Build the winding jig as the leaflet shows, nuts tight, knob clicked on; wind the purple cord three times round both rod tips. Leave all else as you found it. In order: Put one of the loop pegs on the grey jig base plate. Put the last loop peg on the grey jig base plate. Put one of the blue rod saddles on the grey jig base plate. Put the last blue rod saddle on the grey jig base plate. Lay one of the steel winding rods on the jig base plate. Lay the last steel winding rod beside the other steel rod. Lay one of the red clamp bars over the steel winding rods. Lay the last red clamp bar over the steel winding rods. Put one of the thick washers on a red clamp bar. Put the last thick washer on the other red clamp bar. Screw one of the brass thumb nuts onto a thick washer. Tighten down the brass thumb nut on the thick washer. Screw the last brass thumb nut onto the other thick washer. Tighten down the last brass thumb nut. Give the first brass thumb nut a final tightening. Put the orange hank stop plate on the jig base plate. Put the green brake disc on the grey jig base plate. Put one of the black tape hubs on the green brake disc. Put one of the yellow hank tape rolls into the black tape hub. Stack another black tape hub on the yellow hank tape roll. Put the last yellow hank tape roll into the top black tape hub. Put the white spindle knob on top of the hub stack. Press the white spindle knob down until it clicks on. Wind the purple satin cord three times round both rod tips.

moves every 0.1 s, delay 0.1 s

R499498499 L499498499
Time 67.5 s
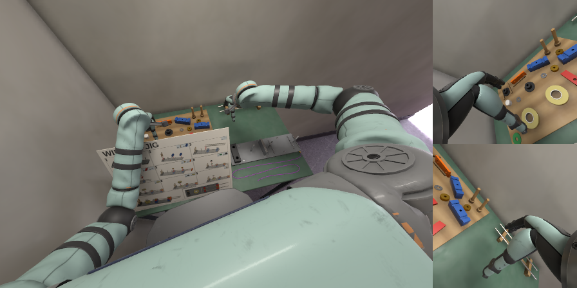C559 R515630371500600500464500593081t513490603i518589604m503590605e591569321 L435625340500600500536500407081t513510603i518411604m503411605e432615253 E479558

L499492498e497498503
L500483498e493495507
L500474499e490491512
L499467499e488488516
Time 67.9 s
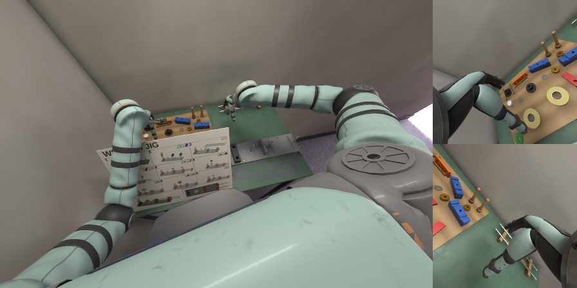C559 R515630371500600500464500593081t513490603i518589604m503590605e591569321 L435618340500600500536500407081t513510603i518411604m503411605e429613256 E479558

L499468499e489487516
L499474499e490488513
L500482499e493492509
R500499498
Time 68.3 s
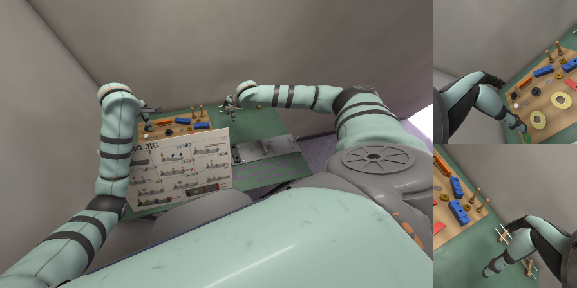C559 R515631371500600500464500593081t513490603i518589604m503590605e591569321 L435608340500600500536500407081t513510603i518411604m503411605e425608261 E479558

hold
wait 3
L499498498
L499497497
hold
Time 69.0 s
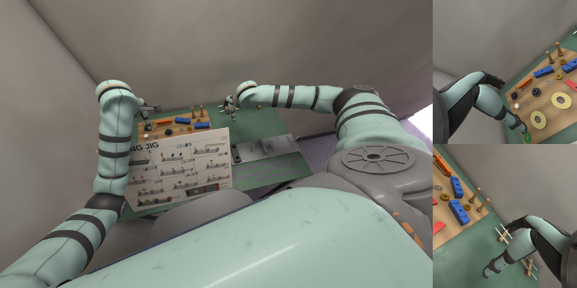C559 R515631370500600500464500593081t513490603i518589604m503590605e591569321 L435607340500600500536500407081t513510603i518411604m503411605e426608261 E479558

hold
hold
B499497496
B495488486
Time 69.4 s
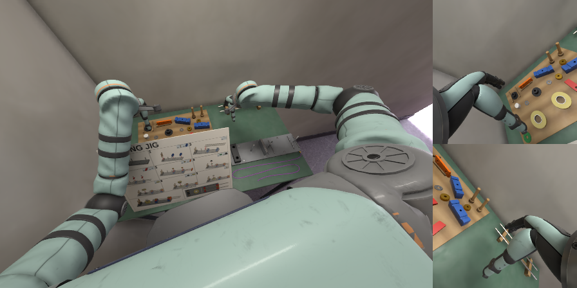C559 R516630370500600500464500593081t513490603i518589604m503590605e592569321 L435607339500600500536500407081t513510603i518411604m503411605e426608261 E479558

B490477473
B484467460
B479458448
B476451440
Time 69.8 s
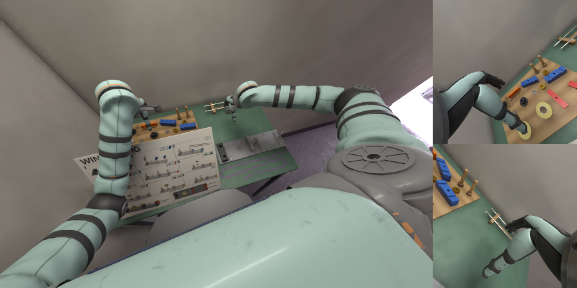C559 R517631370500600500464500593081t513490603i518589604m503590605e594569320 L436607339500600500536500407081t513510603i518411604m503411605e428608261 E479558

B474446434
B473444431
B473445432
B474447435
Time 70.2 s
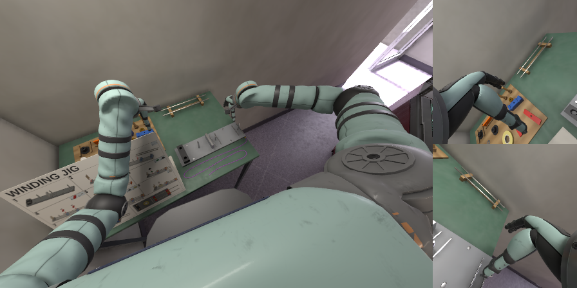C559 R515631370500600500464500593081t513490603i518589604m503590605e591569320 L434607339500600500536500407081t513510603i518411604m503411605e425608260 E479558

B476452441
B480459450
L496499498 B485468461
B490478473
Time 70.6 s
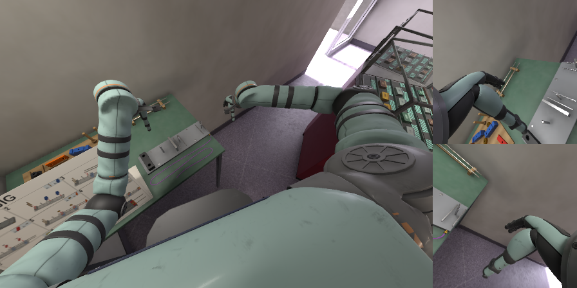C559 R514630370499600500464500593081t513490603i518589604m503590605e588569321 L433607339499600500536500407081t513510603i518411604m503411605e422608261 E479558

B495490487
B501499492
B506504484
B511506469
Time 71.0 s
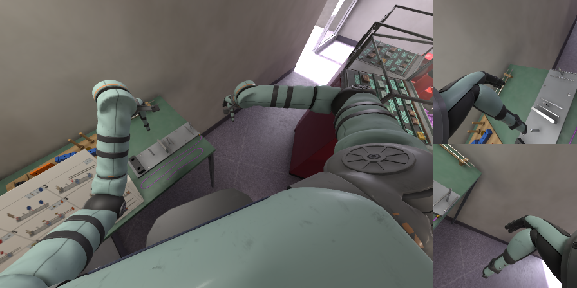C559 R514630371500600500464500593081t513490603i518589604m503590605e590570322 L433607340500600500536500407081t513510603i518411604m503411605e424608262 E479558

B515507455
B519508444
B521510436
R500498499 B523511431
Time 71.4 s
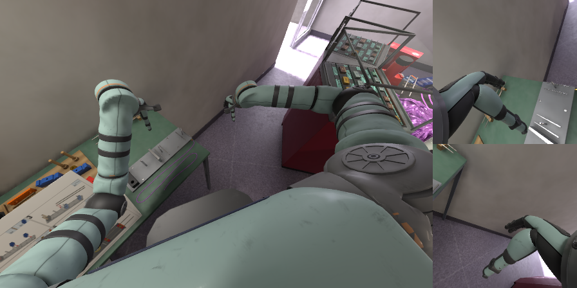C559 R515631371500600500464500593081t513490603i518589604m503590605e591569321 L434607340500600500536500407081t513510603i518411604m503411605e425608261 E479558

B523511430
B523510433
B521509438
B517508447
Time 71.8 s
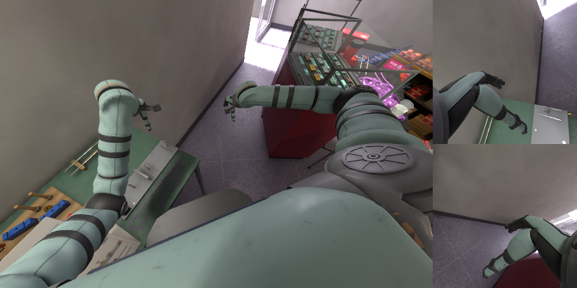C559 R516630370500600500464500593081t513490603i518589604m503590605e592569321 L435607339500600500536500407081t513510603i518411604m503411605e426608261 E479558

B513507459
B509505473
B504502487
hold
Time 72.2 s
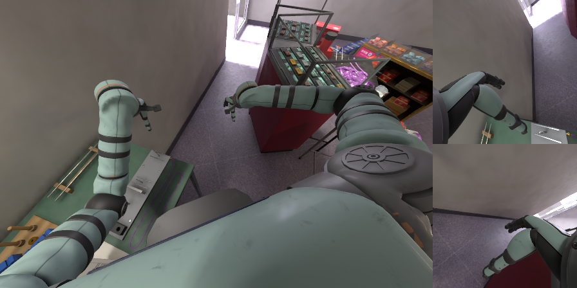C559 R516630370500600500464500593081t513490603i518589604m503590605e592569320 L435607339500600500536500407081t513510603i518411604m503411605e426608260 E479558

hold
hold
hold
hold
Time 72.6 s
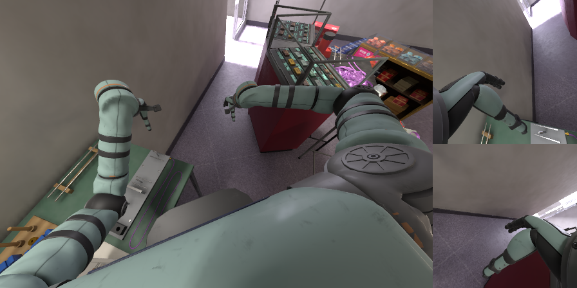C559 R515630371500600500464500593081t513490603i518589604m503590605e591569321 L434607340500600500536500407081t513510603i518411604m503411605e425608261 E479558

hold
hold
hold
hold
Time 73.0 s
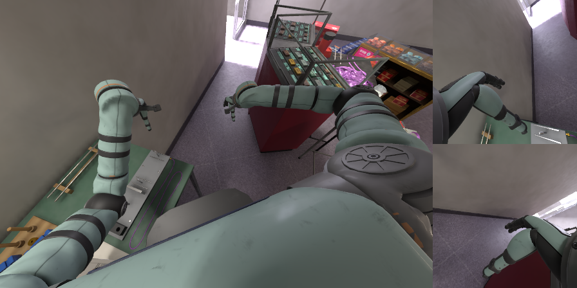C559 R515630370500600500464500593081t513490603i518589604m503590605e591569321 L434607339500600500536500407081t513510603i518411604m503411605e426608261 E479558

E513499
E538496
E571492
E602488
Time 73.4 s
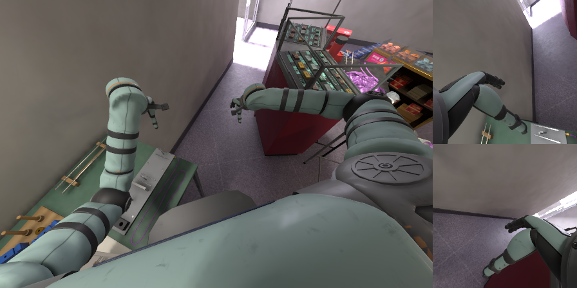C558 R534631367500600500477500597081t513490603i518589604m503590605e603570308 L449607347500600500523500403081t513510603i518411604m503411605e430608271 E487557

E625485
E635484
E630485
E612487
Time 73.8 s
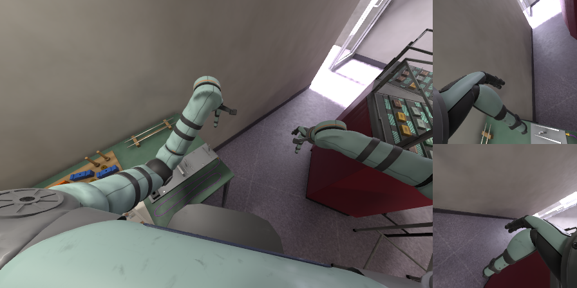C555 R600632327500600500532500595081t513490603i518589604m503590605e627571241 L518608355500600500468500405081t513510603i518411604m503411605e461609301 E519554

E582491
hold
hold
hold
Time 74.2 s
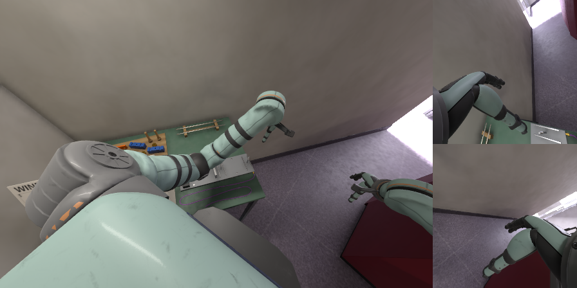C553 R622632295500600500557500582081t513490603i518589604m503590605e624571205 L551609345500600500443500418081t513510603i518411604m503411605e481610308 E535552

hold
hold
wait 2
R503502499500496500500
R509507497500492500500
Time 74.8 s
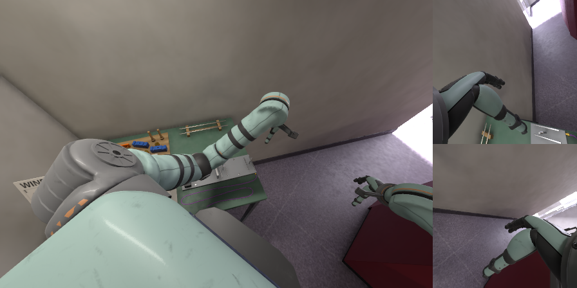C552 R623633294500600500556500583081t513490603i518589604m503590605e624571203 L552609344500600500442500418081t513510603i518411604m503411605e482610308 E535552

R513511496500488500500
R516513496500486500500
R517513496500485500500
R516513495500485500500
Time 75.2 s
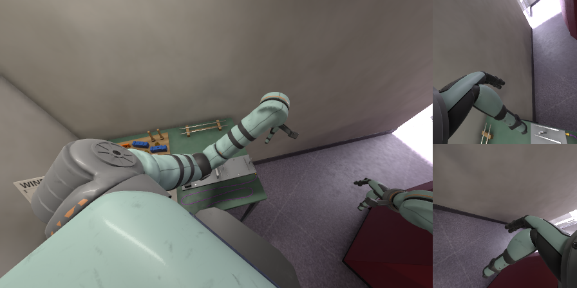C552 R630640293499600499538501593081t513490603i518589604m503590605e624570202 L552609344500600500442500418081t513510603i518411604m503411605e482610308 E535552

R513510496501488499500
R510506497501491499500
R505502498
R500499499500499500500
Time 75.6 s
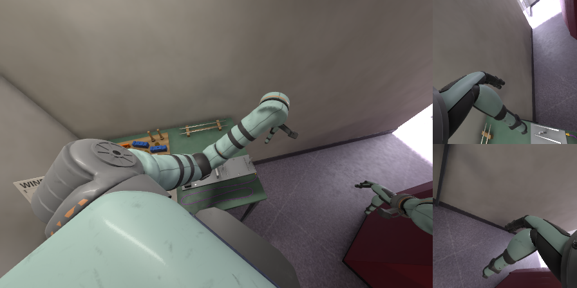C552 R635643291500600500525500597081t513490603i518589604m503590605e625569202 L552609344500600500442500418081t513510603i518411604m503411605e482610308 E535552

hold
hold
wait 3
R497497500
hold
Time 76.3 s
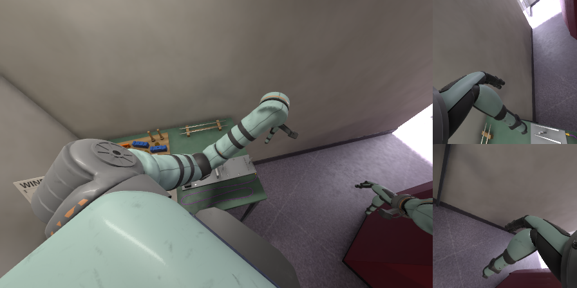C552 R635643292500600500524500597081t513490603i518589604m503590605e625569202 L552609344500600500442500418081t513510603i518411604m503411605e482610308 E535552

hold
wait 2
L500497500501501499500
L503495501503504498500
L506494502505507497500e489493517
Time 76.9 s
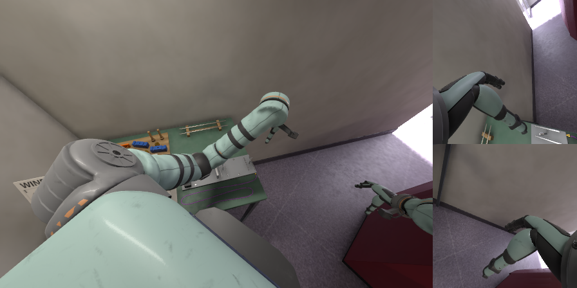C552 R635643292500600500524500597081t513490603i518589604m503590605e625569202 L553608345501600502440502420081t513510603i518411604m503411605e481609309 E535552

L508493502507510496500e483490524
L509493502509514495500e479487528
L509494502510517495500e475482532
L507497501510519496500e470476535
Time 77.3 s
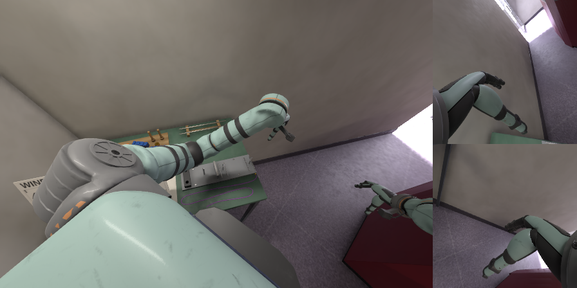C552 R635643292500600500524500597081t513490603i518589604m503590605e625569201 L558606346509599515426516435081t513510603i518411604m503411605e472604321 E535552

L502502501510521497500e464470536
R499498499 L494507502509523497500e459464535
L485512505507523498500e455458533
L474515508504521500500e452452528
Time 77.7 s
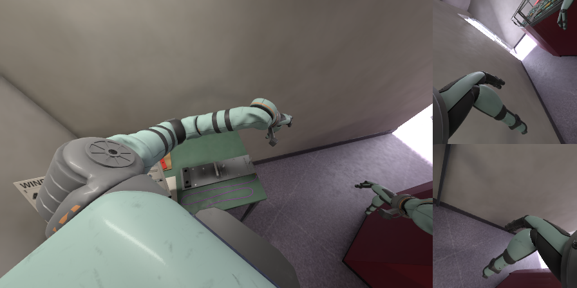C552 R635643291500600500524500597081t513490603i518589604m503590605e625569201 L557609348518595524410526465081t513510603i518411604m503411605e455588336 E535552

L463515512502519500500e450448521
L452513517500516499500e448444513
L443509520498512498500e448443504
L437502521496507496500e449443495
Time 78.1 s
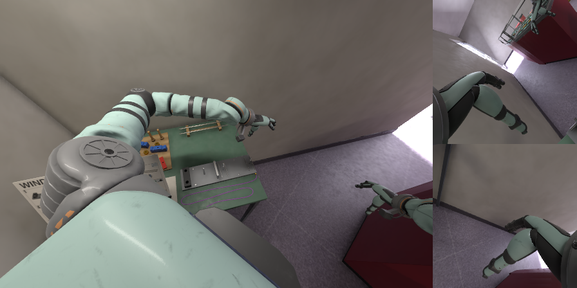C553 R635643291500600500524500597081t513490603i518589604m503590605e625569201 L537616354525595521405528488081t513510603i518411604m503411605e432565341 E535552

L433493522496502494500e451445487
L432486522496499491500
L433480520497496489500
L437474517498492488500
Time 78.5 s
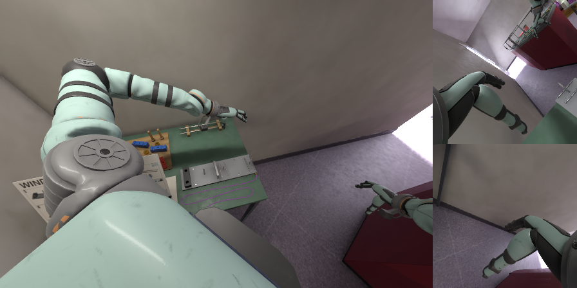C553 R635642291500600500524500597081t513490603i518589604m503590605e625569201 L509610364537591517409539486081t513510603i518411604m503410605e412543333 E535552

L442472514499491487500e469466469
L448472511500491487500e476471471
L456473509501491487500
L464478506502492490500
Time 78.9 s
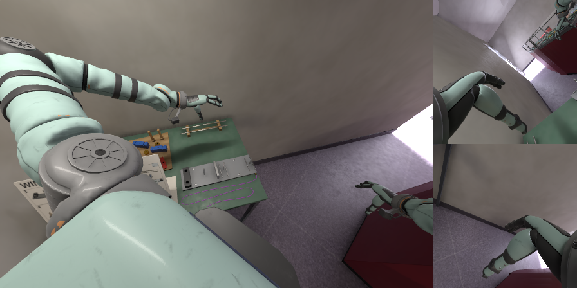C552 R635643292500600500524500597081t513490603i518589604m503590605e625569202 L487599369552583523422556474081t513510603i518411604m503410605e400531320 E535552

L473484504502493492500
L484489501501496495500
L493494500501498498500
hold
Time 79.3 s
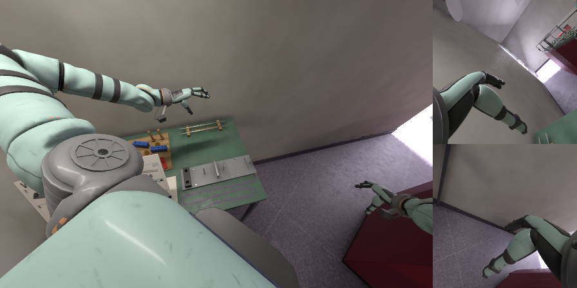C552 R635643292500600500524500597081t513490603i518589604m503590605e625569202 L479594371556578529428563470081t513510603i518411604m503410605e397528314 E535552

hold
hold
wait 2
L501498497
hold
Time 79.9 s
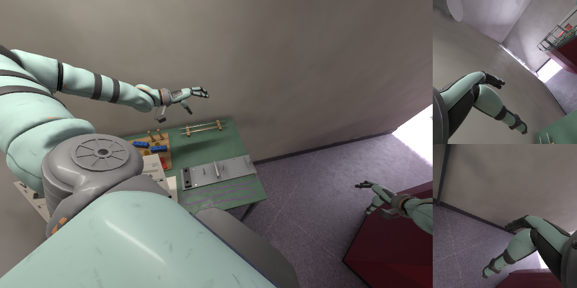C552 R635643292500600500524500597081t513490603i518589604m503590605e625569202 L479594371556578529428563470081t513510603i518411604m503410605e397528314 E535552

hold
hold
R499502499e500505500 L500502499e501504501
R499510499e500516499 L500510499e501511501
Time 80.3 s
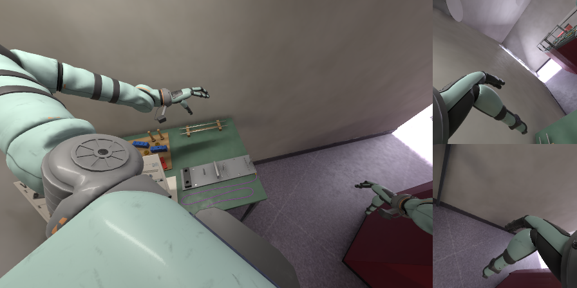C552 R635643291500600500524500597081t513490603i518589604m503590605e625570201 L479594370556578529428563470081t513510603i518411604m503410605e397528314 E535552

R500519499e500527498 L500518499e502518502
R500523499e500531498 L500522500499500500500e503521503
R500524499500500500500e499531499 L500524500e503521504
R500520500e500527499 L500520499e503518503
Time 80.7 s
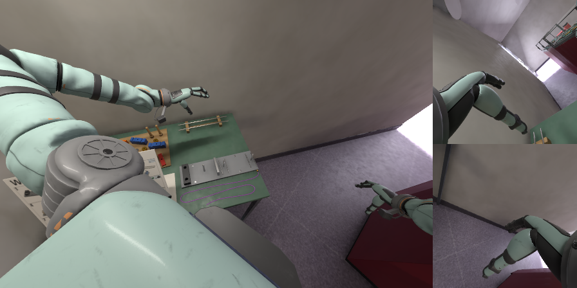C553 R634645289500600500524500597081t513490603i518589604m503590605e623573198 L477595369556578528428562469081t513510603i518411604m503410605e396528313 E535552

R499516499e501524499 L500515498e503514501
R499511499e502521497 L499512498501500500500e504511500
R500505499e502516497 L499505498e503506499
R501499499e501507498
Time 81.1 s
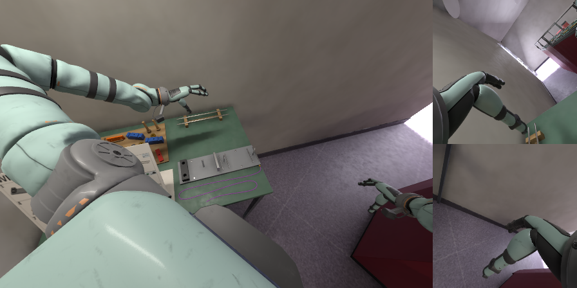C555 R632642287500600500524500597081t513490603i518589604m503590605e622574195 L476593366556578528428562469081t513510603i518411604m503410605e396524310 E535552

R500497499
hold
hold
hold
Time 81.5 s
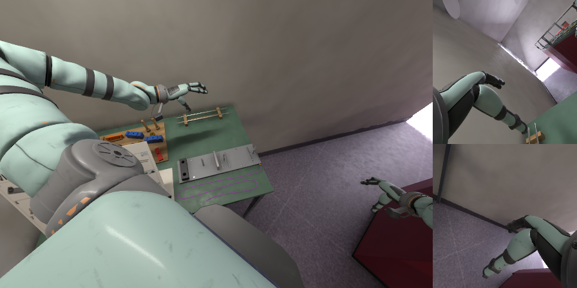C555 R632641287500600500524500597081t513490603i518589604m503590605e622574195 L475592366556578529428563470081t513510603i518411604m503410605e396523310 E535552

L500499499
Li501500500
Lm501500500
Li502500500m502500500
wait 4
L492492504501501502500t500499500i500503501m500501500
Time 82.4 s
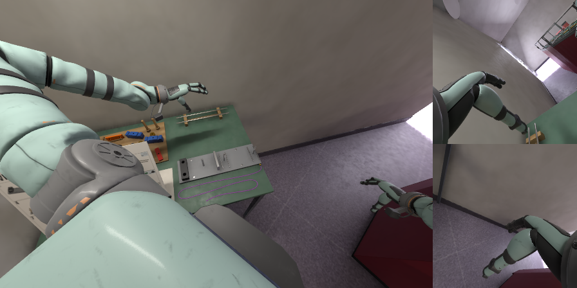C555 R632641287500600500524500597081t513490603i518589604m503590605e622574194 L476592366556578529428563470081t513510603i520411604m505411605e396523310 E535552

L484487510502502504500t500494501i500509501m500507500
L474499517503502507500t500489501i500514501m500512500
L467515523503502509500t500485501i500512500m500512500
L463524524502502509500t500487500i500510500m500512500
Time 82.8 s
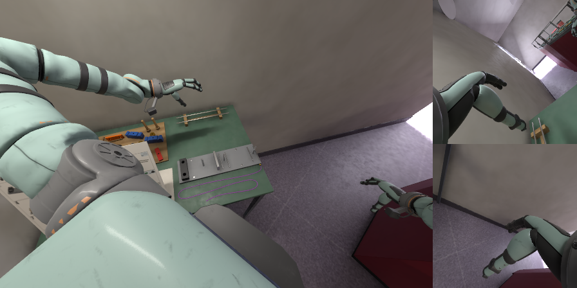C555 R632641287500600500524500597081t513490603i518589604m503590605e622574195 L467591372550581530423558474069t513503604i520422606m505419605e396522310 E535552

L462527521501502510500t500488500i500511500m500512500
L461526516499501511500t500488500i500511500m500512500
L459525512497499512500t500487500i500511500m500512500
L457522506494497513500t500489500i500505500m500511500
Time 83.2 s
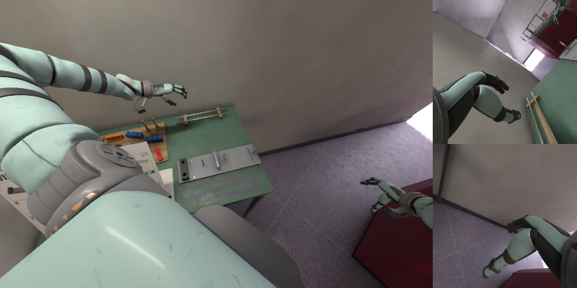C555 R632641287500600500524500597081t513490603i518589604m503590605e622574194 L449604380538588528414545476041t513488605i520435606m505433605e396528313 E535552

L456520500491495513500t500497500i500506500m500505500
L454517497490493513500t500497500i500504500m500505500
L453513495489492512500t500496499i500504499m500503499
L452509493489491510500t502479494i499510497m500510496
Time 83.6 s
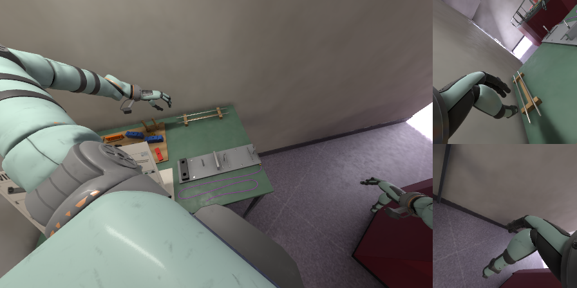C555 R632641287500600500524500597081t513490603i518589604m503590605e622574194 L428613381519597517410524464027t513481605i520442606m505442605e395529313 E535552

L452506492490489509500t500497500i500502500m500501500
L457504493492489508500t501487496i499507498m500506498
L463504493493491507500t499509502i501495501m500496502
L474506494495493505500
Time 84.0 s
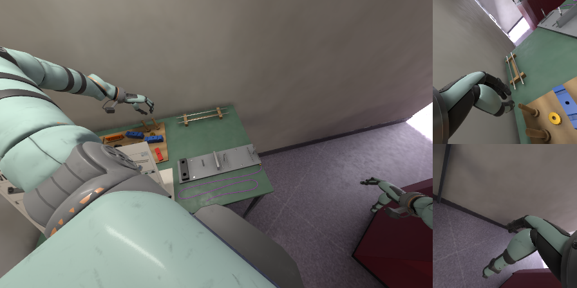C555 R632641287500600500524500597081t513490603i518589604m503590605e622574194 L408617378505600504415506448009t514469602i519448604m505447604e395528312 E535552

L484508496497495503500
L491508498i500498501
L496507498500499501500
L498504498
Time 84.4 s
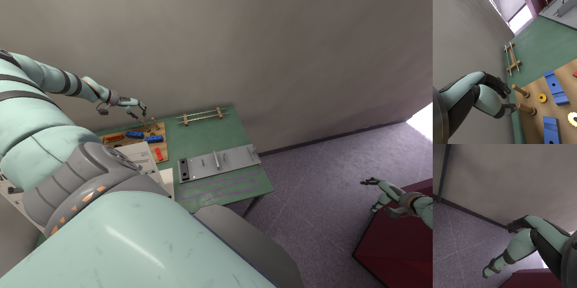C555 R632641287500600500524500597081t513490603i518589604m503590605e622574194 L401621376501600500418501443022t513478604i520443605m505443605e395530312 E535552

L499501499
L500500499500500500500
hold
hold
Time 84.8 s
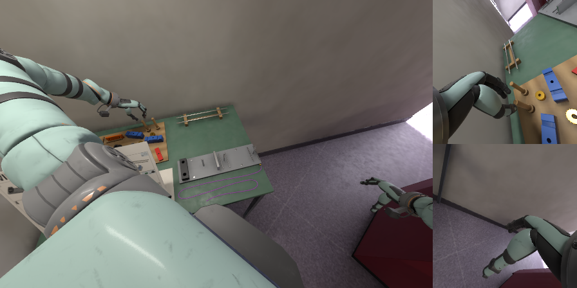C555 R632641287500600500524500597081t513490603i518589604m503590605e622574195 L401622376501600500418501442022t513478604i520443605m505443605e395531312 E535552

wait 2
Li500501500
L500500498t500496499i500503499m500502499
L500506498t500499500i500501500m500501500
L500514498t500497500i500502500m500501500
L500519499t500494499i500503499m500502499
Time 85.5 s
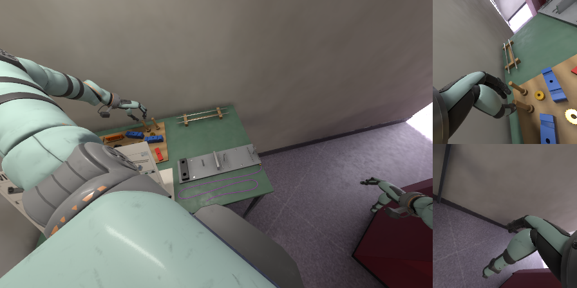C555 R632641287500600500524500597081t513490603i518589604m503590605e622574195 L401625376501600500418501442019t513476604i520445605m505444605e394533313 E535552

L500519499t501491498i499505499m500505499
L500515499t500502500i500499500m500500501
L500510499500500501500t500505501m500498501
L500504498
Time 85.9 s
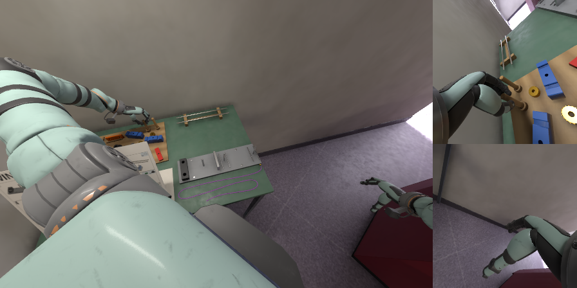C555 R632641287500600500524500597081t513490603i518589604m503590605e622574194 L401633376501600500418501442013t513472603i519447605m505447605e394539315 E535552

hold
hold
Lt500498500i500502500m500503500
Lt500496500i500504500m500505500
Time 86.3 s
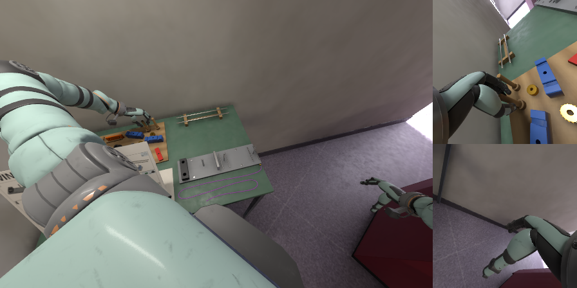C555 R632641287500600500524500597081t513490603i518589604m503590605e622574195 L401634376500600500418500442019t513476604i520445605m505444605e394539315 E535552

hold
Lt500497500i500504500m500505500
Lt500497500i500504500m500505500
Li500504500m500505500
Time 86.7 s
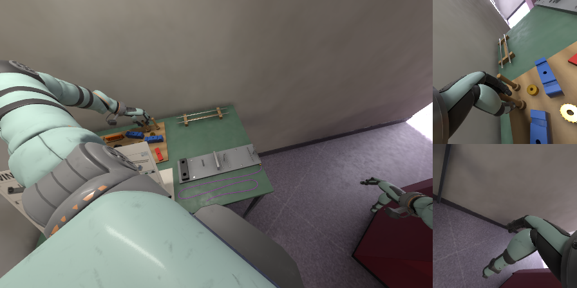C555 R632641287500600500524500597081t513490603i518589604m503590605e622574194 L401634376500600500418500442010t513472604i520449605m505450605e394539315 E535552

Lt500497500i500504500m500505500
Lt500501500i500505500m500501500
Lt500498499i500501499m500501499
Lt500493498i499502499m500503498
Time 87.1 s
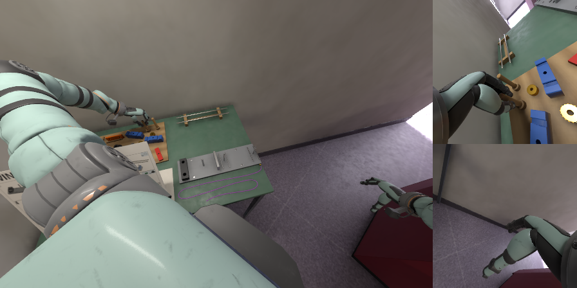C555 R632641287500600500524500597081t513490603i518589604m503590605e622574195 L401633376500600500418500442007t513473605i520453606m505453606e394539315 E535552

Lt501489497m500504498
Lt501492498m500503499
L500497499i500503499
L500491499t500494498m499504498
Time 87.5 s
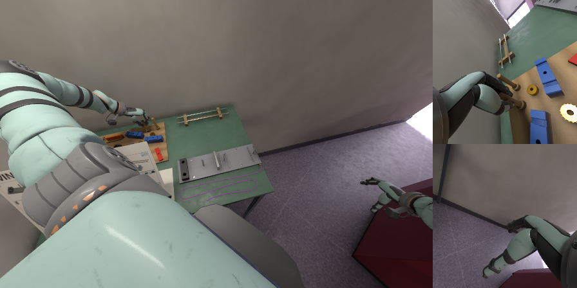C555 R632641287500600500524500597081t513490603i518589604m503590605e622574194 L401634376500600500418500442005t513470604i520452605m506453605e394539315 E535552

L500483499i499504498
L501472498
L501460498
L501451499
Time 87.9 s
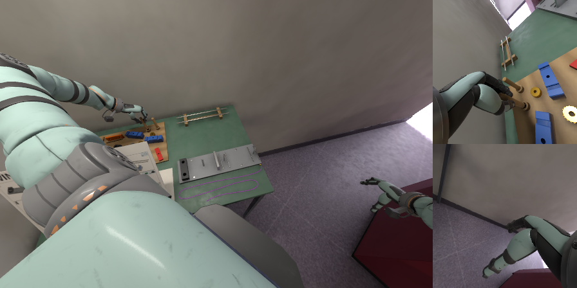C555 R632641287500600500524500597081t513490603i518589604m503590605e622574194 L401625376500600500418500442005t513471604i520452605m505454605e395530312 E535552

L502449498500503499500t500493498
L507463496500510499500t500492498
L513481496500515500500t500491497i499505499m500504498
L515495496501518500500
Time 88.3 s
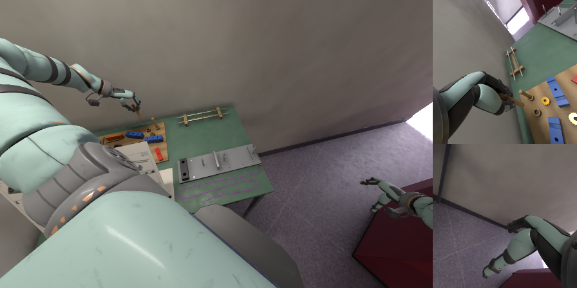C555 R632641287500600500524500597081t513490603i518589604m503590605e622574195 L403607375500600500413500451005t513470604i520452605m505454605e396521309 E535552

L516503495501519499500t499494498i500503499m500503499
L518507492500519500500
L520508489500519501500
L524507486500518501500
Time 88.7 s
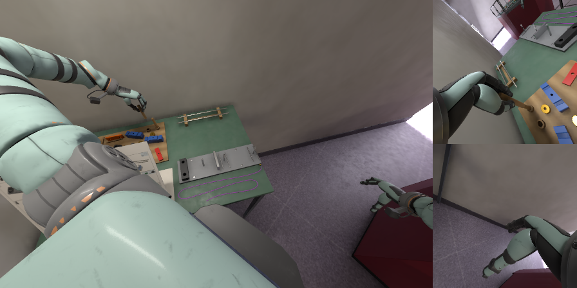C555 R632641287500600500524500597081t513490603i518589604m503590605e622574194 L411609373500600501403500478005t513470604i520452605m505454605e396524311 E535552

L529506481499518501500
L534505476498518502500
L538504472497518503500i499504499m500504498
L540504467497518503500t500492498m500505498
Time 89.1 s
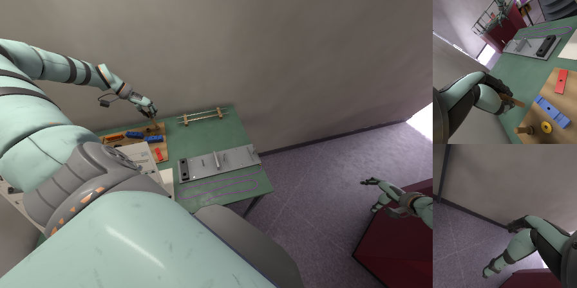C555 R632641287500600500524500597081t513490603i518589604m503590605e622574194 L424613364497600500400497505005t513470604i520452605m505454605e396524311 E535552

L540503464497518502500t500491497i499505498
L537503461497518501500
L534503459498518499500
L531503456499518497500
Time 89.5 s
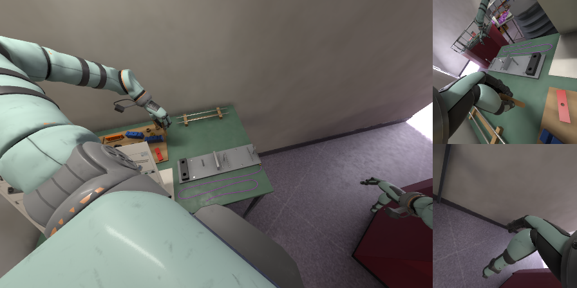C555 R632641287500600500524500597081t513490603i518589604m503590605e622574194 L441615348493600498406494533004t513470604i520453605m505454605e397523311 E535552

L527503456500518496500
L522506458500517496500
L518510463500514496500
L513512474500510497500
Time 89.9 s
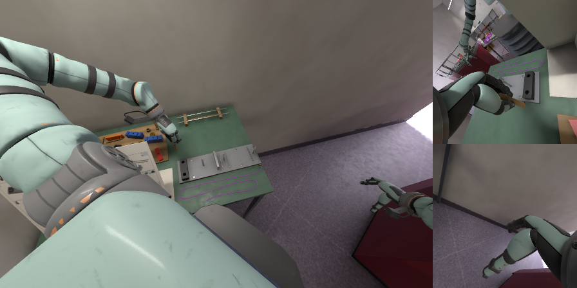C555 R632641287500600500524500597081t513490603i518589604m503590605e622574195 L453618331498600499418498557004t513470604i520453605m505454605e397524312 E535552

L508512484500506498500
L504510491500503499500
L501508495
L500505498
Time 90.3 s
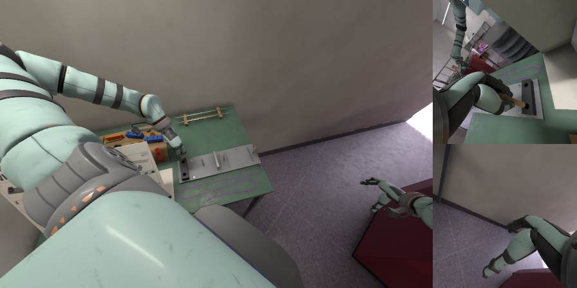C555 R632641287500600500524500597081t513490603i518589604m503590605e622574195 L456623324500600500423500564004t513470604i520453605m505454605e396529314 E535552

L500503499500500500500
hold
hold
hold
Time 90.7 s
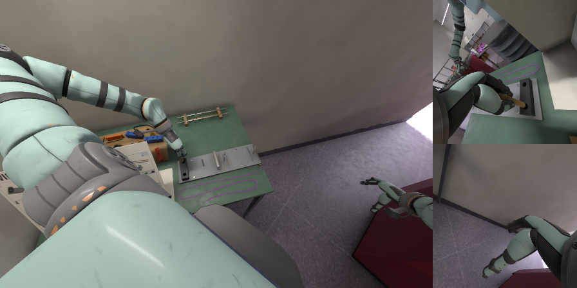C555 R632641287500600500524500597081t513490603i518589604m503590605e622574195 L456625324500600500423500564004t513470604i520453605m505454605e396530314 E535552

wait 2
L499501499501500500500
L499504499502500500500
L500504499
L500503499
L499503499
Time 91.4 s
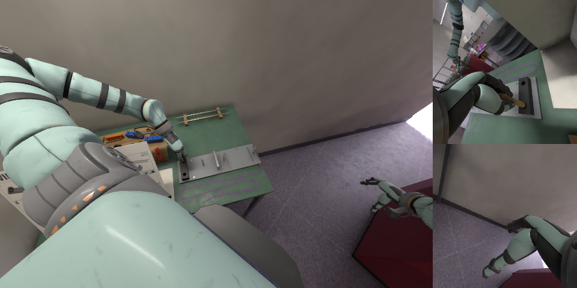C555 R632641287500600500524500597081t513490603i518589604m503590605e622574195 L456627324500600501423499564004t513470604i520453605m505454605e396532315 E535552

L499502499
L500501499
hold
hold
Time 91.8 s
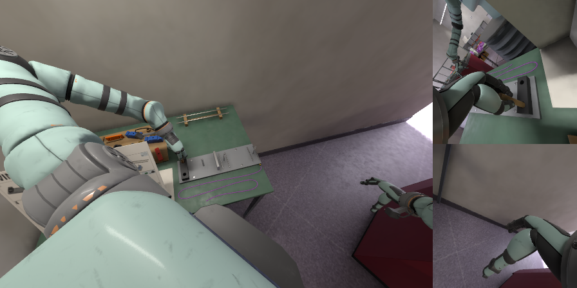C555 R632641287500600500524500597081t513490603i518589604m503590605e622574195 L456628324500600501423499564004t513470604i520453605m505454605e396533315 E535552

Lt501491497m500506497
L499499500
L500503500
L500508499
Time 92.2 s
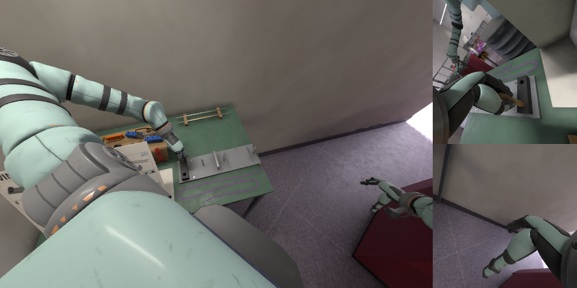C555 R632641287500600500524500597081t513490603i518589604m503590605e622574195 L456629324500600501423499564004t513470604i520453605m505454605e395534315 E535552

L500509499499500500500
L500507499t500493498i499503499m500504498
Lt500498499i500501499m500501499
Lt500501500i500499500m500499500
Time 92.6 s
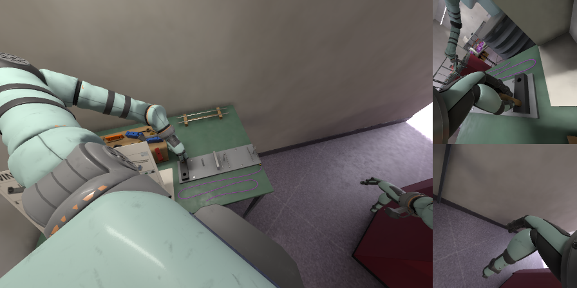C555 R632641287500600500524500597081t513490603i518589604m503590605e622574194 L456632324500600500423500564005t513470604i520452605m506454605e395537316 E535552

Lt500501500i500499500m500499500
Lt500502500i500498500m500498500
Lt500502500i500497500m500497500
Lt500505500i500494500m500493500
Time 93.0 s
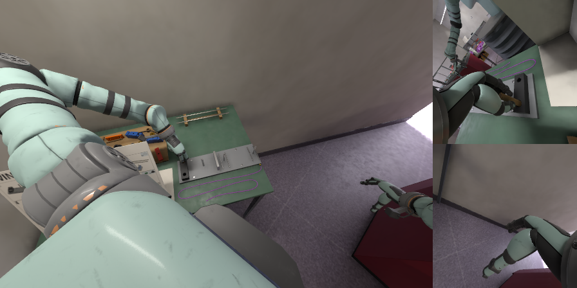C555 R632641287500600500524500597081t513490603i518589604m503590605e622574195 L456632324500600500423500564009t513473604i521450605m506451605e395537316 E535552

Lm500493500
hold
hold
L499498499
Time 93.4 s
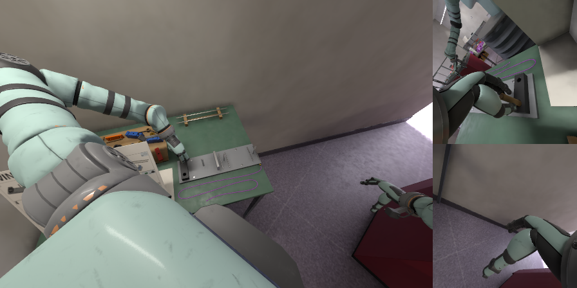C555 R632641287500600500524500597081t513490603i518589604m503590605e622574195 L456632324500600500423500564019t513477604i521445605m506445605e395537316 E535552

L499491499
L500481499
L499466501501499500500
L496457503501497500500
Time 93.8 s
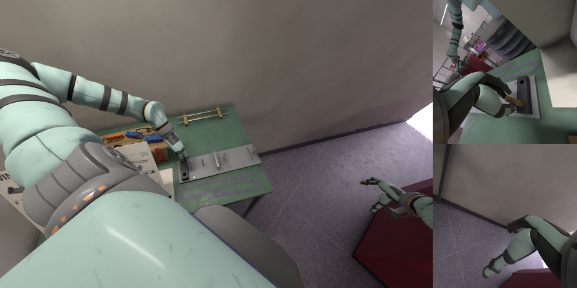C555 R632641287500600500524500597081t513490603i518589604m503590605e622574194 L456624325500600501422499563020t513477604i521445605m506444605e396529314 E535552

L487462510502491501500e504460481
L478473518503485501500i499499501e502468480
L473485523504482500500
L470493525504482500500t499502500i500498500m500498500
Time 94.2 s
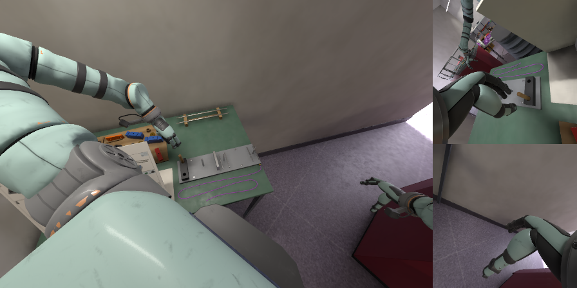C555 R632642287500600500524500597081t513490603i518589604m503590605e622574195 L448612333498600505411496546020t513477604i520444606m506444605e397515306 E535552

L468497527503482500500
L467498529503482499500
L466499530502481499500i500499500
L465500531502481499500
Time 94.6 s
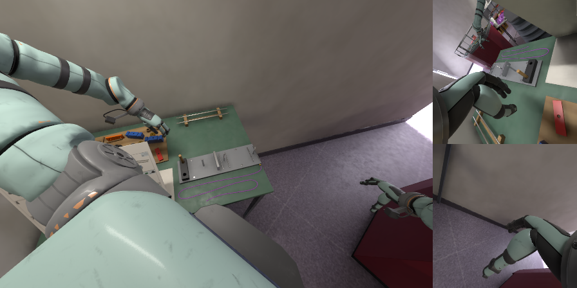C555 R632642287500600500524500597081t513490603i518589604m503590605e622574195 L433612345498600508402496519023t512479604i520443605m506443605e397513303 E535552

L466500533501482499500
L468501535500481498500
L473503538499481498500
L477504540498482498500
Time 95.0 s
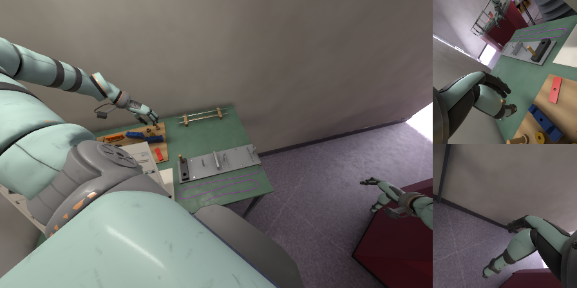C555 R632642287500600500524500597081t513490603i518589604m503590605e622574195 L419613362499600507400499491024t512479604i520443605m506443605e396519307 E535552

L483506540497483499500
L489509537496485499500
L493511527497489499500
L496512516498493500500
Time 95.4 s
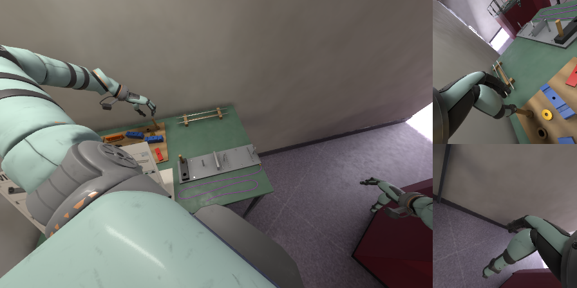C555 R632642287500600500524500597081t513490603i518589604m503590605e622574194 L413617377500600501405500469024t512479604i520443605m506443605e395531313 E535552

L498510508499496500500
L500508503
L500505501
L500502500
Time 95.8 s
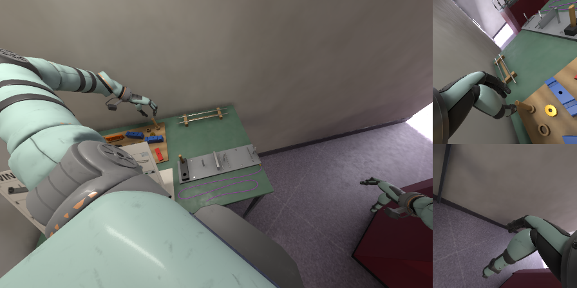C555 R632641287500600500524500597081t513490603i518589604m503590605e622574195 L413621380500600500406500466024t512479604i520443605m506443605e396536316 E535552

hold
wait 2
L500499498t500499500m500501500
L500501497t501495499i500502499m500503499
L500508497t500499500i500501500m500501500
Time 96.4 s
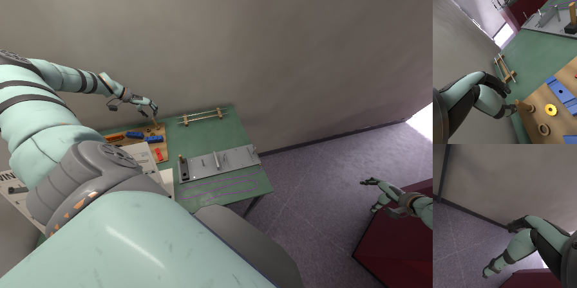C555 R632642287500600500524500597081t513490603i518589604m503590605e622574195 L413622380500600500406500466023t512478604i520443605m506443605e396536316 E535552

L500514498t500496500i500502500m500502500
L500518499t500494499i499503500m499503499
L500520499t500501500i500501500m499500500
L500516499m500499500
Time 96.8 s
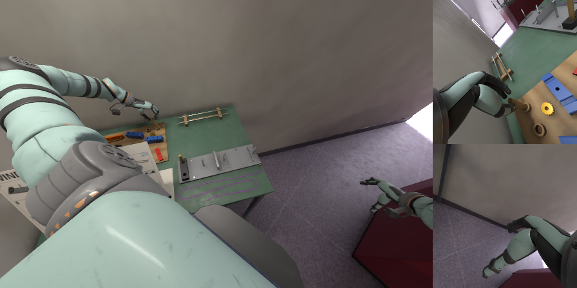C555 R632642287500600500524500597081t513490603i518589604m503590605e622574195 L413629380500600500406500466015t513473604i520445605m505446605e396542318 E535552

L500510499t500504501
L500504498
hold
hold
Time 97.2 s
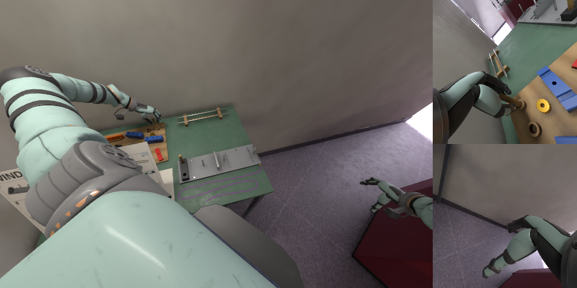C555 R632641287500600500524500597081t513490603i518589604m503590605e622574194 L413634379500600500406500466020t513477604i520445605m505444605e396544318 E535552

Lt500497500i500502500m500502500
Lt500495500i500504500m500504500
Lm500505500
Lt500496500i500504500m500505500
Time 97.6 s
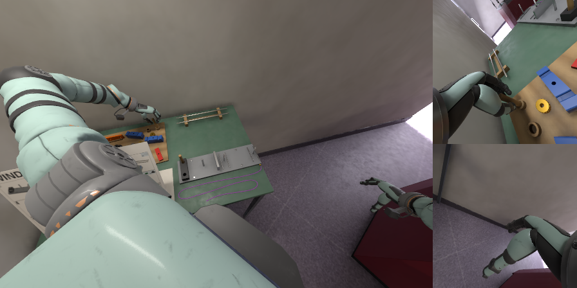C555 R632642287500600500524500597081t513490603i518589604m503590605e622574195 L413634379500600500406500466013t513473604i520448605m505448605e396544318 E535552

Lt500496500i500504500m500505500
Lt500496500i500504500m500505500
Lt500496500i500504500m500505500
Lt500501500i500505500m500499500
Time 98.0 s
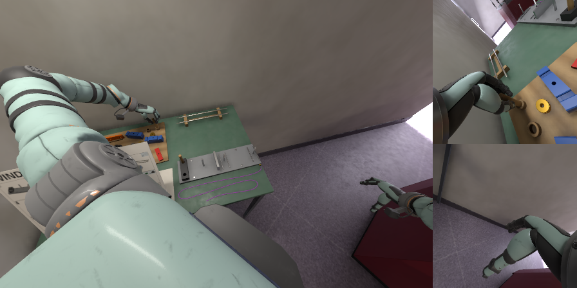C555 R632641287500600500524500597081t513490603i518589604m503590605e622574195 L413634379500600500406500466007t513471605i520452605m506452606e396544318 E535552

L500499499t500497499i499500500m500501499
Lt500493498i499501499m500503498
Lt501490497i499501499m499505498
hold
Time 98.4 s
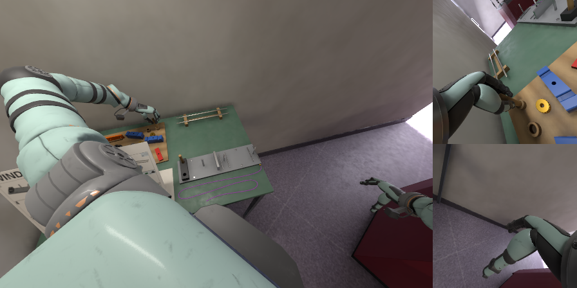C555 R632642287500600500524500597081t513490603i518589604m503590605e622574195 L413634380500600500406500466006t513470605i520452605m506452605e396544318 E535552

L500497499i500503499
L500491499t500493498
L501484498
L505474496500503500500
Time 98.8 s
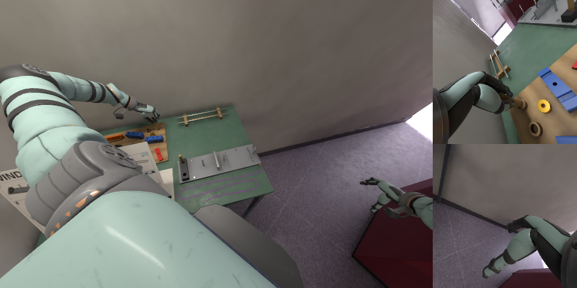C555 R632641287500600500524500597081t513490603i518589604m503590605e622574194 L413631379500600500406500466005t513469604i520452605m505452605e396542318 E535552

L511466493500507500500
L519468488501512499500t499493498i499504499m500505498
L525475484501517499500t499491497
L526481483500519499500i499504498m500506497
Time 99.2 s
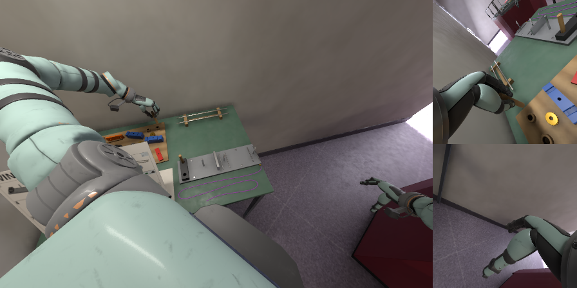C555 R632642287500600500524500597081t513490603i518589604m503590605e622574195 L420618375500600501401501483004t513469604i520453605m505452605e396532315 E535552

L527484484500519499500t500490496
L527486483500519499500
L527487481501519499500t500490497
L526488479501519499500
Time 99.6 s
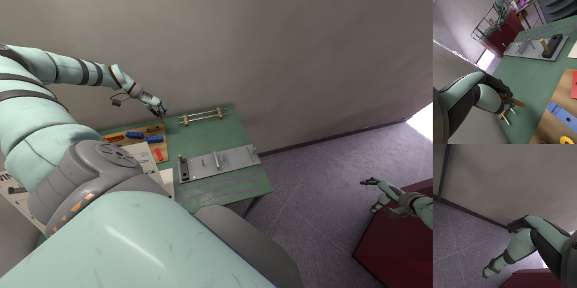C555 R632642287500600500524500597081t513490603i518589604m503590605e622574194 L432613368502600502401501512004t513469604i520453605m505452605e396529314 E535552

L526487478501519500500
L525487476501519501500
L524488473501519501500
L523489471501519501500
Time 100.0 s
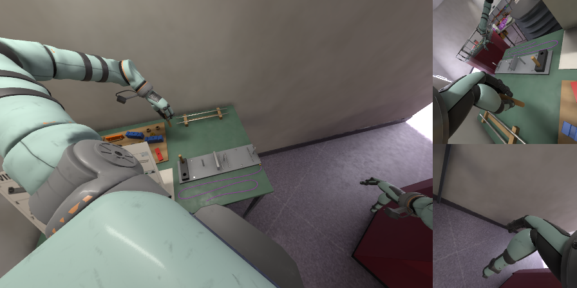C555 R632642287500600500524500597081t513490603i518589604m503590605e622574195 L444608358501600504409500540004t513469604i520453605m505452605e396526313 E535552

L520490470500519502500
L517492470500518502500
L514494470500518501500
L511495469499519501500
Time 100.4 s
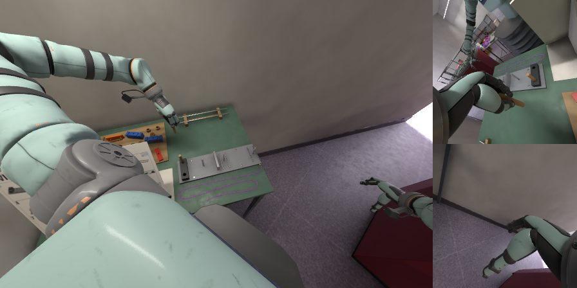C555 R632642287500600500524500597081t513490603i518589604m503590605e622574195 L451605345499600505424497565004t513469604i520453605m505452605e397523312 E535552

L509496469499519501500
L508497469498518500500
L507497470498519500500
L507498470499519500500
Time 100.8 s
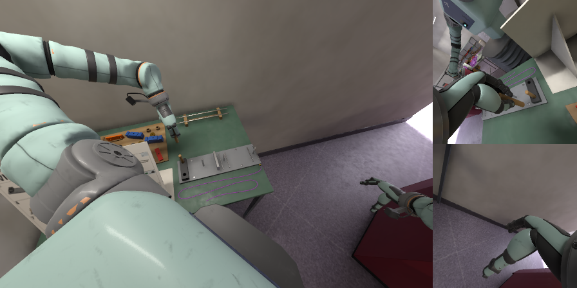C555 R632642287500600500524500597081t513490603i518589604m503590605e622574195 L455604331499600503446497584004t513469604i520453605m505452605e397523312 E535552

L506499470499519500500
L506500470498519500500
L506503469498518500500
L505507469498518500500
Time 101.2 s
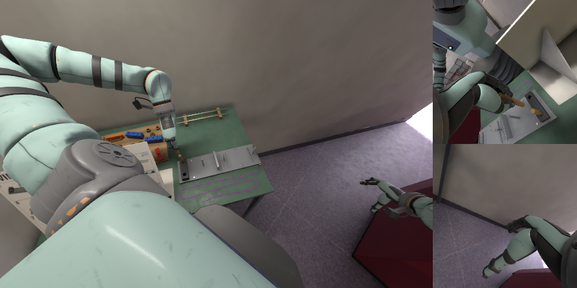C555 R632642287500600500524500597081t513490603i518589604m503590605e622574195 L458605318500600502472498596004t513469604i520453605m505452605e397526314 E535552

L505514471499517500500
L503526481499512500500
L501535491499506500500e506529516
L500531497
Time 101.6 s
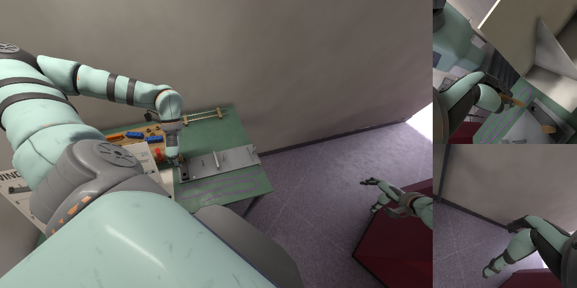C555 R632642287500600500524500597081t513490603i518589604m503590605e622574195 L460616310500600500490500600004t513469604i520453605m505452605e399537320 E535552

L500522499
L499515499
L499509498
L500505499
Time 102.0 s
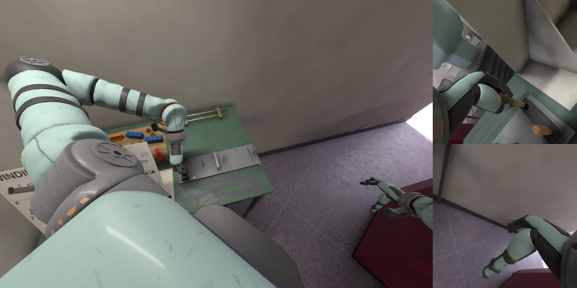C555 R632642287500600500524500597081t513490603i518589604m503590605e622574195 L460624310500600500491500600004t513469604i520453605m505452605e400543322 E535552

L500502499
hold
L499499499
Lt499491497
L500499499
hold
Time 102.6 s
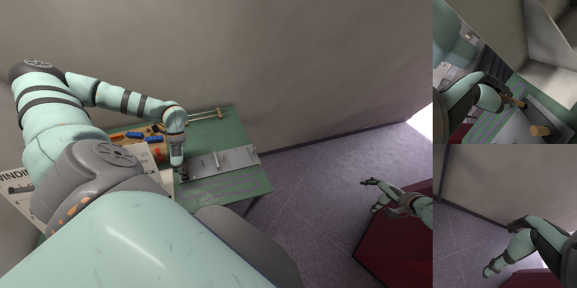C555 R632642287500600500524500597081t513490603i518589604m503590605e622574195 L460625310500600500491500600004t513469604i520453605m505452605e400543322 E535552

hold
L499501500501500499500
L498504500502500498500
L498504500501500498500
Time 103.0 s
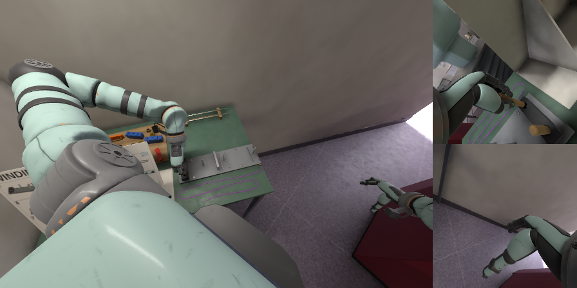C555 R632642287500600500524500597081t513490603i518589604m503590605e622574195 L460626310501600501491499600004t513469604i520453605m505452605e400543322 E535552

L499504499
L499503499
L499502499
L500501499
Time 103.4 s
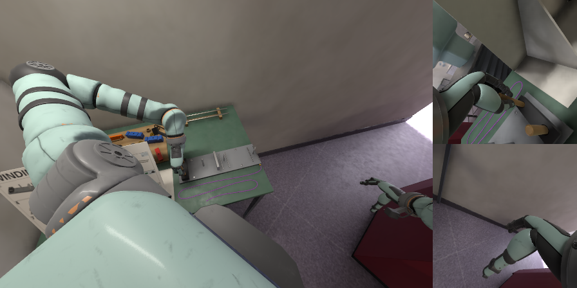C555 R632642287500600500524500597081t513490603i518589604m503590605e622574195 L459628310502600501491499600004t513469604i520453605m505452605e400544322 E535552

hold
hold
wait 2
L499499500
hold
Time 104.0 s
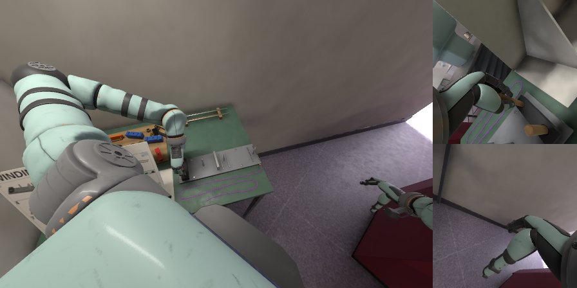C555 R632642287500600500524500597081t513490603i518589604m503590605e622574195 L459628310502600501491499600004t513469604i520453605m505452605e400545322 E535552

hold
L499503499
L499508499
L500509499
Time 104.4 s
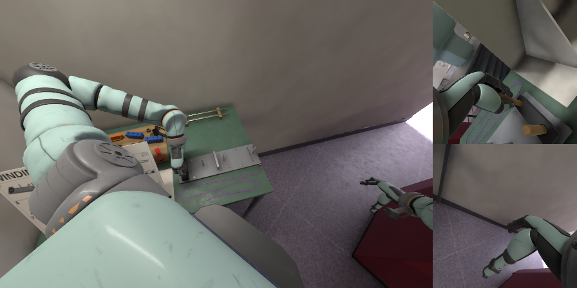C555 R632642287500600500524500597081t513490603i518589604m503590605e622574195 L459630310502600501491499600004t513469604i520453605m505452605e400546323 E535552

L500507499t499493497i499503499m500505498
L499504499t500498499i500501499m500502499
Lt500501500i500499500m500499500
Lt500501500i500498500m500498500
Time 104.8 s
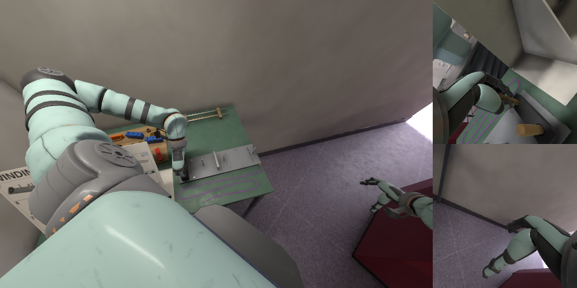C555 R632642287500600500524500597081t513490603i518589604m503590605e622574195 L459633310502600501491499600006t513470604i520453604m505452605e400548323 E535552

Lt500501500i500498500m500498500
Lt500502500i500497500m500497500
Lt500506500i500494500m500494500
Li500494501
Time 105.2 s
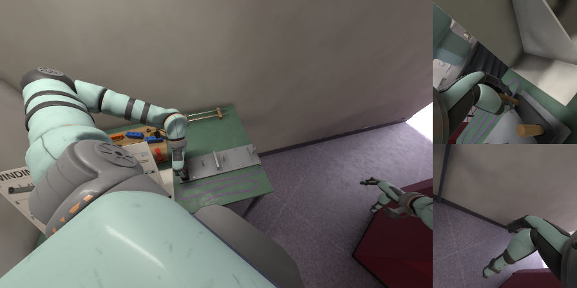C555 R632642287500600500524500597081t513490603i518589604m503590605e622574195 L459633310502600501491499600012t513473604i520449604m505448605e400548323 E535552

Li500496501
hold
L500497499
L500490499
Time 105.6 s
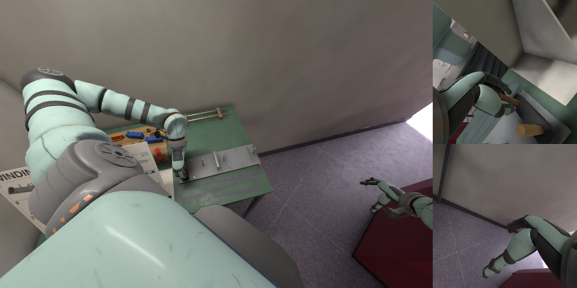C555 R632642287500600500524500597081t513490603i518589604m503590605e622574195 L459632310502600501491499600020t513477604i520445605m505444605e400548323 E535552

L499481500
L498467503500502499500
L497459509501504499500
L493470524501510500500
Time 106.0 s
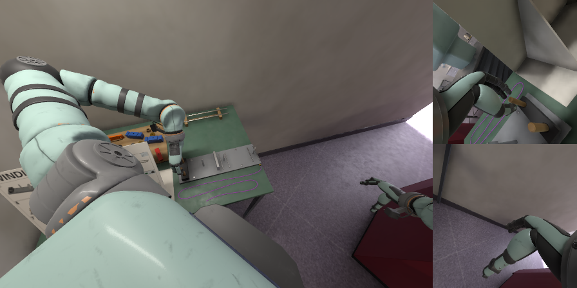C555 R632642287500600500524500597081t513490603i518589604m503590605e622574195 L459620312503600502493498600020t513477604i520445605m505444605e399538320 E535552

L489485538500516501500
L487496543500519501500
L486503541501519501500t500503500i500497500m501498500
L485505536501519502500t500508500i500492500m501493500
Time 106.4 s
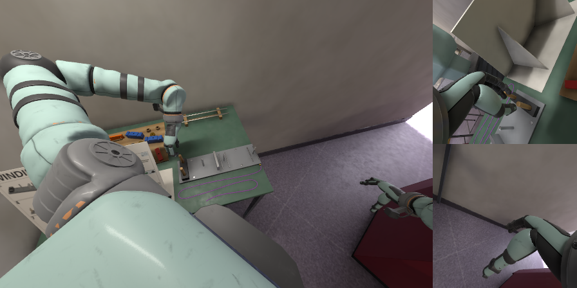C555 R632642287500600500524500597081t513490603i518589604m503590605e622574195 L453617329503600502520498598021t513477604i520444605m505444605e401541323 E535552

L484504530501520502500t500502500i500497500m500498500
L484504525502520502500t500506500i500494500m500494500
L483504522502519503500t500502500i500499500m500498500
L483504519502519503500t500507500i500493500m500493500
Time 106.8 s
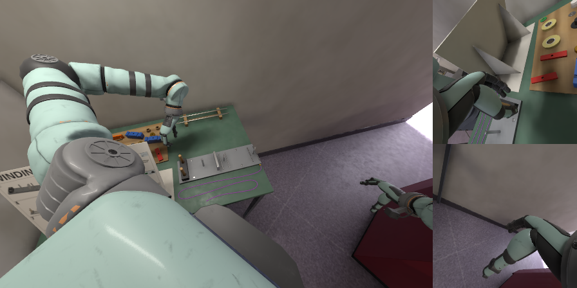C555 R632642287500600500524500597081t513490603i518589604m503590605e622574195 L446619342501600502547498588032t513483604i520438605m505438605e404543326 E535552

L482504517501519503500t500511500i500489500m500489500
L481504515501519503500t500516500i500484500m500484500
L481505514501520502500t500518500i500482500m500482500
L479505513501520502500t500519499i499483499m500482500
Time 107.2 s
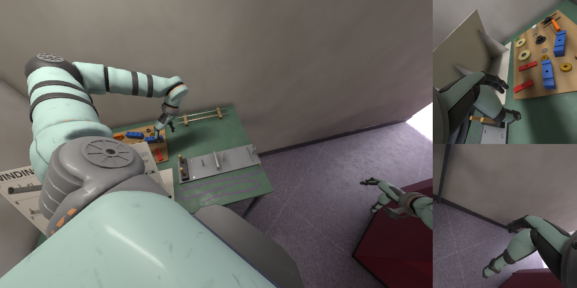C555 R632642287500600500524500597081t513490603i518589604m503590605e622574194 L438622349498600503571499571063t512498605i521422606m505423606e405543327 E535552

L478504511500519501500
L477504510499519501500
L476505509499519501500
L476505508499518500500i500499500
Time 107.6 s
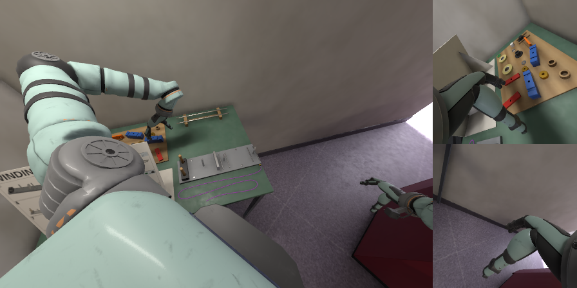C555 R632642287500600500524500597081t513490603i518589604m503590605e622574194 L428624354498600502588501547081t512510603i520411604m506411606e403541325 E535552

L475505508499518499500
L476507507499518499500
L479510506500516500500
L484510504500512500500
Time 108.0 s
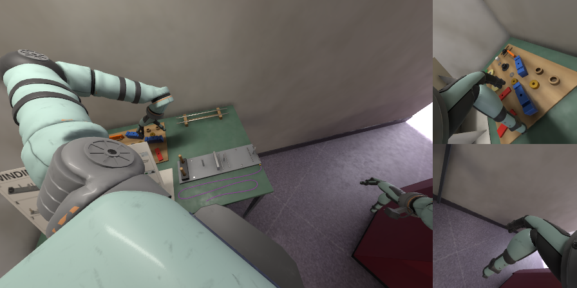C555 R632642287500600500524500597081t513490603i518589604m503590605e622574195 L418629357499600501598500522081t512511603i520412605m505411606e401539322 E535552

L489510503500508500500
L493509501500505499500
L496508500500503499500
L498504500
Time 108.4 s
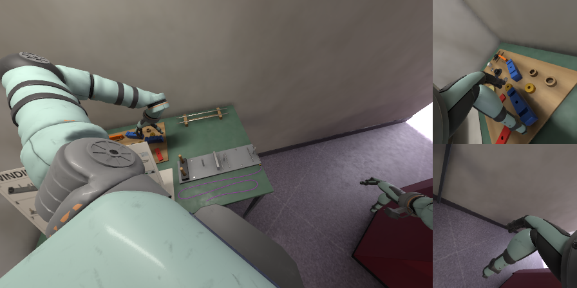C555 R632642287500600500524500597081t513490603i518589604m503590605e622574195 L414633359500600500599500513081t512511603i520412605m505411606e400540322 E535552

L499502499
L499500499
hold
L500499499
hold
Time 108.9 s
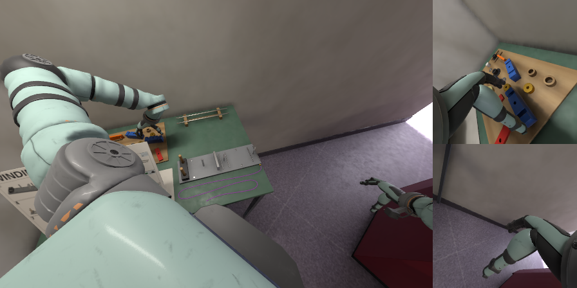C555 R632642287500600500524500597081t513490603i518589604m503590605e622574195 L414634359500600500599500513081t512511603i520412605m505411606e400541322 E535552

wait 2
L500499499500501500500
L500501498
L500508498
L500514499
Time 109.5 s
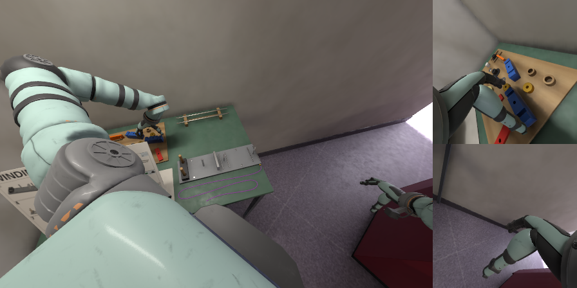C555 R632642287500600500524500597081t513490603i518589604m503590605e622574195 L414635358500600500599500512081t512511603i520412605m505411606e400542322 E535552

L500514499
L500511499
L499505499
hold
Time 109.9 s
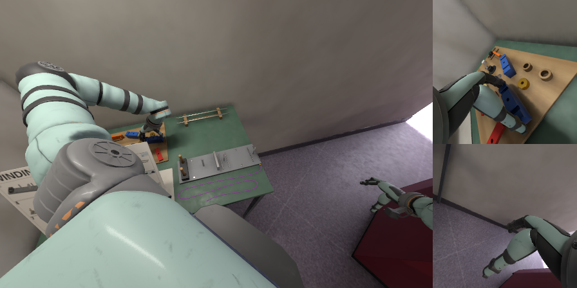C555 R632642287500600500524500597081t513490603i518589604m503590605e622574194 L414641358500600500599500512081t512511603i520411604m505411606e401545324 E535552

L500499498
Lt500494502i500503501m500503500
Li500501501m500505500
hold
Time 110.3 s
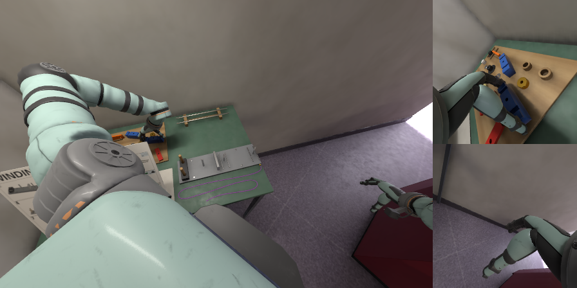C555 R632642287500600500524500597081t513490603i518589604m503590605e622574195 L414642358500600500599500512081t513511603i520412605m505412606e401546324 E535552

Lt501500500m500504500
Lt500497501i500503501m500501500
Lt500491502i500505502m500503500
Lt500485503i500507502m500505500
Lt500484503i500508502m500506500
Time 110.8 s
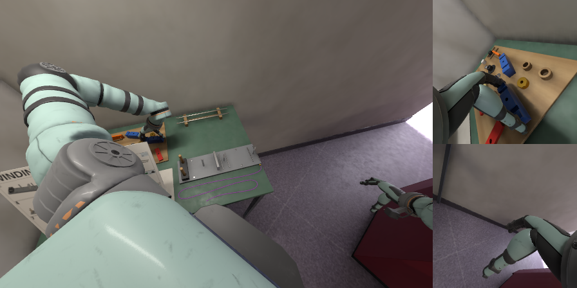C555 R632642287500600500524500597081t513490603i518589604m503590605e622574195 L414641358500600500599500512081t512509604i520412605m505414605e401545324 E535552

L500497499t500484503i500510502m500508500
L500489500
L500478499500499500500
L502467494501494500500i499507501
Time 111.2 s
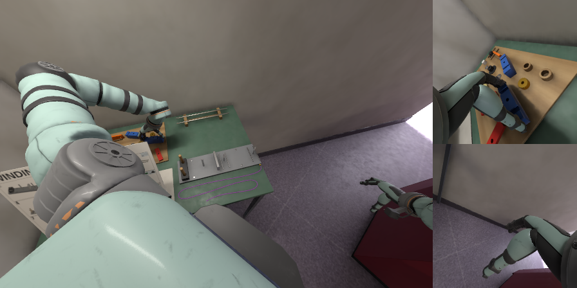C555 R632642287500600500524500597081t513490603i518589604m503590605e622574194 L414638358500600500599500512081t512509603i520415606m505416605e400542322 E535552

L506461489501488499500
L508465485500484498500
L508473484500482497500
L508479485501481497500t502483504i499506501
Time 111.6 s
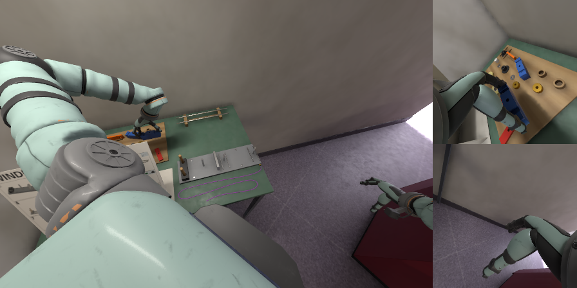C555 R632642287500600500524500597081t513490603i518589604m503590605e622574195 L417624354502600502595498531081t512510603i520415606m505416605e398534318 E535552

L508482485500481497500
L508484485500481497500
L508485485500481497500t500485502i500506500m500505500
L508486484500481497500t500493500i500501499m500503500
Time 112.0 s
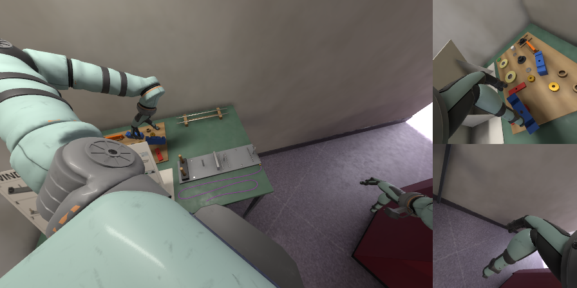C555 R632642287500600500524500597081t513490603i518589604m503590605e622574195 L421617348506600504582493557060t514496607i519424608m505422605e397529315 E535552

L508487484499482497500t499511498i501490498
L505491490499489498500t499509497i501491497m500505500
Lt500507498i501492497m500505500
Lm500505500
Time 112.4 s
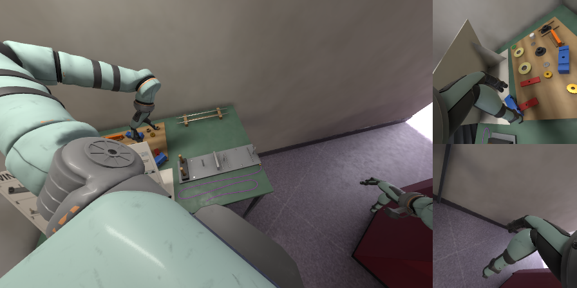C555 R632642287500600500524500597081t513490603i518589604m503590605e622574195 L423612343508600505568491572065t513500605i520419607m505426605e396526313 E535552

L500499499500500500500t500498499i500498498m500505500
Lt500497500m500505500
Lt500496500i500492498m500505500
Lt500495500m500505500
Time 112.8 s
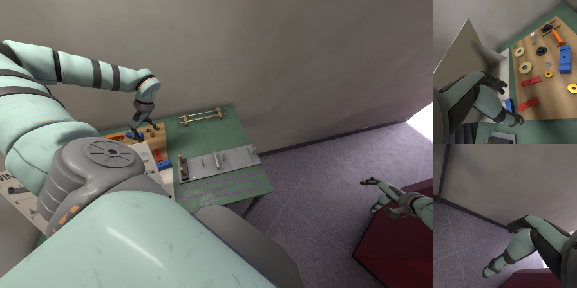C555 R632642287500600500524500597081t513490603i518589604m503590605e622574195 L423613343508600505568491573059t513498605i520421607m505432605e396526313 E535552

Lm500505500
Lt500496500m500505500
Lt500496500m500505500
Lt500495500m500505500
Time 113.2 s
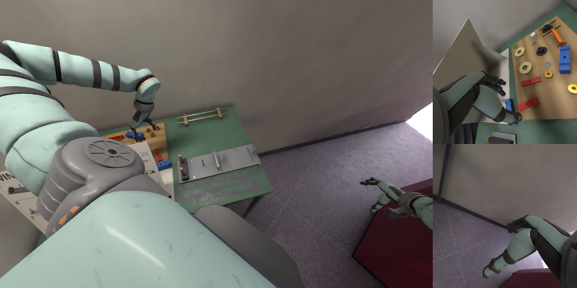C555 R632642287500600500524500597081t513490603i518589604m503590605e622574195 L423613343508600505568491572056t513493605i520413605m505438605e396526313 E535552

Lm500505500
Lt500496500m500505500
Lt500496500m500505500
Lm500505500
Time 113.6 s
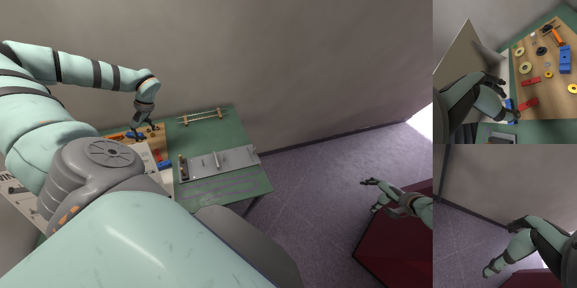C555 R632642287500600500524500597081t513490603i518589604m503590605e622574195 L423613343508600505568491572048t513489605i520413605m505444605e396526313 E535552

Lt499497500m500505500
Lt499497500m500505500
Lt500497500m500505500
Lt500497500m500505500
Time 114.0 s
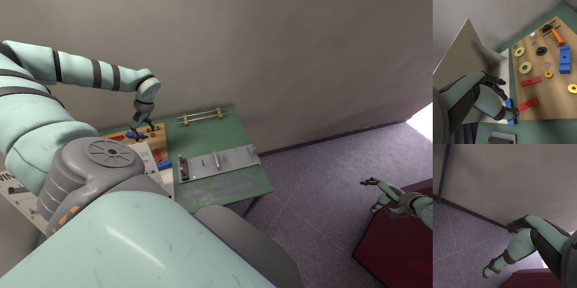C555 R632642287500600500524500597081t513490603i518589604m503590605e622574195 L423613343508600505568491572042t513485605i520413605m505450605e396526313 E535552

Lt500496500m500505500
Lm500506500
Lt500496500m500505500
Lt500496500
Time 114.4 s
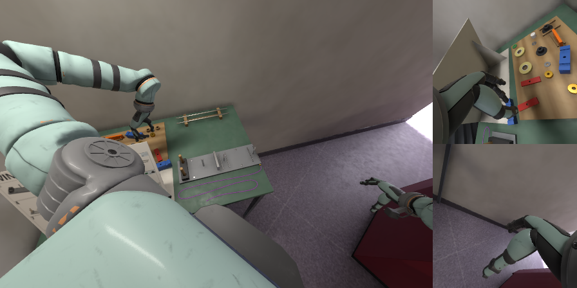C555 R632642287500600500524500597081t513490603i518589604m503590605e622574195 L423613343508600505568491572035t513481605i520413605m505456606e396526313 E535552

Lt500496500
Lt500496500
Lt500496500
Lt500496500
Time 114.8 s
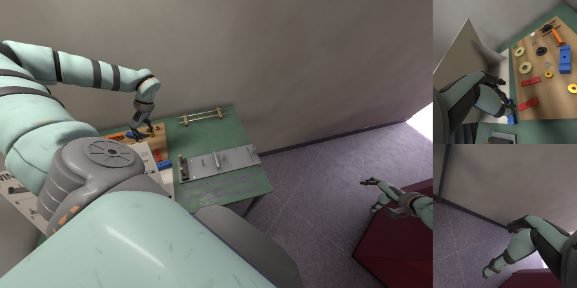C555 R632642287500600500524500597081t513490603i518589604m503590605e622574195 L423613343508600505568491572029t513477605i520413605m505458606e396526313 E535552

Lt500496500
Lt500496500
Lt500496500
Lt500496500
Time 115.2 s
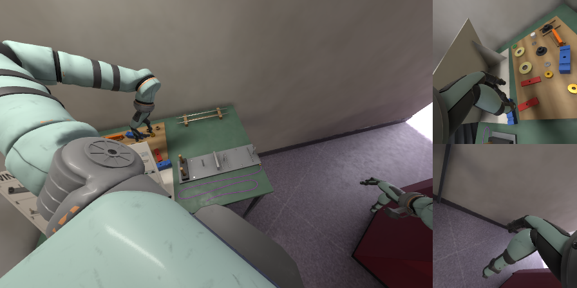C555 R632642287500600500524500597081t513490603i518589604m503590605e622574195 L423613343508600505568491572025t513473605i520413605m505458606e396526313 E535552

Lt500496500
Lt500496500
Lt500496500
Lt499496500
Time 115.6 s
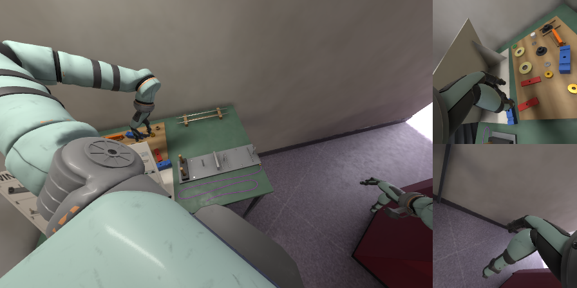C555 R632642287500600500524500597081t513490603i518589604m503590605e622574195 L423613343508600505568491572020t513468605i520413605m505458606e396526313 E535552

Lt499495500
Lt500495498i500503501m500503498
Lt500497499m500500499
Li500504500
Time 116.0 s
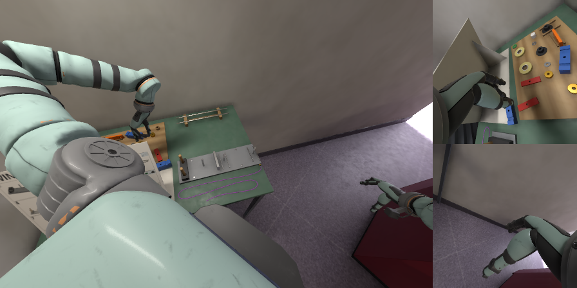C555 R632642287500600500524500597081t513490603i518589604m503590605e622574195 L423613343508600505568491572016t513464605i520414605m505458605e396526313 E535552

Li500503500
Li500502499m500501500
Li500503500
Li500504500
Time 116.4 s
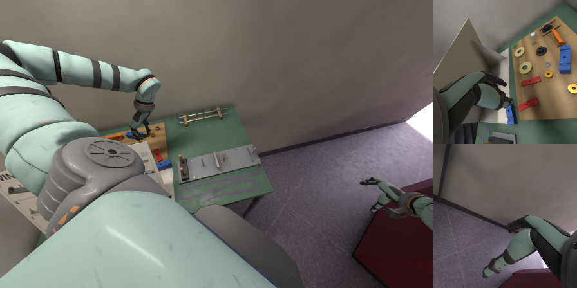C555 R632642287500600500524500597081t513490603i518589604m503590605e622574195 L423613343508600505568491572013t513464604i520420606m505457606e396526313 E535552

Li500505500
Li500504500
Lt500501500i500504500
Li500505500
hold
Li500504500
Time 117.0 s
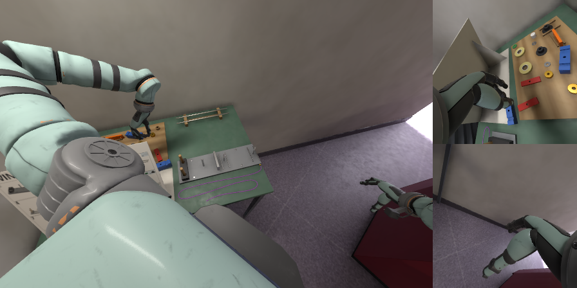C555 R632642287500600500524500597081t513490603i518589604m503590605e622574195 L423613343508600505568491572011t513466605i520427605m505458606e396526313 E535552

Li500505500
Lt499500500
Li500505500
Li500505500
Li500505500
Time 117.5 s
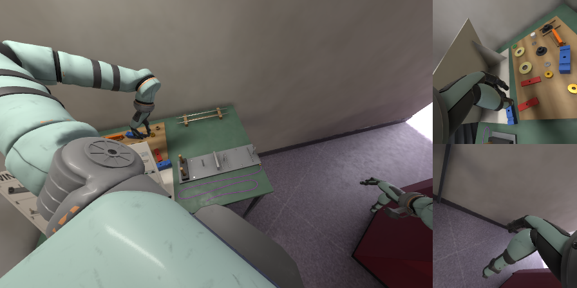C555 R632642287500600500524500597081t513490603i518589604m503590605e622574195 L423613343508600505568491572008t513466605i520433605m505458606e396526313 E535552

Li500505500
Li500505500
Li500505500
Li500505500
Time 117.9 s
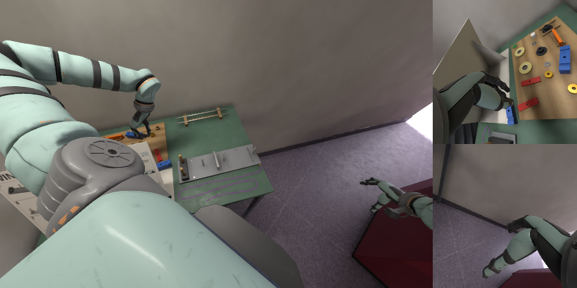C555 R632642287500600500524500597081t513490603i518589604m503590605e622574195 L423613343508600505568491572005t513466605i520439605m505458606e396526313 E535552

Li500505500
Li500505500
Li500506500
Li500506500
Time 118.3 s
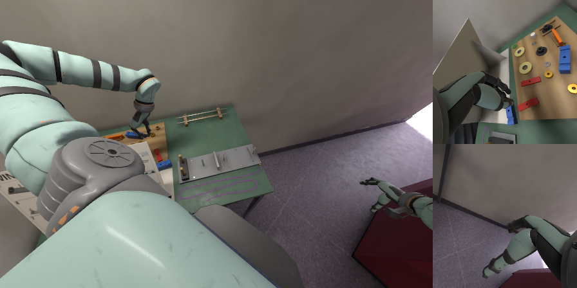C555 R632642287500600500524500597081t513490603i518589604m503590605e622574195 L423613343508600505568491572002t513466605i520445606m505458606e396526313 E535552

L503493501500498500500i500506500
L508485504499494500500i500506500
L515489508497489499500i500506500
L522503512496485499500i500506500
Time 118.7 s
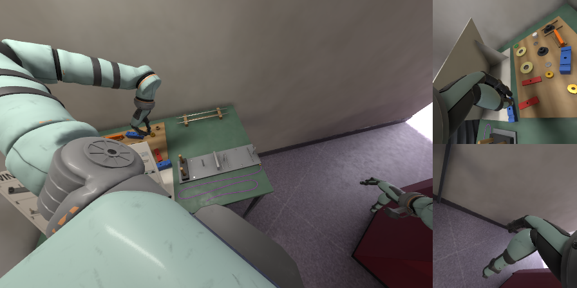C555 R632642287500600500524500597081t513490603i518589604m503590605e622574195 L426609344508600504563492577000t513466605i520452606m505458606e397528315 E535552

L524512512496483500500t500498499i500503499m500501499
L522516509496482500500t500494498i500502498m500503498
L517515503497481500500t500495499i500500499m500502499
L512512496498481500500t500498500i500499500m500500499
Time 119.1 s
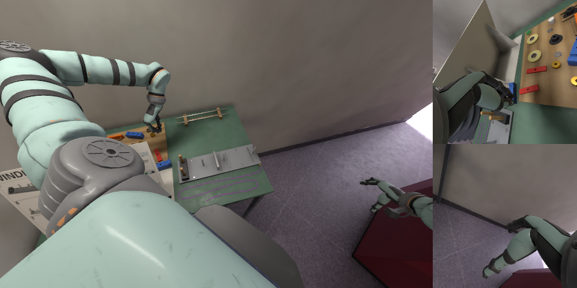C555 R632642287500600500524500597081t513490603i518589604m503590605e622574194 L436615349508600499541497591000t513465604i520456605m506458605e402538323 E535552

L508508490500482500500t500506500i500495500m500493500
L506506486500482500500t500511500i500492500m500489500
L503505483500481500500t499506500i500496500m500494500
L500503481501481500500t500509500i500493501m500492501
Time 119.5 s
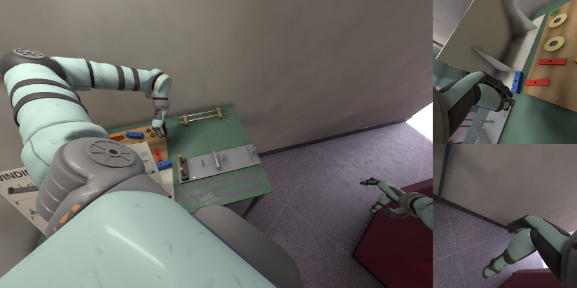C555 R632641287500600500524500597081t513490603i518589604m503590605e622574195 L439619345507600500513499599007t513470604i520450605m506451605e400538321 E535552

L498502478501482500500t500511500i500490500m500489500
L497503476501482500500t500513500i500488500m500487500
L495504475501481500500i500491500
L492505473500481501500
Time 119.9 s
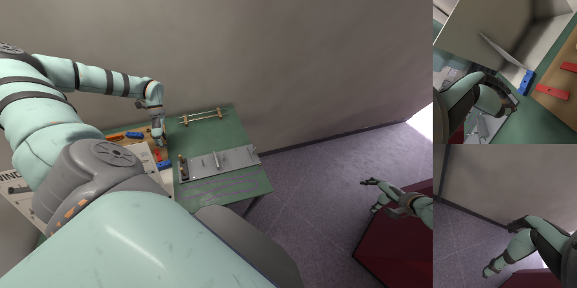C555 R632642287500600500524500597081t513490603i518589604m503590605e622574195 L439621335506600504485497599030t513482605i520440605m506439605e397531315 E535552

L488510473498484502500
L484517474497487502500
L486519480497491502500
L491518489498496502500
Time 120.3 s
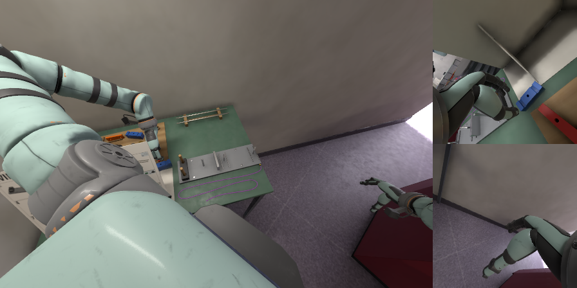C555 R632642287500600500524500597081t513490603i518589604m503590605e622574195 L433628324502600502462498593036t513485605i520437605m506436605e395528313 E535552

L495514494498499501500
L497510497
L499507498500500500500
L500503498
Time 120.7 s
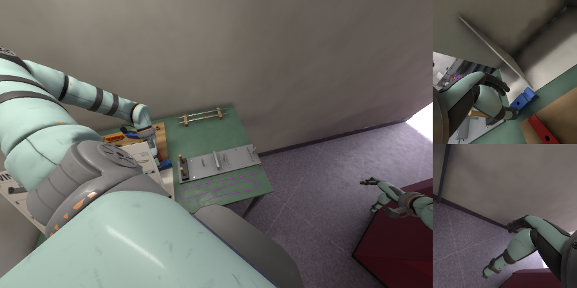C555 R632642287500600500524500597081t513490603i518589604m503590605e622574195 L431634322501600500460500592036t513485605i520437605m506436605e395532314 E535552

L500501499
hold
hold
Lt500499500i500501500
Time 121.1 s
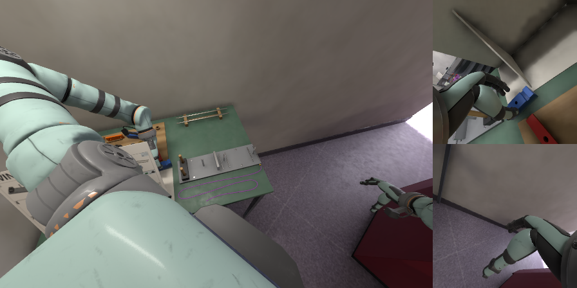C555 R632642287500600500524500597081t513490603i518589604m503590605e622574195 L431635322500600500460500592036t513485605i520437605m506436605e395532314 E535552

L500501498500499500500t500497500m500501500
L500505497500498500500t500493499i500503500m500503500
L500511497t500498500i500501500m500501500
L500515498t500501500m500501500
L500514499
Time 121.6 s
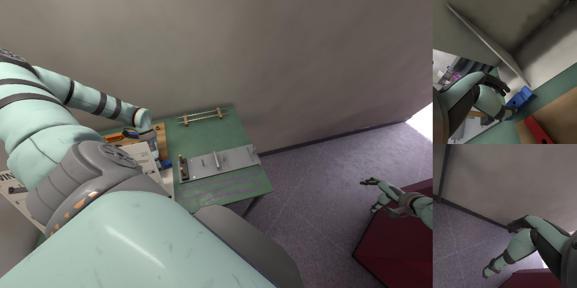C555 R632642287500600500524500597081t513490603i518589604m503590605e622574195 L431639322500600500458500591030t513481604i520439605m506438605e395536316 E535552

L499511500
L500505499
hold
hold
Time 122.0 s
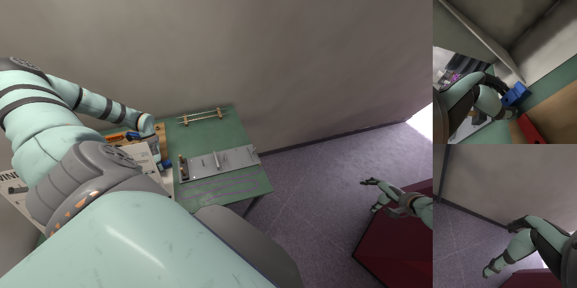C555 R632642287500600500524500597081t513490603i518589604m503590605e622574195 L431643321500600500458500591032t513483604i520439605m506438605e396539317 E535552

Lt500498500i500503500m500502500
L499499499t500495500i500505500m500505500
Li500505500
Lt500496500i500505500m500505500
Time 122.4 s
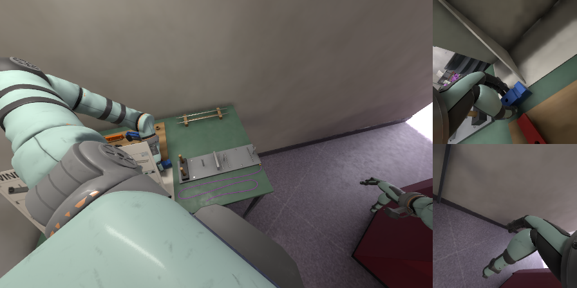C555 R632642287500600500524500597081t513490603i518589604m503590605e622574195 L431643322500600500459500591025t513480604i520443605m506442605e395539317 E535552

Lt500496500i500505500m500505500
Lt500499500i500501500m500505500
Li500501500m499500500
Lt501494499i500503499m500501499
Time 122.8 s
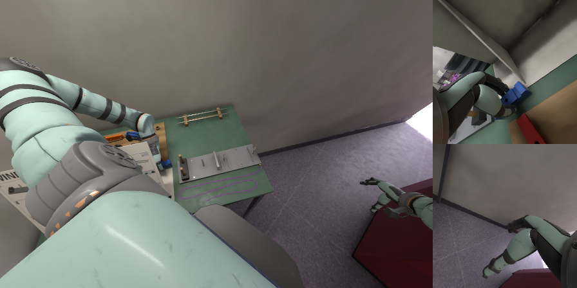C555 R632642287500600500524500597081t513490603i518589604m503590605e622574195 L431643321500600500459500591022t513480605i520445606m506445606e395539317 E535552

Lt501488497i499506498m500503498
Lt501485496i499507498m500506498
L500497499
L500488499i499508498m499506498
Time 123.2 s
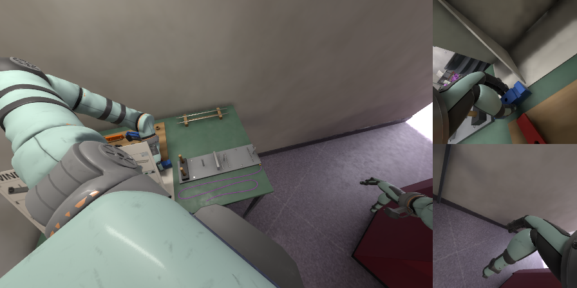C555 R632642287500600500524500597081t513490603i518589604m503590605e622574195 L431643321500600500459500591020t512477604i520445605m506445605e395539317 E535552

L501477499
L504464499500497498500
L508455500499494496500
L514458501497491493500
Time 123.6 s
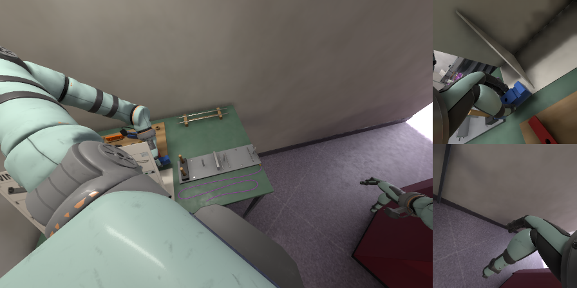C555 R632642287500600500524500597081t513490603i518589604m503590605e622574195 L433629322503600500454501589020t512477604i520446605m505445605e395527312 E535552

L519467502496487490500
L520476503495485489500
L520483504495486490500
L520487504494486490500
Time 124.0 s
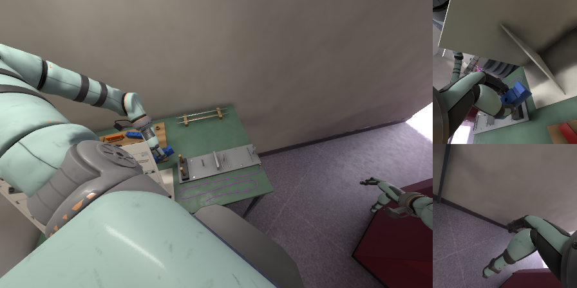C555 R632642287500600500524500597081t513490603i518589604m503590605e622574195 L442618323518598495439515578020t512477604i520446605m505445605e395522309 E535552

L521489504494485490500
L523491505494485491500
L525493506494485492500
L527494508494484494500
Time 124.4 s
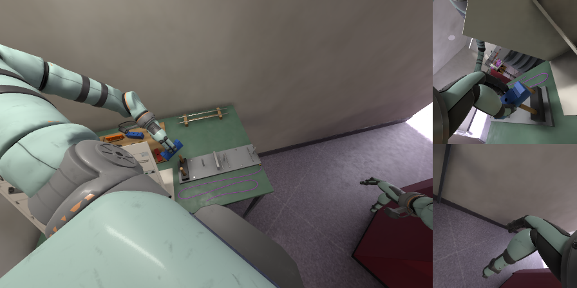C555 R632642287500600500524500597081t513490603i518589604m503590605e622574195 L453614326532594492426530560020t512477604i520446605m505445605e395523310 E535552

L528496510495483496500
L530498513495483498500
L532498515495482499500
L534500516496482500500
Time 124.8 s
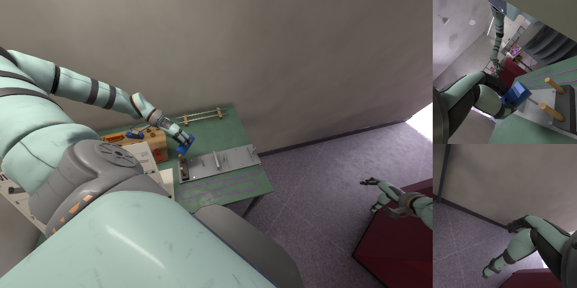C555 R632642287500600500524500597081t513490603i518589604m503590605e622574195 L467613332537593493414537536020t512477604i520446605m505445605e396528313 E535552

L534501517497482501500
L534502518497482502500
L534503519497482503500
L535504520499482503500e511517517
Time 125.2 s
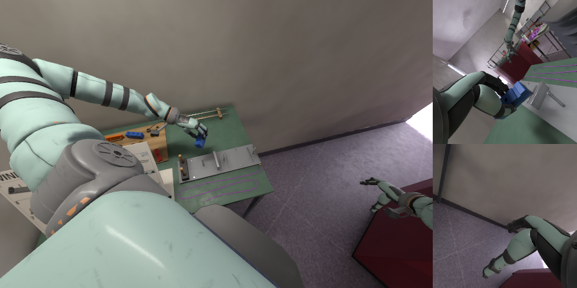C555 R632642287500600500524500597081t513490603i518589604m503590605e622574195 L481615341535594497407535509020t512477604i520446605m505445605e398535318 E535552

L536505521500482504500
L536505520499482505500
L536504519499482504500
L536502516501482504500
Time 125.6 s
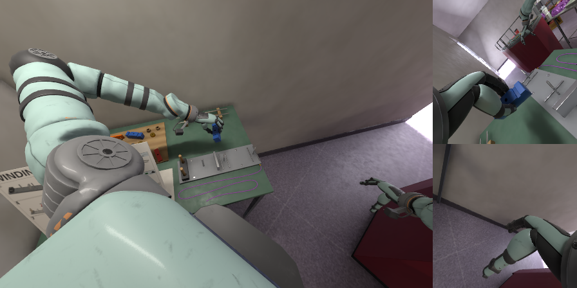C555 R632642287500600500524500597081t513490603i518589604m503590605e622574195 L497618350529596504406529483020t512477604i520446605m505445605e407540328 E535552

L535501511501483506500
L529499498500486509500
L521496484500490511500
L504492469499498511500
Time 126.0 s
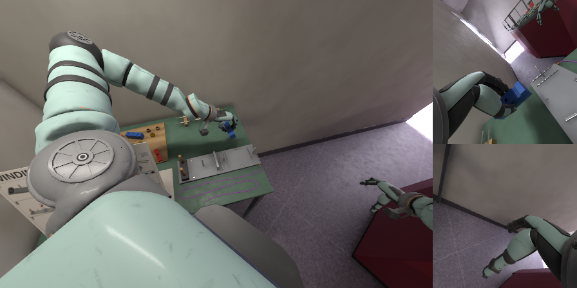C555 R632642287500600500524500597081t513490603i518589604m503590605e622574194 L509619350516598508409517463020t512477604i520446605m505445605e423534337 E535552

L488490458497505510500
L483494457496508509500
L484501463496508507500
L489506474497507505500
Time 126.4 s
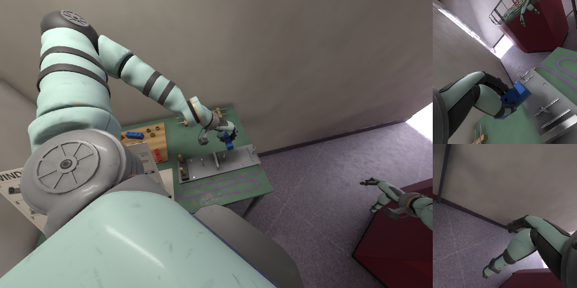C554 R632642287500600500524500597081t513490603i518589604m503590605e622574195 L503617333503600503404503471020t512477604i520446605m505445605e423528336 E535552

L494509484498504503500
L497509492499502501500
L498508495499501500500
L498504497499501500500
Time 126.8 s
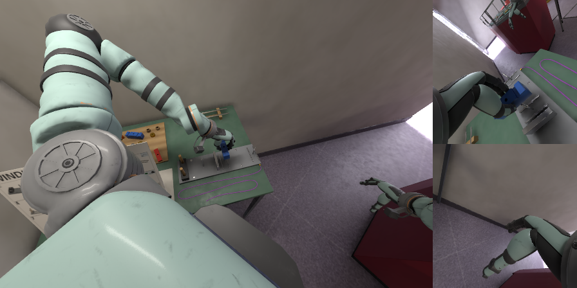C555 R632642287500600500524500597081t513490603i518589604m503590605e622574194 L501622328500600500403500475020t512477604i520446605m505445605e424530337 E535552

L499501498
L499500499
hold
hold
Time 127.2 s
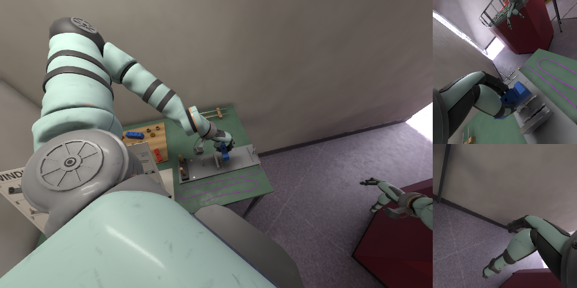C555 R632642287500600500524500597081t513490603i518589604m503590605e622574195 L501623328500600500403500476020t512477604i520446605m505445605e424531337 E535552

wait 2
L500503499500498502500
L501506498500497504500
L501505498e514499505
L500504499500500501500e509500503
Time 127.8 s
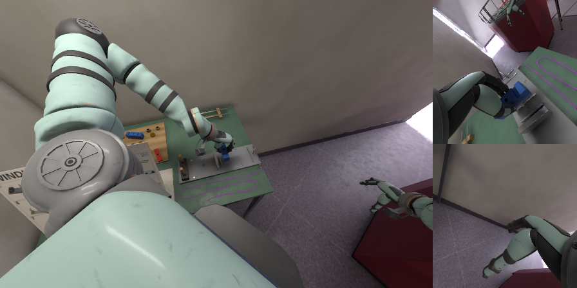C555 R632642287500600500524500597081t513490603i518589604m503590605e622574195 L502625328497600500404497473020t512477604i520446605m505445605e428531339 E535552

L499503499e501502502
L499502499
hold
hold
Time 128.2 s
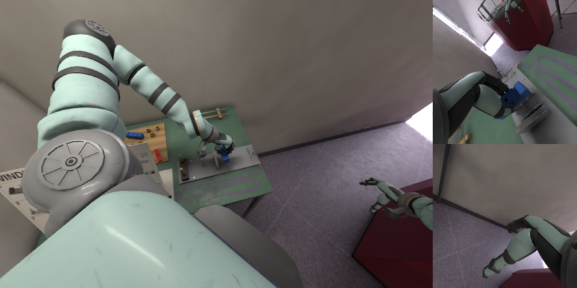C554 R632642287500600500524500597081t513490603i518589604m503590605e622575195 L502627328496600500404496473020t512477604i520446605m505445605e429533339 E535552

hold
L500506499500499499500
L500513499501499498500
L499515499
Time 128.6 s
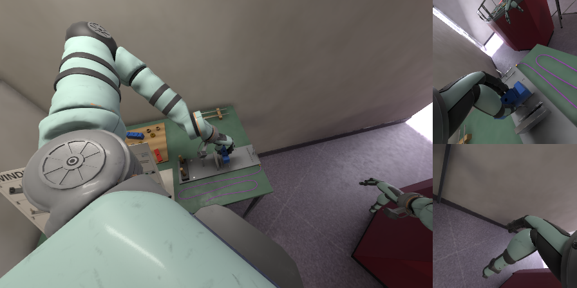C554 R632642287500600500524500597081t513490603i518589604m503590605e622574195 L502629328497600500404497472020t512477604i520446605m505445605e428536340 E535552

L499515499
L500516499
L499516499
L499514499
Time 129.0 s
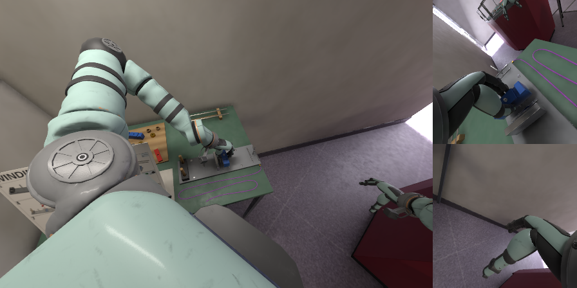C554 R632642287500600500524500597081t513490603i518589604m503590605e622574195 L502637328498600500404498472020t512477604i520446605m505445605e430543341 E535552

L499511499t502490497i499506498m500505498
L499506499t501497499i500502499m500502499
Lt500501500i500499500m500499500
Li500499500m500499500
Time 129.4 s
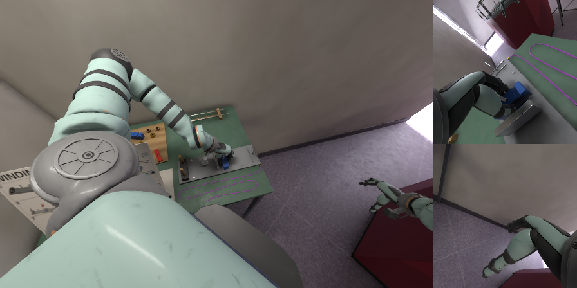C554 R632642287500600500524500597081t513490603i518589604m503590605e622574195 L502641328498600500404498472020t512478604i520445605m505444605e430546341 E535552

Lt500502500i500498500m500498500
Lt500503500i500498500m500498500
Lt500505500i500497500m500497500
hold
Lt500506500i500499500
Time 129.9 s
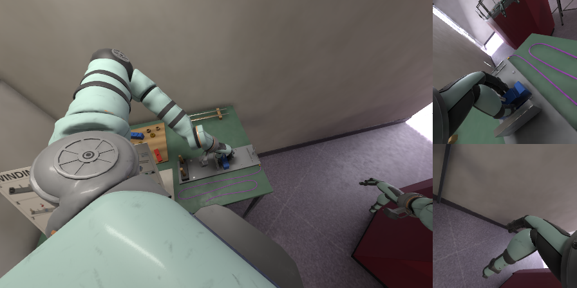C554 R632642287500600500524500597081t513490603i518589604m503590605e622574195 L502641328498600500404498472024t512478604i520442605m505441605e430546341 E535552

Lt500507500
L498497499
L498490499t500508501
L498481499
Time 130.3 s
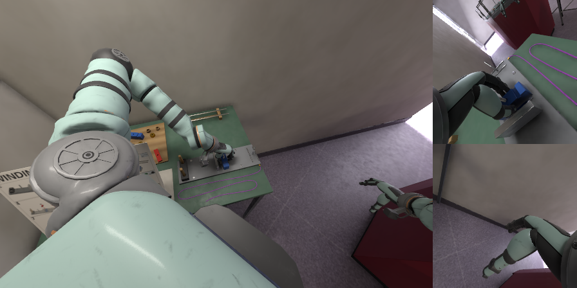C555 R632642287500600500524500597081t513490603i518589604m503590605e621574194 L502640328498600500404498472029t512482604i520441605m505440605e429545341 E535552

L498468500t500503500i500499500e496472497
L498458503501499500500t500498500
L492461516502493501500t501496500
L485470531503487502500
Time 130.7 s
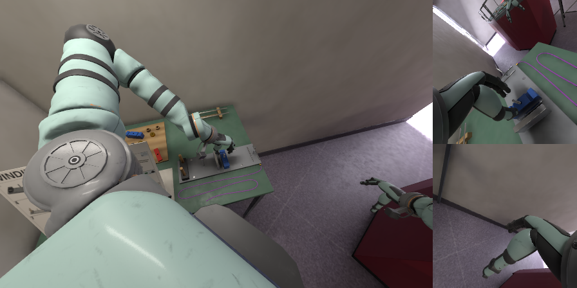C555 R632641287500600500524500597081t513490603i518589604m503590605e622574194 L500624331497600502405498468031t512484604i520440605m505440605e425531337 E535552

L480484540503484503500e480489488
L477494543504482503500e483499491
L473498541504482502500e484500491
L471498538504482500500t500501500i500499500m500499500e483502490
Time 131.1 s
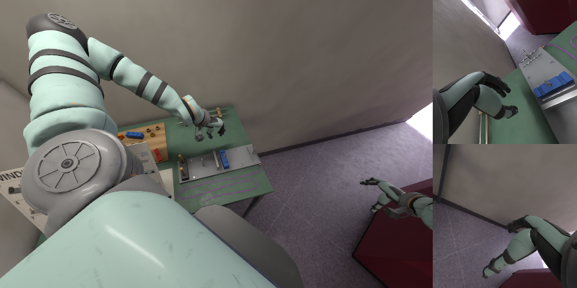C555 R632641287500600500524500597081t513490603i518589604m503590605e622574194 L490620349493600505417497444029t513482605i520440605m505440605e416528332 E535552

L467497533503482499500e479504487
L461497527502482498500t500502500i500497500m500497500
L457496521501482496500t500502500
L455495517500482494500t500502500
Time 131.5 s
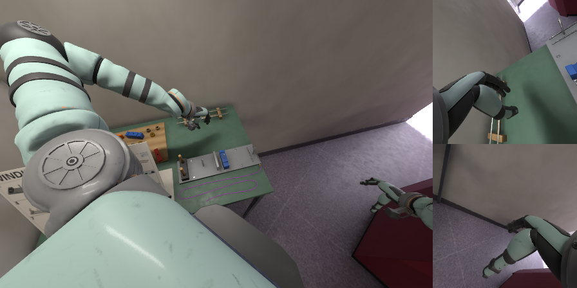C555 R632642287500600500524500597081t513490603i518589604m503590605e622574194 L473619362495600506435501424033t513483605i520438606m505438605e405529324 E535552

L452495513498483493500t500502500i500499500m500499500
L450495509497483493500m500499500
L448495507497484494500
L447495505497485495500
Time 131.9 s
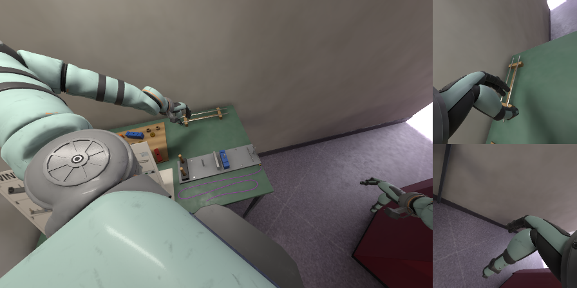C555 R632642287500600500524500597081t513490603i518589604m503590605e622574195 L452618367505600502457504410036t512485605i520437606m505436605e394528310 E535552

L446497504497486497500
L446498502497488498500
L446500501498490499500e491496479
L447501500499492500500
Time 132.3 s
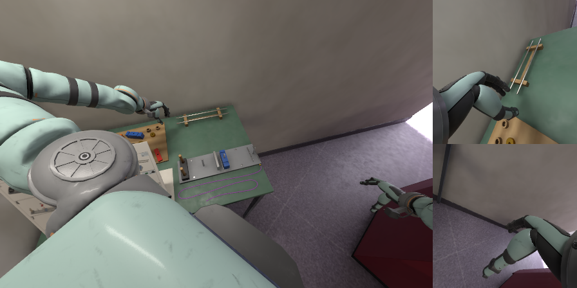C555 R632642287500600500524500597081t513490603i518589604m503590605e622574195 L428617368509600499475501403036t512485605i520437606m505436605e389526299 E535552

L447502498499494502500
L447504497500495504500
L448507497501495504500
L450511496500496504500
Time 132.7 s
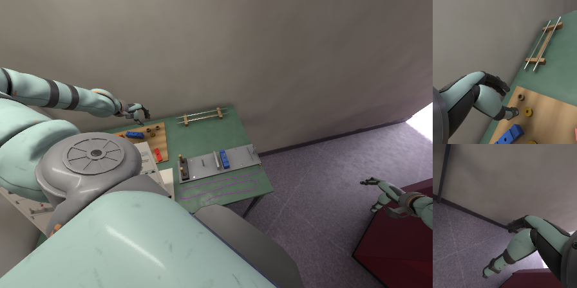C555 R632641287500600500524500597081t513490603i518589604m503590605e622574195 L405620367505600500484500401036t512485605i520437606m505436605e389522297 E535552

L455516496500497504500
L464520497501498503500
L477519498501498502500
L487515498500499502500e503509513
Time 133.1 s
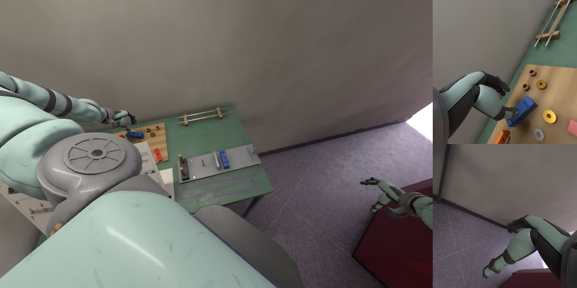C555 R632641287500600500524500597081t513490603i518589604m503590605e622574195 L389629366501600500487500401036t512485605i520437606m505436605e389526301 E535552

L494510499
L496508499
L499505499
L499501499
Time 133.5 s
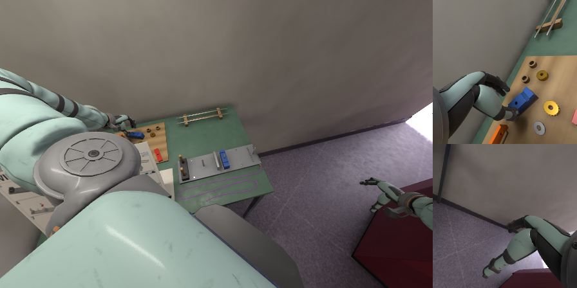C555 R632642287500600500524500597081t513490603i518589604m503590605e622574195 L387634366500600500487500401036t512485605i520437606m505436605e391528306 E535552

L500499499
L500499499
L500499499
hold
hold
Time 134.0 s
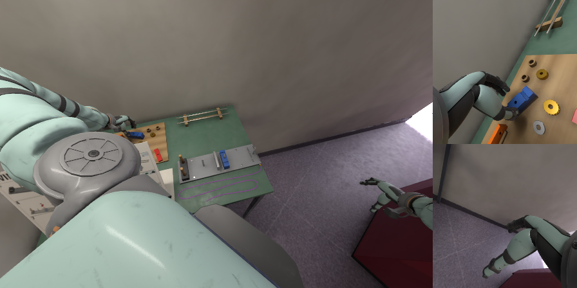C555 R632642287500600500524500597081t513490603i518589604m503590605e622574195 L387634366500600500488500401036t512485605i520437606m505436605e391529307 E535552

L500499498500499500500t500499500i500501500
L501501498t501495499i499503499m500502499
L501508499t500498500i500502500m500502500
L500514499t500495500i500503500m500503500
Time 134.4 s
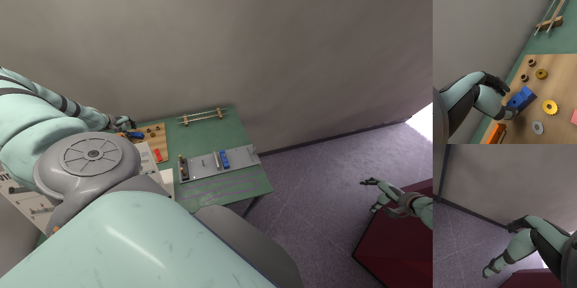C555 R632642287500600500524500597081t513490603i518589604m503590605e622574195 L387636366500600500488500401032t513482604i520439605m505438605e392530309 E535552

L500514499t500491498i500504499m500504499
L499511499t500501500i500499500m501500500e503509510
L500506499m500499500
hold
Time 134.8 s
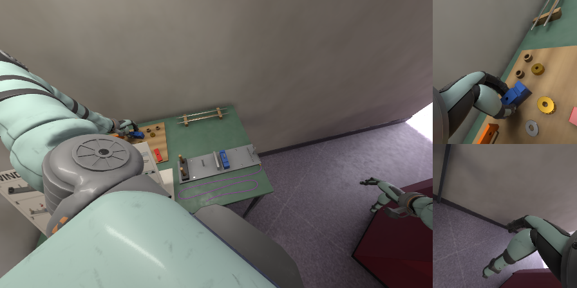C555 R632642287500600500524500597081t513490603i518589604m503590605e622574194 L387642366500600500488500401028t513480604i520439605m506439605e394533313 E535552

hold
Lt500498500i500503500m500502500
Lt500495500i500505500m500504500
Lm500504500
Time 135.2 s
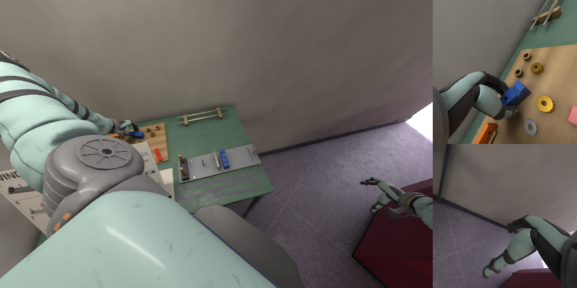C555 R632641287500600500524500597081t513490603i518589604m503590605e622574195 L387641366500600500488500401028t513481604i520441605m505440605e394533313 E535552

Lt500496500i500505500m500504500
Lt500497500i500505500m500504500
Lt500501500i500501500m500504500
Lt500499500i500501500m500501500
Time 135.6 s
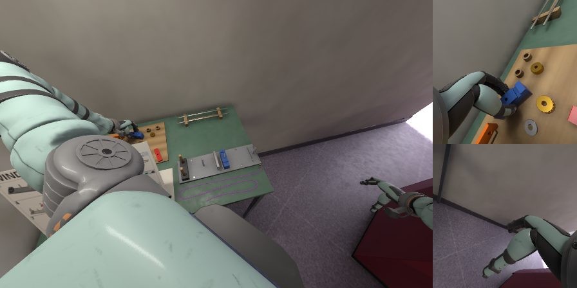C555 R632641287500600500524500597081t513490603i518589604m503590605e622574195 L387641366500600500488500401022t513479605i520444606m505444605e394533313 E535552

Lt501493498i499503499m500501499
Lt501486496i499506498m500503498
Lt501486496i499507498m500505498
L500496499m500506498
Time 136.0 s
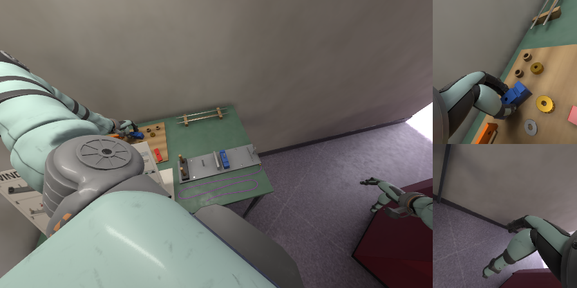C555 R632641287500600500524500597081t513490603i518589604m503590605e622574195 L387642366500600500488500401020t513477604i520445605m505444605e394533313 E535552

L500488499t501488497i499507498
L502478499
L514469499500503500500
L529465499499507500500
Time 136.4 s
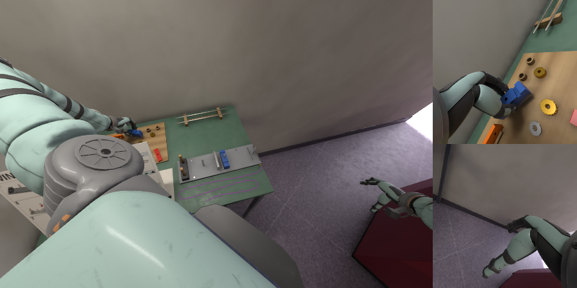C555 R632641287500600500524500597081t513490603i518589604m503590605e622574194 L389634366500600500487500401020t513477604i520445605m506444605e392527307 E535552

L542473500499509499500
L549484500499511499500
L548492500499511499500e507494509
L544497499499510499500e513492517
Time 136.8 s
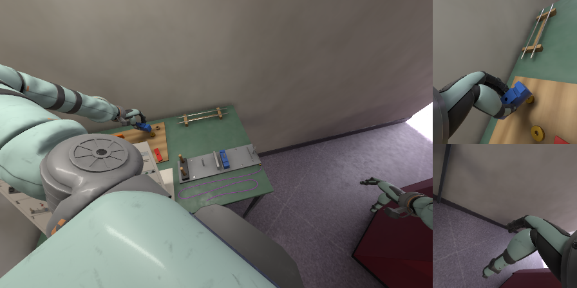C555 R632642287500600500524500597081t513490603i518589604m503590605e622574195 L408625367501600498472498404020t513477604i520445605m506444605e392523304 E535552

L545500497498510499500e513495517
L546497496499510498500e512497515
L548496495499511498500
L551495493500512498500
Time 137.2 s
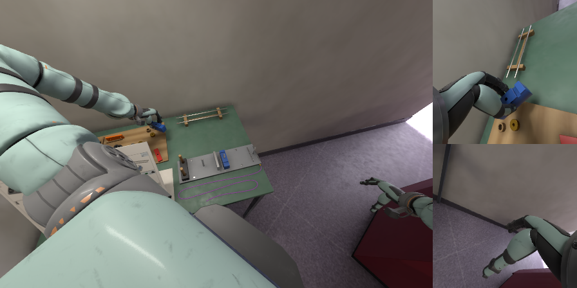C555 R632642287500600500524500597081t513490603i518589604m503590605e622574195 L428625366501600495457496410020t513477604i520445605m506444605e398520310 E535552

L552495491500512498500
L553495490500512498500e522496517
L553495489500513498500e528495519
L553495487500513497500e531493518
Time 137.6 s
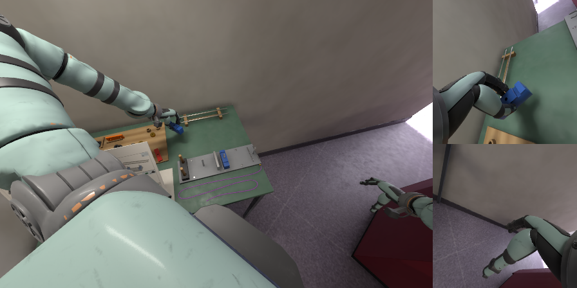C555 R632642287500600500524500597081t513490603i518589604m503590605e622574195 L451624361502600494441497419020t513477604i520445605m506444605e408518318 E535552

L553494485500513497500e534493517
L552493484500513498500e534494515
L552493483501512498500
L551493484501512498500
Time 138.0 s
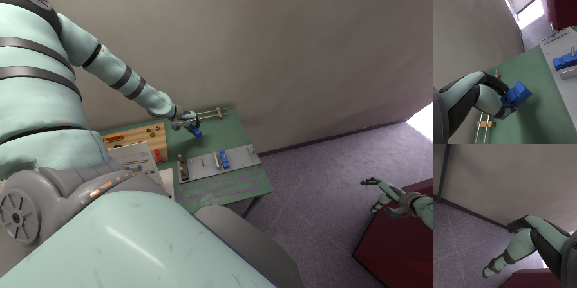C555 R632641287500600500524500597081t513490603i518589604m503590605e622574194 L474622354503600494427498432020t513477604i520445605m506444605e424514325 E535552

L551492484501512498500
L552492484501513498500e532500508
L551493485502513498500e518508508
L536494489502510498500e506510506
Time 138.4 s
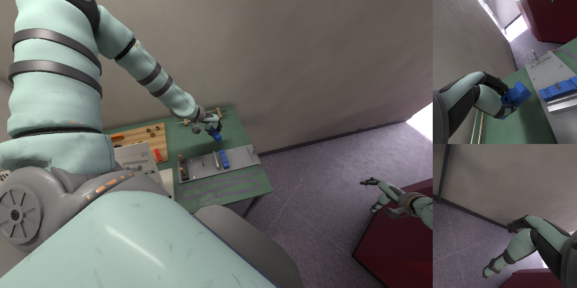C555 R632642287500600500524500597081t513490603i518589604m503590605e622574195 L497621348504600495415501447020t513477604i520445605m506444605e438514329 E535552

L515496495e500507503
Le497503501
L498497500500500499500
hold
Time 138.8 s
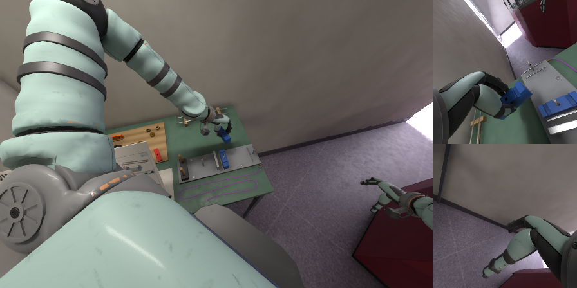C555 R632641287500600500524500597081t513490603i518589604m503590605e622574194 L501619346505600495413502451020t513477604i520445605m506444605e438516329 E535552

hold
hold
L498496503
L493488509499499499500
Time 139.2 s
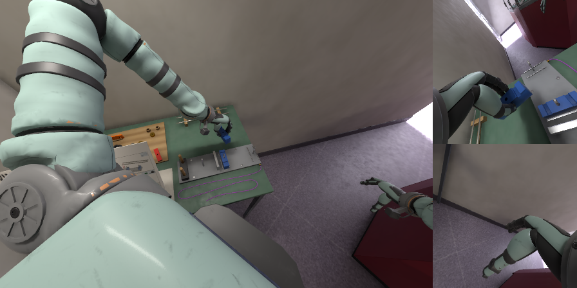C555 R632641287500600500524500597081t513490603i518589604m503590605e622574194 L500619347505600495413502451020t513477604i520445605m506444605e437515329 E535552

L485479517499497497500
L478470524498495496500
L472464526498494496500
L467463525497493495500
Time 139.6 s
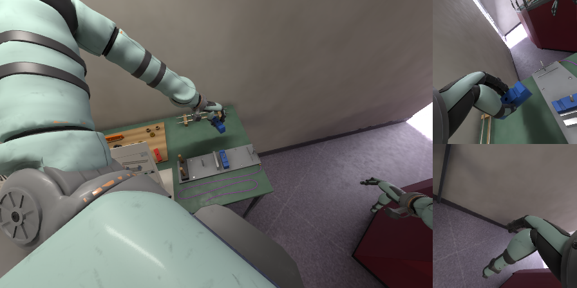C555 R632641287500600500524500597081t513490603i518589604m503590605e622574194 L492607357511599493417505445020t513477604i520445605m506444605e424512323 E535552

L466468519497492494500e454506480
L470476512497493494500e455515482
L476486506497494494500e461521485
L486495500498496494500e468528490
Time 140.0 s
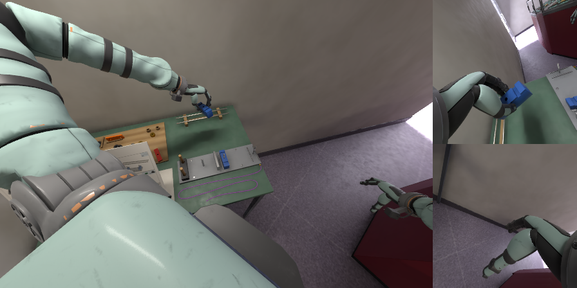C555 R632642287500600500524500597081t513490603i518589604m503590605e622574195 L480597363522597490423510436020t513477604i520445605m506444605e404518315 E535552

L495501496498498495500e477527494
L501503494498500496500e487521499
L504504493499501497500e493516501
L506505492499501497500e495515503
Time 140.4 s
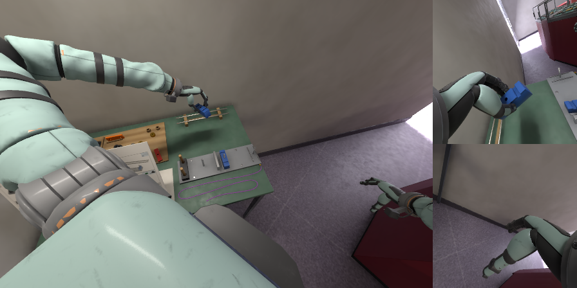C555 R632642287500600500524500597081t513490603i518589604m503590605e622574195 L480599361528595488425514435020t513477604i520445605m506444605e397527314 E535552

L508504492499502497500e497515504
L507503494499502498500e499512504
L504502496
hold
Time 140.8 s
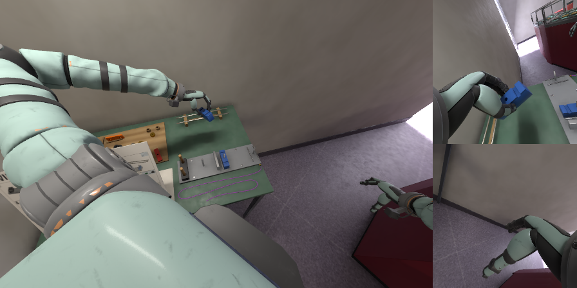C555 R632641287500600500524500597081t513490603i518589604m503590605e622574194 L483601359531594485424515437020t513477604i520445605m506444605e396532315 E535552

hold
hold
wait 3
L501499498501501500500
L504501496501501501500
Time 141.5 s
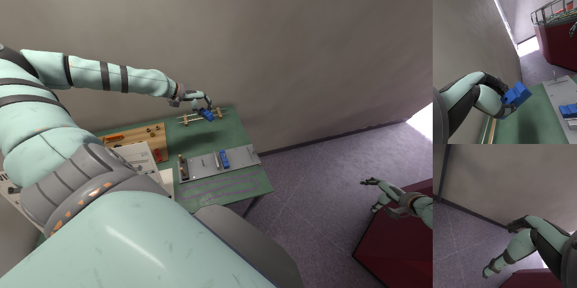C555 R632641287500600500524500597081t513490603i518589604m503590605e622574194 L483601359531594486424515437020t513477604i520445605m506444605e396532315 E535552

L508504494501502502500t502488497m499506498
L514505492502503503500e505514510
L521508489502505504500e508517514
L530510484503507506500e514524520
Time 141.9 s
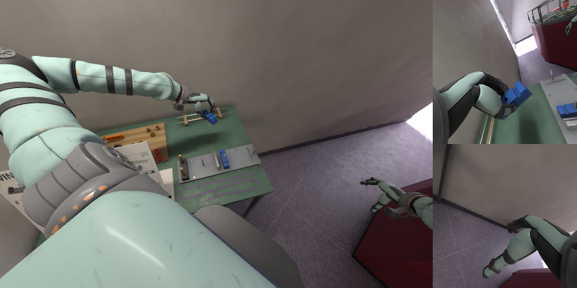C555 R632641287500600500524500597081t513490603i518589604m503590605e622574195 L488604356527595487421514440020t513477604i520445605m505445605e398538319 E535552

L541511480504509507500e522528527
L550509477505511507500e535529532
L555507474506513507500e546524534
L556502474506513507500e552516532
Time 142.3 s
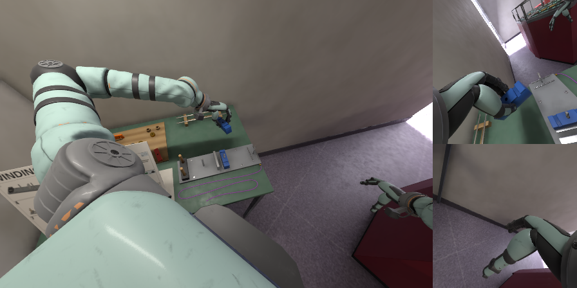C555 R632641287500600500524500597081t513490603i518589604m503590605e622574194 L507610348514598489412508454020t513477604i520445605m505445605e413550333 E535552

L552498476506512507500e555505528
L544494480506510505500e552495521
L535492485505508504500e544488515
L526492489504506503500e535485510
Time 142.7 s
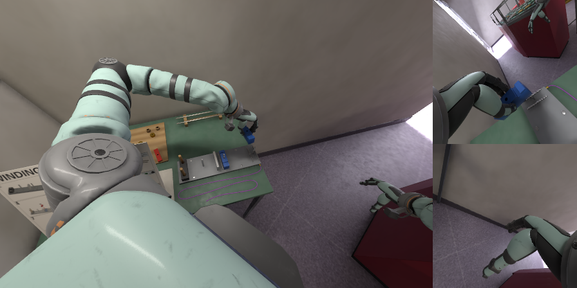C555 R632642287500600500524500597081t513490603i518589604m503590605e622574194 L528610339503600496405502470020t513477604i520445605m505445605e435549343 E535552

L517493493503504502500e524487506
L509494497e515493502
L503496499500501500500e505496501
Le502499500
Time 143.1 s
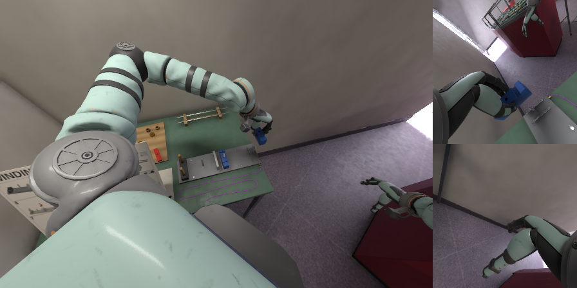C555 R632642287500600500524500597081t513490603i518589604m503590605e622574194 L535608337500600500403500475020t513477604i520445605m505445605e441545344 E535552

hold
hold
hold
hold
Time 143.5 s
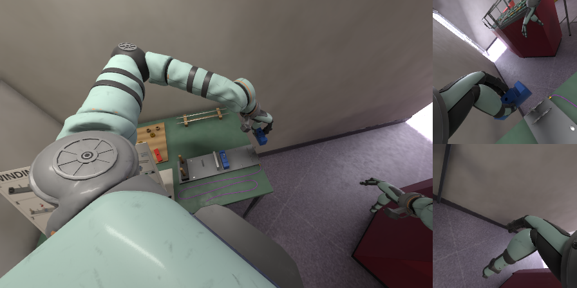C555 R632642287500600500524500597081t513490603i518589604m503590605e622574194 L535608337500600500403500475020t513477604i520445605m505445605e442546344 E535552

L499490498501499500500t500487497
L499483495501497501500
L498492489502493504500
L499507483504488504500
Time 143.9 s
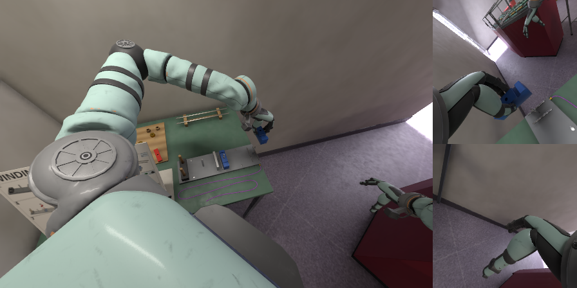C555 R632642287500600500524500597081t513490603i518589604m503590605e622574194 L535604335499600501404499472019t513477604i520445605m505445605e443543344 E535552

L503521483506487500500
L506530486506489496500
L503524498502499495500
L499513511498509497500
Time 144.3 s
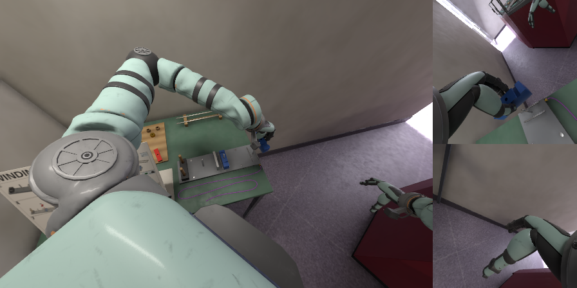C555 R632642287500600500524500597081t513490603i518589604m503590605e621574195 L537615329499600508410502457019t512477604i520445605m505445605e449552345 E535552

L495507515496512499500
L494504514496510501500
L496506510497507501500
L497508506498505500500
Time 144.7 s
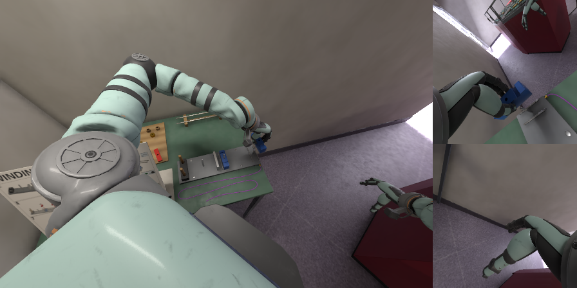C555 R632642287500600500524500597081t513490603i518589604m503590605e622574194 L536618335500600502404501471019t512477604i520445605m505445605e445551344 E535552

L498508503499503500500
L498507500499501500500
L499505499
hold
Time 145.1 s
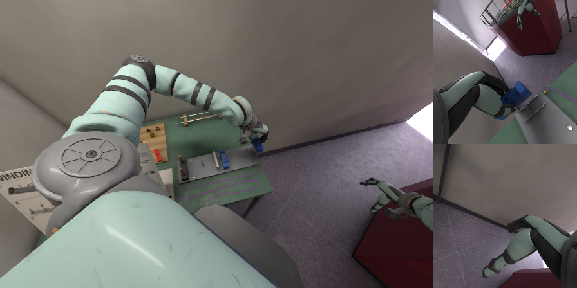C555 R632642287500600500524500597081t513490603i518589604m503590605e622574194 L535623337500600500403500475019t512477604i520445605m505445605e444553344 E535552

L499499500
L499499500
hold
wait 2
L499501498499500498500
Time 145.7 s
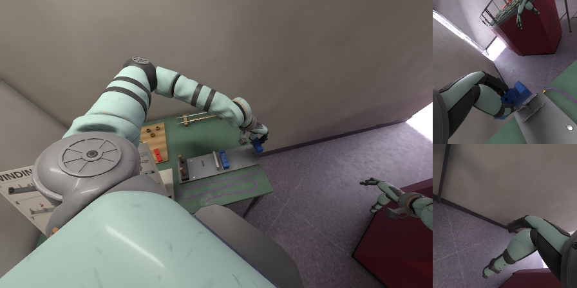C555 R632642287500600500524500597081t513490603i518589604m503590605e622574194 L535623337500600500403500475019t512477604i520445605m505445605e444553344 E535552

L498504498499500496500
L498504499499500496500
L499503499
L499503499
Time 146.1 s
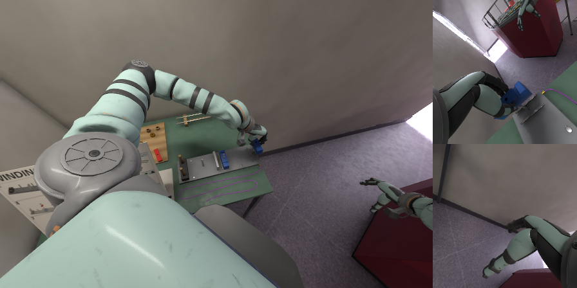C555 R632642287500600500524500597081t513490603i518589604m503590605e622574194 L535625337505600499403504475019t512477604i520445605m505445605e442556344 E535552

L499502499
L499501499
hold
hold
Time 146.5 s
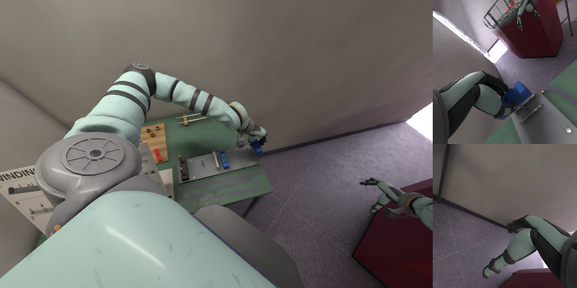C555 R632642287500600500524500597081t513490603i518589604m503590605e622574194 L535626336505600499403504475019t512477604i520445605m505445605e442557344 E535552

hold
L499505499501499500500e503504500
L499512500502498500500e504511499
L499516500i500506499m500505498e503513499
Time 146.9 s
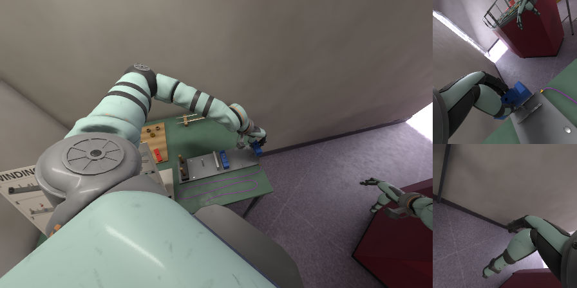C555 R632642287500600500524500597081t513490603i518589604m503590605e622574194 L535629336504600500404504474019t512477604i520445605m505445605e443559344 E535552

L500516499e503512499
L499516499500500499500
L499515500
L499514499
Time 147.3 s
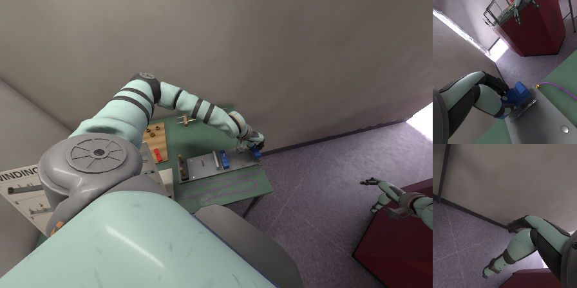C555 R632641287500600500524500597081t513490603i518589604m503590605e622574194 L535637336505600500404505474020t512477604i521445606m505444605e443565343 E535552

L499511499t500491498i499504499m500504499
L499506499t500497499i500501499m500501499
Lt500501500i500499500m500499500
Lt500501500i500499500m500499500
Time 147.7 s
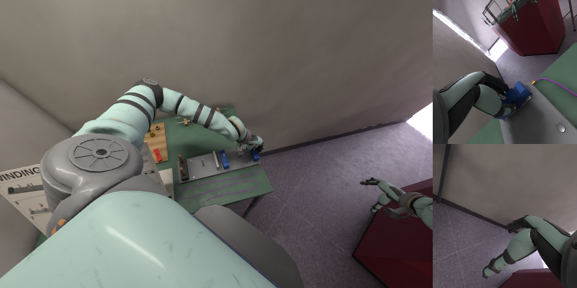C555 R632642287500600500524500597081t513490603i518589604m503590605e622574194 L535640336505600501404505474021t512478604i521444605m505443605e444567342 E535552

Lt500502500i500498500m500498500
Lt500502500i500498500m500498500
Lt500505500i500494500m500495500
Li500495500m500496500
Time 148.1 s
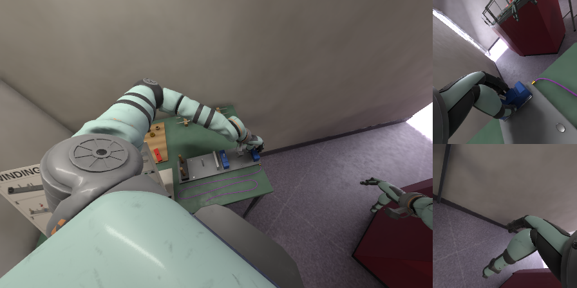C555 R632642287500600500524500597081t513490603i518589604m503590605e622574194 L535640336505600501404505474027t512480604i521441606m505441605e444567342 E535552

Li499497500m500498500
hold
L499497499
L499490499
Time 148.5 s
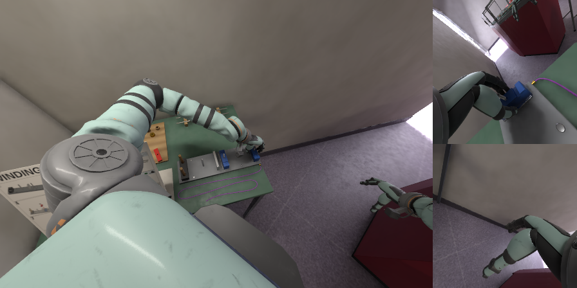C555 R632642287500600500524500597081t513490603i518589604m503590605e622574194 L535640336505600501404505474032t512483604i520438606m505438605e443567342 E535552

L499480500
L499465500
L498456501500498500500
L495465504500495501500
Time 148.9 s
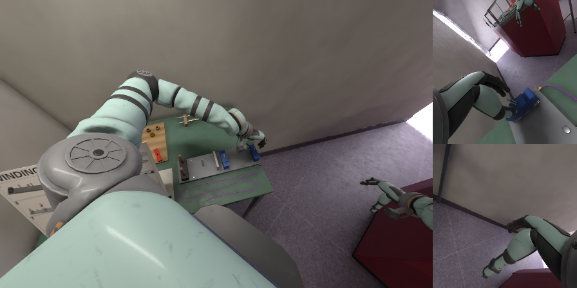C555 R632642287500600500524500597081t513490603i518589604m503590605e622574194 L535627337505600501404505472032t512483604i520438606m505439605e441558343 E535552

L492479507499493501500
L494490505499494500500
hold
L499499500
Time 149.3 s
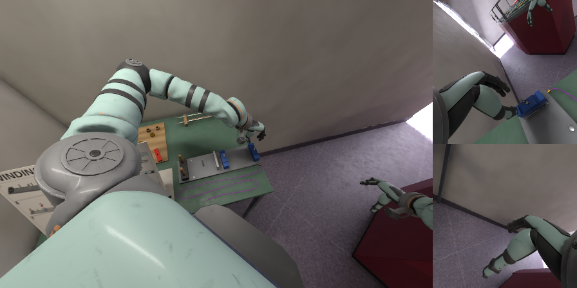C555 R632642287500600500524500597081t513490603i518589604m503590605e622574194 L533622339505600500406505465032t512483604i520438606m505439605e439555343 E535552

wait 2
Lt501503501i500496501m500503499
Lt501511501i498487501m499514490
Lt500520501i495479500m499524473
Lt500523498i495478497m500520464
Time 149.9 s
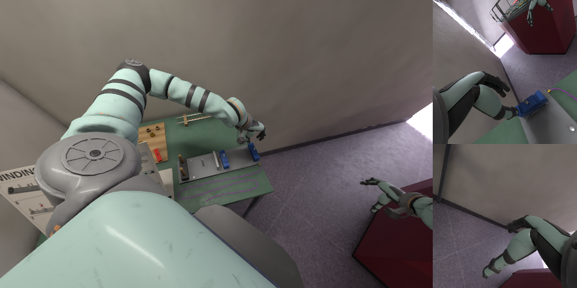C555 R632641287500600500524500597081t513490603i518589604m503590605e622574194 L533622339505600500406505465038t513489605i519430607m505447599e439555343 E535552

Lt500518497i495485497m501511469
hold
Lt500504499
Lm500500497
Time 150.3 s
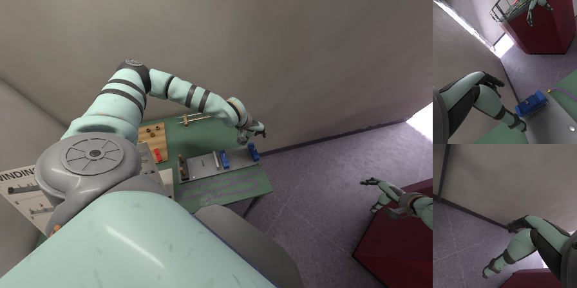C555 R632642287500600500524500597081t513490603i518589604m503590605e622574194 L533622339505600500406505465059t513510603i513412604m505464564e439555343 E535552

hold
L498498500t500493501i500503501
L495498505500496501500t500490499i499508501
L491498510499490501500t500488495i500511496
L486500514499486501500t500488488i500512491e493497499
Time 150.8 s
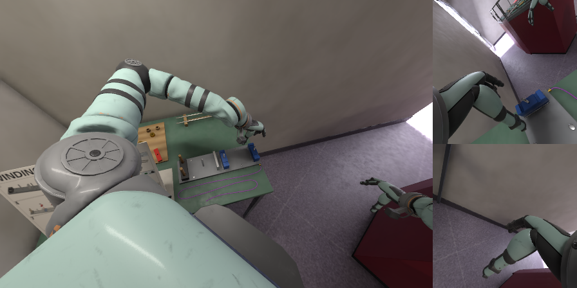C555 R632642287500600500524500597081t513490603i518589604m503590605e622574194 L531621341504600500408504461050t513503604i513417605m505463562e438554343 E535552

L483503517499484501500t500489488i500512487
L481504519499483501500t500489491i500510490
L478504521499482501500t501489496i501510495
L476502523500482501500t501490498i501509498
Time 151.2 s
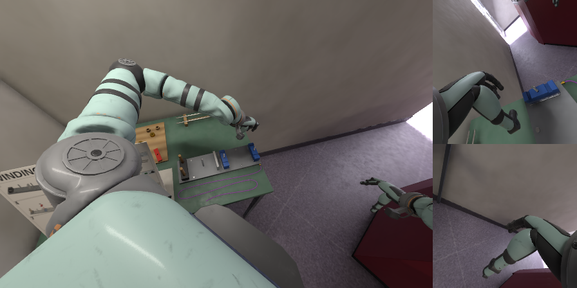C555 R632641287500600500524500597081t513490603i518589604m503590605e622574194 L524623348503600499421501439028t513489592i513433592m505463562e433554342 E535552

L473501525500482501500t501489499i501511499
L470501527500482501500t500498499i500501499
L468500530500482501500t500499499i500502499m500500499
L467499531500482501500t500503500i501504500m500500501
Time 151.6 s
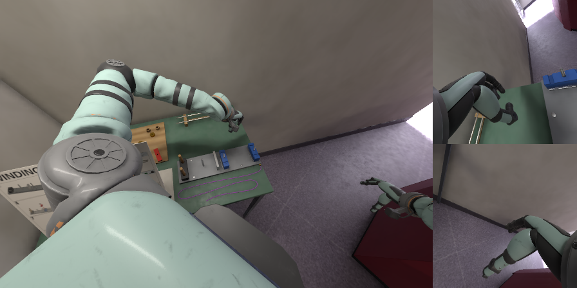C555 R632641287500600500524500597081t513490603i518589604m503590605e622574194 L511624360502600499441500420015t514480590i514441591m505463562e426552340 E535552

L466499531500483501500t500499501i500504501m500500501e487491495
L466501530500483501500t500497501i500504501m500500501e491493496
L469501528500482500500
L471502526501482500500t501496500
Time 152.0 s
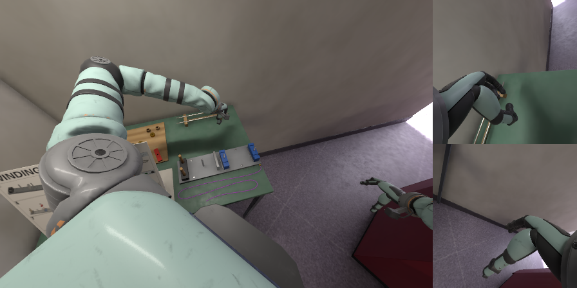C555 R632642287500600500524500597081t513490603i518589604m503590605e622574194 L497625374501600498464499407013t514479591i514445592m505464563e421550337 E535552

L473503524501482501500t500499499i500502499m500500499
L475504522501482501500t500497498i501505498m500500498
L477506521501483501500t500499500i500501500m500500499
L478507520501483501500t500498499i500502499
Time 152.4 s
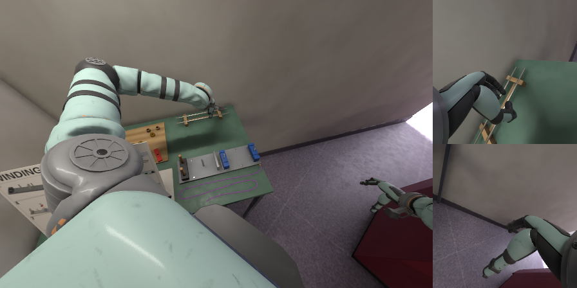C555 R632642287500600500524500597081t513490603i518589604m503590605e622574194 L485627385501600499491499400008t514476590i515448591m505464561e420551337 E535552

L479509518501483501500t500500501i499498501m500500501
L482511516501484501500
L484513513500487500500i500498501
L489514509500491500500
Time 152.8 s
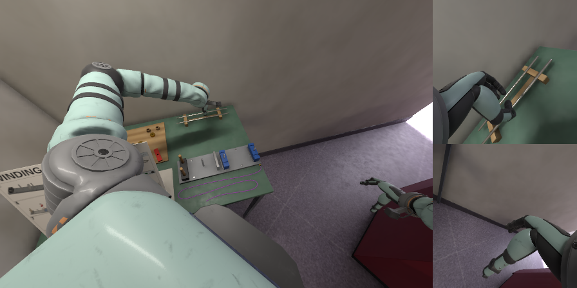C555 R632642287500600500524500597081t513490603i518589604m503590605e622574194 L477632393500600500516500401008t514475591i515446592m505464562e422554338 E535552

L494513505501494501500
L496510502e506505502
L498507500
L499504499
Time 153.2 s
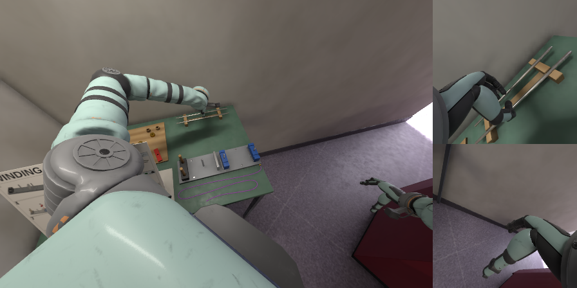C555 R632642287500600500524500597081t513490603i518589604m503590605e622574194 L474638396499600500523500403008t514475591i515446592m505464562e424557338 E535552

L500502499
hold
hold
hold
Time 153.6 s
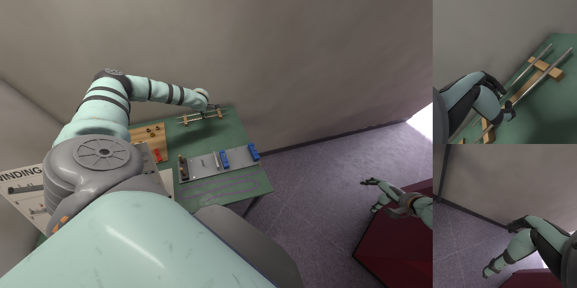C555 R632641287500600500524500597081t513490603i518589604m503590605e622574194 L474640396499600500523500403008t514475591i515446592m505464562e424557338 E535552

L500502498500499499500t501499500i500501500
L499506497
L499509497
L500511499
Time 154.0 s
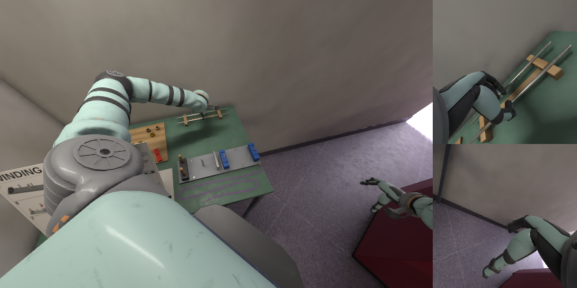C555 R632641287500600500524500597081t513490603i518589604m503590605e622574194 L474643395500600500524500403007t515475591i515446592m505464562e425559338 E535552

L500510499
L500508499
L499504499
hold
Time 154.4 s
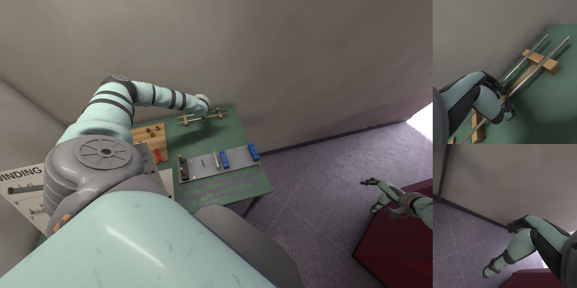C555 R632641287500600500524500597081t513490603i518589604m503590605e622574194 L474647395500600500524500403007t515474591i515447592m505464562e426562338 E535552

hold
Lt500498500i500503500
Lt500496500i501505500
hold
Li501505500
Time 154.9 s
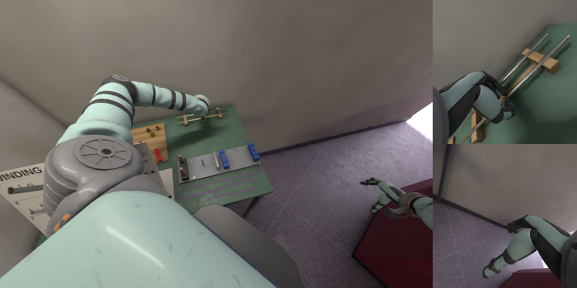C555 R632641287500600500524500597081t513490603i518589604m503590605e622574194 L474647395500600500524500403002t515472591i516450592m505464562e426562338 E535552

Lt500497500i500505500
Li500505500
Lt500501499i500501499
Lt500499498i500502498
L500497499t500497497i501503497m500500497
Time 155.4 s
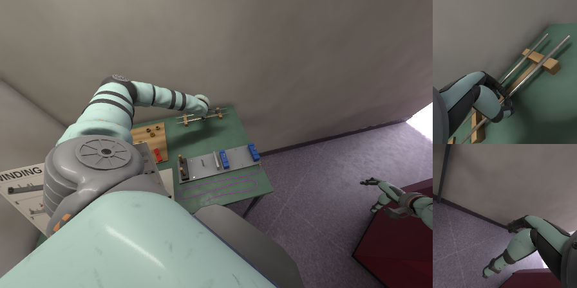C555 R632641287500600500524500597081t513490603i518589604m503590605e622574194 L474647395500600500524500403000t515471591i516454592m505464562e426562338 E535552

L500491499t500497498
L500483499t500497499i501504498
L499471499m500500497
L500462498500501500500i500503499
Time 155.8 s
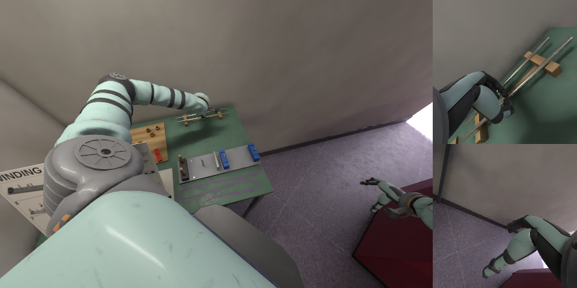C555 R632641287500600500524500597081t513490603i518589604m503590605e622574194 L474642395500600500524500403000t515470590i516455591m505464559e424558338 E535552

L500462493501507497500i500503499m500500497
L500468488502513495500t500496499m500500497
L500478485502516493500i501504498
L500487484503517492500
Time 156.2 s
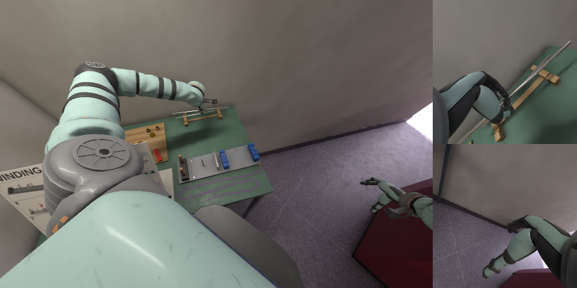C555 R632641287500600500524500597081t513490603i518589604m503590605e622574194 L474627392506600502511502401000t515470590i516455592m505463556e415549334 E535552

L501492484504517493500
L501494484504517493500
L501495484504517493500
L502496484504518494500
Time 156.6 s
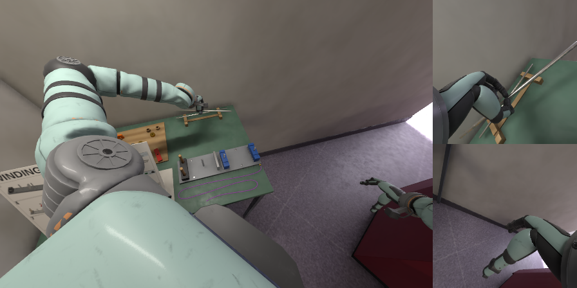C555 R632641287500600500524500597081t513490603i518589604m503590605e622574194 L475624385517598505486508401000t515470590i516455592m505463555e407545328 E535552

L503496485504518495500
L504496486505518496500
L505496487505518497500
L505495487504518498500
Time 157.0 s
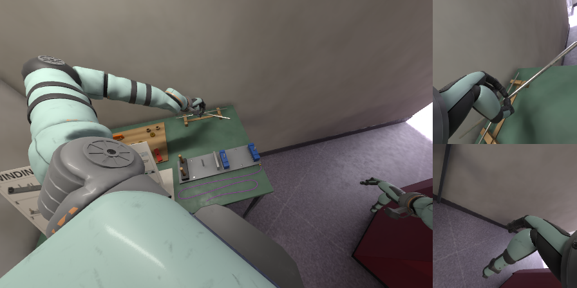C555 R632641287500600500524500597081t513490603i518589604m503590605e622574194 L478623379525597506460516410000t515470590i516455592m505463555e403543325 E535552

L505495487504518499500
L506495488505518499500
L506496488505519499500
L506496488505519499500
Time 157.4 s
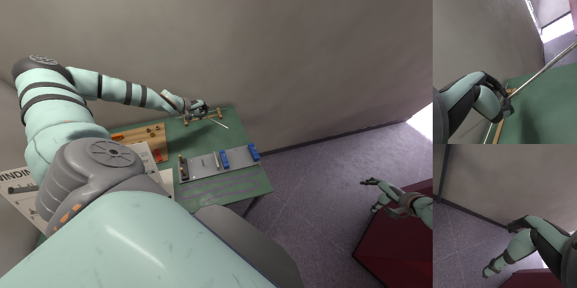C555 R632641287500600500524500597081t513490603i518589604m503590605e622574194 L480621374528596506437523426000t515470590i516455592m505463555e402542324 E535552

L507496488504518499500
L508495489504518500500
L508495489504518500500
L508496489504518501500
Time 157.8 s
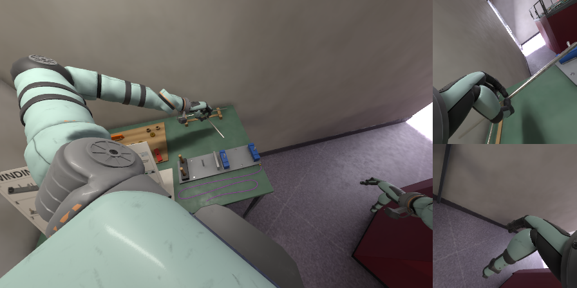C555 R632641287500600500524500597081t513490603i518589604m503590605e622574194 L484620369530595504419528448000t515470590i516455592m505463555e403541324 E535552

L508496489504518501500
L508495489504519501500e504501504
L508495490504519501500
L508496490504518501500
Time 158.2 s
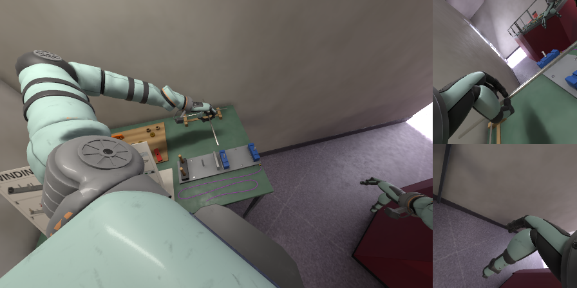C555 R632641287500600500524500597081t513490603i518589604m503590605e622574194 L487619365529596502407529475000t515470590i516455592m505463555e405541326 E535552

L510495490504518500500
L510495490504518501500
L511495489504518501500t501496499m500499499
L511495489504519501500
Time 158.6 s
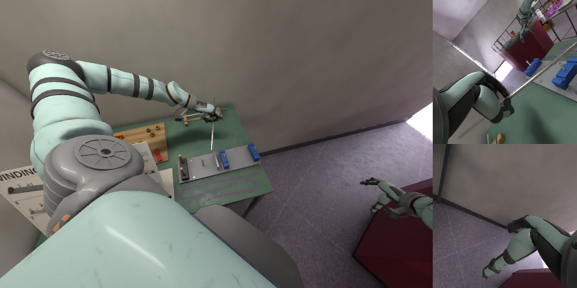C555 R632641287500600500524500597081t513490603i518589604m503590605e622574194 L492618361528596500404528504000t515470590i516455592m505463555e408542329 E535552

L511495490504519501500
L512495490504518502500
L514495489504518502500
L514495489504518502500
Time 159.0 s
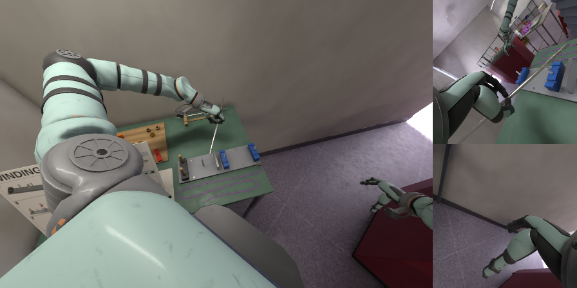C555 R632641287500600500524500597081t513490603i518589604m503590605e622574194 L497616356525597498409525533000t515470591i516455592m505462554e414543333 E535552

L515495489504518502500
L516495489504518502500
L517495489504518503500
L518495489504518504500
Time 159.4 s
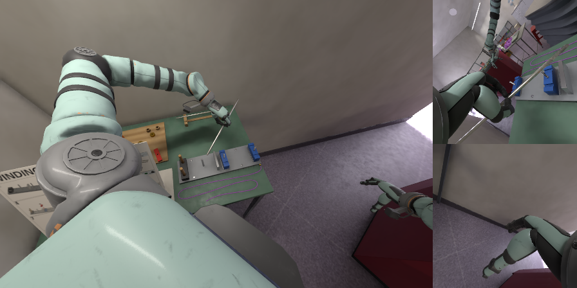C555 R632641287500600500524500597081t513490603i518589604m503590605e622574194 L504615352522598497421519558000t515470591i516455592m505462554e422544338 E535552

L520494489503518504500
L522494489503518504500
L523496489504518505500
L523496489504517506500
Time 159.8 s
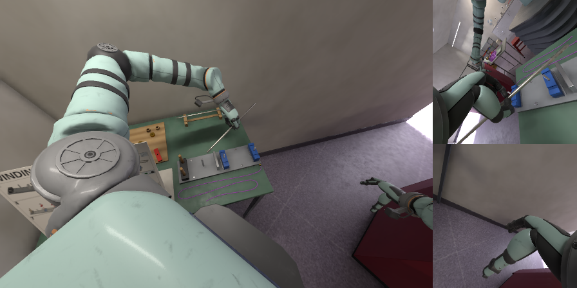C555 R632641287500600500524500597081t513490603i518589604m503590605e622574194 L513613347514599497440511579000t515470591i516455592m505462554e436544343 E535552

L524498489503517506500
L524501489502518506500
L524509489502518505500e547502502
L522518490502516505500e546507499
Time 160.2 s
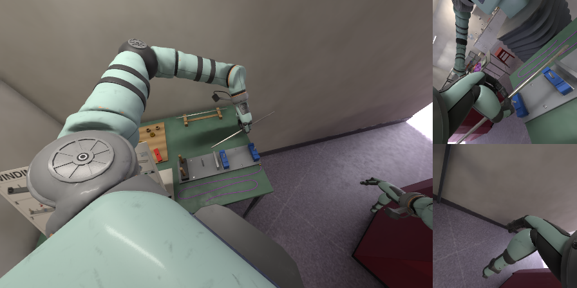C555 R632641287500600500524500597081t513490603i518589604m503590605e622574194 L524614343504600499463503593000t515470591i516455592m505462554e455544345 E535552

L514529493502510504500
L505537496501504501500
L500532499
L498522500
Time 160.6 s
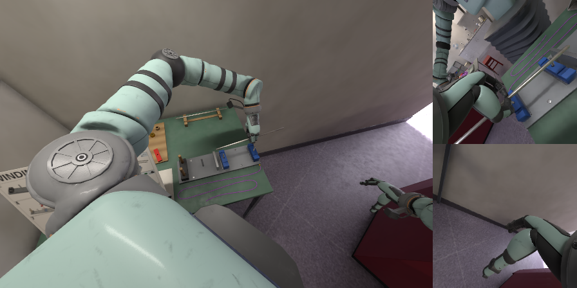C555 R631642287500600500524500597081t513490603i518589604m503590605e621574194 L529629341500600500475500597000t515470591i516455592m505462554e464553344 E535552

L498514499500500500500
L499509499
L499505499
L499502499
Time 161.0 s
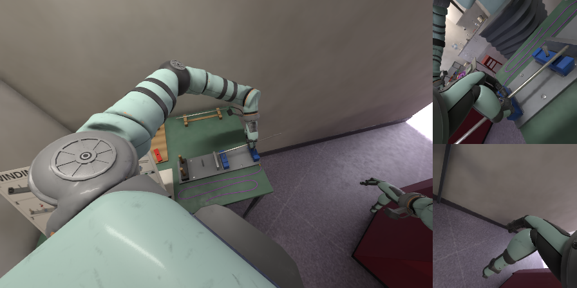C555 R632642287500600500524500597081t513490603i518589604m503590605e622574194 L529635341500600499475501597000t515470591i516455592m505462554e466557344 E535552

L499500500
L499499500
hold
hold
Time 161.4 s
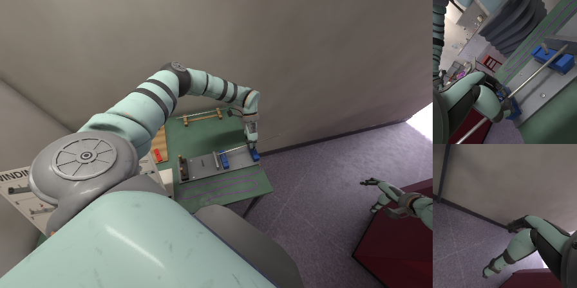C555 R632642287500600500524500597081t513490603i518589604m503590605e622574194 L529636341500600500475500597000t515470591i516455592m505462554e466557344 E535552

hold
L498500499500502502500
L498501500499504504500t501496497i500504498
L499501500
L499502499
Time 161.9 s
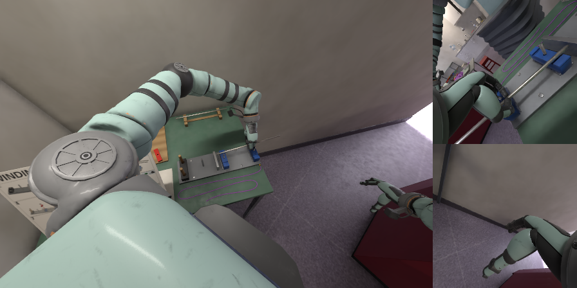C555 R632642287500600500524500597081t513490603i518589604m503590605e622574194 L529637341496600499479501598000t515470591i516455592m505462554e469558343 E535552

L498503499
L498502499
L499502499
L499503499
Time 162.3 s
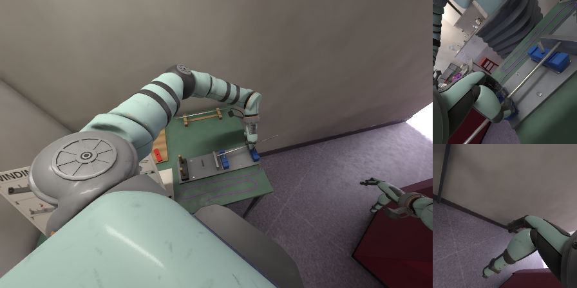C555 R632642287500600500524500597081t513490603i518589604m503590605e622574194 L528639341496600499479501598000t516470591i516455592m505463554e470559343 E535552

L499503500
L499502500
L499502499
L499503499
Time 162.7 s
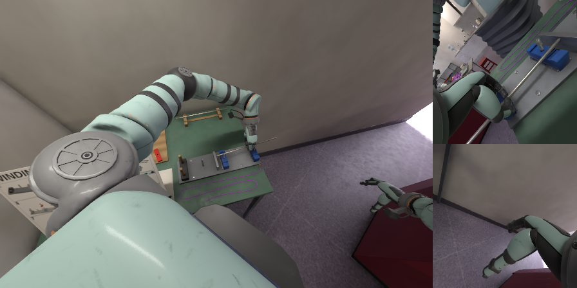C555 R632642287500600500524500597081t513490603i518589604m503590605e622574194 L528640341496600499479501598000t516470590i516455592m505463554e470560342 E535552

hold
hold
hold
L499499499
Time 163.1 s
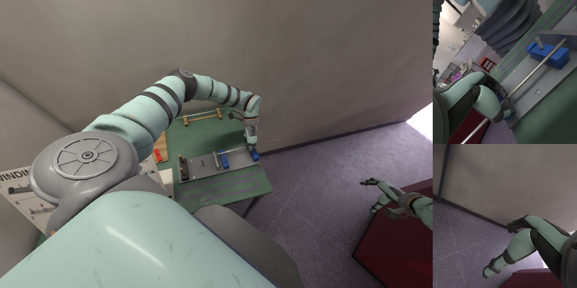C555 R632642287500600500524500597081t513490603i518589604m503590605e622574194 L528641341496600499479501598000t516469590i516455592m505463554e470561342 E535552

hold
hold
L498499498
hold
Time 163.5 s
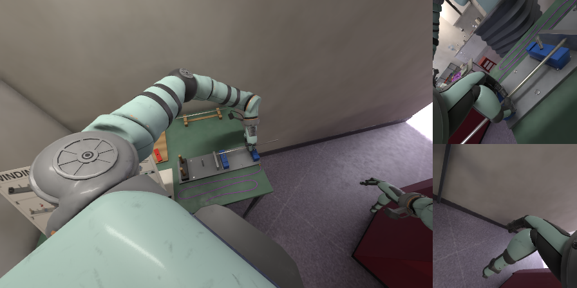C555 R632642287500600500524500597081t513490603i518589604m503590605e622574194 L528641341496600499479500598000t516469590i516455592m505463554e470561342 E535552

L498499497t500498499i501503499
Lt500499500i500501500
Lt500501500i500499500
Lt500501500i499498500
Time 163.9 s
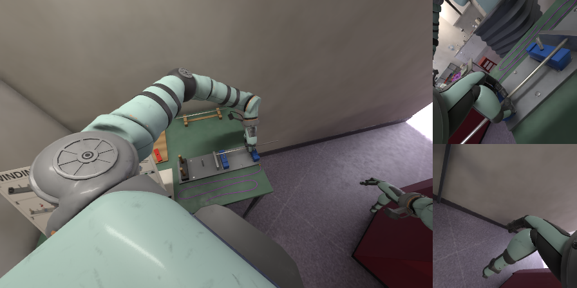C555 R632642287500600500524500597081t513490603i518589604m503590605e622574194 L528641340496600499479500598000t516470590i516455592m505463554e470560342 E535552

Lt500502500i499497500
Lt500503500i499497500
Lt500504500i499497500
Li500498500
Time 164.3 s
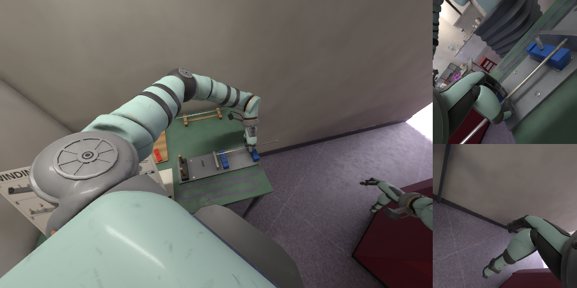C555 R632642287500600500524500597081t513490603i518589604m503590605e622574194 L528642340496600499479501598003t516473590i515452592m505463554e470560342 E535552

Lt500501500i500497500m500501503
Lt500499500i500497500m500501506
Lt499498500m500501506
Lt499499500m500500505
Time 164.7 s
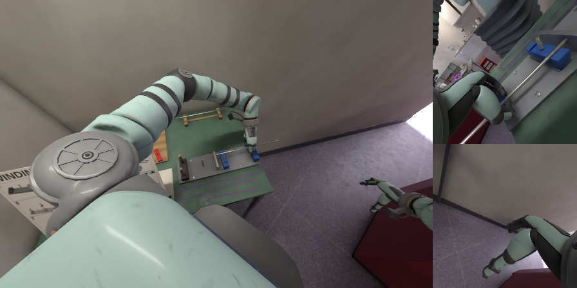C555 R632642287500600500524500597081t513490603i518589604m503590605e622574194 L528642340496600499479501598005t515474590i515448592m505464559e470560342 E535552

Lm500500503
hold
Lm500500501
L499497500
L499490500
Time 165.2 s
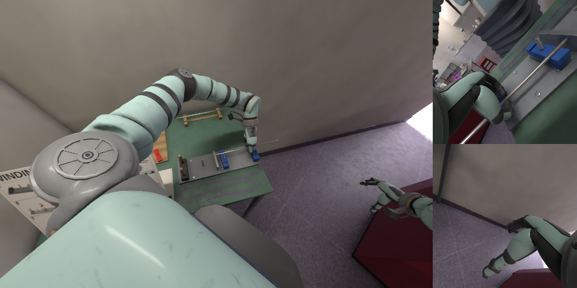C555 R632642287500600500524500597081t513490603i518589604m503590605e622574194 L528641341496600499479500598005t515473590i515448592m505464562e470560342 E535552

L499480499
L499465499
L498455500500502500500
L493461504500509500500
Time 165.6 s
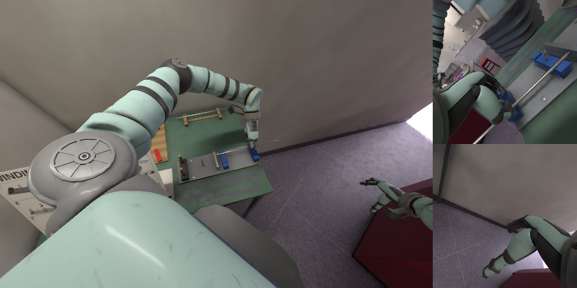C555 R632642287500600500524500597081t513490603i518589604m503590605e622574194 L528628341497600499480500598005t515473590i515448592m505464562e466551344 E535552

L487473509499516500500
L485484512499518500500
L486491511499519500500
L486494511500519499500
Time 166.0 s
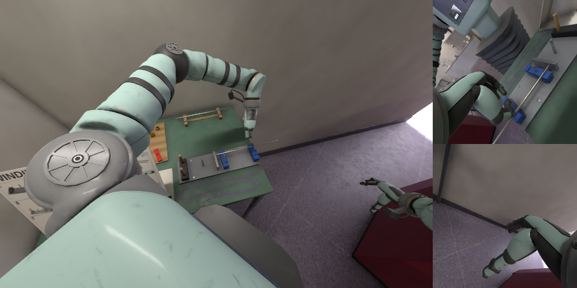C555 R632642287500600500524500597081t513490603i518589604m503590605e622574194 L523620345497600499506501600005t515473590i515448592m505464562e468546344 E535552

L485495511500519499500
L484496511500519500500
L485496511500519500500
L485497511500519500500
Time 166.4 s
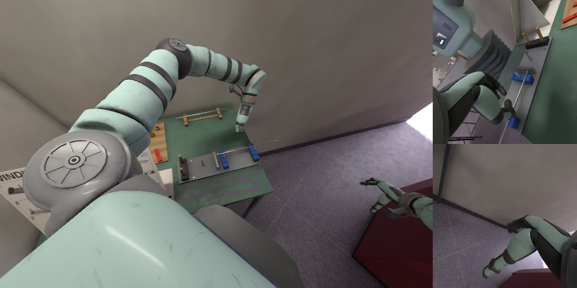C555 R632642287500600500524500597081t513490603i518589604m503590605e622574194 L516618351498600499534501594005t515473590i515448592m505464562e470543343 E535552

L485498511500519500500
L485498512500519500500
L485498512501519499500t500501500i500499500
L486499512501519499500
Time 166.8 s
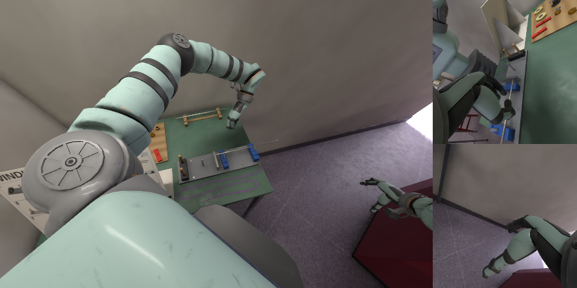C555 R632642287500600500524500597081t513490603i518589604m503590605e622574194 L510618356499600500560501580005t515473590i515448592m505464562e471540343 E535552

L486499512500519500500t500502501i499498500
L486499512500519500500
L486500512500519500500t500502500
L486500512500519500500i500499500
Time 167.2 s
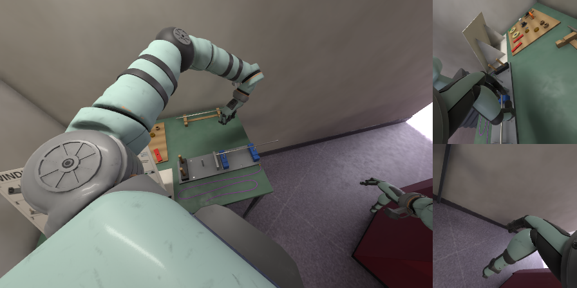C555 R632642287500600500524500597081t513490603i518589604m503590605e622574194 L504618362499600499581501559008t515475591i515446592m505464562e472538343 E535552

L486500513500519500500i500499500
L487500514500519500500t500501500
L487501514500519500500
L487501513500519500500
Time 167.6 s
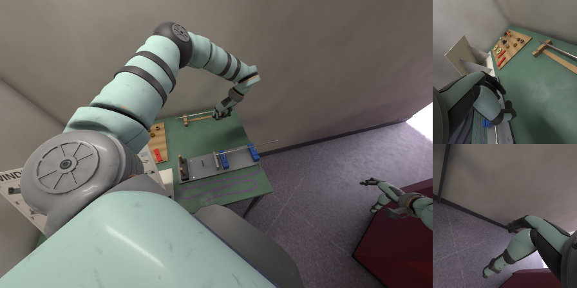C555 R632642287500600500524500597081t513490603i518589604m503590605e622574194 L499619368499600499594501533009t514476590i515445592m505464562e471535342 E535552

L487501514501519500500
L487501514500519500500
L488502514500519500500
L488503514500519501500
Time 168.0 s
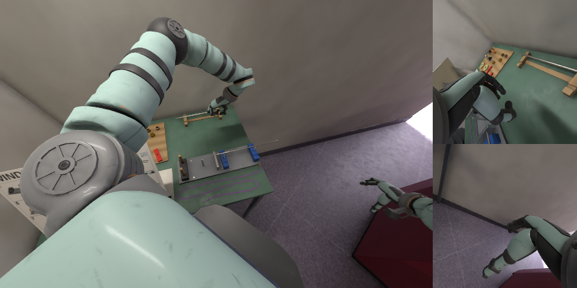C555 R632642287500600500524500597081t513490603i518589604m503590605e622574194 L493621375499600499600501504009t514476590i515445592m505464562e468534343 E535552

L488502515500518500500
L488502515500518500500
L488503514500519500500
L488503514500519500500
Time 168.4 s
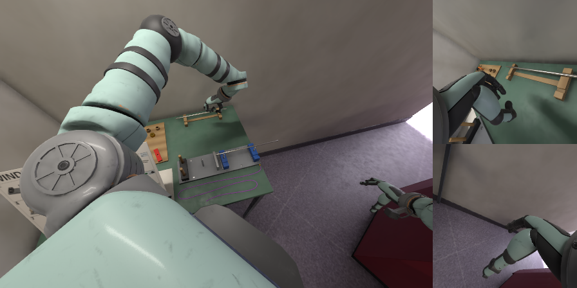C555 R632642287500600500524500597081t513490603i518589604m503590605e622574194 L488622382498600498597501475009t514476590i515445592m505464562e464533343 E535552

L487502515500519500500e485502502
L488503514500519499500e483505503
L488504514500519499500e484504502
L489503514500519500500
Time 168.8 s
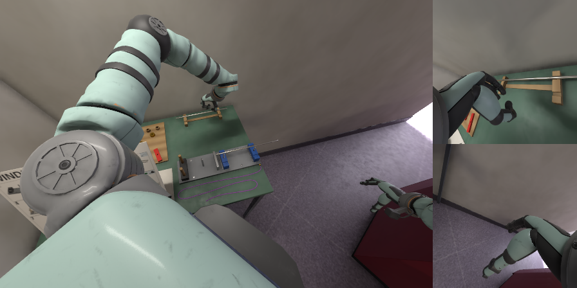C555 R632642287500600500524500597081t513490603i518589604m503590605e622574194 L483624388498600498586501448009t514476590i515445592m505464562e457533344 E535552

L489503514500518499500
L488504513500518499500
L488504514501519499500
L489504514501519499500
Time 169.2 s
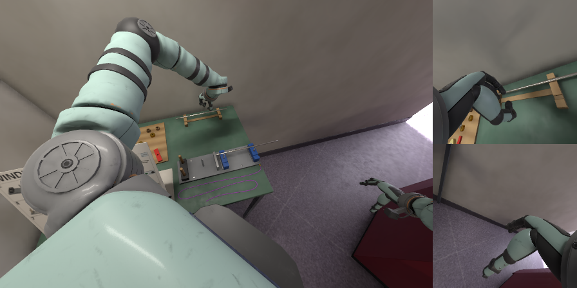C555 R632642287500600500524500597081t513490603i518589604m503590605e622574194 L479627395498600499567500426009t514476590i515445592m505464562e450534344 E535552

L489505513501519499500
L489507513500519499500
L490508513500519499500
L490510512501517499500
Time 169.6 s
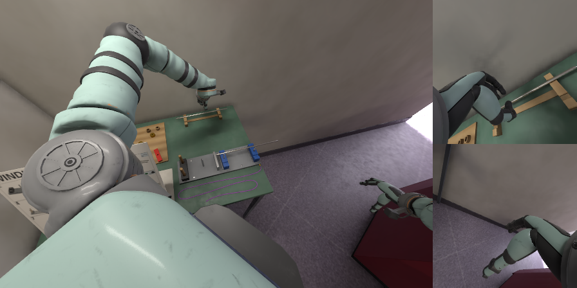C555 R632642287500600500524500597081t513490603i518589604m503590605e622574194 L474630401499600499543499410009t514476590i515445592m505464562e443536343 E535552

L491512511501515499500
L493513508501512499500
L495512505501508499500
L497510502501504500500
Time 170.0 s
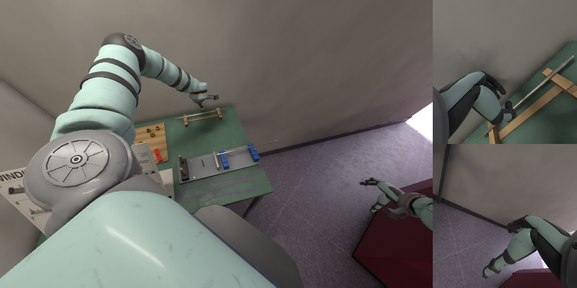C555 R632642287500600500524500597081t513490603i518589604m503590605e622574194 L472637405500600500525500403009t514476590i515445592m505464562e441541343 E535552

L499508501
L499507501
L499504500i500498500
L499501500
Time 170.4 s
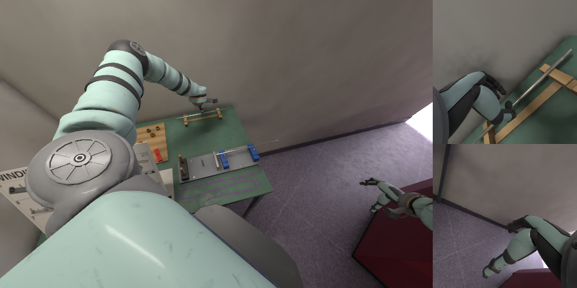C554 R632642287500600500524500597081t513490603i518589604m503590605e622574195 L471640406499600501524501403009t514476590i515446592m505464562e441543344 E535552

L499500500499500499500
hold
Li500497500
hold
Li499497500
L498500500t500498500i499500500
L497503499t500498499i500502499
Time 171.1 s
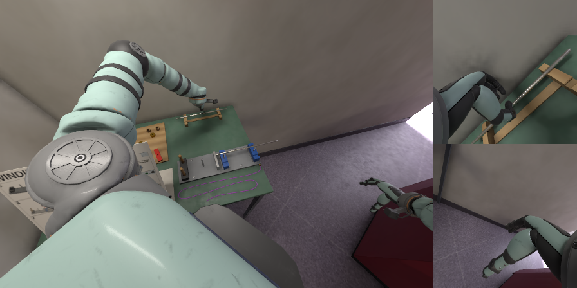C554 R632642287500600500524500597081t513490603i518589604m503590605e622574195 L472640406500600501523501403009t514476590i515446591m505464562e441543344 E535552

L496506498t500496499i500504499m500500498
L497509498m500500497
L499510498i500503499
L499510498t500501501i500498501m500500502
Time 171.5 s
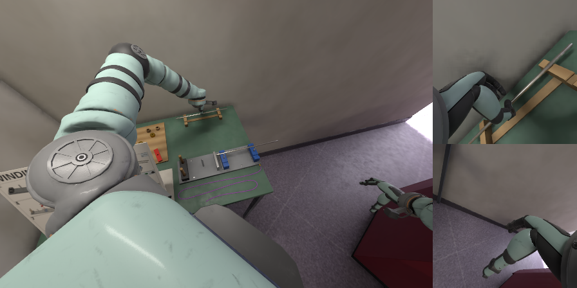C555 R632642287500600500524500597081t513490603i518589604m503590605e622574194 L471644405500600500524500403004t515473590i515449590m505464560e442546344 E535552

L499507499t500502501m500500502
L500503499
Lm500499501
hold
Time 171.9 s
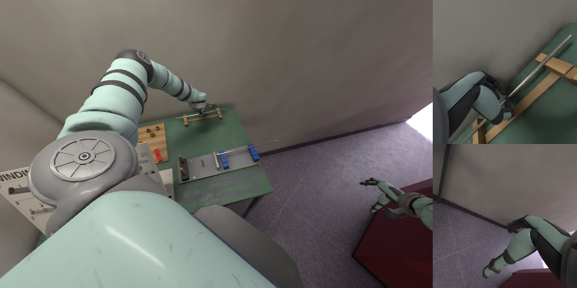C555 R632642287500600500524500597081t513490603i518589604m503590605e622574194 L471647405500600500524500403007t514474590i515447591m505463562e442548344 E535552

Lt500497500i500503500m500500501
Lt500495500i500505500
hold
Li500505500
Lt500503500i500505500
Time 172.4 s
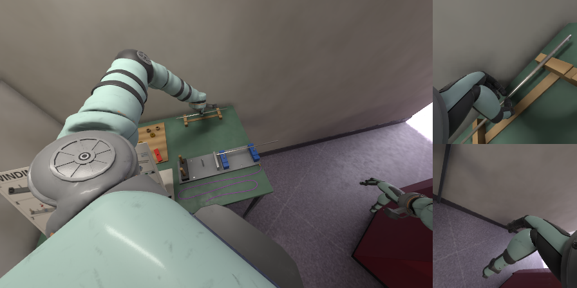C555 R632642287500600500524500597081t513490603i518589604m503590605e622574194 L471647405500600500524500403001t514471591i515451592m505464562e442548344 E535552

Lt500503500i500505500
Li500503500
Lt500497499i500502499
Lt501494498i501503498m500500497
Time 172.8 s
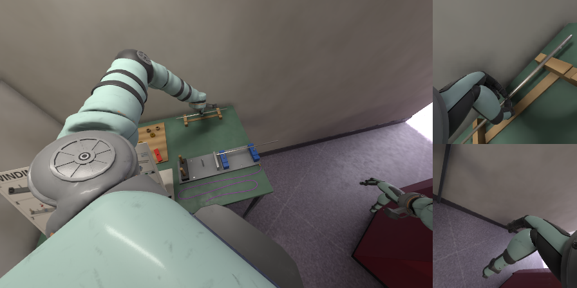C555 R632642287500600500524500597081t513490603i518589604m503590605e622574194 L471647405500600500524500403001t514473591i516455592m505464562e442548344 E535552

L500492499
L500483499i501503498
L499472498m500500497
L500462497500498500500t500496499
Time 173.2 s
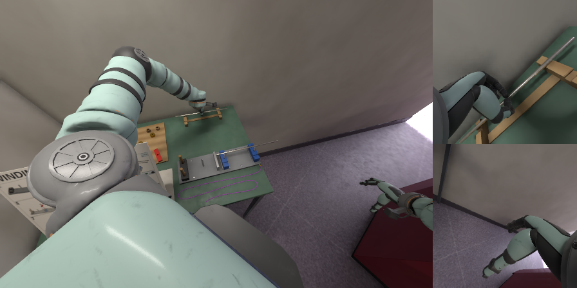C555 R632642287500600500524500597081t513490603i518589604m503590605e622574194 L471642405500600500524500403000t515470590i516455592m505464559e440543343 E535552

L505463492500492500500m500500497
L511469485500486500500i500504498m500500497
L514478482500483500500
L515487481500482501500
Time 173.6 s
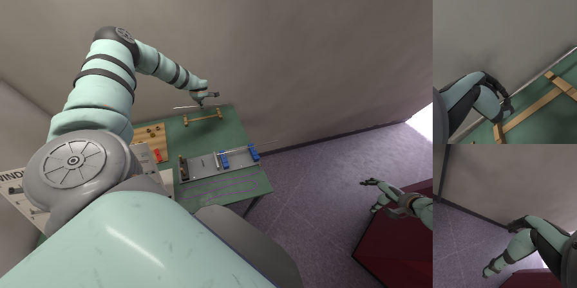C555 R632642287500600500524500597081t513490603i518589604m503590605e622574194 L474628401501600501538500407000t515470591i516455592m506464556e440534343 E535552

L515492481500481500500
L515494481500481500500
L514495481500481500500
L514495481500482500500
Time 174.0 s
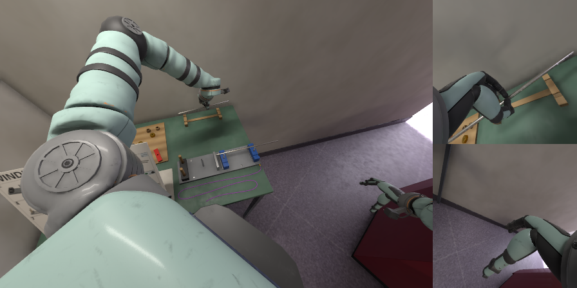C555 R632642287500600500524500597081t513490603i518589604m503590605e622574194 L480625393500600501562501422000t515470591i516455592m506464555e448532343 E535552

L514495482500482500500
L514495482500481500500
L513496482500481500500
L513496483500482499500
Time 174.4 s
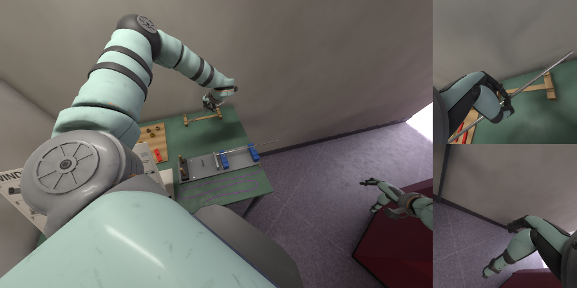C555 R632642287500600500524500597081t513490603i518589604m503590605e622574194 L487624385500600502582501443000t514470591i516455592m506464555e456532344 E535552

L513496483499482499500
L512496483499482500500
L512496483500482500500
L511496484500481500500
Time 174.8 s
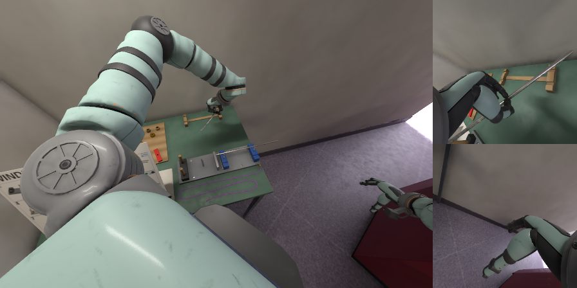C555 R632642287500600500524500597081t513490603i518589604m503590605e622574194 L493623378500600501595500468000t514470591i516455592m506464555e463534343 E535552

L511496484500481499500
L511496484500482499500
L510496485499482500500
L510497484499482500500
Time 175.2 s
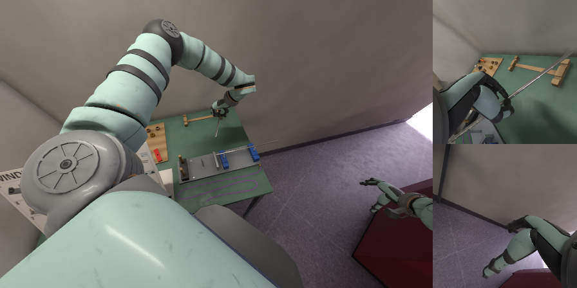C555 R632642287500600500524500597081t513490603i518589604m503590605e622574194 L498621371501600502600499496000t514470591i516455592m506464555e468535343 E535552

L510497484500482499500
L510496485500482499500
L510496485499481499500
L510497485499482499500
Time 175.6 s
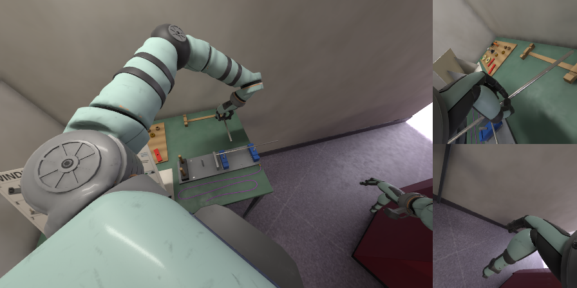C555 R632642287500600500524500597081t513490603i518589604m503590605e622574194 L503620365501600502597499524000t514470591i516455592m506464555e470538343 E535552

L510497485499482500500
L510497485500482500500
L510496485500481499500
L510496484499481499500
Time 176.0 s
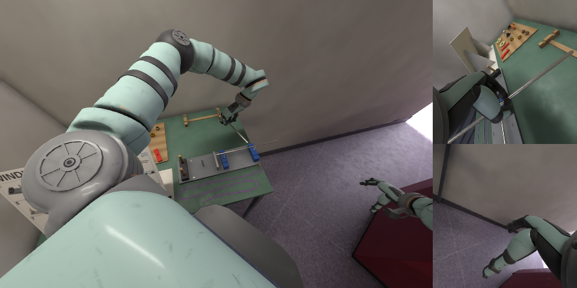C555 R632642287500600500524500597081t513490603i518589604m503590605e622574194 L508620358501600501586498551000t514470591i516455592m506464555e471540343 E535552

L510496485499482500500
L510496485499482500500
L510497485500482499500
L510497485500481499500
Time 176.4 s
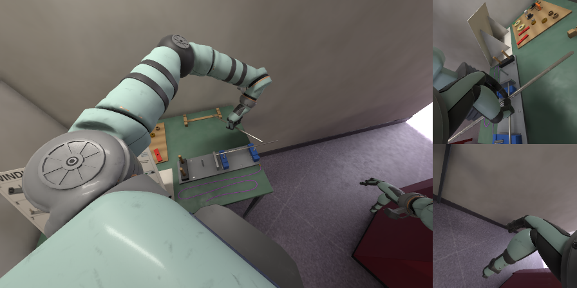C555 R632642287500600500524500597081t513490603i518589604m503590605e622574194 L513619351501600501569499573000t515470591i516455592m506464555e470543343 E535552

L510496485499481500500
L510496485499482500500
L510496485500482499500
L510496485499482500500
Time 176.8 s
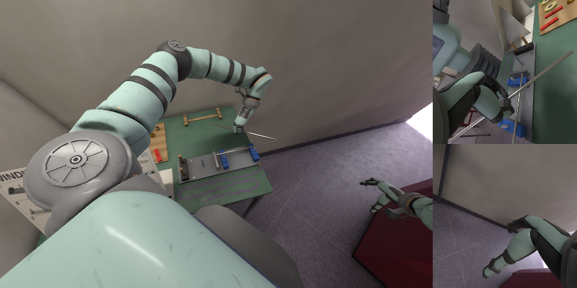C555 R632642287500600500524500597081t513490603i518589604m503590605e622574194 L519618345501600501545499589000t514470591i516455592m506464555e468546344 E535552

L510496485499481500500
L510496485500481500500e493503501
L511496485500482500500
L511497485499482500500
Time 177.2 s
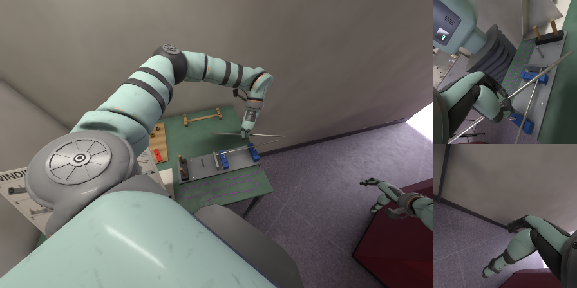C555 R632642287500600500524500597081t513490603i518589604m503590605e622574194 L524616339500600501518499598000t515470591i516455592m506464555e465547344 E535552

L510499485499481500500
L510501485500481500500
L510506485500482499500
L510512486499483499500
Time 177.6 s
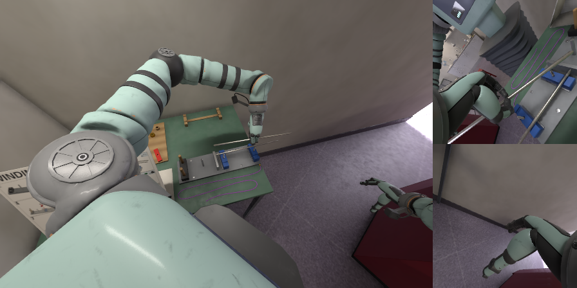C555 R632642287500600500524500597081t513490603i518589604m503590605e622574194 L529617332500600501490499599000t514470591i516455592m506464555e461551345 E535552

L506525491499489500500
L502534496500495500500
L499530499
L499521499
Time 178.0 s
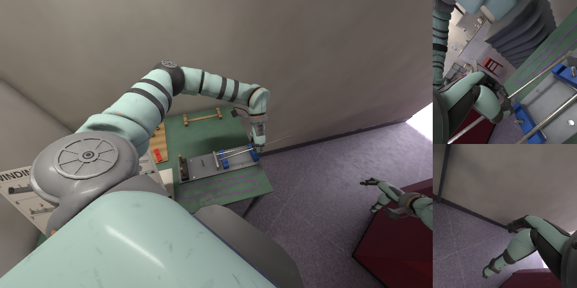C555 R632642287500600500524500597081t513490603i518589604m503590605e622574194 L532629329499600500476500597000t515470591i516455592m506464555e463559344 E535552

L498513499
L498508499
L499505499
L499502500
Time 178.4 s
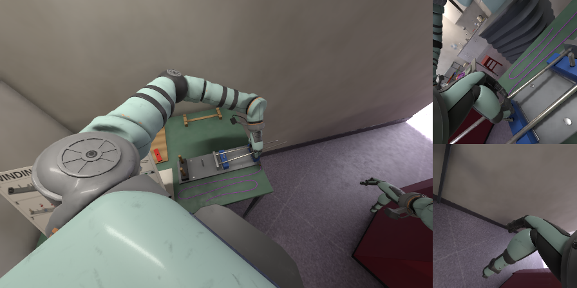C555 R632642287500600500524500597081t513490603i518589604m503590605e622574194 L532635329500600500476500597000t515470591i516455592m506464555e463562343 E535552

L499500500
hold
hold
hold
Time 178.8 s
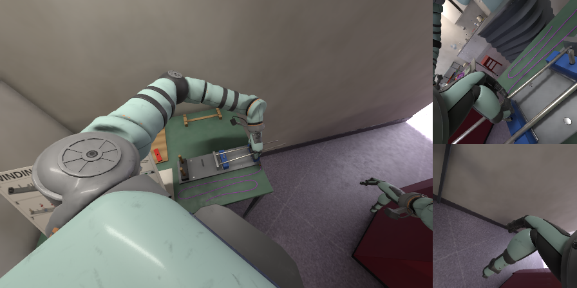C555 R632642287500600500524500597081t513490603i518589604m503590605e622574194 L532636329500600500476500597000t515470591i516455592m506464555e463563343 E535552

hold
L500500499499500503500
L501501499499500506500
L501502499499501505500
L499502499
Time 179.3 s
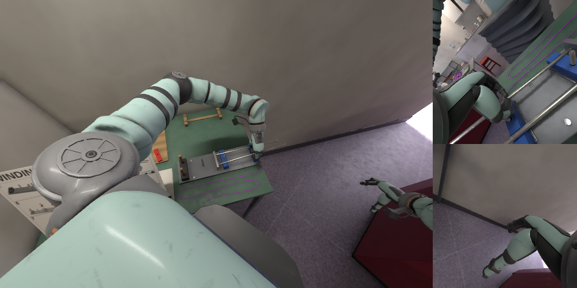C555 R632642287500600500524500597081t513490603i518589604m503590605e622574194 L532637329494600498476500597000t515470591i516455592m506464555e467563342 E535552

L498503499
L498503499
L499503499
L499502500
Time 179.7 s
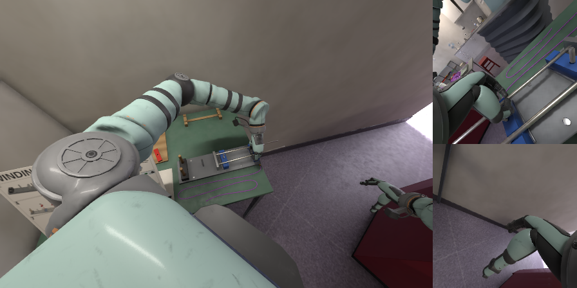C555 R632642287500600500524500597081t513490603i518589604m503590605e622574194 L532639329493600498476500597000t515470591i516455592m506464555e468564342 E535552

L499502500
L499503499
L499503499
L499502500
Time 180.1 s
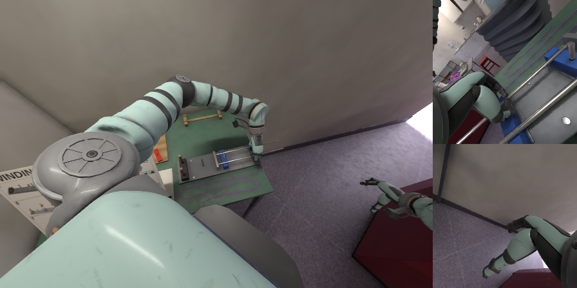C555 R632642287500600500524500597081t513490603i518589604m503590605e622574194 L532641329493600498476500597000t515470591i516455592m506464555e468565342 E535552

hold
L499500499
hold
hold
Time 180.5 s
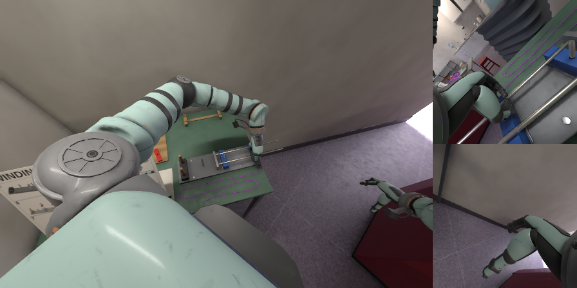C555 R632642287500600500524500597081t513490603i518589604m503590605e622574195 L532641329493600498476500597000t515470590i516456592m506464555e468566342 E535552

hold
L498500499
hold
L498499498
hold
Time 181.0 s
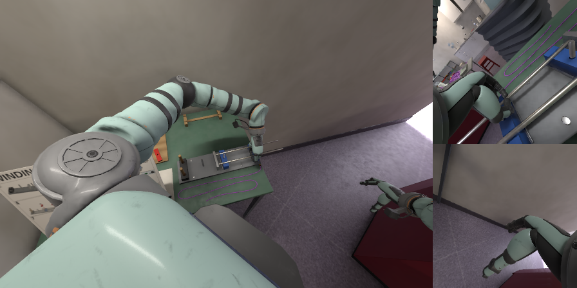C555 R632642287500600500524500597081t513490603i518589604m503590605e622574194 L532641329493600498476500597000t514470590i516456592m506464555e468566342 E535552

L498500498t500497499i500502499m500499499
Lt500499500i500501500m500499500
Lt500501500i500499500m500501500
Li500498500m500501501
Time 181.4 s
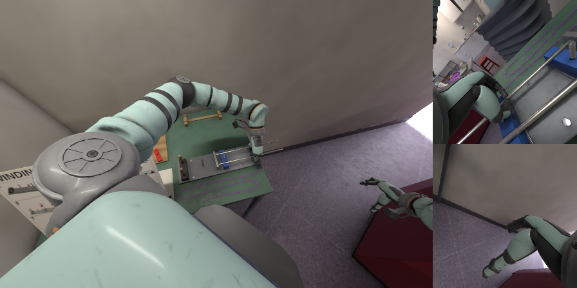C555 R632642287500600500524500597081t513490603i518589604m503590605e622574194 L532641328493600498476500597000t514470590i516456592m506463555e468566342 E535552

Lt501502500i500497500
Lt500503500i499497500
Lt500504500i499497500
hold
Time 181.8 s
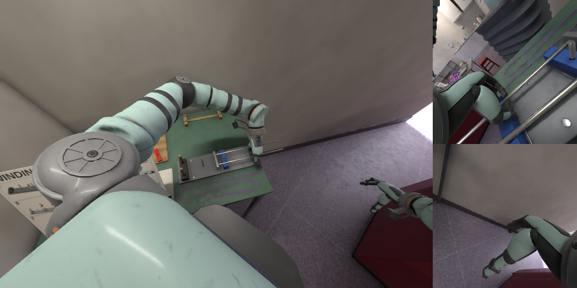C555 R632642287500600500524500597081t513490603i518589604m503590605e622574194 L532642328493600498476500597003t514474590i515452592m506464555e468566342 E535552

Lt500501500i499497500m500500501
Lt500499500i499497500m500500504
Lt501498500i500497500m500500505
Lt500498500m500500505
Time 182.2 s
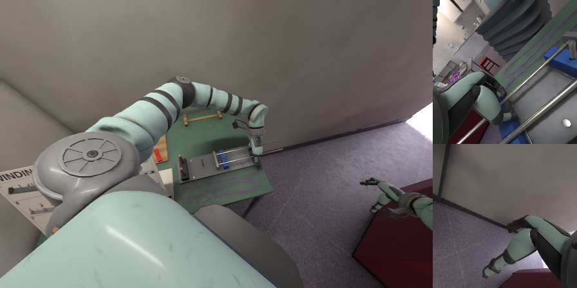C555 R632642287500600500524500597081t513490603i518589604m503590605e622574194 L532642328493600498476500597005t514474590i515449592m506464558e468566342 E535552

hold
Lm500499502
hold
L499497500
L499493500
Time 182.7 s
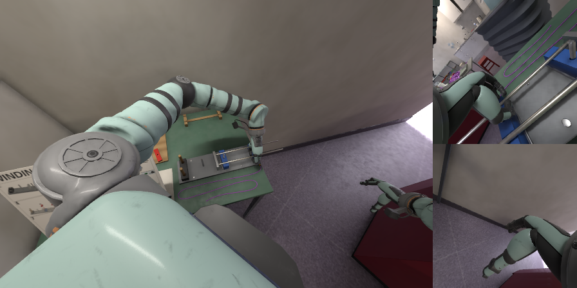C555 R632642287500600500524500597081t513490603i518589604m503590605e622574194 L532641328493600498476500597005t514473590i515448592m506463562e468566342 E535552

L499487499
L499477499
L498469500
L495465500500501500500
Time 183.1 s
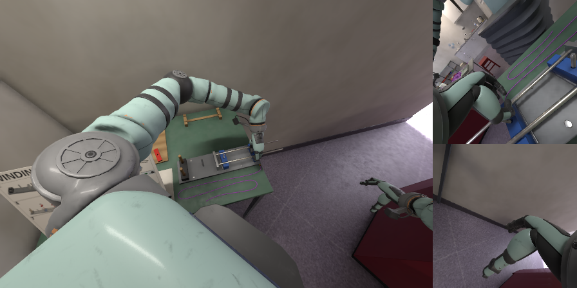C555 R632642287500600500524500597081t513490603i518589604m503590605e622574194 L532633329493600499476500597005t514473590i515448592m506463562e466560343 E535552

L491464501500502500500
L487474503499504501500
L484486504499506501500
L489494503
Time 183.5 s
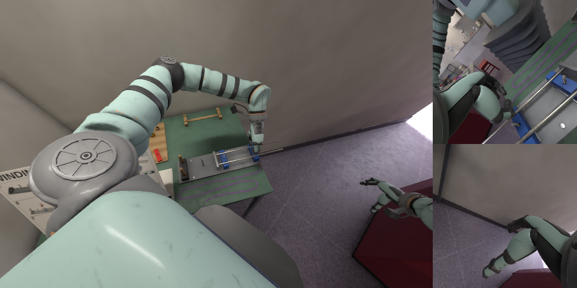C555 R632642287500600500524500597081t513490603i518589604m503590605e622574194 L527622330493600499482500598005t514473590i515448592m506463562e461553345 E535552

hold
hold
hold
Lt500501501i499499502m500500501
Lt500507507i499492509m499500510
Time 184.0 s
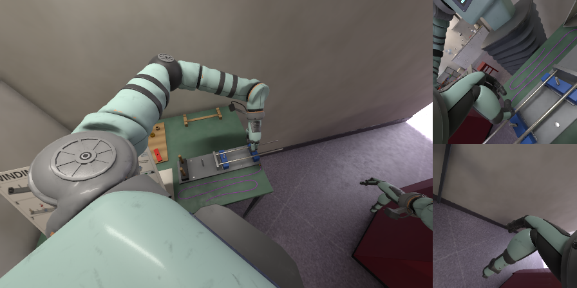C555 R632642287500600500524500597081t513490603i518589604m503590605e622574194 L526621330493600499483500599005t514473591i515448592m506463562e461552345 E535552

Lt500520514i500478514m498490529
Lt499529513i504469511m497464540
Lt500531506i505473503m500453533
Lt499521500i505486499m502459516
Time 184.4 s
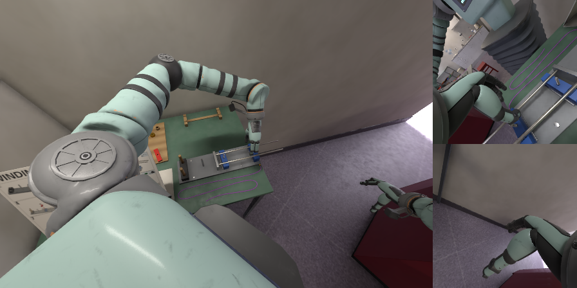C555 R632642287500600500524500597081t513490603i518589604m503590605e622574194 L526622330493600499483500599062t514500605i517416606m503436603e461553345 E535552

Lt499510498i503494498m502474502
hold
Li501497499
hold
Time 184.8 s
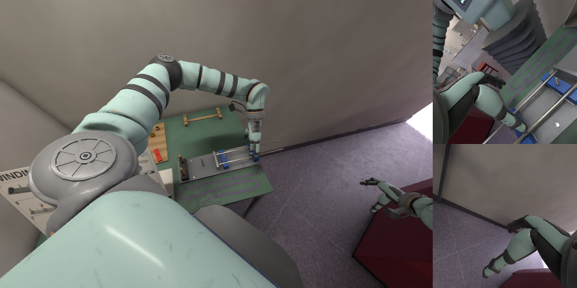C555 R632642287500600500524500597081t513490603i518589604m503590605e622574194 L526622330493600499483500599081t513510603i520413605m505411605e461553345 E535552

L491498501500503500500t500495501i500505500m500507500
L477497505499508501500t500490501i500512501m500512500
L464499510499513501500t500487501i500512500m500513500
L455503512499517501500t500487500i500507499m500512500
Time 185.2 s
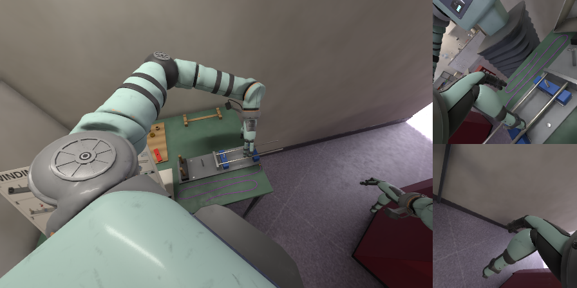C555 R632642287500600500524500597081t513490603i518589604m503590605e621574194 L517621332492600499494501600067t513501605i520423606m505421605e456550345 E535552

L449505513498518501500t499489500i500506499m500512500
L447506513498518501500t499488500i500511500m500512500
L447508512499519501500t500489500i500512500m500511500
L447509510499519501500t500496500i500509500m500505500
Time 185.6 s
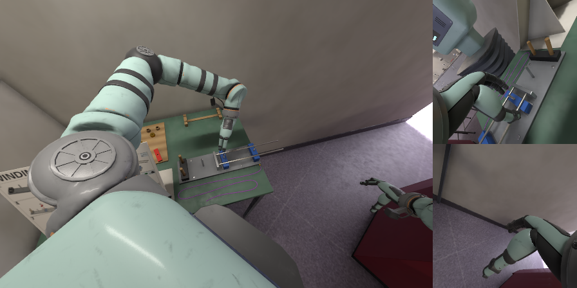C555 R632642287500600500524500597081t513490603i518589604m503590605e622574194 L495625338491600499522503598041t512488605i520434606m505435605e446547345 E535552

L446509508499518501500t500497500i500505500m500504500
L446510507499518501500t500501500i500501500m501500500
L446510506499518501500t500496499i500502499m500503499
L446509504499517500500t500498500i500501500m500501500
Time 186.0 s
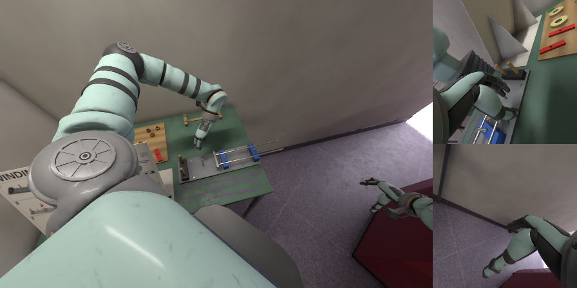C555 R632642287500600500524500597081t513490603i518589604m503590605e622574194 L471630341490600499547505588035t513485605i520438605m505438605e435544343 E535552

L446507502499518499500t500497500i500502500
L445505499499518499500t500494499i500503500m500502500
L445503497499518498500t500499500i500499500m500500501
L445501494499518497500t500501500m500499500
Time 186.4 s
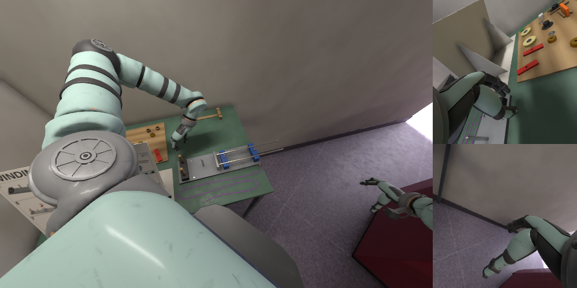C555 R632642287500600500524500597081t513490603i518589604m503590605e622574194 L448633341493600500569505572028t513481604i520440605m505440605e421540337 E535552

L448501493499517496500i500498500
L453504493500516496500
L463507494500512497500
L476509495500508499500
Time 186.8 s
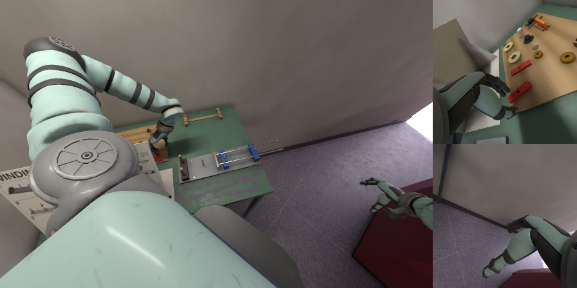C555 R632642287500600500524500597081t513490603i518589604m503590605e622574195 L428635339499600500584501555032t513483604i520438605m505438605e409536329 E535552

L486510497500505500500
L493509499
L497506499501501500500
L498503499
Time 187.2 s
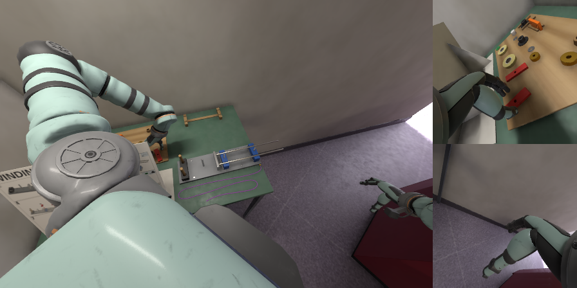C555 R632642287500600500524500597081t513490603i518589604m503590605e622574195 L424639338499600500586501551032t513483604i520438605m505438605e408537328 E535552

hold
L499500499
hold
hold
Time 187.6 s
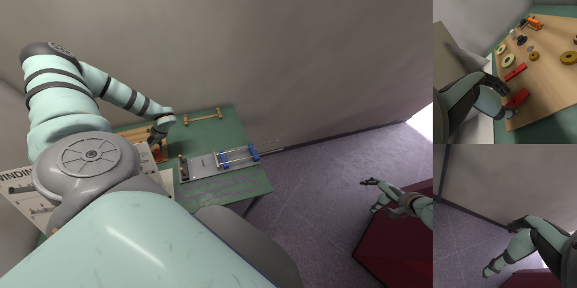C555 R632642287500600500524500597081t513490603i518589604m503590605e622574195 L423640338499600500586500551032t513483604i520438605m505438605e408538329 E535552

hold
L499499497500500499500t500499500
L498501496t501494500i500502500m500502500
L498505497500499500500t500498500
L499510498t500498500i500501500m500501500e508505507
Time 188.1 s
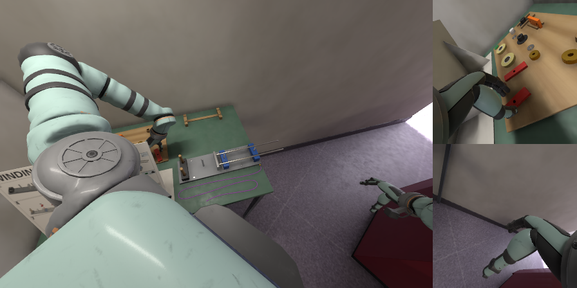C555 R632642287500600500524500597081t513490603i518589604m503590605e622574195 L423641337500600500586500551028t513480604i520440605m505439605e408538329 E535552

L499510499t500501500i500501500m500501500
L500508499
L500504499
hold
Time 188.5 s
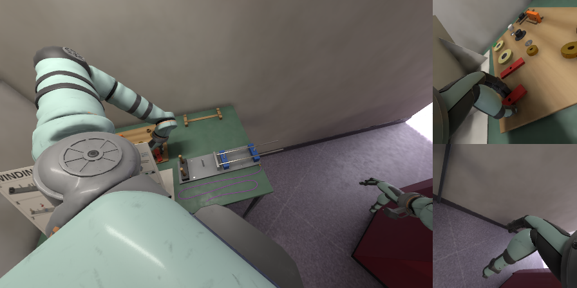C555 R632642287500600500524500597081t513490603i518589604m503590605e622574195 L423646337500600500586500551027t513480604i520441605m505440605e410540331 E535552

Lt500496500i500504500m500504500
hold
Li500505500m500504500
Lt500496500i500505500m500504500
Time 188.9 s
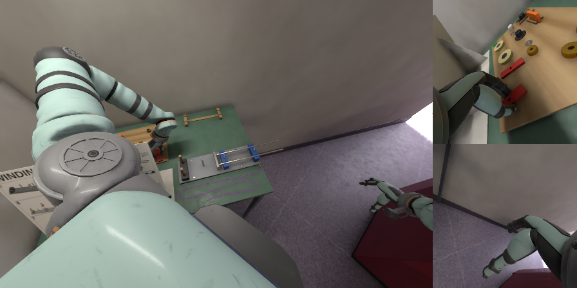C554 R632642287500600500524500597081t513490603i518589604m503590605e622574195 L423646338500600500586500551022t513478604i520444605m505444605e410540331 E535552

Lt500496500i500505500m500504500
Lt500496500i500505500m500504500
Lt499500500m500504500
L499500499t500496499i500501500m500501500
Lt500492498i500503499m500501499
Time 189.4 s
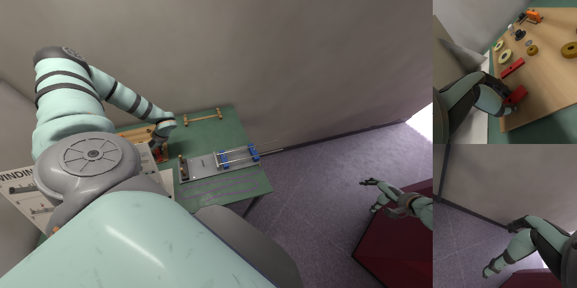C554 R632642287500600500524500597081t513490603i518589604m503590605e622574195 L423645337500600500586500551018t513478605i520448606m505448605e410540331 E535552

Lt501487496i499504498m500503498
L500495499
L500485499t501488497i499505498m500505498
L510478500500502501500i499506498
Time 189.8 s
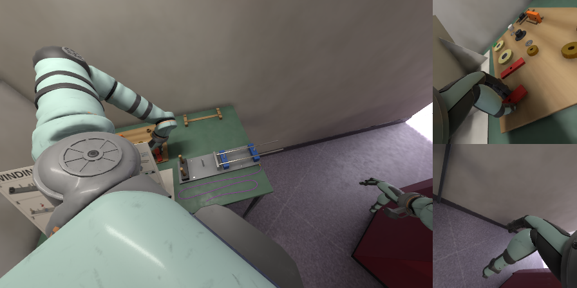C555 R632642287500600500524500597081t513490603i518589604m503590605e622574195 L423644337500600500586500551016t513475604i520447605m505447605e409539329 E535552

L528478500499504502500i499507498
L542482501499505502500
L549486503500506501500
L551485505501506500500
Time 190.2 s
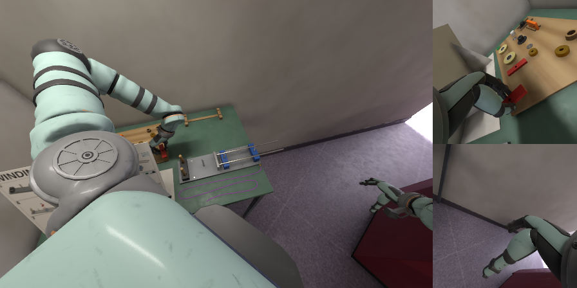C554 R632642287500600500524500597081t513490603i518589604m503590605e622574195 L436636338498600499589502546016t513476604i520448605m505447605e417538335 E535552

L550482506501506499500
L549481504501506499500
L549481501500505498500e536495513
L550482497500505498500
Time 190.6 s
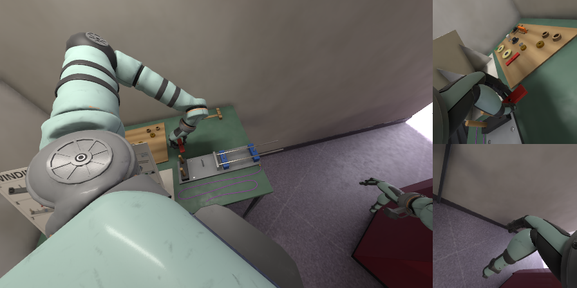C555 R632642287500600500524500597081t513490603i518589604m503590605e622574195 L459629340498600501593501537016t513476604i520448605m505447605e431537341 E535552

L550484492500505499500
L550487487500505499500
L549489483500504499500
L546493481499504500500
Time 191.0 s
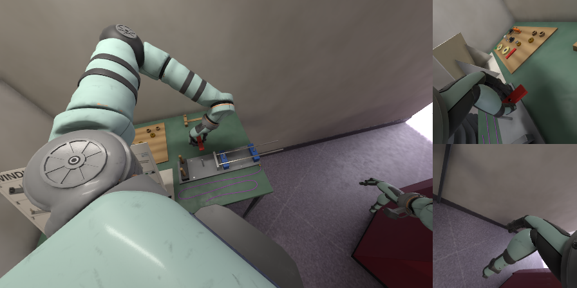C554 R632642287500600500524500597081t513490603i518589604m503590605e622574195 L481622337500600501595500530016t513476604i520448605m505447605e449537344 E535552

L541498481499504500500
L532502484499503499500
L521506489
L512508493
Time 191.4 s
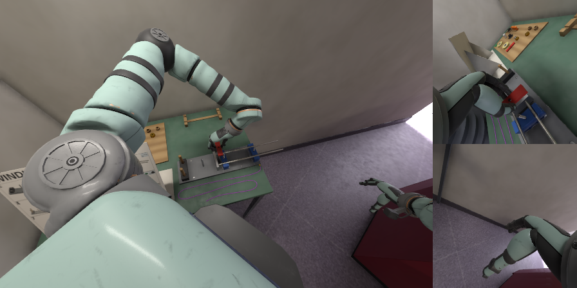C554 R632642287500600500524500597081t513490603i518589604m503590605e621574195 L498623330499600500597501525016t513476604i520448605m505447605e463540344 E535552

L506508496
L502506499500501499500
L500503499
L499501499
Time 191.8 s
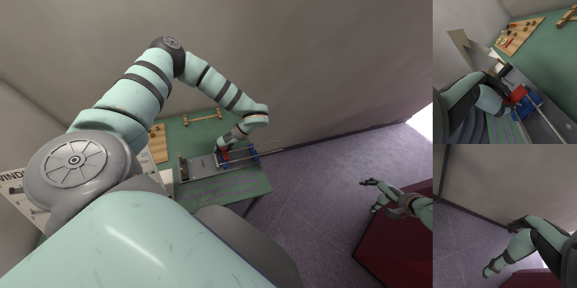C554 R632642287500600500524500597081t513490603i518589604m503590605e622574195 L501626328500600500597500524016t513476604i520448605m505447605e466543344 E535552

L499500500
hold
hold
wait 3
L498502499502499501500
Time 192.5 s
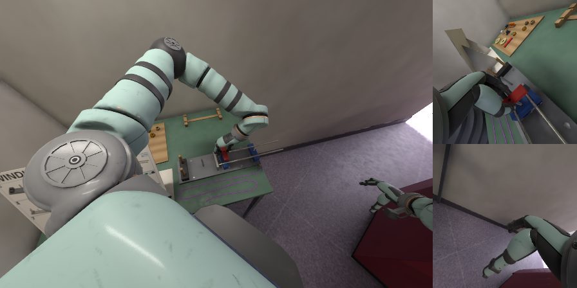C554 R632642287500600500524500597081t513490603i518589604m503590605e622574195 L501627328500600500597500524016t513476604i520448605m505447605e466543344 E535552

L498505498503498501500
L498504498
L498503499
L499503499
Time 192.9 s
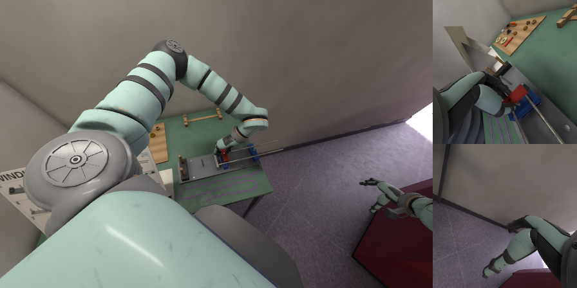C554 R632642287500600500524500597081t513490603i518589604m503590605e622574195 L501629328499600502597500526016t513476604i520448605m505447605e467545344 E535552

L499503499
hold
hold
L499499500
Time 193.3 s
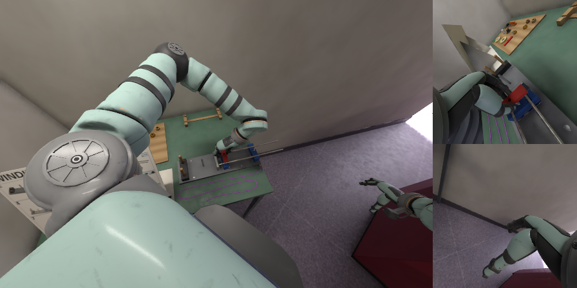C554 R632642287500600500524500597081t513490603i518589604m503590605e622574195 L501630328499600502597500526016t513476604i520448605m505447605e467546344 E535552

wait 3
L499505500
L498512500499499500500t502489498i499506499m499506498
L498513500
L499511499t502492498i500504499m500504498
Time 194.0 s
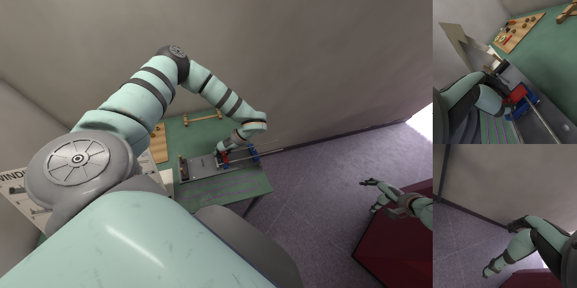C554 R632642287500600500524500597081t513490603i518589604m503590605e622574195 L501634328499600501596501527016t513476605i520448606m505448605e468549344 E535552

L499506499t500497499i500502499m500501499
Lt499500499i500500499m501499500
Lt499501499i500499499m500498500
Lt499501500i500498500m500497500
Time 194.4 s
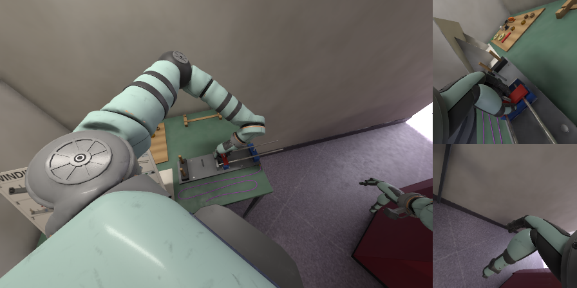C554 R632642287500600500524500597081t513490603i518589604m503590605e622574195 L501636328499600501596501527018t513477605i520447605m505447605e468550344 E535552

Lt500502500i500497500m500497500
Lt500502500i500497500m500497500
Li500497500
L499498499
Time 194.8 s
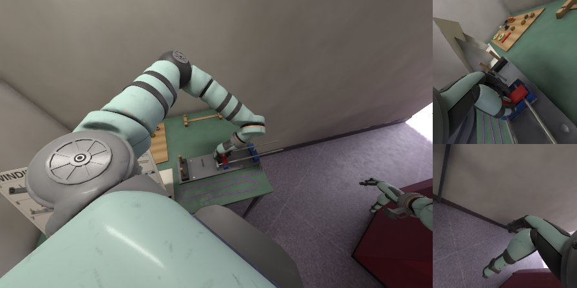C554 R632642287500600500524500597081t513490603i518589604m503590605e622574195 L501636328499600501596500527023t513479604i520444605m505443605e468550344 E535552

L499492499i500498500m500499500
L498483500
L496470501500499500500
L491462504500498500500
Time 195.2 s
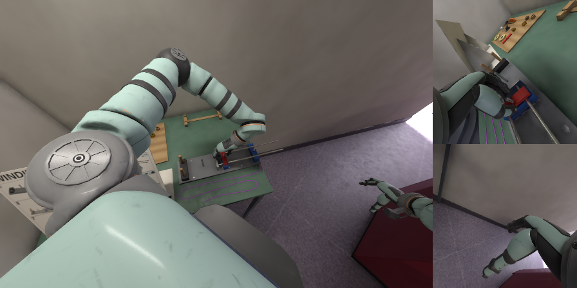C554 R632642287500600500524500597081t513490603i518589604m503590605e622574195 L500631328499600502596500527025t513480604i520442605m505442605e466545344 E535552

L477467511500495499500
L463478517501492499500
L455488520501491499500
L452495520500491499500i500499500m500499500
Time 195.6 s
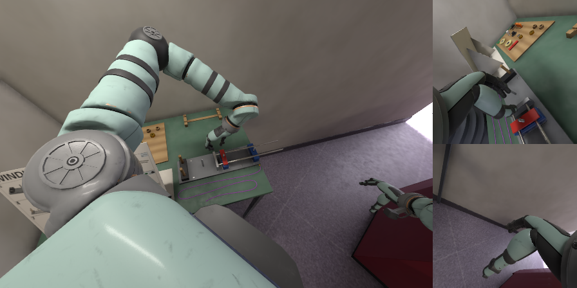C554 R632642287500600500524500597081t513490603i518589604m503590605e621574195 L489619334501600503593498536025t513480604i520442605m505442605e448536344 E535552

L451499517500493498500
L450502512500495498500t500502500i500498500m500498500
L450505507500497498500i500499500
L449507505499499498500
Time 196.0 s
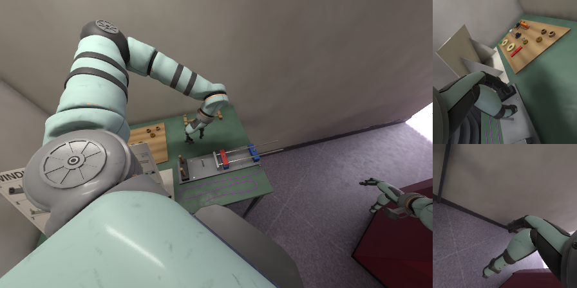C555 R632642287500600500524500597081t513490603i518589604m503590605e622574195 L467620341504600502589495545027t513480604i520440605m505441605e427533339 E535552

L449508502
L449509500499501499500
L450509498499502499500
L450508498500503500500
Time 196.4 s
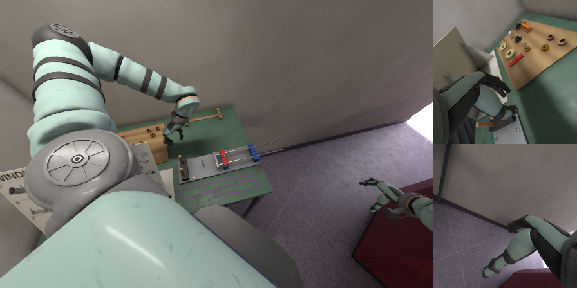C554 R632642287500600500524500597081t513490603i518589604m503590605e622574195 L445624341507600500589493544029t513481604i520440605m505440605e411532329 E535552

L450508496500505501500
L450509494500506502500
L451509493501507503500
L453510493501508504500
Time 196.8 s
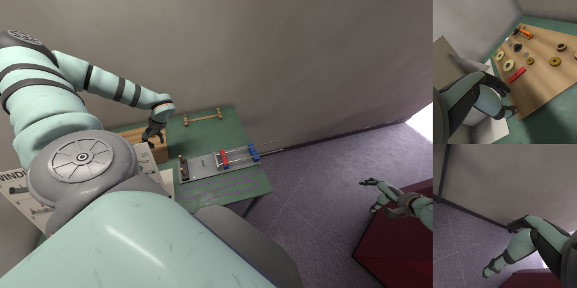C554 R632642287500600500524500597081t513490603i518589604m503590605e622574195 L423629340506600499593495537029t513481604i520440605m505440605e400531319 E535552

L459512493501507504500
L467513494501506503500
L478512496501504503500
L487511497500502502500
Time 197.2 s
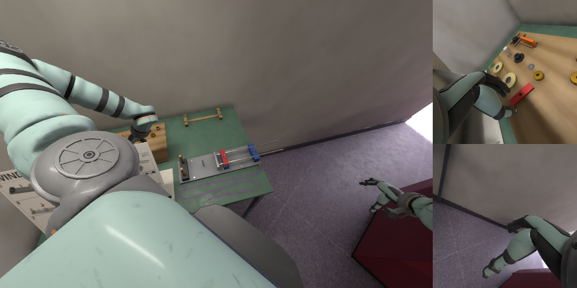C554 R632642287500600500524500597081t513490603i518589604m503590605e622574195 L406635337501600500596499528029t513481604i520440605m505440605e397531316 E535552

L492509498500501501500
L496507499
L498504499
L499501499
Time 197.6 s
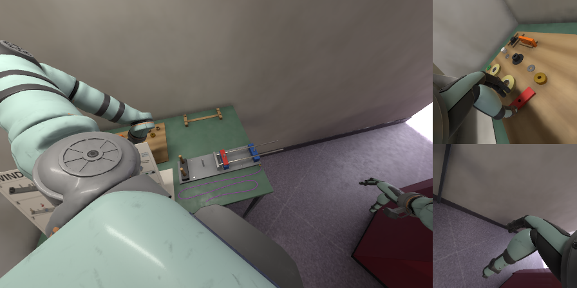C554 R632642287500600500524500597081t513490603i518589604m503590605e622574195 L403639337500600500596500526029t513481604i520440605m505440605e398533318 E535552

L500500499
hold
hold
hold
L500501498t500498500
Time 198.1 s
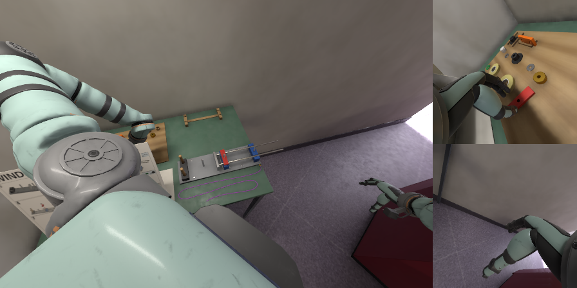C554 R632642287500600500524500597081t513490603i518589604m503590605e622574195 L403640337500600500596500527029t513481604i520440605m505440605e399533318 E535552

L500503498t500493499i499502500m500502500e500505501
L500507499t500498500i499500500m500501500
L500510499t500501500i500501500
L500510499
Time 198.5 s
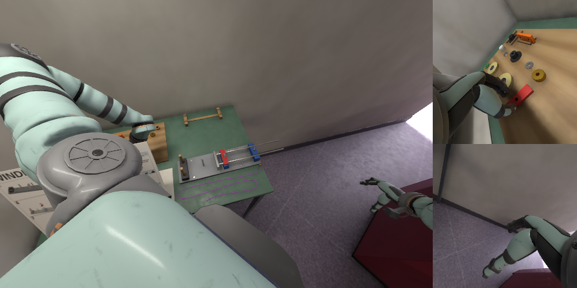C555 R632641287500600500524500597081t513490603i518589604m503590605e622574195 L403642336500600500596500527025t513478604i519441605m505441605e399535320 E535552

L500508499i501500500
L500504499
hold
hold
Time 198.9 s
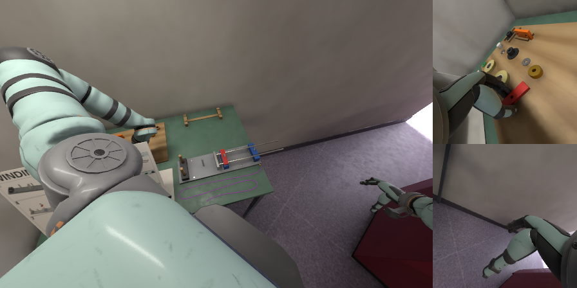C555 R632642287500600500524500597081t513490603i518589604m503590605e622574195 L403645336500600500596500527027t513480604i520441605m505441605e400536321 E535552

Lt500496500i500504500m500504500
hold
Li500504500m500504500
Lt500496500i500504500m500504500
Li500504500m500504500
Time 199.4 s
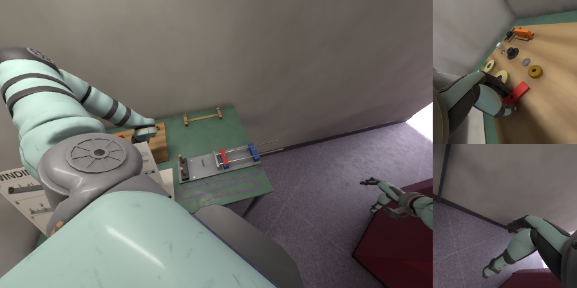C555 R632642287500600500524500597081t513490603i518589604m503590605e622574195 L403645336500600500596500527020t513477604i520445605m505445605e400536321 E535552

Lt500501500i500505500m500504500
Lt500498500i499501500m500501500
Lt501493498i499502499m500501499
Lt501488497i499502499m500502498
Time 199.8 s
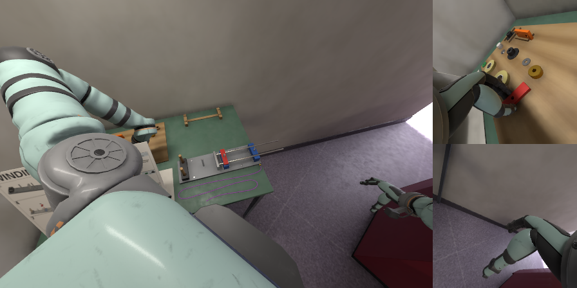C555 R632642287500600500524500597081t513490603i518589604m503590605e622574195 L403645336500600500596500527018t513478605i520447606m505447605e400536321 E535552

Li499503499m500503498
L500493499t501490497i499505498m500505498
L500484499
L506474497500498500500
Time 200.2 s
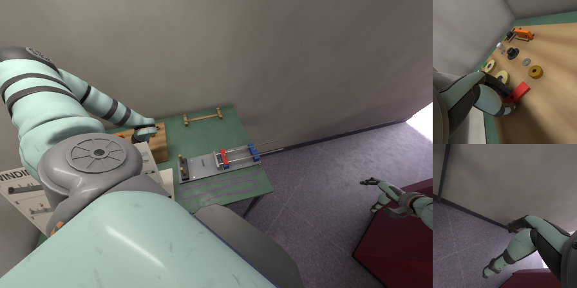C555 R632642287500600500524500597081t513490603i518589604m503590605e622574194 L403643336500600500596500527016t513475604i520447605m506447605e399535319 E535552

L518465496501493499500
L529465494501488498500
L538471492500484498500
L544478492500482498500
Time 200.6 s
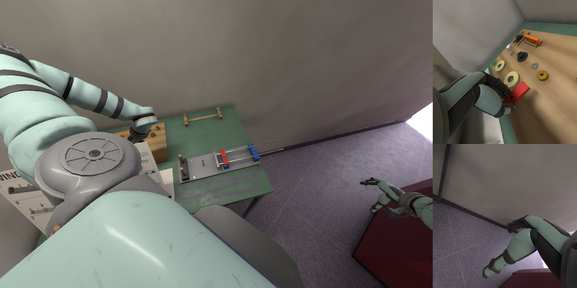C555 R632641287500600500524500597081t513490603i518589604m503590605e622574195 L413630335502600501592498539016t513475604i520447605m506447605e397530315 E535552

L547483492500482498500
L548487492499483498500
L550489493499485498500
L552491493500489498500e525505525
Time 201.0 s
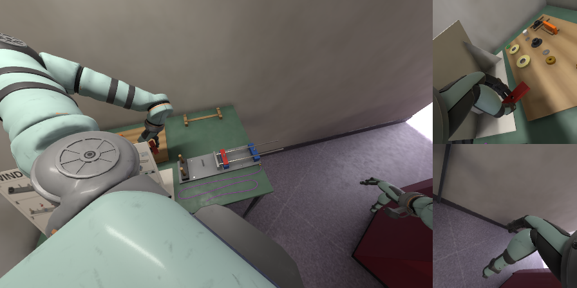C555 R632642287500600500524500597081t513490603i518589604m503590605e622574195 L433623332504600502579496561016t513475604i520447605m506447605e403532323 E535552

L553493494500492499500e532506528
L553495496499495500500
L554498497
L554500498500501500500
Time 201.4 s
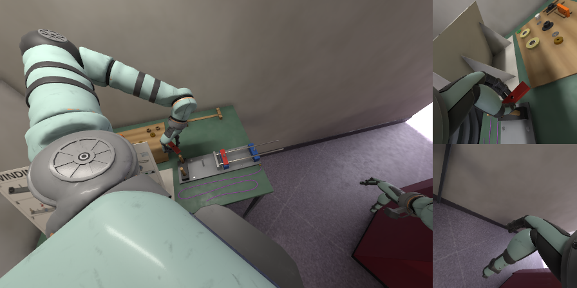C555 R632642287500600500524500597081t513490603i518589604m503590605e622574195 L456621331504600502573496569016t513475604i520447605m506447605e418536335 E535552

L553502499500504501500
L553503500499506501500
L554504500499508501500
L554504500500509501500
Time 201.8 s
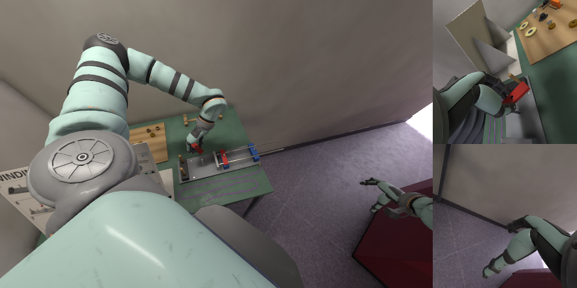C555 R632642287500600500524500597081t513490603i518589604m503590605e622574194 L480622331502600501577498564016t513475604i520447605m506447605e441542344 E535552

L553503501500509501500
L552501501500510500500
L552499502500511500500
L552497502500511500500
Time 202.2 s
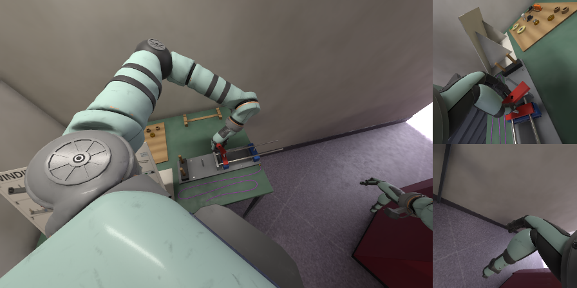C555 R632642287500600500524500597081t513490603i518589604m503590605e622574194 L503624332500600500586500551016t513475604i520447605m506447605e466545344 E535552

L552495503500512500500
L549494504501513499500
L543495503501513499500
L533498503500511499500t500490497i500505499
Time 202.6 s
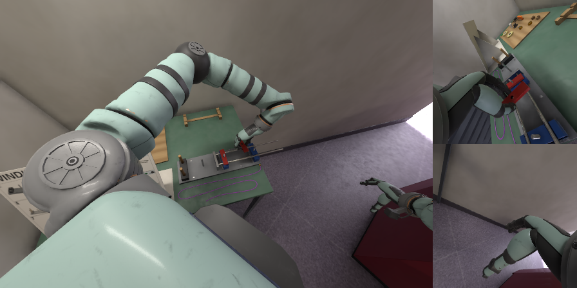C555 R632642287500600500524500597081t513490603i518589604m503590605e621574194 L525622333499600500594501535016t513475604i520447605m506447605e488544337 E535552

L522503503500508498500
L513507502501505498500
L506507501
L502506500
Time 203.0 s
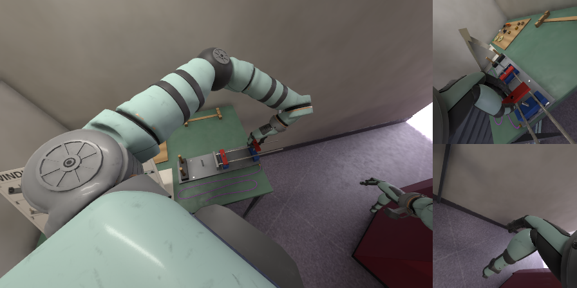C555 R631642287500600500524500597081t513490603i518589604m503590605e621574194 L535624334500600500597500525016t512475604i520447605m506447605e495547333 E535552

L500504500
L499501499500501500500
L498500499
hold
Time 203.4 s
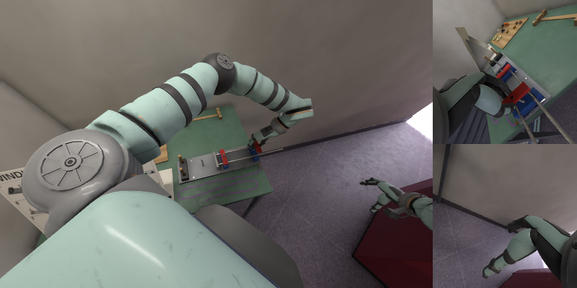C555 R632642287500600500524500597081t513490603i518589604m503590605e621574194 L535626334500600500597500524016t512475604i520447605m506447605e496548333 E535552

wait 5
L498498500
hold
hold
hold
L498501500501499502500
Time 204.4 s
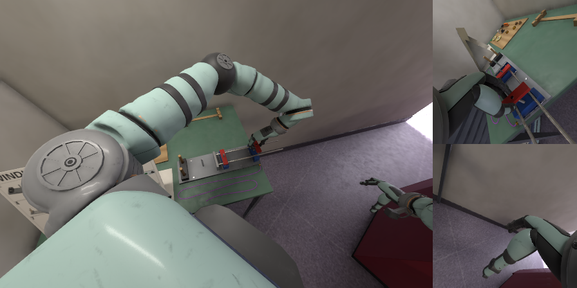C555 R632642287500600500524500597081t513490603i518589604m503590605e621574194 L535626335500600500597500524016t512475604i520447605m506447605e496548333 E535552

L497504500502498503500t501491498m499506498
L498504500501498502500
L498503499
L498503499
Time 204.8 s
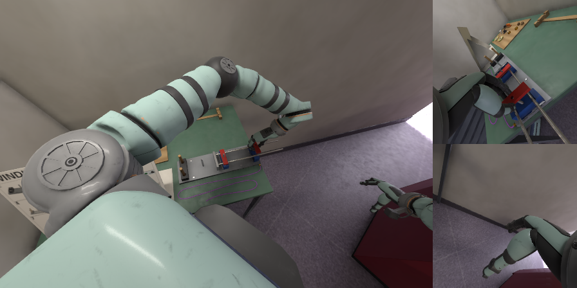C555 R632642287500600500524500597081t513490603i518589604m503590605e621574194 L535629335496600501596503526016t512476604i520447605m505447605e497550332 E535552

L498503500
hold
hold
hold
L499505499501502500500
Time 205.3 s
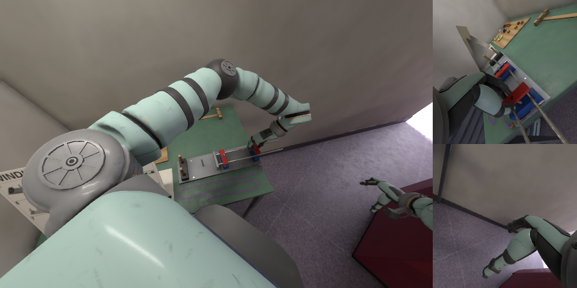C555 R632642287500600500524500597081t513490603i518589604m503590605e621574194 L535630335497600501596503526016t512476604i520447605m505447605e498550331 E535552

L499511499501503500500
L499513500
L499512500t501492498i499503499m500503499
L498506499t500497500i500501500m500501500
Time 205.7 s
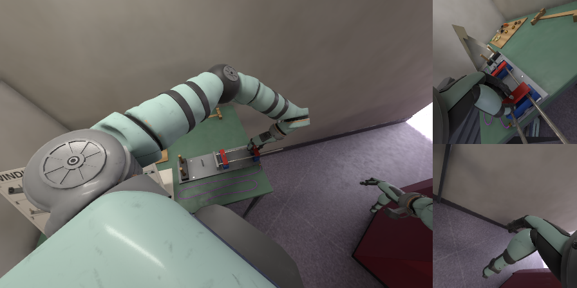C555 R632642287500600500524500597081t513490603i518589604m503590605e621574194 L535635335496600502597503524016t512476604i520447605m505447605e499554330 E535552

L498501499t500501500i500499500m500499500
Lt500501500i500499500m500499500
Lt500502500i500498500m500498500
Lt500502500i500497500m500498500
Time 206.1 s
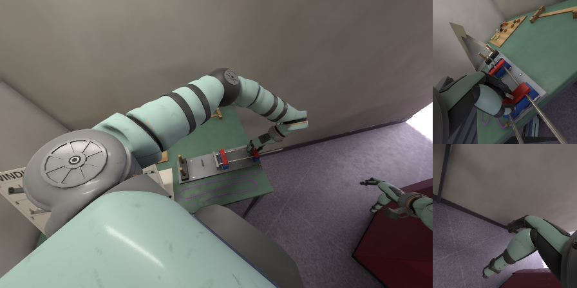C555 R632642287500600500524500597081t513490603i518589604m503590605e621574194 L535636335496600502597503524020t512478604i520445605m505445605e499555330 E535552

Lt500502500i500498500
Lt500501500i500498500m500498500
Li500498500m500498500
Lm500498500
L498497500
L498491500
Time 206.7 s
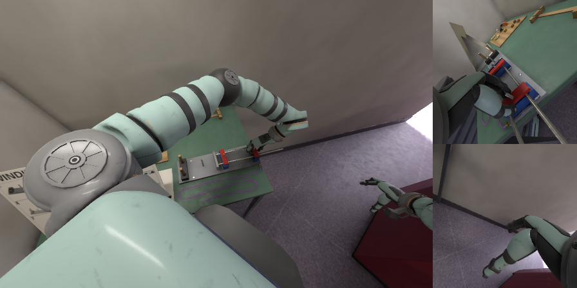C555 R632642287500600500524500597081t513490603i518589604m503590605e621574194 L535636335496600502597503524024t512479604i520442605m505442605e499555330 E535552

L498483500
L493472501
L487464501
L480473503501499500500
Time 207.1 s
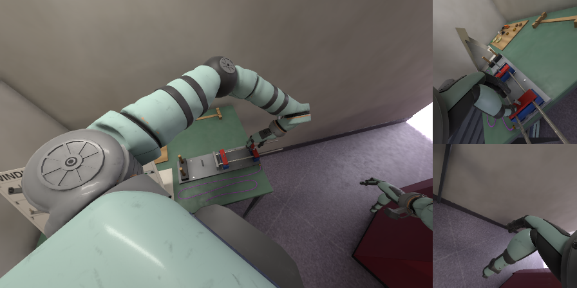C555 R631642287500600500524500597081t513490603i518589604m503590605e621574194 L532625335497600503597502524025t512479604i520442605m505442605e495546333 E535552

L476486504501498500500
L483494502
L493498500
hold
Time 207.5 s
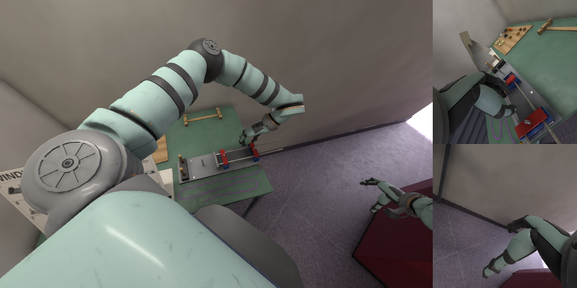C555 R632642287500600500524500597081t513490603i518589604m503590605e622574194 L526622336497600504597502525025t512479604i520442605m505442605e489542337 E535552

hold
hold
hold
Lt500501500i499498500
Lt500508502i498491502m499506497
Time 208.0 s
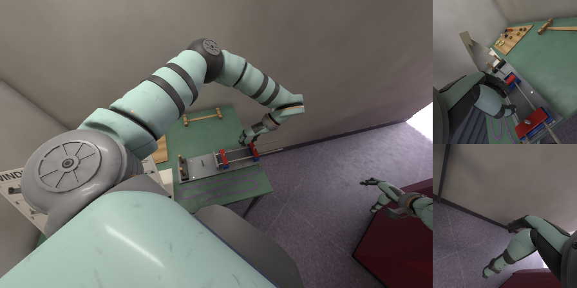C555 R632642287500600500524500597081t513490603i518589604m503590605e621574194 L526622336497600503597502525025t512479604i520442605m505442605e489542337 E535552

Lt500519502i496480502m499518481
Lt501526499i495474499m499520468
Lt501524497i495479496m500513466
Lm501503478
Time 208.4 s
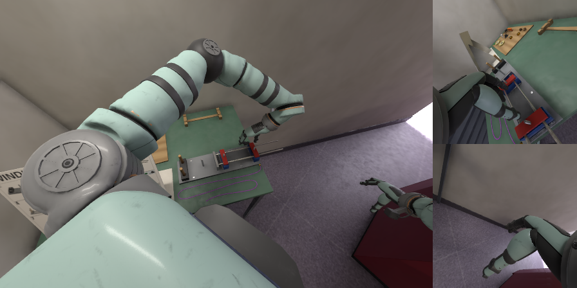C555 R632642287500600500524500597081t513490603i518589604m503590605e621574194 L526622336497600503597502525046t513499606i516419607m504461581e489542337 E535552

Lm501501488
Li499496498
Lm500501496
hold
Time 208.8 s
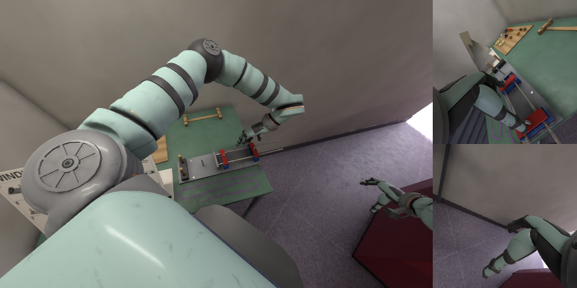C555 R632642287500600500524500597081t513490603i518589604m503590605e622574194 L526622336497600503597502525059t513510603i513415605m505463564e489542337 E535552

L491498502t500495501i500505499m500500499
L477498504500499499500t500491500i500511492
L463499506501497499500t500488495i500511490
L453501508501496499500t500487489i500510487
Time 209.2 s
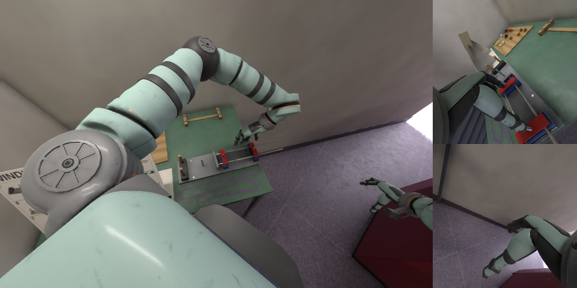C555 R631642287499600500524500597081t513490603i518589604m503590605e621574194 L519622338497600504596501527048t513504604i513425602m505463562e480540340 E535552

L448503509501496499500t500488487i500509492
L447503509501495499500t500489491i500509496
L447503508500493499500t500490495i500503498
L448503507500492499500t500497498i500503499
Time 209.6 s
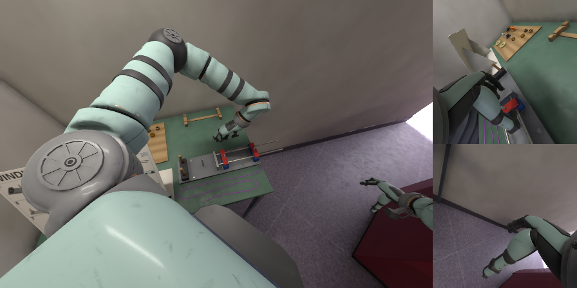C555 R632642287500600500524500597081t513490603i518589604m503590605e622574194 L498623341499600505594499534027t513489592i513435592m505463562e459538344 E535552

L448503506500490499500t500496499i500502500
L447503505500488499500t500500499i500502500
L447502505499488499500t500499500
L447502504499486499500t500501500i500501500
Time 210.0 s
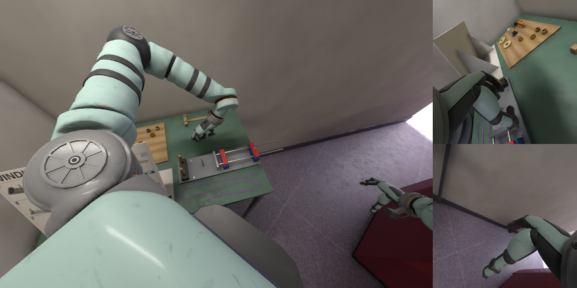C555 R632642287500600500524500597081t513490603i518589604m503590605e622574194 L474625344501600505587497549022t513485590i514437591m505463562e437537342 E535552

L447502503499485499500t500498500i501504499m500500499
L448501503498484499500t500501500i500501500m500500501
L448501503498484499500t500499500i500499500m500500501
L448502504499485499500m500500501
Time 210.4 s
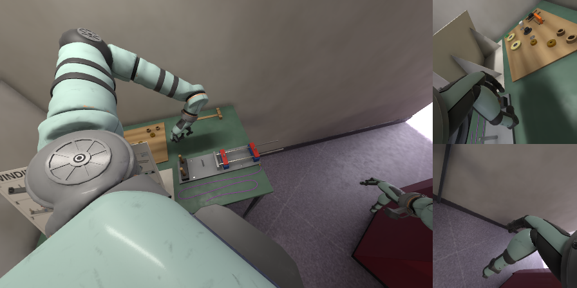C555 R632642287500600500524500597081t513490603i518589604m503590605e622574194 L451626346502600503573496568021t513485590i514439591m505463562e417535334 E535552

L448502504499486500500
L447501504498487500500
L448501504499488500500
L449502505499490500500
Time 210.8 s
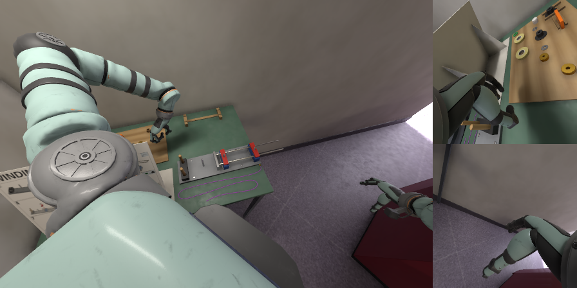C555 R632642287500600500524500597081t513490603i518589604m503590605e622574195 L428628348503600501557497582021t513484590i514438591m505463563e406533326 E535552

L448502506499492501500
L448502506500494502500
L449503506500495502500
L450506507500495502500
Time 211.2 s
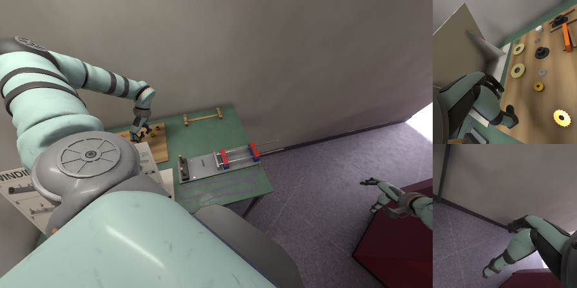C555 R632642287500600500524500597081t513490603i518589604m503590605e622574195 L405629350502600500547499588021t513484590i514438591m505463563e402534322 E535552

L455511506500496502500
L464517504
L476520503501499501500
L490519501
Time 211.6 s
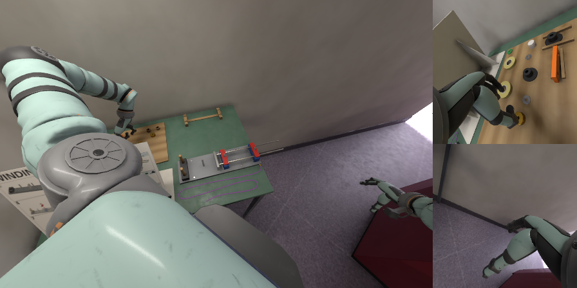C555 R632642287500600500524500597081t513490603i518589604m503590605e622574195 L387636353501600499542500591021t513484590i514438591m505463563e403540325 E535552

L498514499
L501510499
L501507499
Re500501501 L501503499e505503505
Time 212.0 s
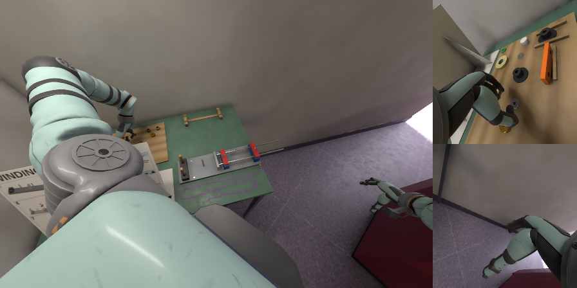C555 R632642287500600500524500597081t513490603i518589604m503590605e622574195 L385642353500600500542500591021t513484590i514438591m505463563e405544327 E535552

L500501499500500500500
L500499499
hold
hold
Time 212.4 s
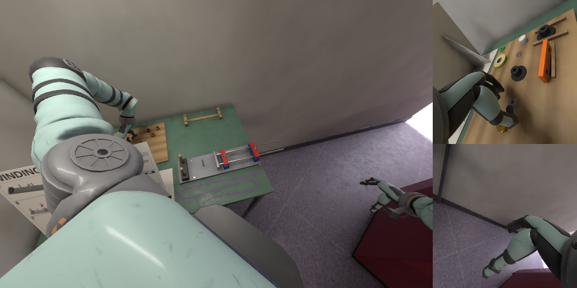C555 R632642287500600500524500597081t513490603i518589604m503590605e622574195 L385643353500600500542500591021t513484590i514438591m505463563e406544328 E535552

hold
hold
L501498499
L502498498
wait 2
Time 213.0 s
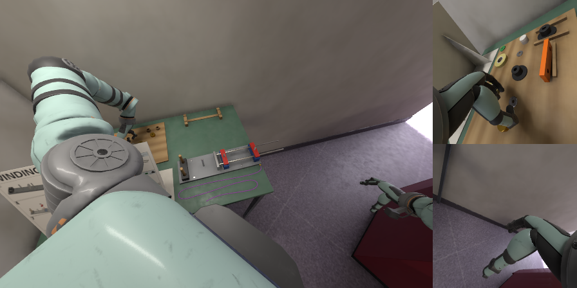C555 R632642287500600500524500597081t513490603i518589604m503590605e622574194 L386643353500600500542500591021t513484590i514438591m505463563e406544327 E535552

hold
L500502499t500499500i500501500m500500499
L500507499t500496499i500503499m500500498
L500510499t500499500i500501500m500500499
L500512499t500497500i500503500m500500499
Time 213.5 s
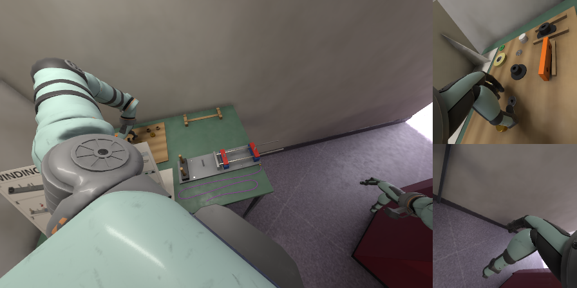C555 R632642287500600500524500597081t513490603i518589604m503590605e622574195 L386646353500600500542500591019t513482590i514439591m505463562e407546329 E535552

L500507499t500500501i500500501m500500501
Lt500498500i500503500m500500499
Lt501501500i500499500m500500501
L500498499t501498500i500502500
Lt501496500i500505500
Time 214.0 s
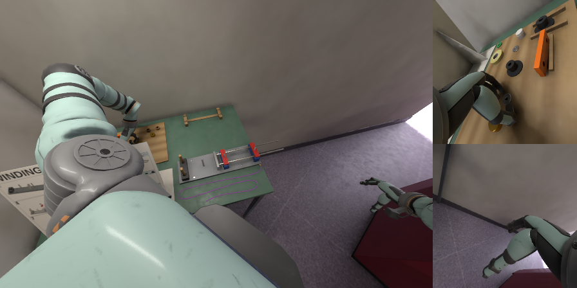C555 R632642287500600500524500597081t513490603i518589604m503590605e622574195 L386648353500600500542500591017t514481590i514440591m505463562e408548329 E535552

Li501505500
Lt500496500i500505500
Li500505500
Lt500498500i500505500
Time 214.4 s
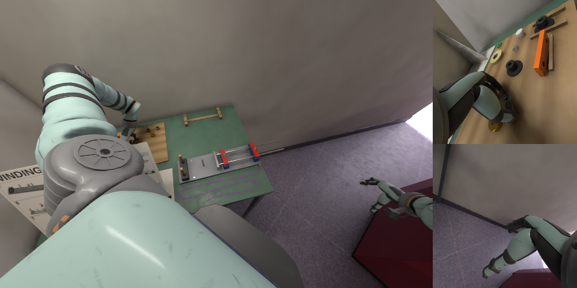C555 R632642287500600500524500597081t513490603i518589604m503590605e622574194 L386649353500600500542500591009t514476591i515446591m505463562e408548329 E535552

Lt500498500i500505500
Lt500500499i500501499
Lt501498498i501503498m500500497
hold
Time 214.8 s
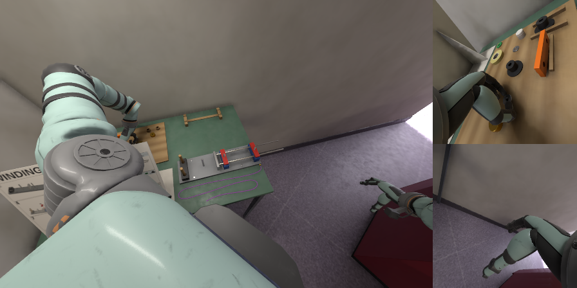C555 R632642287500600500524500597081t513490603i518589604m503590605e622574195 L386648353500600500542500591009t514477590i515448591m505463562e408548329 E535552

L500497499t501496499i501504499
L500489499m500500497
L501478499
L506466498500501500500m500500497
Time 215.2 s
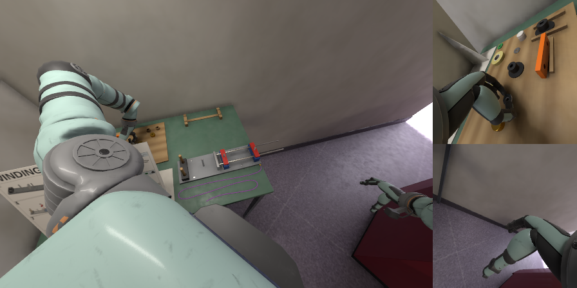C555 R632642287500600500524500597081t513490603i518589604m503590605e622574194 L386644353500600500542500591008t515476591i515448592m505463558e406544327 E535552

L514459497500503500500
L530466496499507500500i500504498m500500497
L545479495499510500500
L551489495499512500500
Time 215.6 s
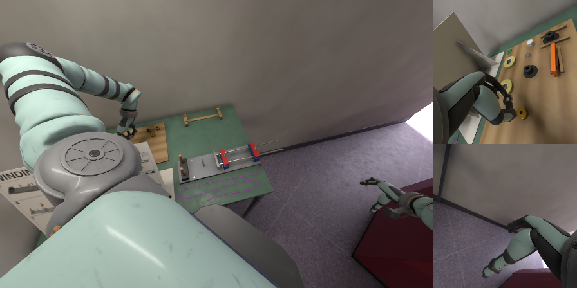C555 R632642287500600500524500597081t513490603i518589604m503590605e622574195 L399631352500600500551500586008t515476591i515448592m505463555e403534323 E535552

L553495494499512500500
L553497493499512500500
L552497492500512500500
L552497491500511500500e520501516
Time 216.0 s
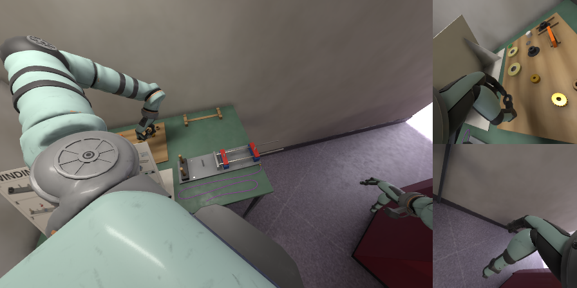C555 R632642287500600500524500597081t513490603i518589604m503590605e622574194 L422629350499600500566501575008t515476591i515448592m505463554e407534327 E535552

L552497489500511500500e524501518
L552497489500511500500
L551497488500510500500
L551496487500510500500
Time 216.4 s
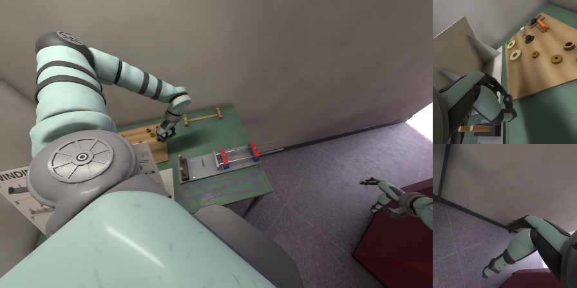C555 R632642287500600500524500597081t513490603i518589604m503590605e622574195 L445629345498600500578501563008t515476591i515448592m505463554e419536335 E535552

L551495487501510500500
L551495486501510499500
L549494485500509499500
L549492484499508500500
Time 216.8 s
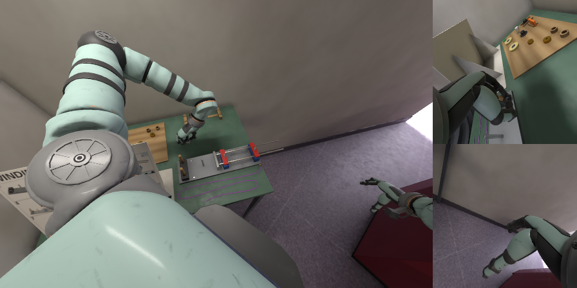C555 R632642287500600500524500597081t513490603i518589604m503590605e622574194 L468627340498600502587501550008t515476591i515448592m505463554e434538342 E535552

L549490484499508499500
L548490483499507499500
L547490482499506499500
L543495483499506498500t499496498m500499500
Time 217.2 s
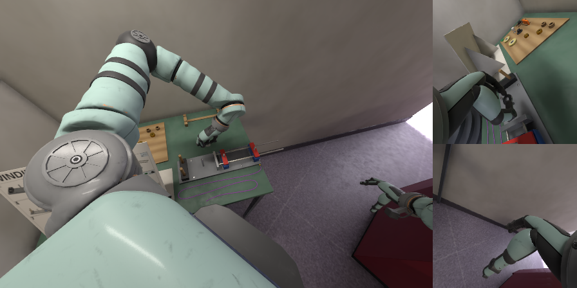C555 R632642287500600500524500597081t513490603i518589604m503590605e622574194 L489623332498600501592501540008t515476591i515448592m505463554e453540345 E535552

L536501486499505498500
L523507491500503499500
L511512495
L503511498500501499500
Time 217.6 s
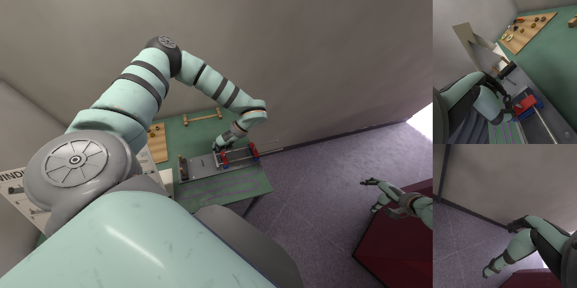C555 R632642287500600500524500597081t513490603i518589604m503590605e621574194 L501626328499600500594501535009t514476591i515448592m505462554e464544345 E535552

L499509499
L498505500
L498502500
L499501500
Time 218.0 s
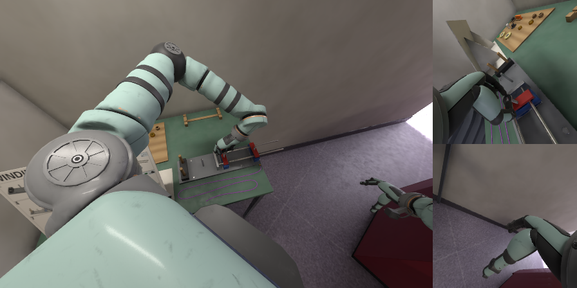C555 R632642287500600500524500597081t513490603i518589604m503590605e622574194 L501629328500600500594500535009t514476591i515448592m505462554e465546344 E535552

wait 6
L498499500
hold
hold
hold
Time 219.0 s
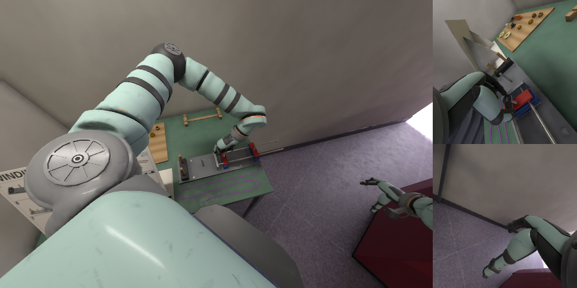C555 R632642287500600500524500597081t513490603i518589604m503590605e622574194 L501629328500600500594500535009t514476591i515448592m505462554e465546344 E535552

L497501499
L496503498
L497503499
hold
L498501499
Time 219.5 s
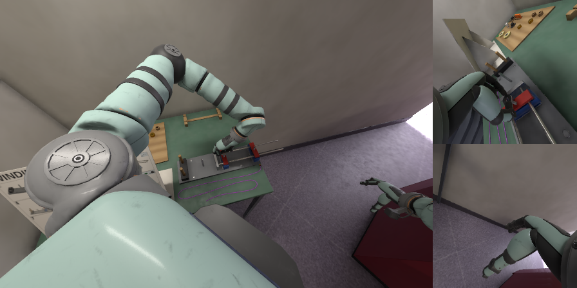C555 R632642287500600500524500597081t513490603i518589604m503590605e622574194 L500631328500600500594500535009t514476591i515448592m505462554e465547345 E535552

L499503499
L499503500
L499502500
L499501499
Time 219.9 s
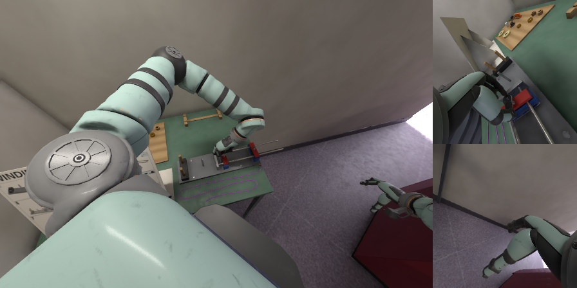C555 R632642287500600500524500597081t513490603i518589604m503590605e622574194 L500632328500600500594500535009t514476591i515448592m505462554e465548344 E535552

hold
hold
hold
L499504500
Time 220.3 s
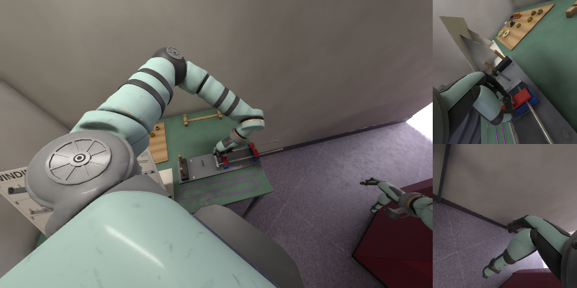C555 R632642287500600500524500597081t513490603i518589604m503590605e622574194 L500633328500600500594500535009t514476591i515448592m505462554e465548344 E535552

L499508500
L499509499
L499507499t501497498i501503498
L499503500t500499500i500501500
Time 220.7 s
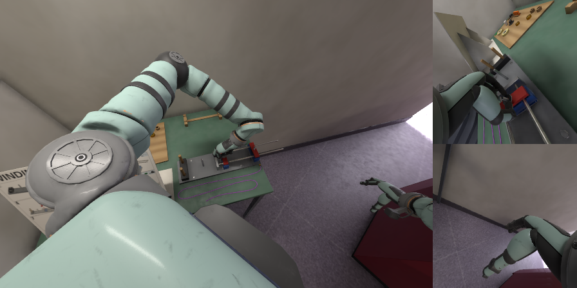C555 R632642287500600500524500597081t513490603i518589604m503590605e622574194 L500637328500600500594500535009t514476591i515448592m505462554e466551344 E535552

L499500500t500501500i500499500
Lt500502500
Lt500503500i500497500
Lt500502500i500496500m500501503
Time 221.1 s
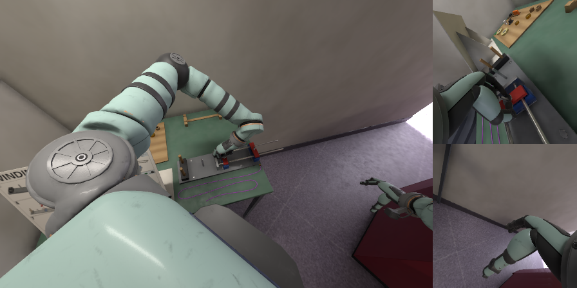C555 R632642287500600500524500597081t513490603i518589604m503590605e622574194 L500637328500600500594500535011t514478591i515447592m505462554e466551344 E535552

Lt500500499m500500505
Lt500499500m500500505
L499497499t500499500m500500505
L499491499
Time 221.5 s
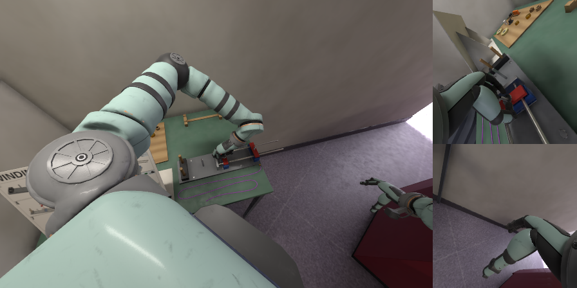C555 R632642287500600500524500597081t513490603i518589604m503590605e622574194 L500637328500600500594500535012t514478591i515443592m505463560e466551344 E535552

L498482500
L495469501500498500500
L490462503499496500500m500500501
L474472509499491499500
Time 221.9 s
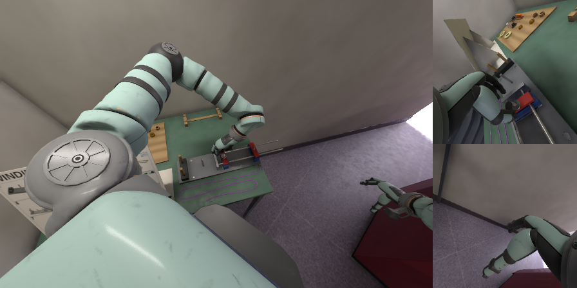C555 R632642287500600500524500597081t513490603i518589604m503590605e621574194 L498625329500600500593500537012t514478591i515443592m505463562e461543345 E535552

L457487515499486498500
L450500518498483498500
L449508518498483499500
L450510517498484499500
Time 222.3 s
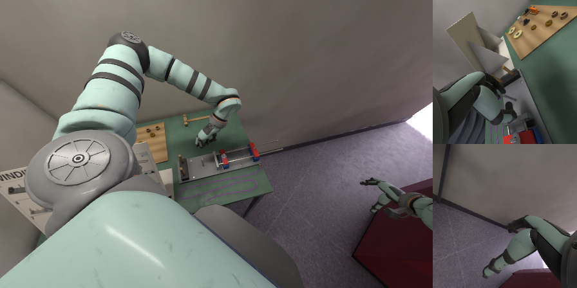C555 R632642287500600500524500597081t513490603i518589604m503590605e622574194 L479624336504600498581498558012t514478591i515443592m505463562e438540343 E535552

L450510515498485499500t500501500i499499500
L450510512499487500500
L449509510499488500500t500502500i499498500
L448507507499489500500t500503500i500497500
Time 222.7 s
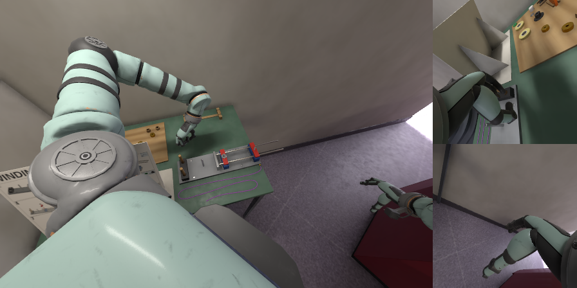C555 R632642287500600500524500597081t513490603i518589604m503590605e622574194 L456629342506600496567499574014t514479591i514442592m505463562e420539337 E535552

L448506504499491500500
L448505502500493500500t500504500i500496500
L447504499500495501500t500502500i500498500
L447503497500496501500t500503500i500498500
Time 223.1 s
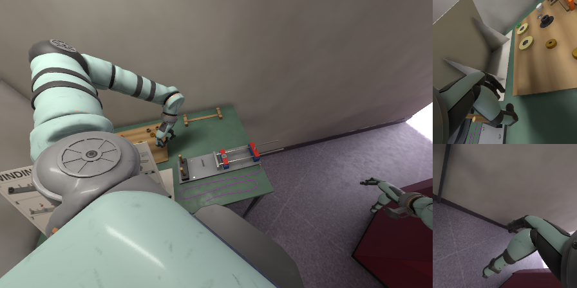C555 R632642287500600500524500597081t513490603i518589604m503590605e622574194 L433632343506600496558500582019t514482591i514438592m505463562e408537328 E535552

L448502496500497501500i500499499
L448501496500498502500
L448500496
L447499496501500501500
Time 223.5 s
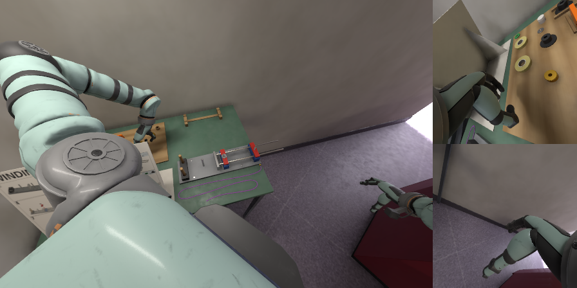C555 R632642287500600500524500597081t513490603i518589604m503590605e622574195 L410633342505600496555501584021t514484591i514438591m505463562e401534321 E535552

L447499496
L448498496501501502500
L448497497501502502500
L448496498502504502500
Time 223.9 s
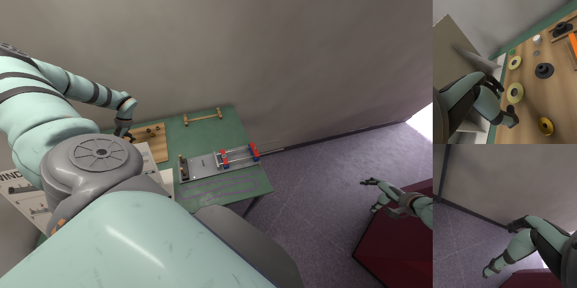C555 R632642287500600500524500597081t513490603i518589604m503590605e622574195 L386633340504600497556501583021t514484591i514437591m505463562e396532316 E535552

L448496498502504502500
L448498498502504502500
L449501498502505502500
L456507499501504502500
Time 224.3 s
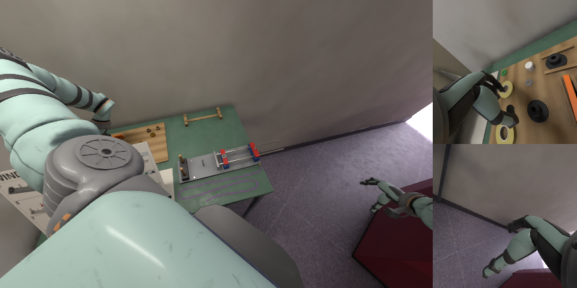C555 R632642287500600500524500597081t513490603i518589604m503590605e622574195 L363633340502600499561500579021t514484591i514437591m505463562e395533314 E535552

L465514499501503502500
L480517499
L493517499
L500513499
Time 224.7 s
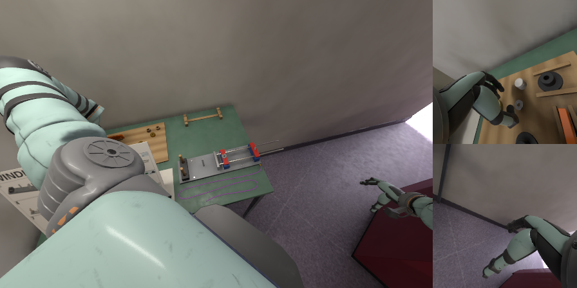C555 R632642287500600500524500597081t513490603i518589604m503590605e622574195 L353640340500600499563500577021t514484591i514437591m505463562e397541318 E535552

L501509498
L501505498
L501502499
hold
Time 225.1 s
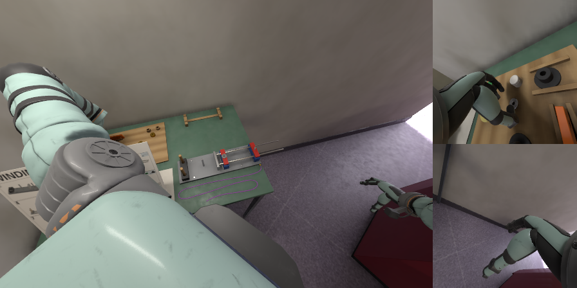C555 R632642287500600500524500597081t513490603i518589604m503590605e622574195 L353643340500600499563500577021t514484591i514437591m505463562e398543320 E535552

L500499499
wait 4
L501498499
hold
L501498498
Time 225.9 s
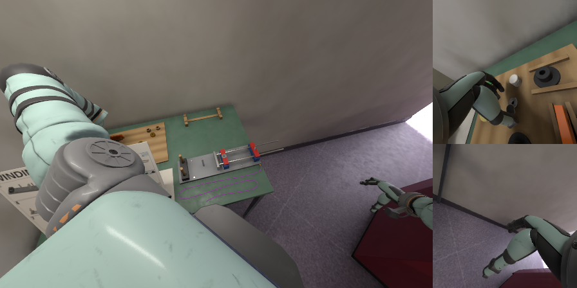C555 R632642287500600500524500597081t513490603i518589604m503590605e622574195 L353643340500600500563500577021t514484591i514437591m505463562e398543320 E535552

hold
hold
hold
L501502499t500498500i500501500
L502507500t500496499i500503499m500500498
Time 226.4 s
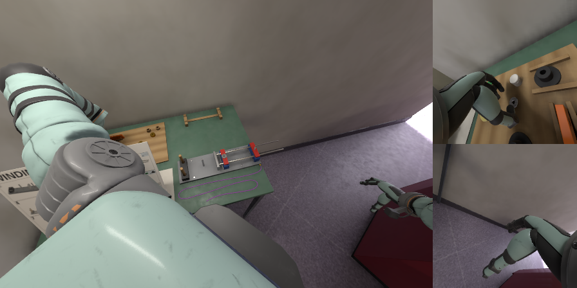C555 R632642287500600500524500597081t513490603i518589604m503590605e622574195 L353643340500600500563500577021t514484591i514437591m505463562e398543320 E535552

L501511500t500499500i500501500m500501500
L500512499t500497499i500503499m500500499
L500507499t500501500i500500501m500500501
Lt500498500i500503500m500500499
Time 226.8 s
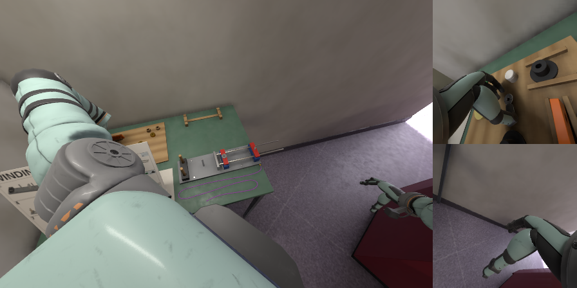C555 R632642287500600500524500597081t513490603i518589604m503590605e622574195 L354649340500600499563501577017t514481590i514440591m505463562e399548321 E535552

Lt500501501i500499501m500500501
Lt500499500i500502500
Lt500496500i500504501
hold
Lt501496500i501505500
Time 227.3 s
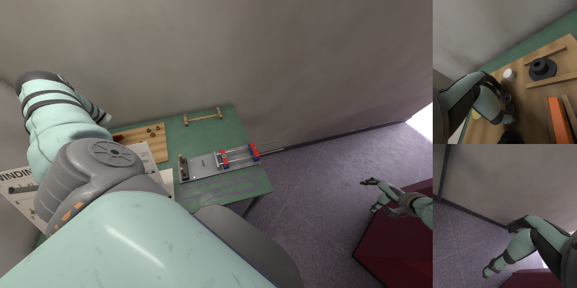C555 R632642287500600500524500597081t513490603i518589604m503590605e622574195 L354649340500600499563501577012t514478590i514444592m505463562e399548321 E535552

Lt501497500i501505500
Li501505500
Lt500498500i500505500
Lt500501499i500501499
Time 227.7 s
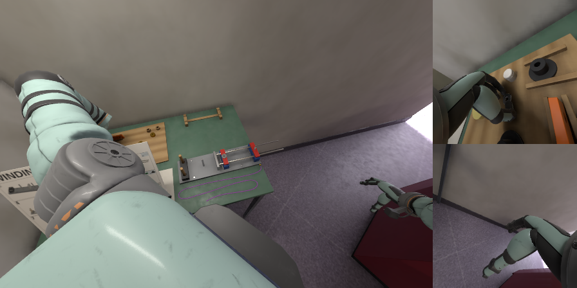C555 R632642287500600500524500597081t513490603i518589604m503590605e622574195 L354649340500600500563501577009t515477591i515448592m505463563e399548321 E535552

Lt500498498i500503498m500500497
hold
L500497499t500496499i500504499
L500488498i501504499m500500497
L501477499
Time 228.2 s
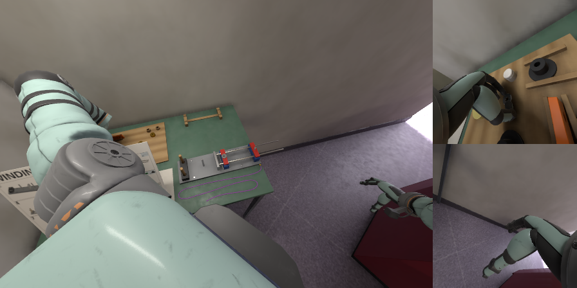C555 R632642287500600500524500597081t513490603i518589604m503590605e622574195 L354648340500600499563501577008t515476590i515448592m505463560e398546321 E535552

L506465499500497499500m500500497
L514457499500494499500
L527466500500489499500m500500497
L538479501500483498500
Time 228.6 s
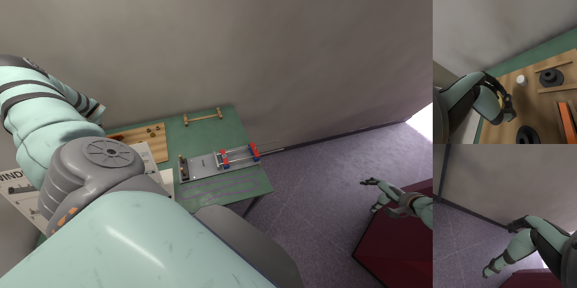C555 R632642287500600500524500597081t513490603i518589604m503590605e622574195 L359633340501600500558500581008t515476591i515448592m505463556e395534315 E535552

L542488502499481498500
L543493502498481498500
L543496502499481497500
L543498502499480497500
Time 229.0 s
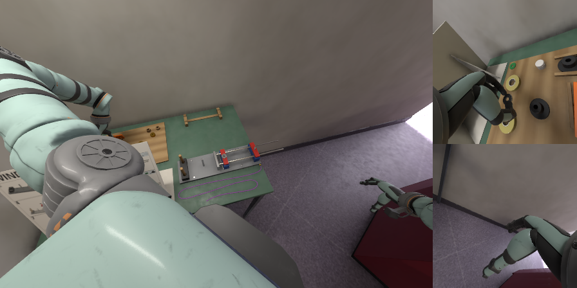C555 R632642287500600500524500597081t513490603i518589604m503590605e622574195 L377629341503600499534500594008t515476591i515448592m505463555e396532314 E535552

L544498501498480498500
L545499500498481498500
L546499501499481498500
L547498501499481498500
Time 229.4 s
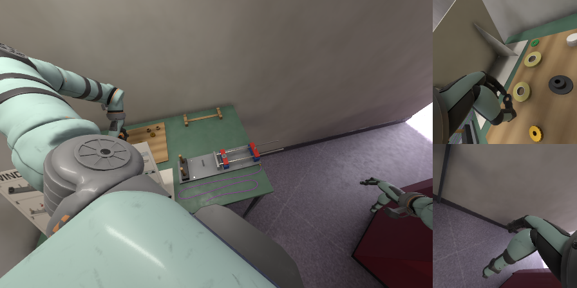C555 R632642287500600500524500597081t513490603i518589604m503590605e622574195 L396629342506600499505501600008t515476591i515448592m505463555e397533317 E535552

L549498500499481498500
L549498500498481498500
L551497500498481498500e507501508
L552497499499481499500e507501508
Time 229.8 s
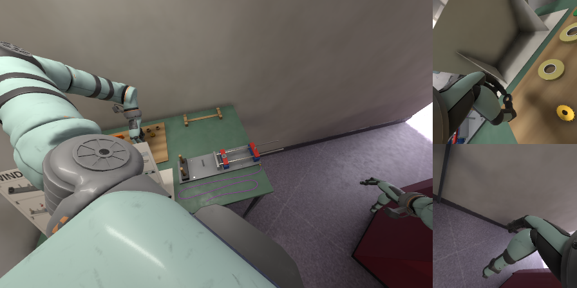C555 R632642287500600500524500597081t513490603i518589604m503590605e622574195 L417628343508600499477503597008t515476591i515448592m505463555e399533319 E535552

L553497499499480499500e506502507
L554497499498480498500e507503508
L555496498498481498500
L555496498499481499500
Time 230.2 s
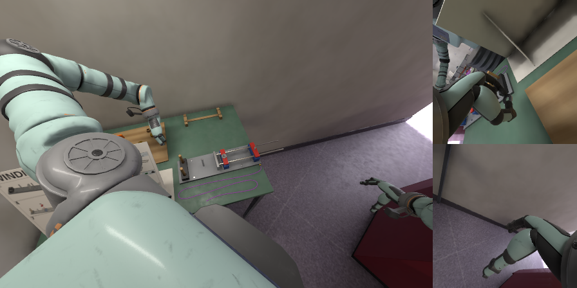C555 R632642287500600500524500597081t513490603i518589604m503590605e622574195 L441627343509600499450505586008t515476591i515448592m505463555e402534322 E535552

L555496498499482499500
L555495498499482499500
L555495497499482500500
L556495497499483500500
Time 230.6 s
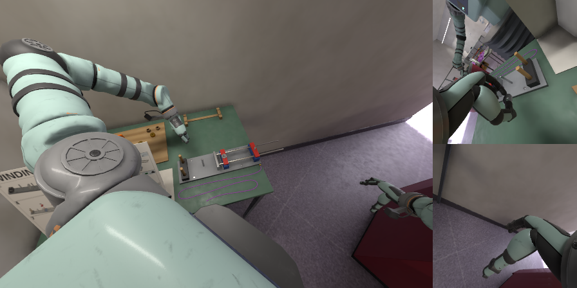C555 R632642287500600500524500597081t513490603i518589604m503590605e622574195 L465626343509600500429506570008t515476591i515448592m505463555e406536327 E535552

L556494496499484500500
L555494496499484500500e524501517
L555494495499484500500
L555493494500485501500
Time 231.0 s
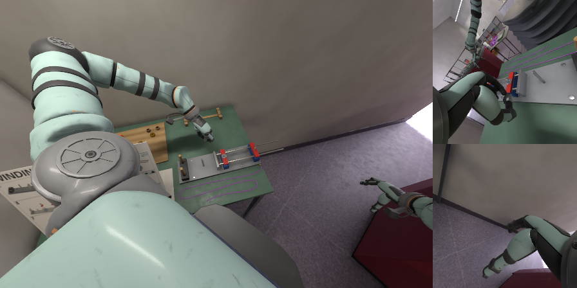C555 R632642287500600500524500597081t513490603i518589604m503590605e622574194 L489624342507600500414506551008t515476591i515448592m505463555e416536334 E535552

L555492494500487501500
L555492493499488501500
L556493492500488502500
L555495492500488502500
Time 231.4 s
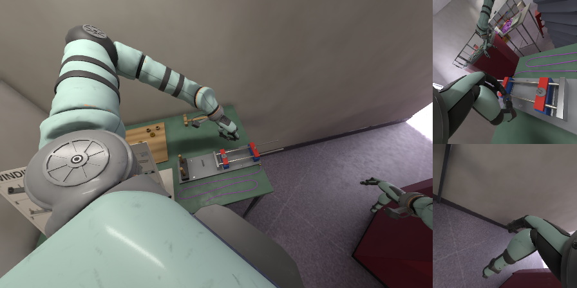C555 R632641287500600500524500597081t513490603i518589604m503590605e622574194 L513621339504600499406504533008t515476591i515448592m505463555e437532341 E535552

L550500493500489502500
L542506494500491502500
L528511495501494501500
L514513497501497500500
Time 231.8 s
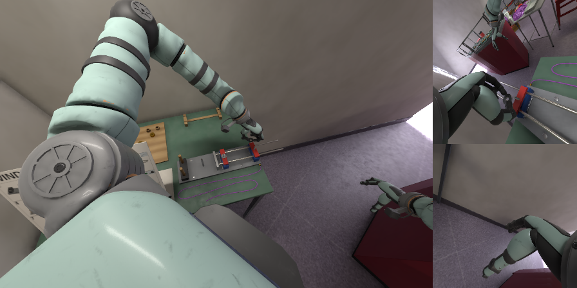C555 R632642287500600500524500597081t513490603i518589604m503590605e621574194 L532623337500600499402500519008t515476591i515448592m505463555e461526342 E535552

L505512499
L500510499
L499506500
L499502500
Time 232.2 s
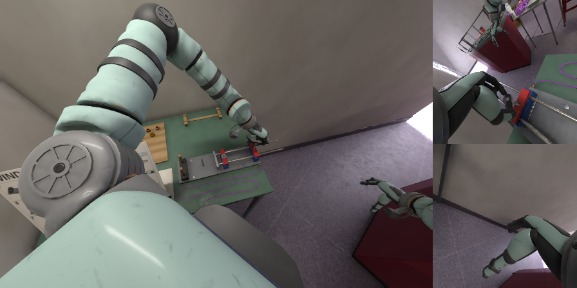C555 R632641287500600500524500597081t513490603i518589604m503590605e622574194 L535628337500600500401500517008t515476591i515448592m505463555e465529342 E535552

L499500499
hold
hold
L499499499
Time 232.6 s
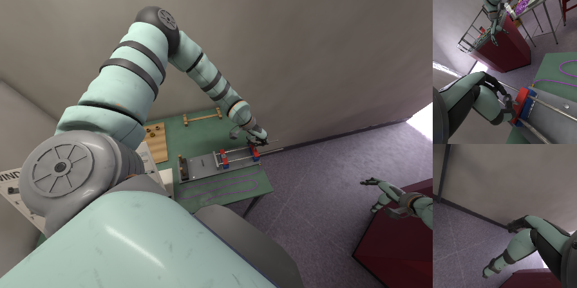C555 R632642287500600500524500597081t513490603i518589604m503590605e622574194 L535629337500600500401500517008t515476591i515448592m505463555e465530342 E535552

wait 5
L498499500
L497499500
hold
hold
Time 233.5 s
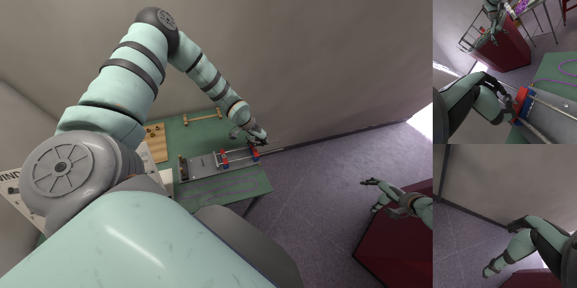C555 R632641287500600500524500597081t513490603i518589604m503590605e622574194 L535629337500600500401500517008t515476591i515448592m505463555e465530343 E535552

hold
L500502499
L501505499
L501505499
L500504499
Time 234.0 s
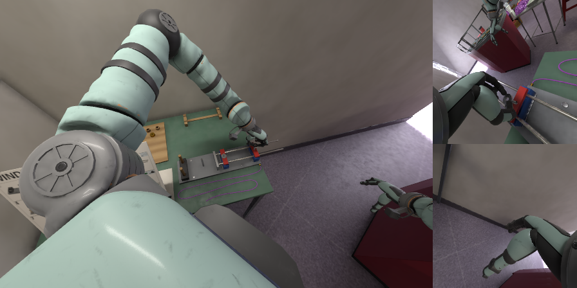C555 R632642287500600500524500597081t513490603i518589604m503590605e622574194 L535631337500600500401500517008t515476591i515448592m505463555e466531343 E535552

L499503499
L498502499
L499501499
hold
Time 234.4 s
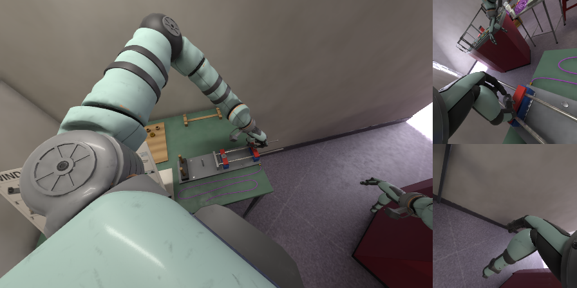C555 R632641287500600500524500597081t513490603i518589604m503590605e622574194 L535633337500600500401500517008t515476591i515448592m505463555e466533343 E535552

hold
L499498499
L499499499
L499503499
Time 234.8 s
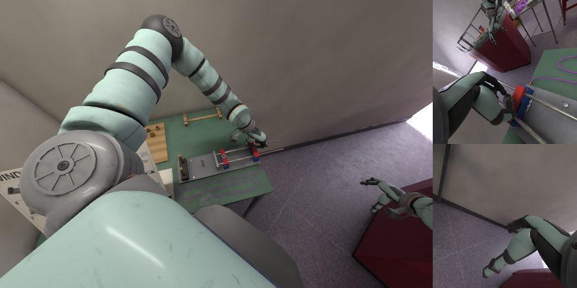C555 R632642287500600500524500597081t513490603i518589604m503590605e622574194 L535633337500600500401500517008t515476591i515448592m505463555e466533343 E535552

L499507499
L499508499
L499507499t501498499m500499500
L499503499t500499500i500501500m500499500
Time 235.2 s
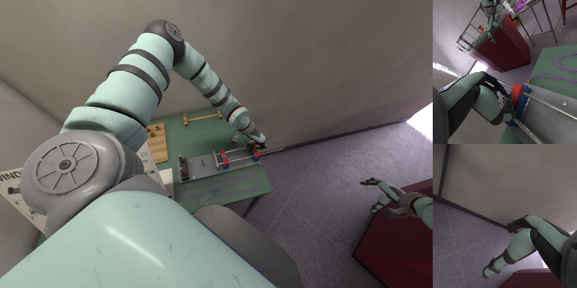C555 R632642287500600500524500597081t513490603i518589604m503590605e622574194 L535636337500600500401500517008t514476591i515448592m505463555e467536343 E535552

L499500499t500501500i500499500m500501500
Lt500502500i500498500m500501500
Lt500503500i500497500
Lt500501500i500496500m500500503
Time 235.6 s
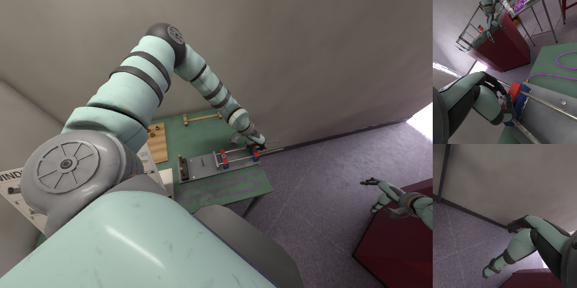C555 R632641287500600500524500597081t513490603i518589604m503590605e622574194 L535637337500600500401500517010t515477591i515447592m505464555e467536343 E535552

L499498500i499497500m500500505
L499492500m500500505
L499483499i499500500m500500505
L498471499
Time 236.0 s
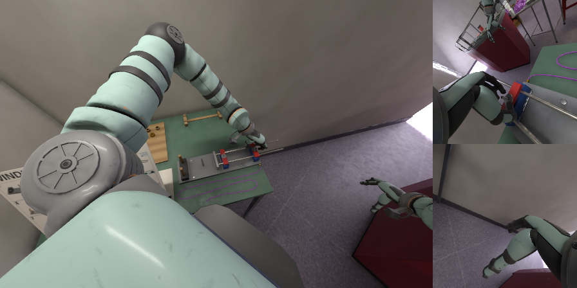C555 R632642287500600500524500597081t513490603i518589604m503590605e622574194 L535635337500600500401500517012t515478591i514443592m505464559e466533343 E535552

L495463500
L488470501500501500500
L483481502499502500500
L488491503
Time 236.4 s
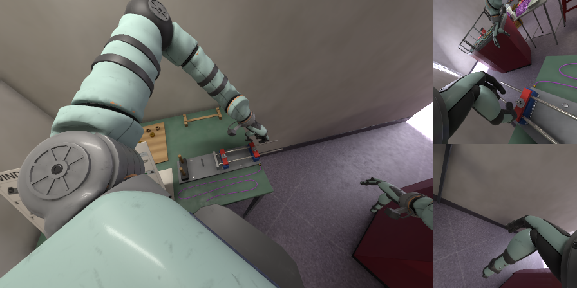C555 R632642287500600500524500597081t513490603i518589604m503590605e621574194 L532622337500600500402500518012t514478591i514444592m505464562e458525342 E535552

L495497501
hold
hold
hold
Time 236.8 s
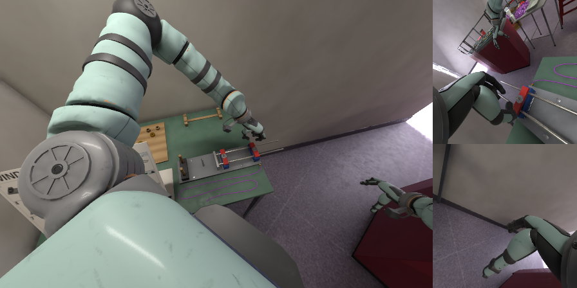C555 R632642287500600500524500597081t513490603i518589604m503590605e622574194 L530621338500600499402500519012t514478591i514444592m505464562e457525342 E535552

hold
Lt500500501i500499501m500500501
Lt500505507i500492508m499499510
L499499500t500517513i501480513m499491528
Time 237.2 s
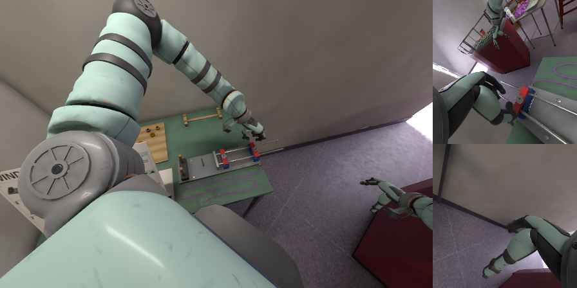C555 R632641287500600500524500597081t513490603i518589604m503590605e622574194 L530621338500600499402500519014t514479593i514441594m505464564e457525342 E535552

Lt500526512i504472511m499466540
Lt499526506m501449533
Li505488499m501459516
Lt498509499i503495499m501473503
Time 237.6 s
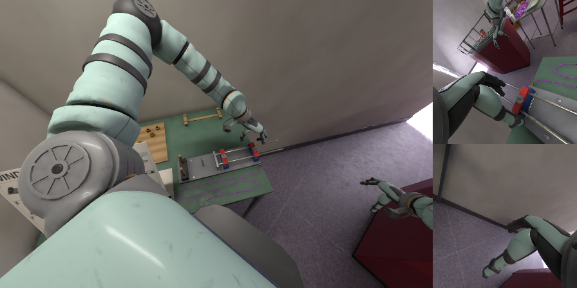C555 R632642287500600500524500597081t513490603i518589604m503590605e622574194 L530621338500600499402500519077t514506604i518414605m505421606e457525342 E535552

Lt499504499
Lm500495499
hold
L491499501500501500500t500491501i500508501m500505499
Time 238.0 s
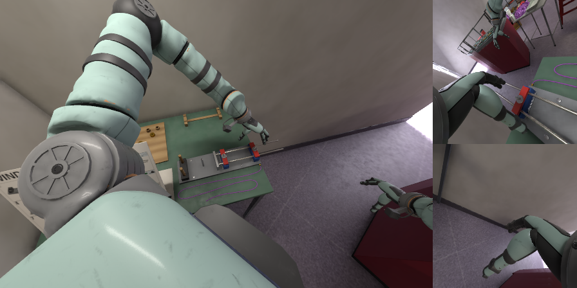C555 R632642287500600500524500597081t513490603i518589604m503590605e622574194 L530621338500600499402500519081t513510603i520411604m505411605e457525342 E535552

L477499504500503501500t500485501i500514501m500511500
L464501506500504501500t500485501i500514501m500513501
L454504509500504500500t500488500i500511500m500513500
L448506510t500488500i500511500m500512500
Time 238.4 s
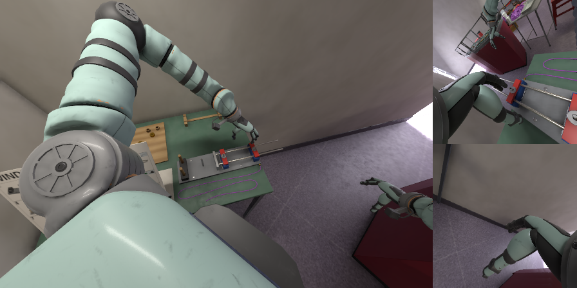C555 R632642287500600500524500597081t513490603i518589604m503590605e622574194 L516622341500600499403500524057t513495605i520426606m505424605e441529342 E535552

L447506510500500501500t500494500i500510500m500512500
L448505511500497501500t500495500i500504500m500505500
L449505511500495501500t500497500i500503500m500505500
L449505511500494501500t500497500m500501500
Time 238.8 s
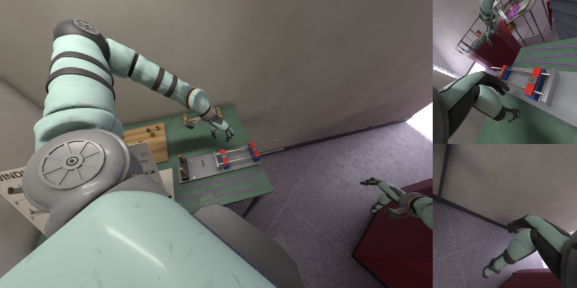C555 R632641287500600500524500597081t513490603i518589604m503590605e622574194 L493625346499600500402499520041t513487605i520434606m505434605e420532335 E535552

L449505511501493501500t500499500m500502500
L449504511501492501500t500498500i500502500
L449503511501491501500t500499500i500501500
L449503511501492500500
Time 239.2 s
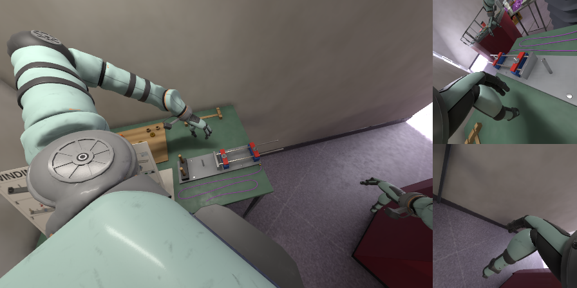C555 R632641287500600500524500597081t513490603i518589604m503590605e622574194 L470628351498600500400498508037t513485605i520436606m505435605e405533325 E535552

L449503512501493500500
L449504512500493501500
L449503513500494501500
L449502513500495500500
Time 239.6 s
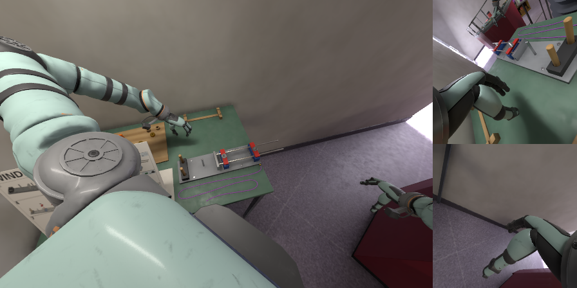C555 R632641287500600500524500597081t513490603i518589604m503590605e622574195 L448630357498600501400498498037t513485605i520436606m505435605e398532318 E535552

L449502513500496500500
L449502514500497500500
L450502515500498500500
L453504514500498500500
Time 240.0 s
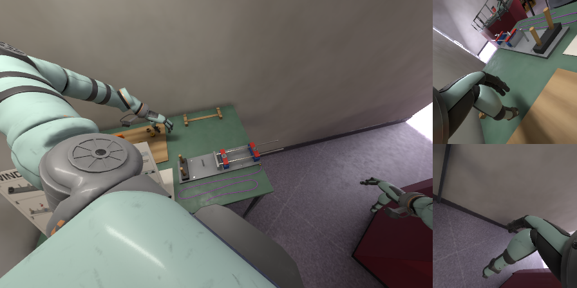C555 R632641287500600500524500597081t513490603i518589604m503590605e622574195 L425631363499600500400499493037t513485605i520436606m505436605e397533317 E535552

L458507512
L468509509500499500500
L479509506
L487508503
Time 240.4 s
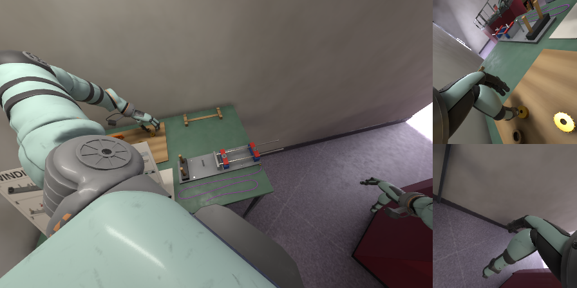C555 R632641287500600500524500597081t513490603i518589604m503590605e622574194 L410635368500600500400500491037t513485605i520436606m505436605e399539320 E535552

L492507501
L496505499
L499502499
L500500499
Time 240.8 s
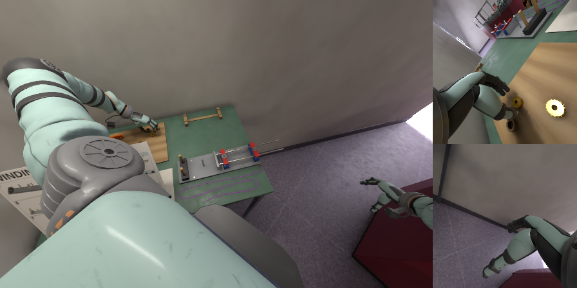C555 R632641287500600500524500597081t513490603i518589604m503590605e622574194 L408638368500600500400500491037t513485605i520436606m505436605e400542322 E535552

L500500499
hold
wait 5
L501498499
hold
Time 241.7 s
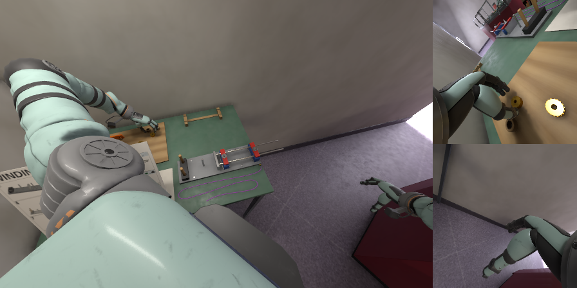C555 R632641287500600500524500597081t513490603i518589604m503590605e622574194 L408638368500600500400500491037t513485605i520436606m505436605e400542322 E535552

hold
L500498498
Lt500498500i500502500m500502500
L500499498t500496499
L501501498t500498500
L501507498
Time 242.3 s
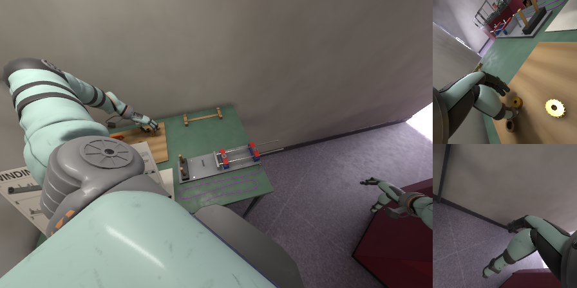C555 R632641287500600500524500597081t513490603i518589604m503590605e622574194 L408639368500600500400500491033t513483604i520438606m505437605e400542322 E535552

L500512499
L500512500
L500510499e505508505
Le504504504
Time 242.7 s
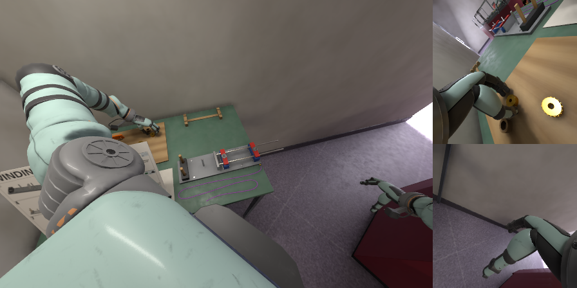C555 R632641287500600500524500597081t513490603i518589604m503590605e622574194 L408644368500600500400500491033t513483605i520438606m505437605e402547324 E535552

L501500499501500500500
hold
L500498498t500497500i500503500m500503500
Lt500495500i500505500m500505500
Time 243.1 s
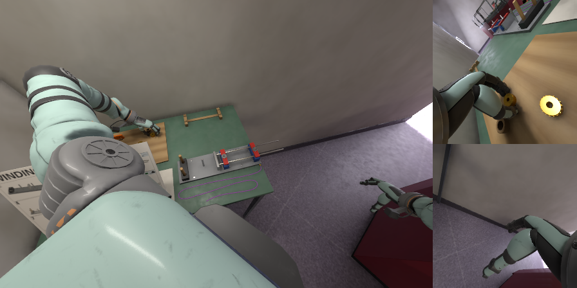C555 R632642287500600500524500597081t513490603i518589604m503590605e622574195 L409645368500600500400500491033t513483605i520439605m505437605e402547325 E535552

Li500506500
Lt500495500i500506500m500505500
Lt500495500i500506500m500505500
Lt500495500i500506500m500505500
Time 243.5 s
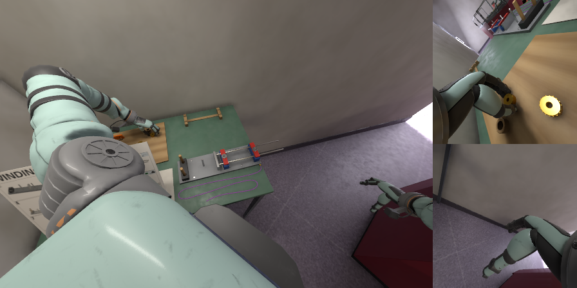C555 R632642287500600500524500597081t513490603i518589604m503590605e622574195 L409645368500600500400500491022t513478605i520445606m505443605e402547324 E535552

Lt500501500i500501500m500505500
L500499499t500497499i500503499m500501500
Lt500492498i500504498m500501499
Lt501487497i499506498m500502498
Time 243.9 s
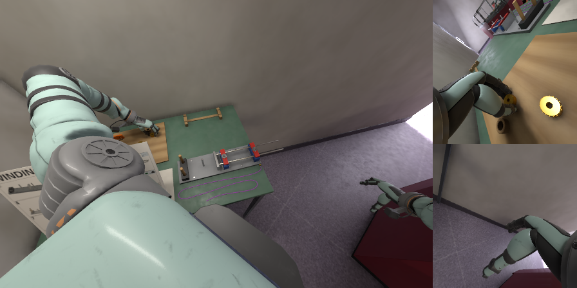C555 R632642287500600500524500597081t513490603i518589604m503590605e622574195 L409645368500600500400500491020t513479605i520447606m505446606e402547324 E535552

L500497499t501486496i499507498m500504498
L500488499m500505498
L501477498t502488497
L506466492501503499500
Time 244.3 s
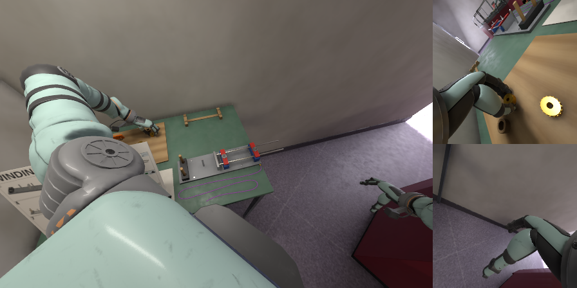C555 R632642287500600500524500597081t513490603i518589604m503590605e622574194 L409642368500600500400500491017t512476604i521446606m505446605e401543322 E535552

L512460484502507498500
L521466474502512497500
L528477467503516496500
L532485466503517496500
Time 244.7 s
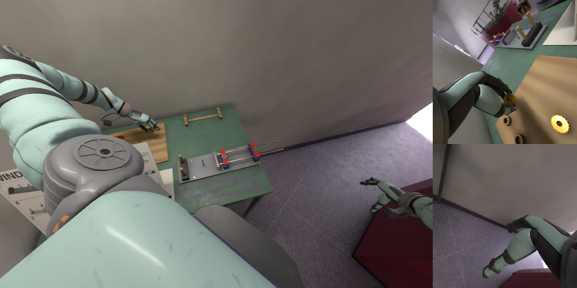C555 R632642287500600500524500597081t513490603i518589604m503590605e622574195 L416628360503600504400503504017t513476604i521446606m505446605e395530313 E535552

L535488467502518497500
L539488471500519499500
L542486475499519501500
L543485480498518503500
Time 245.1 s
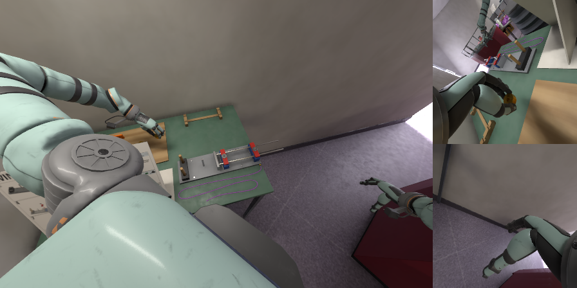C555 R632642287500600500524500597081t513490603i518589604m503590605e622574195 L432623347506600505405504531017t513476604i521446606m505446605e394526309 E535552

L544485483497517504500
L546487485497517504500
L548490487497518503500
L549494487498518501500
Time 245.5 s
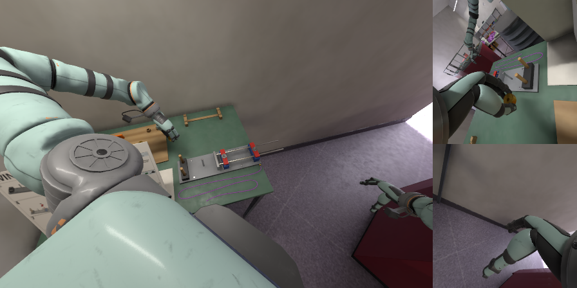C555 R632642287500600500524500597081t513490603i518589604m503590605e622574195 L451618340500600500417500555017t513476604i521446606m505446605e397529315 E535552

L550496487499518500500e523513530
L550498486499518500500
L550500486500518500500
L549503486501518499500
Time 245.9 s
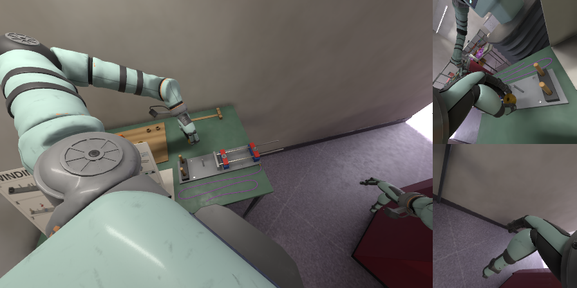C555 R632642287500600500524500597081t513490603i518589604m503590605e622574195 L474617335499600498435500576017t513476604i521446606m505446605e409535329 E535552

L549504487501518498500
L544507489501516499500
L537510490501513499500e542513520
L526510492500509499500
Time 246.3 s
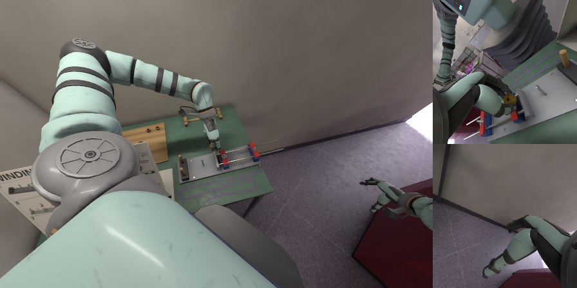C555 R632642287500600500524500597081t513490603i518589604m503590605e622574194 L494620330499600500457500590017t513476604i521446606m505446605e427542340 E535552

L515509495500505499500
L507508497501503499500
L503506498
L502504499500501500500
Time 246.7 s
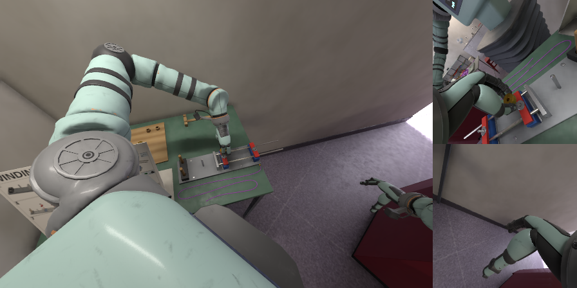C555 R632642287500600500524500597081t513490603i518589604m503590605e622574194 L501625328500600500465500594017t513476604i521446606m505446605e433545342 E535552

L501502499
Lt503488497i498508498
L499499499
hold
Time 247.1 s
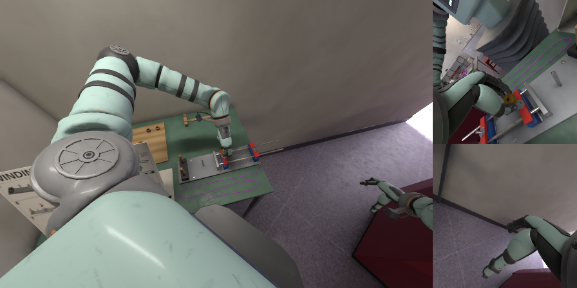C555 R632642287500600500524500597081t513490603i518589604m503590605e622574194 L501626328500600500465500594017t513476605i520446606m505447605e434546342 E535552

hold
hold
hold
hold
L499499500
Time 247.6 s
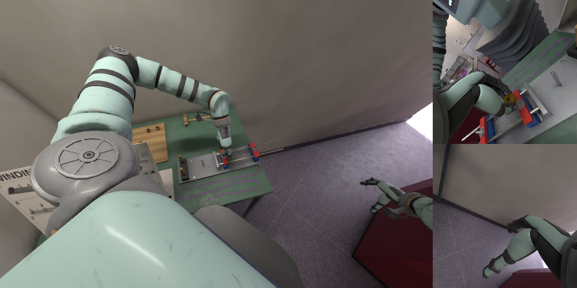C555 R632642287500600500524500597081t513490603i518589604m503590605e622574194 L501626328500600500465500594017t514476605i520446606m505447605e434546342 E535552

hold
hold
L499502499500500502500t500488497m500503499
L500505499499500503500
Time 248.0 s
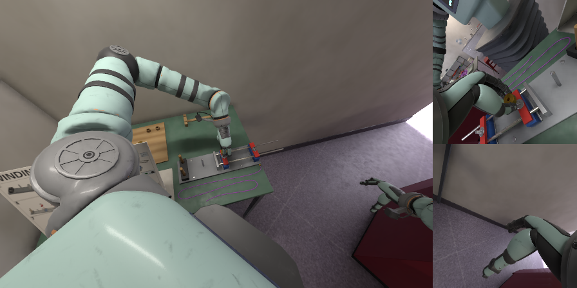C555 R632642287500600500524500597081t513490603i518589604m503590605e622574194 L501627328499600500465500594018t514476605i520446606m505447605e435546343 E535552

L500505499
L499503499500500501500
L499502499
L499502499
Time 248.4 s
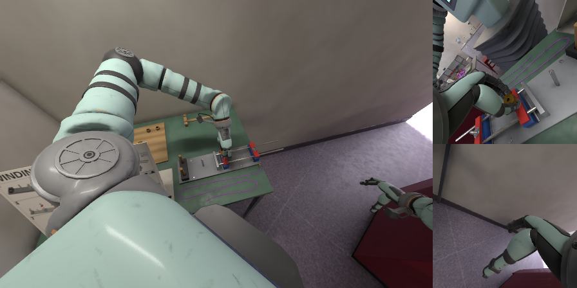C555 R632642287500600500524500597081t513490603i518589604m503590605e622574194 L501629328496600499465500594018t513476605i520446606m505446605e436547343 E535552

L499501500
hold
L500499499
hold
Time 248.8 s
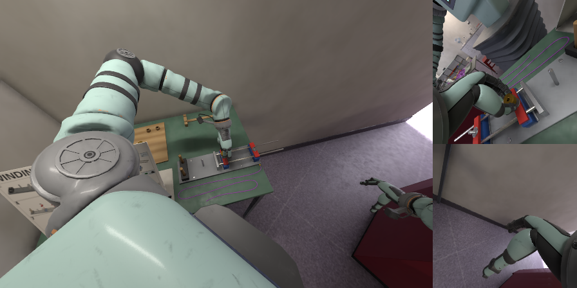C555 R632642287500600500524500597081t513490603i518589604m503590605e622574194 L501630328496600499465500594018t513476605i520446606m505446605e436548343 E535552

L499499499
L499503499
L500507499t501491498i499506498m500503499
L500505500t500497500i500502500m500501500
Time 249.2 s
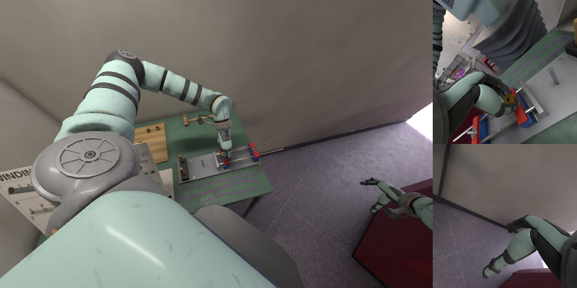C555 R632642287500600500524500597081t513490603i518589604m503590605e622574194 L501632328496600499465500594018t513477605i520446606m505447605e437549343 E535552

L499501499500500499500t500501500i500499500m500499500
Li500499500m500498500
Lt500502500i500498500m500498500
Lt500502500i500497500m500497500
Lt500505500i500493500m500494500
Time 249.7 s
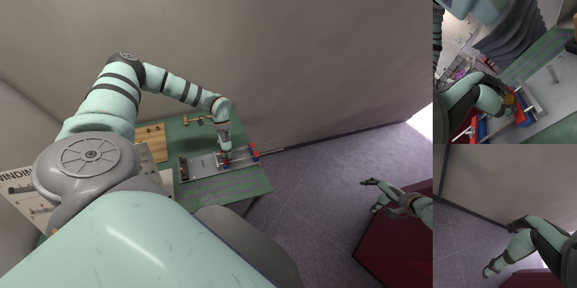C555 R632642287500600500524500597081t513490603i518589604m503590605e622574194 L501632328497600499465500594022t513479605i520444606m505445605e437550343 E535552

Lt500508499i500491499m500491500
Lt500506499
hold
Lt500501500i500499500
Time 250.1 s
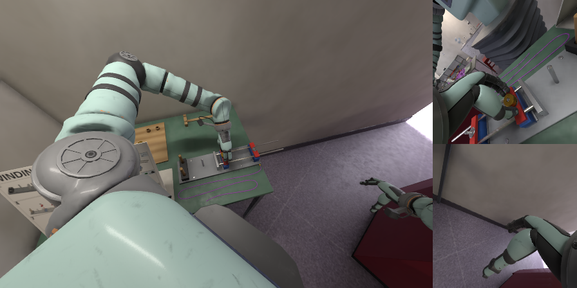C555 R632642287500600500524500597081t513490603i518589604m503590605e622574194 L501632328497600499465500594037t513486604i520436605m505436605e437550343 E535552

hold
L500499499
L502498493501500498500
L503498488501500497500
L506498491501500498500
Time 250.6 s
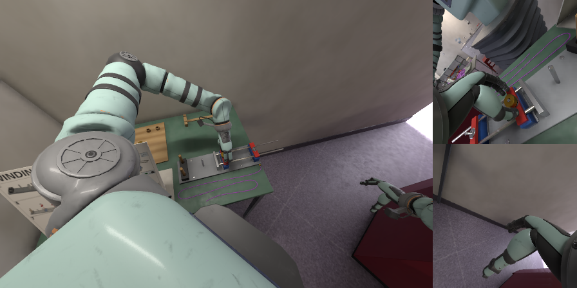C555 R632642287500600500524500597081t513490603i518589604m503590605e622574194 L502632326499600500465500594039t512486604i520435605m505435605e436550343 E535552

L508498496
L508498495t500495500
L508499492t500493500
L505499489t500491500
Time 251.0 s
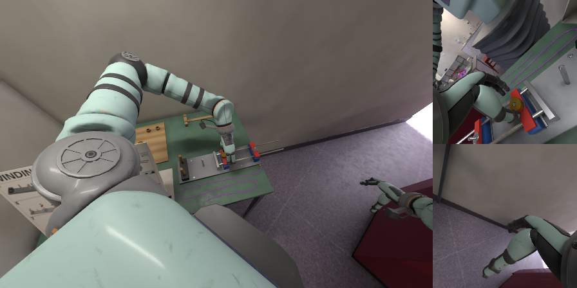C555 R632642287500600500524500597081t513490603i518589604m503590605e622574194 L505632324500600501465500594044t512492605i520435605m505435605e439550343 E535552

L500498487t501490500
L495498488t503489499
L491499491t506490499
L489499494t508493500
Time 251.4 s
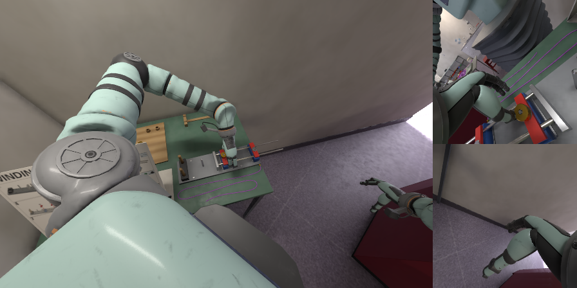C555 R631642287500600500524500597081t513490603i518589604m503590605e621574194 L505632320500600501466499594036t507484604i520435605m505435605e437550343 E535552

L488500499t509498500
L488500503t508502501
L490500507t506506501
L495500510t504508501
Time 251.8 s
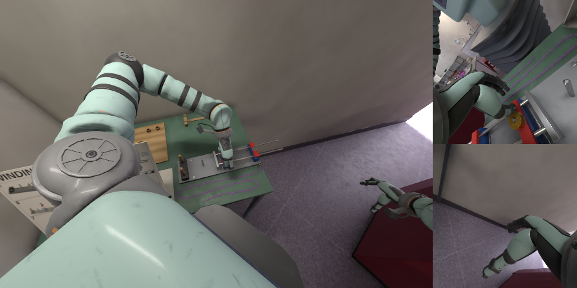C555 R632642287500600500524500597081t513490603i518589604m503590605e622574195 L501632320500600501465500594029t515477603i520435605m505435605e434549343 E535552

L499499511t500509501
L503499509t497510501
L507499507t495510501
L509499504t493508501
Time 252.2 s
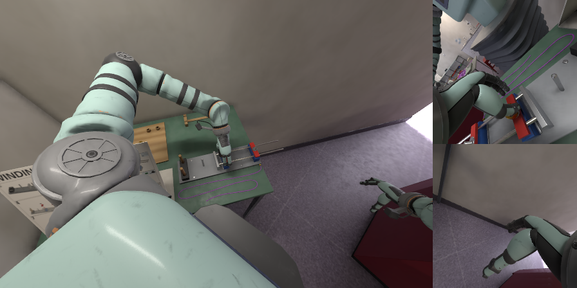C555 R632642287500600500524500597081t513490603i518589604m503590605e622574195 L501632324500600500465500594037t521485604i520435605m505435605e436550343 E535552

L511499501t491504500
L510498496t490499500
L508498492t491496500
L504498490t494493500
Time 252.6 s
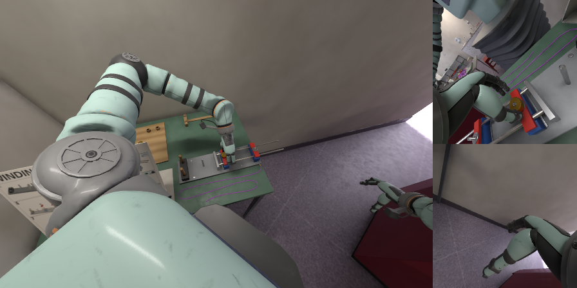C555 R632642287500600500524500597081t513490603i518589604m503590605e622574194 L505632324500600500465500594047t513494605i520435605m505435605e439551343 E535552

L500498488t497491500
L495499489t501492499
L492499492t504492500
L490499495t507493500
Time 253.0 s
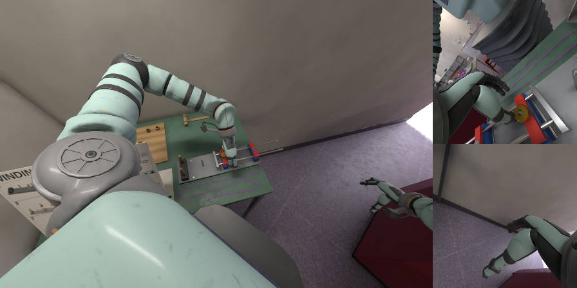C555 R632642287500600500524500597081t513490603i518589604m503590605e621574194 L505632320500600501466499594040t504488604i520435605m505435605e437550343 E535552

L488499498t510496500
L487500502t512500501
L489500507t512505501
L493500510t509509502
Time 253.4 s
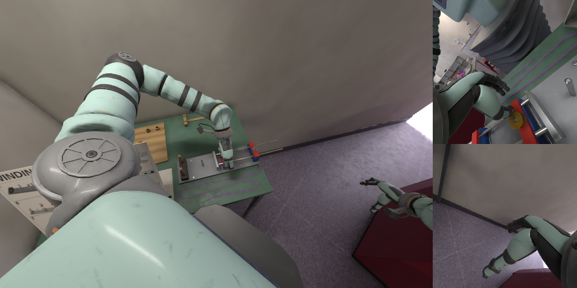C554 R632642287500600500524500597081t513490603i518589604m503590605e621574195 L501632320500600501466499594028t511475603i520435605m505435605e434550343 E535552

L498500512t505512502
L503500511t501513502
L507500509t497513501
L509499505t494510501
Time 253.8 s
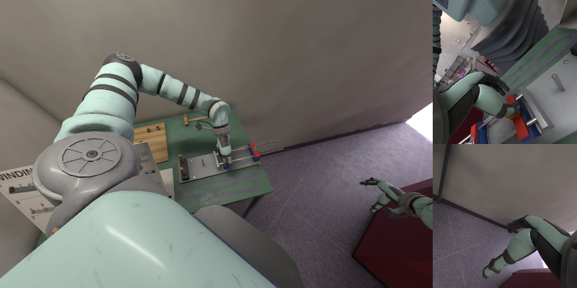C555 R632642287500600500524500597081t513490603i518589604m503590605e622574195 L502633324500600500465500594037t522485604i520435605m505435605e436550343 E535552

L510498501t493506500
L509498496t492501500
L507499492t493497500
L503499490t494494500
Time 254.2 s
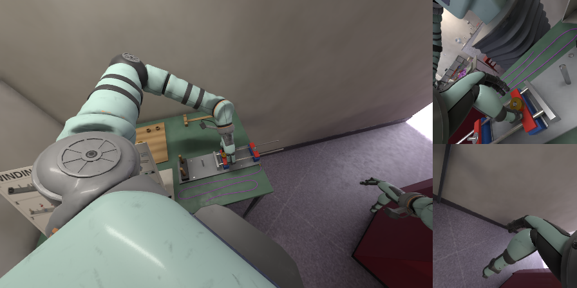C555 R632642287500600500524500597081t513490603i518589604m503590605e622574194 L505633324500600500465500594048t515496605i520435605m505435605e438551343 E535552

L500498489t496491500
L496498489t499488500
L493499490t503487500
L489499493t507487500
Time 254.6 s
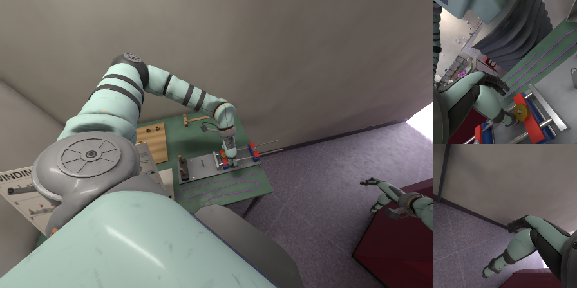C555 R632642287500600500524500597081t513490603i518589604m503590605e622574194 L505633320500600501466499594045t503492604i520435605m505435605e438551343 E535552

L487499497t511490500
L487499501t514495500
L488499506t515501501
L492500510t511505501
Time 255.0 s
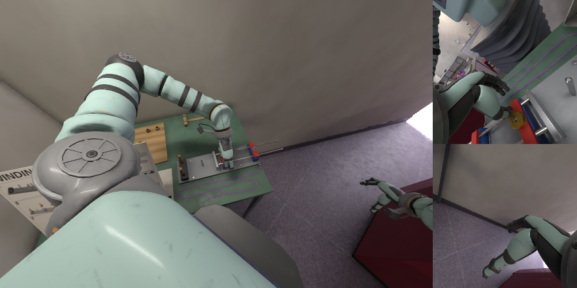C554 R632642287500600500524500597081t513490603i518589604m503590605e621574195 L501632320500600500466500594028t511476603i520435605m505435605e434550343 E535552

L498500512t507509502
L503500511t503511502
L507500509t498512502
L509500505t495512501
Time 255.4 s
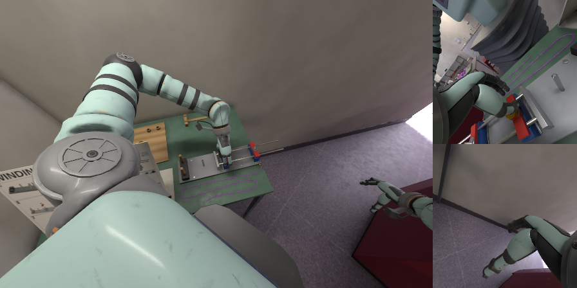C555 R632642287500600500524500597081t513490603i518589604m503590605e622574195 L502633324500600500465500594032t523480604i520435605m505435605e436550343 E535552

L510499501t494509501
L510499496t492504500
L508499493t491499500
L504498490t490494500e505499501
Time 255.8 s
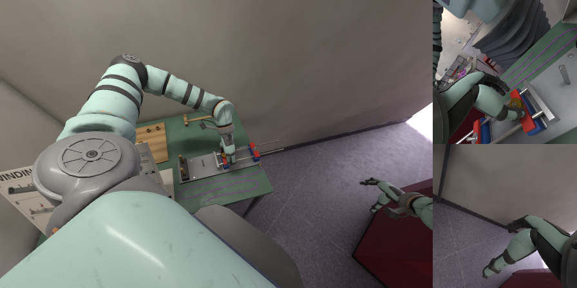C555 R632642287500600500524500597081t513490603i518589604m503590605e622574194 L505633324500600500465500594049t521497604i520435605m505435605e439551343 E535552

L501498488t489489500e503498501
L497498488t493485500e499499500
L493498489t498483500e496499499
L490499493t504484500
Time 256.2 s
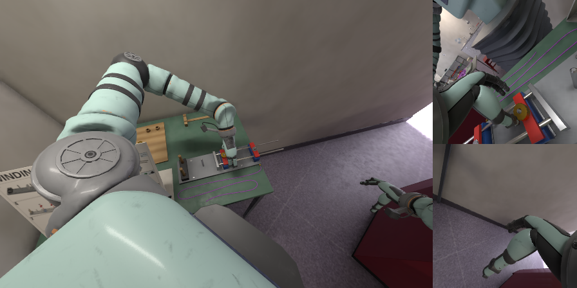C555 R632642287500600500524500597081t513490603i518589604m503590605e621574194 L505633320500600501465499594045t503493604i520435605m505435605e438550343 E535552

L487500497t508488500
L487500502t511494500
L489500507t512500501
L493500510t510505501
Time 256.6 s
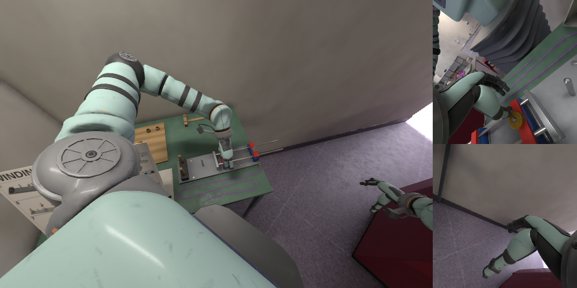C554 R632642287500600500524500597081t513490603i518589604m503590605e622574195 L501633320500600501466500594026t508474602i520435605m505435605e435550343 E535552

L498500511t508510502
L502500511t504514502
L505500510t499517503
L504500508t494519503
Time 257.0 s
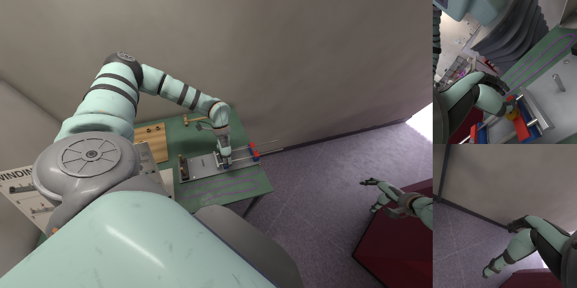C554 R632642287500600500524500597081t513490603i518589604m503590605e622574195 L502633324500600500465500594026t523474602i520435605m505435605e436550344 E535552

L501500508t493519502
L499500510t489513501
L496499511t492503500
L496498506t496495500
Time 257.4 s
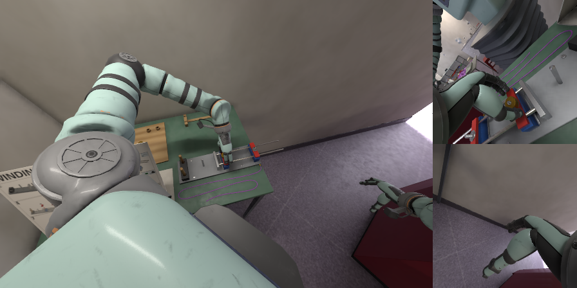C555 R632642287500600500524500597081t513490603i518589604m503590605e622574194 L501633327500600500465500594046t515494605i520435605m505435605e435550343 E535552

Lt499493500
Lt500494500
hold
L500499499
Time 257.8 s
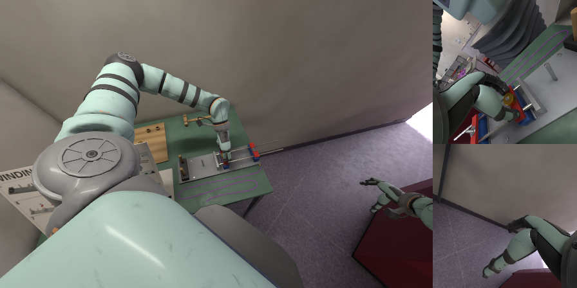C555 R632642287500600500524500597081t513490603i518589604m503590605e622574195 L501633329500600500465500594040t513487605i520435605m505435605e435550343 E535552

L502498492
L504498486
L507499490
L509499495
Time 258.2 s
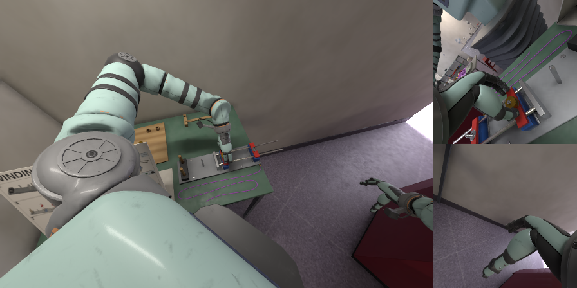C555 R632642287500600500524500597081t513490603i518589604m503590605e622574194 L502633325500600501465499594041t513489605i520435605m505435605e437550343 E535552

L509499495t499495499
L507499492t499493499
L504498489t499491499
L500498487t501490499
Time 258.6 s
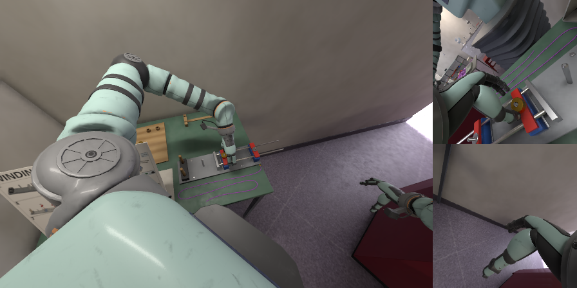C555 R632642287500600500524500597081t513490603i518589604m503590605e622574194 L506633323500600501465499594044t511492604i520435605m505435605e439551343 E535552

L496499488t503489500
L492499490t506489500
L488499493t509491500
L486499498499499500500t511495500
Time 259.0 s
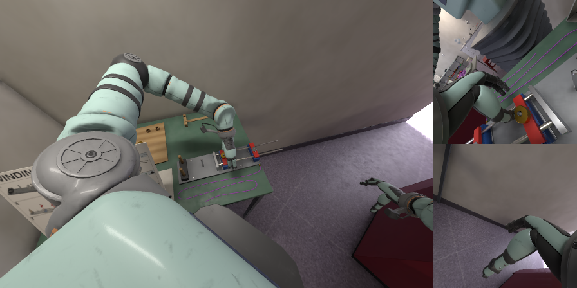C555 R631642287500600500524500597081t513490603i518589604m503590605e621574194 L504633320500600501466499594034t506482603i520435605m505435605e437550343 E535552

L487500503t512500501
L490500507t507504501
L495500509t504506501
L500499510t500507501
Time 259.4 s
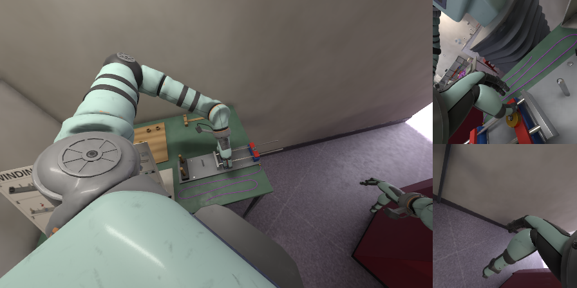C555 R632642287500600500524500597081t513490603i518589604m503590605e622574195 L501633321500600500465500594030t518478604i520435605m505435605e435550343 E535552

L504499509t498507501
L507498506t495507501
L509499504t492509501
L511499502t488509501
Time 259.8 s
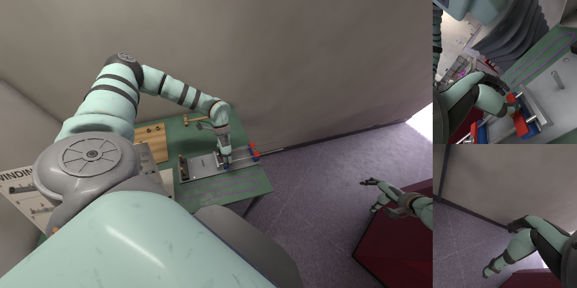C554 R632642287500600500524500597081t513490603i518589604m503590605e622574195 L502633325500600500465500594034t525481604i520435605m505435605e437551344 E535552

L511499499t486509500
L511499496t483507500
L509498493t480503500
L506498490t477497500
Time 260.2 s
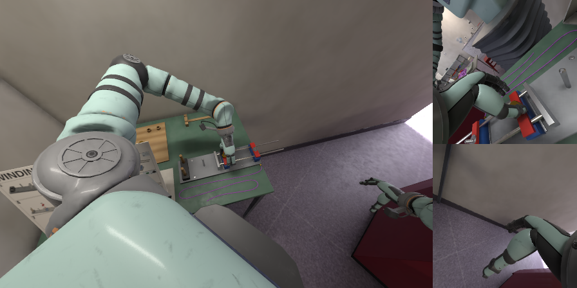C555 R632642287500600500524500597081t513490603i518589604m503590605e623574195 L505633323500600500464500593047t527495604i520435605m505435605e439551344 E535552

L502498490t477492500
L499498491t477486499
L497498493t480481499
L496498496t478477497
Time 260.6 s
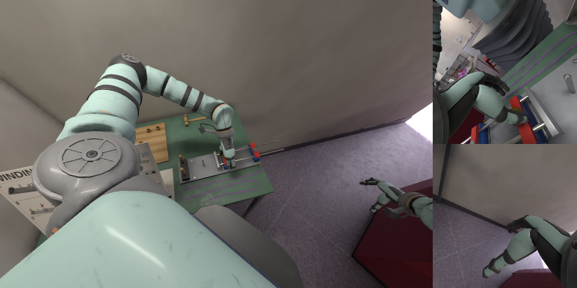C555 R632642287500600500524500597081t513490603i518589604m503590605e623574194 L504633320500600500464500593054t519502604i520435605m505435605e437551343 E535552

L496498499t481475496
L496498502t483474496
L500497505t487474495
L504497506t490476495
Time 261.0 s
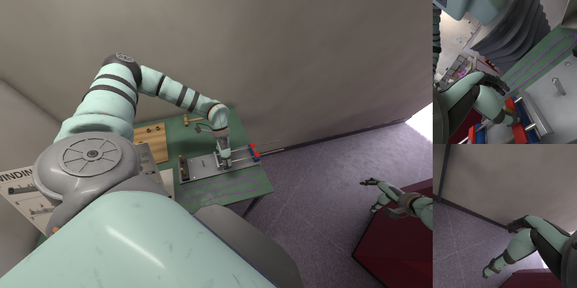C555 R632642287500600500524500597081t513490603i518589604m503590605e623574194 L500633322500600500464500593044t508491604i520435605m505435605e434550342 E535552

L508498506t491479495
L511497504t491482495
L510497503t489485496
L507497503
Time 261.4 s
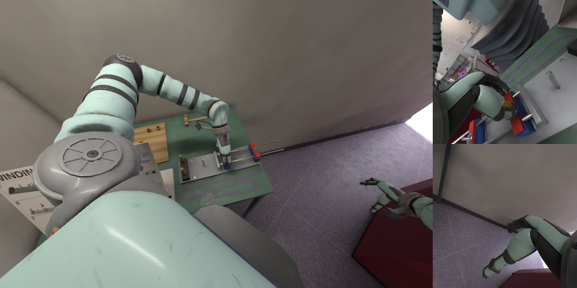C555 R633641287500600500524500597081t513490603i518589604m503590605e623574194 L502633325500600500464500593034t514482604i520435605m505435605e436550343 E535552

L504497506t485488496
L503498509t485491496
Lt485494497
L501500499t495498499
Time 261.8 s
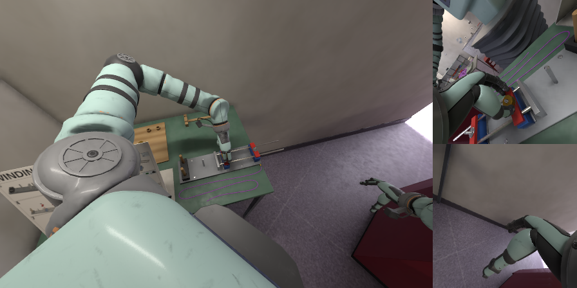C555 R632642287500600500524500597081t513490603i518589604m503590605e622574195 L501633329500600500464500593026t502474601i520435605m505435605e436551343 E535552

Lt507510503
Lt512501503i500505500m500505500
Lt511500503
Lt507498501i500505500m500505500
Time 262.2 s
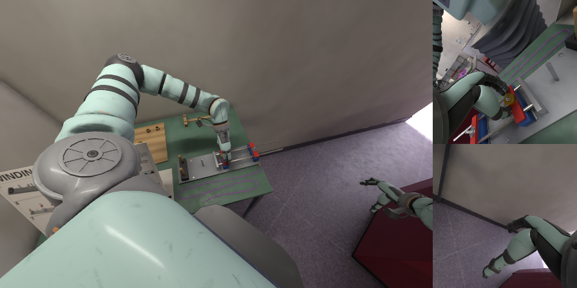C555 R632642287500600500524500597081t513490603i518589604m503590605e622574194 L501634328500600500465500594027t508477604i520438605m505437605e435551343 E535552

Lt503503501i500505500m500505500
Li500505500m500505500
Lt501503500i500505500m500505500
Li500505500m500505500
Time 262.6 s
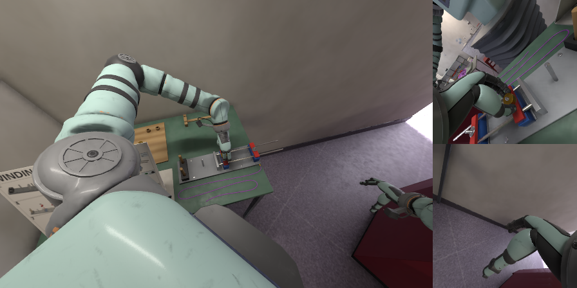C555 R632642287500600500524500597081t513490603i518589604m503590605e622574194 L501634328500600500465500594023t512479605i520444605m505443605e435551343 E535552

Li500501500m500503500
Lt501491498i499503499m500503499
Lt502480494i499508497m500508496
Lt503471489i498514495m499513494
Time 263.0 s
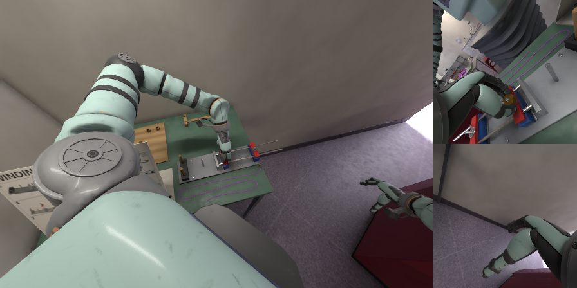C555 R632642287500600500524500597081t513490603i518589604m503590605e622574195 L501634328500600500465500594018t513476604i520446605m505446605e435551343 E535552

Lt503471487i498515494m499514492
L499498499500510500500t503471488i497516494m500515493
L500498499500528500500
L500498498501539500500e538496507
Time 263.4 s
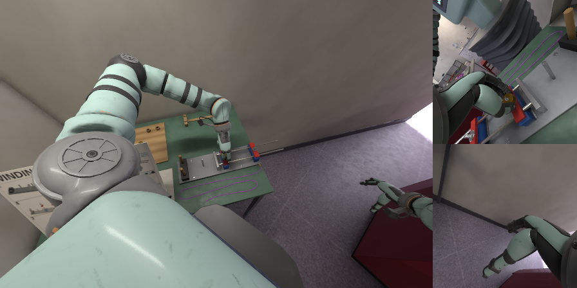C555 R632642287500600500524500597081t513490603i518589604m503590605e622574194 L501634328500600500484500599015t515474604i520447605m506446605e440551344 E535552

L500498499501543500500t501472487
L499498499500534501500
L499498499500516500500t497471487
hold
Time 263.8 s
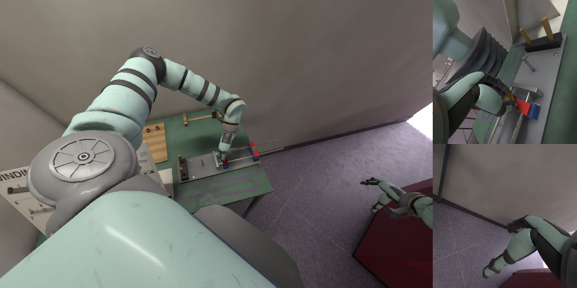C555 R631641287499600500524500597081t513490603i518589604m503590605e621574194 L501633328500600500530500595015t519474604i519447605m506447605e451548345 E535552

hold
Lt494472487
Lt496485495i499508498m499507497
Lt501500500i500500501m500501500
Lt500501500i500499500m500499500
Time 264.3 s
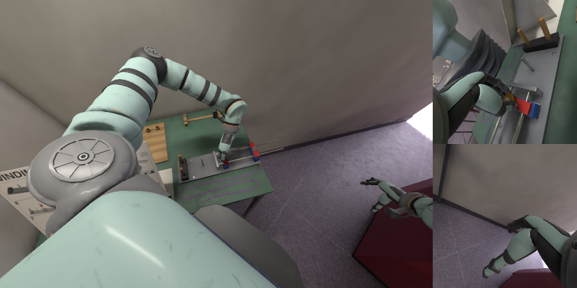C555 R632641287500600500524500597081t513490603i518589604m503590605e622574194 L501633328500600500530500595016t519475604i519446605m506447605e451548345 E535552

Lt500501500i500499500m501498500
L499499500t499501499i500498499m500497499
Lt499502500i500497500m500497500
Lt497508500i500493500m500492500
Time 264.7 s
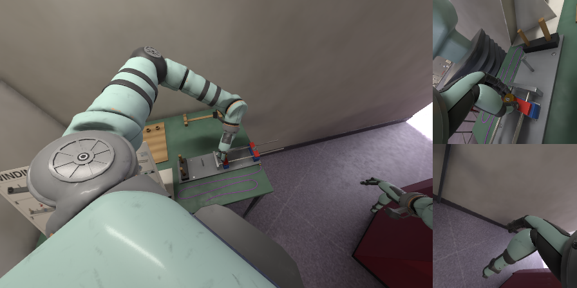C555 R632641287500600500524500597081t513490603i518589604m503590605e622574194 L501633328500600500530500595021t519477604i519444605m506444604e452548345 E535552

Lt496507500m500494500
Lt495505500m500496500
Lt496501500
L499499499500490500500i501500500m499499501
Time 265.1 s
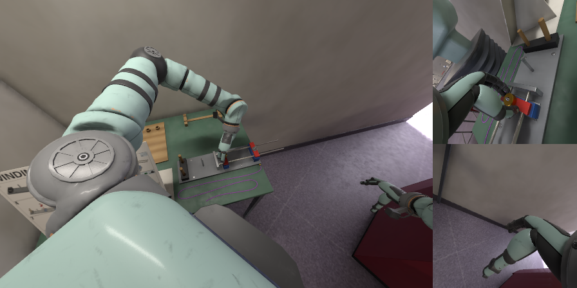C555 R632641287500600500524500597081t513490603i518589604m503590605e622574194 L501633328500600500530500595033t514484604i519438605m506438605e452548345 E535552

L499499499500472500500
L498499499500461500500
L498499500500457500500
L498499500500466500500
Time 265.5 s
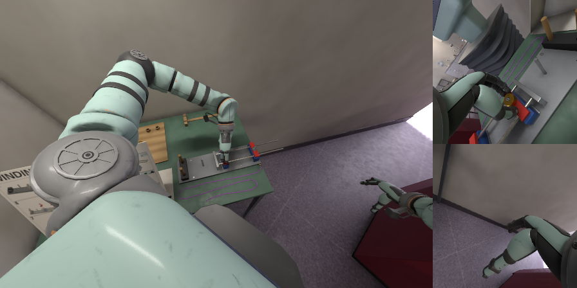C555 R632641287500600500524500597081t513490603i518589604m503590605e622574194 L501633328500600500479499598033t513483604i520438605m505437606e439550343 E535552

L499498499499484499500
L500498499499496499500
hold
Lt500496500i500505500m500506500
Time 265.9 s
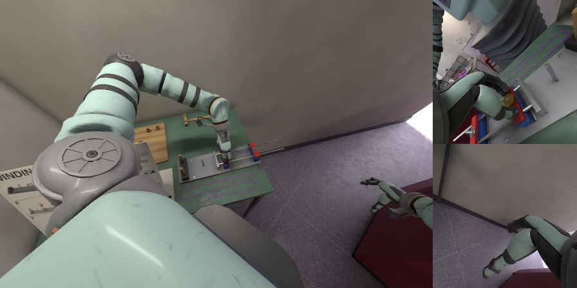C555 R632641287500600500524500597081t513490603i518589604m503590605e622574194 L501633328500600500465500594033t513483604i520438605m505437606e435550343 E535552

hold
L499499499t500496500i500505500m500506500
Lt499496500i500506500m500506500
Li500506500m500506500
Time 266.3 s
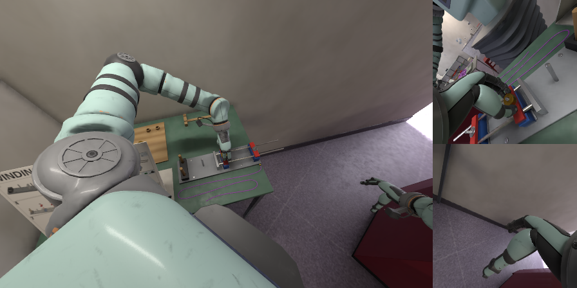C555 R632641287500600500524500597081t513490603i518589604m503590605e622574194 L501633328500600500465500594022t513479604i520444605m505444606e435550343 E535552

Lt500497501i500506500m500506500
Lt501500500i499502499m500502499
Lt501488497i498506498m500506497
Lt502476491i498511496m500511494
Lt503469486i498516494m499515492
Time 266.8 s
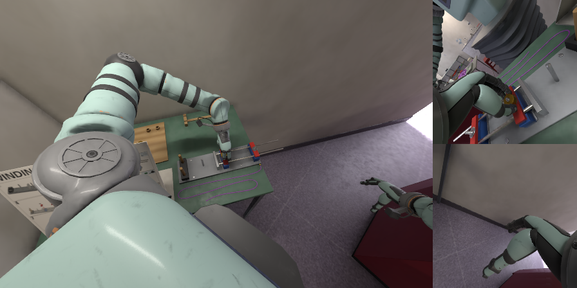C555 R632641287500600500524500597081t513490603i518589604m503590605e622574194 L501633328500600500465500594018t513477604i520446605m505447605e435550343 E535552

L499499499501510500500t504471487
L499498499501527500500t504471487i497517493m499516492
L499498499500539500500
L499498499500543500500
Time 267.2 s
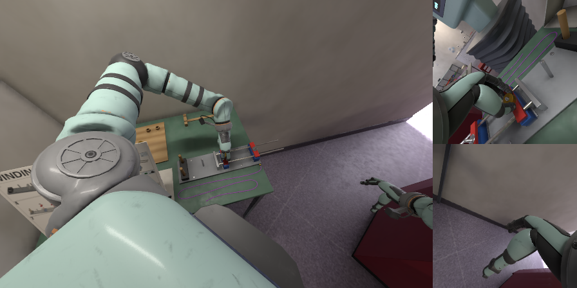C555 R632641287500600500524500597081t513490603i518589604m503590605e622574194 L501633328501600500492500600014t515475604i522447605m504448605e443550344 E535552

L499498499501534500500t499475489i496516494m501514494
L498498499501516500500t497479492i496514495m501511495
Lt495476490i496516494m501511494
Lt494473488i496518493m500512494
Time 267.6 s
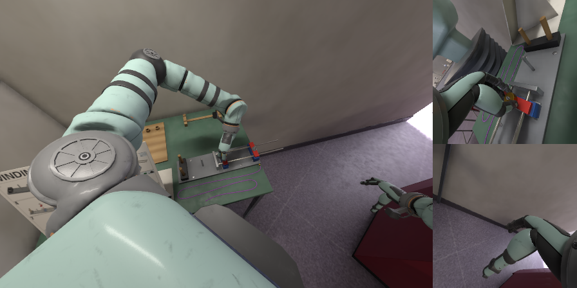C555 R631641287499600500524500597081t513490603i518589604m503590605e621574194 L501633328501600500530500595014t519475604i521446605m504450605e450549345 E535552

Lt494472487
L498499500500500500500
Lm502513493
Lt494472487m502513493
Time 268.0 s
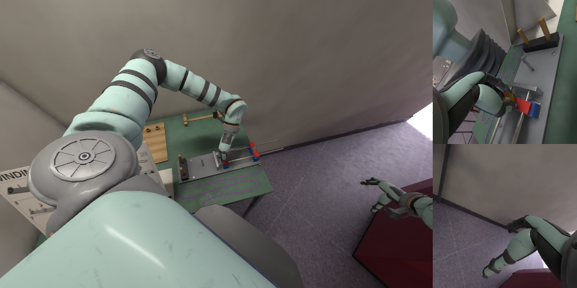C555 R632641287500600500524500597081t513490603i518589604m503590605e622574194 L501633328501600500530500595014t518475604i521447605m503450605e451549345 E535552

hold
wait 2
L498499500500500500500t493471487m500513494
hold
hold
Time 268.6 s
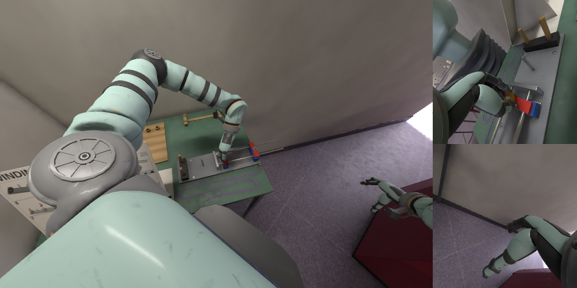C555 R631641287500600500524500597081t513490603i518589604m503590605e621574194 L501633328501600499531501595015t517475604i521447606m505449605e451549345 E535552

hold
Lt495482493i497511496m500508496
Lt499497499i500502499m500501499
Lt501501500i500499500m500499500
Lt500501500i500499500m500498500
Lt500502500i500498500m500498500
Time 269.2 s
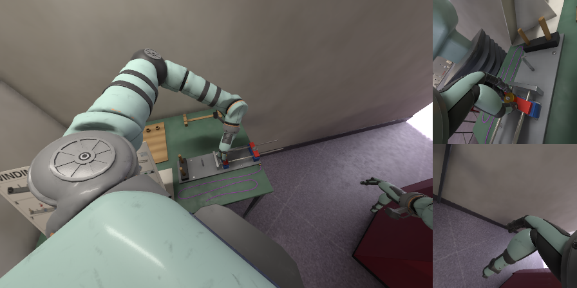C555 R632641287500600500524500597081t513490603i518589604m503590605e622574194 L501633328501600499531500595019t517478604i522445606m504448605e451549345 E535552

Lt500502500i500497500m500497500
Lt498507500i499493500m501491500
Lt497507500m501489500
Lt497504500
Li499499500m500497500
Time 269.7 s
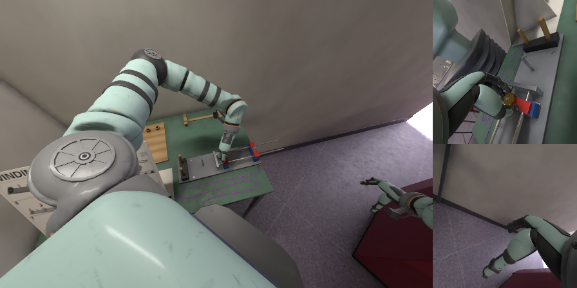C555 R632641287500600500524500597081t513490603i518589604m503590605e622574194 L501633328501600500531500595033t515483604i521438606m505438605e451549345 E535552

L499495499
L498488499t499500500
L495480501m500501500
L487471504501502500500
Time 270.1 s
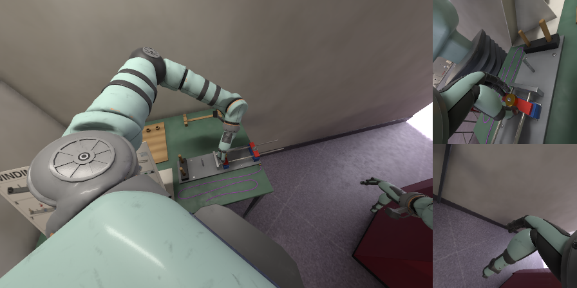C555 R632641287500600500524500597081t513490603i518589604m503590605e622574194 L501630328501600500531500595034t513484604i520438606m505437605e449546345 E535552

L477473508501506499500
L464490513500509499500
L454504517500509499500
L451509517500506499500
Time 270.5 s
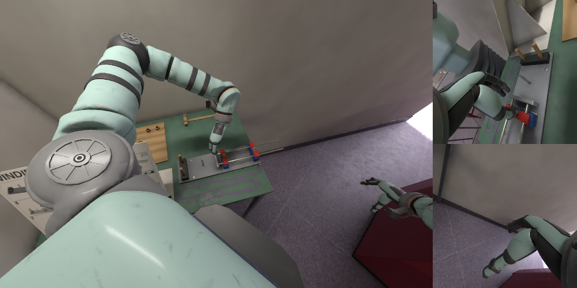C555 R632641287500600500524500597081t513490603i518589604m503590605e622574194 L489623333503600500539499592034t513484604i520438606m505438605e438540343 E535552

L450510516500503500500i500499500m500499500
L450508515
L450507514500499501500t500501500i500498500m500498500
L450506513499497502500
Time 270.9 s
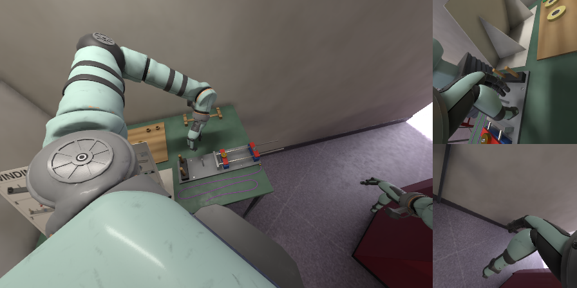C555 R632641287500600500524500597081t513490603i518589604m503590605e622574194 L467627340504600500543498590034t513484604i520437606m505437605e424538338 E535552

L451505513500497502500
L450504512500498502500t500501500
L450503512
L449503511500501501500
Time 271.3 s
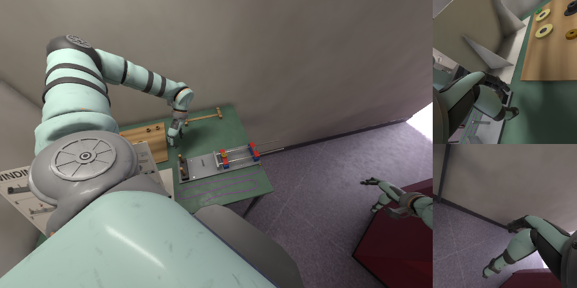C555 R632641287500600500524500597081t513490603i518589604m503590605e622574194 L445630346502600499539500592036t513485604i520436606m505436605e414537332 E535552

L450502510500503501500
L449502509501506501500e489495491
L449501508501509501500
L450501507501511501500
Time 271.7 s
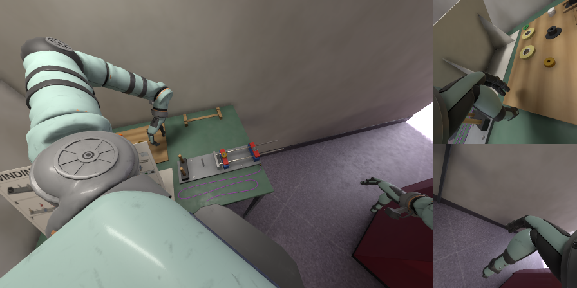C555 R632641287500600500524500597081t513490603i518589604m503590605e622574194 L422631350501600499545500589037t513485604i520436606m505436605e408535328 E535552

L452502507501512501500
L457505506501511501500
L466508504501509501500
L478509503501506500500
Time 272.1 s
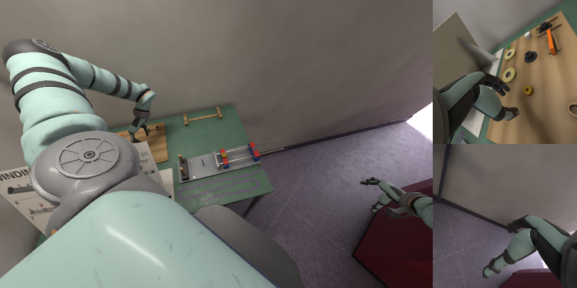C555 R632641287500600500524500597081t513490603i518589604m503590605e622574194 L402634353500600499559500581037t513485604i520436606m505436605e405536325 E535552

L487508502501504500500
L493507500
L497506499
L499503499500501500500
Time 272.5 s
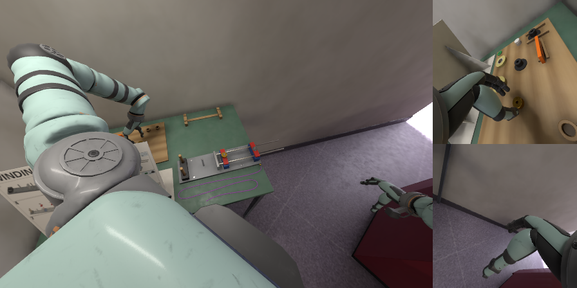C555 R632641287500600500524500597081t513490603i518589604m503590605e622574194 L397638354501600500563500578037t513485604i520436606m505436605e405538326 E535552

L499501499
hold
L500499499
hold
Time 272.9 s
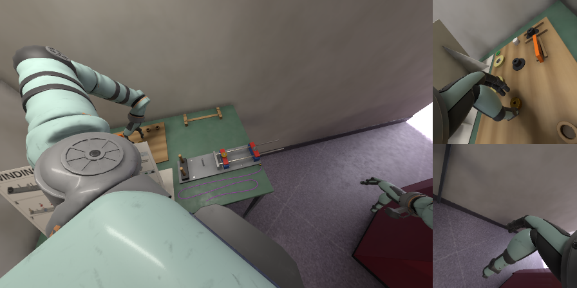C555 R632641287500600500524500597081t513490603i518589604m503590605e622574194 L396639354501600500564500577037t513485604i520436606m505436605e406538326 E535552

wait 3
L501498499t500499500i500502500m500501500
L501500498501500501500t500495499i500504499m500503499
L501506498t500498501i500502500m500502500
L500511499t500497500i500502500
L500512499t500501500i500499500
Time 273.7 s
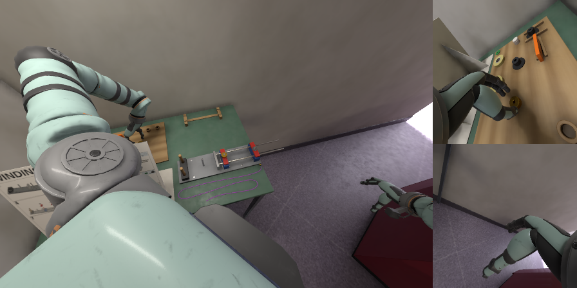C555 R632641287500600500524500597081t513490603i518589604m503590605e622574194 L397641354500600500564500577032t513483604i520439605m505438605e407540328 E535552

L500509499t500501500
L500504499
L500500499
hold
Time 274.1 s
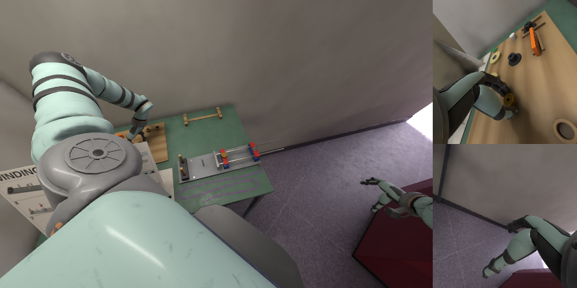C555 R632641287500600500524500597081t513490603i518589604m503590605e622574194 L397645354500600500563500577033t513483604i520438605m505438605e408542329 E535552

Lt500498500i500502500m500502500
Lt500495500i500504500m500505500
Li500504500
Li500504500m500505500
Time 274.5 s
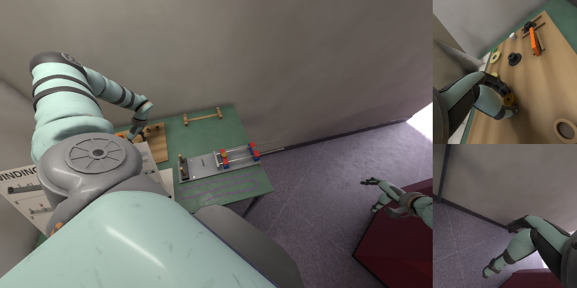C555 R632641287500600500524500597081t513490603i518589604m503590605e622574194 L397645354500600500564500577027t513481604i520441605m505442605e408542329 E535552

Lt500496500i500504500m500505500
Lt500496500i500504500m500505500
Lt500495500i500504500m500505500
Lt500495500i500505500m500505500
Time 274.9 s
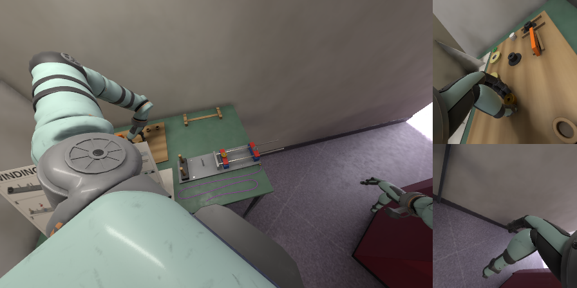C555 R632641287500600500524500597081t513490603i518589604m503590605e622574194 L397645354500600501564500577021t513479605i520445605m505446605e407542329 E535552

Lt499499500i500505500m500499500
Lt500496499i500501500m500501499
Lt500491498i499501499m500503499
Lt501487496i499503498m500505498
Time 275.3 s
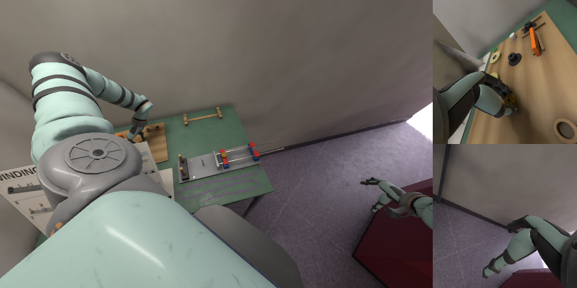C555 R632641287500600500524500597081t513490603i518589604m503590605e622574194 L397645354500600501564500577020t513479605i520447606m505447605e408542329 E535552

L500498499t501487496i499504498m500505498
L501490499i499505499m500506498
L506481498t500489498i499506499
L522477495500498500500
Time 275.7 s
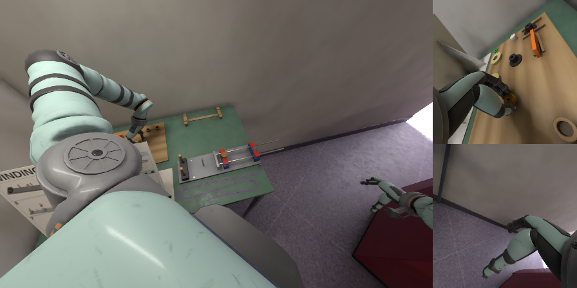C555 R632641287500600500524500597081t513490603i518589604m503590605e622574194 L398641354500600501564500577018t513477604i520446605m505447606e406539327 E535552

L538478494499496499500
L547485493499495499500
L551492493499494500500
L552495493499494500500e519500514
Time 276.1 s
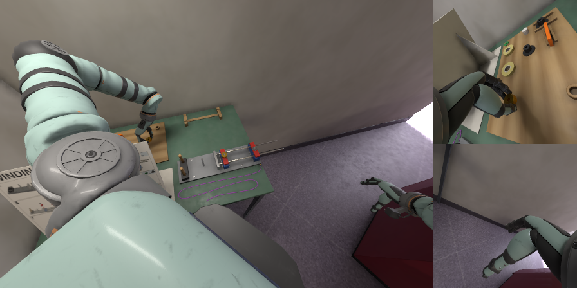C555 R632641287500600500524500597081t513490603i518589604m503590605e622574195 L417635352500600500558500582018t513477605i520447605m505447605e408537329 E535552

L552496493500494499500e519502514
L552496492500493499500e519504513
L551495492500493499500
L551494493500492499500
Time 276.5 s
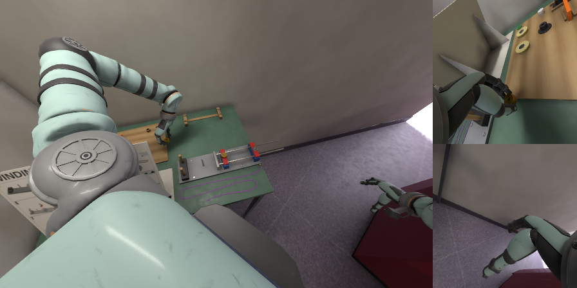C555 R632641287500600500524500597081t513490603i518589604m503590605e622574194 L440633349500600500550500587018t513477605i520447605m505447605e417538334 E535552

L551493494500491499500
L551493494500491499500
L551493494500491499500
L551492494500491499500
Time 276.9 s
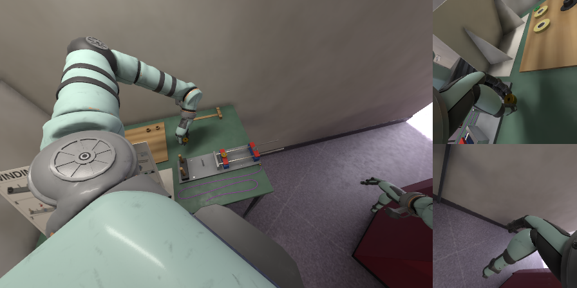C555 R632641287500600500524500597081t513490603i518589604m503590605e622574194 L463631347501600501538499593018t513477605i520447605m505447605e427540339 E535552

L551491493500492499500
L551491492500492499500
L551491493500493499500
L550491493500494499500e535504507
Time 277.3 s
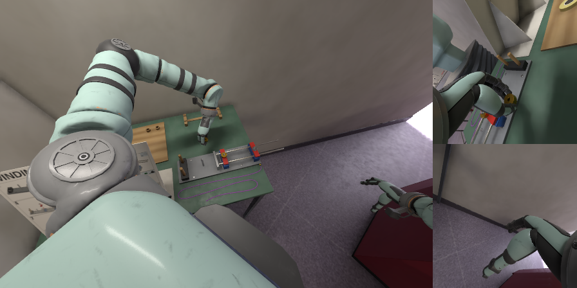C555 R632641287500600500524500597081t513490603i518589604m503590605e622574194 L486627344501600501527499596018t513477605i520447605m505447605e439543343 E535552

L550490492500495500500t501488496
L550490491500496500500
L550490491500497499500
L550491491500497499500
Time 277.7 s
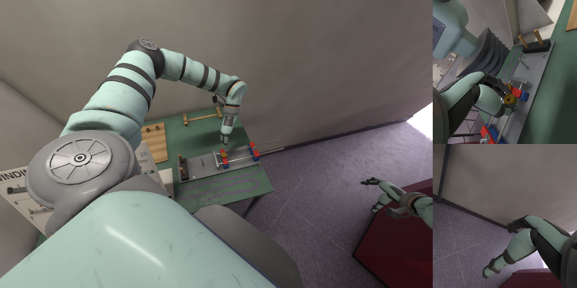C555 R632641287500600500524500597081t513490603i518589604m503590605e622574194 L509623341500600500521500598018t513477604i520447605m505447606e455545345 E535552

L549493491500498500500
L544496492500498500500
L537499492
L527503495
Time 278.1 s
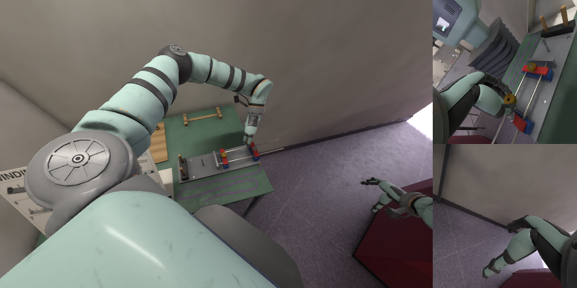C555 R631641287500600500524500597081t513490603i518589604m503590605e621574194 L529622337499600500518500598018t513477604i520447605m505447606e472548343 E535552

L517505497501499499500
L509505498t502489497
L504505499t501492499i499504499m500505498
L501504499
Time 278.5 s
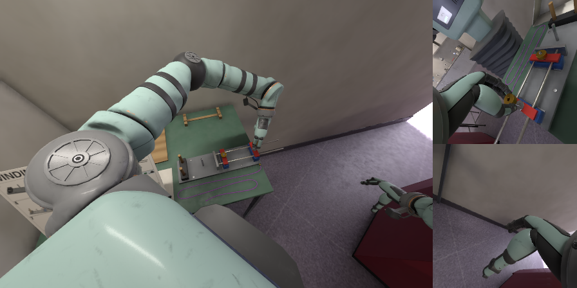C555 R631641287500600500524500597081t513490603i518589604m503590605e622574194 L535625336500600500517500599018t514477604i520447606m505447606e478551341 E535552

L500502499
hold
hold
L498499500
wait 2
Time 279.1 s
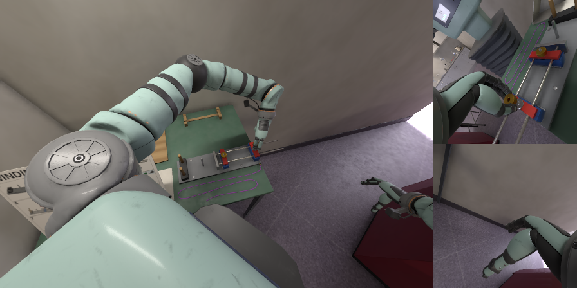C555 R631641287500600500524500597081t513490603i518589604m503590605e622574194 L535626336500600501517499599018t514478605i520447606m506447605e478552341 E535552

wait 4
L498498499
hold
hold
L499501499500500501500
L499503499
L499503499
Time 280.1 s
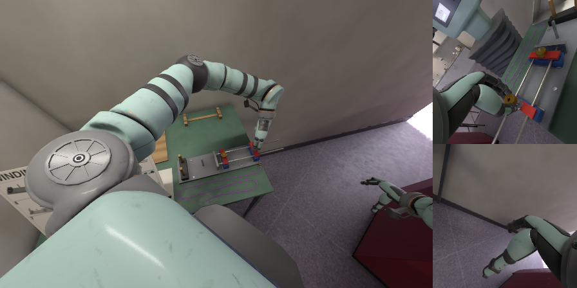C555 R631641287500600500524500597081t513490603i518589604m503590605e622574194 L535627336499600501517500599018t514478605i520447606m506447605e479552341 E535552

L499503499
L499503499
L499502500
hold
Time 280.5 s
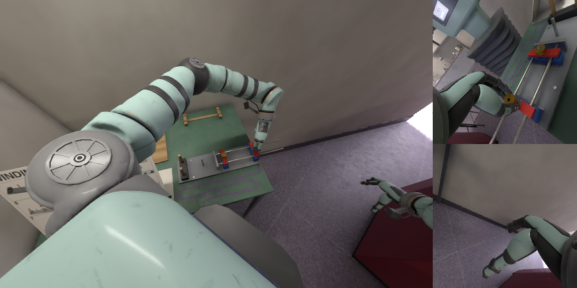C555 R631641287500600500524500597081t513490603i518589604m503590605e622574194 L535629336499600501517500599018t514478605i520447606m506447605e480553340 E535552

L498499499
hold
hold
L499504500501500500500
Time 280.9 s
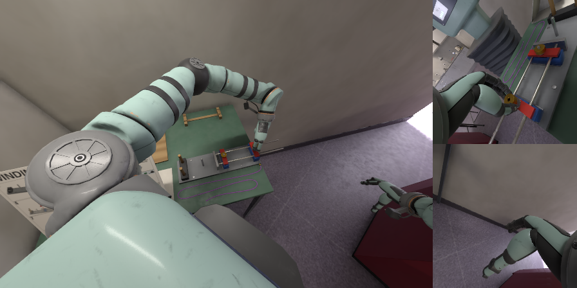C555 R631641287500600500524500597081t513490603i518589604m503590605e622574194 L535629336499600501517500599018t514478605i520447606m506447605e479554340 E535552

L499509500t500494499i500503499m499503499
L498506499t500498500i500501500m500501500
Lt500501500i500499500m500499500
Lt500501500
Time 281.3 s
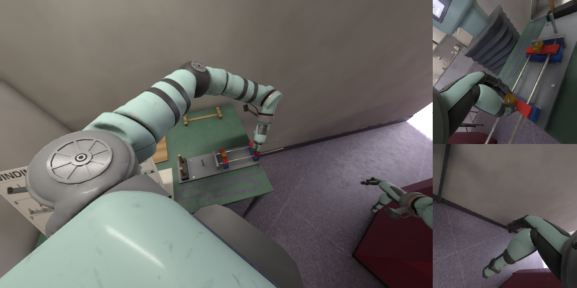C555 R631641287500600500524500597081t513490603i518589604m503590605e622574194 L535632336499600501517499599021t514479605i520446606m505446606e480555340 E535552

L499499500t500502500i500498500m500498500
Lt500502500i500497500m500497500
Lt500505500i500493500m500493500
Lt500507500i500490500m500490500
Li500493500
Lt499503499
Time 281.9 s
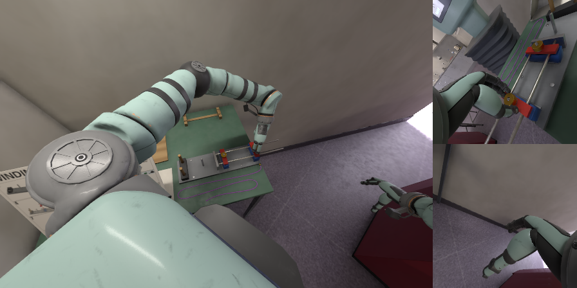C555 R631641287500600500524500597081t513490603i518589604m503590605e622574194 L535632336499600501517499599034t513485605i520437606m505438606e480555340 E535552

hold
hold
L498498498
L497498494499500500500
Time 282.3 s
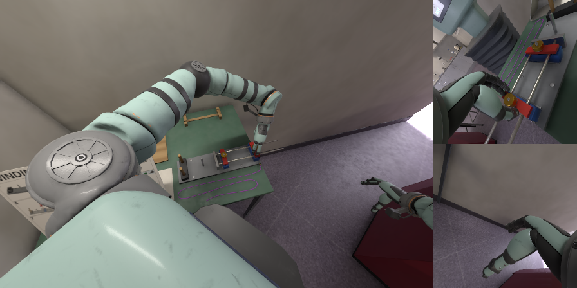C555 R631641287500600500524500597081t513490603i518589604m503590605e622574194 L535632336499600501517499599039t513486604i520436606m505435606e480555340 E535552

L497498490499500499500
L500498490
L504498492
L505498490t499496500
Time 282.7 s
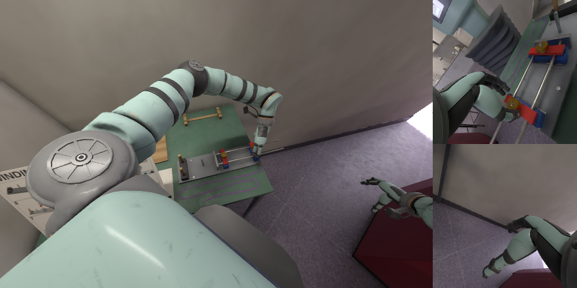C555 R632641286500600500524500597081t513490603i518589604m503590605e622574194 L535632332500600501517499599043t513491604i520436606m505435606e479555340 E535552

L503498489t499494500
L498499488t499492500
L494499489t501490500
L490498492t503489500
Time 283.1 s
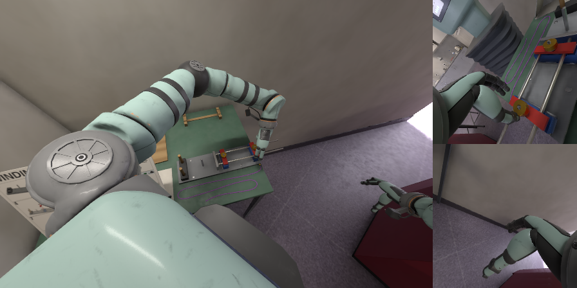C555 R631641286500600500524500597081t513490603i518589604m503590605e621574194 L535631328500600501517499598043t508491604i520436606m505435606e478555340 E535552

L487499496t506489500
L487499501t509492500
L488500506t510496500
L491500509t509502500
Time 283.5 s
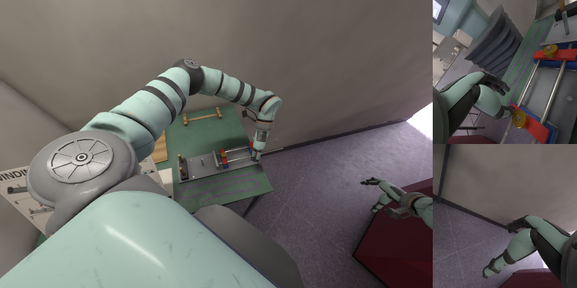C555 R631641287500600500524500597081t513490603i518589604m503590605e622574194 L532631329500600501517499598029t511476603i520436606m505435606e475554342 E535552

L495500511t506506501
L499500511t504509501
L503500509t501511502
L507500506t498512501
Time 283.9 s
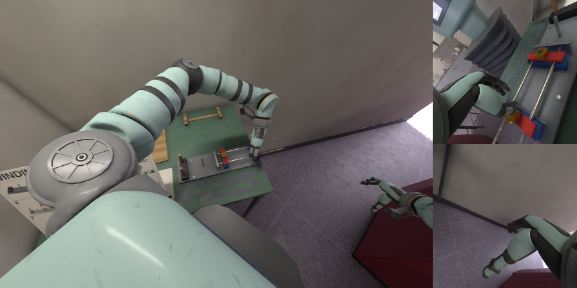C555 R632641287500600500524500597081t513490603i518589604m503590605e622574194 L532631332500600500517500599031t520479604i520436606m505435606e476555342 E535552

L509500503t495512501
L510499499t492509500
L509499495t491506500
L506498492t491501500
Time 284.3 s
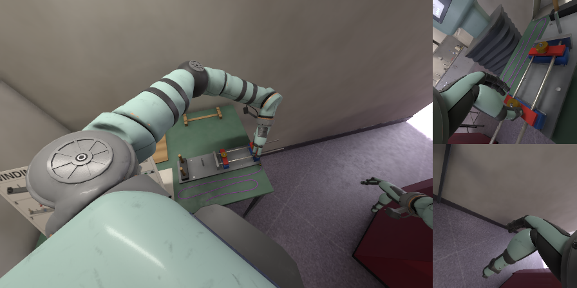C555 R632641286500600500524500597081t513490603i518589604m503590605e622574194 L535632332500600500517500599045t516493604i520436606m505435606e480555340 E535552

L502498489t493497500
L498498489t496496500
L494499491t498493500
L490499494t501493500
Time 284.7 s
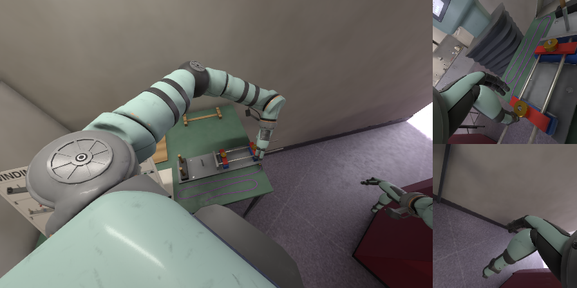C555 R631641286500600500524500597081t513490603i518589604m503590605e621574194 L536632329500600501517499599045t507493604i520436606m505435606e479555341 E535552

L488499496t504492500
L488499500t508492501
L488499505t511493501
L489499509t515496501
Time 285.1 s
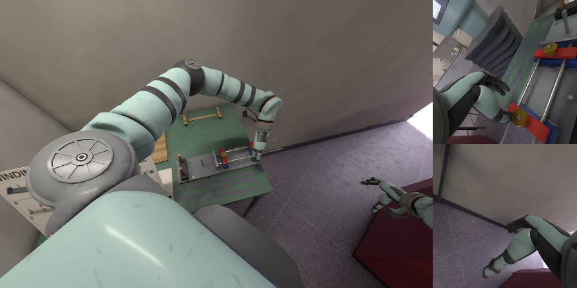C555 R631641287499600500524500597081t513490603i518589604m503590605e621574194 L532631328500600500518500598034t501482603i520436606m505435606e475555342 E535552

L491500512t518500501
L496500513t516508502
L502501512t511513502
L507500508t505514502
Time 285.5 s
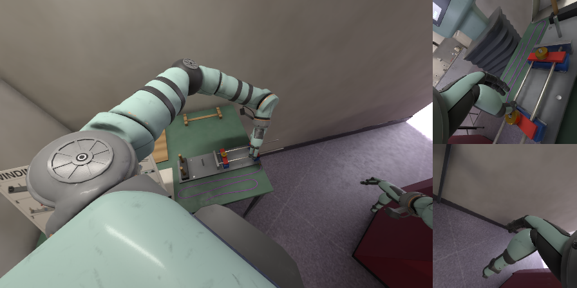C555 R632641287500600500524500597081t513490603i518589604m503590605e622574195 L532632333500600500517500599031t521478604i520436606m505435606e476555342 E535552

L510500503t500512501
L509499498t495505501
L507498494t494502500
L504498492t493499500
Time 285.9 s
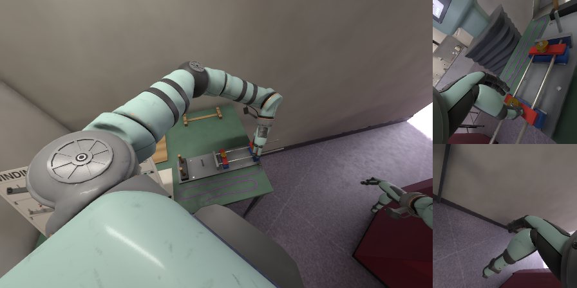C555 R631641286500600500524500597081t513490603i518589604m503590605e621574194 L535632332499600500517500599044t521492605i520436606m505435606e479556340 E535552

L502498490t491496500
L498498489t491492499
L495498489t493488499
L491498491t497486499
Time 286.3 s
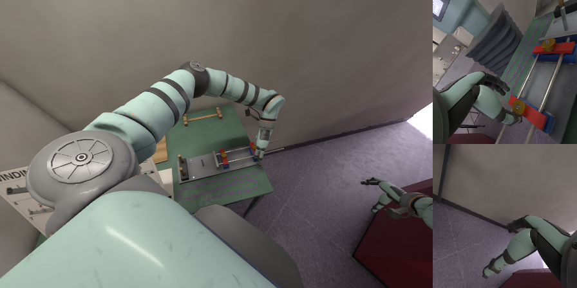C555 R631641286500600500524500597081t513490603i518589604m503590605e621574193 L535632329500600501517499599047t508494604i520436606m505435606e478555340 E535552

L488498494t502486499
L487499499t506488500
L487500505t509492500
L490500509t510497501
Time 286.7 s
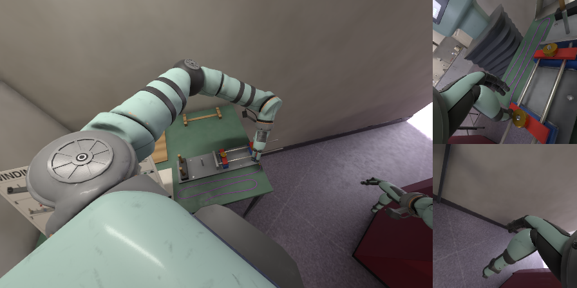C555 R631641287500600500524500597081t513490603i518589604m503590605e621574194 L532632329500600501517499598030t506477602i520436606m505435606e475555342 E535552

L494500511t510503502
L499500511t508507502
L503500510t505512502
L506500508t501515503
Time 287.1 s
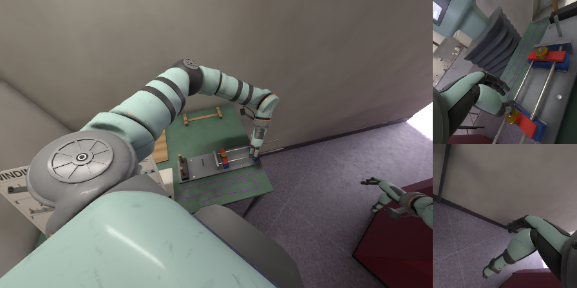C555 R632641287500600500524500597081t513490603i518589604m503590605e622574195 L532632332500600500517500599025t520473602i520436606m505435606e476555342 E535552

L509500505t497517503
L510500500t493517502
L509500495t492513500
L506499491t490506499
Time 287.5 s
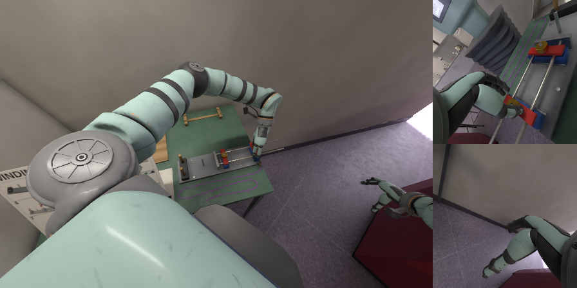C555 R632641287500600500524500597081t513490603i518589604m503590605e622574194 L535632332500600500517500599045t518493605i520436606m505435606e480556340 E535552

L502498489t491500499
L498498489t493497500
L494498491t496494500
L490499494t500493500
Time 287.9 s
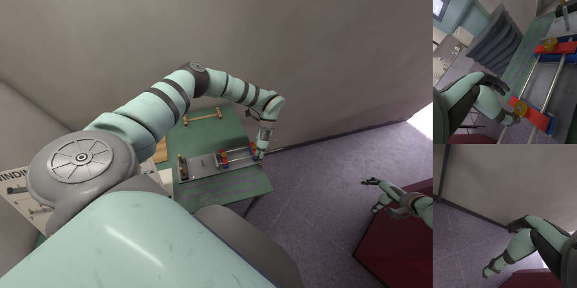C555 R631641287500600500524500597081t513490603i518589604m503590605e621574194 L536632329500600501517499599048t507496604i520436606m505435606e479556341 E535552

L488499497t503490500
L488499500t507489501
L488499504t512489501
L489499508t515492501
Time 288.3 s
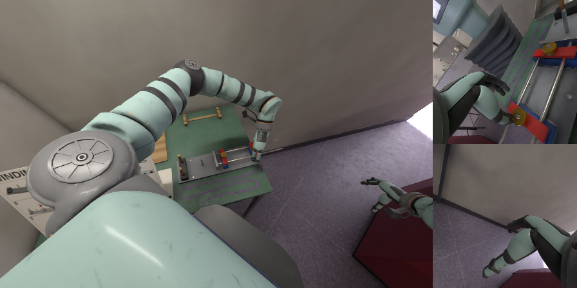C555 R631641287499600500524500597081t513490603i518589604m503590605e621574194 L532632328500600501518499598038t499486603i520436606m505435606e475555342 E535552

L491500511t520495501
L494500512t523499502
L496499512t525504502
L499499511t526508503
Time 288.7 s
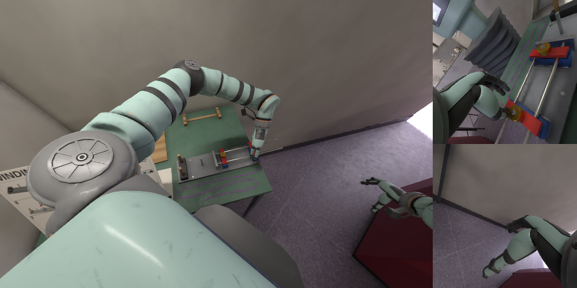C554 R631641287499600500524500597081t513490603i518589604m503590605e620574195 L532632332500600500519500598025t500473601i520436606m505435606e475555342 E535552

L501500510t528512503
L499500509t530516502
L496500510t529518501
L494501514t528518501
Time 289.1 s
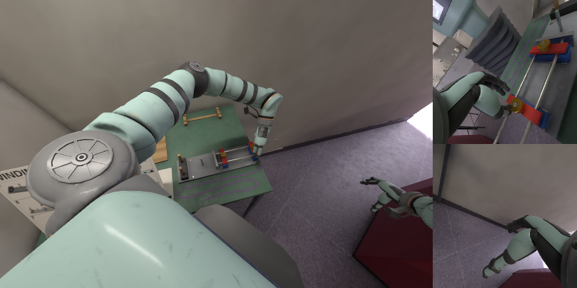C554 R631641287499600500524500597081t513490603i518589604m503590605e620574195 L535632334500600501518499598037t510485604i520436606m505435606e478556341 E535552

L494502514t524509499
L499499508t497500501
Lt486496502
Lt484494501
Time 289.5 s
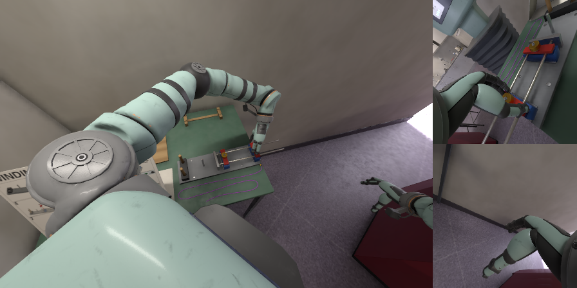C555 R632641286500600500524500597081t513490603i518589604m503590605e622574194 L535632337500600500517500599043t526491604i520436606m505435606e481556340 E535552

L500498499t489496500
Lt493497500
Lt496499500
L497499501
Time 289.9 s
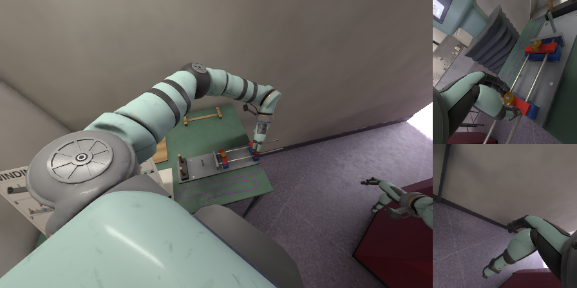C555 R631641287500600500524500597081t513490603i518589604m503590605e621574194 L535632337500600500517500599039t514486605i520436606m505435606e480556340 E535552

hold
hold
hold
L498498491
L497498484
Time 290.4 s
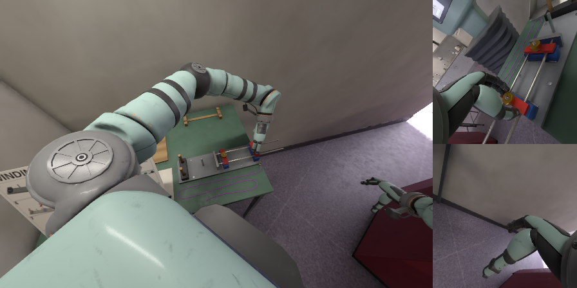C555 R631641287500600500524500597081t513490603i518589604m503590605e622574194 L535632337500600501517500599039t513486605i520436606m505435606e479556340 E535552

L500498486
L504498491
L504498491499500500500t499496500
L502498489t500494500
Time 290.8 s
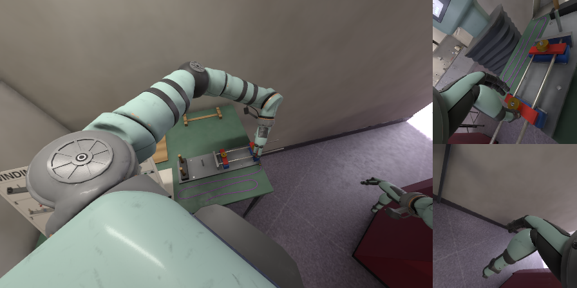C555 R631641286500600500524500597081t513490603i518589604m503590605e622574194 L536632332500600501517499599043t513491605i520436606m505435606e480556340 E535552

L498499488t500493499
L494499489t501490499
L490499492t503489499
L487499496t506489499
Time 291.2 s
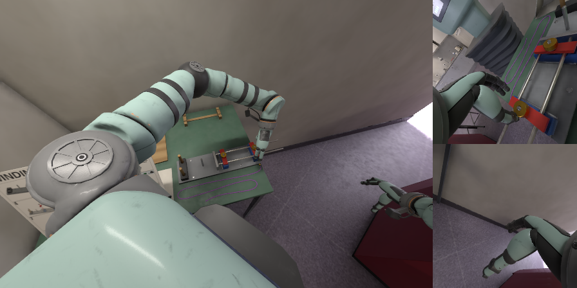C555 R631641286499600500524500597081t513490603i518589604m503590605e621574194 L535632328500600500517500598042t507490604i520436606m505435606e477555341 E535552

L486499500t509492500
L487499505t511496500
L491500509t510502501
L495501511t507505501
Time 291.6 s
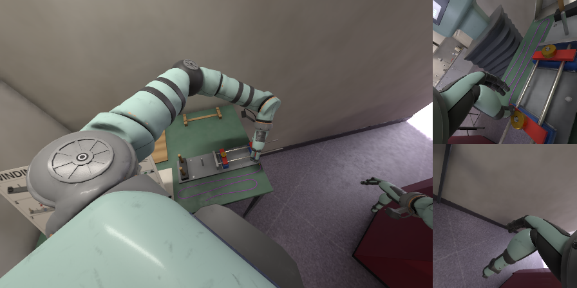C555 R631641287500600500524500597081t513490603i518589604m503590605e622574195 L531632329500600500517500598029t513477603i520436606m505435606e475555342 E535552

L500500511t503507502
L504499509t500508502
L507499505t498507501
L508498501t496506500
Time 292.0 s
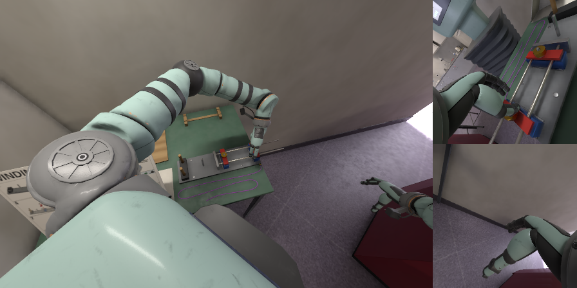C555 R632641287500600500524500597081t513490603i518589604m503590605e622574194 L532632333500600500517500599035t520483605i520436606m505435606e477556341 E535552

L509498498t493506500
L509499495t491503500
L506498491t491500500
L503498489t492497500
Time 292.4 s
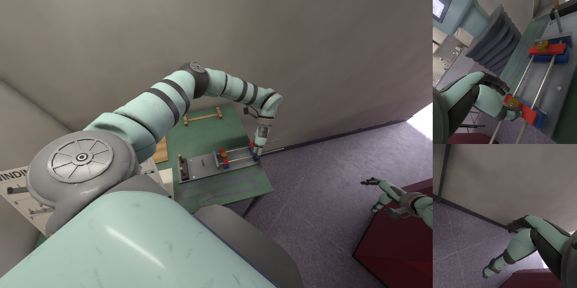C555 R632641286500600500524500597081t513490603i518589604m503590605e622574194 L536632332500600500517500599044t516492605i520436606m505435606e480556340 E535552

L498498488t494494499
L494499489t497492499
L491499492t500491499
L488498495t504490500
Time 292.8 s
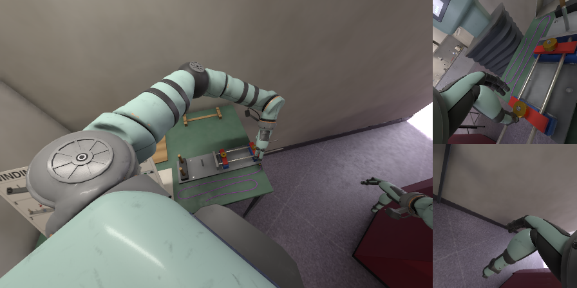C555 R631641286500600500524500597081t513490603i518589604m503590605e621574194 L535632328500600500517500599044t505491604i520436606m505435606e478556341 E535552

L487498499t507491500
L487499504t511493501
L489500508t514497501
L493500511t514504502
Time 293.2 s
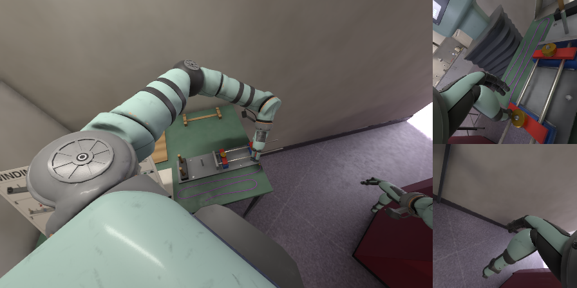C555 R631641287499600500524500597081t513490603i518589604m503590605e621574195 L531632329500600500518500598029t506476602i520436606m505435606e474555342 E535552

L498500512t511509502
L503500511t506512502
L507500507t502513502
L509499502t497512501
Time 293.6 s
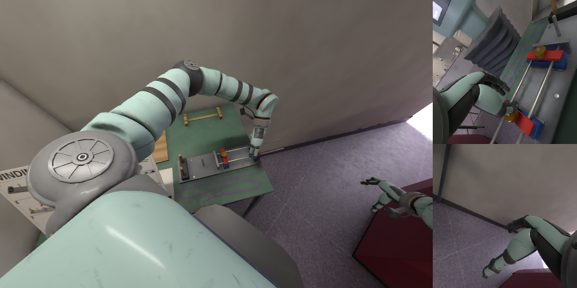C555 R632641287500600500524500597081t513490603i518589604m503590605e622574194 L532632333500600500517500599033t521481604i520436606m505435606e477556341 E535552

L509498498t495508500
L508498494t494505500
L504498491t494501500
L501499490t494497500
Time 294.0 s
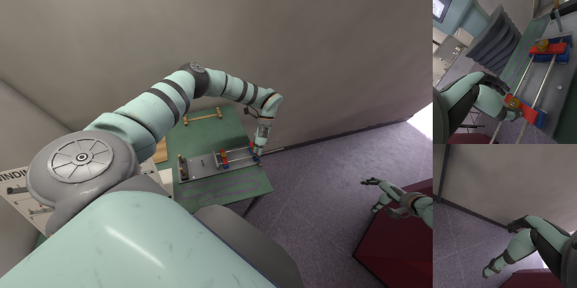C555 R631641286500600500524500597081t513490603i518589604m503590605e622574194 L536632332500600500517500599046t517494605i520436606m505435606e480556340 E535552

L498499490t495494500
L494499490t498492500
L490498492t500489500
L488498495t504487500
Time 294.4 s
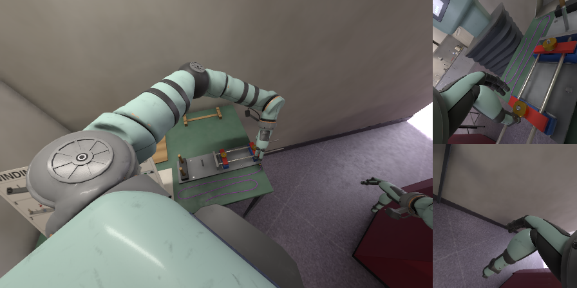C555 R631641286500600500524500597081t513490603i518589604m503590605e621574193 L535632328500600500517500599048t507495604i520436606m505435606e477556340 E535552

L487499499t508486500
L486499502t512485500
L488499506t517485500
L490499509t522486501
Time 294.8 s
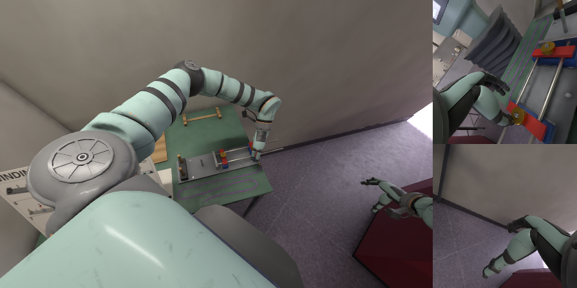C555 R631641286499600500524500597081t513490603i518589604m503590605e620574194 L532632329500600500518500598041t497489602i520436606m505435606e474555342 E535552

L493499510t525488501
L495499511t528491501
L498500509t530494500
L500500507t531498500
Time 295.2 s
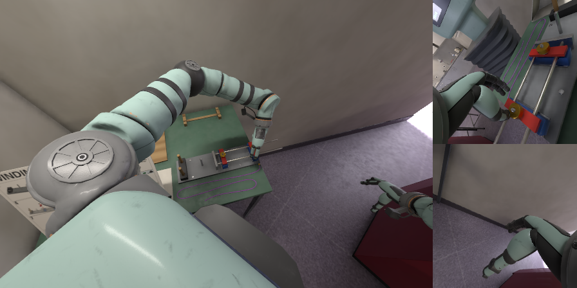C555 R630641287499600500524500597081t513490603i518589604m503590605e620574195 L532632332500600500519500598029t500477602i520436606m505435606e476555341 E535552

L498502506t531502500
L495502507t529505500
L493502512t528508500
L493503516t527509500
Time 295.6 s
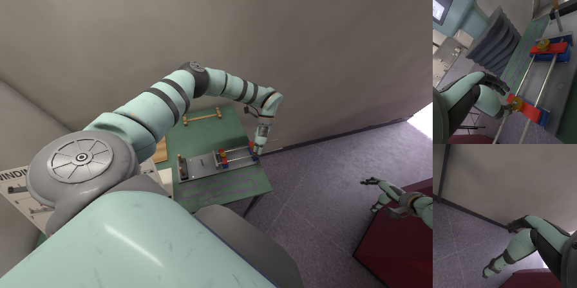C554 R631641287499600500524500597081t513490603i518589604m503590605e620574195 L535631334500600500518500598029t510476602i520436606m505435606e478555341 E535552

Lt520507499
L498502501t497506502
Lt485504503
Lt483502502
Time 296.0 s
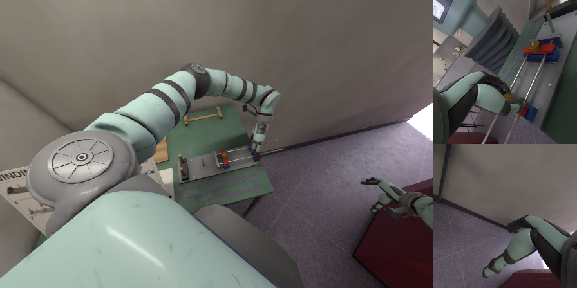C555 R632641286500600500524500597081t513490603i518589604m503590605e622574193 L535633337500600500517500599037t531485603i520436606m505435606e481557339 E535552

L500498498
Lt491495500i500506500m500506500
hold
Lt496495500i500506500m500506500
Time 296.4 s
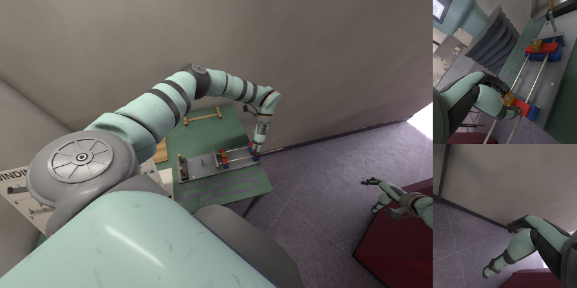C555 R631641287500600500524500597081t513490603i518589604m503590605e621574194 L535633337500600500517500599034t515484605i520438606m505437606e480557340 E535552

Lt499495500i500507500m500506500
Lt500495500i500507500m500506500
Li500507500m500506500
Lt500495500i500502499m500502499
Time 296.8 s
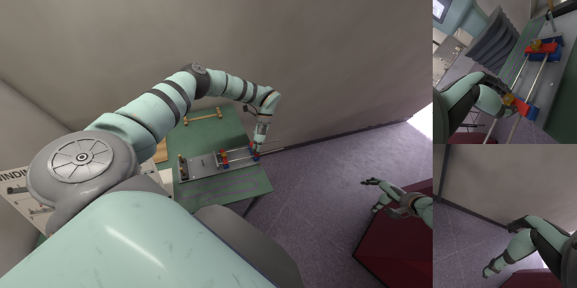C555 R631641287500600500524500597081t513490603i518589604m503590605e622574194 L535633337500600500517500599022t513479605i520445606m505444606e480557340 E535552

Lt500495500
Lt500494498i499507498m500505498
Lt501483494i498514496m499512496
Lt503473488i497519494m499517493
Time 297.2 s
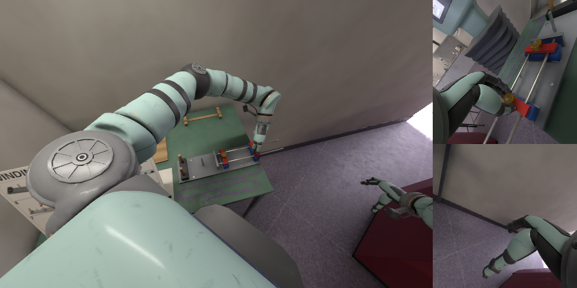C555 R631641287500600500524500597081t513490603i518589604m503590605e622574194 L535633337500600500517500599018t513476605i521446606m505445606e480557340 E535552

Lt503471487i496519493m499517492
L498498500500510500500t503470486
L498498500500527500500t503473489i496517494m500514494
L499498500500539500500t502478492i497515495m500512495
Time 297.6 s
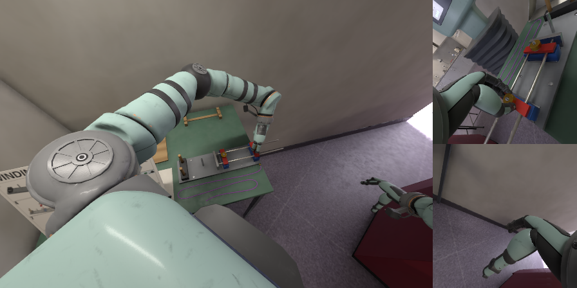C555 R632641287500600500524500597081t513490603i518589604m503590605e622574194 L535633337500600500529500596015t512475604i520448606m504447605e485556338 E535552

L499499499501543500500t503480492i498514495
L499499500501534499500t503476490i497516494m500514494
L499498500500516500500t503473488i497517493m500515493
Lt503471486i496519492m500516492
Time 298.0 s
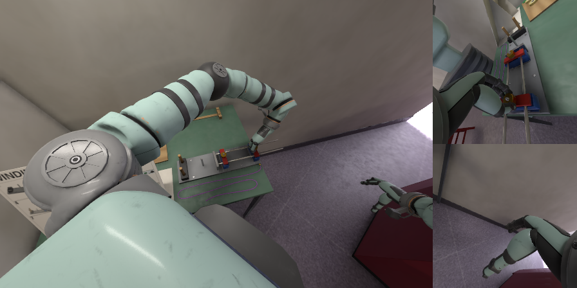C555 R631641287500600500524500597081t513490603i518589604m503590605e621574194 L534633337500600500573500568015t513475604i521448606m505447606e494553334 E535552

hold
L498498500t503474488i495516493m500514493
L498498500500510499500t504471487i494517493m500516492
L498498500500528499500
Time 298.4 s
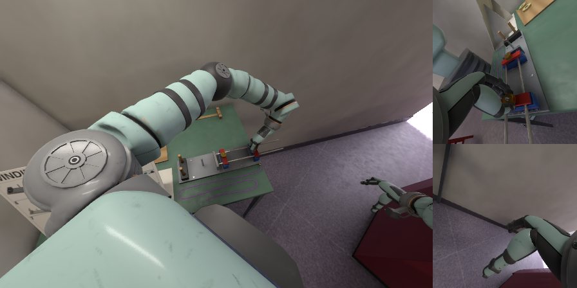C555 R631641287500600500524500597081t513490603i518589604m503590605e622574194 L534633337500600500575501566015t512475604i521448606m505447606e495552333 E535552

L499498500501539500500
L500498499501543500500
L499498499500534500500
L499498500500516500500
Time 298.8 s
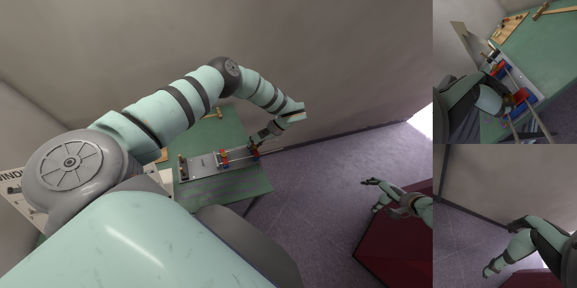C555 R631641287500600500524500597081t513490603i518589604m503590605e622574194 L534633337500600500599500515016t515475604i518447606m506447605e500547330 E535552

L499498500
Lt500470487m499515493
hold
L499498500500508499500
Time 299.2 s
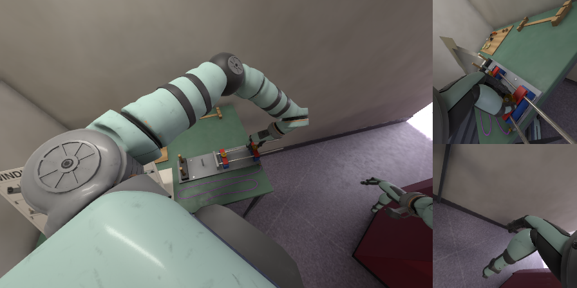C555 R631641287500600500524500597081t513490603i518589604m503590605e622574194 L534633337499600500600501507015t515475604i518448606m506447605e500547330 E535552

L499498499500523499500
L499498499500533500500
L499498499500535500500
L499498499500527500500t499470487
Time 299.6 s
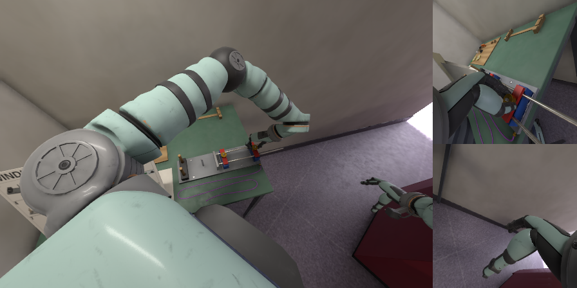C555 R631641287500600500524500597081t513490603i518589604m503590605e622574194 L534633337500600500596500471016t514476604i518448606m506447605e501541328 E535552

L499498499500513500500
hold
hold
L499498499500520500500
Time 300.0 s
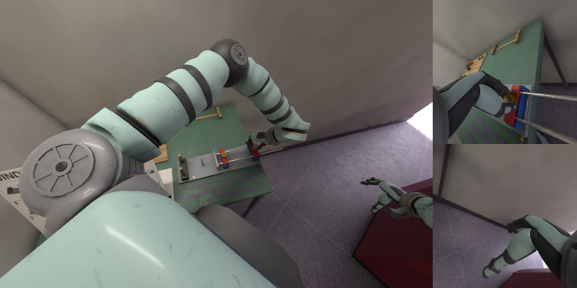C555 R631641287500600500524500597081t513490603i518589604m503590605e622574194 L534633337500600500589500455016t514476604i518448606m506447605e501540328 E535552

L499498499500537500500
L498498498500526500500
L498498499500509499500
hold
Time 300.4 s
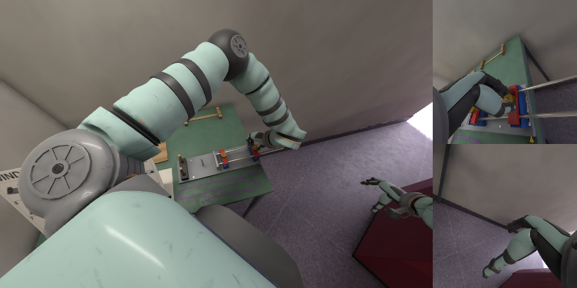C555 R631641287500600500524500597081t513490603i518589604m503590605e621574194 L534633337500600501568501426016t514476604i518448606m506447605e501535328 E535552

Lt499470486i499518493
Lt498477491i499514495m499512495
Lt499492498i500505499m500504499
Lt500501500i499499500m500499500
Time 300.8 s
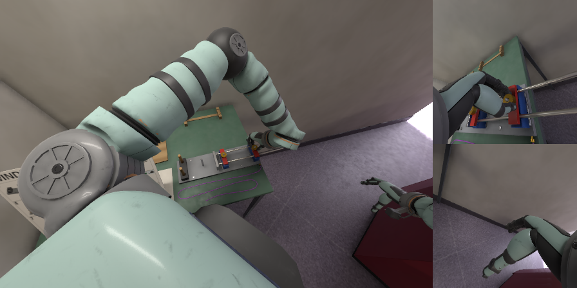C555 R631641287500600500524500597081t513490603i518589604m503590605e621574194 L534633337500600500567500426016t514476604i519448606m505447606e500535328 E535552

Lt500501500i499499500
L499499499t500501500i499498500m500498500
Lt500502500i499498500m500498500
Lt499505499i500494499m500495499
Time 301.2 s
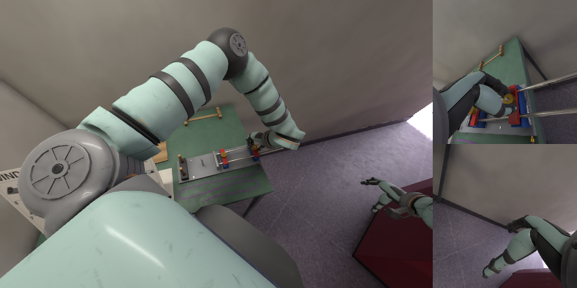C555 R631641287500600500524500597081t513490603i518589604m503590605e621574194 L535633337500600500567500426021t514478605i518444606m505444606e501535328 E535552

Lt499507500i501491499m500492499
Lt499505500i502493499m500494500
Lt499502500i502497500m500497500
L498498500500497500500
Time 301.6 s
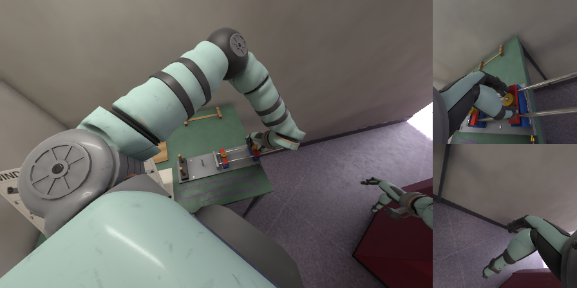C555 R631641287500600500524500597081t513490603i518589604m503590605e621574194 L535633337500600500567500426034t513484604i519437605m505438605e501536328 E535552

L498498500500480500500
L499499500500461500500i500501500
L499499500500453500500
L499499500500452500500
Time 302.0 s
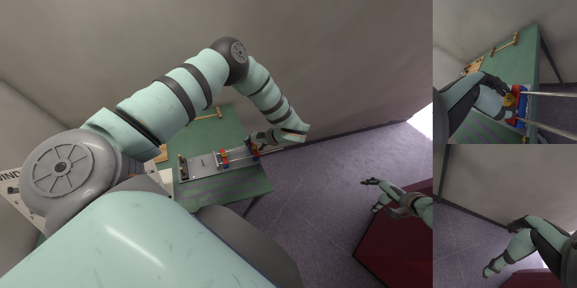C555 R631641287500600500524500597081t513490603i518589604m503590605e621574194 L534633337500600501594500467033t513484604i520438606m505438605e501541328 E535552

L498499500500452500500
L498499499500452499500
L498499499500452499500
L498499500500452500500
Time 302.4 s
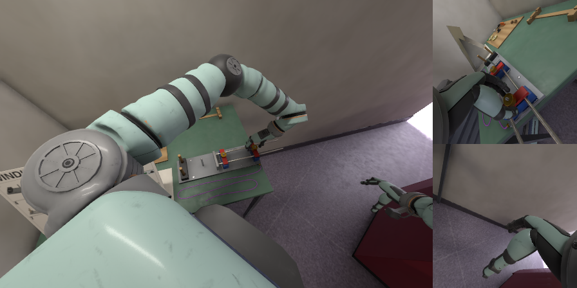C555 R631641287500600500524500597081t513490603i518589604m503590605e621574194 L534633337500600501592500540033t513484604i520438606m505438605e498549331 E535552

L498499500499452500500
L498498500499452499500
L498498500500452499500
L498499500500455499500
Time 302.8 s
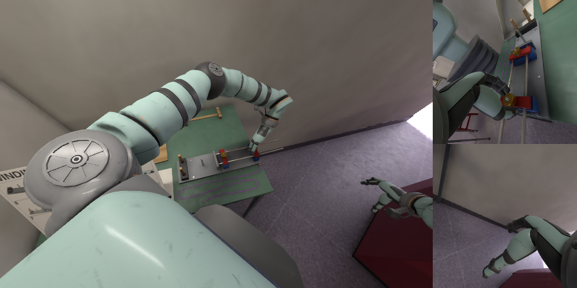C555 R631641287500600500524500597081t513490603i518589604m503590605e621574194 L534633337500600500540500592033t513484604i520438606m505438605e486555338 E535552

L498499500500473500500
L499499499500491500500
hold
Lt500498500i500503500m500503500
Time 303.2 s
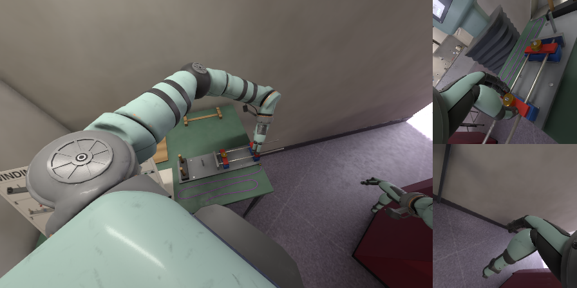C555 R632641287500600500524500597081t513490603i518589604m503590605e622574194 L535633337500600500516500599033t513484604i520438606m505438605e480556340 E535552

Lt500495500i500506500m500505500
L498498500m500505500
Lt500496500i500506500m500505500
Lt500496500i500506500m500505500
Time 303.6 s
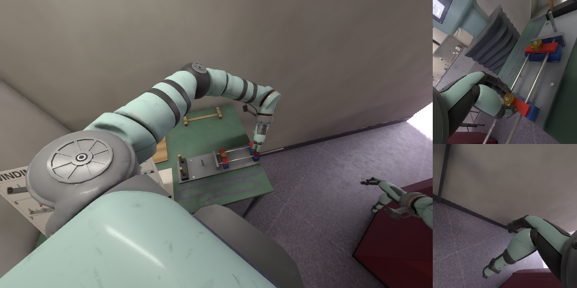C555 R631641287500600500524500597081t513490603i518589604m503590605e622574194 L535633337500600500517500599023t513479604i520444606m505443605e480556340 E535552

Li500506500m500505500
Lt500496500i500501499m500500499
Lt500495499i499505499m500503499
Lt501483494i498510496m500509496
Lt503473489i497517494m499515494
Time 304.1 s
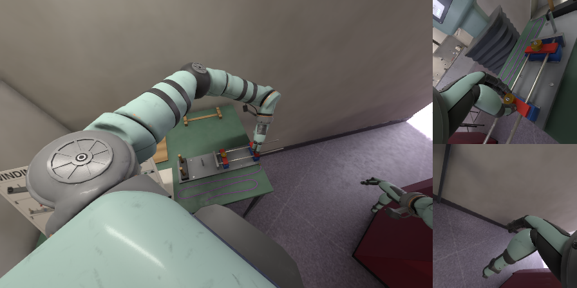C555 R631641287500600500524500597081t513490603i518589604m503590605e622574194 L535633337500600500517500599018t513476604i520446606m506445605e480556340 E535552

L498499499500503500500t503471487i497518493m499515493
L499499499500518500500i498518493m499516493
L499499500500535499500
L499499499501542499500
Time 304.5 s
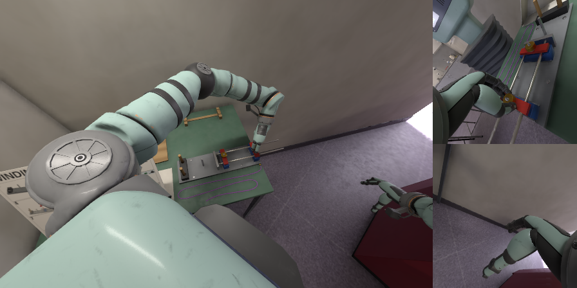C555 R632641287500600500524500597081t513490603i518589604m503590605e622574194 L535633337500600499543500590015t515475604i521448605m505447605e487555337 E535552

L499498500501540500500t501472487
L499498500500526501500
hold
hold
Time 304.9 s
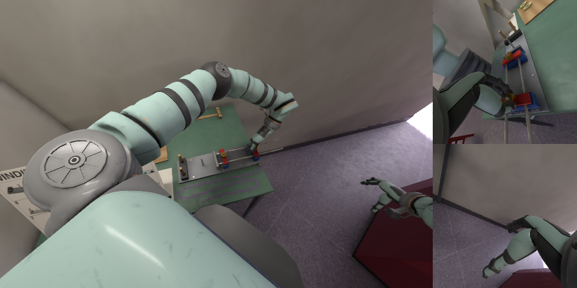C555 R631641287500600500524500597081t513490603i518589604m503590605e621574194 L534633337499600500574501567015t515475604i522448605m506447605e494553334 E535552

hold
L498499500501517499500
L498499500500534499500
L498498500500540500500
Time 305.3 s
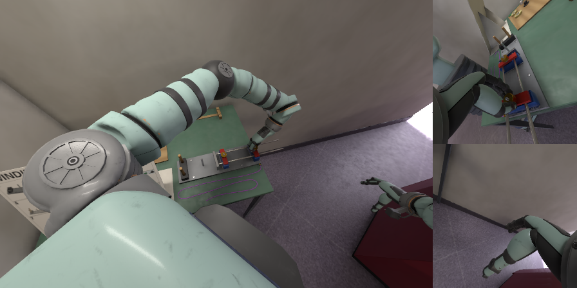C555 R631641287500600500524500597081t513490603i518589604m503590605e622574194 L535633337500600500588500547015t515475604i522448605m505447605e497551332 E535552

L499498500501538500500
L499499500500523500500
L498499500500508500500
Lt498472487m499514493
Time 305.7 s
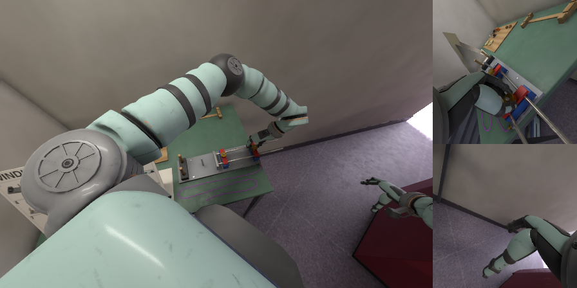C555 R631641287500600500524500597081t513490603i518589604m503590605e622574195 L534633337500600500599500512015t517475604i522448605m505448605e500547330 E535552

L499498501
L499498501500502500500
L498498500500515499500
L498499500500529499500
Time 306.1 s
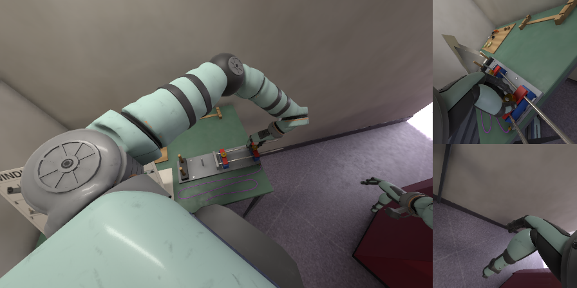C555 R631641287500600500524500597081t513490603i518589604m503590605e621574194 L534633337500600500600500502014t517475604i522449605m504447605e500546329 E535552

L498499499500535500500t496472487i495515494
L499498500500534500500
L499498500500522500500
hold
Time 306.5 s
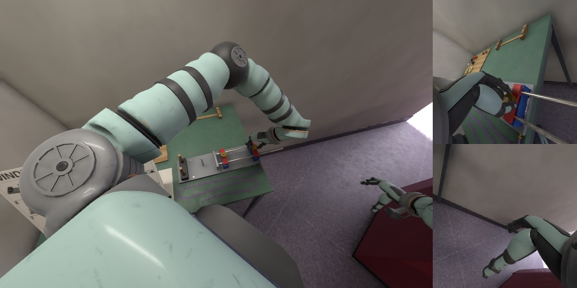C555 R631641287500600500524500597081t513490603i518589604m503590605e621574195 L534633337499600500591501458014t516474604i521447606m503448605e502540329 E535552

hold
L499498501500521499500
L499498501500540499500
L499498501500529499500t495473488i496518493
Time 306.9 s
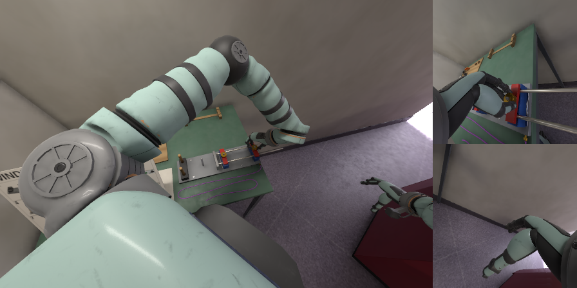C555 R631641287500600500524500597081t513490603i518589604m503590605e622574195 L534633337499600500574500432014t516474604i521447606m503449605e501536328 E535552

L499498501500510499500
hold
hold
L499499500500500500500
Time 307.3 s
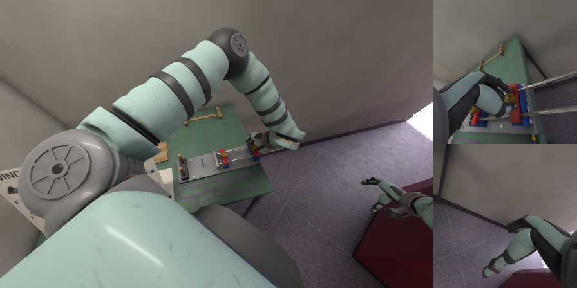C555 R631641287500600500524500597081t513490603i518589604m503590605e622574195 L534633337500600500568500426014t516475604i521446606m503450605e501535328 E535552

Lt493472487i496519492
hold
hold
L499499500500500500500
hold
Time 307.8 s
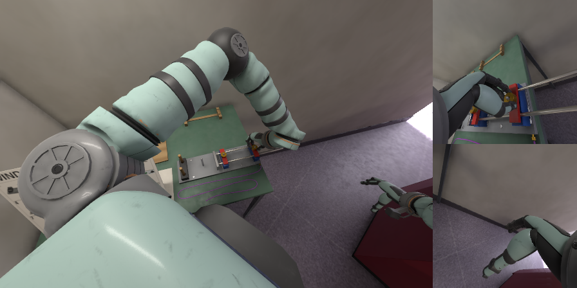C555 R631641287500600500524500597081t513490603i518589604m503590605e622574194 L534633336499600500568500427014t516475604i520446606m503449605e501535328 E535552

hold
Lt492472487
Lt494473488i497519493
Lt495487496i499509498m501505498
Lt501500500i499500500m500499500
Lt500501500i500499500
L498499500t500501500i499499500m500498500
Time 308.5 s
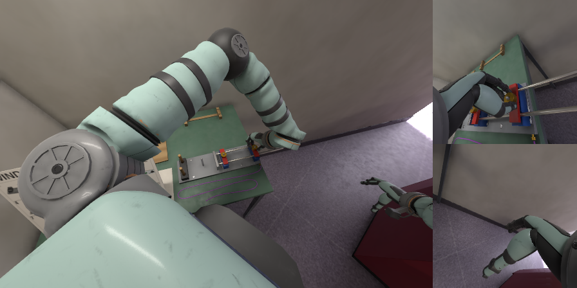C555 R631641287500600500524500597081t513490603i518589604m503590605e622574194 L534633336499600500568501427017t516476604i520445606m503449605e501535328 E535552

Lt499502500i500498500m500497500
Lt499503500i500497500m500496500
Lt498508500i500492499m501490500
Lt497507500i500495499
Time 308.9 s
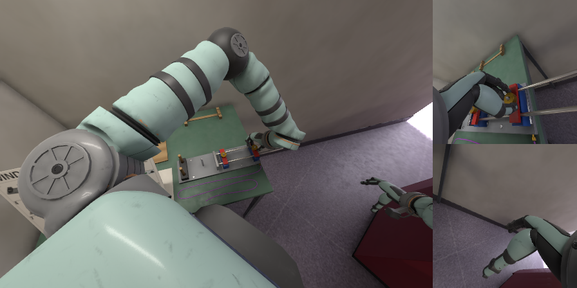C555 R631641287500600500524500597081t513490603i518589604m503590605e621574194 L534633336499600500568500426023t516479604i520442606m503445605e501535328 E535552

Lt497504500m502494500
hold
L499498500500488499500
L500498502501468499500
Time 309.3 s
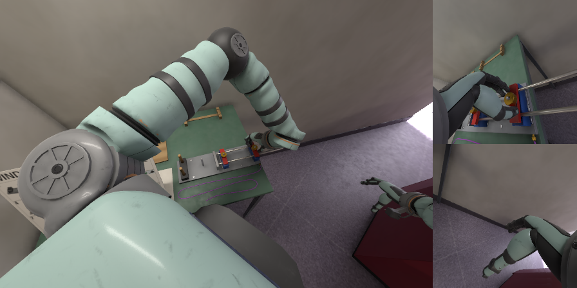C555 R631641287500600500524500597081t513490603i518589604m503590605e622574194 L534633336499600500570500428034t513484604i520438605m505438605e501536328 E535552

L500499502500455500500
L500499500500452500500
L499499500500452499500
L498499500500452499500
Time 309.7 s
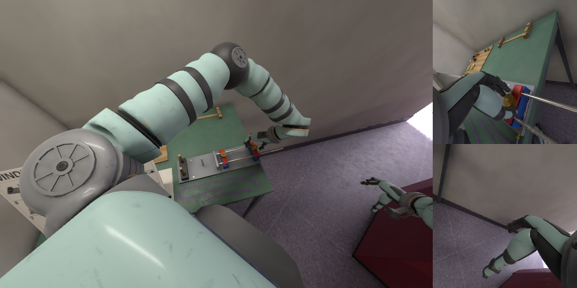C555 R631641287500600500524500597081t513490603i518589604m503590605e621574194 L534633337500600500599500487034t513484604i520438605m505438605e501544329 E535552

L498499499500452500500
L498499499500452500500
L498499500500452500500
L498498500500452499500
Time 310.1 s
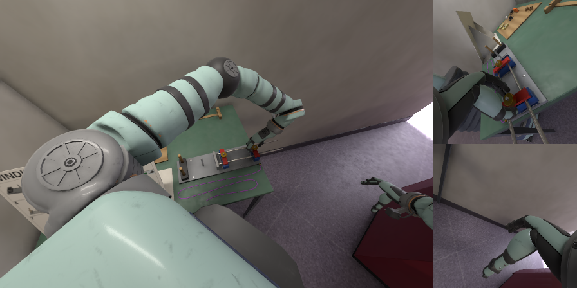C555 R631641287500600500524500597081t513490603i518589604m503590605e621574194 L535633337500600500581500558034t513484604i520438605m505438605e495552333 E535552

L498499500500452499500
L498499500500452499500
L498498500499465500500
L498498499499485500500
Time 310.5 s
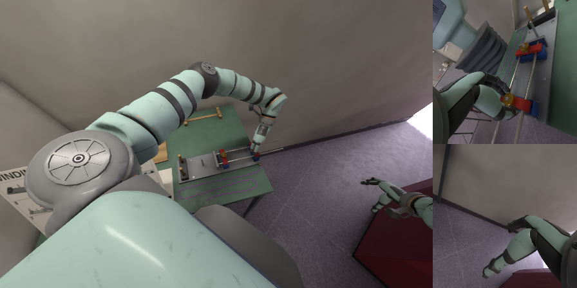C555 R631641286500600500524500597081t513490603i518589604m503590605e622574194 L535633337499600500523500597034t513484604i520438605m505438605e481555339 E535552

hold
hold
Lt500495500i500505500m500504500
hold
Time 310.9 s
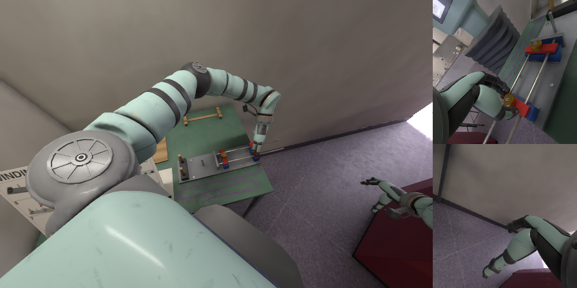C555 R631641287500600500524500597081t513490603i518589604m503590605e621574194 L534633337499600500517500599034t513484604i520438605m505438605e480556340 E535552

Li500505500m500504500
Lt500497500i500505500m500504500
Lt500497500i500505500m500504500
Lt500497500i500505500m500504500
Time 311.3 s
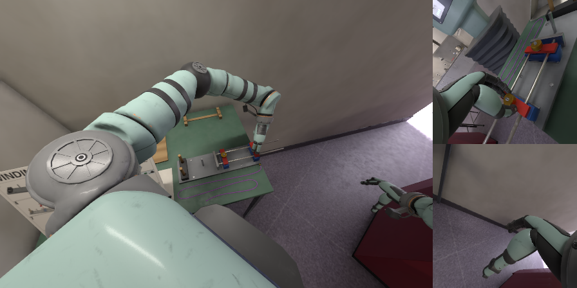C555 R631641287500600500524500597081t513490603i518589604m503590605e622574194 L535633337499600500517500599023t513479604i520444605m505443605e480556340 E535552

Lt500497500i500503500m500504500
Lt500501500i499500500m500502500
Lt501489497i499507498m500505498
Lt502477492i498512496m500510496
Lt502473490i498514495m500511495
Lt502475490m499511495
L499499500500511499500t502473489i497516494m499513494
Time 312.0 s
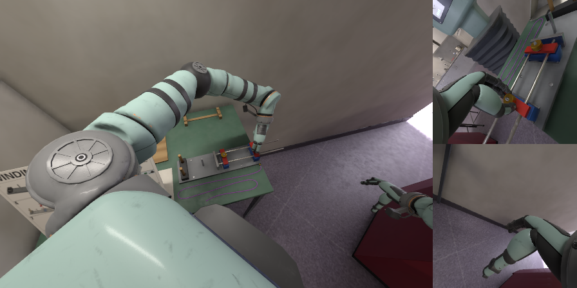C555 R631641287500600500524500597081t513490603i518589604m503590605e622574194 L535633337499600500517500599016t514475604i520447605m505446605e480556340 E535552

L499499499500529499500t502471487i497517493m499515493
L499499499501541500500
L499499500501544500500t498472487m500513494
L498498501500532500500
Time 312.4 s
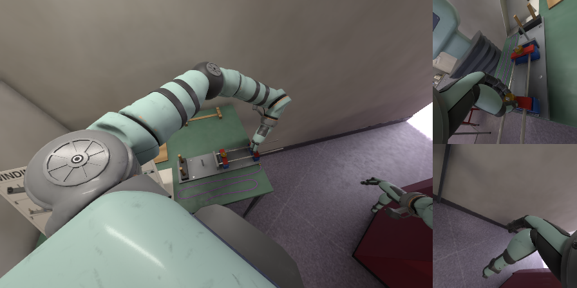C555 R631641287499600500524500597081t513490603i518589604m503590605e621574194 L535633337500600500565500576015t519475604i519445606m504449604e492553335 E535552

L497498502500514500500
Lt494473488i498521492m500510495
L496498502
L498499500500500500500
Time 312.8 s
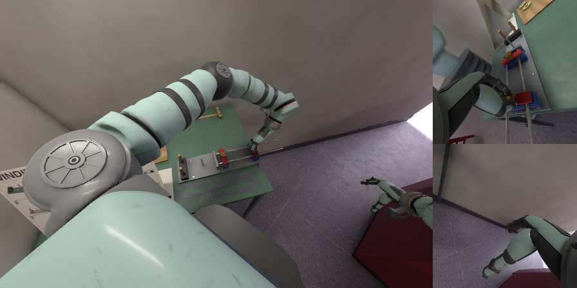C555 R631641287500600500524500597081t513490603i518589604m503590605e621574194 L535633337500600499574501567014t519474604i518444606m503450604e494553334 E535552

Lt493473488
hold
Lt491473488
hold
L498499499
Lt491473487
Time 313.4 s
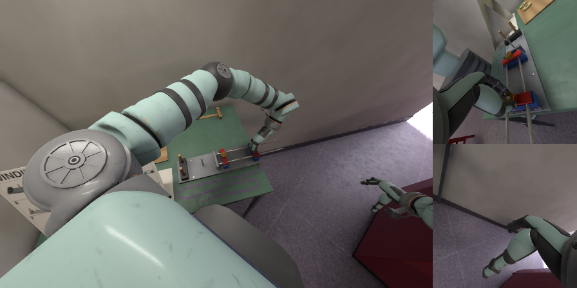C555 R631641287500600500524500597081t513490603i518589604m503590605e621574194 L535633336500600499574501568015t517474604i517444606m503450604e494553333 E535552

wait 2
Lt495482493i501515495m501506497
Lt499495499i501503499m500501499
Lt501500500i500499500m500499500
Lt500501500i499499500m500498500
Lt499501500i499498500m500497500
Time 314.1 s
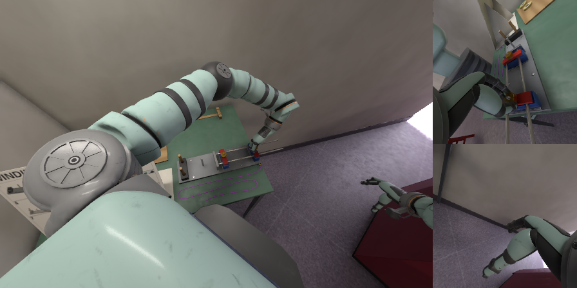C555 R631641287500600500524500597081t513490603i518589604m503590605e621574194 L535633336500600499574501568018t517477604i517443606m503449604e494553333 E535552

Lt499502500i499498500m500497500
L499498500t498507500i500493500m500491501
Lt497507500i501495500m501489501
Lt497505500i502498500m501492501
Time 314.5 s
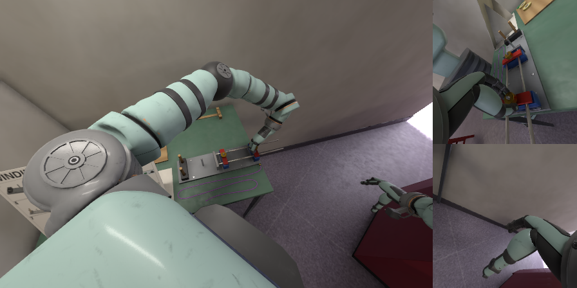C555 R631641287500600500524500597081t513490603i518589604m503590605e622574194 L535633336500600499574501568030t515482604i517437606m504441605e495553333 E535552

Li502501499m501497500
L498499500500495500500m501500500
L497499501501478500500t499500500i501500500
L496499501501463500500
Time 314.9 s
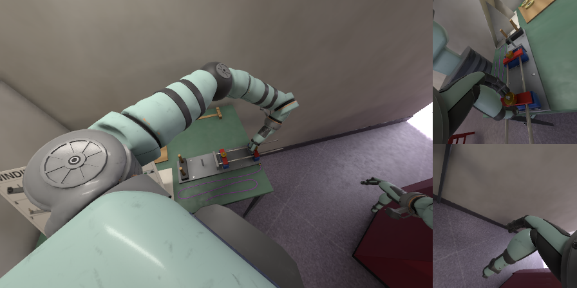C555 R631641287500600500524500597081t513490603i518589604m503590605e621574194 L535633337500600500563500578033t513484604i519438605m505438605e492554335 E535552

L496498501500458500500
L497498500500462499500i501500500
L498498500500478499500
hold
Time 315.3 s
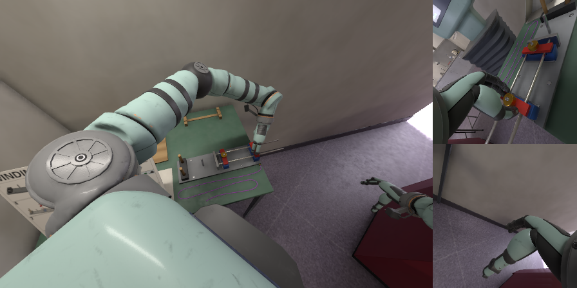C555 R632641286500600500524500597081t513490603i518589604m503590605e622574194 L535633337500600500517500599033t513484604i520438605m505438605e480556340 E535552

hold
L500499499t500497500i500504500m500504500
Lt500496500i500505500m500505500
Lt500496500i500505500
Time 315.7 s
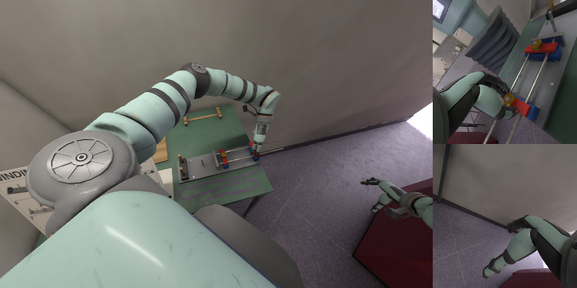C555 R631641287500600500524500597081t513490603i518589604m503590605e621574194 L535633337500600500517500599029t513482604i520441605m505441605e480556340 E535552

Lt500496500i500505500m500505500
Lt500497500i500505500m500505500
Lt500497500i500505500m500505500
Lt499496500i500501500m500499500
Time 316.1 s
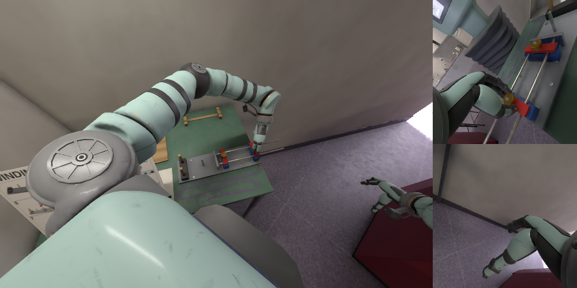C555 R631641287500600500524500597081t513490603i518589604m503590605e622574194 L535633337500600500517500599021t513478604i520445606m505445606e480556340 E535552

hold
Lt500493498i499506498m500505498
Lt502482494i498513496m500512496
Lt502479492i498514495m500513495
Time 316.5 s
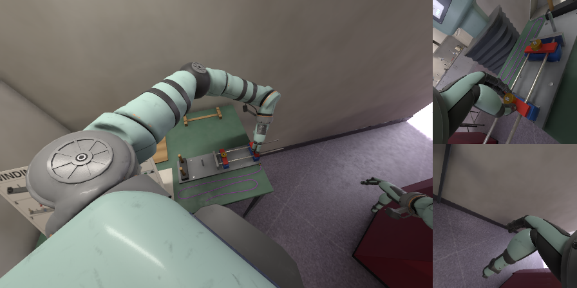C555 R631641287500600500524500597081t513490603i518589604m503590605e622574194 L535633337500600500517500599017t513476604i521446605m505446605e480556340 E535552

hold
L499498500500505500500t502478492i497513495
L499498500500522500500m499512495
L499499499500537500500t501475490i497515495m499513494
L498499499501543500500t500472488i498517494m499514494
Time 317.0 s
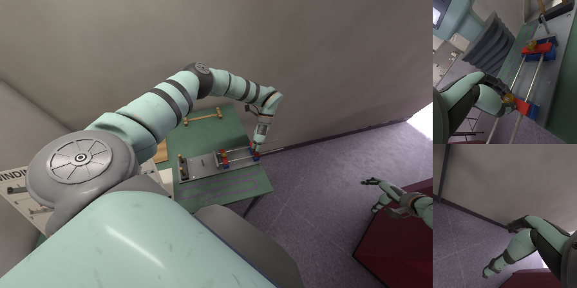C555 R632641287500600500524500597081t513490603i518589604m503590605e622574194 L535633337500600500538500592017t516476604i520446605m505447605e488555337 E535552

L498498500501538500500t500472487i498518493
L497498502500521500500m500511495
L496498502500507500500t496473488
hold
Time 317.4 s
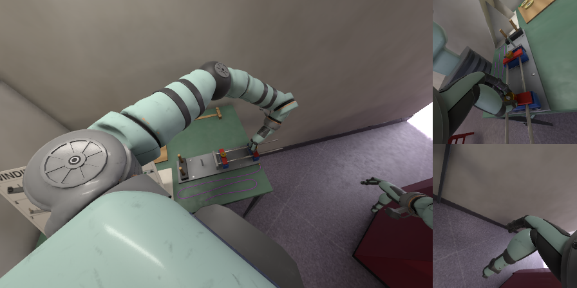C555 R631641287499600500524500597081t513490603i518589604m503590605e621574195 L534633337500600499574500568014t519474603i521445606m504450605e493553334 E535552

hold
L496498502501521500500t494474488
L496498502501539500500
L496498502501528500500t492474488i497519493m501509495
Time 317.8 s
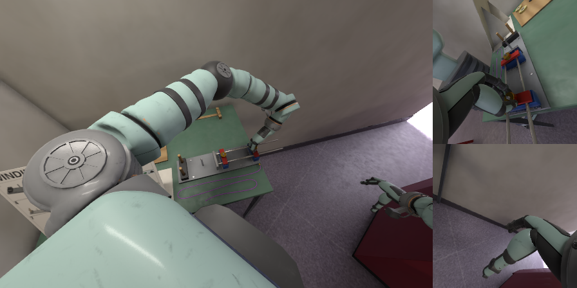C555 R631641287500600500524500597081t513490603i518589604m503590605e621574194 L535633336500600499586500550013t520474604i521445606m503451605e497550332 E535552

L496498503501510500500
hold
Lt489474488
L498499500500500500500
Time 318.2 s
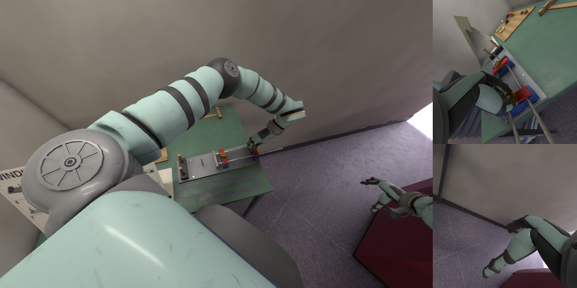C555 R631641287500600500524500597081t513490603i518589604m503590605e621574195 L534633336500600499593500536012t521474603i522446606m503452604e498550331 E535552

Lt488474488
hold
Lt487474488
L498498499500500500500
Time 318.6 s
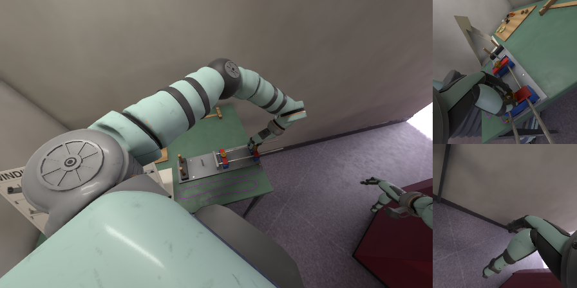C555 R631641287500600500524500597081t513490603i518589604m503590605e621574194 L535633336499600499593501536013t520474603i522446606m503452604e499550331 E535552

Lt486474487
hold
L498499499
L498498499500500500500
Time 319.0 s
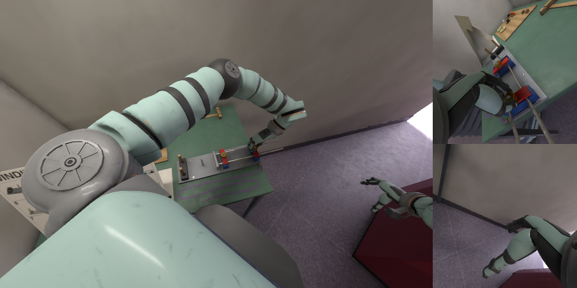C555 R631641287500600500524500597081t513490603i518589604m503590605e621574194 L535633336499600499593501537013t518474604i522445606m503451604e499550330 E535552

hold
Lt510476490i494520493m500511495
Lt513487495i495519493
Lt512489496i496518493
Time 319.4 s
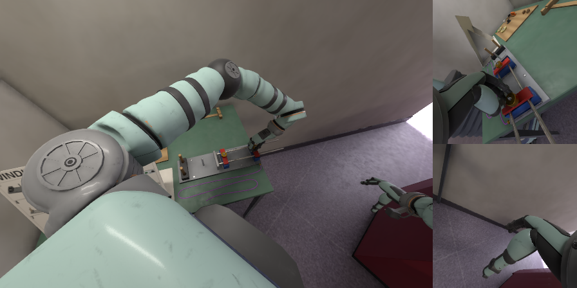C555 R632641287500600500524500597081t513490603i518589604m503590605e622574195 L535633336499600498593502537000t503457597i520449606m504453604e500550331 E535552

Li497519493m501512494
Lt511488494i494519493m501513494
hold
Li493520492
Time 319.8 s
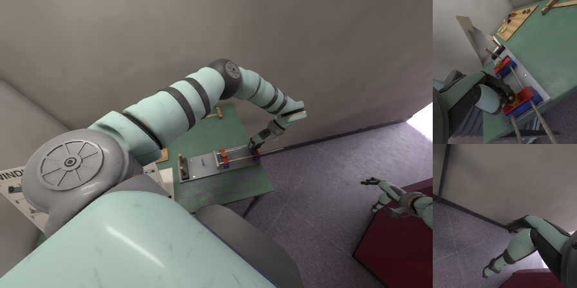C554 R632641287500600500524500597081t513490603i518589604m503590605e622574195 L535633336499600498593502537000t506457597i519448607m507453605e500550331 E535552

Lt508495497i499516494m497508496
Lt507511503i503503498m498497500
Lt506526505i503491499m500486502
Lt506529506i501490499m500483502
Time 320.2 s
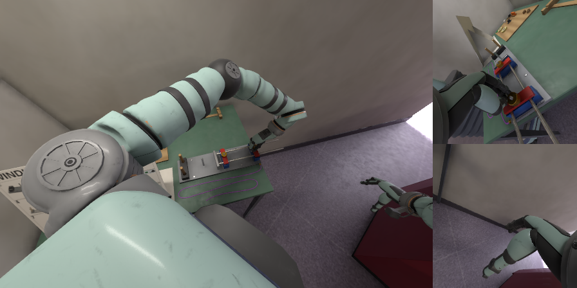C554 R632641287500600500524500597081t513490603i518589604m503590605e622574195 L535632336499600498593502537000t507459596i520446606m506449605e500550331 E535552

Lt507533507i500490499m500487501
Lt510530506
Lt504511502i500498500
L498498498501499499500t500498500i500501500m500500499
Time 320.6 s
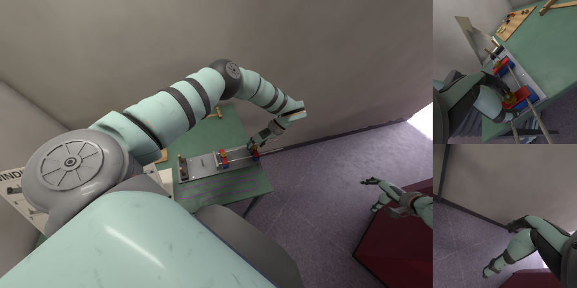C555 R631641287500600500524500597081t513490603i518589604m503590605e621574194 L535633336499600498593502537043t515492604i520437605m506437606e499550330 E535552

L497497499502487499500t498493500
L496497501501470499500t498493500
L497499503500460500500m500501500
L498499502500458500500
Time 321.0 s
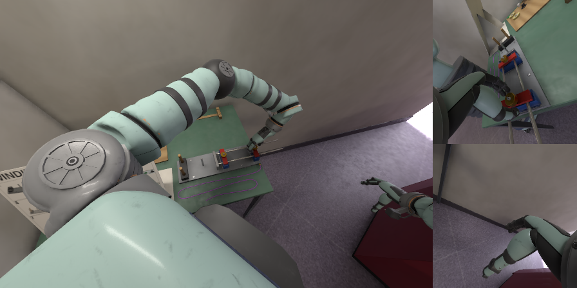C555 R631641287500600500524500597081t513490603i518589604m503590605e621574194 L535633337500600500572500569035t513485604i520438605m506437605e494553334 E535552

L498499501500471500500
hold
L499498498
L499498498500500499500t500499500i500502500m500502500
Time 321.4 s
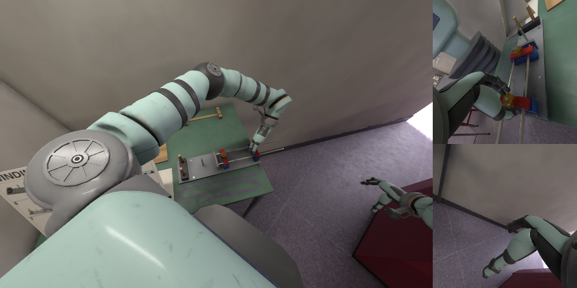C555 R631641286500600500524500597081t513490603i518589604m503590605e622574194 L535633337499600500552500585034t513484604i520438605m506438606e489554336 E535552

L499498499t500496500i500505500m500506500
hold
Lt500496500i500505500m500506499
Lt500496500i500505500m500506499
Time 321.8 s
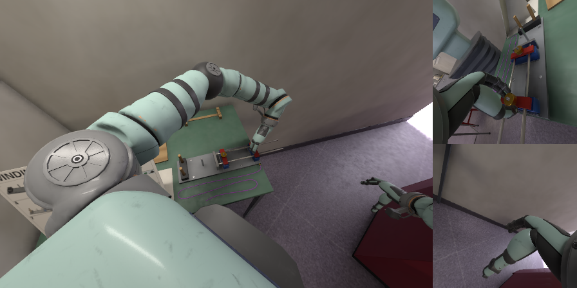C555 R631641287500600500524500597081t513490603i518589604m503590605e622574194 L535633337500600500552500585025t513481604i520443605m506444605e489554336 E535552

Li500505500m500505500
Lt500497500i499500500m499500500
Lt500496500m500499500
hold
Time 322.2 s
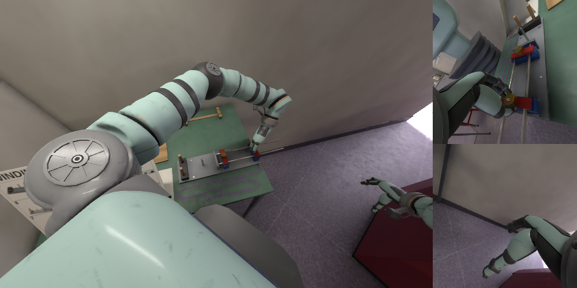C555 R631641287500600500524500597081t513490603i518589604m503590605e622574194 L535632337500600500552500585021t513478604i520444606m505445606e489554336 E535552

Lt500499499i500502499m500502499
Lt501489497i499508498m499508497
Lt502481493i499512496m499512495
L498499499500501500500t502479492i499513496m499512495
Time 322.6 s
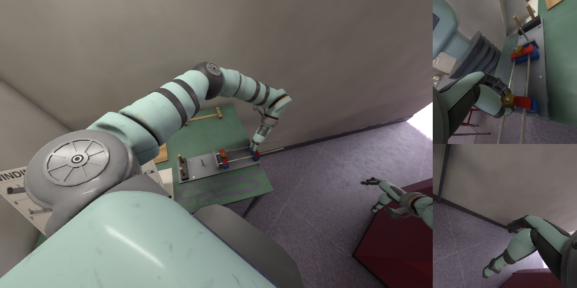C555 R631641287500600500524500597081t513490603i518589604m503590605e622574194 L535633337500600500552500585017t513475604i520445605m505447605e489554336 E535552

L498499500500515500500t502479492
L498498500500532500500t502478492i498512496m500510496
L498498500500541500500t502476490i497514495m500511495
L498498500500542500500t500473488i497516494m501512494
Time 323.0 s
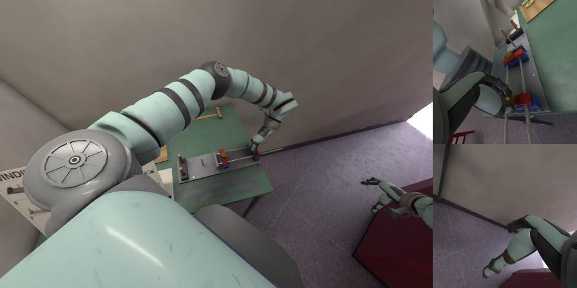C555 R631641287500600500524500597081t513490603i518589604m503590605e621574194 L535633336500600500582500558015t518474604i520445605m504449604e495552333 E535552

L497498501501529500500t497473488i497517494
L497498502t494474489i498518494
L497498503500502500500t491475489
hold
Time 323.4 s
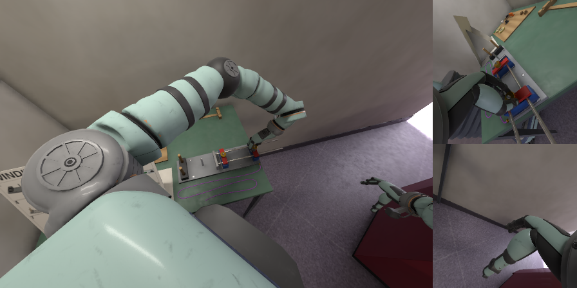C555 R631641287500600500524500597081t513490603i518589604m503590605e621574195 L535633336500600499594500535013t522473603i521444605m504450604e498550331 E535552

Lt489475488
L498499500500500500500
Lt488475488
hold
Lt486475488m501509495
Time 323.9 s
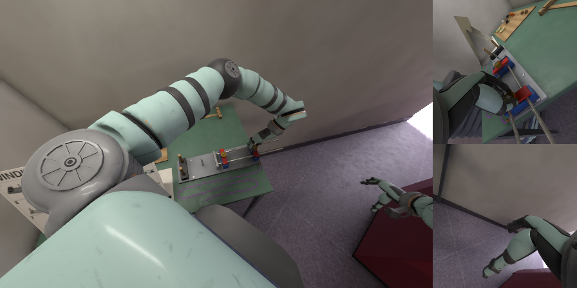C555 R631641287500600500524500597081t513490603i518589604m503590605e621574194 L535633336500600499593501536013t522473603i521445605m504450604e499550331 E535552

L498499499500500500500
hold
Lt485474487
hold
hold
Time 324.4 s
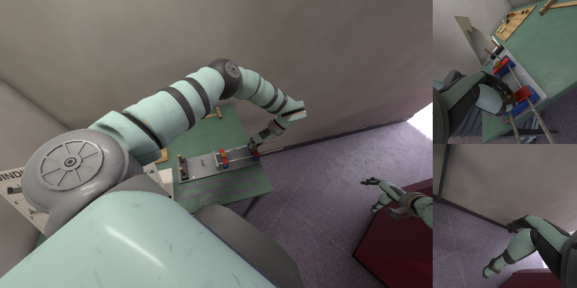C555 R631641287500600500524500597081t513490603i518589604m503590605e621574194 L535633336499600499593501536014t520474603i521444605m504450604e499550330 E535552

L498498499500500500500
hold
hold
Lt495474489i496520493m500510496
Lt512485494m499510496
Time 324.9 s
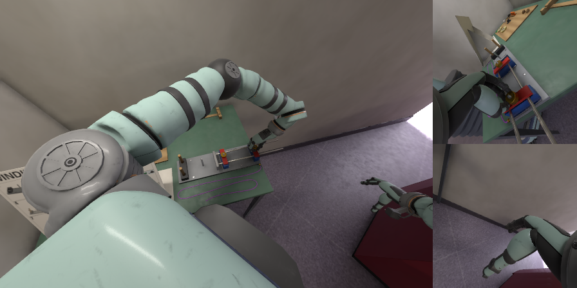C555 R631641287500600500524500597081t513490603i518589604m503590605e622574194 L535633335499600498593502537000t503458596i521447605m505453603e499550331 E535552

Lt512489496m499511495
Lt511489496i496517494m499513494
Lt510489495
L502499502t509494497i497514495m498510495
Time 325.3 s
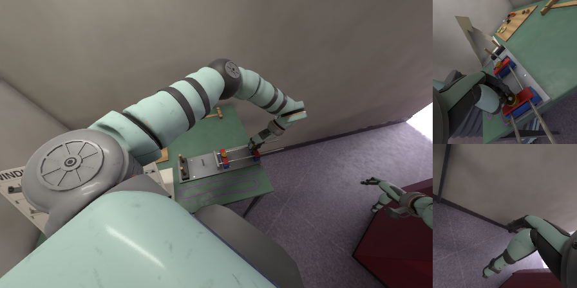C555 R632641287500600500524500597081t513490603i518589604m503590605e622574195 L535633335499600498593502537000t505455597i520449605m508452604e500550331 E535552

Lt507509503i499504498m497501499
Lt506525506i500493499m498489501
Lt505529507i500489500m500485502
Lt506534508i500489500m499487502
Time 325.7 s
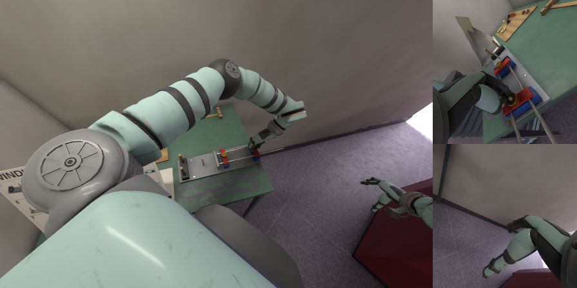C555 R632641287500600500524500597081t513490603i518589604m503590605e622574195 L535632336499600498593502536000t506458597i520445605m506447605e500550331 E535552

Lt510535506i500493500
Lt510523502i500498500m499498500
Lt502502500i500502500m500501499
L497493499501501499500i500499500m500498499
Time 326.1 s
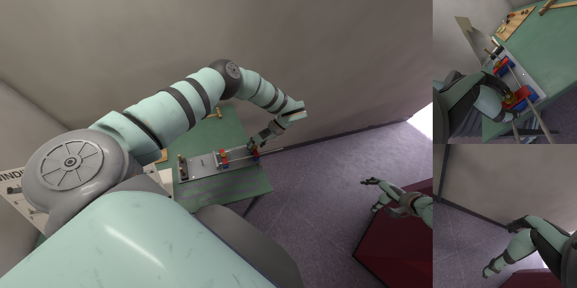C555 R631641287499600500524500597081t513490603i518589604m503590605e621574194 L535633336499600498593502536044t516493604i520437605m506437606e499550330 E535552

L496486501502502499500t497493500
L492479501501498499500
L485474498500493500500
L478479495500489500500
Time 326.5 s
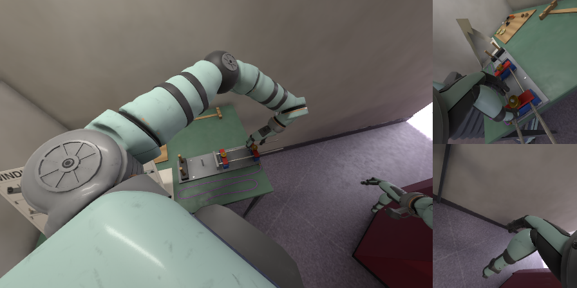C555 R631641287500600500524500597081t513490603i518589604m503590605e621574194 L533626336500600500592500538039t513487604i520436605m506435605e494543334 E535552

L472488494500485500500
L468494493499483500500
L467497492499482500500
L468499491500482501500
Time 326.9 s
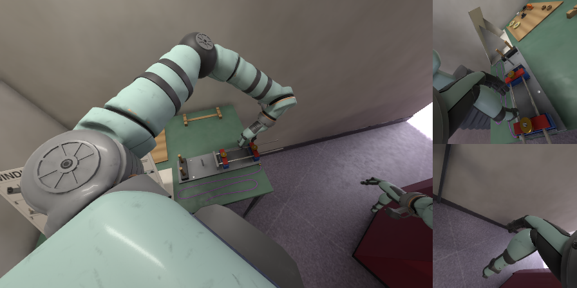C555 R631641287500600500524500597081t513490603i518589604m503590605e622574194 L521622333501600500582499558039t513487604i520436605m506435605e478539341 E535552

L468500491499483501500
L468501492499483500500
L468503493500483500500
L473508494500486500500
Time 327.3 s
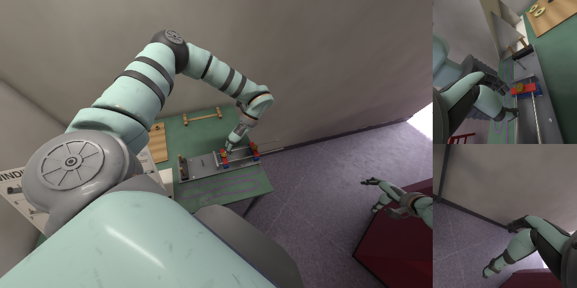C555 R631641287500600500524500597081t513490603i518589604m503590605e622574194 L508622330501600501563499577039t513487604i520436605m506435605e461540344 E535552

L481515495499490500500
L490517497499494501500
L496516498
L499512499
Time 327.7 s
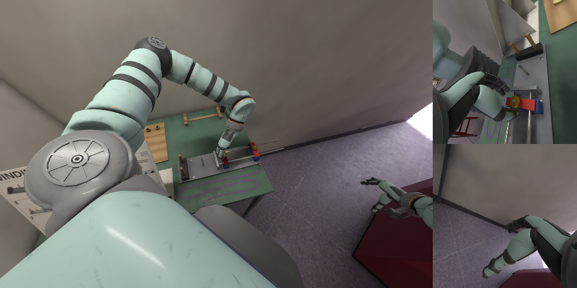C555 R632641287500600500524500597081t513490603i518589604m503590605e622574194 L501629328500600500552500585039t513487604i520436605m506435605e457545345 E535552

L499507499
L499503499
hold
L499499500
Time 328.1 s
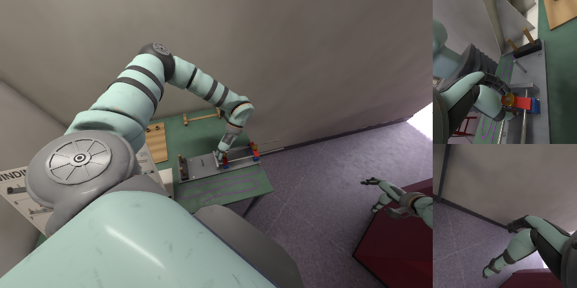C555 R632641287500600500524500597081t513490603i518589604m503590605e622574194 L501632328500600500553500585039t513487604i520436605m506435605e457547345 E535552

L499499500
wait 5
L500498499
hold
L499499499
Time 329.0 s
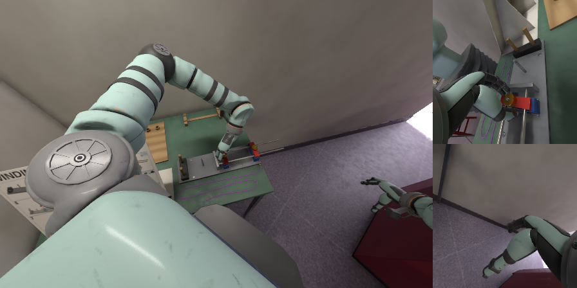C555 R632641287500600500524500597081t513490603i518589604m503590605e622574194 L501632328500600500553500585039t513487604i520436605m506435605e458546345 E535552

hold
L499499499m500501500
Lt500495500i500505500m500505500
L498499500
L498500500500511499500i500505500m500506500
L499499499500529499500t500496500i500505500m500506500
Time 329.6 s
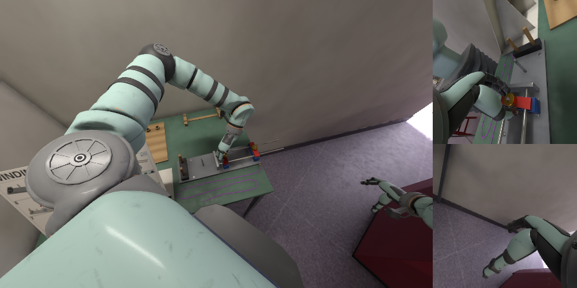C555 R632641287500600500524500597081t513490603i518589604m503590605e622574194 L501633328500600500554500584031t513483604i520440605m506439605e459546345 E535552

L500498499501540500500i500505500m500506500
L500499499501543500500t500497500i500505500m500506500
L500499499500532500500t500497500i500505500m500506500
L499498499500514501500t500496500i500501500m500501499
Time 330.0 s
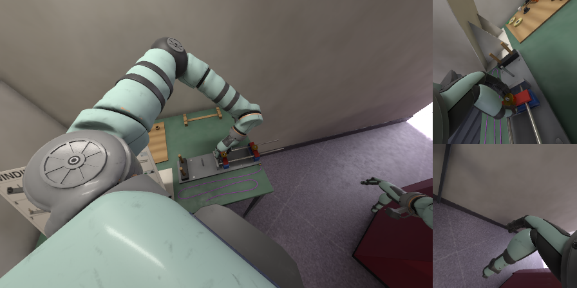C555 R631641287500600500524500597081t513490603i518589604m503590605e622574194 L501633328501600500591500541023t513480604i520444606m506445606e470542343 E535552

Li500500499m500500499
Lt499499500i500503499m500503499
Lt501488497i499509498m499509497
L499499500500511499500t502476491i498514496m499515494
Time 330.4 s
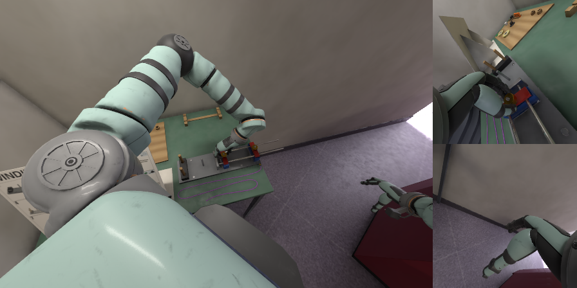C555 R632641287500600500524500597081t513490603i518589604m503590605e622574194 L501633328500600500594500534020t513478604i520446605m506446606e471541343 E535552

L499499500500529499500t504470487i497516494m499517492
L500499499501540500500
L500498500501543500500i498516494
L500498502500532500500t501472488i498518493
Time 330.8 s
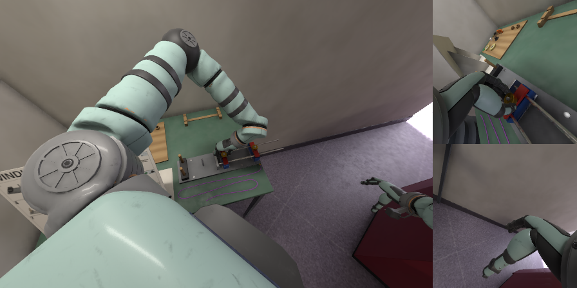C555 R632641287500600500524500597081t513490603i518589604m503590605e622574195 L501633328500600500599500490015t516475604i519446605m505450605e479536341 E535552

L500498503500514500500t498472488m499514493
hold
hold
L499499500500500500500
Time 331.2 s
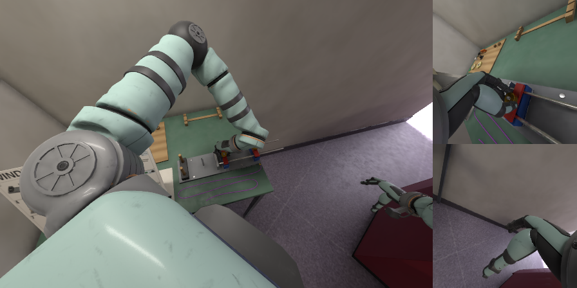C555 R632641287500600500524500597081t513490603i518589604m503590605e622574195 L501633328500600500595500470014t517476604i520446605m503451605e480535340 E535552

Lt497472488m501512494
hold
hold
hold
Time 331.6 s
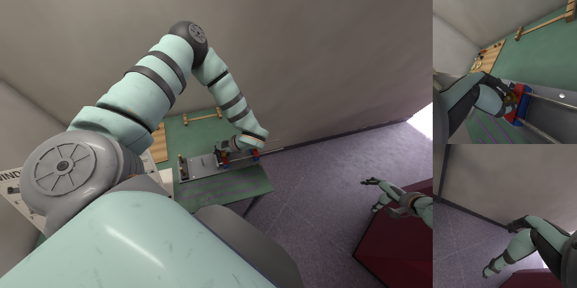C555 R632641287500600500524500597081t513490603i518589604m503590605e622574194 L500633327499600500595501470014t516475604i520446605m503452605e480535340 E535552

L499499500t496472487
hold
hold
Lt495472488
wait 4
Lt496478492i498515495m501509496
Lt498492498i499505499m501503499
Lt500501500i500499500m500499500
Lt500501500i500499500
Lt500501500i500498500m499498500
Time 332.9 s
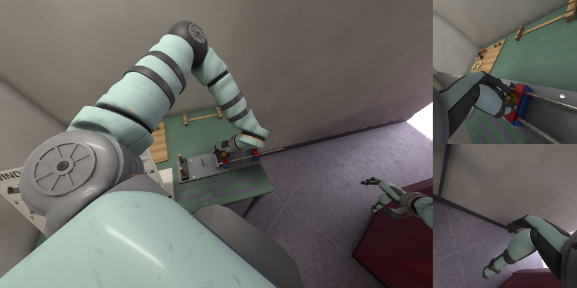C555 R632641287500600500524500597081t513490603i518589604m503590605e622574194 L500633327499600500596501470017t515477604i520444606m503451605e480535340 E535552

Lt500502500i500498500m499498500
Lt500505500i500495500m500492500
Lt499507500i500493500m500487500
Lt498505500i500496499m502489500
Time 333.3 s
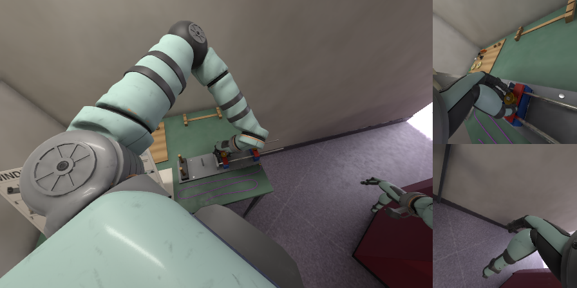C555 R631641287500600500524500597081t513490603i518589604m503590605e622574194 L500633327500600500595500470028t514482604i520439606m503444605e480535340 E535552

Lt498502500m502494500
L499499499500497500500t499500500m502499500
L499498500500482499500
L500498502500465499500m501500500
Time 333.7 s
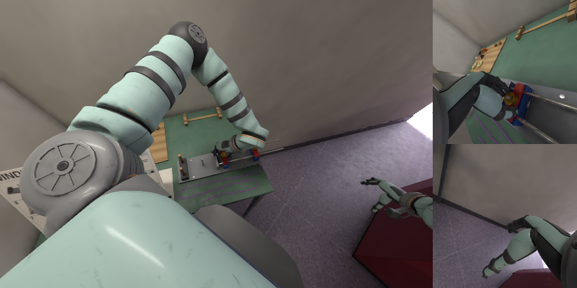C555 R631641287500600500524500597081t513490603i518589604m503590605e622574194 L500633327500600500598500482033t513484604i520438605m505438605e478536341 E535552

L499499502500458500500
L499499501500460500500
L499499500500476500500
L499499499500492499500
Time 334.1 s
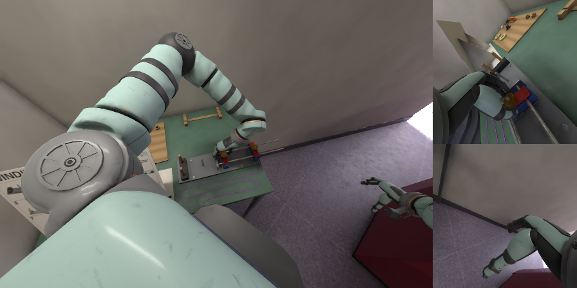C555 R632641287500600500524500597081t513490603i518589604m503590605e622574194 L501633328500600500594500534033t513484604i520438605m505438605e471541343 E535552

hold
Lt500498500i500501500m500502500
Lt500495500i500504500m500505500
hold
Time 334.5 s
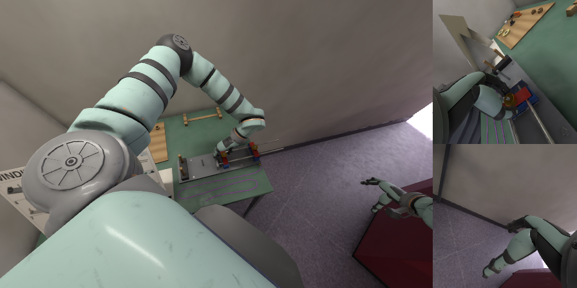C555 R632641287500600500524500597081t513490603i518589604m503590605e622574194 L501633328500600500594500535030t513482604i520439605m505440605e470541343 E535552

Lt500496500i500504500m500505500
Lt500497500i500503500m500505500
Lt500497500i500503500m500505500
Lt500497500i500503500m500505500
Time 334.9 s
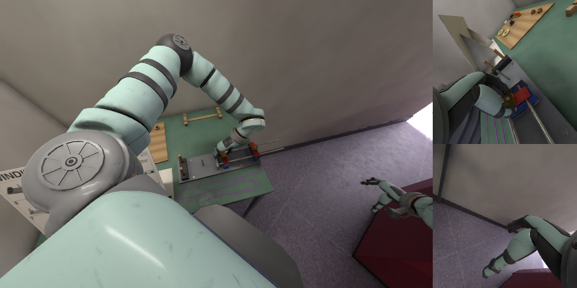C555 R632641287500600500524500597081t513490603i518589604m503590605e622574194 L501633328500600500594500535021t513478604i520444605m505445605e470541343 E535552

Lt500501500i500504500m500499500
L499499500t499500500i500499500m500501499
Lt500488497i499504499m500506497
Lt502477492i499509497m499512495
Li499510497
L499499499500503500500m499512495
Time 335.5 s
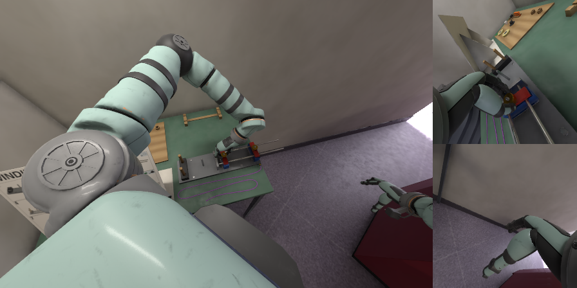C555 R631641287500600500524500597081t513490603i518589604m503590605e622574194 L501633328500600500594500535017t513475604i520446605m505446605e470541343 E535552

L498498499500518500500
L498498499500535500500t501480493i498510497
L499499499500542500500
L499498500501540500500t497480493i499509497m501510496
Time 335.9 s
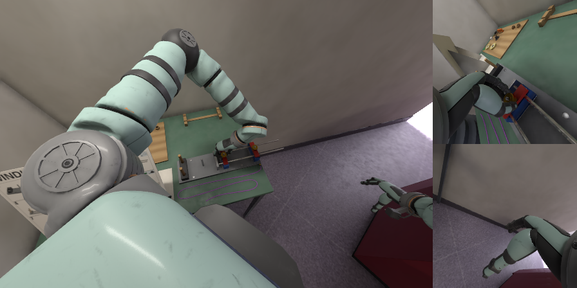C555 R631641287500600500524500597081t513490603i518589604m503590605e622574194 L501633328500600500600500492016t519475604i519446605m504448604e477537341 E535552

L499498500501525500500t494477491i499511496m501511495
Lt494474489i499514495m501511495
L500499502500501500500t496472487i498516494m500512494
hold
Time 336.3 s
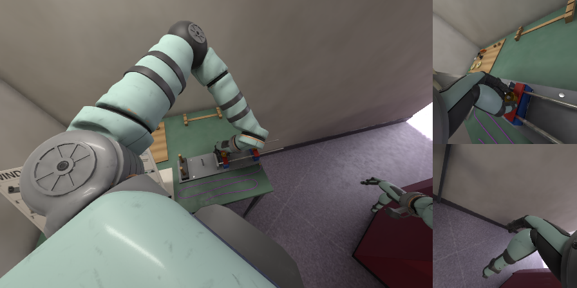C555 R632641287500600500524500597081t513490603i518589604m503590605e622574195 L501633328500600500595500470015t517475604i520445605m505449605e480535340 E535552

L499499501
Lt496472487
hold
L499499501
Lt497476490i499513496m499510495
Lt498490497i500506499m500504498
Lt500501500i500499500m500499500
hold
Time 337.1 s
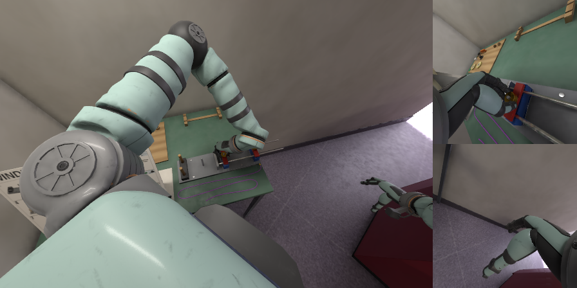C555 R632641287500600500524500597081t513490603i518589604m503590605e622574194 L501633327500600500595500470016t516475604i519444605m505449605e480535340 E535552

Lt500502500i500498500m500498500
Lt500502500i500498500m500497500
Lt500504500i500496500m500494500
Lt498507500i500494500m501490500
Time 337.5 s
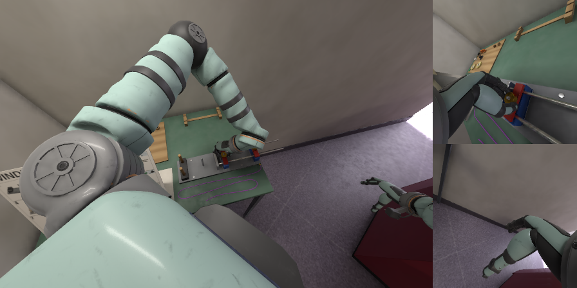C555 R632641287500600500524500597081t513490603i518589604m503590605e622574194 L501633327500600500595500470021t517478604i519442605m505446605e480535340 E535552

Lt497505500i500496500
Li501499500m500495500
L499499499500499500500t498501500
L499499500500485500500
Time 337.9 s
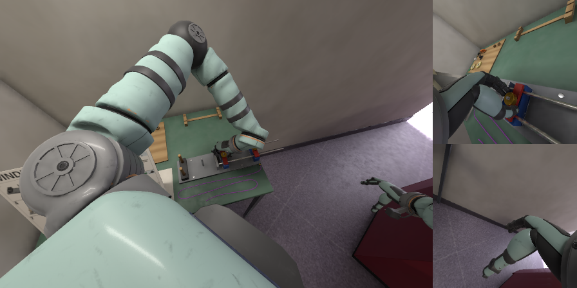C555 R631641287500600500524500597081t513490603i518589604m503590605e622574194 L501633327500600500595500470033t514483604i520437605m506437605e480535340 E535552

L499498502500468500500
L499499502500459500500t499500500
L499499501500458499500
L499499500499472499500
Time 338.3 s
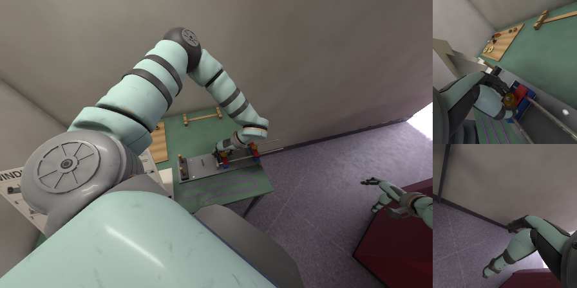C555 R631641287500600500524500597081t513490603i518589604m503590605e622574194 L501633328500600501598500518033t513483604i520438605m505437605e472541343 E535552

L499499500499489500500
L499498499500498500500
L499498499t500499500i500501500m500501500
Lt500496500i500505500m500504500
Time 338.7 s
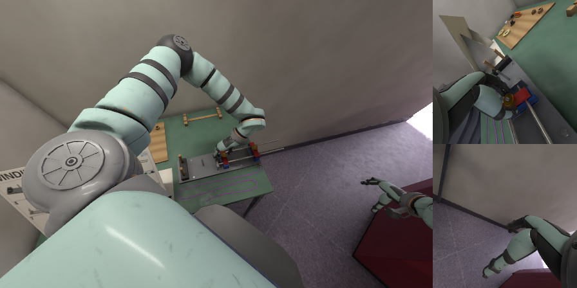C555 R632641287500600500524500597081t513490603i518589604m503590605e622574194 L501633328500600500594500535033t513483604i520438605m505437605e470542343 E535552

hold
Lt500496500i500505500m500504500
Lt500496500i500505500m500504500
Li500505500m500504500
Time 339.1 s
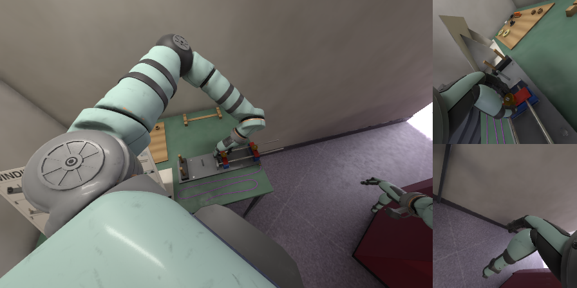C555 R632641287500600500524500597081t513490603i518589604m503590605e622574194 L501633328500600500594500535024t513479604i520443605m505442605e470542343 E535552

Lt500497500i500505500m500504500
Lt500501500i499500500m500504500
Lm500504500
Lt500491498i499506498m500503499
Lt502479493i499512496m500508496
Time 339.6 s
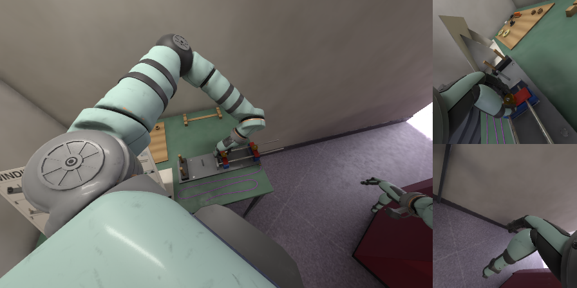C555 R632641287500600500524500597081t513490603i518589604m503590605e622574194 L501633328500600500594500535020t513478604i520446605m505446605e470541343 E535552

Lt502477492i498513496m500509495
L500499499500501500500m499510496
L499499499500515500500
L499499499500532500500t502477491i498514495m499511495
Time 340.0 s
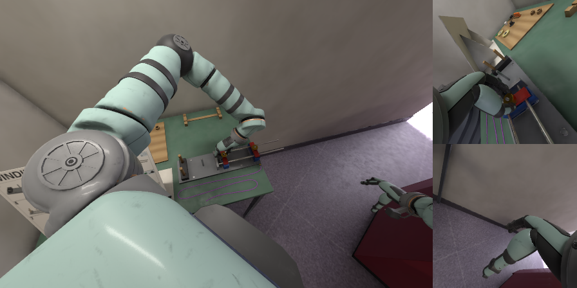C555 R632641287500600500524500597081t513490603i518589604m503590605e622574194 L501633328500600500597500526016t514475604i520447605m505446604e472541343 E535552

L499499499500541500500t501476490i498515495m500511495
L499498499500542500500t499473489i498516494m500511495
L499498500501529500500t496472488i498518493m500511495
hold
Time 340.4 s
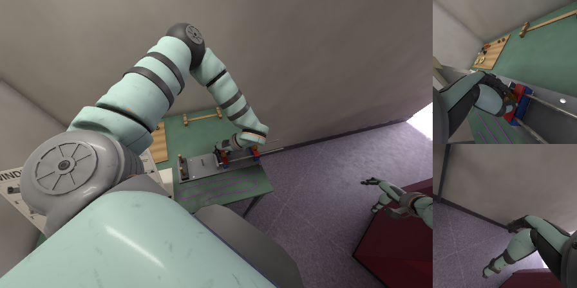C555 R632641287500600500524500597081t513490603i518589604m503590605e622574194 L501633328500600500596500472014t520474604i520446606m504448604e480535340 E535552

L500499500500502500500t493473488
hold
Lt494477490i496514494m501510495
Lt497490497i498506498m501505498
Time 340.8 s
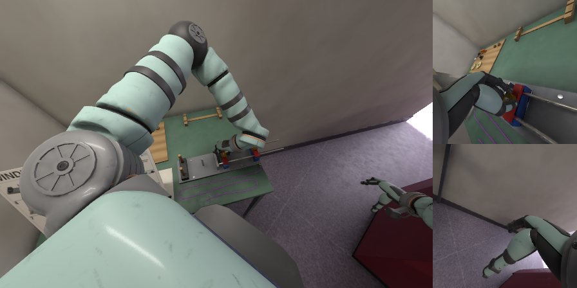C555 R632641287500600500524500597081t513490603i518589604m503590605e622574194 L501633328500600500595500470014t520474604i523447605m504447604e480535340 E535552

Lt500501500i500499500m501500500
Lt500502500i500499500m500499500
Lt500502500i500498500m500498500
Lt500502500i499498500m500498500
Lt499504500i499495500m500496500
Lt496508500i498492499m501491500
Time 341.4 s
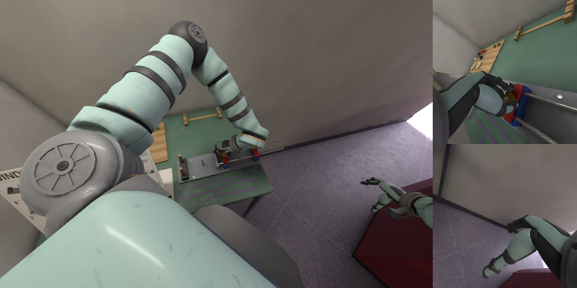C555 R632641287500600500524500597081t513490603i518589604m503590605e622574194 L501633328500600500595500470021t520477604i522443606m504444604e480535340 E535552

Lt495506501i498494500
Lt495504501m501496501
L498498500500499500500t496502501
L498498500500485499500t497501500
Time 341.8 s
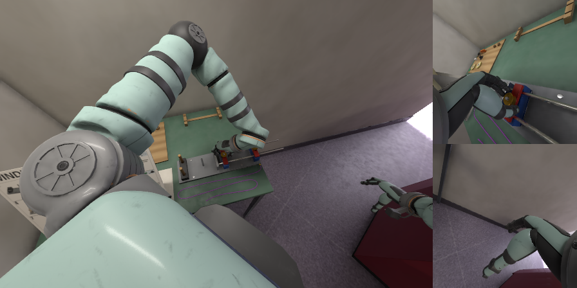C555 R631641287500600500524500597081t513490603i518589604m503590605e622574194 L501633328500600500596500471033t515483605i521437605m505437605e480535340 E535552

L499499500500468499500m501501500
L499500500500459500500
L498499500500458500500
L498499500499472500500
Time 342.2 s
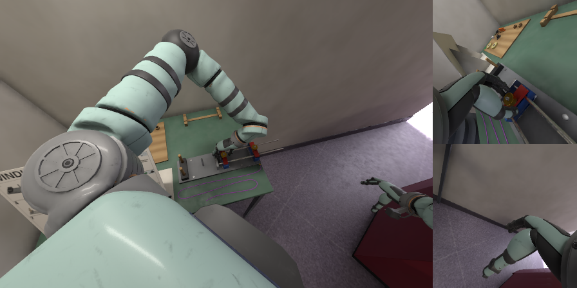C555 R631641287500600500524500597081t513490603i518589604m503590605e622574194 L501633328500600501597500526034t513484605i521437605m506438605e472541343 E535552

hold
L499498499500498499500
L500498499t500498500i499502500m500502500
Lt500495500i499506500m500505500
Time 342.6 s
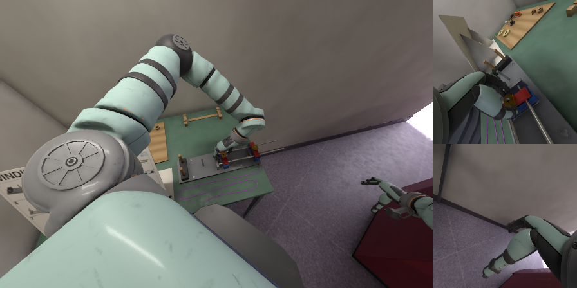C555 R632641287500600500524500597081t513490603i518589604m503590605e622574194 L501633328500600500593500536033t513484605i520438605m506438605e470542343 E535552

L499499500500501500500m500505500
Lt500495500i500506500m500505500
Lt500496500i500506500m500505500
L499499499t500496500i500506500m500505500
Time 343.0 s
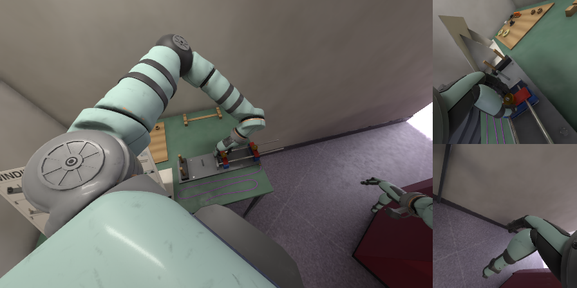C555 R632641287500600500524500597081t513490603i518589604m503590605e622574194 L501633328500600500594500535022t513478605i520444606m506444605e470542343 E535552

Lt500496500i500501500m500501500
Lt500492498i499505498m500504498
Lt501480493i498511496m499510496
Lt503470487i498517494m499515493
L499499499500501500500t503471487i498517494m499515493
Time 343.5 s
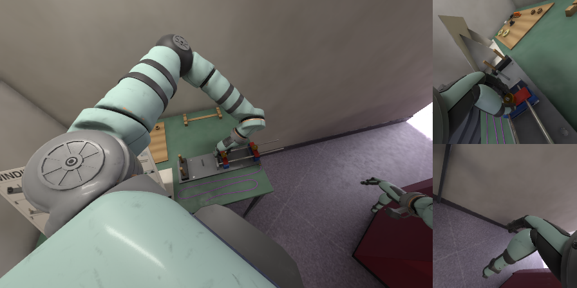C555 R632641287500600500524500597081t513490603i518589604m503590605e622574194 L501633328500600500594500535016t513475604i520446605m505446605e470542343 E535552

L499498499500515500500t503471487i497518494m499516493
L499498499500532500500
L499499499501541500500
L499499500501542500500i498518493m501514493
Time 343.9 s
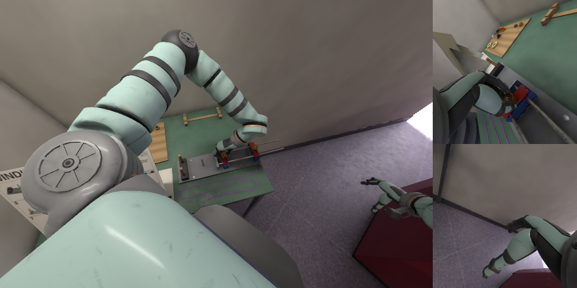C555 R632641287500600500524500597081t513490603i518589604m503590605e622574194 L501633328500600500600500495014t518474604i519446606m503448605e477538341 E535552

L499498500500528500500
L499498500500511500500t494472487m501512494
hold
L500498501t490472487
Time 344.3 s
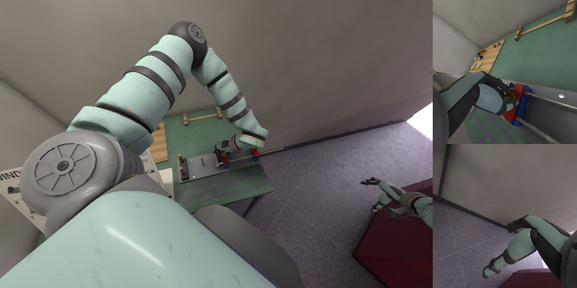C555 R632641287500600500524500597081t513490603i518589604m503590605e622574194 L501633328500600500595500470013t522473604i521447606m504450605e480535340 E535552

Lt491476489i497515494m501510495
Lt495490497i499507498m501504498
Lt500501500i500499500m500499500
Lt500501500
Lt500502500i500499500m500498500
Lt500502500i500498500m500498500
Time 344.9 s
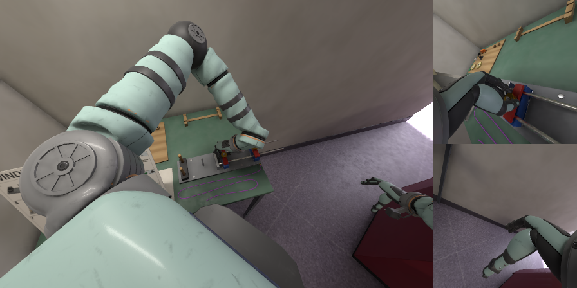C555 R632641287500600500524500597081t513490603i518589604m503590605e622574194 L501633328500600500595500470017t523475604i521444606m504448605e480535340 E535552

Lt499505500i500496500m500496500
Lt495508501i499492499m501491500
Lt493507501i499494500m501490500
Lt493504500i499497499m501494500
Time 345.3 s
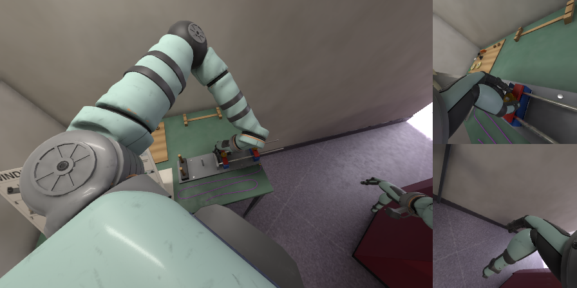C555 R632641287500600500524500597081t513490603i518589604m503590605e622574194 L501633328500600500595500470028t520481604i520439606m504441605e480535340 E535552

Lt495502500m501499500
Lt497501500
hold
L499495500t499500500
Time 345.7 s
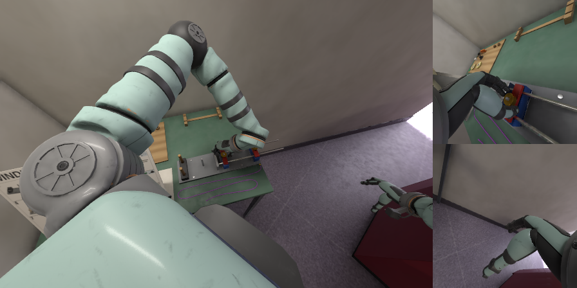C555 R632641287500600500524500597081t513490603i518589604m503590605e622574194 L501633328500600500595500470033t514484605i520438605m505438605e480535340 E535552

L499490500t499500500
L499483499
L499477500
L499476501
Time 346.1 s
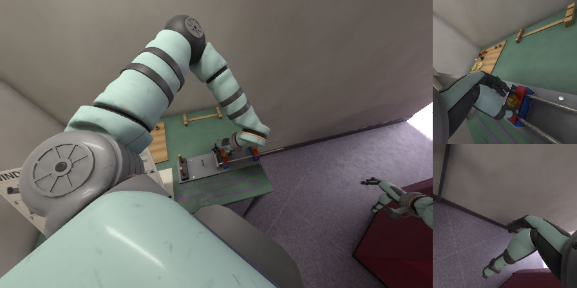C555 R631641287500600500524500597081t513490603i518589604m503590605e622574194 L501627328500600500595500470034t513484605i520438605m505438605e478530339 E535552

L500480502500499500500
L501487502
L500495501500499500500
hold
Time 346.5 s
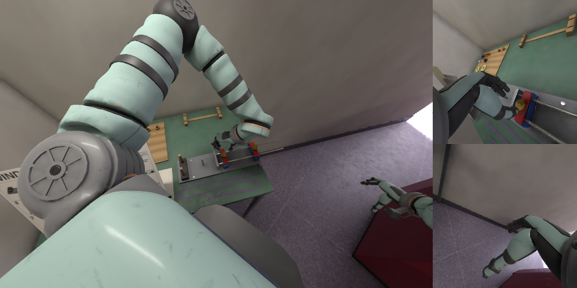C555 R632641287500600500524500597081t513490603i518589604m503590605e622574194 L502620329500600500596500471034t513484605i520438605m505438605e477525339 E535552

hold
hold
Lt500502500i500498501m500502499
Lt499509501i498489502m499513492
Lt500518501i496480501m499521478
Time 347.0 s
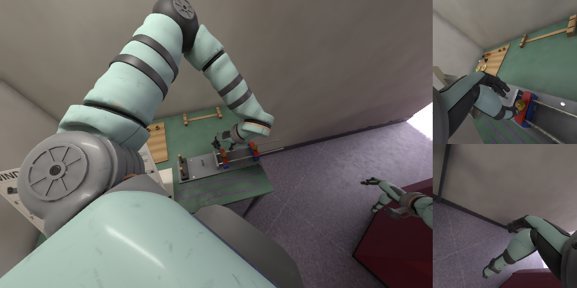C555 R632641287500600500524500597081t513490603i518589604m503590605e622574194 L501621329500600500596500472036t513486605i520434606m505442603e477525339 E535552

Lt500523499i495478498m500522466
Lt500519498i494484497m501513467
Lm501505481
Lm500501491
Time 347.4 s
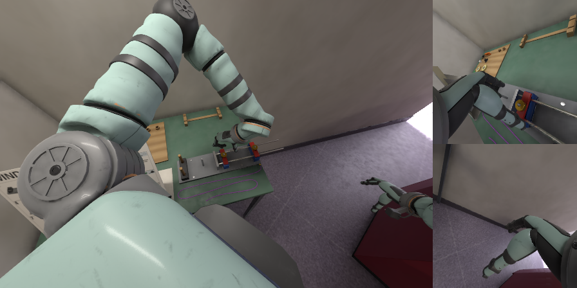C555 R632641287500600500524500597081t513490603i518589604m503590605e622574194 L501621329500600500596500472058t513509604i513412604m505463566e477526339 E535552

Lm500500496
hold
hold
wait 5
L504487506501496499500
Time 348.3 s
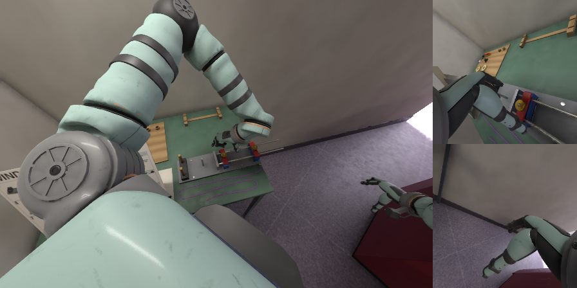C555 R632641287500600500524500597081t513490603i518589604m503590605e622574194 L501621329500600500596500472061t512510603i512411604m505463562e477526339 E535552

L509475514502492498500
L515473521503488498500
L519476527504484497500
L521481530504483496500
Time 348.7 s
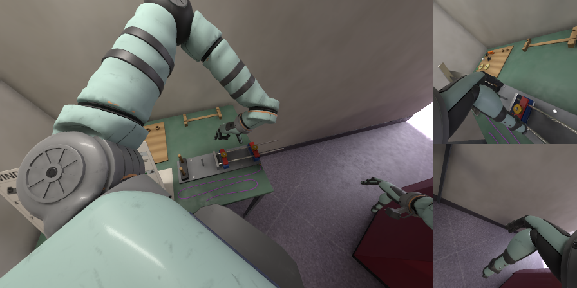C555 R632641287500600500524500597081t513490603i518589604m503590605e622574194 L507611336502600504599498486061t512510603i512411604m505463562e475520338 E535552

L522486530504483496500
L522490529504483496500
L521493529504482496500
L519494529503482495500
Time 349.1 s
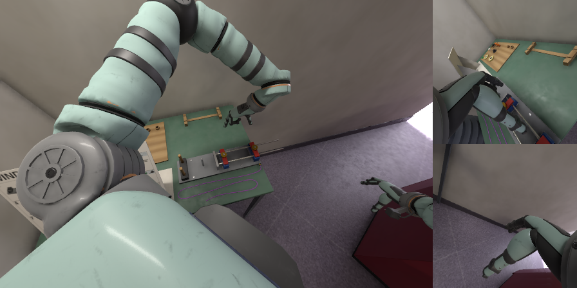C555 R631641287500600500524500597081t513490603i518589604m503590605e622574194 L517606350506599511599493513061t512510603i512411604m505463562e479522337 E535552

L517496528503483494500
L513497524503483494500
L509498521503483494500
L503499518503483494500
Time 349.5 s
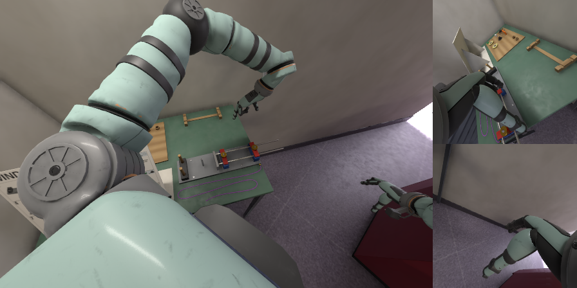C555 R631641287500600500524500597081t513490603i518589604m503590605e622574194 L525604362510598516591484539061t512510603i512411604m505463562e482528337 E535552

L497500515502483493500
L490501510500483493500
L483502506500484493500
L476503501499484492500
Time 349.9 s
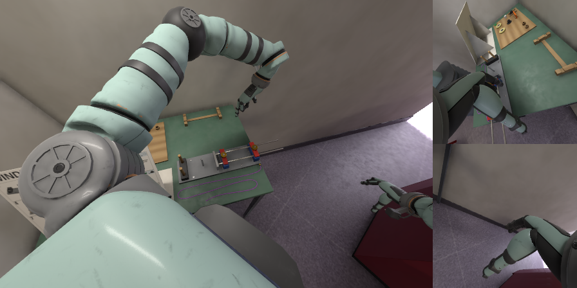C555 R631641286500600500524500597081t513490603i518589604m503590605e621574194 L523605368514597521576476561061t512510603i512411604m505463562e475530340 E535552

L468505496498483492500
L460507490498484492500
L454508485497485492500
L451508482496486493500
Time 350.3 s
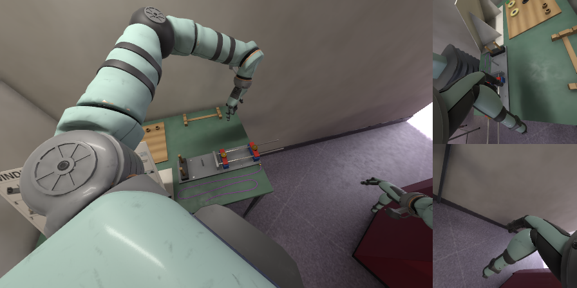C555 R631641286500600500524500597081t513490603i518589604m503590605e622574194 L509608365521595524555469578061t512510603i512411604m505463562e451530343 E535552

L450508480496488494500
L450508480496490495500
L450509481496492496500
L449508482496494496500
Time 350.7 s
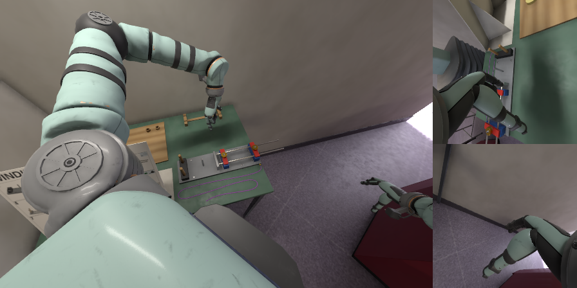C555 R632641287500600500524500597081t513490603i518589604m503590605e622574194 L487612357525594523537469587061t512510603i512411604m505463562e427531338 E535552

L449507484496495497500
L448506487497497499500
L448506489497499500500
L448506491498501501500
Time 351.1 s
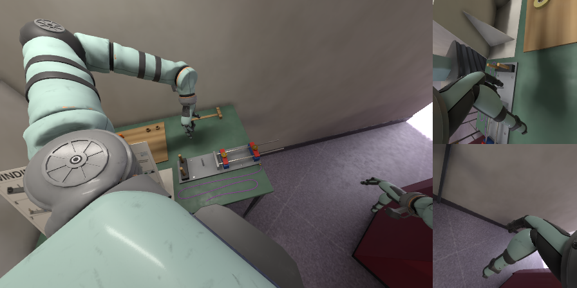C555 R632641287500600500524500597081t513490603i518589604m503590605e622574194 L465616351528594521530471591061t512510603i512411604m505463562e409530327 E535552

L448505493499503502500
L447504495499506503500
L447503498499507504500
L448503501500509505500
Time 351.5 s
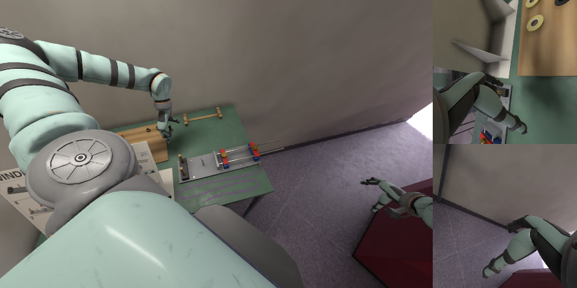C555 R632641287500600500524500597081t513490603i518589604m503590605e622574194 L441619348527595517536474590061t512510603i512411604m505463562e399529317 E535552

L448503503500511506500
L448501505500513507500
L448501507501515507500
L450501509501516507500
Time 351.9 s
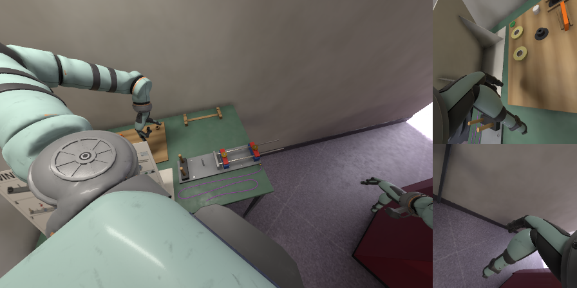C555 R632641287500600500524500597081t513490603i518589604m503590605e622574194 L418620350522597512553478582061t512510603i512411604m505463562e395528312 E535552

L452500511500517508500
L453500512500518508500
L455501512500518507500
L455502511500517507500
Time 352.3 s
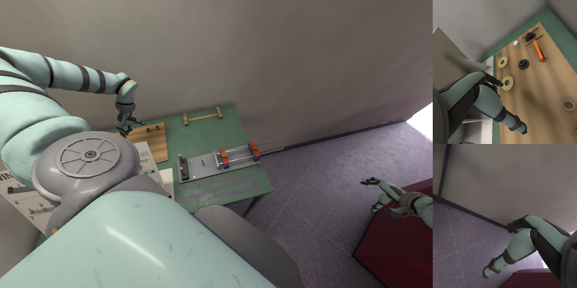C555 R632641287500600500524500597081t513490603i518589604m503590605e622574194 L396621354515599507574484565061t512510603i512411604m505463562e394528311 E535552

L455504511500517507500
L455506512500518507500
L456509512499518507500
L460513511499517506500
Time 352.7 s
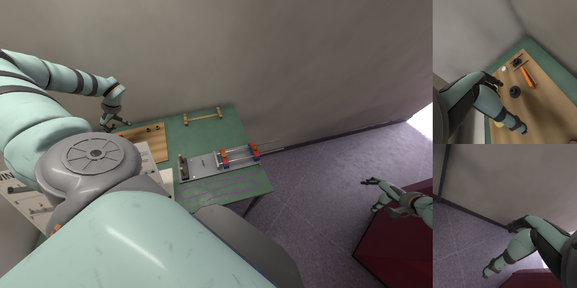C555 R632641287500600500524500597081t513490603i518589604m503590605e622574194 L376624359507600503590493544061t512510603i512411604m505463562e395530313 E535552

L465516510499514504500
L476515507500510503500
L486513504501507503500
L493510502
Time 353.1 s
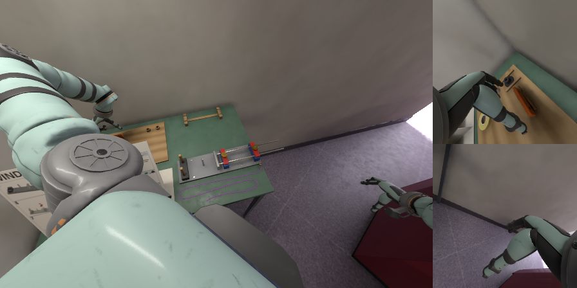C555 R632641287500600500524500597081t513490603i518589604m503590605e622574194 L362631362501600500596499527061t512510603i512411604m505463562e397534317 E535552

L497508500500502501500
L499505500
L500502500
L500500499
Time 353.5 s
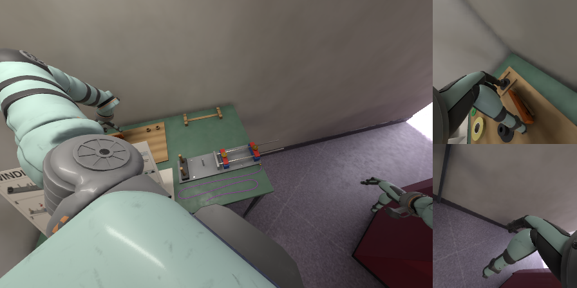C555 R632641287500600500524500597081t513490603i518589604m503590605e622574194 L361634363500600500597500524061t512511603i512411604m505463562e398537319 E535552

L500499499
hold
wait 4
L501498498
hold
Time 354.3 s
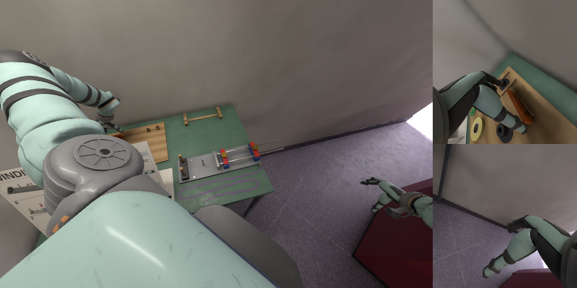C555 R632641287500600500524500597081t513490603i518589604m503590605e622574194 L361635363500600500597500524061t512511603i512411604m505463562e398537319 E535552

hold
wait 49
L501498499
L501500499
L501507499
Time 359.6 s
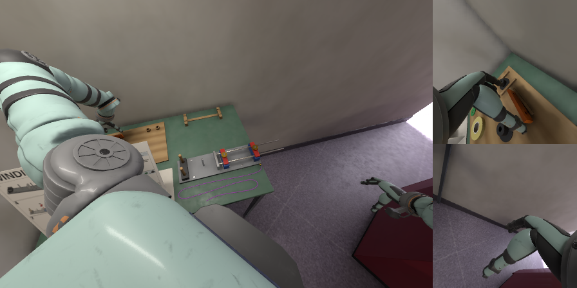C555 R632641287500600500524500597081t513490603i518589604m503590605e622574194 L361635363500600500597500524061t512511603i512411604m505463562e398537319 E535552

L500514499
L500514499
L500511499
hold
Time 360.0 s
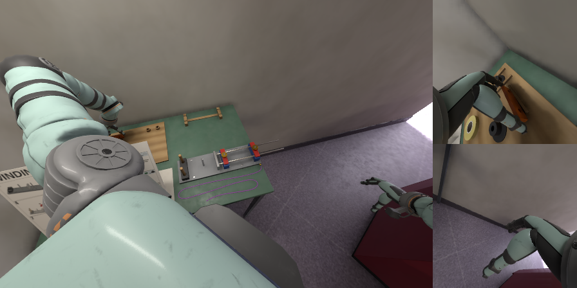C555 R632641287500600500524500597081t513490603i518589604m503590605e622574194 L361641363500600500597500524061t512511603i512411604m505463562e400541322 E535552

L500500498
hold
Lt500493501i500507501
Lt500490499i500510499
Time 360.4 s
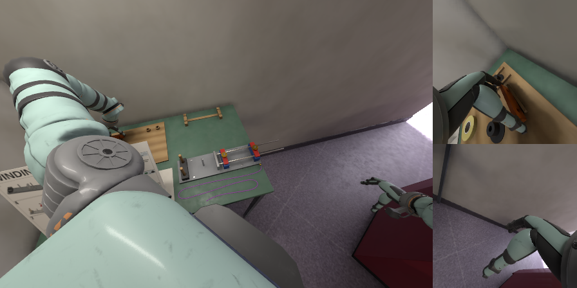C555 R632641287500600500524500597081t513490603i518589604m503590605e622574194 L361642362500600500597500524059t513509603i512413604m505463562e400541322 E535552

Li500509498
Lt500495501i500504502
Lt500493503i500509504m500500498
Lt500489504i501514505m500500497
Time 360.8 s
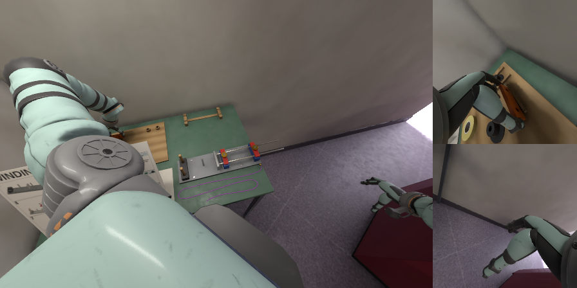C555 R632641287500600500524500597081t513490603i518589604m503590605e622574194 L361642362500600500597500524053t512505604i512416605m505463562e400541322 E535552

L501497499t500488503
L501491499t501487502m500500497
L501485499i500512502
L506476498m500500497
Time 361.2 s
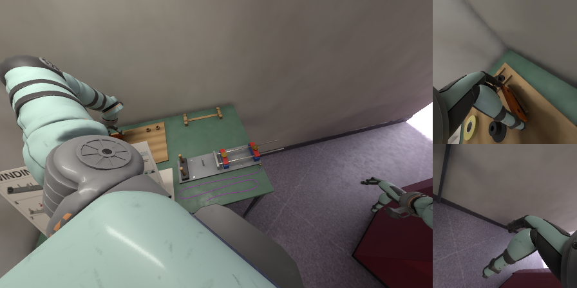C555 R632641287500600500524500597081t513490603i518589604m503590605e622574194 L361639363500600500597500524054t513506604i513417605m505463558e399539321 E535552

L515470497
L531475494
L545484492500500499500m500500498
L551492492499501499500
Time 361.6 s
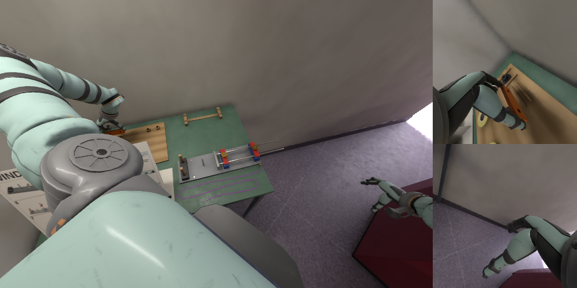C555 R632641287500600500524500597081t513490603i518589604m503590605e622574195 L374629361500600500597500524054t513506604i512417605m505463556e396531315 E535552

L553497492
L554499492t500486502m500500498
L553500492499501499500
L553502492
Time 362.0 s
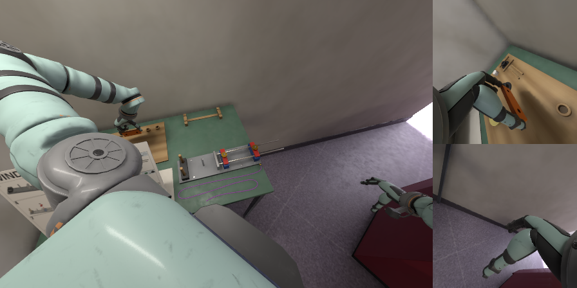C555 R632641287500600500524500597081t513490603i518589604m503590605e622574194 L397628358501600499598500522054t513506604i512417605m505463554e398531317 E535552

L553502492499501499500m500499499
L553501492499502499500e517505519
L553501493500503499500e521504521
L553500494500504499500
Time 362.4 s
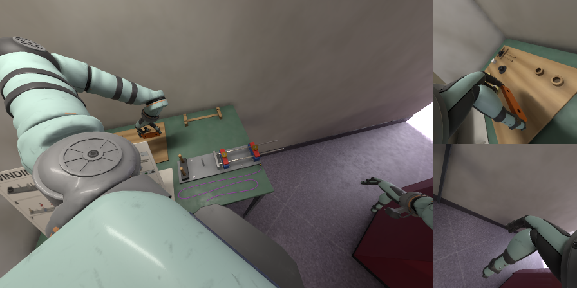C555 R632641287500600500524500597081t513490603i518589604m503590605e622574194 L421630355501600499598499519054t513506604i512417605m505462553e405534325 E535552

L553499495500506499500
L553498496500507499500
L552498496501508500500
L553497497501510500500
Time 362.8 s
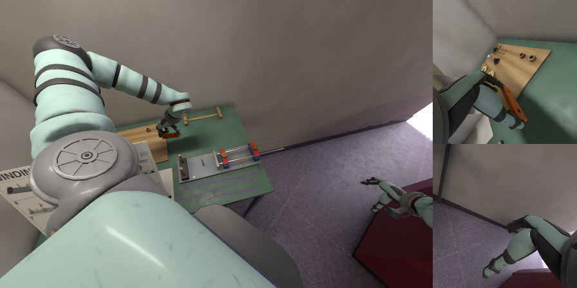C555 R632641287500600500524500597081t513490603i518589604m503590605e622574194 L444629354501600500600499508054t513506604i512417605m505462553e417537334 E535552

L553496498501511500500
L552495499502512500500
L552494501502514500500
L552493502502516500500
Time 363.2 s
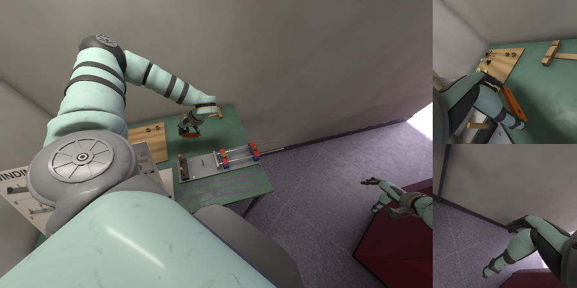C555 R632641287500600500524500597081t513490603i518589604m503590605e622574194 L468628354501600502599500489054t513506604i512417605m505462553e434540342 E535552

L552493502502517500500
L552493501502517501500
L552493501502518501500
L552493500502518501500
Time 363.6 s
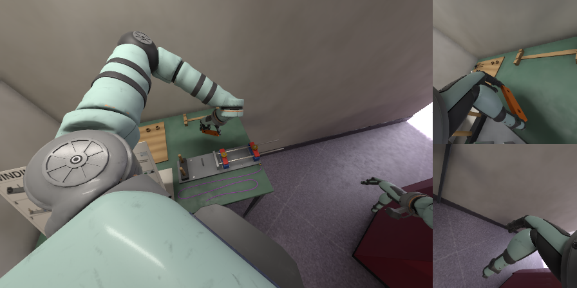C555 R632641287500600500524500597081t513490603i518589604m503590605e622574194 L491625355500600505593502463054t513506604i512417605m505462553e454540345 E535552

L551493499501518501500
L551494498501519500500
L551495497501519500500
L551495495500518501500
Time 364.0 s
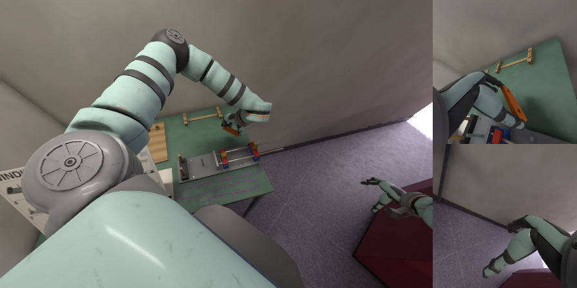C555 R631641287500600500524500597081t513490603i518589604m503590605e622574194 L515623355499600506579504438054t513506604i512417605m505462553e473539342 E535552

L551495494499518501500
L551497492499518500500
L551498491499518499500
L550498490498518499500
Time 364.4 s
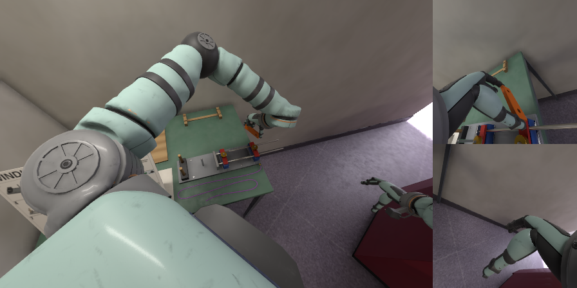C555 R631641287500600500524500597081t513490603i518589604m503590605e621574194 L538622352499600505559504419054t513506604i512417605m505462553e490540336 E535552

L550499490498518499500
L550502490498518499500e529516481
L548506490498517499500e527521480
L540513491498515499500
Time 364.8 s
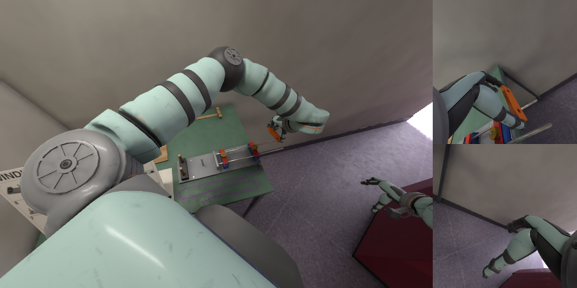C555 R631641287500600500524500597081t513490603i518589604m503590605e621574194 L561624347499600501535501406054t513506604i512417605m505462553e503546327 E535552

L530519494499512499500
L516520497
L503518500500502499500
L498514501
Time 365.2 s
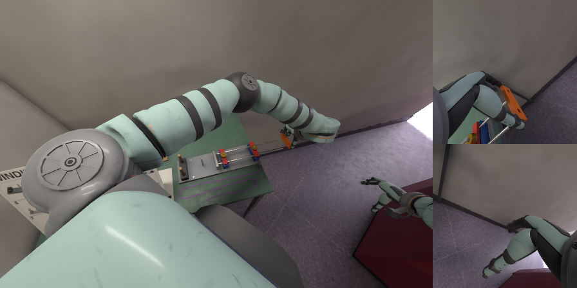C555 R631641287500600500524500597081t513490603i518589604m503590605e621574194 L570633346499600500525500403054t513506604i512417605m505462553e509555321 E535552

L498509500
L498505500500500499500
L498502500
L498500500
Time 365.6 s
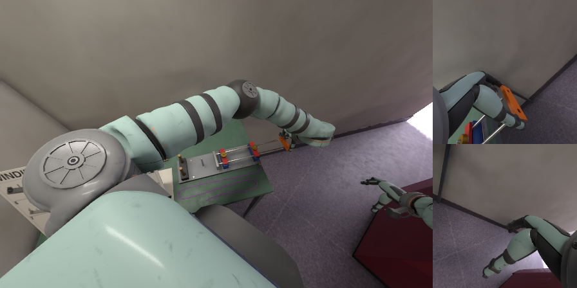C555 R631641287500600500524500597081t513490603i518589604m503590605e621574194 L570636345500600500525500403054t513506604i512417605m505462553e509557321 E535552

hold
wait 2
Lt499486502
hold
hold
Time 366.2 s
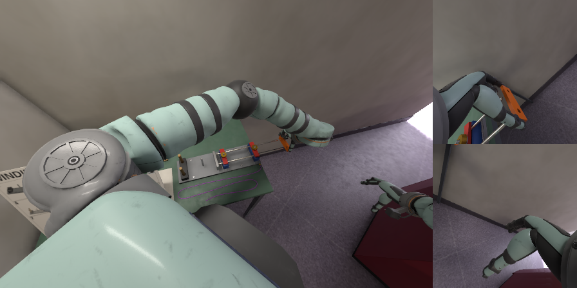C555 R631641287500600500524500597081t513490603i518589604m503590605e621574194 L570636346500600500525500403054t512506604i512417605m505462553e509557321 E535552

hold
hold
L497499500
hold
L497498500
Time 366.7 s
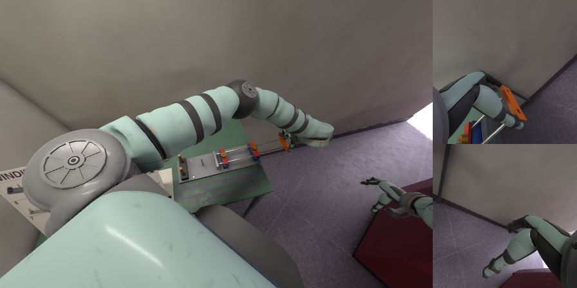C555 R631641287500600500524500597081t513490603i518589604m503590605e621574194 L569636346500600500525500403054t512506604i512417605m505462553e509557321 E535552

L498498500
hold
hold
L497499499
L495499498501499500500
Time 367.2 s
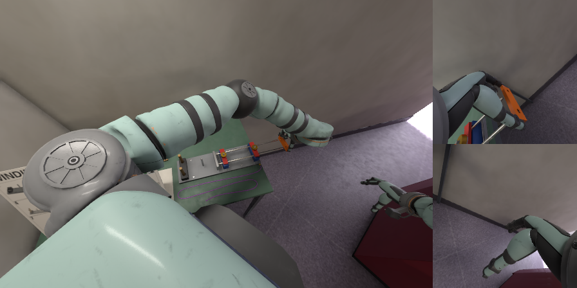C555 R631641287500600500524500597081t513490603i518589604m503590605e621574194 L569636346500600500525500403054t512506604i512417605m505462553e508557321 E535552

L494499498
L494499498501500500500
L495499499t501486502
L495499499
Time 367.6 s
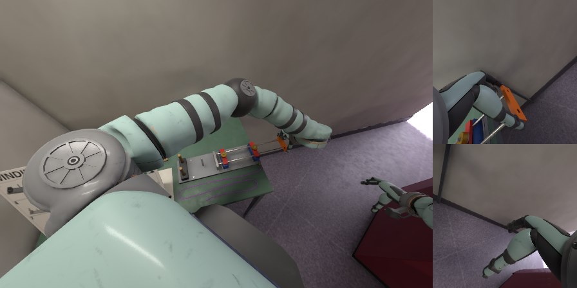C555 R631641287500600500524500597081t513490603i518589604m503590605e621574194 L567637345500600502525502403054t512506604i512417605m505462553e508557322 E535552

L495499499
L495498499
L495498498
L495498498
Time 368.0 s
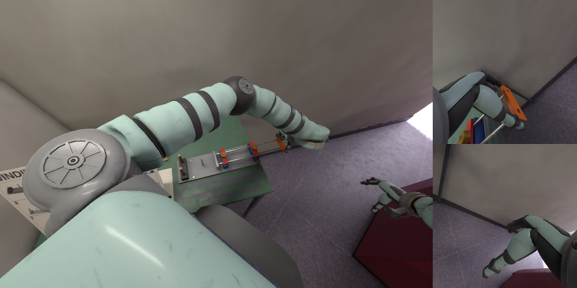C555 R631641287500600500524500597081t513490603i518589604m503590605e621574194 L566637345500600502525502403054t512506604i512417605m505462553e507556323 E535552

L495498499
L495498499
hold
hold
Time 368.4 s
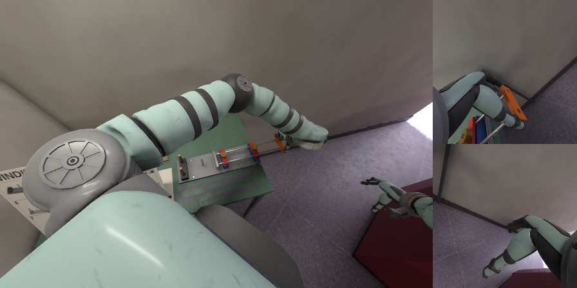C555 R631641287500600500524500597081t513490603i518589604m503590605e621574194 L564637344500600502525502403054t512506604i512417605m505462553e506555324 E535552

L498499500
hold
L497499499
L489498497499500501500
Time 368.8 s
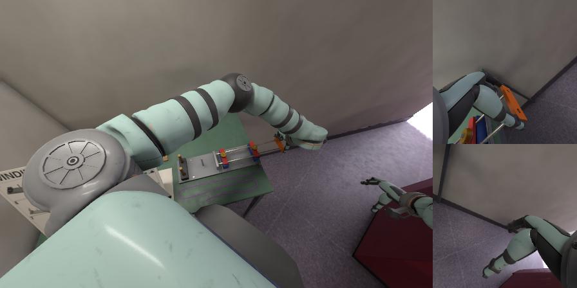C555 R631641287500600500524500597081t513490603i518589604m503590605e621574194 L564637344500600502525502403054t512506604i512417605m505462553e506555324 E535552

L480498495
L474499494
L472499494
L473498493
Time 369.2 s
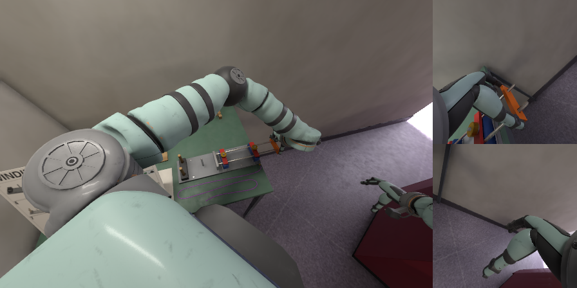C555 R631641287500600500524500597081t513490603i518589604m503590605e621574194 L556637342499600501525501403054t512506604i512417605m505462553e500551330 E535552

L473499493
L473499493e484497511
L473499493
L477499495
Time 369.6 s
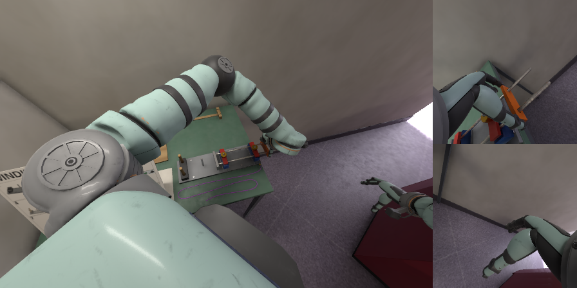C555 R631641287500600500524500597081t513490603i518589604m503590605e621574194 L544637339499600501525501403054t513506604i513417605m505462553e493549335 E535552

L482499496t501488502i500509501
L489499497t500496501i500503501
Lt500501500i500499500
Lt500502500
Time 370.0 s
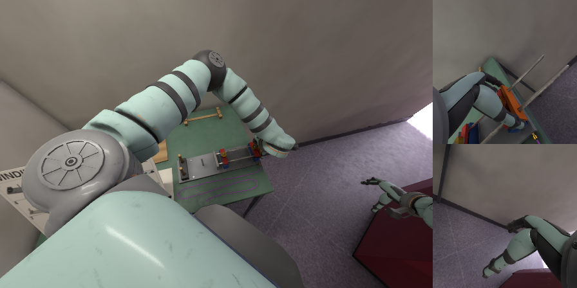C555 R631641287500600500524500597081t513490603i518589604m503590605e622574194 L538637337499600501525501403055t513506604i512415605m505462553e490547336 E535552

Lt500502500i501500500
Lt500501500i500499500
Lt500503499i500498499
L498499500i500497499
L498498500
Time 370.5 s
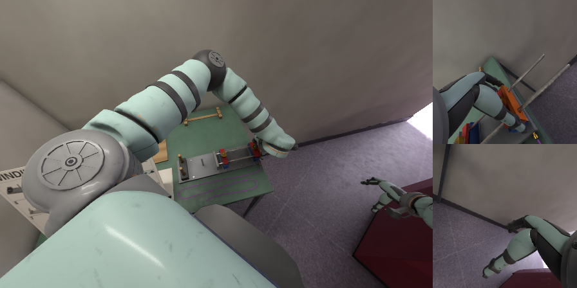C555 R631641287500600500524500597081t513490603i518589604m503590605e622574194 L538637337499600501525501403061t512511603i513413604m505462553e490547336 E535552

L499491500i500499500m500501503
L499481500t500499500m500500505
L497468500500499500500m500500506
L494458501500496500500m500500505
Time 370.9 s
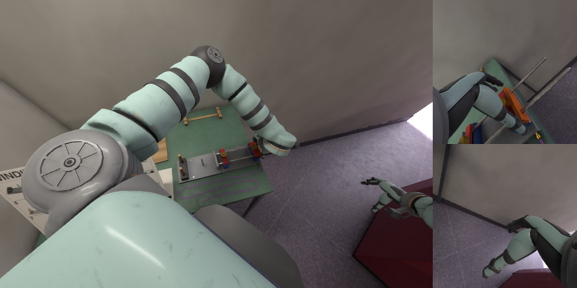C555 R631641287500600500524500597081t513490603i518589604m503590605e621574194 L538631338499600501525501403062t512511603i513411604m505463556e489541336 E535552

L485464503500490500500m500500504
L477479506500484500500m500501503
L474492508501482500500
L474500509501481500500
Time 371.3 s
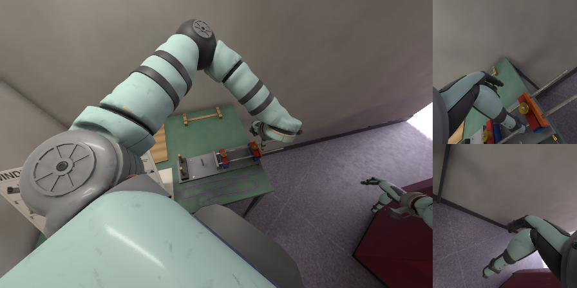C555 R631641287500600500524500597081t513490603i518589604m503590605e622574194 L531619340500600501542501409061t512511603i513411604m505463561e483534339 E535552

L473505508500481499500m500500501
L473507507500481499500e485511507
L473508507501481500500e484512507
L473510508501481499500
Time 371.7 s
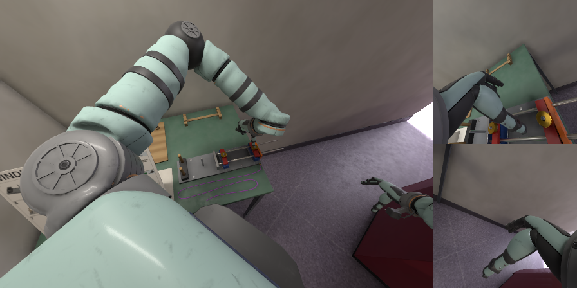C555 R631641287500600500524500597081t513490603i518589604m503590605e622574194 L520622343500600502566501425061t512511603i513411604m505464562e476537341 E535552

L473511508501481499500
L471510507500481499500
L469509507500481499500
L467508507500482499500t500495502i500502501
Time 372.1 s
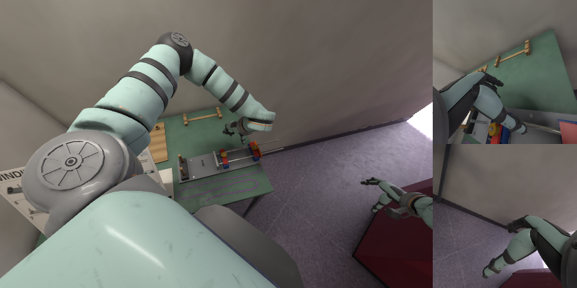C555 R631641287500600500524500597081t513490603i518589604m503590605e622574194 L508627347502600502585500448061t512511603i513411604m505464562e467542344 E535552

L465507507500482500500t500493502
L463506506499481500500t500488503i500506502m500500499
L462505506499481499500t500495500i500503501m500499500
L460505506500481499500t500495496i500506500m500500501
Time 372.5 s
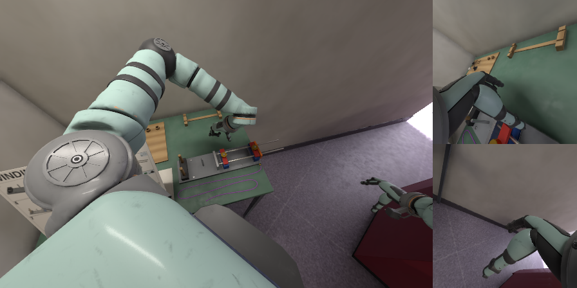C555 R632641287500600500524500597081t513490603i518589604m503590605e622574194 L492630350502600502597499474051t512503605i513415605m505464562e453544345 E535552

L458504506500481500500t500494490i500510492m500500501
L456503506499481500500t500496493i500510489
L454502506499482500500t500494490i500510487
L453501506499482500500t500495493i500502494
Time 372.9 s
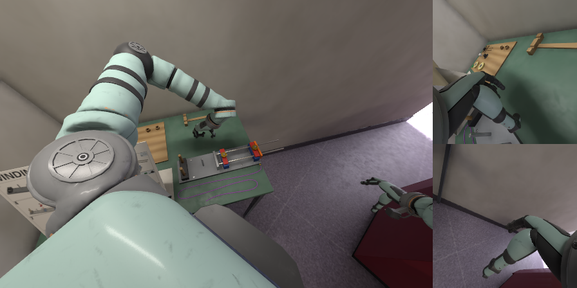C555 R632641287500600500524500597081t513490603i518589604m503590605e622574194 L474632352502600502600498504038t513496598i513427597m505463563e437545343 E535552

L451500505498481500500t500495494i500503496
L449500505498481500500t500497498i500499499
L447499504499481500500t500498501i500503499m500500499
L446498504499481500500t500499500i500499500
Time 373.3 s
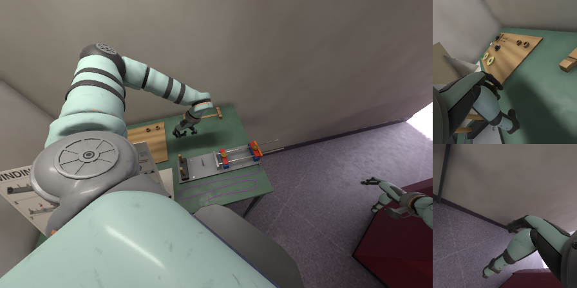C555 R632641287500600500524500597081t513490603i518589604m503590605e622574194 L452633355502600500595498532031t513490591i513430592m505463563e421542337 E535552

L446497503498482501500t500498500i500502500
L447497502498482501500t500496499i500504499m500500497
L448497500499481501500t501495499i501506499
L448497497499481501500t501494498i501506498m500500497
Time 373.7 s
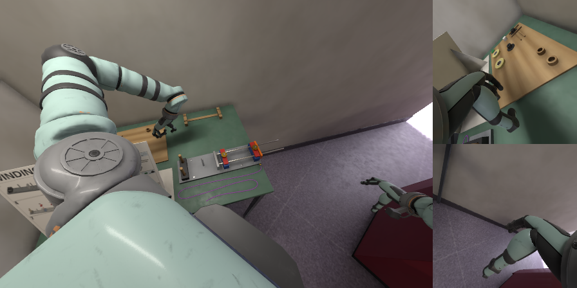C555 R632641287500600500524500597081t513490603i518589604m503590605e622574194 L428633356502600498581499558027t513488592i513433592m505463561e409540330 E535552

L449498494499482501500t500502499i500498500m500500502
L451498492499482501500m500500503
L452497489500481501500
L453497487500481501500
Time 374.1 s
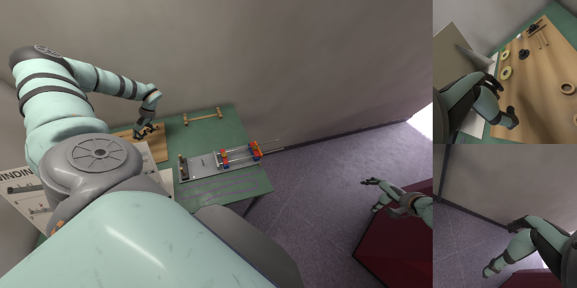C555 R632641287500600500524500597081t513490603i518589604m503590605e622574194 L406632353502600497561501579027t513488590i513433591m505463562e402537323 E535552

L454498484499482501500
L456498481499482501500
L458498478500481502500
L459498475501481502500
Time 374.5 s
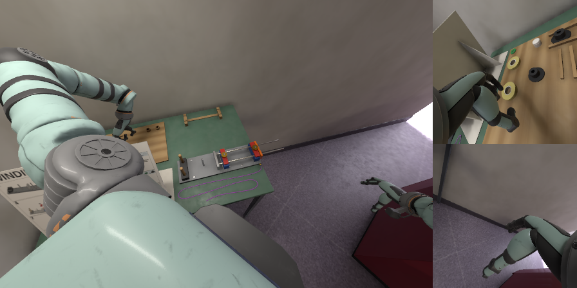C555 R632641287500600500524500597081t513490603i518589604m503590605e622574194 L386632346502600496536503593028t513489590i513433591m505463562e398536318 E535552

L460497471501482501500
L462498467501482501500
L463499465501481501500
L463499464500481500500
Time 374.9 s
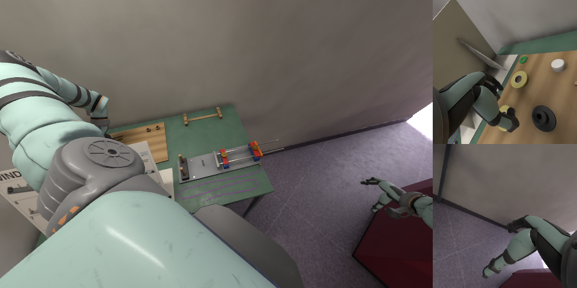C555 R632641287500600500524500597081t513490603i518589604m503590605e622574194 L368632333501600498508502600028t513489590i513433591m505463562e395535314 E535552

L463501464500482500500
L464504465501482501500
L467507466501482501500
L470510470501484501500
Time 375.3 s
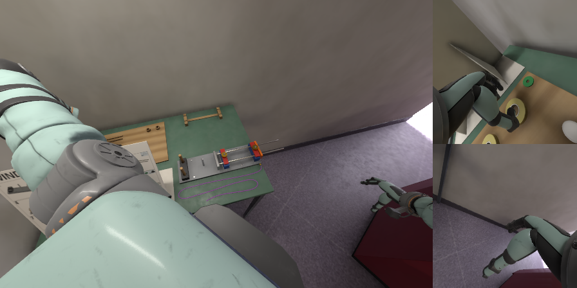C555 R632641287500600500524500597081t513490603i518589604m503590605e622574194 L352634318501600499479501598028t513489590i513433591m505463562e393541313 E535552

L479513479501489500500
L489514487501494500500
L496512494
L500509498
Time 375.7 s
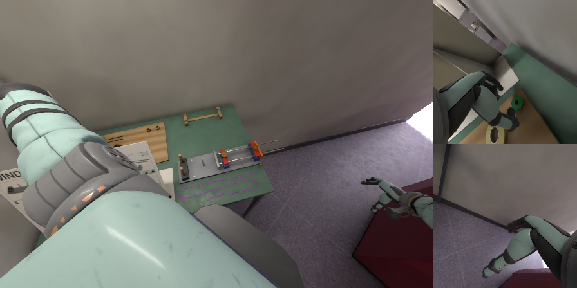C555 R632641287500600500524500597081t513490603i518589604m503590605e623574195 L344640310501600500465500594028t513489590i513433591m505463562e391552313 E535552

L500505499
L500502499
L500500499
hold
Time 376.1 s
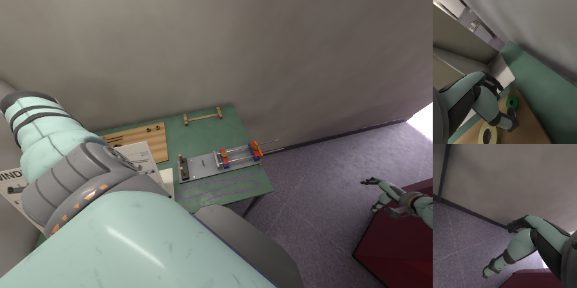C555 R632641287500600500524500597081t513490603i518589604m503590605e622574195 L344643310500600500465500594028t513489590i513433591m505463562e391554312 E535552

hold
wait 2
L501499498
L502499498
hold
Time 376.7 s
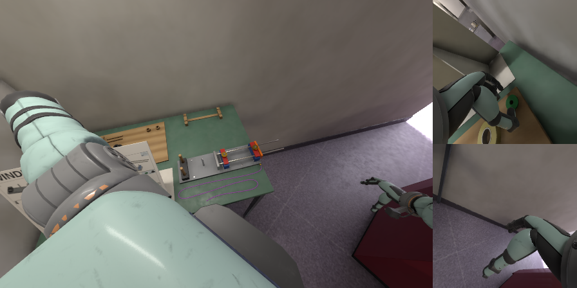C555 R632641287500600500524500597081t513490603i518589604m503590605e622574195 L345643310500600500465500594028t513489590i513433591m505463562e391554313 E535552

hold
L501500499t500499500i500502500
L502504500t500498500e504506504
L501509500t500496500i500504499m500500497e503513503
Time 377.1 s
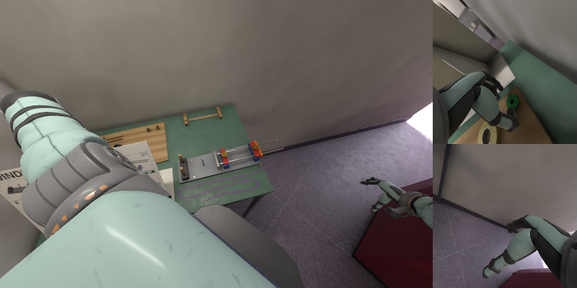C555 R632641287500600500524500597081t513490603i518589604m503590605e622574195 L345644310500600500465500594027t513488591i513434592m505463562e392555313 E535552

L500512500t500499500i500501500m500501500
L500508498m500500501
Li500499500
Li500499500
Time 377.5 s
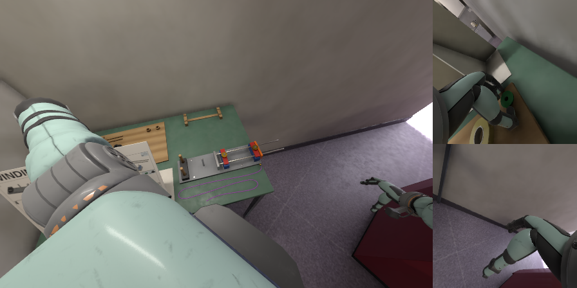C555 R632641287500600500524500597081t513490603i518589604m503590605e623574195 L345648310500600500465500594025t513487591i513435591m505464562e392559313 E535552

Lt500498500i500503500
Lt501496500i501505500
Lt501496500
Lt501497500i501505500
L500498499t500498500i500505500
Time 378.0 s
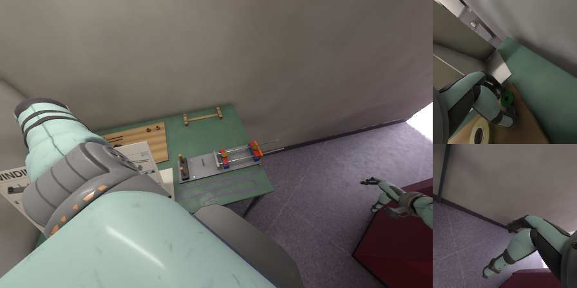C555 R632641287500600500524500597081t513490603i518589604m503590605e622574195 L345648310500600500465500594020t514483591i514439591m505463563e392559313 E535552

Lt500498500i500505500
Lt500500499i500501500
Lt500499499i500501499m500500499
L500497499t500497499i500503498m500500497
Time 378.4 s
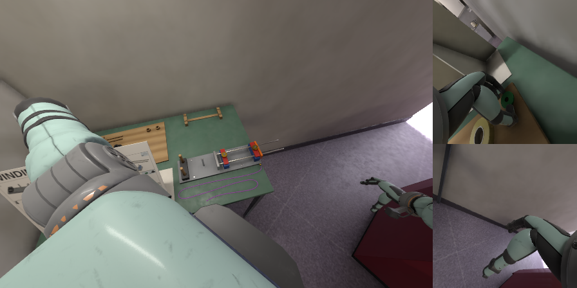C555 R632641287500600500524500597081t513490603i518589604m503590605e622574195 L345648310500600500465500594017t514483590i514443592m505463563e392559313 E535552

L500488499
L501477499i500503500m500500497
L510466502499501501500t500499500m500500497
L521460505498501501500
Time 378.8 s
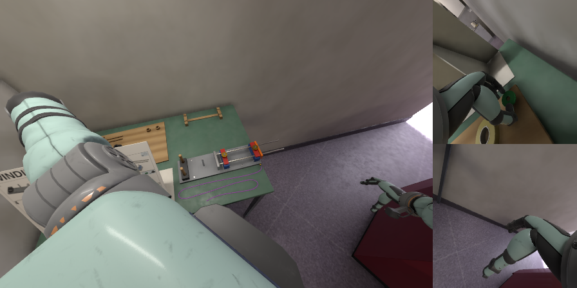C555 R632641287500600500524500597081t513490603i518589604m503590605e623574195 L346641310500600500465500594015t514481590i514443591m505463559e393548314 E535552

L535468509497502501500m500500498
L547481512497502501500
L552489513497502501500t500497499i501504498
L552492513497501501500i501505498m500500499
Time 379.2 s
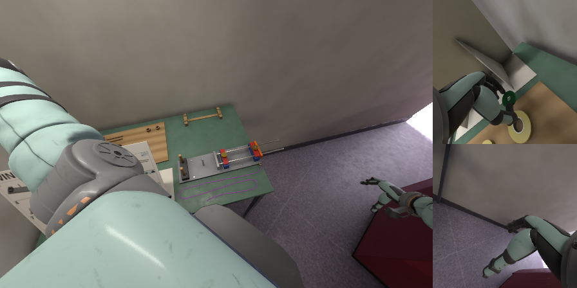C555 R632641287500600500524500597081t513490603i518589604m503590605e622574195 L362630315497600497468502595015t514481591i514443592m505463557e393530310 E535552

L553493512497498500500t500496499
L553494511497496500500m500500498
L553493509498495500500
L554493508499494499500
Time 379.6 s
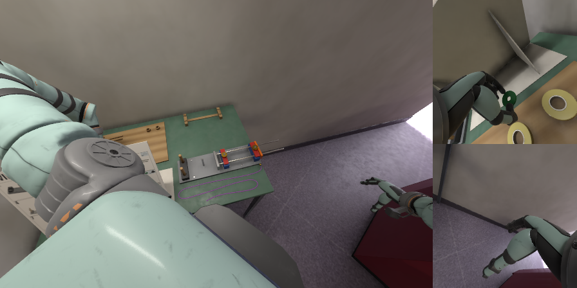C555 R632641287500600500524500597081t513490603i518589604m503590605e622574195 L385628321496600492466506594015t514481591i514443592m505463556e393526308 E535552

L554493507499492499500
L554493507499491499500
L554493506500491499500
L554493505500490499500
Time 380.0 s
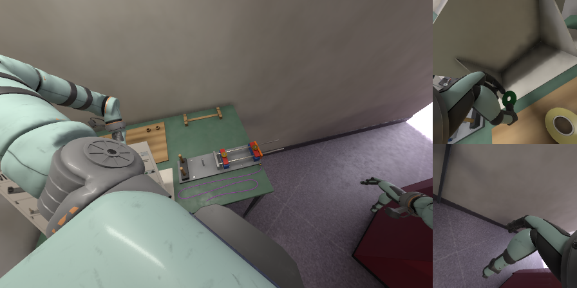C555 R632641287500600500524500597081t513490603i518589604m503590605e622574195 L409625324497600491455507589015t514481591i514443592m505463555e394525308 E535552

L554493504500490499500
L555493502501490499500
L555493500501490499500
L554493499501491499500
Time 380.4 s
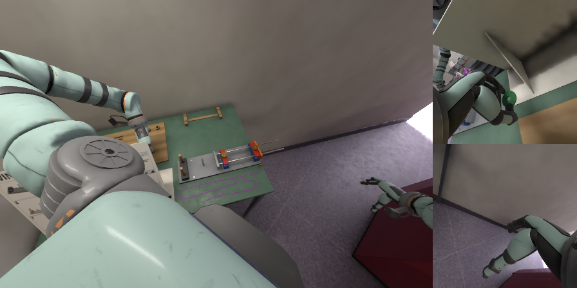C555 R632641287500600500524500597081t513490603i518589604m503590605e622574194 L433622326498600492443505582015t514481591i514443592m505463555e395527311 E535552

L554494497502491499500
L555494495503490499500
L555495493503490499500
L553497491503490499500
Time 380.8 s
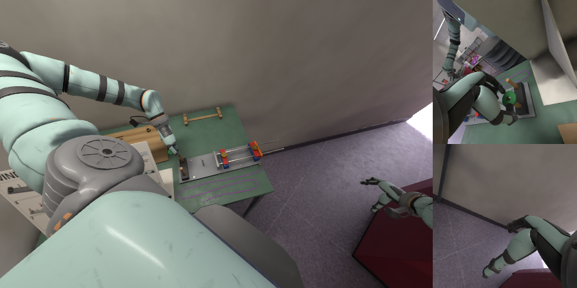C555 R632641287500600500524500597081t513490603i518589604m503590605e622574194 L457620325499600495432503574015t514481591i514443592m505463555e398531317 E535552

L548503492503491499500
L541508493503492499500e517514521
L528512495502495499500e516512518
L515514497501498499500
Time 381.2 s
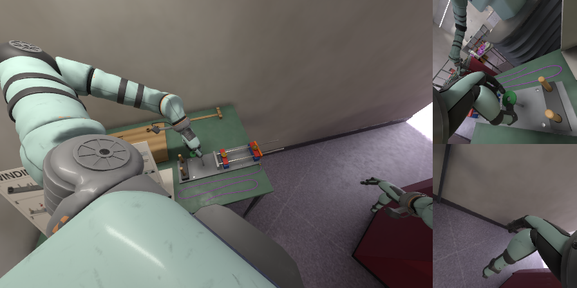C555 R632641287500600500524500597081t513490603i518589604m503590605e622574194 L476623323499600499424500565015t514481591i514443592m505463555e404537325 E535552

L505513498
L501509498500499499500t500498498i501504499
L499506499m500500501
L499503499i500504499
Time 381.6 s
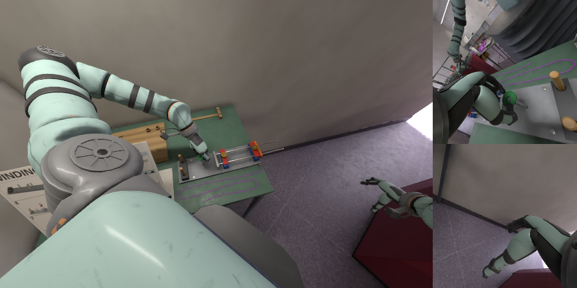C555 R632641287500600500524500597081t513490603i518589604m503590605e622574194 L478628322500600499423500564015t514480591i515443592m505463555e406540327 E535552

Lm500500502
hold
hold
hold
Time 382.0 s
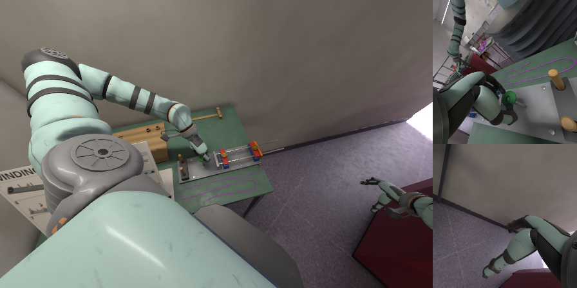C555 R632641287500600500524500597081t513490603i518589604m503590605e622574194 L478629322500600499423500564015t514480591i514443592m505463557e406540328 E535552

hold
L500499499
hold
L501501500
L501503501
L501503501
L500503500
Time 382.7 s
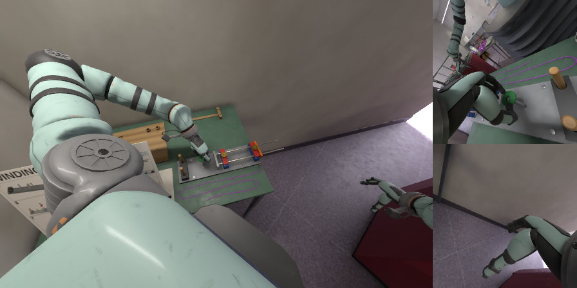C555 R632641287500600500524500597081t513490603i518589604m503590605e622574194 L479631323500600499423500564015t514480591i514443592m505463557e407541328 E535552

L500503499
L500502498
L499501499
hold
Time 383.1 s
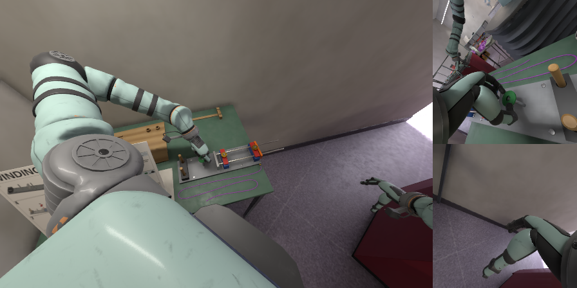C555 R632641287500600500524500597081t513490603i518589604m503590605e622574194 L479632323500600499423500564015t514480591i514443592m505463557e408542329 E535552

hold
L500498499
L500499499
L500501499497500503500
L500504500494500506500
L501507500491500508500
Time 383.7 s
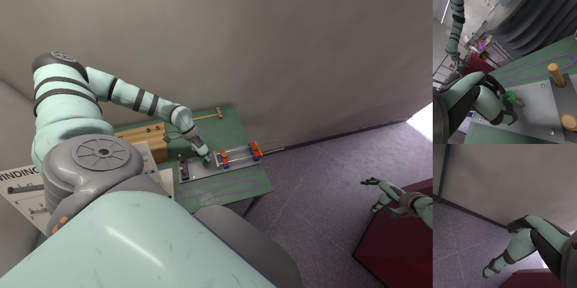C555 R632641287500600500524500597081t513490603i518589604m503590605e622574194 L479633323497600496423500564015t514480591i514443592m505463557e410544331 E535552

L500508500490500508500
L500510500493500506500t499499500i501505498
L500512499496500504500
L499514499498500502500
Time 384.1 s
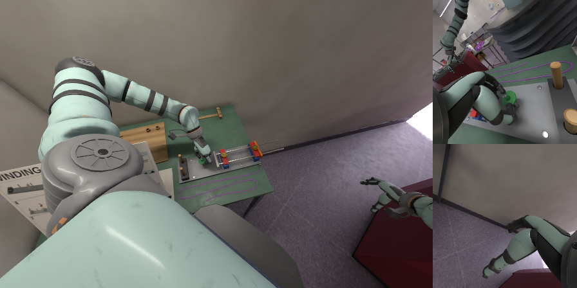C555 R632641287500600500524500597081t513490603i518589604m503590605e622574194 L479638322487598484423500564015t514480591i514443592m505463557e415549334 E535552

L499516499
L499515499
L499513499i501503499
L500507500t500499500i500501500
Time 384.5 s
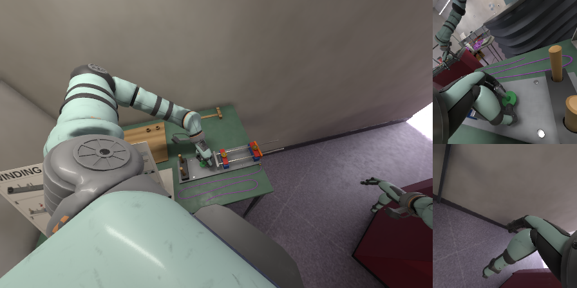C555 R632641287500600500524500597081t513490603i518589604m503590605e622574194 L479645322486597483423500564015t513481591i514443592m505463557e417554335 E535552

Lt500501500i500499500
L499499499t500502500
Lt500503500i500497500
Li499495500m500500502
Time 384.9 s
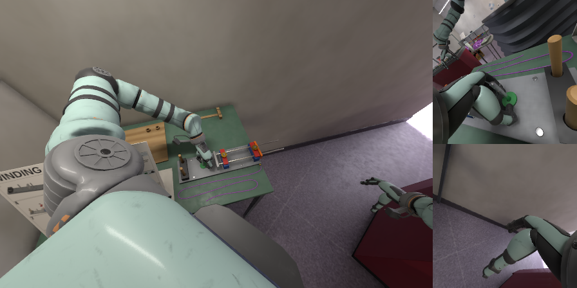C555 R632641287500600500524500597081t513490603i518589604m503590605e622574194 L479646322486597483423500564016t513482591i514443592m505463557e417554335 E535552

Lt500501499m500500504
Lm500500504
L500497499m500500503
L500492499m500500502
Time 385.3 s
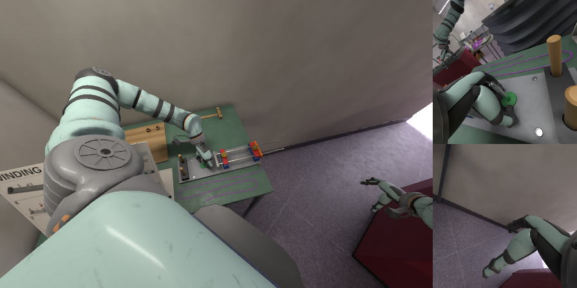C555 R632641287500600500524500597081t513490603i518589604m503590605e622574194 L479646322486597483423500564020t513483591i514438592m505463561e417554335 E535552

L500484499i500500499
L500472499
L499462499
L496456499500501500500
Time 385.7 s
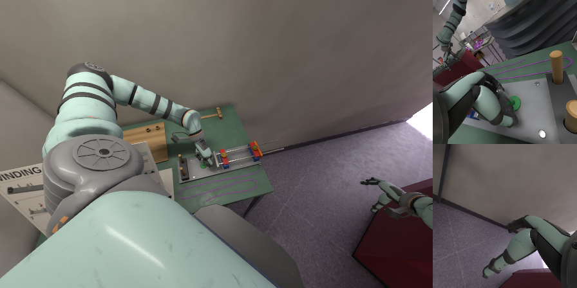C555 R632641287500600500524500597081t513490603i518589604m503590605e622574194 L479637322486598483423500564020t513483591i514438591m505463562e414547333 E535552

L493456500500503500500
L486468500500505499500
L481483500500506499500
L487492500
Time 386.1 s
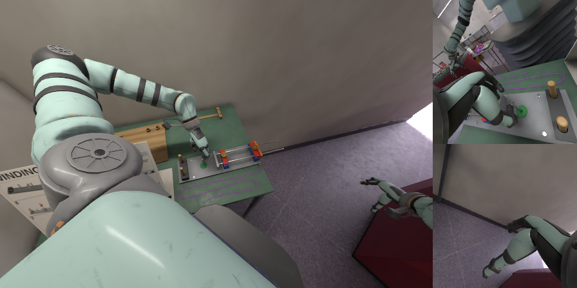C555 R632641287500600500524500597081t513490603i518589604m503590605e622574194 L474622323486598485426500567020t513483591i514438591m505463562e407538328 E535552

L495497500499502500500
hold
hold
hold
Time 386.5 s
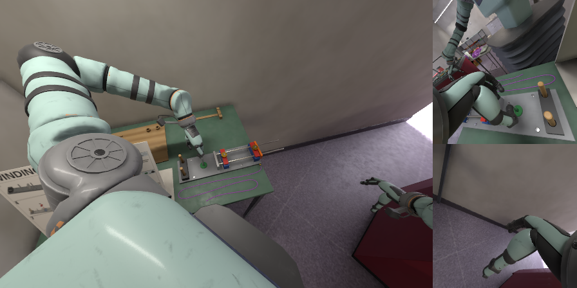C555 R632641287500600500524500597081t513490603i518589604m503590605e622574194 L472621323486598484428501570020t513483591i514438591m505463562e407538328 E535552

hold
L499499499
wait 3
L499499499t501500501i500499502m500500501
Lt501504507i500494509m500499510
Lt501513512i501483513m499490528
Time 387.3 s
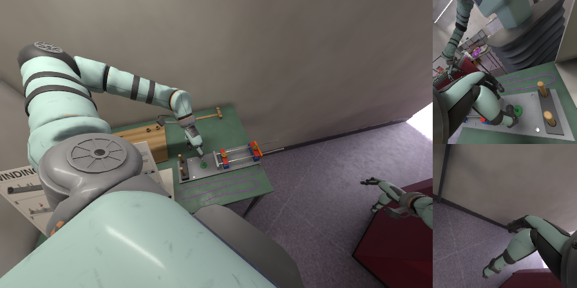C555 R632641287500600500524500597081t513490603i518589604m503590605e622574194 L472621323486598484428501570021t513483591i514437592m505463563e407538328 E535552

L500499499t501523512i503477511m499465540
Lt501523506i506481504m500453532
Lt498515501m501460516
Lt498507499i504497499m501474503
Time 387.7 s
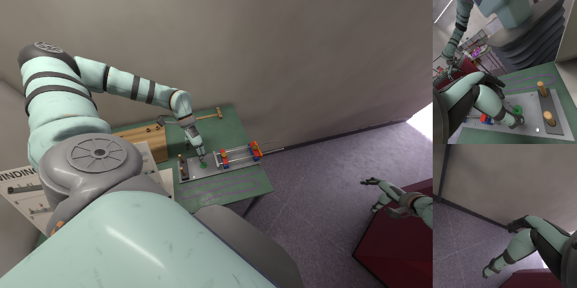C555 R632641287500600500524500597081t513490603i518589604m503590605e622574194 L472621323486598484428501570073t515506604i517413605m504428605e407538328 E535552

hold
hold
hold
L484497500501505499500t500490501i500505500m500505499
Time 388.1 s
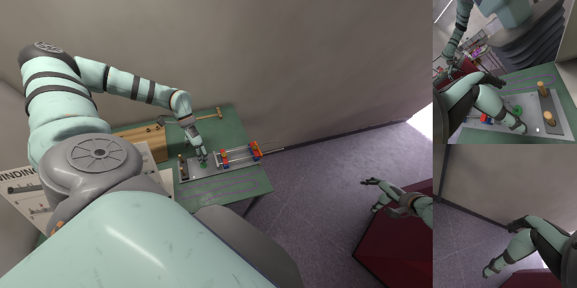C555 R632641287500600500524500597081t513490603i518589604m503590605e622574194 L472621323486598484428501570081t513511603i520413605m505411606e407538328 E535552

L468497501501510498500t500489501i500510500m500511499
L456499501501514498500t500488501i500510500m500511500
L448501503501517498500t500488500m500513500
L445503506501518498500t500488500i500507499m500513500
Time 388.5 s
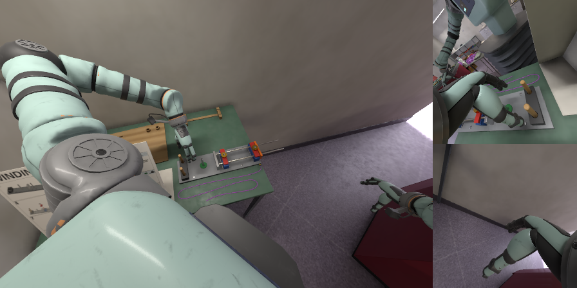C555 R632641287500600500524500597081t513490603i518589604m503590605e622574194 L457621324487598488441502581064t513499605i520424606m505421605e401534321 E535552

L445504509501518497500t500488500i500510500m500512500
L446504511501518497500t500495500i500511500m501505500
L446504513501518497500t500496500i500504500m501505500
L447504515501518497500t500501500m500501500
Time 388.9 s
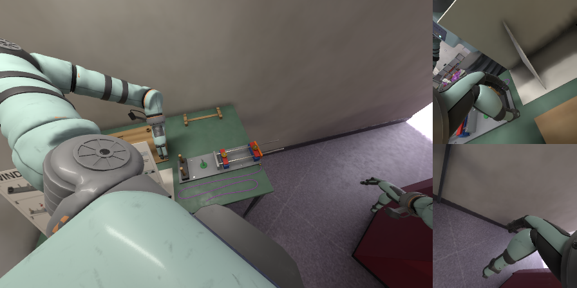C555 R632641287500600500524500597081t513490603i518589604m503590605e622574194 L433623328490599493465503593041t513488605i520434606m505433605e397531316 E535552

L447504517501518497500t500496500i500501500m500503500
L447505517501517497500t500499500i500502500
L447505517501518497500t500498500
L447504516502518498500t500493499i500504499m500504499
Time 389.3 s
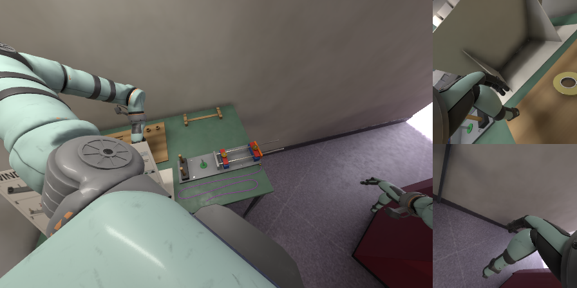C555 R632641287500600500524500597081t513490603i518589604m503590605e622574194 L410626336495600496490504599038t513486605i520435606m505436605e396531315 E535552

L447504516502518498500t500499500i500501500m500501500
L447505515502519498500
L448505514501519499500
L452507513501518499500m500499500
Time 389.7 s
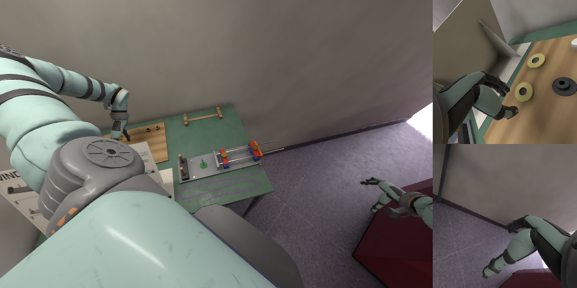C555 R632641287500600500524500597081t513490603i518589604m503590605e622574194 L387628343498600498518502598034t513484605i520437606m505437605e396534316 E535552

L457510511502516499500t500501500e505511509
L469511508502512500500e505511509
L481510506501508501500
L488509502501505501500
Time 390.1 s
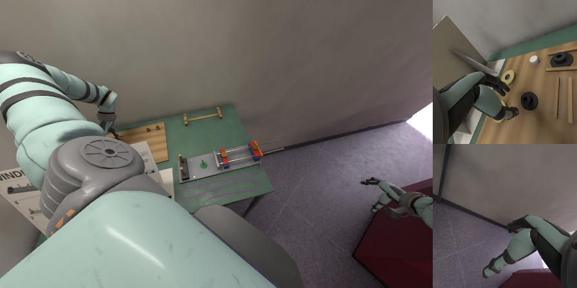C555 R632641287500600500524500597081t513490603i518589604m503590605e622574194 L371633347500600500538500593036t513485605i520437606m506437605e398539319 E535552

L494507501501503500500
L497504500
L499502499
L500500499
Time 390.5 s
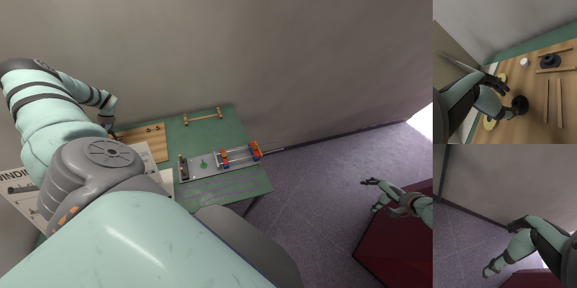C555 R632641287500600500524500597081t513490603i518589604m503590605e622574194 L369637348500600500541500591036t513485605i520437606m506437605e399541320 E535552

L500499499
L500499499
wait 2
L501498499t500498500i500502500m500502501
L502499499t500495499i500503499m500501500
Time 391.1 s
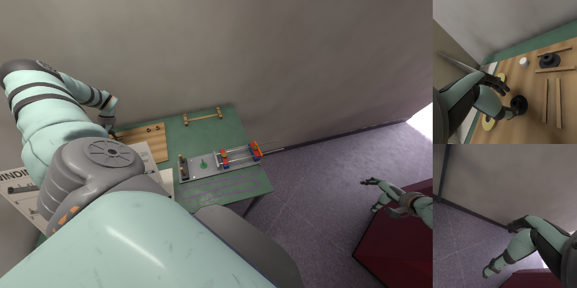C555 R632641287500600500524500597081t513490603i518589604m503590605e622574194 L369637348500600500541500591035t513485605i520437606m506437605e399542321 E535552

L501506499t500498500i500501500m500501500
L500513499
L500513499
L500510499
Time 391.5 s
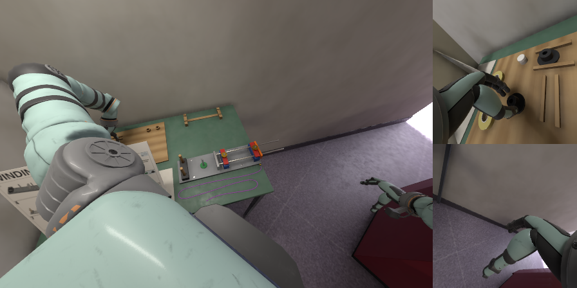C555 R632641287500600500524500597081t513490603i518589604m503590605e622574194 L369642348500600500541500591032t513483605i520438606m505438605e400545322 E535552

L500505498
hold
hold
Lt500497500i500504500m500503500
Lt500495500i500506500m500505500
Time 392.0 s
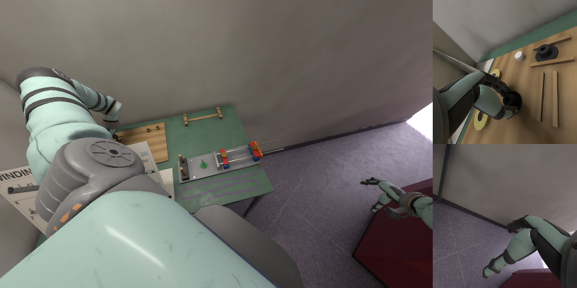C555 R632641287500600500524500597081t513490603i518589604m503590605e622574194 L369643348500600500541500591031t513482605i520439606m505438605e400547323 E535552

Li500506500
Lt500495500i500506500m500505500
Lt500496500i500506500m500505500
Lt500496500i500506500m500505500
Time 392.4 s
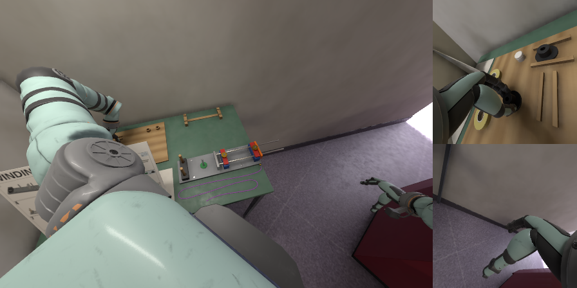C555 R632641287500600500524500597081t513490603i518589604m503590605e622574194 L369643348500600500541500591020t513477605i520445606m505444605e400547322 E535552

Lt500501500i500501500m500505500
Lt500496499i500503499m500501500
Lt501491498i499504499m500501499
Lt501487497i499505498m500502498
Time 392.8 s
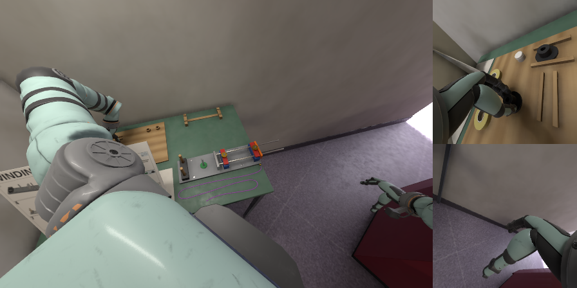C555 R632641287500600500524500597081t513490603i518589604m503590605e622574194 L369643348500600500541500591018t512477605i520447606m506446606e400547323 E535552

L500497499t501490498
L500489499i499506499m500504499
L503479498i499506499
L516472495500496500500t501491498
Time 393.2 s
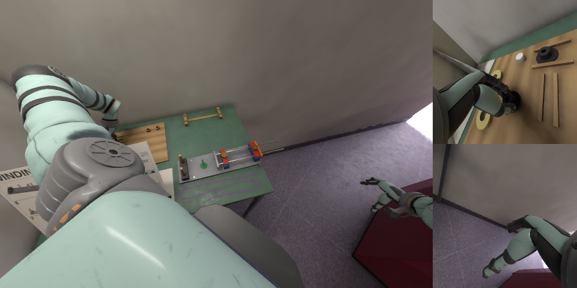C555 R632641287500600500524500597081t513490603i518589604m503590605e622574194 L370639348500600500541500591017t512476605i520447606m506446605e399543321 E535552

L531470492499492500500t501490497i499506498m499505498
L542476489499490500500t502489497i499507498
L548484488499489500500t502488497m499506498
L550489488498488500500m500505498
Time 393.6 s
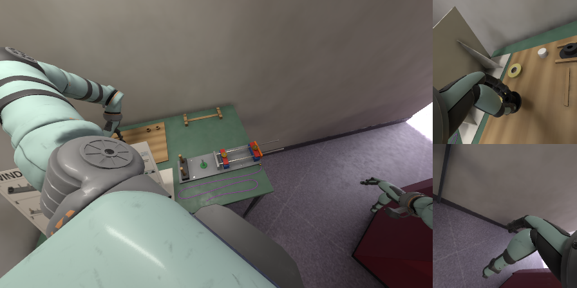C555 R632641287500600500524500597081t513490603i518589604m503590605e622574195 L386629344499600500528500596016t513476605i520448606m505446605e397533317 E535552

L550491487498488500500
L550491487499489500500
L551491486500490499500
L550490485500490499500
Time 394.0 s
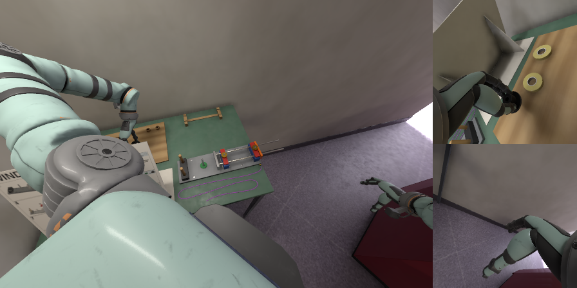C555 R632641287500600500524500597081t513490603i518589604m503590605e622574194 L409626339499600499513501599016t513476605i520448606m505447605e397531315 E535552

L550490486500490499500
L551490486500491499500
L551491486499491500500
L550492486500491500500
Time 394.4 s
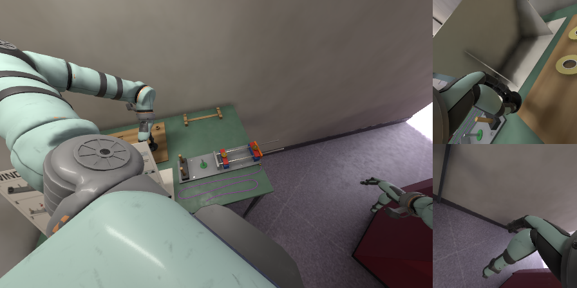C555 R632641287500600500524500597081t513490603i518589604m503590605e622574195 L431622334499600499499501600016t513476605i520448606m505447605e398531317 E535552

L550492486500491499500
L551493486500490499500
L551494486500489499500e513506515
L551496486500489499500
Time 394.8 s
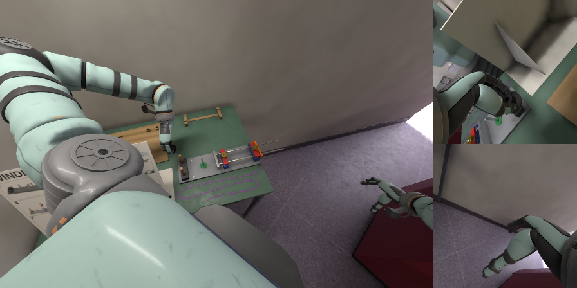C555 R632641287500600500524500597081t513490603i518589604m503590605e622574194 L453619328499600500484500599016t513476605i520448606m505447605e402533322 E535552

L550497487500489499500
L545500488500489499500
L538504490500491498500
L528507492500493498500
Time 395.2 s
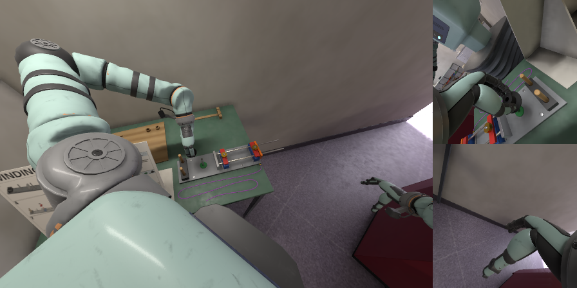C555 R632641287500600500524500597081t513490603i518589604m503590605e622574194 L472620323499600500470499595016t513476605i520448606m505447605e409538329 E535552

L518508494500495499500
L510507497
L505506498
L502505498500499500500
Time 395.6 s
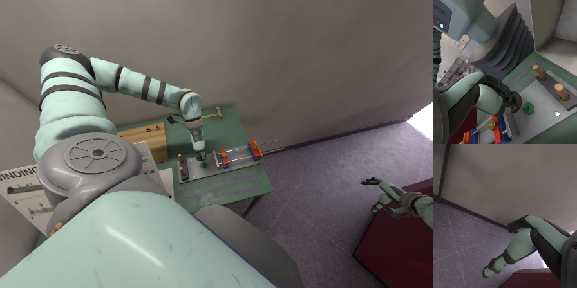C555 R632641287500600500524500597081t513490603i518589604m503590605e622574194 L478623322500600500466500594016t513476605i520448606m505447605e413541332 E535552

L501502499
L500500499
L500499499500500499500
L499499499
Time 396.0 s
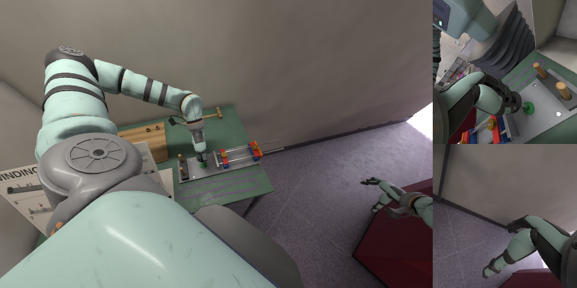C555 R632641287500600500524500597081t513490603i518589604m503590605e622574194 L478624322500600500465500594016t513476605i520448606m505447605e413542333 E535552

hold
hold
hold
L500502500500500502500
L499504500500500504500
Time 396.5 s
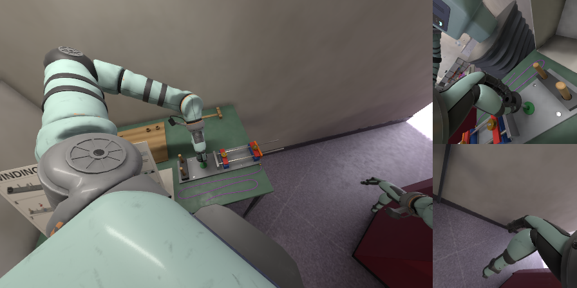C555 R632641287500600500524500597081t513490603i518589604m503590605e622574194 L478625322500600500465500594016t513476605i520448606m505447605e413542333 E535552

L499504499
L499503499
L499503499
L499503499t500488496
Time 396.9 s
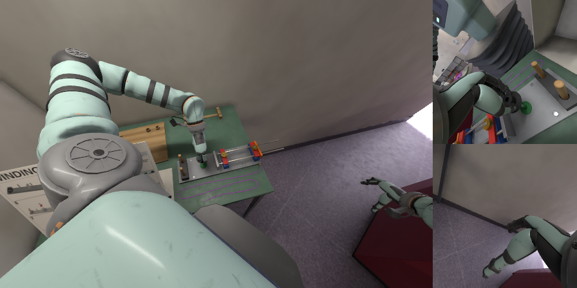C555 R632641287500600500524500597081t513490603i518589604m503590605e622574194 L478627322497600500465499594016t513476605i520448606m505447605e414544334 E535552

hold
L500499499
hold
hold
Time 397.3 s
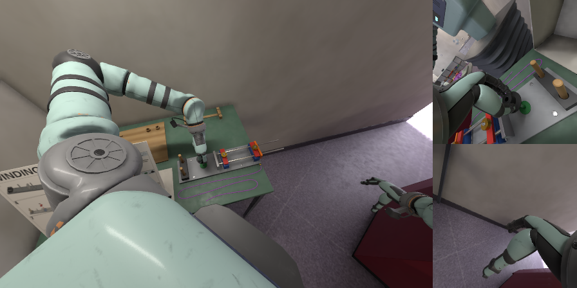C555 R632641287500600500524500597081t513490603i518589604m503590605e622574194 L478628322497600500465499594016t512476604i520448606m505446605e414544334 E535552

L499508499
L499517499t502489497
L500520500
L500520500500500500500
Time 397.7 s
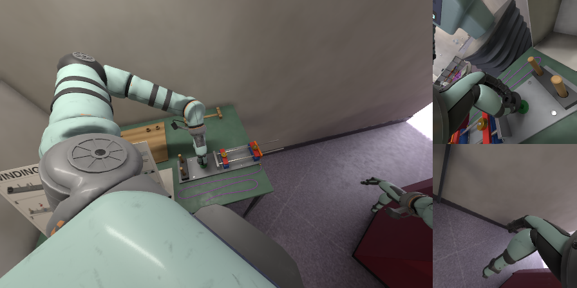C555 R632641287500600500524500597081t513490603i518589604m503590605e622574194 L478633322496600500465499594016t512476604i520448606m505446605e416548335 E535552

L499518499e507509504
L499515499t501491498i499505498m500504498
L500508499t500497500i500502500m500501500
Lt500501500i500499500m500499500
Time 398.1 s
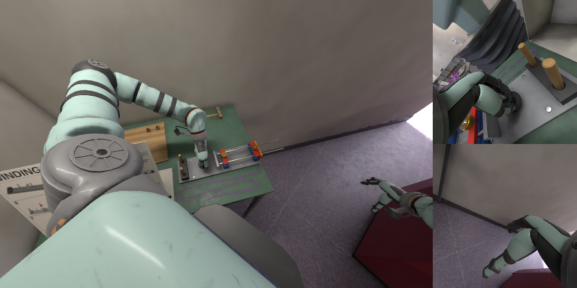C555 R632641287500600500524500597081t513490603i518589604m503590605e622574194 L478641322496600499465499594017t512476604i520448606m505446605e419551336 E535552

L499499499t500501500
Lt500501500i500498500m500498500
Lt500502500i500497500m500497500
Lt500505500i500493500m500494500
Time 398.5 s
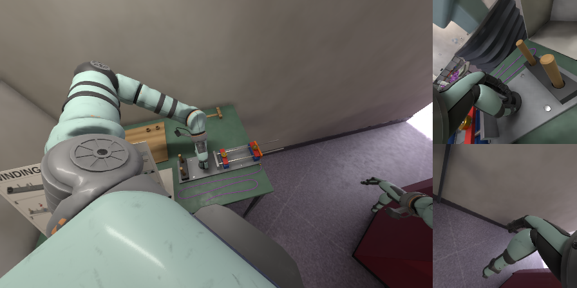C555 R632641287500600500524500597081t513490603i518589604m503590605e622574194 L478641322496600500465499594021t512478605i520446606m505444605e419551336 E535552

Lt501506500i500492499
Lt501503500i500494499m500496500
hold
Li500499500
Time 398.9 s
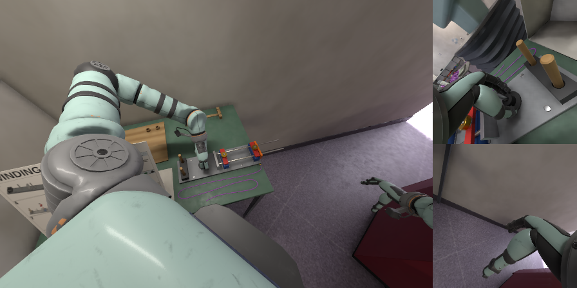C555 R632641287500600500524500597081t513490603i518589604m503590605e622574194 L478641322496600500465499594032t512483605i520438605m505439605e419551336 E535552

hold
L500497499
L500490499i500501500
L499481499
L499467499
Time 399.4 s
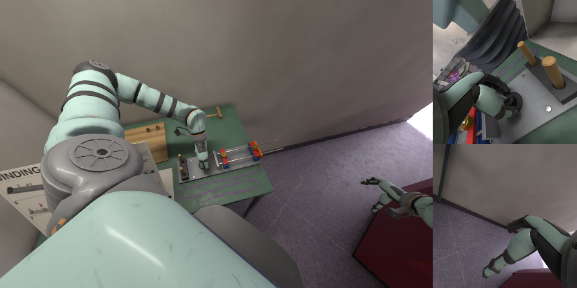C555 R632641287500600500524500597081t513490603i518589604m503590605e622574194 L478638322496600500465499594032t512483605i520438605m505438605e417549335 E535552

L497457500
L483460502499498500500
L467469505499496501500
L454482507500496501500
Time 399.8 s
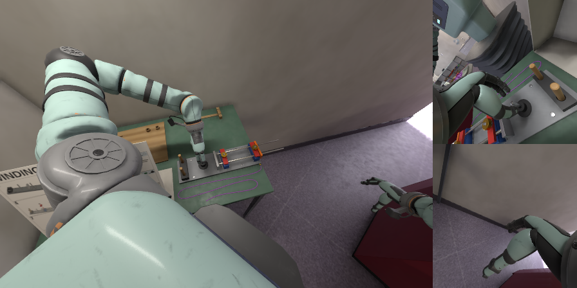C555 R632641287500600500524500597081t513490603i518589604m503590605e622574194 L472622323496600499463499593032t512483605i520439605m505438605e408538328 E535552

L447495507500496501500t500503500i500498500m500498500
L446501505499497501500t500505500i500496500m500496500
L446504503499498500500t500502500i500498500m500498500
L446505502499499499500t500506500i500494500m500494500
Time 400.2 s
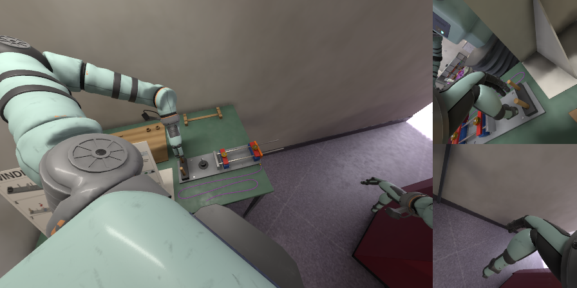C555 R632641287500600500524500597081t513490603i518589604m503590605e622574194 L450620326496600499458500591037t512485605i520436605m505436605e398530316 E535552

L446506500t500502500i500498500m500498500
L446507498499501500500t500507500i500493500m500493500
L446507497498501499500t500511500i500489500m500490500
L446507497499502499500t501513500i500487500m500487500
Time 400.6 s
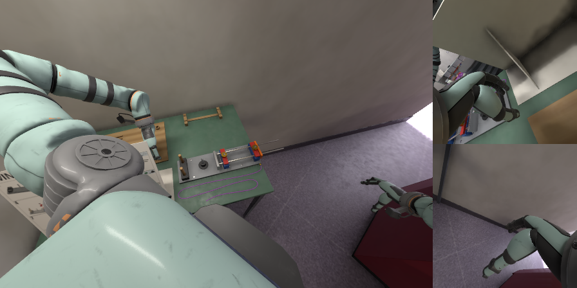C555 R632641287500600500524500597081t513490603i518589604m503590605e622574194 L427623325498600497458502591047t512490605i520431605m505431605e394526309 E535552

L446507497499502499500
L446506497500502499500
L446506496500502500500t500502500
L446506496501502500500
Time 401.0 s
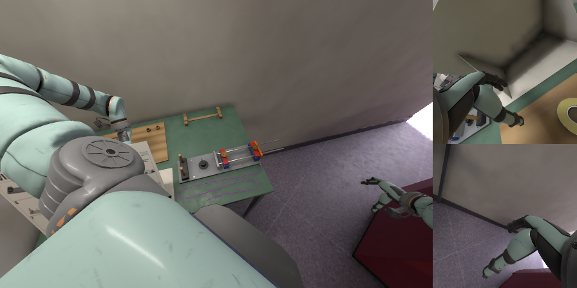C555 R632641287500600500524500597081t513490603i518589604m503590605e622574194 L403627324501600496460504592069t513501605i520420605m506420605e393525308 E535552

L447505496501502501500
L447505496502502501500
L447506496502502501500
L452509497502502501500
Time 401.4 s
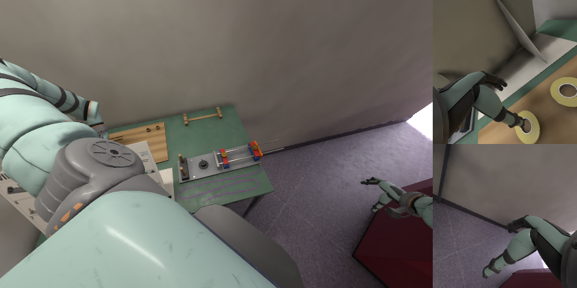C555 R632641287500600500524500597081t513490603i518589604m503590605e622574194 L379630323501600497462503593070t513502605i520420605m506419605e393529310 E535552

L459511497502502501500
L470511498502502502500
L481511498
L490509498e504513509
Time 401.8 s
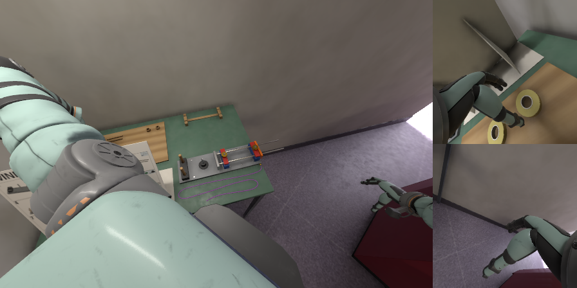C555 R632641287500600500524500597081t513490603i518589604m503590605e623574194 L364635322500600500465500594070t513502605i520420605m506419605e394538314 E535552

L495507498e504510508
L498505499e502506503
L499503499
hold
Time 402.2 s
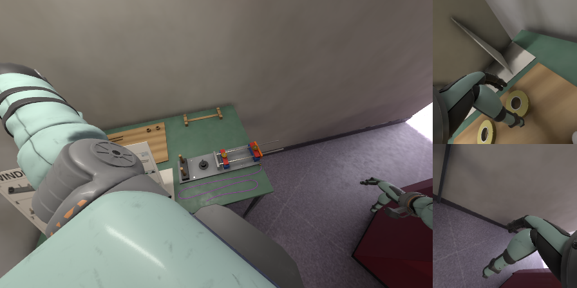C555 R632641287500600500524500597081t513490603i518589604m503590605e622574194 L361638322500600500465500594070t513502605i520420605m506419605e395541316 E535552

L500499499
hold
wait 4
L501498499
hold
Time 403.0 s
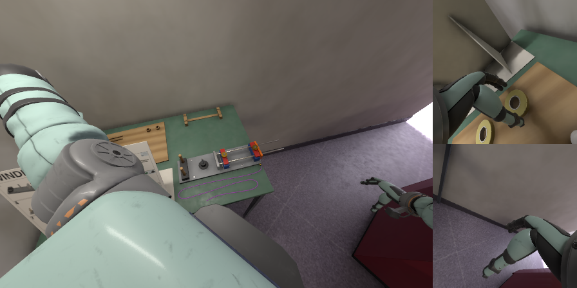C555 R632641287500600500524500597081t513490603i518589604m503590605e622574194 L361639322500600500465500594070t513502605i520420605m506419605e395541316 E535552

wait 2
L500498498
L501499498t500496501i500502501m500503500
L501506498t500499500i500502500m500502500
L501512499t500499500i500501500m500501500
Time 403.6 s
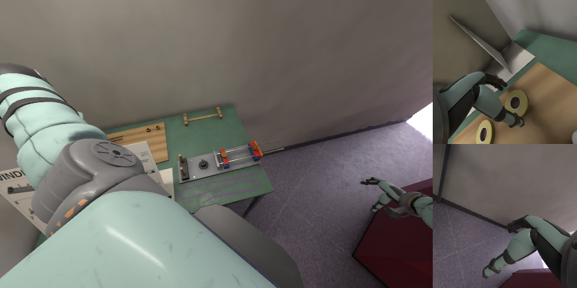C555 R632641287500600500524500597081t513490603i518589604m503590605e622574195 L362639322500600500465500594067t513500605i520420606m506421605e395542316 E535552

L500512499t500496500i500502500m500502500
L500509499t500501500i500500499m500500499
L500505498t500499500i499500500m500501500
Lt500496500i500502500m500503500
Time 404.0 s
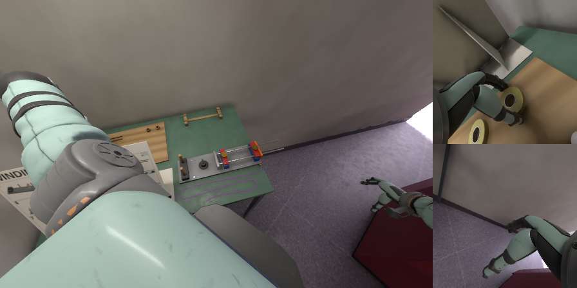C555 R632641287500600500524500597081t513490603i518589604m503590605e622574194 L362644322500600500465500594064t513499605i520422605m505422605e395547317 E535552

L500498499t500501499i500499500m500499500
Lt500501499i500502500m500503500
Lt500498500i500504500m500505500
Lt500495500m500505500
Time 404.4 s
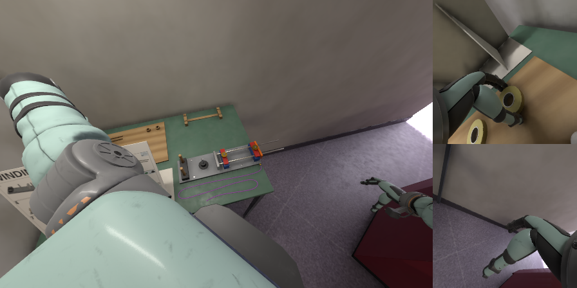C555 R632641287500600500524500597081t513490603i518589604m503590605e622574195 L362644322500600500465500594062t513498604i520424606m505425605e395547318 E535552

Li500504500m500505500
Lt500496500i500504500m500505500
Lt500499500i500504500m500502500
Lt500501500i500504500m500499500
Lt500498500i500499500m500501500
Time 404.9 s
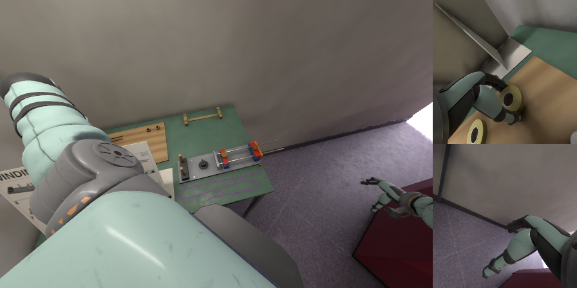C555 R632641287500600500524500597081t513490603i518589604m503590605e622574194 L362644322500600500465500594055t513496605i520429606m505428605e395547318 E535552

Lt500493500i500501500m500503500
Lt500488500i500503500m500506500
L501497499t500488500i500505500m500506499
L502489499i499506500m500507499
L506480500501499500500
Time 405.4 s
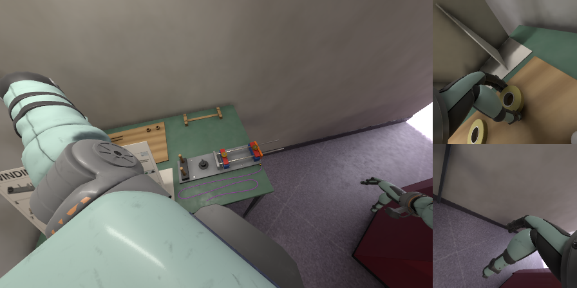C555 R632641287500600500524500597081t513490603i518589604m503590605e622574194 L362643322500600500465500594052t513493605i520429606m505429605e395545317 E535552

L521475502501495500500
L537475504501492499500
L547481505501490499500
L551487506501489500500
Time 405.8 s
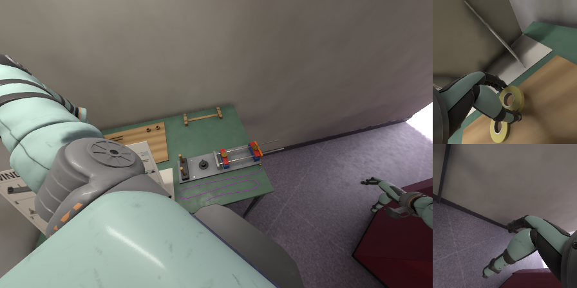C555 R632641287500600500524500597081t513490603i518589604m503590605e622574195 L376634324499600502455498590052t513493605i520429606m505430605e393531311 E535552

L553490506501490499500
L553491506500492499500
L553491506500494499500
L553490505500495499500
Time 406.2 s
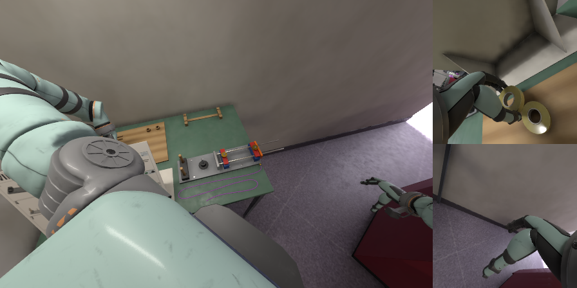C555 R632641287500600500524500597081t513490603i518589604m503590605e622574195 L399630327499600503445497584052t513493605i520429606m505430605e393526307 E535552

L553488504
L553487504
L553488504499501498500
L553489502
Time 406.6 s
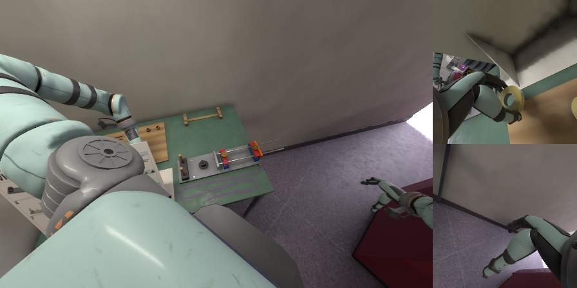C555 R632641287500600500524500597081t513490603i518589604m503590605e622574195 L422625330500600502444498583052t513493605i520429606m505430605e393525308 E535552

L552489500
L552490498499500499500
L552491494
L553492492
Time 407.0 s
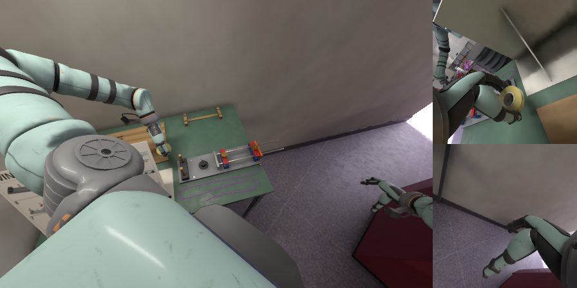C555 R632641287500600500524500597081t513490603i518589604m503590605e622574194 L446621329500600501444499583052t513493605i520429606m505430605e396528313 E535552

L552494489
L551497488499499499500
L546500488499498499500e520513524
L540503488
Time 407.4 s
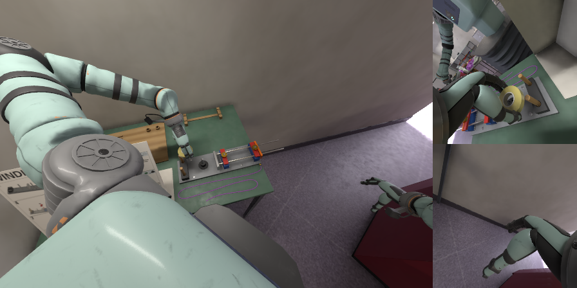C555 R632641287500600500524500597081t513490603i518589604m503590605e622574194 L468621325500600500443500582052t513493605i520429606m505430605e403534323 E535552

L529506491500499500500
L519507494
L510507496
L505507497
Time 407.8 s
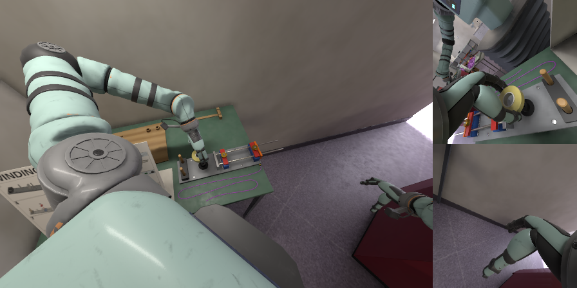C555 R632641287500600500524500597081t513490603i518589604m503590605e622574194 L477624322499600500442500582052t513493605i520429606m505430605e408539329 E535552

L502504498
L501502499
hold
hold
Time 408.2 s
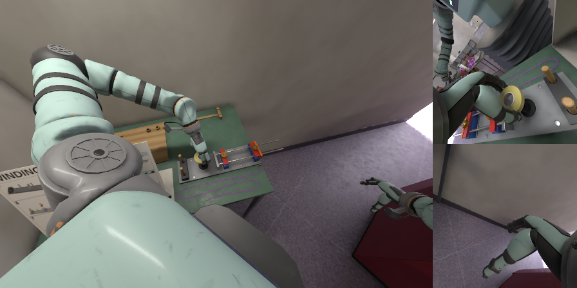C555 R632641287500600500524500597081t513490603i518589604m503590605e622574194 L478626322500600500442500582052t513493605i520429606m505430605e410540330 E535552

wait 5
L499499500
hold
L499499499
hold
hold
L500501499
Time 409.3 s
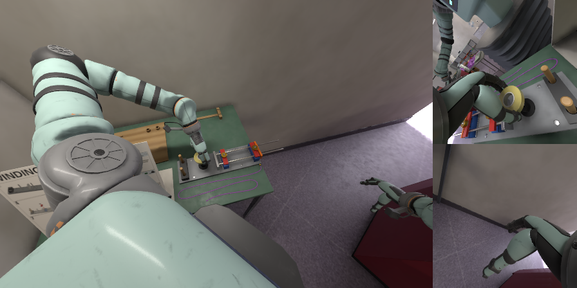C555 R632641287500600500524500597081t513490603i518589604m503590605e622574194 L478626322500600500442500582052t513493605i520429606m505430605e409540330 E535552

L500503499
L500504500499500501500
L501505500
L500507499
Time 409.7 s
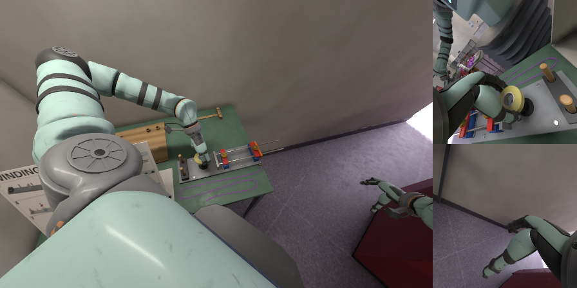C555 R632641287500600500524500597081t513490603i518589604m503590605e622574194 L478628322499600499442500582052t513493605i520429606m505430605e411542331 E535552

L499510499
L500511499
L500511499
L499511499
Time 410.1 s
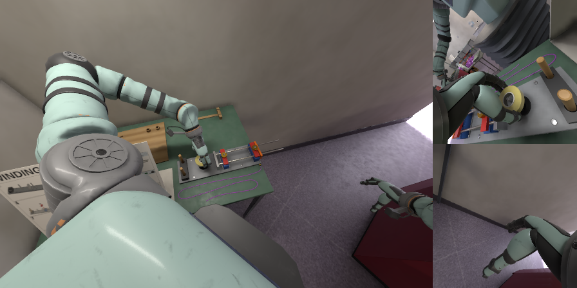C555 R632641287500600500524500597081t513490603i518589604m503590605e622574194 L478634322499600499442500582052t513493605i520429606m505430605e412545332 E535552

L499511499
L500508499
L500504499
L499503499
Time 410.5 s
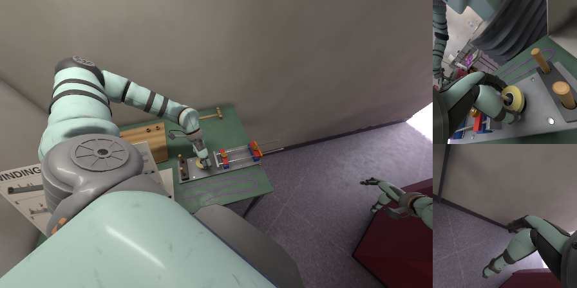C555 R632641287500600500524500597081t513490603i518589604m503590605e622574194 L478638322499600499442500582052t513493605i520429606m505430605e413547333 E535552

L499502499
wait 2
L500499500
hold
L500500499
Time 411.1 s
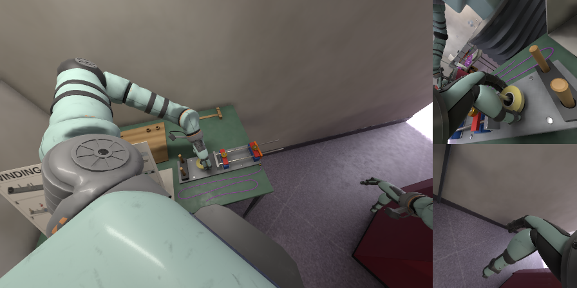C555 R632641287500600500524500597081t513490603i518589604m503590605e622574194 L478639322499600499442500582052t513493605i520429606m505430605e414548333 E535552

L499505499
L499509499t501492500i500504500m500504500
L500506499t500497500i500501500m500502500
Lt500501500i500499500m500499500
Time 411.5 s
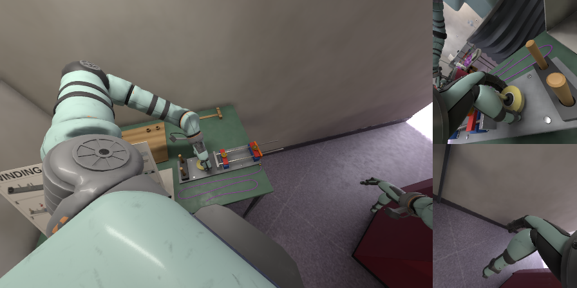C555 R632641287500600500524500597081t513490603i518589604m503590605e622574194 L478642322499600499442500582052t513494605i520429606m505429606e414550334 E535552

Lt500501500i500498500m500499500
Lt500502500i500498500m500498500
L499500500t500502500i500497500m500497500
Lt500505500i500495500m500493500
Lt500504500
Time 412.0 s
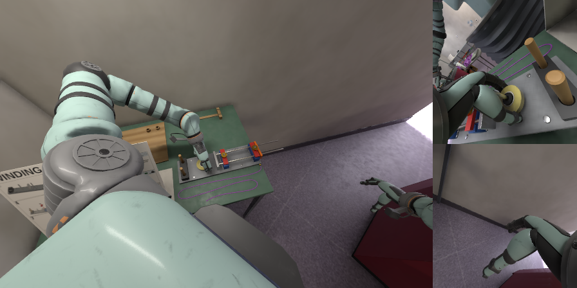C555 R632641287500600500524500597081t513490603i518589604m503590605e622574194 L478642322499600499442500582059t513497605i520425606m505425606e414550334 E535552

L500498499i500497500
hold
L500497499i500499500
L499491499
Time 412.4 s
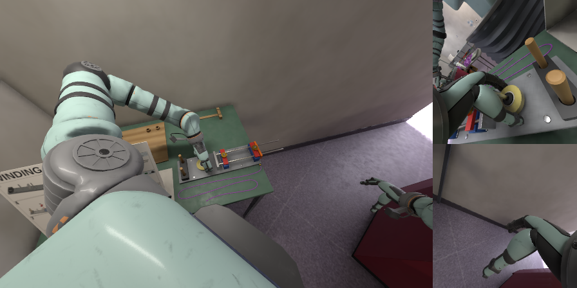C555 R632641287500600500524500597081t513490603i518589604m503590605e622574194 L478642322499600499442500582066t513500605i520422606m505421606e414550334 E535552

L499481499
L500467499
L498458501500498500500
L486463511500493500500
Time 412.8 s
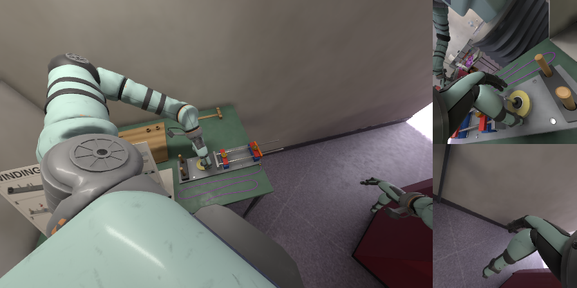C555 R632641287500600500524500597081t513490603i518589604m503590605e622574194 L478629323499600500441500581066t513500605i520422606m505421606e410542331 E535552

L473473523499487500500
L465486530498484499500
L462496533499482499500
L461501533499481500500
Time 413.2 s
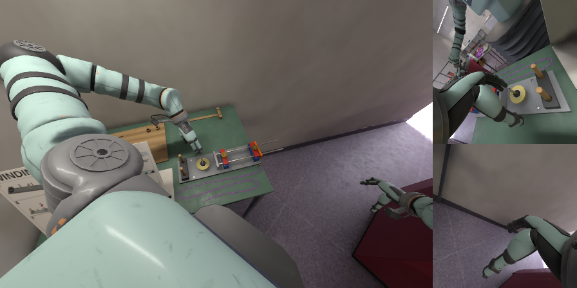C555 R632641287500600500524500597081t513490603i518589604m503590605e622574195 L464622335500600498424502565066t513500605i520422606m505421606e401534322 E535552

L461503533499482500500
L462504531499482500500
L463504528499482500500
L462505524500481500500
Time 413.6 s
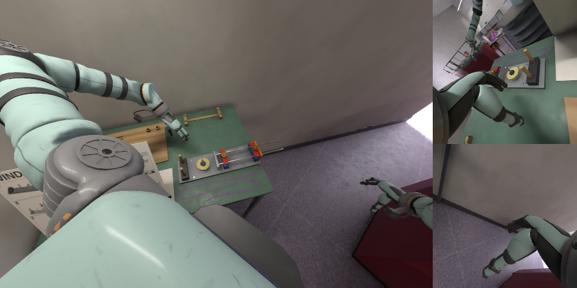C555 R632641287500600500524500597081t513490603i518589604m503590605e622574194 L447624349502600496409504542066t513500605i520422606m505421606e398533318 E535552

L463505520500481501500t500499500i500501500m500502500
L463504517500482501500i500499500m500501500
L463504514500482501500t500494500i500502500m500503499
L463505511500482501500t500497500i500503500m500504500
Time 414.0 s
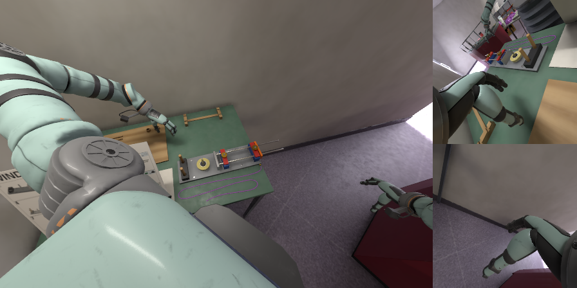C555 R632641287500600500524500597081t513490603i518589604m503590605e622574194 L431627357503600495401503514064t513499605i520422606m505423605e397532316 E535552

L464505508500482501500t500495500i500506500m500505500
L465504505500481502500i500509499m500505500
L465504503500481502500t500494500i500510500m500507500
L465504500500482501500t500490500i500505500m500505500
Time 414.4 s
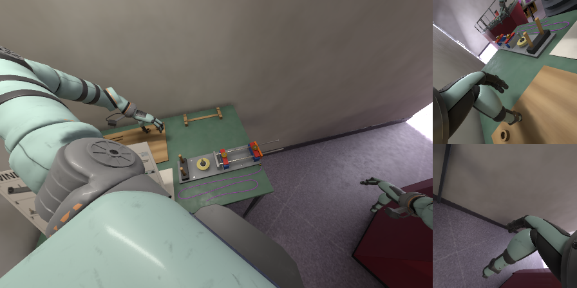C555 R632641287500600500524500597081t513490603i518589604m503590605e622574194 L415630360502600495401501485051t513494605i520431605m505429605e395532314 E535552

L465504498501482501500t500490500i500505500m500505500
L465505496501482502500t500498500i500504500m500505500
L465504495500482502500t500497500m500505500
L466504494500482502500m500502500
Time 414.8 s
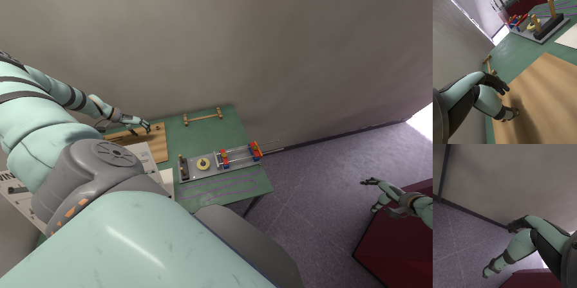C555 R632641287500600500524500597081t513490603i518589604m503590605e622574195 L399632359502600496409500458038t513487605i520436605m505435605e394532312 E535552

L466504493501482502500t500492498i500503499m500503499
L467503493501481501500t500499500i500501500m500501500
L468502493501481501500
L468502494501482502500
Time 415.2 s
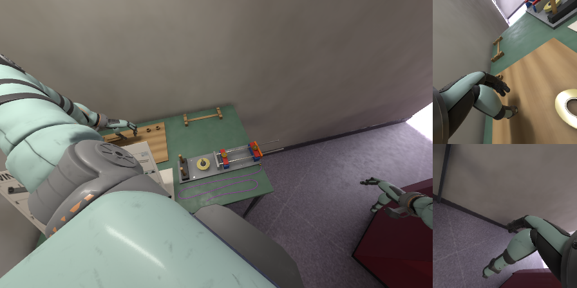C555 R632641287500600500524500597081t513490603i518589604m503590605e622574195 L385634357501600497425499434033t513483605i520438605m505437605e393533311 E535552

L469501494501482502500t500501500
L470500494501482501500
L471500495501482501500
L473499496501482501500
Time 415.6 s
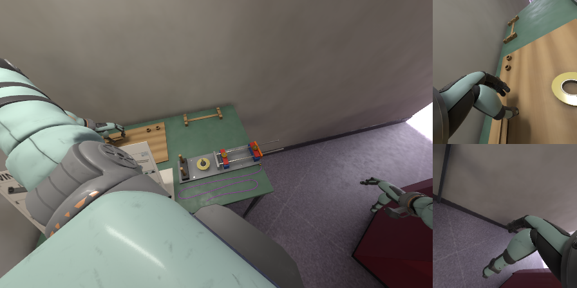C555 R632641287500600500524500597081t513490603i518589604m503590605e622574195 L371635355500600498446499416034t513484605i520438605m505437605e392535311 E535552

L473498496500482501500
L474496496500481501500
L475495497501481501500
L477494498501482501500
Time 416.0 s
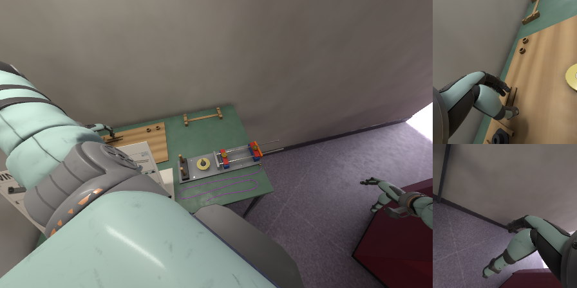C555 R632641287500600500524500597081t513490603i518589604m503590605e622574195 L359634354500600498472498404034t513484605i520438605m505437605e392536311 E535552

L478493498501482500500
L479492499501481500500
L480492500501481501500
L481493500501482501500
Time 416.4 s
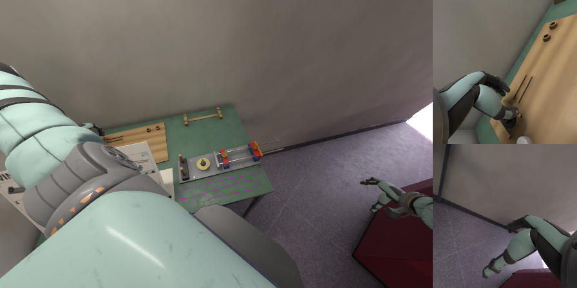C555 R632641287500600500524500597081t513490603i518589604m503590605e622574195 L350632354500600499500499400034t513484605i520438605m505437605e392535310 E535552

L481495499500482500500
L482498499500483500500
L485502499501486501500e502507505
L489504500501489501500e502508505
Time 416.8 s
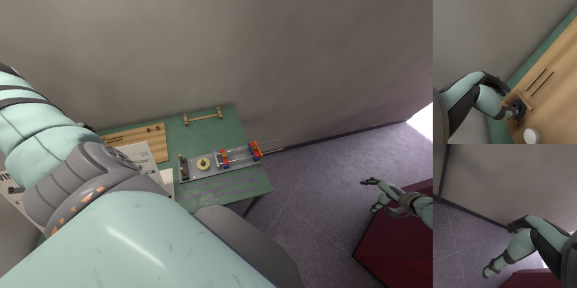C555 R632641287500600500524500597081t513490603i518589604m503590605e622574195 L342632354500600500525500403034t513484605i520438605m505437605e392536311 E535552

L493505500500492500500
L494506498500495500500
L496506499500497500500
L499504499
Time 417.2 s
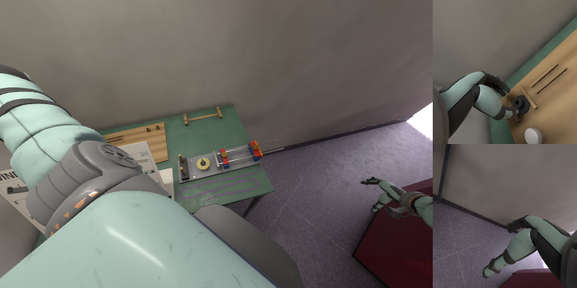C555 R632641287500600500524500597081t513490603i518589604m503590605e622574194 L339635354501600500534499406034t513484605i520438605m505437605e392540312 E535552

L499501499
L500500499
hold
hold
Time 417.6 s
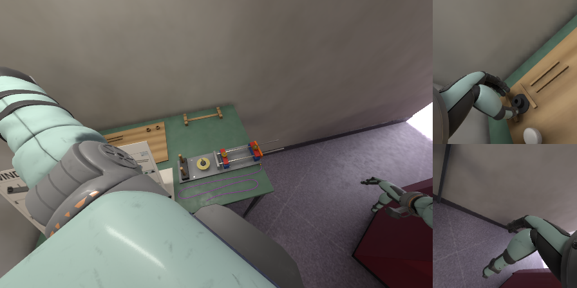C555 R632641287500600500524500597081t513490603i518589604m503590605e622574194 L339636354500600500534500406034t513484605i520438605m505437605e392541312 E535552

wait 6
L501499499501499500500t500499500m500501500
L501502500
L501508500500500501500
L501513499
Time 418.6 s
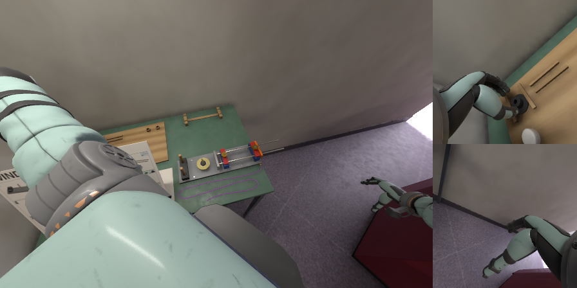C555 R632641287500600500524500597081t513490603i518589604m503590605e622574195 L339637354500600500535500406033t513484605i520438605m505438605e392542313 E535552

L500513499
L500510499
L500505499
hold
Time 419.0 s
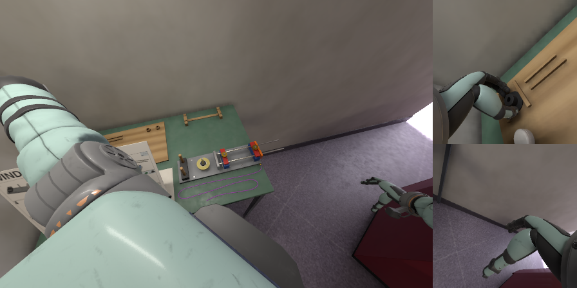C555 R632641287500600500524500597081t513490603i518589604m503590605e623574194 L339643354500600500535500406033t513483605i520438605m505438605e392547314 E535552

hold
Lt500497500i500503500m500503500
Lt500495500i500505500m500505500
Lt500495500i500505500m500505500
Lt500495500i500506500m500505500
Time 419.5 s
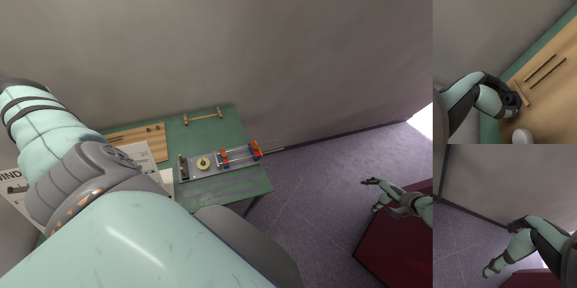C555 R632641287500600500524500597081t513490603i518589604m503590605e622574194 L339643354500600500535500406027t513480605i520441605m505441605e392547314 E535552

Lt500495500i500506500m500505500
Lt499496500i500506500m500505500
Lt499500500i500501500m500505500
Lt500497499i500502499m500501499
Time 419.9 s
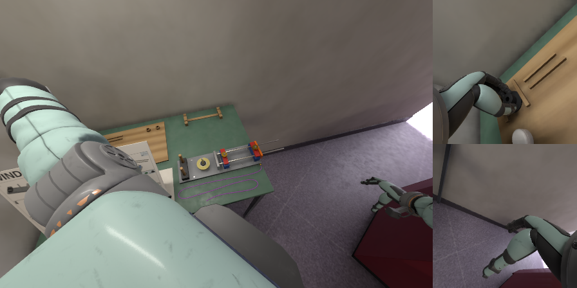C555 R632641287500600500524500597081t513490603i518589604m503590605e622574194 L339643354500600500535500406019t513477605i520446606m505446606e392547314 E535552

Lt501492498i499504499m500502499
Lt501490498i499504499
L500497498t501491498m500503499
L500488498i499505499m500504499
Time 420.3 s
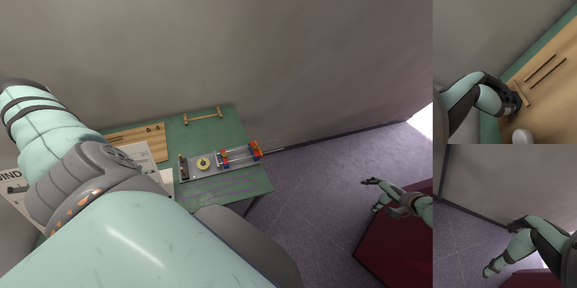C555 R632641287500600500524500597081t513490603i518589604m503590605e622574194 L339643354500600500535500406017t513476605i520446606m505446605e392547314 E535552

L502477499500501500500
L510468499500506500500t501491498m500504498
L519465498500511500500i499506498m500504498
L527473498500515500500t501490497m500505498
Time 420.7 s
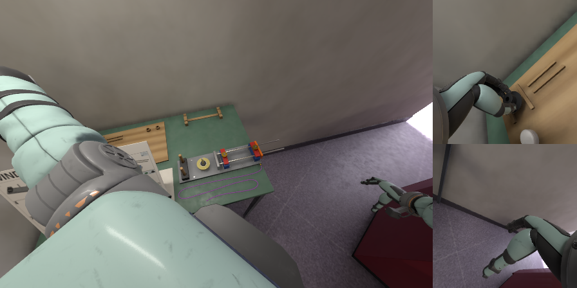C555 R632641287500600500524500597081t513490603i518589604m503590605e623574194 L342633354499600500529500404017t513476605i520447606m505447605e392534310 E535552

L532484499500518500500t501488497i499507498
L533491499500519500500i499506498
L533495499500519500500
L533496499500519500500
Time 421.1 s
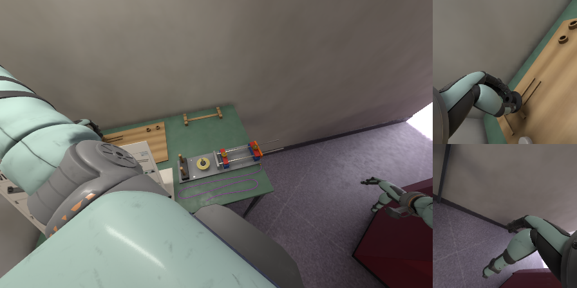C555 R632641287500600500524500597081t513490603i518589604m503590605e622574195 L356627354498600500503500400016t513476605i520447606m505447605e392525306 E535552

L533497498500519500500
L532497497500519500500
L532497498500519500500
L531497497499519500500
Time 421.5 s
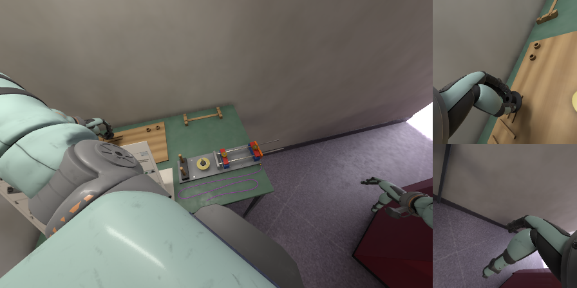C555 R632641287500600500524500597081t513490603i518589604m503590605e622574194 L370626354497600501475500403016t513476605i520447605m505447605e393522304 E535552

L531497497499519499500
L530497497499519499500
L530497496499519500500
L529496496500519500500
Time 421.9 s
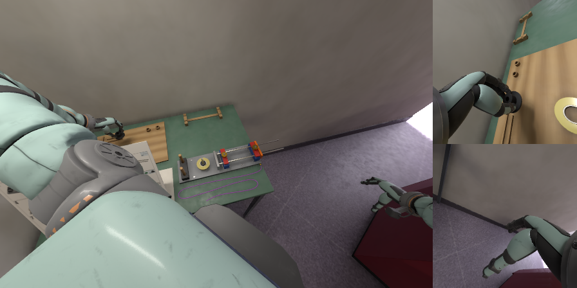C555 R632641287500600500524500597081t513490603i518589604m503590605e622574194 L383625353497600501448499415016t513476605i520447605m505447605e393520303 E535552

L529496496500518499500
L529496496499518499500
L528496496499519499500
L528496495499519499500
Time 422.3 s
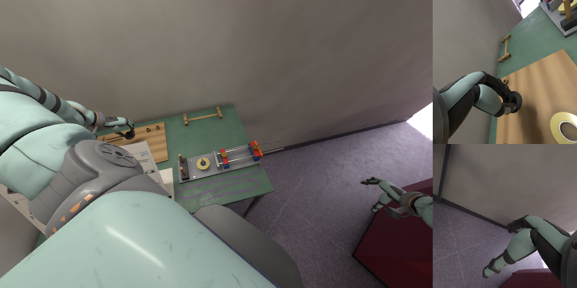C555 R632641287500600500524500597081t513490603i518589604m503590605e622574194 L396624352497600501426499433016t513476605i520447605m505447605e394518303 E535552

L528496495499518499500
L527495495500518499500
L528495495500519499500
L528495495499519499500
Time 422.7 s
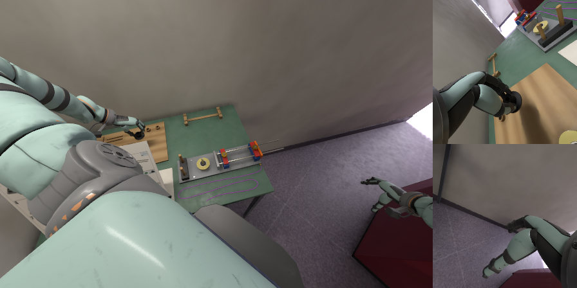C555 R632641287500600500524500597081t513490603i518589604m503590605e622574194 L409623350498600501410499457016t513476605i520447605m505447605e395518304 E535552

L528495494499518499500
L528495494500518499500
L528496493500518499500
L528496492500519499500
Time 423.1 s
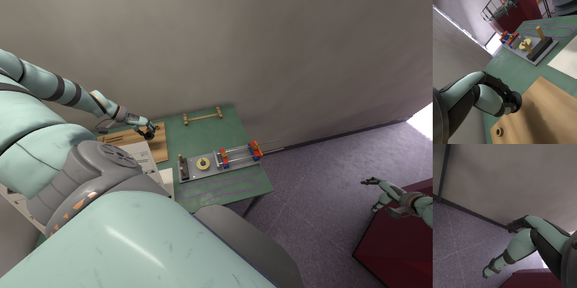C555 R632641287500600500524500597081t513490603i518589604m503590605e622574194 L422621348499600500401499484016t513476605i520447605m505447605e395518306 E535552

L529495491500519499500t502489497
L530495491499518499500
L530496490499518499500
L530496489500518499500
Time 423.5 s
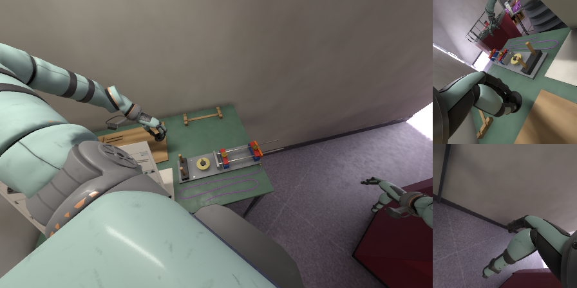C555 R632641287500600500524500597081t513490603i518589604m503590605e622574194 L435620345500600499401500513017t513476605i520447605m505447605e396521308 E535552

L531496487500519499500
L532496486500519499500
L533496485500518499500
L534496482501518500500
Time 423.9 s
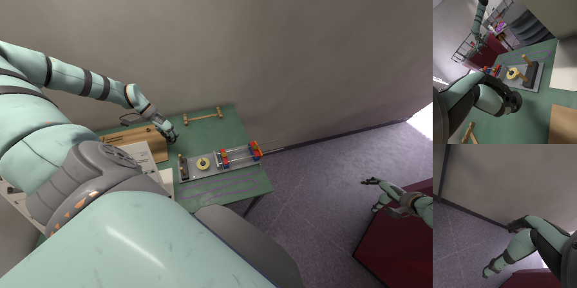C555 R632641287500600500524500597081t513490603i518589604m503590605e622574194 L449619339501600499409501541016t514476605i520447605m505447605e396525312 E535552

L535496480501518500500
L536497478500518500500
L536499477500518500500
L534502479500517500500e512528521
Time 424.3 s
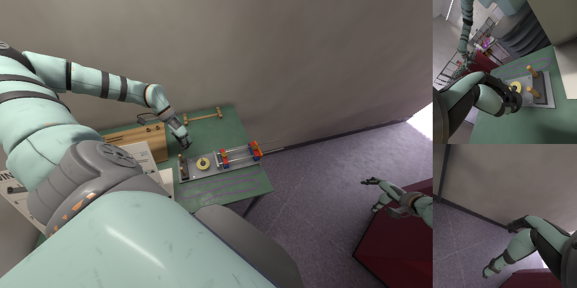C555 R632641287500600500524500597081t513490603i518589604m503590605e622574194 L464618331500600500423500564016t514476605i520447605m505447605e398535318 E535552

L530504481500515500500
L522506485500512500500
L514507490500508500500
L509507493500504500500
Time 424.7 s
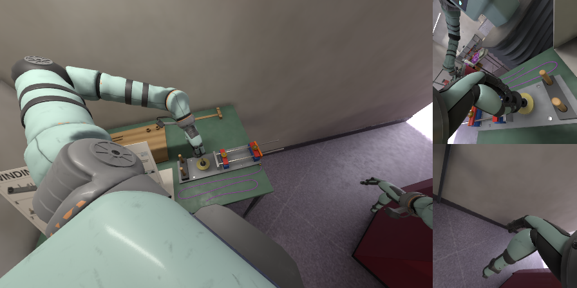C555 R632641287500600500524500597081t513490603i518589604m503590605e622574194 L476621324500600500439500579016t514476605i520447605m505447605e403545325 E535552

L505506495500503500500
L502504497
L500502499
L500501499
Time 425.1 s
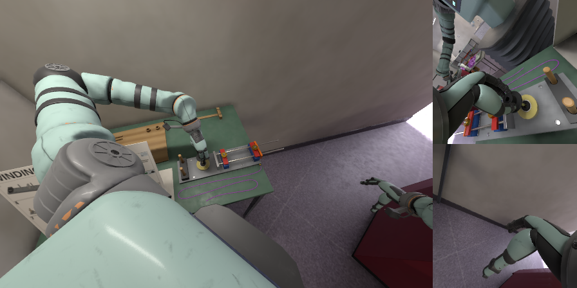C555 R632641287500600500524500597081t513490603i518589604m503590605e622574194 L478624322499600500442500581016t514476605i520447605m505447605e405548327 E535552

hold
hold
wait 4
L499499500
hold
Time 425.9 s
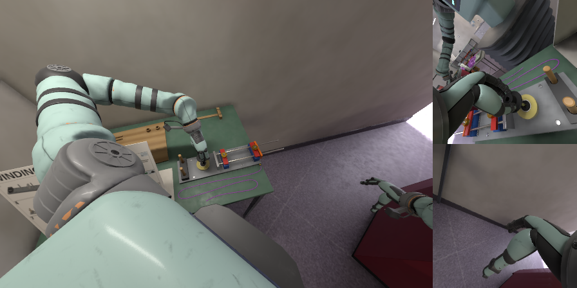C555 R632641287500600500524500597081t513490603i518589604m503590605e622574194 L478625323499600500442500581016t514476605i520447605m505447605e405549327 E535552

hold
hold
L499501498
L499503497501500501500
L499504498
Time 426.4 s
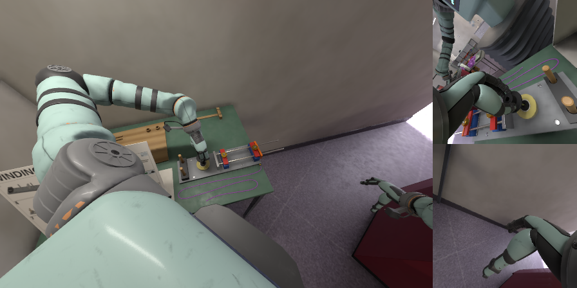C555 R632641287500600500524500597081t513490603i518589604m503590605e622574194 L478626322499600500442499581016t514476605i520447605m505447605e405549327 E535552

L499503499500500501500
L500503499
L500502499
hold
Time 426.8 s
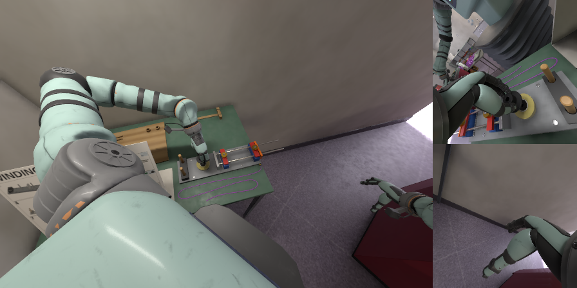C555 R632641287500600500524500597081t513490603i518589604m503590605e622574194 L478628322498600500442499581016t514476605i520447605m505447605e405550327 E535552

hold
Lt500489497
hold
L500501499
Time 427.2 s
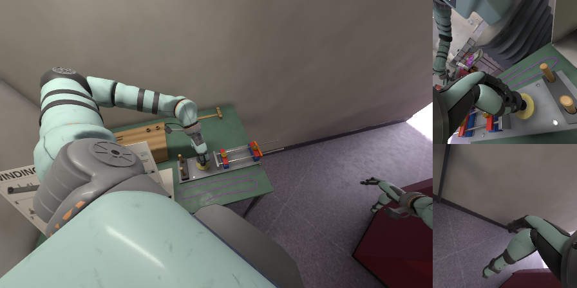C555 R632641287500600500524500597081t513490603i518589604m503590605e622574194 L478628322498600500442498581016t513476605i520447605m505447605e405550327 E535552

L500508499
L500515499
L500518499
L499516499500500501500t501492498i499505499m500504499
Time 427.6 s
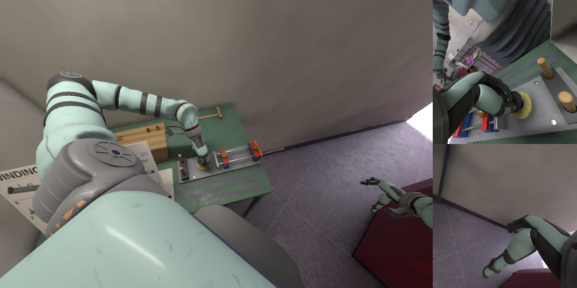C555 R632641287500600500524500597081t513490603i518589604m503590605e622574194 L478634322498600500442499581016t513476605i520447605m505447605e406555328 E535552

L499508499t500497500i500502500m500501500
Lt500501500i500499500m500499500
L500499499t500501500i500499500m500499500
Lt500501500i500498500m500498500
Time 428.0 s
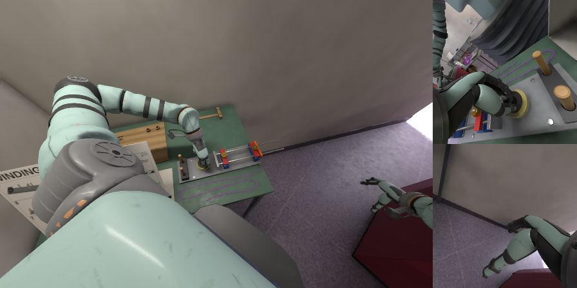C555 R632641287500600500524500597081t513490603i518589604m503590605e622574194 L478636322497600500442498581020t513478605i520446606m505446605e407556329 E535552

Lt500502500i500497500m500497500
Lt500505500i500493500m500494500
Lt500506500m500494500
Lt500504500
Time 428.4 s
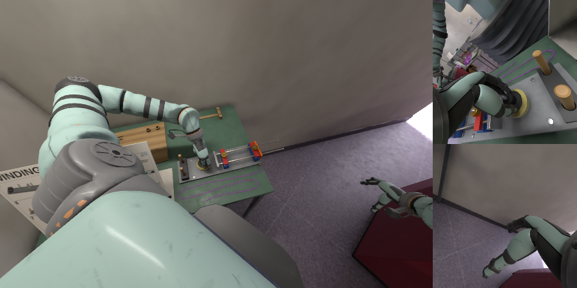C555 R632641287500600500524500597081t513490603i518589604m503590605e622574194 L478636322497600500442498581029t513482605i520440606m505441605e407556328 E535552

hold
hold
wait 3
L499497499
L499491499
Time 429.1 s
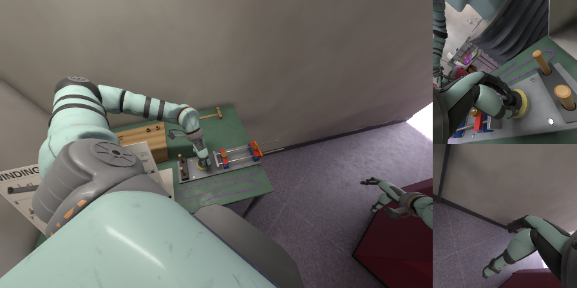C555 R632641287500600500524500597081t513490603i518589604m503590605e622574194 L478636322497600500442498581032t513483605i521438606m505439605e407556328 E535552

L499483499
L496470500
L490462502500502499500
L474470505499504499500
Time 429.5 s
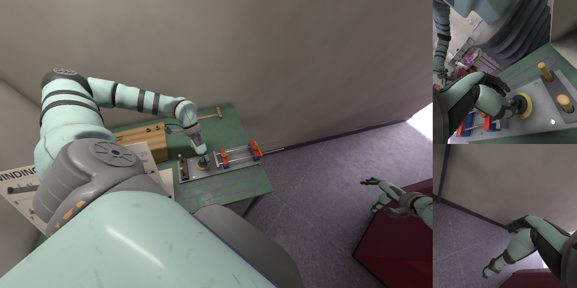C555 R632641287500600500524500597081t513490603i518589604m503590605e622574194 L476625323498600500443498582032t513483605i521438606m505439606e404547326 E535552

L459482509499506499500m500499500
L451493511499508499500i499499500
L448500511499508499500
L448503510499508499500t500506500i500494500m500494500
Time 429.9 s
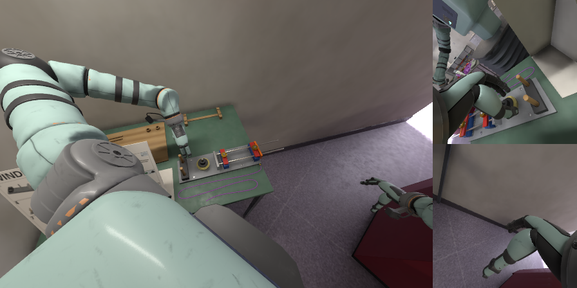C555 R632641287500600500524500597081t513490603i518589604m503590605e622574194 L456621327500600499451501587033t513483605i520438606m505438606e398535318 E535552

L448505509499509499500t500501500i500499500m500499500
L448507508499509499500t500506500i500494500m500494500
L448508507500509498500t500510500i500491500m500491500
L448509506500509498500t500515500i500485500m500485500
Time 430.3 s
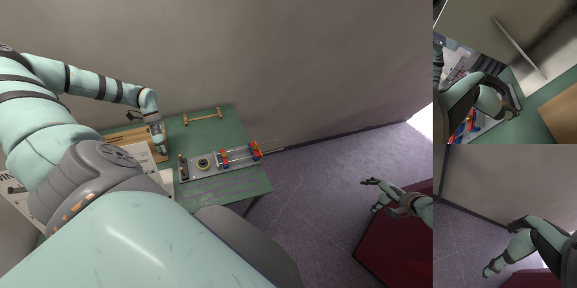C555 R632641287500600500524500597081t513490603i518589604m503590605e622574194 L434624331503600498463503593045t513489605i520431606m505431606e396530314 E535552

L447510505500510499500t500513499i500488499
L447509503501510500500
L448509502501509501500
L448509501501509502500i500499500
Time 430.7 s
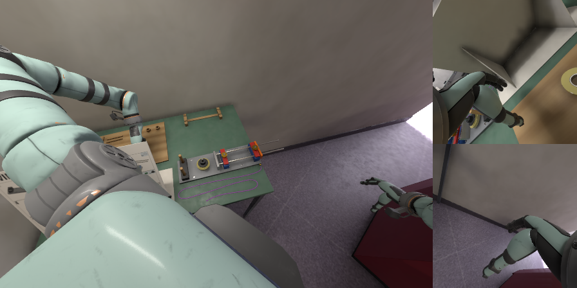C555 R632641287500600500524500597081t513490603i518589604m503590605e622574194 L411628333505600498476503597069t512502604i520420605m505420606e395530313 E535552

L449509499502509503500
L454510498502508503500
L462511498501506503500
L474512498501504502500
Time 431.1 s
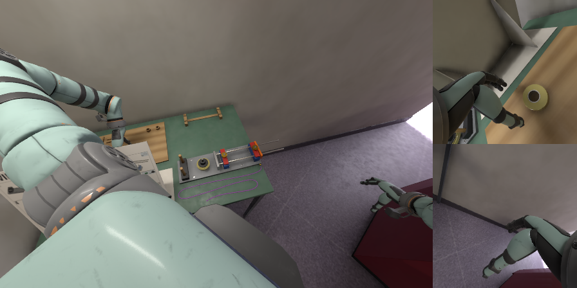C555 R632641287500600500524500597081t513490603i518589604m503590605e622574195 L392633333502600499487501599070t512502604i520419605m505420606e394532313 E535552

L484511498501503502500
L491509499
L495507499
L498505499
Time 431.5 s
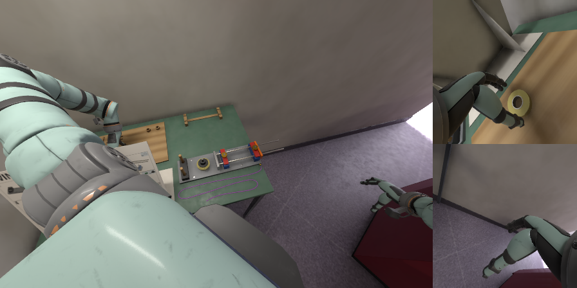C555 R632641287500600500524500597081t513490603i518589604m503590605e622574194 L387638333500600500490500599070t512502604i520419605m505420606e394536314 E535552

L499502498
L499500499
L500499499
hold
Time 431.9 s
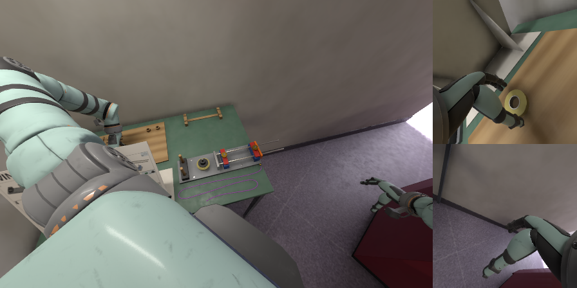C555 R632641287500600500524500597081t513490603i518589604m503590605e622574194 L387639333500600500490500600070t512502604i520419605m505420606e394537314 E535552

hold
L500498498t500498500i500502500m500501499
L501500497t500494501m500502500
L501506498t500498500m500501500
L501511499
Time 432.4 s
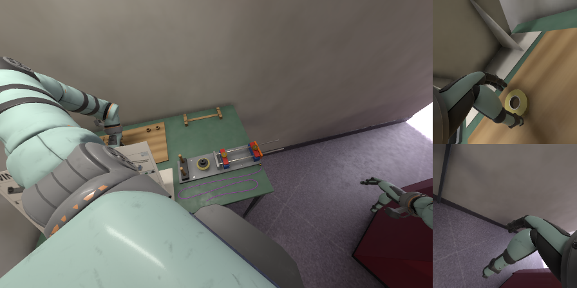C555 R632641287500600500524500597081t513490603i518589604m503590605e622574195 L387640332500600500490500599065t513499605i520421605m505421605e394538314 E535552

L500512499
L500510499t500501500
hold
hold
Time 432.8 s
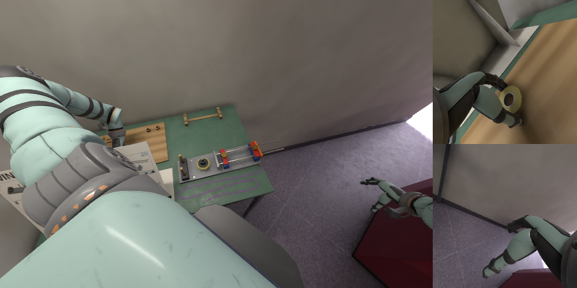C555 R632641287500600500524500597081t513490603i518589604m503590605e622574194 L387645332500600500490500599066t512500604i520421605m505421605e394542315 E535552

L500499498t500496500i500503500m500503500
Lt500494500i500505500m500505500
Li500505500m500505500
Lt500495500i500505500m500505500
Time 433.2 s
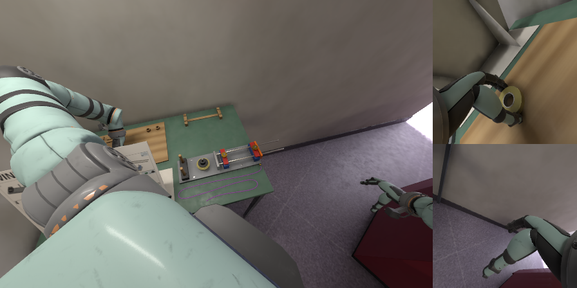C555 R632641287500600500524500597081t513490603i518589604m503590605e622574195 L387645332500600500490500600058t513495604i520425605m505424605e394542315 E535552

Lt500495500i500505500m500505500
Lt500495500i500505500m500505500
Lt500500501i500499500m500505500
Lt500498500i500501500m500501500
Lt501493500i500503500m500502500
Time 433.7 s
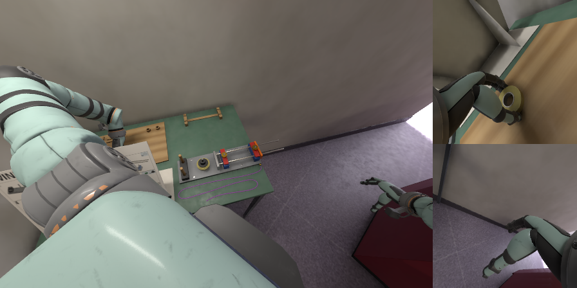C555 R632641287500600500524500597081t513490603i518589604m503590605e622574195 L387645332500600500490500600053t513494605i520428605m505428605e394542315 E535552

Lt501488499i500506500m500503499
L500497499t501487499m500505499
L501489499i499506500
L505478500i499507500m500506499
L518470501500500499500
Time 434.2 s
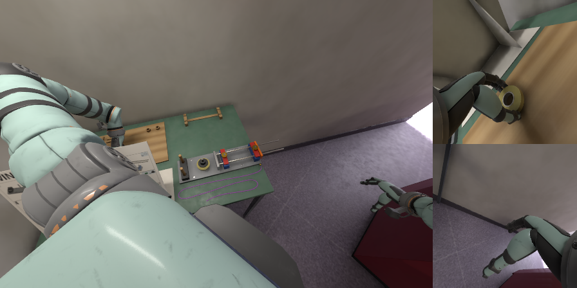C555 R632641287500600500524500597081t513490603i518589604m503590605e622574194 L388640332500600500490500600052t513492604i520428605m505428605e394538314 E535552

L532466503499500497500
L542470504498500496500
L548477504498500496500
L551482503498498497500
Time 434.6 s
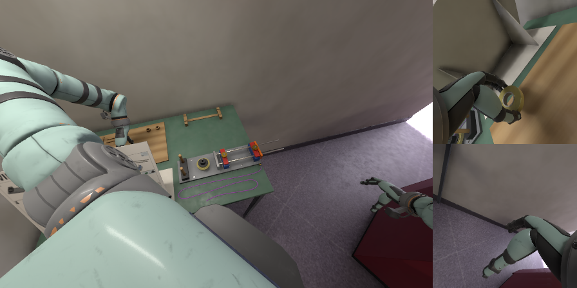C555 R632641287500600500524500597081t513490603i518589604m503590605e622574195 L405628334504600498490502600052t513492604i520428605m505428605e395530313 E535552

L551484501498497497500
L552487497499495496500
L553489493500492497500
L553491490500490498500
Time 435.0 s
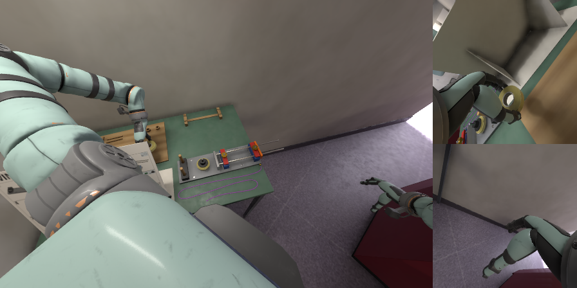C555 R632641287500600500524500597081t513490603i518589604m503590605e622574194 L428622334508600498483504598052t513492604i520428605m505428605e396530314 E535552

L553493487500489498500
L553495486500490498500
L553496486500491499500
L553496485500493501500e507519514
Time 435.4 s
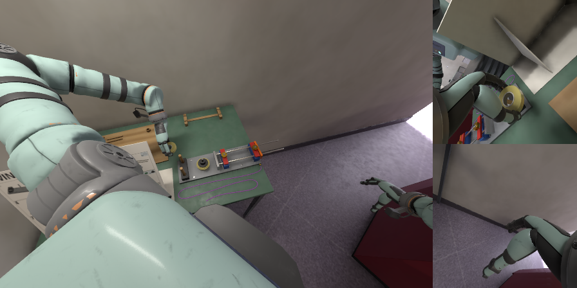C555 R632641287500600500524500597081t513490603i518589604m503590605e622574195 L451620329509600499469503595052t513492604i520428605m505428605e397534317 E535552

L553496486500495503500e512523519
L550498487500498504500
L543502488500500504500
L531506491501500503500
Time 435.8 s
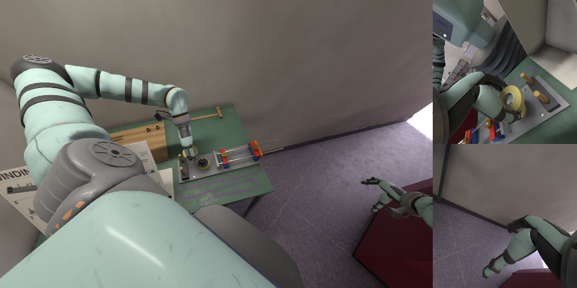C555 R632641287500600500524500597081t513490603i518589604m503590605e622574194 L472620323502600500465501594052t513492604i520428605m505428605e404545326 E535552

L519508494t499488499m500505500
L509508496500500500500
L504508498
L501506499
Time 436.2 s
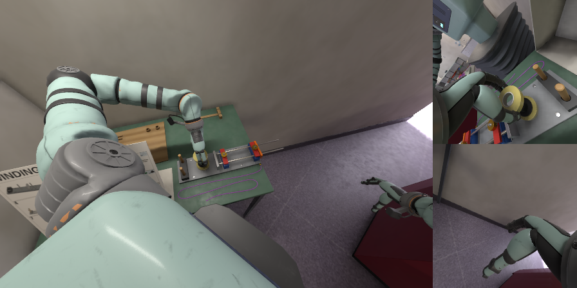C555 R632641287500600500524500597081t513490603i518589604m503590605e622574194 L478624322500600500465500594052t511492604i520428605m505428605e408552329 E535552

L500502499
L500500499
Lt502489499m500506499
hold
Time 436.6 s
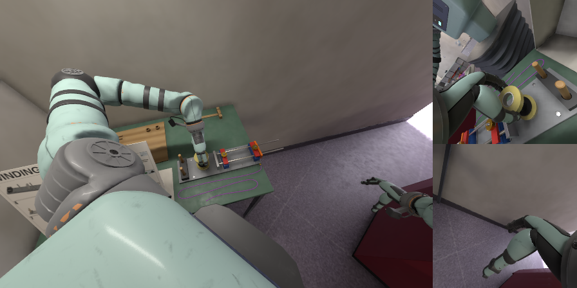C555 R632641287500600500524500597081t513490603i518589604m503590605e622574194 L478625322500600500465500594052t511492604i520428605m505428605e408552330 E535552

hold
hold
L500501500500500501500
L500504500
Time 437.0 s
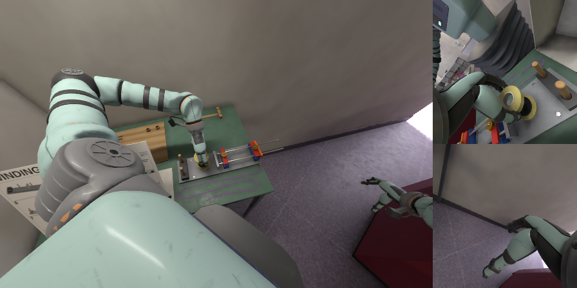C555 R632641287500600500524500597081t513490603i518589604m503590605e622574194 L478626322500600500465500594052t512492604i520428605m505428605e408553330 E535552

L500504500500500501500
L499505500500500501500
L499508500
L499511499
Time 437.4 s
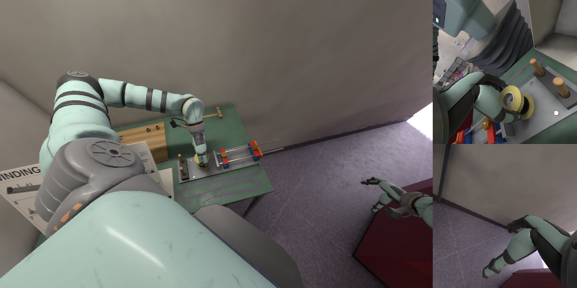C555 R632641287500600500524500597081t513490603i518589604m503590605e622574194 L478629322499600500465500594052t512492604i520428605m505428605e409555330 E535552

L500509499
L500505499
L499503499
L499502499
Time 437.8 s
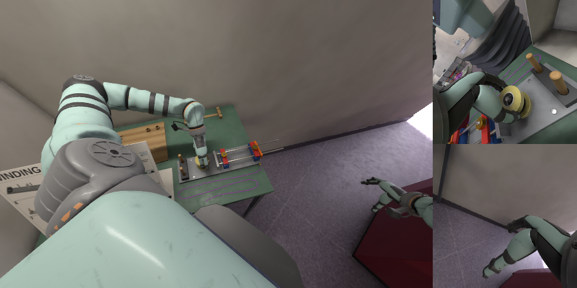C555 R632641287500600500524500597081t513490603i518589604m503590605e622574194 L478633322499600500465500594052t512492604i520428605m505428605e410557330 E535552

L500501499
hold
hold
hold
L500504500
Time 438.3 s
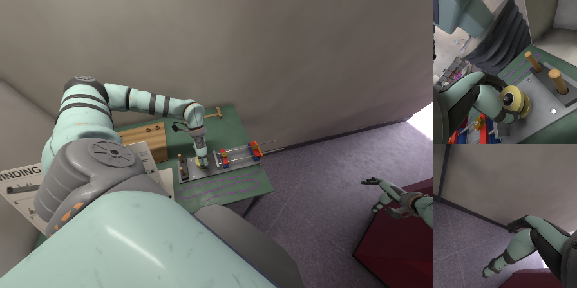C555 R632641287500600500524500597081t513490603i518589604m503590605e622574194 L478633322499600500465500594052t512492604i520428605m505428605e410558331 E535552

L500509500499500501500t501491500i500505500m500504500
L499507499t500497500i500502500m500501500
Lt500501500i500499500m500499500
Lt500501500i500498500m500499500
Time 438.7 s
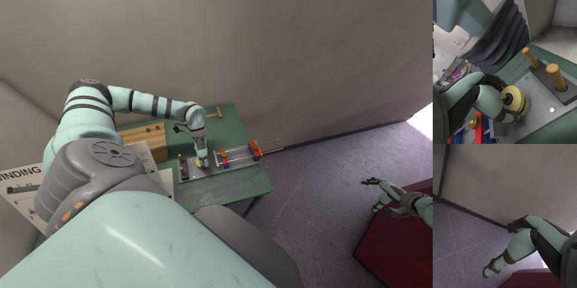C555 R632641287500600500524500597081t513490603i518589604m503590605e622574194 L478636322498600499465500594053t512493604i520428605m505428605e411560331 E535552

Lt500502500i500498500m500498500
Lt500502500i500497500m500497500
Lt500506500i500495500m500494500
Lm500496500
hold
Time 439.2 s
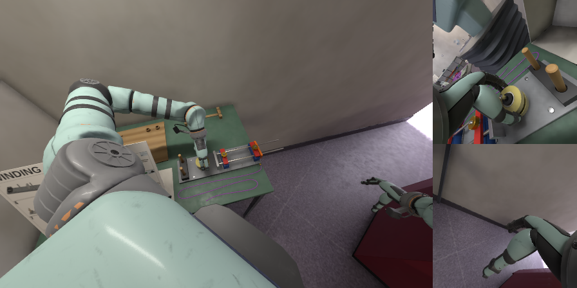C555 R632641287500600500524500597081t513490603i518589604m503590605e622574194 L478636322498600499465500594062t512498604i520423605m505423605e411560331 E535552

hold
L500497499
L500490500
L499481500
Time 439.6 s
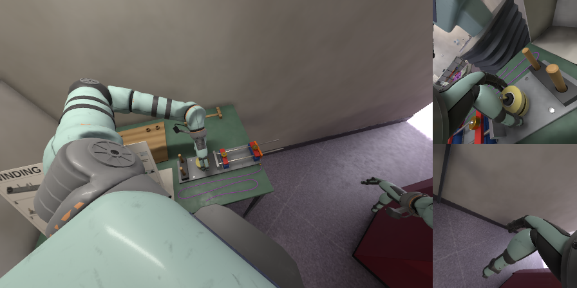C555 R632641287500600500524500597081t513490603i518589604m503590605e622574194 L478635322498600499465500594066t512500604i520422605m505422605e411559331 E535552

L494470500500501500500
L486462501500503500500
L470471504500505500500
L454485507500508499500
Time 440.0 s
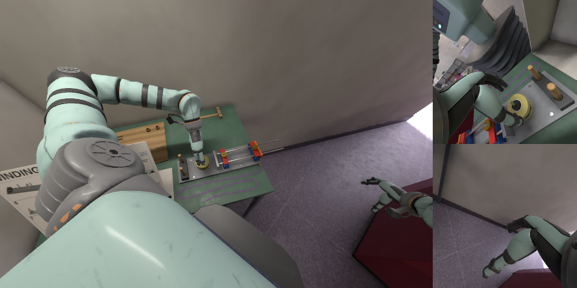C555 R632641287500600500524500597081t513490603i518589604m503590605e622574194 L471622323498600499469500595066t512500604i520422605m505422605e405547327 E535552

L447495507499510499500
L445500507499510500500t500499500
L445502508500510500500t501495500i500502500m500502500
L445504508500511500500t500497500
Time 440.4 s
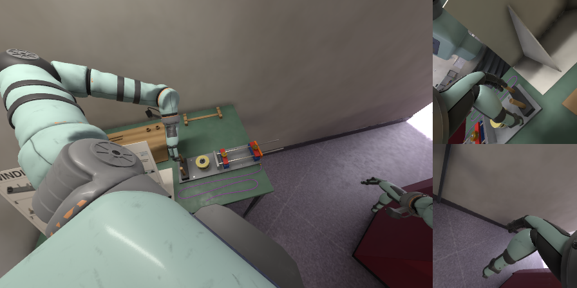C555 R632641287500600500524500597081t513490603i518589604m503590605e622574194 L448621327500600499484501599065t512499604i520422605m505422605e398536319 E535552

L445505506500511500500t500495500i500505500m500505500
L445504506500512501500t500493500i500507500m500507500
L444504506500513501500t500490500i500511500m500511500
L444505505500512500500t500496500i500501500m500502500
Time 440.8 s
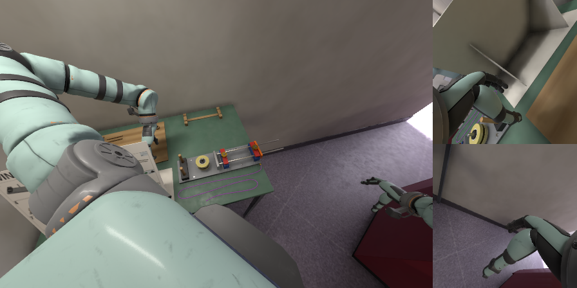C555 R632641287500600500524500597081t513490603i518589604m503590605e622574194 L424623330500600498501502600050t513492604i520430605m505430605e396529314 E535552

L445506505500513500500i500501500m500501500
L445505505500514500500t500497500i500504500m500505500
L444505505500514501500t500496500i500505500m500505500
L444504505500513501500i500505500m500505500
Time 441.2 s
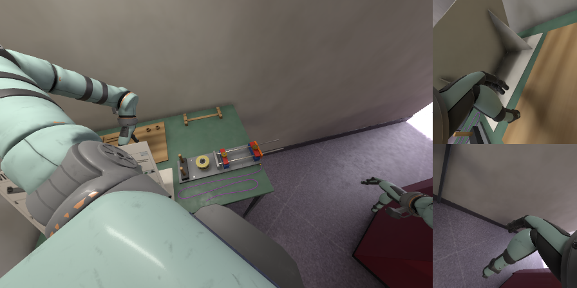C555 R632641287500600500524500597081t513490603i518589604m503590605e622574194 L400626332501600498521502598041t513488604i520434606m505434605e395527312 E535552

L444504505500513501500t500497500i500501500m500501500
L444503505501514501500t500493499i499503499m500503499
L445502505501514500500t500499500i500501500m500501500
L445501505501513501500t500496500i500503500m500503500
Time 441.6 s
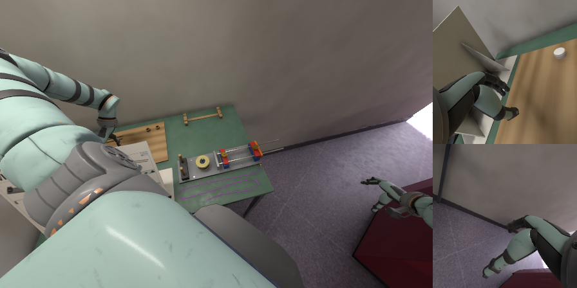C555 R632641287500600500524500597081t513490603i518589604m503590605e622574194 L376628335502600498540501592034t513483604i520437605m505437605e395528311 E535552

L445501506501513501500t500502500i500500501m500499500
L445502506501513501500m500499500
L449504506502512501500t500502500i500499500
L456507504502511501500
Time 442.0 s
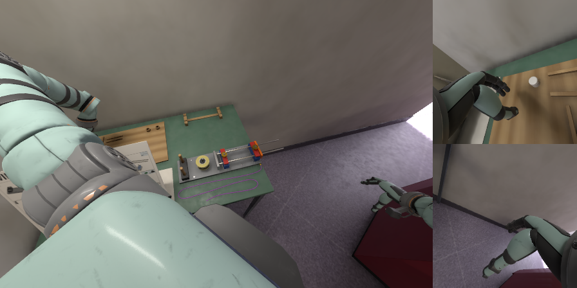C555 R632641287500600500524500597081t513490603i518589604m503590605e622574194 L353630338501600499556500583035t513484604i520437606m505437605e393534312 E535552

L467509503501508502500
L478509501501505502500
L487508500501503501500
L493507499500502501500
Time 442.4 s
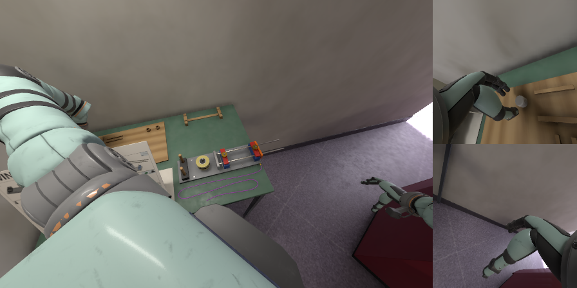C555 R632641287500600500524500597081t513490603i518589604m503590605e623574194 L343634339500600500563500578036t513485604i520436606m505436605e393542313 E535552

L497505499
L499502499
L499500499
L500499499
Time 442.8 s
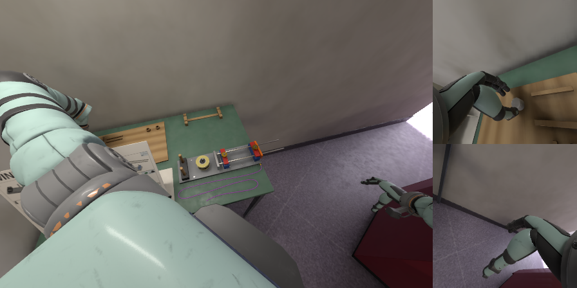C555 R632641287500600500524500597081t513490603i518589604m503590605e622574194 L341636339500600499564501577036t513485604i520436606m505436605e392544314 E535552

hold
hold
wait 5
L501499498501500500500t500498500i500502500m500501500
L502500498t500494499i500504499m500503499
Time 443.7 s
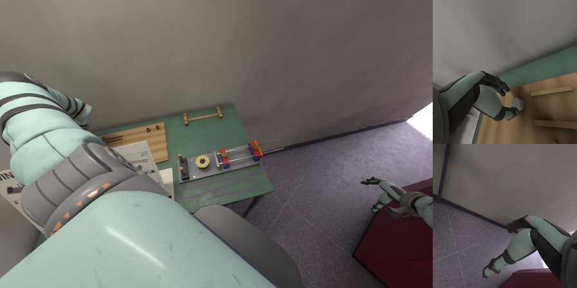C555 R632641287500600500524500597081t513490603i518589604m503590605e622574194 L342636339500600500564500577035t513484604i520437606m505437605e392544313 E535552

L501507498t500499500i500501500m500501500
L501514499t500495500i500503500m500502500
L500514499t500502501i500499501m500500501
L500511499e502511504
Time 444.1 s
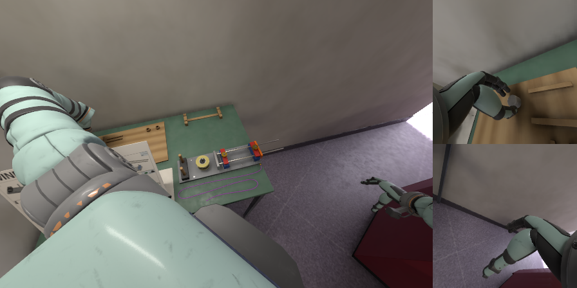C555 R632641287500600500524500597081t513490603i518589604m503590605e622574194 L342641339500600500564500577029t513481604i520440606m505439605e392548314 E535552

L500505499i500499500e502505504
Lt500501500
hold
Lt500496500i500504500m500503500
Lt500494500i500506500m500506500
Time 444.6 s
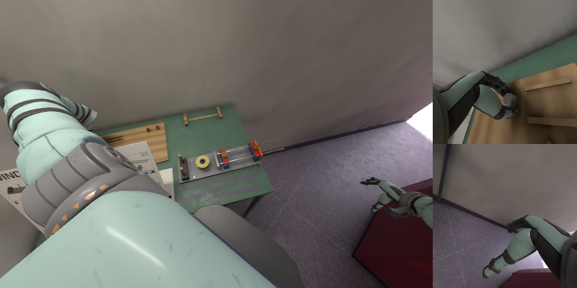C555 R632641287500600500524500597081t513490603i518589604m503590605e622574194 L342643339500600500564500577032t513483605i520439606m505438606e393550315 E535552

Li500506500
Lt500495500i500506500m500506500
Lt500495500i500506500m500506500
Lt500500499m500506500
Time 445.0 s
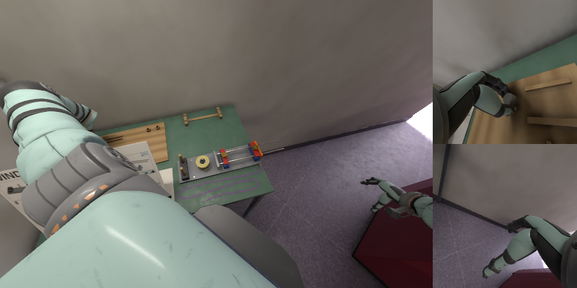C555 R632641287500600500524500597081t513490603i518589604m503590605e622574194 L342643339500600500564500577020t513477605i520445606m505445606e393550315 E535552

Lt500497499i500502499m500501499
Lt501492498i499503499m500502498
Lt501486497i499504498m500503498
Li499505498m500504498
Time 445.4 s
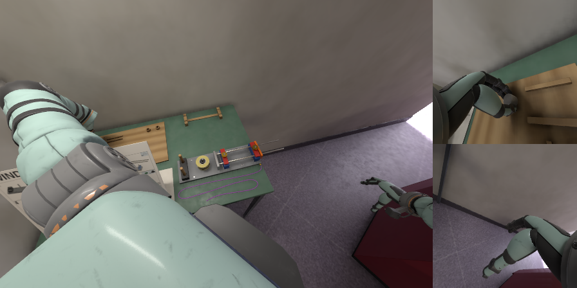C555 R632641287500600500524500597081t513490603i518589604m503590605e622574194 L342643339500600500564500577018t513477605i520447606m505446605e393550315 E535552

L500497499i499506498m500505498
L500489499
L503479498
L515472497500497500500
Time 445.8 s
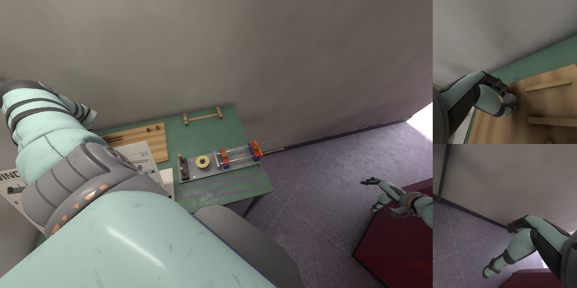C555 R632641287500600500524500597081t513490603i518589604m503590605e623574194 L342640339499600500564500577017t513476605i520447605m506446605e393545314 E535552

L529470497500493500500
L541478496500490500500
L550489496500488500500
L553495496500487500500
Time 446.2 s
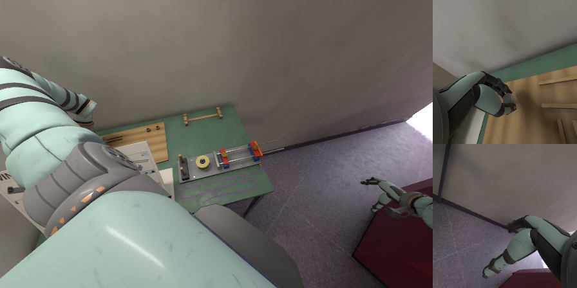C555 R632641287500600500524500597081t513490603i518589604m503590605e622574195 L356631339499600501555500584017t513476605i520447605m506446605e394533313 E535552

L553497495500486500500
L553497493500486500500
L553495492500487500500
L553494491499487499500
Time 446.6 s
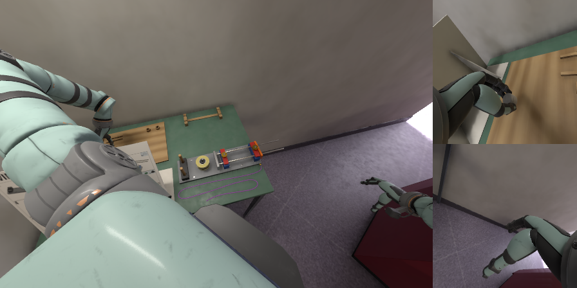C555 R632641287500600500524500597081t513490603i518589604m503590605e622574194 L379629337497600501537500593017t513476605i520447605m506446605e395529312 E535552

L553493491499487498500
L553492490500487499500
L552491490500487499500
L552491490499487498500
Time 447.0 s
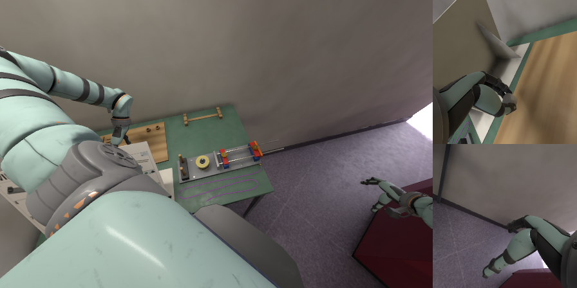C555 R632641287500600500524500597081t513490603i518589604m503590605e622574194 L402626333497600501519500598017t513476605i520447605m506446605e395527312 E535552

L552491490499487498500
L552491489500487498500
L553492489500487498500
L553492490499488499500
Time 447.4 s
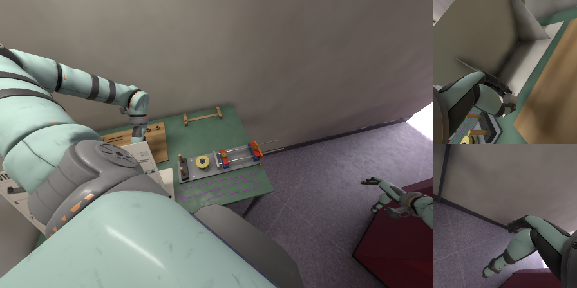C555 R632641287500600500524500597081t513490603i518589604m503590605e622574194 L425623329499600501500499600017t513476605i520447605m506446605e396529314 E535552

L553492491499489499500
L553493491500489498500
L553494491500489499500
L553495491500490499500e512520518
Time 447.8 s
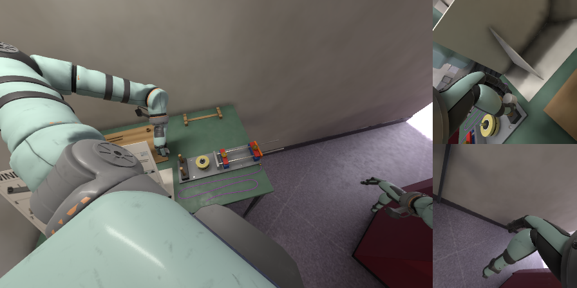C555 R632641287500600500524500597081t513490603i518589604m503590605e622574194 L448620326499600500483500599017t513476605i520447605m506446605e398536319 E535552

L552496492500491499500
L548499493500492499500
L541502494500493499500
L530505495500494499500
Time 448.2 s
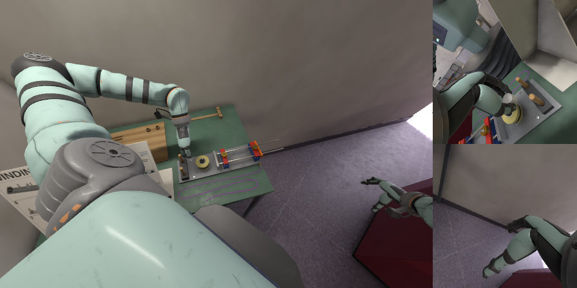C555 R632641287500600500524500597081t513490603i518589604m503590605e622574194 L470619323499600500471499596017t513476605i520447605m506446605e405545327 E535552

L520507496500496499500
L511507497
L506506498500499499500
L503505499
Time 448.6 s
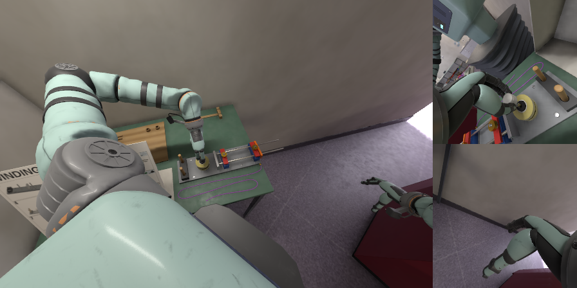C555 R632641287500600500524500597081t513490603i518589604m503590605e622574194 L478623322499600500466500594017t513476605i520447605m506446605e408550330 E535552

hold
L500500499
hold
hold
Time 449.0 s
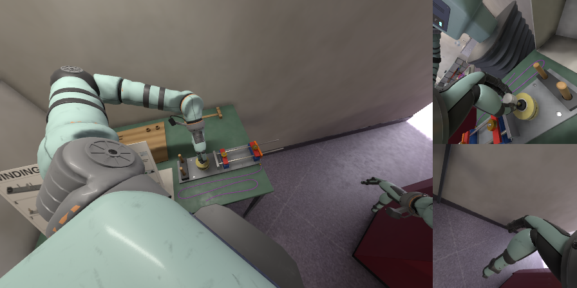C555 R632641287500600500524500597081t513490603i518589604m503590605e622574194 L478624322500600500466500594017t513476605i520447605m506446605e409551330 E535552

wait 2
Lt502489497
hold
L499499500
hold
L499499499
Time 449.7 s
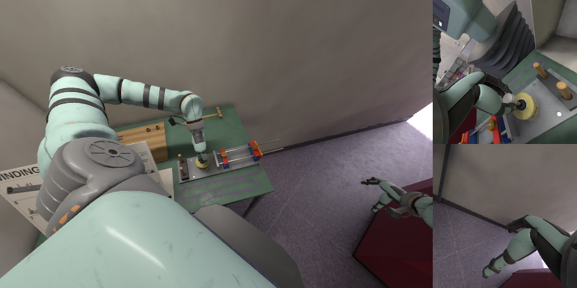C555 R632641287500600500524500597081t513490603i518589604m503590605e622574194 L478624322500600500466500594017t513476605i520447605m506446605e408551330 E535552

L499499499
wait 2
L500502500
L500505500
L500504499499500500500
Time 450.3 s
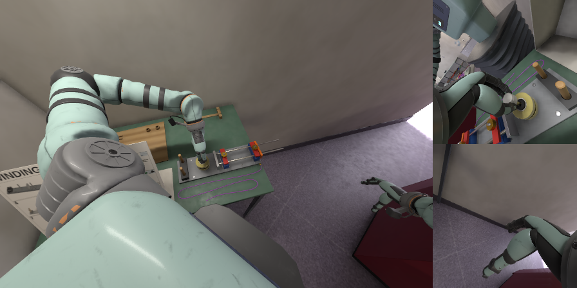C555 R632641287500600500524500597081t513490603i518589604m503590605e622574194 L478625322500600500466500594017t513476605i520447605m506446605e409552330 E535552

L499503499
L499503499
L500503499
hold
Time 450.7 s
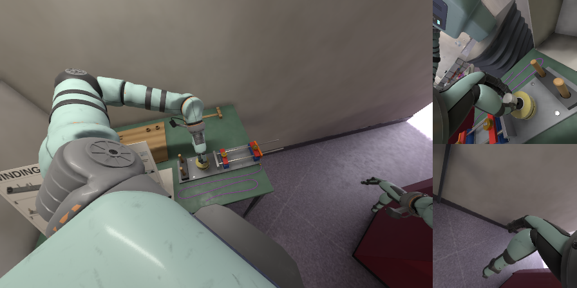C555 R632641287500600500524500597081t513490603i518589604m503590605e622574194 L478627322500600499466501594017t513476605i520447605m506446605e409553330 E535552

hold
hold
L499502499501500500500
L499506499t500491498i499504499m499504499
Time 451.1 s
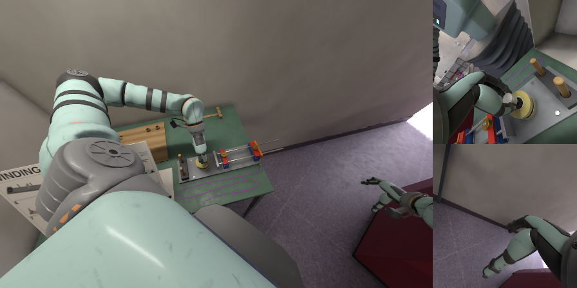C555 R632641287500600500524500597081t513490603i518589604m503590605e622574194 L478628322500600500466500594017t513476605i520447605m506446605e409554330 E535552

Lt500497500i500502500m500501500
Lt500501500i500499500m500499500
Lt500501500i500499500
L500499499t500502500i500498500m500498500
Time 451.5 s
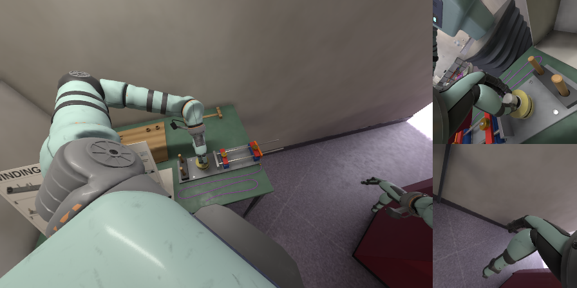C555 R632641287500600500524500597081t513490603i518589604m503590605e622574194 L478630322500600500466500594020t513477605i520445606m505445605e409554330 E535552

Lt500502500i500497500m500497500
Lt500506500i500494500m500494500
Li500494500
Lt500504500
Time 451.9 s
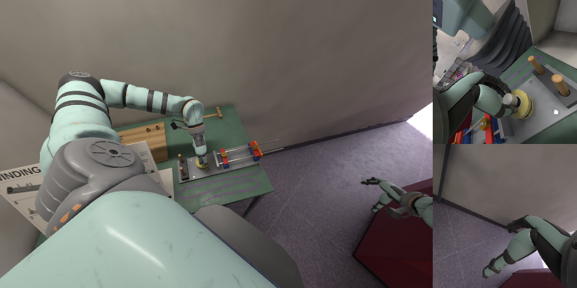C555 R632641287500600500524500597081t513490603i518589604m503590605e622574194 L478630322500600500466500594029t513482605i520440606m506440605e409555330 E535552

hold
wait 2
L499497500
L499491500
L500484499
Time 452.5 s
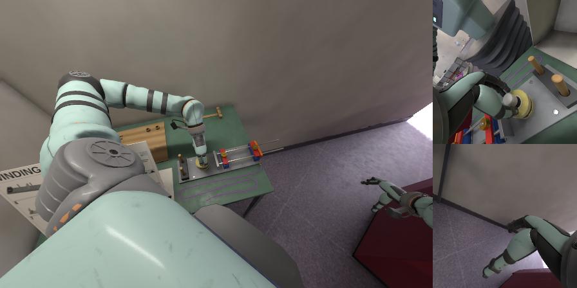C555 R632641287500600500524500597081t513490603i518589604m503590605e622574194 L478629322500600500466500594032t513483605i520438606m506439605e409554330 E535552

L501481499
L502483500
L502490500
hold
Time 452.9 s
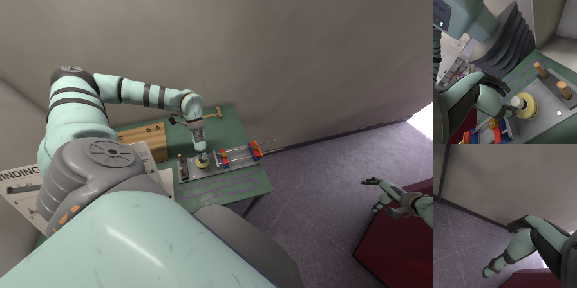C555 R632641287500600500524500597081t513490603i518589604m503590605e622574194 L479622322500600500466500594032t513483605i520438606m506439605e409551330 E535552

hold
hold
Lt504498500i500497500m500499500
Lt523488498i501481499m500490502
Lt540470488i502463493m500473502
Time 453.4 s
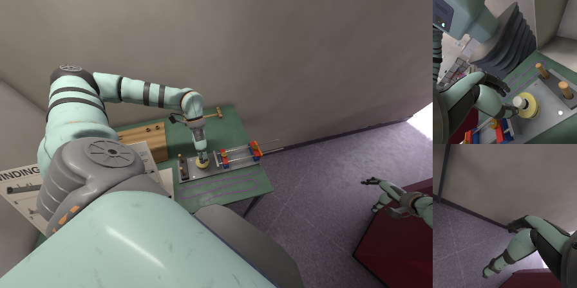C555 R632641287500600500524500597081t513490603i518589604m503590605e622574194 L479622322500600500466500594033t515482605i520437606m506438606e409551330 E535552

Lt541453474i502450479m499446490
Lt520445463i501462480m498446481
Lt497454466i500479485m498462480
Lt486472479i500493493m499483487
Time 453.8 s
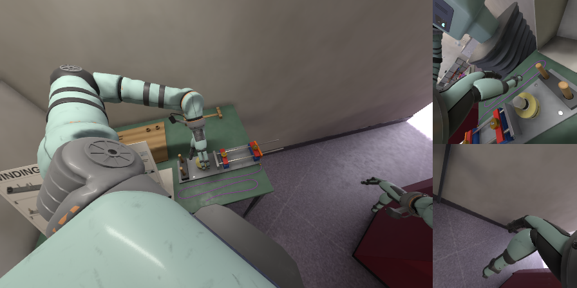C555 R632641287500600500524500597081t513490603i518589604m503590605e622574194 L479622322500600500466500594036t562433576i523386588m504383596e409551330 E535552

Lt492490493i499501501m499495496
Lt496503503i494518514m499518512
Lt495516510i492546523m499559516
Lt486528510i493566518m501584488
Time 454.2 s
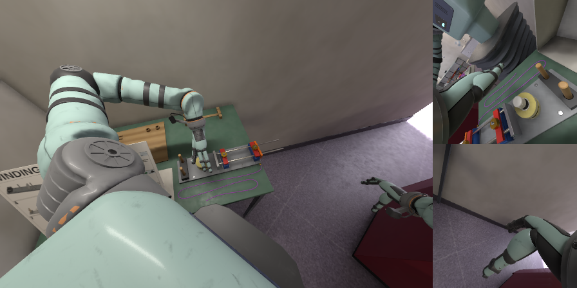C555 R632641287500600500524500597081t513490603i518589604m503590605e622574194 L479622322500600500466500594017t549417566i519392593m503383596e409551330 E535552

Lt476537503i497556507m502569465
Lt476532495m502535462
Lt483523495i501513498
Lt490513496i500505499m500502493
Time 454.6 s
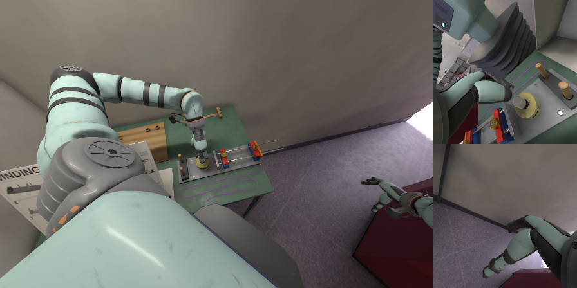C555 R632641287500600500524500597081t513490603i518589604m503590605e622574194 L479622322500600500466500594000t526454571i514454606m505463569e409551330 E535552

Lm500500495
L499503500t497503498
L499510500i500504499
L499513499
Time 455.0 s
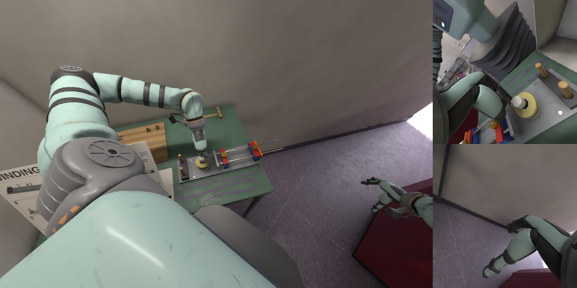C555 R632641287500600500524500597081t513490603i518589604m503590605e622574194 L479624323500600500466500594000t518462568i514457606m505463563e409552330 E535552

L500509499
L500505499
L499507500
L498509502
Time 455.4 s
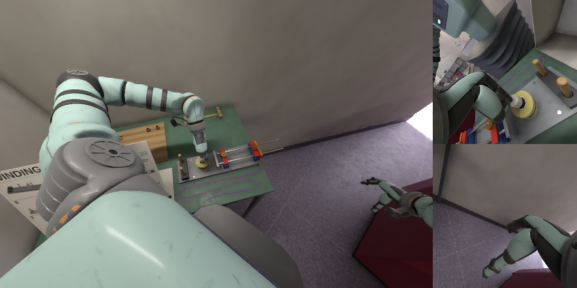C555 R632641287500600500524500597081t513490603i518589604m503590605e622574195 L479627323500600500466500594000t518463567i515462604m505463563e410554331 E535552

L498510502i500497501
hold
Li499495502
L497505504i499495502
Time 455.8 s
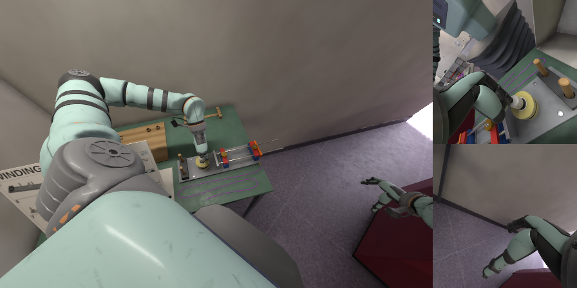C554 R632641287499600500524500597081t513490603i518589604m503590605e622574196 L479627323499600500466500594000t518463567i515463603m505463563e410554332 E535552

L497497503
L498488502i499494502
L499480500i499498501
L499481498i500501500
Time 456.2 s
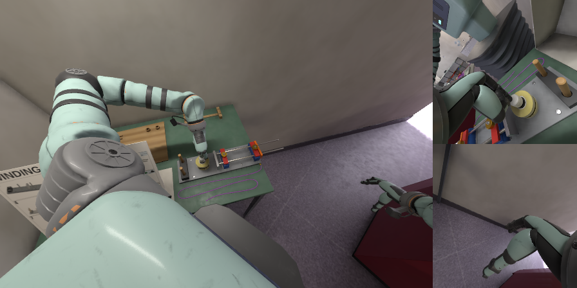C555 R632641287500600500524500597081t513490603i518589604m503590605e622573194 L479624322500600500466500594000t518463567i514458605m505463563e409551330 E535552

L500490497
hold
hold
L499499500
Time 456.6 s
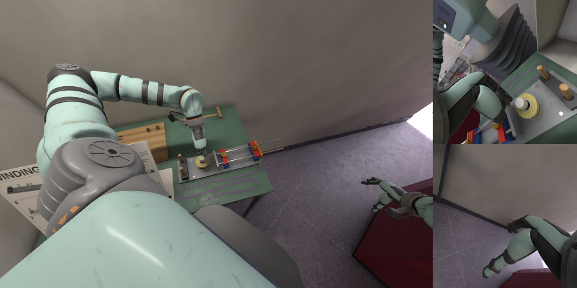C555 R632641287500600500524500597081t513490603i518589604m503590605e622574194 L479620323500600500466500594000t518463567i514460605m505463563e408550330 E535552

Lt500500502i500497501
Lt499502515i498485503
Lt497516532i498468503
Lt496535534i498458499
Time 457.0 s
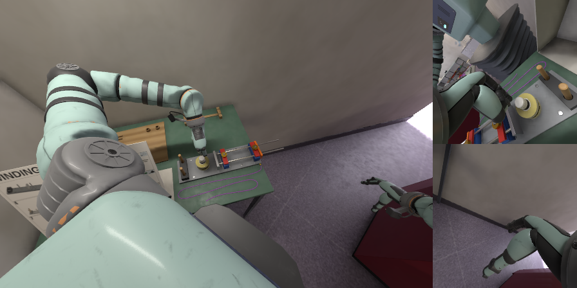C555 R632641287500600500524500597081t513490603i518589604m503590605e622574194 L479620322500600500466500594000t517463575i514454606m505463563e408549330 E535552

Lt496544522i500462497
Lt498532508
Lt499518500
Lt500508498
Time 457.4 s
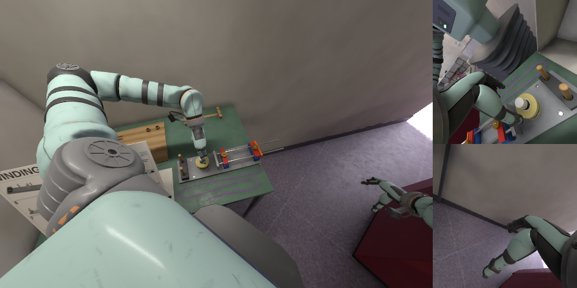C555 R632641287500600500524500597081t513490603i518589604m503590605e622574194 L479620322500600500466500594054t513505605i513415605m505463563e408549330 E535552

hold
hold
hold
hold
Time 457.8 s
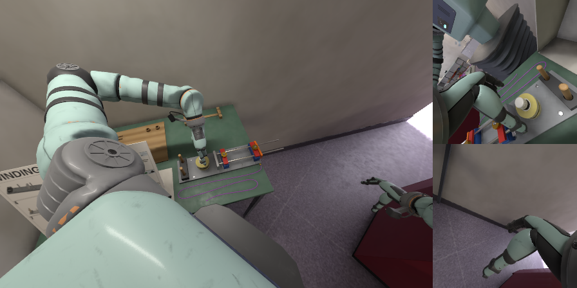C555 R632641287500600500524500597081t513490603i518589604m503590605e622574194 L479620322500600500466500594060t513511603i513413604m505463563e408549330 E535552

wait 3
L503490498500504499500t500491501i500505501
L507482496501509499500t500487497i500510496
L512485494501513500500t500484490i500512491
L515493493501516500500t500487487i500509489
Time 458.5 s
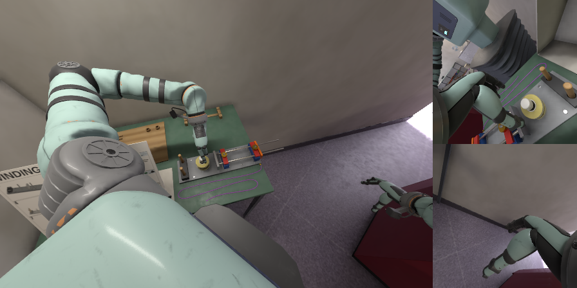C555 R632641287500600500524500597081t513490603i518589604m503590605e622574194 L482615321501600501477499597042t513498601i513424603m505463563e412550332 E535552

L516498493501518499500t500490490i500509489
L516500493501518499500t500490495i500510494
L515502493501518500500t501489498i501510496
L514503493501518500500t501489499i501508499
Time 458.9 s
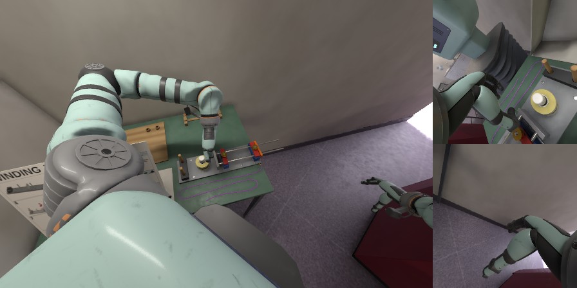C555 R632641287500600500524500597081t513490603i518589604m503590605e622574194 L489616319502600502505498600023t513485591i513436592m505463563e423554338 E535552

L514503492502518499500t501490499i501510499
L514504492502518499500i500505500
L513504492501518500500i500505500
L512504492501518500500t499503501i500502500
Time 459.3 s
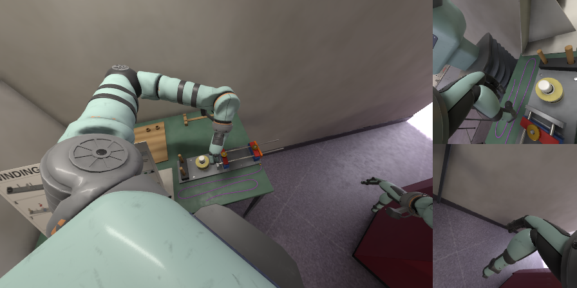C555 R632641287500600500524500597081t513490603i518589604m503590605e622574194 L495618316503600503532496595009t514475590i514443592m505463562e435557342 E535552

L511504492501519499500t500505500i501505499m500500499
L510504492501518499500t500501500i500502500m501500500
L509505492501518500500t500500499
L509505492501518500500t500496499i500502499m500500499
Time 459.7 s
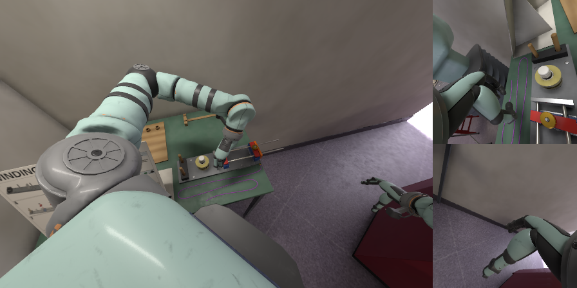C555 R632641287500600500524500597081t513490603i518589604m503590605e622574194 L500621312504600503558495581010t514478590i515446592m506463562e447558344 E535552

L508505492501518500500t500497500i500501500m499500500
L508505491501518500500t500498500i500502499
L508505491501518500500i500499501m500500501
L507505492501518500500i500501500
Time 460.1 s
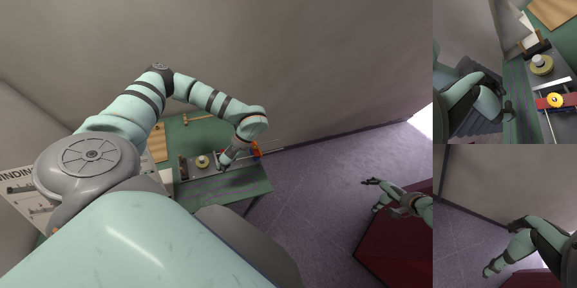C555 R631641287500600500524500597081t513490603i518589604m503590605e622574194 L504624309505600503578494562007t514475590i515448591m505464562e458558344 E535552

L506505492501518500500i500499500
L506505491501518500500
L506504491501518500500i500499500
L505505492501518500500t501499500
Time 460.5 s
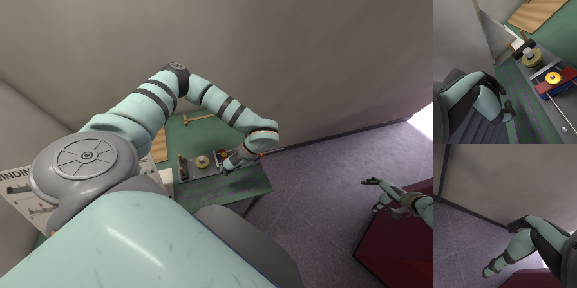C555 R631641287500600500524500597081t513490603i518589604m503590605e622574194 L508626305505600503592494538007t514475590i515447591m505464562e469557343 E535552

L505505493501518500500
L506504493501518500500
L506504493501518500500
L506504493500518500500
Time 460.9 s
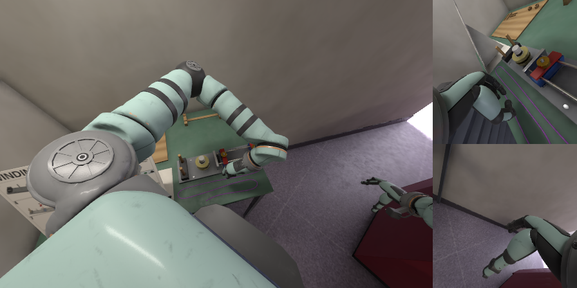C555 R631641287500600500524500597081t513490603i518589604m503590605e622574194 L511629302506600503599494510007t515474590i515447591m505464562e480555340 E535552

L506504493500518500500
L505504494501518500500
L505503495501518500500
L506502495501518501500
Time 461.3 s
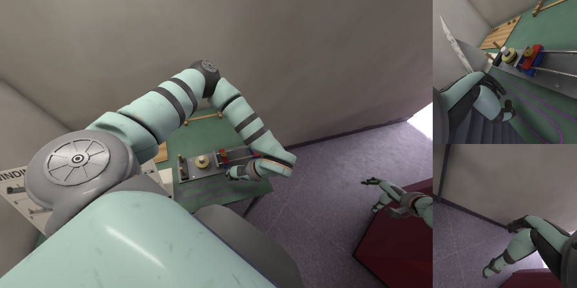C555 R631641287500600500524500597081t513490603i518589604m503590605e622574194 L514631300506600502598495482007t515474590i515447591m505464562e489553336 E535552

L506502495501518501500
L506502495501518500500
L506502496500518500500
L505501496500518501500
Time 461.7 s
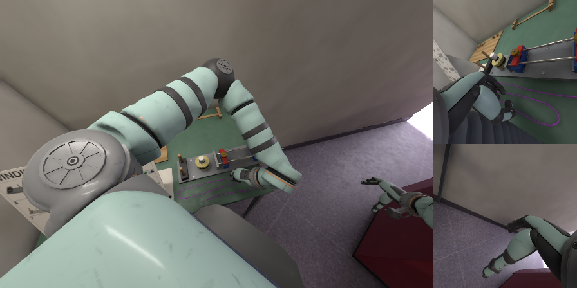C555 R631641287500600500524500597081t513490603i518589604m503590605e622574194 L517633298505600502590496456007t515474590i515447591m505464562e497550332 E535552

L506501497501518501500
L506501497501518501500
L506501498500518501500
L506500498500518501500
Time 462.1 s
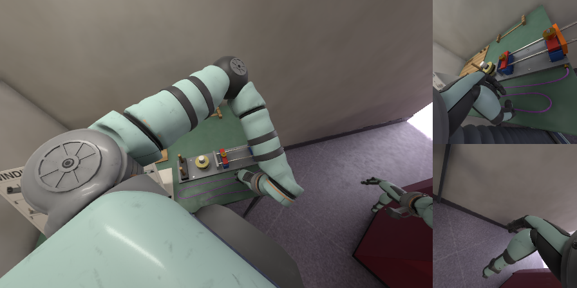C555 R631641287500600500524500597081t513490603i518589604m503590605e621574194 L520634297503600501574498432007t515474590i515447591m505464562e504547327 E535552

L506501498500518501500
L506502498500518501500
L506503498500518501500
L506504498500518501500e506499494
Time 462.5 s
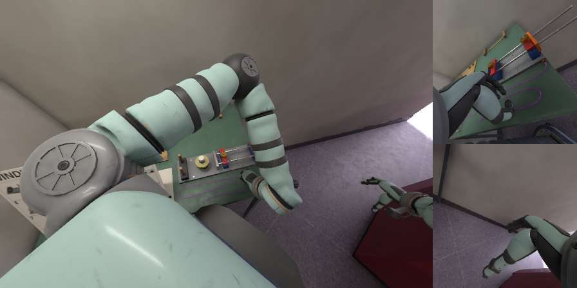C555 R631641287500600500524500597081t513490603i518589604m503590605e622574194 L523635296501600501552500415007t515474590i515447591m505464562e509544322 E535552

L506506499500517500500e506501493
L504507499500514500500e506501493
L503507499500510500500
L502506499500507500500
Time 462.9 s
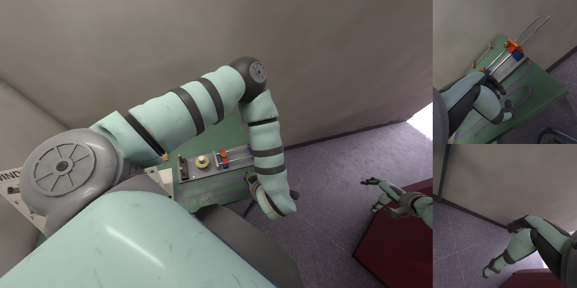C555 R631641287500600500524500597081t513490603i518589604m503590605e621574194 L526639296501600500532500405007t515474590i515447591m505464562e511545320 E535552

L500505499500505500500
L500505499500504500500
L500504500
L499502500500501500500
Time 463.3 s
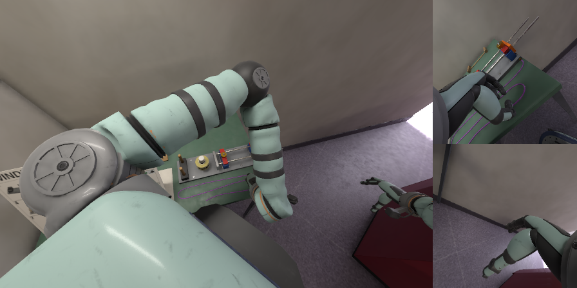C555 R631641287500600500524500597081t513490603i518589604m503590605e621574194 L527642296500600500527500404007t515474590i515447591m505464562e512546318 E535552

hold
L499499500
L499499500
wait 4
L498499500
hold
hold
hold
L498507501
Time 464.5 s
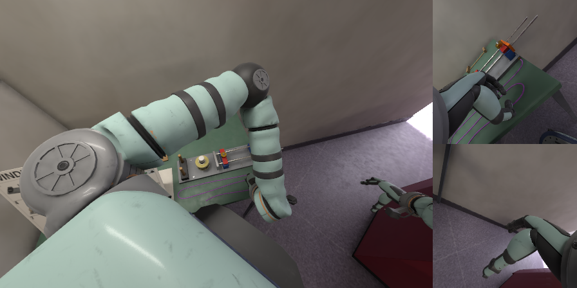C555 R631641287500600500524500597081t513490603i518589604m503590605e621574194 L527642296500600500526500403007t515474590i515447591m505464562e512547318 E535552

L497515501
L498514500
L499509500
L499507500
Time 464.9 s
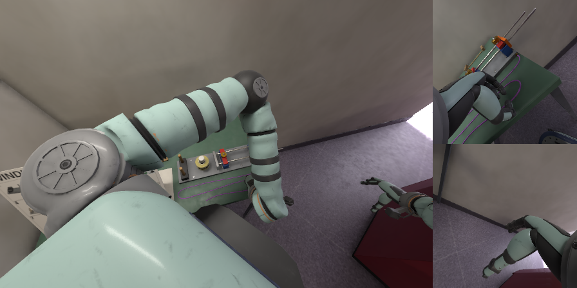C555 R631641287500600500524500597081t513490603i518589604m503590605e621574194 L526648296500600500526500404007t515474590i515447591m505464562e512552318 E535552

L498506500
L498503500
hold
hold
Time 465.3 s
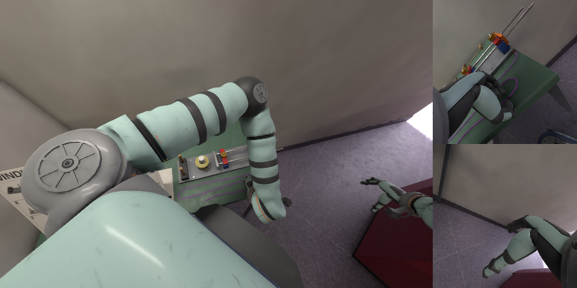C555 R631641287500600500524500597081t513490603i518589604m503590605e622574194 L526650296500600500526500403007t515474590i515447591m505464562e512553317 E535552

L499499499
Lt500498500i500502500
Lt499496500i500504500
hold
Lt500497500i501504500
Lt500498500i500504500
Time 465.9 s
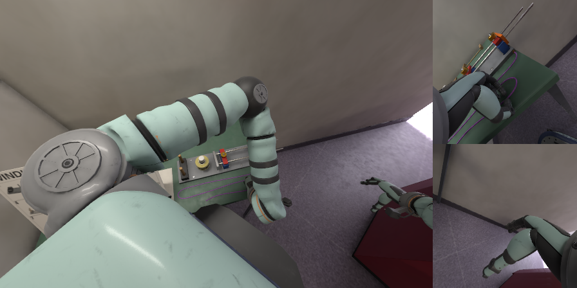C555 R631641287500600500524500597081t513490603i518589604m503590605e621574194 L526650296500600500526500403001t514471590i515450591m505464562e513553317 E535552

Lt500498500i500504500
Lt500497500i500504500
Lt500497500i500504500
Lt500496500i500504500
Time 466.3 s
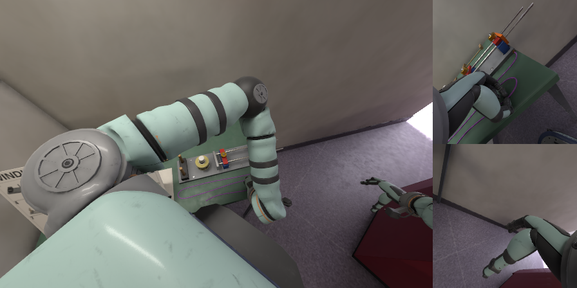C555 R631641287500600500524500597081t513490603i518589604m503590605e621574194 L526650296500600500526500403000t514468590i516455591m505464562e513553317 E535552

Lt500496500
Lt500496500i500504499
L499495500t500496500i501504499
L500490500t500499499i500501500
L504484502500501500500t501496498i501504498m500500499
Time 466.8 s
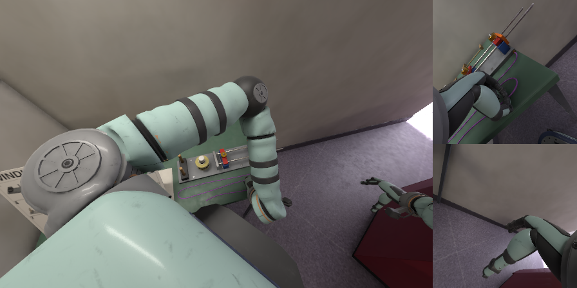C555 R631641287500600500524500597081t513490603i518589604m503590605e621574194 L526649296500600500526500403000t514466592i516456593m505464562e512552318 E535552

L507480503t501495497i501505497m500500497
L510482504499502501500
L510486505m500500497
L506492503m500500497
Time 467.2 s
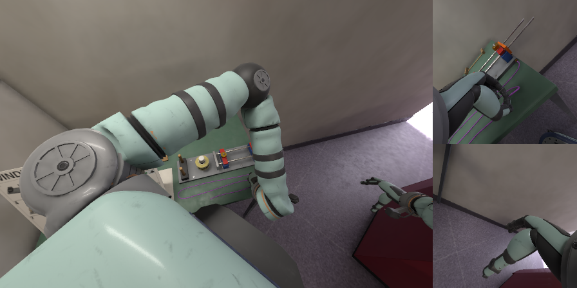C555 R631641287500600500524500597081t513490603i518589604m503590605e621574194 L530642298499600499524500403000t515466591i516456592m505463560e512545319 E535552

hold
Lm500500497
hold
L501498500m500500498
L512493505500502500500m500499498
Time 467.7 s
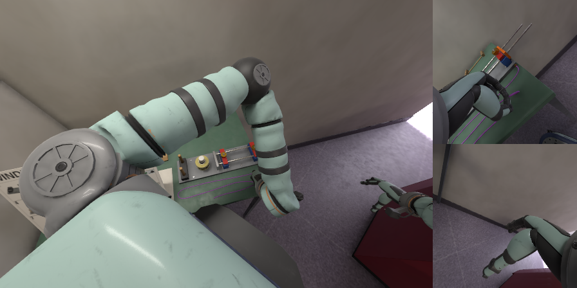C555 R631641287500600500524500597081t513490603i518589604m503590605e621574194 L531641298499600499524499403000t515466591i516456592m505463556e512544318 E535552

L526489511500504501500e500493500
L538490516500505502500
L545494520499506502500
L548497521499507501500
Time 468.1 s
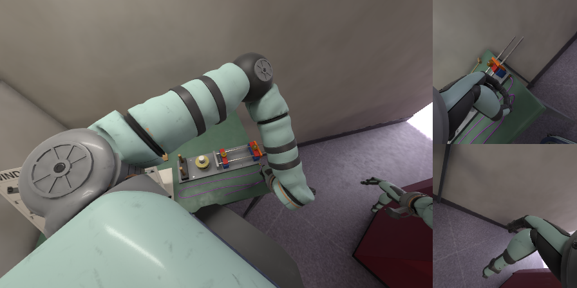C555 R631641287500600500524500597081t513490603i518589604m503590605e622574194 L545637304496600499518500402000t515466591i516456592m505462554e513542317 E535552

L549499522498508500500
L548501525497509499500
L546503528497510498500
L543506530496512496500
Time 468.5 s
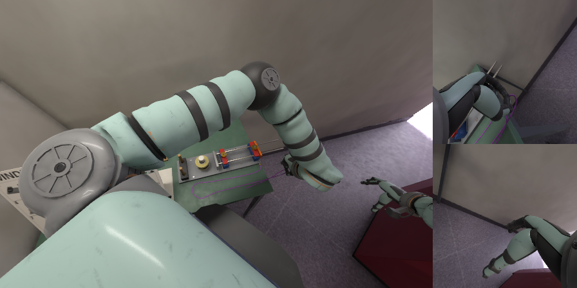C555 R631641287500600500524500597081t513490603i518589604m503590605e621574194 L566638314495600495506496400000t515466591i516456592m505462554e516547313 E535552

L538507534494514494500
L530509537493515491500
L522509540493514489500
L512508545493513487500
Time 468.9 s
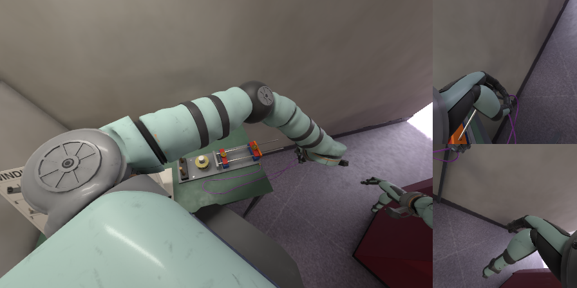C555 R631641287500600500524500597081t513490603i518589604m503590605e621574194 L582642329501599486485487402000t515466591i516456592m505462554e513558316 E535552

L502506551493512486500
L491504554494509485500
L482502552495506485500
L470500546495504487500
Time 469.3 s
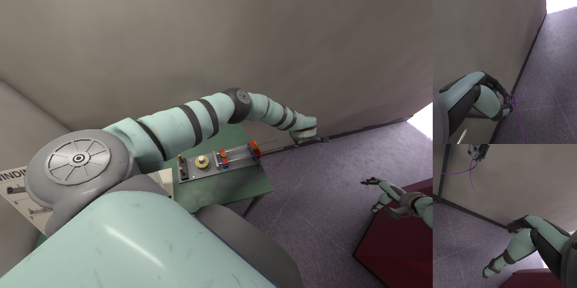C555 R631641287500600500524500597081t513490603i518589604m503590605e621574194 L583644351517595475467482407000t515466591i516456592m505462554e500565327 E535552

L459498537496503490500
L451497523498502493500e448498529
L447494510499501496500e446492526
L448485501499500498500
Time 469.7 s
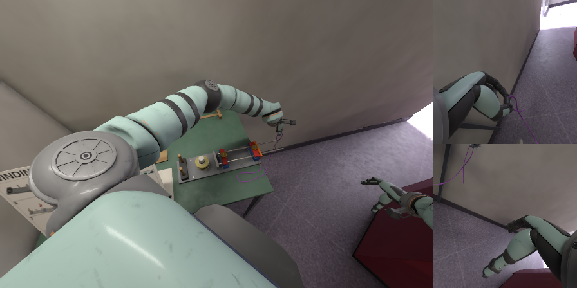C555 R631641286500600500524500597081t513490603i518589604m503590605e621574194 L566644365528591470461483410000t515466591i516456592m505462554e478564339 E535552

L452475496499498498500
L462463495498497498500
L473454495498497497500
L482448496498497496500
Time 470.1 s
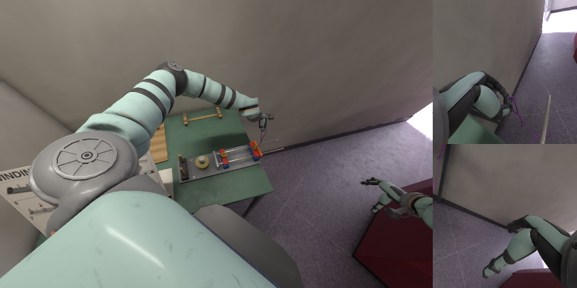C555 R632641286500600500524500597081t513490603i518589604m503590605e622574194 L548631364533590470463484409000t515466591i516456592m505462554e457552345 E535552

L487446495498497497500
L492445494498497497500
L495444493498497496500
L496444491499497497500
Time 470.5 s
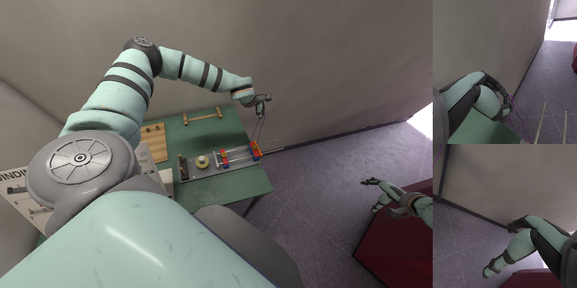C555 R632641287500600500524500597081t513490603i518589604m503590605e622574194 L543608362540587471466484407000t515466591i516456592m505462554e447538344 E535552

L497445490499497497500
L498445488498498497500
L499445487498498497500
L500446487499498497500
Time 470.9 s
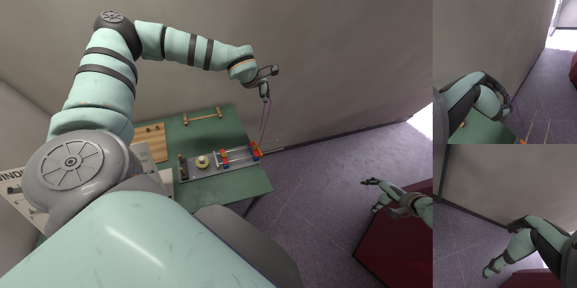C555 R632641287500600500524500597081t513490603i518589604m503590605e622574194 L542584358546584471469484406000t515466591i516456592m505462554e441527341 E535552

L500446486499498497500
L501446484499498497500e497476491
L501447484499498498500
L501447483498498498500
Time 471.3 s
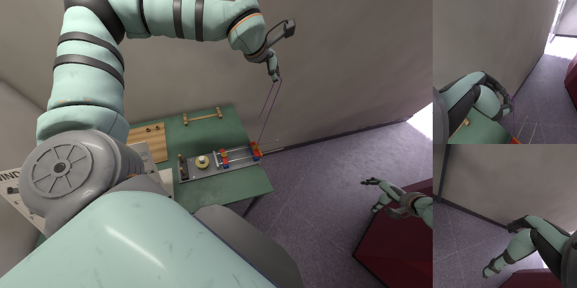C555 R632641287500600500524500597081t513490603i518589604m503590605e622574194 L543560352551582472472484405000t515466591i516456592m505462554e439517337 E535552

L502446483498498497500
L502447483499498497500
L502448481499499498500
L503448479499499498500
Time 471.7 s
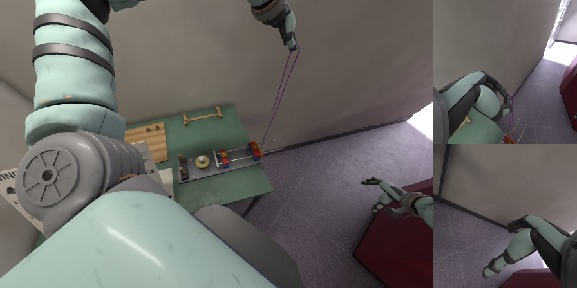C555 R632641287500600500524500597081t513490603i518589604m503590605e622574194 L544537344554579472474483405000t515466591i516456592m505462554e440508333 E535552

L504449479499498498500
L504449478
L504450476500499498500
L504450475500499498500e512476484
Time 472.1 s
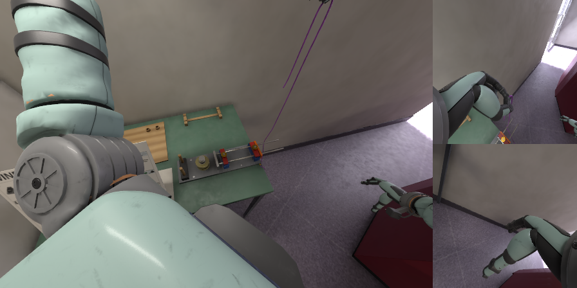C555 R632641287500600500524500597081t513490603i518589604m503590605e622574194 L546515335557577472476483404000t515466591i516456592m505462554e445499328 E535552

L504451474499499498500
L505452472
L505456471
L505466473500500499500
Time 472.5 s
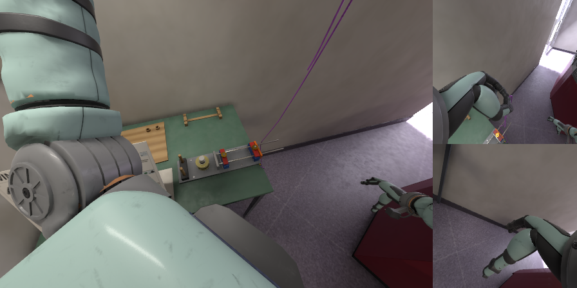C555 R632641287500600500524500597081t513490603i518589604m503590605e622574194 L549494323559576472477482404000t515466591i516456592m505462554e452488320 E535552

L504478477
L501489487500499499500
hold
hold
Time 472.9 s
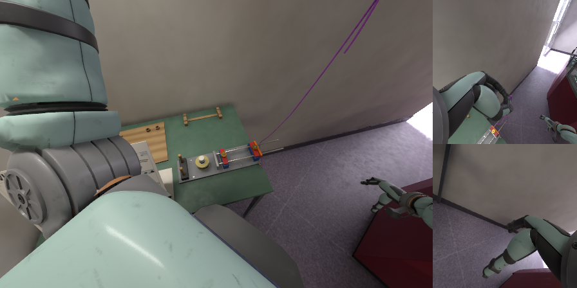C555 R632641287500600500524500597081t513490603i518589604m503590605e622574195 L551486315559576472477483404000t515466591i516456592m505462554e454485317 E535552

hold
hold
hold
hold
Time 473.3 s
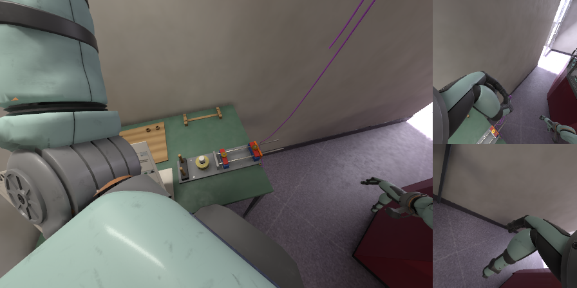C555 R632641287500600500524500597081t513490603i518589604m503590605e622574194 L551486316560575472477483404000t515466591i516456592m505462554e455485316 E535552

hold
hold
L502503486500500501500
L507507470501501502500
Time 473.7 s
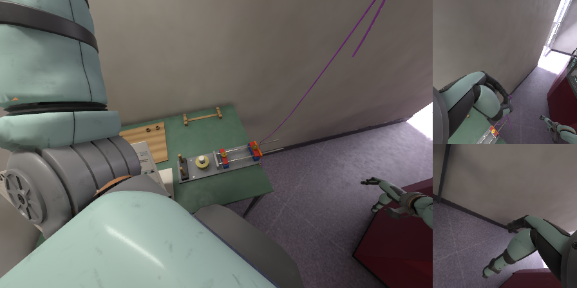C555 R632641287500600500524500597081t513490603i518589604m503590605e622574194 L551486315559575472477482404000t515466591i516456592m505462554e455484316 E535552

L512511460502501505500
L514518458503500508500
L511533471503500508500
L506546487502501507500
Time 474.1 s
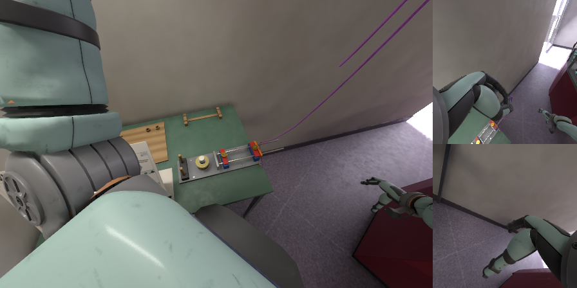C555 R632641287500600500524500597081t513490603i518589604m503590605e622574195 L557494299552581475478484404000t515466591i516456592m505462554e463481311 E535552

L501551499501501506500
L499553503501500505500
L499553502501500505500
L500552501501500505500
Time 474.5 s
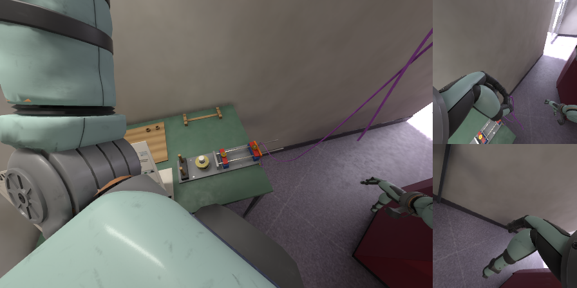C555 R631641287500600500524500597081t513490603i518589604m503590605e622574194 L558518298545586477480484403000t515466591i516456592m505462554e467486316 E535552

L501551501502500505500
L501551502502501505500
L501553504501501505500
L501553505501500505500
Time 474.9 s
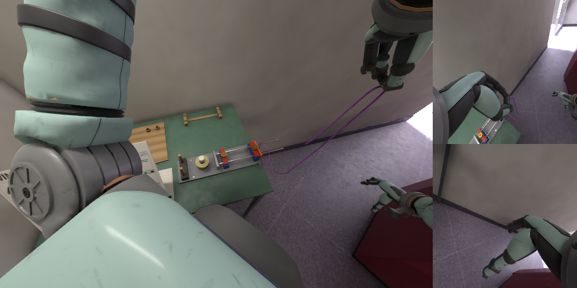C555 R632641287500600500524500597081t513490603i518589604m503590605e622574195 L559542299538590478480485403000t515466591i516456592m505462554e473493322 E535552

L501552504502500505500
L501551504502500505500
L502551504502500505500
L503552505502500506500
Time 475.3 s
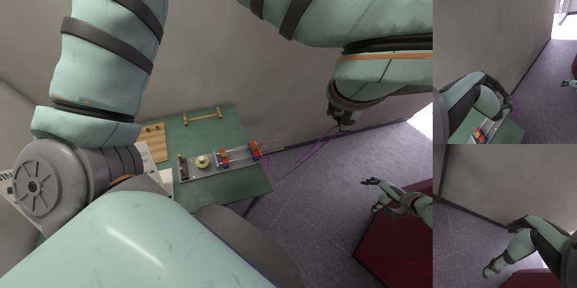C555 R631641287500600500524500597081t513490603i518589604m503590605e622574194 L560566301530593481481486403000t515466591i516456592m505462554e483501324 E535552

L504552506502500507500
L504551506502500507500
L505551507502501507500
L506551508503501507500
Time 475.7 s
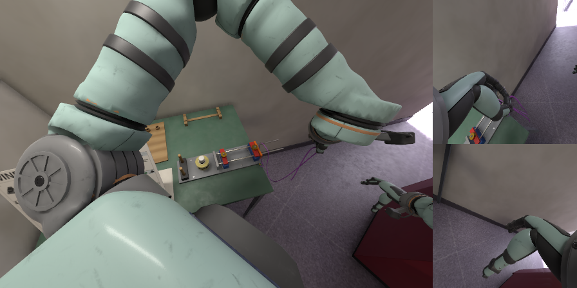C555 R631641287500600500524500597081t513490603i518589604m503590605e621574194 L562590304520597483482487402000t515466591i516456592m505462554e495513325 E535552

L508551509503500508500
L510550510503500509500
L512549512504500510500
L515547515504501510500
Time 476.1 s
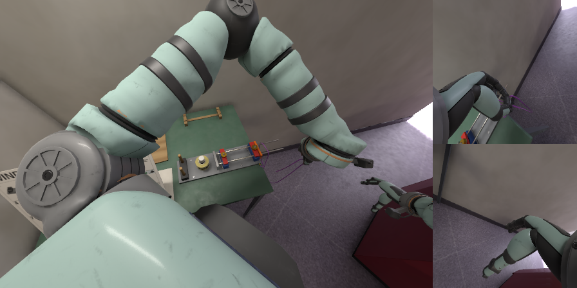C555 R631641287500600500524500597081t513490603i518589604m503590605e621574194 L566613308506599487483488402000t515466591i516456592m505462554e507528321 E535552

L518545519503501509500
L519543523502502507500
L522537528500503502500
L524530533498503497500
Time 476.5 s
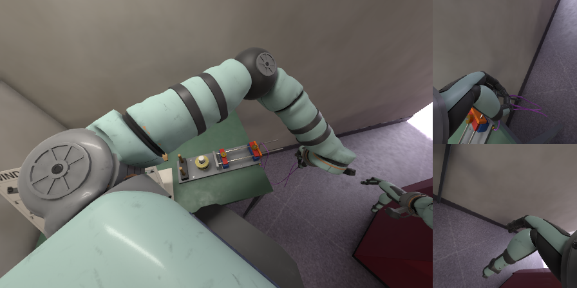C555 R631641287500600500524500597081t513490603i518589604m503590605e621574194 L574634318492599490482489402000t515466591i516456592m505462554e514547315 E535552

L524522540495504491500
L521514546493506486500
L511508552493506484500
L500504555493505484500
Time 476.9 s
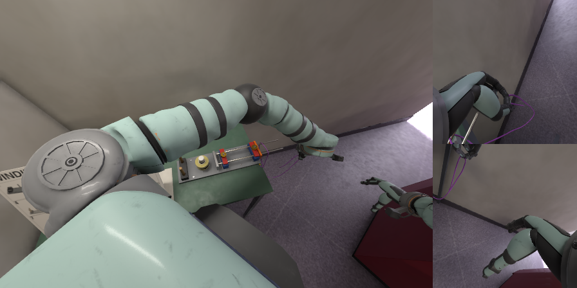C555 R631641287500600500524500597081t513490603i518589604m503590605e621574194 L585644335504598482473484405000t515466591i516456592m505462554e509561319 E535552

L489501556494505485500
L479498553495504486500
L466497545496503488500
L456496534497502490500
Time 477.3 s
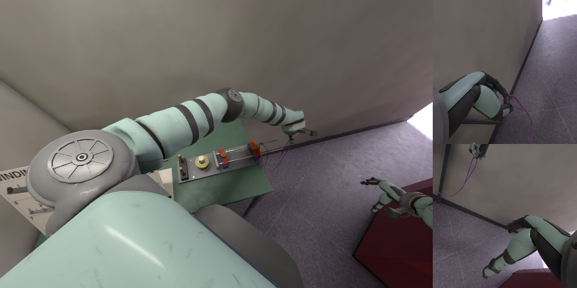C555 R631641287500600500524500597081t513490603i518589604m503590605e621574194 L579645357522594472463482409000t515466591i516456592m505462554e494566331 E535552

L450495520498501494500
L447492507499501497500e447488525
L449482500499500498500
L455469497499499498500
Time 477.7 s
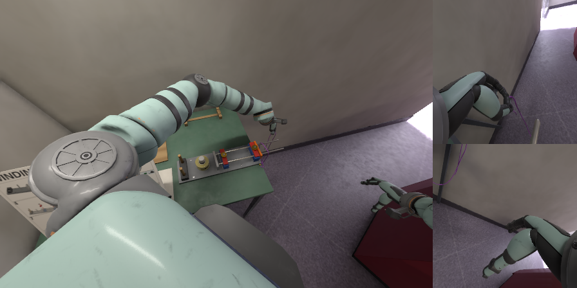C555 R631641286500600500524500597081t513490603i518589604m503590605e622574194 L558643365529591470460483410000t515466591i516456592m505462554e471560342 E535552

L466457496499498498500
L476450495499497498500
L484447495499497499500
L490445496499497498500
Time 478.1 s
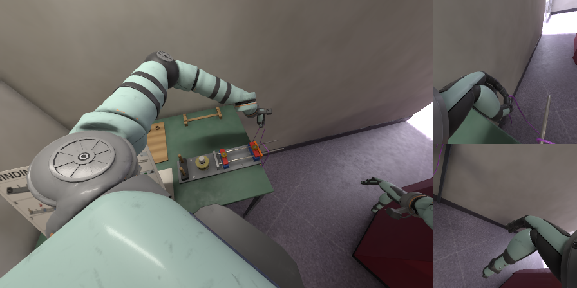C555 R632641286500600500524500597081t513490603i518589604m503590605e622574194 L545624363534590471463484408000t515466591i516456592m505462554e455545345 E535552

L494444494499497498500
L495443492499497498500
L497444489498497498500
L498445487498497498500
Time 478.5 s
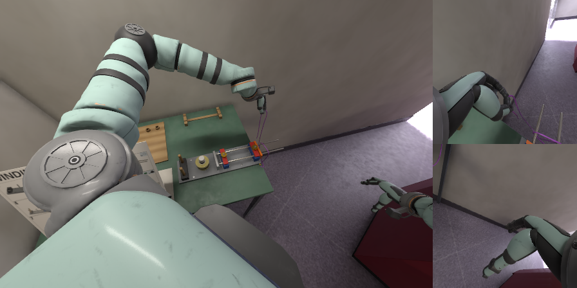C555 R631641287500600500524500597081t513490603i518589604m503590605e622574194 L542600361538588472467484407000t515466591i516456592m505462554e447532343 E535552

L499445484499497498500
L500446482499498498500
L502447480499498497500
L502449478499497497500e498475491
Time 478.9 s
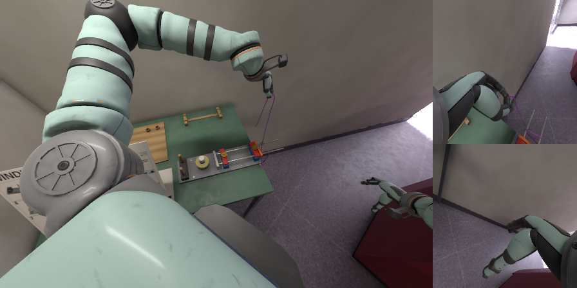C555 R632641287500600500524500597081t513490603i518589604m503590605e622574194 L543577354543586472470484406000t515466591i516456592m505462554e443521340 E535552

L503450476499498498500
L504450475499498498500
L504452473499498498500
L505453471499498498500
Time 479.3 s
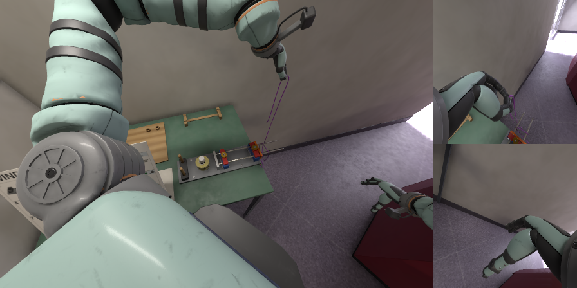C555 R632641287500600500524500597081t513490603i518589604m503590605e622574194 L545555343547584473474484405000t515466591i516456592m505462554e443511336 E535552

L506454469
L506455467499499499500
L506458466499499499500
L507460465500499499500
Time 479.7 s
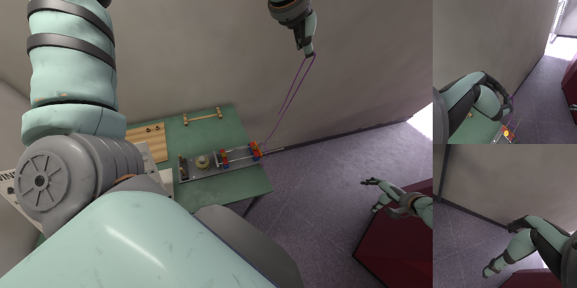C555 R632641287500600500524500597081t513490603i518589604m503590605e622574194 L548535330549583473476484404000t515466591i516456592m505462554e447501331 E535552

L506467470
L504476477
L501486487
L499495496
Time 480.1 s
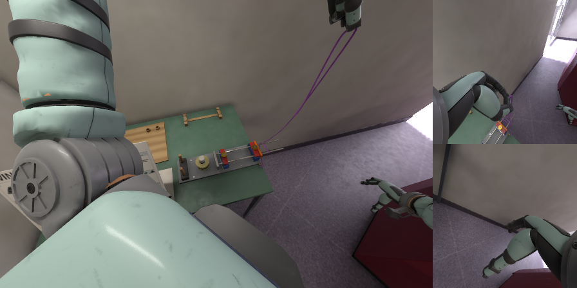C555 R632641287500600500524500597081t513490603i518589604m503590605e622574195 L551523318550583474476484404000t515466591i516456592m505462554e452495327 E535552

hold
hold
hold
hold
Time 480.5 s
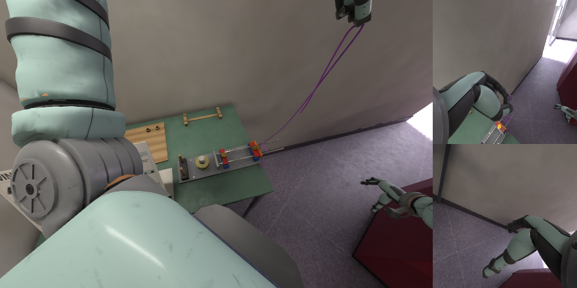C555 R632641287500600500524500597081t513490603i518589604m503590605e622574194 L551523318550583474476484404000t515466591i516456592m505462554e452495326 E535552

hold
L502503486
L506507471
L511511460501500504500e526487487
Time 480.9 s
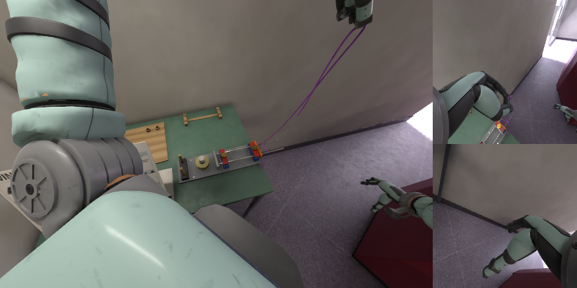C555 R632641287500600500524500597081t513490603i518589604m503590605e622574194 L552524313550583474476484404000t515466591i516456592m505462554e455494325 E535552

L514518456502500507500
L512529466502500508500
L508541481502500507500
L504548494502500506500
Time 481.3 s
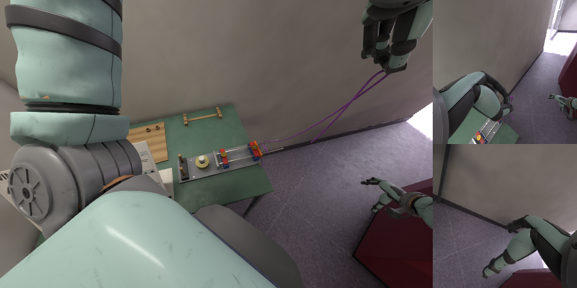C555 R631641287500600500524500597081t513490603i518589604m503590605e621574195 L557535298541588476478484404000t515466591i516456592m505462554e469491321 E535552

L501551502502500506500
L500552504501500505500
L501552503501500505500
L502552503502500506500
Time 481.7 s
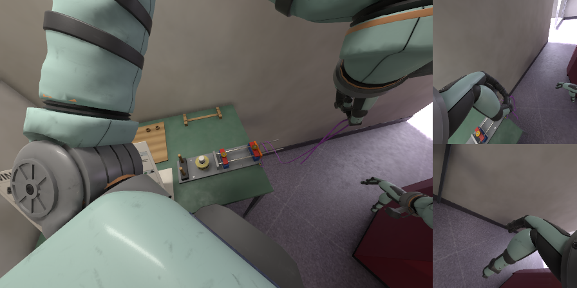C555 R631641287500600500524500597081t513490603i518589604m503590605e622574194 L559559298534592479480485403000t515466591i516456592m505462554e479498323 E535552

L502551504502501506500
L503551506502500506500
L503552507502500506500
L504551507503500506500
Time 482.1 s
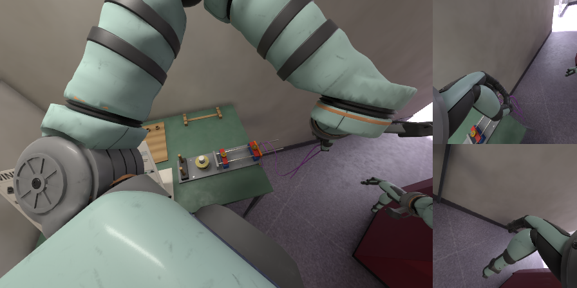C555 R631641287500600500524500597081t513490603i518589604m503590605e621574194 L560583301524595481481486403000t515466591i516456592m505462554e491508325 E535552

L505551508503500507500
L507550509503500508500
L509550510503500509500
L512549512504500510500
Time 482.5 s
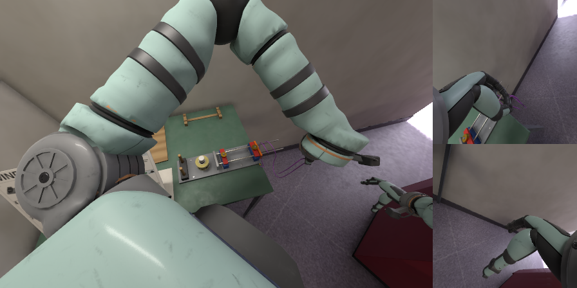C555 R631641287500600500524500597081t513490603i518589604m503590605e622574194 L563606305512598485482487402000t515466591i516456592m505462554e503522322 E535552

L515547515504500510500
L518544519504500510500
L520541523503501508500
L523537527501502504500
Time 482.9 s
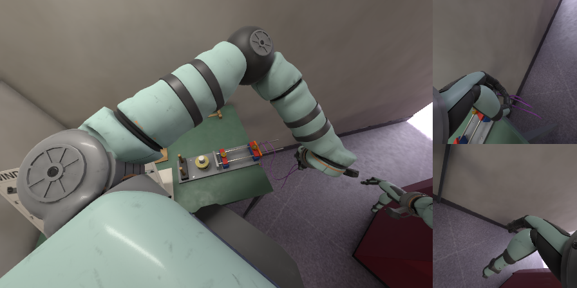C555 R631641287500600500524500597081t513490603i518589604m503590605e621574194 L570628313496599490484490402000t515466591i516456592m505462554e513539316 E535552

L525532532499503500500
L526524537496504494500
L524516543494505488500
L516510550493506485500
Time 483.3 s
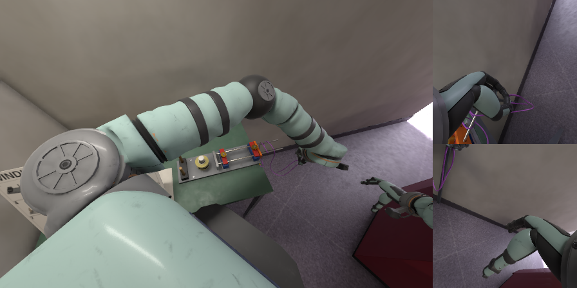C555 R631641287500600500524500597081t513490603i518589604m503590605e621574194 L582642327497599486478486403000t515466591i516456592m505462554e513556316 E535552

L506506554493506484500
L494502556494505484500
L484500555494504485500
L473498549495503487500
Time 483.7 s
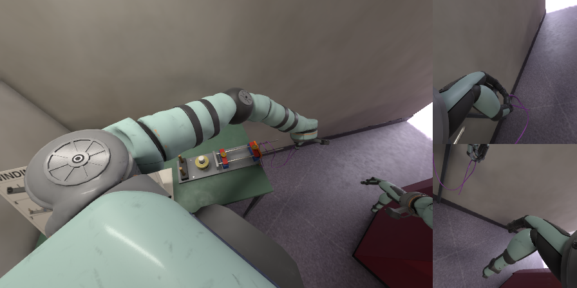C555 R631641287500600500524500597081t513490603i518589604m503590605e621574194 L584645349516596475467482408000t515466591i516456592m505462554e501565326 E535552

L462497541497503489500
L453496526498502492500
L448494513498501496500e447491527
L448486503499500498500
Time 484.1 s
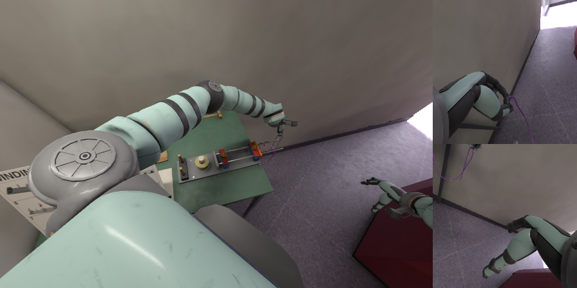C555 R631641286500600500524500597081t513490603i518589604m503590605e621574194 L567645364528591470461483410000t515466591i516456592m505462554e480563338 E535552

L451477498
L460464496499499499500
L471454496499498500500
L481449496499497500500
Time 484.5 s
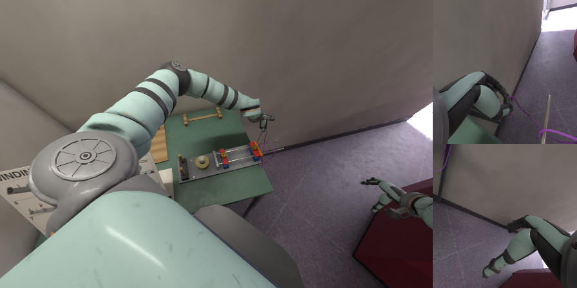C555 R632641286500600500524500597081t513490603i518589604m503590605e622574194 L548633364531590470462483409000t515466591i516456592m505462554e460551345 E535552

L487446495499497500500
L491444494500498499500
L494444492500498499500
L496444488499497499500
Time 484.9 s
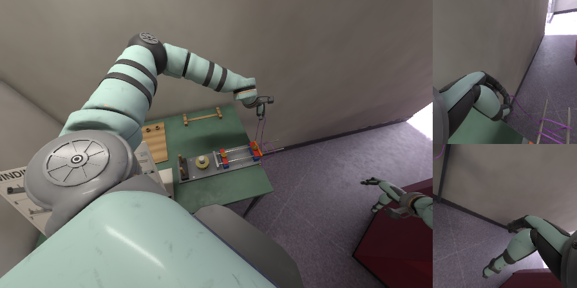C555 R631641287500600500524500597081t513490603i518589604m503590605e622574194 L543610362533590472465484408000t515466591i516456592m505462554e451536344 E535552

L497445484499497499500
L500448478499497499500
L502451472500496499500
L505456465500496499500
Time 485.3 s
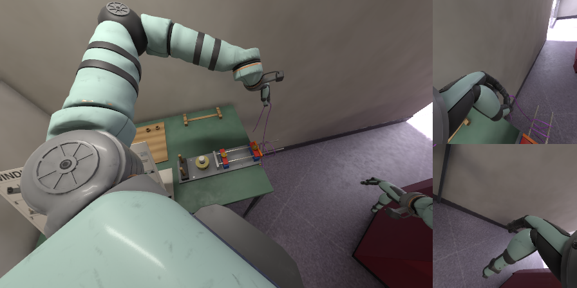C555 R632641287500600500524500597081t513490603i518589604m503590605e622574194 L543588354537589473469484406000t515466591i516456592m505462554e447524341 E535552

L507461460499497499500
L508465457499497499500e512474491
L509468455e516476491
L509470453500498500500
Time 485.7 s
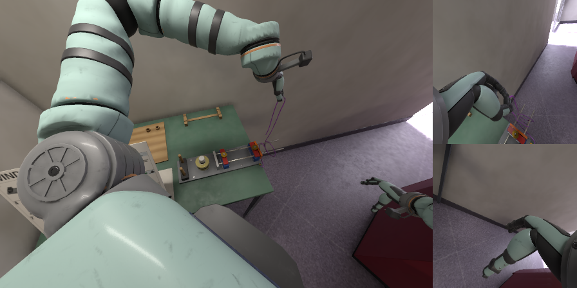C555 R632641287500600500524500597081t513490603i518589604m503590605e622574194 L546571337540588475474485405000t515466591i516456592m505462554e451513338 E535552

L510474452
L510484452
L511497451
L512510452500500502500
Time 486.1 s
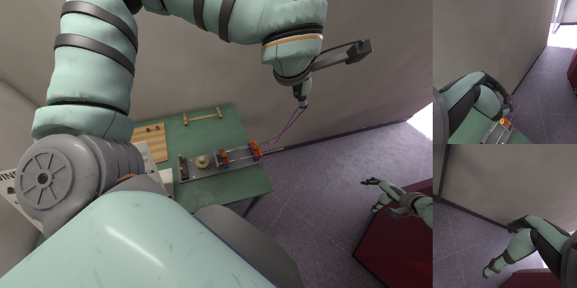C555 R632641287500600500524500597081t513490603i518589604m503590605e622574194 L551563316540588476476485404000t515466591i516456592m505462554e463506333 E535552

L513521456501500505500
L514531465502500508500
L512538476503500509500
L507545491503500508500
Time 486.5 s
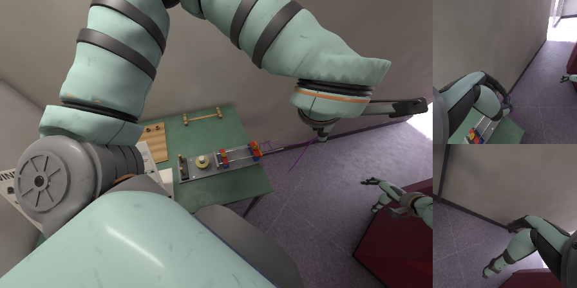C555 R632641287500600500524500597081t513490603i518589604m503590605e622574194 L557575299532592478477485404000t515466591i516456592m505462554e485507327 E535552

L503550503502500508500
L501551508502500508500
L501551509503500507500
L501551509503499508500
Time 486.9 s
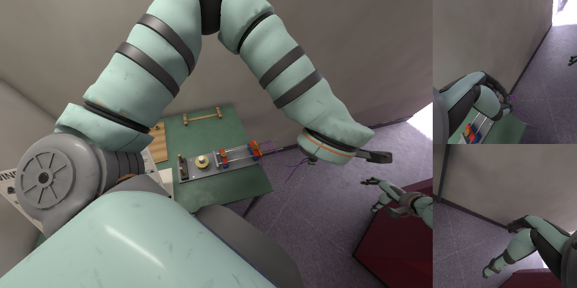C555 R631641287500600500524500597081t513490603i518589604m503590605e622574194 L559597300519596482479486403000t515466591i516456592m505462554e497518326 E535552

L501551509503499509500
L501551511504500511500
L500550513505500512500
L498549514505500512500
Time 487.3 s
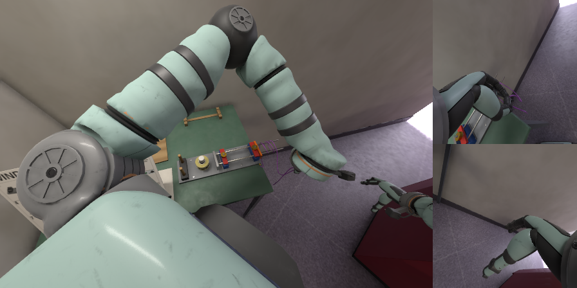C555 R631641287500600500524500597081t513490603i518589604m503590605e621574194 L560621305504599487482488402000t515466591i516456592m505462554e507533322 E535552

L497549515505500512500
L496550516504500509500
L494548515503499506500
L494539513
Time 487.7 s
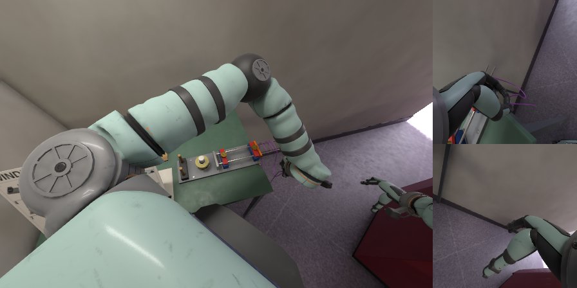C555 R631641287500600500524500597081t513490603i518589604m503590605e621574194 L558644312487599493484491402000t515466591i516456592m505462554e513549317 E535552

L495529509501500501500
L496515505
hold
hold
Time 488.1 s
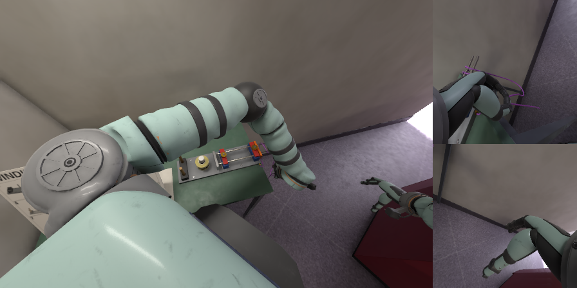C555 R631641287500600500524500597081t513490603i518589604m503590605e621574194 L557655315485599494485492401000t515466591i516456592m505462554e513556317 E535552

L499499499
hold
hold
hold
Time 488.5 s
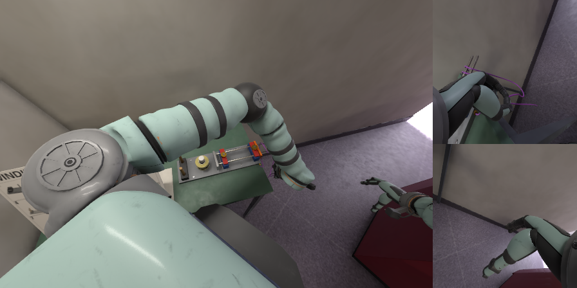C555 R631641287500600500524500597081t513490603i518589604m503590605e621574194 L557655315485599495485492401000t515466591i516456592m505462554e513556317 E535552

hold
hold
hold
hold
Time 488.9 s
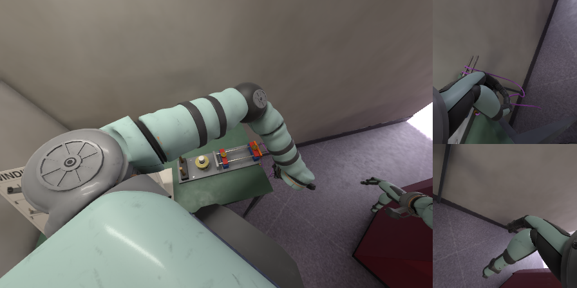C555 R631641287500600500524500597081t513490603i518589604m503590605e621574194 L557655315485599495485492401000t515466591i516456592m505462554e513556317 E535552

hold
hold
hold
hold
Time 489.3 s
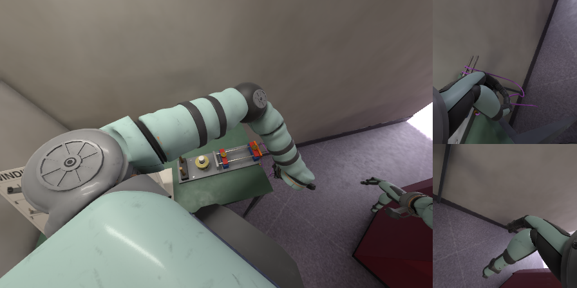C555 R631641287500600500524500597081t513490603i518589604m503590605e621574194 L557655315485599495485492401000t515466591i516456592m505462554e513556317 E535552

hold
hold
hold
hold
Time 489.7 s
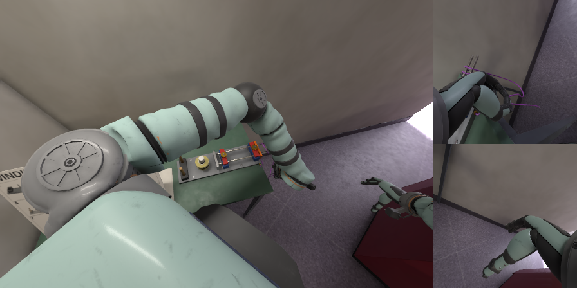C555 R631641287500600500524500597081t513490603i518589604m503590605e621574194 L557655315485599495485492401000t515466591i516456592m505462554e513556317 E535552

hold
hold
hold
hold
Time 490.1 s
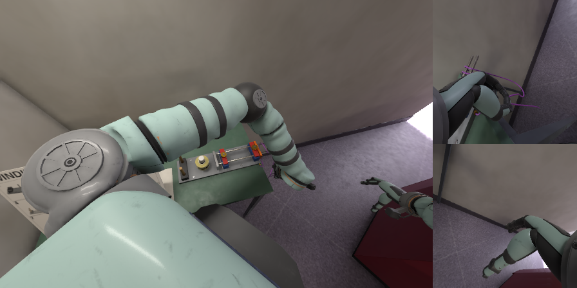C555 R631641287500600500524500597081t513490603i518589604m503590605e621574194 L557655315485599495485492401000t515466591i516456592m505462554e513556317 E535552

hold
hold
hold
hold
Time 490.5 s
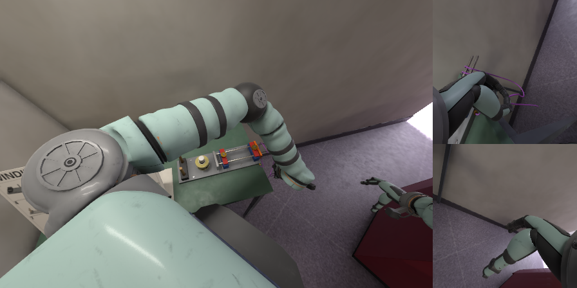C555 R631641287500600500524500597081t513490603i518589604m503590605e621574194 L557655315485599495485492401000t515466591i516456592m505462554e513556317 E535552

hold
hold
hold
hold
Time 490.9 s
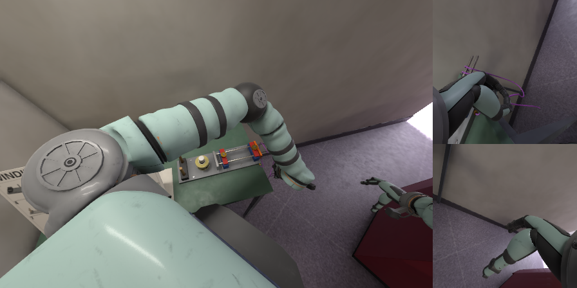C555 R631641287500600500524500597081t513490603i518589604m503590605e621574194 L557655315485599495485492401000t515466591i516456592m505462554e513556317 E535552

Lt500497498i500502498m500500501
Lt499508501i498491500m500501504
Lt498517500i497481500m500500505
Lt499519500i498479500m500500503
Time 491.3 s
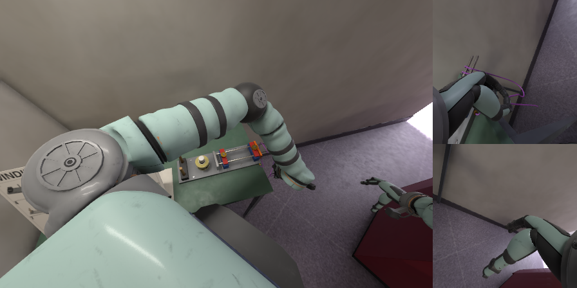C555 R631641287500600500524500597081t513490603i518589604m503590605e621574194 L557655315485599495485492401000t514469592i515453592m505463556e513556317 E535552

Lt499515499i498485499m500500502
Lm500501504
hold
Lm500500503
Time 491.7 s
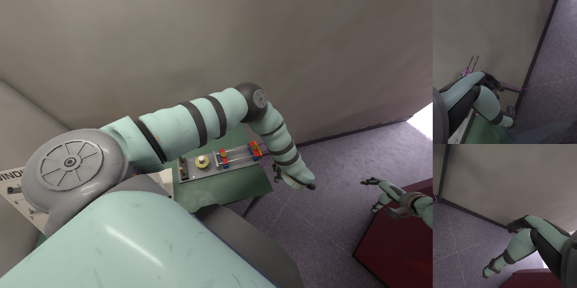C555 R631641287500600500524500597081t513490603i518589604m503590605e621574194 L557655315485599495485492401025t513486591i513434591m505464561e513556317 E535552

L499490498t500505501i500495502
L500478495t500510507i500489508
L500467492t500513511i500485513e499477504
L499461491t500517511i500484510
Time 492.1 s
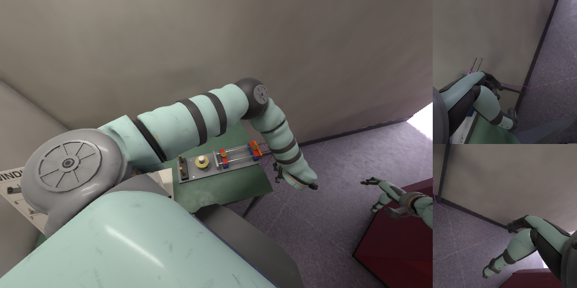C555 R631641287500600500524500597081t513490603i518589604m503590605e621574194 L557649314485599495485492401036t513493595i513426597m505463563e513550318 E535552

L499459490t502515506i500488504
L499458490t501509502
L498458490t499505500
L497459490
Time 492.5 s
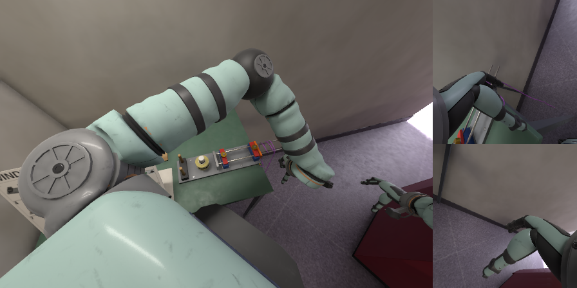C555 R631641287500600500524500597081t513490603i518589604m503590605e621574194 L557631309486599495485493401060t514509604i513411604m505463563e512535318 E535552

L496458490
L496458490
L496462492
L496468493
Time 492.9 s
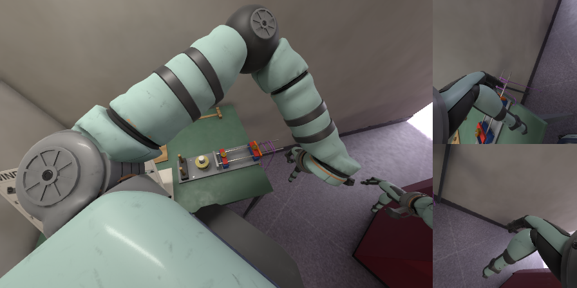C555 R631641287500600500524500597081t513490603i518589604m503590605e621574194 L556613305486599495485493401061t513511603i513411604m505463563e509521316 E535552

L497479495
L498491498
hold
hold
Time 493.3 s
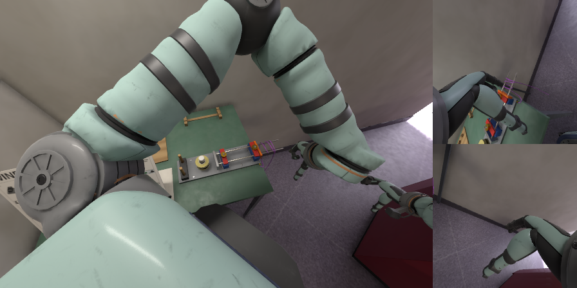C555 R631641287500600500524500597081t513490603i518589604m503590605e621574194 L555606304485599495485492401061t513511603i513411604m505463563e507517316 E535552

hold
hold
hold
hold
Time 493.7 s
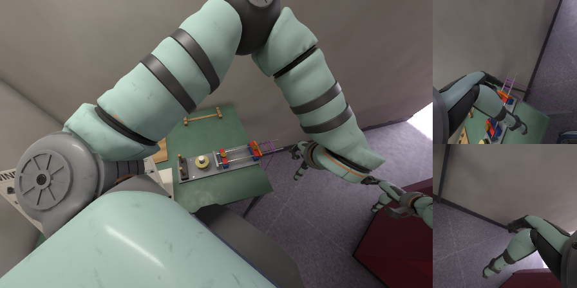C555 R631641287500600500524500597081t513490603i518589604m503590605e621574194 L555606303485599495485492401061t513511603i513411604m505463563e507517316 E535552

hold
hold
hold
hold
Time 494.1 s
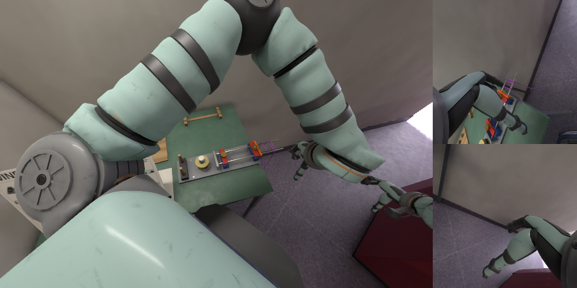C555 R631641287500600500524500597081t513490603i518589604m503590605e621574194 L555606304485599495485492401061t513511603i513411604m505463563e507517316 E535552

hold
hold
hold
hold
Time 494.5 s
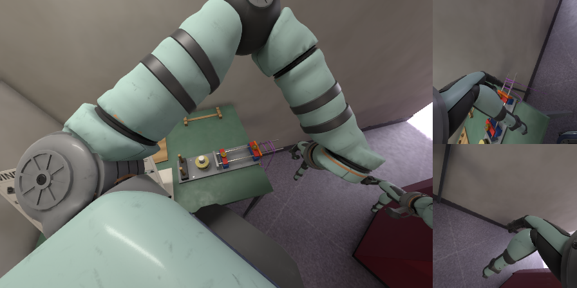C555 R631641287500600500524500597081t513490603i518589604m503590605e621574194 L555606304485599495485492401061t513511603i513411604m505463563e507517316 E535552

hold
hold
hold
hold
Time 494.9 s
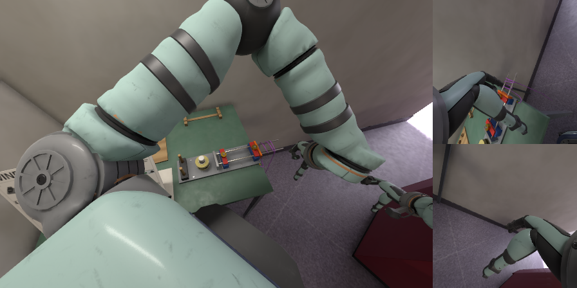C555 R631641287500600500524500597081t513490603i518589604m503590605e621574194 L555606304485599495485492401061t513511603i513411604m505463563e507517316 E535552

hold
hold
hold
hold
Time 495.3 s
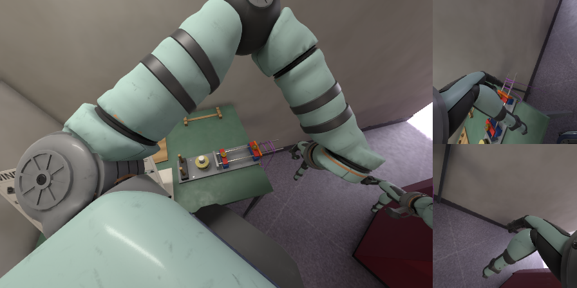C555 R631641287500600500524500597081t513490603i518589604m503590605e621574194 L555606304485599495485492401061t513511603i513411604m505463563e507517316 E535552

hold
hold
hold
hold
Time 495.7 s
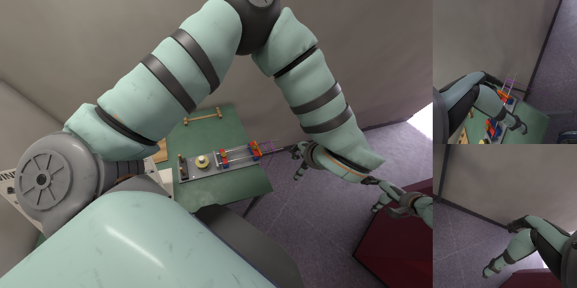C555 R631641287500600500524500597081t513490603i518589604m503590605e621574194 L555606304485599495485492401061t513511603i513411604m505463563e507517316 E535552

hold
hold
hold
hold
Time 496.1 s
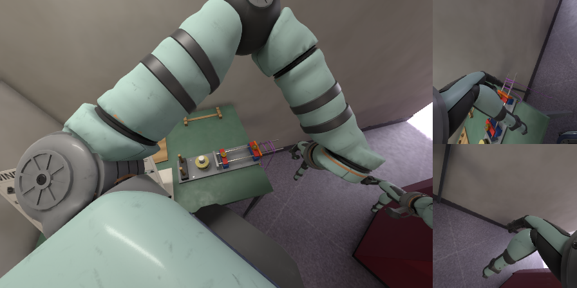C555 R631641287500600500524500597081t513490603i518589604m503590605e621574194 L555606304485599495485492401061t513511603i513411604m505463563e507517316 E535552

hold
hold
hold
hold
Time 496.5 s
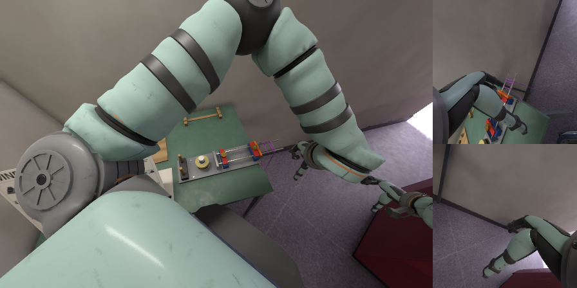C555 R631641287500600500524500597081t513490603i518589604m503590605e621574194 L555606304485599495485492401061t513511603i513411604m505463563e507517316 E535552

hold
hold
hold
hold
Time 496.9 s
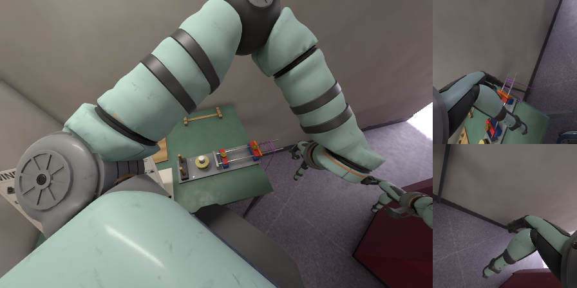C555 R631641287500600500524500597081t513490603i518589604m503590605e621574194 L555606304485599495485492401061t513511603i513411604m505463563e507517316 E535552

hold
hold
hold
hold
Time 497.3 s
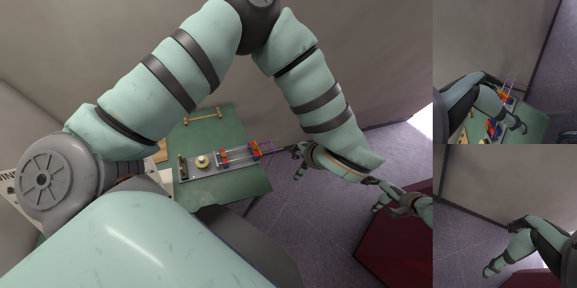C555 R631641287500600500524500597081t513490603i518589604m503590605e621574194 L555606304485599495485492401061t513511603i513411604m505463563e507517316 E535552

hold
hold
hold
hold
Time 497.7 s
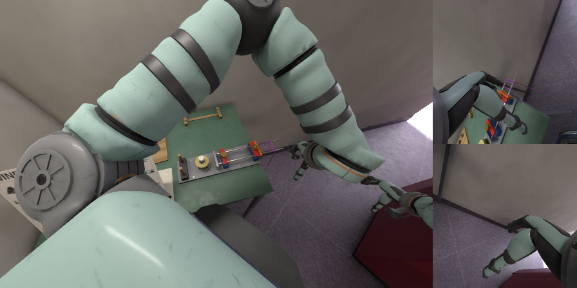C555 R631641287500600500524500597081t513490603i518589604m503590605e621574194 L555606304485599495485492401061t513511603i513411604m505463563e507517316 E535552

hold
hold
hold
hold
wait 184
done
